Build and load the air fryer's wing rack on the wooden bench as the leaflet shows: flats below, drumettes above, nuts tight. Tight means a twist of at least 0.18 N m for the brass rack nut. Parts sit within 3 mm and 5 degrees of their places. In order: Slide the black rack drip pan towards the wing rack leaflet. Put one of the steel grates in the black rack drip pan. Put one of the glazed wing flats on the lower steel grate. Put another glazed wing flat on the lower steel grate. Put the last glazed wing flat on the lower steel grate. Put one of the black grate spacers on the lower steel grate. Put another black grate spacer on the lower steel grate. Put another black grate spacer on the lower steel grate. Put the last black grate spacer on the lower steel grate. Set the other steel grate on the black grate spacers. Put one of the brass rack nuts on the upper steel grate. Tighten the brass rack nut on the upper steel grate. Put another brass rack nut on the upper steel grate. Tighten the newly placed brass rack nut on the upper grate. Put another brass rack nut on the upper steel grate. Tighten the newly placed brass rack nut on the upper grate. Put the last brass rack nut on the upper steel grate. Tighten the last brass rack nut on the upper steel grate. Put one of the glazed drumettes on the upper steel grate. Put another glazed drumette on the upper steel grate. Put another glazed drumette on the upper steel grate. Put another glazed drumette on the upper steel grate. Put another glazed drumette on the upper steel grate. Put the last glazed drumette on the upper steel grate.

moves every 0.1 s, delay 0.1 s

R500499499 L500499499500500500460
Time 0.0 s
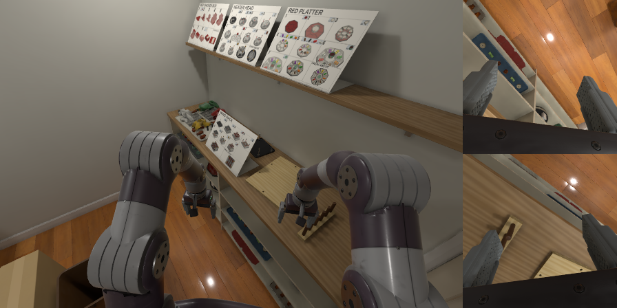C539 R561660346500600501401500517094e557552297 L472667357500600499401500516094e467554315 E510540

L490499496500500500460
L475499491500499500460
L459500486500498500460
L446499483501497500467
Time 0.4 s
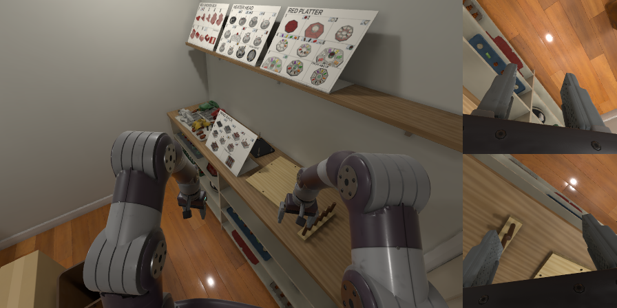C539 R561660346500600500401500517094e557552297 L465667355500600499401500515039e464554314 E510540

L439499481500497501500
L437499479500497501500
L439500477500497501500
L440500475500497501500
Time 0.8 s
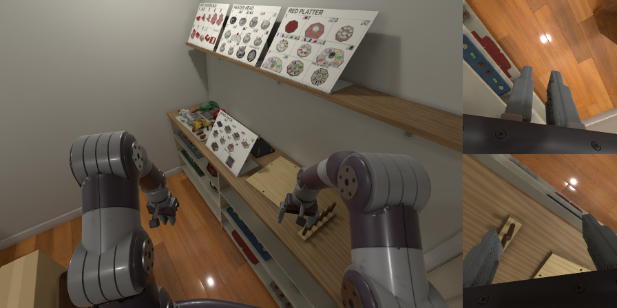C539 R561660346500600500401500517094e558552297 L440667347501600500401501511020e451552310 E510540

L441499472500497502500
L441499469499497502500
L443499467499497501500
L444499465499497501500
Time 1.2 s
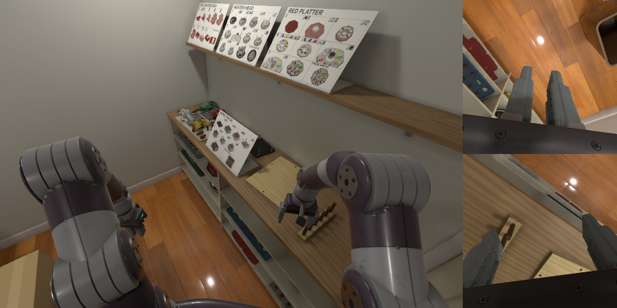C539 R561660346500600500401500517094e558552297 L415667335501600500400501507020e438551303 E510540

L446499462499496502500
L448499460500496502500
L449499458500497502500
L451499456499497501500
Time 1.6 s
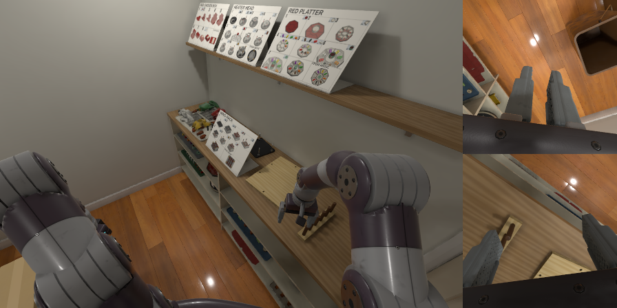C539 R561660346500600500401500517094e558552297 L392667319501600501400501501020e425553295 E510540

L452499456499497501500
L452499455499497501500
L458499460499497502500
L467498468
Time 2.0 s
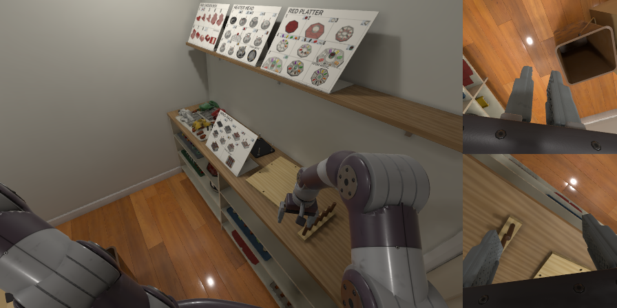C539 R561660346500600500401500517094e558552298 L372667301501600501400501497020e414556285 E510540

L480498479499499501500
L492499490
hold
hold
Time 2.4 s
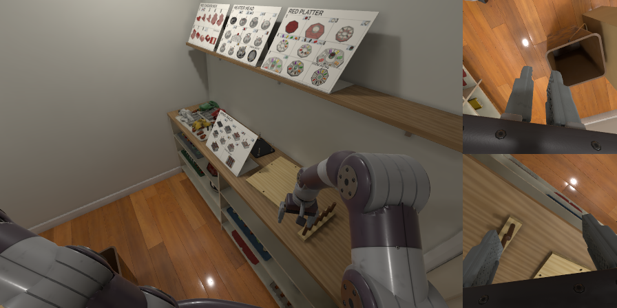C539 R561660346500600501401500517094e558552298 L365667294501600501400501496020e410558281 E510540

hold
hold
hold
L501498499
hold
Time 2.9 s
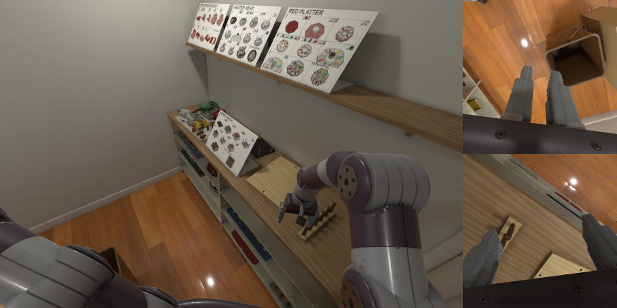C539 R561660346500600501401500516094e558552298 L364667294500600500400500496020e410558281 E510540

hold
hold
B500502498
B501506492
B503513483
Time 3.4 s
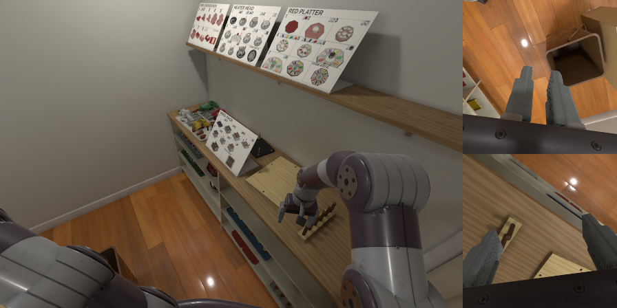C539 R561660346500600501401500517094e558552298 L364667294500600500400500496020e409558281 E510540

B505520475
B506526467
B508532460
B510538452
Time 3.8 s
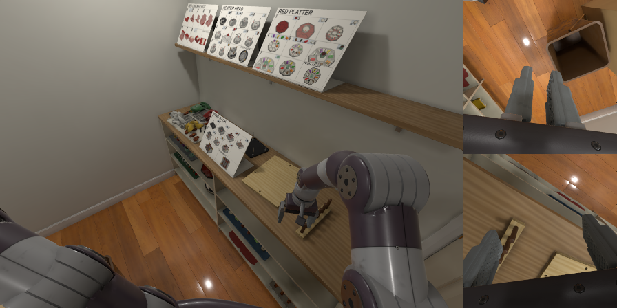C539 R561660346500600501401500516094e557552298 L364667295500600500400500496020e409558281 E510540

B511543445
B513548439
B514552434
B515555428
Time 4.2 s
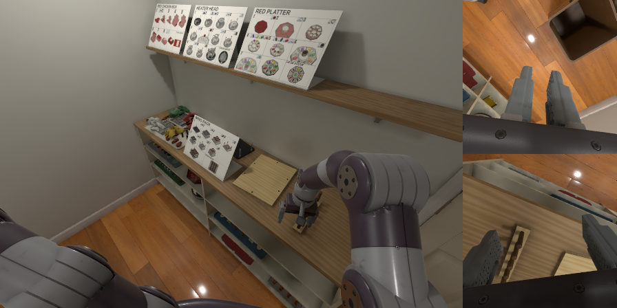C539 R561660346500600501401500517094e557552298 L364667295500600500400500496020e409558281 E510540

B516558424
B518561422
L502499500 B518563420
B518564417
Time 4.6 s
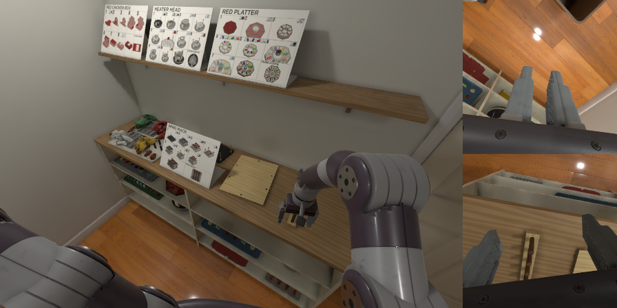C539 R561659346500600501401500517094e558552298 L364667295500600500400500496020e410558282 E510540

B519565416
B519565417
B518564418
B518562420
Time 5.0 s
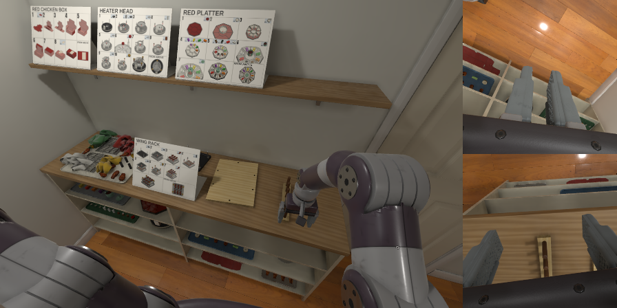C539 R561659346500600501401500517094e558552298 L365667294500600500400500496020e410558281 E510540

B517560422
B516557426
B515554431
B514550436
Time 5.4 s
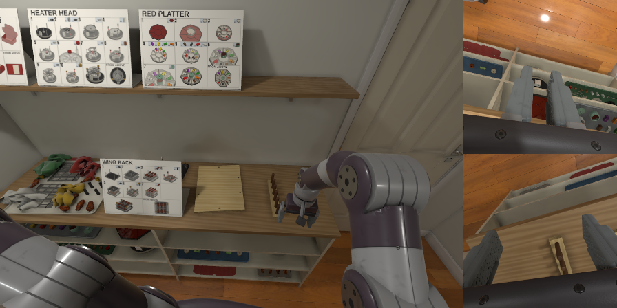C539 R561660346500600501401500517094e559552298 L365667294500600500400500496020e411558281 E510540

B512546441
B510541448
B509536454
B508530462
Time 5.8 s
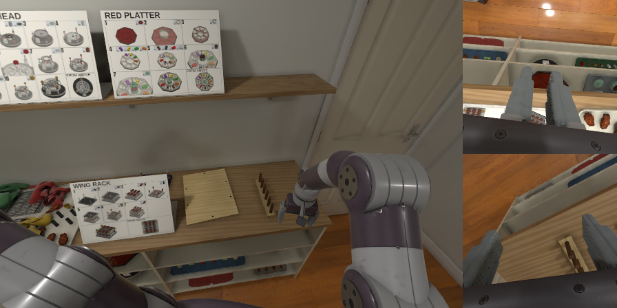C539 R562660346500600501401500517094e559552297 L365667294500600500400500496020e411558280 E510540

B506524470
B504517478
B502511486
B501505494
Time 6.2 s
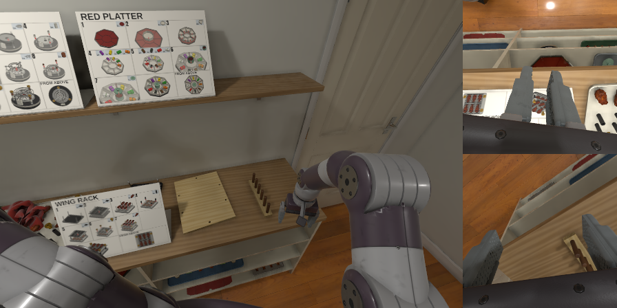C539 R562660346500600500401500517094e559552297 L365667294500600500400500496020e411558280 E510540

B498504496
B494509493
B490517488
B487524483
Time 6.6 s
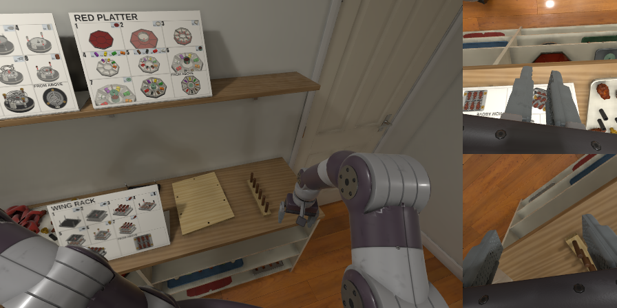C539 R561660346500600500401500517094e557552297 L365667294500600500400500496020e409558280 E510540

B483531478
L497501499 B480537473
B477543469
B474548465
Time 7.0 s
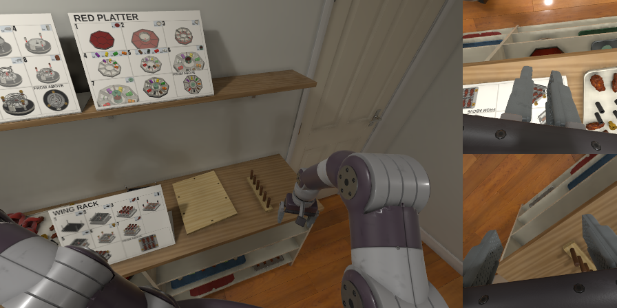C539 R561660346500600500401500516094e556552296 L364667294500600500400500496020e407558281 E510540

B472552462
B470556460
B469559457
B468562455
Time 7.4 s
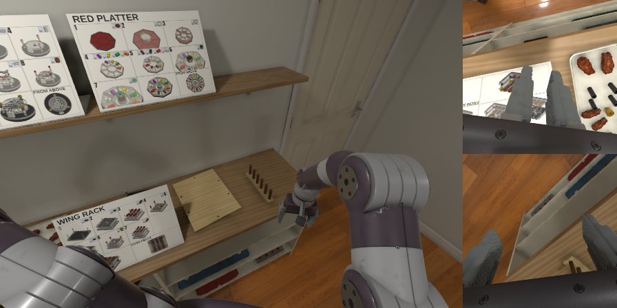C539 R561660346500600501401500517094e557552298 L364667294500600500400500496020e409558281 E510540

B467563454
B467563454
B467563455
B467562456
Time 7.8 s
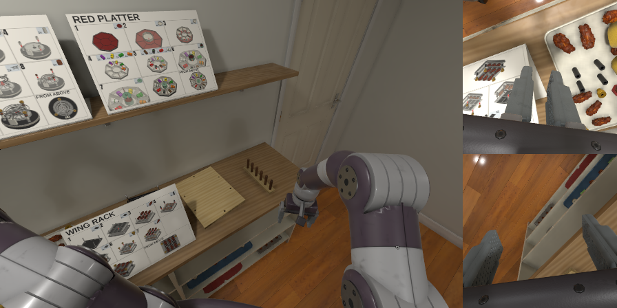C539 R561660346500600501401500517094e558552298 L365667294500600500400500496020e410558281 E510540

B468560457
B470557459
B472553461
B475549464
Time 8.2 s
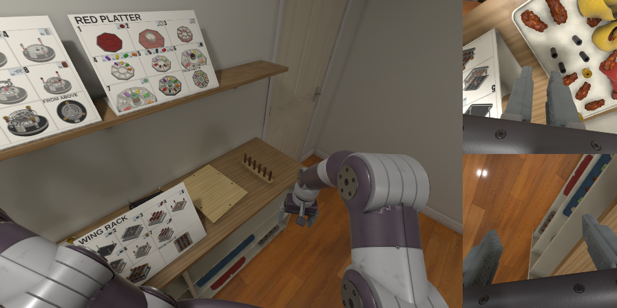C539 R561659346500600501401500516094e556552296 L365667294500600500400500496020e408558282 E510540

B477544468
B479538473
B483531477
B486525482
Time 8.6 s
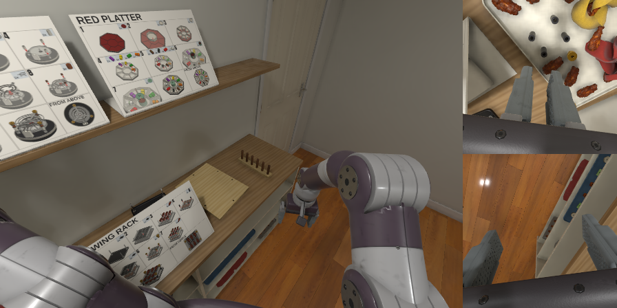C539 R562659346500600501401500517094e557552297 L365667294500600500400500496020e409558281 E510540

B490518487
B494511492
hold
hold
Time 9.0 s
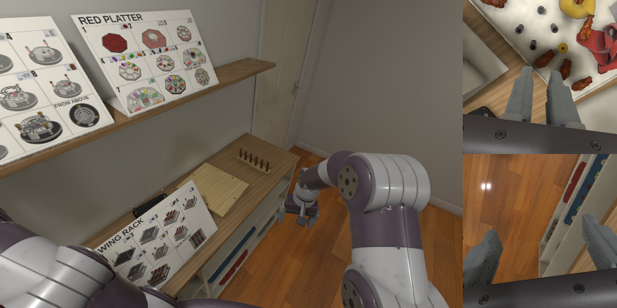C539 R562659346500600501401500517094e559552298 L365667294500600500400500496020e411558281 E510540

hold
hold
hold
hold
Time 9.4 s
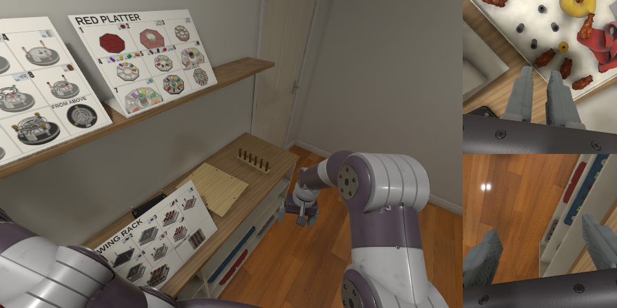C539 R561660346500600500401500517094e557552297 L364667294500600500400500496020e409558280 E510540

hold
hold
hold
E508502
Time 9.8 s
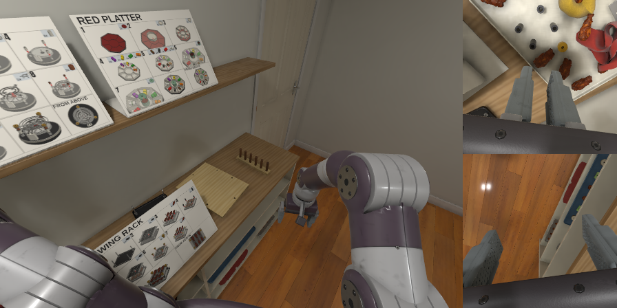C539 R561660346500600501401500516094e558552298 L365667294500600500400500496020e410558281 E510540

E530507
E561515
E594523
E622529
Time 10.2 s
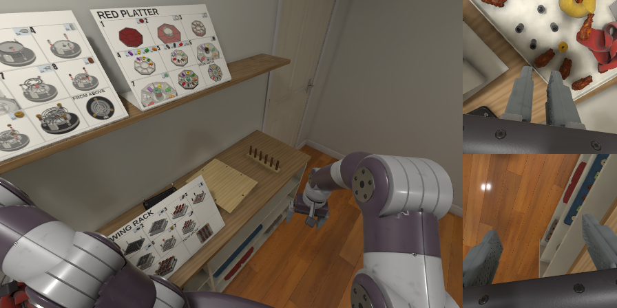C541 R573659340500600500404500527094e565552292 L372666309500600500400500506020e416558290 E516541

E641534
E648535
E643534
E627531
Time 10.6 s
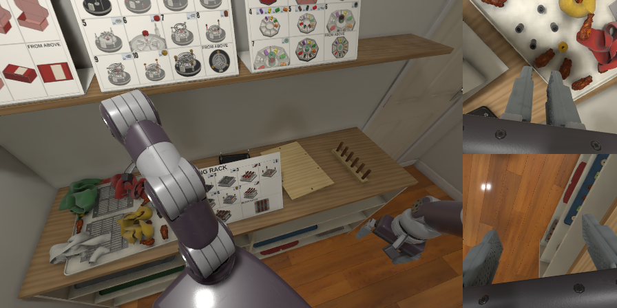C547 R616657296501600500427500568094e587549258 L424664362500600500414500551020e454555325 E543548

E601525
E567516
hold
hold
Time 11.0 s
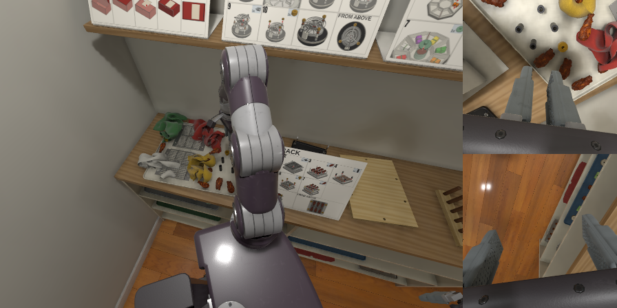C555 R634654228501600500474500597094e588547211 L506662386500600500455500589020e512553339 E575556

hold
hold
hold
hold
L502500500
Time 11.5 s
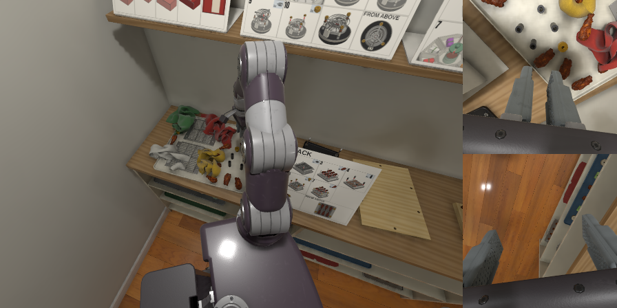C556 R633654222501600500479500598094e587547207 L513661386500600500460500591020e517553339 E578556

L514504503500499500500
L528509507500497500500
L542514511500495500500
L551517513500494500500
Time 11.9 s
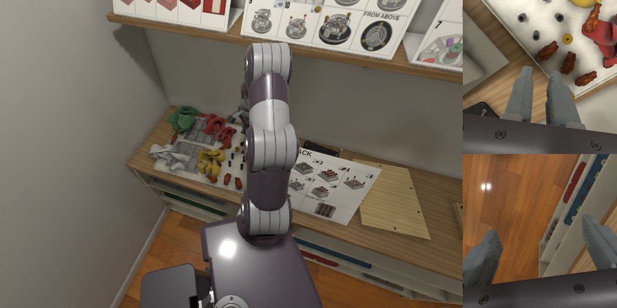C556 R633654222501600500479500598094e587547207 L522664388500600500457500590020e521554341 E578556

L555518514501495499500
L556519514501495499500
L556519514501494499500
L556518514501494499500
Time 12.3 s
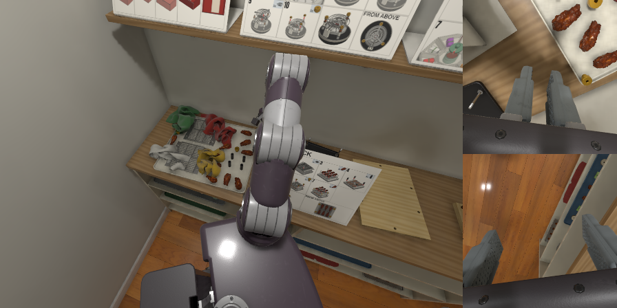C556 R633654222501600500479500598094e587547207 L542672394499600499450500587020e534563347 E578556

L556517511501494499500
L557516508501494499500
L558514502501494499500
L558511495501494499500
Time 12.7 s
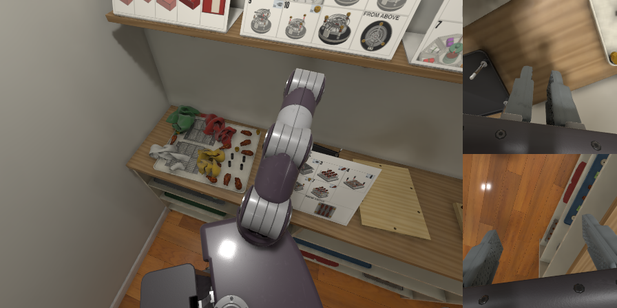C556 R633654222501600500479500598094e587547207 L570681399499600499442500581020e548576351 E578556

L555508485501494499500
L550506479501494498500
L535510481
L519514488500498499500
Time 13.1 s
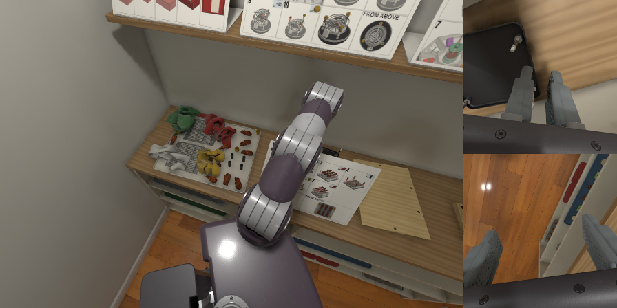C556 R633654222501600500479500598094e586547207 L592685393500600500435500576020e561583348 E578556

L507510495
hold
hold
L499498498
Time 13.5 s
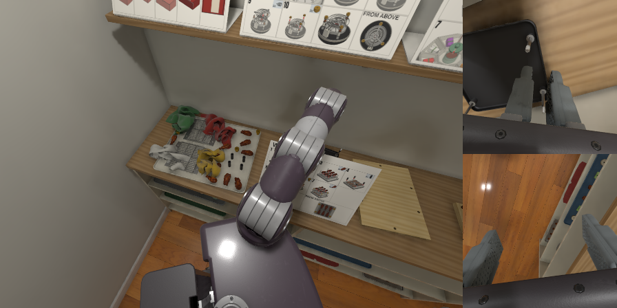C556 R633654222501600500479500598094e586546207 L595689392500600500434500575020e565587347 E578556

L500500499500497500500
L503509505500485500500
L505518510501474500500
L504525510501474499500
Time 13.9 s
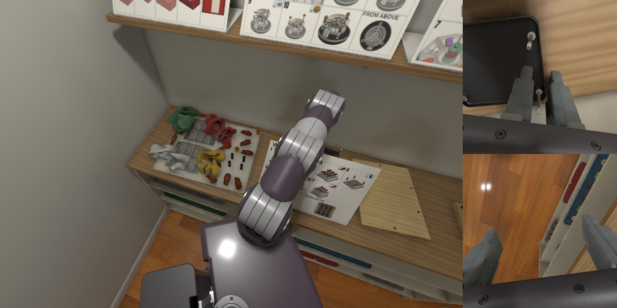C556 R633654222501600500479500598094e587547207 L596692393500600500424500565020e565589348 E578556

L503527507500480499500
L501528503500489499500
L500527500
L499527499
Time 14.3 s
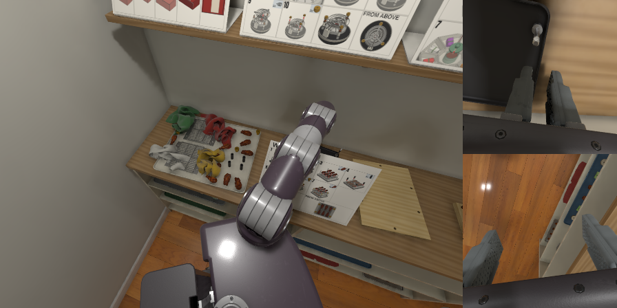C556 R633654222501600500479500598094e586546207 L597704396500600500410500544020e566603350 E578556

L499527498
L499526499
L499523499
L499514499501500500500
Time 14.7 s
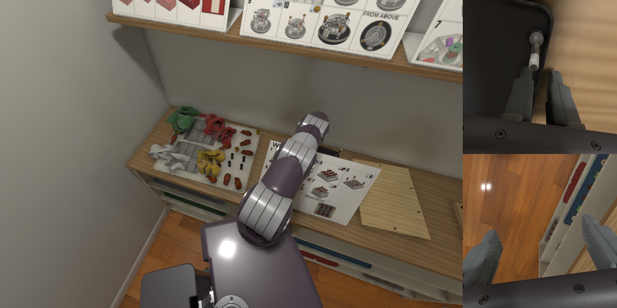C556 R633654222501600500479500598094e587546207 L597714396500600500410500544020e566614350 E578556

L499504499501500500480
L500499499
hold
hold
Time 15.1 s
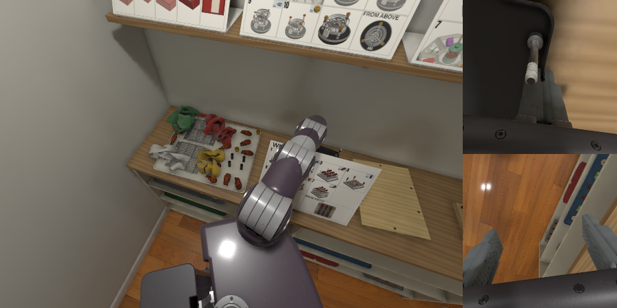C556 R633654222501600500479500598094e587546207 L597718396500600500410500545003e566619350 E578556

hold
hold
L490498500
L479497501500499500500
L468497503500498500500
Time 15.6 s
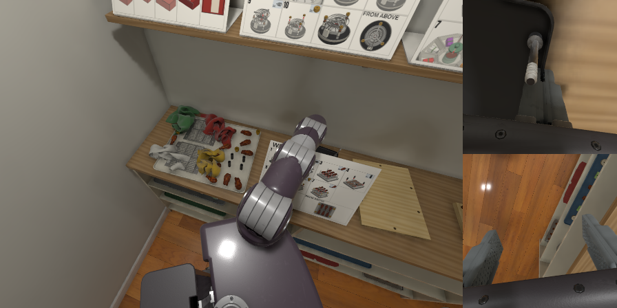C556 R633654222501600500479500598094e586547207 L596718396500600500410500544003e565618350 E578556

L461497505500497500500
L457497506500497500500
R498499499 L457497506500497501500
L459497505500497500500
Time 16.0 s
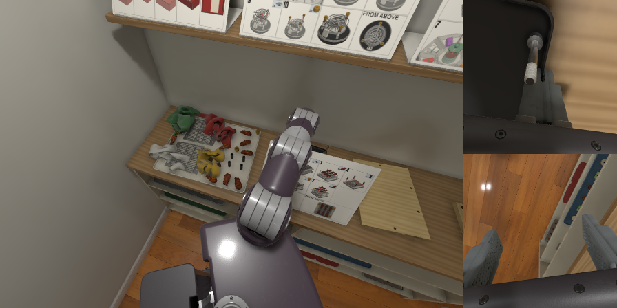C556 R633654222501600500479500598094e586546207 L580718398500600501409500541003e558611354 E578556

L460497505500497500500
L460498505500497500500
L459498505500497500500
L459498505500497501500
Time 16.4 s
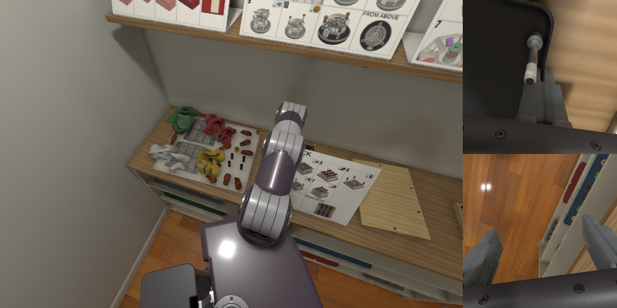C556 R633654222500600500479500598094e586547207 L563718401501600500407500537003e548607358 E578556

L460498505500497501500
L465498504500497500500
L472498504500497500500
L484499502
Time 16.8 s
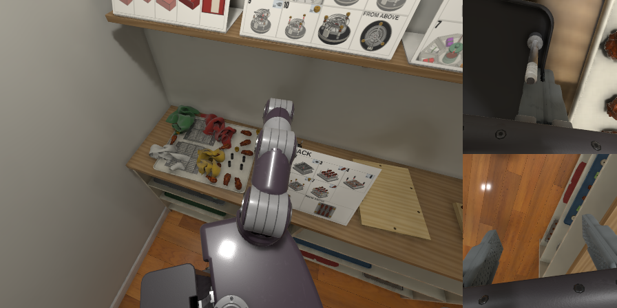C556 R633654222501600500479500598094e587547207 L548718403501600500406501533003e539606360 E578556

L493499500501499501514
L498500499500500500513
L500500499500500500500
hold
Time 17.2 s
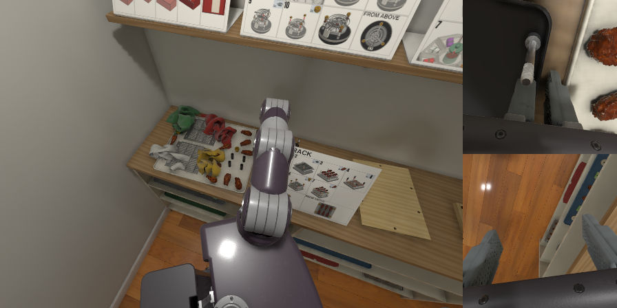C556 R633654222501600500479500598094e587547207 L545718404500600500405500532016e537606361 E578556

hold
hold
hold
L500486499
L500473499
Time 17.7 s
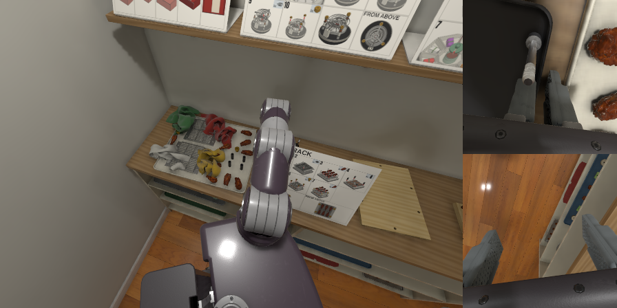C556 R633654222501600500479500598094e587547207 L545718404500600500405500532016e537606361 E578556

L499464498
L499461498
L499462498499503500500
L498466498499507500500
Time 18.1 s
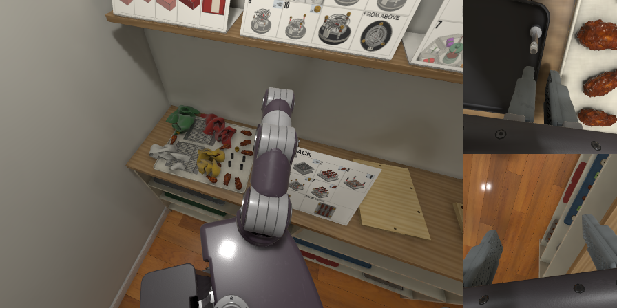C556 R633654222501600500479500598094e587547207 L545705404500600501405500532016e537593359 E578556

L497468498500520500500
L495470497500532500508
L495474496500534501500
L496480496499529501500
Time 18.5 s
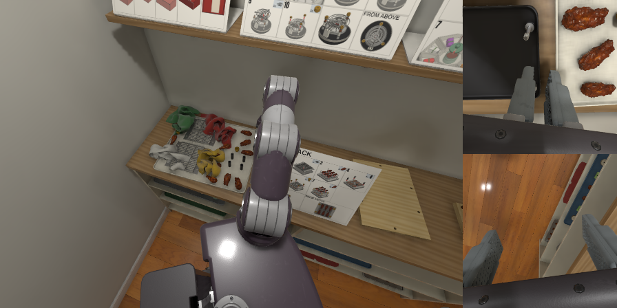C556 R633654222501600500479500598094e587547207 L544691403501600501418500557024e535582356 E578556

L497488498499517500500
hold
L499499499
L499499498500500500500
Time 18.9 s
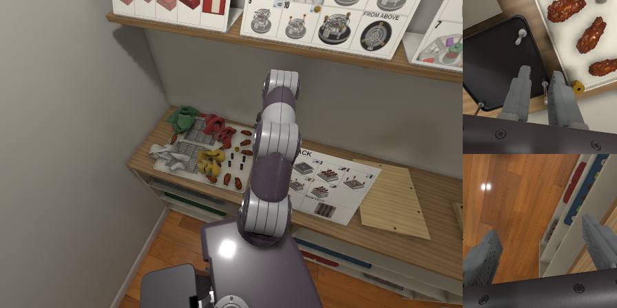C556 R633654222501600500479500598094e587547207 L544686403500600500437500577024e535578355 E578556

hold
hold
hold
hold
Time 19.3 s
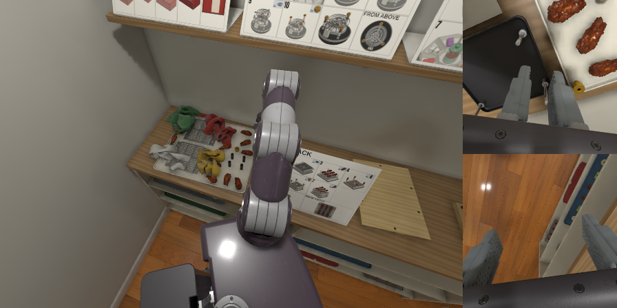C556 R633654222501600500479500598094e587547207 L543686402500600500437500578024e535578355 E578556

L485500487
L469500473
L457499463
L452499458
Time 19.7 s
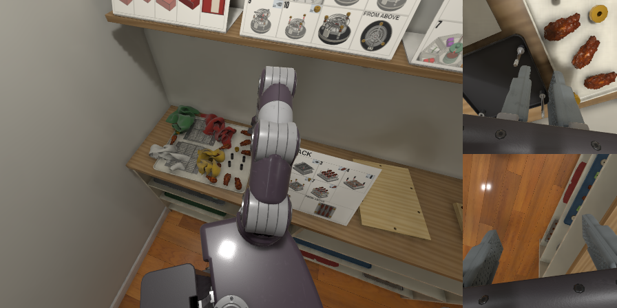C556 R633654222500600500479500598094e587547206 L535687395501600500437500577024e531575353 E578556

L450500456
L450501456500499501500
Re500501500 L451501457e468487489
L450501456
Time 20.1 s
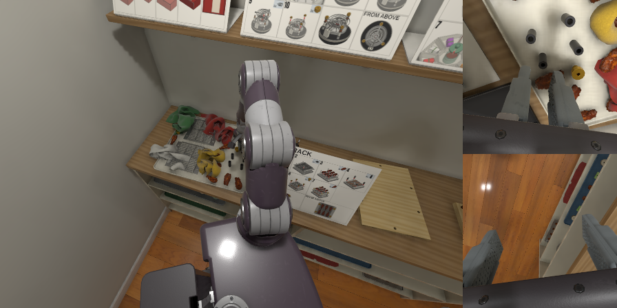C556 R633654222501600500479500598094e587547207 L514687377501600501436500577024e518567347 E578556

L450501456499500501500
L450500456
L449500456
L449501455
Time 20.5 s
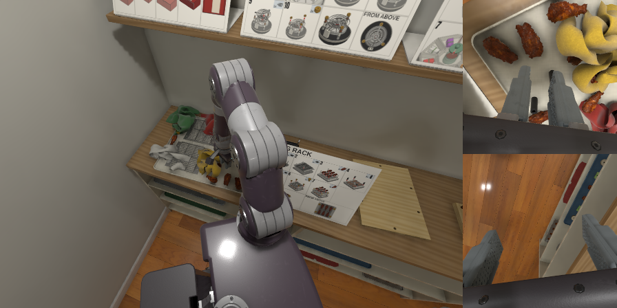C556 R633654222501600500479500598094e587547207 L494687359501600501436500577024e503563341 E578556

L451501456499499501500
L454502459
L464505467
L476508477
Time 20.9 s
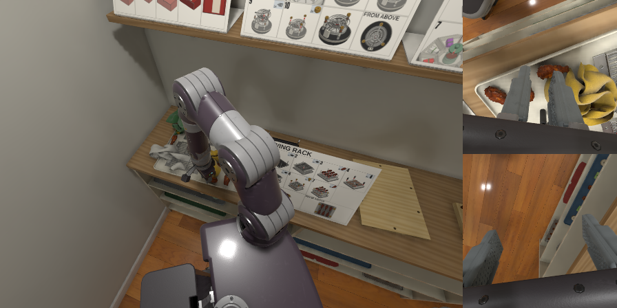C556 R633654222501600500479500598094e587547207 L474688342501600501435500576024e486563330 E578556

L487506488
hold
hold
hold
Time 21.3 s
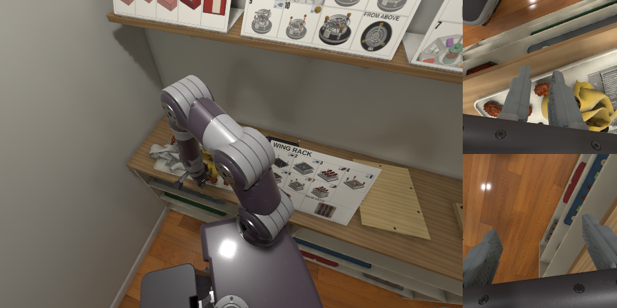C556 R633654222501600500479500598094e587547207 L469691338501600500436500576024e480565326 E578556

hold
hold
B497502498
B490508493
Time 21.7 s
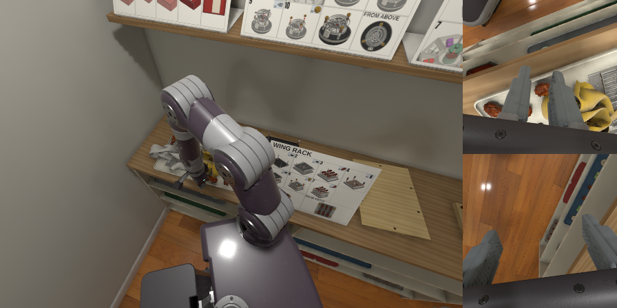C556 R633654222501600500479500598094e587547207 L469691338500600500436500576024e480565327 E578556

B479517487
B469525480
L494502502 B461532475
B455537471
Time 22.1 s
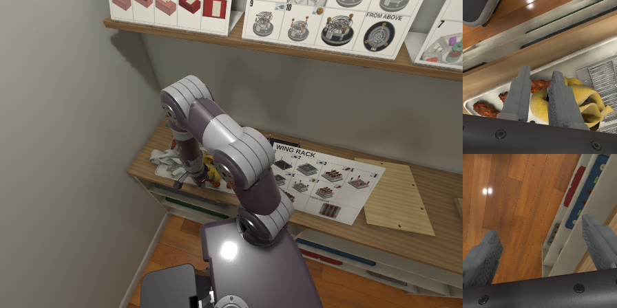C556 R632655222500600500479500598094e588547207 L468690338500600501435500576024e480565326 E578556

B452539469
B453538469
B457536471
B462531475
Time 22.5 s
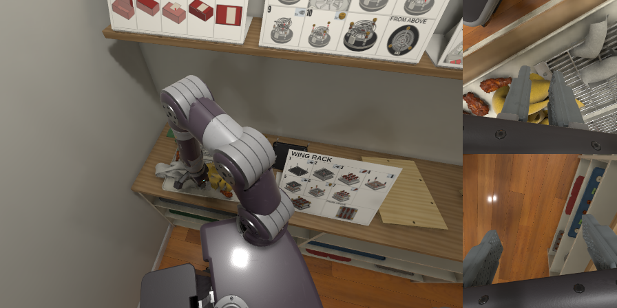C556 R634654222501600500479500598094e592547206 L470691338500600500435500576024e483565325 E578556

B470524481
B480516487
B491508494
hold
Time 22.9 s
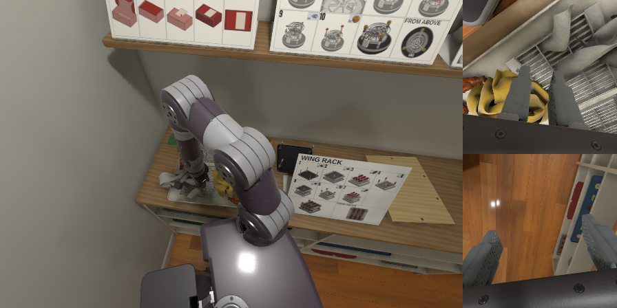C556 R634654221501600500479500598094e590547206 L471691337501600500435500576024e483565326 E578556

hold
hold
hold
hold
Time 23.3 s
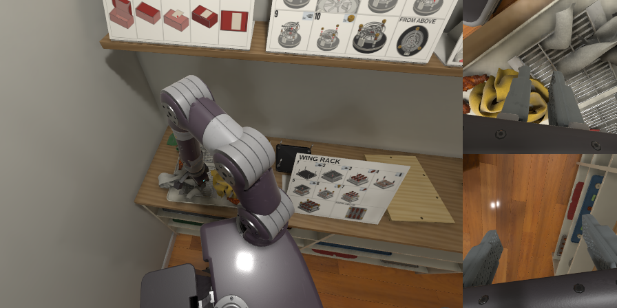C556 R633654222500600500479500598094e586547207 L469690338500600500435500576024e479565327 E578556

hold
hold
hold
L498505511500513500500
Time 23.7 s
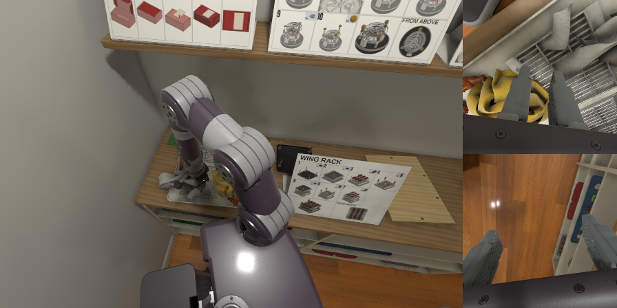C556 R634654222501600500479500598094e588547207 L470691338500600500435500576024e481565326 E578556

L495512524500528500500
L493516532500539501500
L492518533500544501500
L494522527501538500500
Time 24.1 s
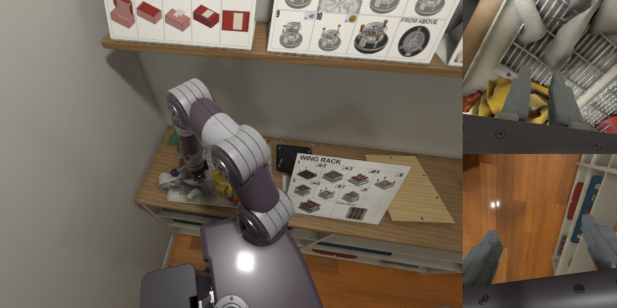C556 R633654222501600500479500598094e587547207 L467696348500600499474501597024e480571332 E578556

L496525519501529500500
L497526510501516501500
L499526503
L500525499
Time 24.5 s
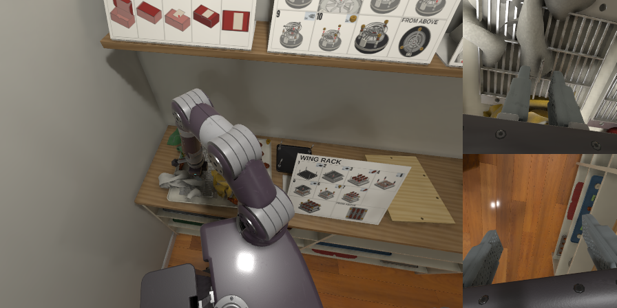C556 R633654222501600500479500598094e587547207 L465708355500600499509501600024e479582339 E578556

L500521499501500500500
L500512499
L500504499501500500476
hold
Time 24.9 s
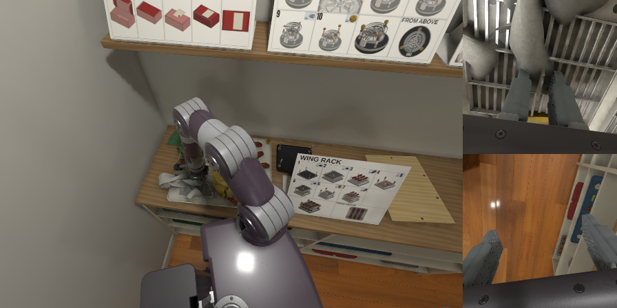C556 R633654222501600500479500598094e587547207 L465715355500600500509500600024e477590340 E578556

hold
hold
hold
hold
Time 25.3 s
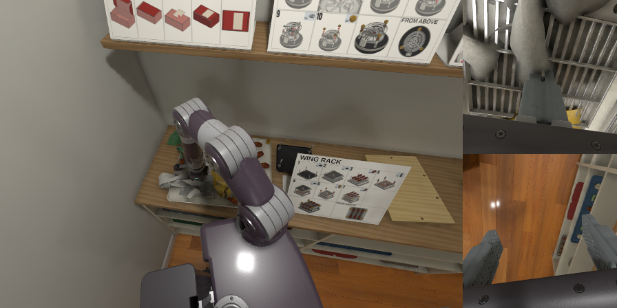C556 R633654222501600500479500598094e587547207 L465715355500600500509500600002e477591340 E578556

hold
hold
L501499500
hold
L501499500
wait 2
L500485499
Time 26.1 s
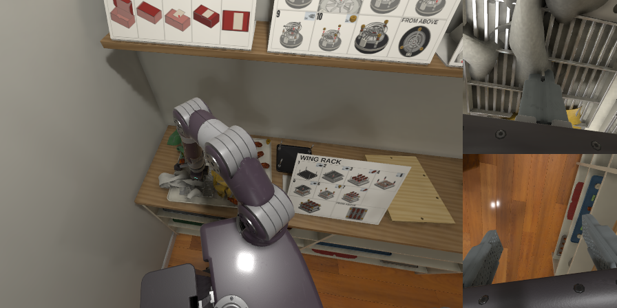C556 R633654222501600500479500598094e587547207 L466715355500600500510500600003e477591341 E578556

L501470499
L502458500
L507454501499501500500
L520461505499505500500
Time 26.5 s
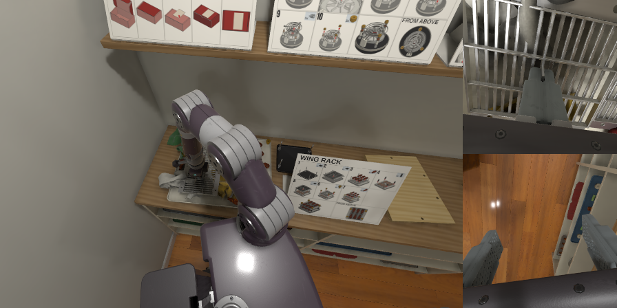C556 R634654222501600500479500598094e588547207 L466705355500600501509499600003e479581338 E578556

L535474509500508500500
L548485513500510500500
L556491515500512499500
L560493515500513499500
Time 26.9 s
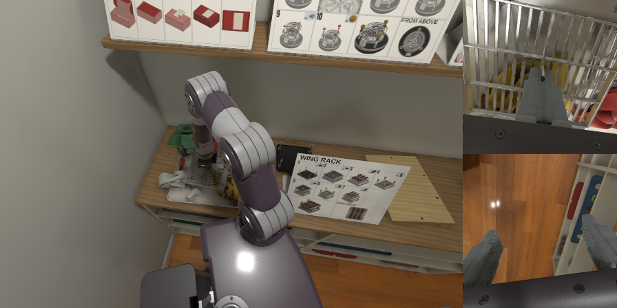C556 R633654222501600500479500598094e587547207 L479693360499600500520500598003e491569340 E578556

L561494515500513499500
L561494515500513499500
L561493515500513499500
L560493515501513499500
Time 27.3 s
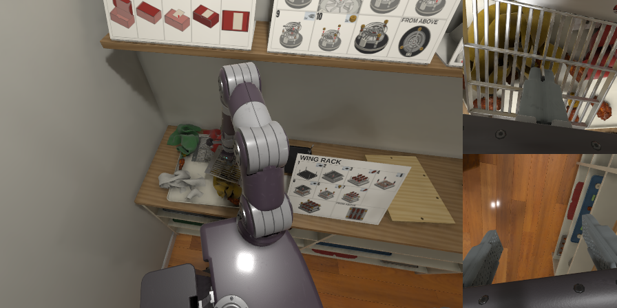C556 R633654222501600500479500598094e587547207 L504691366499600500538501592003e509567345 E578556

L560493515501513499500
L560494515500513498500
L560494516500513498500
L558495515500513499500
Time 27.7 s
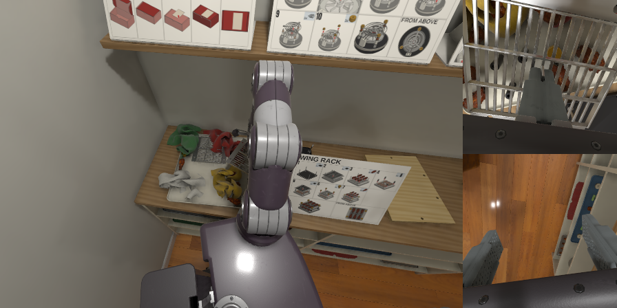C556 R633654222501600500479500598094e587547207 L527689372499600500553501585003e528567346 E578556

L554498514501512499500
L539506509501508499500
L522512505500505499500
L509510502
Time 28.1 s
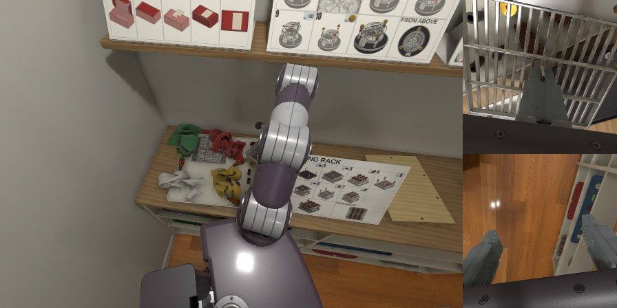C556 R633654222501600500479500598094e586547207 L551689379499600500568501573003e541570347 E578556

hold
hold
hold
hold
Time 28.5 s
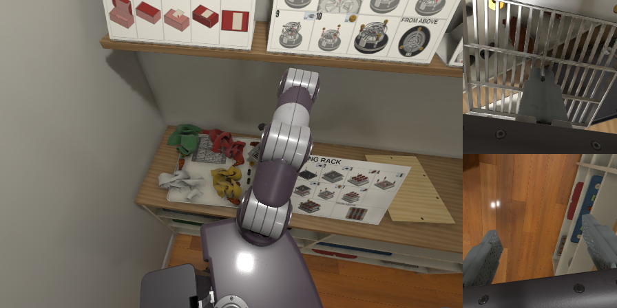C556 R633654222501600500479500598094e587547207 L554692380500600500569500572003e543573348 E578556

hold
hold
L498498499
hold
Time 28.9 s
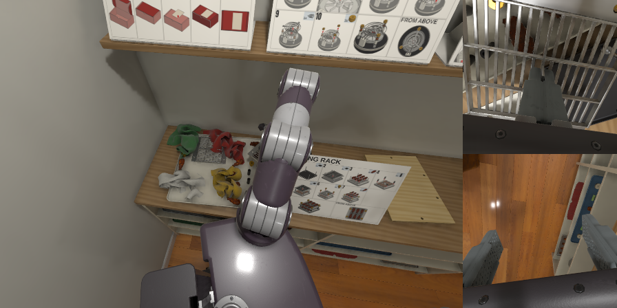C556 R633654222501600500479500598094e587547207 L554692380500600500569500572003e543573348 E578556

L499498498
hold
hold
L513498505501492500500
L527497512501483500500
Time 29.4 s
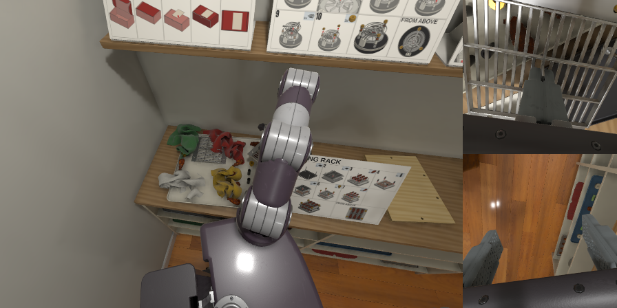C556 R633654222501600500479500598094e587547207 L554692380500600500569500572003e543573348 E578556

L542497516500476500500
L551498516500472499500
L554498511501472499500
L551498504501475499500
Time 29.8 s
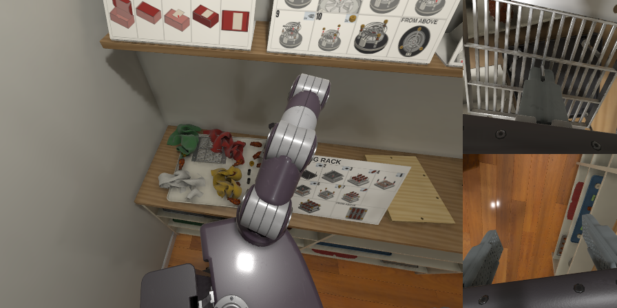C556 R633654222501600500479500598094e587547207 L570692386499600500541501591003e552579348 E578556

L538500499501483499500
L522503498501491499500
L509505498500496499500
L502505499
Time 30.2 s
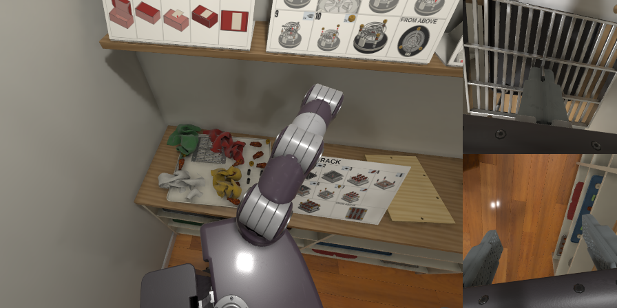C556 R633654222501600500479500598094e586547207 L586693387499600500515500599003e561585347 E578556

L499505499
L499505499
L499503499
hold
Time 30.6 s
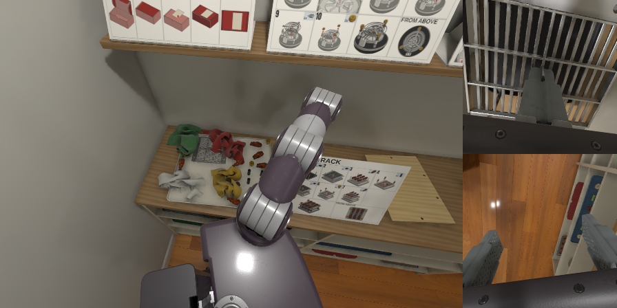C556 R633654222501600500479500598094e586547207 L588696387500600500514500599003e562587347 E578556

hold
hold
hold
L500507498
L500517498
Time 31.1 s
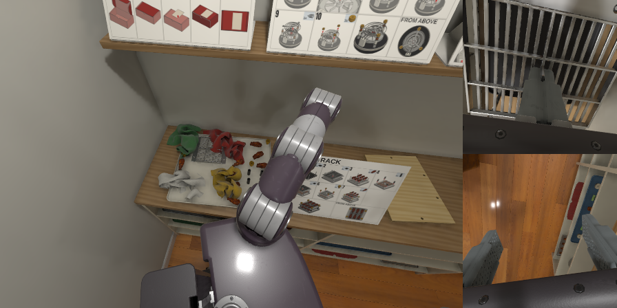C556 R633654222501600500479500598094e586547207 L588697388500600500514500599003e562588348 E578556

L499522499
L499525499
L499534499
L500537500
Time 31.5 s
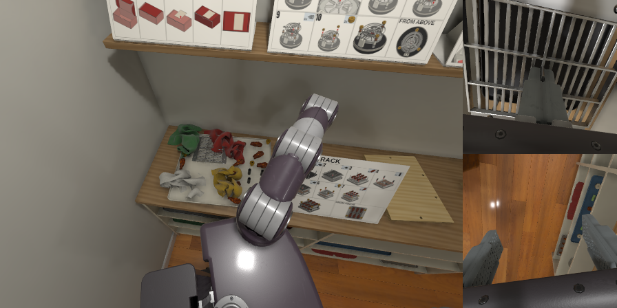C555 R634654223501600500479500598094e588547209 L589705389500600501514499599003e564593351 E578556

L500515501
L499502499501500499514
L499497498501500499513
hold
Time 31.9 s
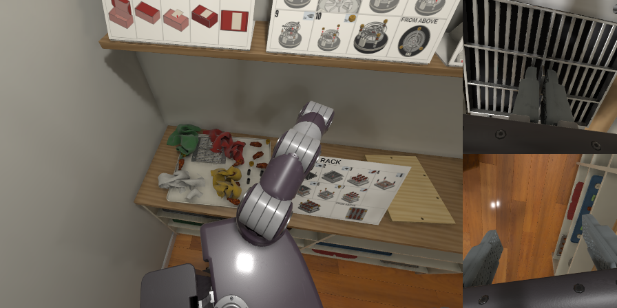C556 R633654222501600500479500598094e586547207 L587712387500600500514500599017e563601349 E578556

L499499499
hold
hold
hold
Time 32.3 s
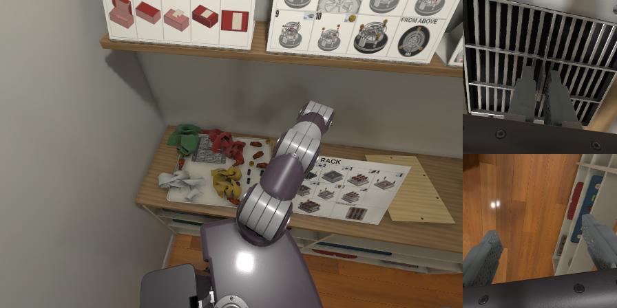C556 R633654222501600500479500598094e586547207 L587712387500600500514500599016e563600349 E578556

hold
hold
L499485499
L499471499
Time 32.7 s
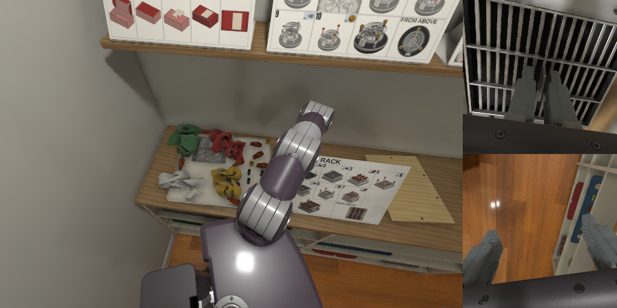C556 R633654222501600500479500598094e586547207 L587711387500600500514500599016e563600350 E578556

L499460499
L496456498
L485462494
L471474491499500501527
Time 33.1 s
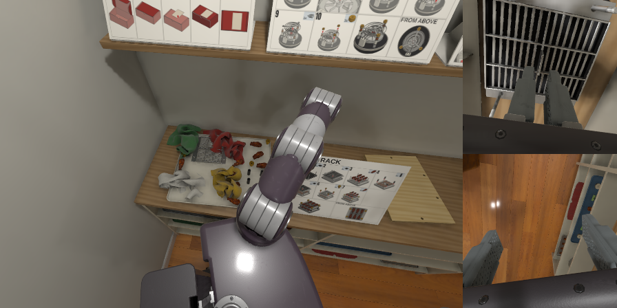C556 R633654222500600500479500598094e586547207 L586695387500600501514499599016e562587347 E578556

L457490488
L448504486
L444511485500501500500
L444513484
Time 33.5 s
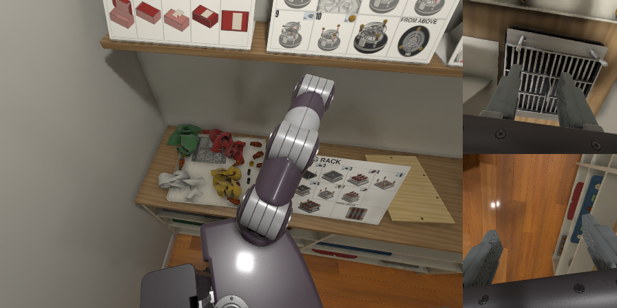C556 R633654222500600500479500598094e587547207 L568692382500600501514499599043e553577347 E578556

L448517484
L456522486
L471524491
L486523496
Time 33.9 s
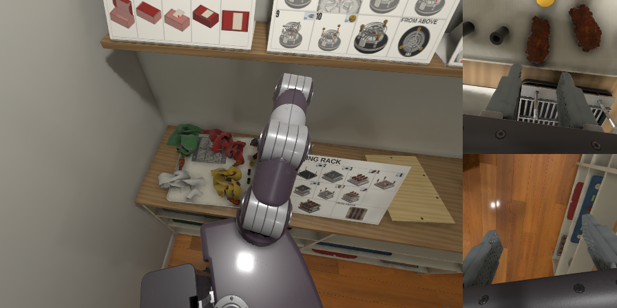C556 R633654222501600500479500598094e587547207 L548701377501600500515500599043e542578350 E578556

L495515498
hold
hold
hold
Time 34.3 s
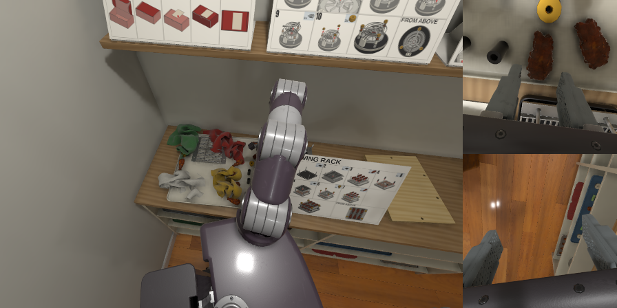C556 R633654222501600500479500598094e587547207 L546706376500600500515500599043e540583352 E578556

L498509499
L498519500
L499523500
L499519499
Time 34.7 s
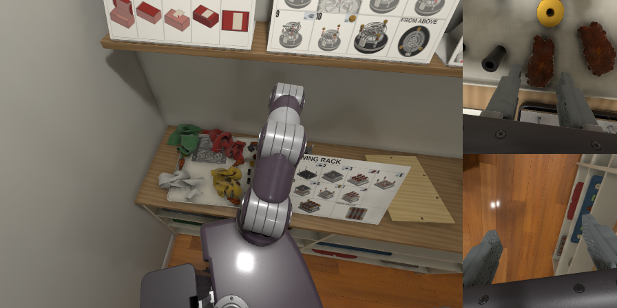C556 R633654222501600500479500598094e587547207 L546712377500600500515500599043e540587353 E578556

L499511498500499500500
L499504498500499500487
hold
hold
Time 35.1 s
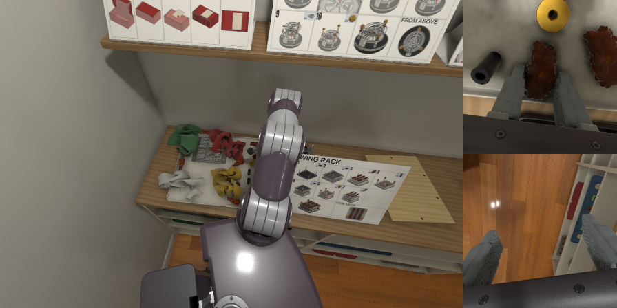C556 R633654222501600500479500598094e587547207 L546716376500600500514500599035e540592355 E578556

hold
L499499499500500500493
L499499499500500500504
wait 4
L500484499
L500468499500501500500
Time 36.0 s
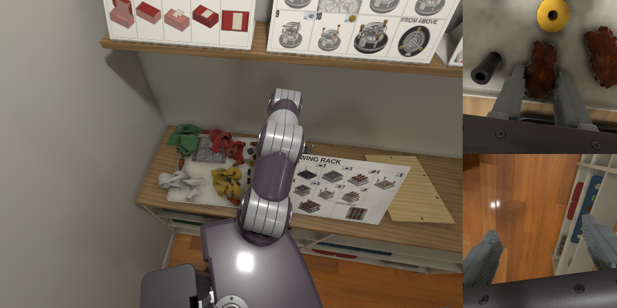C556 R633654222501600500479500598094e587547207 L546716376500600500514500599035e540592355 E578556

L502456498500504500500
L507453497500509500500
L521461498500524500500
L534473498499540500500
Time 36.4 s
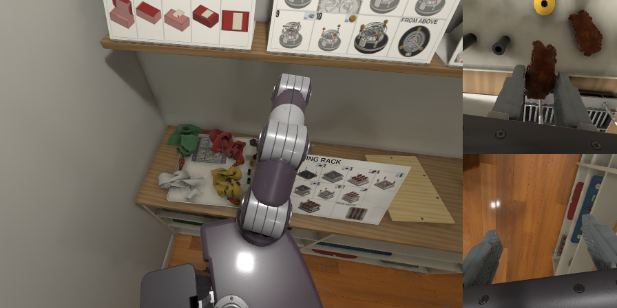C556 R633654222501600500479500598094e587547207 L549698376500600501525499597035e540578350 E578556

L543484498499548501500
L545490497500551500500
L545492497500552499500
L543494497500551499500
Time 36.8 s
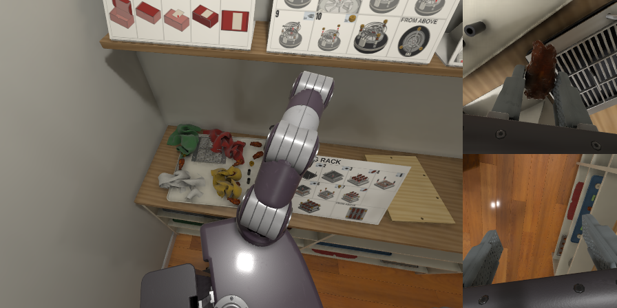C556 R633654222501600500479500598094e587547207 L567692376499600500582500557035e550574345 E578556

L543503497500549499500
L539515497500545500500
L525523498500529499500
L511525499500513499500
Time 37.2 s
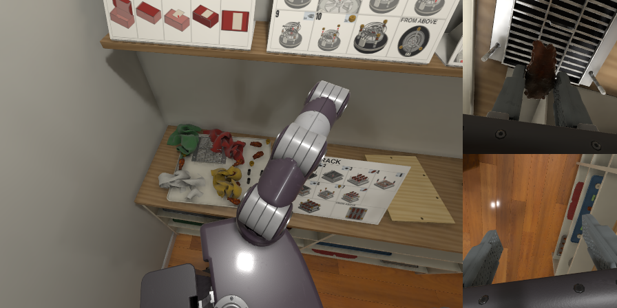C556 R633654222501600500479500598094e587547207 L584696375499600500600501492035e561579343 E578556

L503516499501504499500
hold
L498499498
hold
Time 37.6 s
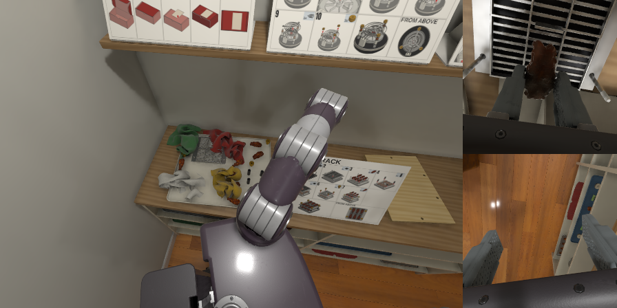C556 R633654222501600500479500598094e586547207 L585702375500600500599500486035e563585344 E578556

L499501499
L500510500
L499518499
L499521499
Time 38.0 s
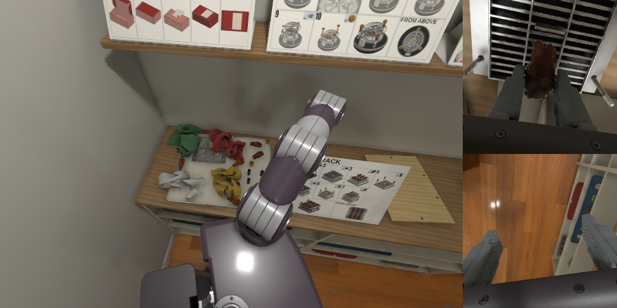C556 R633654222501600500479500598094e587547207 L585705375500600500599500486035e564587344 E578556

L499519499
L499511499
hold
L499499499
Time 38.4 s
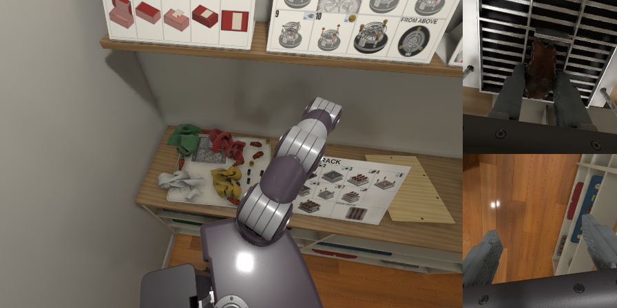C556 R633654222501600500479500598094e586547207 L585712375500600500599500486035e564594346 E578556

L499499498500500500515
L499499499500500500507
hold
hold
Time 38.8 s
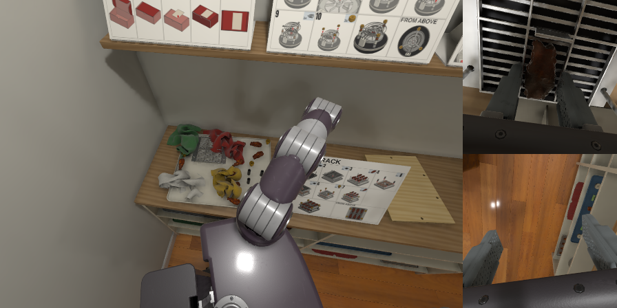C556 R633654222501600500479500598094e586547207 L585712375500600500599500486042e565594346 E578556

hold
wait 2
L500485499
L500469499
L499458498500499500500
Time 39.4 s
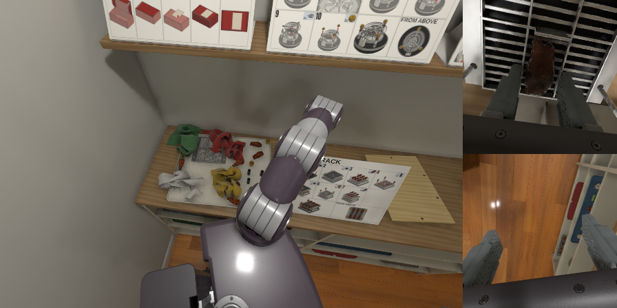C556 R633654222501600500479500598094e586547207 L585708375500600500599500486042e564592345 E578556

L496455499500496500500
L486462504499482500500
L475474509499466500505
L468489513499457500500
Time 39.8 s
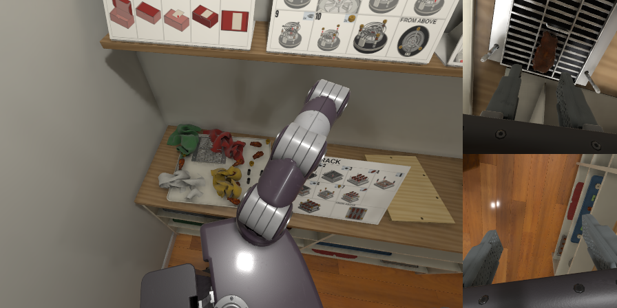C556 R633654222500600500479500598094e586547207 L581692377500600500600500505042e560578343 E578556

L465500514499453500500
L464505514500451500500
L464505513500451500500
L465505513500451501500
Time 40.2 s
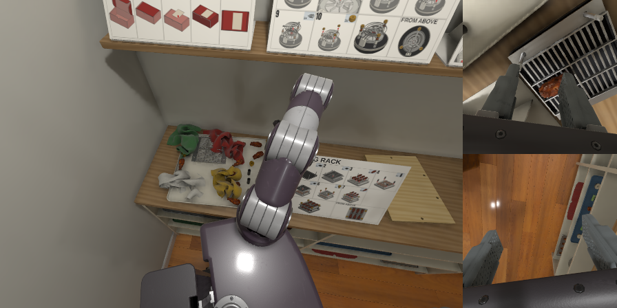C556 R633654222501600500479500598094e587547207 L567692383501600500573499568047e551576346 E578556

L465505514500451501500
L465505514500452500500
L464507514500452500500
L465512514501452501500
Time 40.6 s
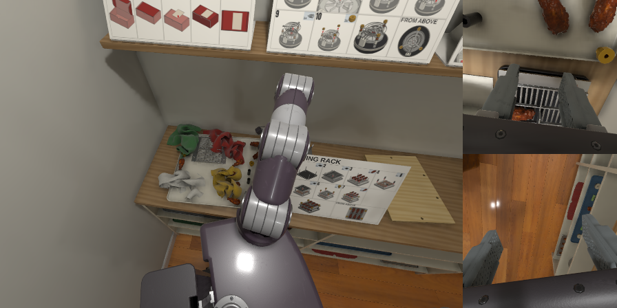C556 R633654222501600500479500598094e587547207 L552695389501600500509500600047e542579351 E578556

L467518512501455501500
L477522508500469500500
L488522503500484500500
L496514500501494500500
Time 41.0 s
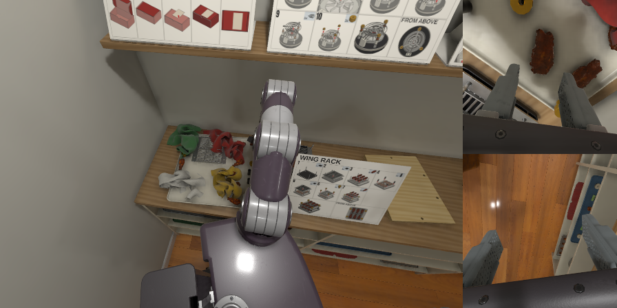C556 R633654222501600500479500598094e587547207 L541703394500600499455501589047e535586356 E578556

L499504499
hold
hold
L500510499500501500500
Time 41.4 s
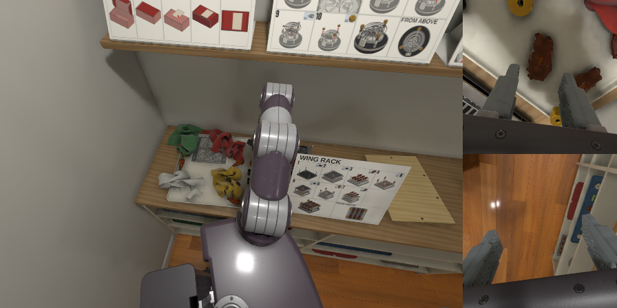C556 R633654222501600500479500598094e587547207 L540706394500600500452500588047e534589357 E578556

L500521500500502500500
L500524500500502500500
L500520500
L500512499
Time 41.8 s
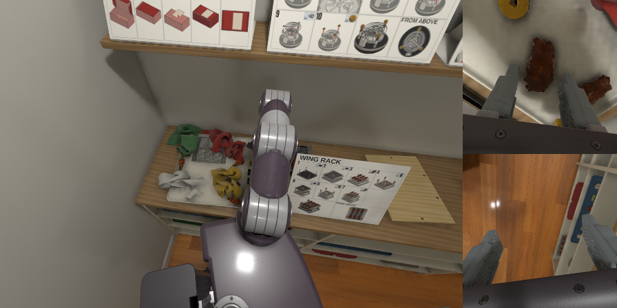C556 R633654222501600500479500598094e587547207 L541713394500600500454500589047e535596358 E578556

L499504498501500500483
hold
hold
hold
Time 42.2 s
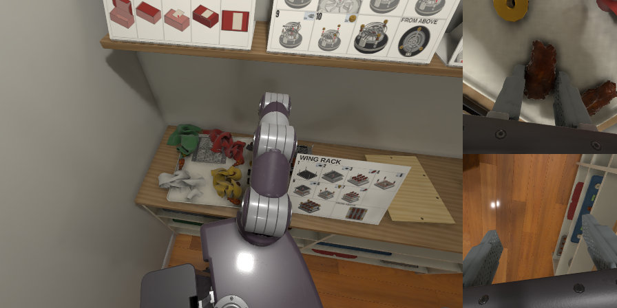C556 R633654222501600500479500598094e587547207 L541716394500600500454500589035e535599359 E578556

hold
L499499500500500500494
hold
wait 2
L500484498
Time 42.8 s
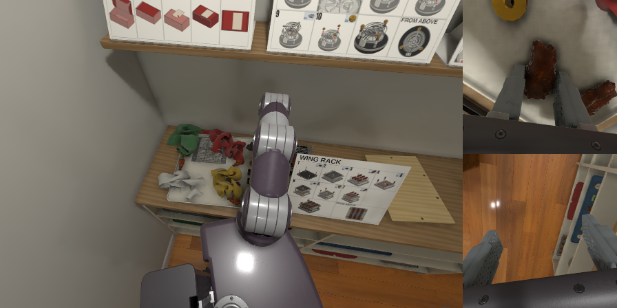C556 R633654222501600500479500598094e587547207 L541716394500600500454500589035e535599359 E578556

L500468499
L502457499499499500500
L507454499499496500500
L522462501499487500500
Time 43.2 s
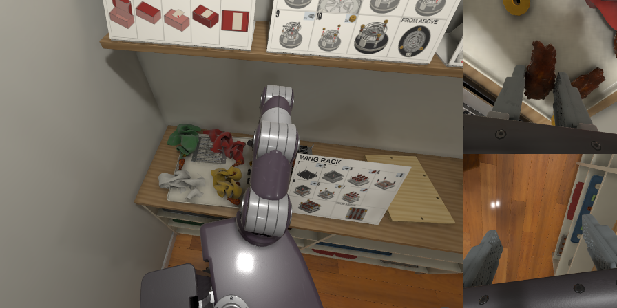C556 R633654222501600500479500598094e587547207 L541706394500600501453499588035e535589357 E578556

L538473503499478500500
L551483505499472500500
L559489507500467499500
L562491506500465499500
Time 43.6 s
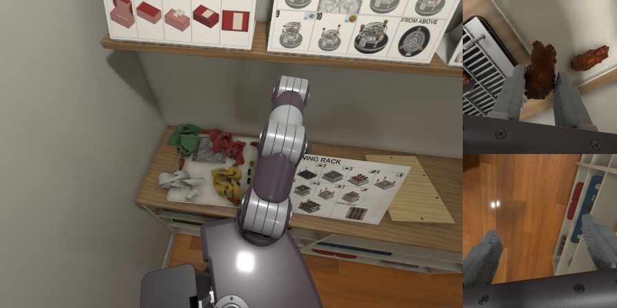C556 R633654222501600500479500598094e587547207 L556693396499600500430499571035e543582353 E578556

L561493505500466499500
L555504505501469499500
L546516504501474499500
L528525503501484498500
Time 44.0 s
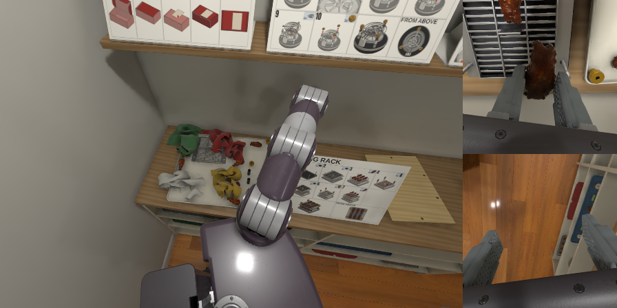C556 R633654222501600500479500598094e586547207 L581692399498600499404499529035e557590352 E578556

L511526501501493498500
L502516500
L499504499
L499499498500500500500
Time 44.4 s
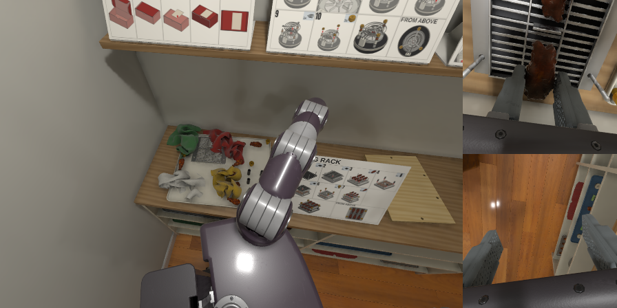C556 R633654222501600500479500598094e586547206 L589702400500600500401500514035e561602352 E578556

hold
L499499499
hold
hold
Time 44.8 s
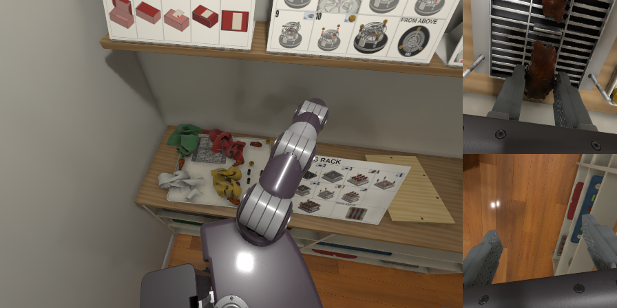C556 R633654222501600500479500598094e586547207 L589702400500600500401500514035e561602352 E578556

hold
L498498498
hold
hold
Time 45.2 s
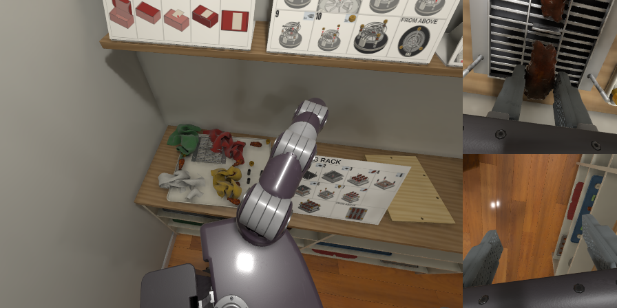C556 R633654222501600500479500598094e586547207 L589702400500600500401500514035e561602352 E578556

hold
L500509500
L500519500
L500523499
L500519499
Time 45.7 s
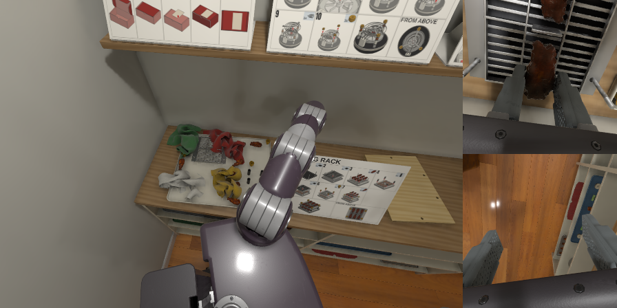C556 R633654222501600500479500598094e587547207 L589706400499600499401500514035e561607353 E578556

L500511499
hold
hold
L499499498500500500514
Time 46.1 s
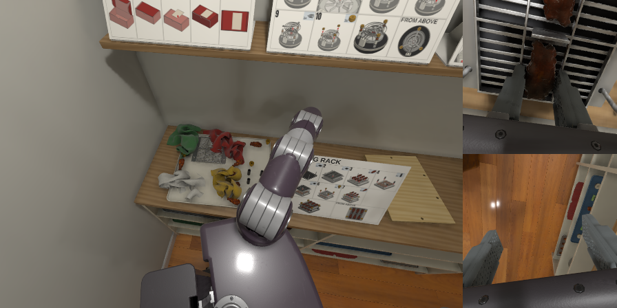C556 R633654222501600500479500598094e586547207 L589712400500600500401500514035e561612353 E578556

L499499499500500500507
L499499499
hold
hold
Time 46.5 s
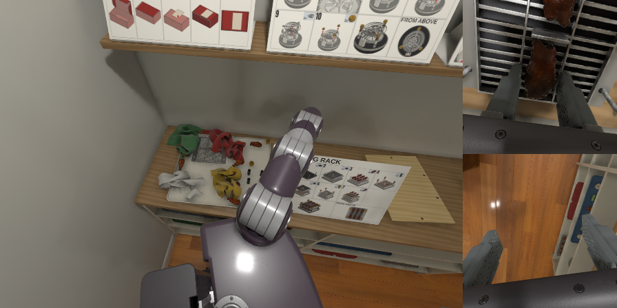C556 R633654222501600500479500598094e586547207 L589712400500600500401500514042e561612353 E578556

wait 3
L499498498
hold
hold
L500498499
hold
L499496499
L499484499
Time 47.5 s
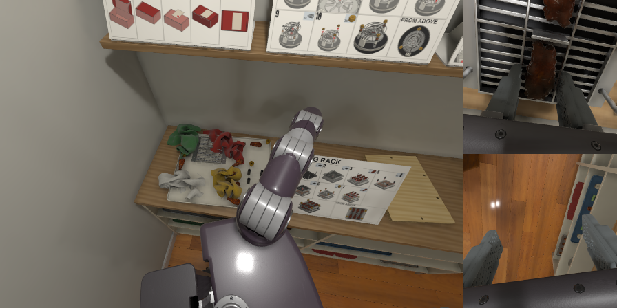C556 R633654222501600500479500598094e586547207 L589712400500600500401500514042e561612353 E578556

L499469498
L499456498
L495452497
L482459494500499500500
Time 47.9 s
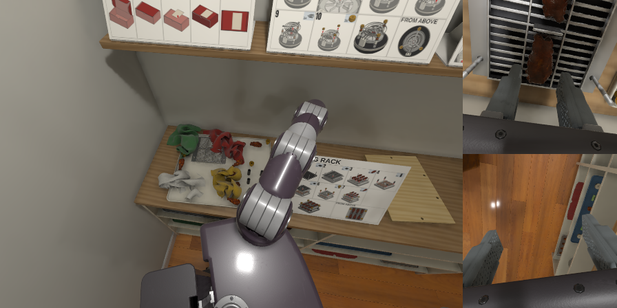C556 R633654222501600500479500598094e586547206 L589701400500600500401500514042e561601352 E578556

L467472492500496500500
L451487497499484500500
L441500503499471500500
L438508510499460500500
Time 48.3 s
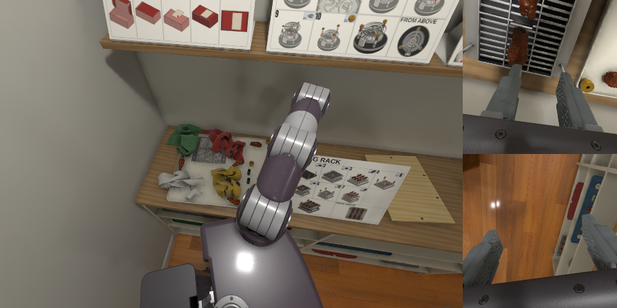C556 R633654222500600500479500598094e586547207 L576689399500600500400500503042e553585352 E578556

L439510516499453501500
L442510519500450501500
L445511520500449501500
L448516519500450500500
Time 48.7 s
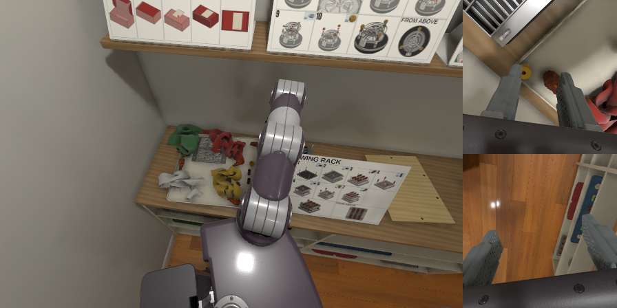C556 R633654222501600500479500598094e587547207 L551693405500600500419500442042e539587356 E578556

L453520518501455500500
L468525512501470501500
L484525506501485501500
L494516501
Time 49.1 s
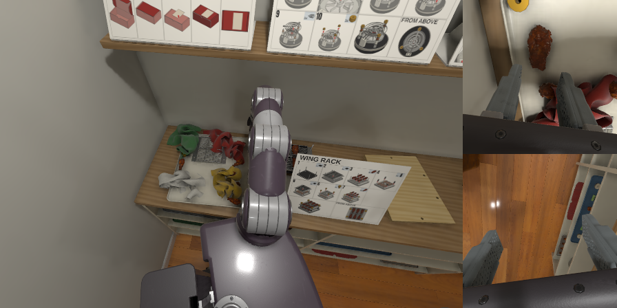C556 R633654222501600500479500598094e587547207 L533702412500600499468499405042e529597361 E578556

hold
L500499499501500500500
hold
L499500499
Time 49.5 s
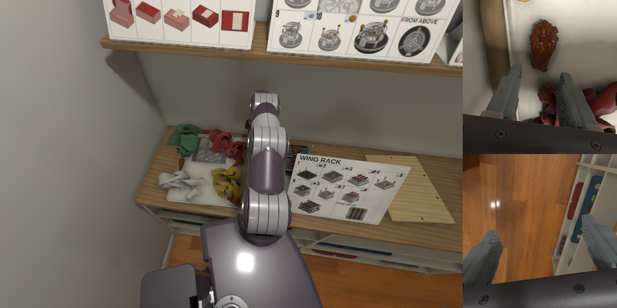C556 R633654222501600500479500598094e587547207 L532706413500600500472500404042e528601362 E578556

L499506499
L499512499
L500513499
L500510499
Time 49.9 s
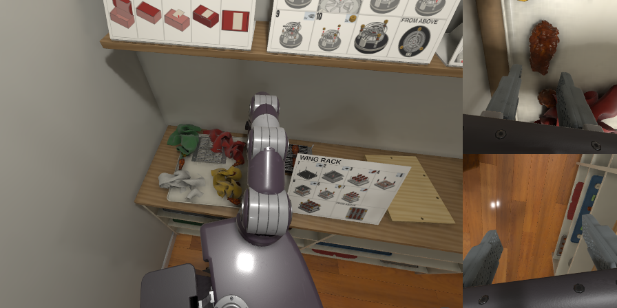C556 R633654222501600500479500598094e587547207 L532709413500600500472500404042e528604362 E578556

L499509499
L499508499
L499509499
L500508499
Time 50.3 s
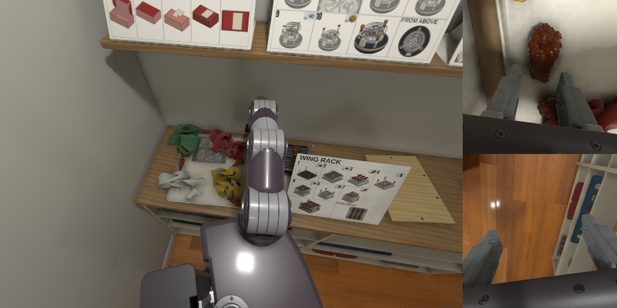C556 R633654222501600500479500598094e587547207 L532714413500600500472500404042e528608362 E578556

L499505498
L499501499500500500488
hold
hold
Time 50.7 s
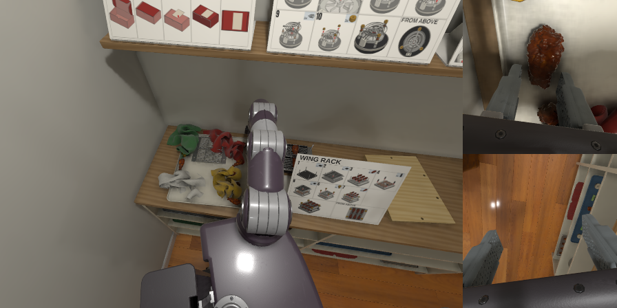C556 R633654222501600500479500598094e587547206 L532716413500600499472499404038e528611362 E578556

L500499499501500500497
hold
hold
L499499499500500500490
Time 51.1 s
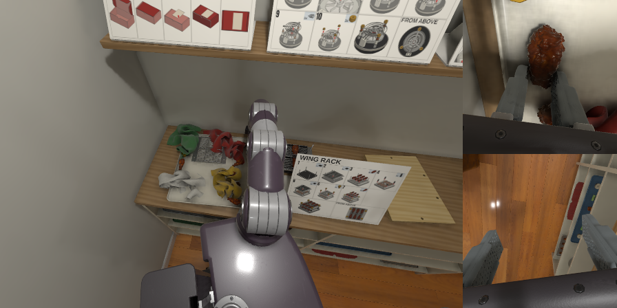C556 R633654222501600500479500598094e587547207 L532716413500600500472500404030e528611362 E578556

L499499499500500500490
hold
L499499499500500500515
hold
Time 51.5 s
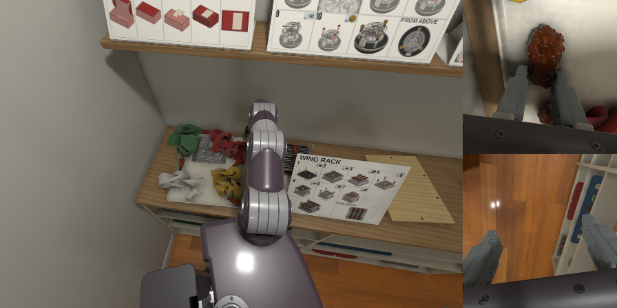C556 R633654222501600500479500598094e587547207 L532716413500600500472500404030e528611362 E578556

L499499499500500500496
hold
hold
hold
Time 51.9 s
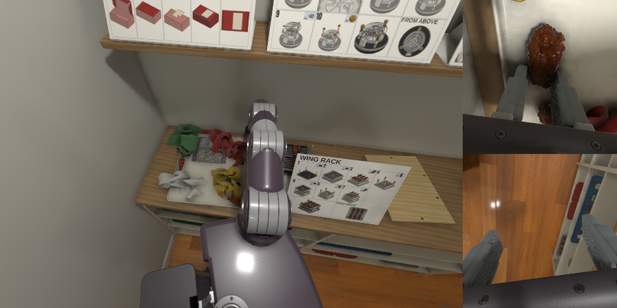C556 R633654222501600500479500598094e587547207 L532717413500600500472500404030e528611362 E578556

hold
hold
L499499499500500500497
L499499499500500500508
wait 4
L500484498
L500469498
L502457498500501500500
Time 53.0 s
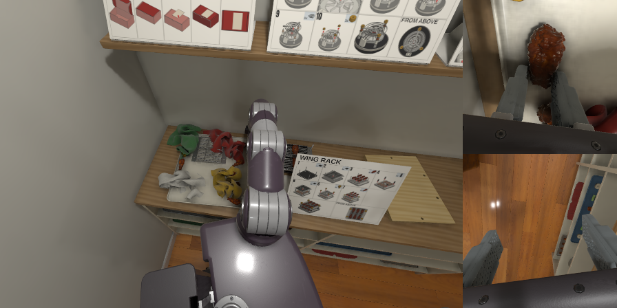C556 R633654222501600500479500598094e587547207 L532716413500600499472499404030e528609362 E578556

L506454495500504500500
L518462489500512500500
L532474483499521500500
L546484477499528500500
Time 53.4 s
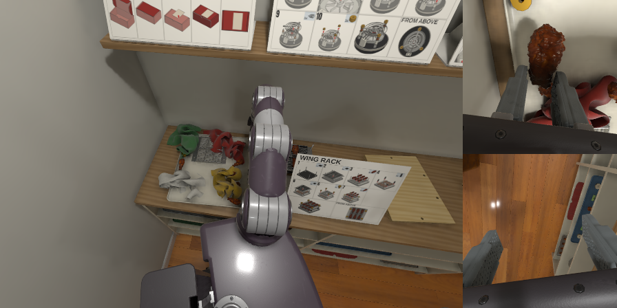C556 R633654222501600500479500598094e587547207 L536698411500600501464501407030e530592360 E578556

L553491474499532500500
L556494472499534500500
L556493471499535499500
L556493471500536499500
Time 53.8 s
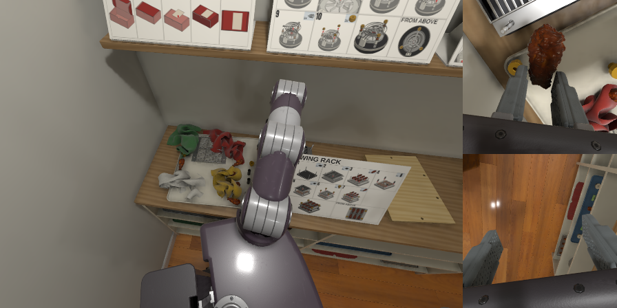C556 R633654222501600500479500598094e587547207 L557693401499600500427500432030e543585355 E578556

L556494471500535499500
L556494471499535499500
L555495472499534499500
L548507475500530500500
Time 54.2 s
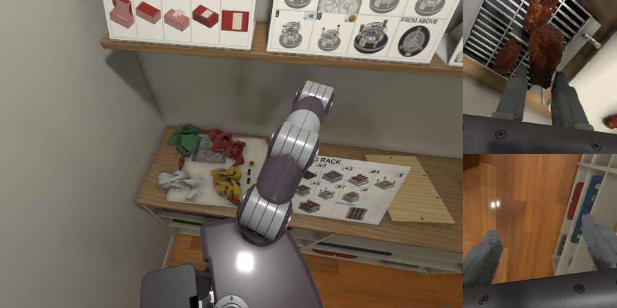C556 R633654222501600500479500598094e587547207 L581691390500600500403500477030e557583348 E578556

L540520478500525500500
L524526486500516499500
L510525494
L502515498500502499500
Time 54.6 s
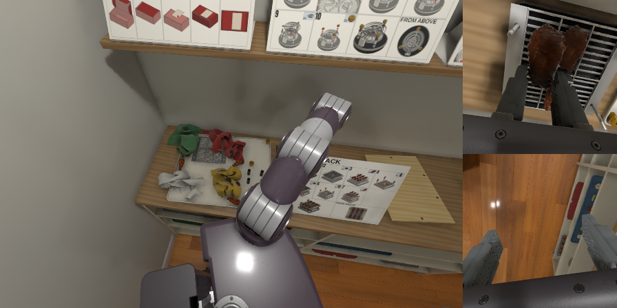C556 R633654222501600500479500598094e586547207 L597698382499600500401499513030e567590344 E578556

hold
hold
hold
hold
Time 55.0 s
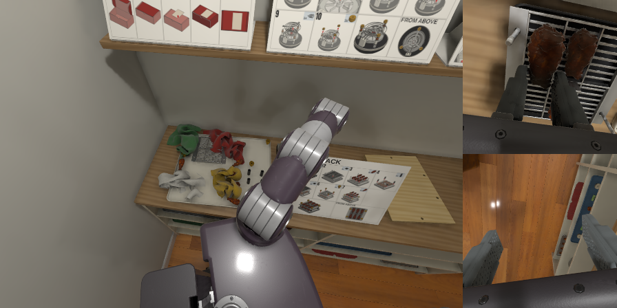C556 R633654222501600500479500598094e586547207 L598702381500600500401500514030e568593344 E578556

hold
hold
L500499500
hold
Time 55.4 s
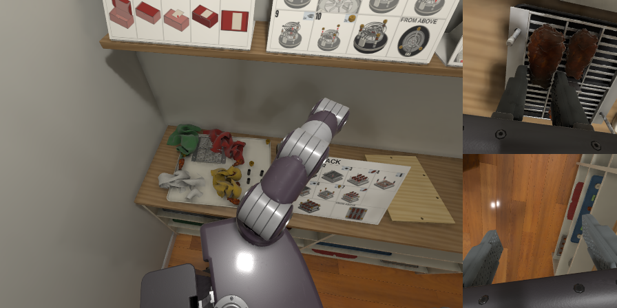C556 R633654222501600500479500598094e586547207 L598702381500600500401500514030e568593344 E578556

hold
hold
L498509499
L498519500500499500500
L498522500
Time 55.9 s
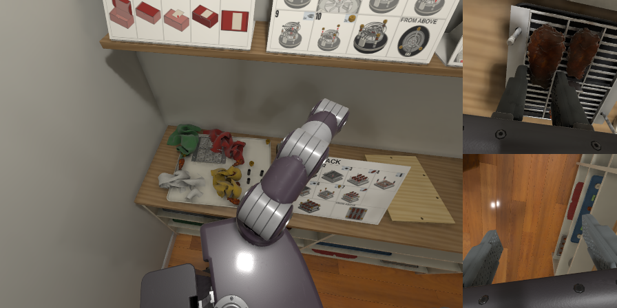C556 R633654222501600500479500598094e586547207 L598703382500600500401500514030e568595344 E578556

L499518499
L499510499
L499503498
hold
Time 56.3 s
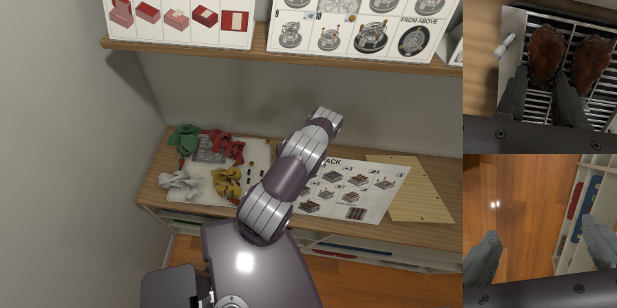C556 R633654222501600500479500598094e586547207 L598712382500600500401500514030e569602345 E578556

L499499499501500500515
L499499499500500500504
L500499499
hold
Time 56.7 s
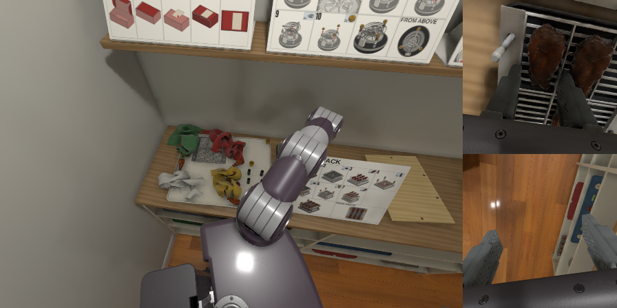C556 R633654222501600500479500598094e586547207 L598712382500600500401500514035e569602345 E578556

hold
hold
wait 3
L499488499
L499477499
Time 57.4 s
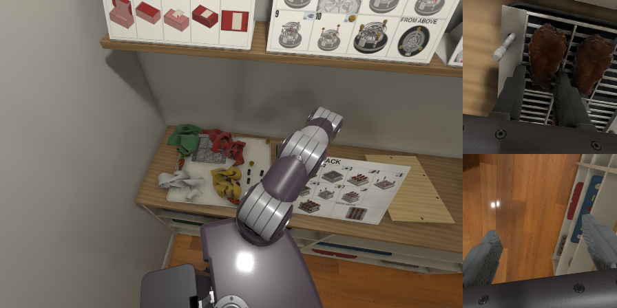C556 R633654222501600500479500598094e586547207 L598712382500600500401500514034e569602345 E578556

L499473499
L499477498
L499486499500500500500
hold
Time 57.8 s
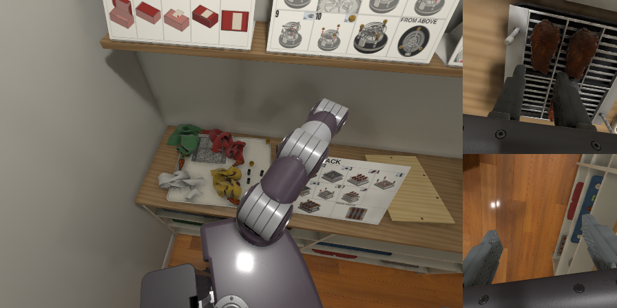C556 R633654222501600500479500598094e586547207 L598702382500600500401500514034e568594344 E578556

L499498499
hold
hold
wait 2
L500486504
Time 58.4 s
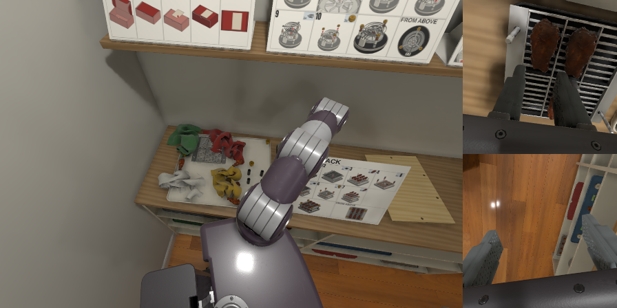C556 R633654222501600500479500598094e586547207 L598702382500600500401500514034e568593344 E578556

L500473510
L494468513
L484471514500500500503
L470480514
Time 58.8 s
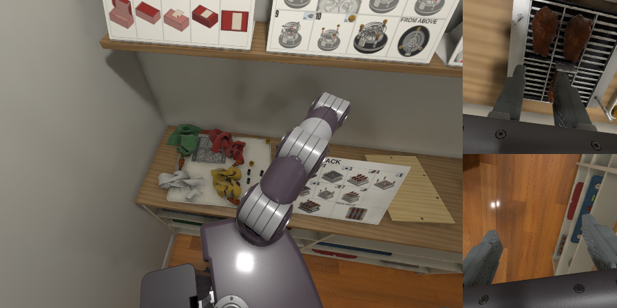C556 R633654222501600500479500598094e586547207 L597693385500600500401500514034e566588344 E578556

L456491512
L446498512
L441500511
L439500505501498501500
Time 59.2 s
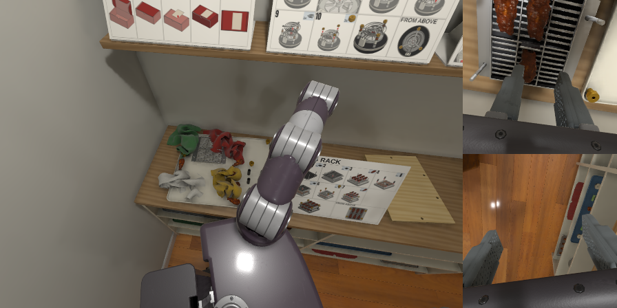C556 R633654222501600500479500598094e586547207 L580688391501600500401501514037e556581348 E578556

L439501495501496501500
L445504479500494501500
L452506464500492501500
L465506451500490501500
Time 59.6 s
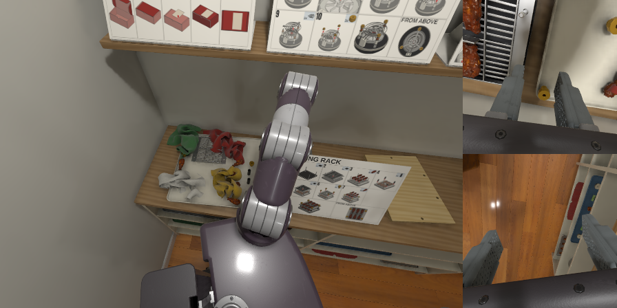C556 R633654222501600500479500598094e587547206 L556689389501600501400501508037e542576349 E578556

L476507444500489500500
L483508440499488500500
L487508439499488501500
L488508439499489501500
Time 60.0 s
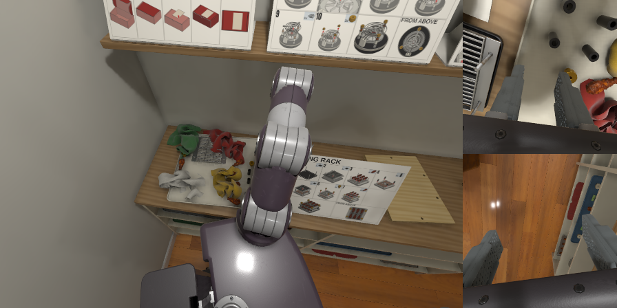C556 R633654222501600500479500598094e587547207 L544692367501600501400501492037e537569343 E578556

L488509439499489500500
L489513444500490500500
L490518451500491500500
L493522468499494500500
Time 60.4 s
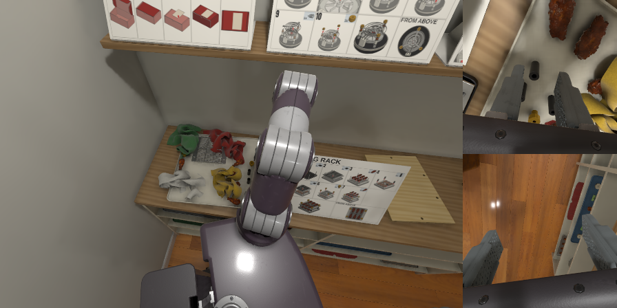C556 R633654222501600500479500598094e587547207 L539697342500600501403500476037e538570339 E578556

L497523484499497500500
L499515494
hold
hold
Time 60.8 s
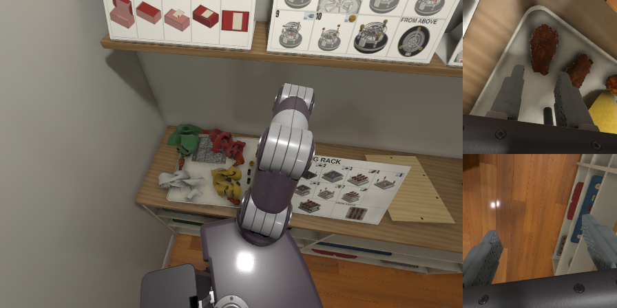C556 R633654222501600500479500598094e587547207 L538706333500600500405500470037e540579341 E578556

hold
L498508501
L497515502
L497511502
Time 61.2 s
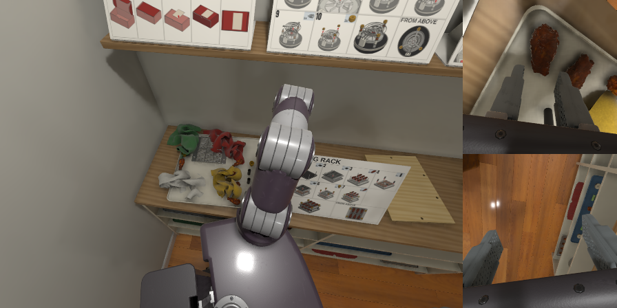C556 R633654222501600500479500598094e587547207 L538707334500600500404500470037e540581342 E578556

hold
hold
hold
hold
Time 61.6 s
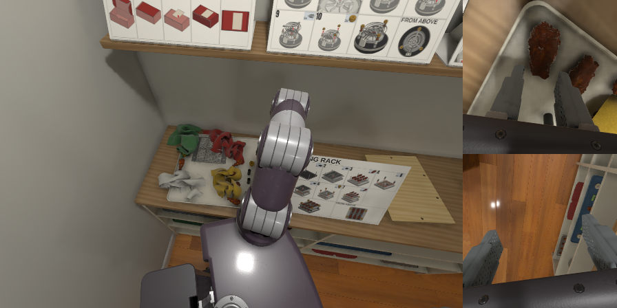C556 R633654222501600500479500598094e587547207 L537710334500600500404500470037e540584343 E578556

hold
L500501499
L500503499
L499505499
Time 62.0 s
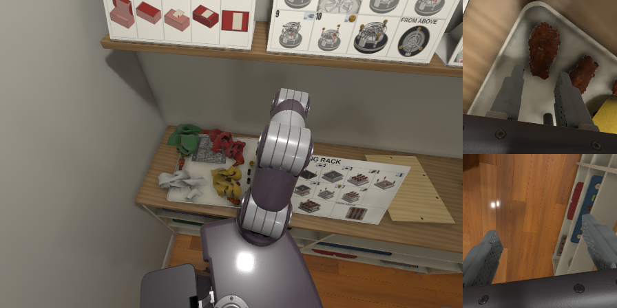C556 R633654222501600500479500598094e587547207 L537711334500600500404500470037e540584343 E578556

L499505500
L499505499
L499504499
L499504499
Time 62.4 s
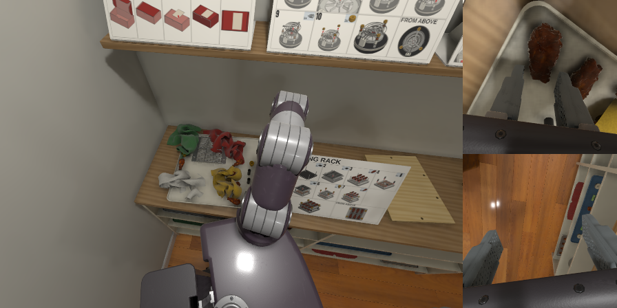C556 R633654222501600500479500598094e587547207 L537713334500600500404500470037e540586344 E578556

L499505499
L500505499
L500504499
hold
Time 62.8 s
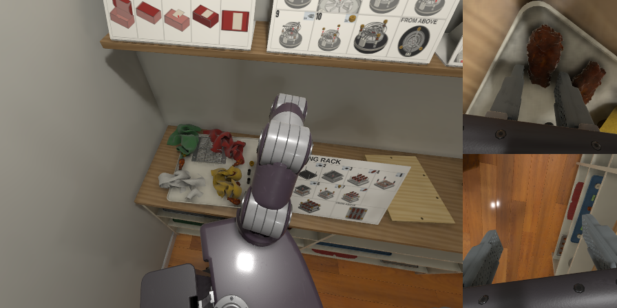C556 R633654222501600500479500598094e587547207 L537715334500600500404500470037e540589345 E578556

L499500499
L499499499501500499492
hold
L499499499500500500500
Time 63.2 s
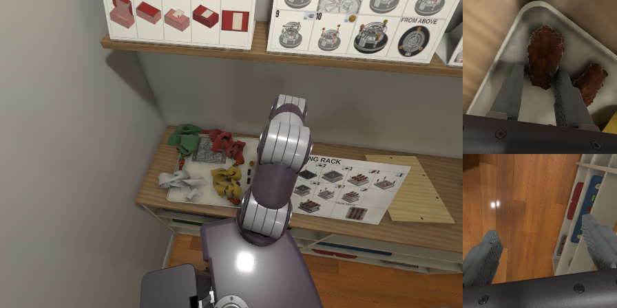C556 R633654222501600500479500598094e587547207 L537716334500600500404500470033e540590345 E578556

hold
hold
hold
L499484499
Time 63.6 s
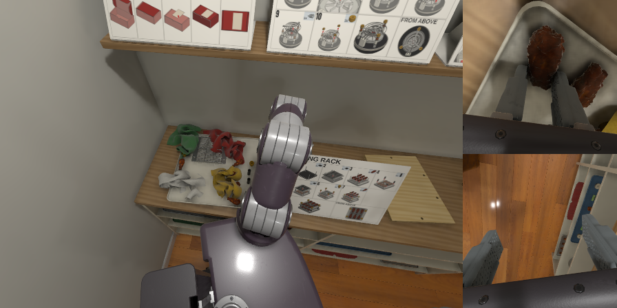C556 R633654222501600500479500598094e587547207 L537716334500600500404500470031e540590345 E578556

L499469499
L500458501
L501455506500501500500
L505463520500503500500
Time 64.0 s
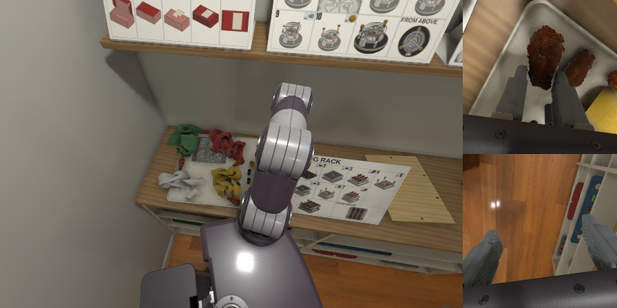C556 R633654222501600500479500598094e587547207 L537703335500600501404500471031e539578341 E578556

L508475536500505500500
L510486544499507500500
L511492547499507500500
L512494549500507500500
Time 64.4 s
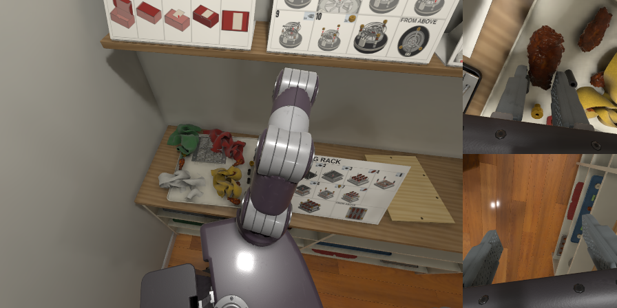C556 R633654222501600500479500598094e587547207 L541694351500600500402500479031e538567339 E578556

L513493554501508500500
L514493558501508500500
L514493559500508500500
L517493557500509500500
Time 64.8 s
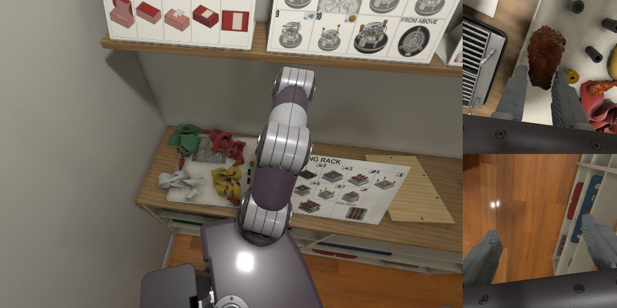C556 R633654222501600500479500598094e587547207 L547691375500600500401500490031e539570345 E578556

L522493551501510499500
L531494533502510499500
L542496503501510500500
L546503482501509500500
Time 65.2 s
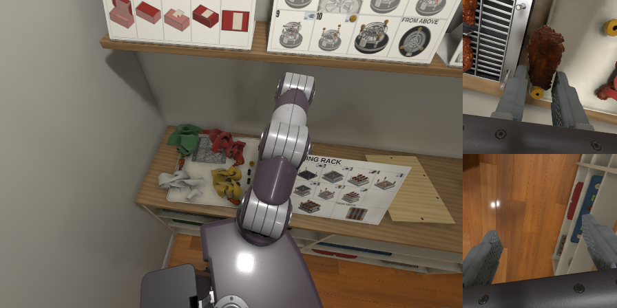C556 R633654221501600500479500598094e587547206 L559689393500600499400500504031e543578350 E578556

L542516475501507499500
L531526479501505499500
L515529488
L504524495
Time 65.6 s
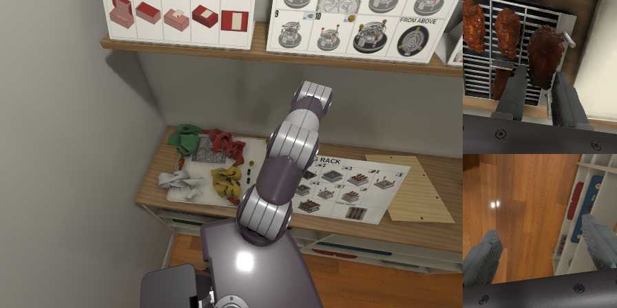C556 R633654222501600500479500598094e586547207 L573696386500600500401500514031e554583348 E578556

L500512497500500499500
hold
hold
L499499498
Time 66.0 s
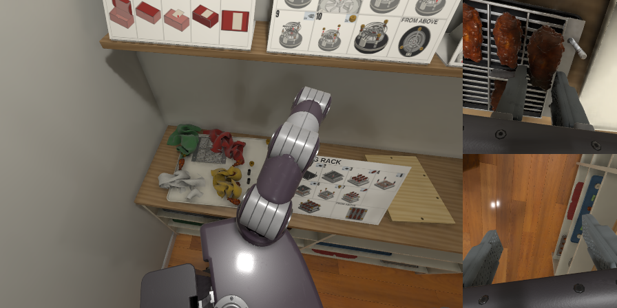C556 R633654222501600500479500598094e587547207 L575702384500600500401500514031e556587348 E578556

L499504499
L499513500500501500500
L500519500
L500520500
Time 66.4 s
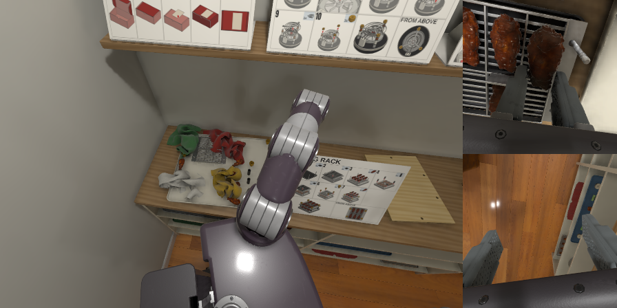C556 R633654222501600500479500598094e587547207 L575705385500600500401500515031e556590349 E578556

L499515499
L499507499
L499501498
hold
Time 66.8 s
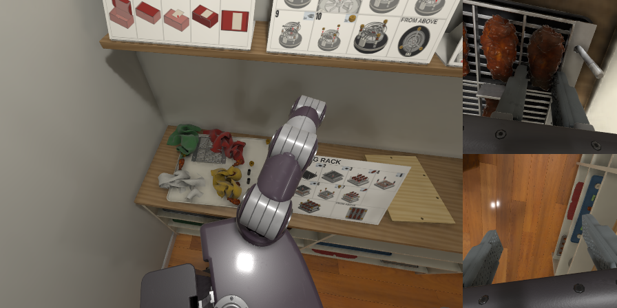C556 R633654222501600500479500598094e586547207 L575712385500600500401500515031e556596350 E578556

L499499499500500500503
hold
hold
hold
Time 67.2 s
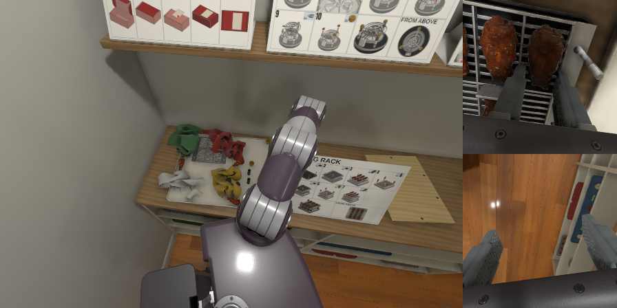C556 R633654222501600500479500598094e587547207 L575712385500600500401500515034e557596351 E578556

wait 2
L499483498
L499466499
L499455499
L495452501
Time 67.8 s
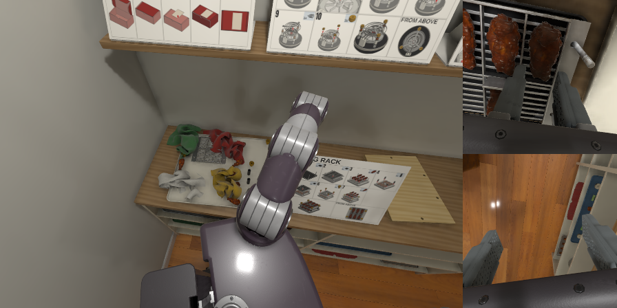C556 R633654222501600500479500598094e586547206 L575705385500600500401500515034e556590349 E578556

L482460509
L467473516500500500508
L452488511500499500500
L443498498
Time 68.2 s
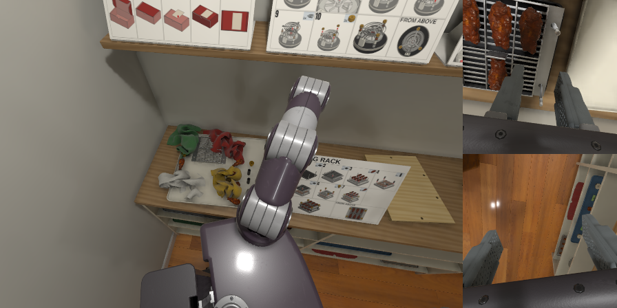C556 R633654222500600500479500598094e586547207 L568689389501600501401501515042e549578348 E578556

L446504476500499501500
L455505456500498501500
L465506443
L471507439
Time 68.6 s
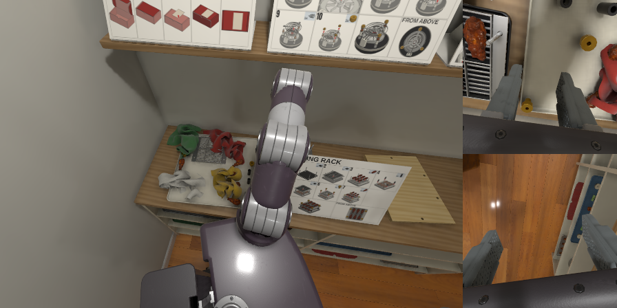C556 R633654222501600500479500598094e587547206 L549690383501600500401501514042e538572346 E578556

L474507438499499501500
L474507439
Re500501500 L473507439500499500500e488498496
L474508439500499500500e486503500
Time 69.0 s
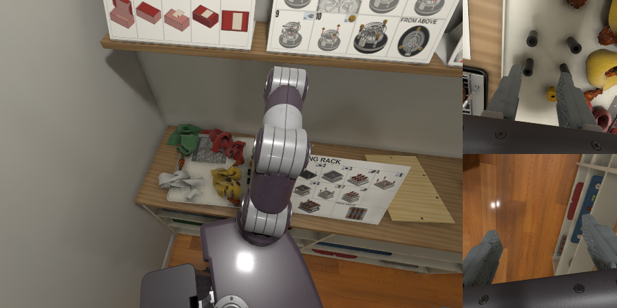C556 R633654222500600500479500598094e587547207 L535694355500600500401500512042e532568341 E578556

L477512441499499500500
L479517448
L485522465
L492524482
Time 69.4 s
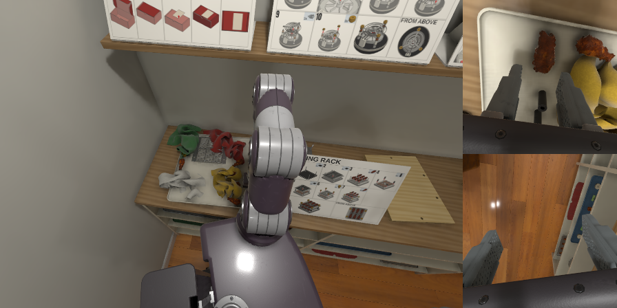C556 R633654222500600500479500598094e587547207 L526698333501600500401501511042e526573342 E578556

L497516493
hold
hold
hold
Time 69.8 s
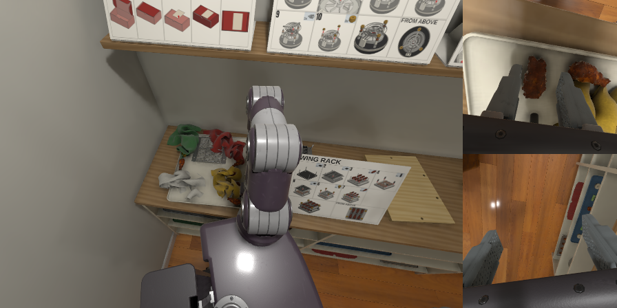C556 R633654222501600500479500598094e587547207 L523706326500600500401500510042e523582344 E578556

L501509499500498500500
L501519500500497500500
L501522500
L501520500
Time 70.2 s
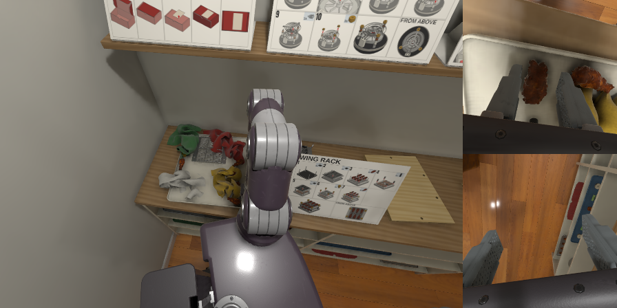C556 R633654222501600500479500598094e587547207 L524710326500600500400500508042e524586346 E578556

L500512499501499500500
L499503499501499500487
hold
hold
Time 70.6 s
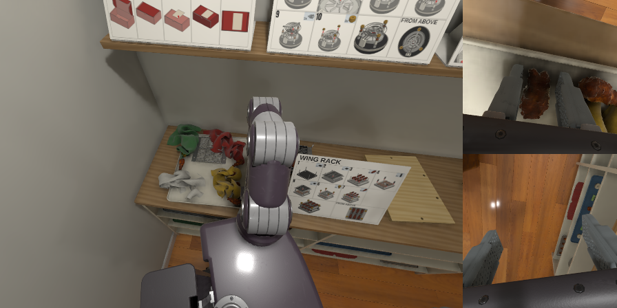C556 R633654222501600500479500598094e587547207 L524716326500600500400500507031e525592347 E578556

hold
hold
hold
L500484499
L500467499
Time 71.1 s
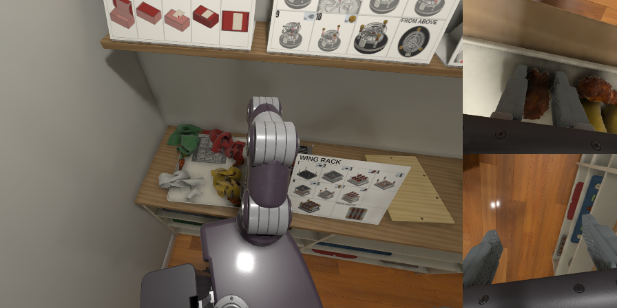C556 R633654222501600500479500598094e587547207 L524716326500600500400500507031e525592347 E578556

L501456502
L503454507
L510464523499501500500
L518478539
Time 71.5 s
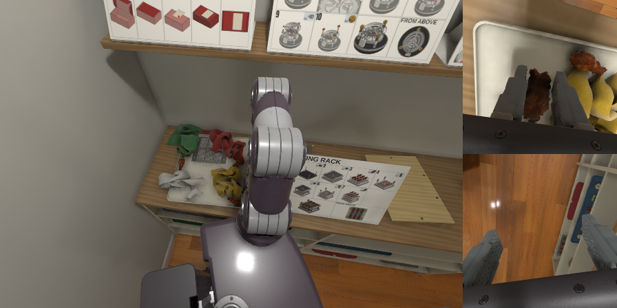C556 R633654222501600500479500598094e587547207 L525698329500600501400500507031e526574342 E578556

L524488551500501500500
L526492558500502500500
L526493560
L526492559500501500500
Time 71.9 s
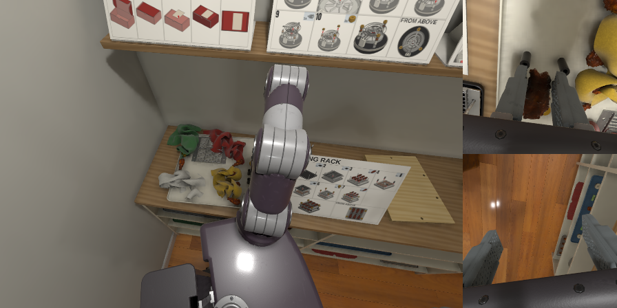C556 R633654222501600500479500598094e587547207 L536693352500600500400500509031e533566341 E578556

L527492558501502499500
L528492558
L530493554501501499500
L534494547501501499500
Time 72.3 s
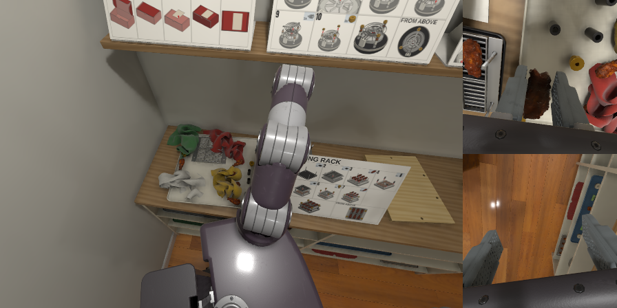C556 R633654222501600500479500598094e587547207 L548690378500600500401500511031e538570346 E578556

L542496535501502499500
L550499524
L551510515501501500500
L545522510501501499500
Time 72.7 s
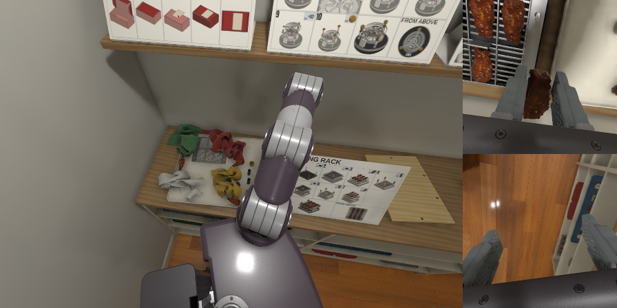C556 R633654222501600500479500598094e587547207 L567690392500600500401500513031e548578350 E578556

L528529505501501499500
L511529501
L501518499
hold
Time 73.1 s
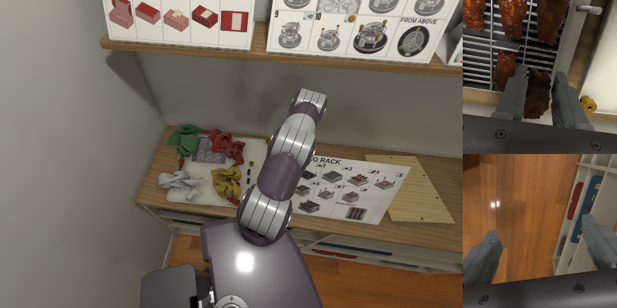C556 R633654222501600500479500598094e586547206 L576702394499600499401499514031e555591352 E578556

hold
hold
hold
hold
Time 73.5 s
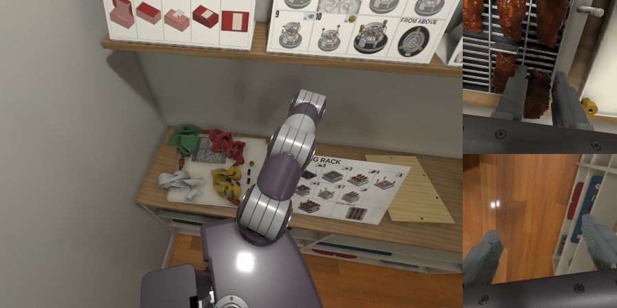C556 R633654222501600500479500598094e587547207 L577702394500600500401500514031e556592352 E578556

L500510499
L500520499500499499500
L500522499
L499518499
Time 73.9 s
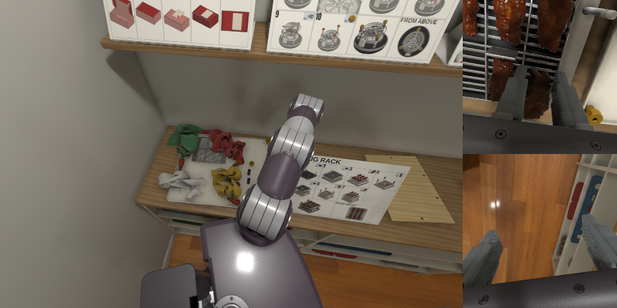C556 R633654222501600500479500598094e586547207 L577708394500600500401500514031e556597353 E578556

L499511499
hold
L499499499
L499499498500500500503
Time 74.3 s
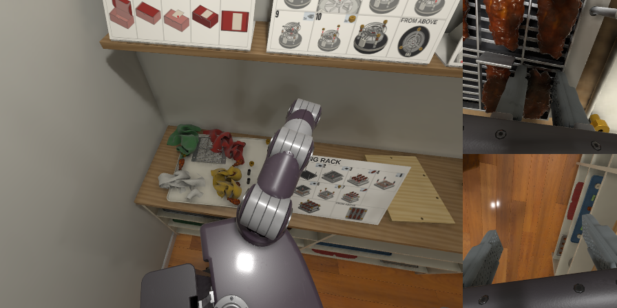C556 R633654222501600500479500598094e586547207 L577712394501600500401501513031e556601354 E578556

hold
hold
hold
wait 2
L499488499
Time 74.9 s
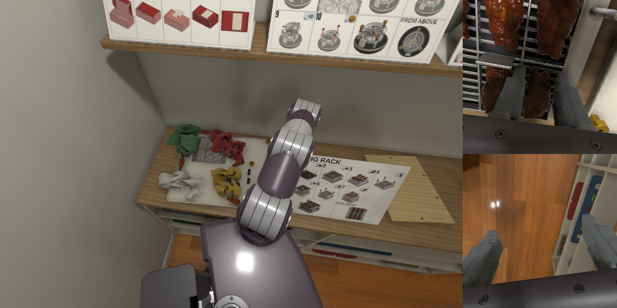C556 R633654222501600500479500598094e586547207 L577712394500600500401500513034e556602354 E578556

L499477499
L500473499
L499477498
L499486499
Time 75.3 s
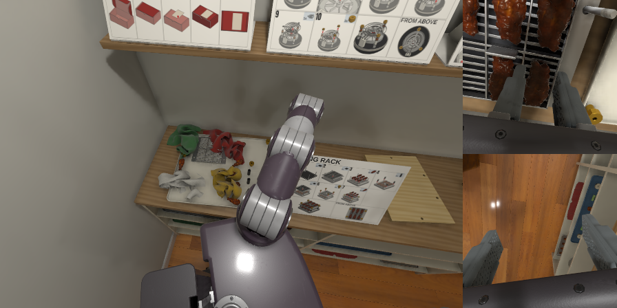C556 R633654222501600500479500598094e586547207 L577705394501600500401501513034e556595353 E578556

hold
hold
L500499499
hold
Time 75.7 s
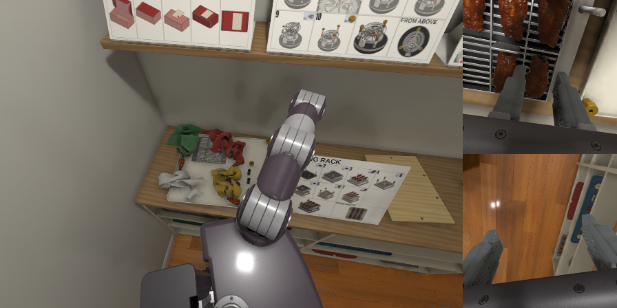C556 R633654222501600500479500598094e586547207 L577702394501600500401501513034e556593352 E578556

hold
L499498498
hold
hold
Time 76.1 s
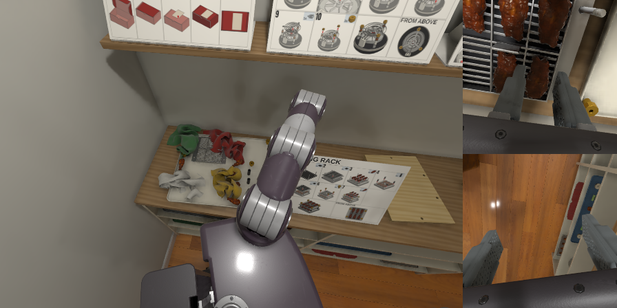C556 R633654222501600500479500598094e586547207 L577702394501600500401501513034e556592352 E578556

hold
L499483498501499500500
L496468496501495500500
L484467489500479500500
L472476481499461500508
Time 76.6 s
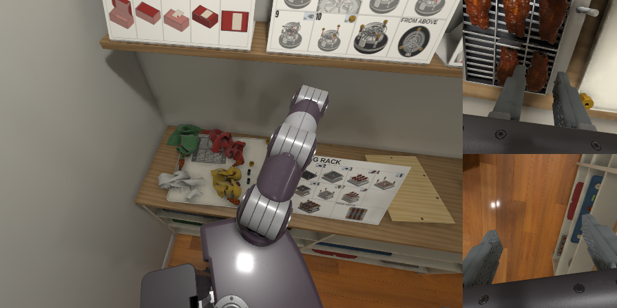C556 R633654222501600500479500598094e586547206 L576696393501600501401500510034e555586350 E578556

L465488477499451500500
L463499476499447500500
L462504475499446500500
L463504475499446500500
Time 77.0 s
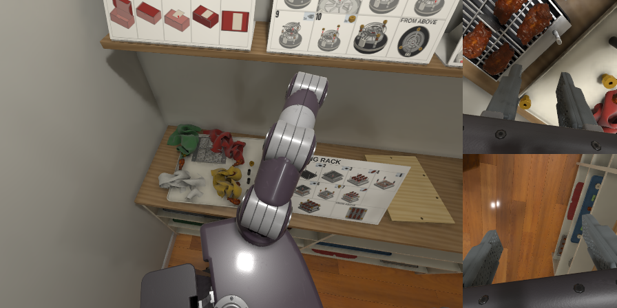C556 R633654222501600500479500598094e587547207 L563690385500600501415501447042e548575348 E578556

L463503475500446500500
L463503475500446501500
L464503475499447500500
L464504476499447500500
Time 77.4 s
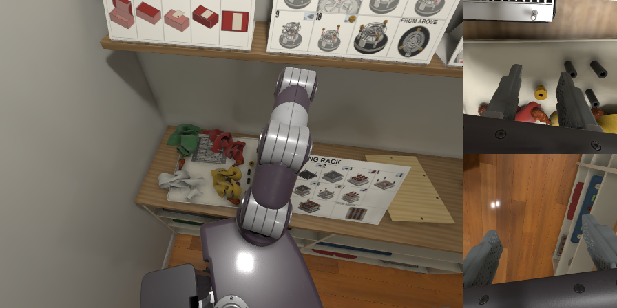C556 R633654222501600500479500598094e587547207 L548692375500600501480501402042e539571346 E578556

L463504476500447500500
L462504475500446501500
L459504472500446501500
L455506470500448500500
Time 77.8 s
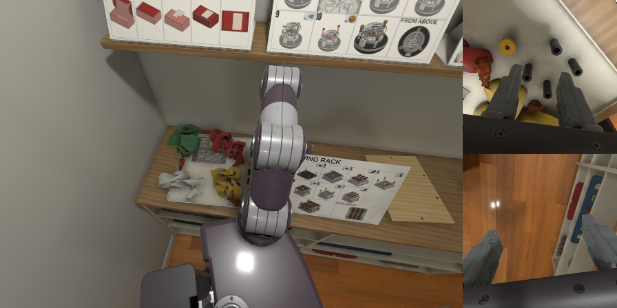C556 R633654222501600500479500598094e587547207 L534694366500600500548500412042e530569345 E578556

L452510469500453500500
L454515470500461500500
L467521478500476500500
L483525488500489500500
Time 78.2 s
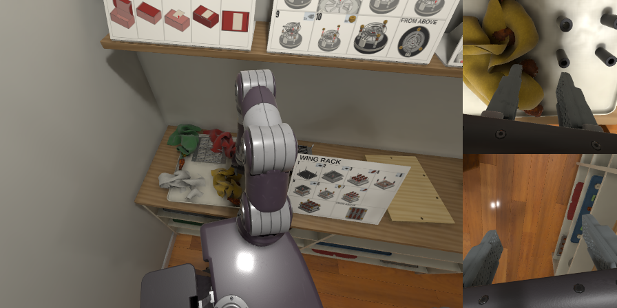C556 R633654222501600500479500598094e587547207 L513699352500600500597500474042e514572344 E578556

L495518495
L499506498
hold
hold
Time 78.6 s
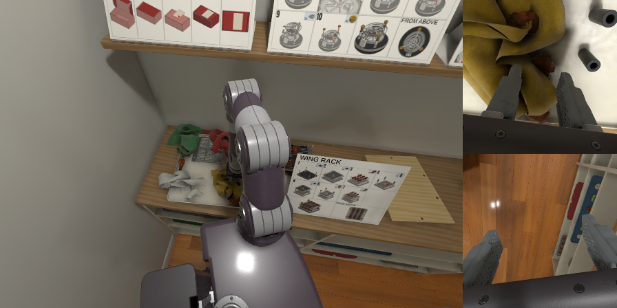C556 R633654222501600500479500598094e587547207 L509706349500600500599500484042e509579346 E578556

L494499493500515500506
L488500487500530500500
L486501485500540500500
Re500501500 L487503486500542501500e485504500
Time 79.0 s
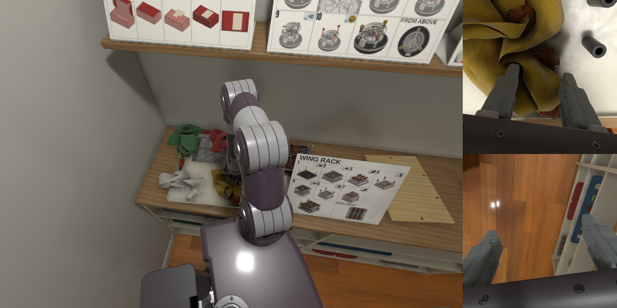C556 R633654222501600500479500598094e587547207 L506706347500600500593500463048e507579345 E578556

L491509490500533501500
L495514493500521500500
L499509497500510500500
L500502499
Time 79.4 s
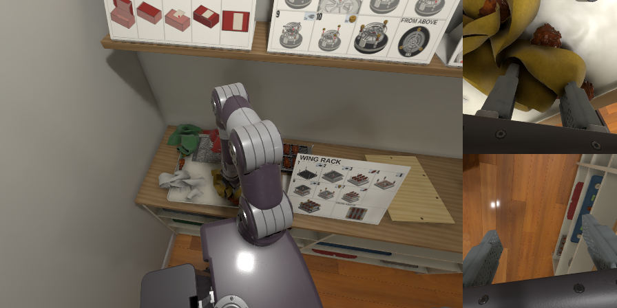C556 R633654222501600500479500598094e587547207 L503710342500600500565500424048e501582346 E578556

L500499499
hold
hold
L499502499
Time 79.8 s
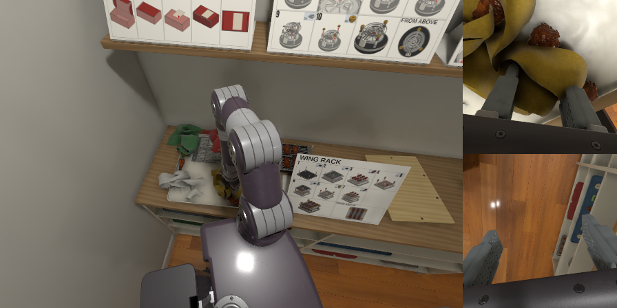C556 R633654222501600500479500598094e587547207 L503710342500600500563500422048e501583346 E578556

L500504499
L500505499
L500505499
L500505499
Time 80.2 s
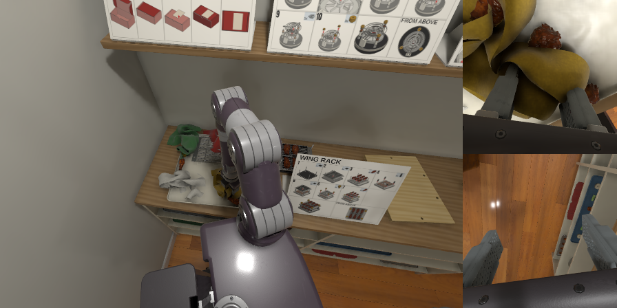C556 R633654222501600500479500598094e587547207 L503712342500600500563500422048e501585346 E578556

L500504499
L500505499
L500505499
L500505499
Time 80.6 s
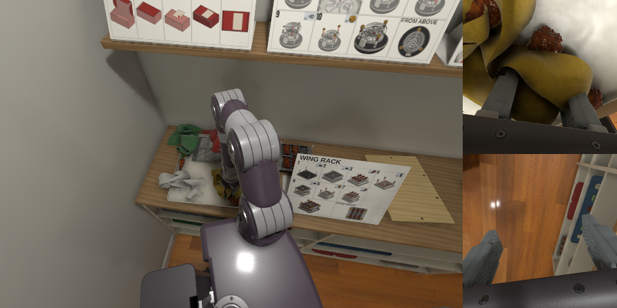C556 R633654222501600500479500598094e587547207 L503715342500600500563500423048e501588347 E578556

L499504499
hold
hold
L500499499500500500481
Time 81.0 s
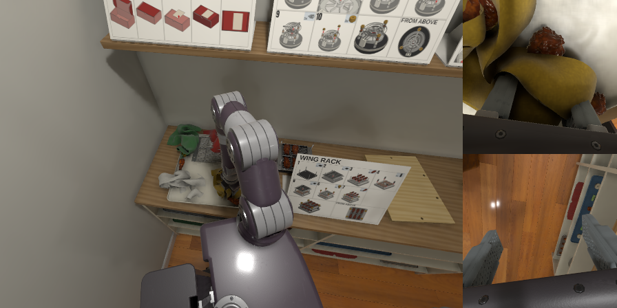C556 R633654222501600500479500598094e587547207 L503717342500600500563500422048e501590347 E578556

hold
hold
hold
hold
hold
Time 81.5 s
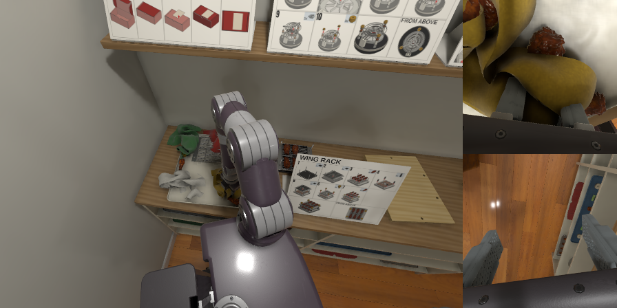C556 R633654222501600500479500598094e587547207 L503717342500600500563500422031e501590348 E578556

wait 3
L500500499
hold
hold
L500484499
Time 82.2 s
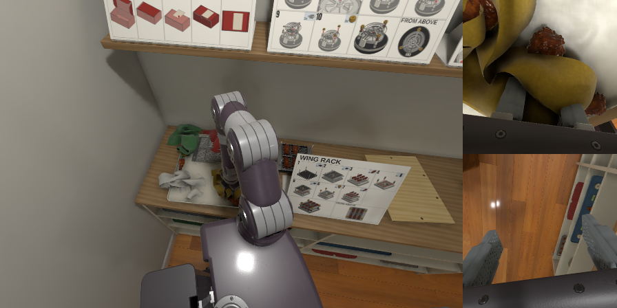C556 R633654222501600500479500598094e587547207 L503717342500600500563500422031e501590348 E578556

L501467500
L503455501500502500500
L508452504500506500500
L521463514500519500500
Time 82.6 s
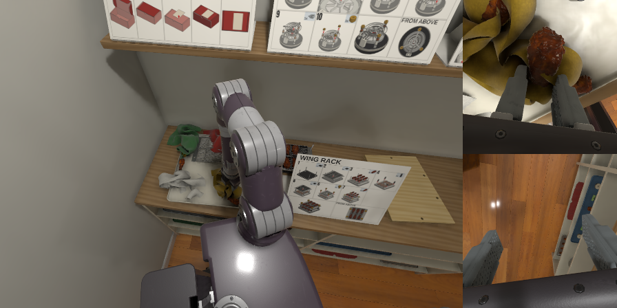C556 R633654222501600500479500598094e587547207 L503705343500600500562500422031e503578344 E578556

L535477524500533500500e537479497
L539488527499544500500e537491503
Re500501500 L537493526499549500500e532495513
L533495523500552500500e528498514
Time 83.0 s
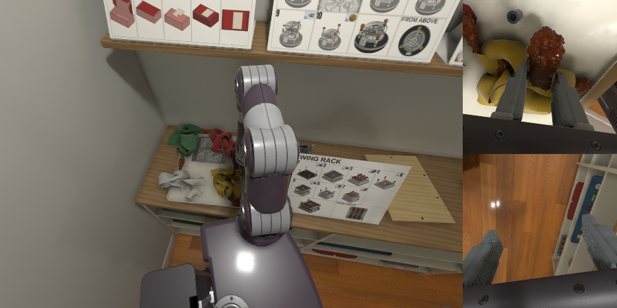C556 R633654222501600500479500598094e586547207 L517693353500600500515500401031e516567342 E578556

Re500501500 L530497519500554500500e525499513
L528497517500554500500e523501508
L527496517500554500500
L526496516500554499500
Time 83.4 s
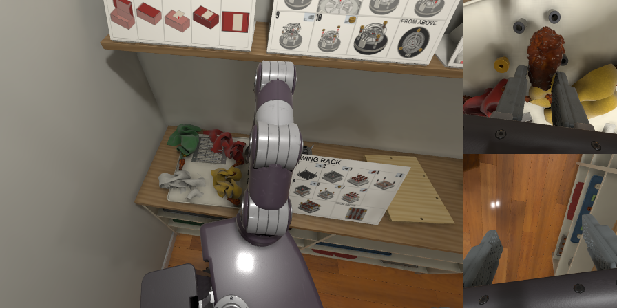C556 R633655222501600500479500598094e586548207 L530693362499600500440499420031e527567346 E578556

L526496516500553499500
L525496516501553499500
L525496515500554499500
L526496515500554500500
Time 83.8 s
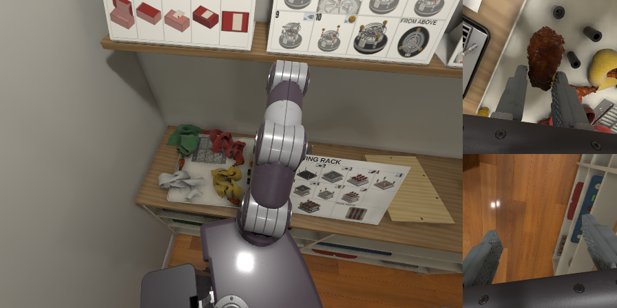C556 R633655222501600500479500598094e586548207 L539692368500600500403500478031e535568347 E578556

L526497514501553500500
L527497513501553500500
L527497513500553500500
L528497513500553500500
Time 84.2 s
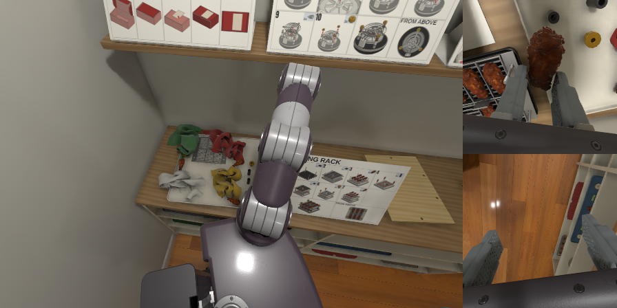C556 R633655222501600500479500598094e586548207 L552691376500600500422500563031e542569347 E578556

L529497512500553499500
L530497511500554499500
L531497511501554500500
L531497510501553500500
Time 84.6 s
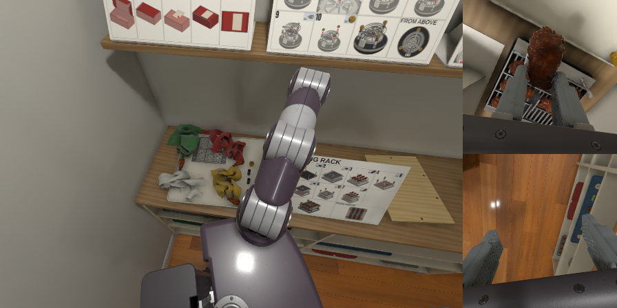C556 R633655222501600500479500598094e586548207 L565690381500600499491501600031e549573348 E578556

L532498510500553500500
L533498509500553499500
L534498508501553499500
L535498508501553499500
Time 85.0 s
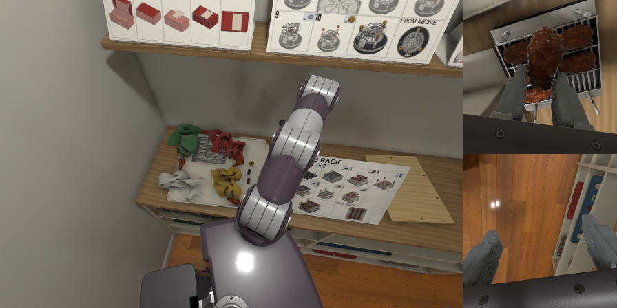C556 R633655222501600500479500598094e586548207 L580690386500600499565501576031e556578347 E578556

L536501508500553500500
L536510508501552500500
L533520507501548499500
L522527504501533499500
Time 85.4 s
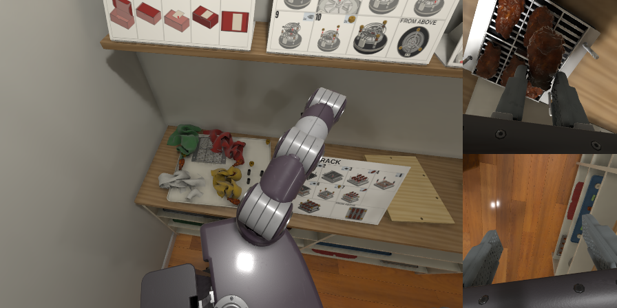C556 R633655222501600500479500598094e586548207 L593692390499600499599501517031e565587347 E578556

L509529501501515499500
L501519499501504499500
L499506499
hold
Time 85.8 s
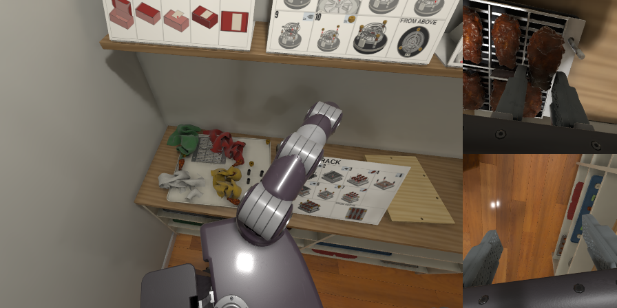C556 R633655222501600500479500598094e585548206 L599703391499600500599501485031e568600348 E578556

hold
L499509499500501500500
L498519499
L498522499500501500500
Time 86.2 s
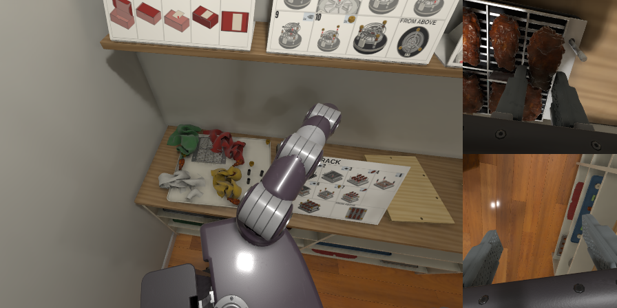C556 R633655222501600500479500598094e586548207 L600704391500600500599500485031e568601348 E578556

L499518499
L499510498
L500503498
hold
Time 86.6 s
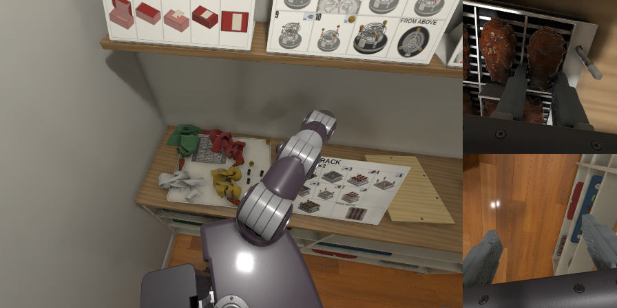C556 R633655222501600500479500598094e586548206 L599712391499600500599500484031e568609348 E578556

L499499499500500499503
hold
L499499499500500500500
hold
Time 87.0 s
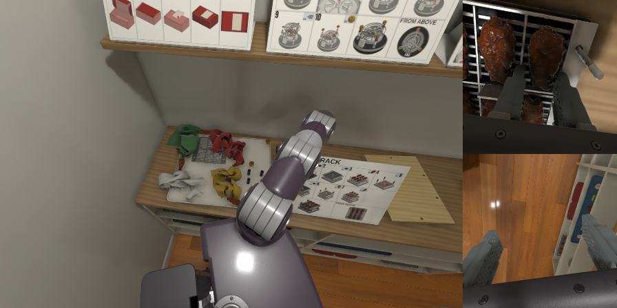C556 R633655222501600500479500598094e586548207 L599713391500600499599500484034e568609349 E578556

hold
L499488499
L499477499
L499473499
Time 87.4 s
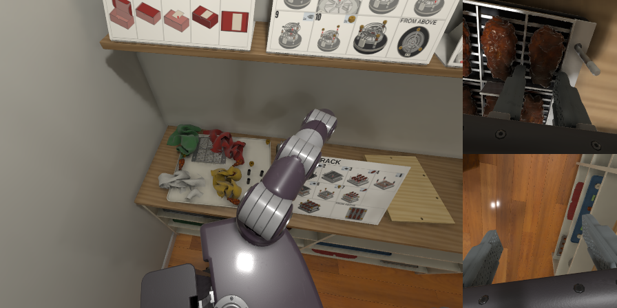C556 R633655222501600500479500598094e586548206 L599710391500600500599500484034e568608348 E578556

L499477498
L499485499
hold
hold
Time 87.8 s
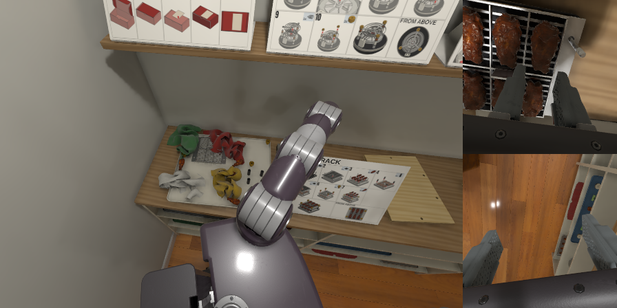C556 R633655222501600500479500598094e586548207 L599702391500600500599500484034e568599348 E578556

hold
L499485498
Re504498501 L496471497e499490498
L485466495501497500500
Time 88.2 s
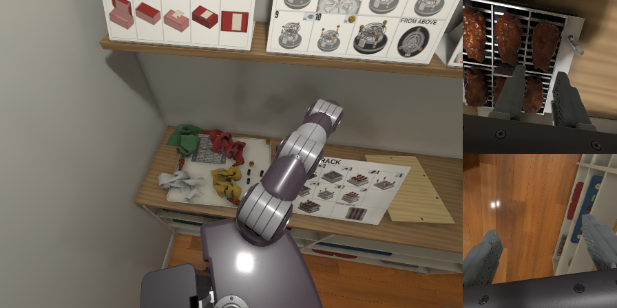C556 R633655222501600500479500598094e586548206 L599700391500600499599500484034e568598348 E578556

L470470491501494500496
L455481489500491500500
L445493487499489500500
L441499483499489500500
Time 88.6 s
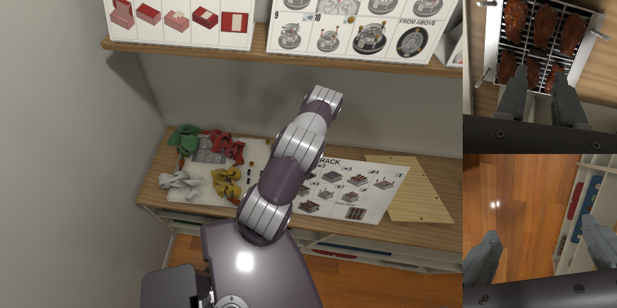C556 R633655222500600500479500598094e586548207 L585689388500600501600500494030e560584345 E578556

L440500480499489501500
L440501476500489501500
L442503473500490501500
L444504469500491501500
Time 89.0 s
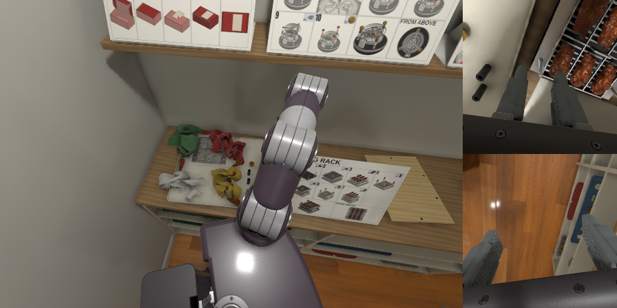C556 R633655222500600500479500598094e587548207 L560690379501600501599499511030e547574344 E578556

L445505467499491501500
L447506464499492501500
L450508462500492501500
L455512464500493501500
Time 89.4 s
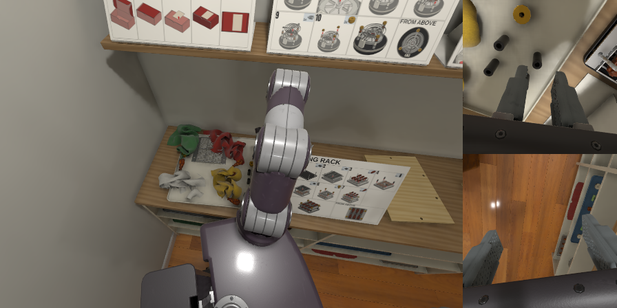C556 R633655222500600500479500598094e587548207 L538692365501600500597499523030e535569342 E578556

L461516467500495501500
Re500501500 L474521476500497501500e483514513
Re500501500 L486524487e491521510
L494517495499499500500e496516501
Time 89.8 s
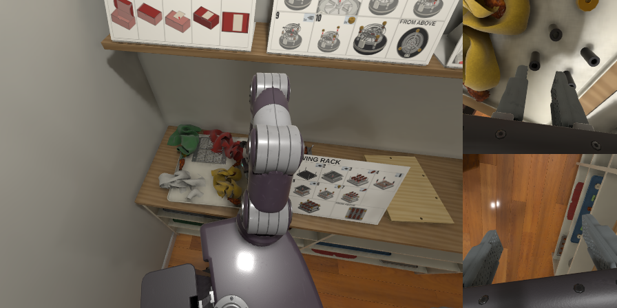C556 R633655222501600500479500598094e587548207 L525701353500600500596500529030e525573344 E578556

Le499506497
hold
hold
Re500499500 L499508499e500510496
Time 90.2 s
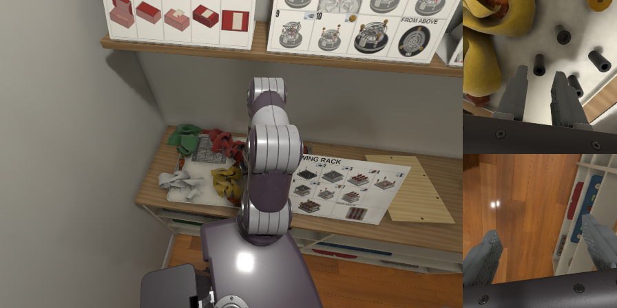C556 R633654222501600500479500598094e587547207 L524703353500600500595500530030e524576344 E578556

Re500499500 L499517499e500519497
Re500499500 L500519499e500520499
Re500499500 L500516499501500500500e500517500
L500510498
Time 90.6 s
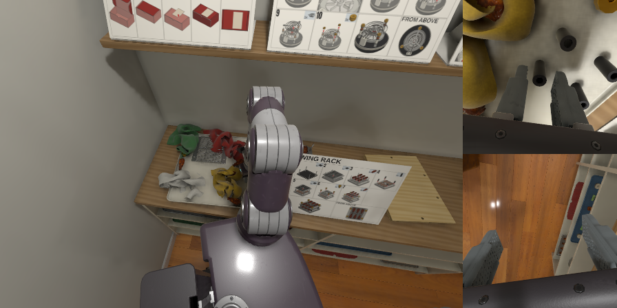C556 R633654222501600500479500598094e587547207 L524709353500600499595500530030e524581343 E578556

L499503499501500500479
L499500499
hold
hold
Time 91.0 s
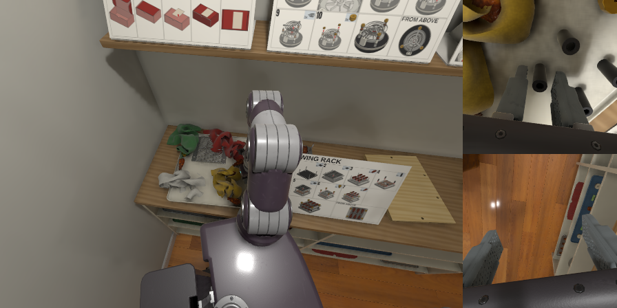C556 R633654222501600500479500598094e587547207 L524711353500600500595500530030e524584343 E578556

hold
hold
hold
hold
L500483499
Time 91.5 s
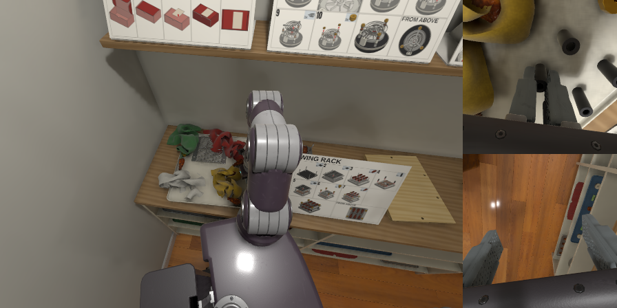C556 R633654222501600500479500598094e587547207 L524711353500600500595500530014e524584343 E578556

Re500501500 L500466499e501467497
L502455501500497500500
L506454506499490500500
L516464516499474500500
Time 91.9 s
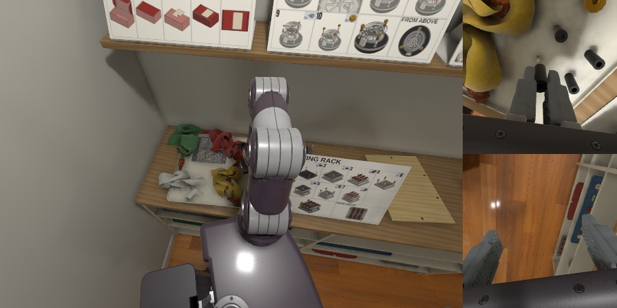C556 R633654222500600500479500598094e587547207 L525697353500600501594500534014e524573341 E578556

L526477525499458499500
L530488529500449499500
L530493530500447499500
L530495529500447499500
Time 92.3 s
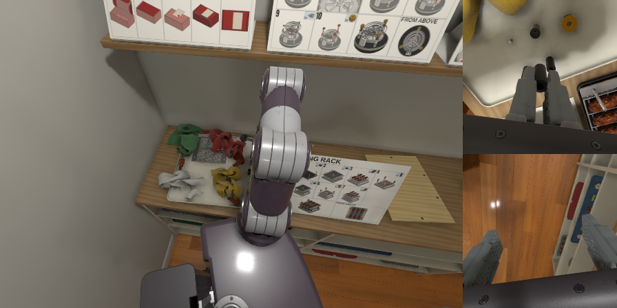C556 R633654222501600500479500598094e587547207 L535689364499600500556500583014e530566339 E578556

L529495528500447499500
L528494527501446499500
L527494527501447499500
L527495527500447499500
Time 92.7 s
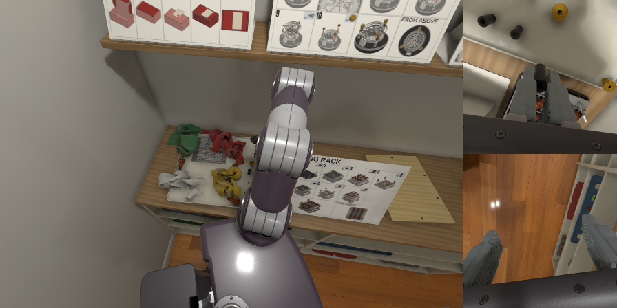C556 R633654222501600500479500598094e587547207 L548687377499600500480500598014e537569342 E578556

L526495526500447499500
L527495526501446499500
L527495524501446499500
L529495517501447499500
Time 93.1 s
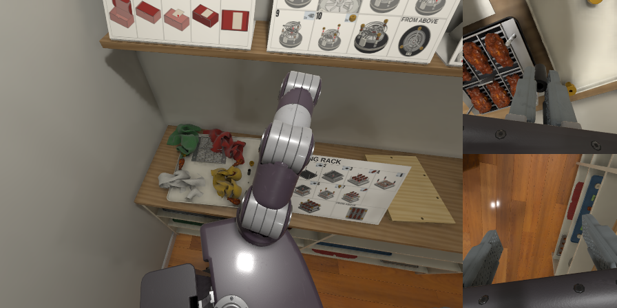C556 R633654222501600500479500598094e587547207 L559685388500600499416500554014e543574346 E578556

L532495509500447499500
L537496496500447499500
L541498483500447499500
L545499472501446499500
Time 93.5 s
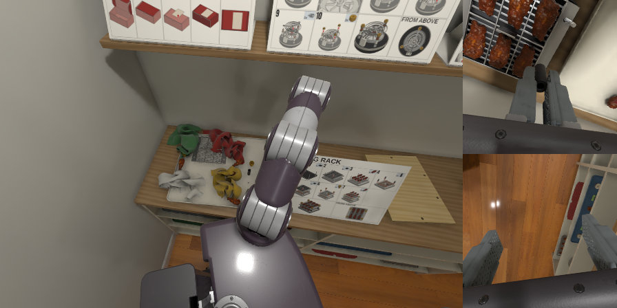C556 R633654222501600500479500598094e586547206 L575684390500600500402500478014e551578346 E578556

L548499465500446499500
L548500463500447499500
L545502465500450499500
L534510474500462499500
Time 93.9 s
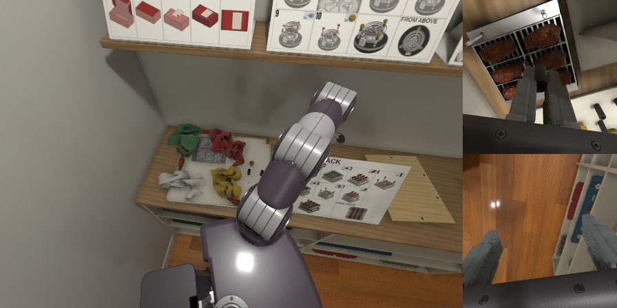C556 R633654222501600500479500598094e586547207 L592684379500600500440500420014e563577339 E578556

L521516484499476499500
L509512492499489499500
hold
hold
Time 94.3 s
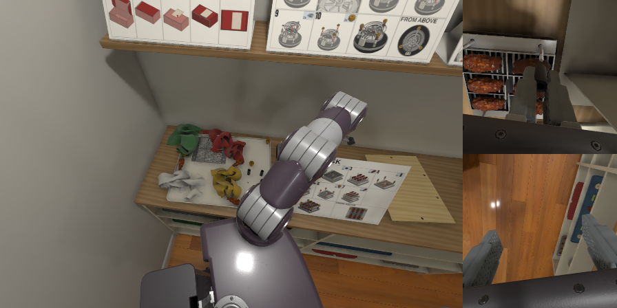C556 R633654222501600500479500598094e586547207 L603690371500600500476500403014e569582336 E578556

hold
hold
hold
L500499499
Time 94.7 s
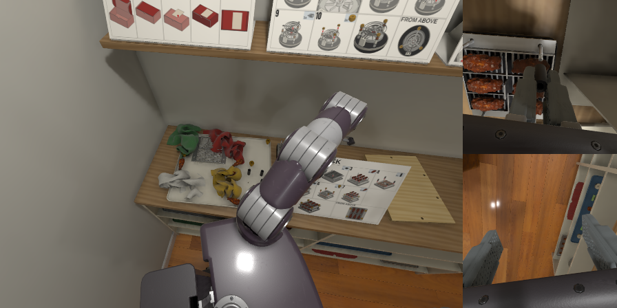C556 R633654222501600500479500598094e586547207 L603690371500600500475500403014e570582336 E578556

L502500498
L504501498
L504502498
L504502497
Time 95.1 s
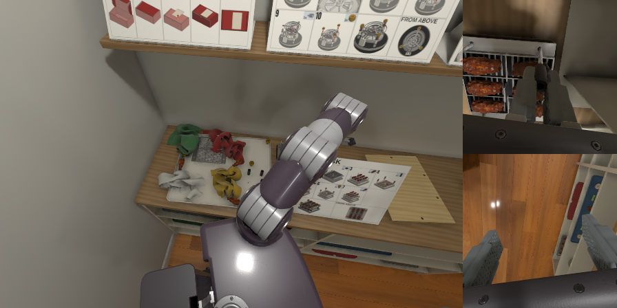C556 R633654222501600500479500598094e586547207 L604690371500600499475499403014e570583336 E578556

L502503498
L500504499
L499504499
L499503499
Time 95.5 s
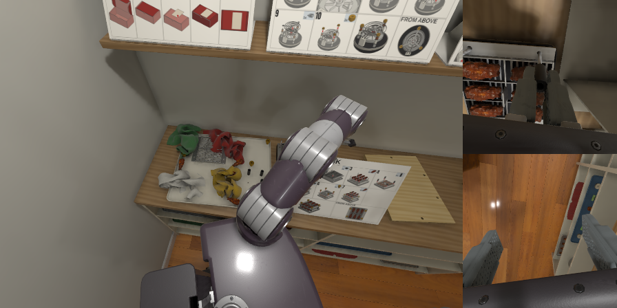C556 R633654222501600500479500598094e586547207 L605693371500600500475499403014e571585336 E578556

L499502499
hold
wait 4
L499498498
hold
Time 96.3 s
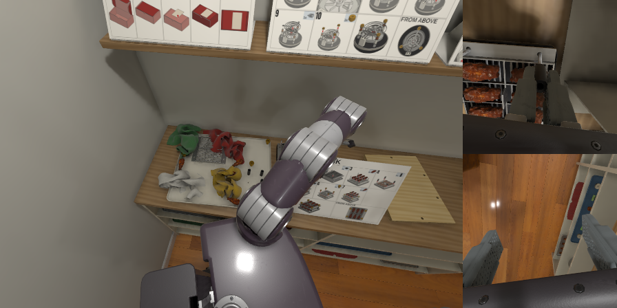C556 R633654222501600500479500598094e586547207 L605694371500600500475500403014e571586336 E578556

hold
L499501499
L499512499
L499524499
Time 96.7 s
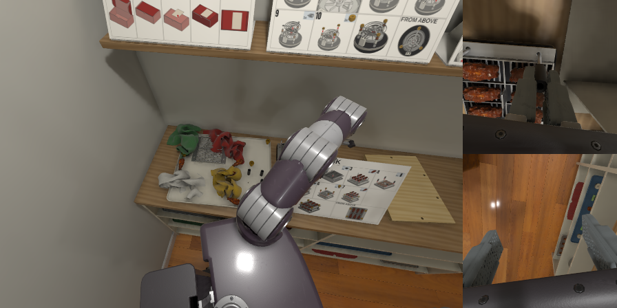C556 R633654222501600500479500598094e586547207 L605694370500600500475500403014e572586336 E578556

L499529499
L499526499
L500515499501500499500
L500505499501499499514
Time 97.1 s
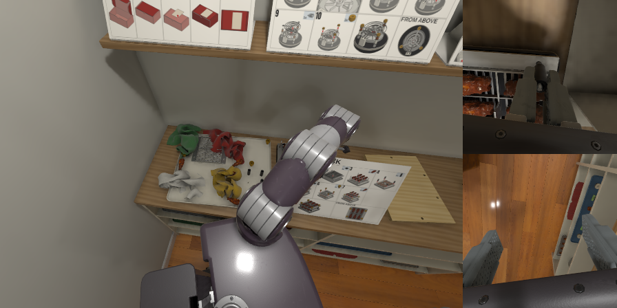C556 R633654222501600500479500598094e586547207 L605705370499600499475499403014e573595338 E578556

L499500499501500500509
hold
L500498499500500500500
hold
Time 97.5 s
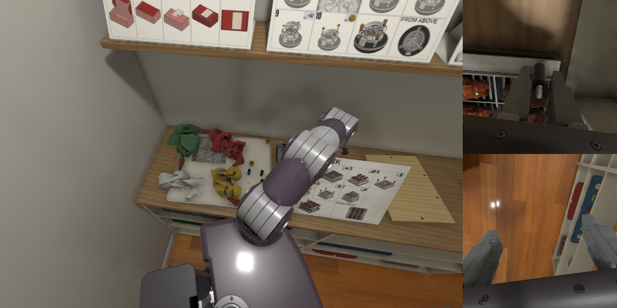C556 R633654222501600500479500598094e586547207 L605707371500600500475500403023e573596338 E578556

L499499499
hold
hold
hold
L499483499
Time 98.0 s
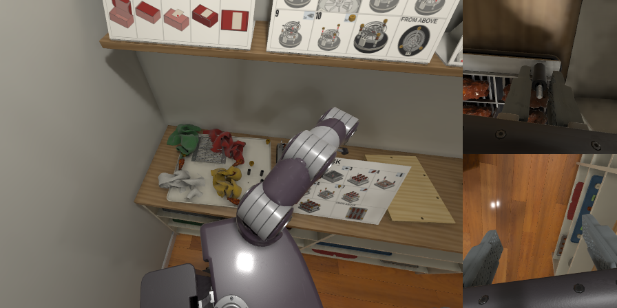C556 R633654222501600500479500598094e586547207 L605707370500600500476500403023e573596338 E578556

L498466499
L491457500500499500500
L481457501500498500500
L464470505500496500500
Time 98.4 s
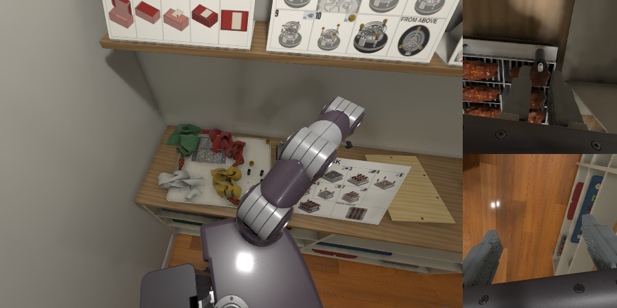C556 R633654222500600500479500598094e586547207 L603693371500600500477500403023e571586337 E578556

L449487509500494500507
L439497511499493501500
L434499512499493501500
L432499512500493501500
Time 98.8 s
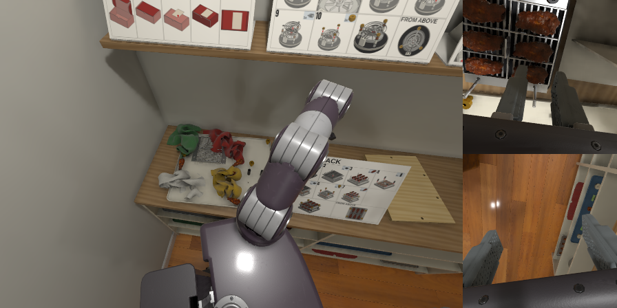C556 R633654222500600500479500598094e586547207 L581688375501600500485500401030e559575339 E578556

L432499510500493501500
L432501501500492501500
L435503491500491501500
L447506471500490501500
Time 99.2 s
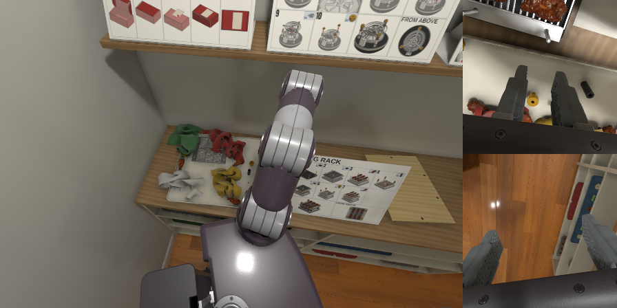C556 R633654222500600500479500598094e587547207 L553689377501600500497500400030e543571343 E578556

L461510453500490501500
L480515444500491501500
L494519445500493501500
L500524462500496501500
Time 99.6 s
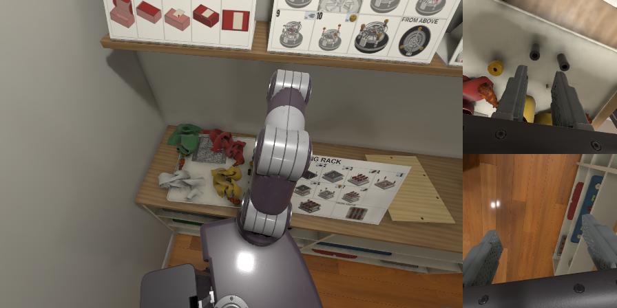C556 R633654222501600500479500598094e587547207 L540693361501600500509500400030e535569340 E578556

Re500499500 L500526481e505523501
L499517493e502517500
L499505498e501506500
Le500501500
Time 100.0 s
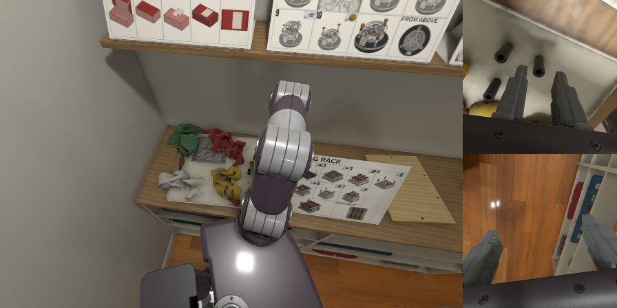C556 R633654222501600500479500598094e587547207 L540702351500600500513500401030e537576339 E578556

hold
L499500499
L498508499
L497516499500499500500
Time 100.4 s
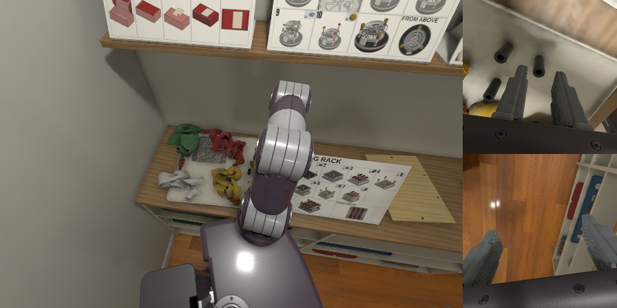C556 R633653222501600500479500598094e587547207 L540703351500600500513500401030e537576340 E578556

L497518499
L498516499
L499510499
L499503499501500500478
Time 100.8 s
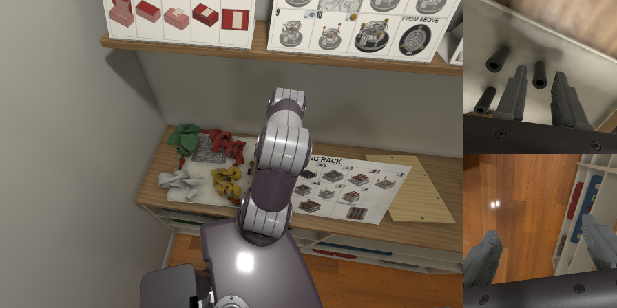C556 R633653222501600500479500598094e587546207 L539710351500600500513500401030e537583342 E578556

hold
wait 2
L500499499
hold
hold
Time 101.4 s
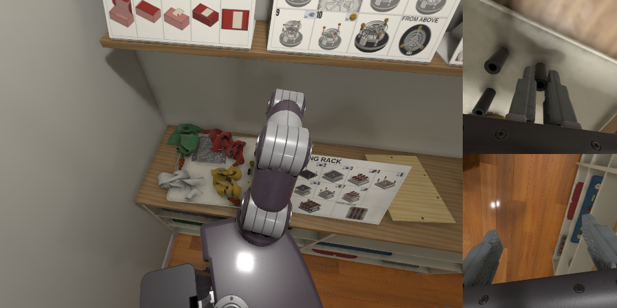C556 R633653222501600500479500598094e587547207 L540711351500600500513500401015e537584343 E578556

hold
Re500501500 L499483498e500484499
Re500502500 L499466499e499467499
Re499502500 L499455503e500457503
L499453509499501500500
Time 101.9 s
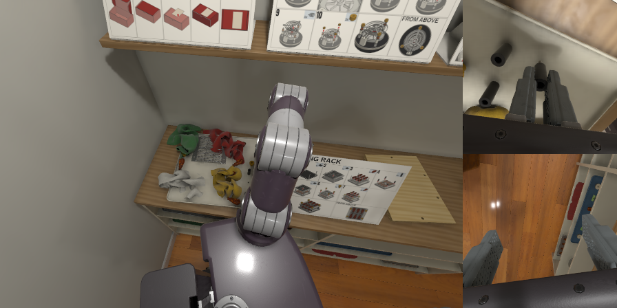C556 R633654222500600500479500598094e586547207 L539704351500600501513501401015e537577342 E578556

L500462525499502500500
L501475543499503500500
L506485556499504500500
L514491562500504500500
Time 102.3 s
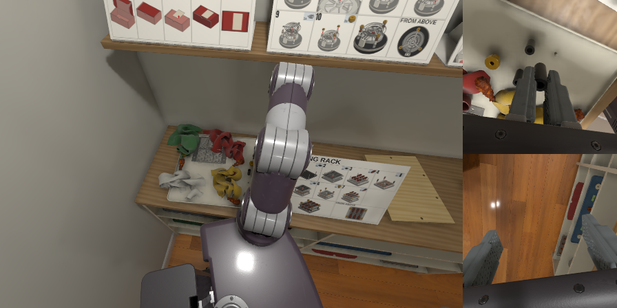C556 R633655222500600500479500598094e586548207 L540690359500600500511500401015e535565342 E578556

L523496561501505500500
L532499558502505500500
L540502552502504500500
L544504544501504499500
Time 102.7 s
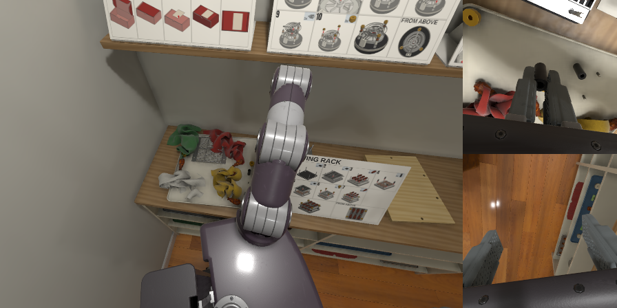C556 R633654222501600500479500598094e586548206 L547687385500600499504499400015e539573349 E578556

L538505534501504499500
L528504523
L515502511502501499500
L505500502
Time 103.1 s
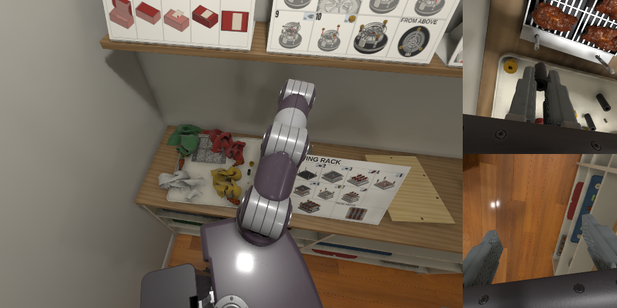C556 R633655222501600500479500598094e586548206 L565690404499600499499499400015e547586354 E578556

hold
hold
L500499499
L502500499
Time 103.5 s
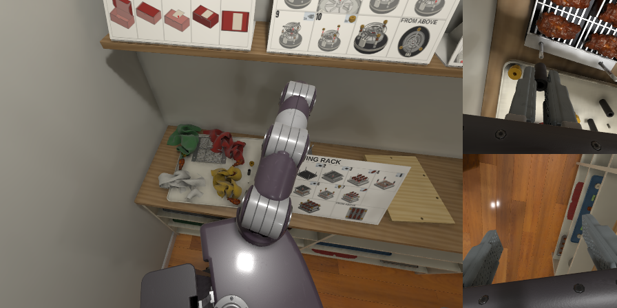C556 R633654222501600500479500598094e586548207 L566690405500600500498500400015e548587355 E578556

L503501499
L504502498
L504502498
L503502498
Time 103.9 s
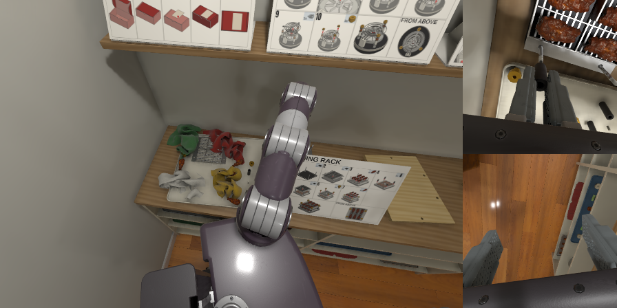C556 R633654222501600500479500598094e586548206 L568691405500600500498500400015e549588355 E578556

L501503499
L500504499
L500504499
L499503498
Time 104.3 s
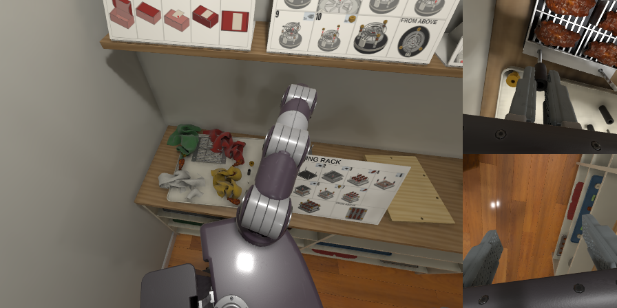C556 R633654222501600500479500598094e586548206 L569693405500600500498500400015e549590355 E578556

hold
L499499499
hold
hold
L499511499
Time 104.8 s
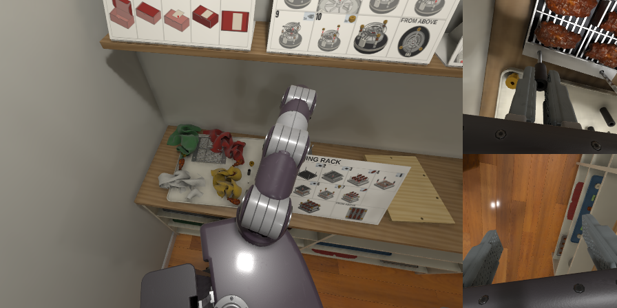C556 R633654222501600500479500598094e586548206 L569694405500600500498500400015e549591355 E578556

L499525499
L500530499
L500527499
L499516499
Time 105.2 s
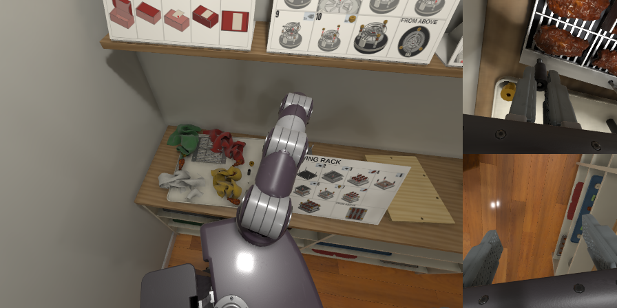C556 R633654222501600500479500598094e586548206 L569704405500600500499500400014e550598356 E578556

L499505498500500500514
L499500498500500500509
hold
hold
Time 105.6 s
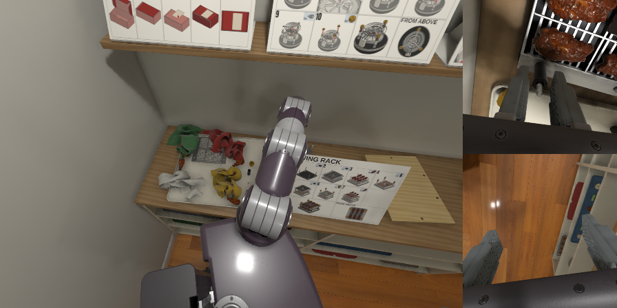C556 R633654222501600500479500598094e586548206 L569707405500600500498500400023e550602357 E578556

hold
hold
hold
L499484499
L499470498
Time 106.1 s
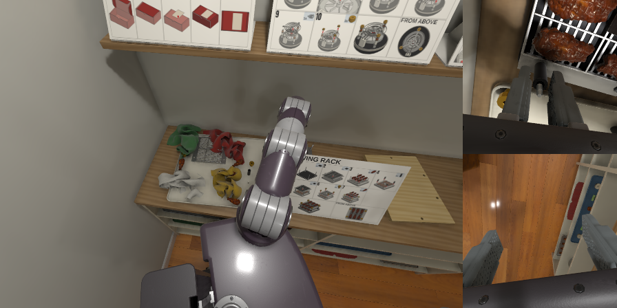C556 R633654222501600500479500598094e586548206 L569707404500600500498500400023e550602357 E578556

L497461495
L493460489
L484471476500501500500
L476487464500501500507
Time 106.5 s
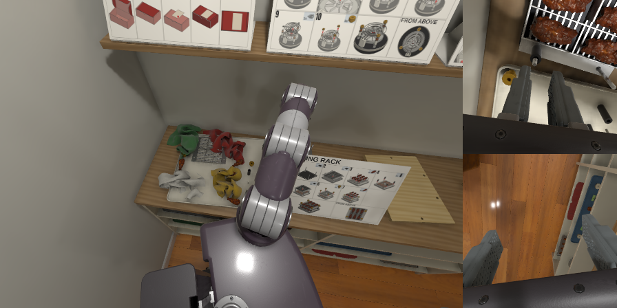C556 R633654222500600500479500598094e586548206 L567692402500600501498501400023e549588354 E578556

L470499456
L467504452499501500500
L465506450
L465507449
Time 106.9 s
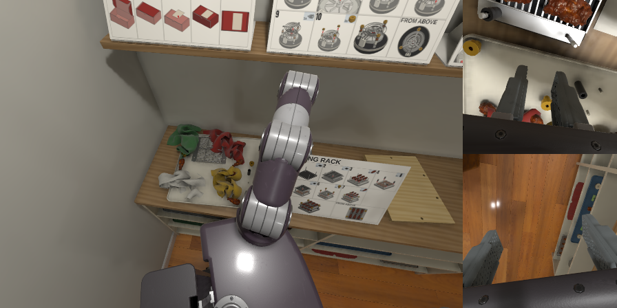C556 R633654222500600500479500598094e586548207 L554691383501600501497501400030e543575349 E578556

L469512453
L473518459499501501500
L482522473
L491522487
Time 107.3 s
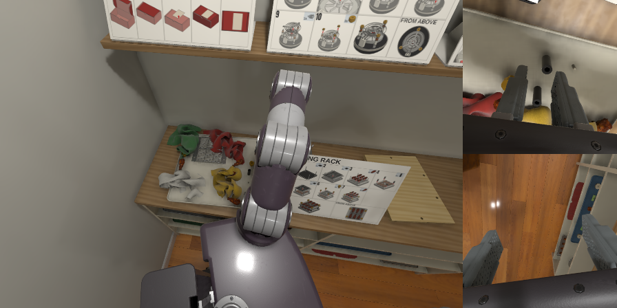C556 R633654222501600500479500598094e586548207 L542698365500600500496500400030e538573346 E578556

L496514495
L499504498
hold
hold
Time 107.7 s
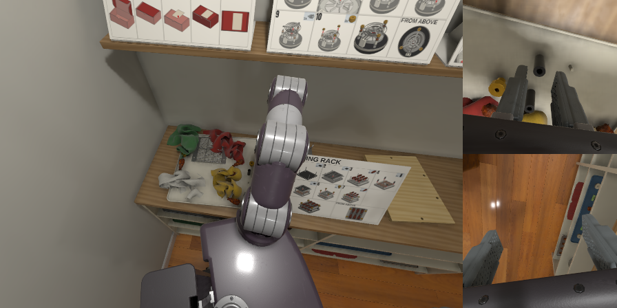C556 R633654222501600500479500598094e586548206 L541703363500600500496500400030e537577347 E578556

L499508499
L498517499
L498519499
L499516499
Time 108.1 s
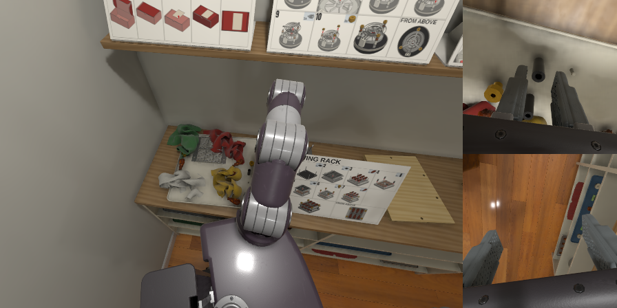C556 R633654222501600500479500598094e586548207 L541708363500600500496500400030e537581349 E578556

L500509499
L500503498501500500478
hold
L499499499
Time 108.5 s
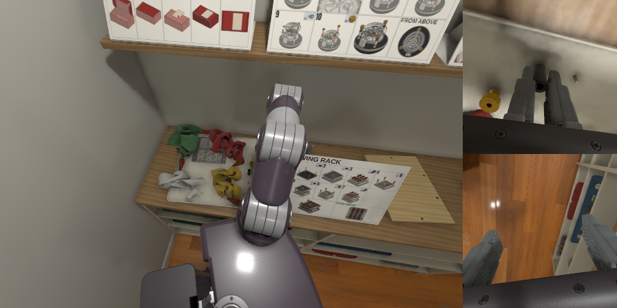C556 R633654222501600500479500598094e586548207 L541712363500600500496500400015e538585350 E578556

hold
hold
hold
L499485499
L499470499
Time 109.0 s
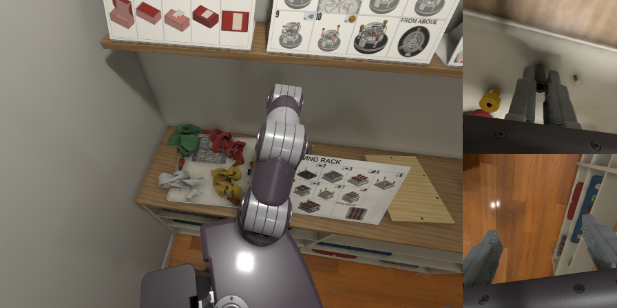C556 R633654222501600500479500598094e586548207 L541711363500600500496500400015e538586350 E578556

L499459498
L502456501499501500500
L511463510499505500500
L522474520499510500500
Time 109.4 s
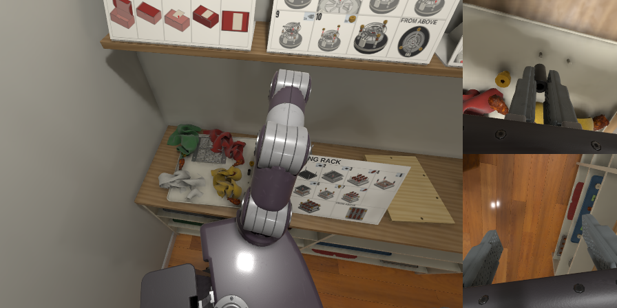C556 R633654222501600500479500598094e586548207 L542694365500600501494501400015e537572345 E578556

L536486526500523500500
L545495527500535500500
L540499520500534499500
L529499512500525499500
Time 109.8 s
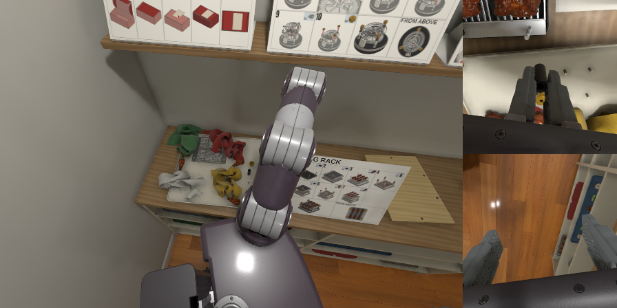C556 R633654222501600500479500598094e586548207 L557690375499600500458499409015e544570344 E578556

L515498505501514499500
hold
hold
L499499499
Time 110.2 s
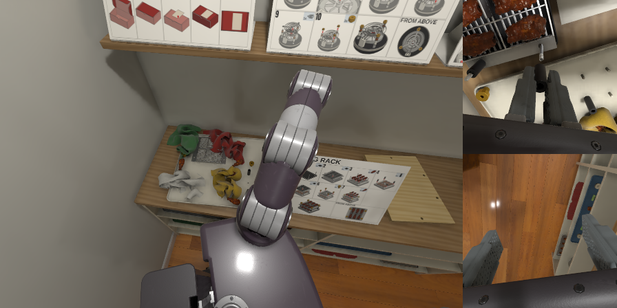C556 R633654222501600500479500598094e586548207 L563690378500600500443500418015e548572344 E578556

hold
hold
L500499499
hold
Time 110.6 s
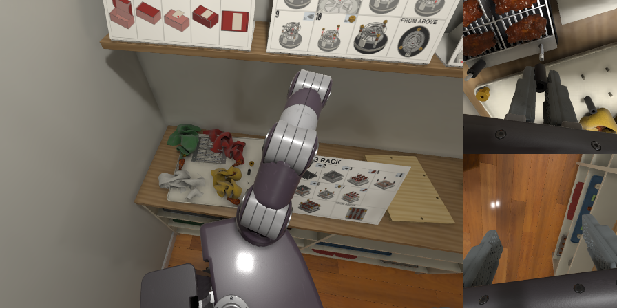C556 R633654222501600500479500598094e586548207 L563690378500600500443500418015e548572344 E578556

L499499499
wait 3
L500500498
L502501497
L503502496
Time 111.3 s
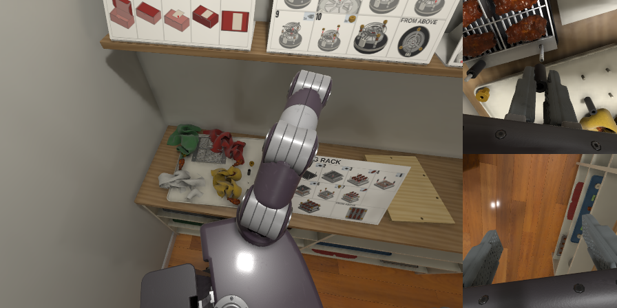C556 R633654222501600500479500598094e586548207 L563690377500600500443500418015e548573344 E578556

L502502496
L502502496
L501503497
L500504498
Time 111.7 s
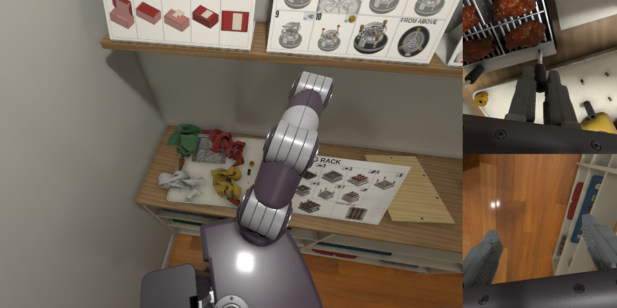C556 R633654222501600500479500598094e586548207 L565692376500600500443500418015e550574344 E578556

L500504499
L500504499
L499502499
L499500499
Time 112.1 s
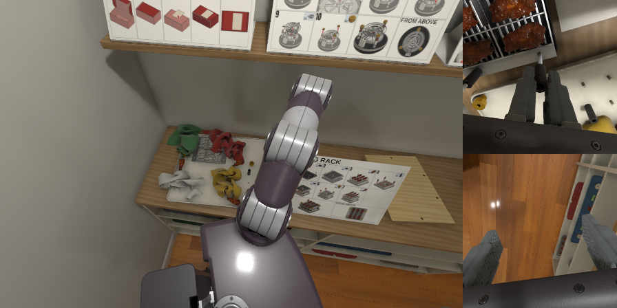C556 R633654222501600500479500598094e586548207 L565694376500600500443500418015e550575345 E578556

hold
hold
L499512499
L499525499
L500530499
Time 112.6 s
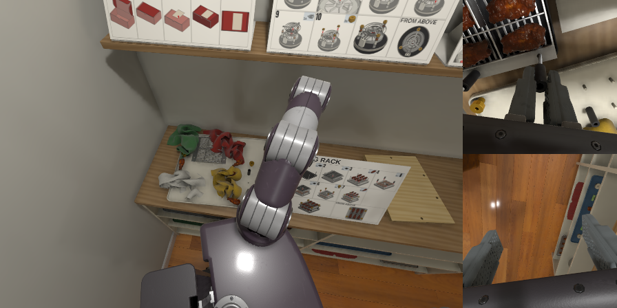C556 R633654222501600500479500598094e586548207 L565698376500600500443500418015e551577346 E578556

L500527499
L499516499
L499505499500500500514
L499499499500500500508
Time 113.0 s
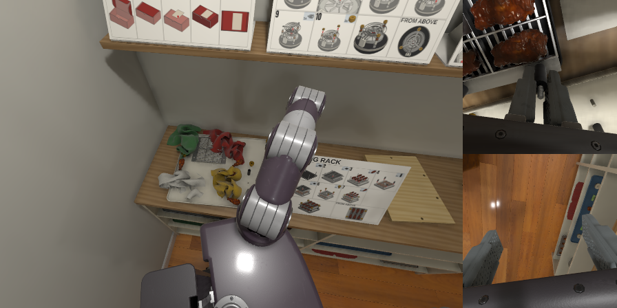C556 R633654222501600500479500598094e586548206 L565707376500600500443500418016e552587349 E578556

hold
hold
hold
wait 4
L499499498
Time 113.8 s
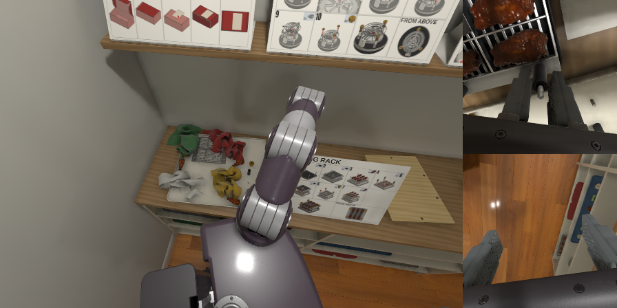C556 R633654222501600500479500598094e586548207 L565708376500600500443500418023e552587349 E578556

hold
hold
hold
L499485499
L499471499
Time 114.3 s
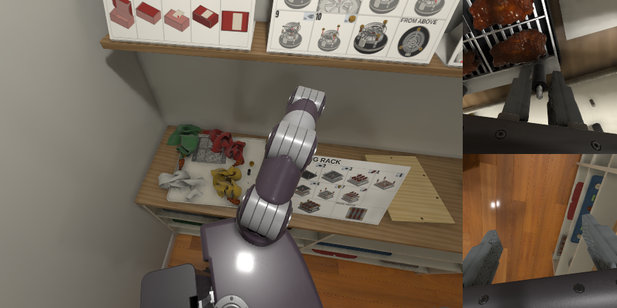C556 R633654222501600500479500598094e586548207 L565707376500600500443499418023e552587349 E578556

L496462499
L491459500
L478468505
L463481508500499500507
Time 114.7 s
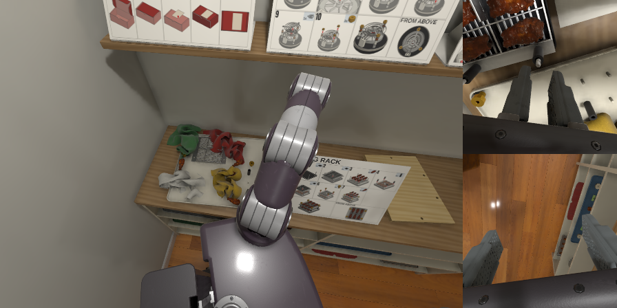C556 R633655222500600500479500598094e586548207 L563693376500600500443500418023e549575345 E578556

L450494505500498500500
L444501498
L445507486500498501500
L449511474500498501500
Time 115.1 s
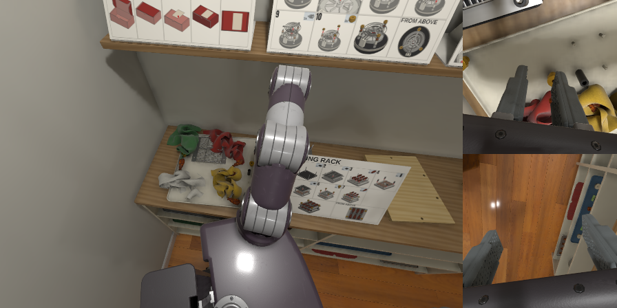C556 R633654222501600500479500598094e586548206 L542690377501600500444501417030e536570346 E578556

L458517469
L467523470500499501500
L480525480
L491524491
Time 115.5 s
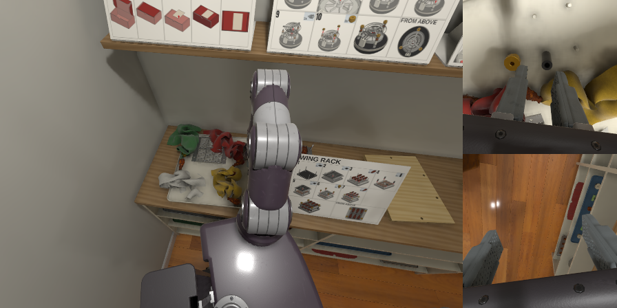C556 R633654222501600500479500598094e586548207 L526698366500600500446500416030e525572347 E578556

L497515497
hold
L499499498500500500500
hold
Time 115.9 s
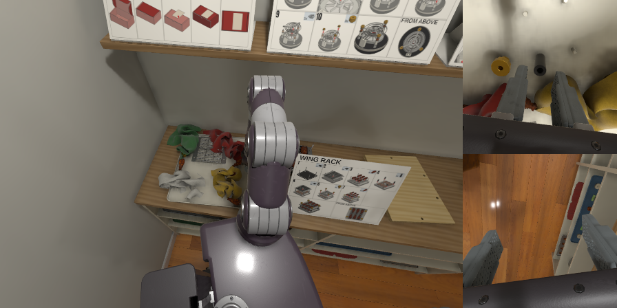C556 R633654222501600500479500598094e586548206 L525703365500600500446500416030e524578349 E578556

hold
L500508499
L500516500
L500518499
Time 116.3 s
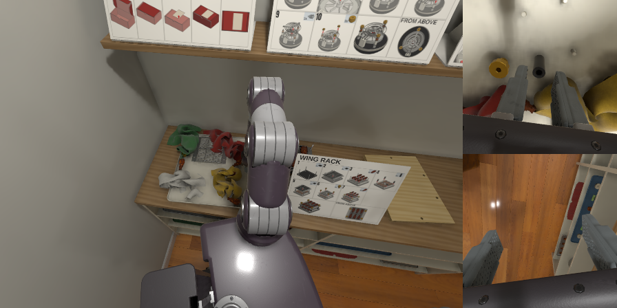C556 R633654222501600500479500598094e586548207 L525706365500600500446500416030e524579350 E578556

L500515499
L500509499
L500503499501500500478
hold
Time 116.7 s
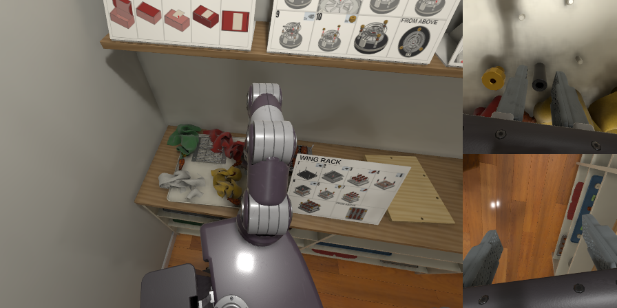C556 R633654222501600500479500598094e586548206 L525712365500600500446500416029e524585352 E578556

hold
L499499499
hold
hold
L499486499
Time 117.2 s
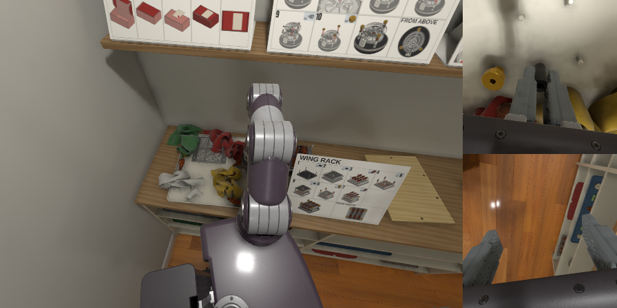C556 R633654222501600500479500598094e586548207 L525712365500600500446500416014e524585352 E578556

L499472499
L500461499499499500500
L501457502499497500500
L505460513499491500500
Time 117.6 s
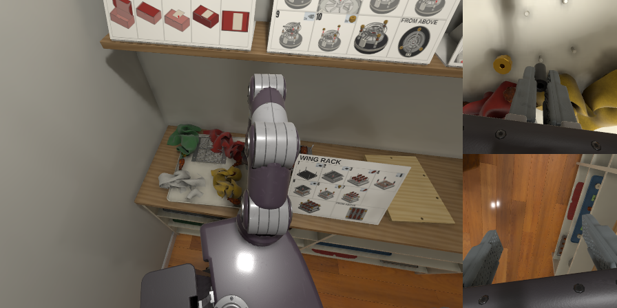C556 R633654222501600500479500598094e586548207 L525699365500600501447501415014e524576348 E578556

L510468525499484500500
L515477536499476499500
L517484543500471499500
L515489537501474500500
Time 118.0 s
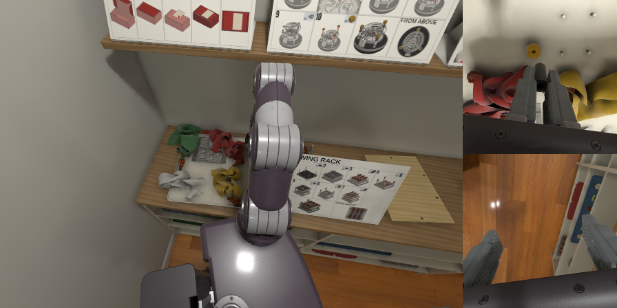C556 R633654222501600500479500598094e586548207 L530687378500600499473499404014e527567346 E578556

L511492527501481500500
L505495513501490499500
L501497503501496499500
hold
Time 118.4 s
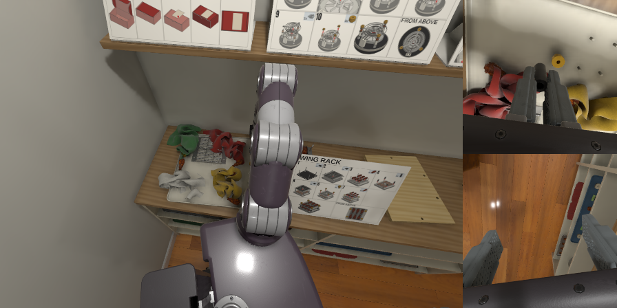C556 R633654222501600500479500598094e586548206 L534685388500600500497500400014e529570348 E578556

hold
B500500499
B501503489
B502508472
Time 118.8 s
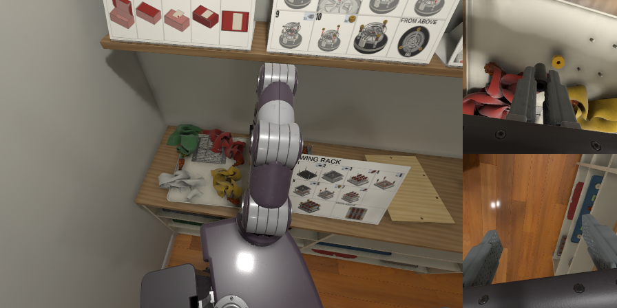C556 R633654222501600500479500598094e586548207 L534685388500600500497500400014e529570348 E578556

B503513456
B504516446
B504516445
B503513453
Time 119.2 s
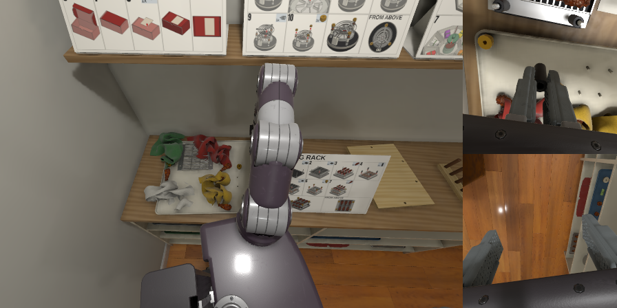C556 R633654222501600500479500598094e587548207 L534685388500600500497500400014e527570348 E578556

B502508469
hold
hold
hold
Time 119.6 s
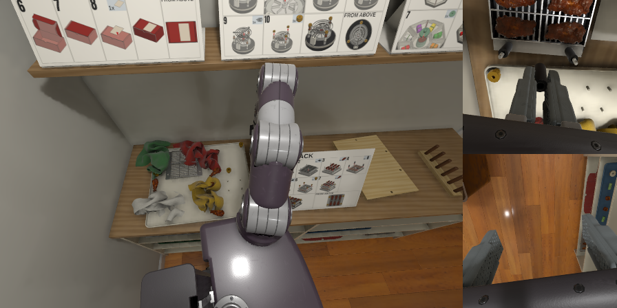C556 R633655221501600500479500598094e586548206 L534685387500600500497500400014e529569348 E578556

hold
hold
hold
hold
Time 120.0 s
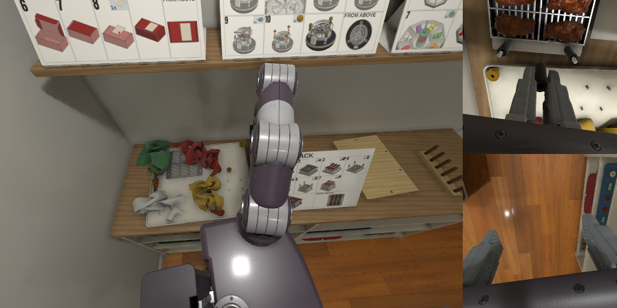C556 R633654222501600500479500598094e586548207 L534685388500600500497500400014e529570348 E578556

hold
hold
hold
L515499507
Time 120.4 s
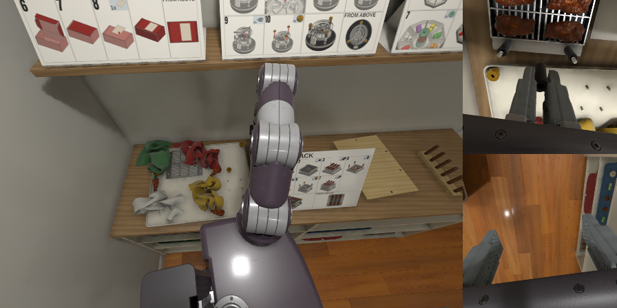C556 R633654222501600500479500598094e586548207 L534685388500600500497500400014e529570348 E578556

L533498516500501500500
L548498522
L557498526
L560499527501501499500
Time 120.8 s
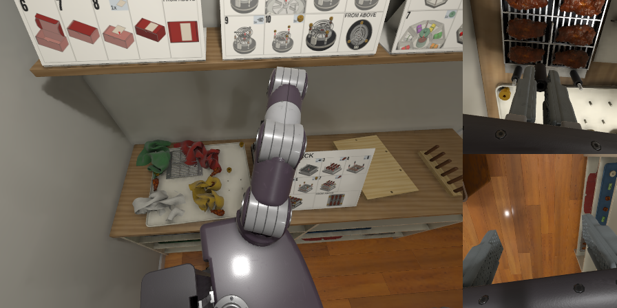C556 R633654222501600500479500598094e586548207 L549685395500600500496500400014e537574350 E578556

L556502525
L540510518501501499500
L524515511
L511511505
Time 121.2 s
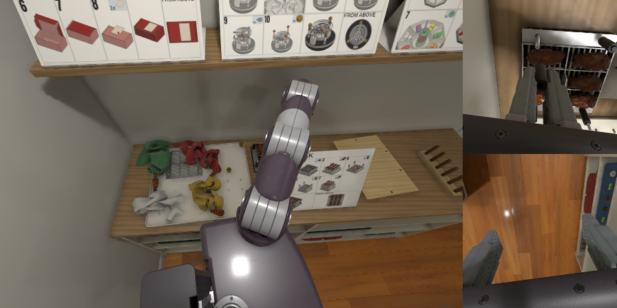C556 R633655222501600500479500598094e586548206 L569688405499600500495500400014e548586354 E578556

hold
hold
hold
hold
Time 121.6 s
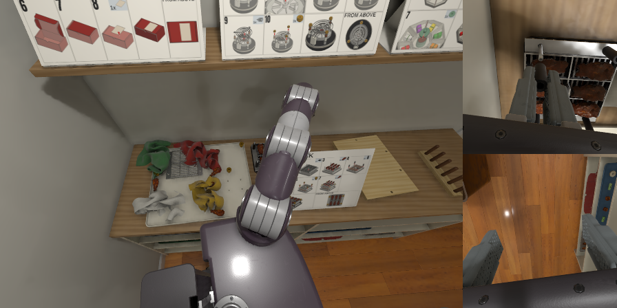C556 R633654222501600500479500598094e586548206 L572690406500600500495500400014e550590355 E578556

L501500499
L503502499
L504502499
L504502499
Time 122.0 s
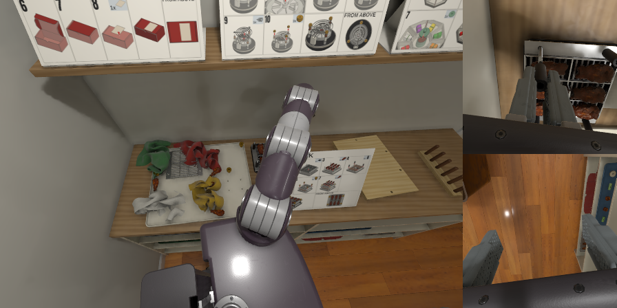C556 R633654222501600500479500598094e586548206 L573691406500600500495500400014e551591355 E578556

L502503499
L500504498
L499504498
L499504499
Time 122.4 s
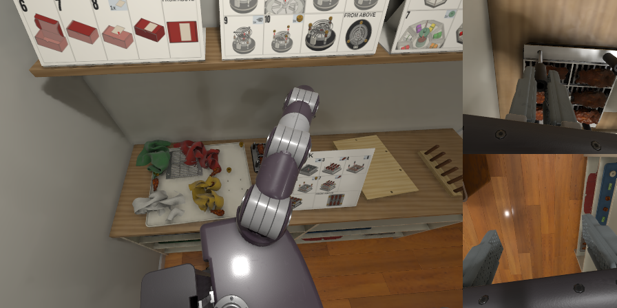C556 R633654222501600500479500598094e586548206 L574693406500600500495500400014e552593355 E578556

hold
hold
hold
L499512498
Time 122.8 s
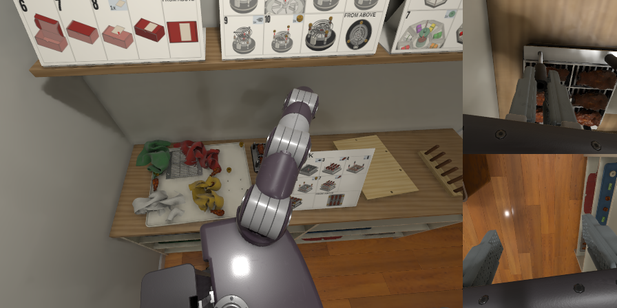C556 R633654222501600500479500598094e586548206 L574694406500600500495500400014e552594355 E578556

L499525499499500500500
L499530499
L499526499
L499516499
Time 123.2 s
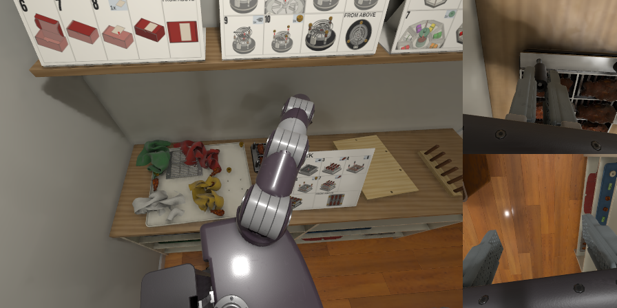C556 R633654222501600500479500598094e586548206 L573704406500600499495499400014e552602356 E578556

L499505499501500500514
L499499498501500500509
hold
L500499499
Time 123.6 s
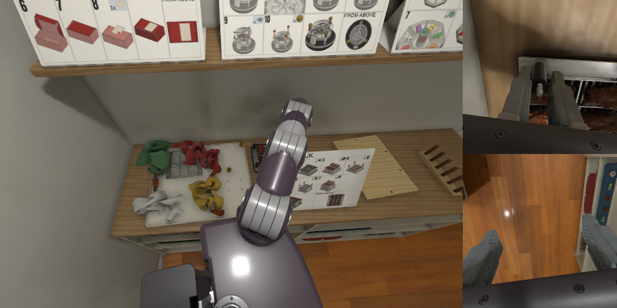C556 R633654222501600500479500598094e586548206 L573707406500600500495500400023e552605357 E578556

hold
hold
hold
hold
L499483499
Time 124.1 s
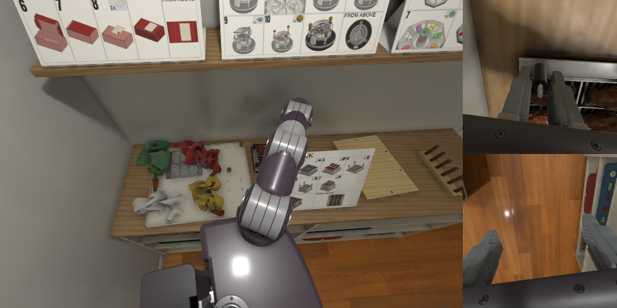C556 R633654222501600500479500598094e586548206 L574707406500600500495500400023e552605356 E578556

L498467499500501500500
L491457497500505500500
L481457494500511500500
L464470491500523500500
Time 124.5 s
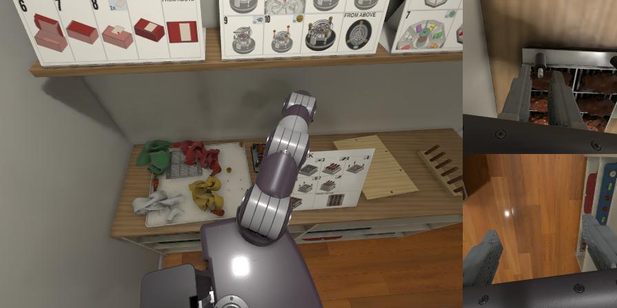C556 R633655222501600500479500598094e586548206 L572696406500600500492500400023e551595355 E578556

L449487489499533500504
L439497487499539501500
L435500486499543501500
L434500485500544501500
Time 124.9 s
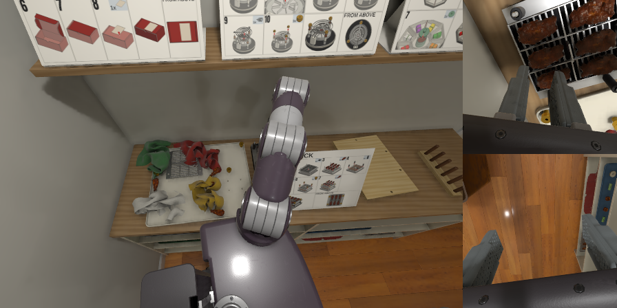C556 R633654222500600500479500598094e586548207 L553689402501600500450501413027e540582354 E578556

L433500485500543501500
L433500485500543501500
L434501485500543501500
L434501485500544502500
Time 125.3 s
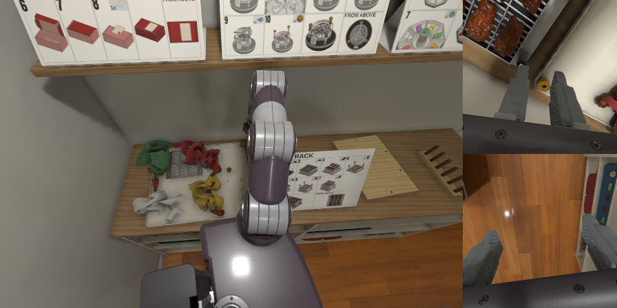C556 R633654222500600500479500598094e586548206 L529689397501600500411501454027e524577353 E578556

L433501485499544502500
L433500485500543502500
L433500485500543501500
L433500485500544501500
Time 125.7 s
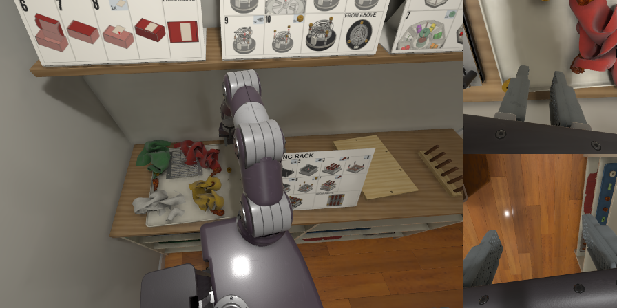C556 R633654222501600500479500598094e586548206 L498690390501600500403501524027e507576350 E578556

L433501485500544502500
L433501485500543502500
L435501485500543502500
L438505486500541501500
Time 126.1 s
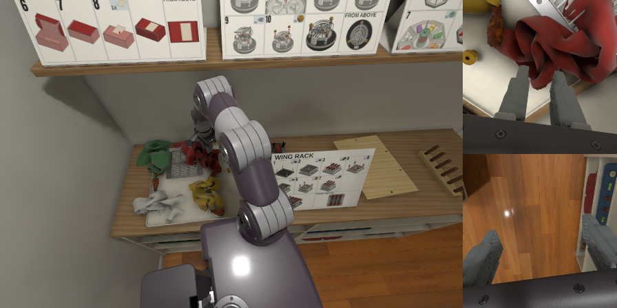C556 R633654222501600500479500598094e587548207 L470691385501600500437500578027e490578346 E578556

L443510487500537501500
L461519491500525502500
L480523495500513502500
L493516498
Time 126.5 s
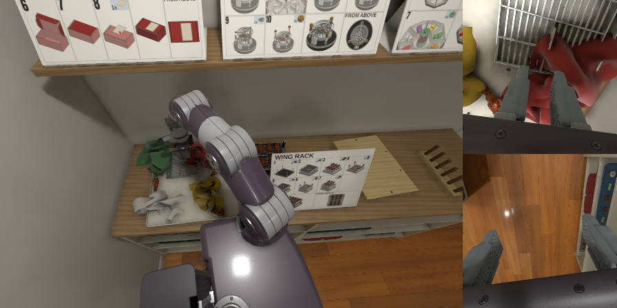C556 R634654222501600500479500598094e587548207 L448695380501600500484500599027e477587342 E578556

hold
hold
hold
hold
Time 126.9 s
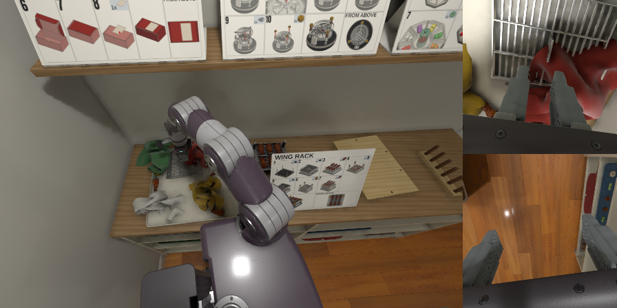C556 R633654222501600500479500598094e587548206 L446700379500600500488500599027e476591342 E578556

L500500499
hold
L501500499
hold
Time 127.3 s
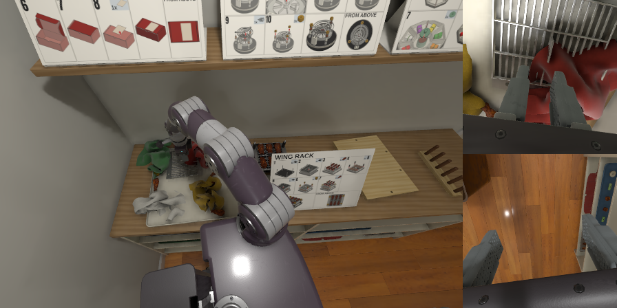C556 R634654222501600500479500598094e587548207 L446700379500600500488500599027e476591343 E578556

hold
hold
L493503502
L486508505
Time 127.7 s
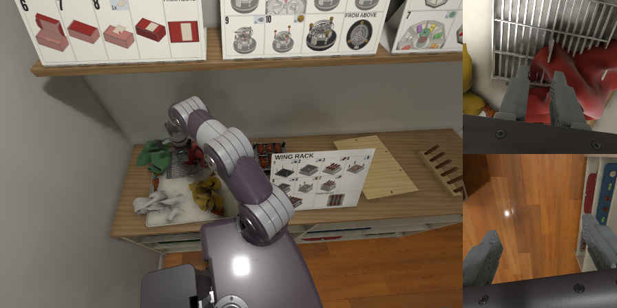C556 R633654222501600500479500598094e587548207 L446700380500600500488500599027e476591343 E578556

L486514505
L491518503
L495520501
L499521499
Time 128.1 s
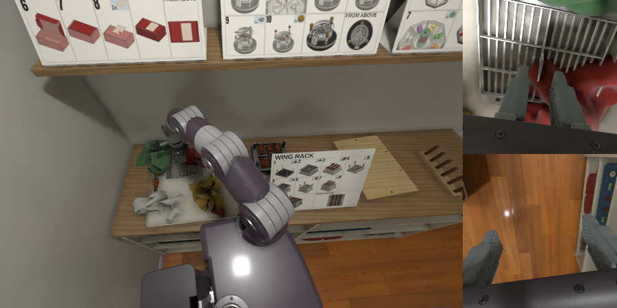C556 R634654222501600500479500598094e587548206 L441707382500600500488500599027e473600343 E578556

L501520499
L501518499
L500511500
L500503499501500500473
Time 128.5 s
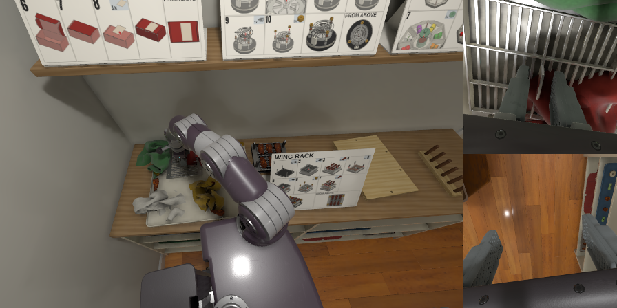C556 R634654222501600500479500598094e587548207 L441715382500600500488500599027e472608344 E578556

L500499499
L500499499
hold
hold
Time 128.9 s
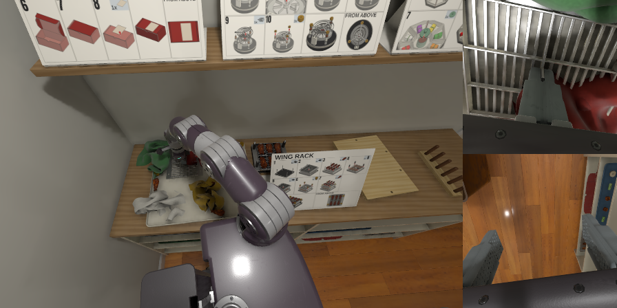C556 R634654222501600500479500598094e587548207 L440716381500600500488500599003e472609344 E578556

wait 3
L500498500
hold
hold
L501498499
hold
L501496499
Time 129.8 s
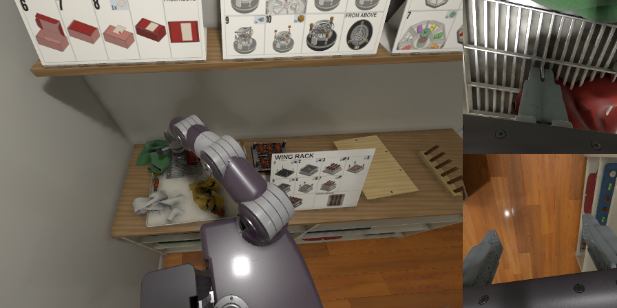C556 R634654222501600500479500598094e587548206 L441716382500600500488500599003e472609344 E578556

L500484499
L501469499
L503457499500501500500
L508453498499502500500
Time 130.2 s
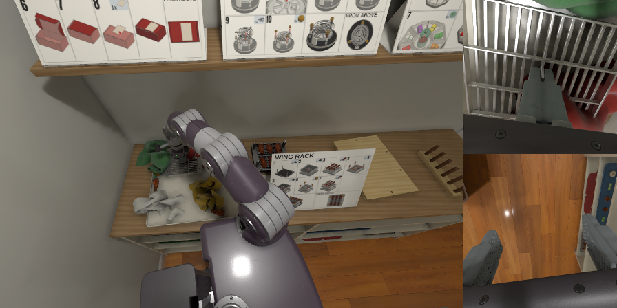C556 R634654222501600500479500598094e587548206 L441708381500600501488499599003e473603343 E578556

L523461497499505500500
L539474496499509499500
L552484495499513499500
L560490495500514499500
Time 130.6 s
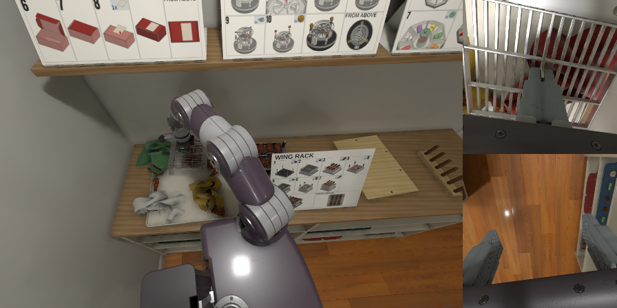C556 R634654222501600500479500598094e587548207 L452694381499600500498500600003e479586343 E578556

L564493494500515499500
L565493493499515499500
L565492493499515499500
L564493493500516499500
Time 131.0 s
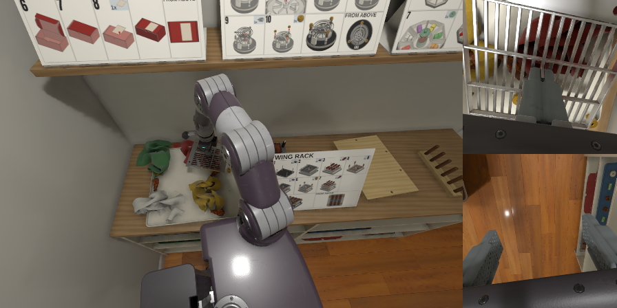C556 R633654222501600500479500598094e587548206 L479691379499600500519500598003e493575344 E578556

L564493493500516499500
L563493494500515499500
L562495494499515499500
L557498494499514499500
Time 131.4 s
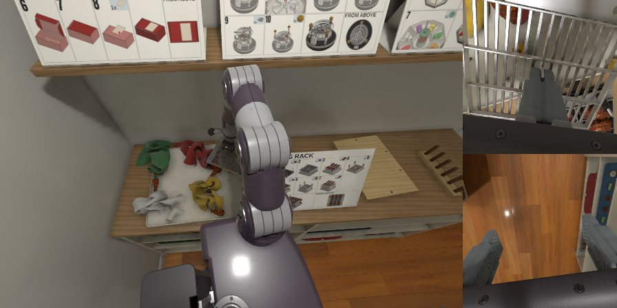C556 R633654222501600500479500598094e586548207 L506688377499600501541500591003e509569345 E578556

L542506494500510499500
L525513496500506499500
L510510498
L502503499
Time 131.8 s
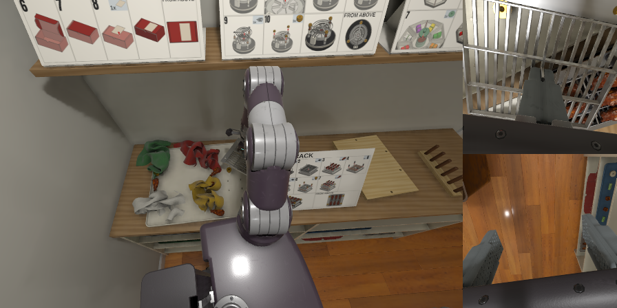C556 R633655222501600500479500598094e586548207 L521692375500600500553501585003e521570346 E578556

hold
hold
hold
hold
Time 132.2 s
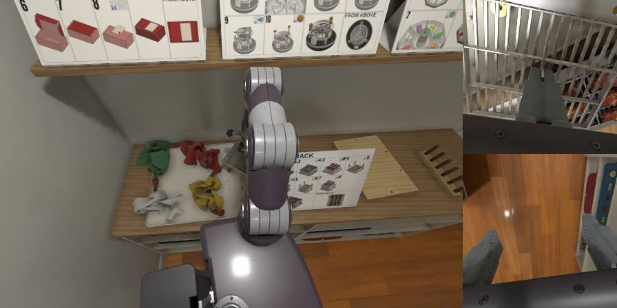C556 R633654222501600500479500598094e586548207 L521692375500600500553500585003e521571347 E578556

L513499508500492500500
L528499518500483500500
L541499525500477500500
L550499528501473499500
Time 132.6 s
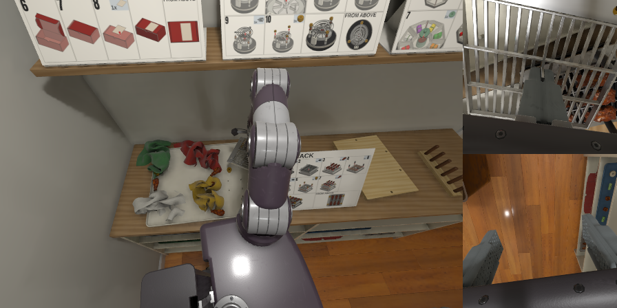C556 R633654222501600500479500598094e587548207 L529692380499600499538501593003e526572348 E578556

L555499524501472499500
L554499516501474499500
L541501509501482499500
L524503504500490499500
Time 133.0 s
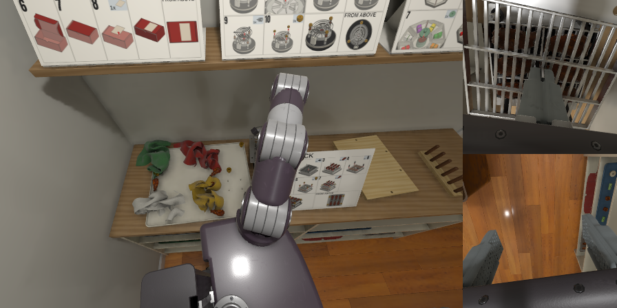C556 R633654222501600500479500598094e586548206 L549693389499600500503500600003e539578350 E578556

L510504501500495499500
L502504499
L500505499
L500506498
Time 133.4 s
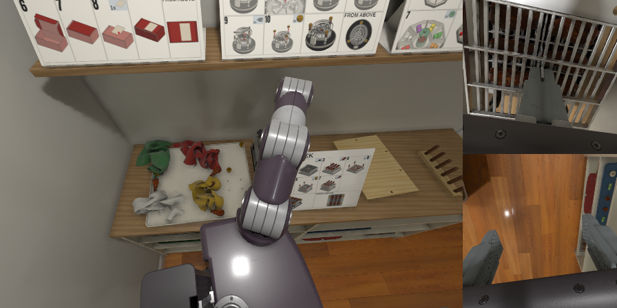C556 R633654222501600500479500598094e586548206 L555696391500600500493500600003e543581351 E578556

L500504498
hold
hold
hold
hold
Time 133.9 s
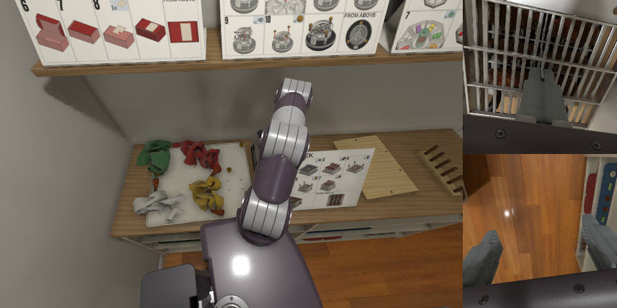C556 R633655222501600500479500598094e586548207 L556696391500600500493500600003e543583352 E578556

L499502498
L500502498
L500501498
L499501497
hold
L498501498
L498500499
hold
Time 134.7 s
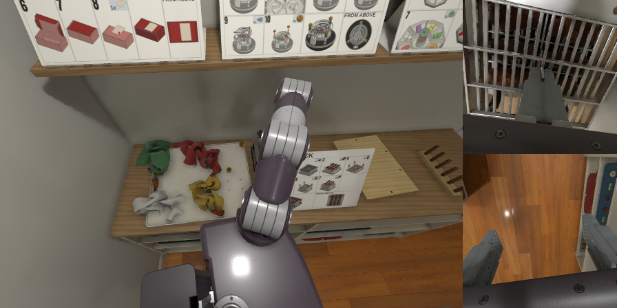C556 R633654222501600500479500598094e586548207 L556696391500600500493500600003e543582352 E578556

L498501499
L499501500
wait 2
L500501499
L501500499
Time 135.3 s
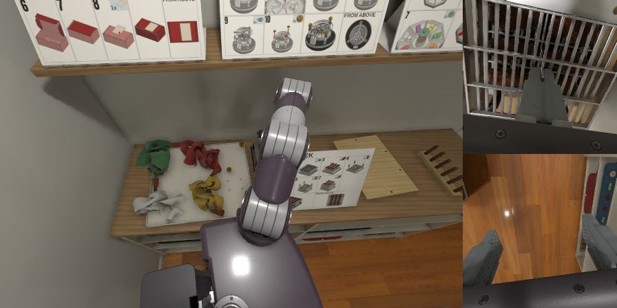C556 R633654222501600500479500598094e586548207 L556696391500600500493500600003e543583352 E578556

L500501498
hold
L498500496
hold
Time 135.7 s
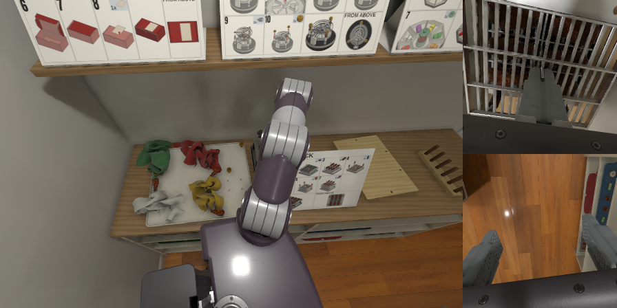C556 R633654222501600500479500598094e586548207 L556696391500600500493500600003e543582352 E578556

L497501496
L496501498
hold
L497501499
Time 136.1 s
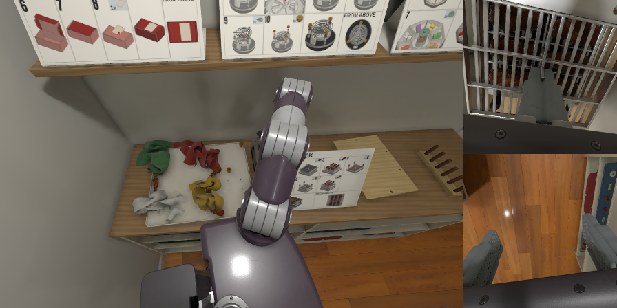C556 R633654222501600500479500598094e586548207 L555696391500600500493500600003e543582352 E578556

L497501500
L497501501
L499500502
L501498500
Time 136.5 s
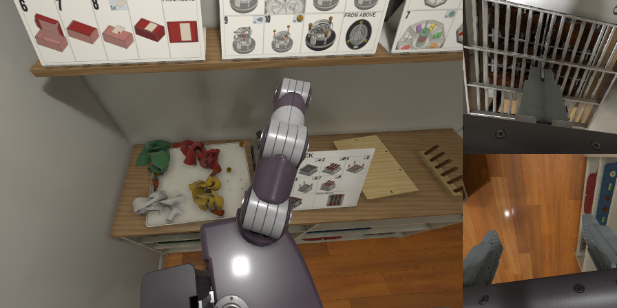C556 R633654222501600500479500598094e586548207 L554697391500600499493501600003e543583352 E578556

hold
L500499499501500499500
L499500499
L500501499501500499500
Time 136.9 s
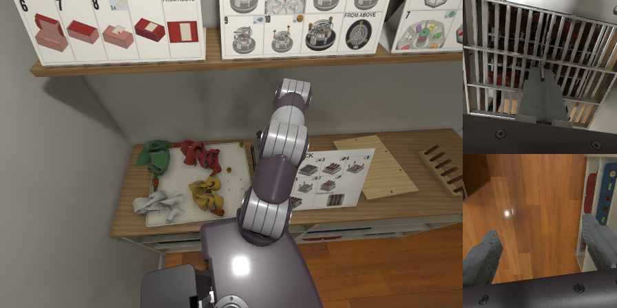C556 R633654222501600500479500598094e586548207 L555698391500600500493500600003e543583352 E578556

L500501499501501499500
L500501500
L500501500501501499500
L500501500
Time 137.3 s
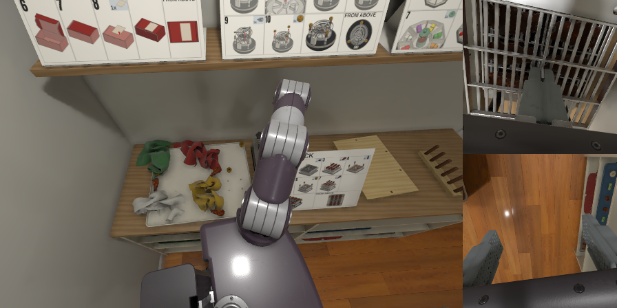C556 R633654222501600500479500598094e586548207 L555699391501600500493500600003e543584352 E578556

L500501499501500499500
hold
L500500499501499499500
L500500500
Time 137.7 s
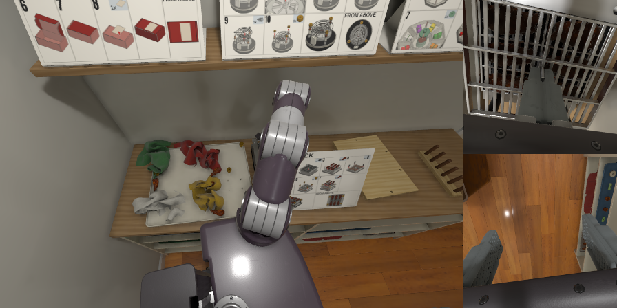C556 R633654222501600500479500598094e586548206 L555700390502600501493499600003e543584352 E578556

L499501499
hold
L499501499501500500500
L499502499
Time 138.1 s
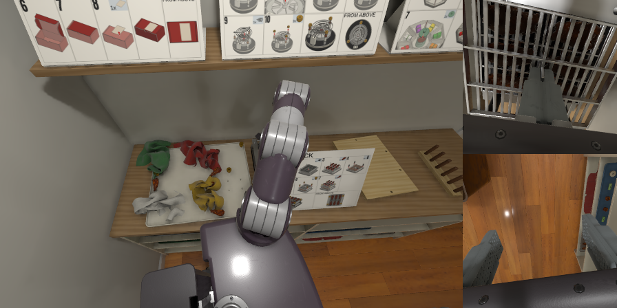C556 R633655222501600500479500598094e586548207 L555700391501600501493499600003e542585353 E578556

L499502499500501499500
L499502499500501500500
L499501499500501500500
L499501499499501500500
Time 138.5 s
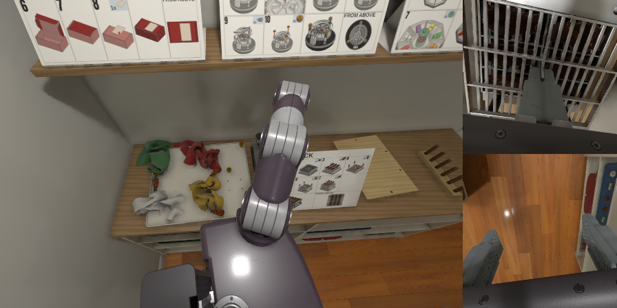C556 R633654222501600500479500598094e586548207 L555701391501600501493499600003e543585353 E578556

L499499500500500500500
hold
hold
hold
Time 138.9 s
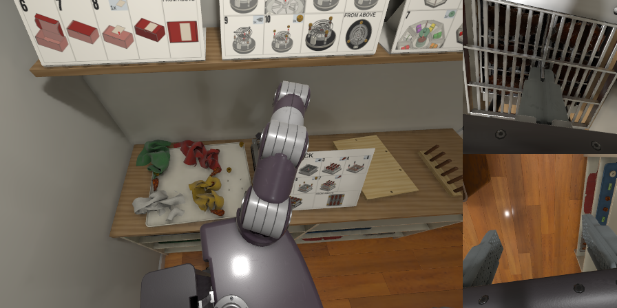C556 R633654222501600500479500598094e586548207 L555701391500600500493500600003e543585353 E578556

hold
L500499499
L500500500
hold
L499500500502500499500
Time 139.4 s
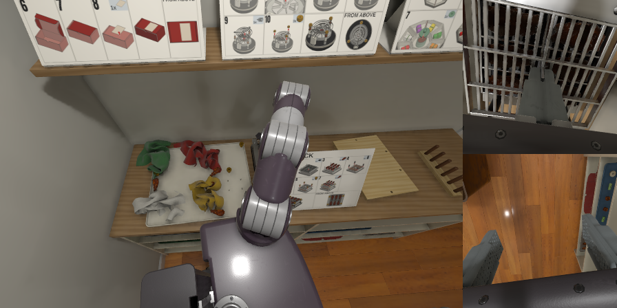C556 R633654222501600500479500598094e586548207 L555701391500600500493500600003e543586353 E578556

hold
hold
L499499499
hold
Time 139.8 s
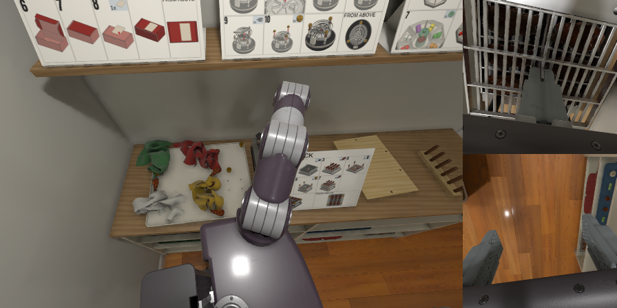C556 R633655222501600500479500598094e586548207 L555701391500600500493500600003e543586353 E578556

hold
L500499498
hold
L500499499
L500498501
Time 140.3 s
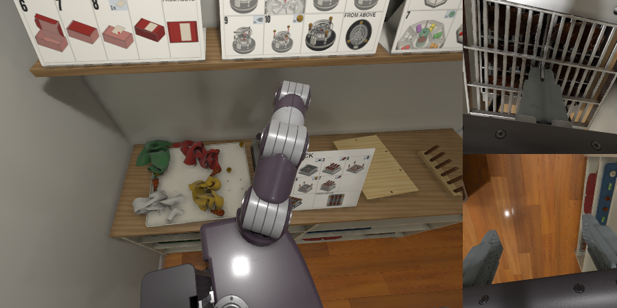C556 R633654222501600500479500598094e586548206 L555701390501600501493499600003e543585353 E578556

L499498501
hold
L498498500
L498498499
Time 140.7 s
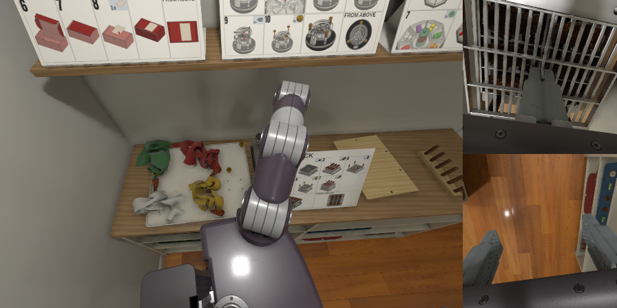C556 R633654222501600500479500598094e586548207 L555701391501600501493499600003e543585353 E578556

hold
L500498499
hold
L500499499
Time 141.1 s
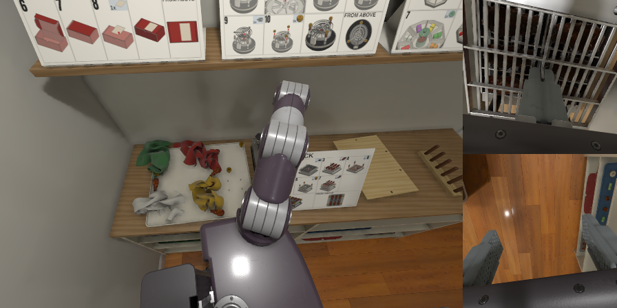C556 R633654222501600500479500598094e586548206 L555701390501600501493499600003e543585353 E578556

L499500499
hold
hold
hold
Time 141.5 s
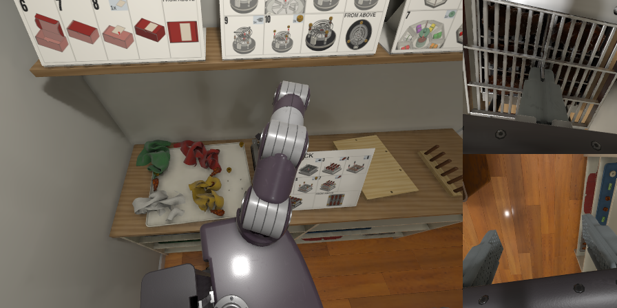C556 R633654222501600500479500598094e586548207 L555701390501600501493499600003e543585353 E578556

hold
L499498499
hold
L500498498
hold
L500498499
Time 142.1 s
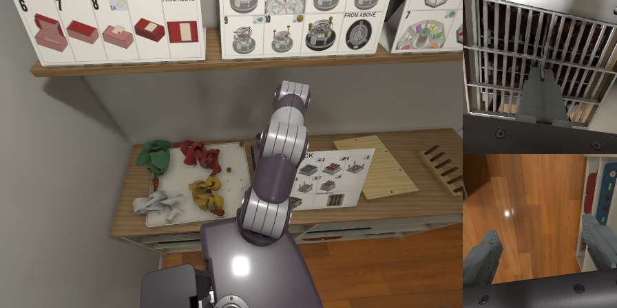C556 R633654222501600500479500598094e586548206 L555701390501600501493499600003e543585352 E578556

L500499501
hold
L499498501
L498498500
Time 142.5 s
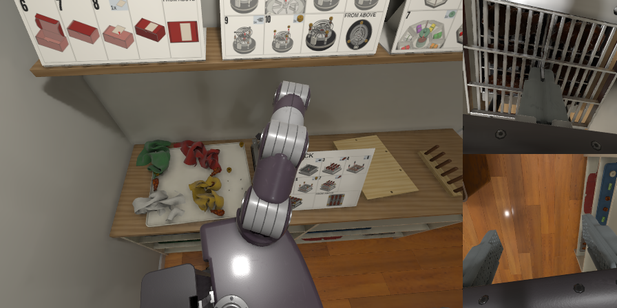C556 R633654222501600500479500598094e586548207 L555701391501600501493499600003e543585353 E578556

L498498499
L498498498
L499498499
L500499499
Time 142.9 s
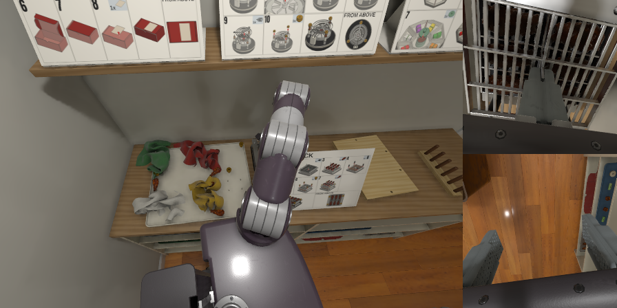C556 R633654222501600500479500598094e586548206 L554701390501600501493499600003e542585353 E578556

hold
L500500499
hold
hold
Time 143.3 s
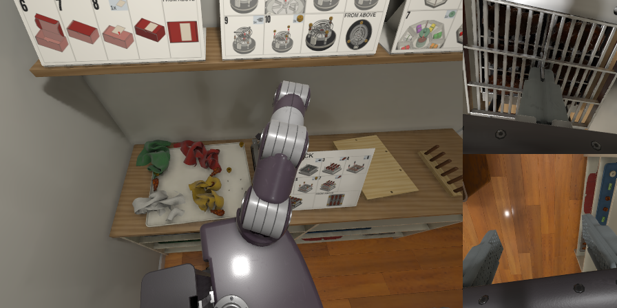C556 R633654222501600500479500598094e586548207 L555701390501600501493499600003e543585353 E578556

L499499499
L499498499
hold
L498498498
L499498498
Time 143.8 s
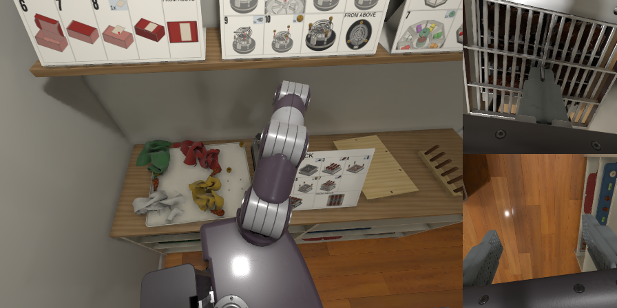C556 R633654222501600500479500598094e586548206 L555701390501600501493499600003e543585353 E578556

hold
L501498500
hold
L500499501
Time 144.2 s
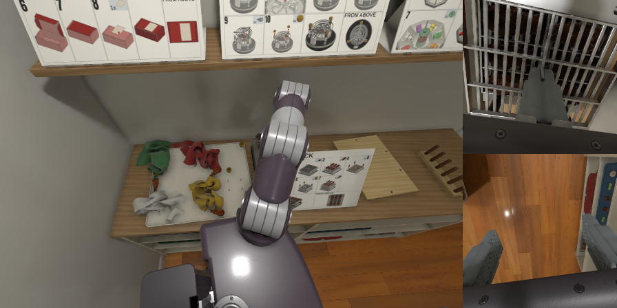C556 R633654222501600500479500598094e586548206 L555701390501600501493499600003e543585352 E578556

L499499501500501500500
L498498500
L498498499
L498498499501500500500
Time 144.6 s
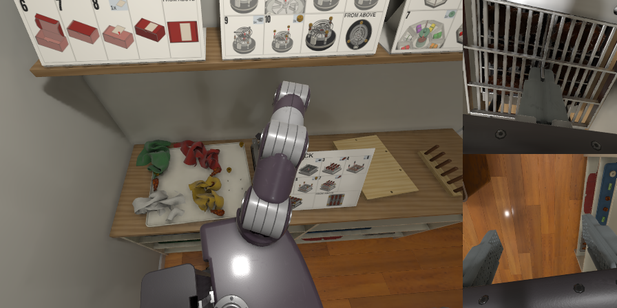C556 R633654222501600500479500598094e586548207 L555701391501600500493500600003e543585353 E578556

L499498499
L500499499
L500500499
hold
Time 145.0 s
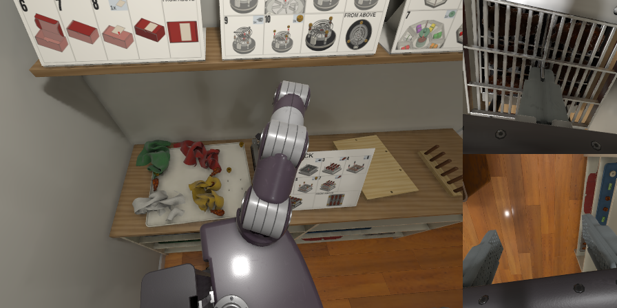C556 R633654222501600500479500598094e586548206 L555701390501600501493499600003e543585353 E578556

hold
hold
L499498499
hold
L499498498
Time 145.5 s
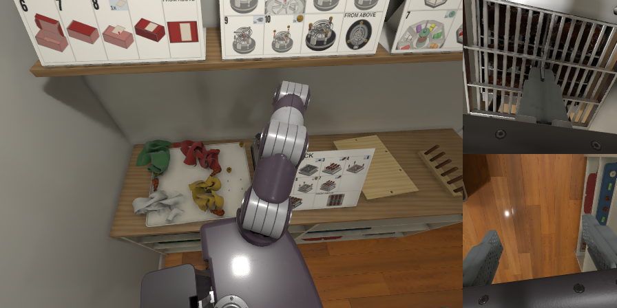C556 R633654222501600500479500598094e586548207 L555701390501600501493499600003e543585353 E578556

hold
L501498498
L501498500
hold
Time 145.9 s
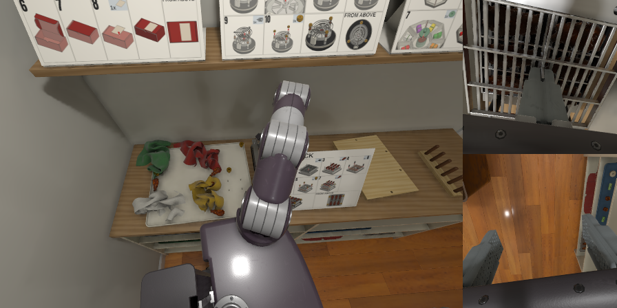C556 R633654222501600500479500598094e586548206 L555701390501600501493499600003e543585352 E578556

L499499501
L498498501
L498498500
L498498499
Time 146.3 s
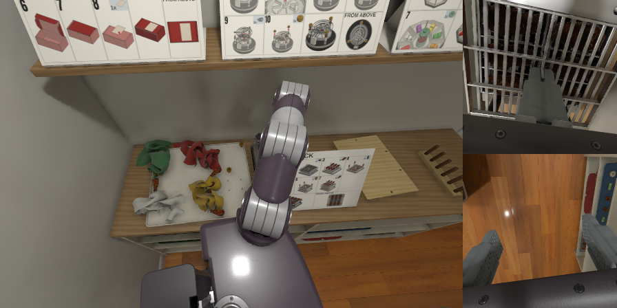C556 R633654222501600500479500598094e586548207 L555701391501600501493500600003e543585353 E578556

hold
L500498499
L500499499
L500500499
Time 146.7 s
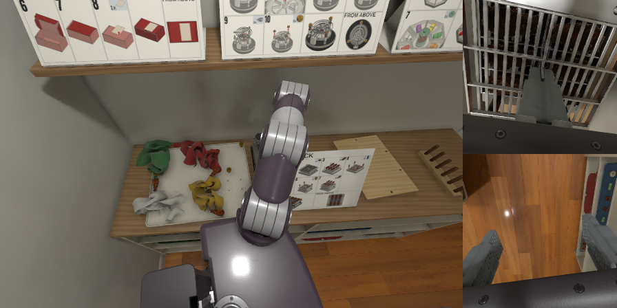C556 R633654222501600500479500598094e586548206 L555701390501600501493499600003e543585353 E578556

hold
hold
hold
L499499499501500501514
L499498499501500501513
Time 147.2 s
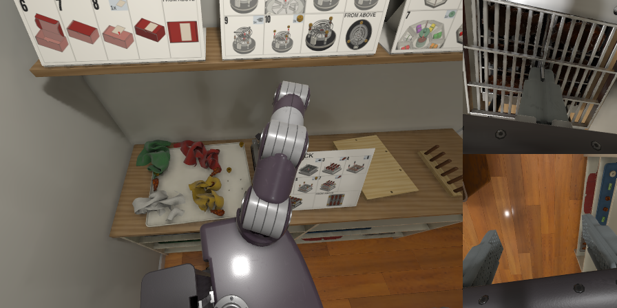C556 R633654222501600500479500598094e586548207 L555701390501600501493500600003e543585353 E578556

hold
L499499499500500500500
L499499499
hold
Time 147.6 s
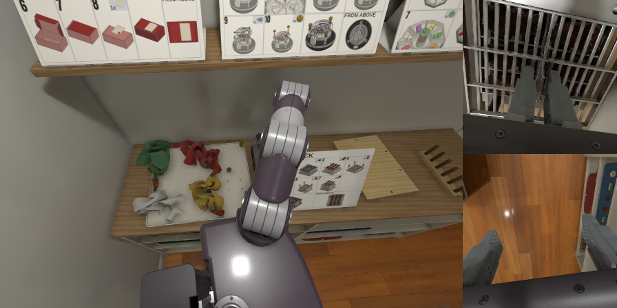C556 R633654222501600500479500598094e586548207 L555701390500600501493499600016e543585353 E578556

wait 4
L499498498
hold
hold
hold
L497484498500499500500
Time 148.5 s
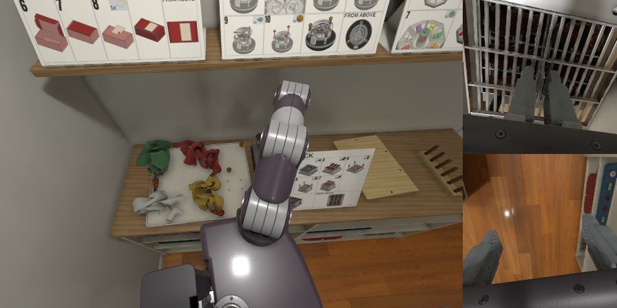C556 R633654222501600500479500598094e586548206 L555701390501600501493499600016e543585353 E578556

L493469497500494500500
L479468494500479500500
L464476490500463500522
L455487488500452500500
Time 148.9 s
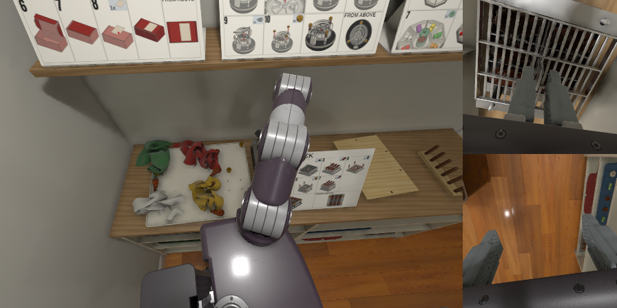C556 R633655222500600500479500598094e586548206 L551691389500600501479499598016e539577350 E578556

L453496486499447500500
L456502486499446500500
L460504485500446500500
L464504484500446500500
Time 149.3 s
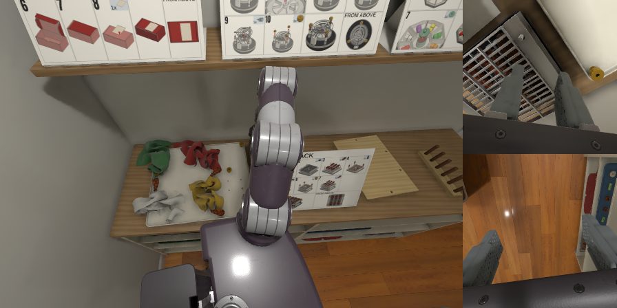C556 R633654222501600500479500598094e586548207 L533689384500600501418499558038e529571348 E578556

L467505483500446500500
L469506483500446500500
L470506483499446500500
L470506484499447500500
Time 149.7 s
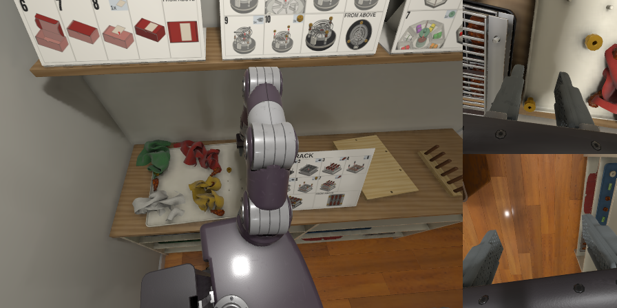C556 R633654222501600500479500598094e586548207 L518691378499600501402500480038e520571347 E578556

L470507484500447500500
L470511483500447501500
L472516484500449500500
L479523488500462500500
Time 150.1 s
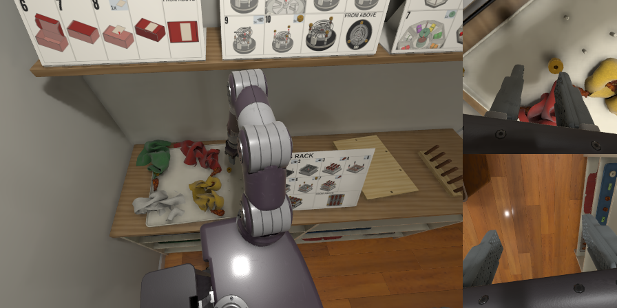C556 R633654222501600500479500598094e586548207 L506695371499600499446499416038e511573346 E578556

L488525493500478501500
L495516497500491501500
L499505498
hold
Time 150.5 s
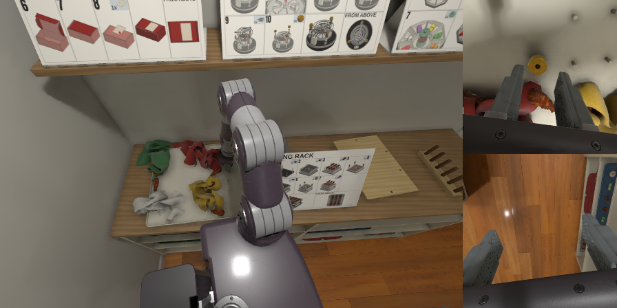C556 R633654222501600500479500598094e587548207 L500704368499600499482499402038e506580348 E578556

hold
L500509500501500499500
L500520501
L500523501
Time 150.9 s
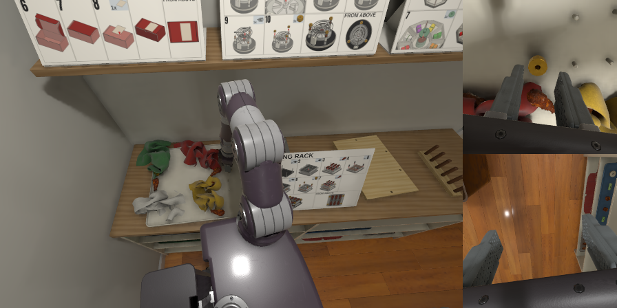C556 R633654222501600500479500598094e586548207 L500706368500600499482499402038e505582349 E578556

L500520500501500500500
L500512499
L500503499501500500478
L500499499
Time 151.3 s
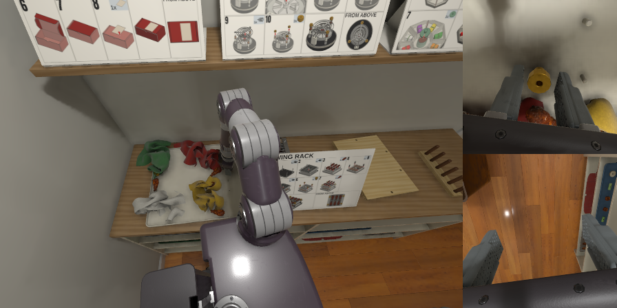C556 R633654222501600500479500598094e586548206 L500715368500600500482500402038e504590350 E578556

hold
hold
hold
hold
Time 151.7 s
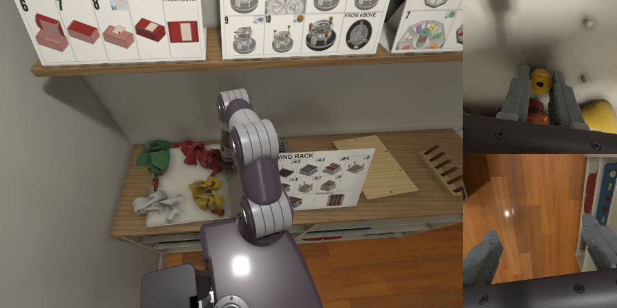C556 R633654222501600500479500598094e586548207 L500715369500600500482500402025e504590351 E578556

hold
L500484498
L500469499
L502458500
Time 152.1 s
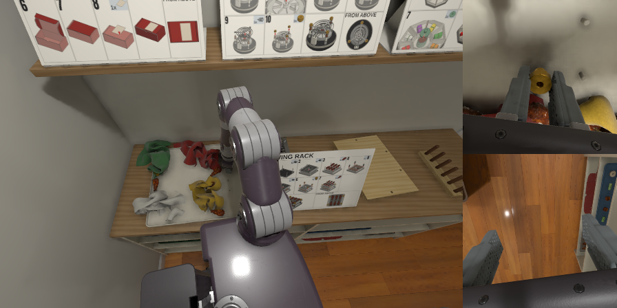C556 R633654222501600500479500598094e586548206 L500712368500600500482500402025e505587350 E578556

L507455502499499500500
L520463509499497500500
L535475517500495499500
L547486523500493499500
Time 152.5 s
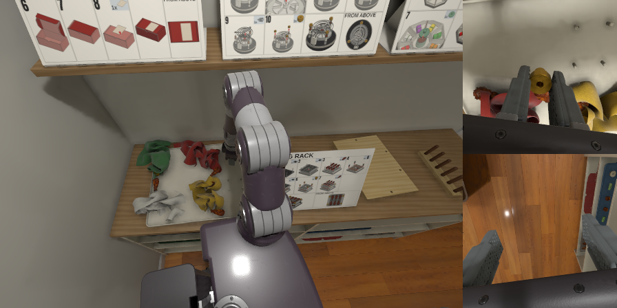C556 R633654222501600500479500598094e587548207 L506695372499600500485500401025e510573346 E578556

L554491527500492499500
L557494528500491499500
L557494527500489499500
L557493527501487499500
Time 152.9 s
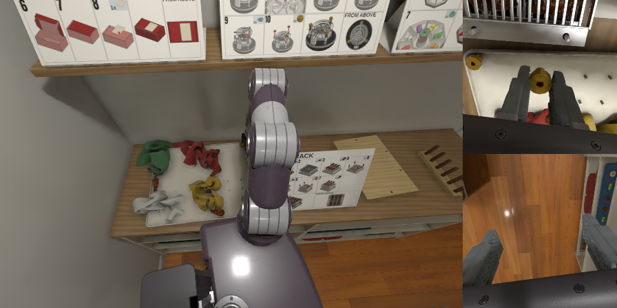C556 R633654222501600500479500598094e586548206 L528691383499600500498500400025e524572348 E578556

L557493528501486499500
L558494528501486499500
L557495528501485499500
L555496527501484499500
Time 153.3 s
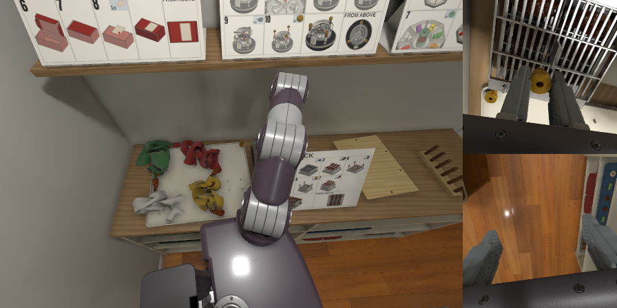C556 R633654222501600500479500598094e586548207 L552689395499600500519500402025e539578351 E578556

L551498524501485498500
L538506517501489499500
L522513510501493499500
L509510504
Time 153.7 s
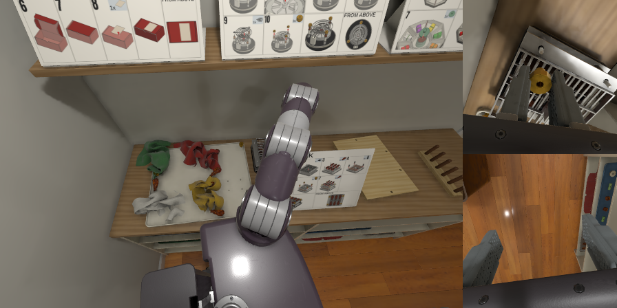C556 R633655222501600500479500598094e586548206 L570691404499600500537500407025e549589354 E578556

L502503500
hold
L500498498500499500500
hold
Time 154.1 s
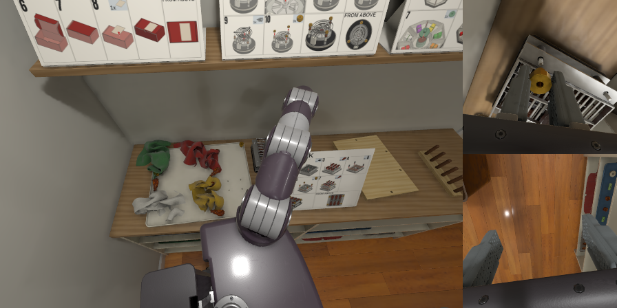C556 R633654222501600500479500598094e586548206 L572693405500600501538501408025e551592354 E578556

hold
hold
L500500500
L502502501
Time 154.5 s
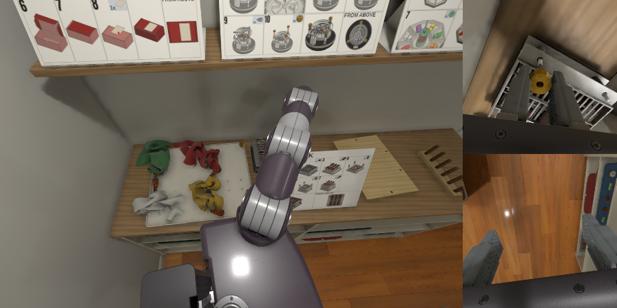C556 R633654222501600500479500598094e586548206 L572693405500600500539500408025e551592354 E578556

L503502501
L503502501
L501503499
L500504499
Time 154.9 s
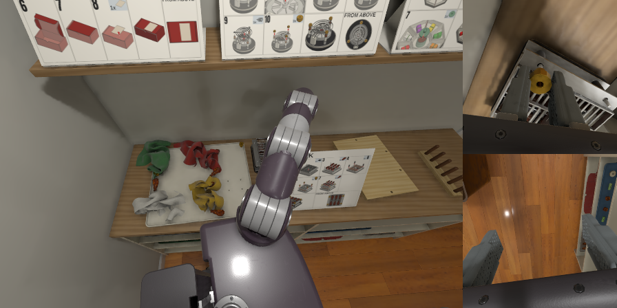C556 R633654222501600500479500598094e586548206 L574695406500600500539500408025e552595355 E578556

L499504499
L499504499
L499504499
L500504499
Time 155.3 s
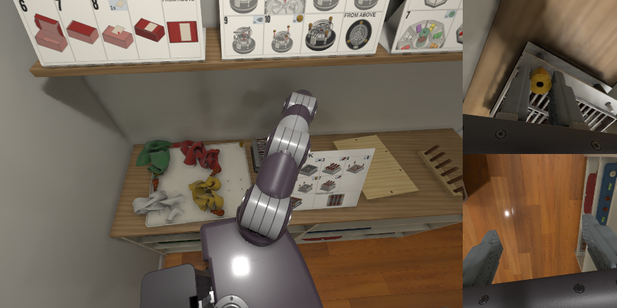C556 R633654222501600500479500598094e586548206 L574697406500600500539500408025e552597355 E578556

L499503498
L499501499
hold
hold
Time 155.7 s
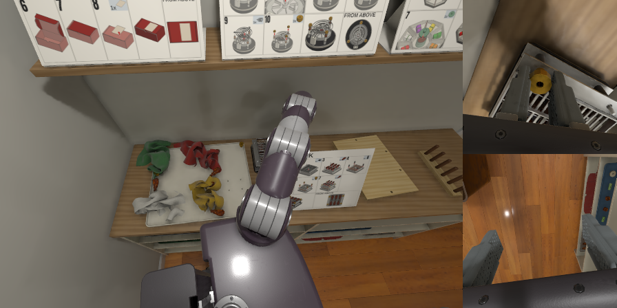C556 R633654222501600500479500598094e586548207 L574698406500600500539500408025e552598356 E578556

L499501499500524500500
L499501500500548500500
L499501500500557500500
L499501500500557500500
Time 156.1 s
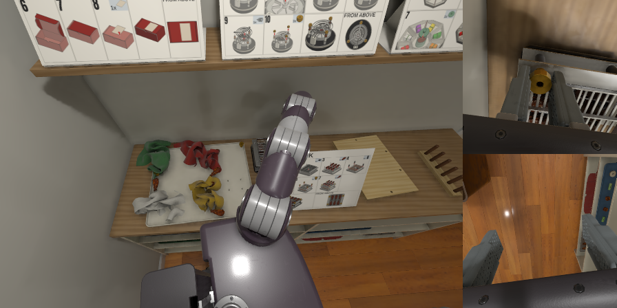C556 R633654222501600500479500598094e586548207 L574698407500600500506500400025e552598356 E578556

L499501500500558500500
L499501500501558500500
L500501500501557501500
L500501500501558501500
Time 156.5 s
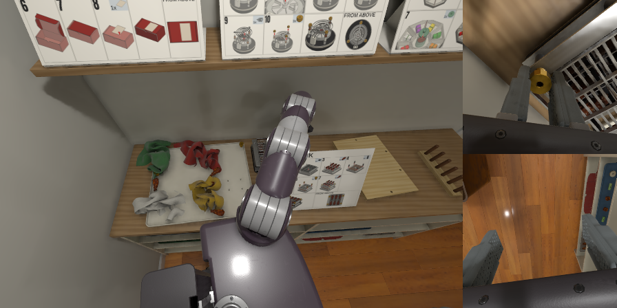C556 R633654222501600500479500598094e586548207 L574698407500600500421500438025e552599356 E578556

L500501500500558500500
L500500500500558500500
L499500499500557500500
L499501499501557500500
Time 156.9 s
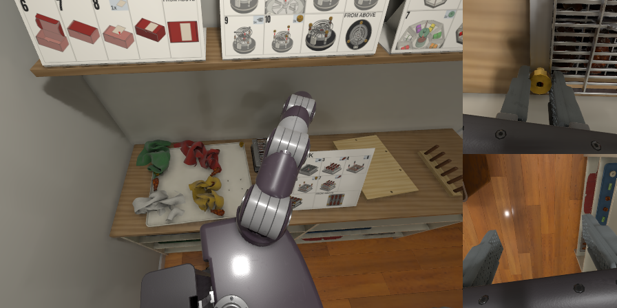C556 R633654222501600500479500598094e586548207 L574698407500600500402500519025e552599356 E578556

L499501499501558500500
L499501499501558501500
L499500499500558501500
L499500499500558501500
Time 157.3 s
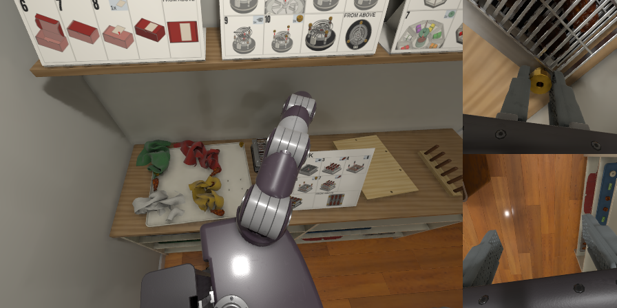C556 R633654222501600500479500598094e586548207 L574699407500600500449500586025e552599356 E578556

L499500499501558500500
L499500499501558500500
L499500499501558500500
L499501499501553501514
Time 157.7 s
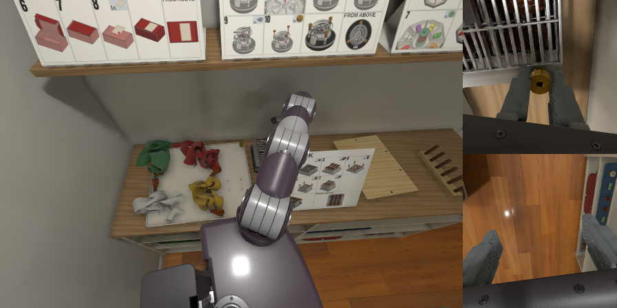C556 R633654222501600500479500598094e586548207 L574699406500600500533500595025e552599356 E578556

L499501500500534501508
L500500500500513500500
hold
L499498498501496500500
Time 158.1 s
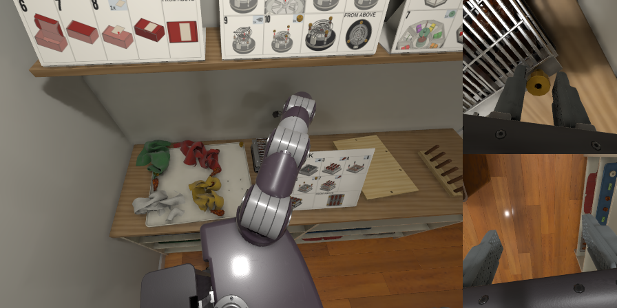C556 R633654222501600500479500598094e586548206 L574699406500600499568501574033e552600356 E578556

L499498498500475500500
L499498498500454499500
L499499499500444499500
L499499499500442500500
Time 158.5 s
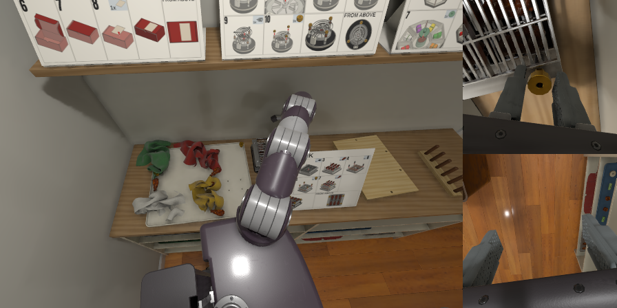C556 R633654222501600500479500598094e586548206 L574699406500600500528500596033e552599356 E578556

L499499499500442500500
L500498499500443500500
L499498499500442500500
L499499499500442499500
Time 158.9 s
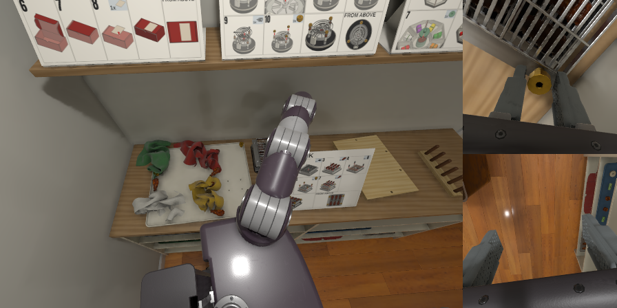C556 R633654222501600500479500598094e586548206 L574699406500600500454500589033e552599355 E578556

L499499499500442499500
L499499499500443500500
L499498499500443500500
L499498498500442499500
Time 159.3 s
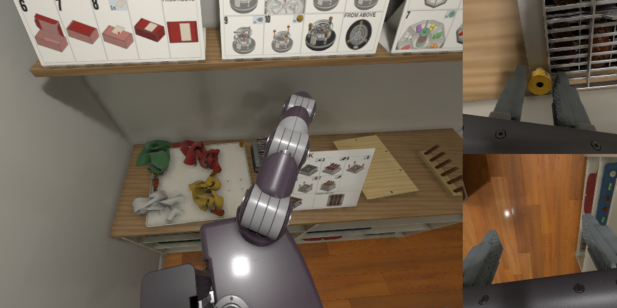C556 R633654222501600500479500598094e586548206 L574699407500600500401500512033e552599356 E578556

L499498498500442499500
L499499499500442499500
L500499499500442500500
L500499499500443500500
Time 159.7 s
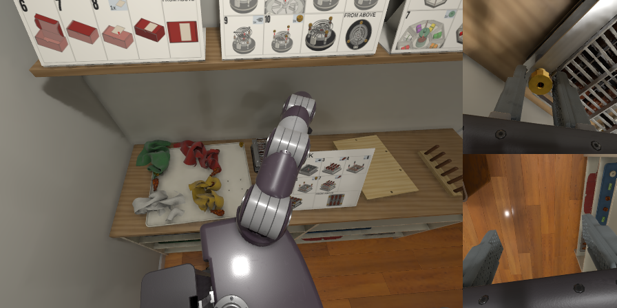C556 R633654222501600500479500598094e586548206 L574699406500600500427500432033e552599356 E578556

L499499499500443499500
L499498499500442499500
L499498498500442500500
L499498498500446500483
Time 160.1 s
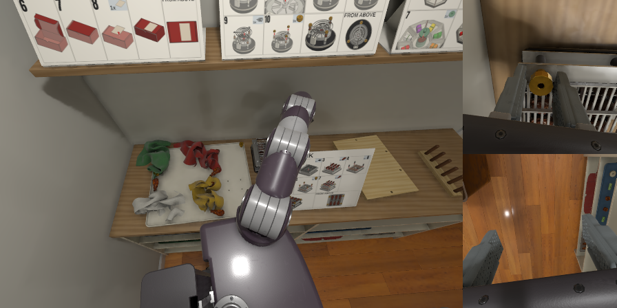C556 R633654222501600500479500598094e586548206 L574699406500600500504500400033e552599356 E578556

L499499499500466500500
L500499499500488500500
hold
hold
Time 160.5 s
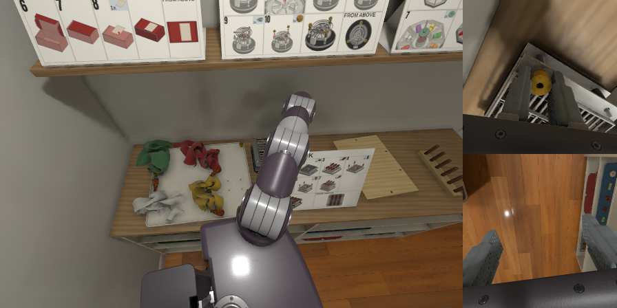C556 R633654222501600500479500598094e586548207 L574699406500600500544500410024e552599356 E578556

hold
L499499499501524500490
L499499499501548500500
L499499499501557500500
L499499499501558500500
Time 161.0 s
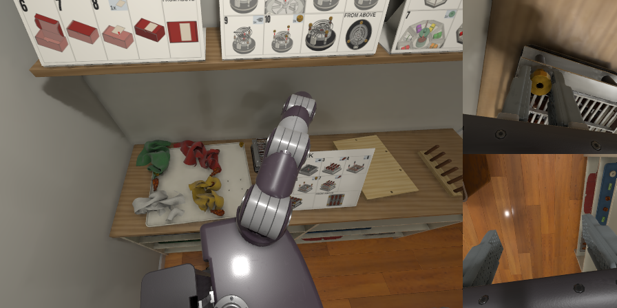C556 R633654222501600500479500598094e586548206 L574699406500600500521500402023e552599356 E578556

L499499499501558500500
L500499499500558500500
L500499499500557500500
L499499499500557500500
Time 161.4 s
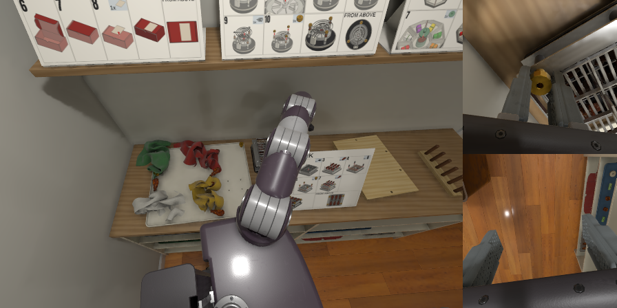C556 R633654222501600500479500598094e586548206 L574699406500600500431500428023e552599356 E578556

L499499499501558500500
L499499499501558500500
L499499499500558500500
L499499499500558501500
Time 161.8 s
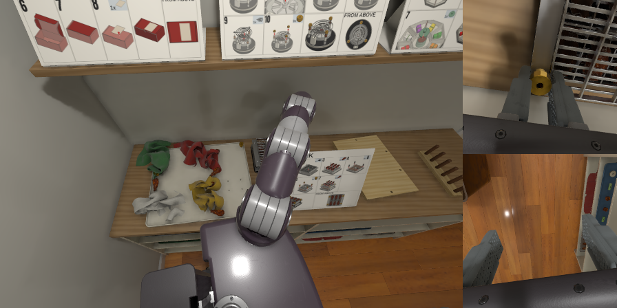C556 R633654222501600500479500598094e586548206 L574699406500600500400500506023e552599356 E578556

L499499499501558501500
L500499499501558500500
L500499499501558500500
L499499499501558500500
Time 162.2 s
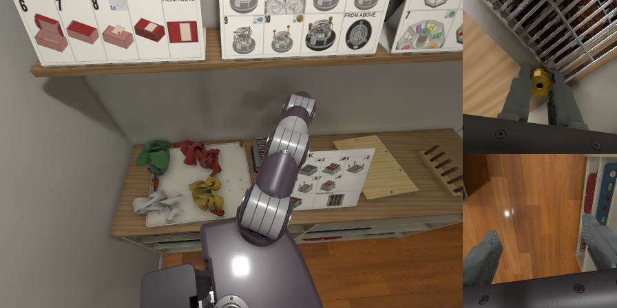C556 R633654222501600500479500598094e586548206 L574699406500600499440501580023e552599356 E578556

L499499499501557500500
L499499499501557501500
L499499499501558500500
L500499499501554500515
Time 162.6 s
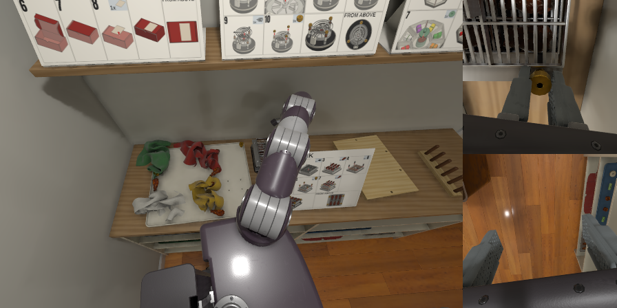C556 R633654222501600500479500598094e586548206 L574699406500600499521501598023e552599356 E578556

L500499499501534500509
hold
hold
L499498499500496500500
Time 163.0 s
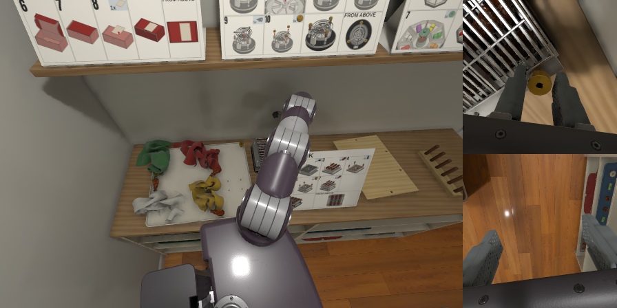C556 R633654222501600500479500598094e586548206 L574699406500600500567500574032e552599356 E578556

L499498499500476500500
L499499499500454500500
L499499499500444499500
L499499499500442499500
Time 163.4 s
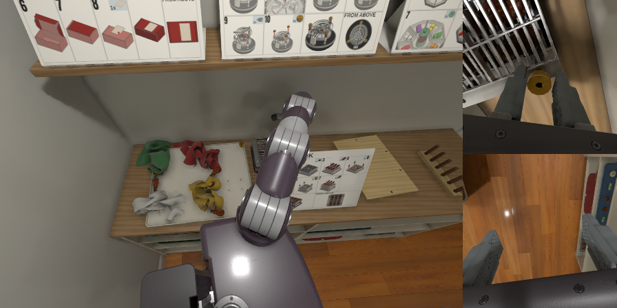C556 R633654222501600500479500598094e586548206 L574699406500600500538500593032e552599356 E578556

L499498499500442500500
L499498499500442500500
L500499499500443500500
L499499498500443499500
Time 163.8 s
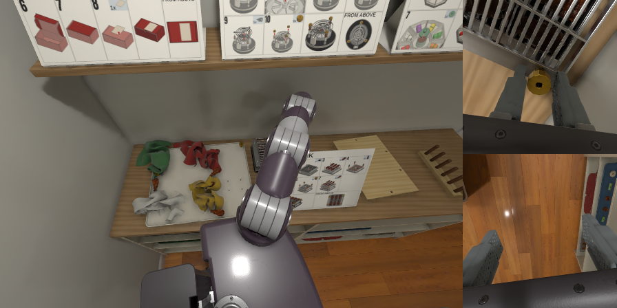C556 R633654222501600500479500598094e586548206 L574699406500600500454500589032e552599356 E578556

L499499498500442499500
L499498499500442500500
L499499499500442500500
L500498499500442499500
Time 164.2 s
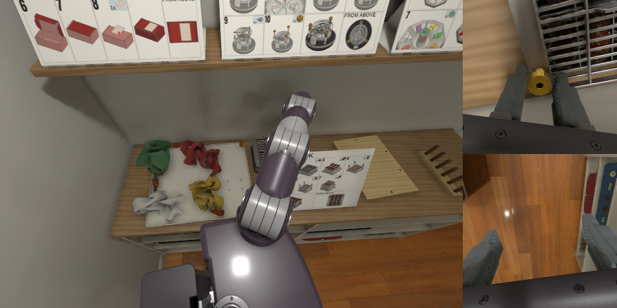C556 R633654222501600500479500598094e586548206 L574699406500600500403500523032e552599356 E578556

L499498499500442499500
L499498499500442499500
L499499498500443499500
L499499498500443500500
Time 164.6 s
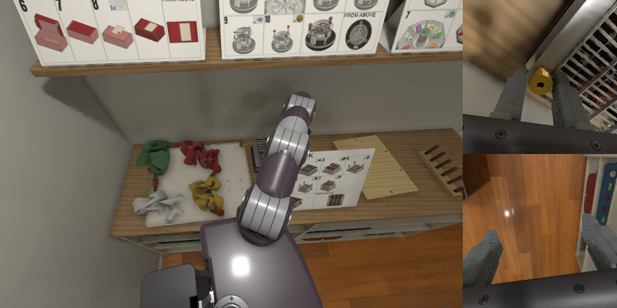C556 R633654222501600500479500598094e586548206 L574699406500600500420500440032e552599356 E578556

L499499499500442500500
L500499499500442500500
L500498499500443499500
L499498499500447499483
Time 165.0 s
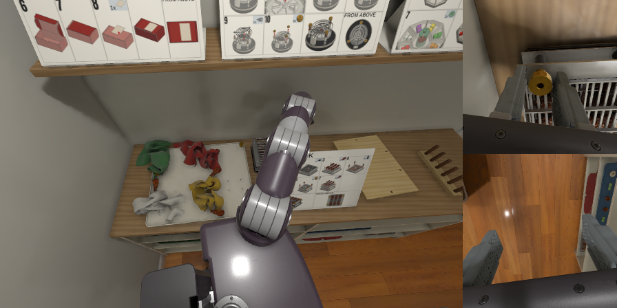C556 R633654222501600500479500598094e586548206 L574699406500600500494500400032e552599356 E578556

L499498499500466500500
L499499499500488500500
hold
L499499499501500500500
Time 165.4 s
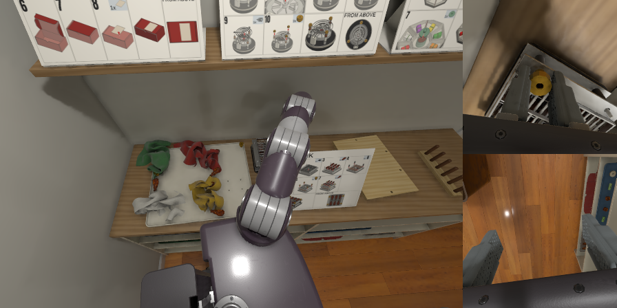C556 R633654222501600500479500598094e586548206 L574699406500600499544499410024e552599356 E578556

hold
hold
L499499499500524500500
L499499499500548500500
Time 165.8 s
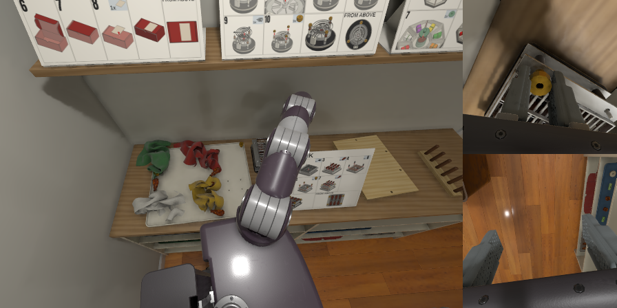C556 R633654222501600500479500598094e586548206 L574699406500600500544500410024e552599356 E578556

L499499499501557501500
L499499499501558500500
L499499499500558500500
L499499499500557500500
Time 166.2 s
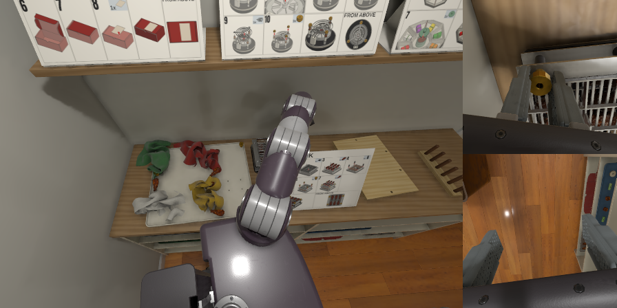C556 R633654222501600500479500598094e586548207 L574699406500600500478500402024e552599356 E578556

L499499499500558501500
L499499499501558501500
L500499499501558500500
L500499499500558500500
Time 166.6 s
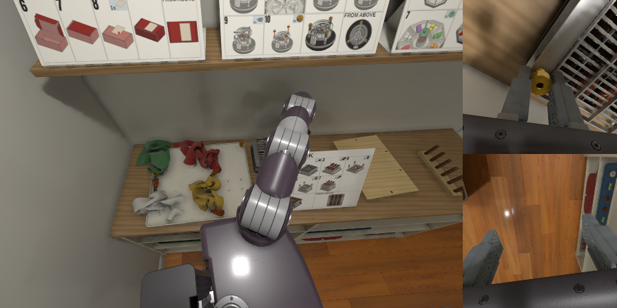C556 R633654222501600500479500598094e586548206 L574699406500600500407500463024e552599356 E578556

L499499499500558500500
L499499499500557500500
L499499499500557500500
L499499499500558500500
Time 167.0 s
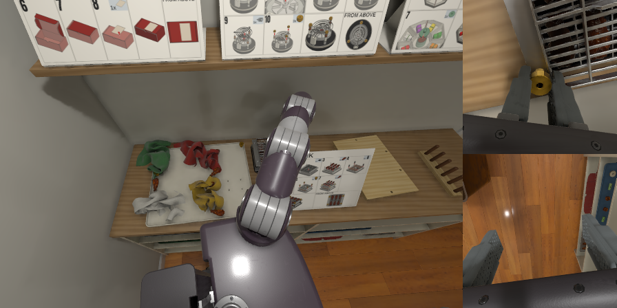C556 R633654222501600500479500598094e586548207 L574699406500600500412500547023e552599356 E578556

L499499499500558500500
L499499499501558501500
L499499499501558500500
L499499499501558500500
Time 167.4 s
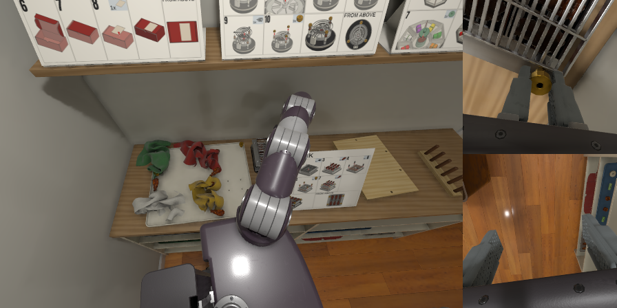C556 R633654222501600500479500598094e586548207 L574699406500600500479500598023e552599356 E578556

L499499499501557500500
L499499499501554501515
L499499499501534500509
L500499499501512500500
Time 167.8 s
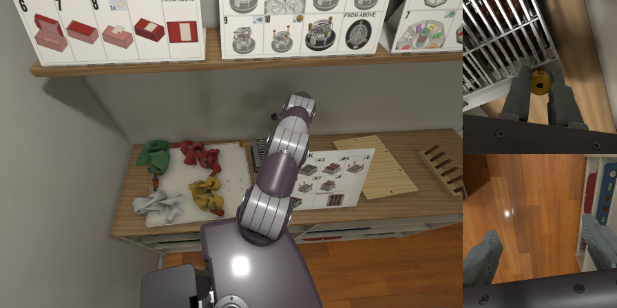C556 R633654222501600500479500598094e586548206 L574699406500600500559501581027e552599356 E578556

hold
L499498499500496500500
L499498499500476500500
L499499499500454500500
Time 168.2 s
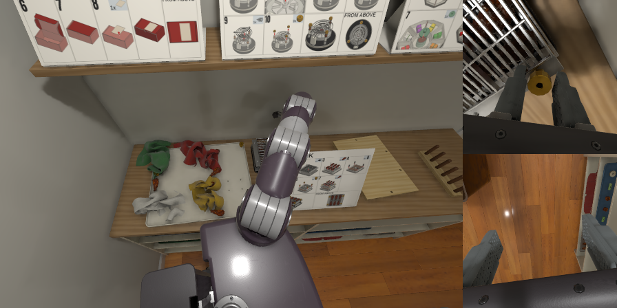C556 R633654222501600500479500598094e586548206 L574699406500600500567500574032e552599356 E578556

L499499499500444499500
L499498499500442499500
L499498498500442500500
L500499498500442500500
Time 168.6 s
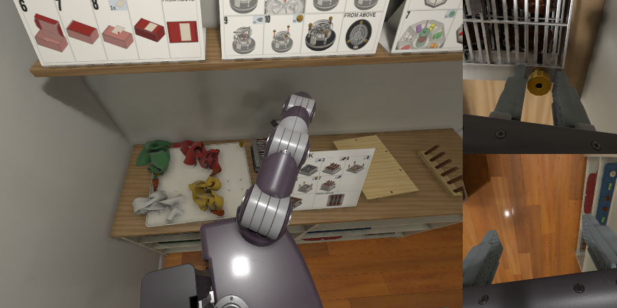C556 R633654222501600500479500598094e586548206 L574699406500600500495500600032e552599356 E578556

L500499499500442500500
L499499499500442499500
L499498499500443499500
L499498499500442499500
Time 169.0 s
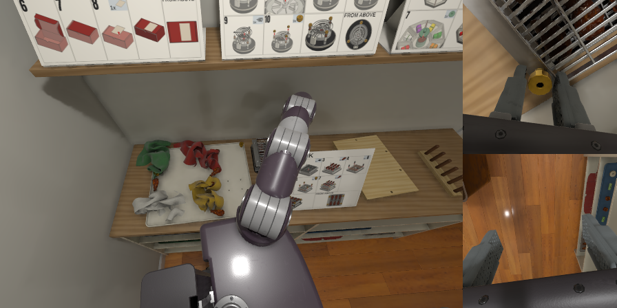C556 R633654222501600500479500598094e586548206 L574699406500600500428500569032e552599356 E578556

L499499499500442500500
L499499498500442500500
L500499498500443499500
L500498499500442499500
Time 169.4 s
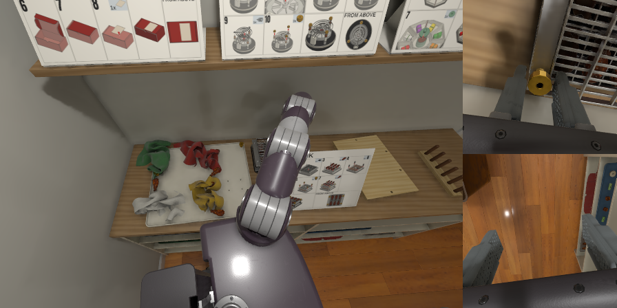C556 R633654222501600500479500598094e586548206 L574699406500600500402500480032e552599356 E578556

L499498499500442499500
L499499499500443500500
L499499499500442500500
L499499499500442499500
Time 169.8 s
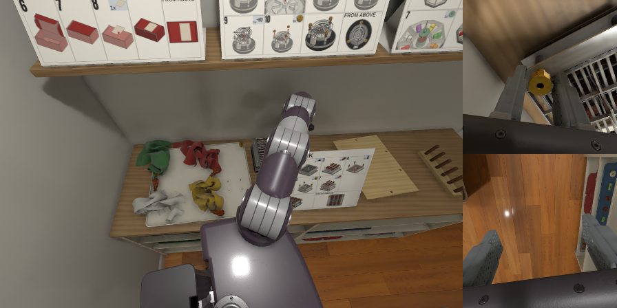C556 R633654222501600500479500598094e586548206 L574699406500600500452500412032e552599356 E578556

L499498499500443499500
L499498499500446500483
L499498499500466500500
hold
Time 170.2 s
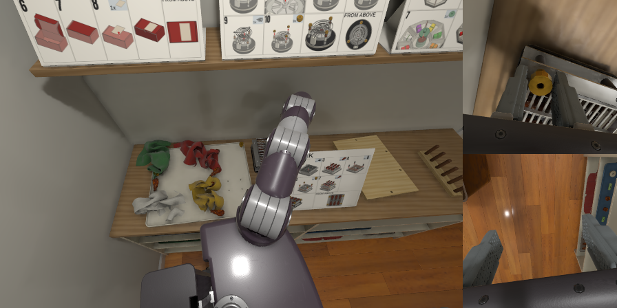C556 R633654222501600500479500598094e586548206 L574699406500600500534500406024e552599356 E578556

hold
L500499499501500500500
hold
hold
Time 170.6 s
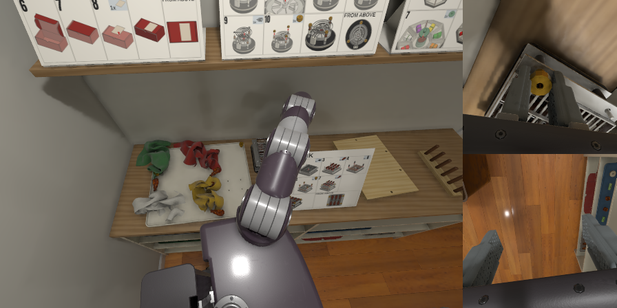C556 R633654222501600500479500598094e586548206 L574699406500600500544500410024e552599356 E578556

hold
L499499499500524500500
L499499499500548500500
L499499499500557500500
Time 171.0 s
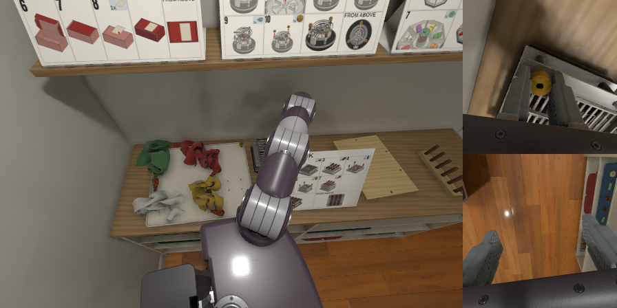C556 R633654222501600500479500598094e586548206 L574699406500600500521500402024e552599356 E578556

L499499499500557500500
L499499499501558500500
L499499499501558501500
L499499499501558501500
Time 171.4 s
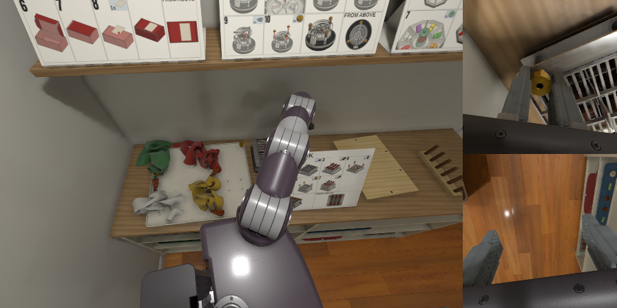C556 R633654222501600500479500598094e586548207 L574699406500600500448500415023e552599356 E578556

L499499499500558500500
L499499499500558500500
L499499499500557500500
L500499499500558500500
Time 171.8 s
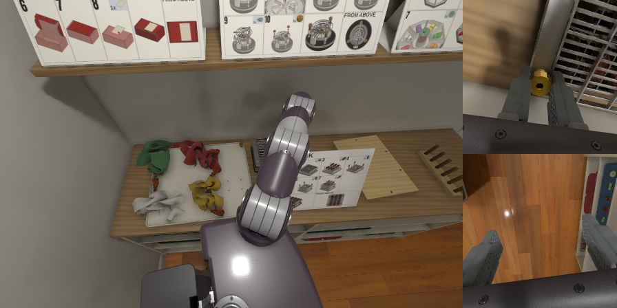C556 R633654222501600500479500598094e586548207 L574699406500600500400500495023e552599356 E578556

L500499499501558500500
L500499499501558500490
L500499499501558501500
L500499499501558501500
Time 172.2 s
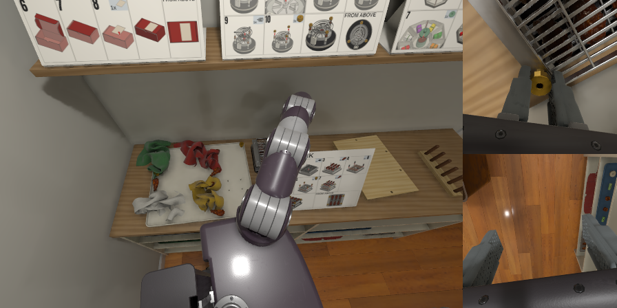C556 R633654222501600500479500598094e586548206 L574699406500600500424501565023e552599356 E578556

L500499499501558500500
L500499499500558500500
L500499499501558500500
L500499499501557500500
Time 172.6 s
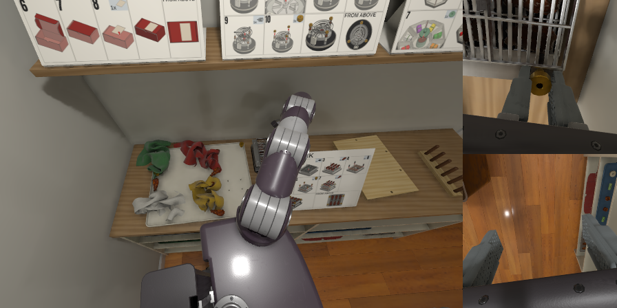C556 R633654222501600500479500598094e586548206 L574700406500600499511501599023e552600356 E578556

L500499499501553500514
L500499499501534500510
hold
hold
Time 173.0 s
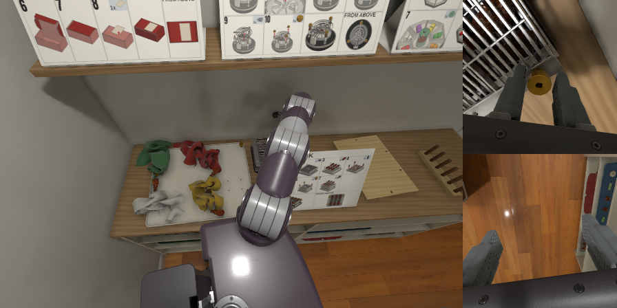C556 R633654222501600500479500598094e586548206 L574700406500600500567500574033e552600356 E578556

L498498499500496500500
L499498499500476500500
L499499499500454500500
L499499498500444500500
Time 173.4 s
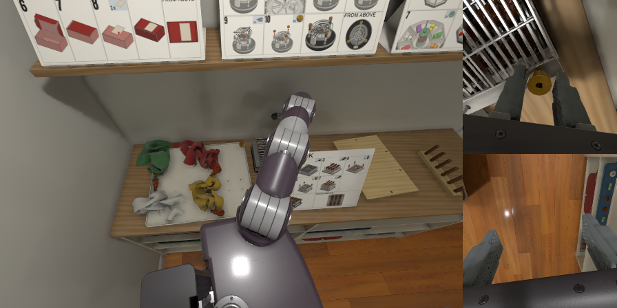C556 R633654222501600500479500598094e586548206 L574699406500600500556500583033e552599356 E578556

L499499498500442500500
L500498499500442500500
L500498499500442499500
L499499499500442499500
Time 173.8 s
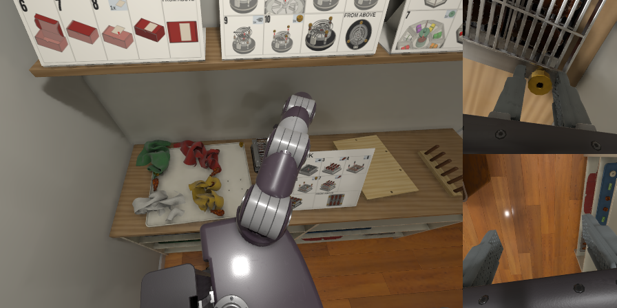C556 R633654222501600500479500598094e586548206 L574699407500600500464500593033e552600356 E578556

L499499499500442500500
L499498499500443500500
L499498498500443499500
L499499498500442499500
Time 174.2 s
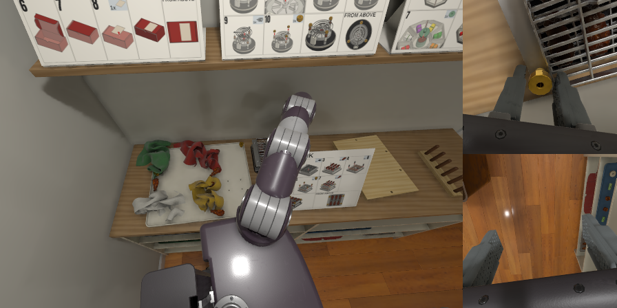C556 R633654222501600500479500598094e586548206 L574700406500600500406500533033e552600356 E578556

L499499499500442500500
L499499499500442500500
L500498499500442499500
L500498499500443499500
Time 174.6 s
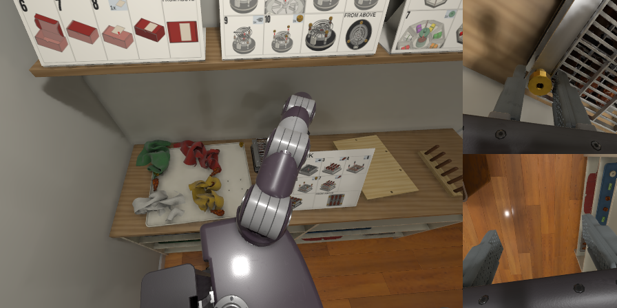C556 R633654222501600500479500598094e586548206 L574700406500600500409500459033e552600356 E578556

L499499499500443500500
L499499498500443500500
L499499498500442499500
L499498499500442499500
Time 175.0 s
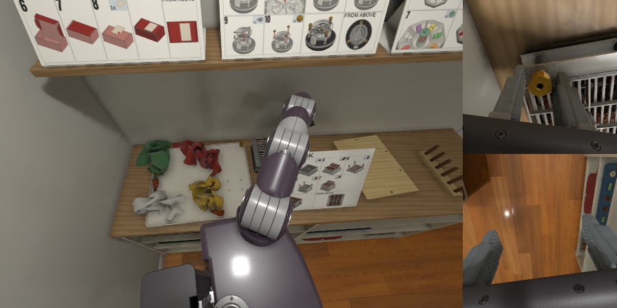C556 R633654222501600500479500598094e586548206 L574700406500600500471500404033e552600356 E578556

L499498499500446500482
L499499499500466500500
L500499499501488500500
hold
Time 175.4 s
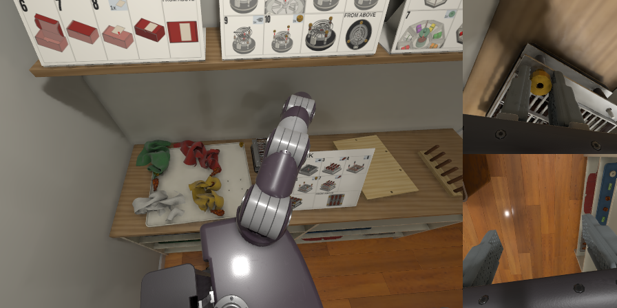C556 R633654222501600500479500598094e586548206 L574700406500600500542500409024e552599356 E578556

L500499499500500500500
hold
hold
L500499499500520500500
L500499499500540500500
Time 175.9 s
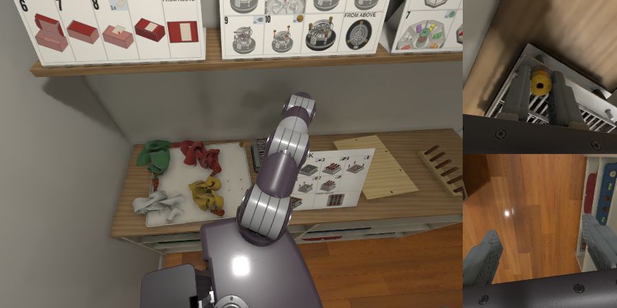C556 R633654222501600500479500598094e586548206 L574700406500600500544500410024e552599356 E578556

L499499499500547500500
L499499499501547500500
L499499499501547500500
L499499499500547500500
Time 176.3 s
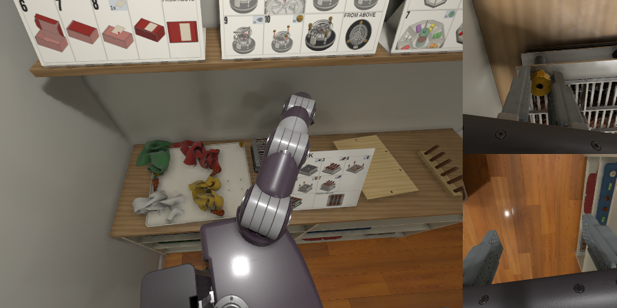C556 R633654222501600500479500598094e586548207 L574700406500600500472500404023e552600356 E578556

L499499499500547500500
L499499499500544500500
L499499499500527500500
L499499499500510500500
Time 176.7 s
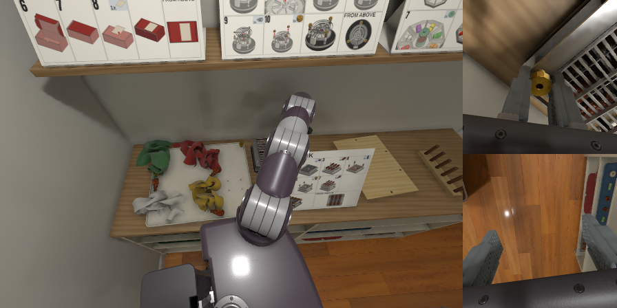C556 R633654222501600500479500598094e586548207 L574700406500600500420500440023e552600356 E578556

hold
hold
L499499499501522500500
L499499499501545500500
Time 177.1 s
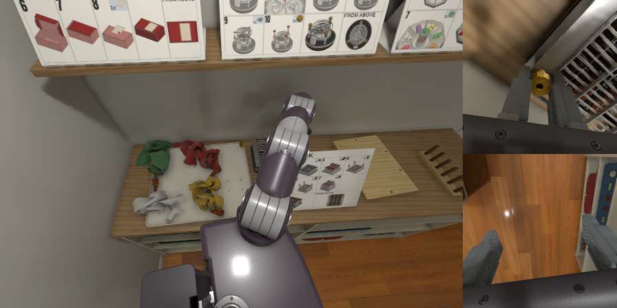C556 R633654222501600500479500598094e586548207 L574700406500600500415500447023e552600356 E578556

L499499499500555500500
L499499499500555501500
L499499500501555501500
L500499500501556500500
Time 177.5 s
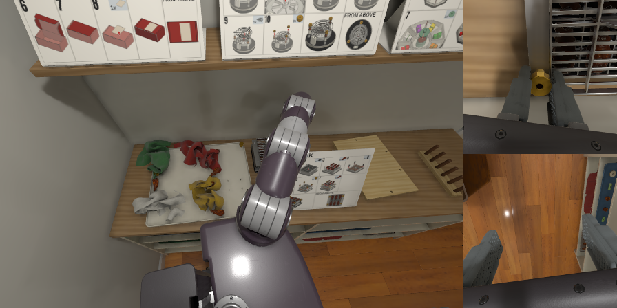C556 R633654222501600500479500598094e586548207 L574700406500600500403500524023e552599356 E578556

L500498499500556500500
L500498499500555500500
L500498499501555500500
L500498499501553500500
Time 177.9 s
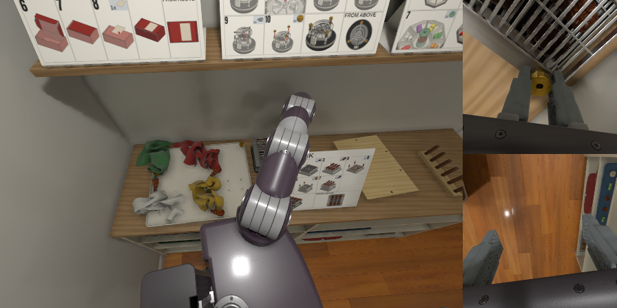C556 R633654222501600500479500598094e586548206 L574700406500600499452501588023e552600356 E578556

L500498499501540500500
L499498498500487500500
hold
hold
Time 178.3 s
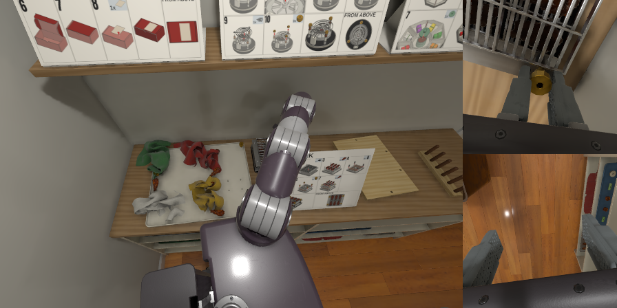C556 R633654222501600500479500598094e586548206 L574700406500600500478500597024e552599356 E578556

hold
hold
L499499498500500500515
hold
hold
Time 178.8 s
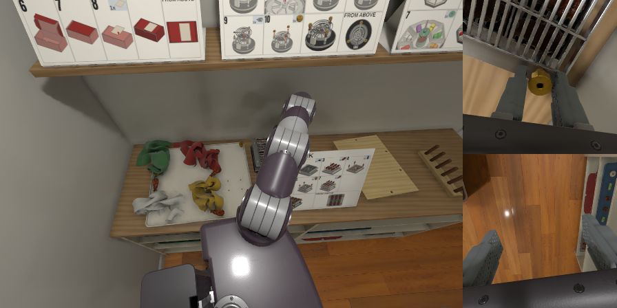C556 R633654222501600500479500598094e586548206 L574700406500600500469500595039e552599356 E578556

hold
hold
hold
L499498499500500500477
hold
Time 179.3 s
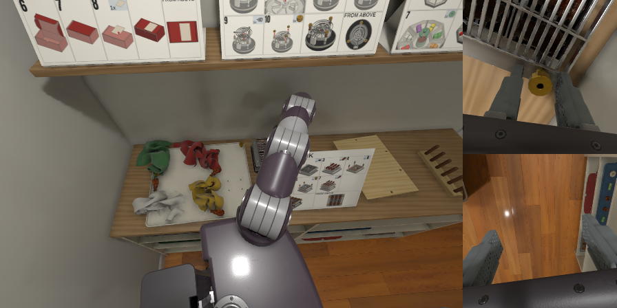C556 R633654222501600500479500598094e586548206 L574700406500600500469500595036e552599356 E578556

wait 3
L499498498500500500490
hold
hold
L499498498500506500500
L499498498500512500500
L499498499500514500500
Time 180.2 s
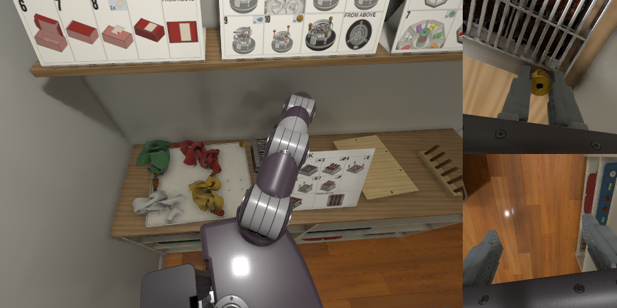C556 R633654221501600500479500598094e586548206 L574700406500600500472500596023e552599355 E578556

L499498499500514500500
L499498499500511500500
L499498499500508500500
L499499499500500500500
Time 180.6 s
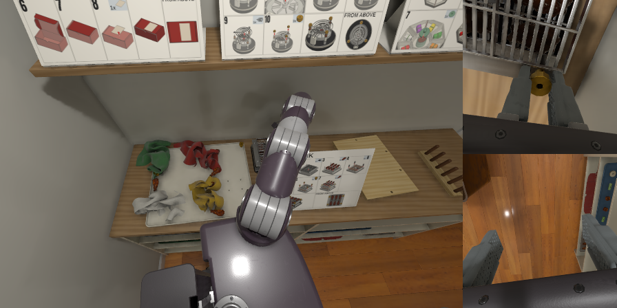C556 R633654222501600500479500598094e586548206 L574700406500600499488501599023e552600356 E578556

hold
hold
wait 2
L500499498500502500500
L500499498500504500500
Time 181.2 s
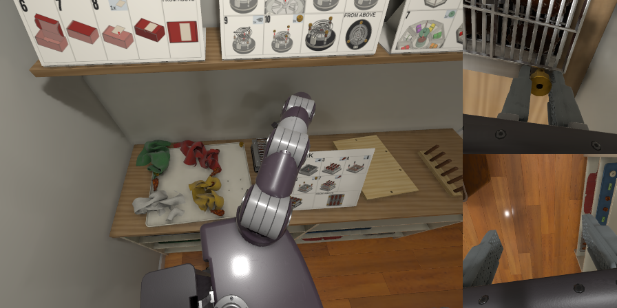C556 R633654222501600500479500598094e586548207 L574700406500600499490501599023e552600356 E578556

L500499498500505500500
hold
hold
L500499498500505500500
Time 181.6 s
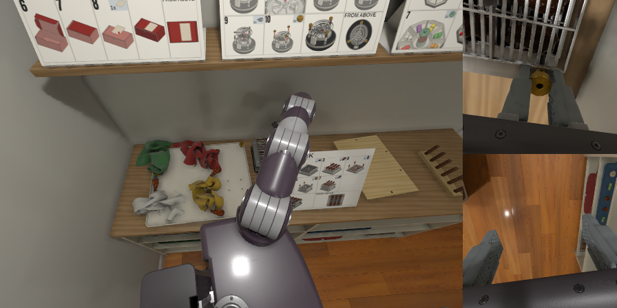C556 R633654222501600500479500598094e586548206 L574700406500600499493501600023e552600356 E578556

L500499498500508500514
L500499498500507499500
hold
hold
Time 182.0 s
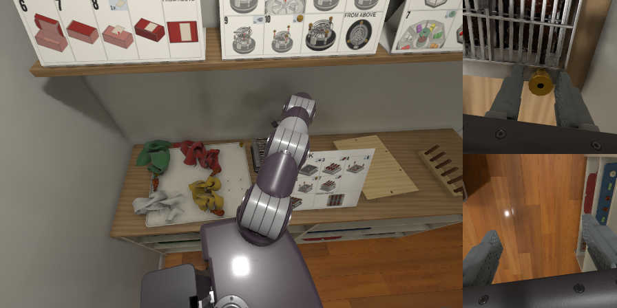C556 R633654222501600500479500598094e586548206 L574700406500600499500501600037e552600356 E578556

hold
hold
L498484499501499500500
L494471497501497500500
L481470491501490500500
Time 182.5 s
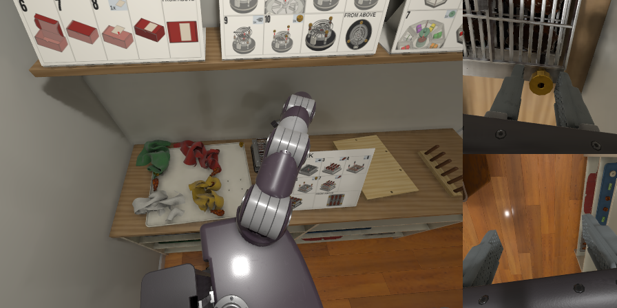C556 R633654222501600500479500598094e586548206 L574698406500600500501500600037e552598355 E578556

L466478485500480500500
L452489484499470500500
L442499488499461500500
L438505495500455500500
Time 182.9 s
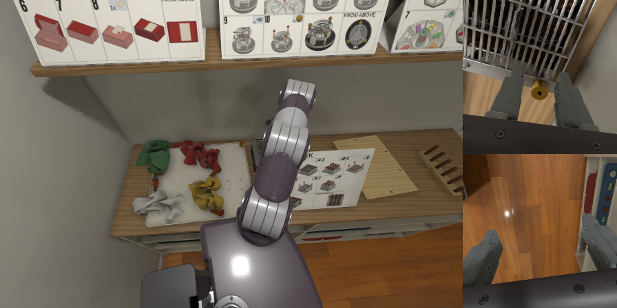C556 R633655222500600500479500598094e586548207 L561689402500600501474500596037e544583353 E578556

L439507502500452500500
L441509508499451500500
L443511512499451501500
L447516514500454501500
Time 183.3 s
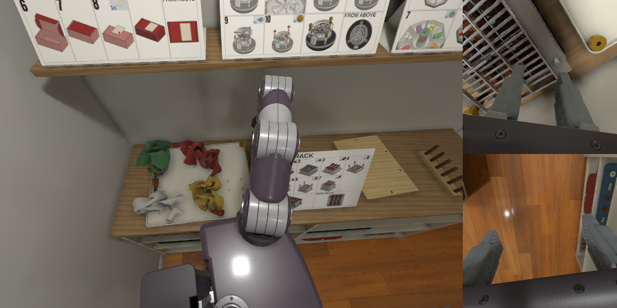C556 R633654222501600500479500598094e586548207 L536692402501600500418500557037e530583355 E578556

L454521514500459501500
L470524510500472500500
L485524504501486500500
L495515501
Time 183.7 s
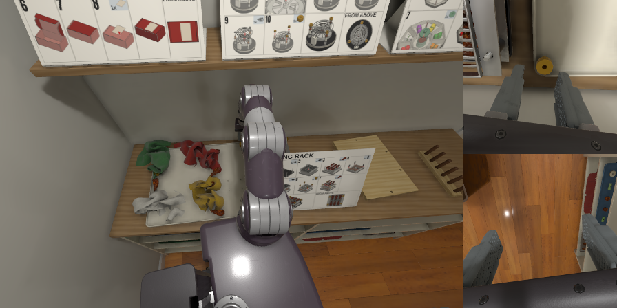C556 R633654222501600500479500598094e587548206 L518701408500600499400500504037e520593359 E578556

L498505499501499501500
hold
hold
L500507500
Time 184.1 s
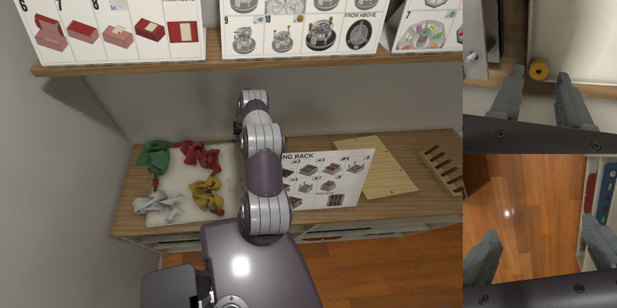C556 R633654222501600500479500598094e586548206 L516705408500600500400500500037e519597360 E578556

L500514501500501499500
L500516500
L499513499
L499511498
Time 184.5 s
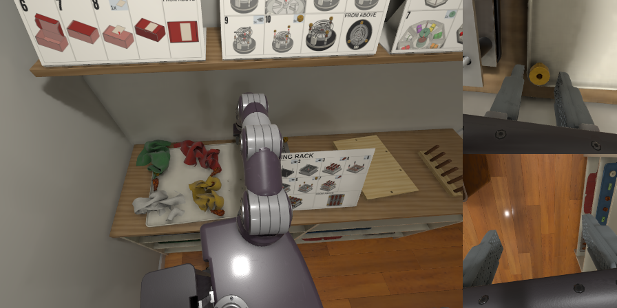C556 R633654222501600500479500598094e586548206 L517710409500600500400500500037e519602361 E578556

L499510498
L500507499
L500502499501500500478
hold
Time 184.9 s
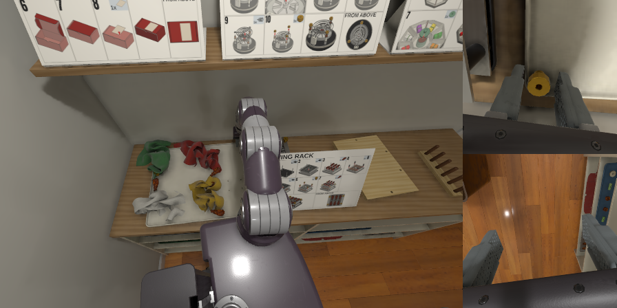C556 R633654222501600500479500598094e586548206 L517715409500600500400500500037e518606361 E578556

L499499499500500500500
hold
hold
hold
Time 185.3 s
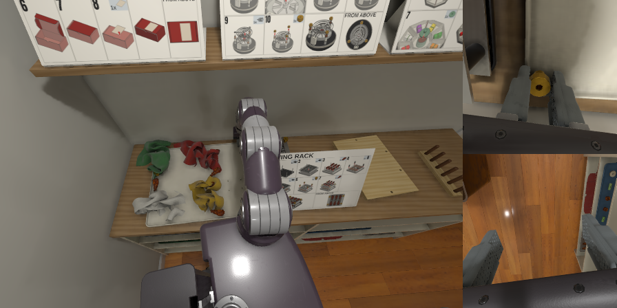C556 R633654222501600500479500598094e586548206 L517715409500600500400500500025e518606361 E578556

L500483499
L500466498500499500500
L501454496500494500500
L502451493500487500500
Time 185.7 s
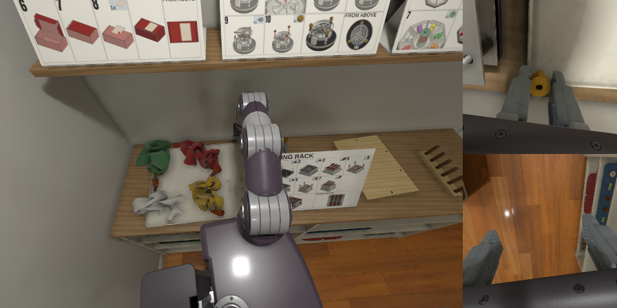C556 R633654221501600500479500598094e586548206 L517706408500600501400500499025e519599360 E578556

L507463487499471500500
L511479481499455499500
L513491480499448499500
L513497482499447499500
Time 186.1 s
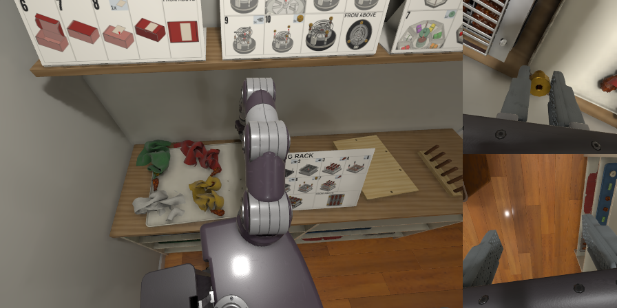C556 R633654222501600500479500598094e586548207 L520693403500600501413500451024e521584356 E578556

L513499487500446500500
L513498493500447500500
L513498498500447499500
L513499503500448499500
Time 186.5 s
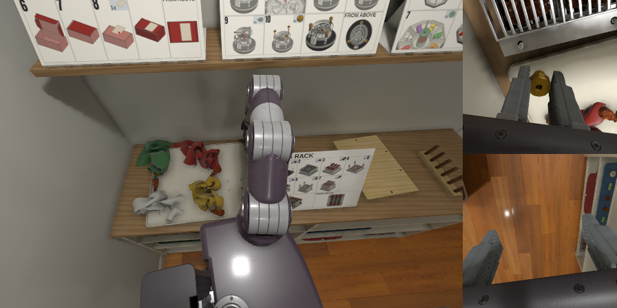C556 R633654222501600500479500598094e586548207 L526693399499600500475500403024e524581354 E578556

L512499508500454499500
L509499510501462500500
L505499506501478500500
hold
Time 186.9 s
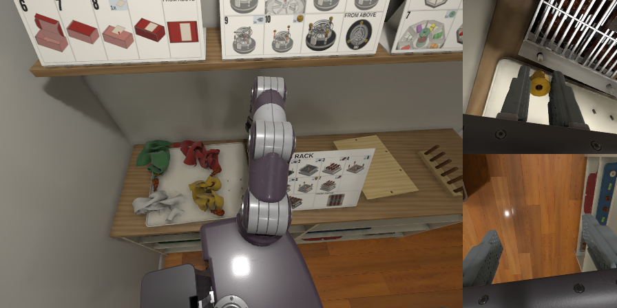C556 R633654222501600500479500598094e586548206 L531693402499600500536500407025e527583355 E578556

hold
L499498498500499500500
L499498499
hold
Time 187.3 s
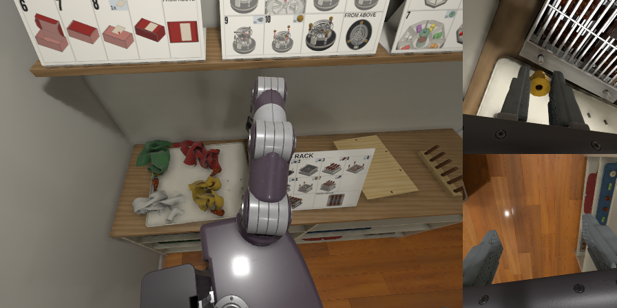C556 R633654222501600500479500598094e586548206 L531693402500600500539500408025e528583356 E578556

L500499499
L501500500
L503500500
L504501501
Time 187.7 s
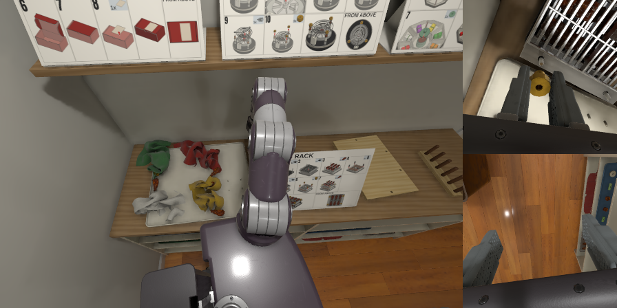C556 R633654222501600500479500598094e586548206 L532693403499600500539500408025e528584356 E578556

L504501501
L504501501
L504501501
L502503500
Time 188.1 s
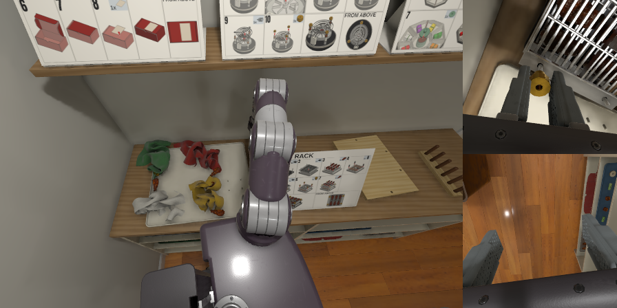C556 R633654222501600500479500598094e586548206 L534694404499600500539500408025e529585356 E578556

L500504499
L499505498
L499504498
L499504499
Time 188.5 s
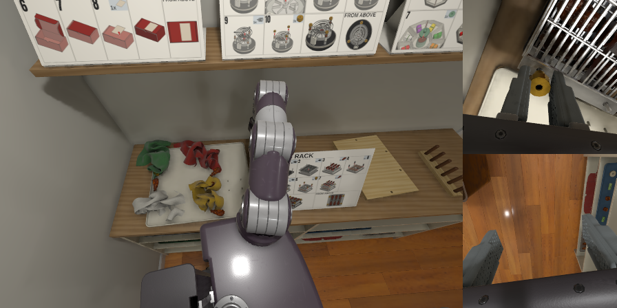C556 R633654222501600500479500598094e586548206 L534696404500600500539500408025e529587357 E578556

L499504499
L499504499
L499502499
hold
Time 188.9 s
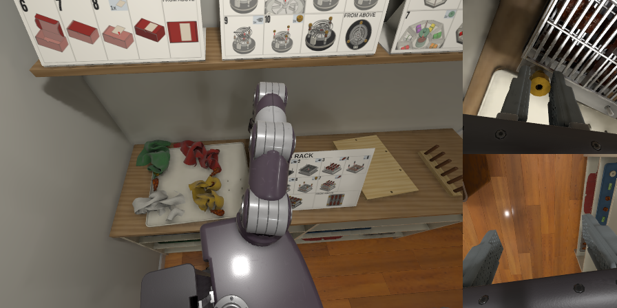C556 R633654222501600500479500598094e586548207 L534698404499600500539500408024e529589358 E578556

hold
L500502499500524500500
L500502498500548500500
L499501498501557500500
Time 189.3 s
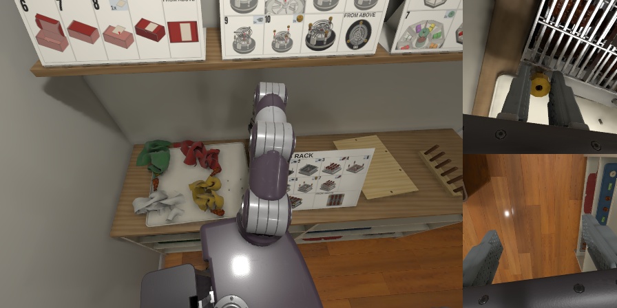C556 R633655222501600500479500598094e586548207 L534698404500600500527500404024e530589358 E578556

L499501498501557500500
L498501499500558500500
L498501499500558500500
L498501499500558500500
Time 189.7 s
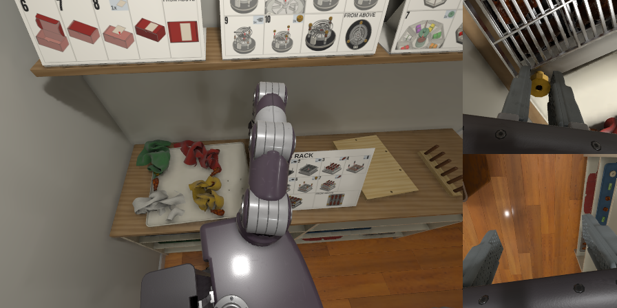C556 R633654222501600500479500598094e586548207 L534698403500600500436500423023e529588358 E578556

L498501500500558501500
L498501500501558501500
L498501501501558500500
L498501501500558500500
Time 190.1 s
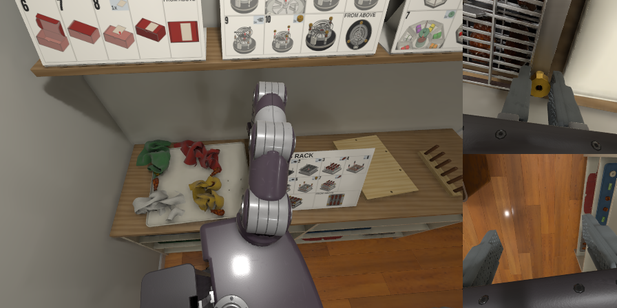C556 R633654222501600500479500598094e586548207 L534698403500600500400500498023e529588358 E578556

L499501502501557501500
L499501502501557501500
L499501502501558500500
L500501502501558500500
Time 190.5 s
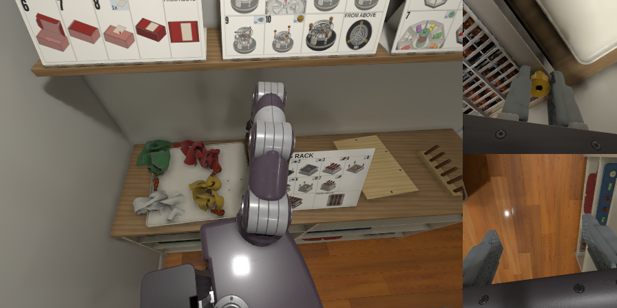C556 R633654222501600500479500598094e587548207 L533698403500600500433500574023e529588358 E578556

L500501502501558501500
L501501502501558501500
L501501502501558500500
L502501501501558500500
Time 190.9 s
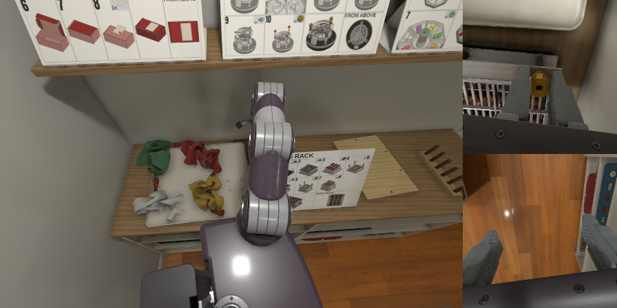C556 R633654222501600500479500598094e587548207 L533698404500600499512501599023e529589358 E578556

L502501501501554500515
L502501500500534500509
L501501500500513500500
L500499499
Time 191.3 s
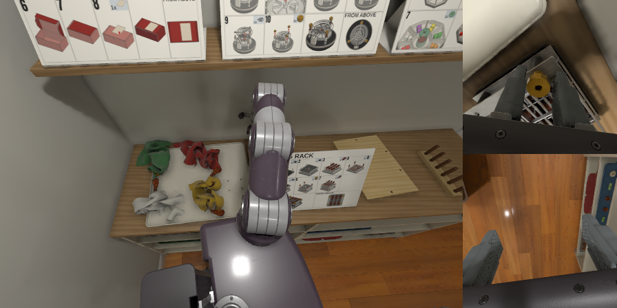C556 R633654222501600500479500598094e586548206 L533699404500600499568501574032e529589358 E578556

L499498498501496500500
L499498498501475500500
L499498498500454499500
L499499497500444499500
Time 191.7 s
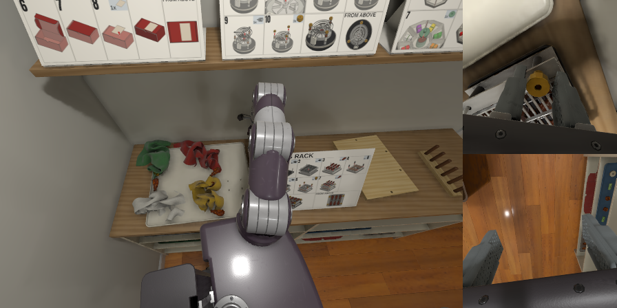C556 R633654222501600500479500598094e586548206 L533699404500600500548500588032e529589358 E578556

L499499497500442500500
L500499498500442500500
L500499498500442500500
L500499498500442499500
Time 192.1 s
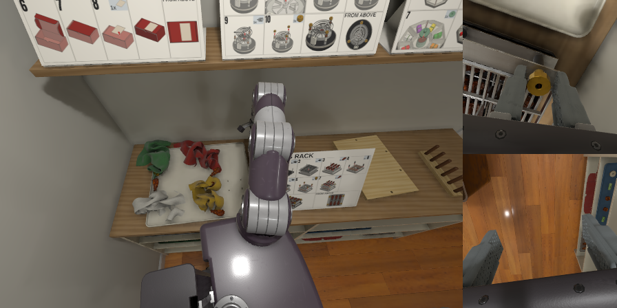C556 R633654222501600500479500598094e586548206 L533699403500600500465500594032e529589357 E578556

L500499498500443499500
L500499498500442500500
L501499499500442500500
L501499499500443499500
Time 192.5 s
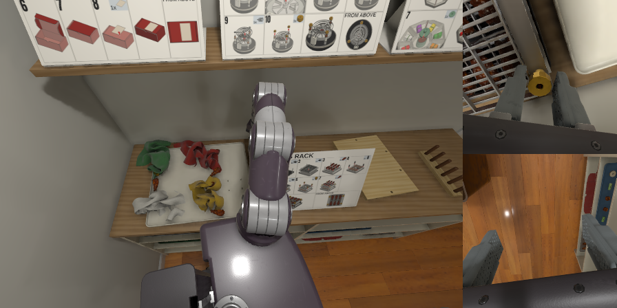C556 R633654222501600500479500598094e586548206 L533699403500600500406500534032e529589357 E578556

L500499499500443499500
L499498499500442499500
L500498500500442500500
L500499500500442500500
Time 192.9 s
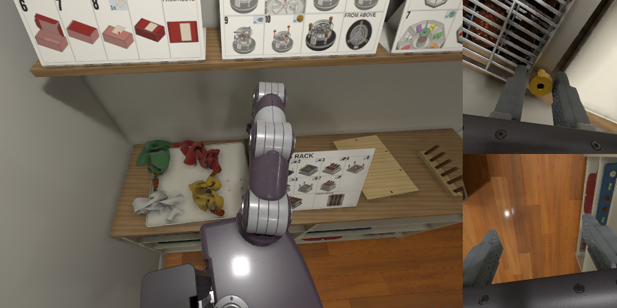C556 R633654222501600500479500598094e586548206 L534699403500600500413500450032e529589357 E578556

L500499499500442499500
L499499499501443499500
L498499499500443500500
L499499499500442500500
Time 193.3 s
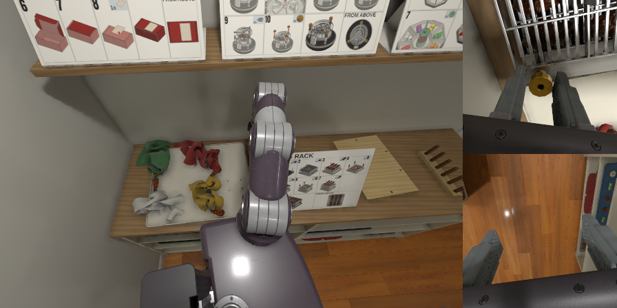C556 R633654222501600500479500598094e586548206 L534699403500600500481500402032e529589357 E578556

L499498499500446500483
L499498499501466500500
hold
hold
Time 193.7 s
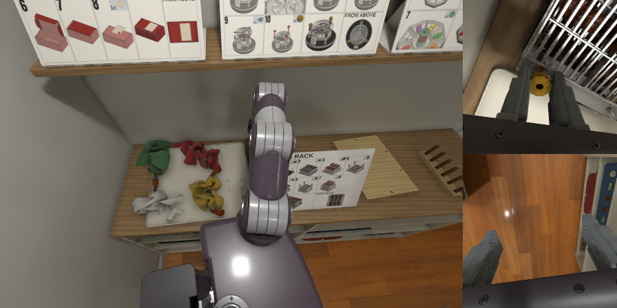C556 R633654222501600500479500598094e586548206 L533699403500600500543500410025e529589357 E578556

hold
L499499499500500500500
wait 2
L499499499500524500500
L499499499500548500500
L499499499500557500500
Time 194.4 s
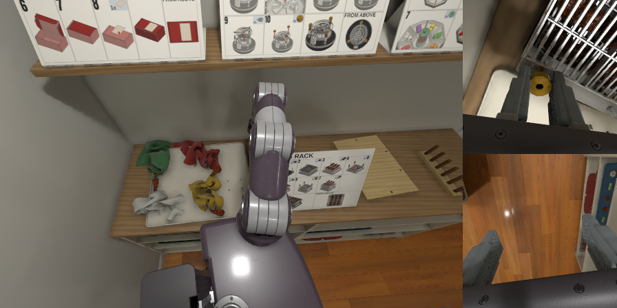C556 R633654222501600500479500598094e586548207 L533699403500600500539500408025e529589357 E578556

L499499500500558500500
L499499500500558500500
L499499500500558500500
L499499500500558500500
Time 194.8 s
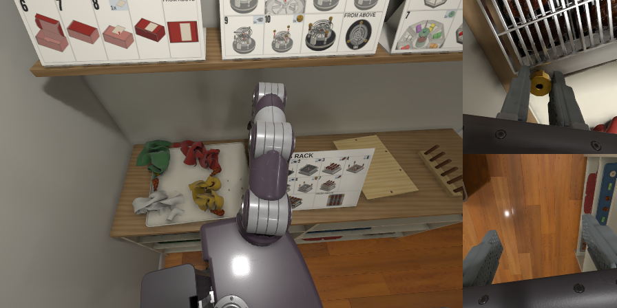C556 R633654222501600500479500598094e586548207 L533699403500600500457500410025e529589358 E578556

L499499501501558501500
L500499501501557501500
L500499500500557500500
L500499500500558500500
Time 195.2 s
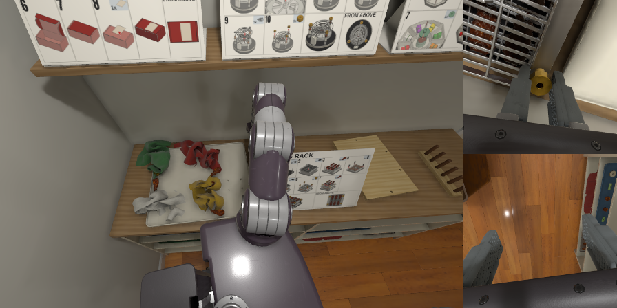C556 R633654222501600500479500598094e586548207 L533699404500600500401500485024e529589358 E578556

L500499500500558500500
L500499500501558500500
L500499500501557500500
L500499500500557500500
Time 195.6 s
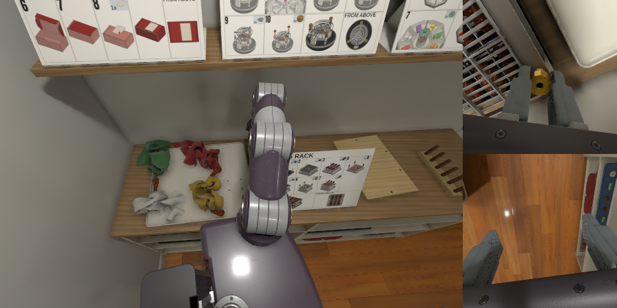C556 R633654222501600500479500598094e586548207 L533699404500600500425500566023e529589358 E578556

L500499500500558500490
L500499500501558500500
L500499500501558500500
L500499500501558500500
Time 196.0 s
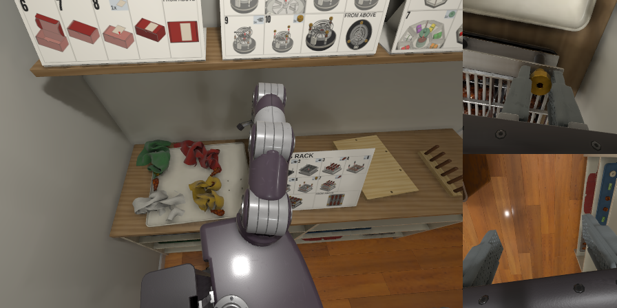C556 R633654222501600500479500598094e586548207 L533699404500600499501501600023e529589358 E578556

L500499500501553500515
L500499500501533500510
L500499499501512500500
hold
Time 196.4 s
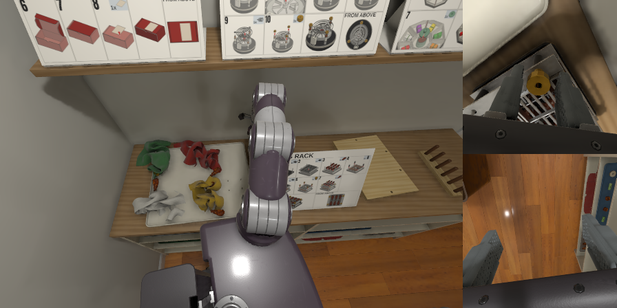C556 R633654222501600500479500598094e586548207 L533699404500600499564500577038e529589358 E578556

L499498498500496500500
L499498498500476500500
L499499499500454500500
L500499499500444500500
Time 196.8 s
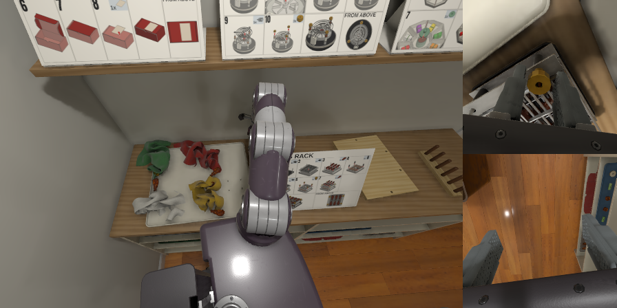C556 R633654222501600500479500598094e586548206 L533699403500600500556500583033e529589357 E578556

L500499499500442499500
L499499499500442499500
L499499499500442500500
L499499499500443500500
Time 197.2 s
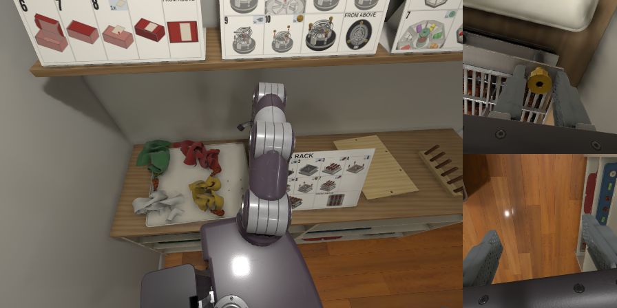C556 R633654222501600500479500598094e586548206 L534699403500600500485500599033e529589357 E578556

L499499499500443500500
L499498499500442499500
L500498499500442499500
L499499498500442500500
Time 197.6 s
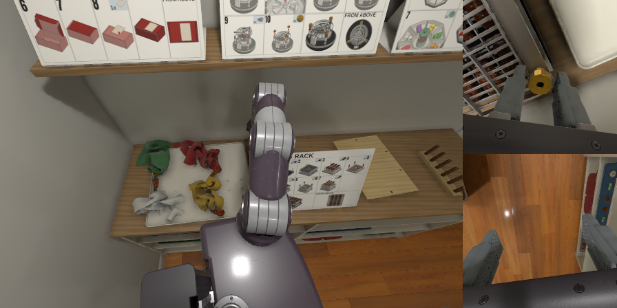C556 R633654222501600500479500598094e586548206 L533699404500600500410500544033e529589357 E578556

L499499499500442500500
L500499499500442499500
L500499499500443499500
L499499499500442500500
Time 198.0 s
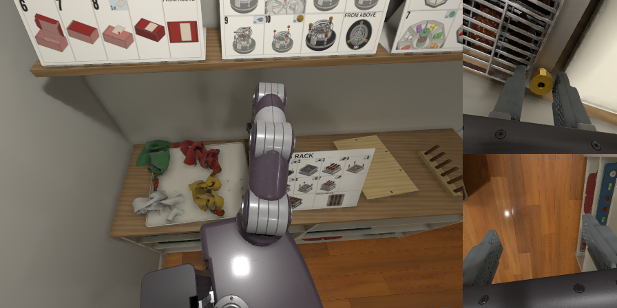C556 R633654222501600500479500598094e586548206 L534699404500600500409500459033e529589358 E578556

L499498499500442500500
L499498498500442500500
L499499498501443500500
L499499499501443500500
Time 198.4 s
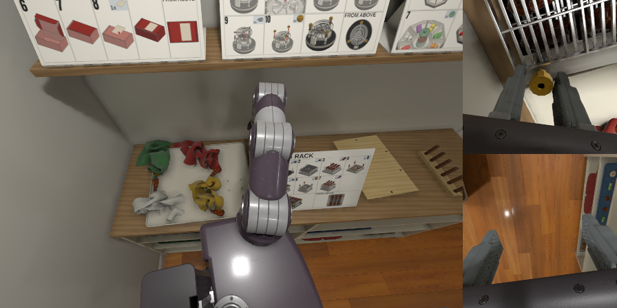C556 R633654222501600500479500598094e586548206 L533699403500600500472499404033e529589357 E578556

L500499499500446499482
L500499499500466499500
L499499499500488500500
hold
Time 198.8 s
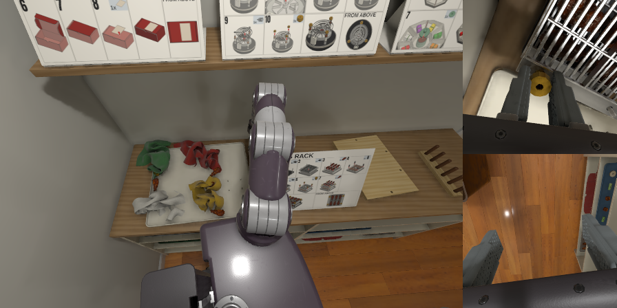C556 R633654222501600500479500598094e586548206 L534699403500600500542500409024e529589358 E578556

L499499499501500500500
hold
hold
L499499499500524500500
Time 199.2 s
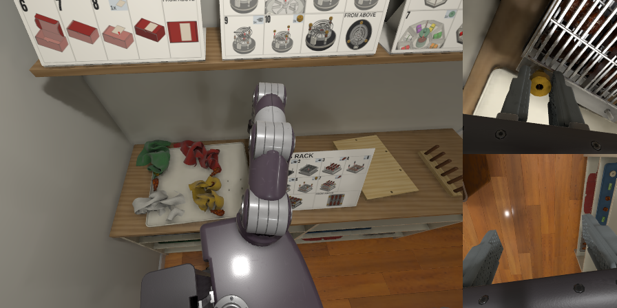C556 R633654222501600500479500598094e586548206 L534699403500600500543500410024e529589357 E578556

L499499499500548501500
L499499499500557501500
L499499500500558500500
L499499500500558500500
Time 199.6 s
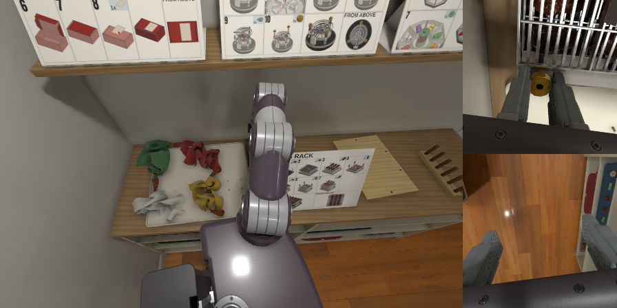C556 R633654222501600500479500598094e586548207 L533699403500600500489500401024e529589358 E578556

L499498500500558500500
L499498500500558500500
L499498501501558500500
L500498501501557500500
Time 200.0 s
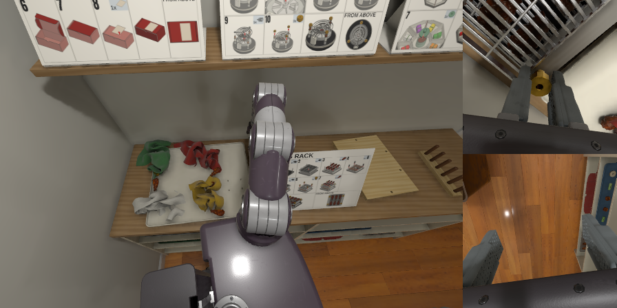C556 R633654222501600500479500598094e586548207 L533699403500600500416500445023e529589358 E578556

L500498501501557500500
L500498501501558500500
L500498501501558500500
L500498501501558500500
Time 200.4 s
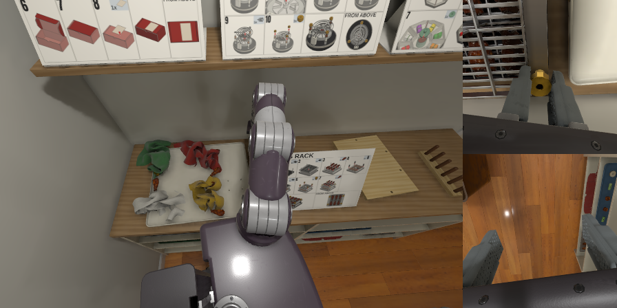C556 R633654222501600500479500598094e586548207 L533699403500600499404500527023e529589358 E578556

L501498501501558500500
L501499500501557500500
L501499500501557500500
L501498499501558500500
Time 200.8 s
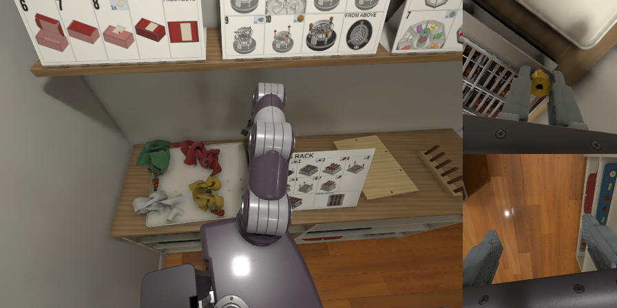C556 R633654222501600500479500598094e587548206 L533699403500600499458501591023e529589358 E578556

L501498499501558500500
L501498499501558500500
L501498498501554500515
L501498498501534500509
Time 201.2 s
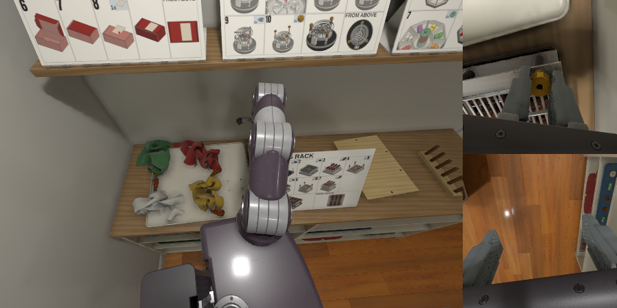C556 R633654221501600500479500598094e587548206 L533699403500600499542501591023e529589357 E578556

hold
L499499499
L499500499500496500500
L499499499500476500500
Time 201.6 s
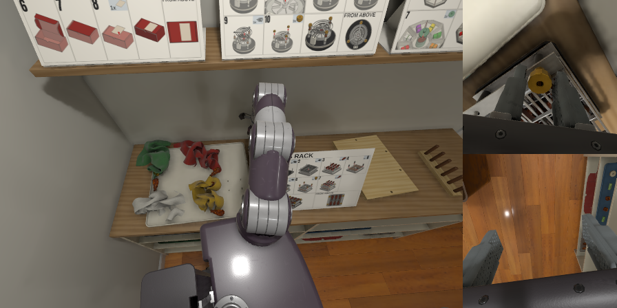C556 R633655222501600500479500598094e586548207 L534699403500600500567500574032e529589358 E578556

L499499499500454500500
L499499499500444500500
L499499499500442500500
L500498499500442499500
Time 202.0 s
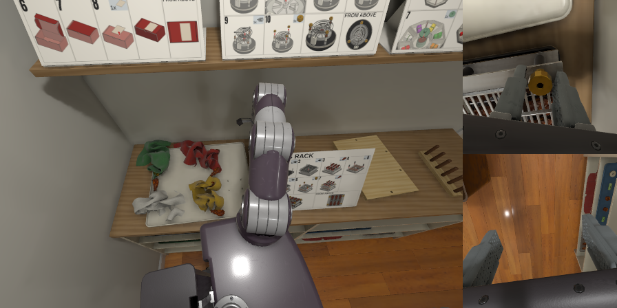C556 R633654222501600500479500598094e586548206 L533699403500600500518500598032e529589357 E578556

L500498499500442499500
L499499499500442500500
L499499499500443500500
L499499499500443500500
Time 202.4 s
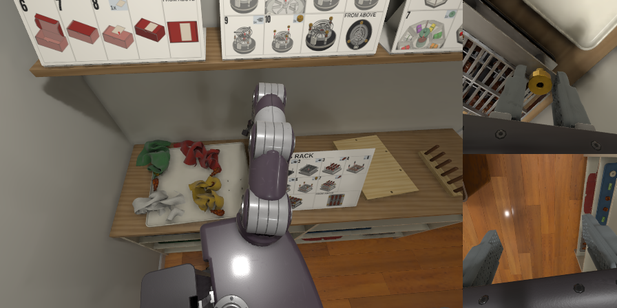C556 R633654222501600500479500598094e586548206 L534699404500600500436500577032e529589358 E578556

L499499498500442499500
L499499498500442499500
L499498499500442500500
L500498499500442500500
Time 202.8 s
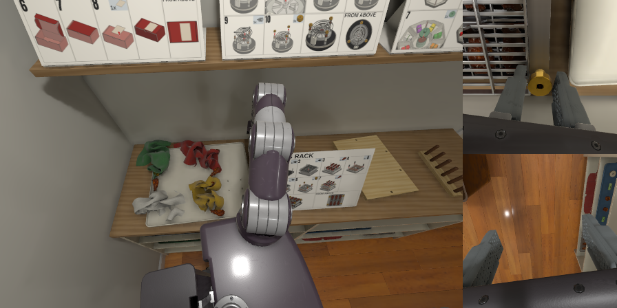C556 R633654222501600500479500598094e586548206 L533699403500600500400500501032e529589357 E578556

L500499499500442499500
L499499499500443499500
L499499499500443500500
L499499499500442500500
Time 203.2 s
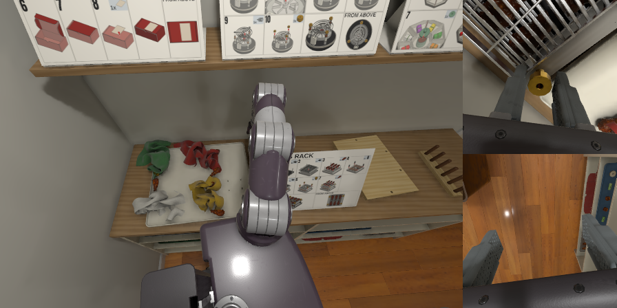C556 R633654222501600500479500598094e586548206 L533699404500600500434500425032e529589358 E578556

L500499499501442500500
L499498499501442500500
L499498498500446499483
L499499498500466499500
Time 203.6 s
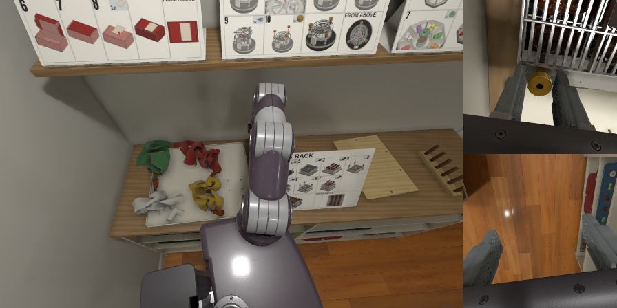C556 R633654222501600500479500598094e586548206 L534699404500600500515500401032e529589357 E578556

L499499499500488500500
hold
hold
hold
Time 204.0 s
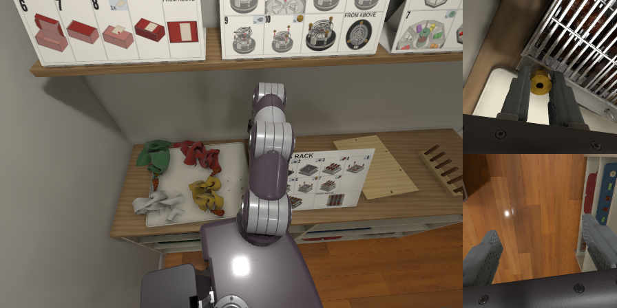C556 R633654222501600500479500598094e586548206 L533699403500600500544500410024e529589357 E578556

L500499499500524500500
L500499499500548500500
L500499499500558500500
L499499499501558500500
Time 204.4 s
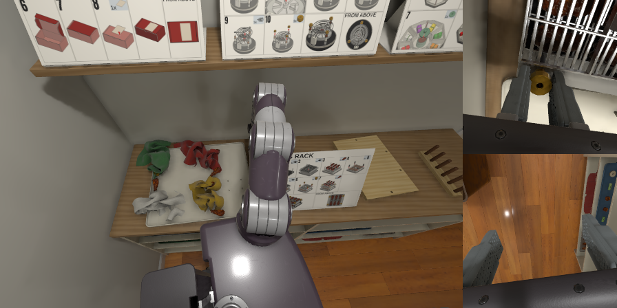C556 R633654222501600500479500598094e586548206 L534699404500600500499500400024e529589358 E578556

L499499499501558500500
L499499499500557500500
L500499499500557501500
L500499499500558501500
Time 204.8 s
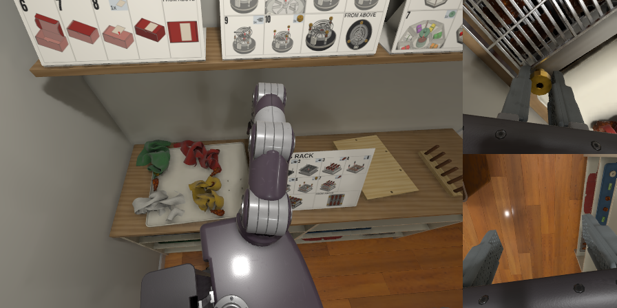C556 R633654222501600500479500598094e586548206 L533699404500600500431500428024e529589358 E578556

L500499499500558501500
L500499499500558501500
L500499499500558501500
L499499499500558501500
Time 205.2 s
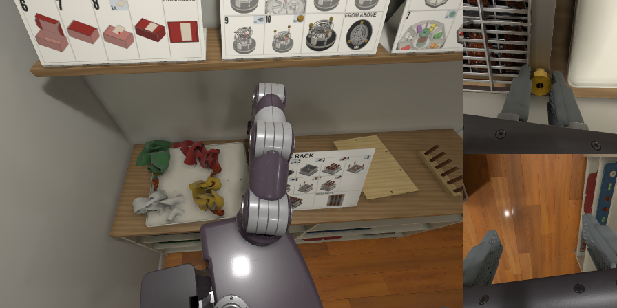C556 R633654222501600500479500598094e586548206 L534699404500600500401500517023e529589358 E578556

L499499499500558500500
L500499499500558500500
L500499499500558501490
L500499499501558501500
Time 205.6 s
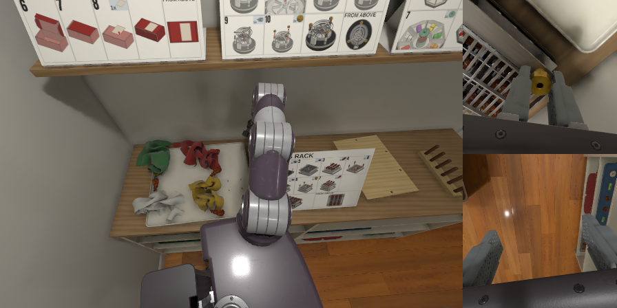C556 R633654222501600500479500598094e586548206 L534699404500600500449501586023e529589358 E578556

L500499499501558500500
L500499499500558500500
L500499499501557500500
L500499499501554500515
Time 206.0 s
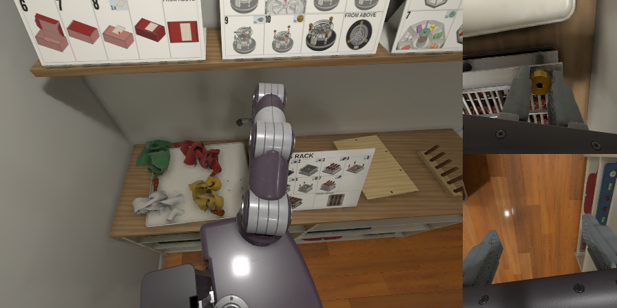C556 R633654222501600500479500598094e586548206 L534699404500600499533501594023e529590358 E578556

L500499499501534500510
hold
L499499499500501500500
L498498499500496500500
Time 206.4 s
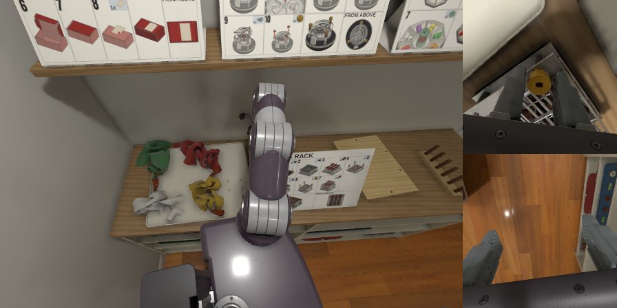C556 R633654222501600500479500598094e586548206 L534699403500600500568500574033e529589357 E578556

L499498499500476500500
L499499498500454500500
L499499499500444500500
L499499499500442500500
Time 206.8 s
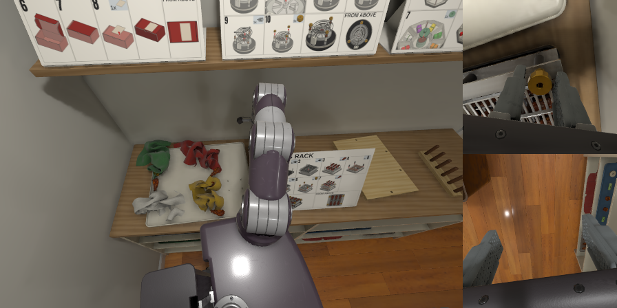C556 R633654222501600500479500598094e586548206 L533699403500600500528500596033e529589358 E578556

L500499499500442499500
L500499498500443499500
L499498499500443500500
L499498499500442500500
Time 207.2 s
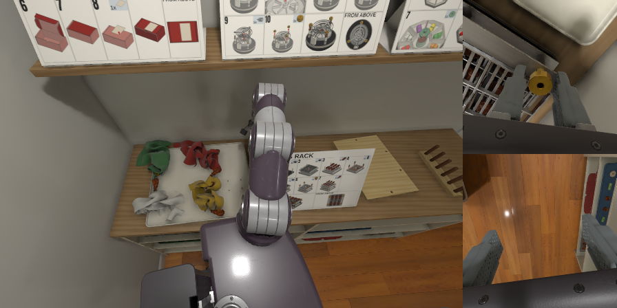C556 R633654222501600500479500598094e586548206 L534699403500600500446500584033e529589358 E578556

L499499499500442500500
L499499499500442500500
L500499499500442499500
L500499499500442499500
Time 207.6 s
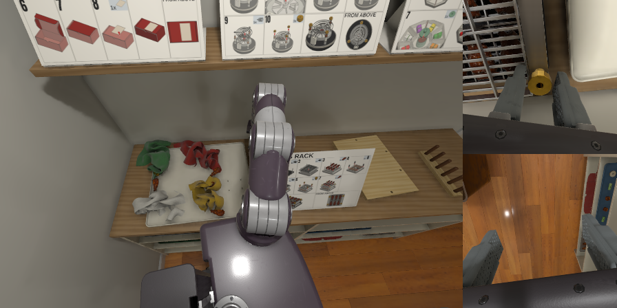C556 R633654222501600500479500598094e586548206 L533699404500600500401500513033e529589358 E578556

L499499498500442500500
L499498499500443500500
L499498499501442500500
L499499499501442500500
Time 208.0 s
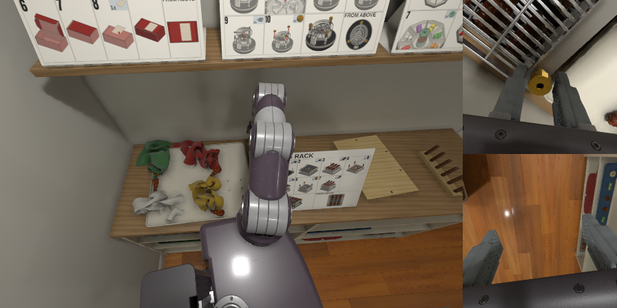C556 R633654222501600500479500598094e586548206 L533699404500600500426500433033e529589358 E578556

L500499498500442499500
L500499499500443499500
L499499499500443500500
L499499499500446500482
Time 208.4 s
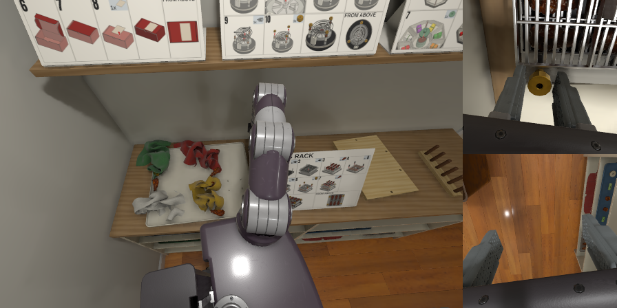C556 R633654222501600500479500598094e586548206 L534699404500600500492500400033e529589358 E578556

L499498499501466500500
L499498499501488500500
hold
hold
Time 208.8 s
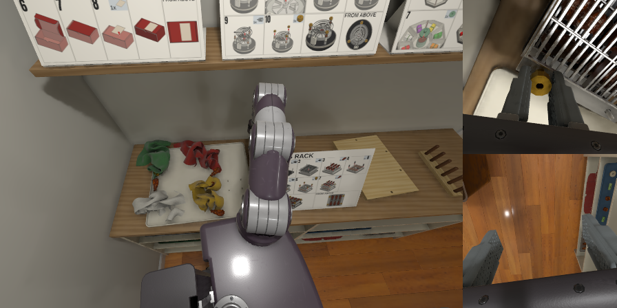C556 R633654222501600500479500598094e586548206 L533699403500600500543500410024e529589357 E578556

hold
L499498499500500500500
L499498499500503500500
L500498499500519500500
L500498499500537500500
L499498499500546500500
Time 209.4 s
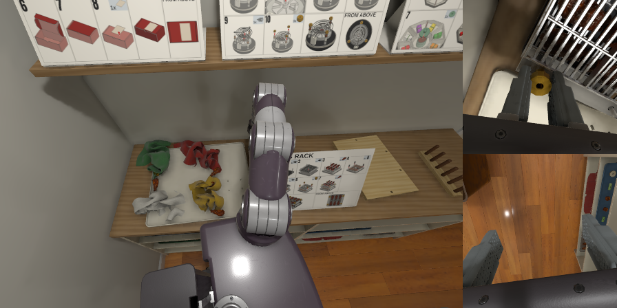C556 R633654222501600500479500598094e586548206 L533699403500600500538500408023e529589357 E578556

L499498499500547500500
L499498499500546500500
L499498499500547500500
L499498499500547500500
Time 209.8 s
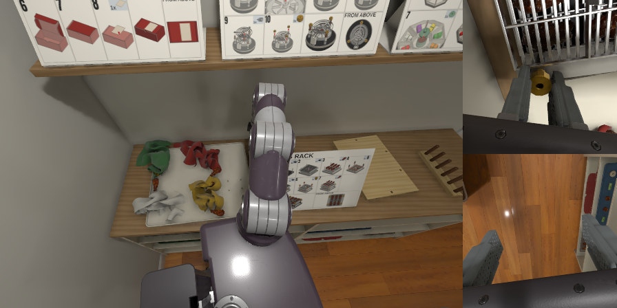C556 R633654222501600500479500598094e586548206 L533700403500600500464500407023e529589357 E578556

L500498499500543500500
L500498499500527500500
L500498499500510500500
hold
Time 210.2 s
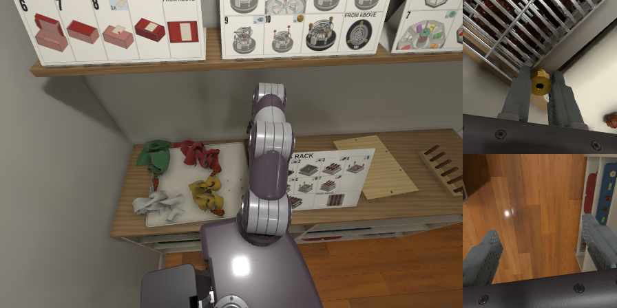C556 R633654222501600500479500598094e586548206 L534700403500600500419500441023e529589357 E578556

hold
L499498499500523500500
L499498499500546500500
L499498499500555500500
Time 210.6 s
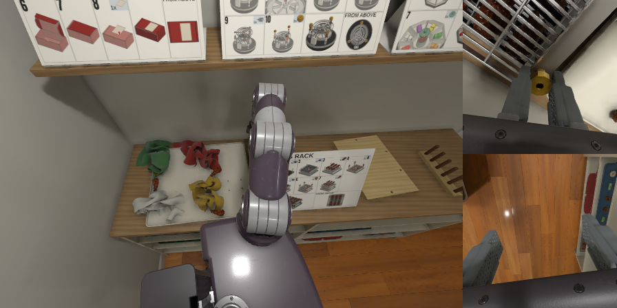C556 R633654222501600500479500598094e586548206 L534700403500600500411500454023e529589358 E578556

L500498499500555501500
L500498499501555501500
L500498499501556500500
L500498499500556500500
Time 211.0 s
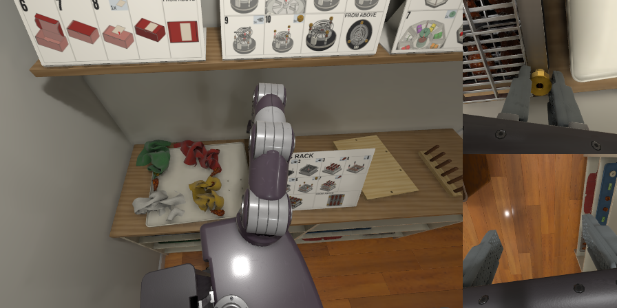C556 R633654222501600500479500598094e586548206 L534700403500600500406500534024e529589357 E578556

L500498499500556500500
L500498499500556500500
L500498499500553500500
L500498499501540500500
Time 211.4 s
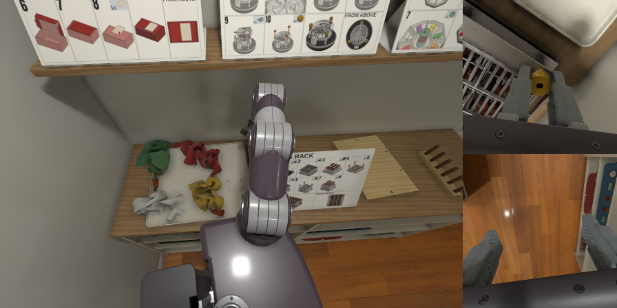C556 R633654222501600500479500598094e586548206 L534700403500600499462501593023e529590358 E578556

L500498499501526500500
L500498499500520500500
L499499499500497500500
hold
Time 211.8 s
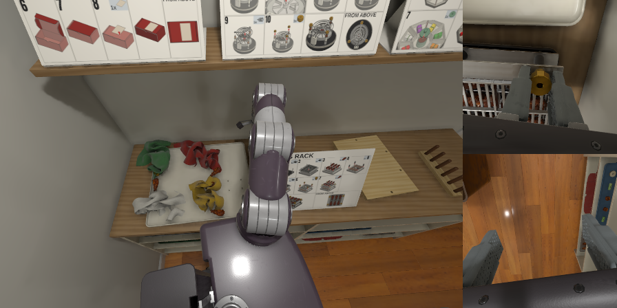C556 R633654222501600500479500598094e586548206 L534700403500600500508500600024e529590358 E578556

hold
hold
hold
L500499499500506500500
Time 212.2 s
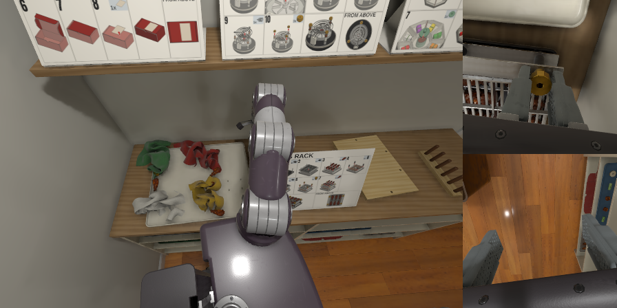C556 R633654222501600500479500598094e586548207 L533700404500600500499500600023e529590358 E578556

L500499499500512500500
L500499499500514500500
L499499499501513500500
L499499499501509500500
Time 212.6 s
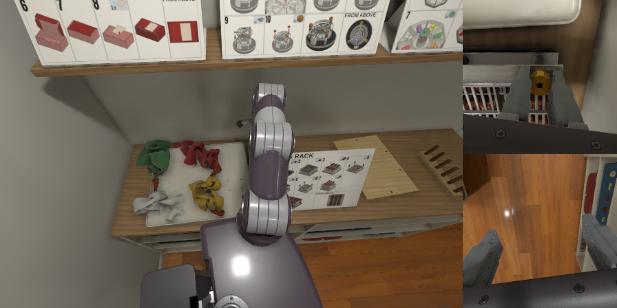C556 R633654222501600500479500598094e586548207 L534700404500600499514501599023e529590358 E578556

hold
hold
L499499499500501500515
hold
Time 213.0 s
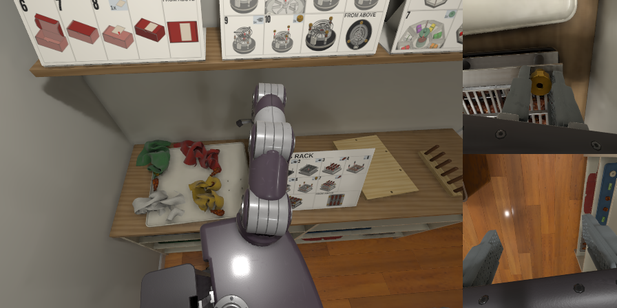C556 R633654222501600500479500598094e586548206 L533700404500600500519500598025e529590358 E578556

hold
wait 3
L500498499500500500477
hold
hold
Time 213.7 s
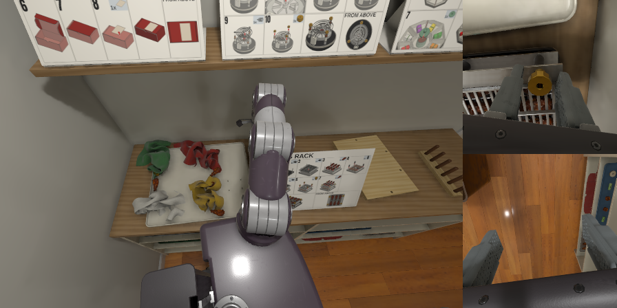C556 R633654222501600500479500598094e586548206 L533700404500600500520500598031e529590358 E578556

hold
L499499499500502500500
L499499499500506500500
L499499499500510500490
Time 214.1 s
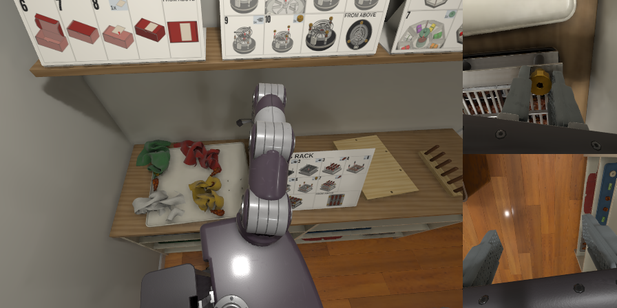C556 R633654222501600500479500598094e586548206 L534700404500600500522500598023e529590358 E578556

L499499499500511499500
L499499499500509499500
L499499499501505500500
hold
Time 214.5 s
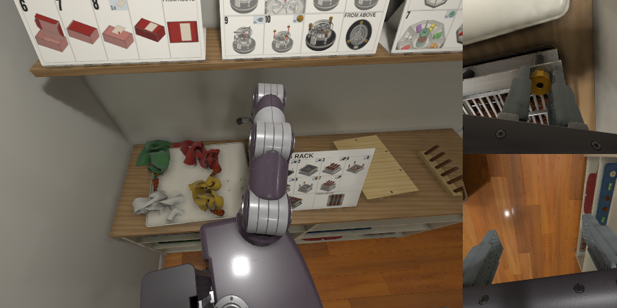C556 R633654222501600500479500598094e586548207 L533700404501600499533500594023e529590358 E578556

hold
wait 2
L499499499500501500515
hold
hold
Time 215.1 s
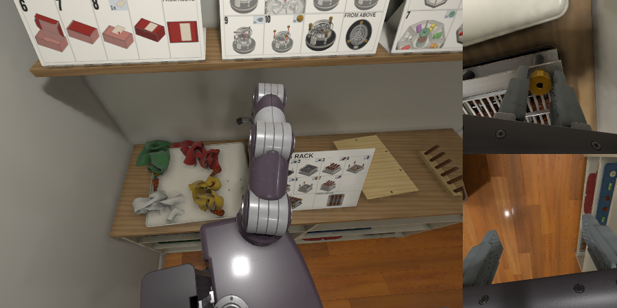C556 R633654222501600500479500598094e586548206 L533700404500600500534500594039e529590358 E578556

hold
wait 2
L498485497500498500500
L495472493501494500500
L484473483501481500500
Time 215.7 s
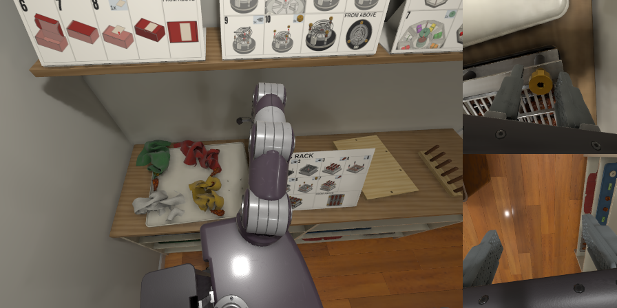C556 R633654222501600500479500598094e586548206 L533698403500600500534500594038e529588357 E578556

L472482471500467500500
L464492464499457500500
L461499460499452500500
L460502459499450500500
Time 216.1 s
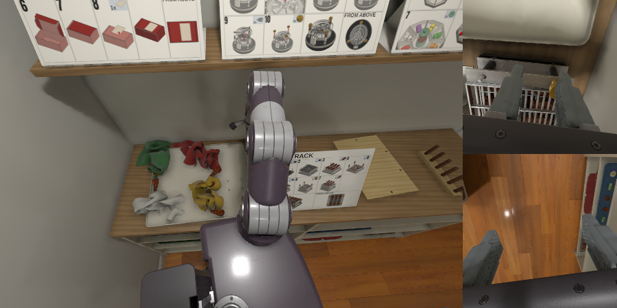C556 R633654222501600500479500598094e586548207 L523690393500600501491499600038e523576351 E578556

L460503458500450500500
L459503459500450500500
L459503461499450500500
L458505466499450500500
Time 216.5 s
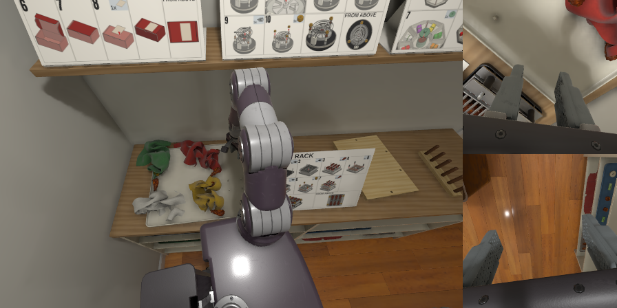C556 R633654222501600500479500598094e586548207 L507691376500600501426499567038e512571345 E578556

L456506471499450500500
L454507476499450500500
L453509481499450500500
L451510487500450501500
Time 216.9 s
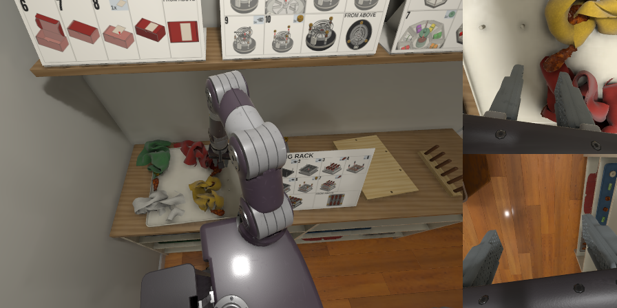C556 R633654222501600500479500598094e586548207 L488694364500600500400500499038e498571340 E578556

L449511493500450501500
L447512499500450501500
L448513504500452501500
L457511507500461501500
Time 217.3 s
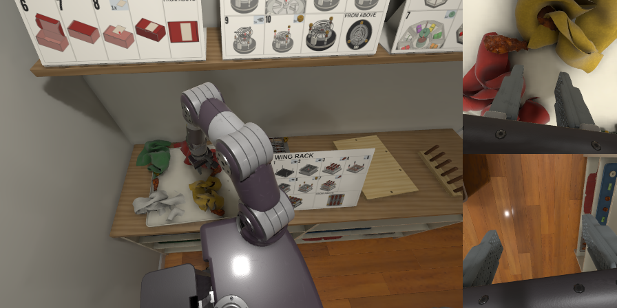C556 R633654222501600500479500598094e587548207 L467699361500600500427500432038e484578337 E578556

L468508507500472501500
L483504504500485501500
L494501500
hold
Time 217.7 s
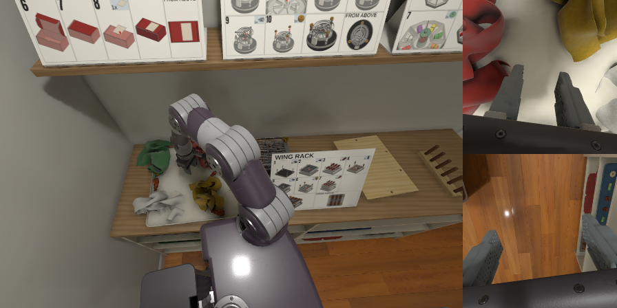C556 R634654222501600500479500598094e587548207 L454703363500600499461499408038e477585337 E578556

hold
hold
hold
L500500500
L501500501
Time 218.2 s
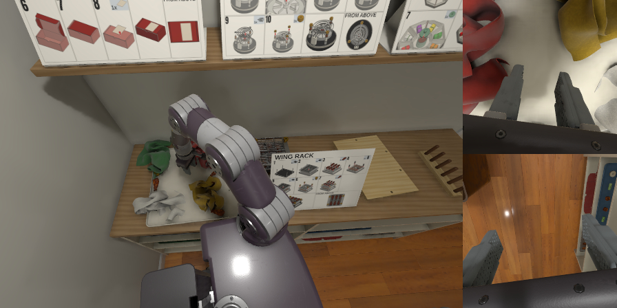C556 R633654222501600500479500598094e587548207 L453703364500600499463499407038e477585337 E578556

L501499500
hold
hold
hold
B499499505
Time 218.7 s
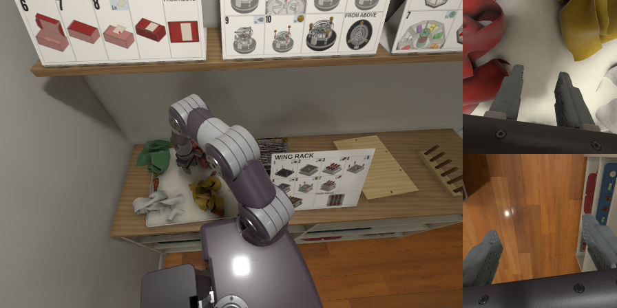C556 R633654222501600500479500598094e587548207 L453703364500600499463499407038e477585337 E578556

B495496518
B490492535
B486488550
B483486559
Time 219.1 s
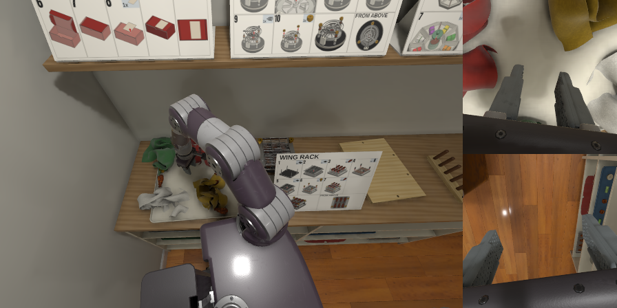C556 R633655221500600500479500598094e585548206 L453703363499600499463499407038e476585336 E578556

B482486562
B484487558
B487489547
B492493531
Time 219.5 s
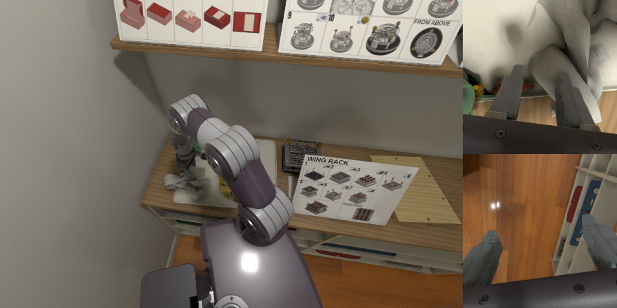C556 R634654222501600500479500598094e588548207 L454703364500600500463500407038e478585338 E578556

hold
hold
hold
hold
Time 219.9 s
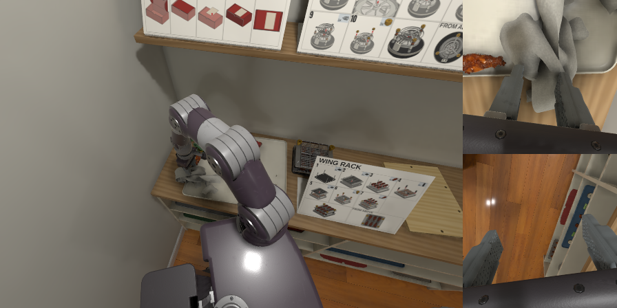C556 R634654222501600500479500598094e587548207 L454703364500600500463499407038e477585338 E578556

hold
hold
hold
hold
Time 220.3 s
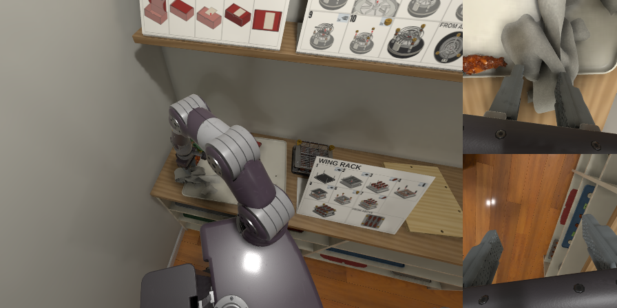C556 R634654222501600500479500598094e587548207 L453703364500600499463499407038e477585337 E578556

hold
L500508501500495500500
L499516502501490500500
L499518502501490500500
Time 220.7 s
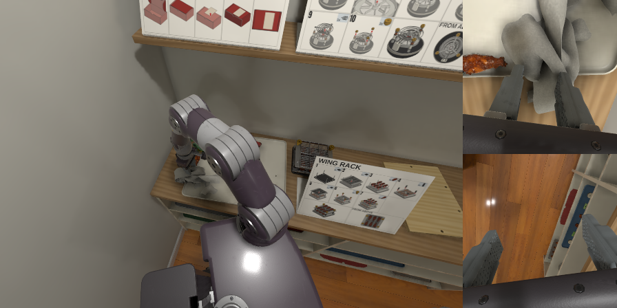C556 R633654222501600500479500598094e587548207 L453704364500600499465499406038e476587338 E578556

L499515502501493500500
L500509501
L500502499500499500500
hold
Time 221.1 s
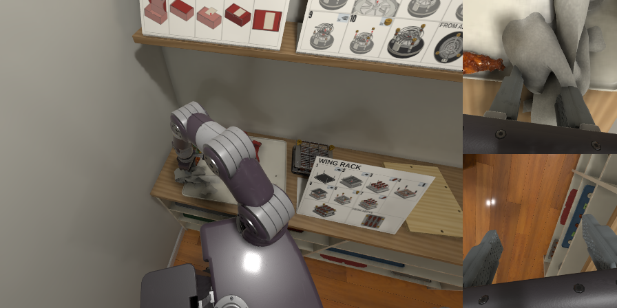C556 R634654222501600500479500598094e587548207 L453711365500600500475500403038e476593339 E578556

hold
hold
hold
L500500500
L500503500
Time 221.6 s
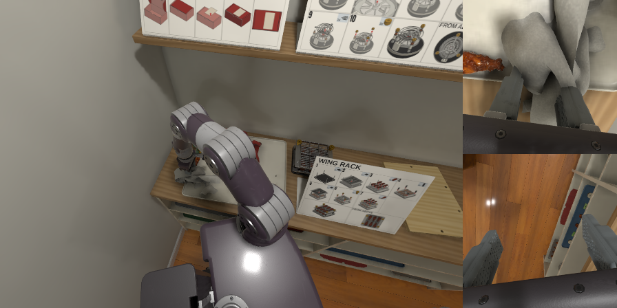C556 R633654222501600500479500598094e587548207 L453711365500600500476500403038e475593339 E578556

L501504499
L501505499
L500505499
L500505499
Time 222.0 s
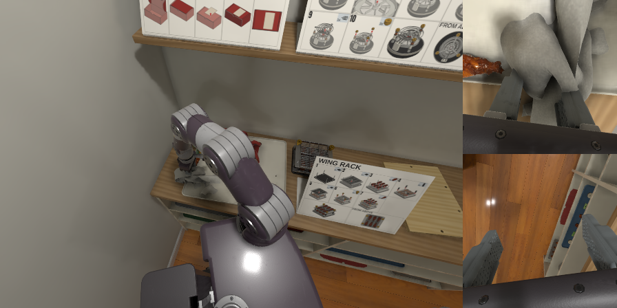C556 R633654222501600500479500598094e587548207 L453713365500600500476500403038e475594339 E578556

L500504499
hold
hold
L500499499501500500477
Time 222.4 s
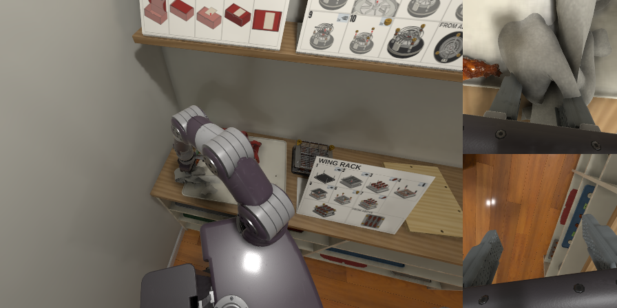C556 R633654222501600500479500598094e587548207 L453715365500600500476500403038e475596340 E578556

hold
hold
hold
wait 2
L501483499
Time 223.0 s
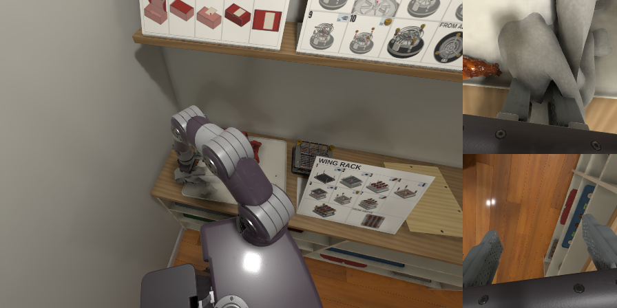C556 R633654222501600500479500598094e587548207 L453715365500600501476501403024e475596339 E578556

L501467499
L504456499499502500500
L510453499499505499500
L527463500499514499500
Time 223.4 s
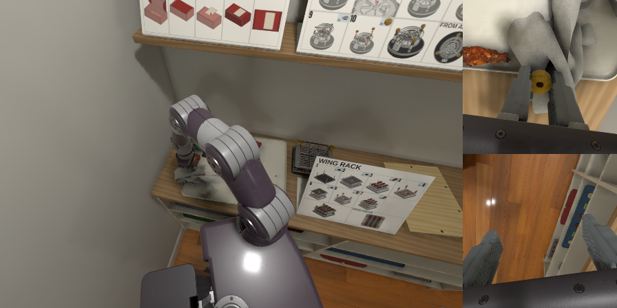C556 R634654222501600500479500598094e587548207 L453704365499600501475501403024e477586338 E578556

L544477501500523500500
L557487502500531500500
L564492502499535499500
L567494501499536499500
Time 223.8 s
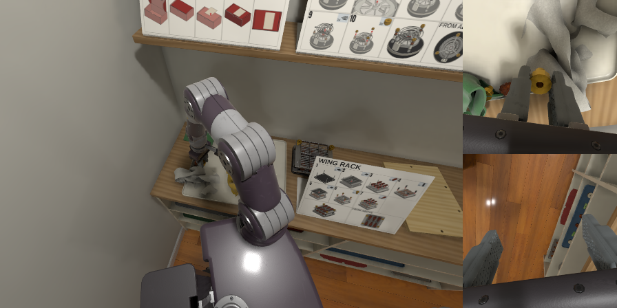C556 R633654222501600500479500598094e587548207 L473692366499600500441500419024e488573338 E578556

L567494501500536499500
L567493501500537499500
L567493501500537499500
L566494501500536499500
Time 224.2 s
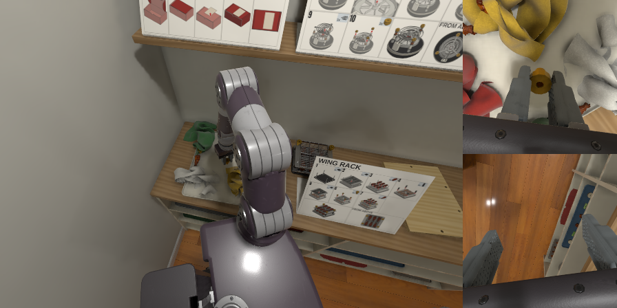C556 R633654222501600500479500598094e586548207 L501690367499600500408499461024e506568341 E578556

L565495501499536499500
L563495502499535498500
L561496503500534498500
L561497505500534499500
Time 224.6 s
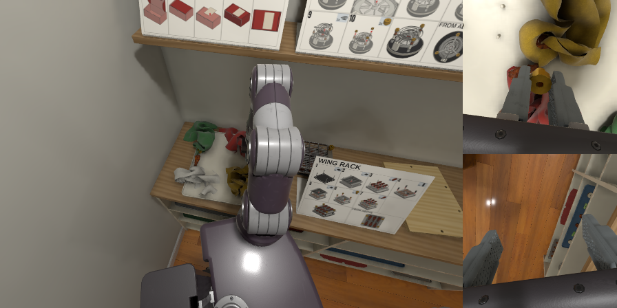C556 R633654222501600500479500598094e586548207 L525688368499600500400499506024e524566342 E578556

L562497508500535499500
L563498509500536499500
L565498509500537498500
L566499509500538498500
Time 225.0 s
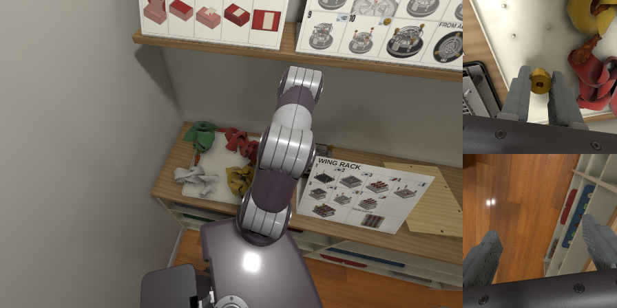C556 R633654222501600500479500598094e586548207 L554687373499600500420499560024e541568341 E578556

L565499509500538499500
L565498509500537499500
L565498509500537499500
L563498506501535499500
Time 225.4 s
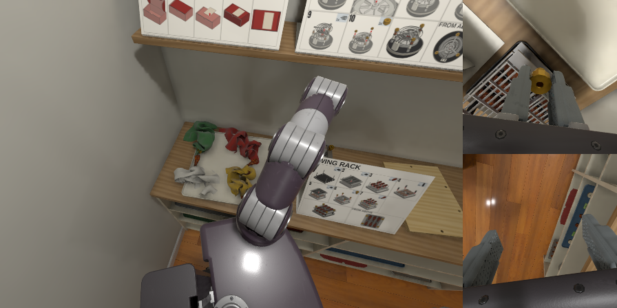C556 R633654222501600500479500598094e586548207 L579688377499600499458500591024e557575341 E578556

L561498502501531499500
L559498492500522498500
L556499482500514498500
L553500473501507499500
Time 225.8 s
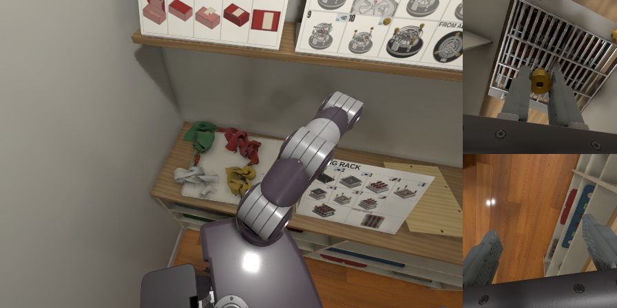C556 R633654222501600500479500598094e585548206 L608688377499600499502501600024e570584339 E578556

L548503468
L535510474
L522515484
L509511492
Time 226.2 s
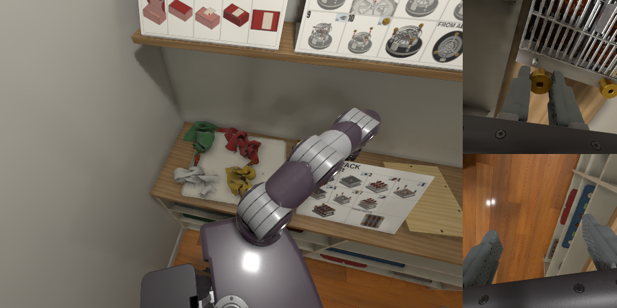C556 R633655222501600500479500598094e585548207 L625691367499600500506500600024e580591332 E578556

L502503497
L499499499
hold
hold
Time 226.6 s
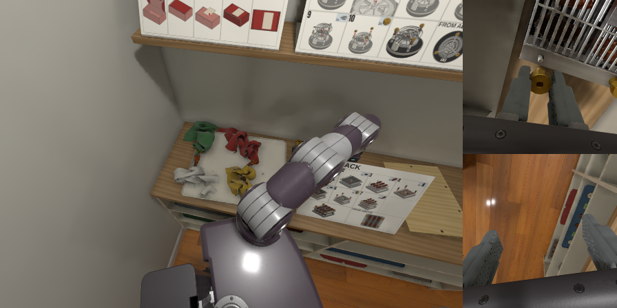C556 R633654222501600500479500598094e585548206 L627693365500600500506500600024e582594331 E578556

hold
hold
L499498499
hold
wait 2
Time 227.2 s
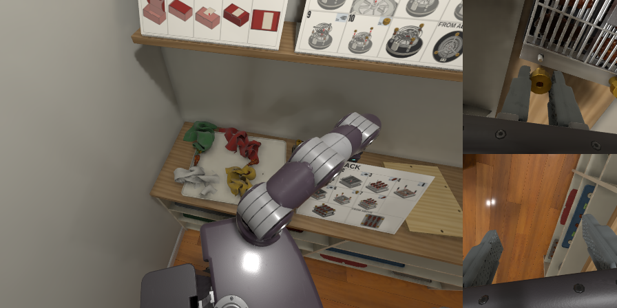C556 R633654222501600500479500598094e585548207 L627693365500600500506500600024e582594331 E578556

L498499498
L496500498
L495501499
L494502499
L493502498
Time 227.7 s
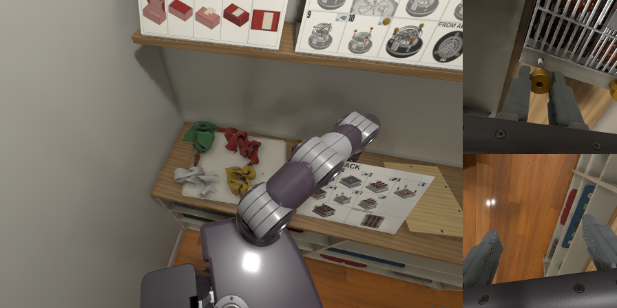C556 R633654222501600500479500598094e585548207 L626694365500600500506500600024e582594331 E578556

L494502498
L497502499
L498503499
L499504499
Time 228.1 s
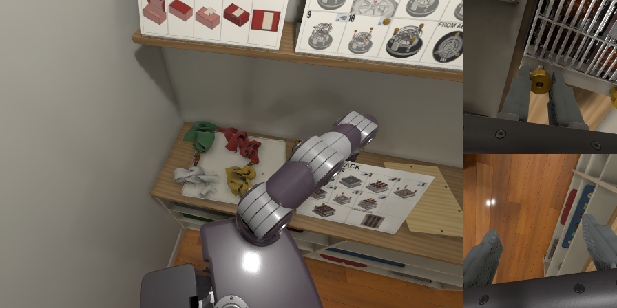C556 R633654222501600500479500598094e585548207 L624695365500600500506500600024e581594331 E578556

L499504499
L499504499
L499505499
L499504499
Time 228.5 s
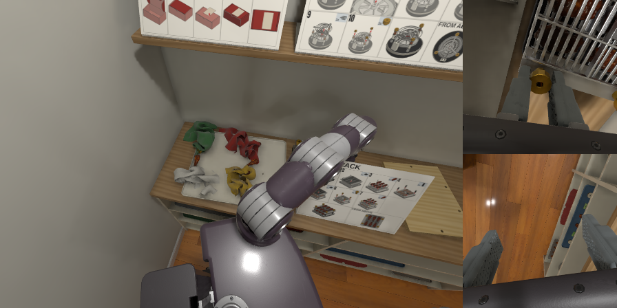C556 R633654222501600500479500598094e585548207 L624698365500600500506500600024e582596332 E578556

L499501499500501499500
hold
L499500499500500500500
hold
L499500498500507500500
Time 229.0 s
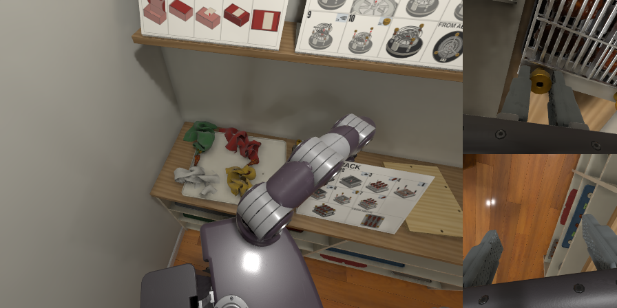C556 R633655222501600500479500598094e586548207 L624698365500600500507500600024e582597332 E578556

L499500498500529500500
L499500498500549500500
L499500498500557500500
L499500498501558500500
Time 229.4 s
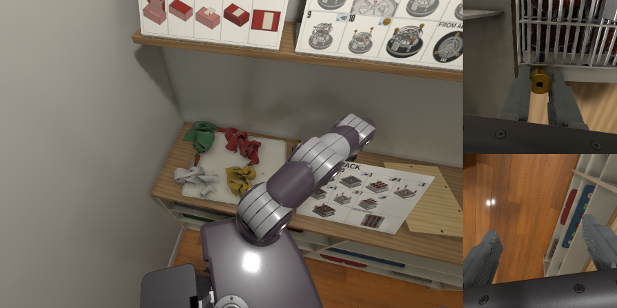C556 R633654222501600500479500598094e586548207 L624699365500600500544500590023e582597332 E578556

L499500499501558500500
L499500499501559500500
L499500499501559500500
L499500499501559500500
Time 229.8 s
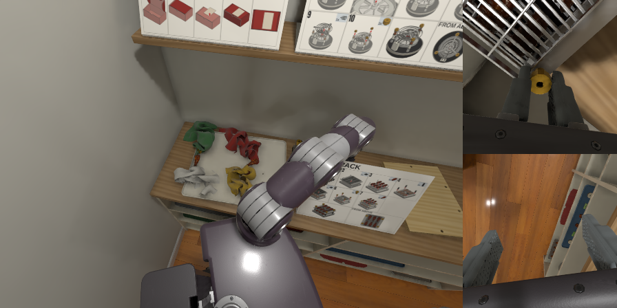C556 R633654222501600500479500598094e586548207 L624699365500600500597500524023e582597332 E578556

L499500499501559500500
L499500499500552500514
L499500499500529500509
L500500499501509500500
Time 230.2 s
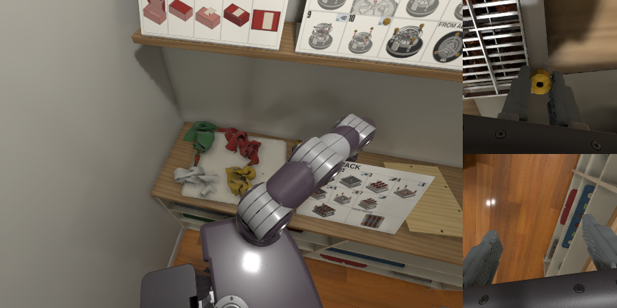C556 R633654222501600500479500598094e586548207 L624699365500600500583500444034e582597332 E578556

hold
L499498499500493500500
L499498499500472500500
L499499499500452500500
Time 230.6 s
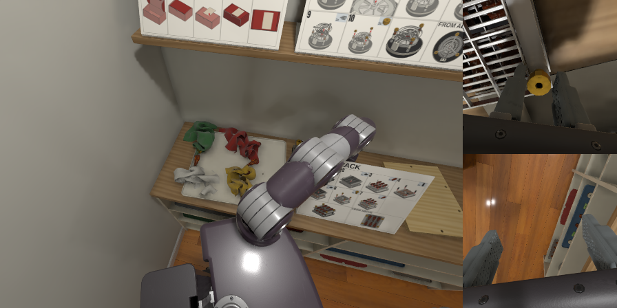C556 R633654222501600500479500598094e585548207 L624699365499600500580500441032e582597332 E578556

L499499499500444500500
L499499499500443499500
L499499499500443499500
L499498499500444500500
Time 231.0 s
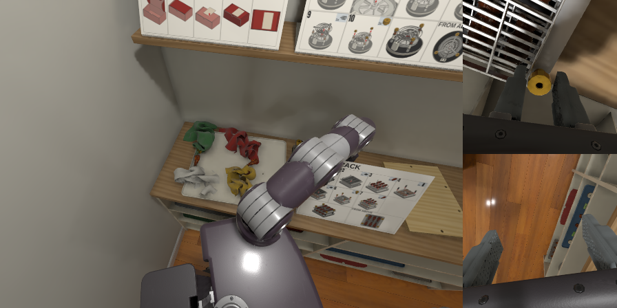C556 R633654222501600500479500598094e585548207 L624699365499600500600501503032e582597332 E578556

L499498499499444500500
L499499498499443500500
L499499499500443500500
L500499499500443500500
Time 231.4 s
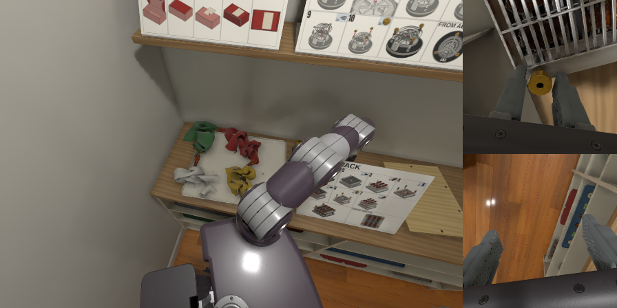C556 R633654222501600500479500598094e585548207 L624699365500600499564500577032e582597332 E578556

L500499499500443500500
L499498499500451500483
L499498499500472500500
hold
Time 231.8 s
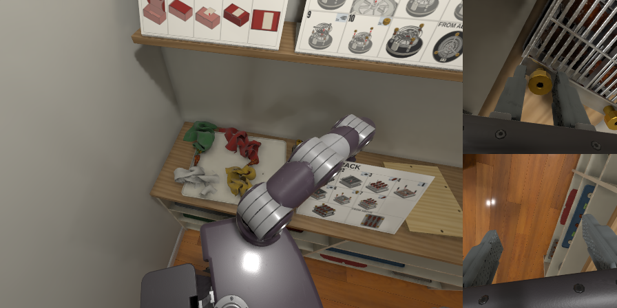C556 R633654222501600500479500598094e585548207 L624699365500600500478500598031e582597332 E578556

L499499498
hold
L499499498500500500500
L499499498500500500490
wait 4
L499499498500524500500
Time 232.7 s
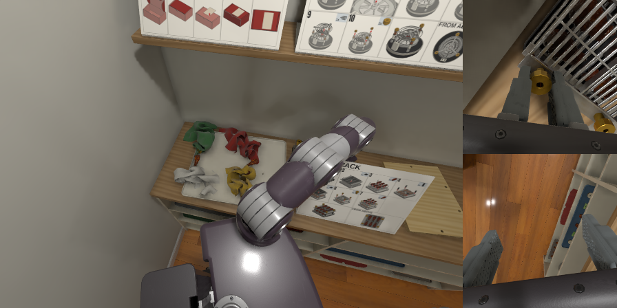C556 R633654222501600500479500598094e585548207 L624699365500600500470500595023e582597332 E578556

L499499498500547500500
L499499498500556500500
L499499499500557500500
L499499499500557500500
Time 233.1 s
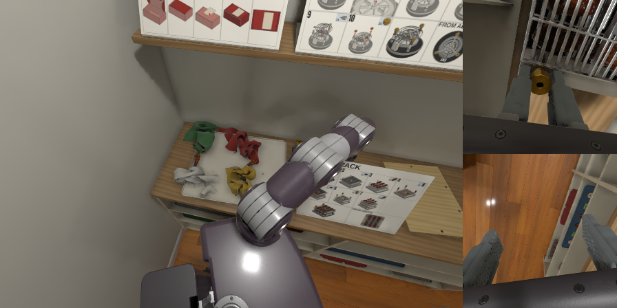C556 R633654222501600500479500598094e585548207 L624699365500600500525500597023e582597332 E578556

L499499499501557500500
L499499499501557500500
L499499499500556500500
L499499499501557500500
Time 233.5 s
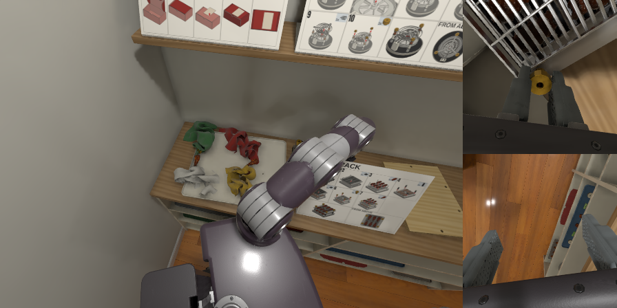C556 R633654222501600500479500598094e585548207 L624699365500600500589501545023e582597332 E578556

L499499499501557500500
L499499499500557500500
L500499499500553500515
L500499499500533500509
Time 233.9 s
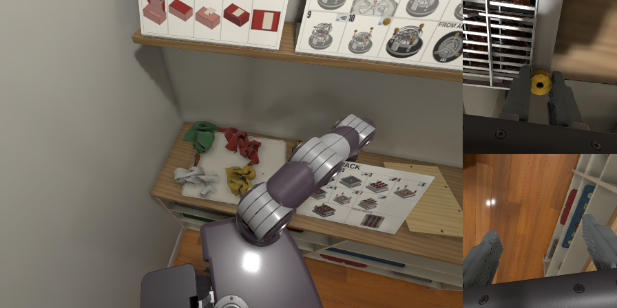C556 R633654222501600500479500598094e586548207 L624699365500600500593500462023e582597332 E578556

hold
hold
L498499499500496500500
L498499499500477500500
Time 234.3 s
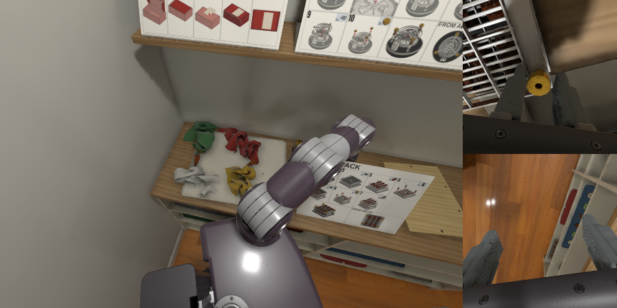C556 R633654222501600500479500598094e585548207 L624699365499600500578500437032e582597332 E578556

L499498499500455500500
L500498499500445500500
L499499499500443500500
L499499499500443500500
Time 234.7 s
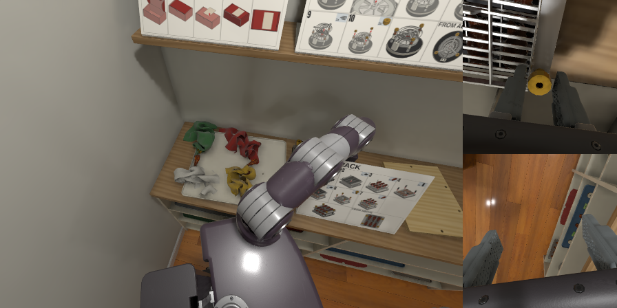C556 R633654222501600500479500598094e585548207 L624699365499600500599500487032e582597332 E578556

L499499499500443500500
L499499499500443500500
L499499498500443500500
L499498498500444500500
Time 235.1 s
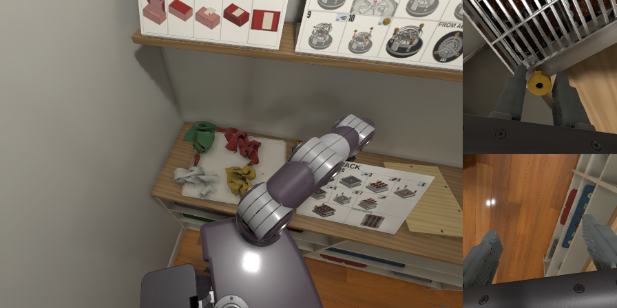C556 R633654222501600500479500598094e585548207 L624699365500600499575501566032e582597332 E578556

L499498499500444500500
L499499499500443500500
L499499499500447500483
L499499499500467500500
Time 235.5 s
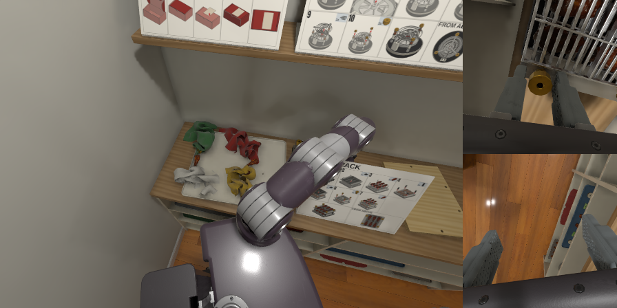C556 R633654222501600500479500598094e585548207 L624699365500600500500500600032e582597332 E578556

L499498499500488499500
hold
hold
hold
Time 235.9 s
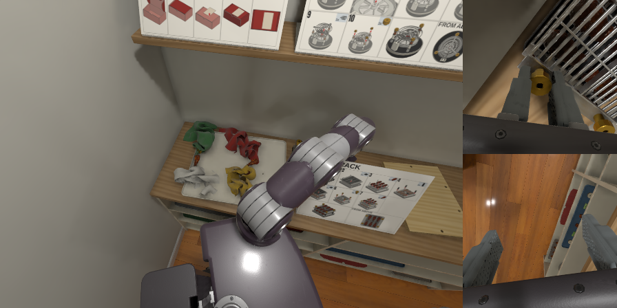C556 R633654222501600500479500598094e585548207 L624699365500600500470500595023e582597332 E578556

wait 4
L499498499500524500500
L499498499500547500500
L499498499500556500500
L499498499501557501500
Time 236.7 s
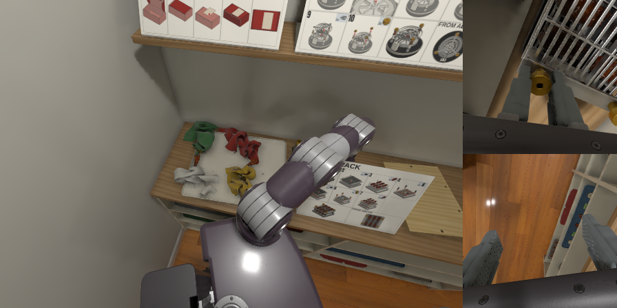C556 R633654222501600500479500598094e585548207 L624699365500600499504500600023e581597332 E578556

L499498499501557500500
L499498499501557500500
L499498499501557500500
L499498499501556500500
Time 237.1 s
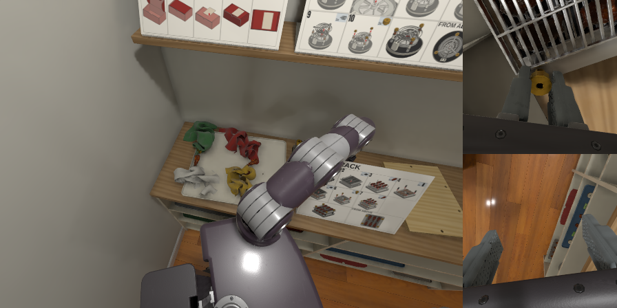C556 R633654222501600500479500598094e585548207 L624699365500600499571501570023e582597332 E578556

L499498499501556500500
L499498499501557500500
L499498499501557500500
L499498499501553500514
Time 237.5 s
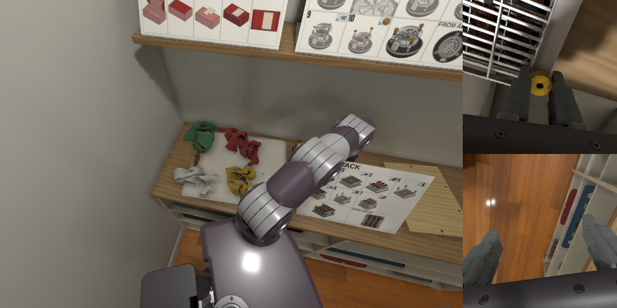C556 R633654222501600500479500598094e585548207 L624699365500600500599500483023e582597332 E578556

L499498499500533500509
L499498499500512500500
hold
L499499499500496500500
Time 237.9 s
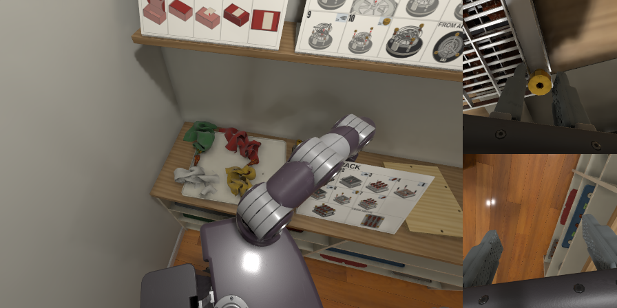C556 R633654222501600500479500598094e585548207 L624699365500600500578500437032e582597332 E578556

L499499499500476500500
L499499499500455500500
L499499498500445500500
L499499498500443500500
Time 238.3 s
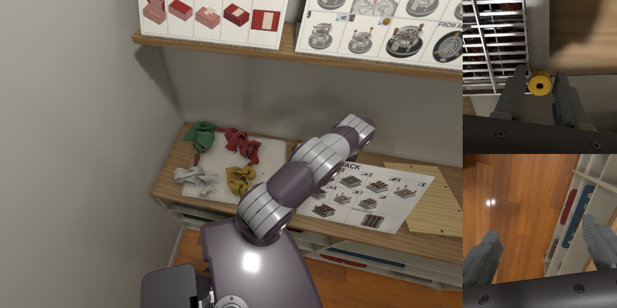C556 R633654222501600500479500598094e585548207 L624699365500600500594500467032e582597332 E578556

L499499499500443500500
L499498499500443500500
L499498499500443500500
L499499499500444500500
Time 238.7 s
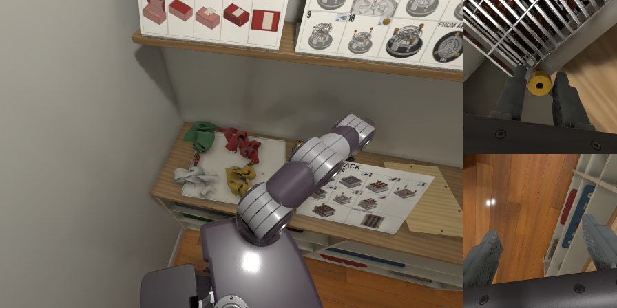C556 R633654222501600500479500598094e585548207 L624699365500600500587500549032e582597332 E578556

L499499499500444500500
L499499499500444500500
L499498499500443500500
L499498499500447499483
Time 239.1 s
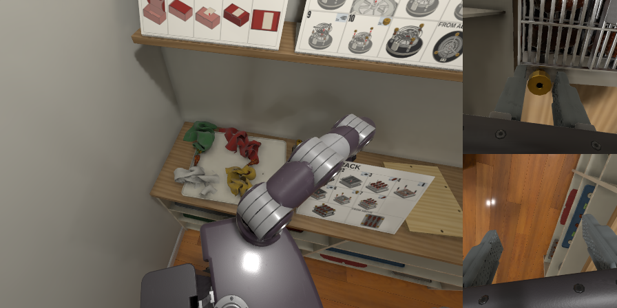C556 R633654222501600500479500598094e585548207 L624699365500600500521500598032e582597332 E578556

L499499499500467499500
L499499499
hold
hold
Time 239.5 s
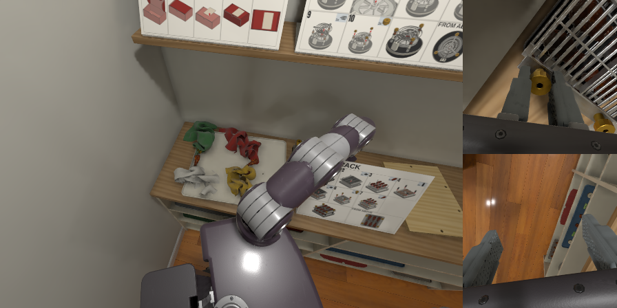C556 R633654222501600500479500598094e585548207 L624699365500600500471500596024e582597332 E578556

hold
L500499499500523500500
L499499499500547500500
L499499499500556501500
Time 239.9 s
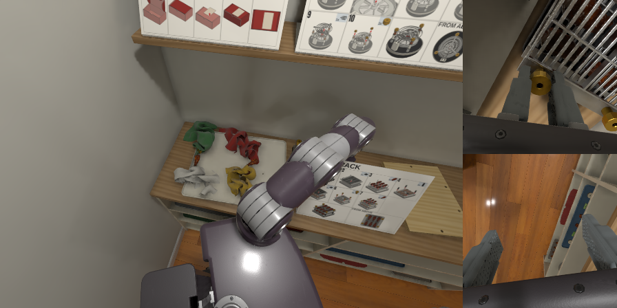C556 R633654222501600500479500598094e586548207 L624699365500600500494500600023e582597332 E578556

L499499499500556501500
L499499499500557500500
L499499499500557500500
L499499499501557500500
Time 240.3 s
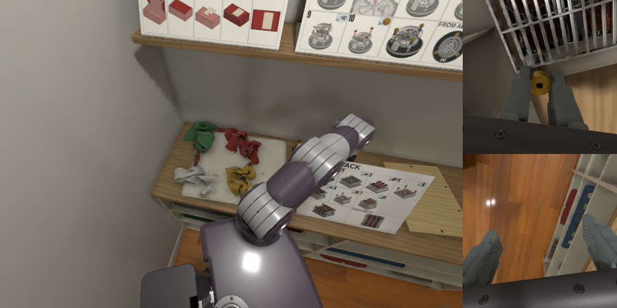C556 R633654222501600500479500598094e585548207 L624699365500600499563501578023e582597332 E578556

L499499499501557500500
L499499499501557500500
L499499498500556500500
L499499498500556500500
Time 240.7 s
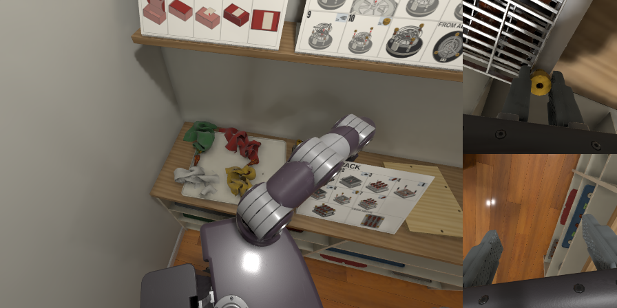C556 R633654222501600500479500598094e585548207 L624699365500600500600500504023e582597332 E578556

L499499499501553500514
L499499499501533500509
L499498499500512500500
hold
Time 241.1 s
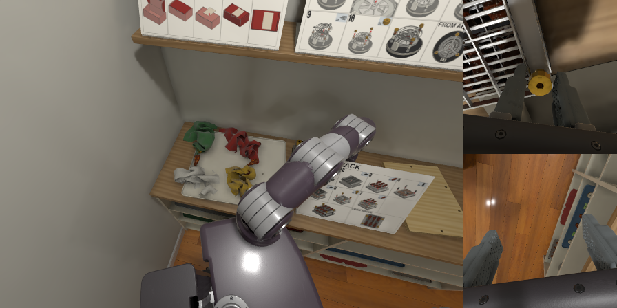C556 R633654222501600500479500598094e585548207 L624699365500600500578501437032e582597332 E578556

L499499499500496500500
L499499499500476500500
L499499499500455500500
L499499499500445500500
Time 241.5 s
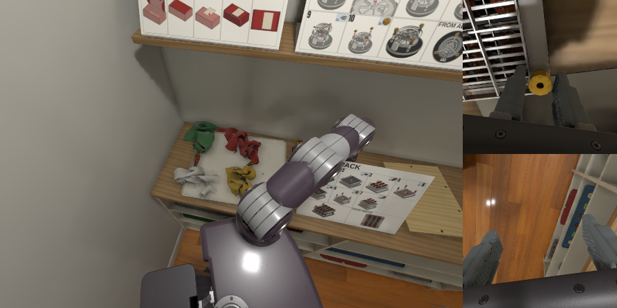C556 R633654222501600500479500598094e585548207 L624699365499600500586500449032e582597332 E578556

L499499498500443500500
L499498498500443500500
L499498499500444500500
L499499499500444500500
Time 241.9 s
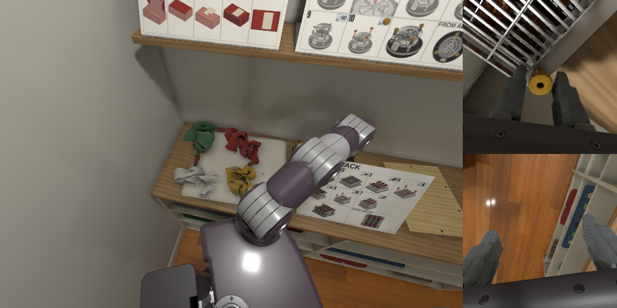C556 R633654222501600500479500598094e585548207 L624699365499600500592501540032e582597332 E578556

L500499499500443500500
L500499499500443500500
L499499499500443499500
L499499499500443499500
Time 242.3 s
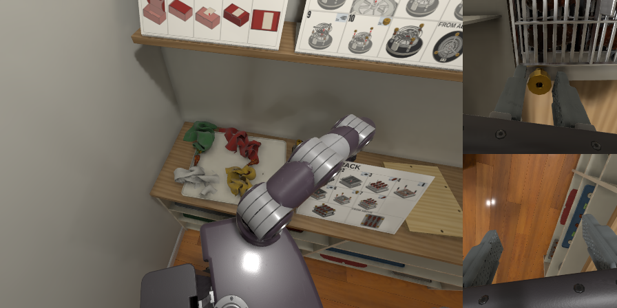C556 R633654222501600500479500598094e585548207 L624699365500600500531500595032e582597332 E578556

L499498499500448500483
L499498499500467500500
hold
hold
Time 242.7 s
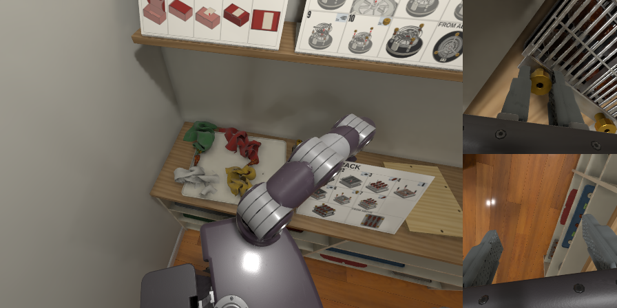C556 R633654222501600500479500598094e585548207 L624699365500600500470500596024e582597332 E578556

hold
hold
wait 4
L499500499500523500500
L499500499500547500500
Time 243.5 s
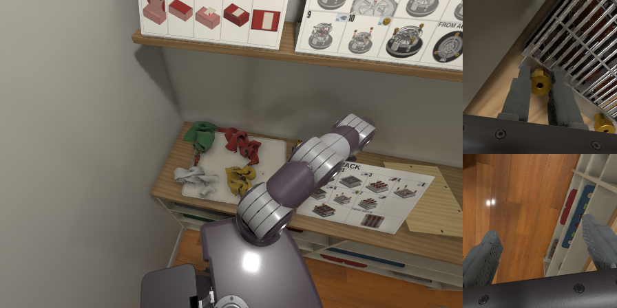C556 R633654222501600500479500598094e585548207 L624699365500600500471500596023e582597332 E578556

L499500499500556500500
L499500499500557500500
L499500499500557501500
L499500499501556501500
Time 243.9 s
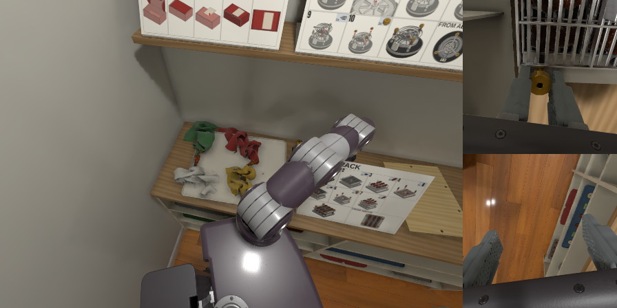C556 R633654222501600500479500598094e586548207 L624699365500600499545500589023e582597332 E578556

L499500499501556500500
L499500499500557500500
L499500499500557500500
L499500499500556500500
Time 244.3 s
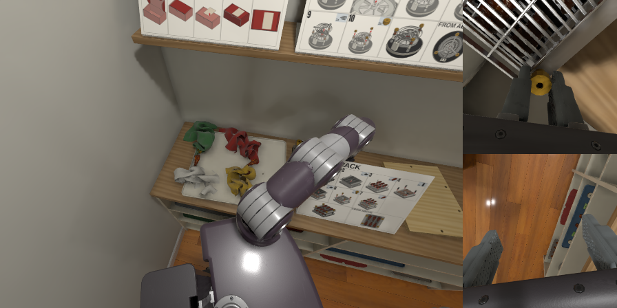C556 R633654222501600500479500598094e586548207 L624699365499600500597501525023e582597332 E578556

L499500499501557500500
L499500499501553500515
L499500499500533500509
L499499499500512500500
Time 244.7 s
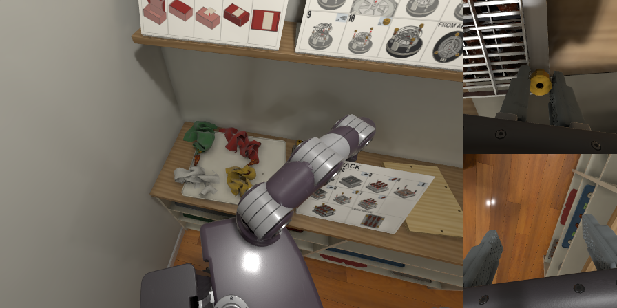C556 R633654222501600500479500598094e586548207 L624699365499600500584500446038e582597332 E578556

L499498499
L499498499500496500500
L499498499500476500500
L499499499500455500500
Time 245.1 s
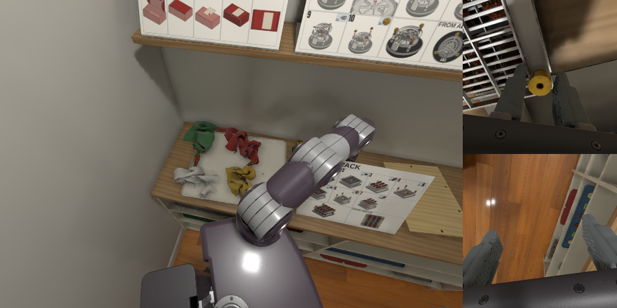C556 R633654222501600500479500598094e585548207 L624699365499600500579500439032e582597332 E578556

L499499499500445500500
L499499499500443500500
L499498499500443500500
L499498498500443500500
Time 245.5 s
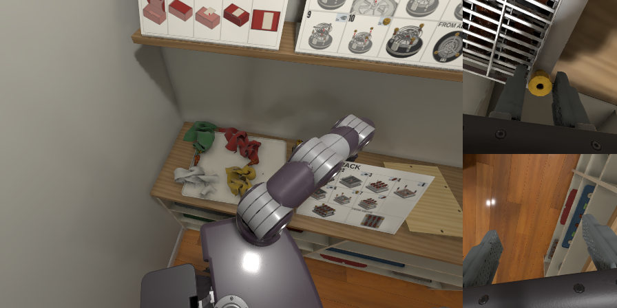C556 R633654222501600500479500598094e585548207 L624700365499600499600501509032e582597332 E578556

L499499498500443500500
L499499499500444500500
L499499499500444500500
L500499499500443500500
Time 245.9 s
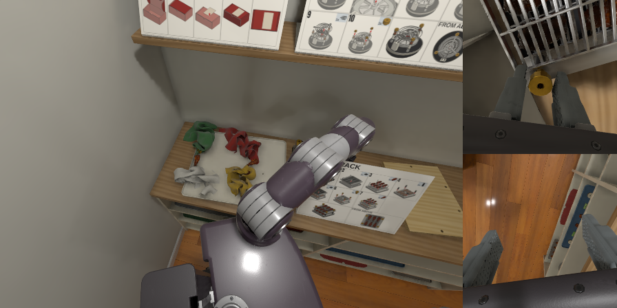C556 R633654222501600500479500598094e585548207 L624699365500600499559501581032e582597332 E578556

L500499499500443500500
L499498499500447500483
L499498499500467499500
L499499499500488499500
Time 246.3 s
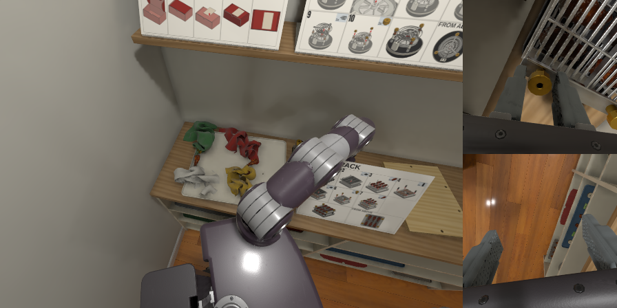C556 R633654222501600500479500598094e585548207 L624699365500600500480500598032e582597332 E578556

hold
hold
hold
hold
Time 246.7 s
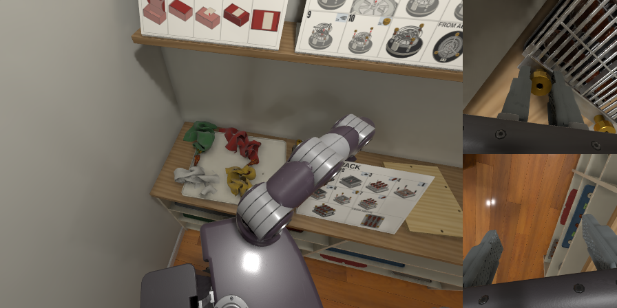C556 R633654222501600500479500598094e585548207 L624700365500600500470501595023e582597332 E578556

hold
L499498499500524500490
L499498499500548500500
L499498499501556500500
L499498499501556500500
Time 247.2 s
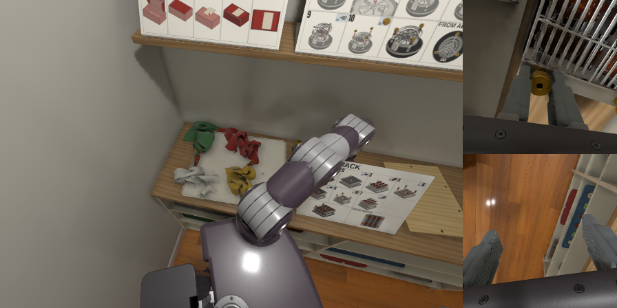C556 R633654222501600500479500598094e585548207 L624700365500600499515501599023e582597332 E578556

L499498499501557500500
L499498499501557500500
L499498499501557500500
L499498499501556500500
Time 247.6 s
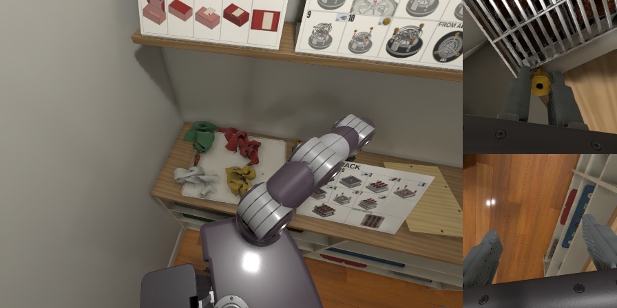C556 R633654222501600500479500598094e585548207 L624700365500600499584501554023e582597332 E578556

L499498499501557500500
L499498499501557500500
L499498499501557500500
L499498499501553500515
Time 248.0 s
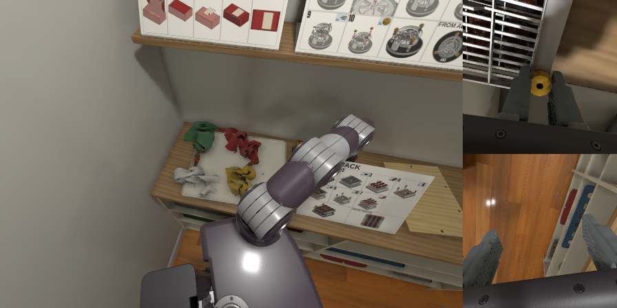C556 R633654222501600500479500598094e585548207 L624700365499600499596500473023e582597332 E578556

L499498499501533500509
L499498499501512500500
hold
L499499499500496500500
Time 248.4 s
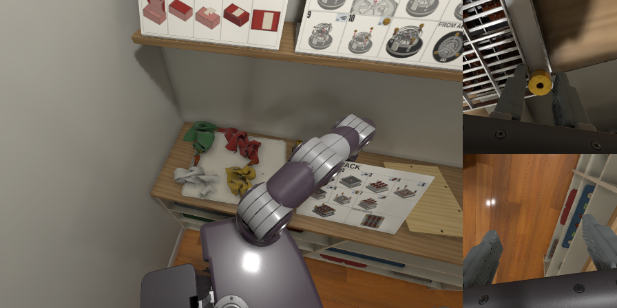C556 R633654222501600500479500598094e585548207 L624699365499600500577501437032e582597332 E578556

L499499499500476500500
L499499499500455500500
L499499498500445499500
L499499499500443499500
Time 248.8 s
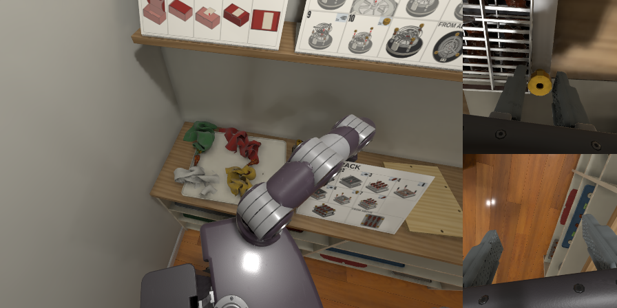C556 R633655222501600500479500598094e585548207 L624699365499600500597501476032e582597332 E578556

L499499499500443500500
L499498499499443500500
L499499499500443500500
L499499499500444500500
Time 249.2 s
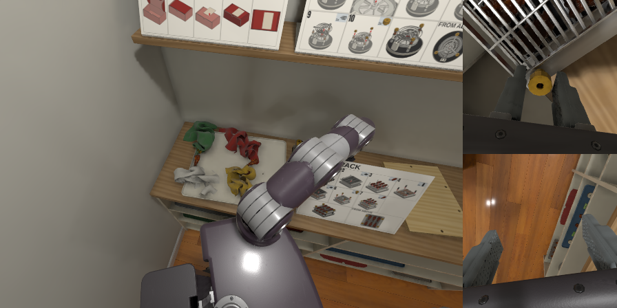C556 R633654222501600500479500598094e585548207 L624699365500600500587500549032e582597332 E578556

L499499498500444500500
L499498499500443500500
L499498499500443500500
L499499499500447499483
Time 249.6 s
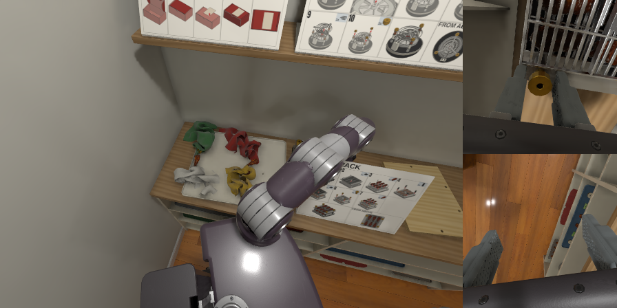C556 R633654222501600500479500598094e585548207 L624699365500600500511500599032e582597332 E578556

L499499499500467499500
L499499499500488500500
hold
hold
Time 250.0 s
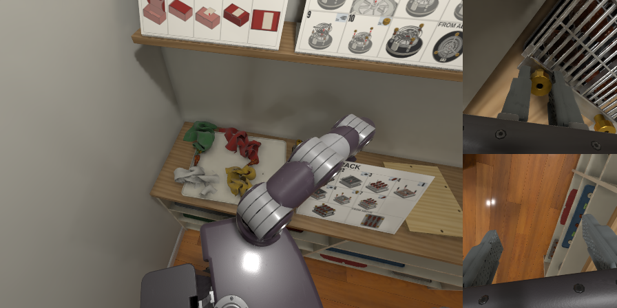C556 R633654222501600500479500598094e585548207 L624700365500600500471500596024e582597332 E578556

hold
L499499499500524500500
L499499499500547500500
L499499499500556500500
L499499499500556500500
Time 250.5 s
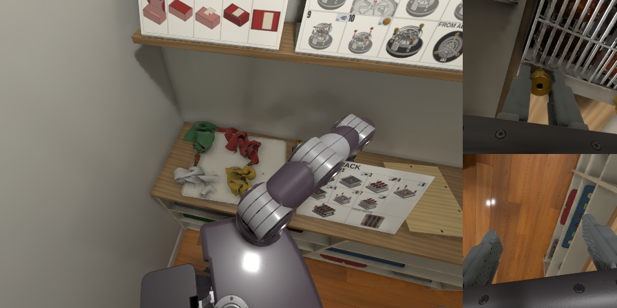C556 R633654222501600500479500598094e585548207 L624700365500600500515500599023e582597332 E578556

L499499499500557500500
L499499499500557500500
L499499498501556500500
L499499498501556500500
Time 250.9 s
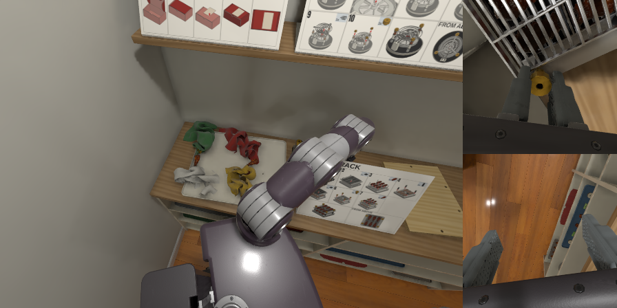C556 R633654222501600500479500598094e585548207 L624700365500600499584500554023e582597332 E578556

L499499498501557500500
L499499498501557500500
L499499498501557500500
L499499498501553501515
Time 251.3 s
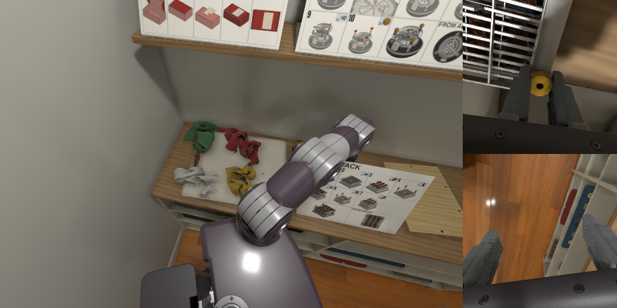C556 R633654222501600500479500598094e585548206 L624700365500600500596500473023e582597332 E578556

L499499498500533501509
L499499499500512500500
hold
L499498499500496500500
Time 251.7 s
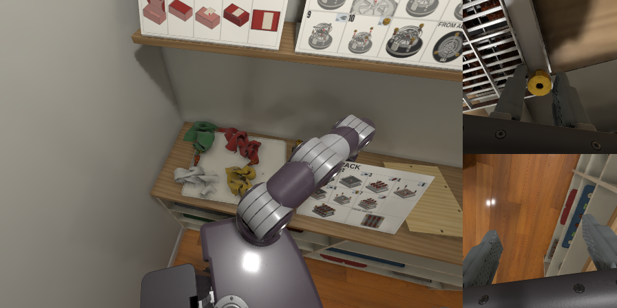C556 R633654222501600500479500598094e585548207 L624700365500600500577500437032e582598332 E578556

L499498499500476500500
L499499499500455500500
L499499499500445500500
L499499499500443500500
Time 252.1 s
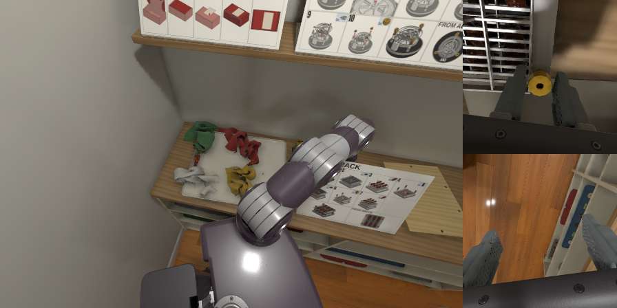C556 R633654222501600500479500598094e585548207 L624700365499600500597501477032e582597332 E578556

L499498499500443500500
L499498499500443500500
L499499498500443500500
L499499498500444500500
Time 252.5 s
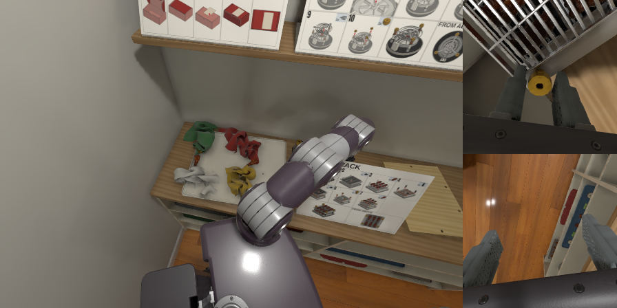C556 R633654222501600500479500598094e585548207 L624700365500600499581501558032e582597332 E578556

L499499499500444500500
L499499499500443500500
L499499499500443500500
L499498499500448500483
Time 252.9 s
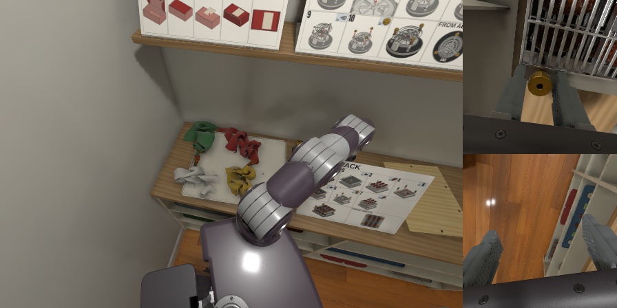C556 R633654222501600500479500598094e585548207 L624700365500600500510500599032e582597332 E578556

L500498499500467499500
hold
hold
L499498499500500500500
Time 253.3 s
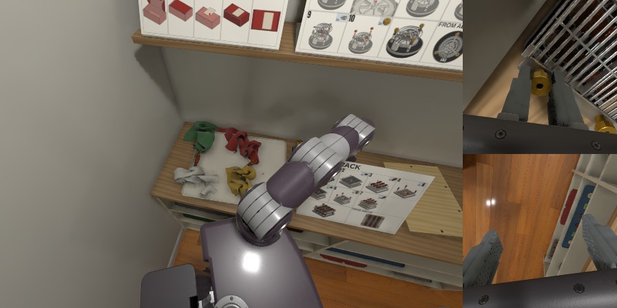C556 R633654222501600500479500598094e585548207 L624700365500600500471500596024e582597332 E578556

hold
hold
L499498499500500500490
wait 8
L499498499500520500500
L499498499500541500500
L499498499500548500500
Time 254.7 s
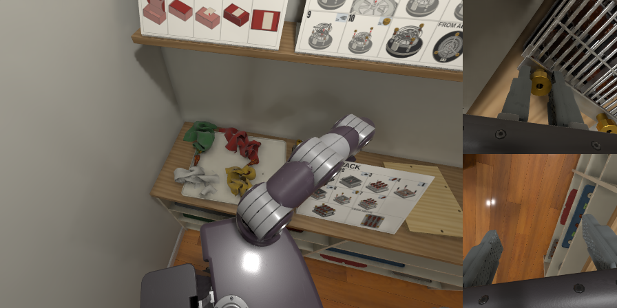C556 R633654222501600500479500598094e585548207 L624700365500600500474500597023e582597332 E578556

L499498499500548500500
L499498499501549500500
L499498499501549500500
L499498499501548500500
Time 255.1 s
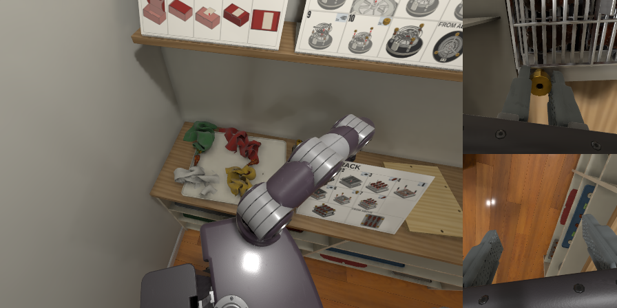C556 R633654222501600500479500598094e585548207 L624700365500600499552501586023e582597332 E578556

L499498498501548500500
L499497498501549500500
L499497498501547500500
L499497498501535500500
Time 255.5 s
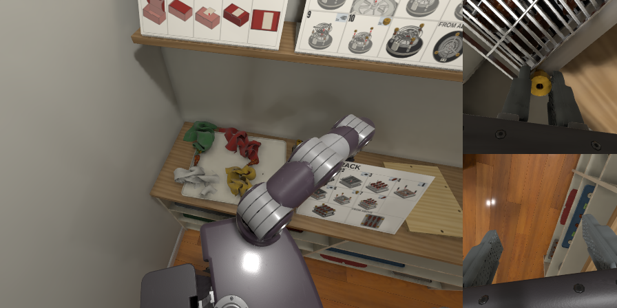C556 R633654222501600500479500598094e585548206 L624700365500600499596501530023e582597332 E578556

L499497498501523500500
L499497498500517500500
L499497498500516500500
L499497498500516500500
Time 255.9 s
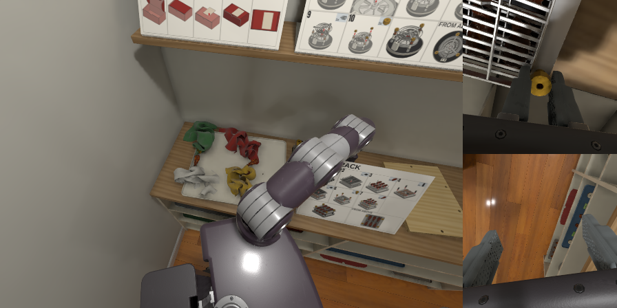C556 R633654222501600500479500598094e585548206 L624700365500600500599500489023e582597332 E578556

L499497498500516500500
L499497498500516500500
L499497498500516500500
L499497498500516500500
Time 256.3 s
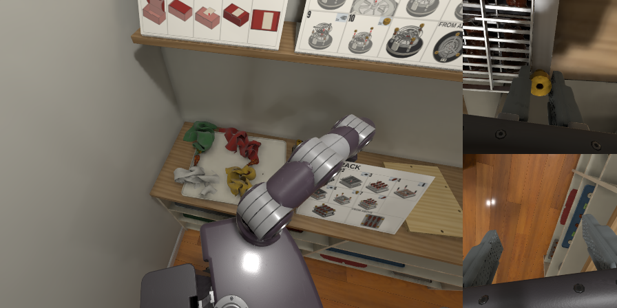C556 R633654222501600500479500598094e585548206 L624700365500600500594500465023e582597332 E578556

L499497498500516500500
L499497498500516500500
L499497498501514500500
L499497499501509500500
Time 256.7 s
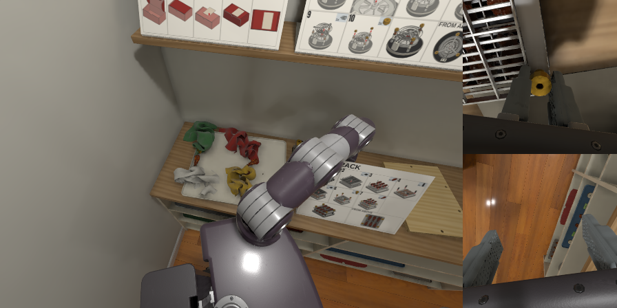C556 R633654222501600500479500598094e585548206 L624700365500600500582500443023e582597332 E578556

hold
hold
L499497498500500500500
hold
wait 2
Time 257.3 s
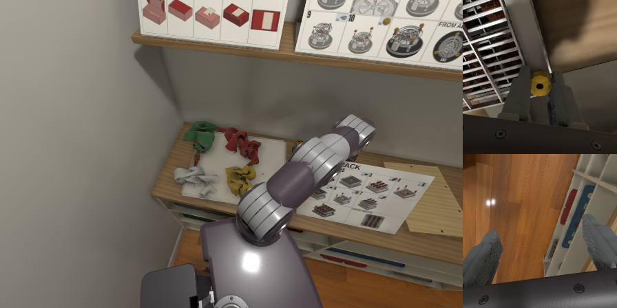C556 R633654222501600500479500598094e585548206 L624700365500600500578500437023e582597332 E578556

hold
hold
L499497498500500500514
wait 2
L498499499
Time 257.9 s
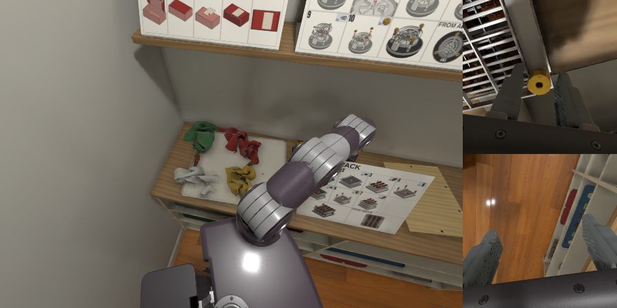C556 R633654222501600500479500598094e585548207 L624699365500600500578500437037e582597332 E578556

hold
hold
hold
hold
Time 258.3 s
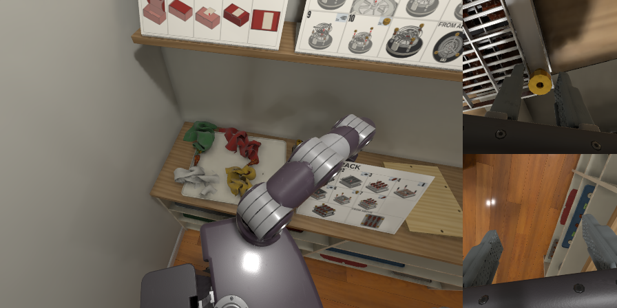C556 R633655222501600500479500598094e585548207 L624699365500600500578500437037e582597332 E578556

L499499499500476500500
L499499499500453500500
L499499499500444500500
L499498499500443500500
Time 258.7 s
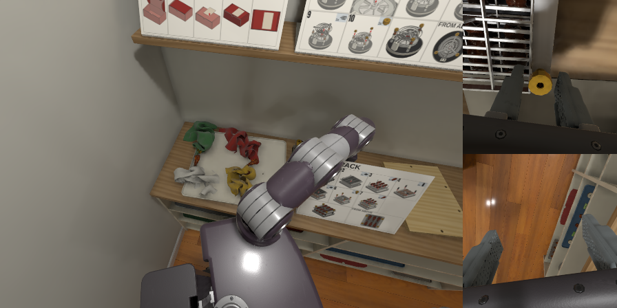C556 R633654222501600500479500598094e585548207 L624699365499600500594500467037e582597332 E578556

L499498499500443500500
L499499498500443500500
L499499498500443500500
L500499499500443500500
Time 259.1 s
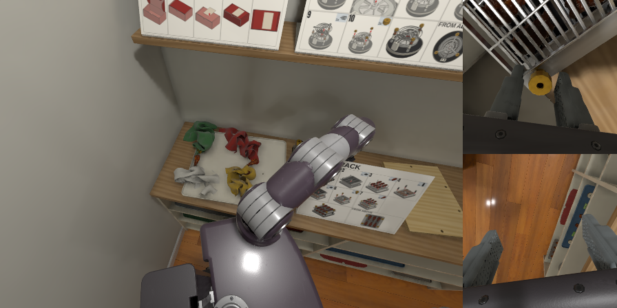C556 R633654222501600500479500598094e585548207 L624700365500600500581501558037e582597332 E578556

L500498499500443500500
L499499499500444499500
L499499499500444499500
L499499499500447500478
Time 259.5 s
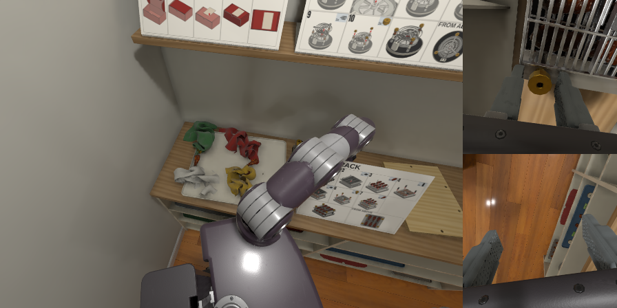C556 R633655222501600500479500598094e585548207 L624700365500600500511500599037e582597332 E578556

L499498499500466500500
hold
hold
hold
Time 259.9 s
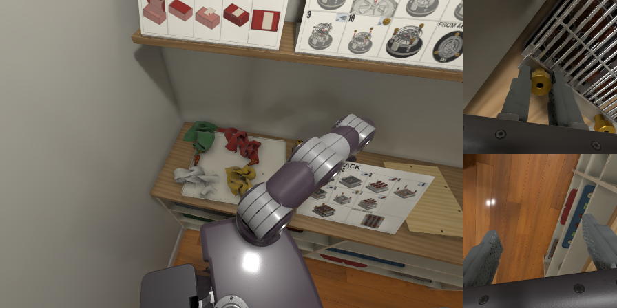C556 R633654222501600500479500598094e585548207 L624700365500600500470500595024e582597332 E578556

hold
L499498499500520500500
L499498499500540500500
L499498499500548500500
L499498499500549500500
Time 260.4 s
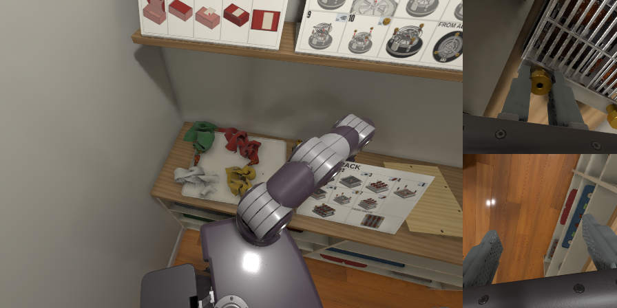C556 R633654222501600500479500598094e585548207 L624700365500600500490500600024e582597332 E578556

L499498499500549500500
L499498499501546500500
L499499499500500500500
hold
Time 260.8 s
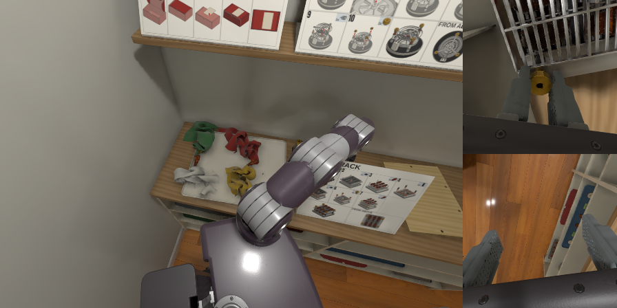C556 R633654222501600500479500598094e585548207 L624700365500600499565501576024e582597332 E578556

hold
hold
hold
L499499499500500500500
L499499499500506500500
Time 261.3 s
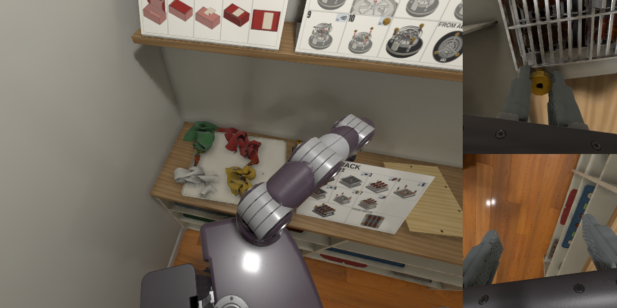C556 R633654222501600500479500598094e586548207 L624700365500600499552501586023e582597332 E578556

L499499499500512500500
L499499499500516500500
L499499499500517500500
L499499499500517500500
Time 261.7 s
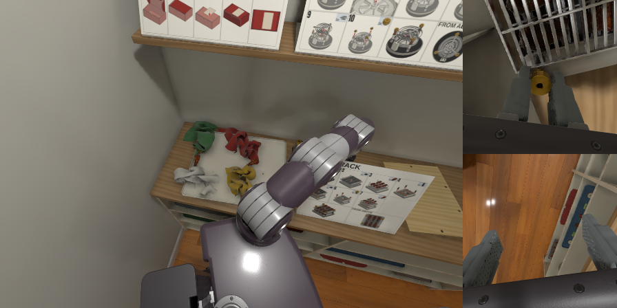C556 R633654222501600500479500598094e585548207 L624700365500600499563501578024e582597332 E578556

L499498499500515500500
L499498499500510500500
hold
hold
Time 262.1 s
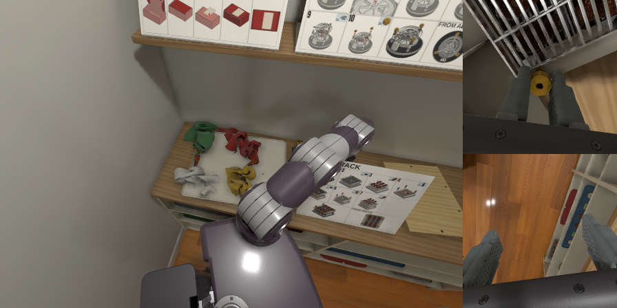C556 R633654222501600500479500598094e585548207 L624700365499600499577501564025e582598332 E578556

L499498498500500499515
L499498498500500499513
hold
L499499499
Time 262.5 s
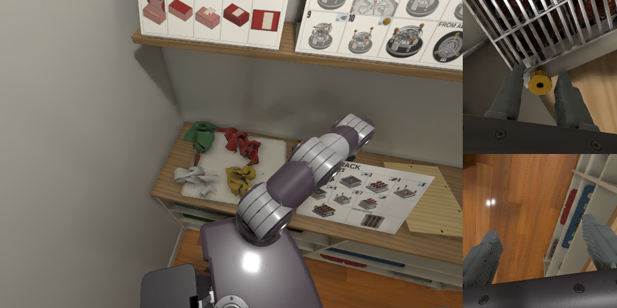C556 R633654222501600500479500598094e585548207 L624699365500600499577501564038e582597332 E578556

hold
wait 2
L499486499501500500500
L498474502
L494471510501495500500
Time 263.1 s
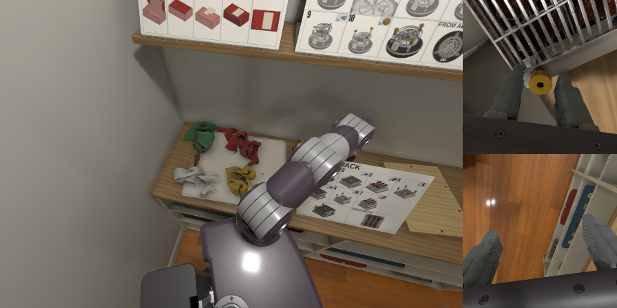C556 R633654222501600500479500598094e585548206 L624698365500600499577500563038e581595332 E578556

L486478516500488500500
L469487514500475500500
L451495507500464500500
L439498503500457500500
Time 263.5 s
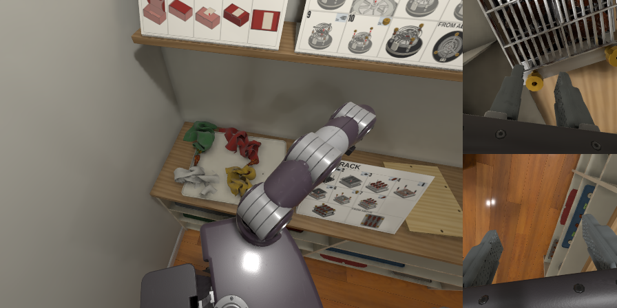C556 R633655222500600500479500598094e585548207 L617689371501600500563500577038e576587334 E578556

L434499501499452501500
L432499501499451501500
L432499502500451501500
L432499502500451501500
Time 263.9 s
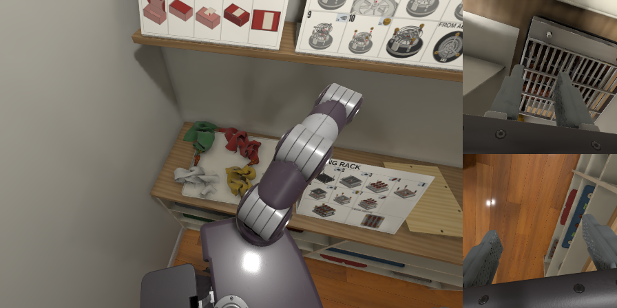C556 R633654222500600500479500598094e586548207 L590688372501600500500500600038e563576338 E578556

L432499501499451501500
L432499500500450500500
L432499498500450501500
L432499495499451501500
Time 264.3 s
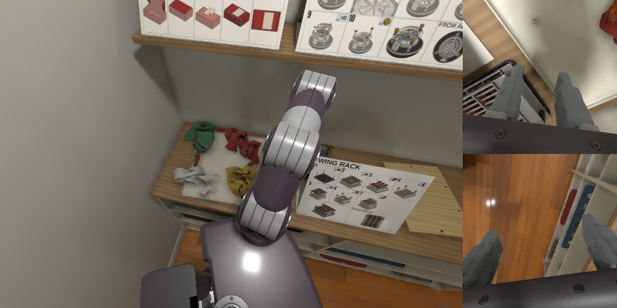C556 R633654222500600500479500598094e586548207 L562688373501600500433501574038e547570341 E578556

L432500493499450501500
L433502499500449501500
L434505507500448501500
L435507516500448501500
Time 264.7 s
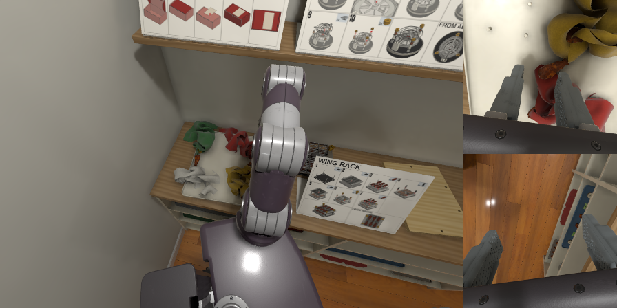C556 R633654222500600500479500598094e586548207 L534689372501600500400501509038e529567343 E578556

L437508524500449501500
L439509529500450501500
L441509531500450501500
L442510532500451501500
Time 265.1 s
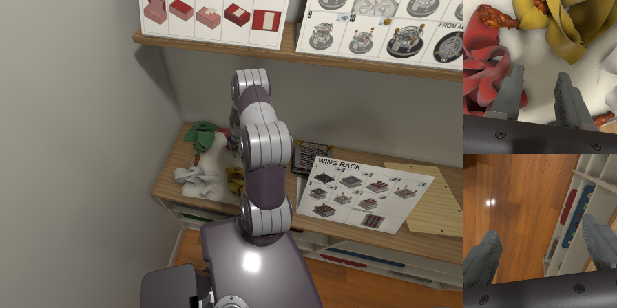C556 R633654222501600500479500598094e586548207 L507693381501600500422501437038e512574348 E578556

L441510533501451501500
L441509533501451502500
L443509531501452501500
L451508527501459501500
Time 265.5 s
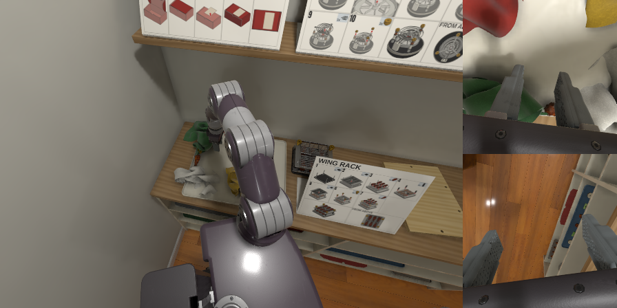C556 R633654222501600500479500598094e587548206 L483697395501600499484499401038e498587353 E578556

L462506521501468501500
L479503512501482501500
hold
hold
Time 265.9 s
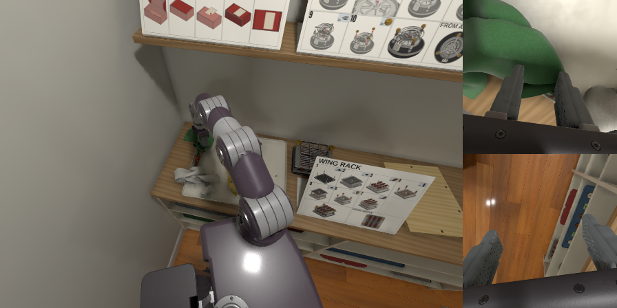C556 R634654221501600500479500598094e587548206 L467700404501600499531499405038e490600354 E578556

hold
hold
hold
L500500500
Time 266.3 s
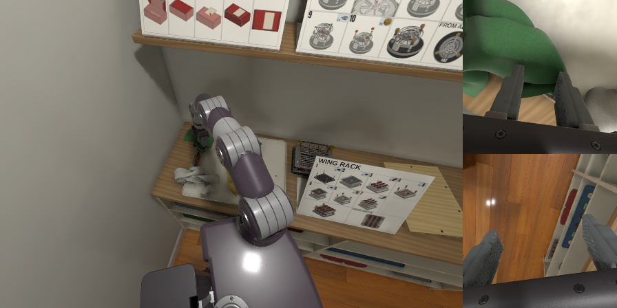C556 R633654222501600500479500598094e587548207 L467700404500600500532500405038e490600354 E578556

L501500500
hold
hold
L500499499
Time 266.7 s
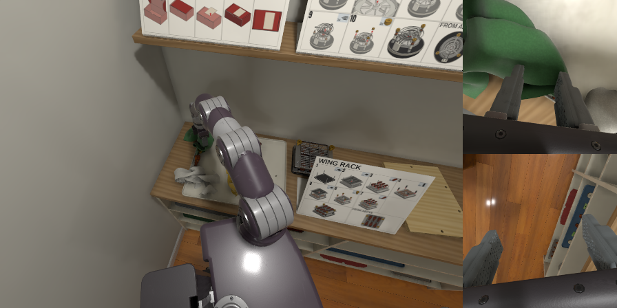C556 R633654222501600500479500598094e587548206 L467700404500600500531500405038e490600354 E578556

hold
L498499498500509500500
L496500496500526500500
L494500494500540500500
L492499494500548501500
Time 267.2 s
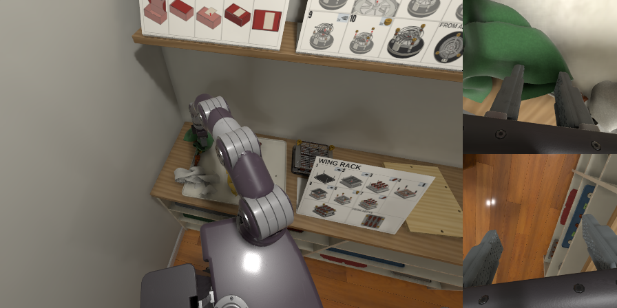C556 R633654222501600500479500598094e587548206 L466700404500600500521500402038e489600354 E578556

L492499494500551501500
L492500493500552500500
L492500493500552500500
L492501493500551500500
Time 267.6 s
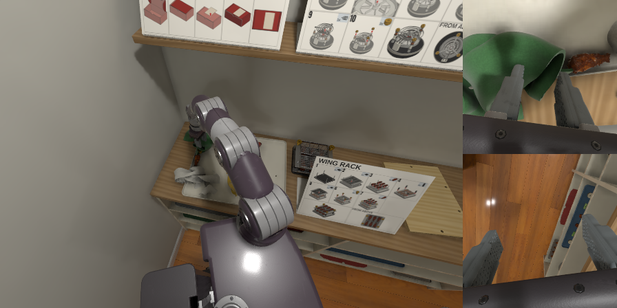C556 R633654222501600500479500598094e587548206 L463701402500600500443500418038e487600353 E578556

L493505494500547501500
L494512495500539501500
L496518496500526500500
L499522498500512500500
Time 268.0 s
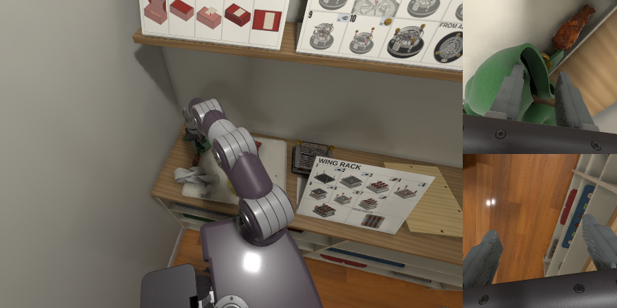C556 R633654222501600500479500598094e587548207 L460704400500600501404500472038e485602352 E578556

L500517499
L500508499
hold
hold
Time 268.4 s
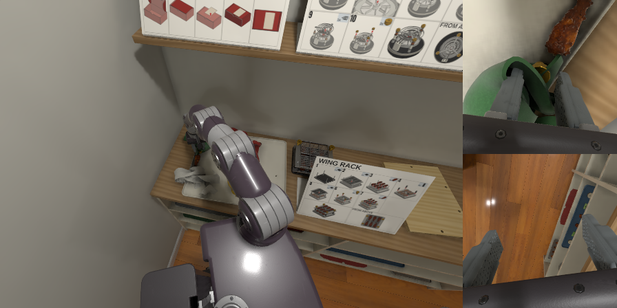C556 R634654222501600500479500598094e587548206 L459711399500600500402500483038e485608352 E578556

hold
hold
hold
L501501499
L501504499
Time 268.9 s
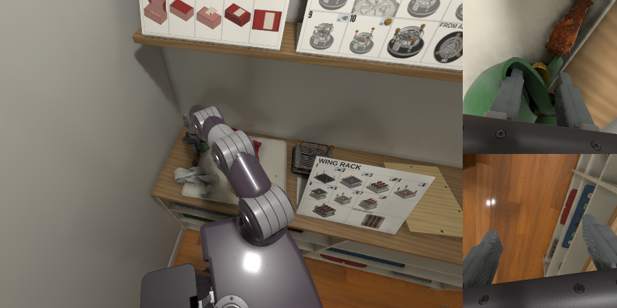C556 R633654222501600500479500598094e587548206 L459711399500600500402500482038e485608352 E578556

L500505499
L500504499
L500504498
L501505499
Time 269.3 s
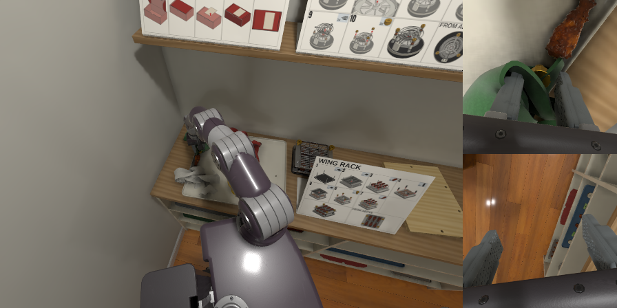C556 R633654222501600500479500598094e587548206 L459713399500600500402500482038e485610352 E578556

hold
L500500499
L500499499500500500478
hold
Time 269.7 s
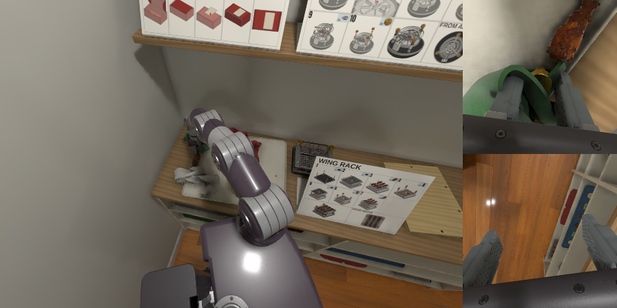C556 R633654222501600500479500598094e587548206 L459715399500600500402500482038e485612352 E578556

hold
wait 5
L500498498
hold
hold
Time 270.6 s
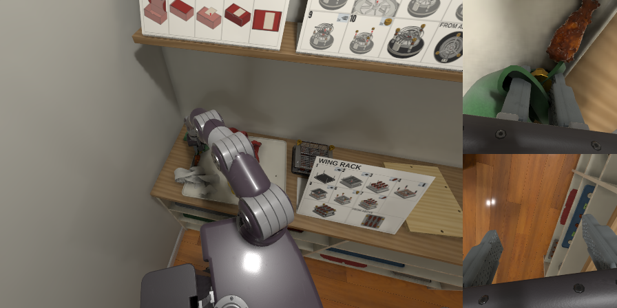C556 R633654222501600500479500598094e587548206 L459715399500600500402500482024e485612352 E578556

hold
L500482499
L501465499
L505454497
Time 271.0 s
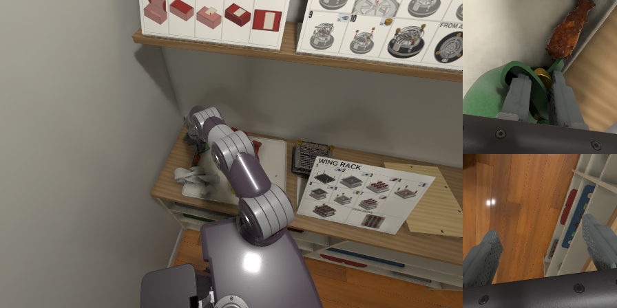C556 R634654221501600500479500598094e587548206 L459710399500600501402500482024e485609352 E578556

L511453493
L527463487
L543477480
L555488475
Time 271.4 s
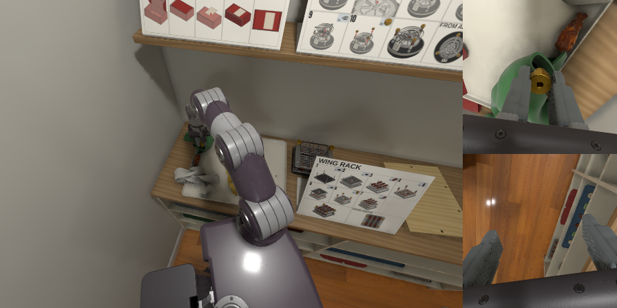C556 R634654222501600500479500598094e587548207 L465695396500600501402500482024e489590350 E578556

L561492473
L563494471
L563494471
L563494471
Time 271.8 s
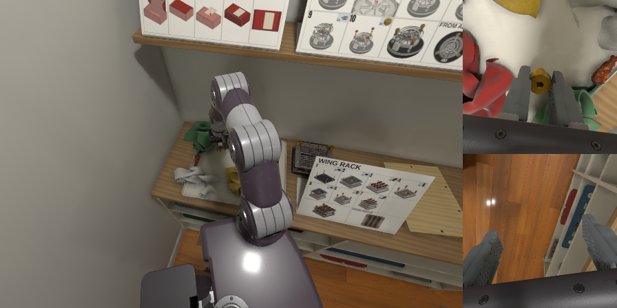C556 R633654222501600500479500598094e586548206 L493691384499600501402499482024e502576348 E578556

L563494472
L563494474
L565495477
L566496486499501499500
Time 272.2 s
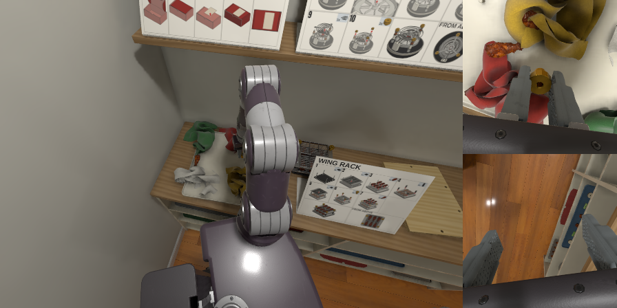C556 R633654222501600500479500598094e586548207 L519688374499600501402499482024e518568344 E578556

L567496496499504498500
L567497504499516498500
L568499506500529499500
L568499505500538499500
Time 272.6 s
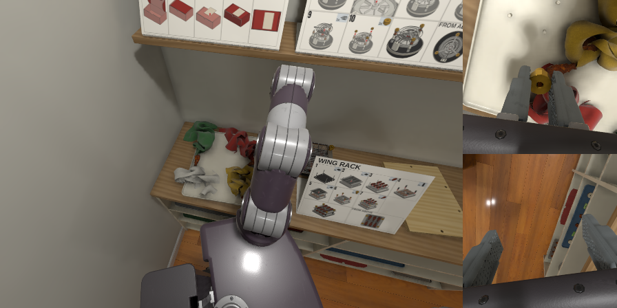C556 R633654222501600500479500598094e586548207 L548687373499600500400499499024e537568342 E578556

L568499502500543499500
L566499501500545498500
L561502500500544498500
L546510499500533499500
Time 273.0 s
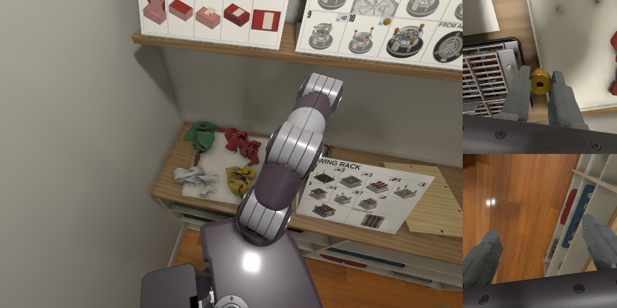C556 R633654222501600500479500598094e586548207 L573688375499600500414499551024e553572341 E578556

L528516499500520499500
L512511500501510499500
L503503499
hold
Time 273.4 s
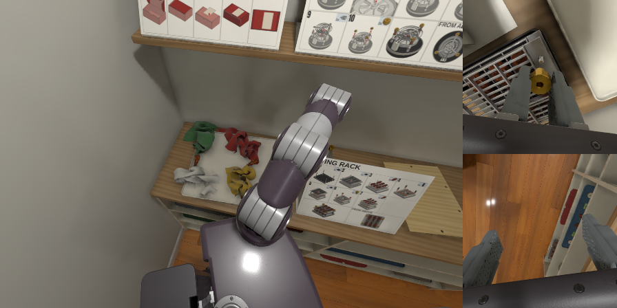C556 R633654222501600500479500598094e585548206 L586693375500600500437500577024e561580341 E578556

hold
L500499499
hold
L498500499
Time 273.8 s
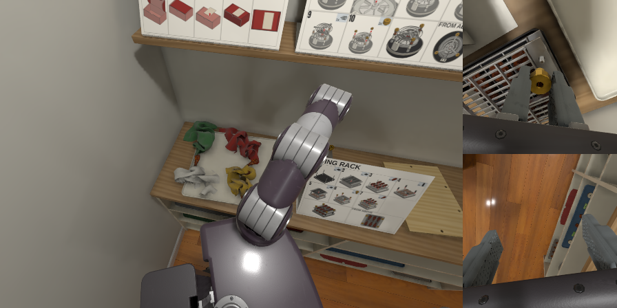C556 R633654222501600500479500598094e586548207 L587693375500600500437500577024e562580341 E578556

L496500497
L496501495
L496501495
L496501496
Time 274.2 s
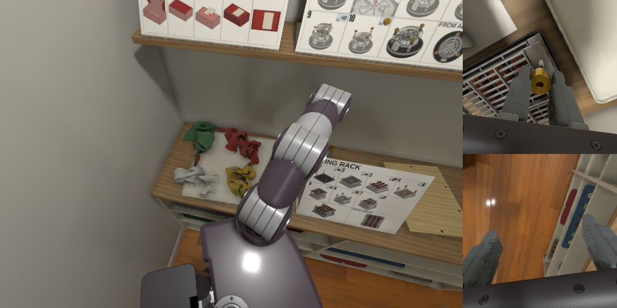C556 R633654222501600500479500598094e586548206 L586694374500600500437500577024e562580341 E578556

L497502497
L498504498
L499505499
L499504499
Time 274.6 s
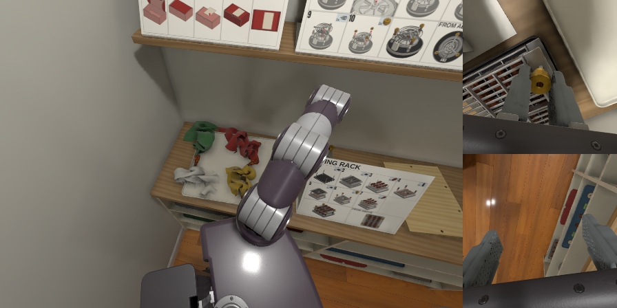C556 R633654222501600500479500598094e586548207 L585695374500600500437500577024e562580341 E578556

L499505499500500500490
L499505499
L499504499
L500501499500500499500
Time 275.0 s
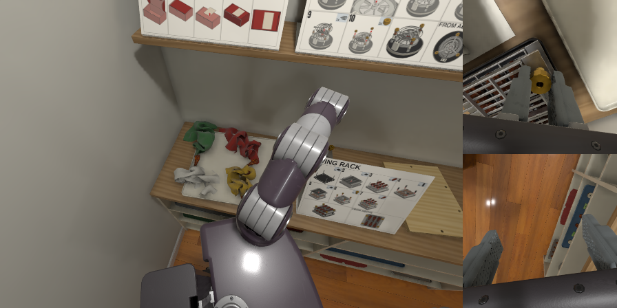C556 R633654222501600500479500598094e586548207 L584698374499600500437500577024e562583342 E578556

L500499499500500500500
hold
hold
hold
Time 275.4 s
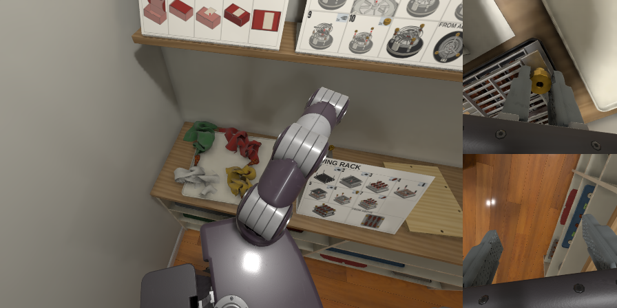C556 R633654222501600500479500598094e586548207 L585698374499600500437500577023e562583342 E578556

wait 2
L500499499500524499500
L500499498500549499500
L500499498500558500500
L500499498500559500500
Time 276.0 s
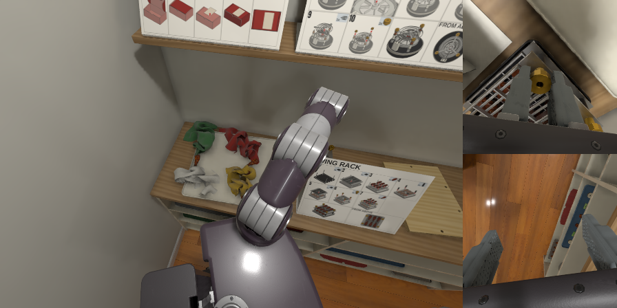C556 R633654222501600500479500598094e586548207 L585698374500600500467500595023e562583342 E578556

L500499498500559500500
L500499498500559500500
L500499498500559500500
L500499498500559501500
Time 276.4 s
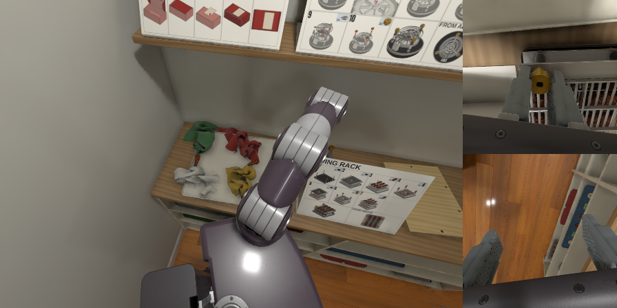C556 R633654222501600500479500598094e586548207 L585698374500600500552500585023e562583342 E578556

L500499498500559501500
L500499499500559500500
L500499499500559500500
L500499499500554501514
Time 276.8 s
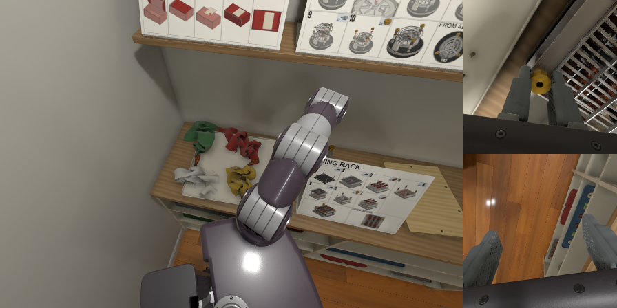C556 R633654222501600500479500598094e586548206 L585698374499600500599501514023e562583342 E578556

L500499499500534501510
L500499498500512500500
hold
L498498499500496500500
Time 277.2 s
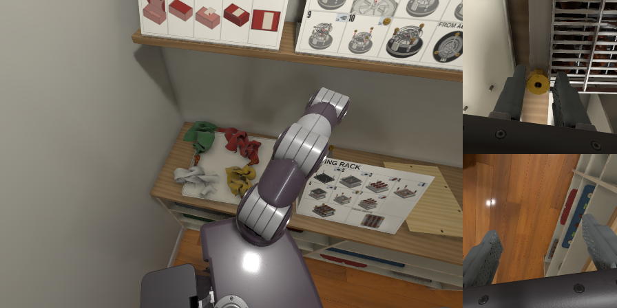C556 R633655222501600500479500598094e586548207 L585698374499600500593501462033e562583341 E578556

L498498499500477500500
L499499499500456500500
L500499499500446500500
L500499499500444500500
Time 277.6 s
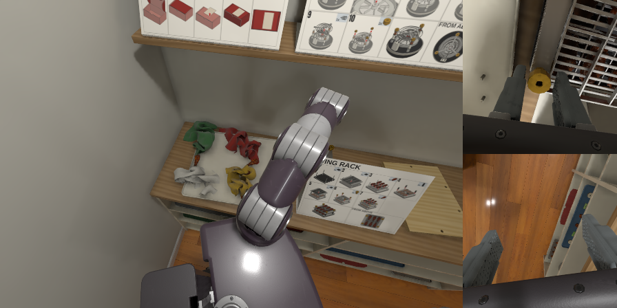C556 R633654222501600500479500598094e586548207 L585698373499600500599501484033e562583342 E578556

L499499499500444500500
L499499499501444500500
L499498499501444500500
L500498498500444499500
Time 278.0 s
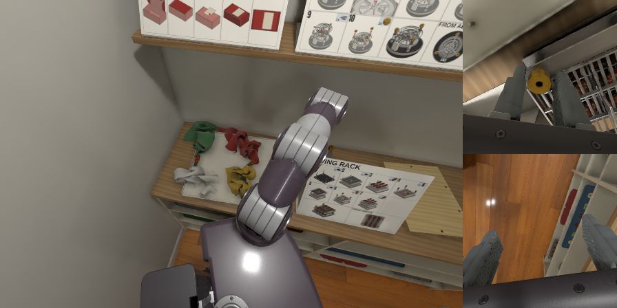C556 R633654222501600500479500598094e586548207 L585698374499600499571501570033e562583342 E578556

L500499499500444499500
L499499499500444500500
L499499499500444500500
L499499499500444500500
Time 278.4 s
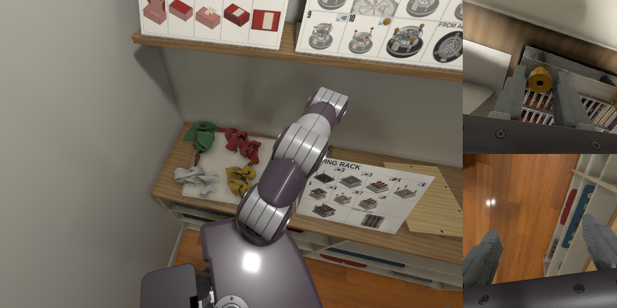C556 R633654222501600500479500598094e586548207 L585698374500600499494501600033e562583342 E578556

L499499499500444500500
L499498499500448500482
L500498499500468500500
L500498499501488500500
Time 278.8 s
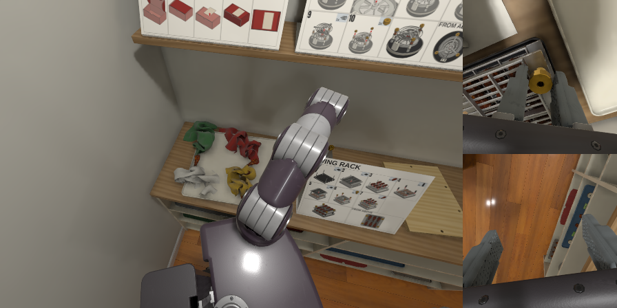C556 R633654222501600500479500598094e586548207 L585698374500600500430500571029e562583342 E578556

hold
hold
hold
L500499498500524500500
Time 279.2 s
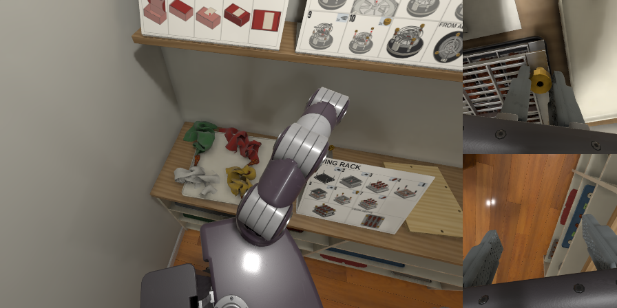C556 R633654222501600500479500598094e586548207 L585698374500600500417500556025e562583341 E578556

L500499498500547500500
L500499498500556500500
L500499498500557500500
L499499499500557500500
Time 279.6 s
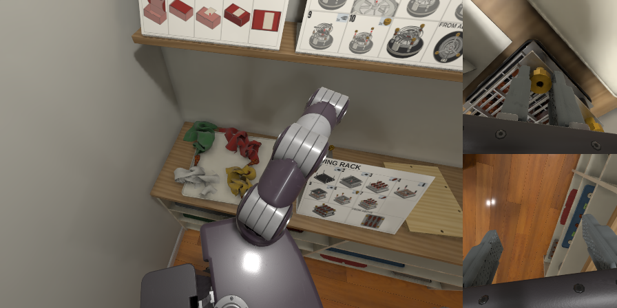C556 R633654222501600500479500598094e586548207 L585698374500600500467500594025e562583341 E578556

L499499499500557500500
L499499499500557501500
L499499499500557501500
L500499499500556500500
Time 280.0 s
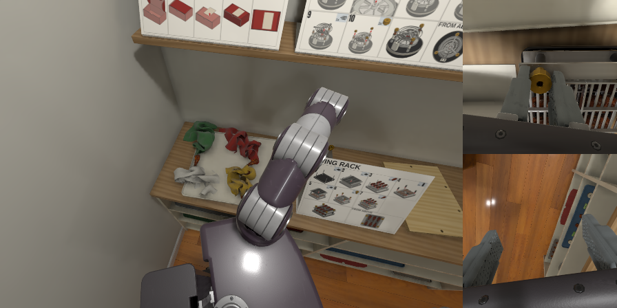C556 R633654222501600500479500598094e586548207 L585698374499600499549501587025e562583342 E578556

L500498499500556500500
L500498499500556500500
L500498500500556500500
L500499500500556500500
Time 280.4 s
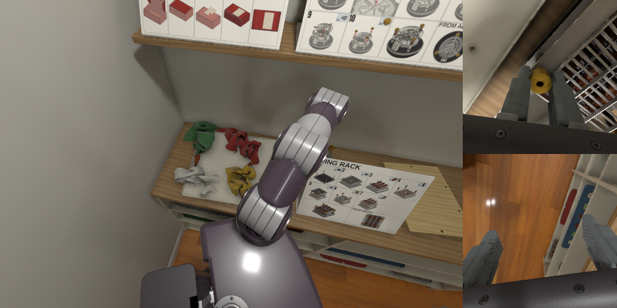C556 R633654222501600500479500598094e586548207 L585698373499600499595501531024e562583342 E578556

L500499500500552500515
L500499500500533500508
hold
hold
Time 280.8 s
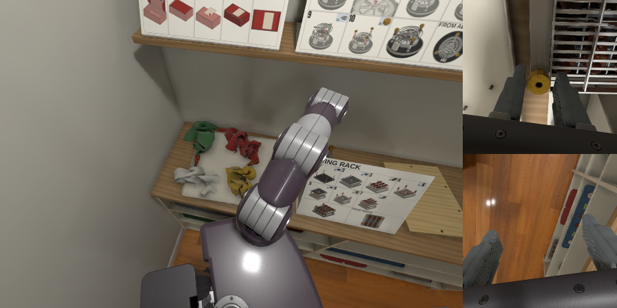C556 R633655222501600500479500598094e586548207 L585699374499600499592501462032e562583342 E578556

L499498498500496500500
L499498498500477500500
L499498499501456500500
L499499499501446500500
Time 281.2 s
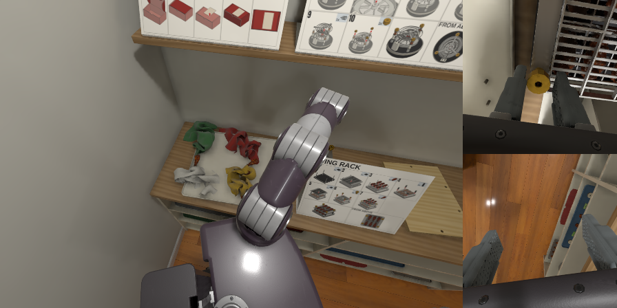C556 R633654222501600500479500598094e586548207 L585698373499600499597501475032e562583342 E578556

L499499499500444499500
L499499499500444499500
L499499499500444500500
L500499499500444500500
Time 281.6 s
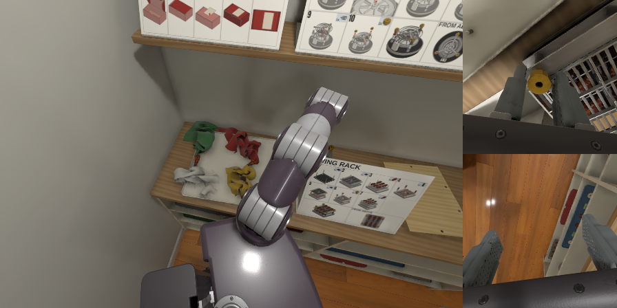C556 R633654222501600500479500598094e586548207 L585698374500600499578501562032e562583342 E578556

L500498499500444500500
L499498498500444500500
L499499499500444500500
L499499499500444500500
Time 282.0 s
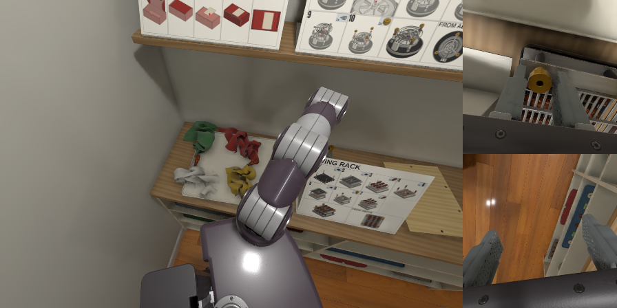C556 R633654222501600500479500598094e586548207 L585698373500600499505501600032e562583342 E578556

L499499499501444500500
L500499499501444500500
L500499499500448500483
L499498499500468500500
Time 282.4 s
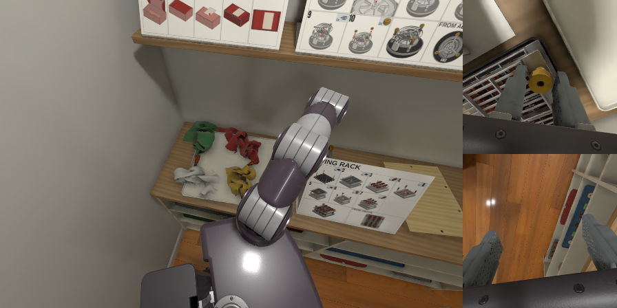C556 R633654222501600500479500598094e586548207 L585698374500600500430500571032e562583342 E578556

L499498498500488499500
hold
hold
L499498498500501500500
hold
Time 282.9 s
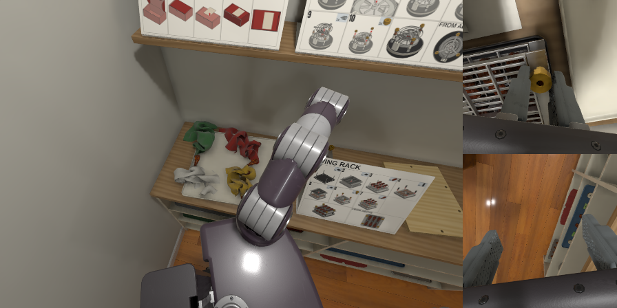C556 R633654222501600500479500598094e586548206 L585698374500600500417500556025e562583341 E578556

hold
L499499498500523500500
L499499498500546500500
L499499498500555501500
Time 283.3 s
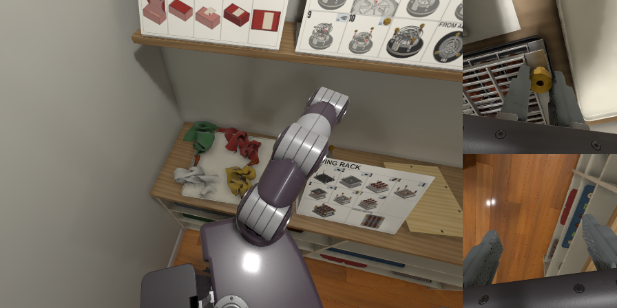C556 R633654222501600500479500598094e586548206 L585698373500600500426500567025e562583341 E578556

L499499499500556501500
L499499499500556500500
L498499499500556500500
L498499499500556500500
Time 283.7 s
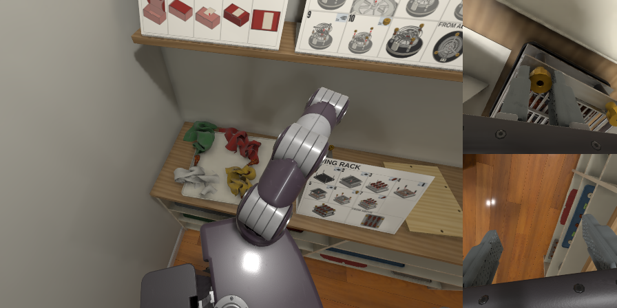C556 R633655222501600500479500598094e586548207 L585699374500600499500501600025e562583342 E578556

L498499500500556501500
L499499500500556501500
L499498500500556500500
L499498501500556500500
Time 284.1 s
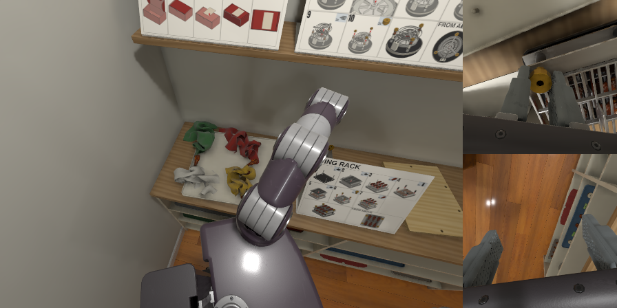C556 R633655222501600500479500598094e586548207 L585699373499600499574501567025e562583342 E578556

L499498501500556500500
L499499501501556500500
L500499501501552500514
L500498501501532500508
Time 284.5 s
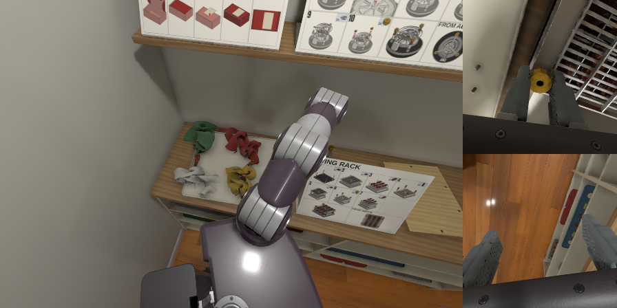C556 R633654222501600500479500598094e586548207 L584699373499600499600501500025e562583342 E578556

L500498501500511500500
hold
L500498501501500500500
hold
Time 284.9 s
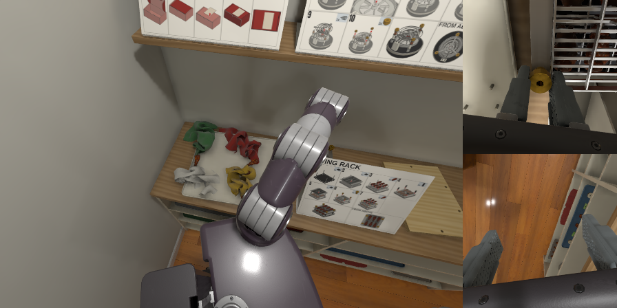C556 R633654222501600500479500598094e586548207 L584699373498600498592501462025e562583342 E578556

L500499499501496500500
L499499499500476499500
L499499499500456499500
L499499499500446500500
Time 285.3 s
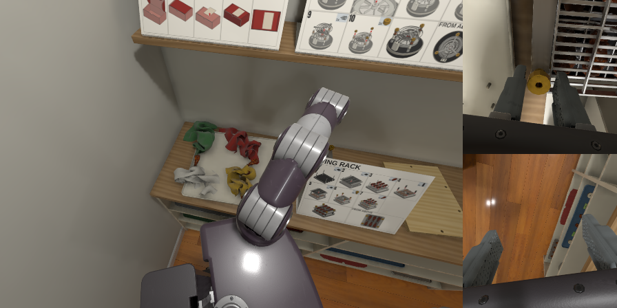C556 R633654222501600500479500598094e586548207 L585699373499600499597501476033e562583342 E578556

L500499499500444500500
L500499499501444500500
L499499499501444500500
L499498498500444500500
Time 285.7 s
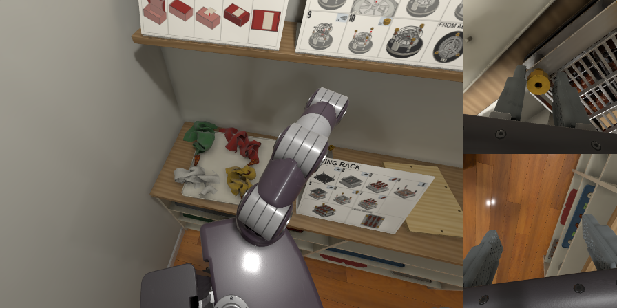C556 R633654222501600500479500598094e586548207 L585699374499600499584501554033e562583342 E578556

L499498499500444500500
L499499499500444500500
L500499499500444500500
L500499499500444500500
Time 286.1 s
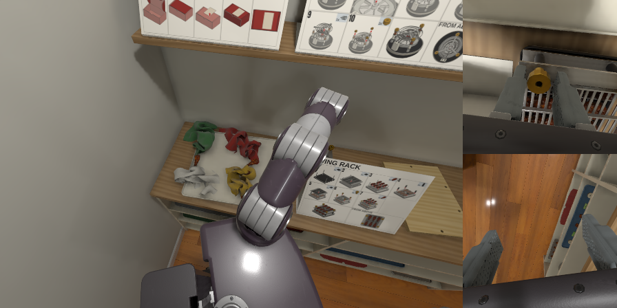C556 R633654222501600500479500598094e586548207 L585699374500600499515501599033e562583342 E578556

L499498499500444499500
L499499499501445499500
L499499499500448500482
L499499498500467500500
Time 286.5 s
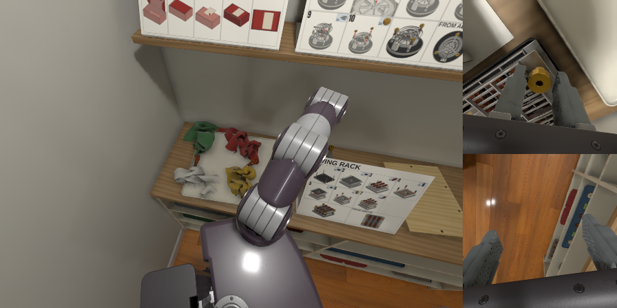C556 R633654222501600500479500598094e586548207 L585698374500600500445500584033e562583342 E578556

hold
hold
hold
hold
hold
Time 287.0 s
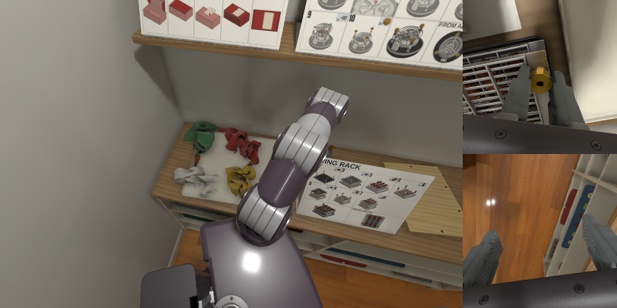C556 R633654222501600500479500598094e586548207 L585699374500600500417500556025e562583342 E578556

L499498499500523500500
L499499499500546500500
L499498499500555500500
L499498499500556501500
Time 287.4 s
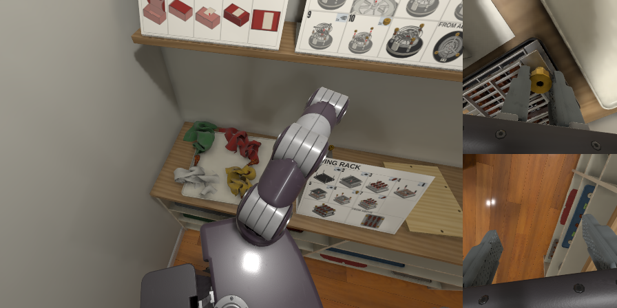C556 R633654222501600500479500598094e586548207 L585699374500600500449500586025e562583342 E578556

L499498499500556501500
L499499499500556500500
L499499499500556500500
L499499500500556500500
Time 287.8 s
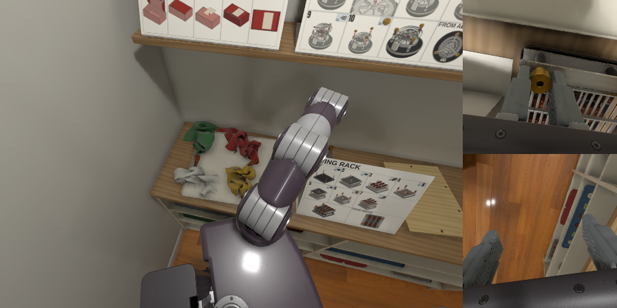C556 R633654222501600500479500598094e586548207 L585699373500600499530501595024e562583342 E578556

L499499500500556500500
L499499500500556500500
L499499500500556500500
L499499500500555500500
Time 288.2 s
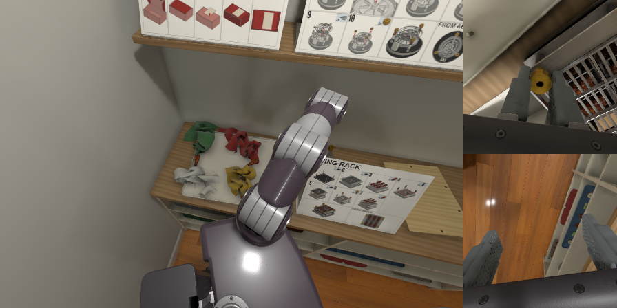C556 R633654222501600500479500598094e586548207 L585699373499600499591501541024e562583342 E578556

L500499500500555500500
L500499500500552500515
L500499500500533500509
L499499498500508500500
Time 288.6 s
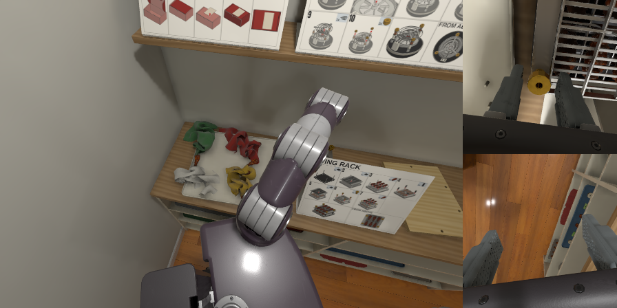C556 R633654222501600500479500598094e586548207 L585699374499600499594501466039e562583342 E578556

L499498498500479500500
L499498498501456500500
L499499499501445500500
L499499499500444499500
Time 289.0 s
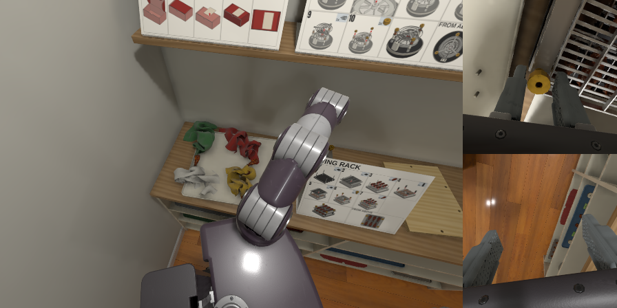C556 R633654222501600500479500598094e586548207 L585699373499600499600501505032e562583342 E578556

L499499499500444499500
L499499499500444500500
L500499499500444500500
L500498499500444500500
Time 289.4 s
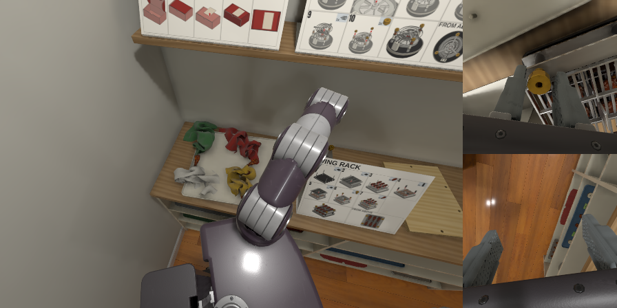C556 R633654222501600500479500598094e586548207 L585699374500600499563501578032e562583342 E578556

L499498499500444500500
L499499499500444500500
L499499499500444500500
L499499499501444500500
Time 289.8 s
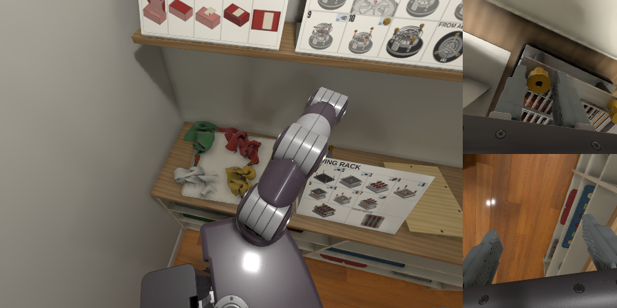C556 R633654222501600500479500598094e586548207 L585699374500600499484501599032e562583342 E578556

L500499499501445500500
L500499498500448500483
L499498498500467500500
hold
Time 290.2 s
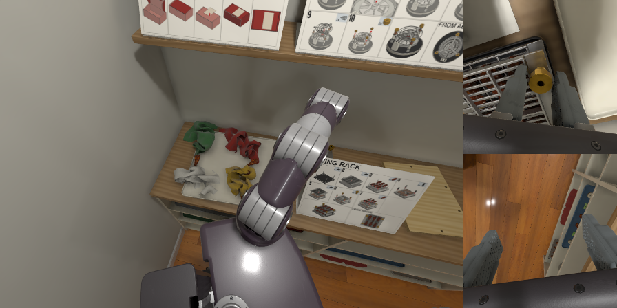C556 R633654222501600500479500598094e586548207 L585699374500600500423500564031e562583342 E578556

hold
hold
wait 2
L499498499500523500500
L499499499500546500500
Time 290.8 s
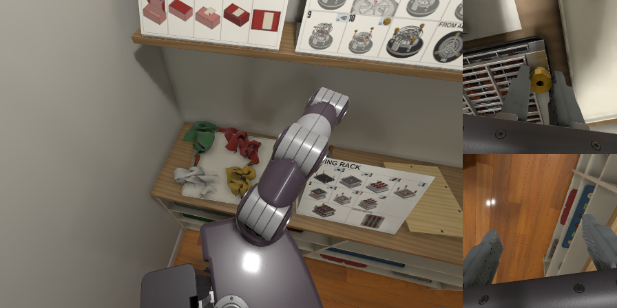C556 R633654222501600500479500598094e586548206 L585699373500600500417500556025e562583341 E578556

L499499499500555500500
L499498499500556500500
L499499499499556500500
L499499499499556500500
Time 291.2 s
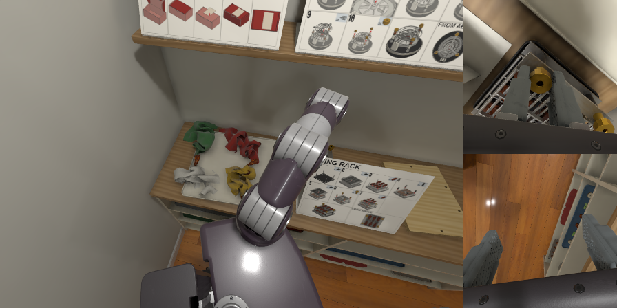C556 R633655222501600500479500598094e586548207 L585699374500600500478500598025e562583342 E578556

L498499500500556500500
L498499500501556500500
L499498500501556500500
L499498501500556500500
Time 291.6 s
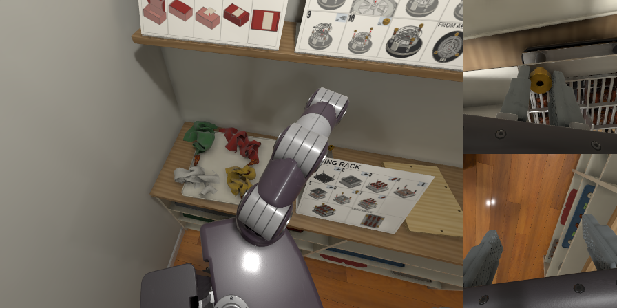C556 R633655222501600500479500598094e585548207 L585699373500600499558501581025e562583342 E578556

L499498501500556500500
L499499501501556500500
L500499500501556500500
L500499501501552500515
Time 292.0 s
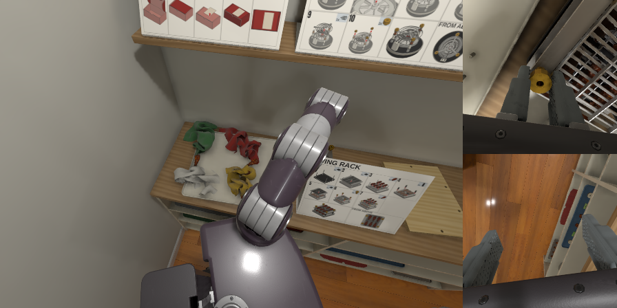C556 R633654222501600500479500598094e586548207 L585699373499600499599501511025e562583342 E578556

L500499501500532500508
L500498501500512500500
L499499499
L499499498501496500500
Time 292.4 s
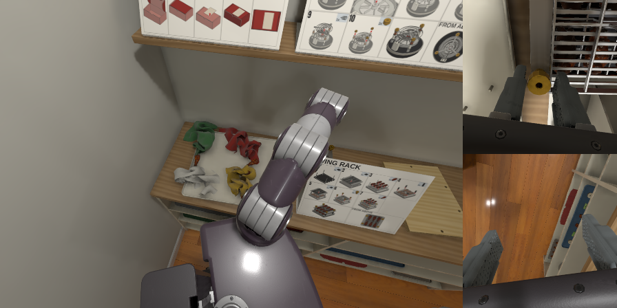C556 R633655222501600500479500598094e586548207 L585699374499600499592501462033e562584342 E578556

L499499498501476500500
L499498498500455499500
L499498499500446499500
L500499499500444500500
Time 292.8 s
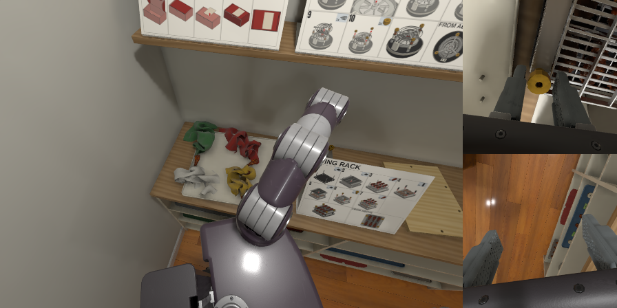C556 R633654222501600500479500598094e586548207 L585699374499600499600501495033e562583342 E578556

L500499499500444500500
L499499499500444500500
L499499499500444500500
L499499499500444500500
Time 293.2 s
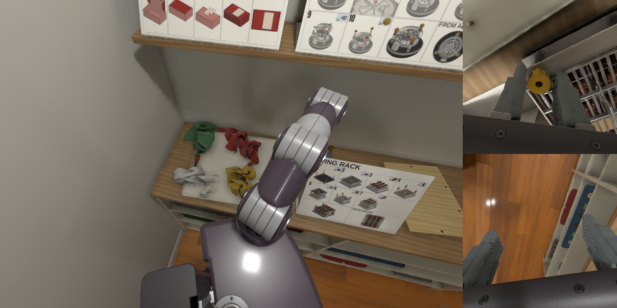C556 R633654222501600500479500598094e586548207 L585699373500600499578501563033e562583342 E578556

L500498499500444500500
L500498499500444500500
L499499499501444500500
L499499499501444500500
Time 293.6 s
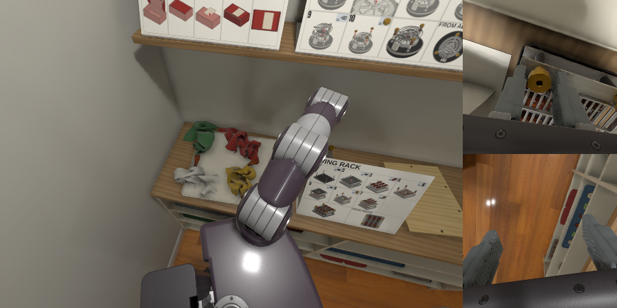C556 R633654222501600500479500598094e586548207 L585699374500600499494501600033e562583342 E578556

L499499498500444500500
L499499498500448500482
L499499499500468500500
L499498499500489499500
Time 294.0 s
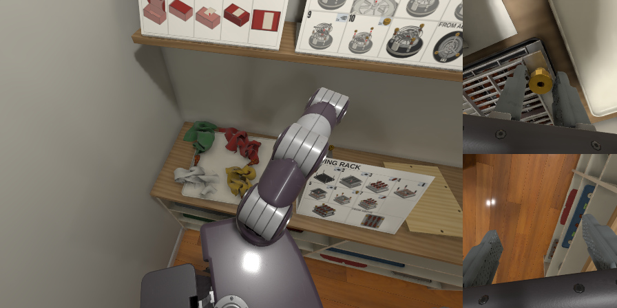C556 R633654222501600500479500598094e586548207 L585699374500600500423500564032e562583342 E578556

L500498499500498499500
hold
hold
L500498499500524500500
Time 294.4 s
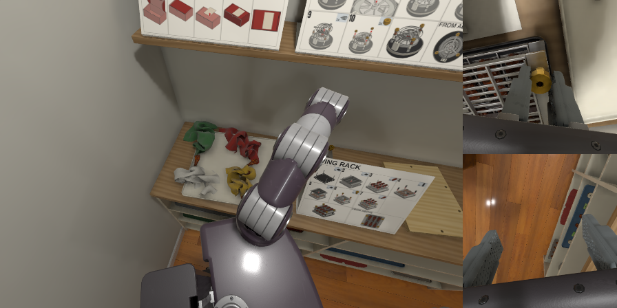C556 R633654222501600500479500598094e586548207 L585699373500600500417500556023e562583342 E578556

L500498499500547500500
L499498499500555500500
L499498499500556500500
L499498499500556500500
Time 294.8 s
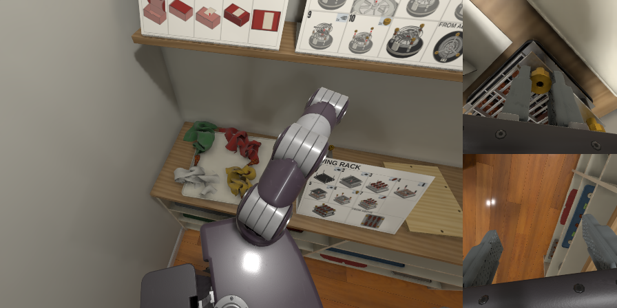C556 R633654222501600500479500598094e586548207 L585699373500600500468500595023e562583342 E578556

L499498499500556501500
L499498500500556501500
L499498500500556500500
L499498500500556500500
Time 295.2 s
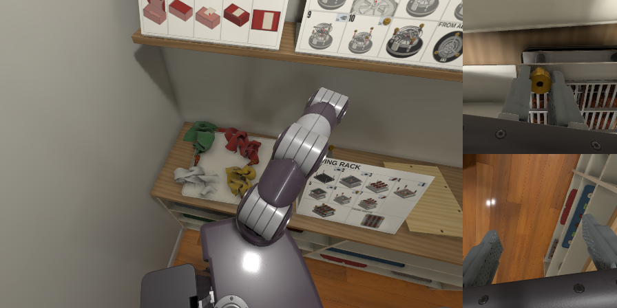C556 R633654222501600500479500598094e586548207 L585699373500600499550501587023e562583342 E578556

L499498500500556500500
L500498500500555500500
L500498500500555500500
L500498500500556500500
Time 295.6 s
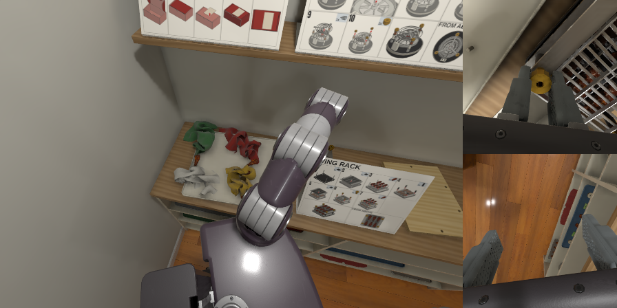C556 R633654222501600500479500598094e586548207 L584699373499600499595501532023e562583342 E578556

L500498500501553500515
L500498500501533500509
hold
L499500499500502500500
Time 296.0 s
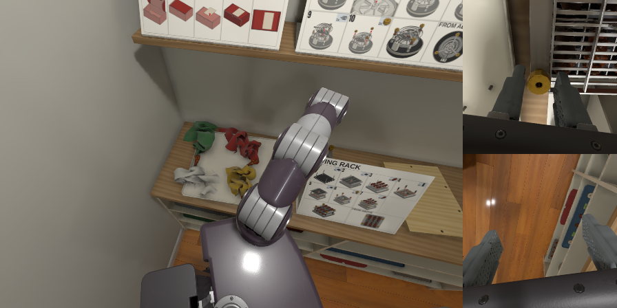C556 R633654222501600500479500598094e586548207 L585699374499600500593501462032e562583342 E578556

L499499499500496500500
L499499498500476500500
L499499498500456500500
L499499499500446500500
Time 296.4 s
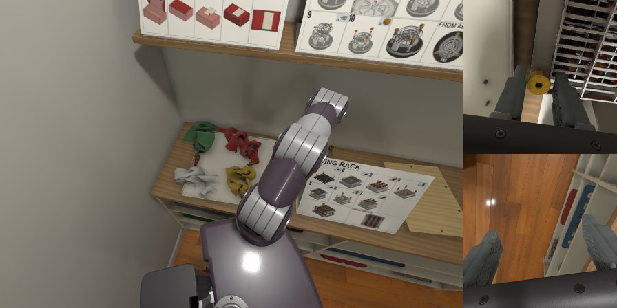C556 R633654222501600500479500598094e586548207 L585699373499600499599501485032e562583342 E578556

L499499499500444500500
L499499499500444500500
L499498499501444500500
L500498499501444500500
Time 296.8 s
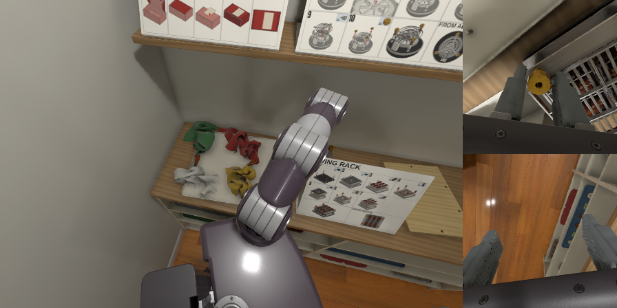C556 R633654222501600500479500598094e586548207 L585699374499600499584501554032e562584342 E578556

L500499498500444500500
L499499498500444500500
L499499499500444500500
L499499499500445499500
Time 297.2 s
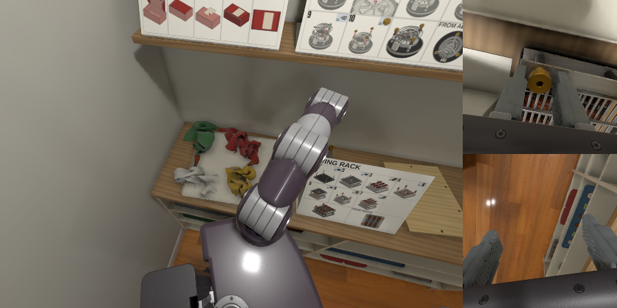C556 R633654222501600500479500598094e586548207 L585699373499600499505501600032e562583342 E578556

L499499499501444499500
L499498499500444500500
L500498499500448500483
L500499499500467500500
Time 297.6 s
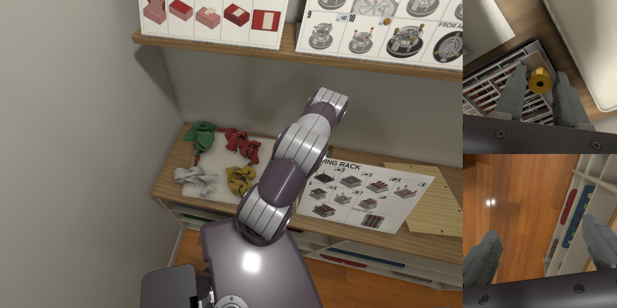C556 R633654222501600500479500598094e586548207 L585699374500600500430500571032e562583342 E578556

hold
hold
hold
hold
L499499498500519500500
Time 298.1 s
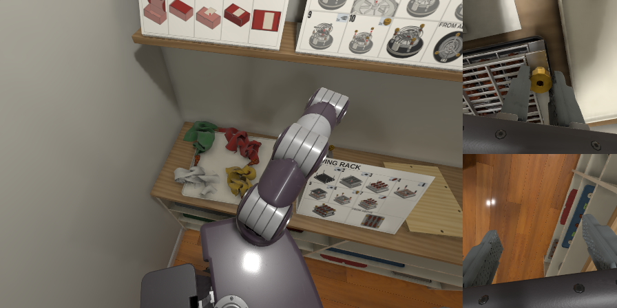C556 R633654222501600500479500598094e586548207 L585699374500600500417500556025e562583342 E578556

L499499498500538500500
L499499498500545500500
L499499499500545500500
L499499499500545500500
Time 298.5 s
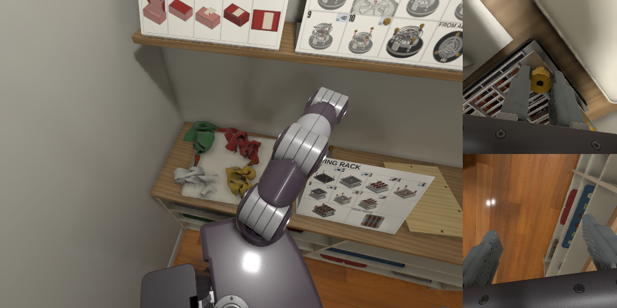C556 R633654222501600500479500598094e586548207 L585699374500600500457500590025e562583342 E578556

L499499499500546500500
L499499499500546500500
L499499499500542501500
L499499499500526501500
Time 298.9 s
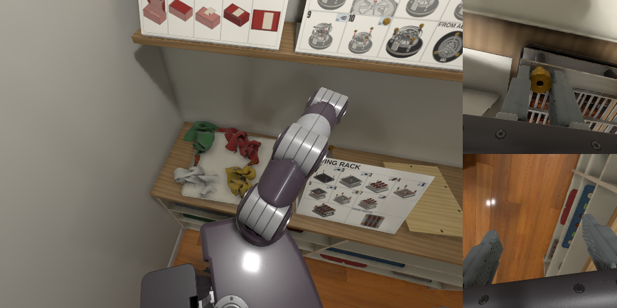C556 R633654222501600500479500598094e586548207 L585699374500600500524500597025e562583342 E578556

L499499500500510500500
hold
hold
L499499500500521500500
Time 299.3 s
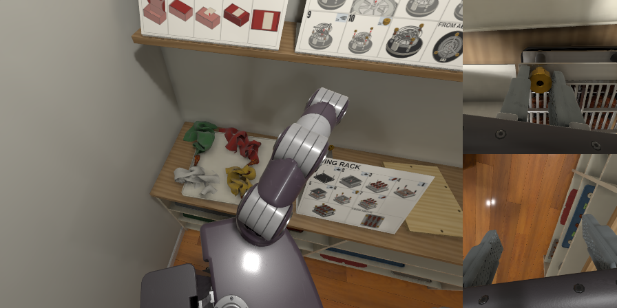C556 R633654222501600500479500598094e586548207 L585699374500600499539501592025e562583342 E578556

L499499500500542500500
L499499500500551500500
L499499500500552500500
L499499500500552500500
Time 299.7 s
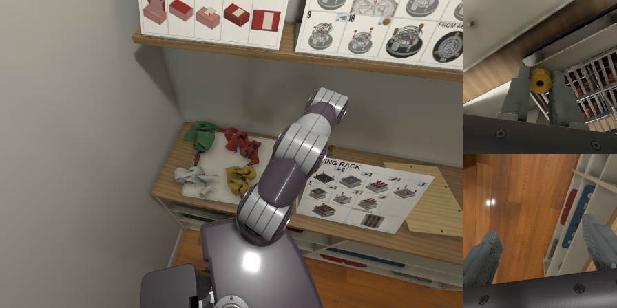C556 R633654222501600500479500598094e586548207 L585699373500600499584501554025e562583342 E578556

L499499500500552500500
L500499501500552501500
L500499501500548501500
L500499501501531500500
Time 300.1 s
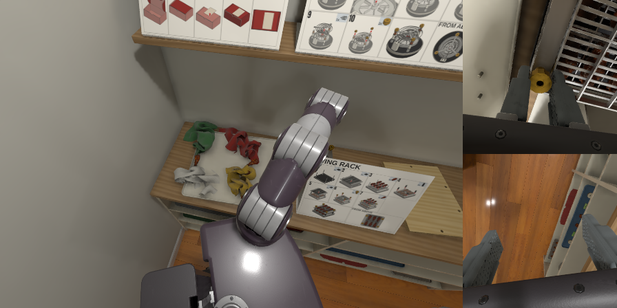C556 R633654222501600500479500598094e586548207 L585699373498600499598501480025e563584342 E578556

hold
hold
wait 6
L499499499500500500500
hold
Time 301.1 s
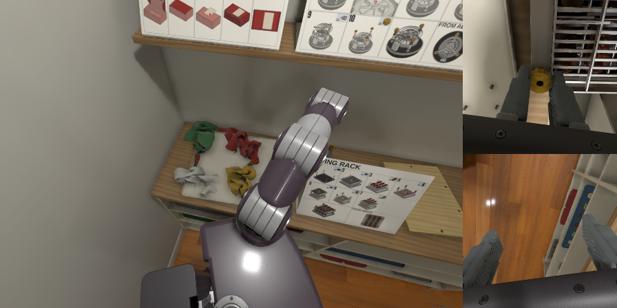C556 R633654222501600500479500598094e586548207 L584699373498600499593501463025e563584342 E578556

hold
hold
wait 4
L499499499500500500514
L499499499500500500513
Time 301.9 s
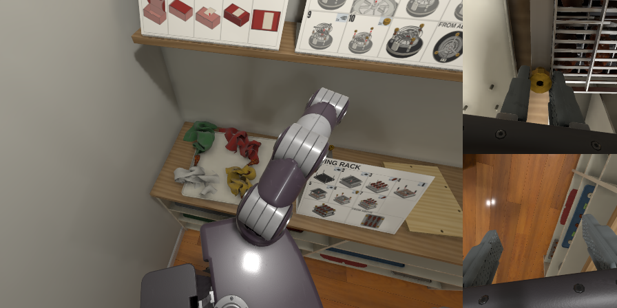C556 R633654222501600500479500598094e586548207 L584699373498600499593501462025e562583342 E578556

hold
hold
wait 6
L499499499501477499500
L500499500501453499500
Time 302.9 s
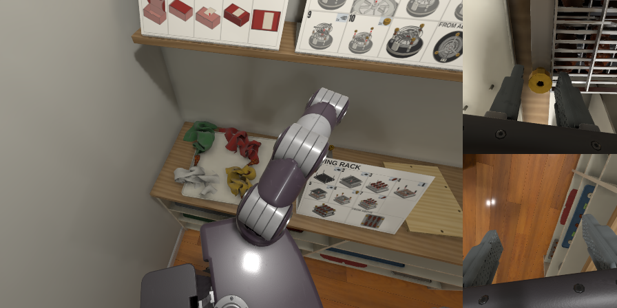C556 R633654222501600500479500598094e586548207 L584699373498600499593501462038e562583342 E578556

L500498500500444500500
L499498499500444500500
L499499499500445500500
L500499499500445500500
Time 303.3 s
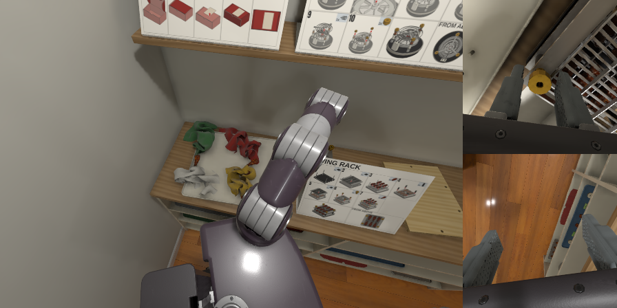C556 R633654222501600500479500598094e586548207 L584699373499600499593501537038e562583342 E578556

L500499499500444500500
L499499499501444500500
L499499499501444500500
L500498499500444500500
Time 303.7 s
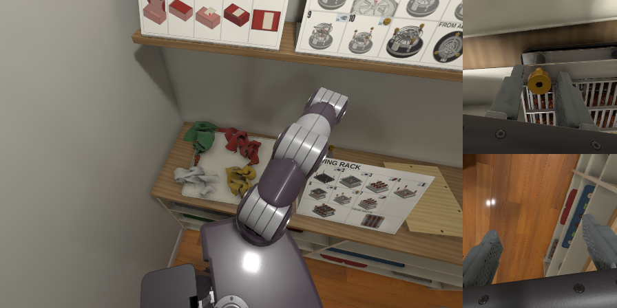C556 R633654222501600500479500598094e586548207 L584699374500600499536501593038e562583342 E578556

L499498498500444499500
L499499499500444499500
L499499499500444500500
L499499499500448500477
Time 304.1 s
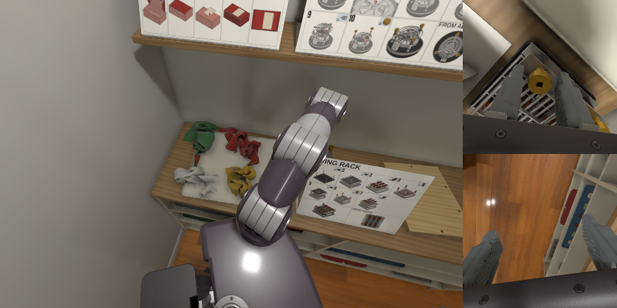C556 R633654222501600500479500598094e586548207 L584699373500600500463500593038e562583342 E578556

L499499499500468500500
L499499499500489500500
hold
L499499499500500500500
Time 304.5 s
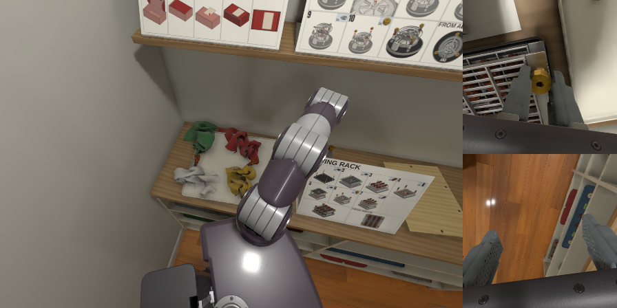C556 R633654222501600500479500598094e586548207 L584699374500600500417500556023e562583342 E578556

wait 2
L499499499500523500500
L499499499500546500500
L499499499500555500500
L499499499500556500500
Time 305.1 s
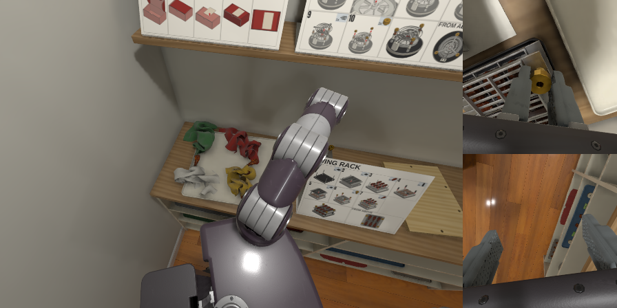C556 R633654222501600500479500598094e586548207 L584699374500600500440500580023e562583342 E578556

L499499499500556500500
L499499499500553500500
L499499499500479500500
hold
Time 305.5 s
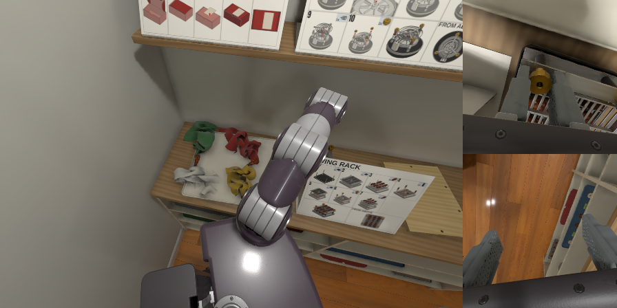C556 R633654222501600500479500598094e586548207 L584699373500600499516501599026e562583342 E578556

hold
hold
hold
L500499499500507500500
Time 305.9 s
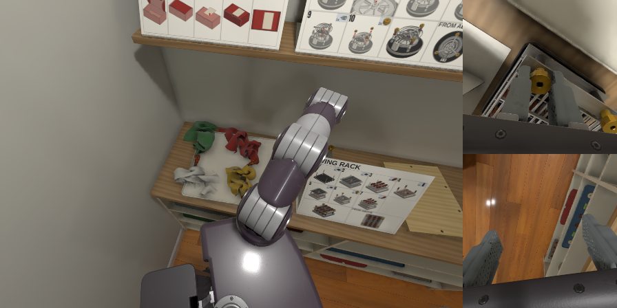C556 R633654222501600500479500598094e586548207 L584699374500600499479501598024e562583342 E578556

L500499499500513500500
L499499499501515500500
L499499499501516500500
L499499499500517500500
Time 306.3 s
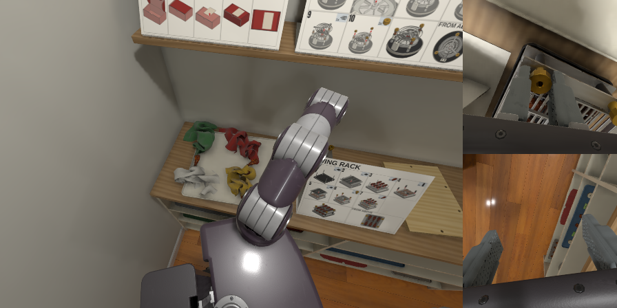C556 R633654222501600500479500598094e586548207 L584699373500600500493500600024e562583342 E578556

L499499499500516500500
L499499499500510499500
hold
L499499499500501500500
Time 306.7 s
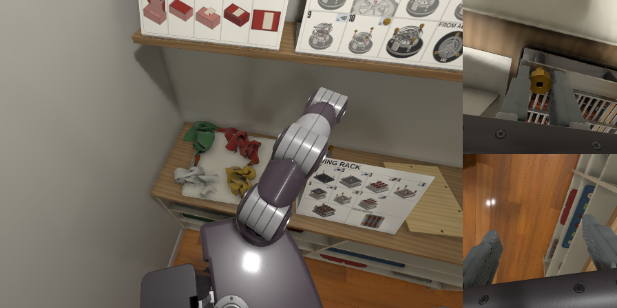C556 R633654222501600500479500598094e586548207 L584699373501600499513501599025e562583342 E578556

hold
L499499499500501500515
L499499499500501500513
hold
hold
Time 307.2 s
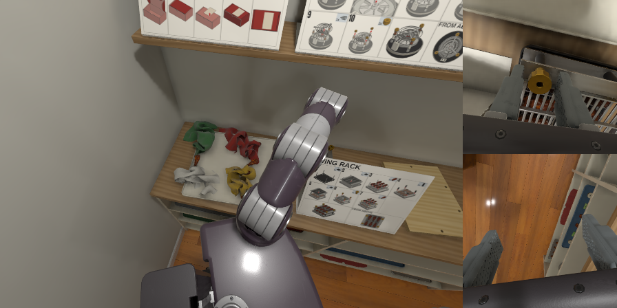C556 R633654222501600500479500598094e586548207 L584699374500600499514501599038e562583342 E578556

hold
hold
L499498499500500500478
hold
hold
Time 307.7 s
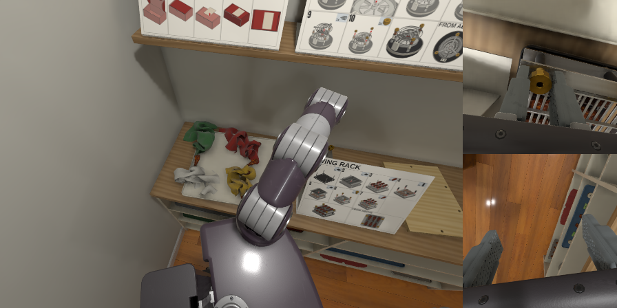C556 R633654222501600500479500598094e586548207 L584699373500600499514501599025e562583342 E578556

hold
L500498499500503500500
L500498499501510500500
L499498499501515500500
L499498499500517500500
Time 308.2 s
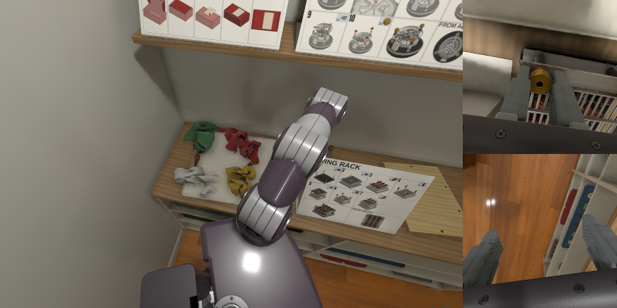C556 R633654222501600500479500598094e586548207 L585699373500600500523500597025e562583342 E578556

L499498499500513500500
hold
L499499499500502500500
hold
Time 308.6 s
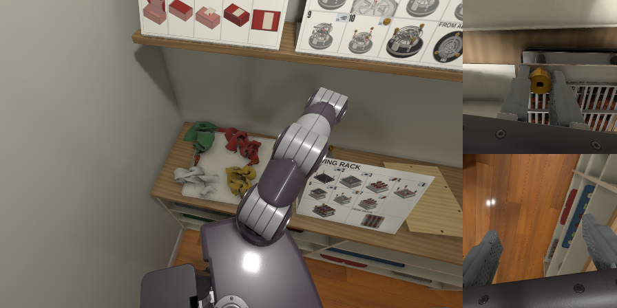C556 R633654222501600500479500598094e586548207 L584699373500600499537501593025e562583342 E578556

hold
L499499499500500500514
L499499499500500500513
hold
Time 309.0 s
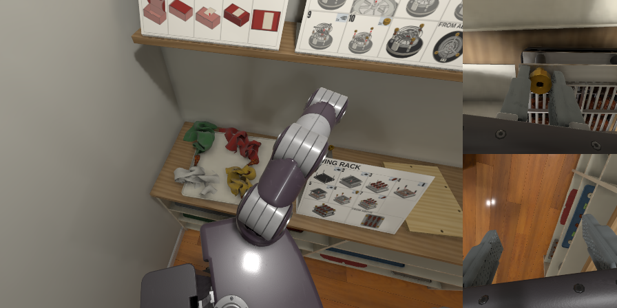C556 R633654222501600500479500598094e586548207 L584699374500600499538501593037e562583342 E578556

hold
L500498499
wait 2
L499499499
hold
L498491499
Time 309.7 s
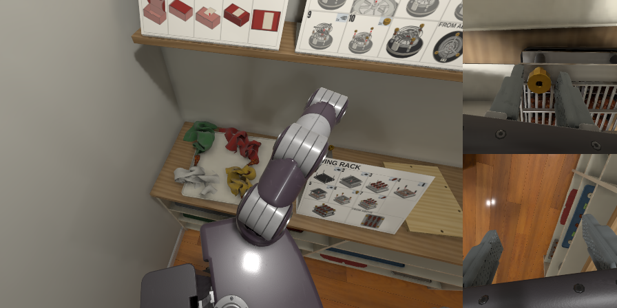C556 R633654222501600500479500598094e586548207 L584699374500600499538501593038e562583342 E578556

L496476500
L484470504501498500500
L465478510501497500500
L448490509500496500495
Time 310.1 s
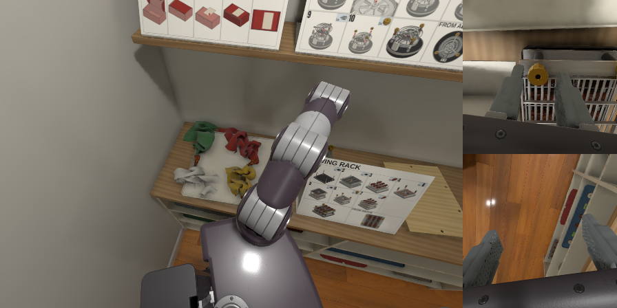C556 R633655222500600500479500598094e585548207 L582692374500600500537500593038e559577341 E578556

L437501502500494500500
L433507495500494500500
L433509488500494501500
L433509485500494501500
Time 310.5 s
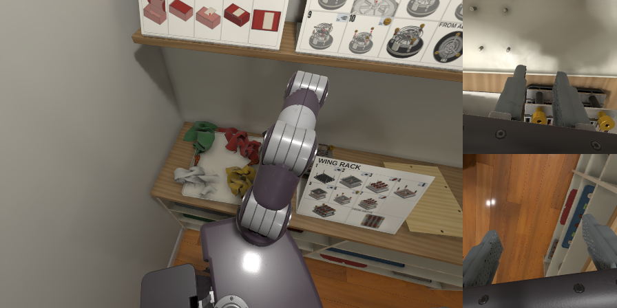C556 R633654222501600500479500598094e586548206 L557691376501600500529500596033e544572344 E578556

L433510483500494501500
L435513483500495501500
L439517484500495501500
L452521487500496501500
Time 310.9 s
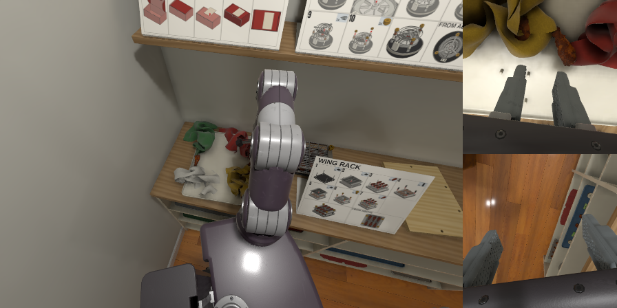C556 R633654222500600500479500598094e586548207 L530695370501600500521500598033e527572346 E578556

L471526491
L488522496500499502500
L496511497
L499502499
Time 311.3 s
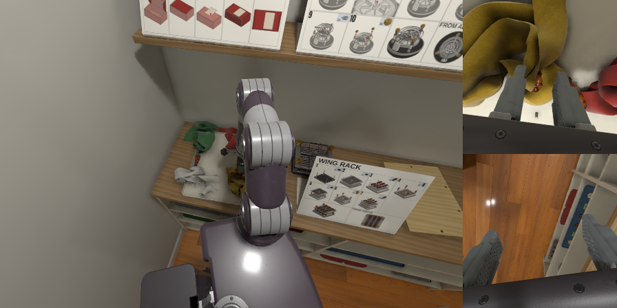C556 R633654222501600500479500598094e587548207 L517705366501600499518500598033e518580349 E578556

hold
hold
L499510498501499500500
L499521498501498500500
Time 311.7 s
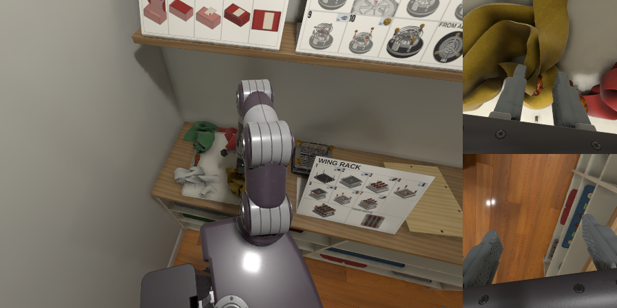C556 R633654222501600500479500598094e586548207 L516706366500600500517500598033e517581349 E578556

L499524498
L500521499500499500500
L500512499
L499503499501500500482
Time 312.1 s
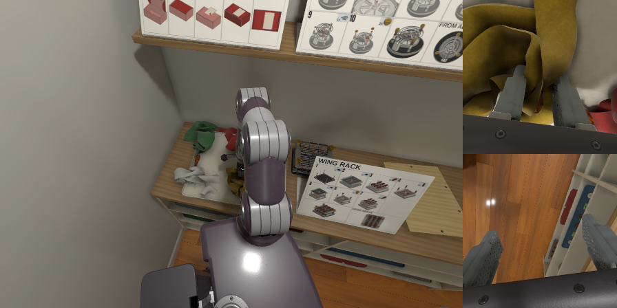C556 R633654222501600500479500598094e586548207 L516714366500600500516500599033e517590352 E578556

L499499499
hold
hold
hold
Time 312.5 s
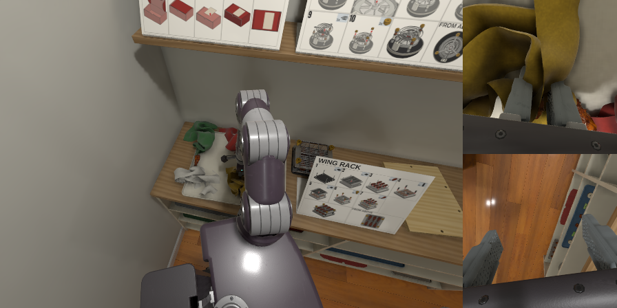C556 R633654222501600500479500598094e586548207 L516717366500600501515499599021e517591352 E578556

L500499499500500500493
L500499499500500500504
hold
hold
hold
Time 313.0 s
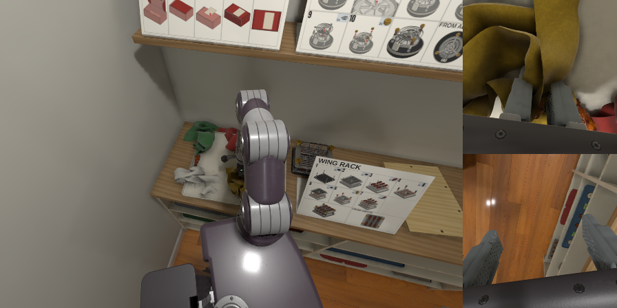C556 R633654222501600500479500598094e586548207 L516717366500600500515500599021e517591352 E578556

hold
L499485499
L500470499
L502459499500501499500
L506456499499504499500
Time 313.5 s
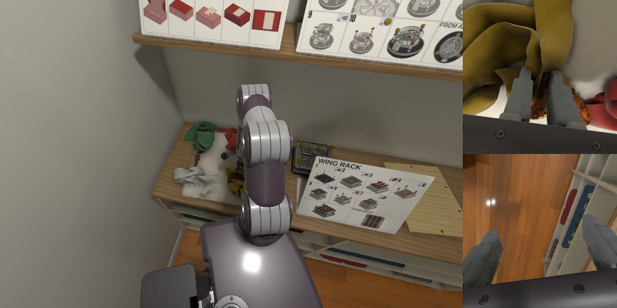C556 R633654222501600500479500598094e586548206 L516711366500600501515499599021e517585350 E578556

L519462501499512500500
L535473503499521500500
L549483506500529500500
L558490507500533500500
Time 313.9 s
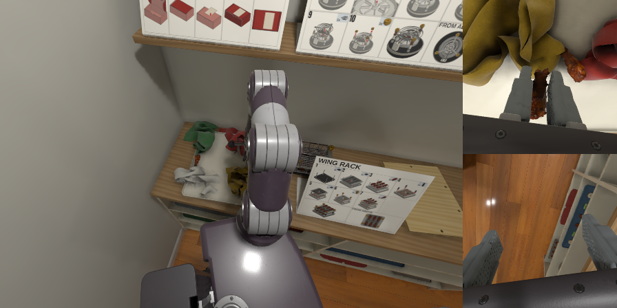C556 R633654222501600500479500598094e587548207 L527694368500600501537500593021e524572345 E578556

L561492507500535499500
L562492506500535499500
L562492505500534499500
L562492506500533499500
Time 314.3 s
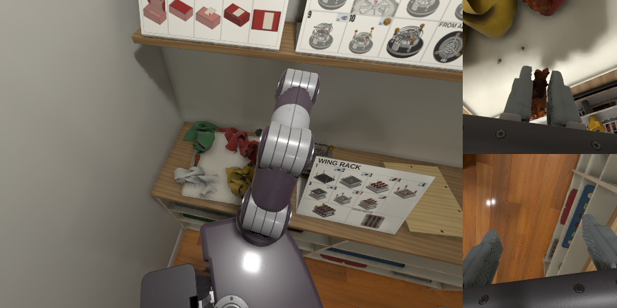C556 R633654222501600500479500598094e586548207 L552691371499600501578500563021e540571343 E578556

L561492507499531498500
L561492506499531498500
L562492506500530499500
L561492506500528499500
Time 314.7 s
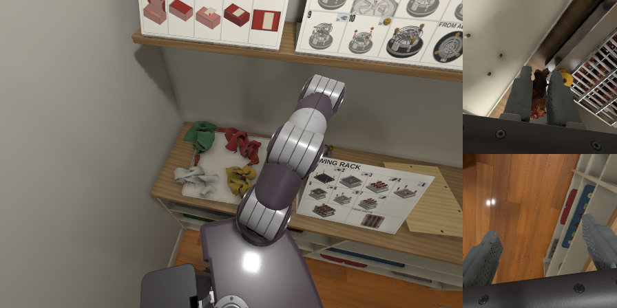C556 R633654222501600500479500598094e586548207 L578689374500600499598501521021e555573341 E578556

L559493506500526499500
L555497505501524499500
L540506503501518498500
L523513502500510498500
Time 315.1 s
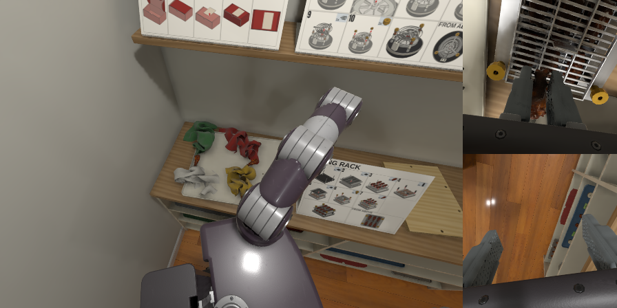C556 R633654222501600500479500598094e585548207 L602687377499600500599501485021e567581339 E578556

L510509500500505499500
L503502499
hold
hold
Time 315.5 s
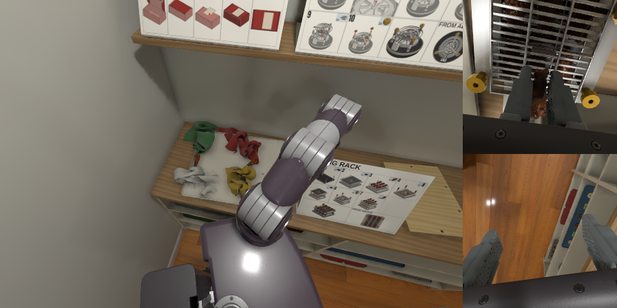C556 R633654222501600500479500598094e585548206 L606691378500600500598500478021e571587339 E578556

L499509499
L499519499
L499522499
L499519499
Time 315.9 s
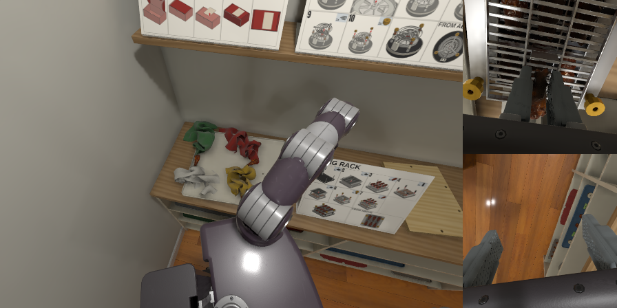C556 R633654222501600500479500598094e586548207 L606696378500600499598500478021e571590340 E578556

L499510499
L499503499
hold
L499499498500500500514
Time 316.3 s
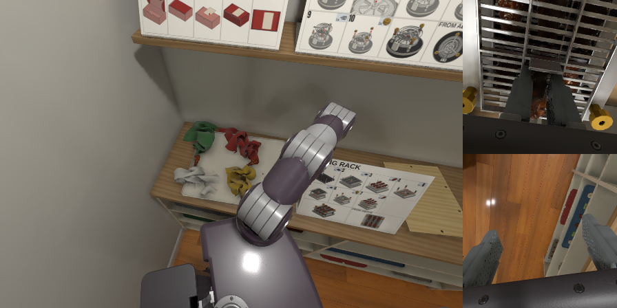C556 R633654222501600500479500598094e586548207 L606701378500600500598500478021e572595341 E578556

L500499498500500500506
hold
hold
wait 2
L499488499
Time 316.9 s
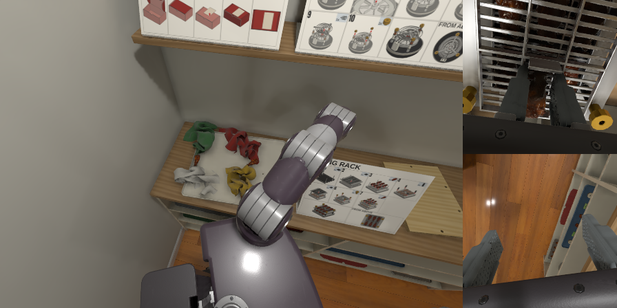C556 R633654222501600500479500598094e586548207 L606701378500600500598500478027e572595341 E578556

L499477499
L499473499
L499476499
L499486499
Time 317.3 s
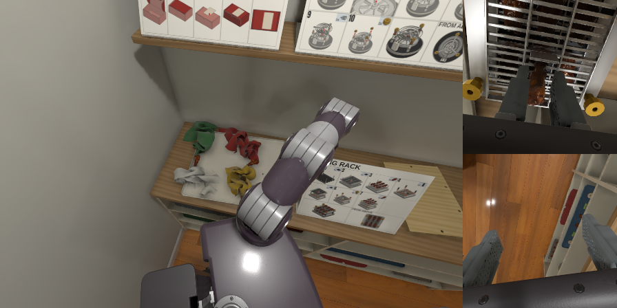C556 R633654222501600500479500598094e585548206 L606695378500600500598500478027e571589340 E578556

L499495499
hold
hold
L487496499500490500500
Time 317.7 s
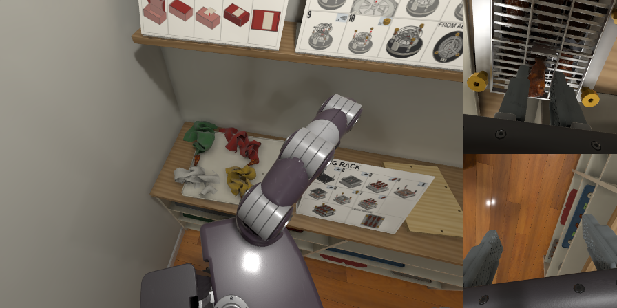C556 R633654222501600500479500598094e586548207 L606690378500600500598500478027e571587339 E578556

L473495499501478500506
L459498499500468500500
L448502499500460500500
L443505500500455500500
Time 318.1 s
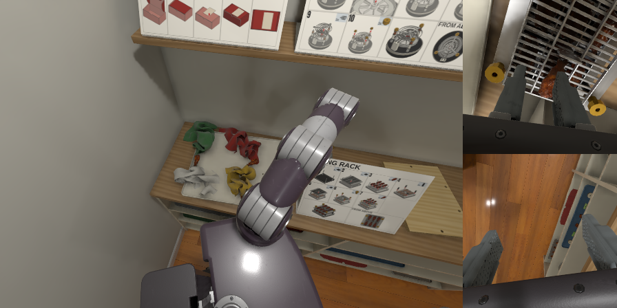C556 R633655222500600500479500598094e585548207 L596690378500600500600500507033e565582340 E578556

L442506499500453500500
L441506499500452501500
L441506499499452501500
L441505500499452500500
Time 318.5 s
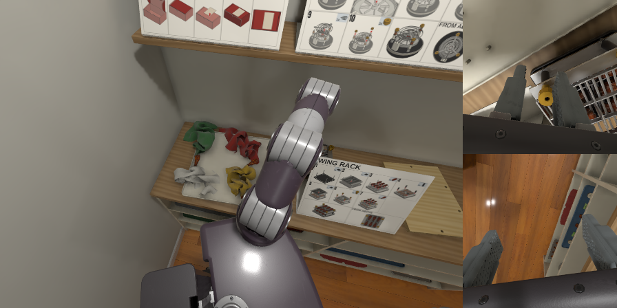C556 R633654222500600500479500598094e586548207 L572692378501600501572499569033e553577344 E578556

L440505500500453501500
L440506500500453501500
L441507499500453501500
L445512499500456501500
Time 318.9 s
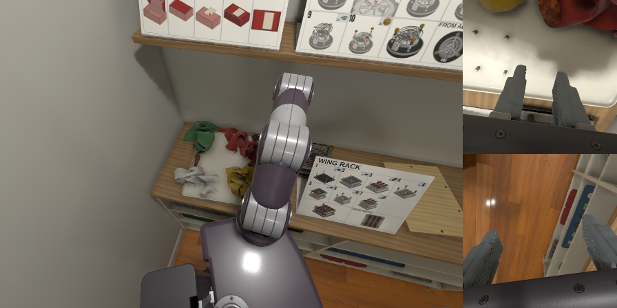C556 R633654222500600500479500598094e586548207 L547695378501600500510500600033e538575347 E578556

L452518500500462501500
L468522500500475501500
L485522499500489501500
L495514499500497501500
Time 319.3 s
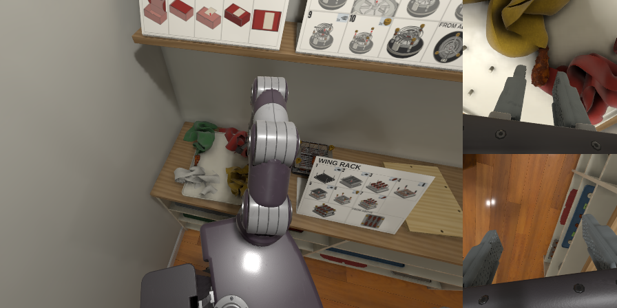C556 R633654222501600500479500598094e587548207 L528702379500600500457500590033e526581351 E578556

hold
L499499499501500500500
hold
hold
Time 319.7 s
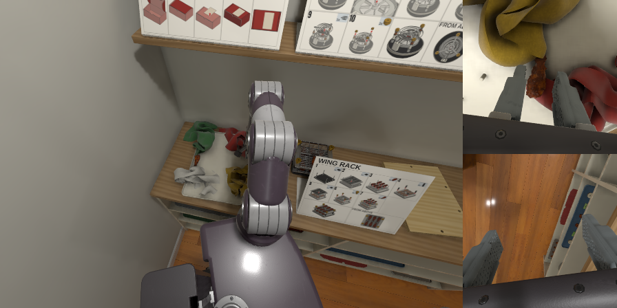C556 R633654222501600500479500598094e586548206 L527706378500600500454500589033e525584352 E578556

L500510500500499500500
L501520500500498500500
L501523499
L500520499
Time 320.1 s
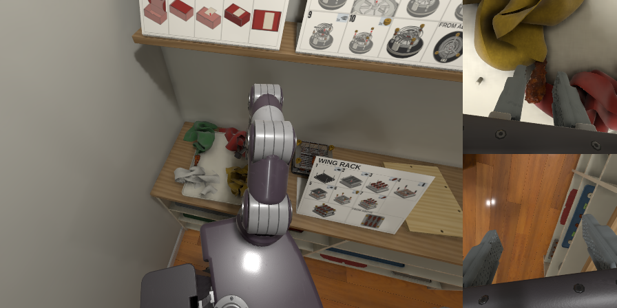C556 R633654222501600500479500598094e586548207 L527711379500600500453500588033e526588354 E578556

L499512499
L499504498500500500482
hold
hold
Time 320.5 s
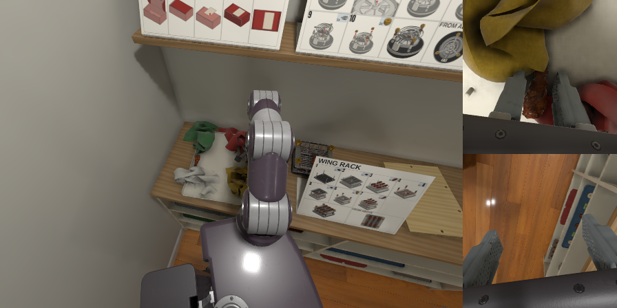C556 R633654222501600500479500598094e586548206 L527717378500600500452500588026e526593355 E578556

hold
hold
L500499499501500500493
L500499499501500500504
hold
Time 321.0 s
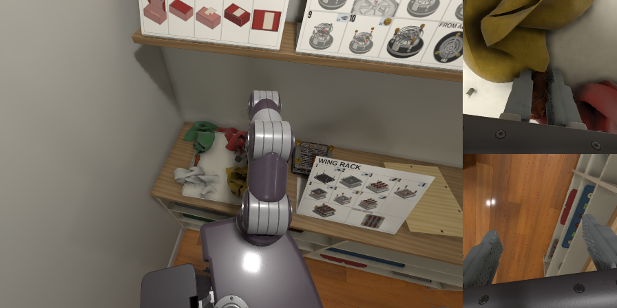C556 R633654222501600500479500598094e586548206 L527717378500600500452500588021e526593355 E578556

hold
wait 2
L499483499
L500466499
L503454499
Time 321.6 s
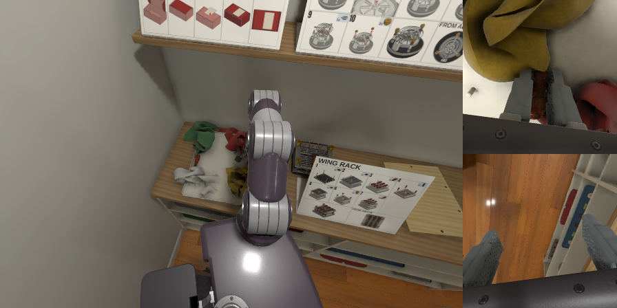C556 R633654222501600500479500598094e586548206 L527714378499600501452499588021e526591354 E578556

L509452500
L525461503
L542473507
L556482510499500499500
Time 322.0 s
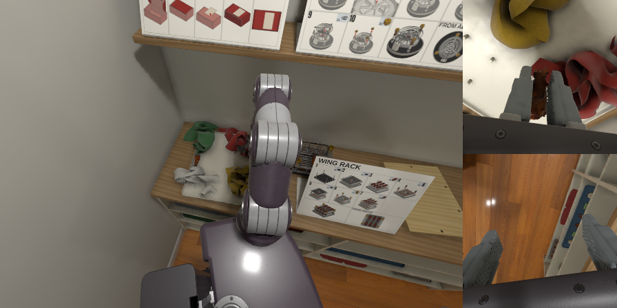C556 R633654222501600500479500598094e587548207 L532696380499600501452499588021e530576349 E578556

L563486511
L566487510
L566487510500499499500
L564488509500498499500
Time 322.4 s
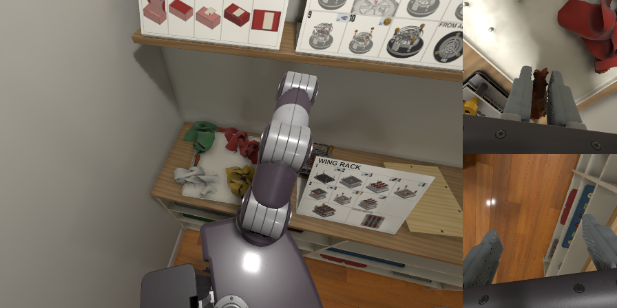C556 R633654222501600500479500598094e586548206 L557690384499600500452500588021e544575347 E578556

L563489508500494499500
L562491506501482498500
L560493504501469498500
L557497501500457499500
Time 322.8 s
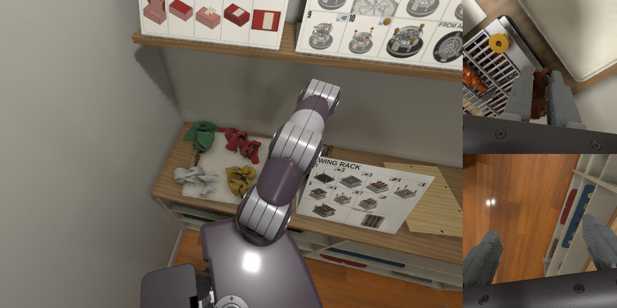C556 R633654222501600500479500598094e586548207 L584686388499600500441499581021e558580345 E578556

L553502498500452499500
L539510498501461499500
L525515498501474499500
L512511498500487498500
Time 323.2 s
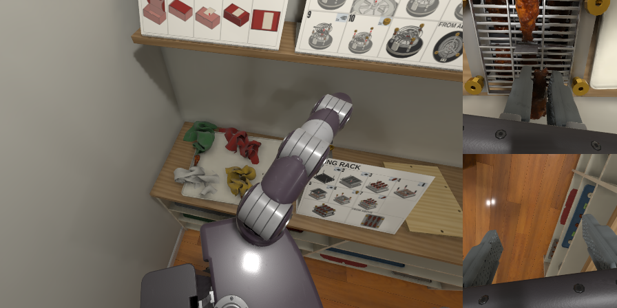C556 R633655222501600500479500598094e585548207 L605688389498600500405499532021e569592344 E578556

hold
hold
hold
L500509499501502500500
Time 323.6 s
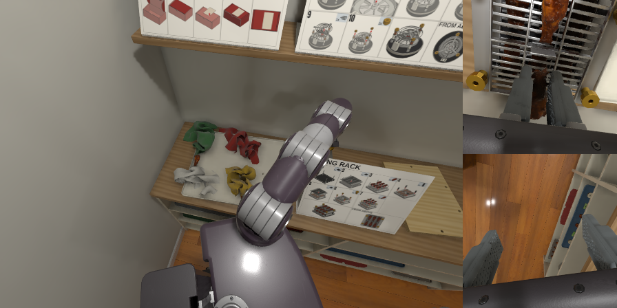C556 R633654222501600500479500598094e585548206 L609691389500600500402500521021e571596344 E578556

L500520499501503500500
L500523498500502500500
L499518499500501500500
L499510499
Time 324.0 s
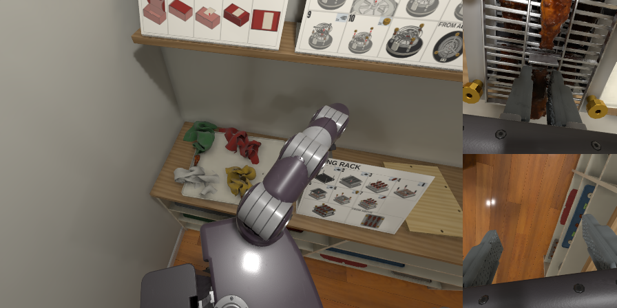C556 R633654222501600500479500598094e585548207 L609698389500600500403500524021e572602344 E578556

L499503499
hold
L499499498500500500514
L499499499500500500506
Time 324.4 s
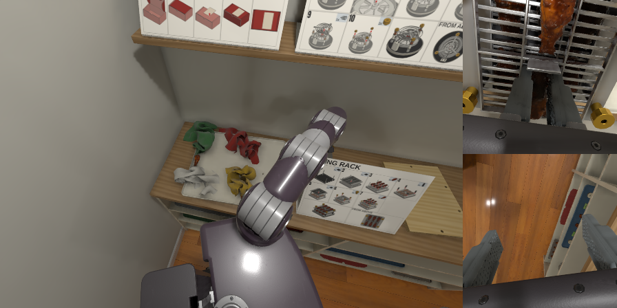C556 R633654222501600500479500598094e586548206 L609701389500600500403500524021e572604345 E578556

hold
L499498499
hold
hold
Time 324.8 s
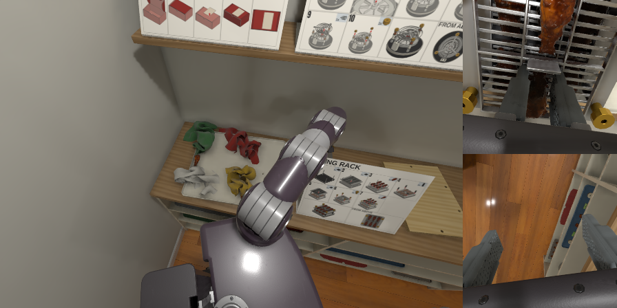C556 R633654222501600500479500598094e586548207 L609701389500600500403500524027e572604345 E578556

hold
L498483499500502500500
L495469499500506500500
L485468502501522500500
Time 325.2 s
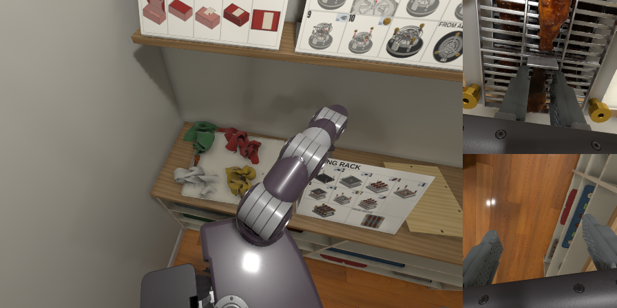C556 R633654222501600500479500598094e585548206 L608697389500600500404500526027e571602344 E578556

L472476503500537500506
L458487496500537500500
L448498486500528501500
L444503475500516501500
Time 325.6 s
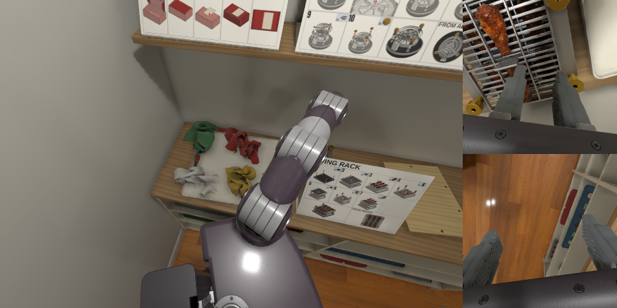C556 R633654222500600500479500598094e585548206 L595689388501600501425500567033e565588345 E578556

L444504466
L445505460
L446505457
L446505457
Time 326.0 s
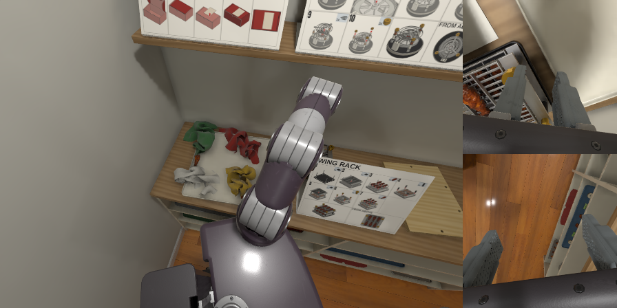C556 R633654222500600500479500598094e586548207 L572691374501600501432500573033e555575342 E578556

L446506457
L446506457
L447506456
Re500499500 L447506456e468498489
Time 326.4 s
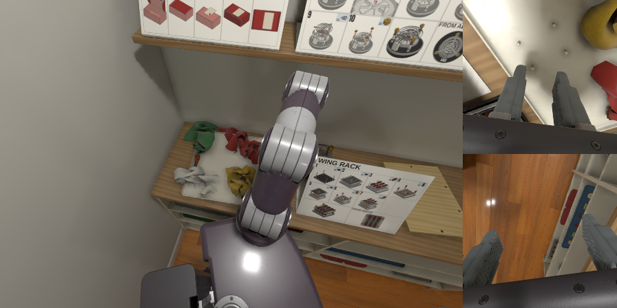C556 R633654222500600500479500598094e586548207 L549694356501600501432500573033e544569339 E578556

L448507457e466502492
L450510459e465507501
L455515463e464514505
L468522476e474523510
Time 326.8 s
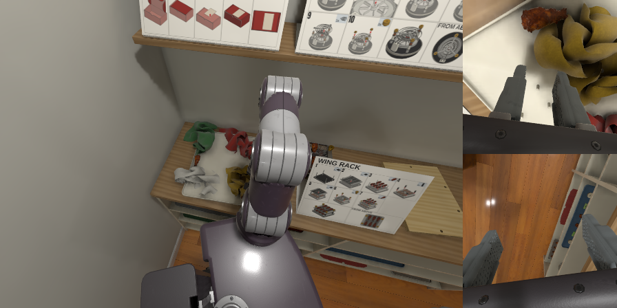C556 R633655222501600500479500598094e587548207 L531697340501600500432500573033e530570337 E578556

Re498500500 L484525487e487527511
L494516494
L498505498
hold
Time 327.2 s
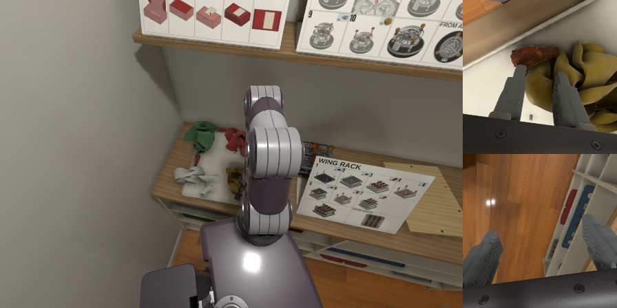C556 R633654222501600500479500598094e587547207 L523706333501600500432501573033e522579340 E578556

hold
L497500499500516500500
L495502498500532500500
L494502498500542501500
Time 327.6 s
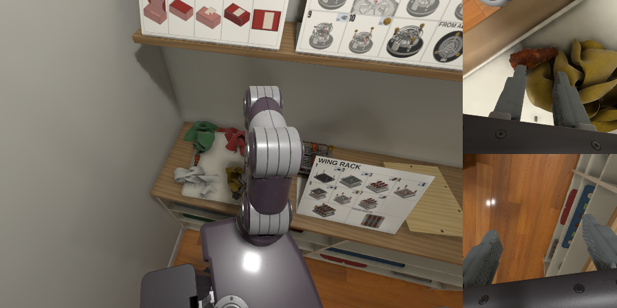C556 R633654222501600500479500598094e587547207 L522706333500600500444500583033e521579341 E578556

L493502498501547501500
L493503497500549500500
L493505496500548500500
L494507497500541500500
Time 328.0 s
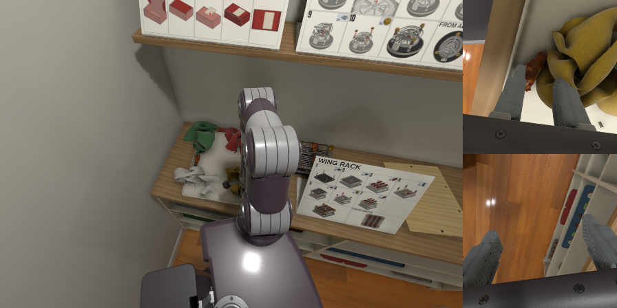C556 R633654222501600500479500598094e587547207 L519708333500600500511500599033e518581341 E578556

L495508498501532501500
L497505499501518501500
L499501499500506500500
hold
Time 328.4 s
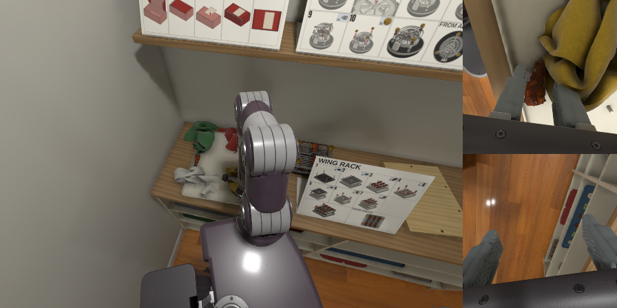C556 R633654222501600500479500598094e587547207 L517711332500600500548500588033e516584342 E578556

hold
L499500499
L499502499
L500504499
L500505499
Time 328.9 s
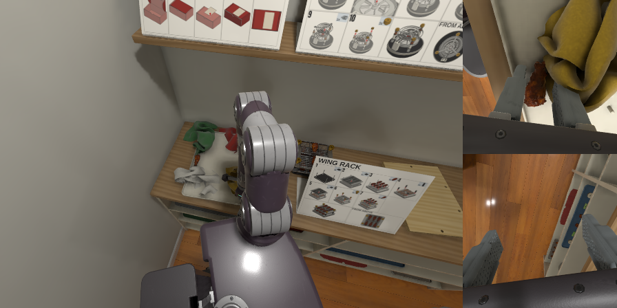C556 R633654222501600500479500598094e587547207 L517711332500600500547500588033e516585342 E578556

L500505498
L499504499
L499504499
L500505499
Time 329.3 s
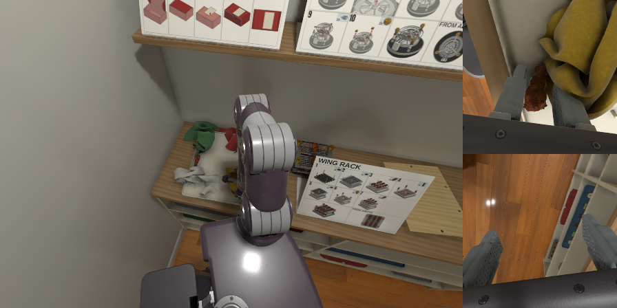C556 R633654222501600500479500598094e587547207 L517713332500600500547500588033e516587343 E578556

L500505499
L500505499
L499504499
hold
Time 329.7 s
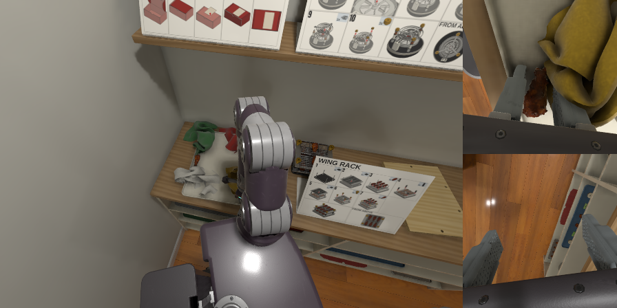C556 R633654222501600500479500598094e587547207 L517716332500600500547500588033e516590344 E578556

hold
L500499499500500500482
hold
hold
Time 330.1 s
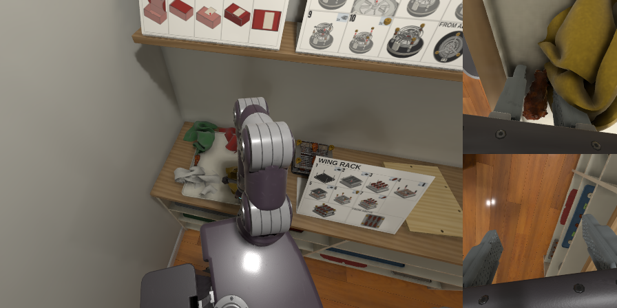C556 R633654222501600500479500598094e587547207 L517717332500600500547500588026e516590344 E578556

hold
hold
L500499499501500500493
L500499499501500500504
L499499499500500500500
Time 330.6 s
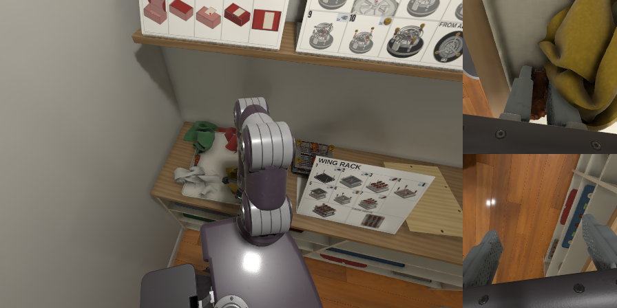C556 R633654222501600500479500598094e587547207 L517717332500600501547499588021e516590344 E578556

hold
hold
hold
L500484499
L500467499
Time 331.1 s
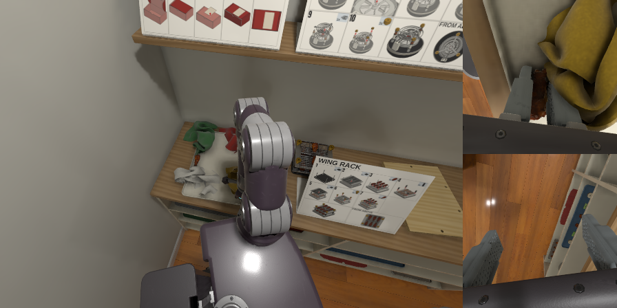C556 R633654222501600500479500598094e587547207 L517717332500600500547500588021e516590344 E578556

L502456501500502500500
L507454504500505500500
L520463514499511500500
L533475525499517500500
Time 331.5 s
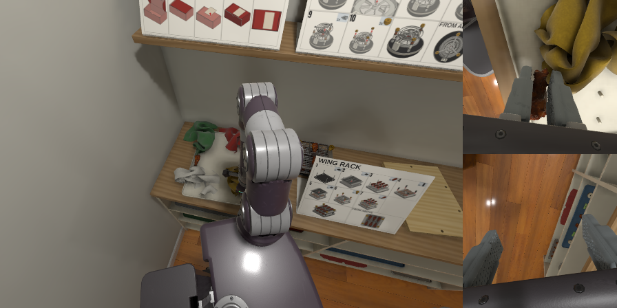C556 R633654222501600500479500598094e587547207 L519700333500600501550499586021e518573338 E578556

Re500501500 L544484534499521499500e538485506
Re500502500 L549489539500521499500e539491513
L551491541500519499500
L551491539500517500500
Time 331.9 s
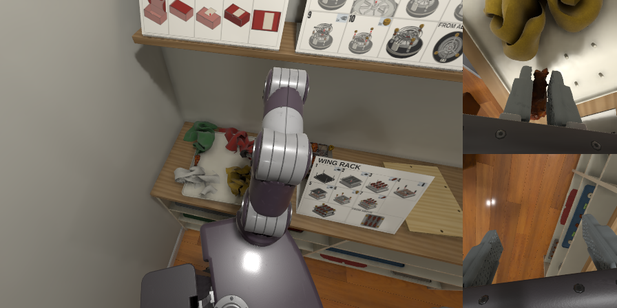C556 R633655222501600500479500598094e586548207 L533693344500600500569500572021e534565338 E578556

L553491537500515499500
L554490537501513499500
L556490534501514499500
L558491531501516499500
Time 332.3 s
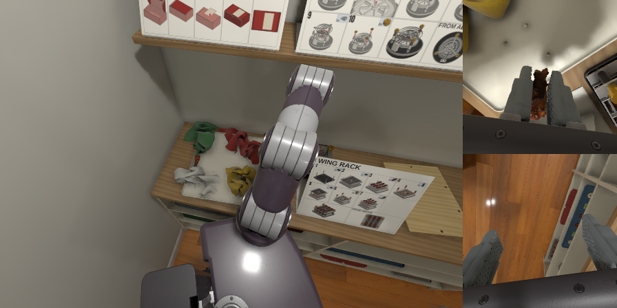C556 R633655222501600500479500598094e586548207 L558689364499600500586501552021e547567340 E578556

L561493524500518499500
L563494518500521499500
L565495511500524498500
L566496504500526498500
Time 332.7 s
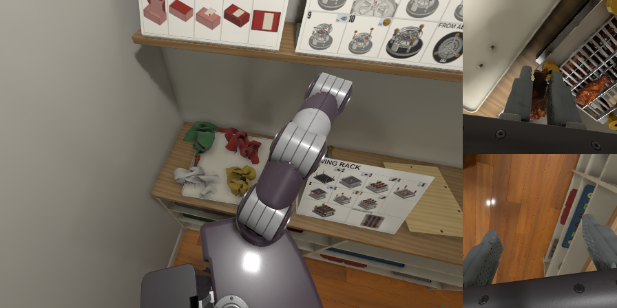C556 R633655222501600500479500598094e586548207 L583686375499600500596501527021e560573340 E578556

L565499499501526499500
L559502496501525499500
L544510495500519498500
Re501502500 L526516496500511498500e517522501
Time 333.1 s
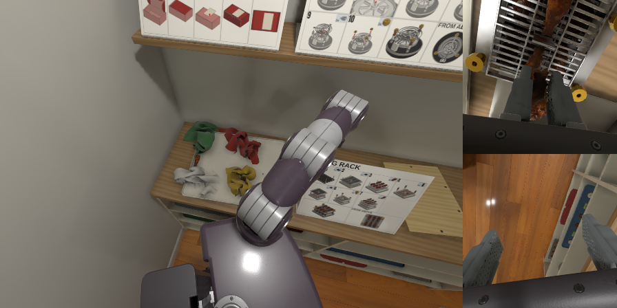C556 R633655222501600500479500598094e586548207 L610687376499600500599501490021e573584338 E578556

L512512498501506499500
hold
L500499499500500499500
L499498498
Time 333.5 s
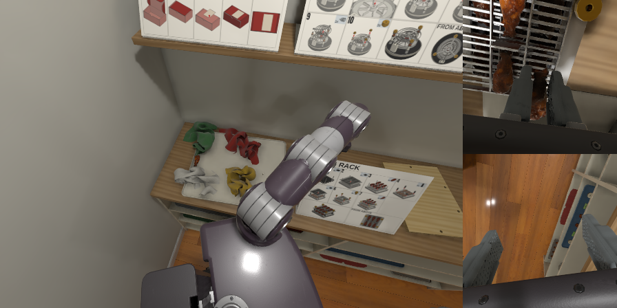C556 R633656222501600500479500598094e585549206 L617692375500600500598500479021e577591338 E578556

hold
L499501499
L499509499500502500500
L499518499500503500500
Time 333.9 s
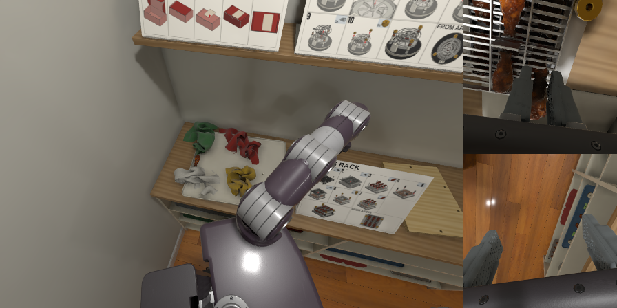C556 R633655222501600500479500598094e585549207 L617692376500600500598500479021e578591338 E578556

L499521499
L499518499
L499510499
L499503499
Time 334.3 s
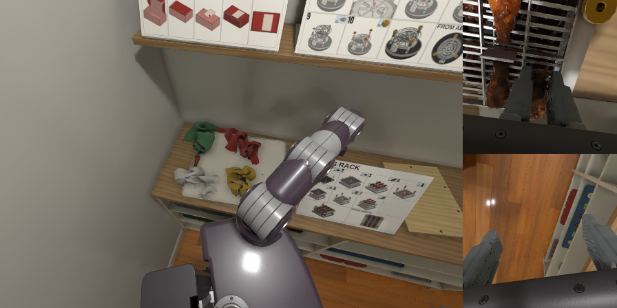C556 R633655222501600500479500598094e585549206 L617701375500600499597500477021e578598339 E578556

hold
L499499499500500500515
L499499499500500500506
hold
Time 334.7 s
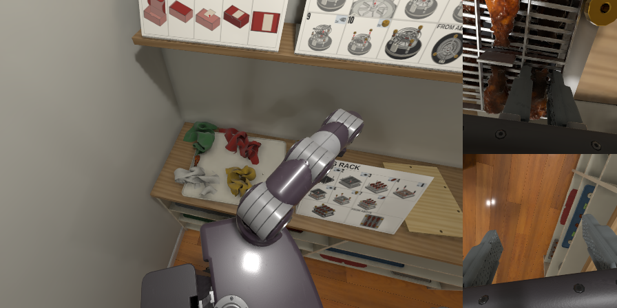C556 R633655222501600500479500598094e585549207 L617702376500600500597500477034e578599339 E578556

hold
hold
hold
L499487499
L499477499
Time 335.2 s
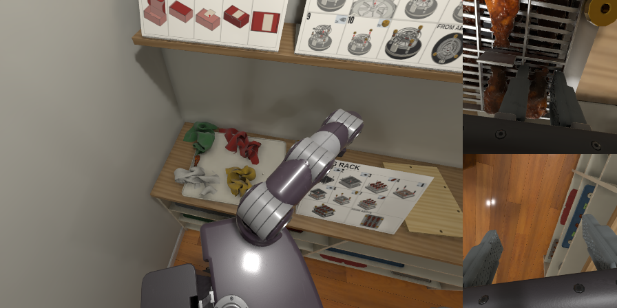C556 R633655222501600500479500598094e585549207 L617702376500600500597500477027e578599339 E578556

L499473498
L499477498
L499486499
L499495499
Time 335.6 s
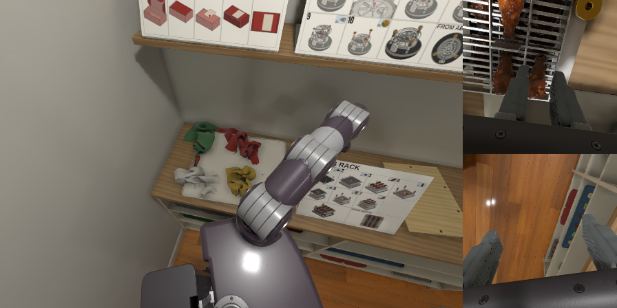C556 R633655222501600500479500598094e585549207 L617692376501600500597499477027e577591338 E578556

hold
hold
L486495500500492500500
L470491502500482500515
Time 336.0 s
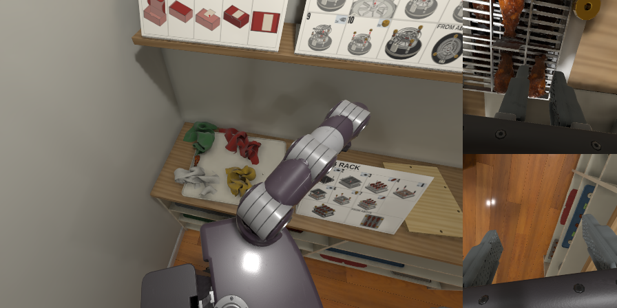C556 R633655222501600500479500598094e585549206 L616691376500600500598500478027e577590338 E578556

L453493503500472500500
L442497504500464500500
L437499504500460501500
L435499504500459501500
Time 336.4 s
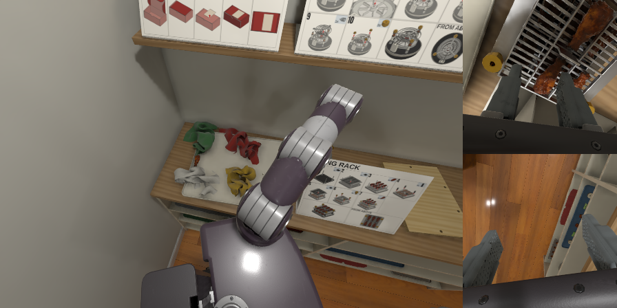C556 R633655222500600500479500598094e585549207 L596689378501600500597499523042e568580341 E578556

L434499501500459501500
L433499498500458501500
L434499494500458501500
L434499490500458500500
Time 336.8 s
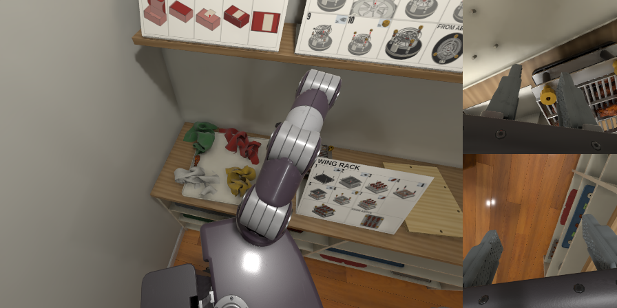C556 R633655222500600500479500598094e586549206 L572689378501600500572499570042e554573345 E578556

L434499486500458500500
L435500485499458501500
L435501488499458501500
L434502492499457501500
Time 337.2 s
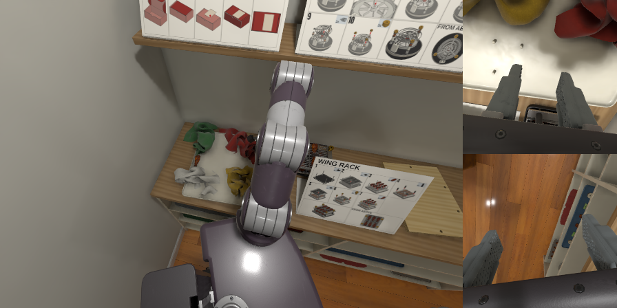C556 R633655222500600500479500598094e586549207 L541690373501600500509500600042e537567347 E578556

L433503498500457501500
L433504504500457501500
L434505510500458501500
L435506513500458501500
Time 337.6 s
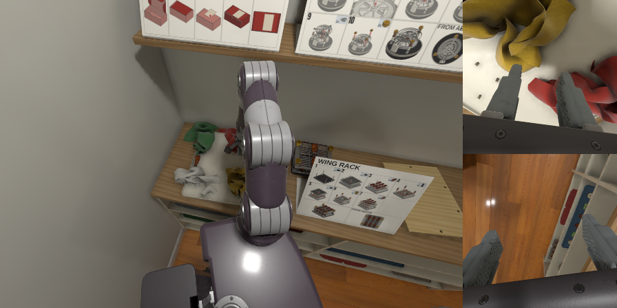C556 R633655222500600500479500598094e586549207 L513691373501600500448500585042e518568348 E578556

L436506515500459501500
L436506516500459501500
L435506517500459501500
L436506517500459501500
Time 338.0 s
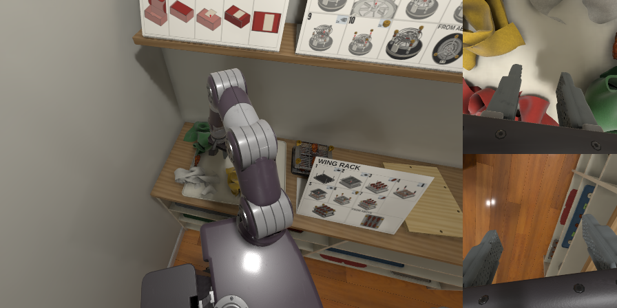C556 R633655222501600500479500598094e586549206 L487694380501600500408501540042e500574349 E578556

L439509516500461501500
L445513514500465501500
L462519510500475501500
L479522505501487502500
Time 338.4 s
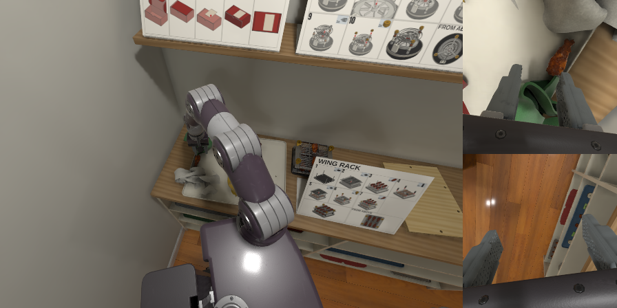C556 R634655222501600500479500598094e587549206 L463699387501600499401501487042e486586349 E578556

L492515502501495502500
L498505500
hold
hold
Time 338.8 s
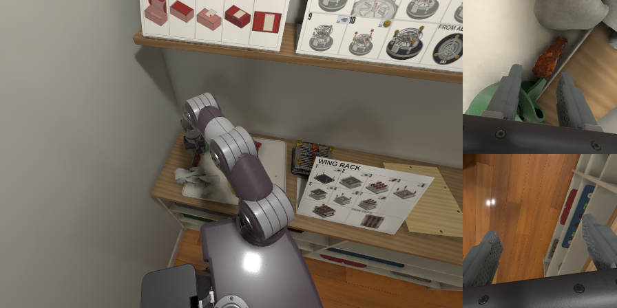C556 R633655222501600500479500598094e587549206 L459705387500600500402500479042e482593350 E578556

hold
hold
L501499500
L501499500
hold
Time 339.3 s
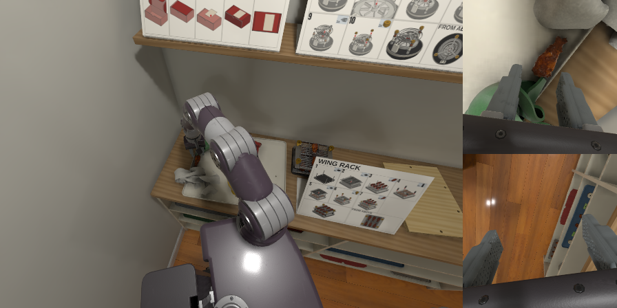C556 R633655222501600500479500598094e587549206 L459705387500600500402500479042e483593350 E578556

hold
L497505500500511500500
L495511500500522500500
L495516500500524500500
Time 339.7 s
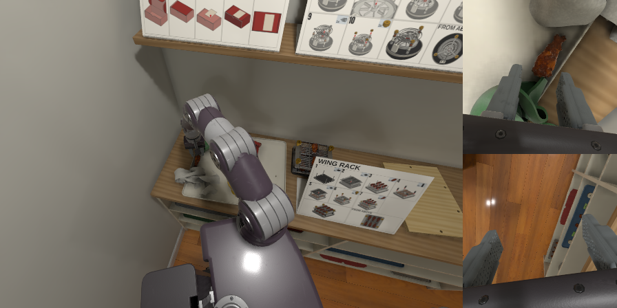C556 R633655222501600500479500598094e586549207 L459707388500600500400500490042e482595350 E578556

L495518500500520500500
L497518499500512500500
L499514499
L501508499
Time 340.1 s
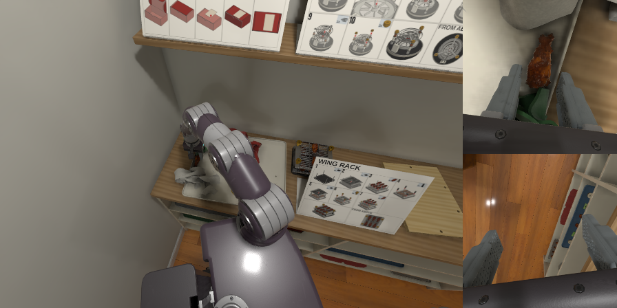C556 R634655222501600500479500598094e587549206 L457715388500600499401500515042e481603350 E578556

L501503499501500500483
hold
hold
hold
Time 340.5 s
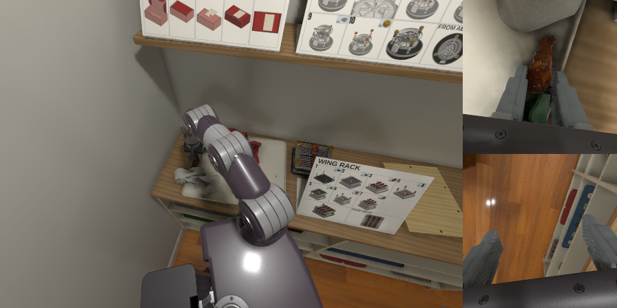C556 R633655222501600500479500598094e587549206 L457716388500600500401500515030e481605350 E578556

hold
L500499499500500500493
L500499499500500500504
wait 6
L501498499
hold
hold
L500499499
hold
hold
L504499498
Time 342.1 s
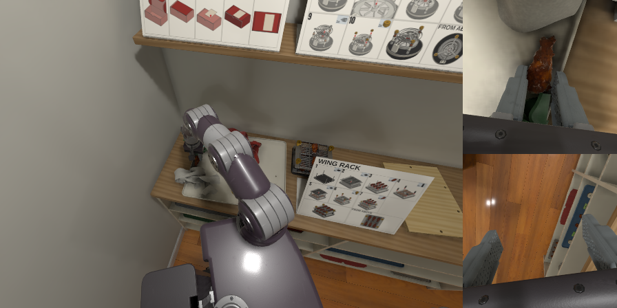C556 R633655222501600500479500598094e587549206 L457716388500600500401500515030e481605350 E578556

L508498498
L510498498
L510500497500500500515
L506500498500500500509
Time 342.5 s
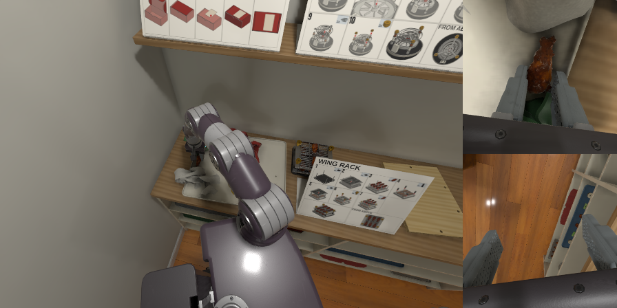C556 R634655222501600500479500598094e587549206 L460716388500600500401500515030e482603351 E578556

hold
hold
hold
hold
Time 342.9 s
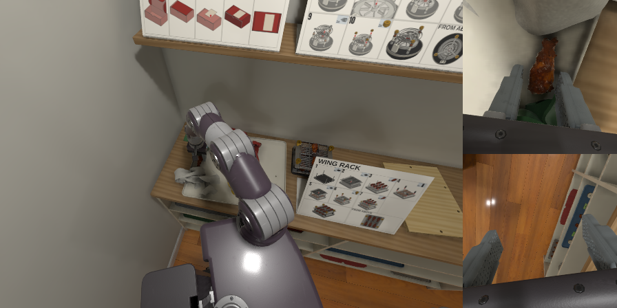C556 R633655222501600500479500598094e587549206 L461716387500600500401500515039e483603351 E578556

L499500490
L497501482
L496502480
L496502483
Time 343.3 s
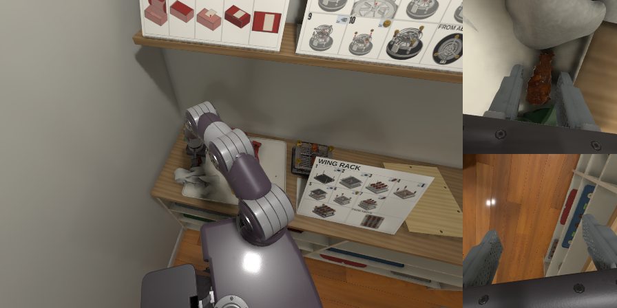C556 R633655222501600500479500598094e586549206 L461717384500600500401500515039e481601350 E578556

L498501489
L499500496500500500476
hold
hold
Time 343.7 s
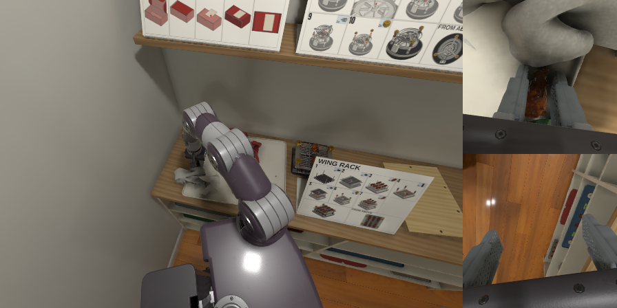C556 R633655222501600500479500598094e587549207 L460718379500600500401500515021e480601348 E578556

hold
hold
L501499499500500500493
L501499499500500500504
hold
L500499499
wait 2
L500485499
L501469499500501500500
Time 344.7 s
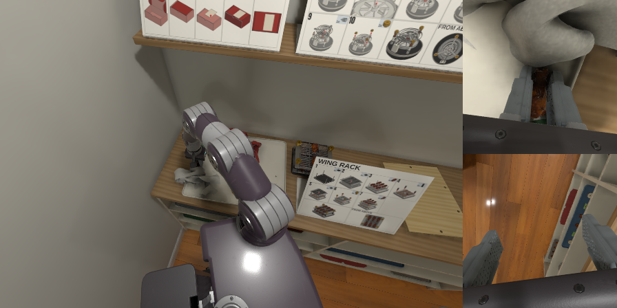C556 R633655222501600500479500598094e587549206 L460718379500600500401500515021e480601348 E578556

L503457498500502500500
L508454497500505500500
L523461496499515500500
L539473494499526500500
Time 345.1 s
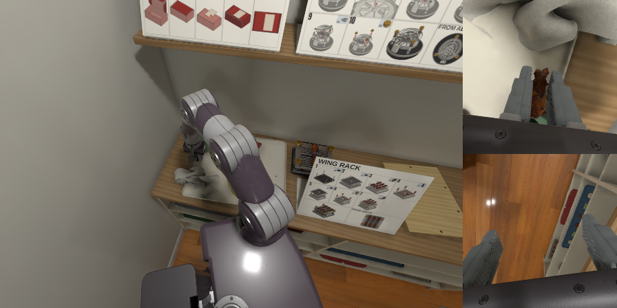C556 R634655222501600500479500598094e587549206 L461702379500600501402500518021e482586346 E578556

L553483492499535500500
L561489490499540500500
L563490490499542499500
L564490490500543499500
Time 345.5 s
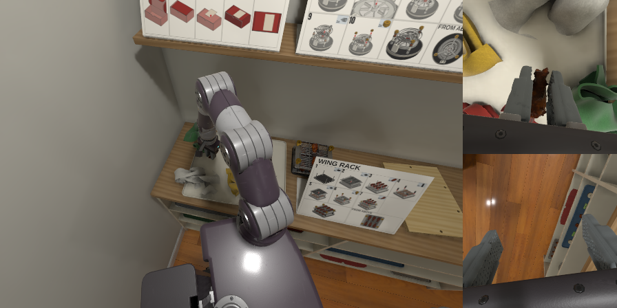C556 R633655222501600500479500598094e587549207 L481693376499600500421499562021e495574346 E578556

L564491491500543499500
L564492491499543499500
L565492493499544499500
L565493496500544499500
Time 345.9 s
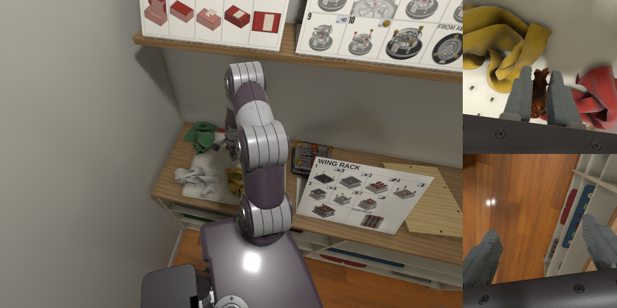C556 R633655222501600500479500598094e586549207 L508690373499600500473500596021e513567347 E578556

L565494498500543499500
L564495499500543499500
L565495501500544498500
L565496503499544498500
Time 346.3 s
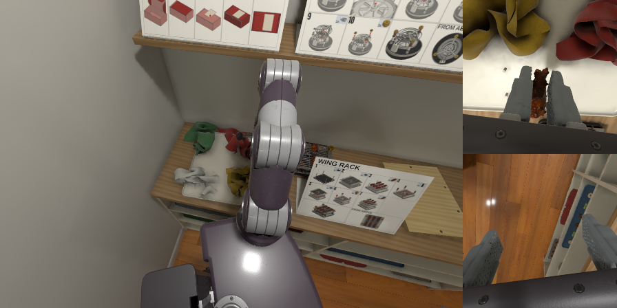C556 R633655222501600500479500598094e586549207 L535687372498600500536500593021e532565345 E578556

L564497505500544499500
L564497507500543499500
L564498508500543499500
L564499509500543499500
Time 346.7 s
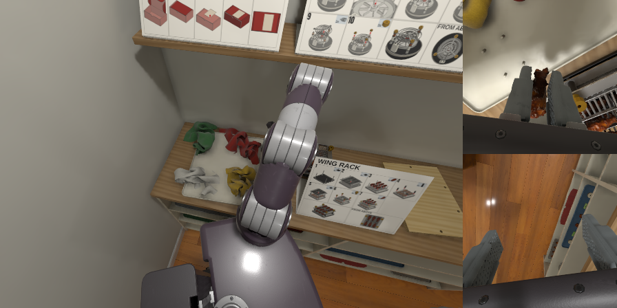C556 R633655222501600500479500598094e586549207 L563686375499600500585501553021e549568343 E578556

L562500509500542498500
L557503508500538498500
L541510506501528499500
L524515503501517499500
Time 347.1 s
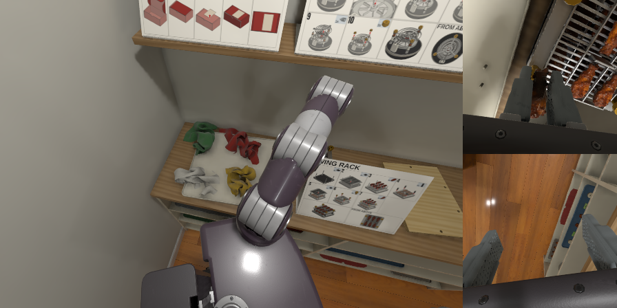C556 R633655222501600500479500598094e586549207 L588687379499600499600501495021e562577342 E578556

L510511500500508499500
hold
hold
hold
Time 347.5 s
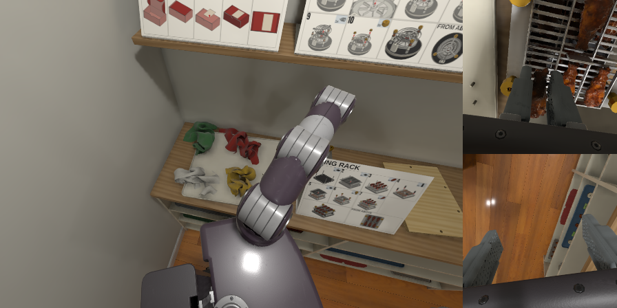C556 R633655222501600500479500598094e585549206 L595692380500600500598500479021e566583343 E578556

L500499499
hold
L500504499
L499514499501501499500
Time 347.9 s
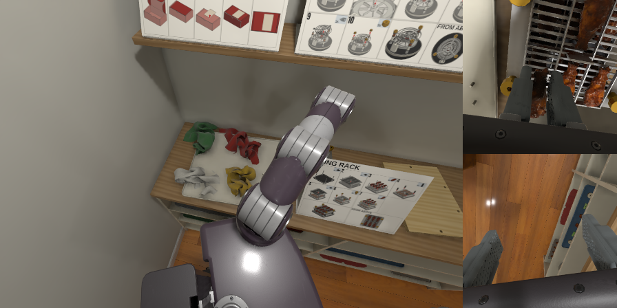C556 R633655222501600500479500598094e586549207 L595692380500600500598500479021e566583343 E578556

L499520499
L499520499
L500514499500500500500
L500506499
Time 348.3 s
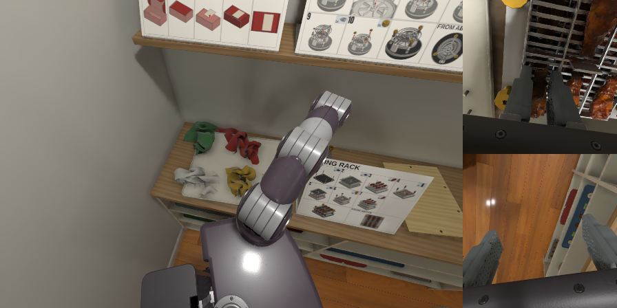C556 R633655222501600500479500598094e586549206 L595700380500600500598500479021e567589344 E578556

L499501498
hold
L499499499500500500515
L499499499500500500506
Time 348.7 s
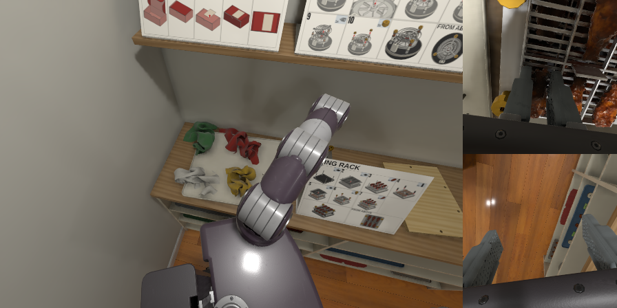C556 R633655222501600500479500598094e586549207 L595702380500600500598500478021e567590345 E578556

hold
hold
hold
hold
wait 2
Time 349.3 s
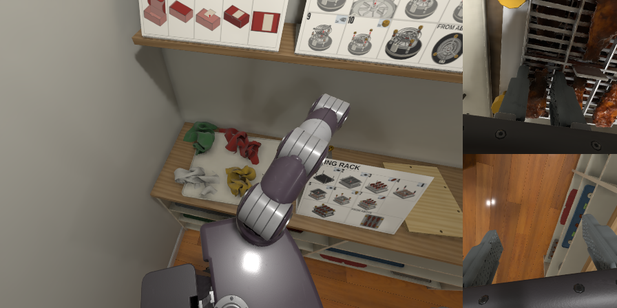C556 R633655222501600500479500598094e586549206 L595702380500600500598500478027e567590345 E578556

L499499499
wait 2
L497483499500497500500
L494469501500491500500
L487471506500475500500
L479481510500458500506
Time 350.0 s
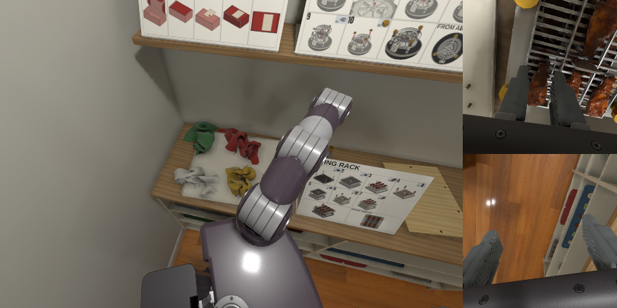C556 R633655222501600500479500598094e585549206 L593694381500600500599500489027e566585344 E578556

L475491513500449500500
L474499514500447500500
L474503513500447500500
L474504513500447500500
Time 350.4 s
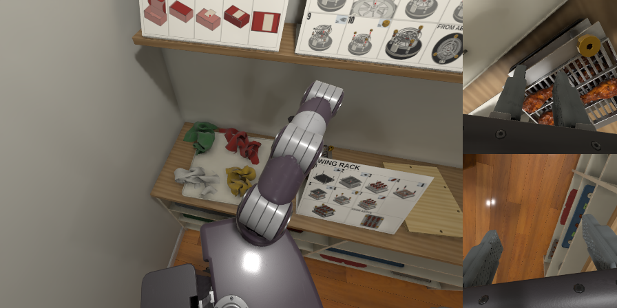C556 R633655222501600500479500598094e586549207 L583691387500600500580500560033e560581346 E578556

L474503512500447500500
L474502512500448500500
L474503513500448500500
L475503513500447500500
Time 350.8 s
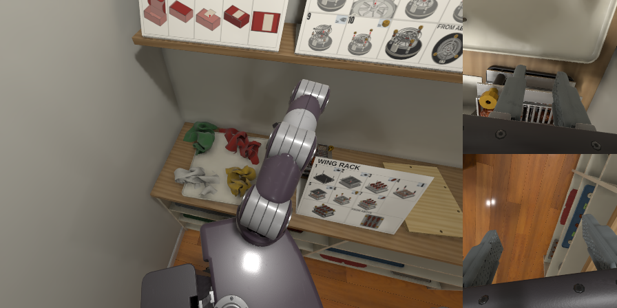C556 R633655222501600500479500598094e586549206 L574693392500600500523500597033e553583350 E578556

L475503513500447500500
L474503513500447500500
L474503513500448500500
L475503513500448500500
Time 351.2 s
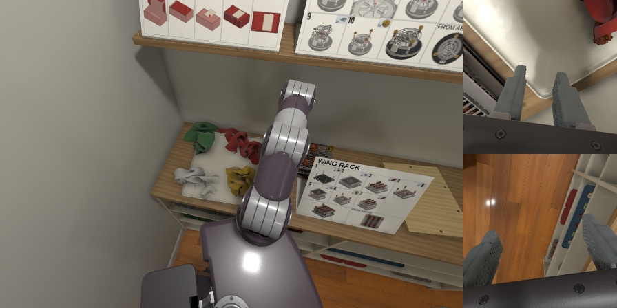C556 R633655222501600500479500598094e586549206 L561695399500600500439500579033e547586354 E578556

L474503513500447500500
L474503513500447500500
L475503513501447500500
L475504512501447500500
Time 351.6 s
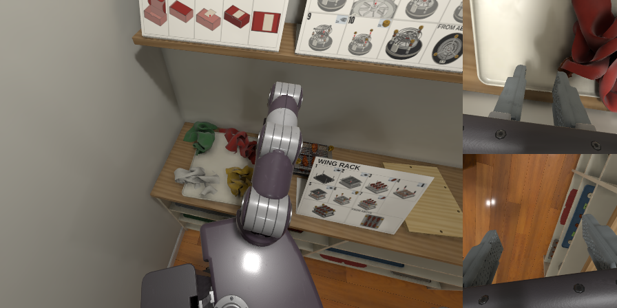C556 R633655222501600500479500598094e586549206 L551697405500600499401500512033e540589358 E578556

L474507513500447500500
L475511512500450500500
L481518509501461500500
L488522505501475500500
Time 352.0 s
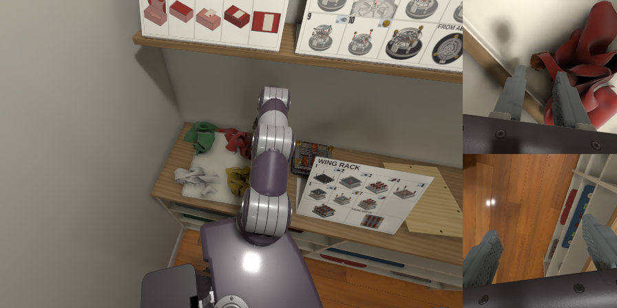C556 R633655222501600500479500598094e586549206 L541702411500600499420500440033e534595361 E578556

L494514502501488500500
L498504500501496500500
hold
hold
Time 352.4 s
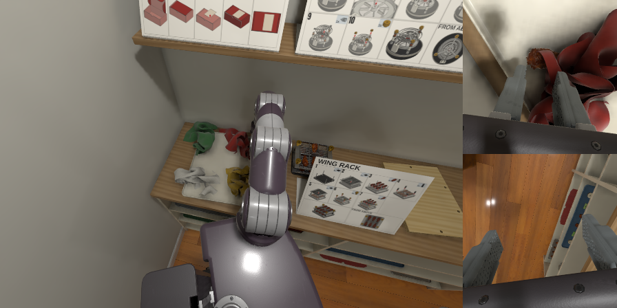C556 R633655221501600500479500598094e586549206 L538707412500600500431500428033e532601362 E578556

L498498496500517500500
L497499493500533500500
L496500491500542500500
L496499491500546500500
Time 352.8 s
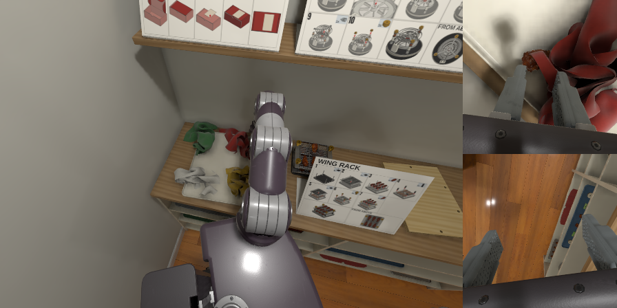C556 R633655222501600500479500598094e586549206 L538707410500600500412500453033e532600361 E578556

L495499490500548500500
L495499490500549501500
L495501489500549501500
L496503491500546500500
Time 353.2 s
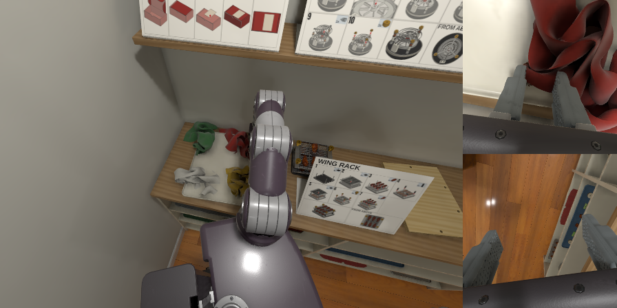C556 R633655222501600500479500598094e586549206 L536707407500600500403500523033e531598361 E578556

L497509492500536500500
L498512495500524500500
L498508497500512500500
hold
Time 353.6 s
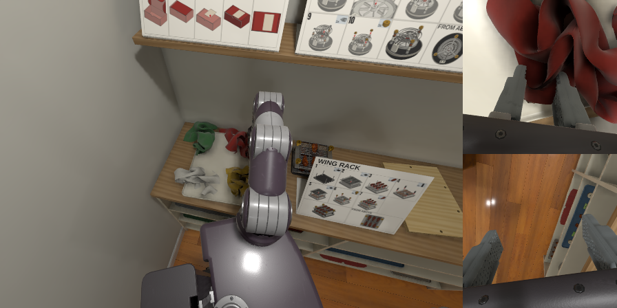C556 R633655222501600500479500598094e586549206 L535712404500600500424500565033e530599361 E578556

hold
hold
L500500499
L500503499
L499504499
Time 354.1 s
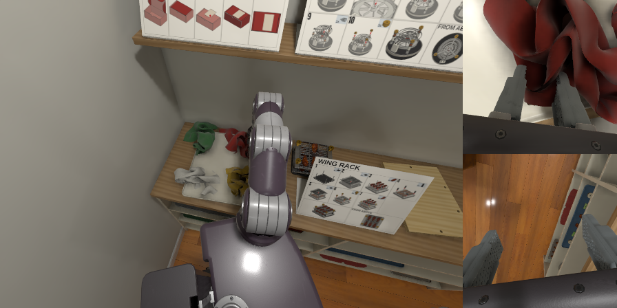C556 R633655222501600500479500598094e586549206 L535712404500600500425500566033e530600361 E578556

L499505499
L499504499
L499504499
L499504499
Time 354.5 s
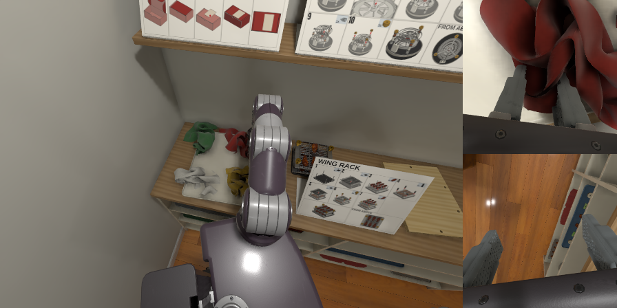C556 R633655222501600500479500598094e586549206 L535714404500600500425500566033e530602361 E578556

L500505499
L500505499
L499504499
hold
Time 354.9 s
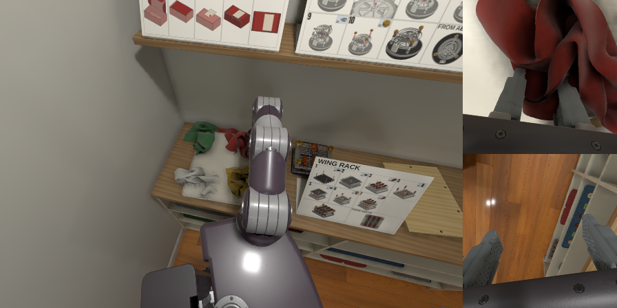C556 R633655222501600500479500598094e586549206 L535717404500600500425500566033e530605361 E578556

hold
L500499498500500500482
hold
hold
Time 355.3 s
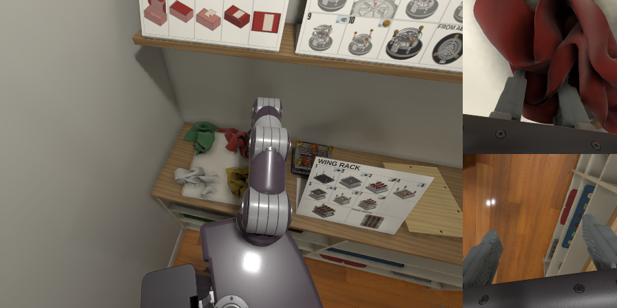C556 R633655222501600500479500598094e586549206 L535718404500600500425500566021e530605361 E578556

hold
L499499499501500500493
L499499499501500500504
L499498499500500500500
hold
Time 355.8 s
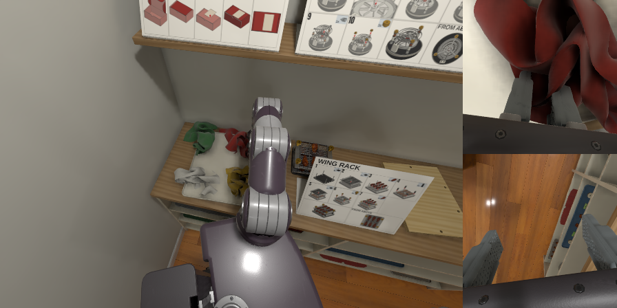C556 R633655222501600500479500598094e586549206 L535718404500600500425500566021e530605361 E578556

hold
hold
hold
L499485499
L500470499
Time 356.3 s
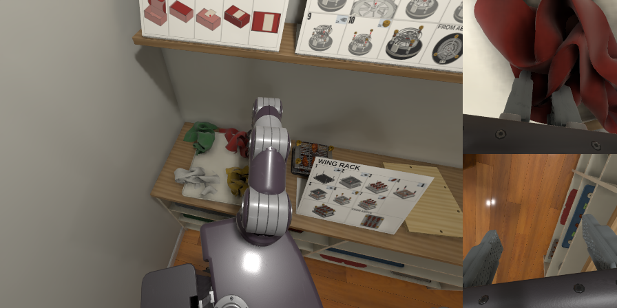C556 R633655222501600500479500598094e586549206 L535717404500600500425500566021e530605361 E578556

L501458498
L505455497499499500500
L519460495499496500500
L533471491499492500500
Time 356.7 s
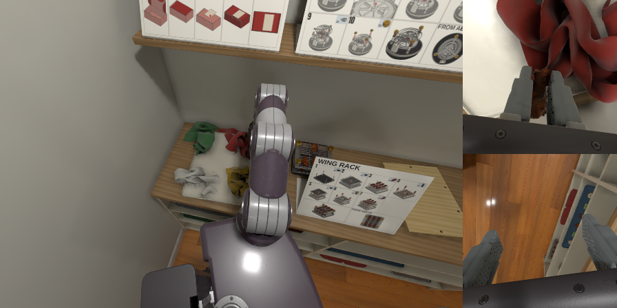C556 R633655222501600500479500598094e586549206 L537700404500600501424500565021e531591359 E578556

L546481489499489500500
L555486487500487499500
L559488486500487499500
L559489485500487499500
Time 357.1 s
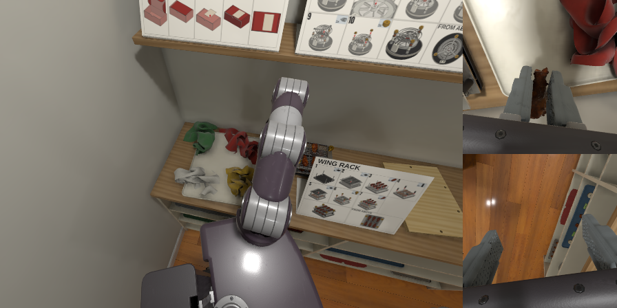C556 R633655222501600500479500598094e586549206 L558693399499600501414499551021e542584355 E578556

L559489486500486499500
L559489486499486499500
L558491486499487499500
L553495487500488499500
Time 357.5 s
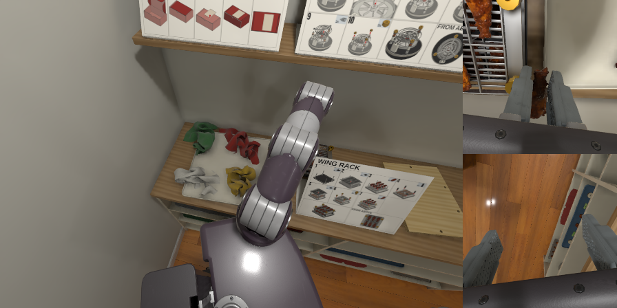C556 R633655222501600500479500598094e586549207 L583689394499600500405499532021e556584350 E578556

L538504490500491499500
L523511494500495499500
L510509497500497499500
hold
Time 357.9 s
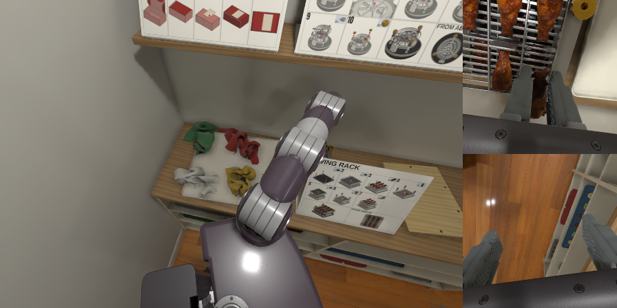C556 R633655222501600500479500598094e585549207 L597692391499600499402499522021e565590347 E578556

hold
hold
L499509498501501500500
L499519498
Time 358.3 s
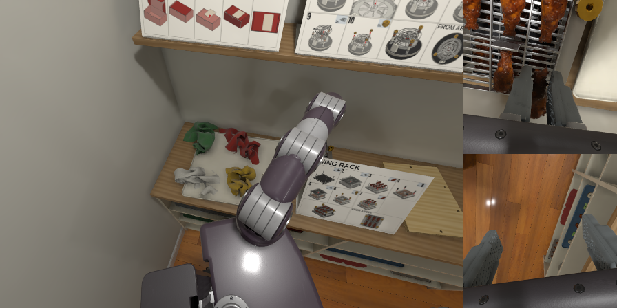C556 R633655222501600500479500598094e586549207 L598692391500600500402500521021e566591347 E578556

L499523499500501500500
L500519500
L499511499
hold
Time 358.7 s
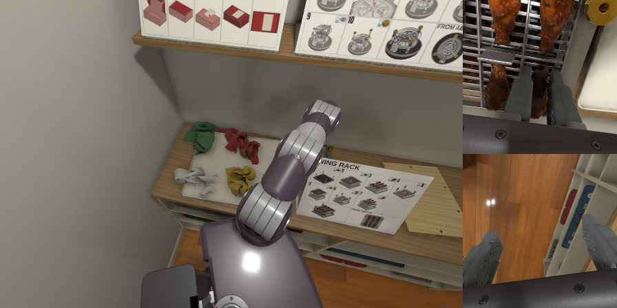C556 R633655222501600500479500598094e585549206 L597701391500600500402500522021e567598348 E578556

L499499498
L499499498500500500515
L499499499500500500506
hold
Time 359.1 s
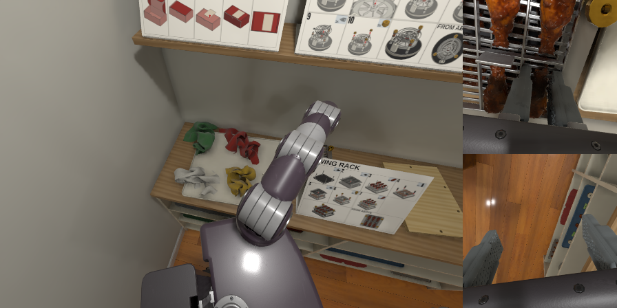C556 R633655222501600500479500598094e586549207 L597702391500600500402500522022e567599348 E578556

hold
hold
hold
L499484498500499500500
L495471498500496500500
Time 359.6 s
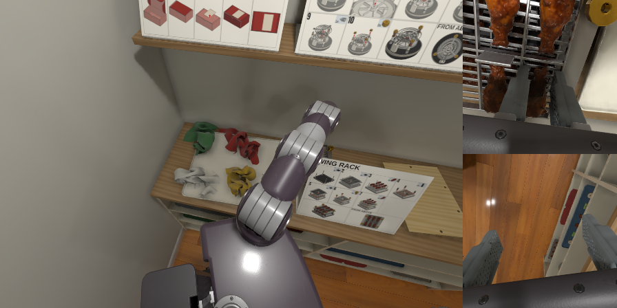C556 R633655222501600500479500598094e586549206 L597702391500600500402500522027e567599348 E578556

L483468497500482500500
L467475495500467500506
L453485491500459500500
L443494486500457500500
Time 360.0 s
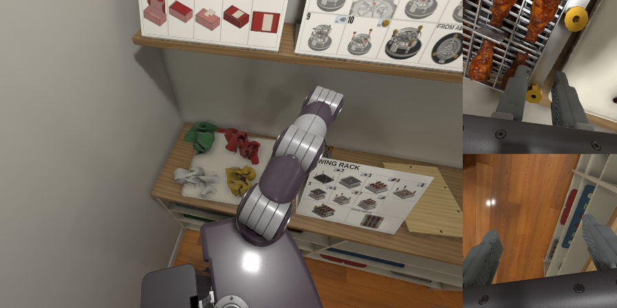C556 R633656222500600500479500598094e585549207 L588690390500600500401500489033e562586347 E578556

L439498481499459500500
L438499478499464500500
L438499477500468501500
L439499477500471501500
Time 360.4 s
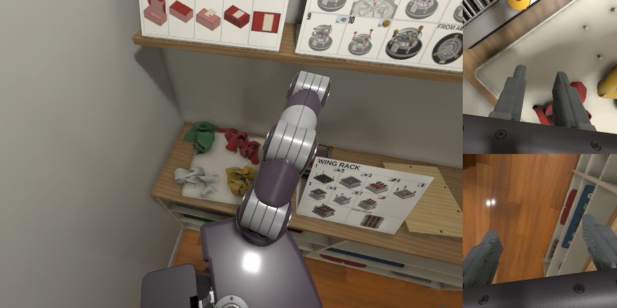C556 R633655222500600500479500598094e586549206 L566689383501600500419501441033e549575346 E578556

Re500501500 L438500481499472501500e465487503
L436502486499473501500e462493505
L435504494500474501500e459499505
L435505502500476501500e458504506
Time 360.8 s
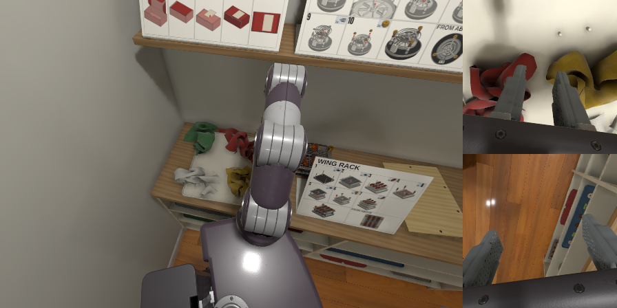C556 R633656222500600500479500598094e586549207 L536690375501600500454500411033e534569347 E578556

L437506511500479501500e459508508
L439507519500481501500e460513510
L441508525500482501500
L444509530500484501500
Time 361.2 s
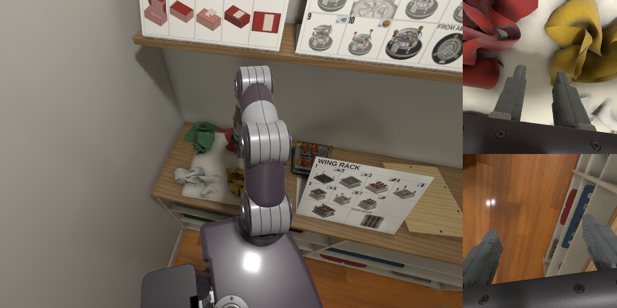C556 R633655222501600500479500598094e586549207 L514693380501600499480500402033e516572350 E578556

L445509532501485501500
L445509533501485501500
L445509533501486501500
L447509532501486501500
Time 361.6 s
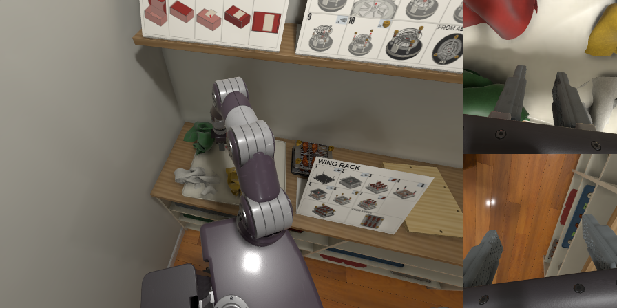C556 R633655222501600500479500598094e586549206 L488698395501600499506499400033e502583354 E578556

L454508526501488501500
L465506520501491501500
L481503511501495501500
L493500503
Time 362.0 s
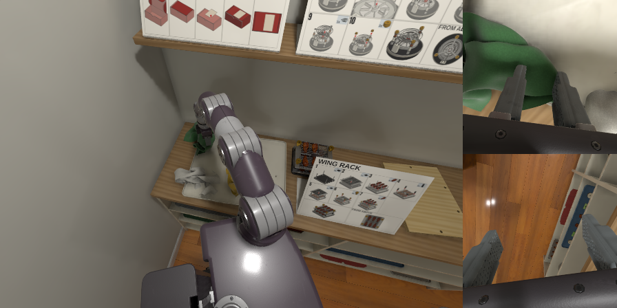C556 R634655222501600500479500598094e587549206 L471701406501600499522499402033e492599356 E578556

hold
hold
L500499500
hold
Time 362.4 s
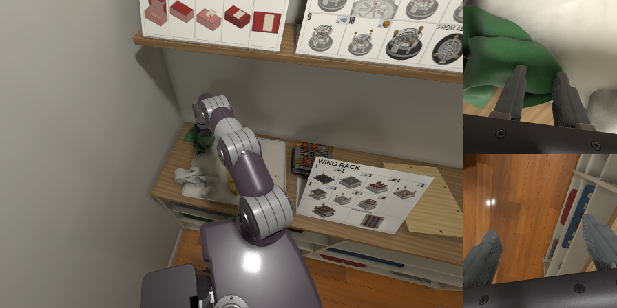C556 R633656222501600500479500598094e586549206 L470701406500600500522500403033e491600356 E578556

hold
L498499498 B499501498
L497499495500499501500 B498502495
L495499494500498500500 B497503493
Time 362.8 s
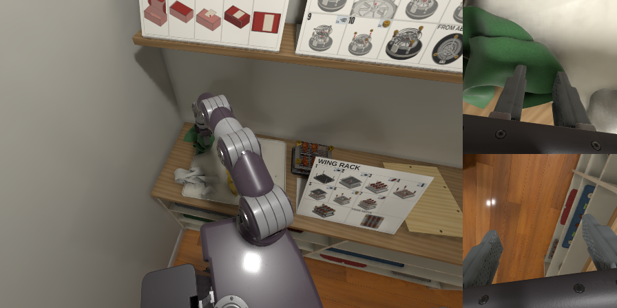C556 R633656222501600500479500598094e586549206 L469701406500600500523500403033e491600356 E578556

L493499493500498500500 B496504491
L491499491500498500500 B495505488
L490499489500497500500 B495506486
L489499488500497500500 B494507484
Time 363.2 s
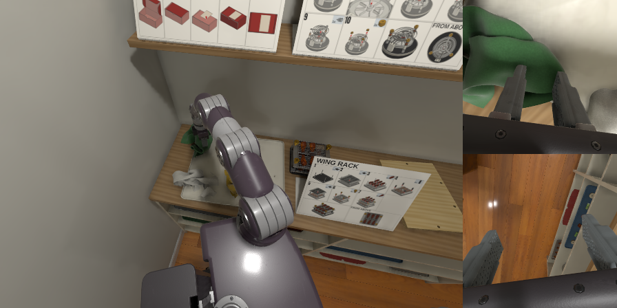C556 R633655222501600500479500598094e587549207 L466701403500600500526500403033e489599355 E578556

L488499487500496500500 B493507483
L488499485500496500500 B492508481
L487499484500496500500 B492509480
L486499484500496500500 B492509479
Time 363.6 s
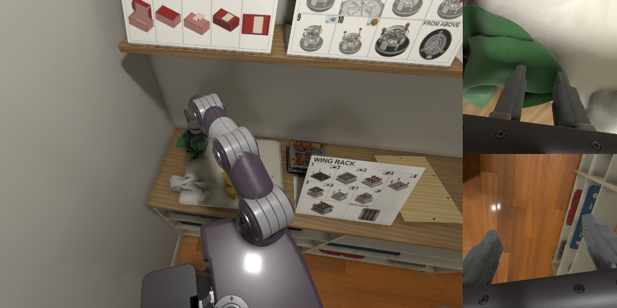C556 R633656222501600500479500598094e587549207 L461701397500600500531500405033e486596352 E578556

L486499483500496500500 B491509477
L486499481500495500500 B491510477
L486499481500495500500 B490510476
L486499481499495500500 B490510476
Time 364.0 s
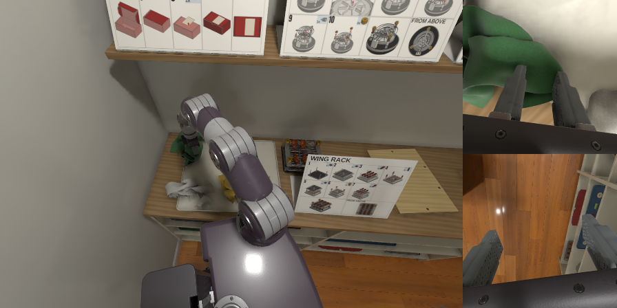C556 R633655222501600500479500598094e587549207 L455701390500600501538500407033e481594349 E578556

L486499480499495500500 B491510476
L487499481500495500500 B491510477
L488499482500496501500 B491510477
L489499481500496501500 B491510478
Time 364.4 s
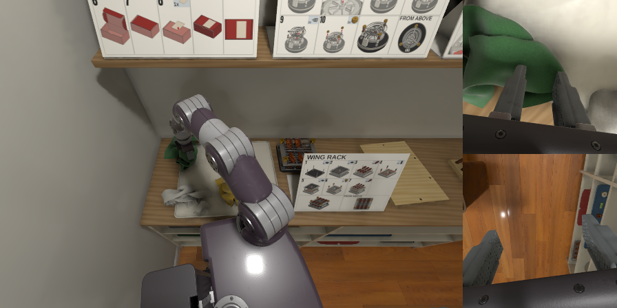C556 R634655222501600500479500598094e587549206 L450701383500600500544500410033e478592345 E578556

L490499482500496500500 B491509479
L491499483499496500500 B492508480
L491499484500496500500 B493508482
L493498485500497500500 B493507484
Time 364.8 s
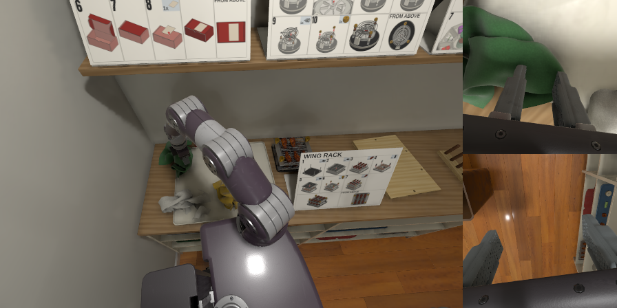C556 R634655222501600500479500598094e587549206 L446701376500600500549500413033e475590342 E578556

L495499487500497500500 B494506485
L495499489 B495505487
L496499490500498500500 B496505490
L497499492 B497504492
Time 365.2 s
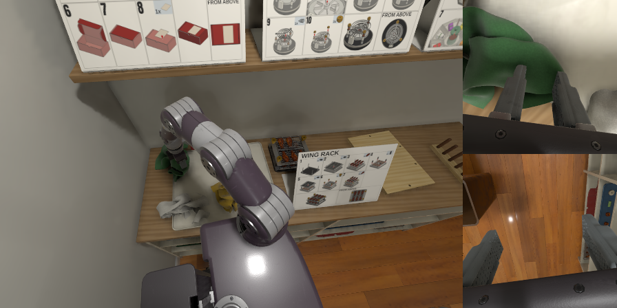C556 R634655222501600500479500598094e587549206 L443701370500600500553500415033e472589339 E578556

L498499495500499500500 B498502494
L499499497 B498501496
L500498497
hold
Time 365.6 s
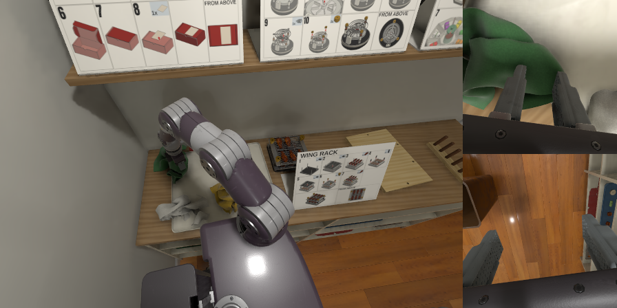C556 R634655222501600500479500598094e587549206 L441701368500600500554500416033e471588337 E578556

hold
hold
L498499504500519500500
L495499508500539500500
L493499510500549501500
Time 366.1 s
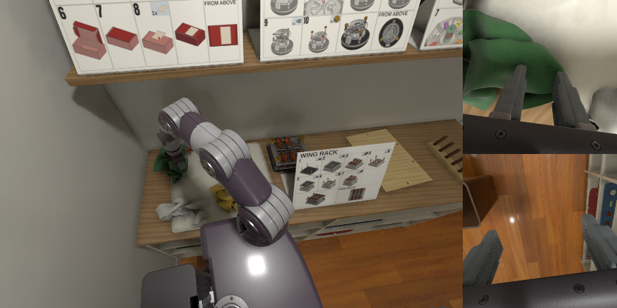C556 R633655222501600500479500598094e586549207 L441701368500600500551500414033e471589338 E578556

L493499511500552501500
L493499512500553500500
L493499512500554500500
L493499511500554501500
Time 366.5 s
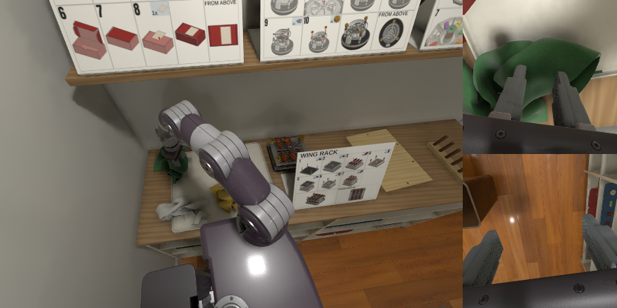C556 R634655222501600500479500598094e586549207 L438701374500600500470500404033e470592339 E578556

L493499511500554501500
L493499512500553500500
L493501512500552500500
L494510509501542501500
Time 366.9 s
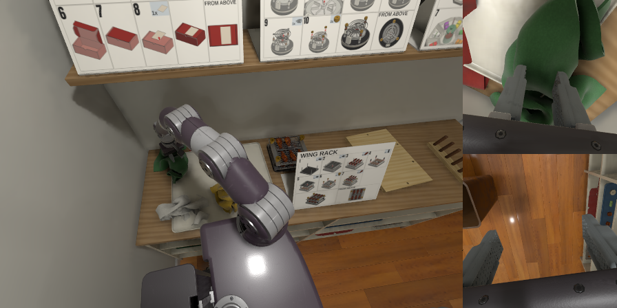C556 R634655222501600500479500598094e586549206 L435701379501600500411500455033e470598341 E578556

L496519505501529501500
L499523502500515501500
L500522500
L501514499
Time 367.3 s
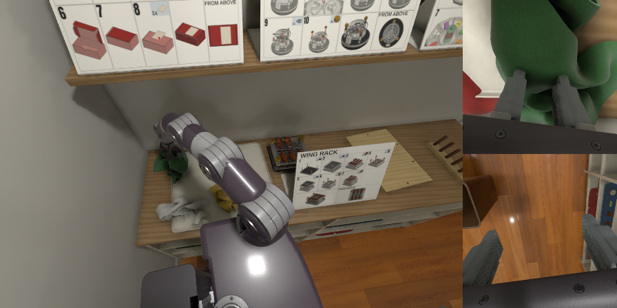C556 R634655222501600500479500598094e587549206 L433708382500600500400500500033e469607342 E578556

hold
hold
hold
L500499500
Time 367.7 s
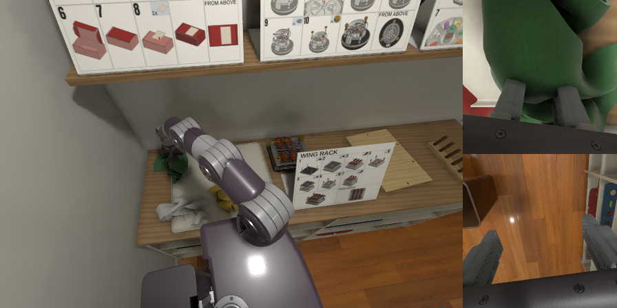C556 R634655222501600500479500598094e586549206 L433712382500600500400500500033e469611342 E578556

L500499500
L500500499
L501502499
L501504499
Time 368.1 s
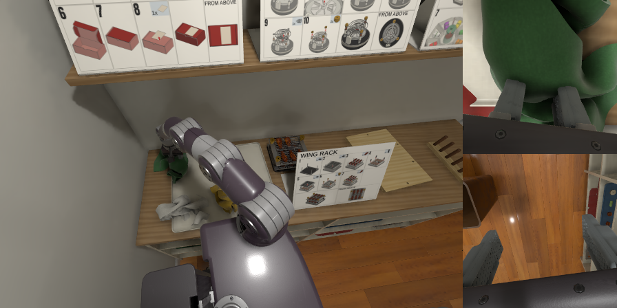C556 R634655222501600500479500598094e587549206 L433712382500600500400500500033e469611342 E578556

L500505499
L500505499
L500505499
L500504500
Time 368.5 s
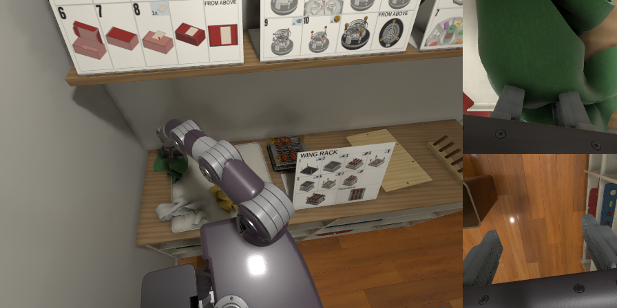C556 R634655222501600500479500598094e586549206 L433715382500600500400500500033e469614342 E578556

L501504499
L501505499
L500504499501500499500
hold
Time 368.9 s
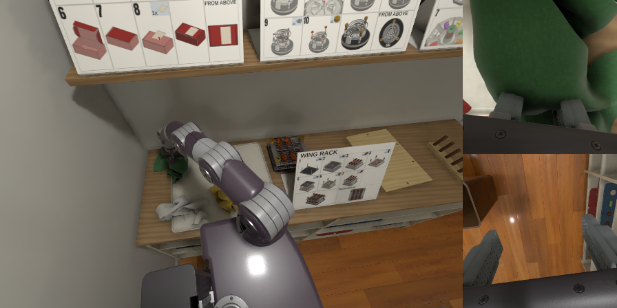C556 R634655222501600500479500598094e587549206 L433717382500600500400500500033e469616342 E578556

L501500499500500500500
hold
hold
L500499499500500500482
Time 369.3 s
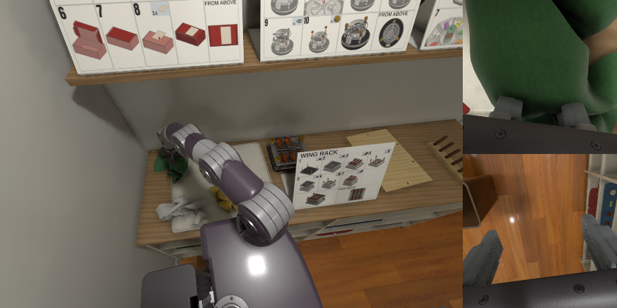C556 R634655222501600500479500598094e587549206 L433718382500600500400500500033e469617342 E578556

hold
hold
hold
hold
L501498500500500500493
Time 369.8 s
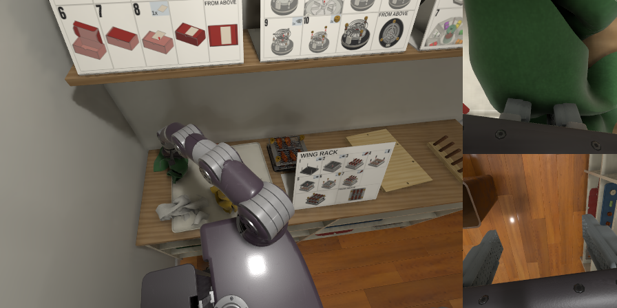C556 R634655222501600500479500598094e587549206 L432718382501600500400501500021e469618342 E578556

L501498500500500500504
L501499499
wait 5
L501499500
hold
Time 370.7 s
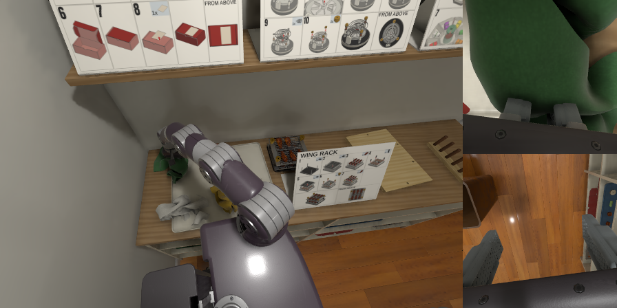C556 R634655222501600500479500598094e587549206 L432718382501600500400501500021e469618342 E578556

hold
L501496499
L501483499
L501468499
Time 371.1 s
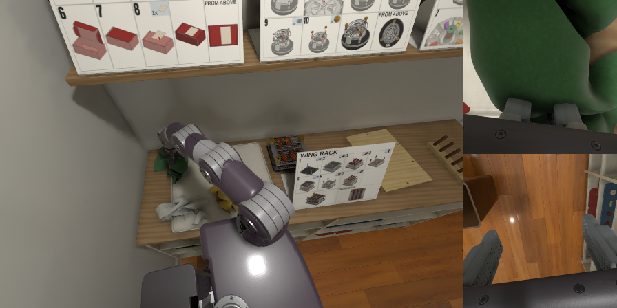C556 R634655222501600500479500598094e587549206 L433718383501600500400501500021e469617342 E578556

L504456498500501500500
L511453495500504500500
L525461490499513500500
L540475484499521499500
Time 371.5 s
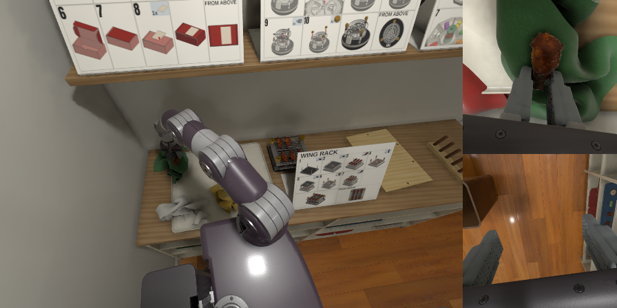C556 R634655222501600500479500598094e587549206 L434704382500600501400500502021e471599342 E578556

L553484479499527499500
L560489477499530499500
L563491476499532499500
L563492475499533499500
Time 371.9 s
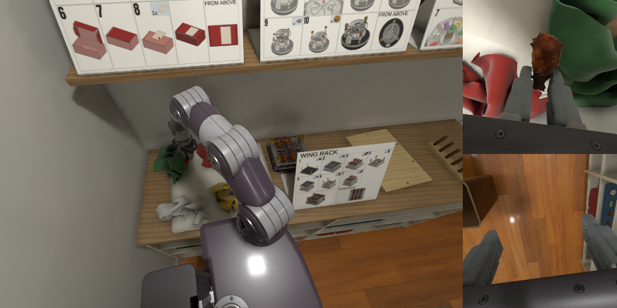C556 R634655222501600500479500598094e586549206 L455694375499600501408499539021e480580341 E578556

L563492476499533499500
L563492478499533499500
L564492482499534499500
L565492486499534499500
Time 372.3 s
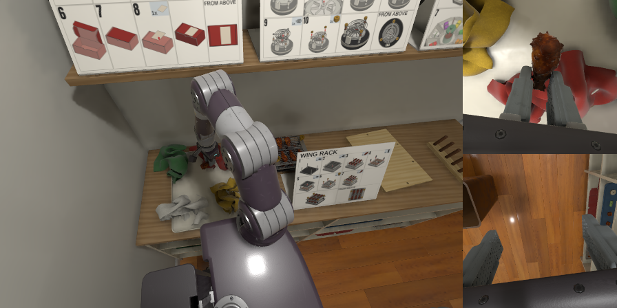C556 R633655222501600500479500598094e586549207 L478691366500600500432499573021e494569340 E578556

L566493492500535499500
L567494498500536499500
L566495505499536499500
L566496511499536499500
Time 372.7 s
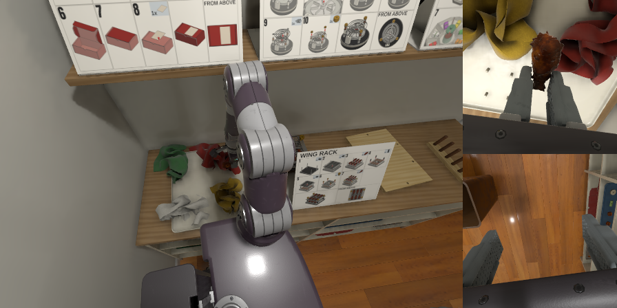C556 R633655222501600500479500598094e586549207 L509688363499600500483500599021e513564341 E578556

L564497518500536499500
L562498522500535498500
L560498527500534498500
L558498531500533499500
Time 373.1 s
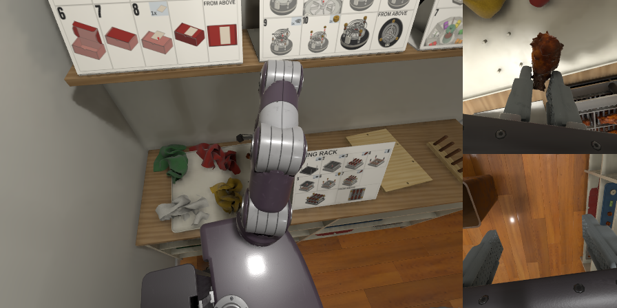C556 R633656222501600500479500598094e586549207 L535687370499600499535501594021e531565343 E578556

L557498533500533499500
L557499533501533499500
L557499533501532498500
L557498532501532498500
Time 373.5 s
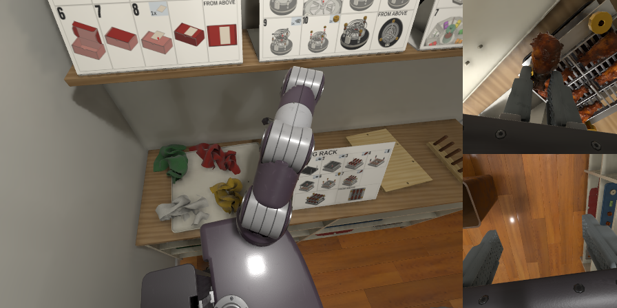C556 R633656222501600500479500598094e586549206 L560687384499600499575502566021e546572347 E578556

L555500531501532499500
L551503529501530499500
L537510521501522499500
L522516513501513499500
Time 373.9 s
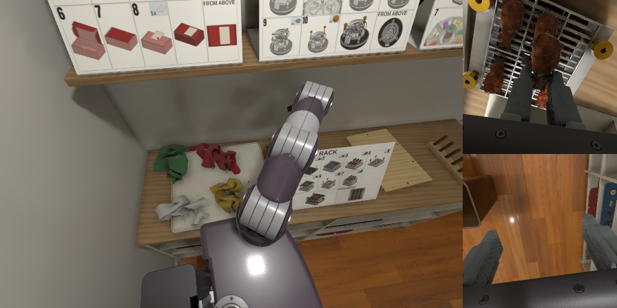C556 R633656222501600500479500598094e585549206 L580687396499600499595501531021e557586350 E578556

L510511505501506499500
L502503501
hold
hold
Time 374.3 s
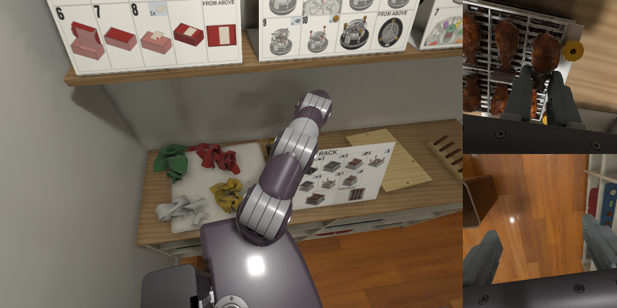C556 R633656222501600500479500598094e585549206 L589692401500600500599500514021e560595351 E578556

hold
hold
L499499499
hold
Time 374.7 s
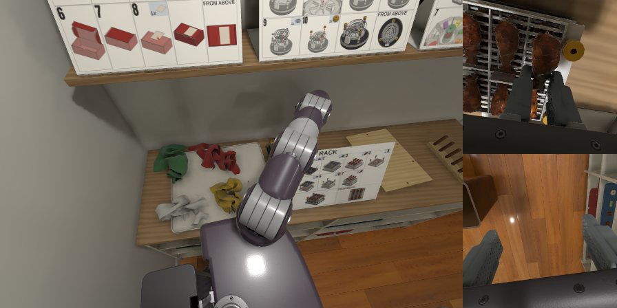C556 R633656222501600500479500598094e585549206 L589692402500600500599500514021e560595352 E578556

hold
hold
L499509498
L500519498
L500522498
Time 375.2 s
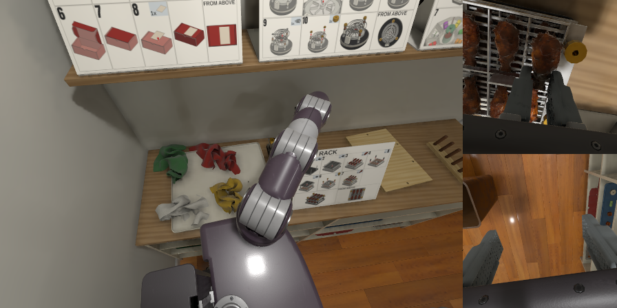C556 R633656222501600500479500598094e585549206 L589695401500600500599501514021e560596352 E578556

L500518498
L499510498
L499503498
L499499499
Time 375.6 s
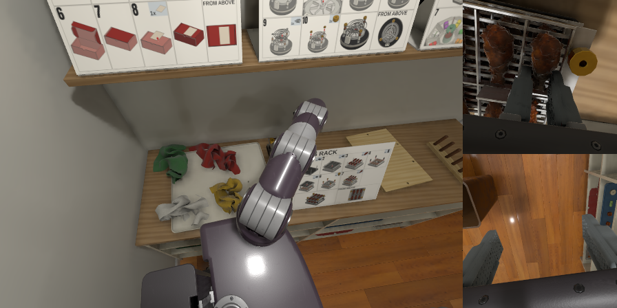C556 R633656222501600500479500598094e585549206 L589702401500600500599500514021e561603352 E578556

L499499499500500500514
L499499499500500500506
hold
hold
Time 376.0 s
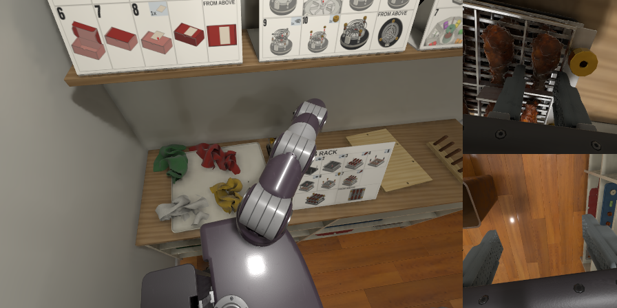C556 R633656222501600500479500598094e585549206 L589702401500600500599500514027e561603353 E578556

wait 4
L499499498
hold
hold
hold
L499485498
L497471497500499500500
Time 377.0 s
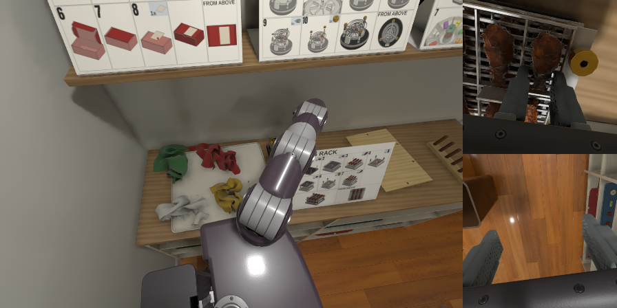C556 R633656222501600500479500598094e585549206 L589702401500600499599501514027e561603352 E578556

L488469494500492500500
L475476490500482500540
L460486484500471500540
L448494478499463500540
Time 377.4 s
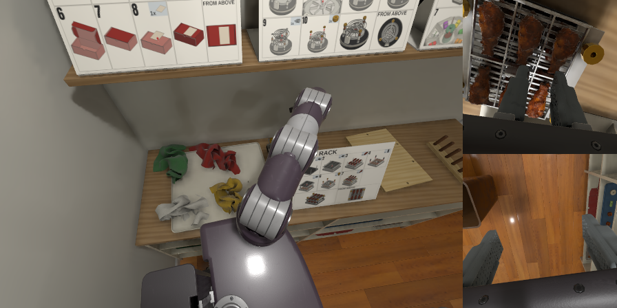C556 R633656222500600500479500598094e585549206 L582691398500600500595500532044e558590351 E578556

L443498472499458500535
L443499468499457500500
L445499463499457500500
L447499459499458501500
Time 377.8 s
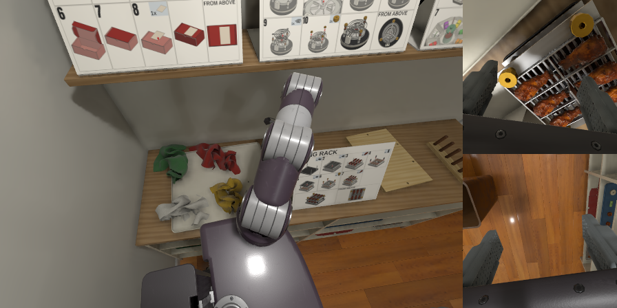C556 R633656222501600500479500598094e586549206 L559690386501600500559499581094e546577349 E578556

L450500456499460501500
L453500456499462501500
L462499463499469501500
Re500501500 L473499472499478501500e485491497
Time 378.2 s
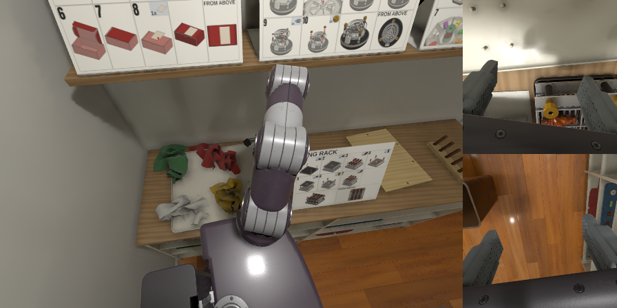C556 R633656222500600500479500598094e586549207 L539690369501600500505500600094e534568344 E578556

L486500484499488501500
L495500494
hold
L499499499500500500500
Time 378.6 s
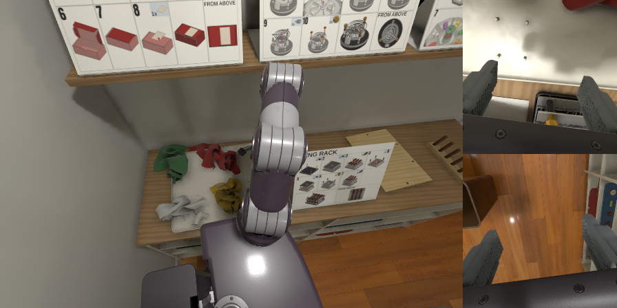C556 R633656222501600500479500598094e586550207 L534691363500600499490501599094e531566343 E578556

hold
hold
hold
hold
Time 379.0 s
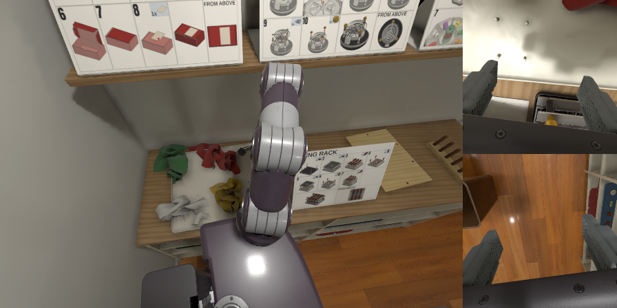C556 R633656222501600500479500598094e586550207 L533691363500600499490501599094e530566343 E578556

hold
hold
hold
hold
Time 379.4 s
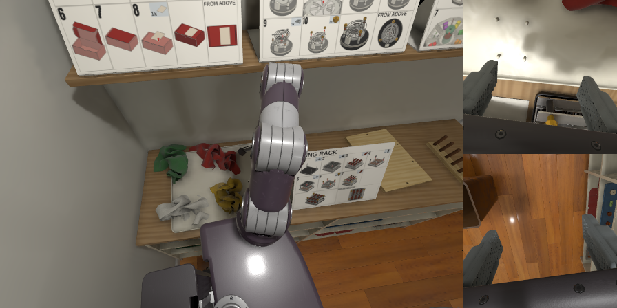C556 R633656222501600500479500598094e586550207 L533691363500600499490501599094e530566343 E578556

hold
hold
hold
hold
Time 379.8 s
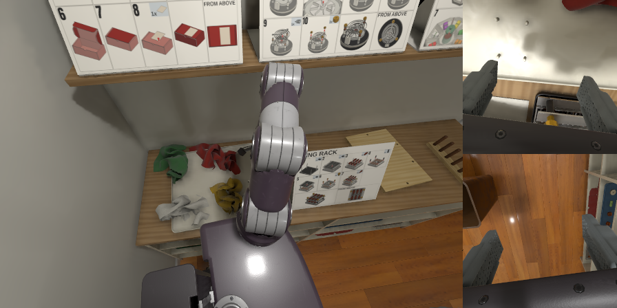C556 R633656222501600500479500598094e586550207 L533691363500600499490501599094e530566343 E578556

done
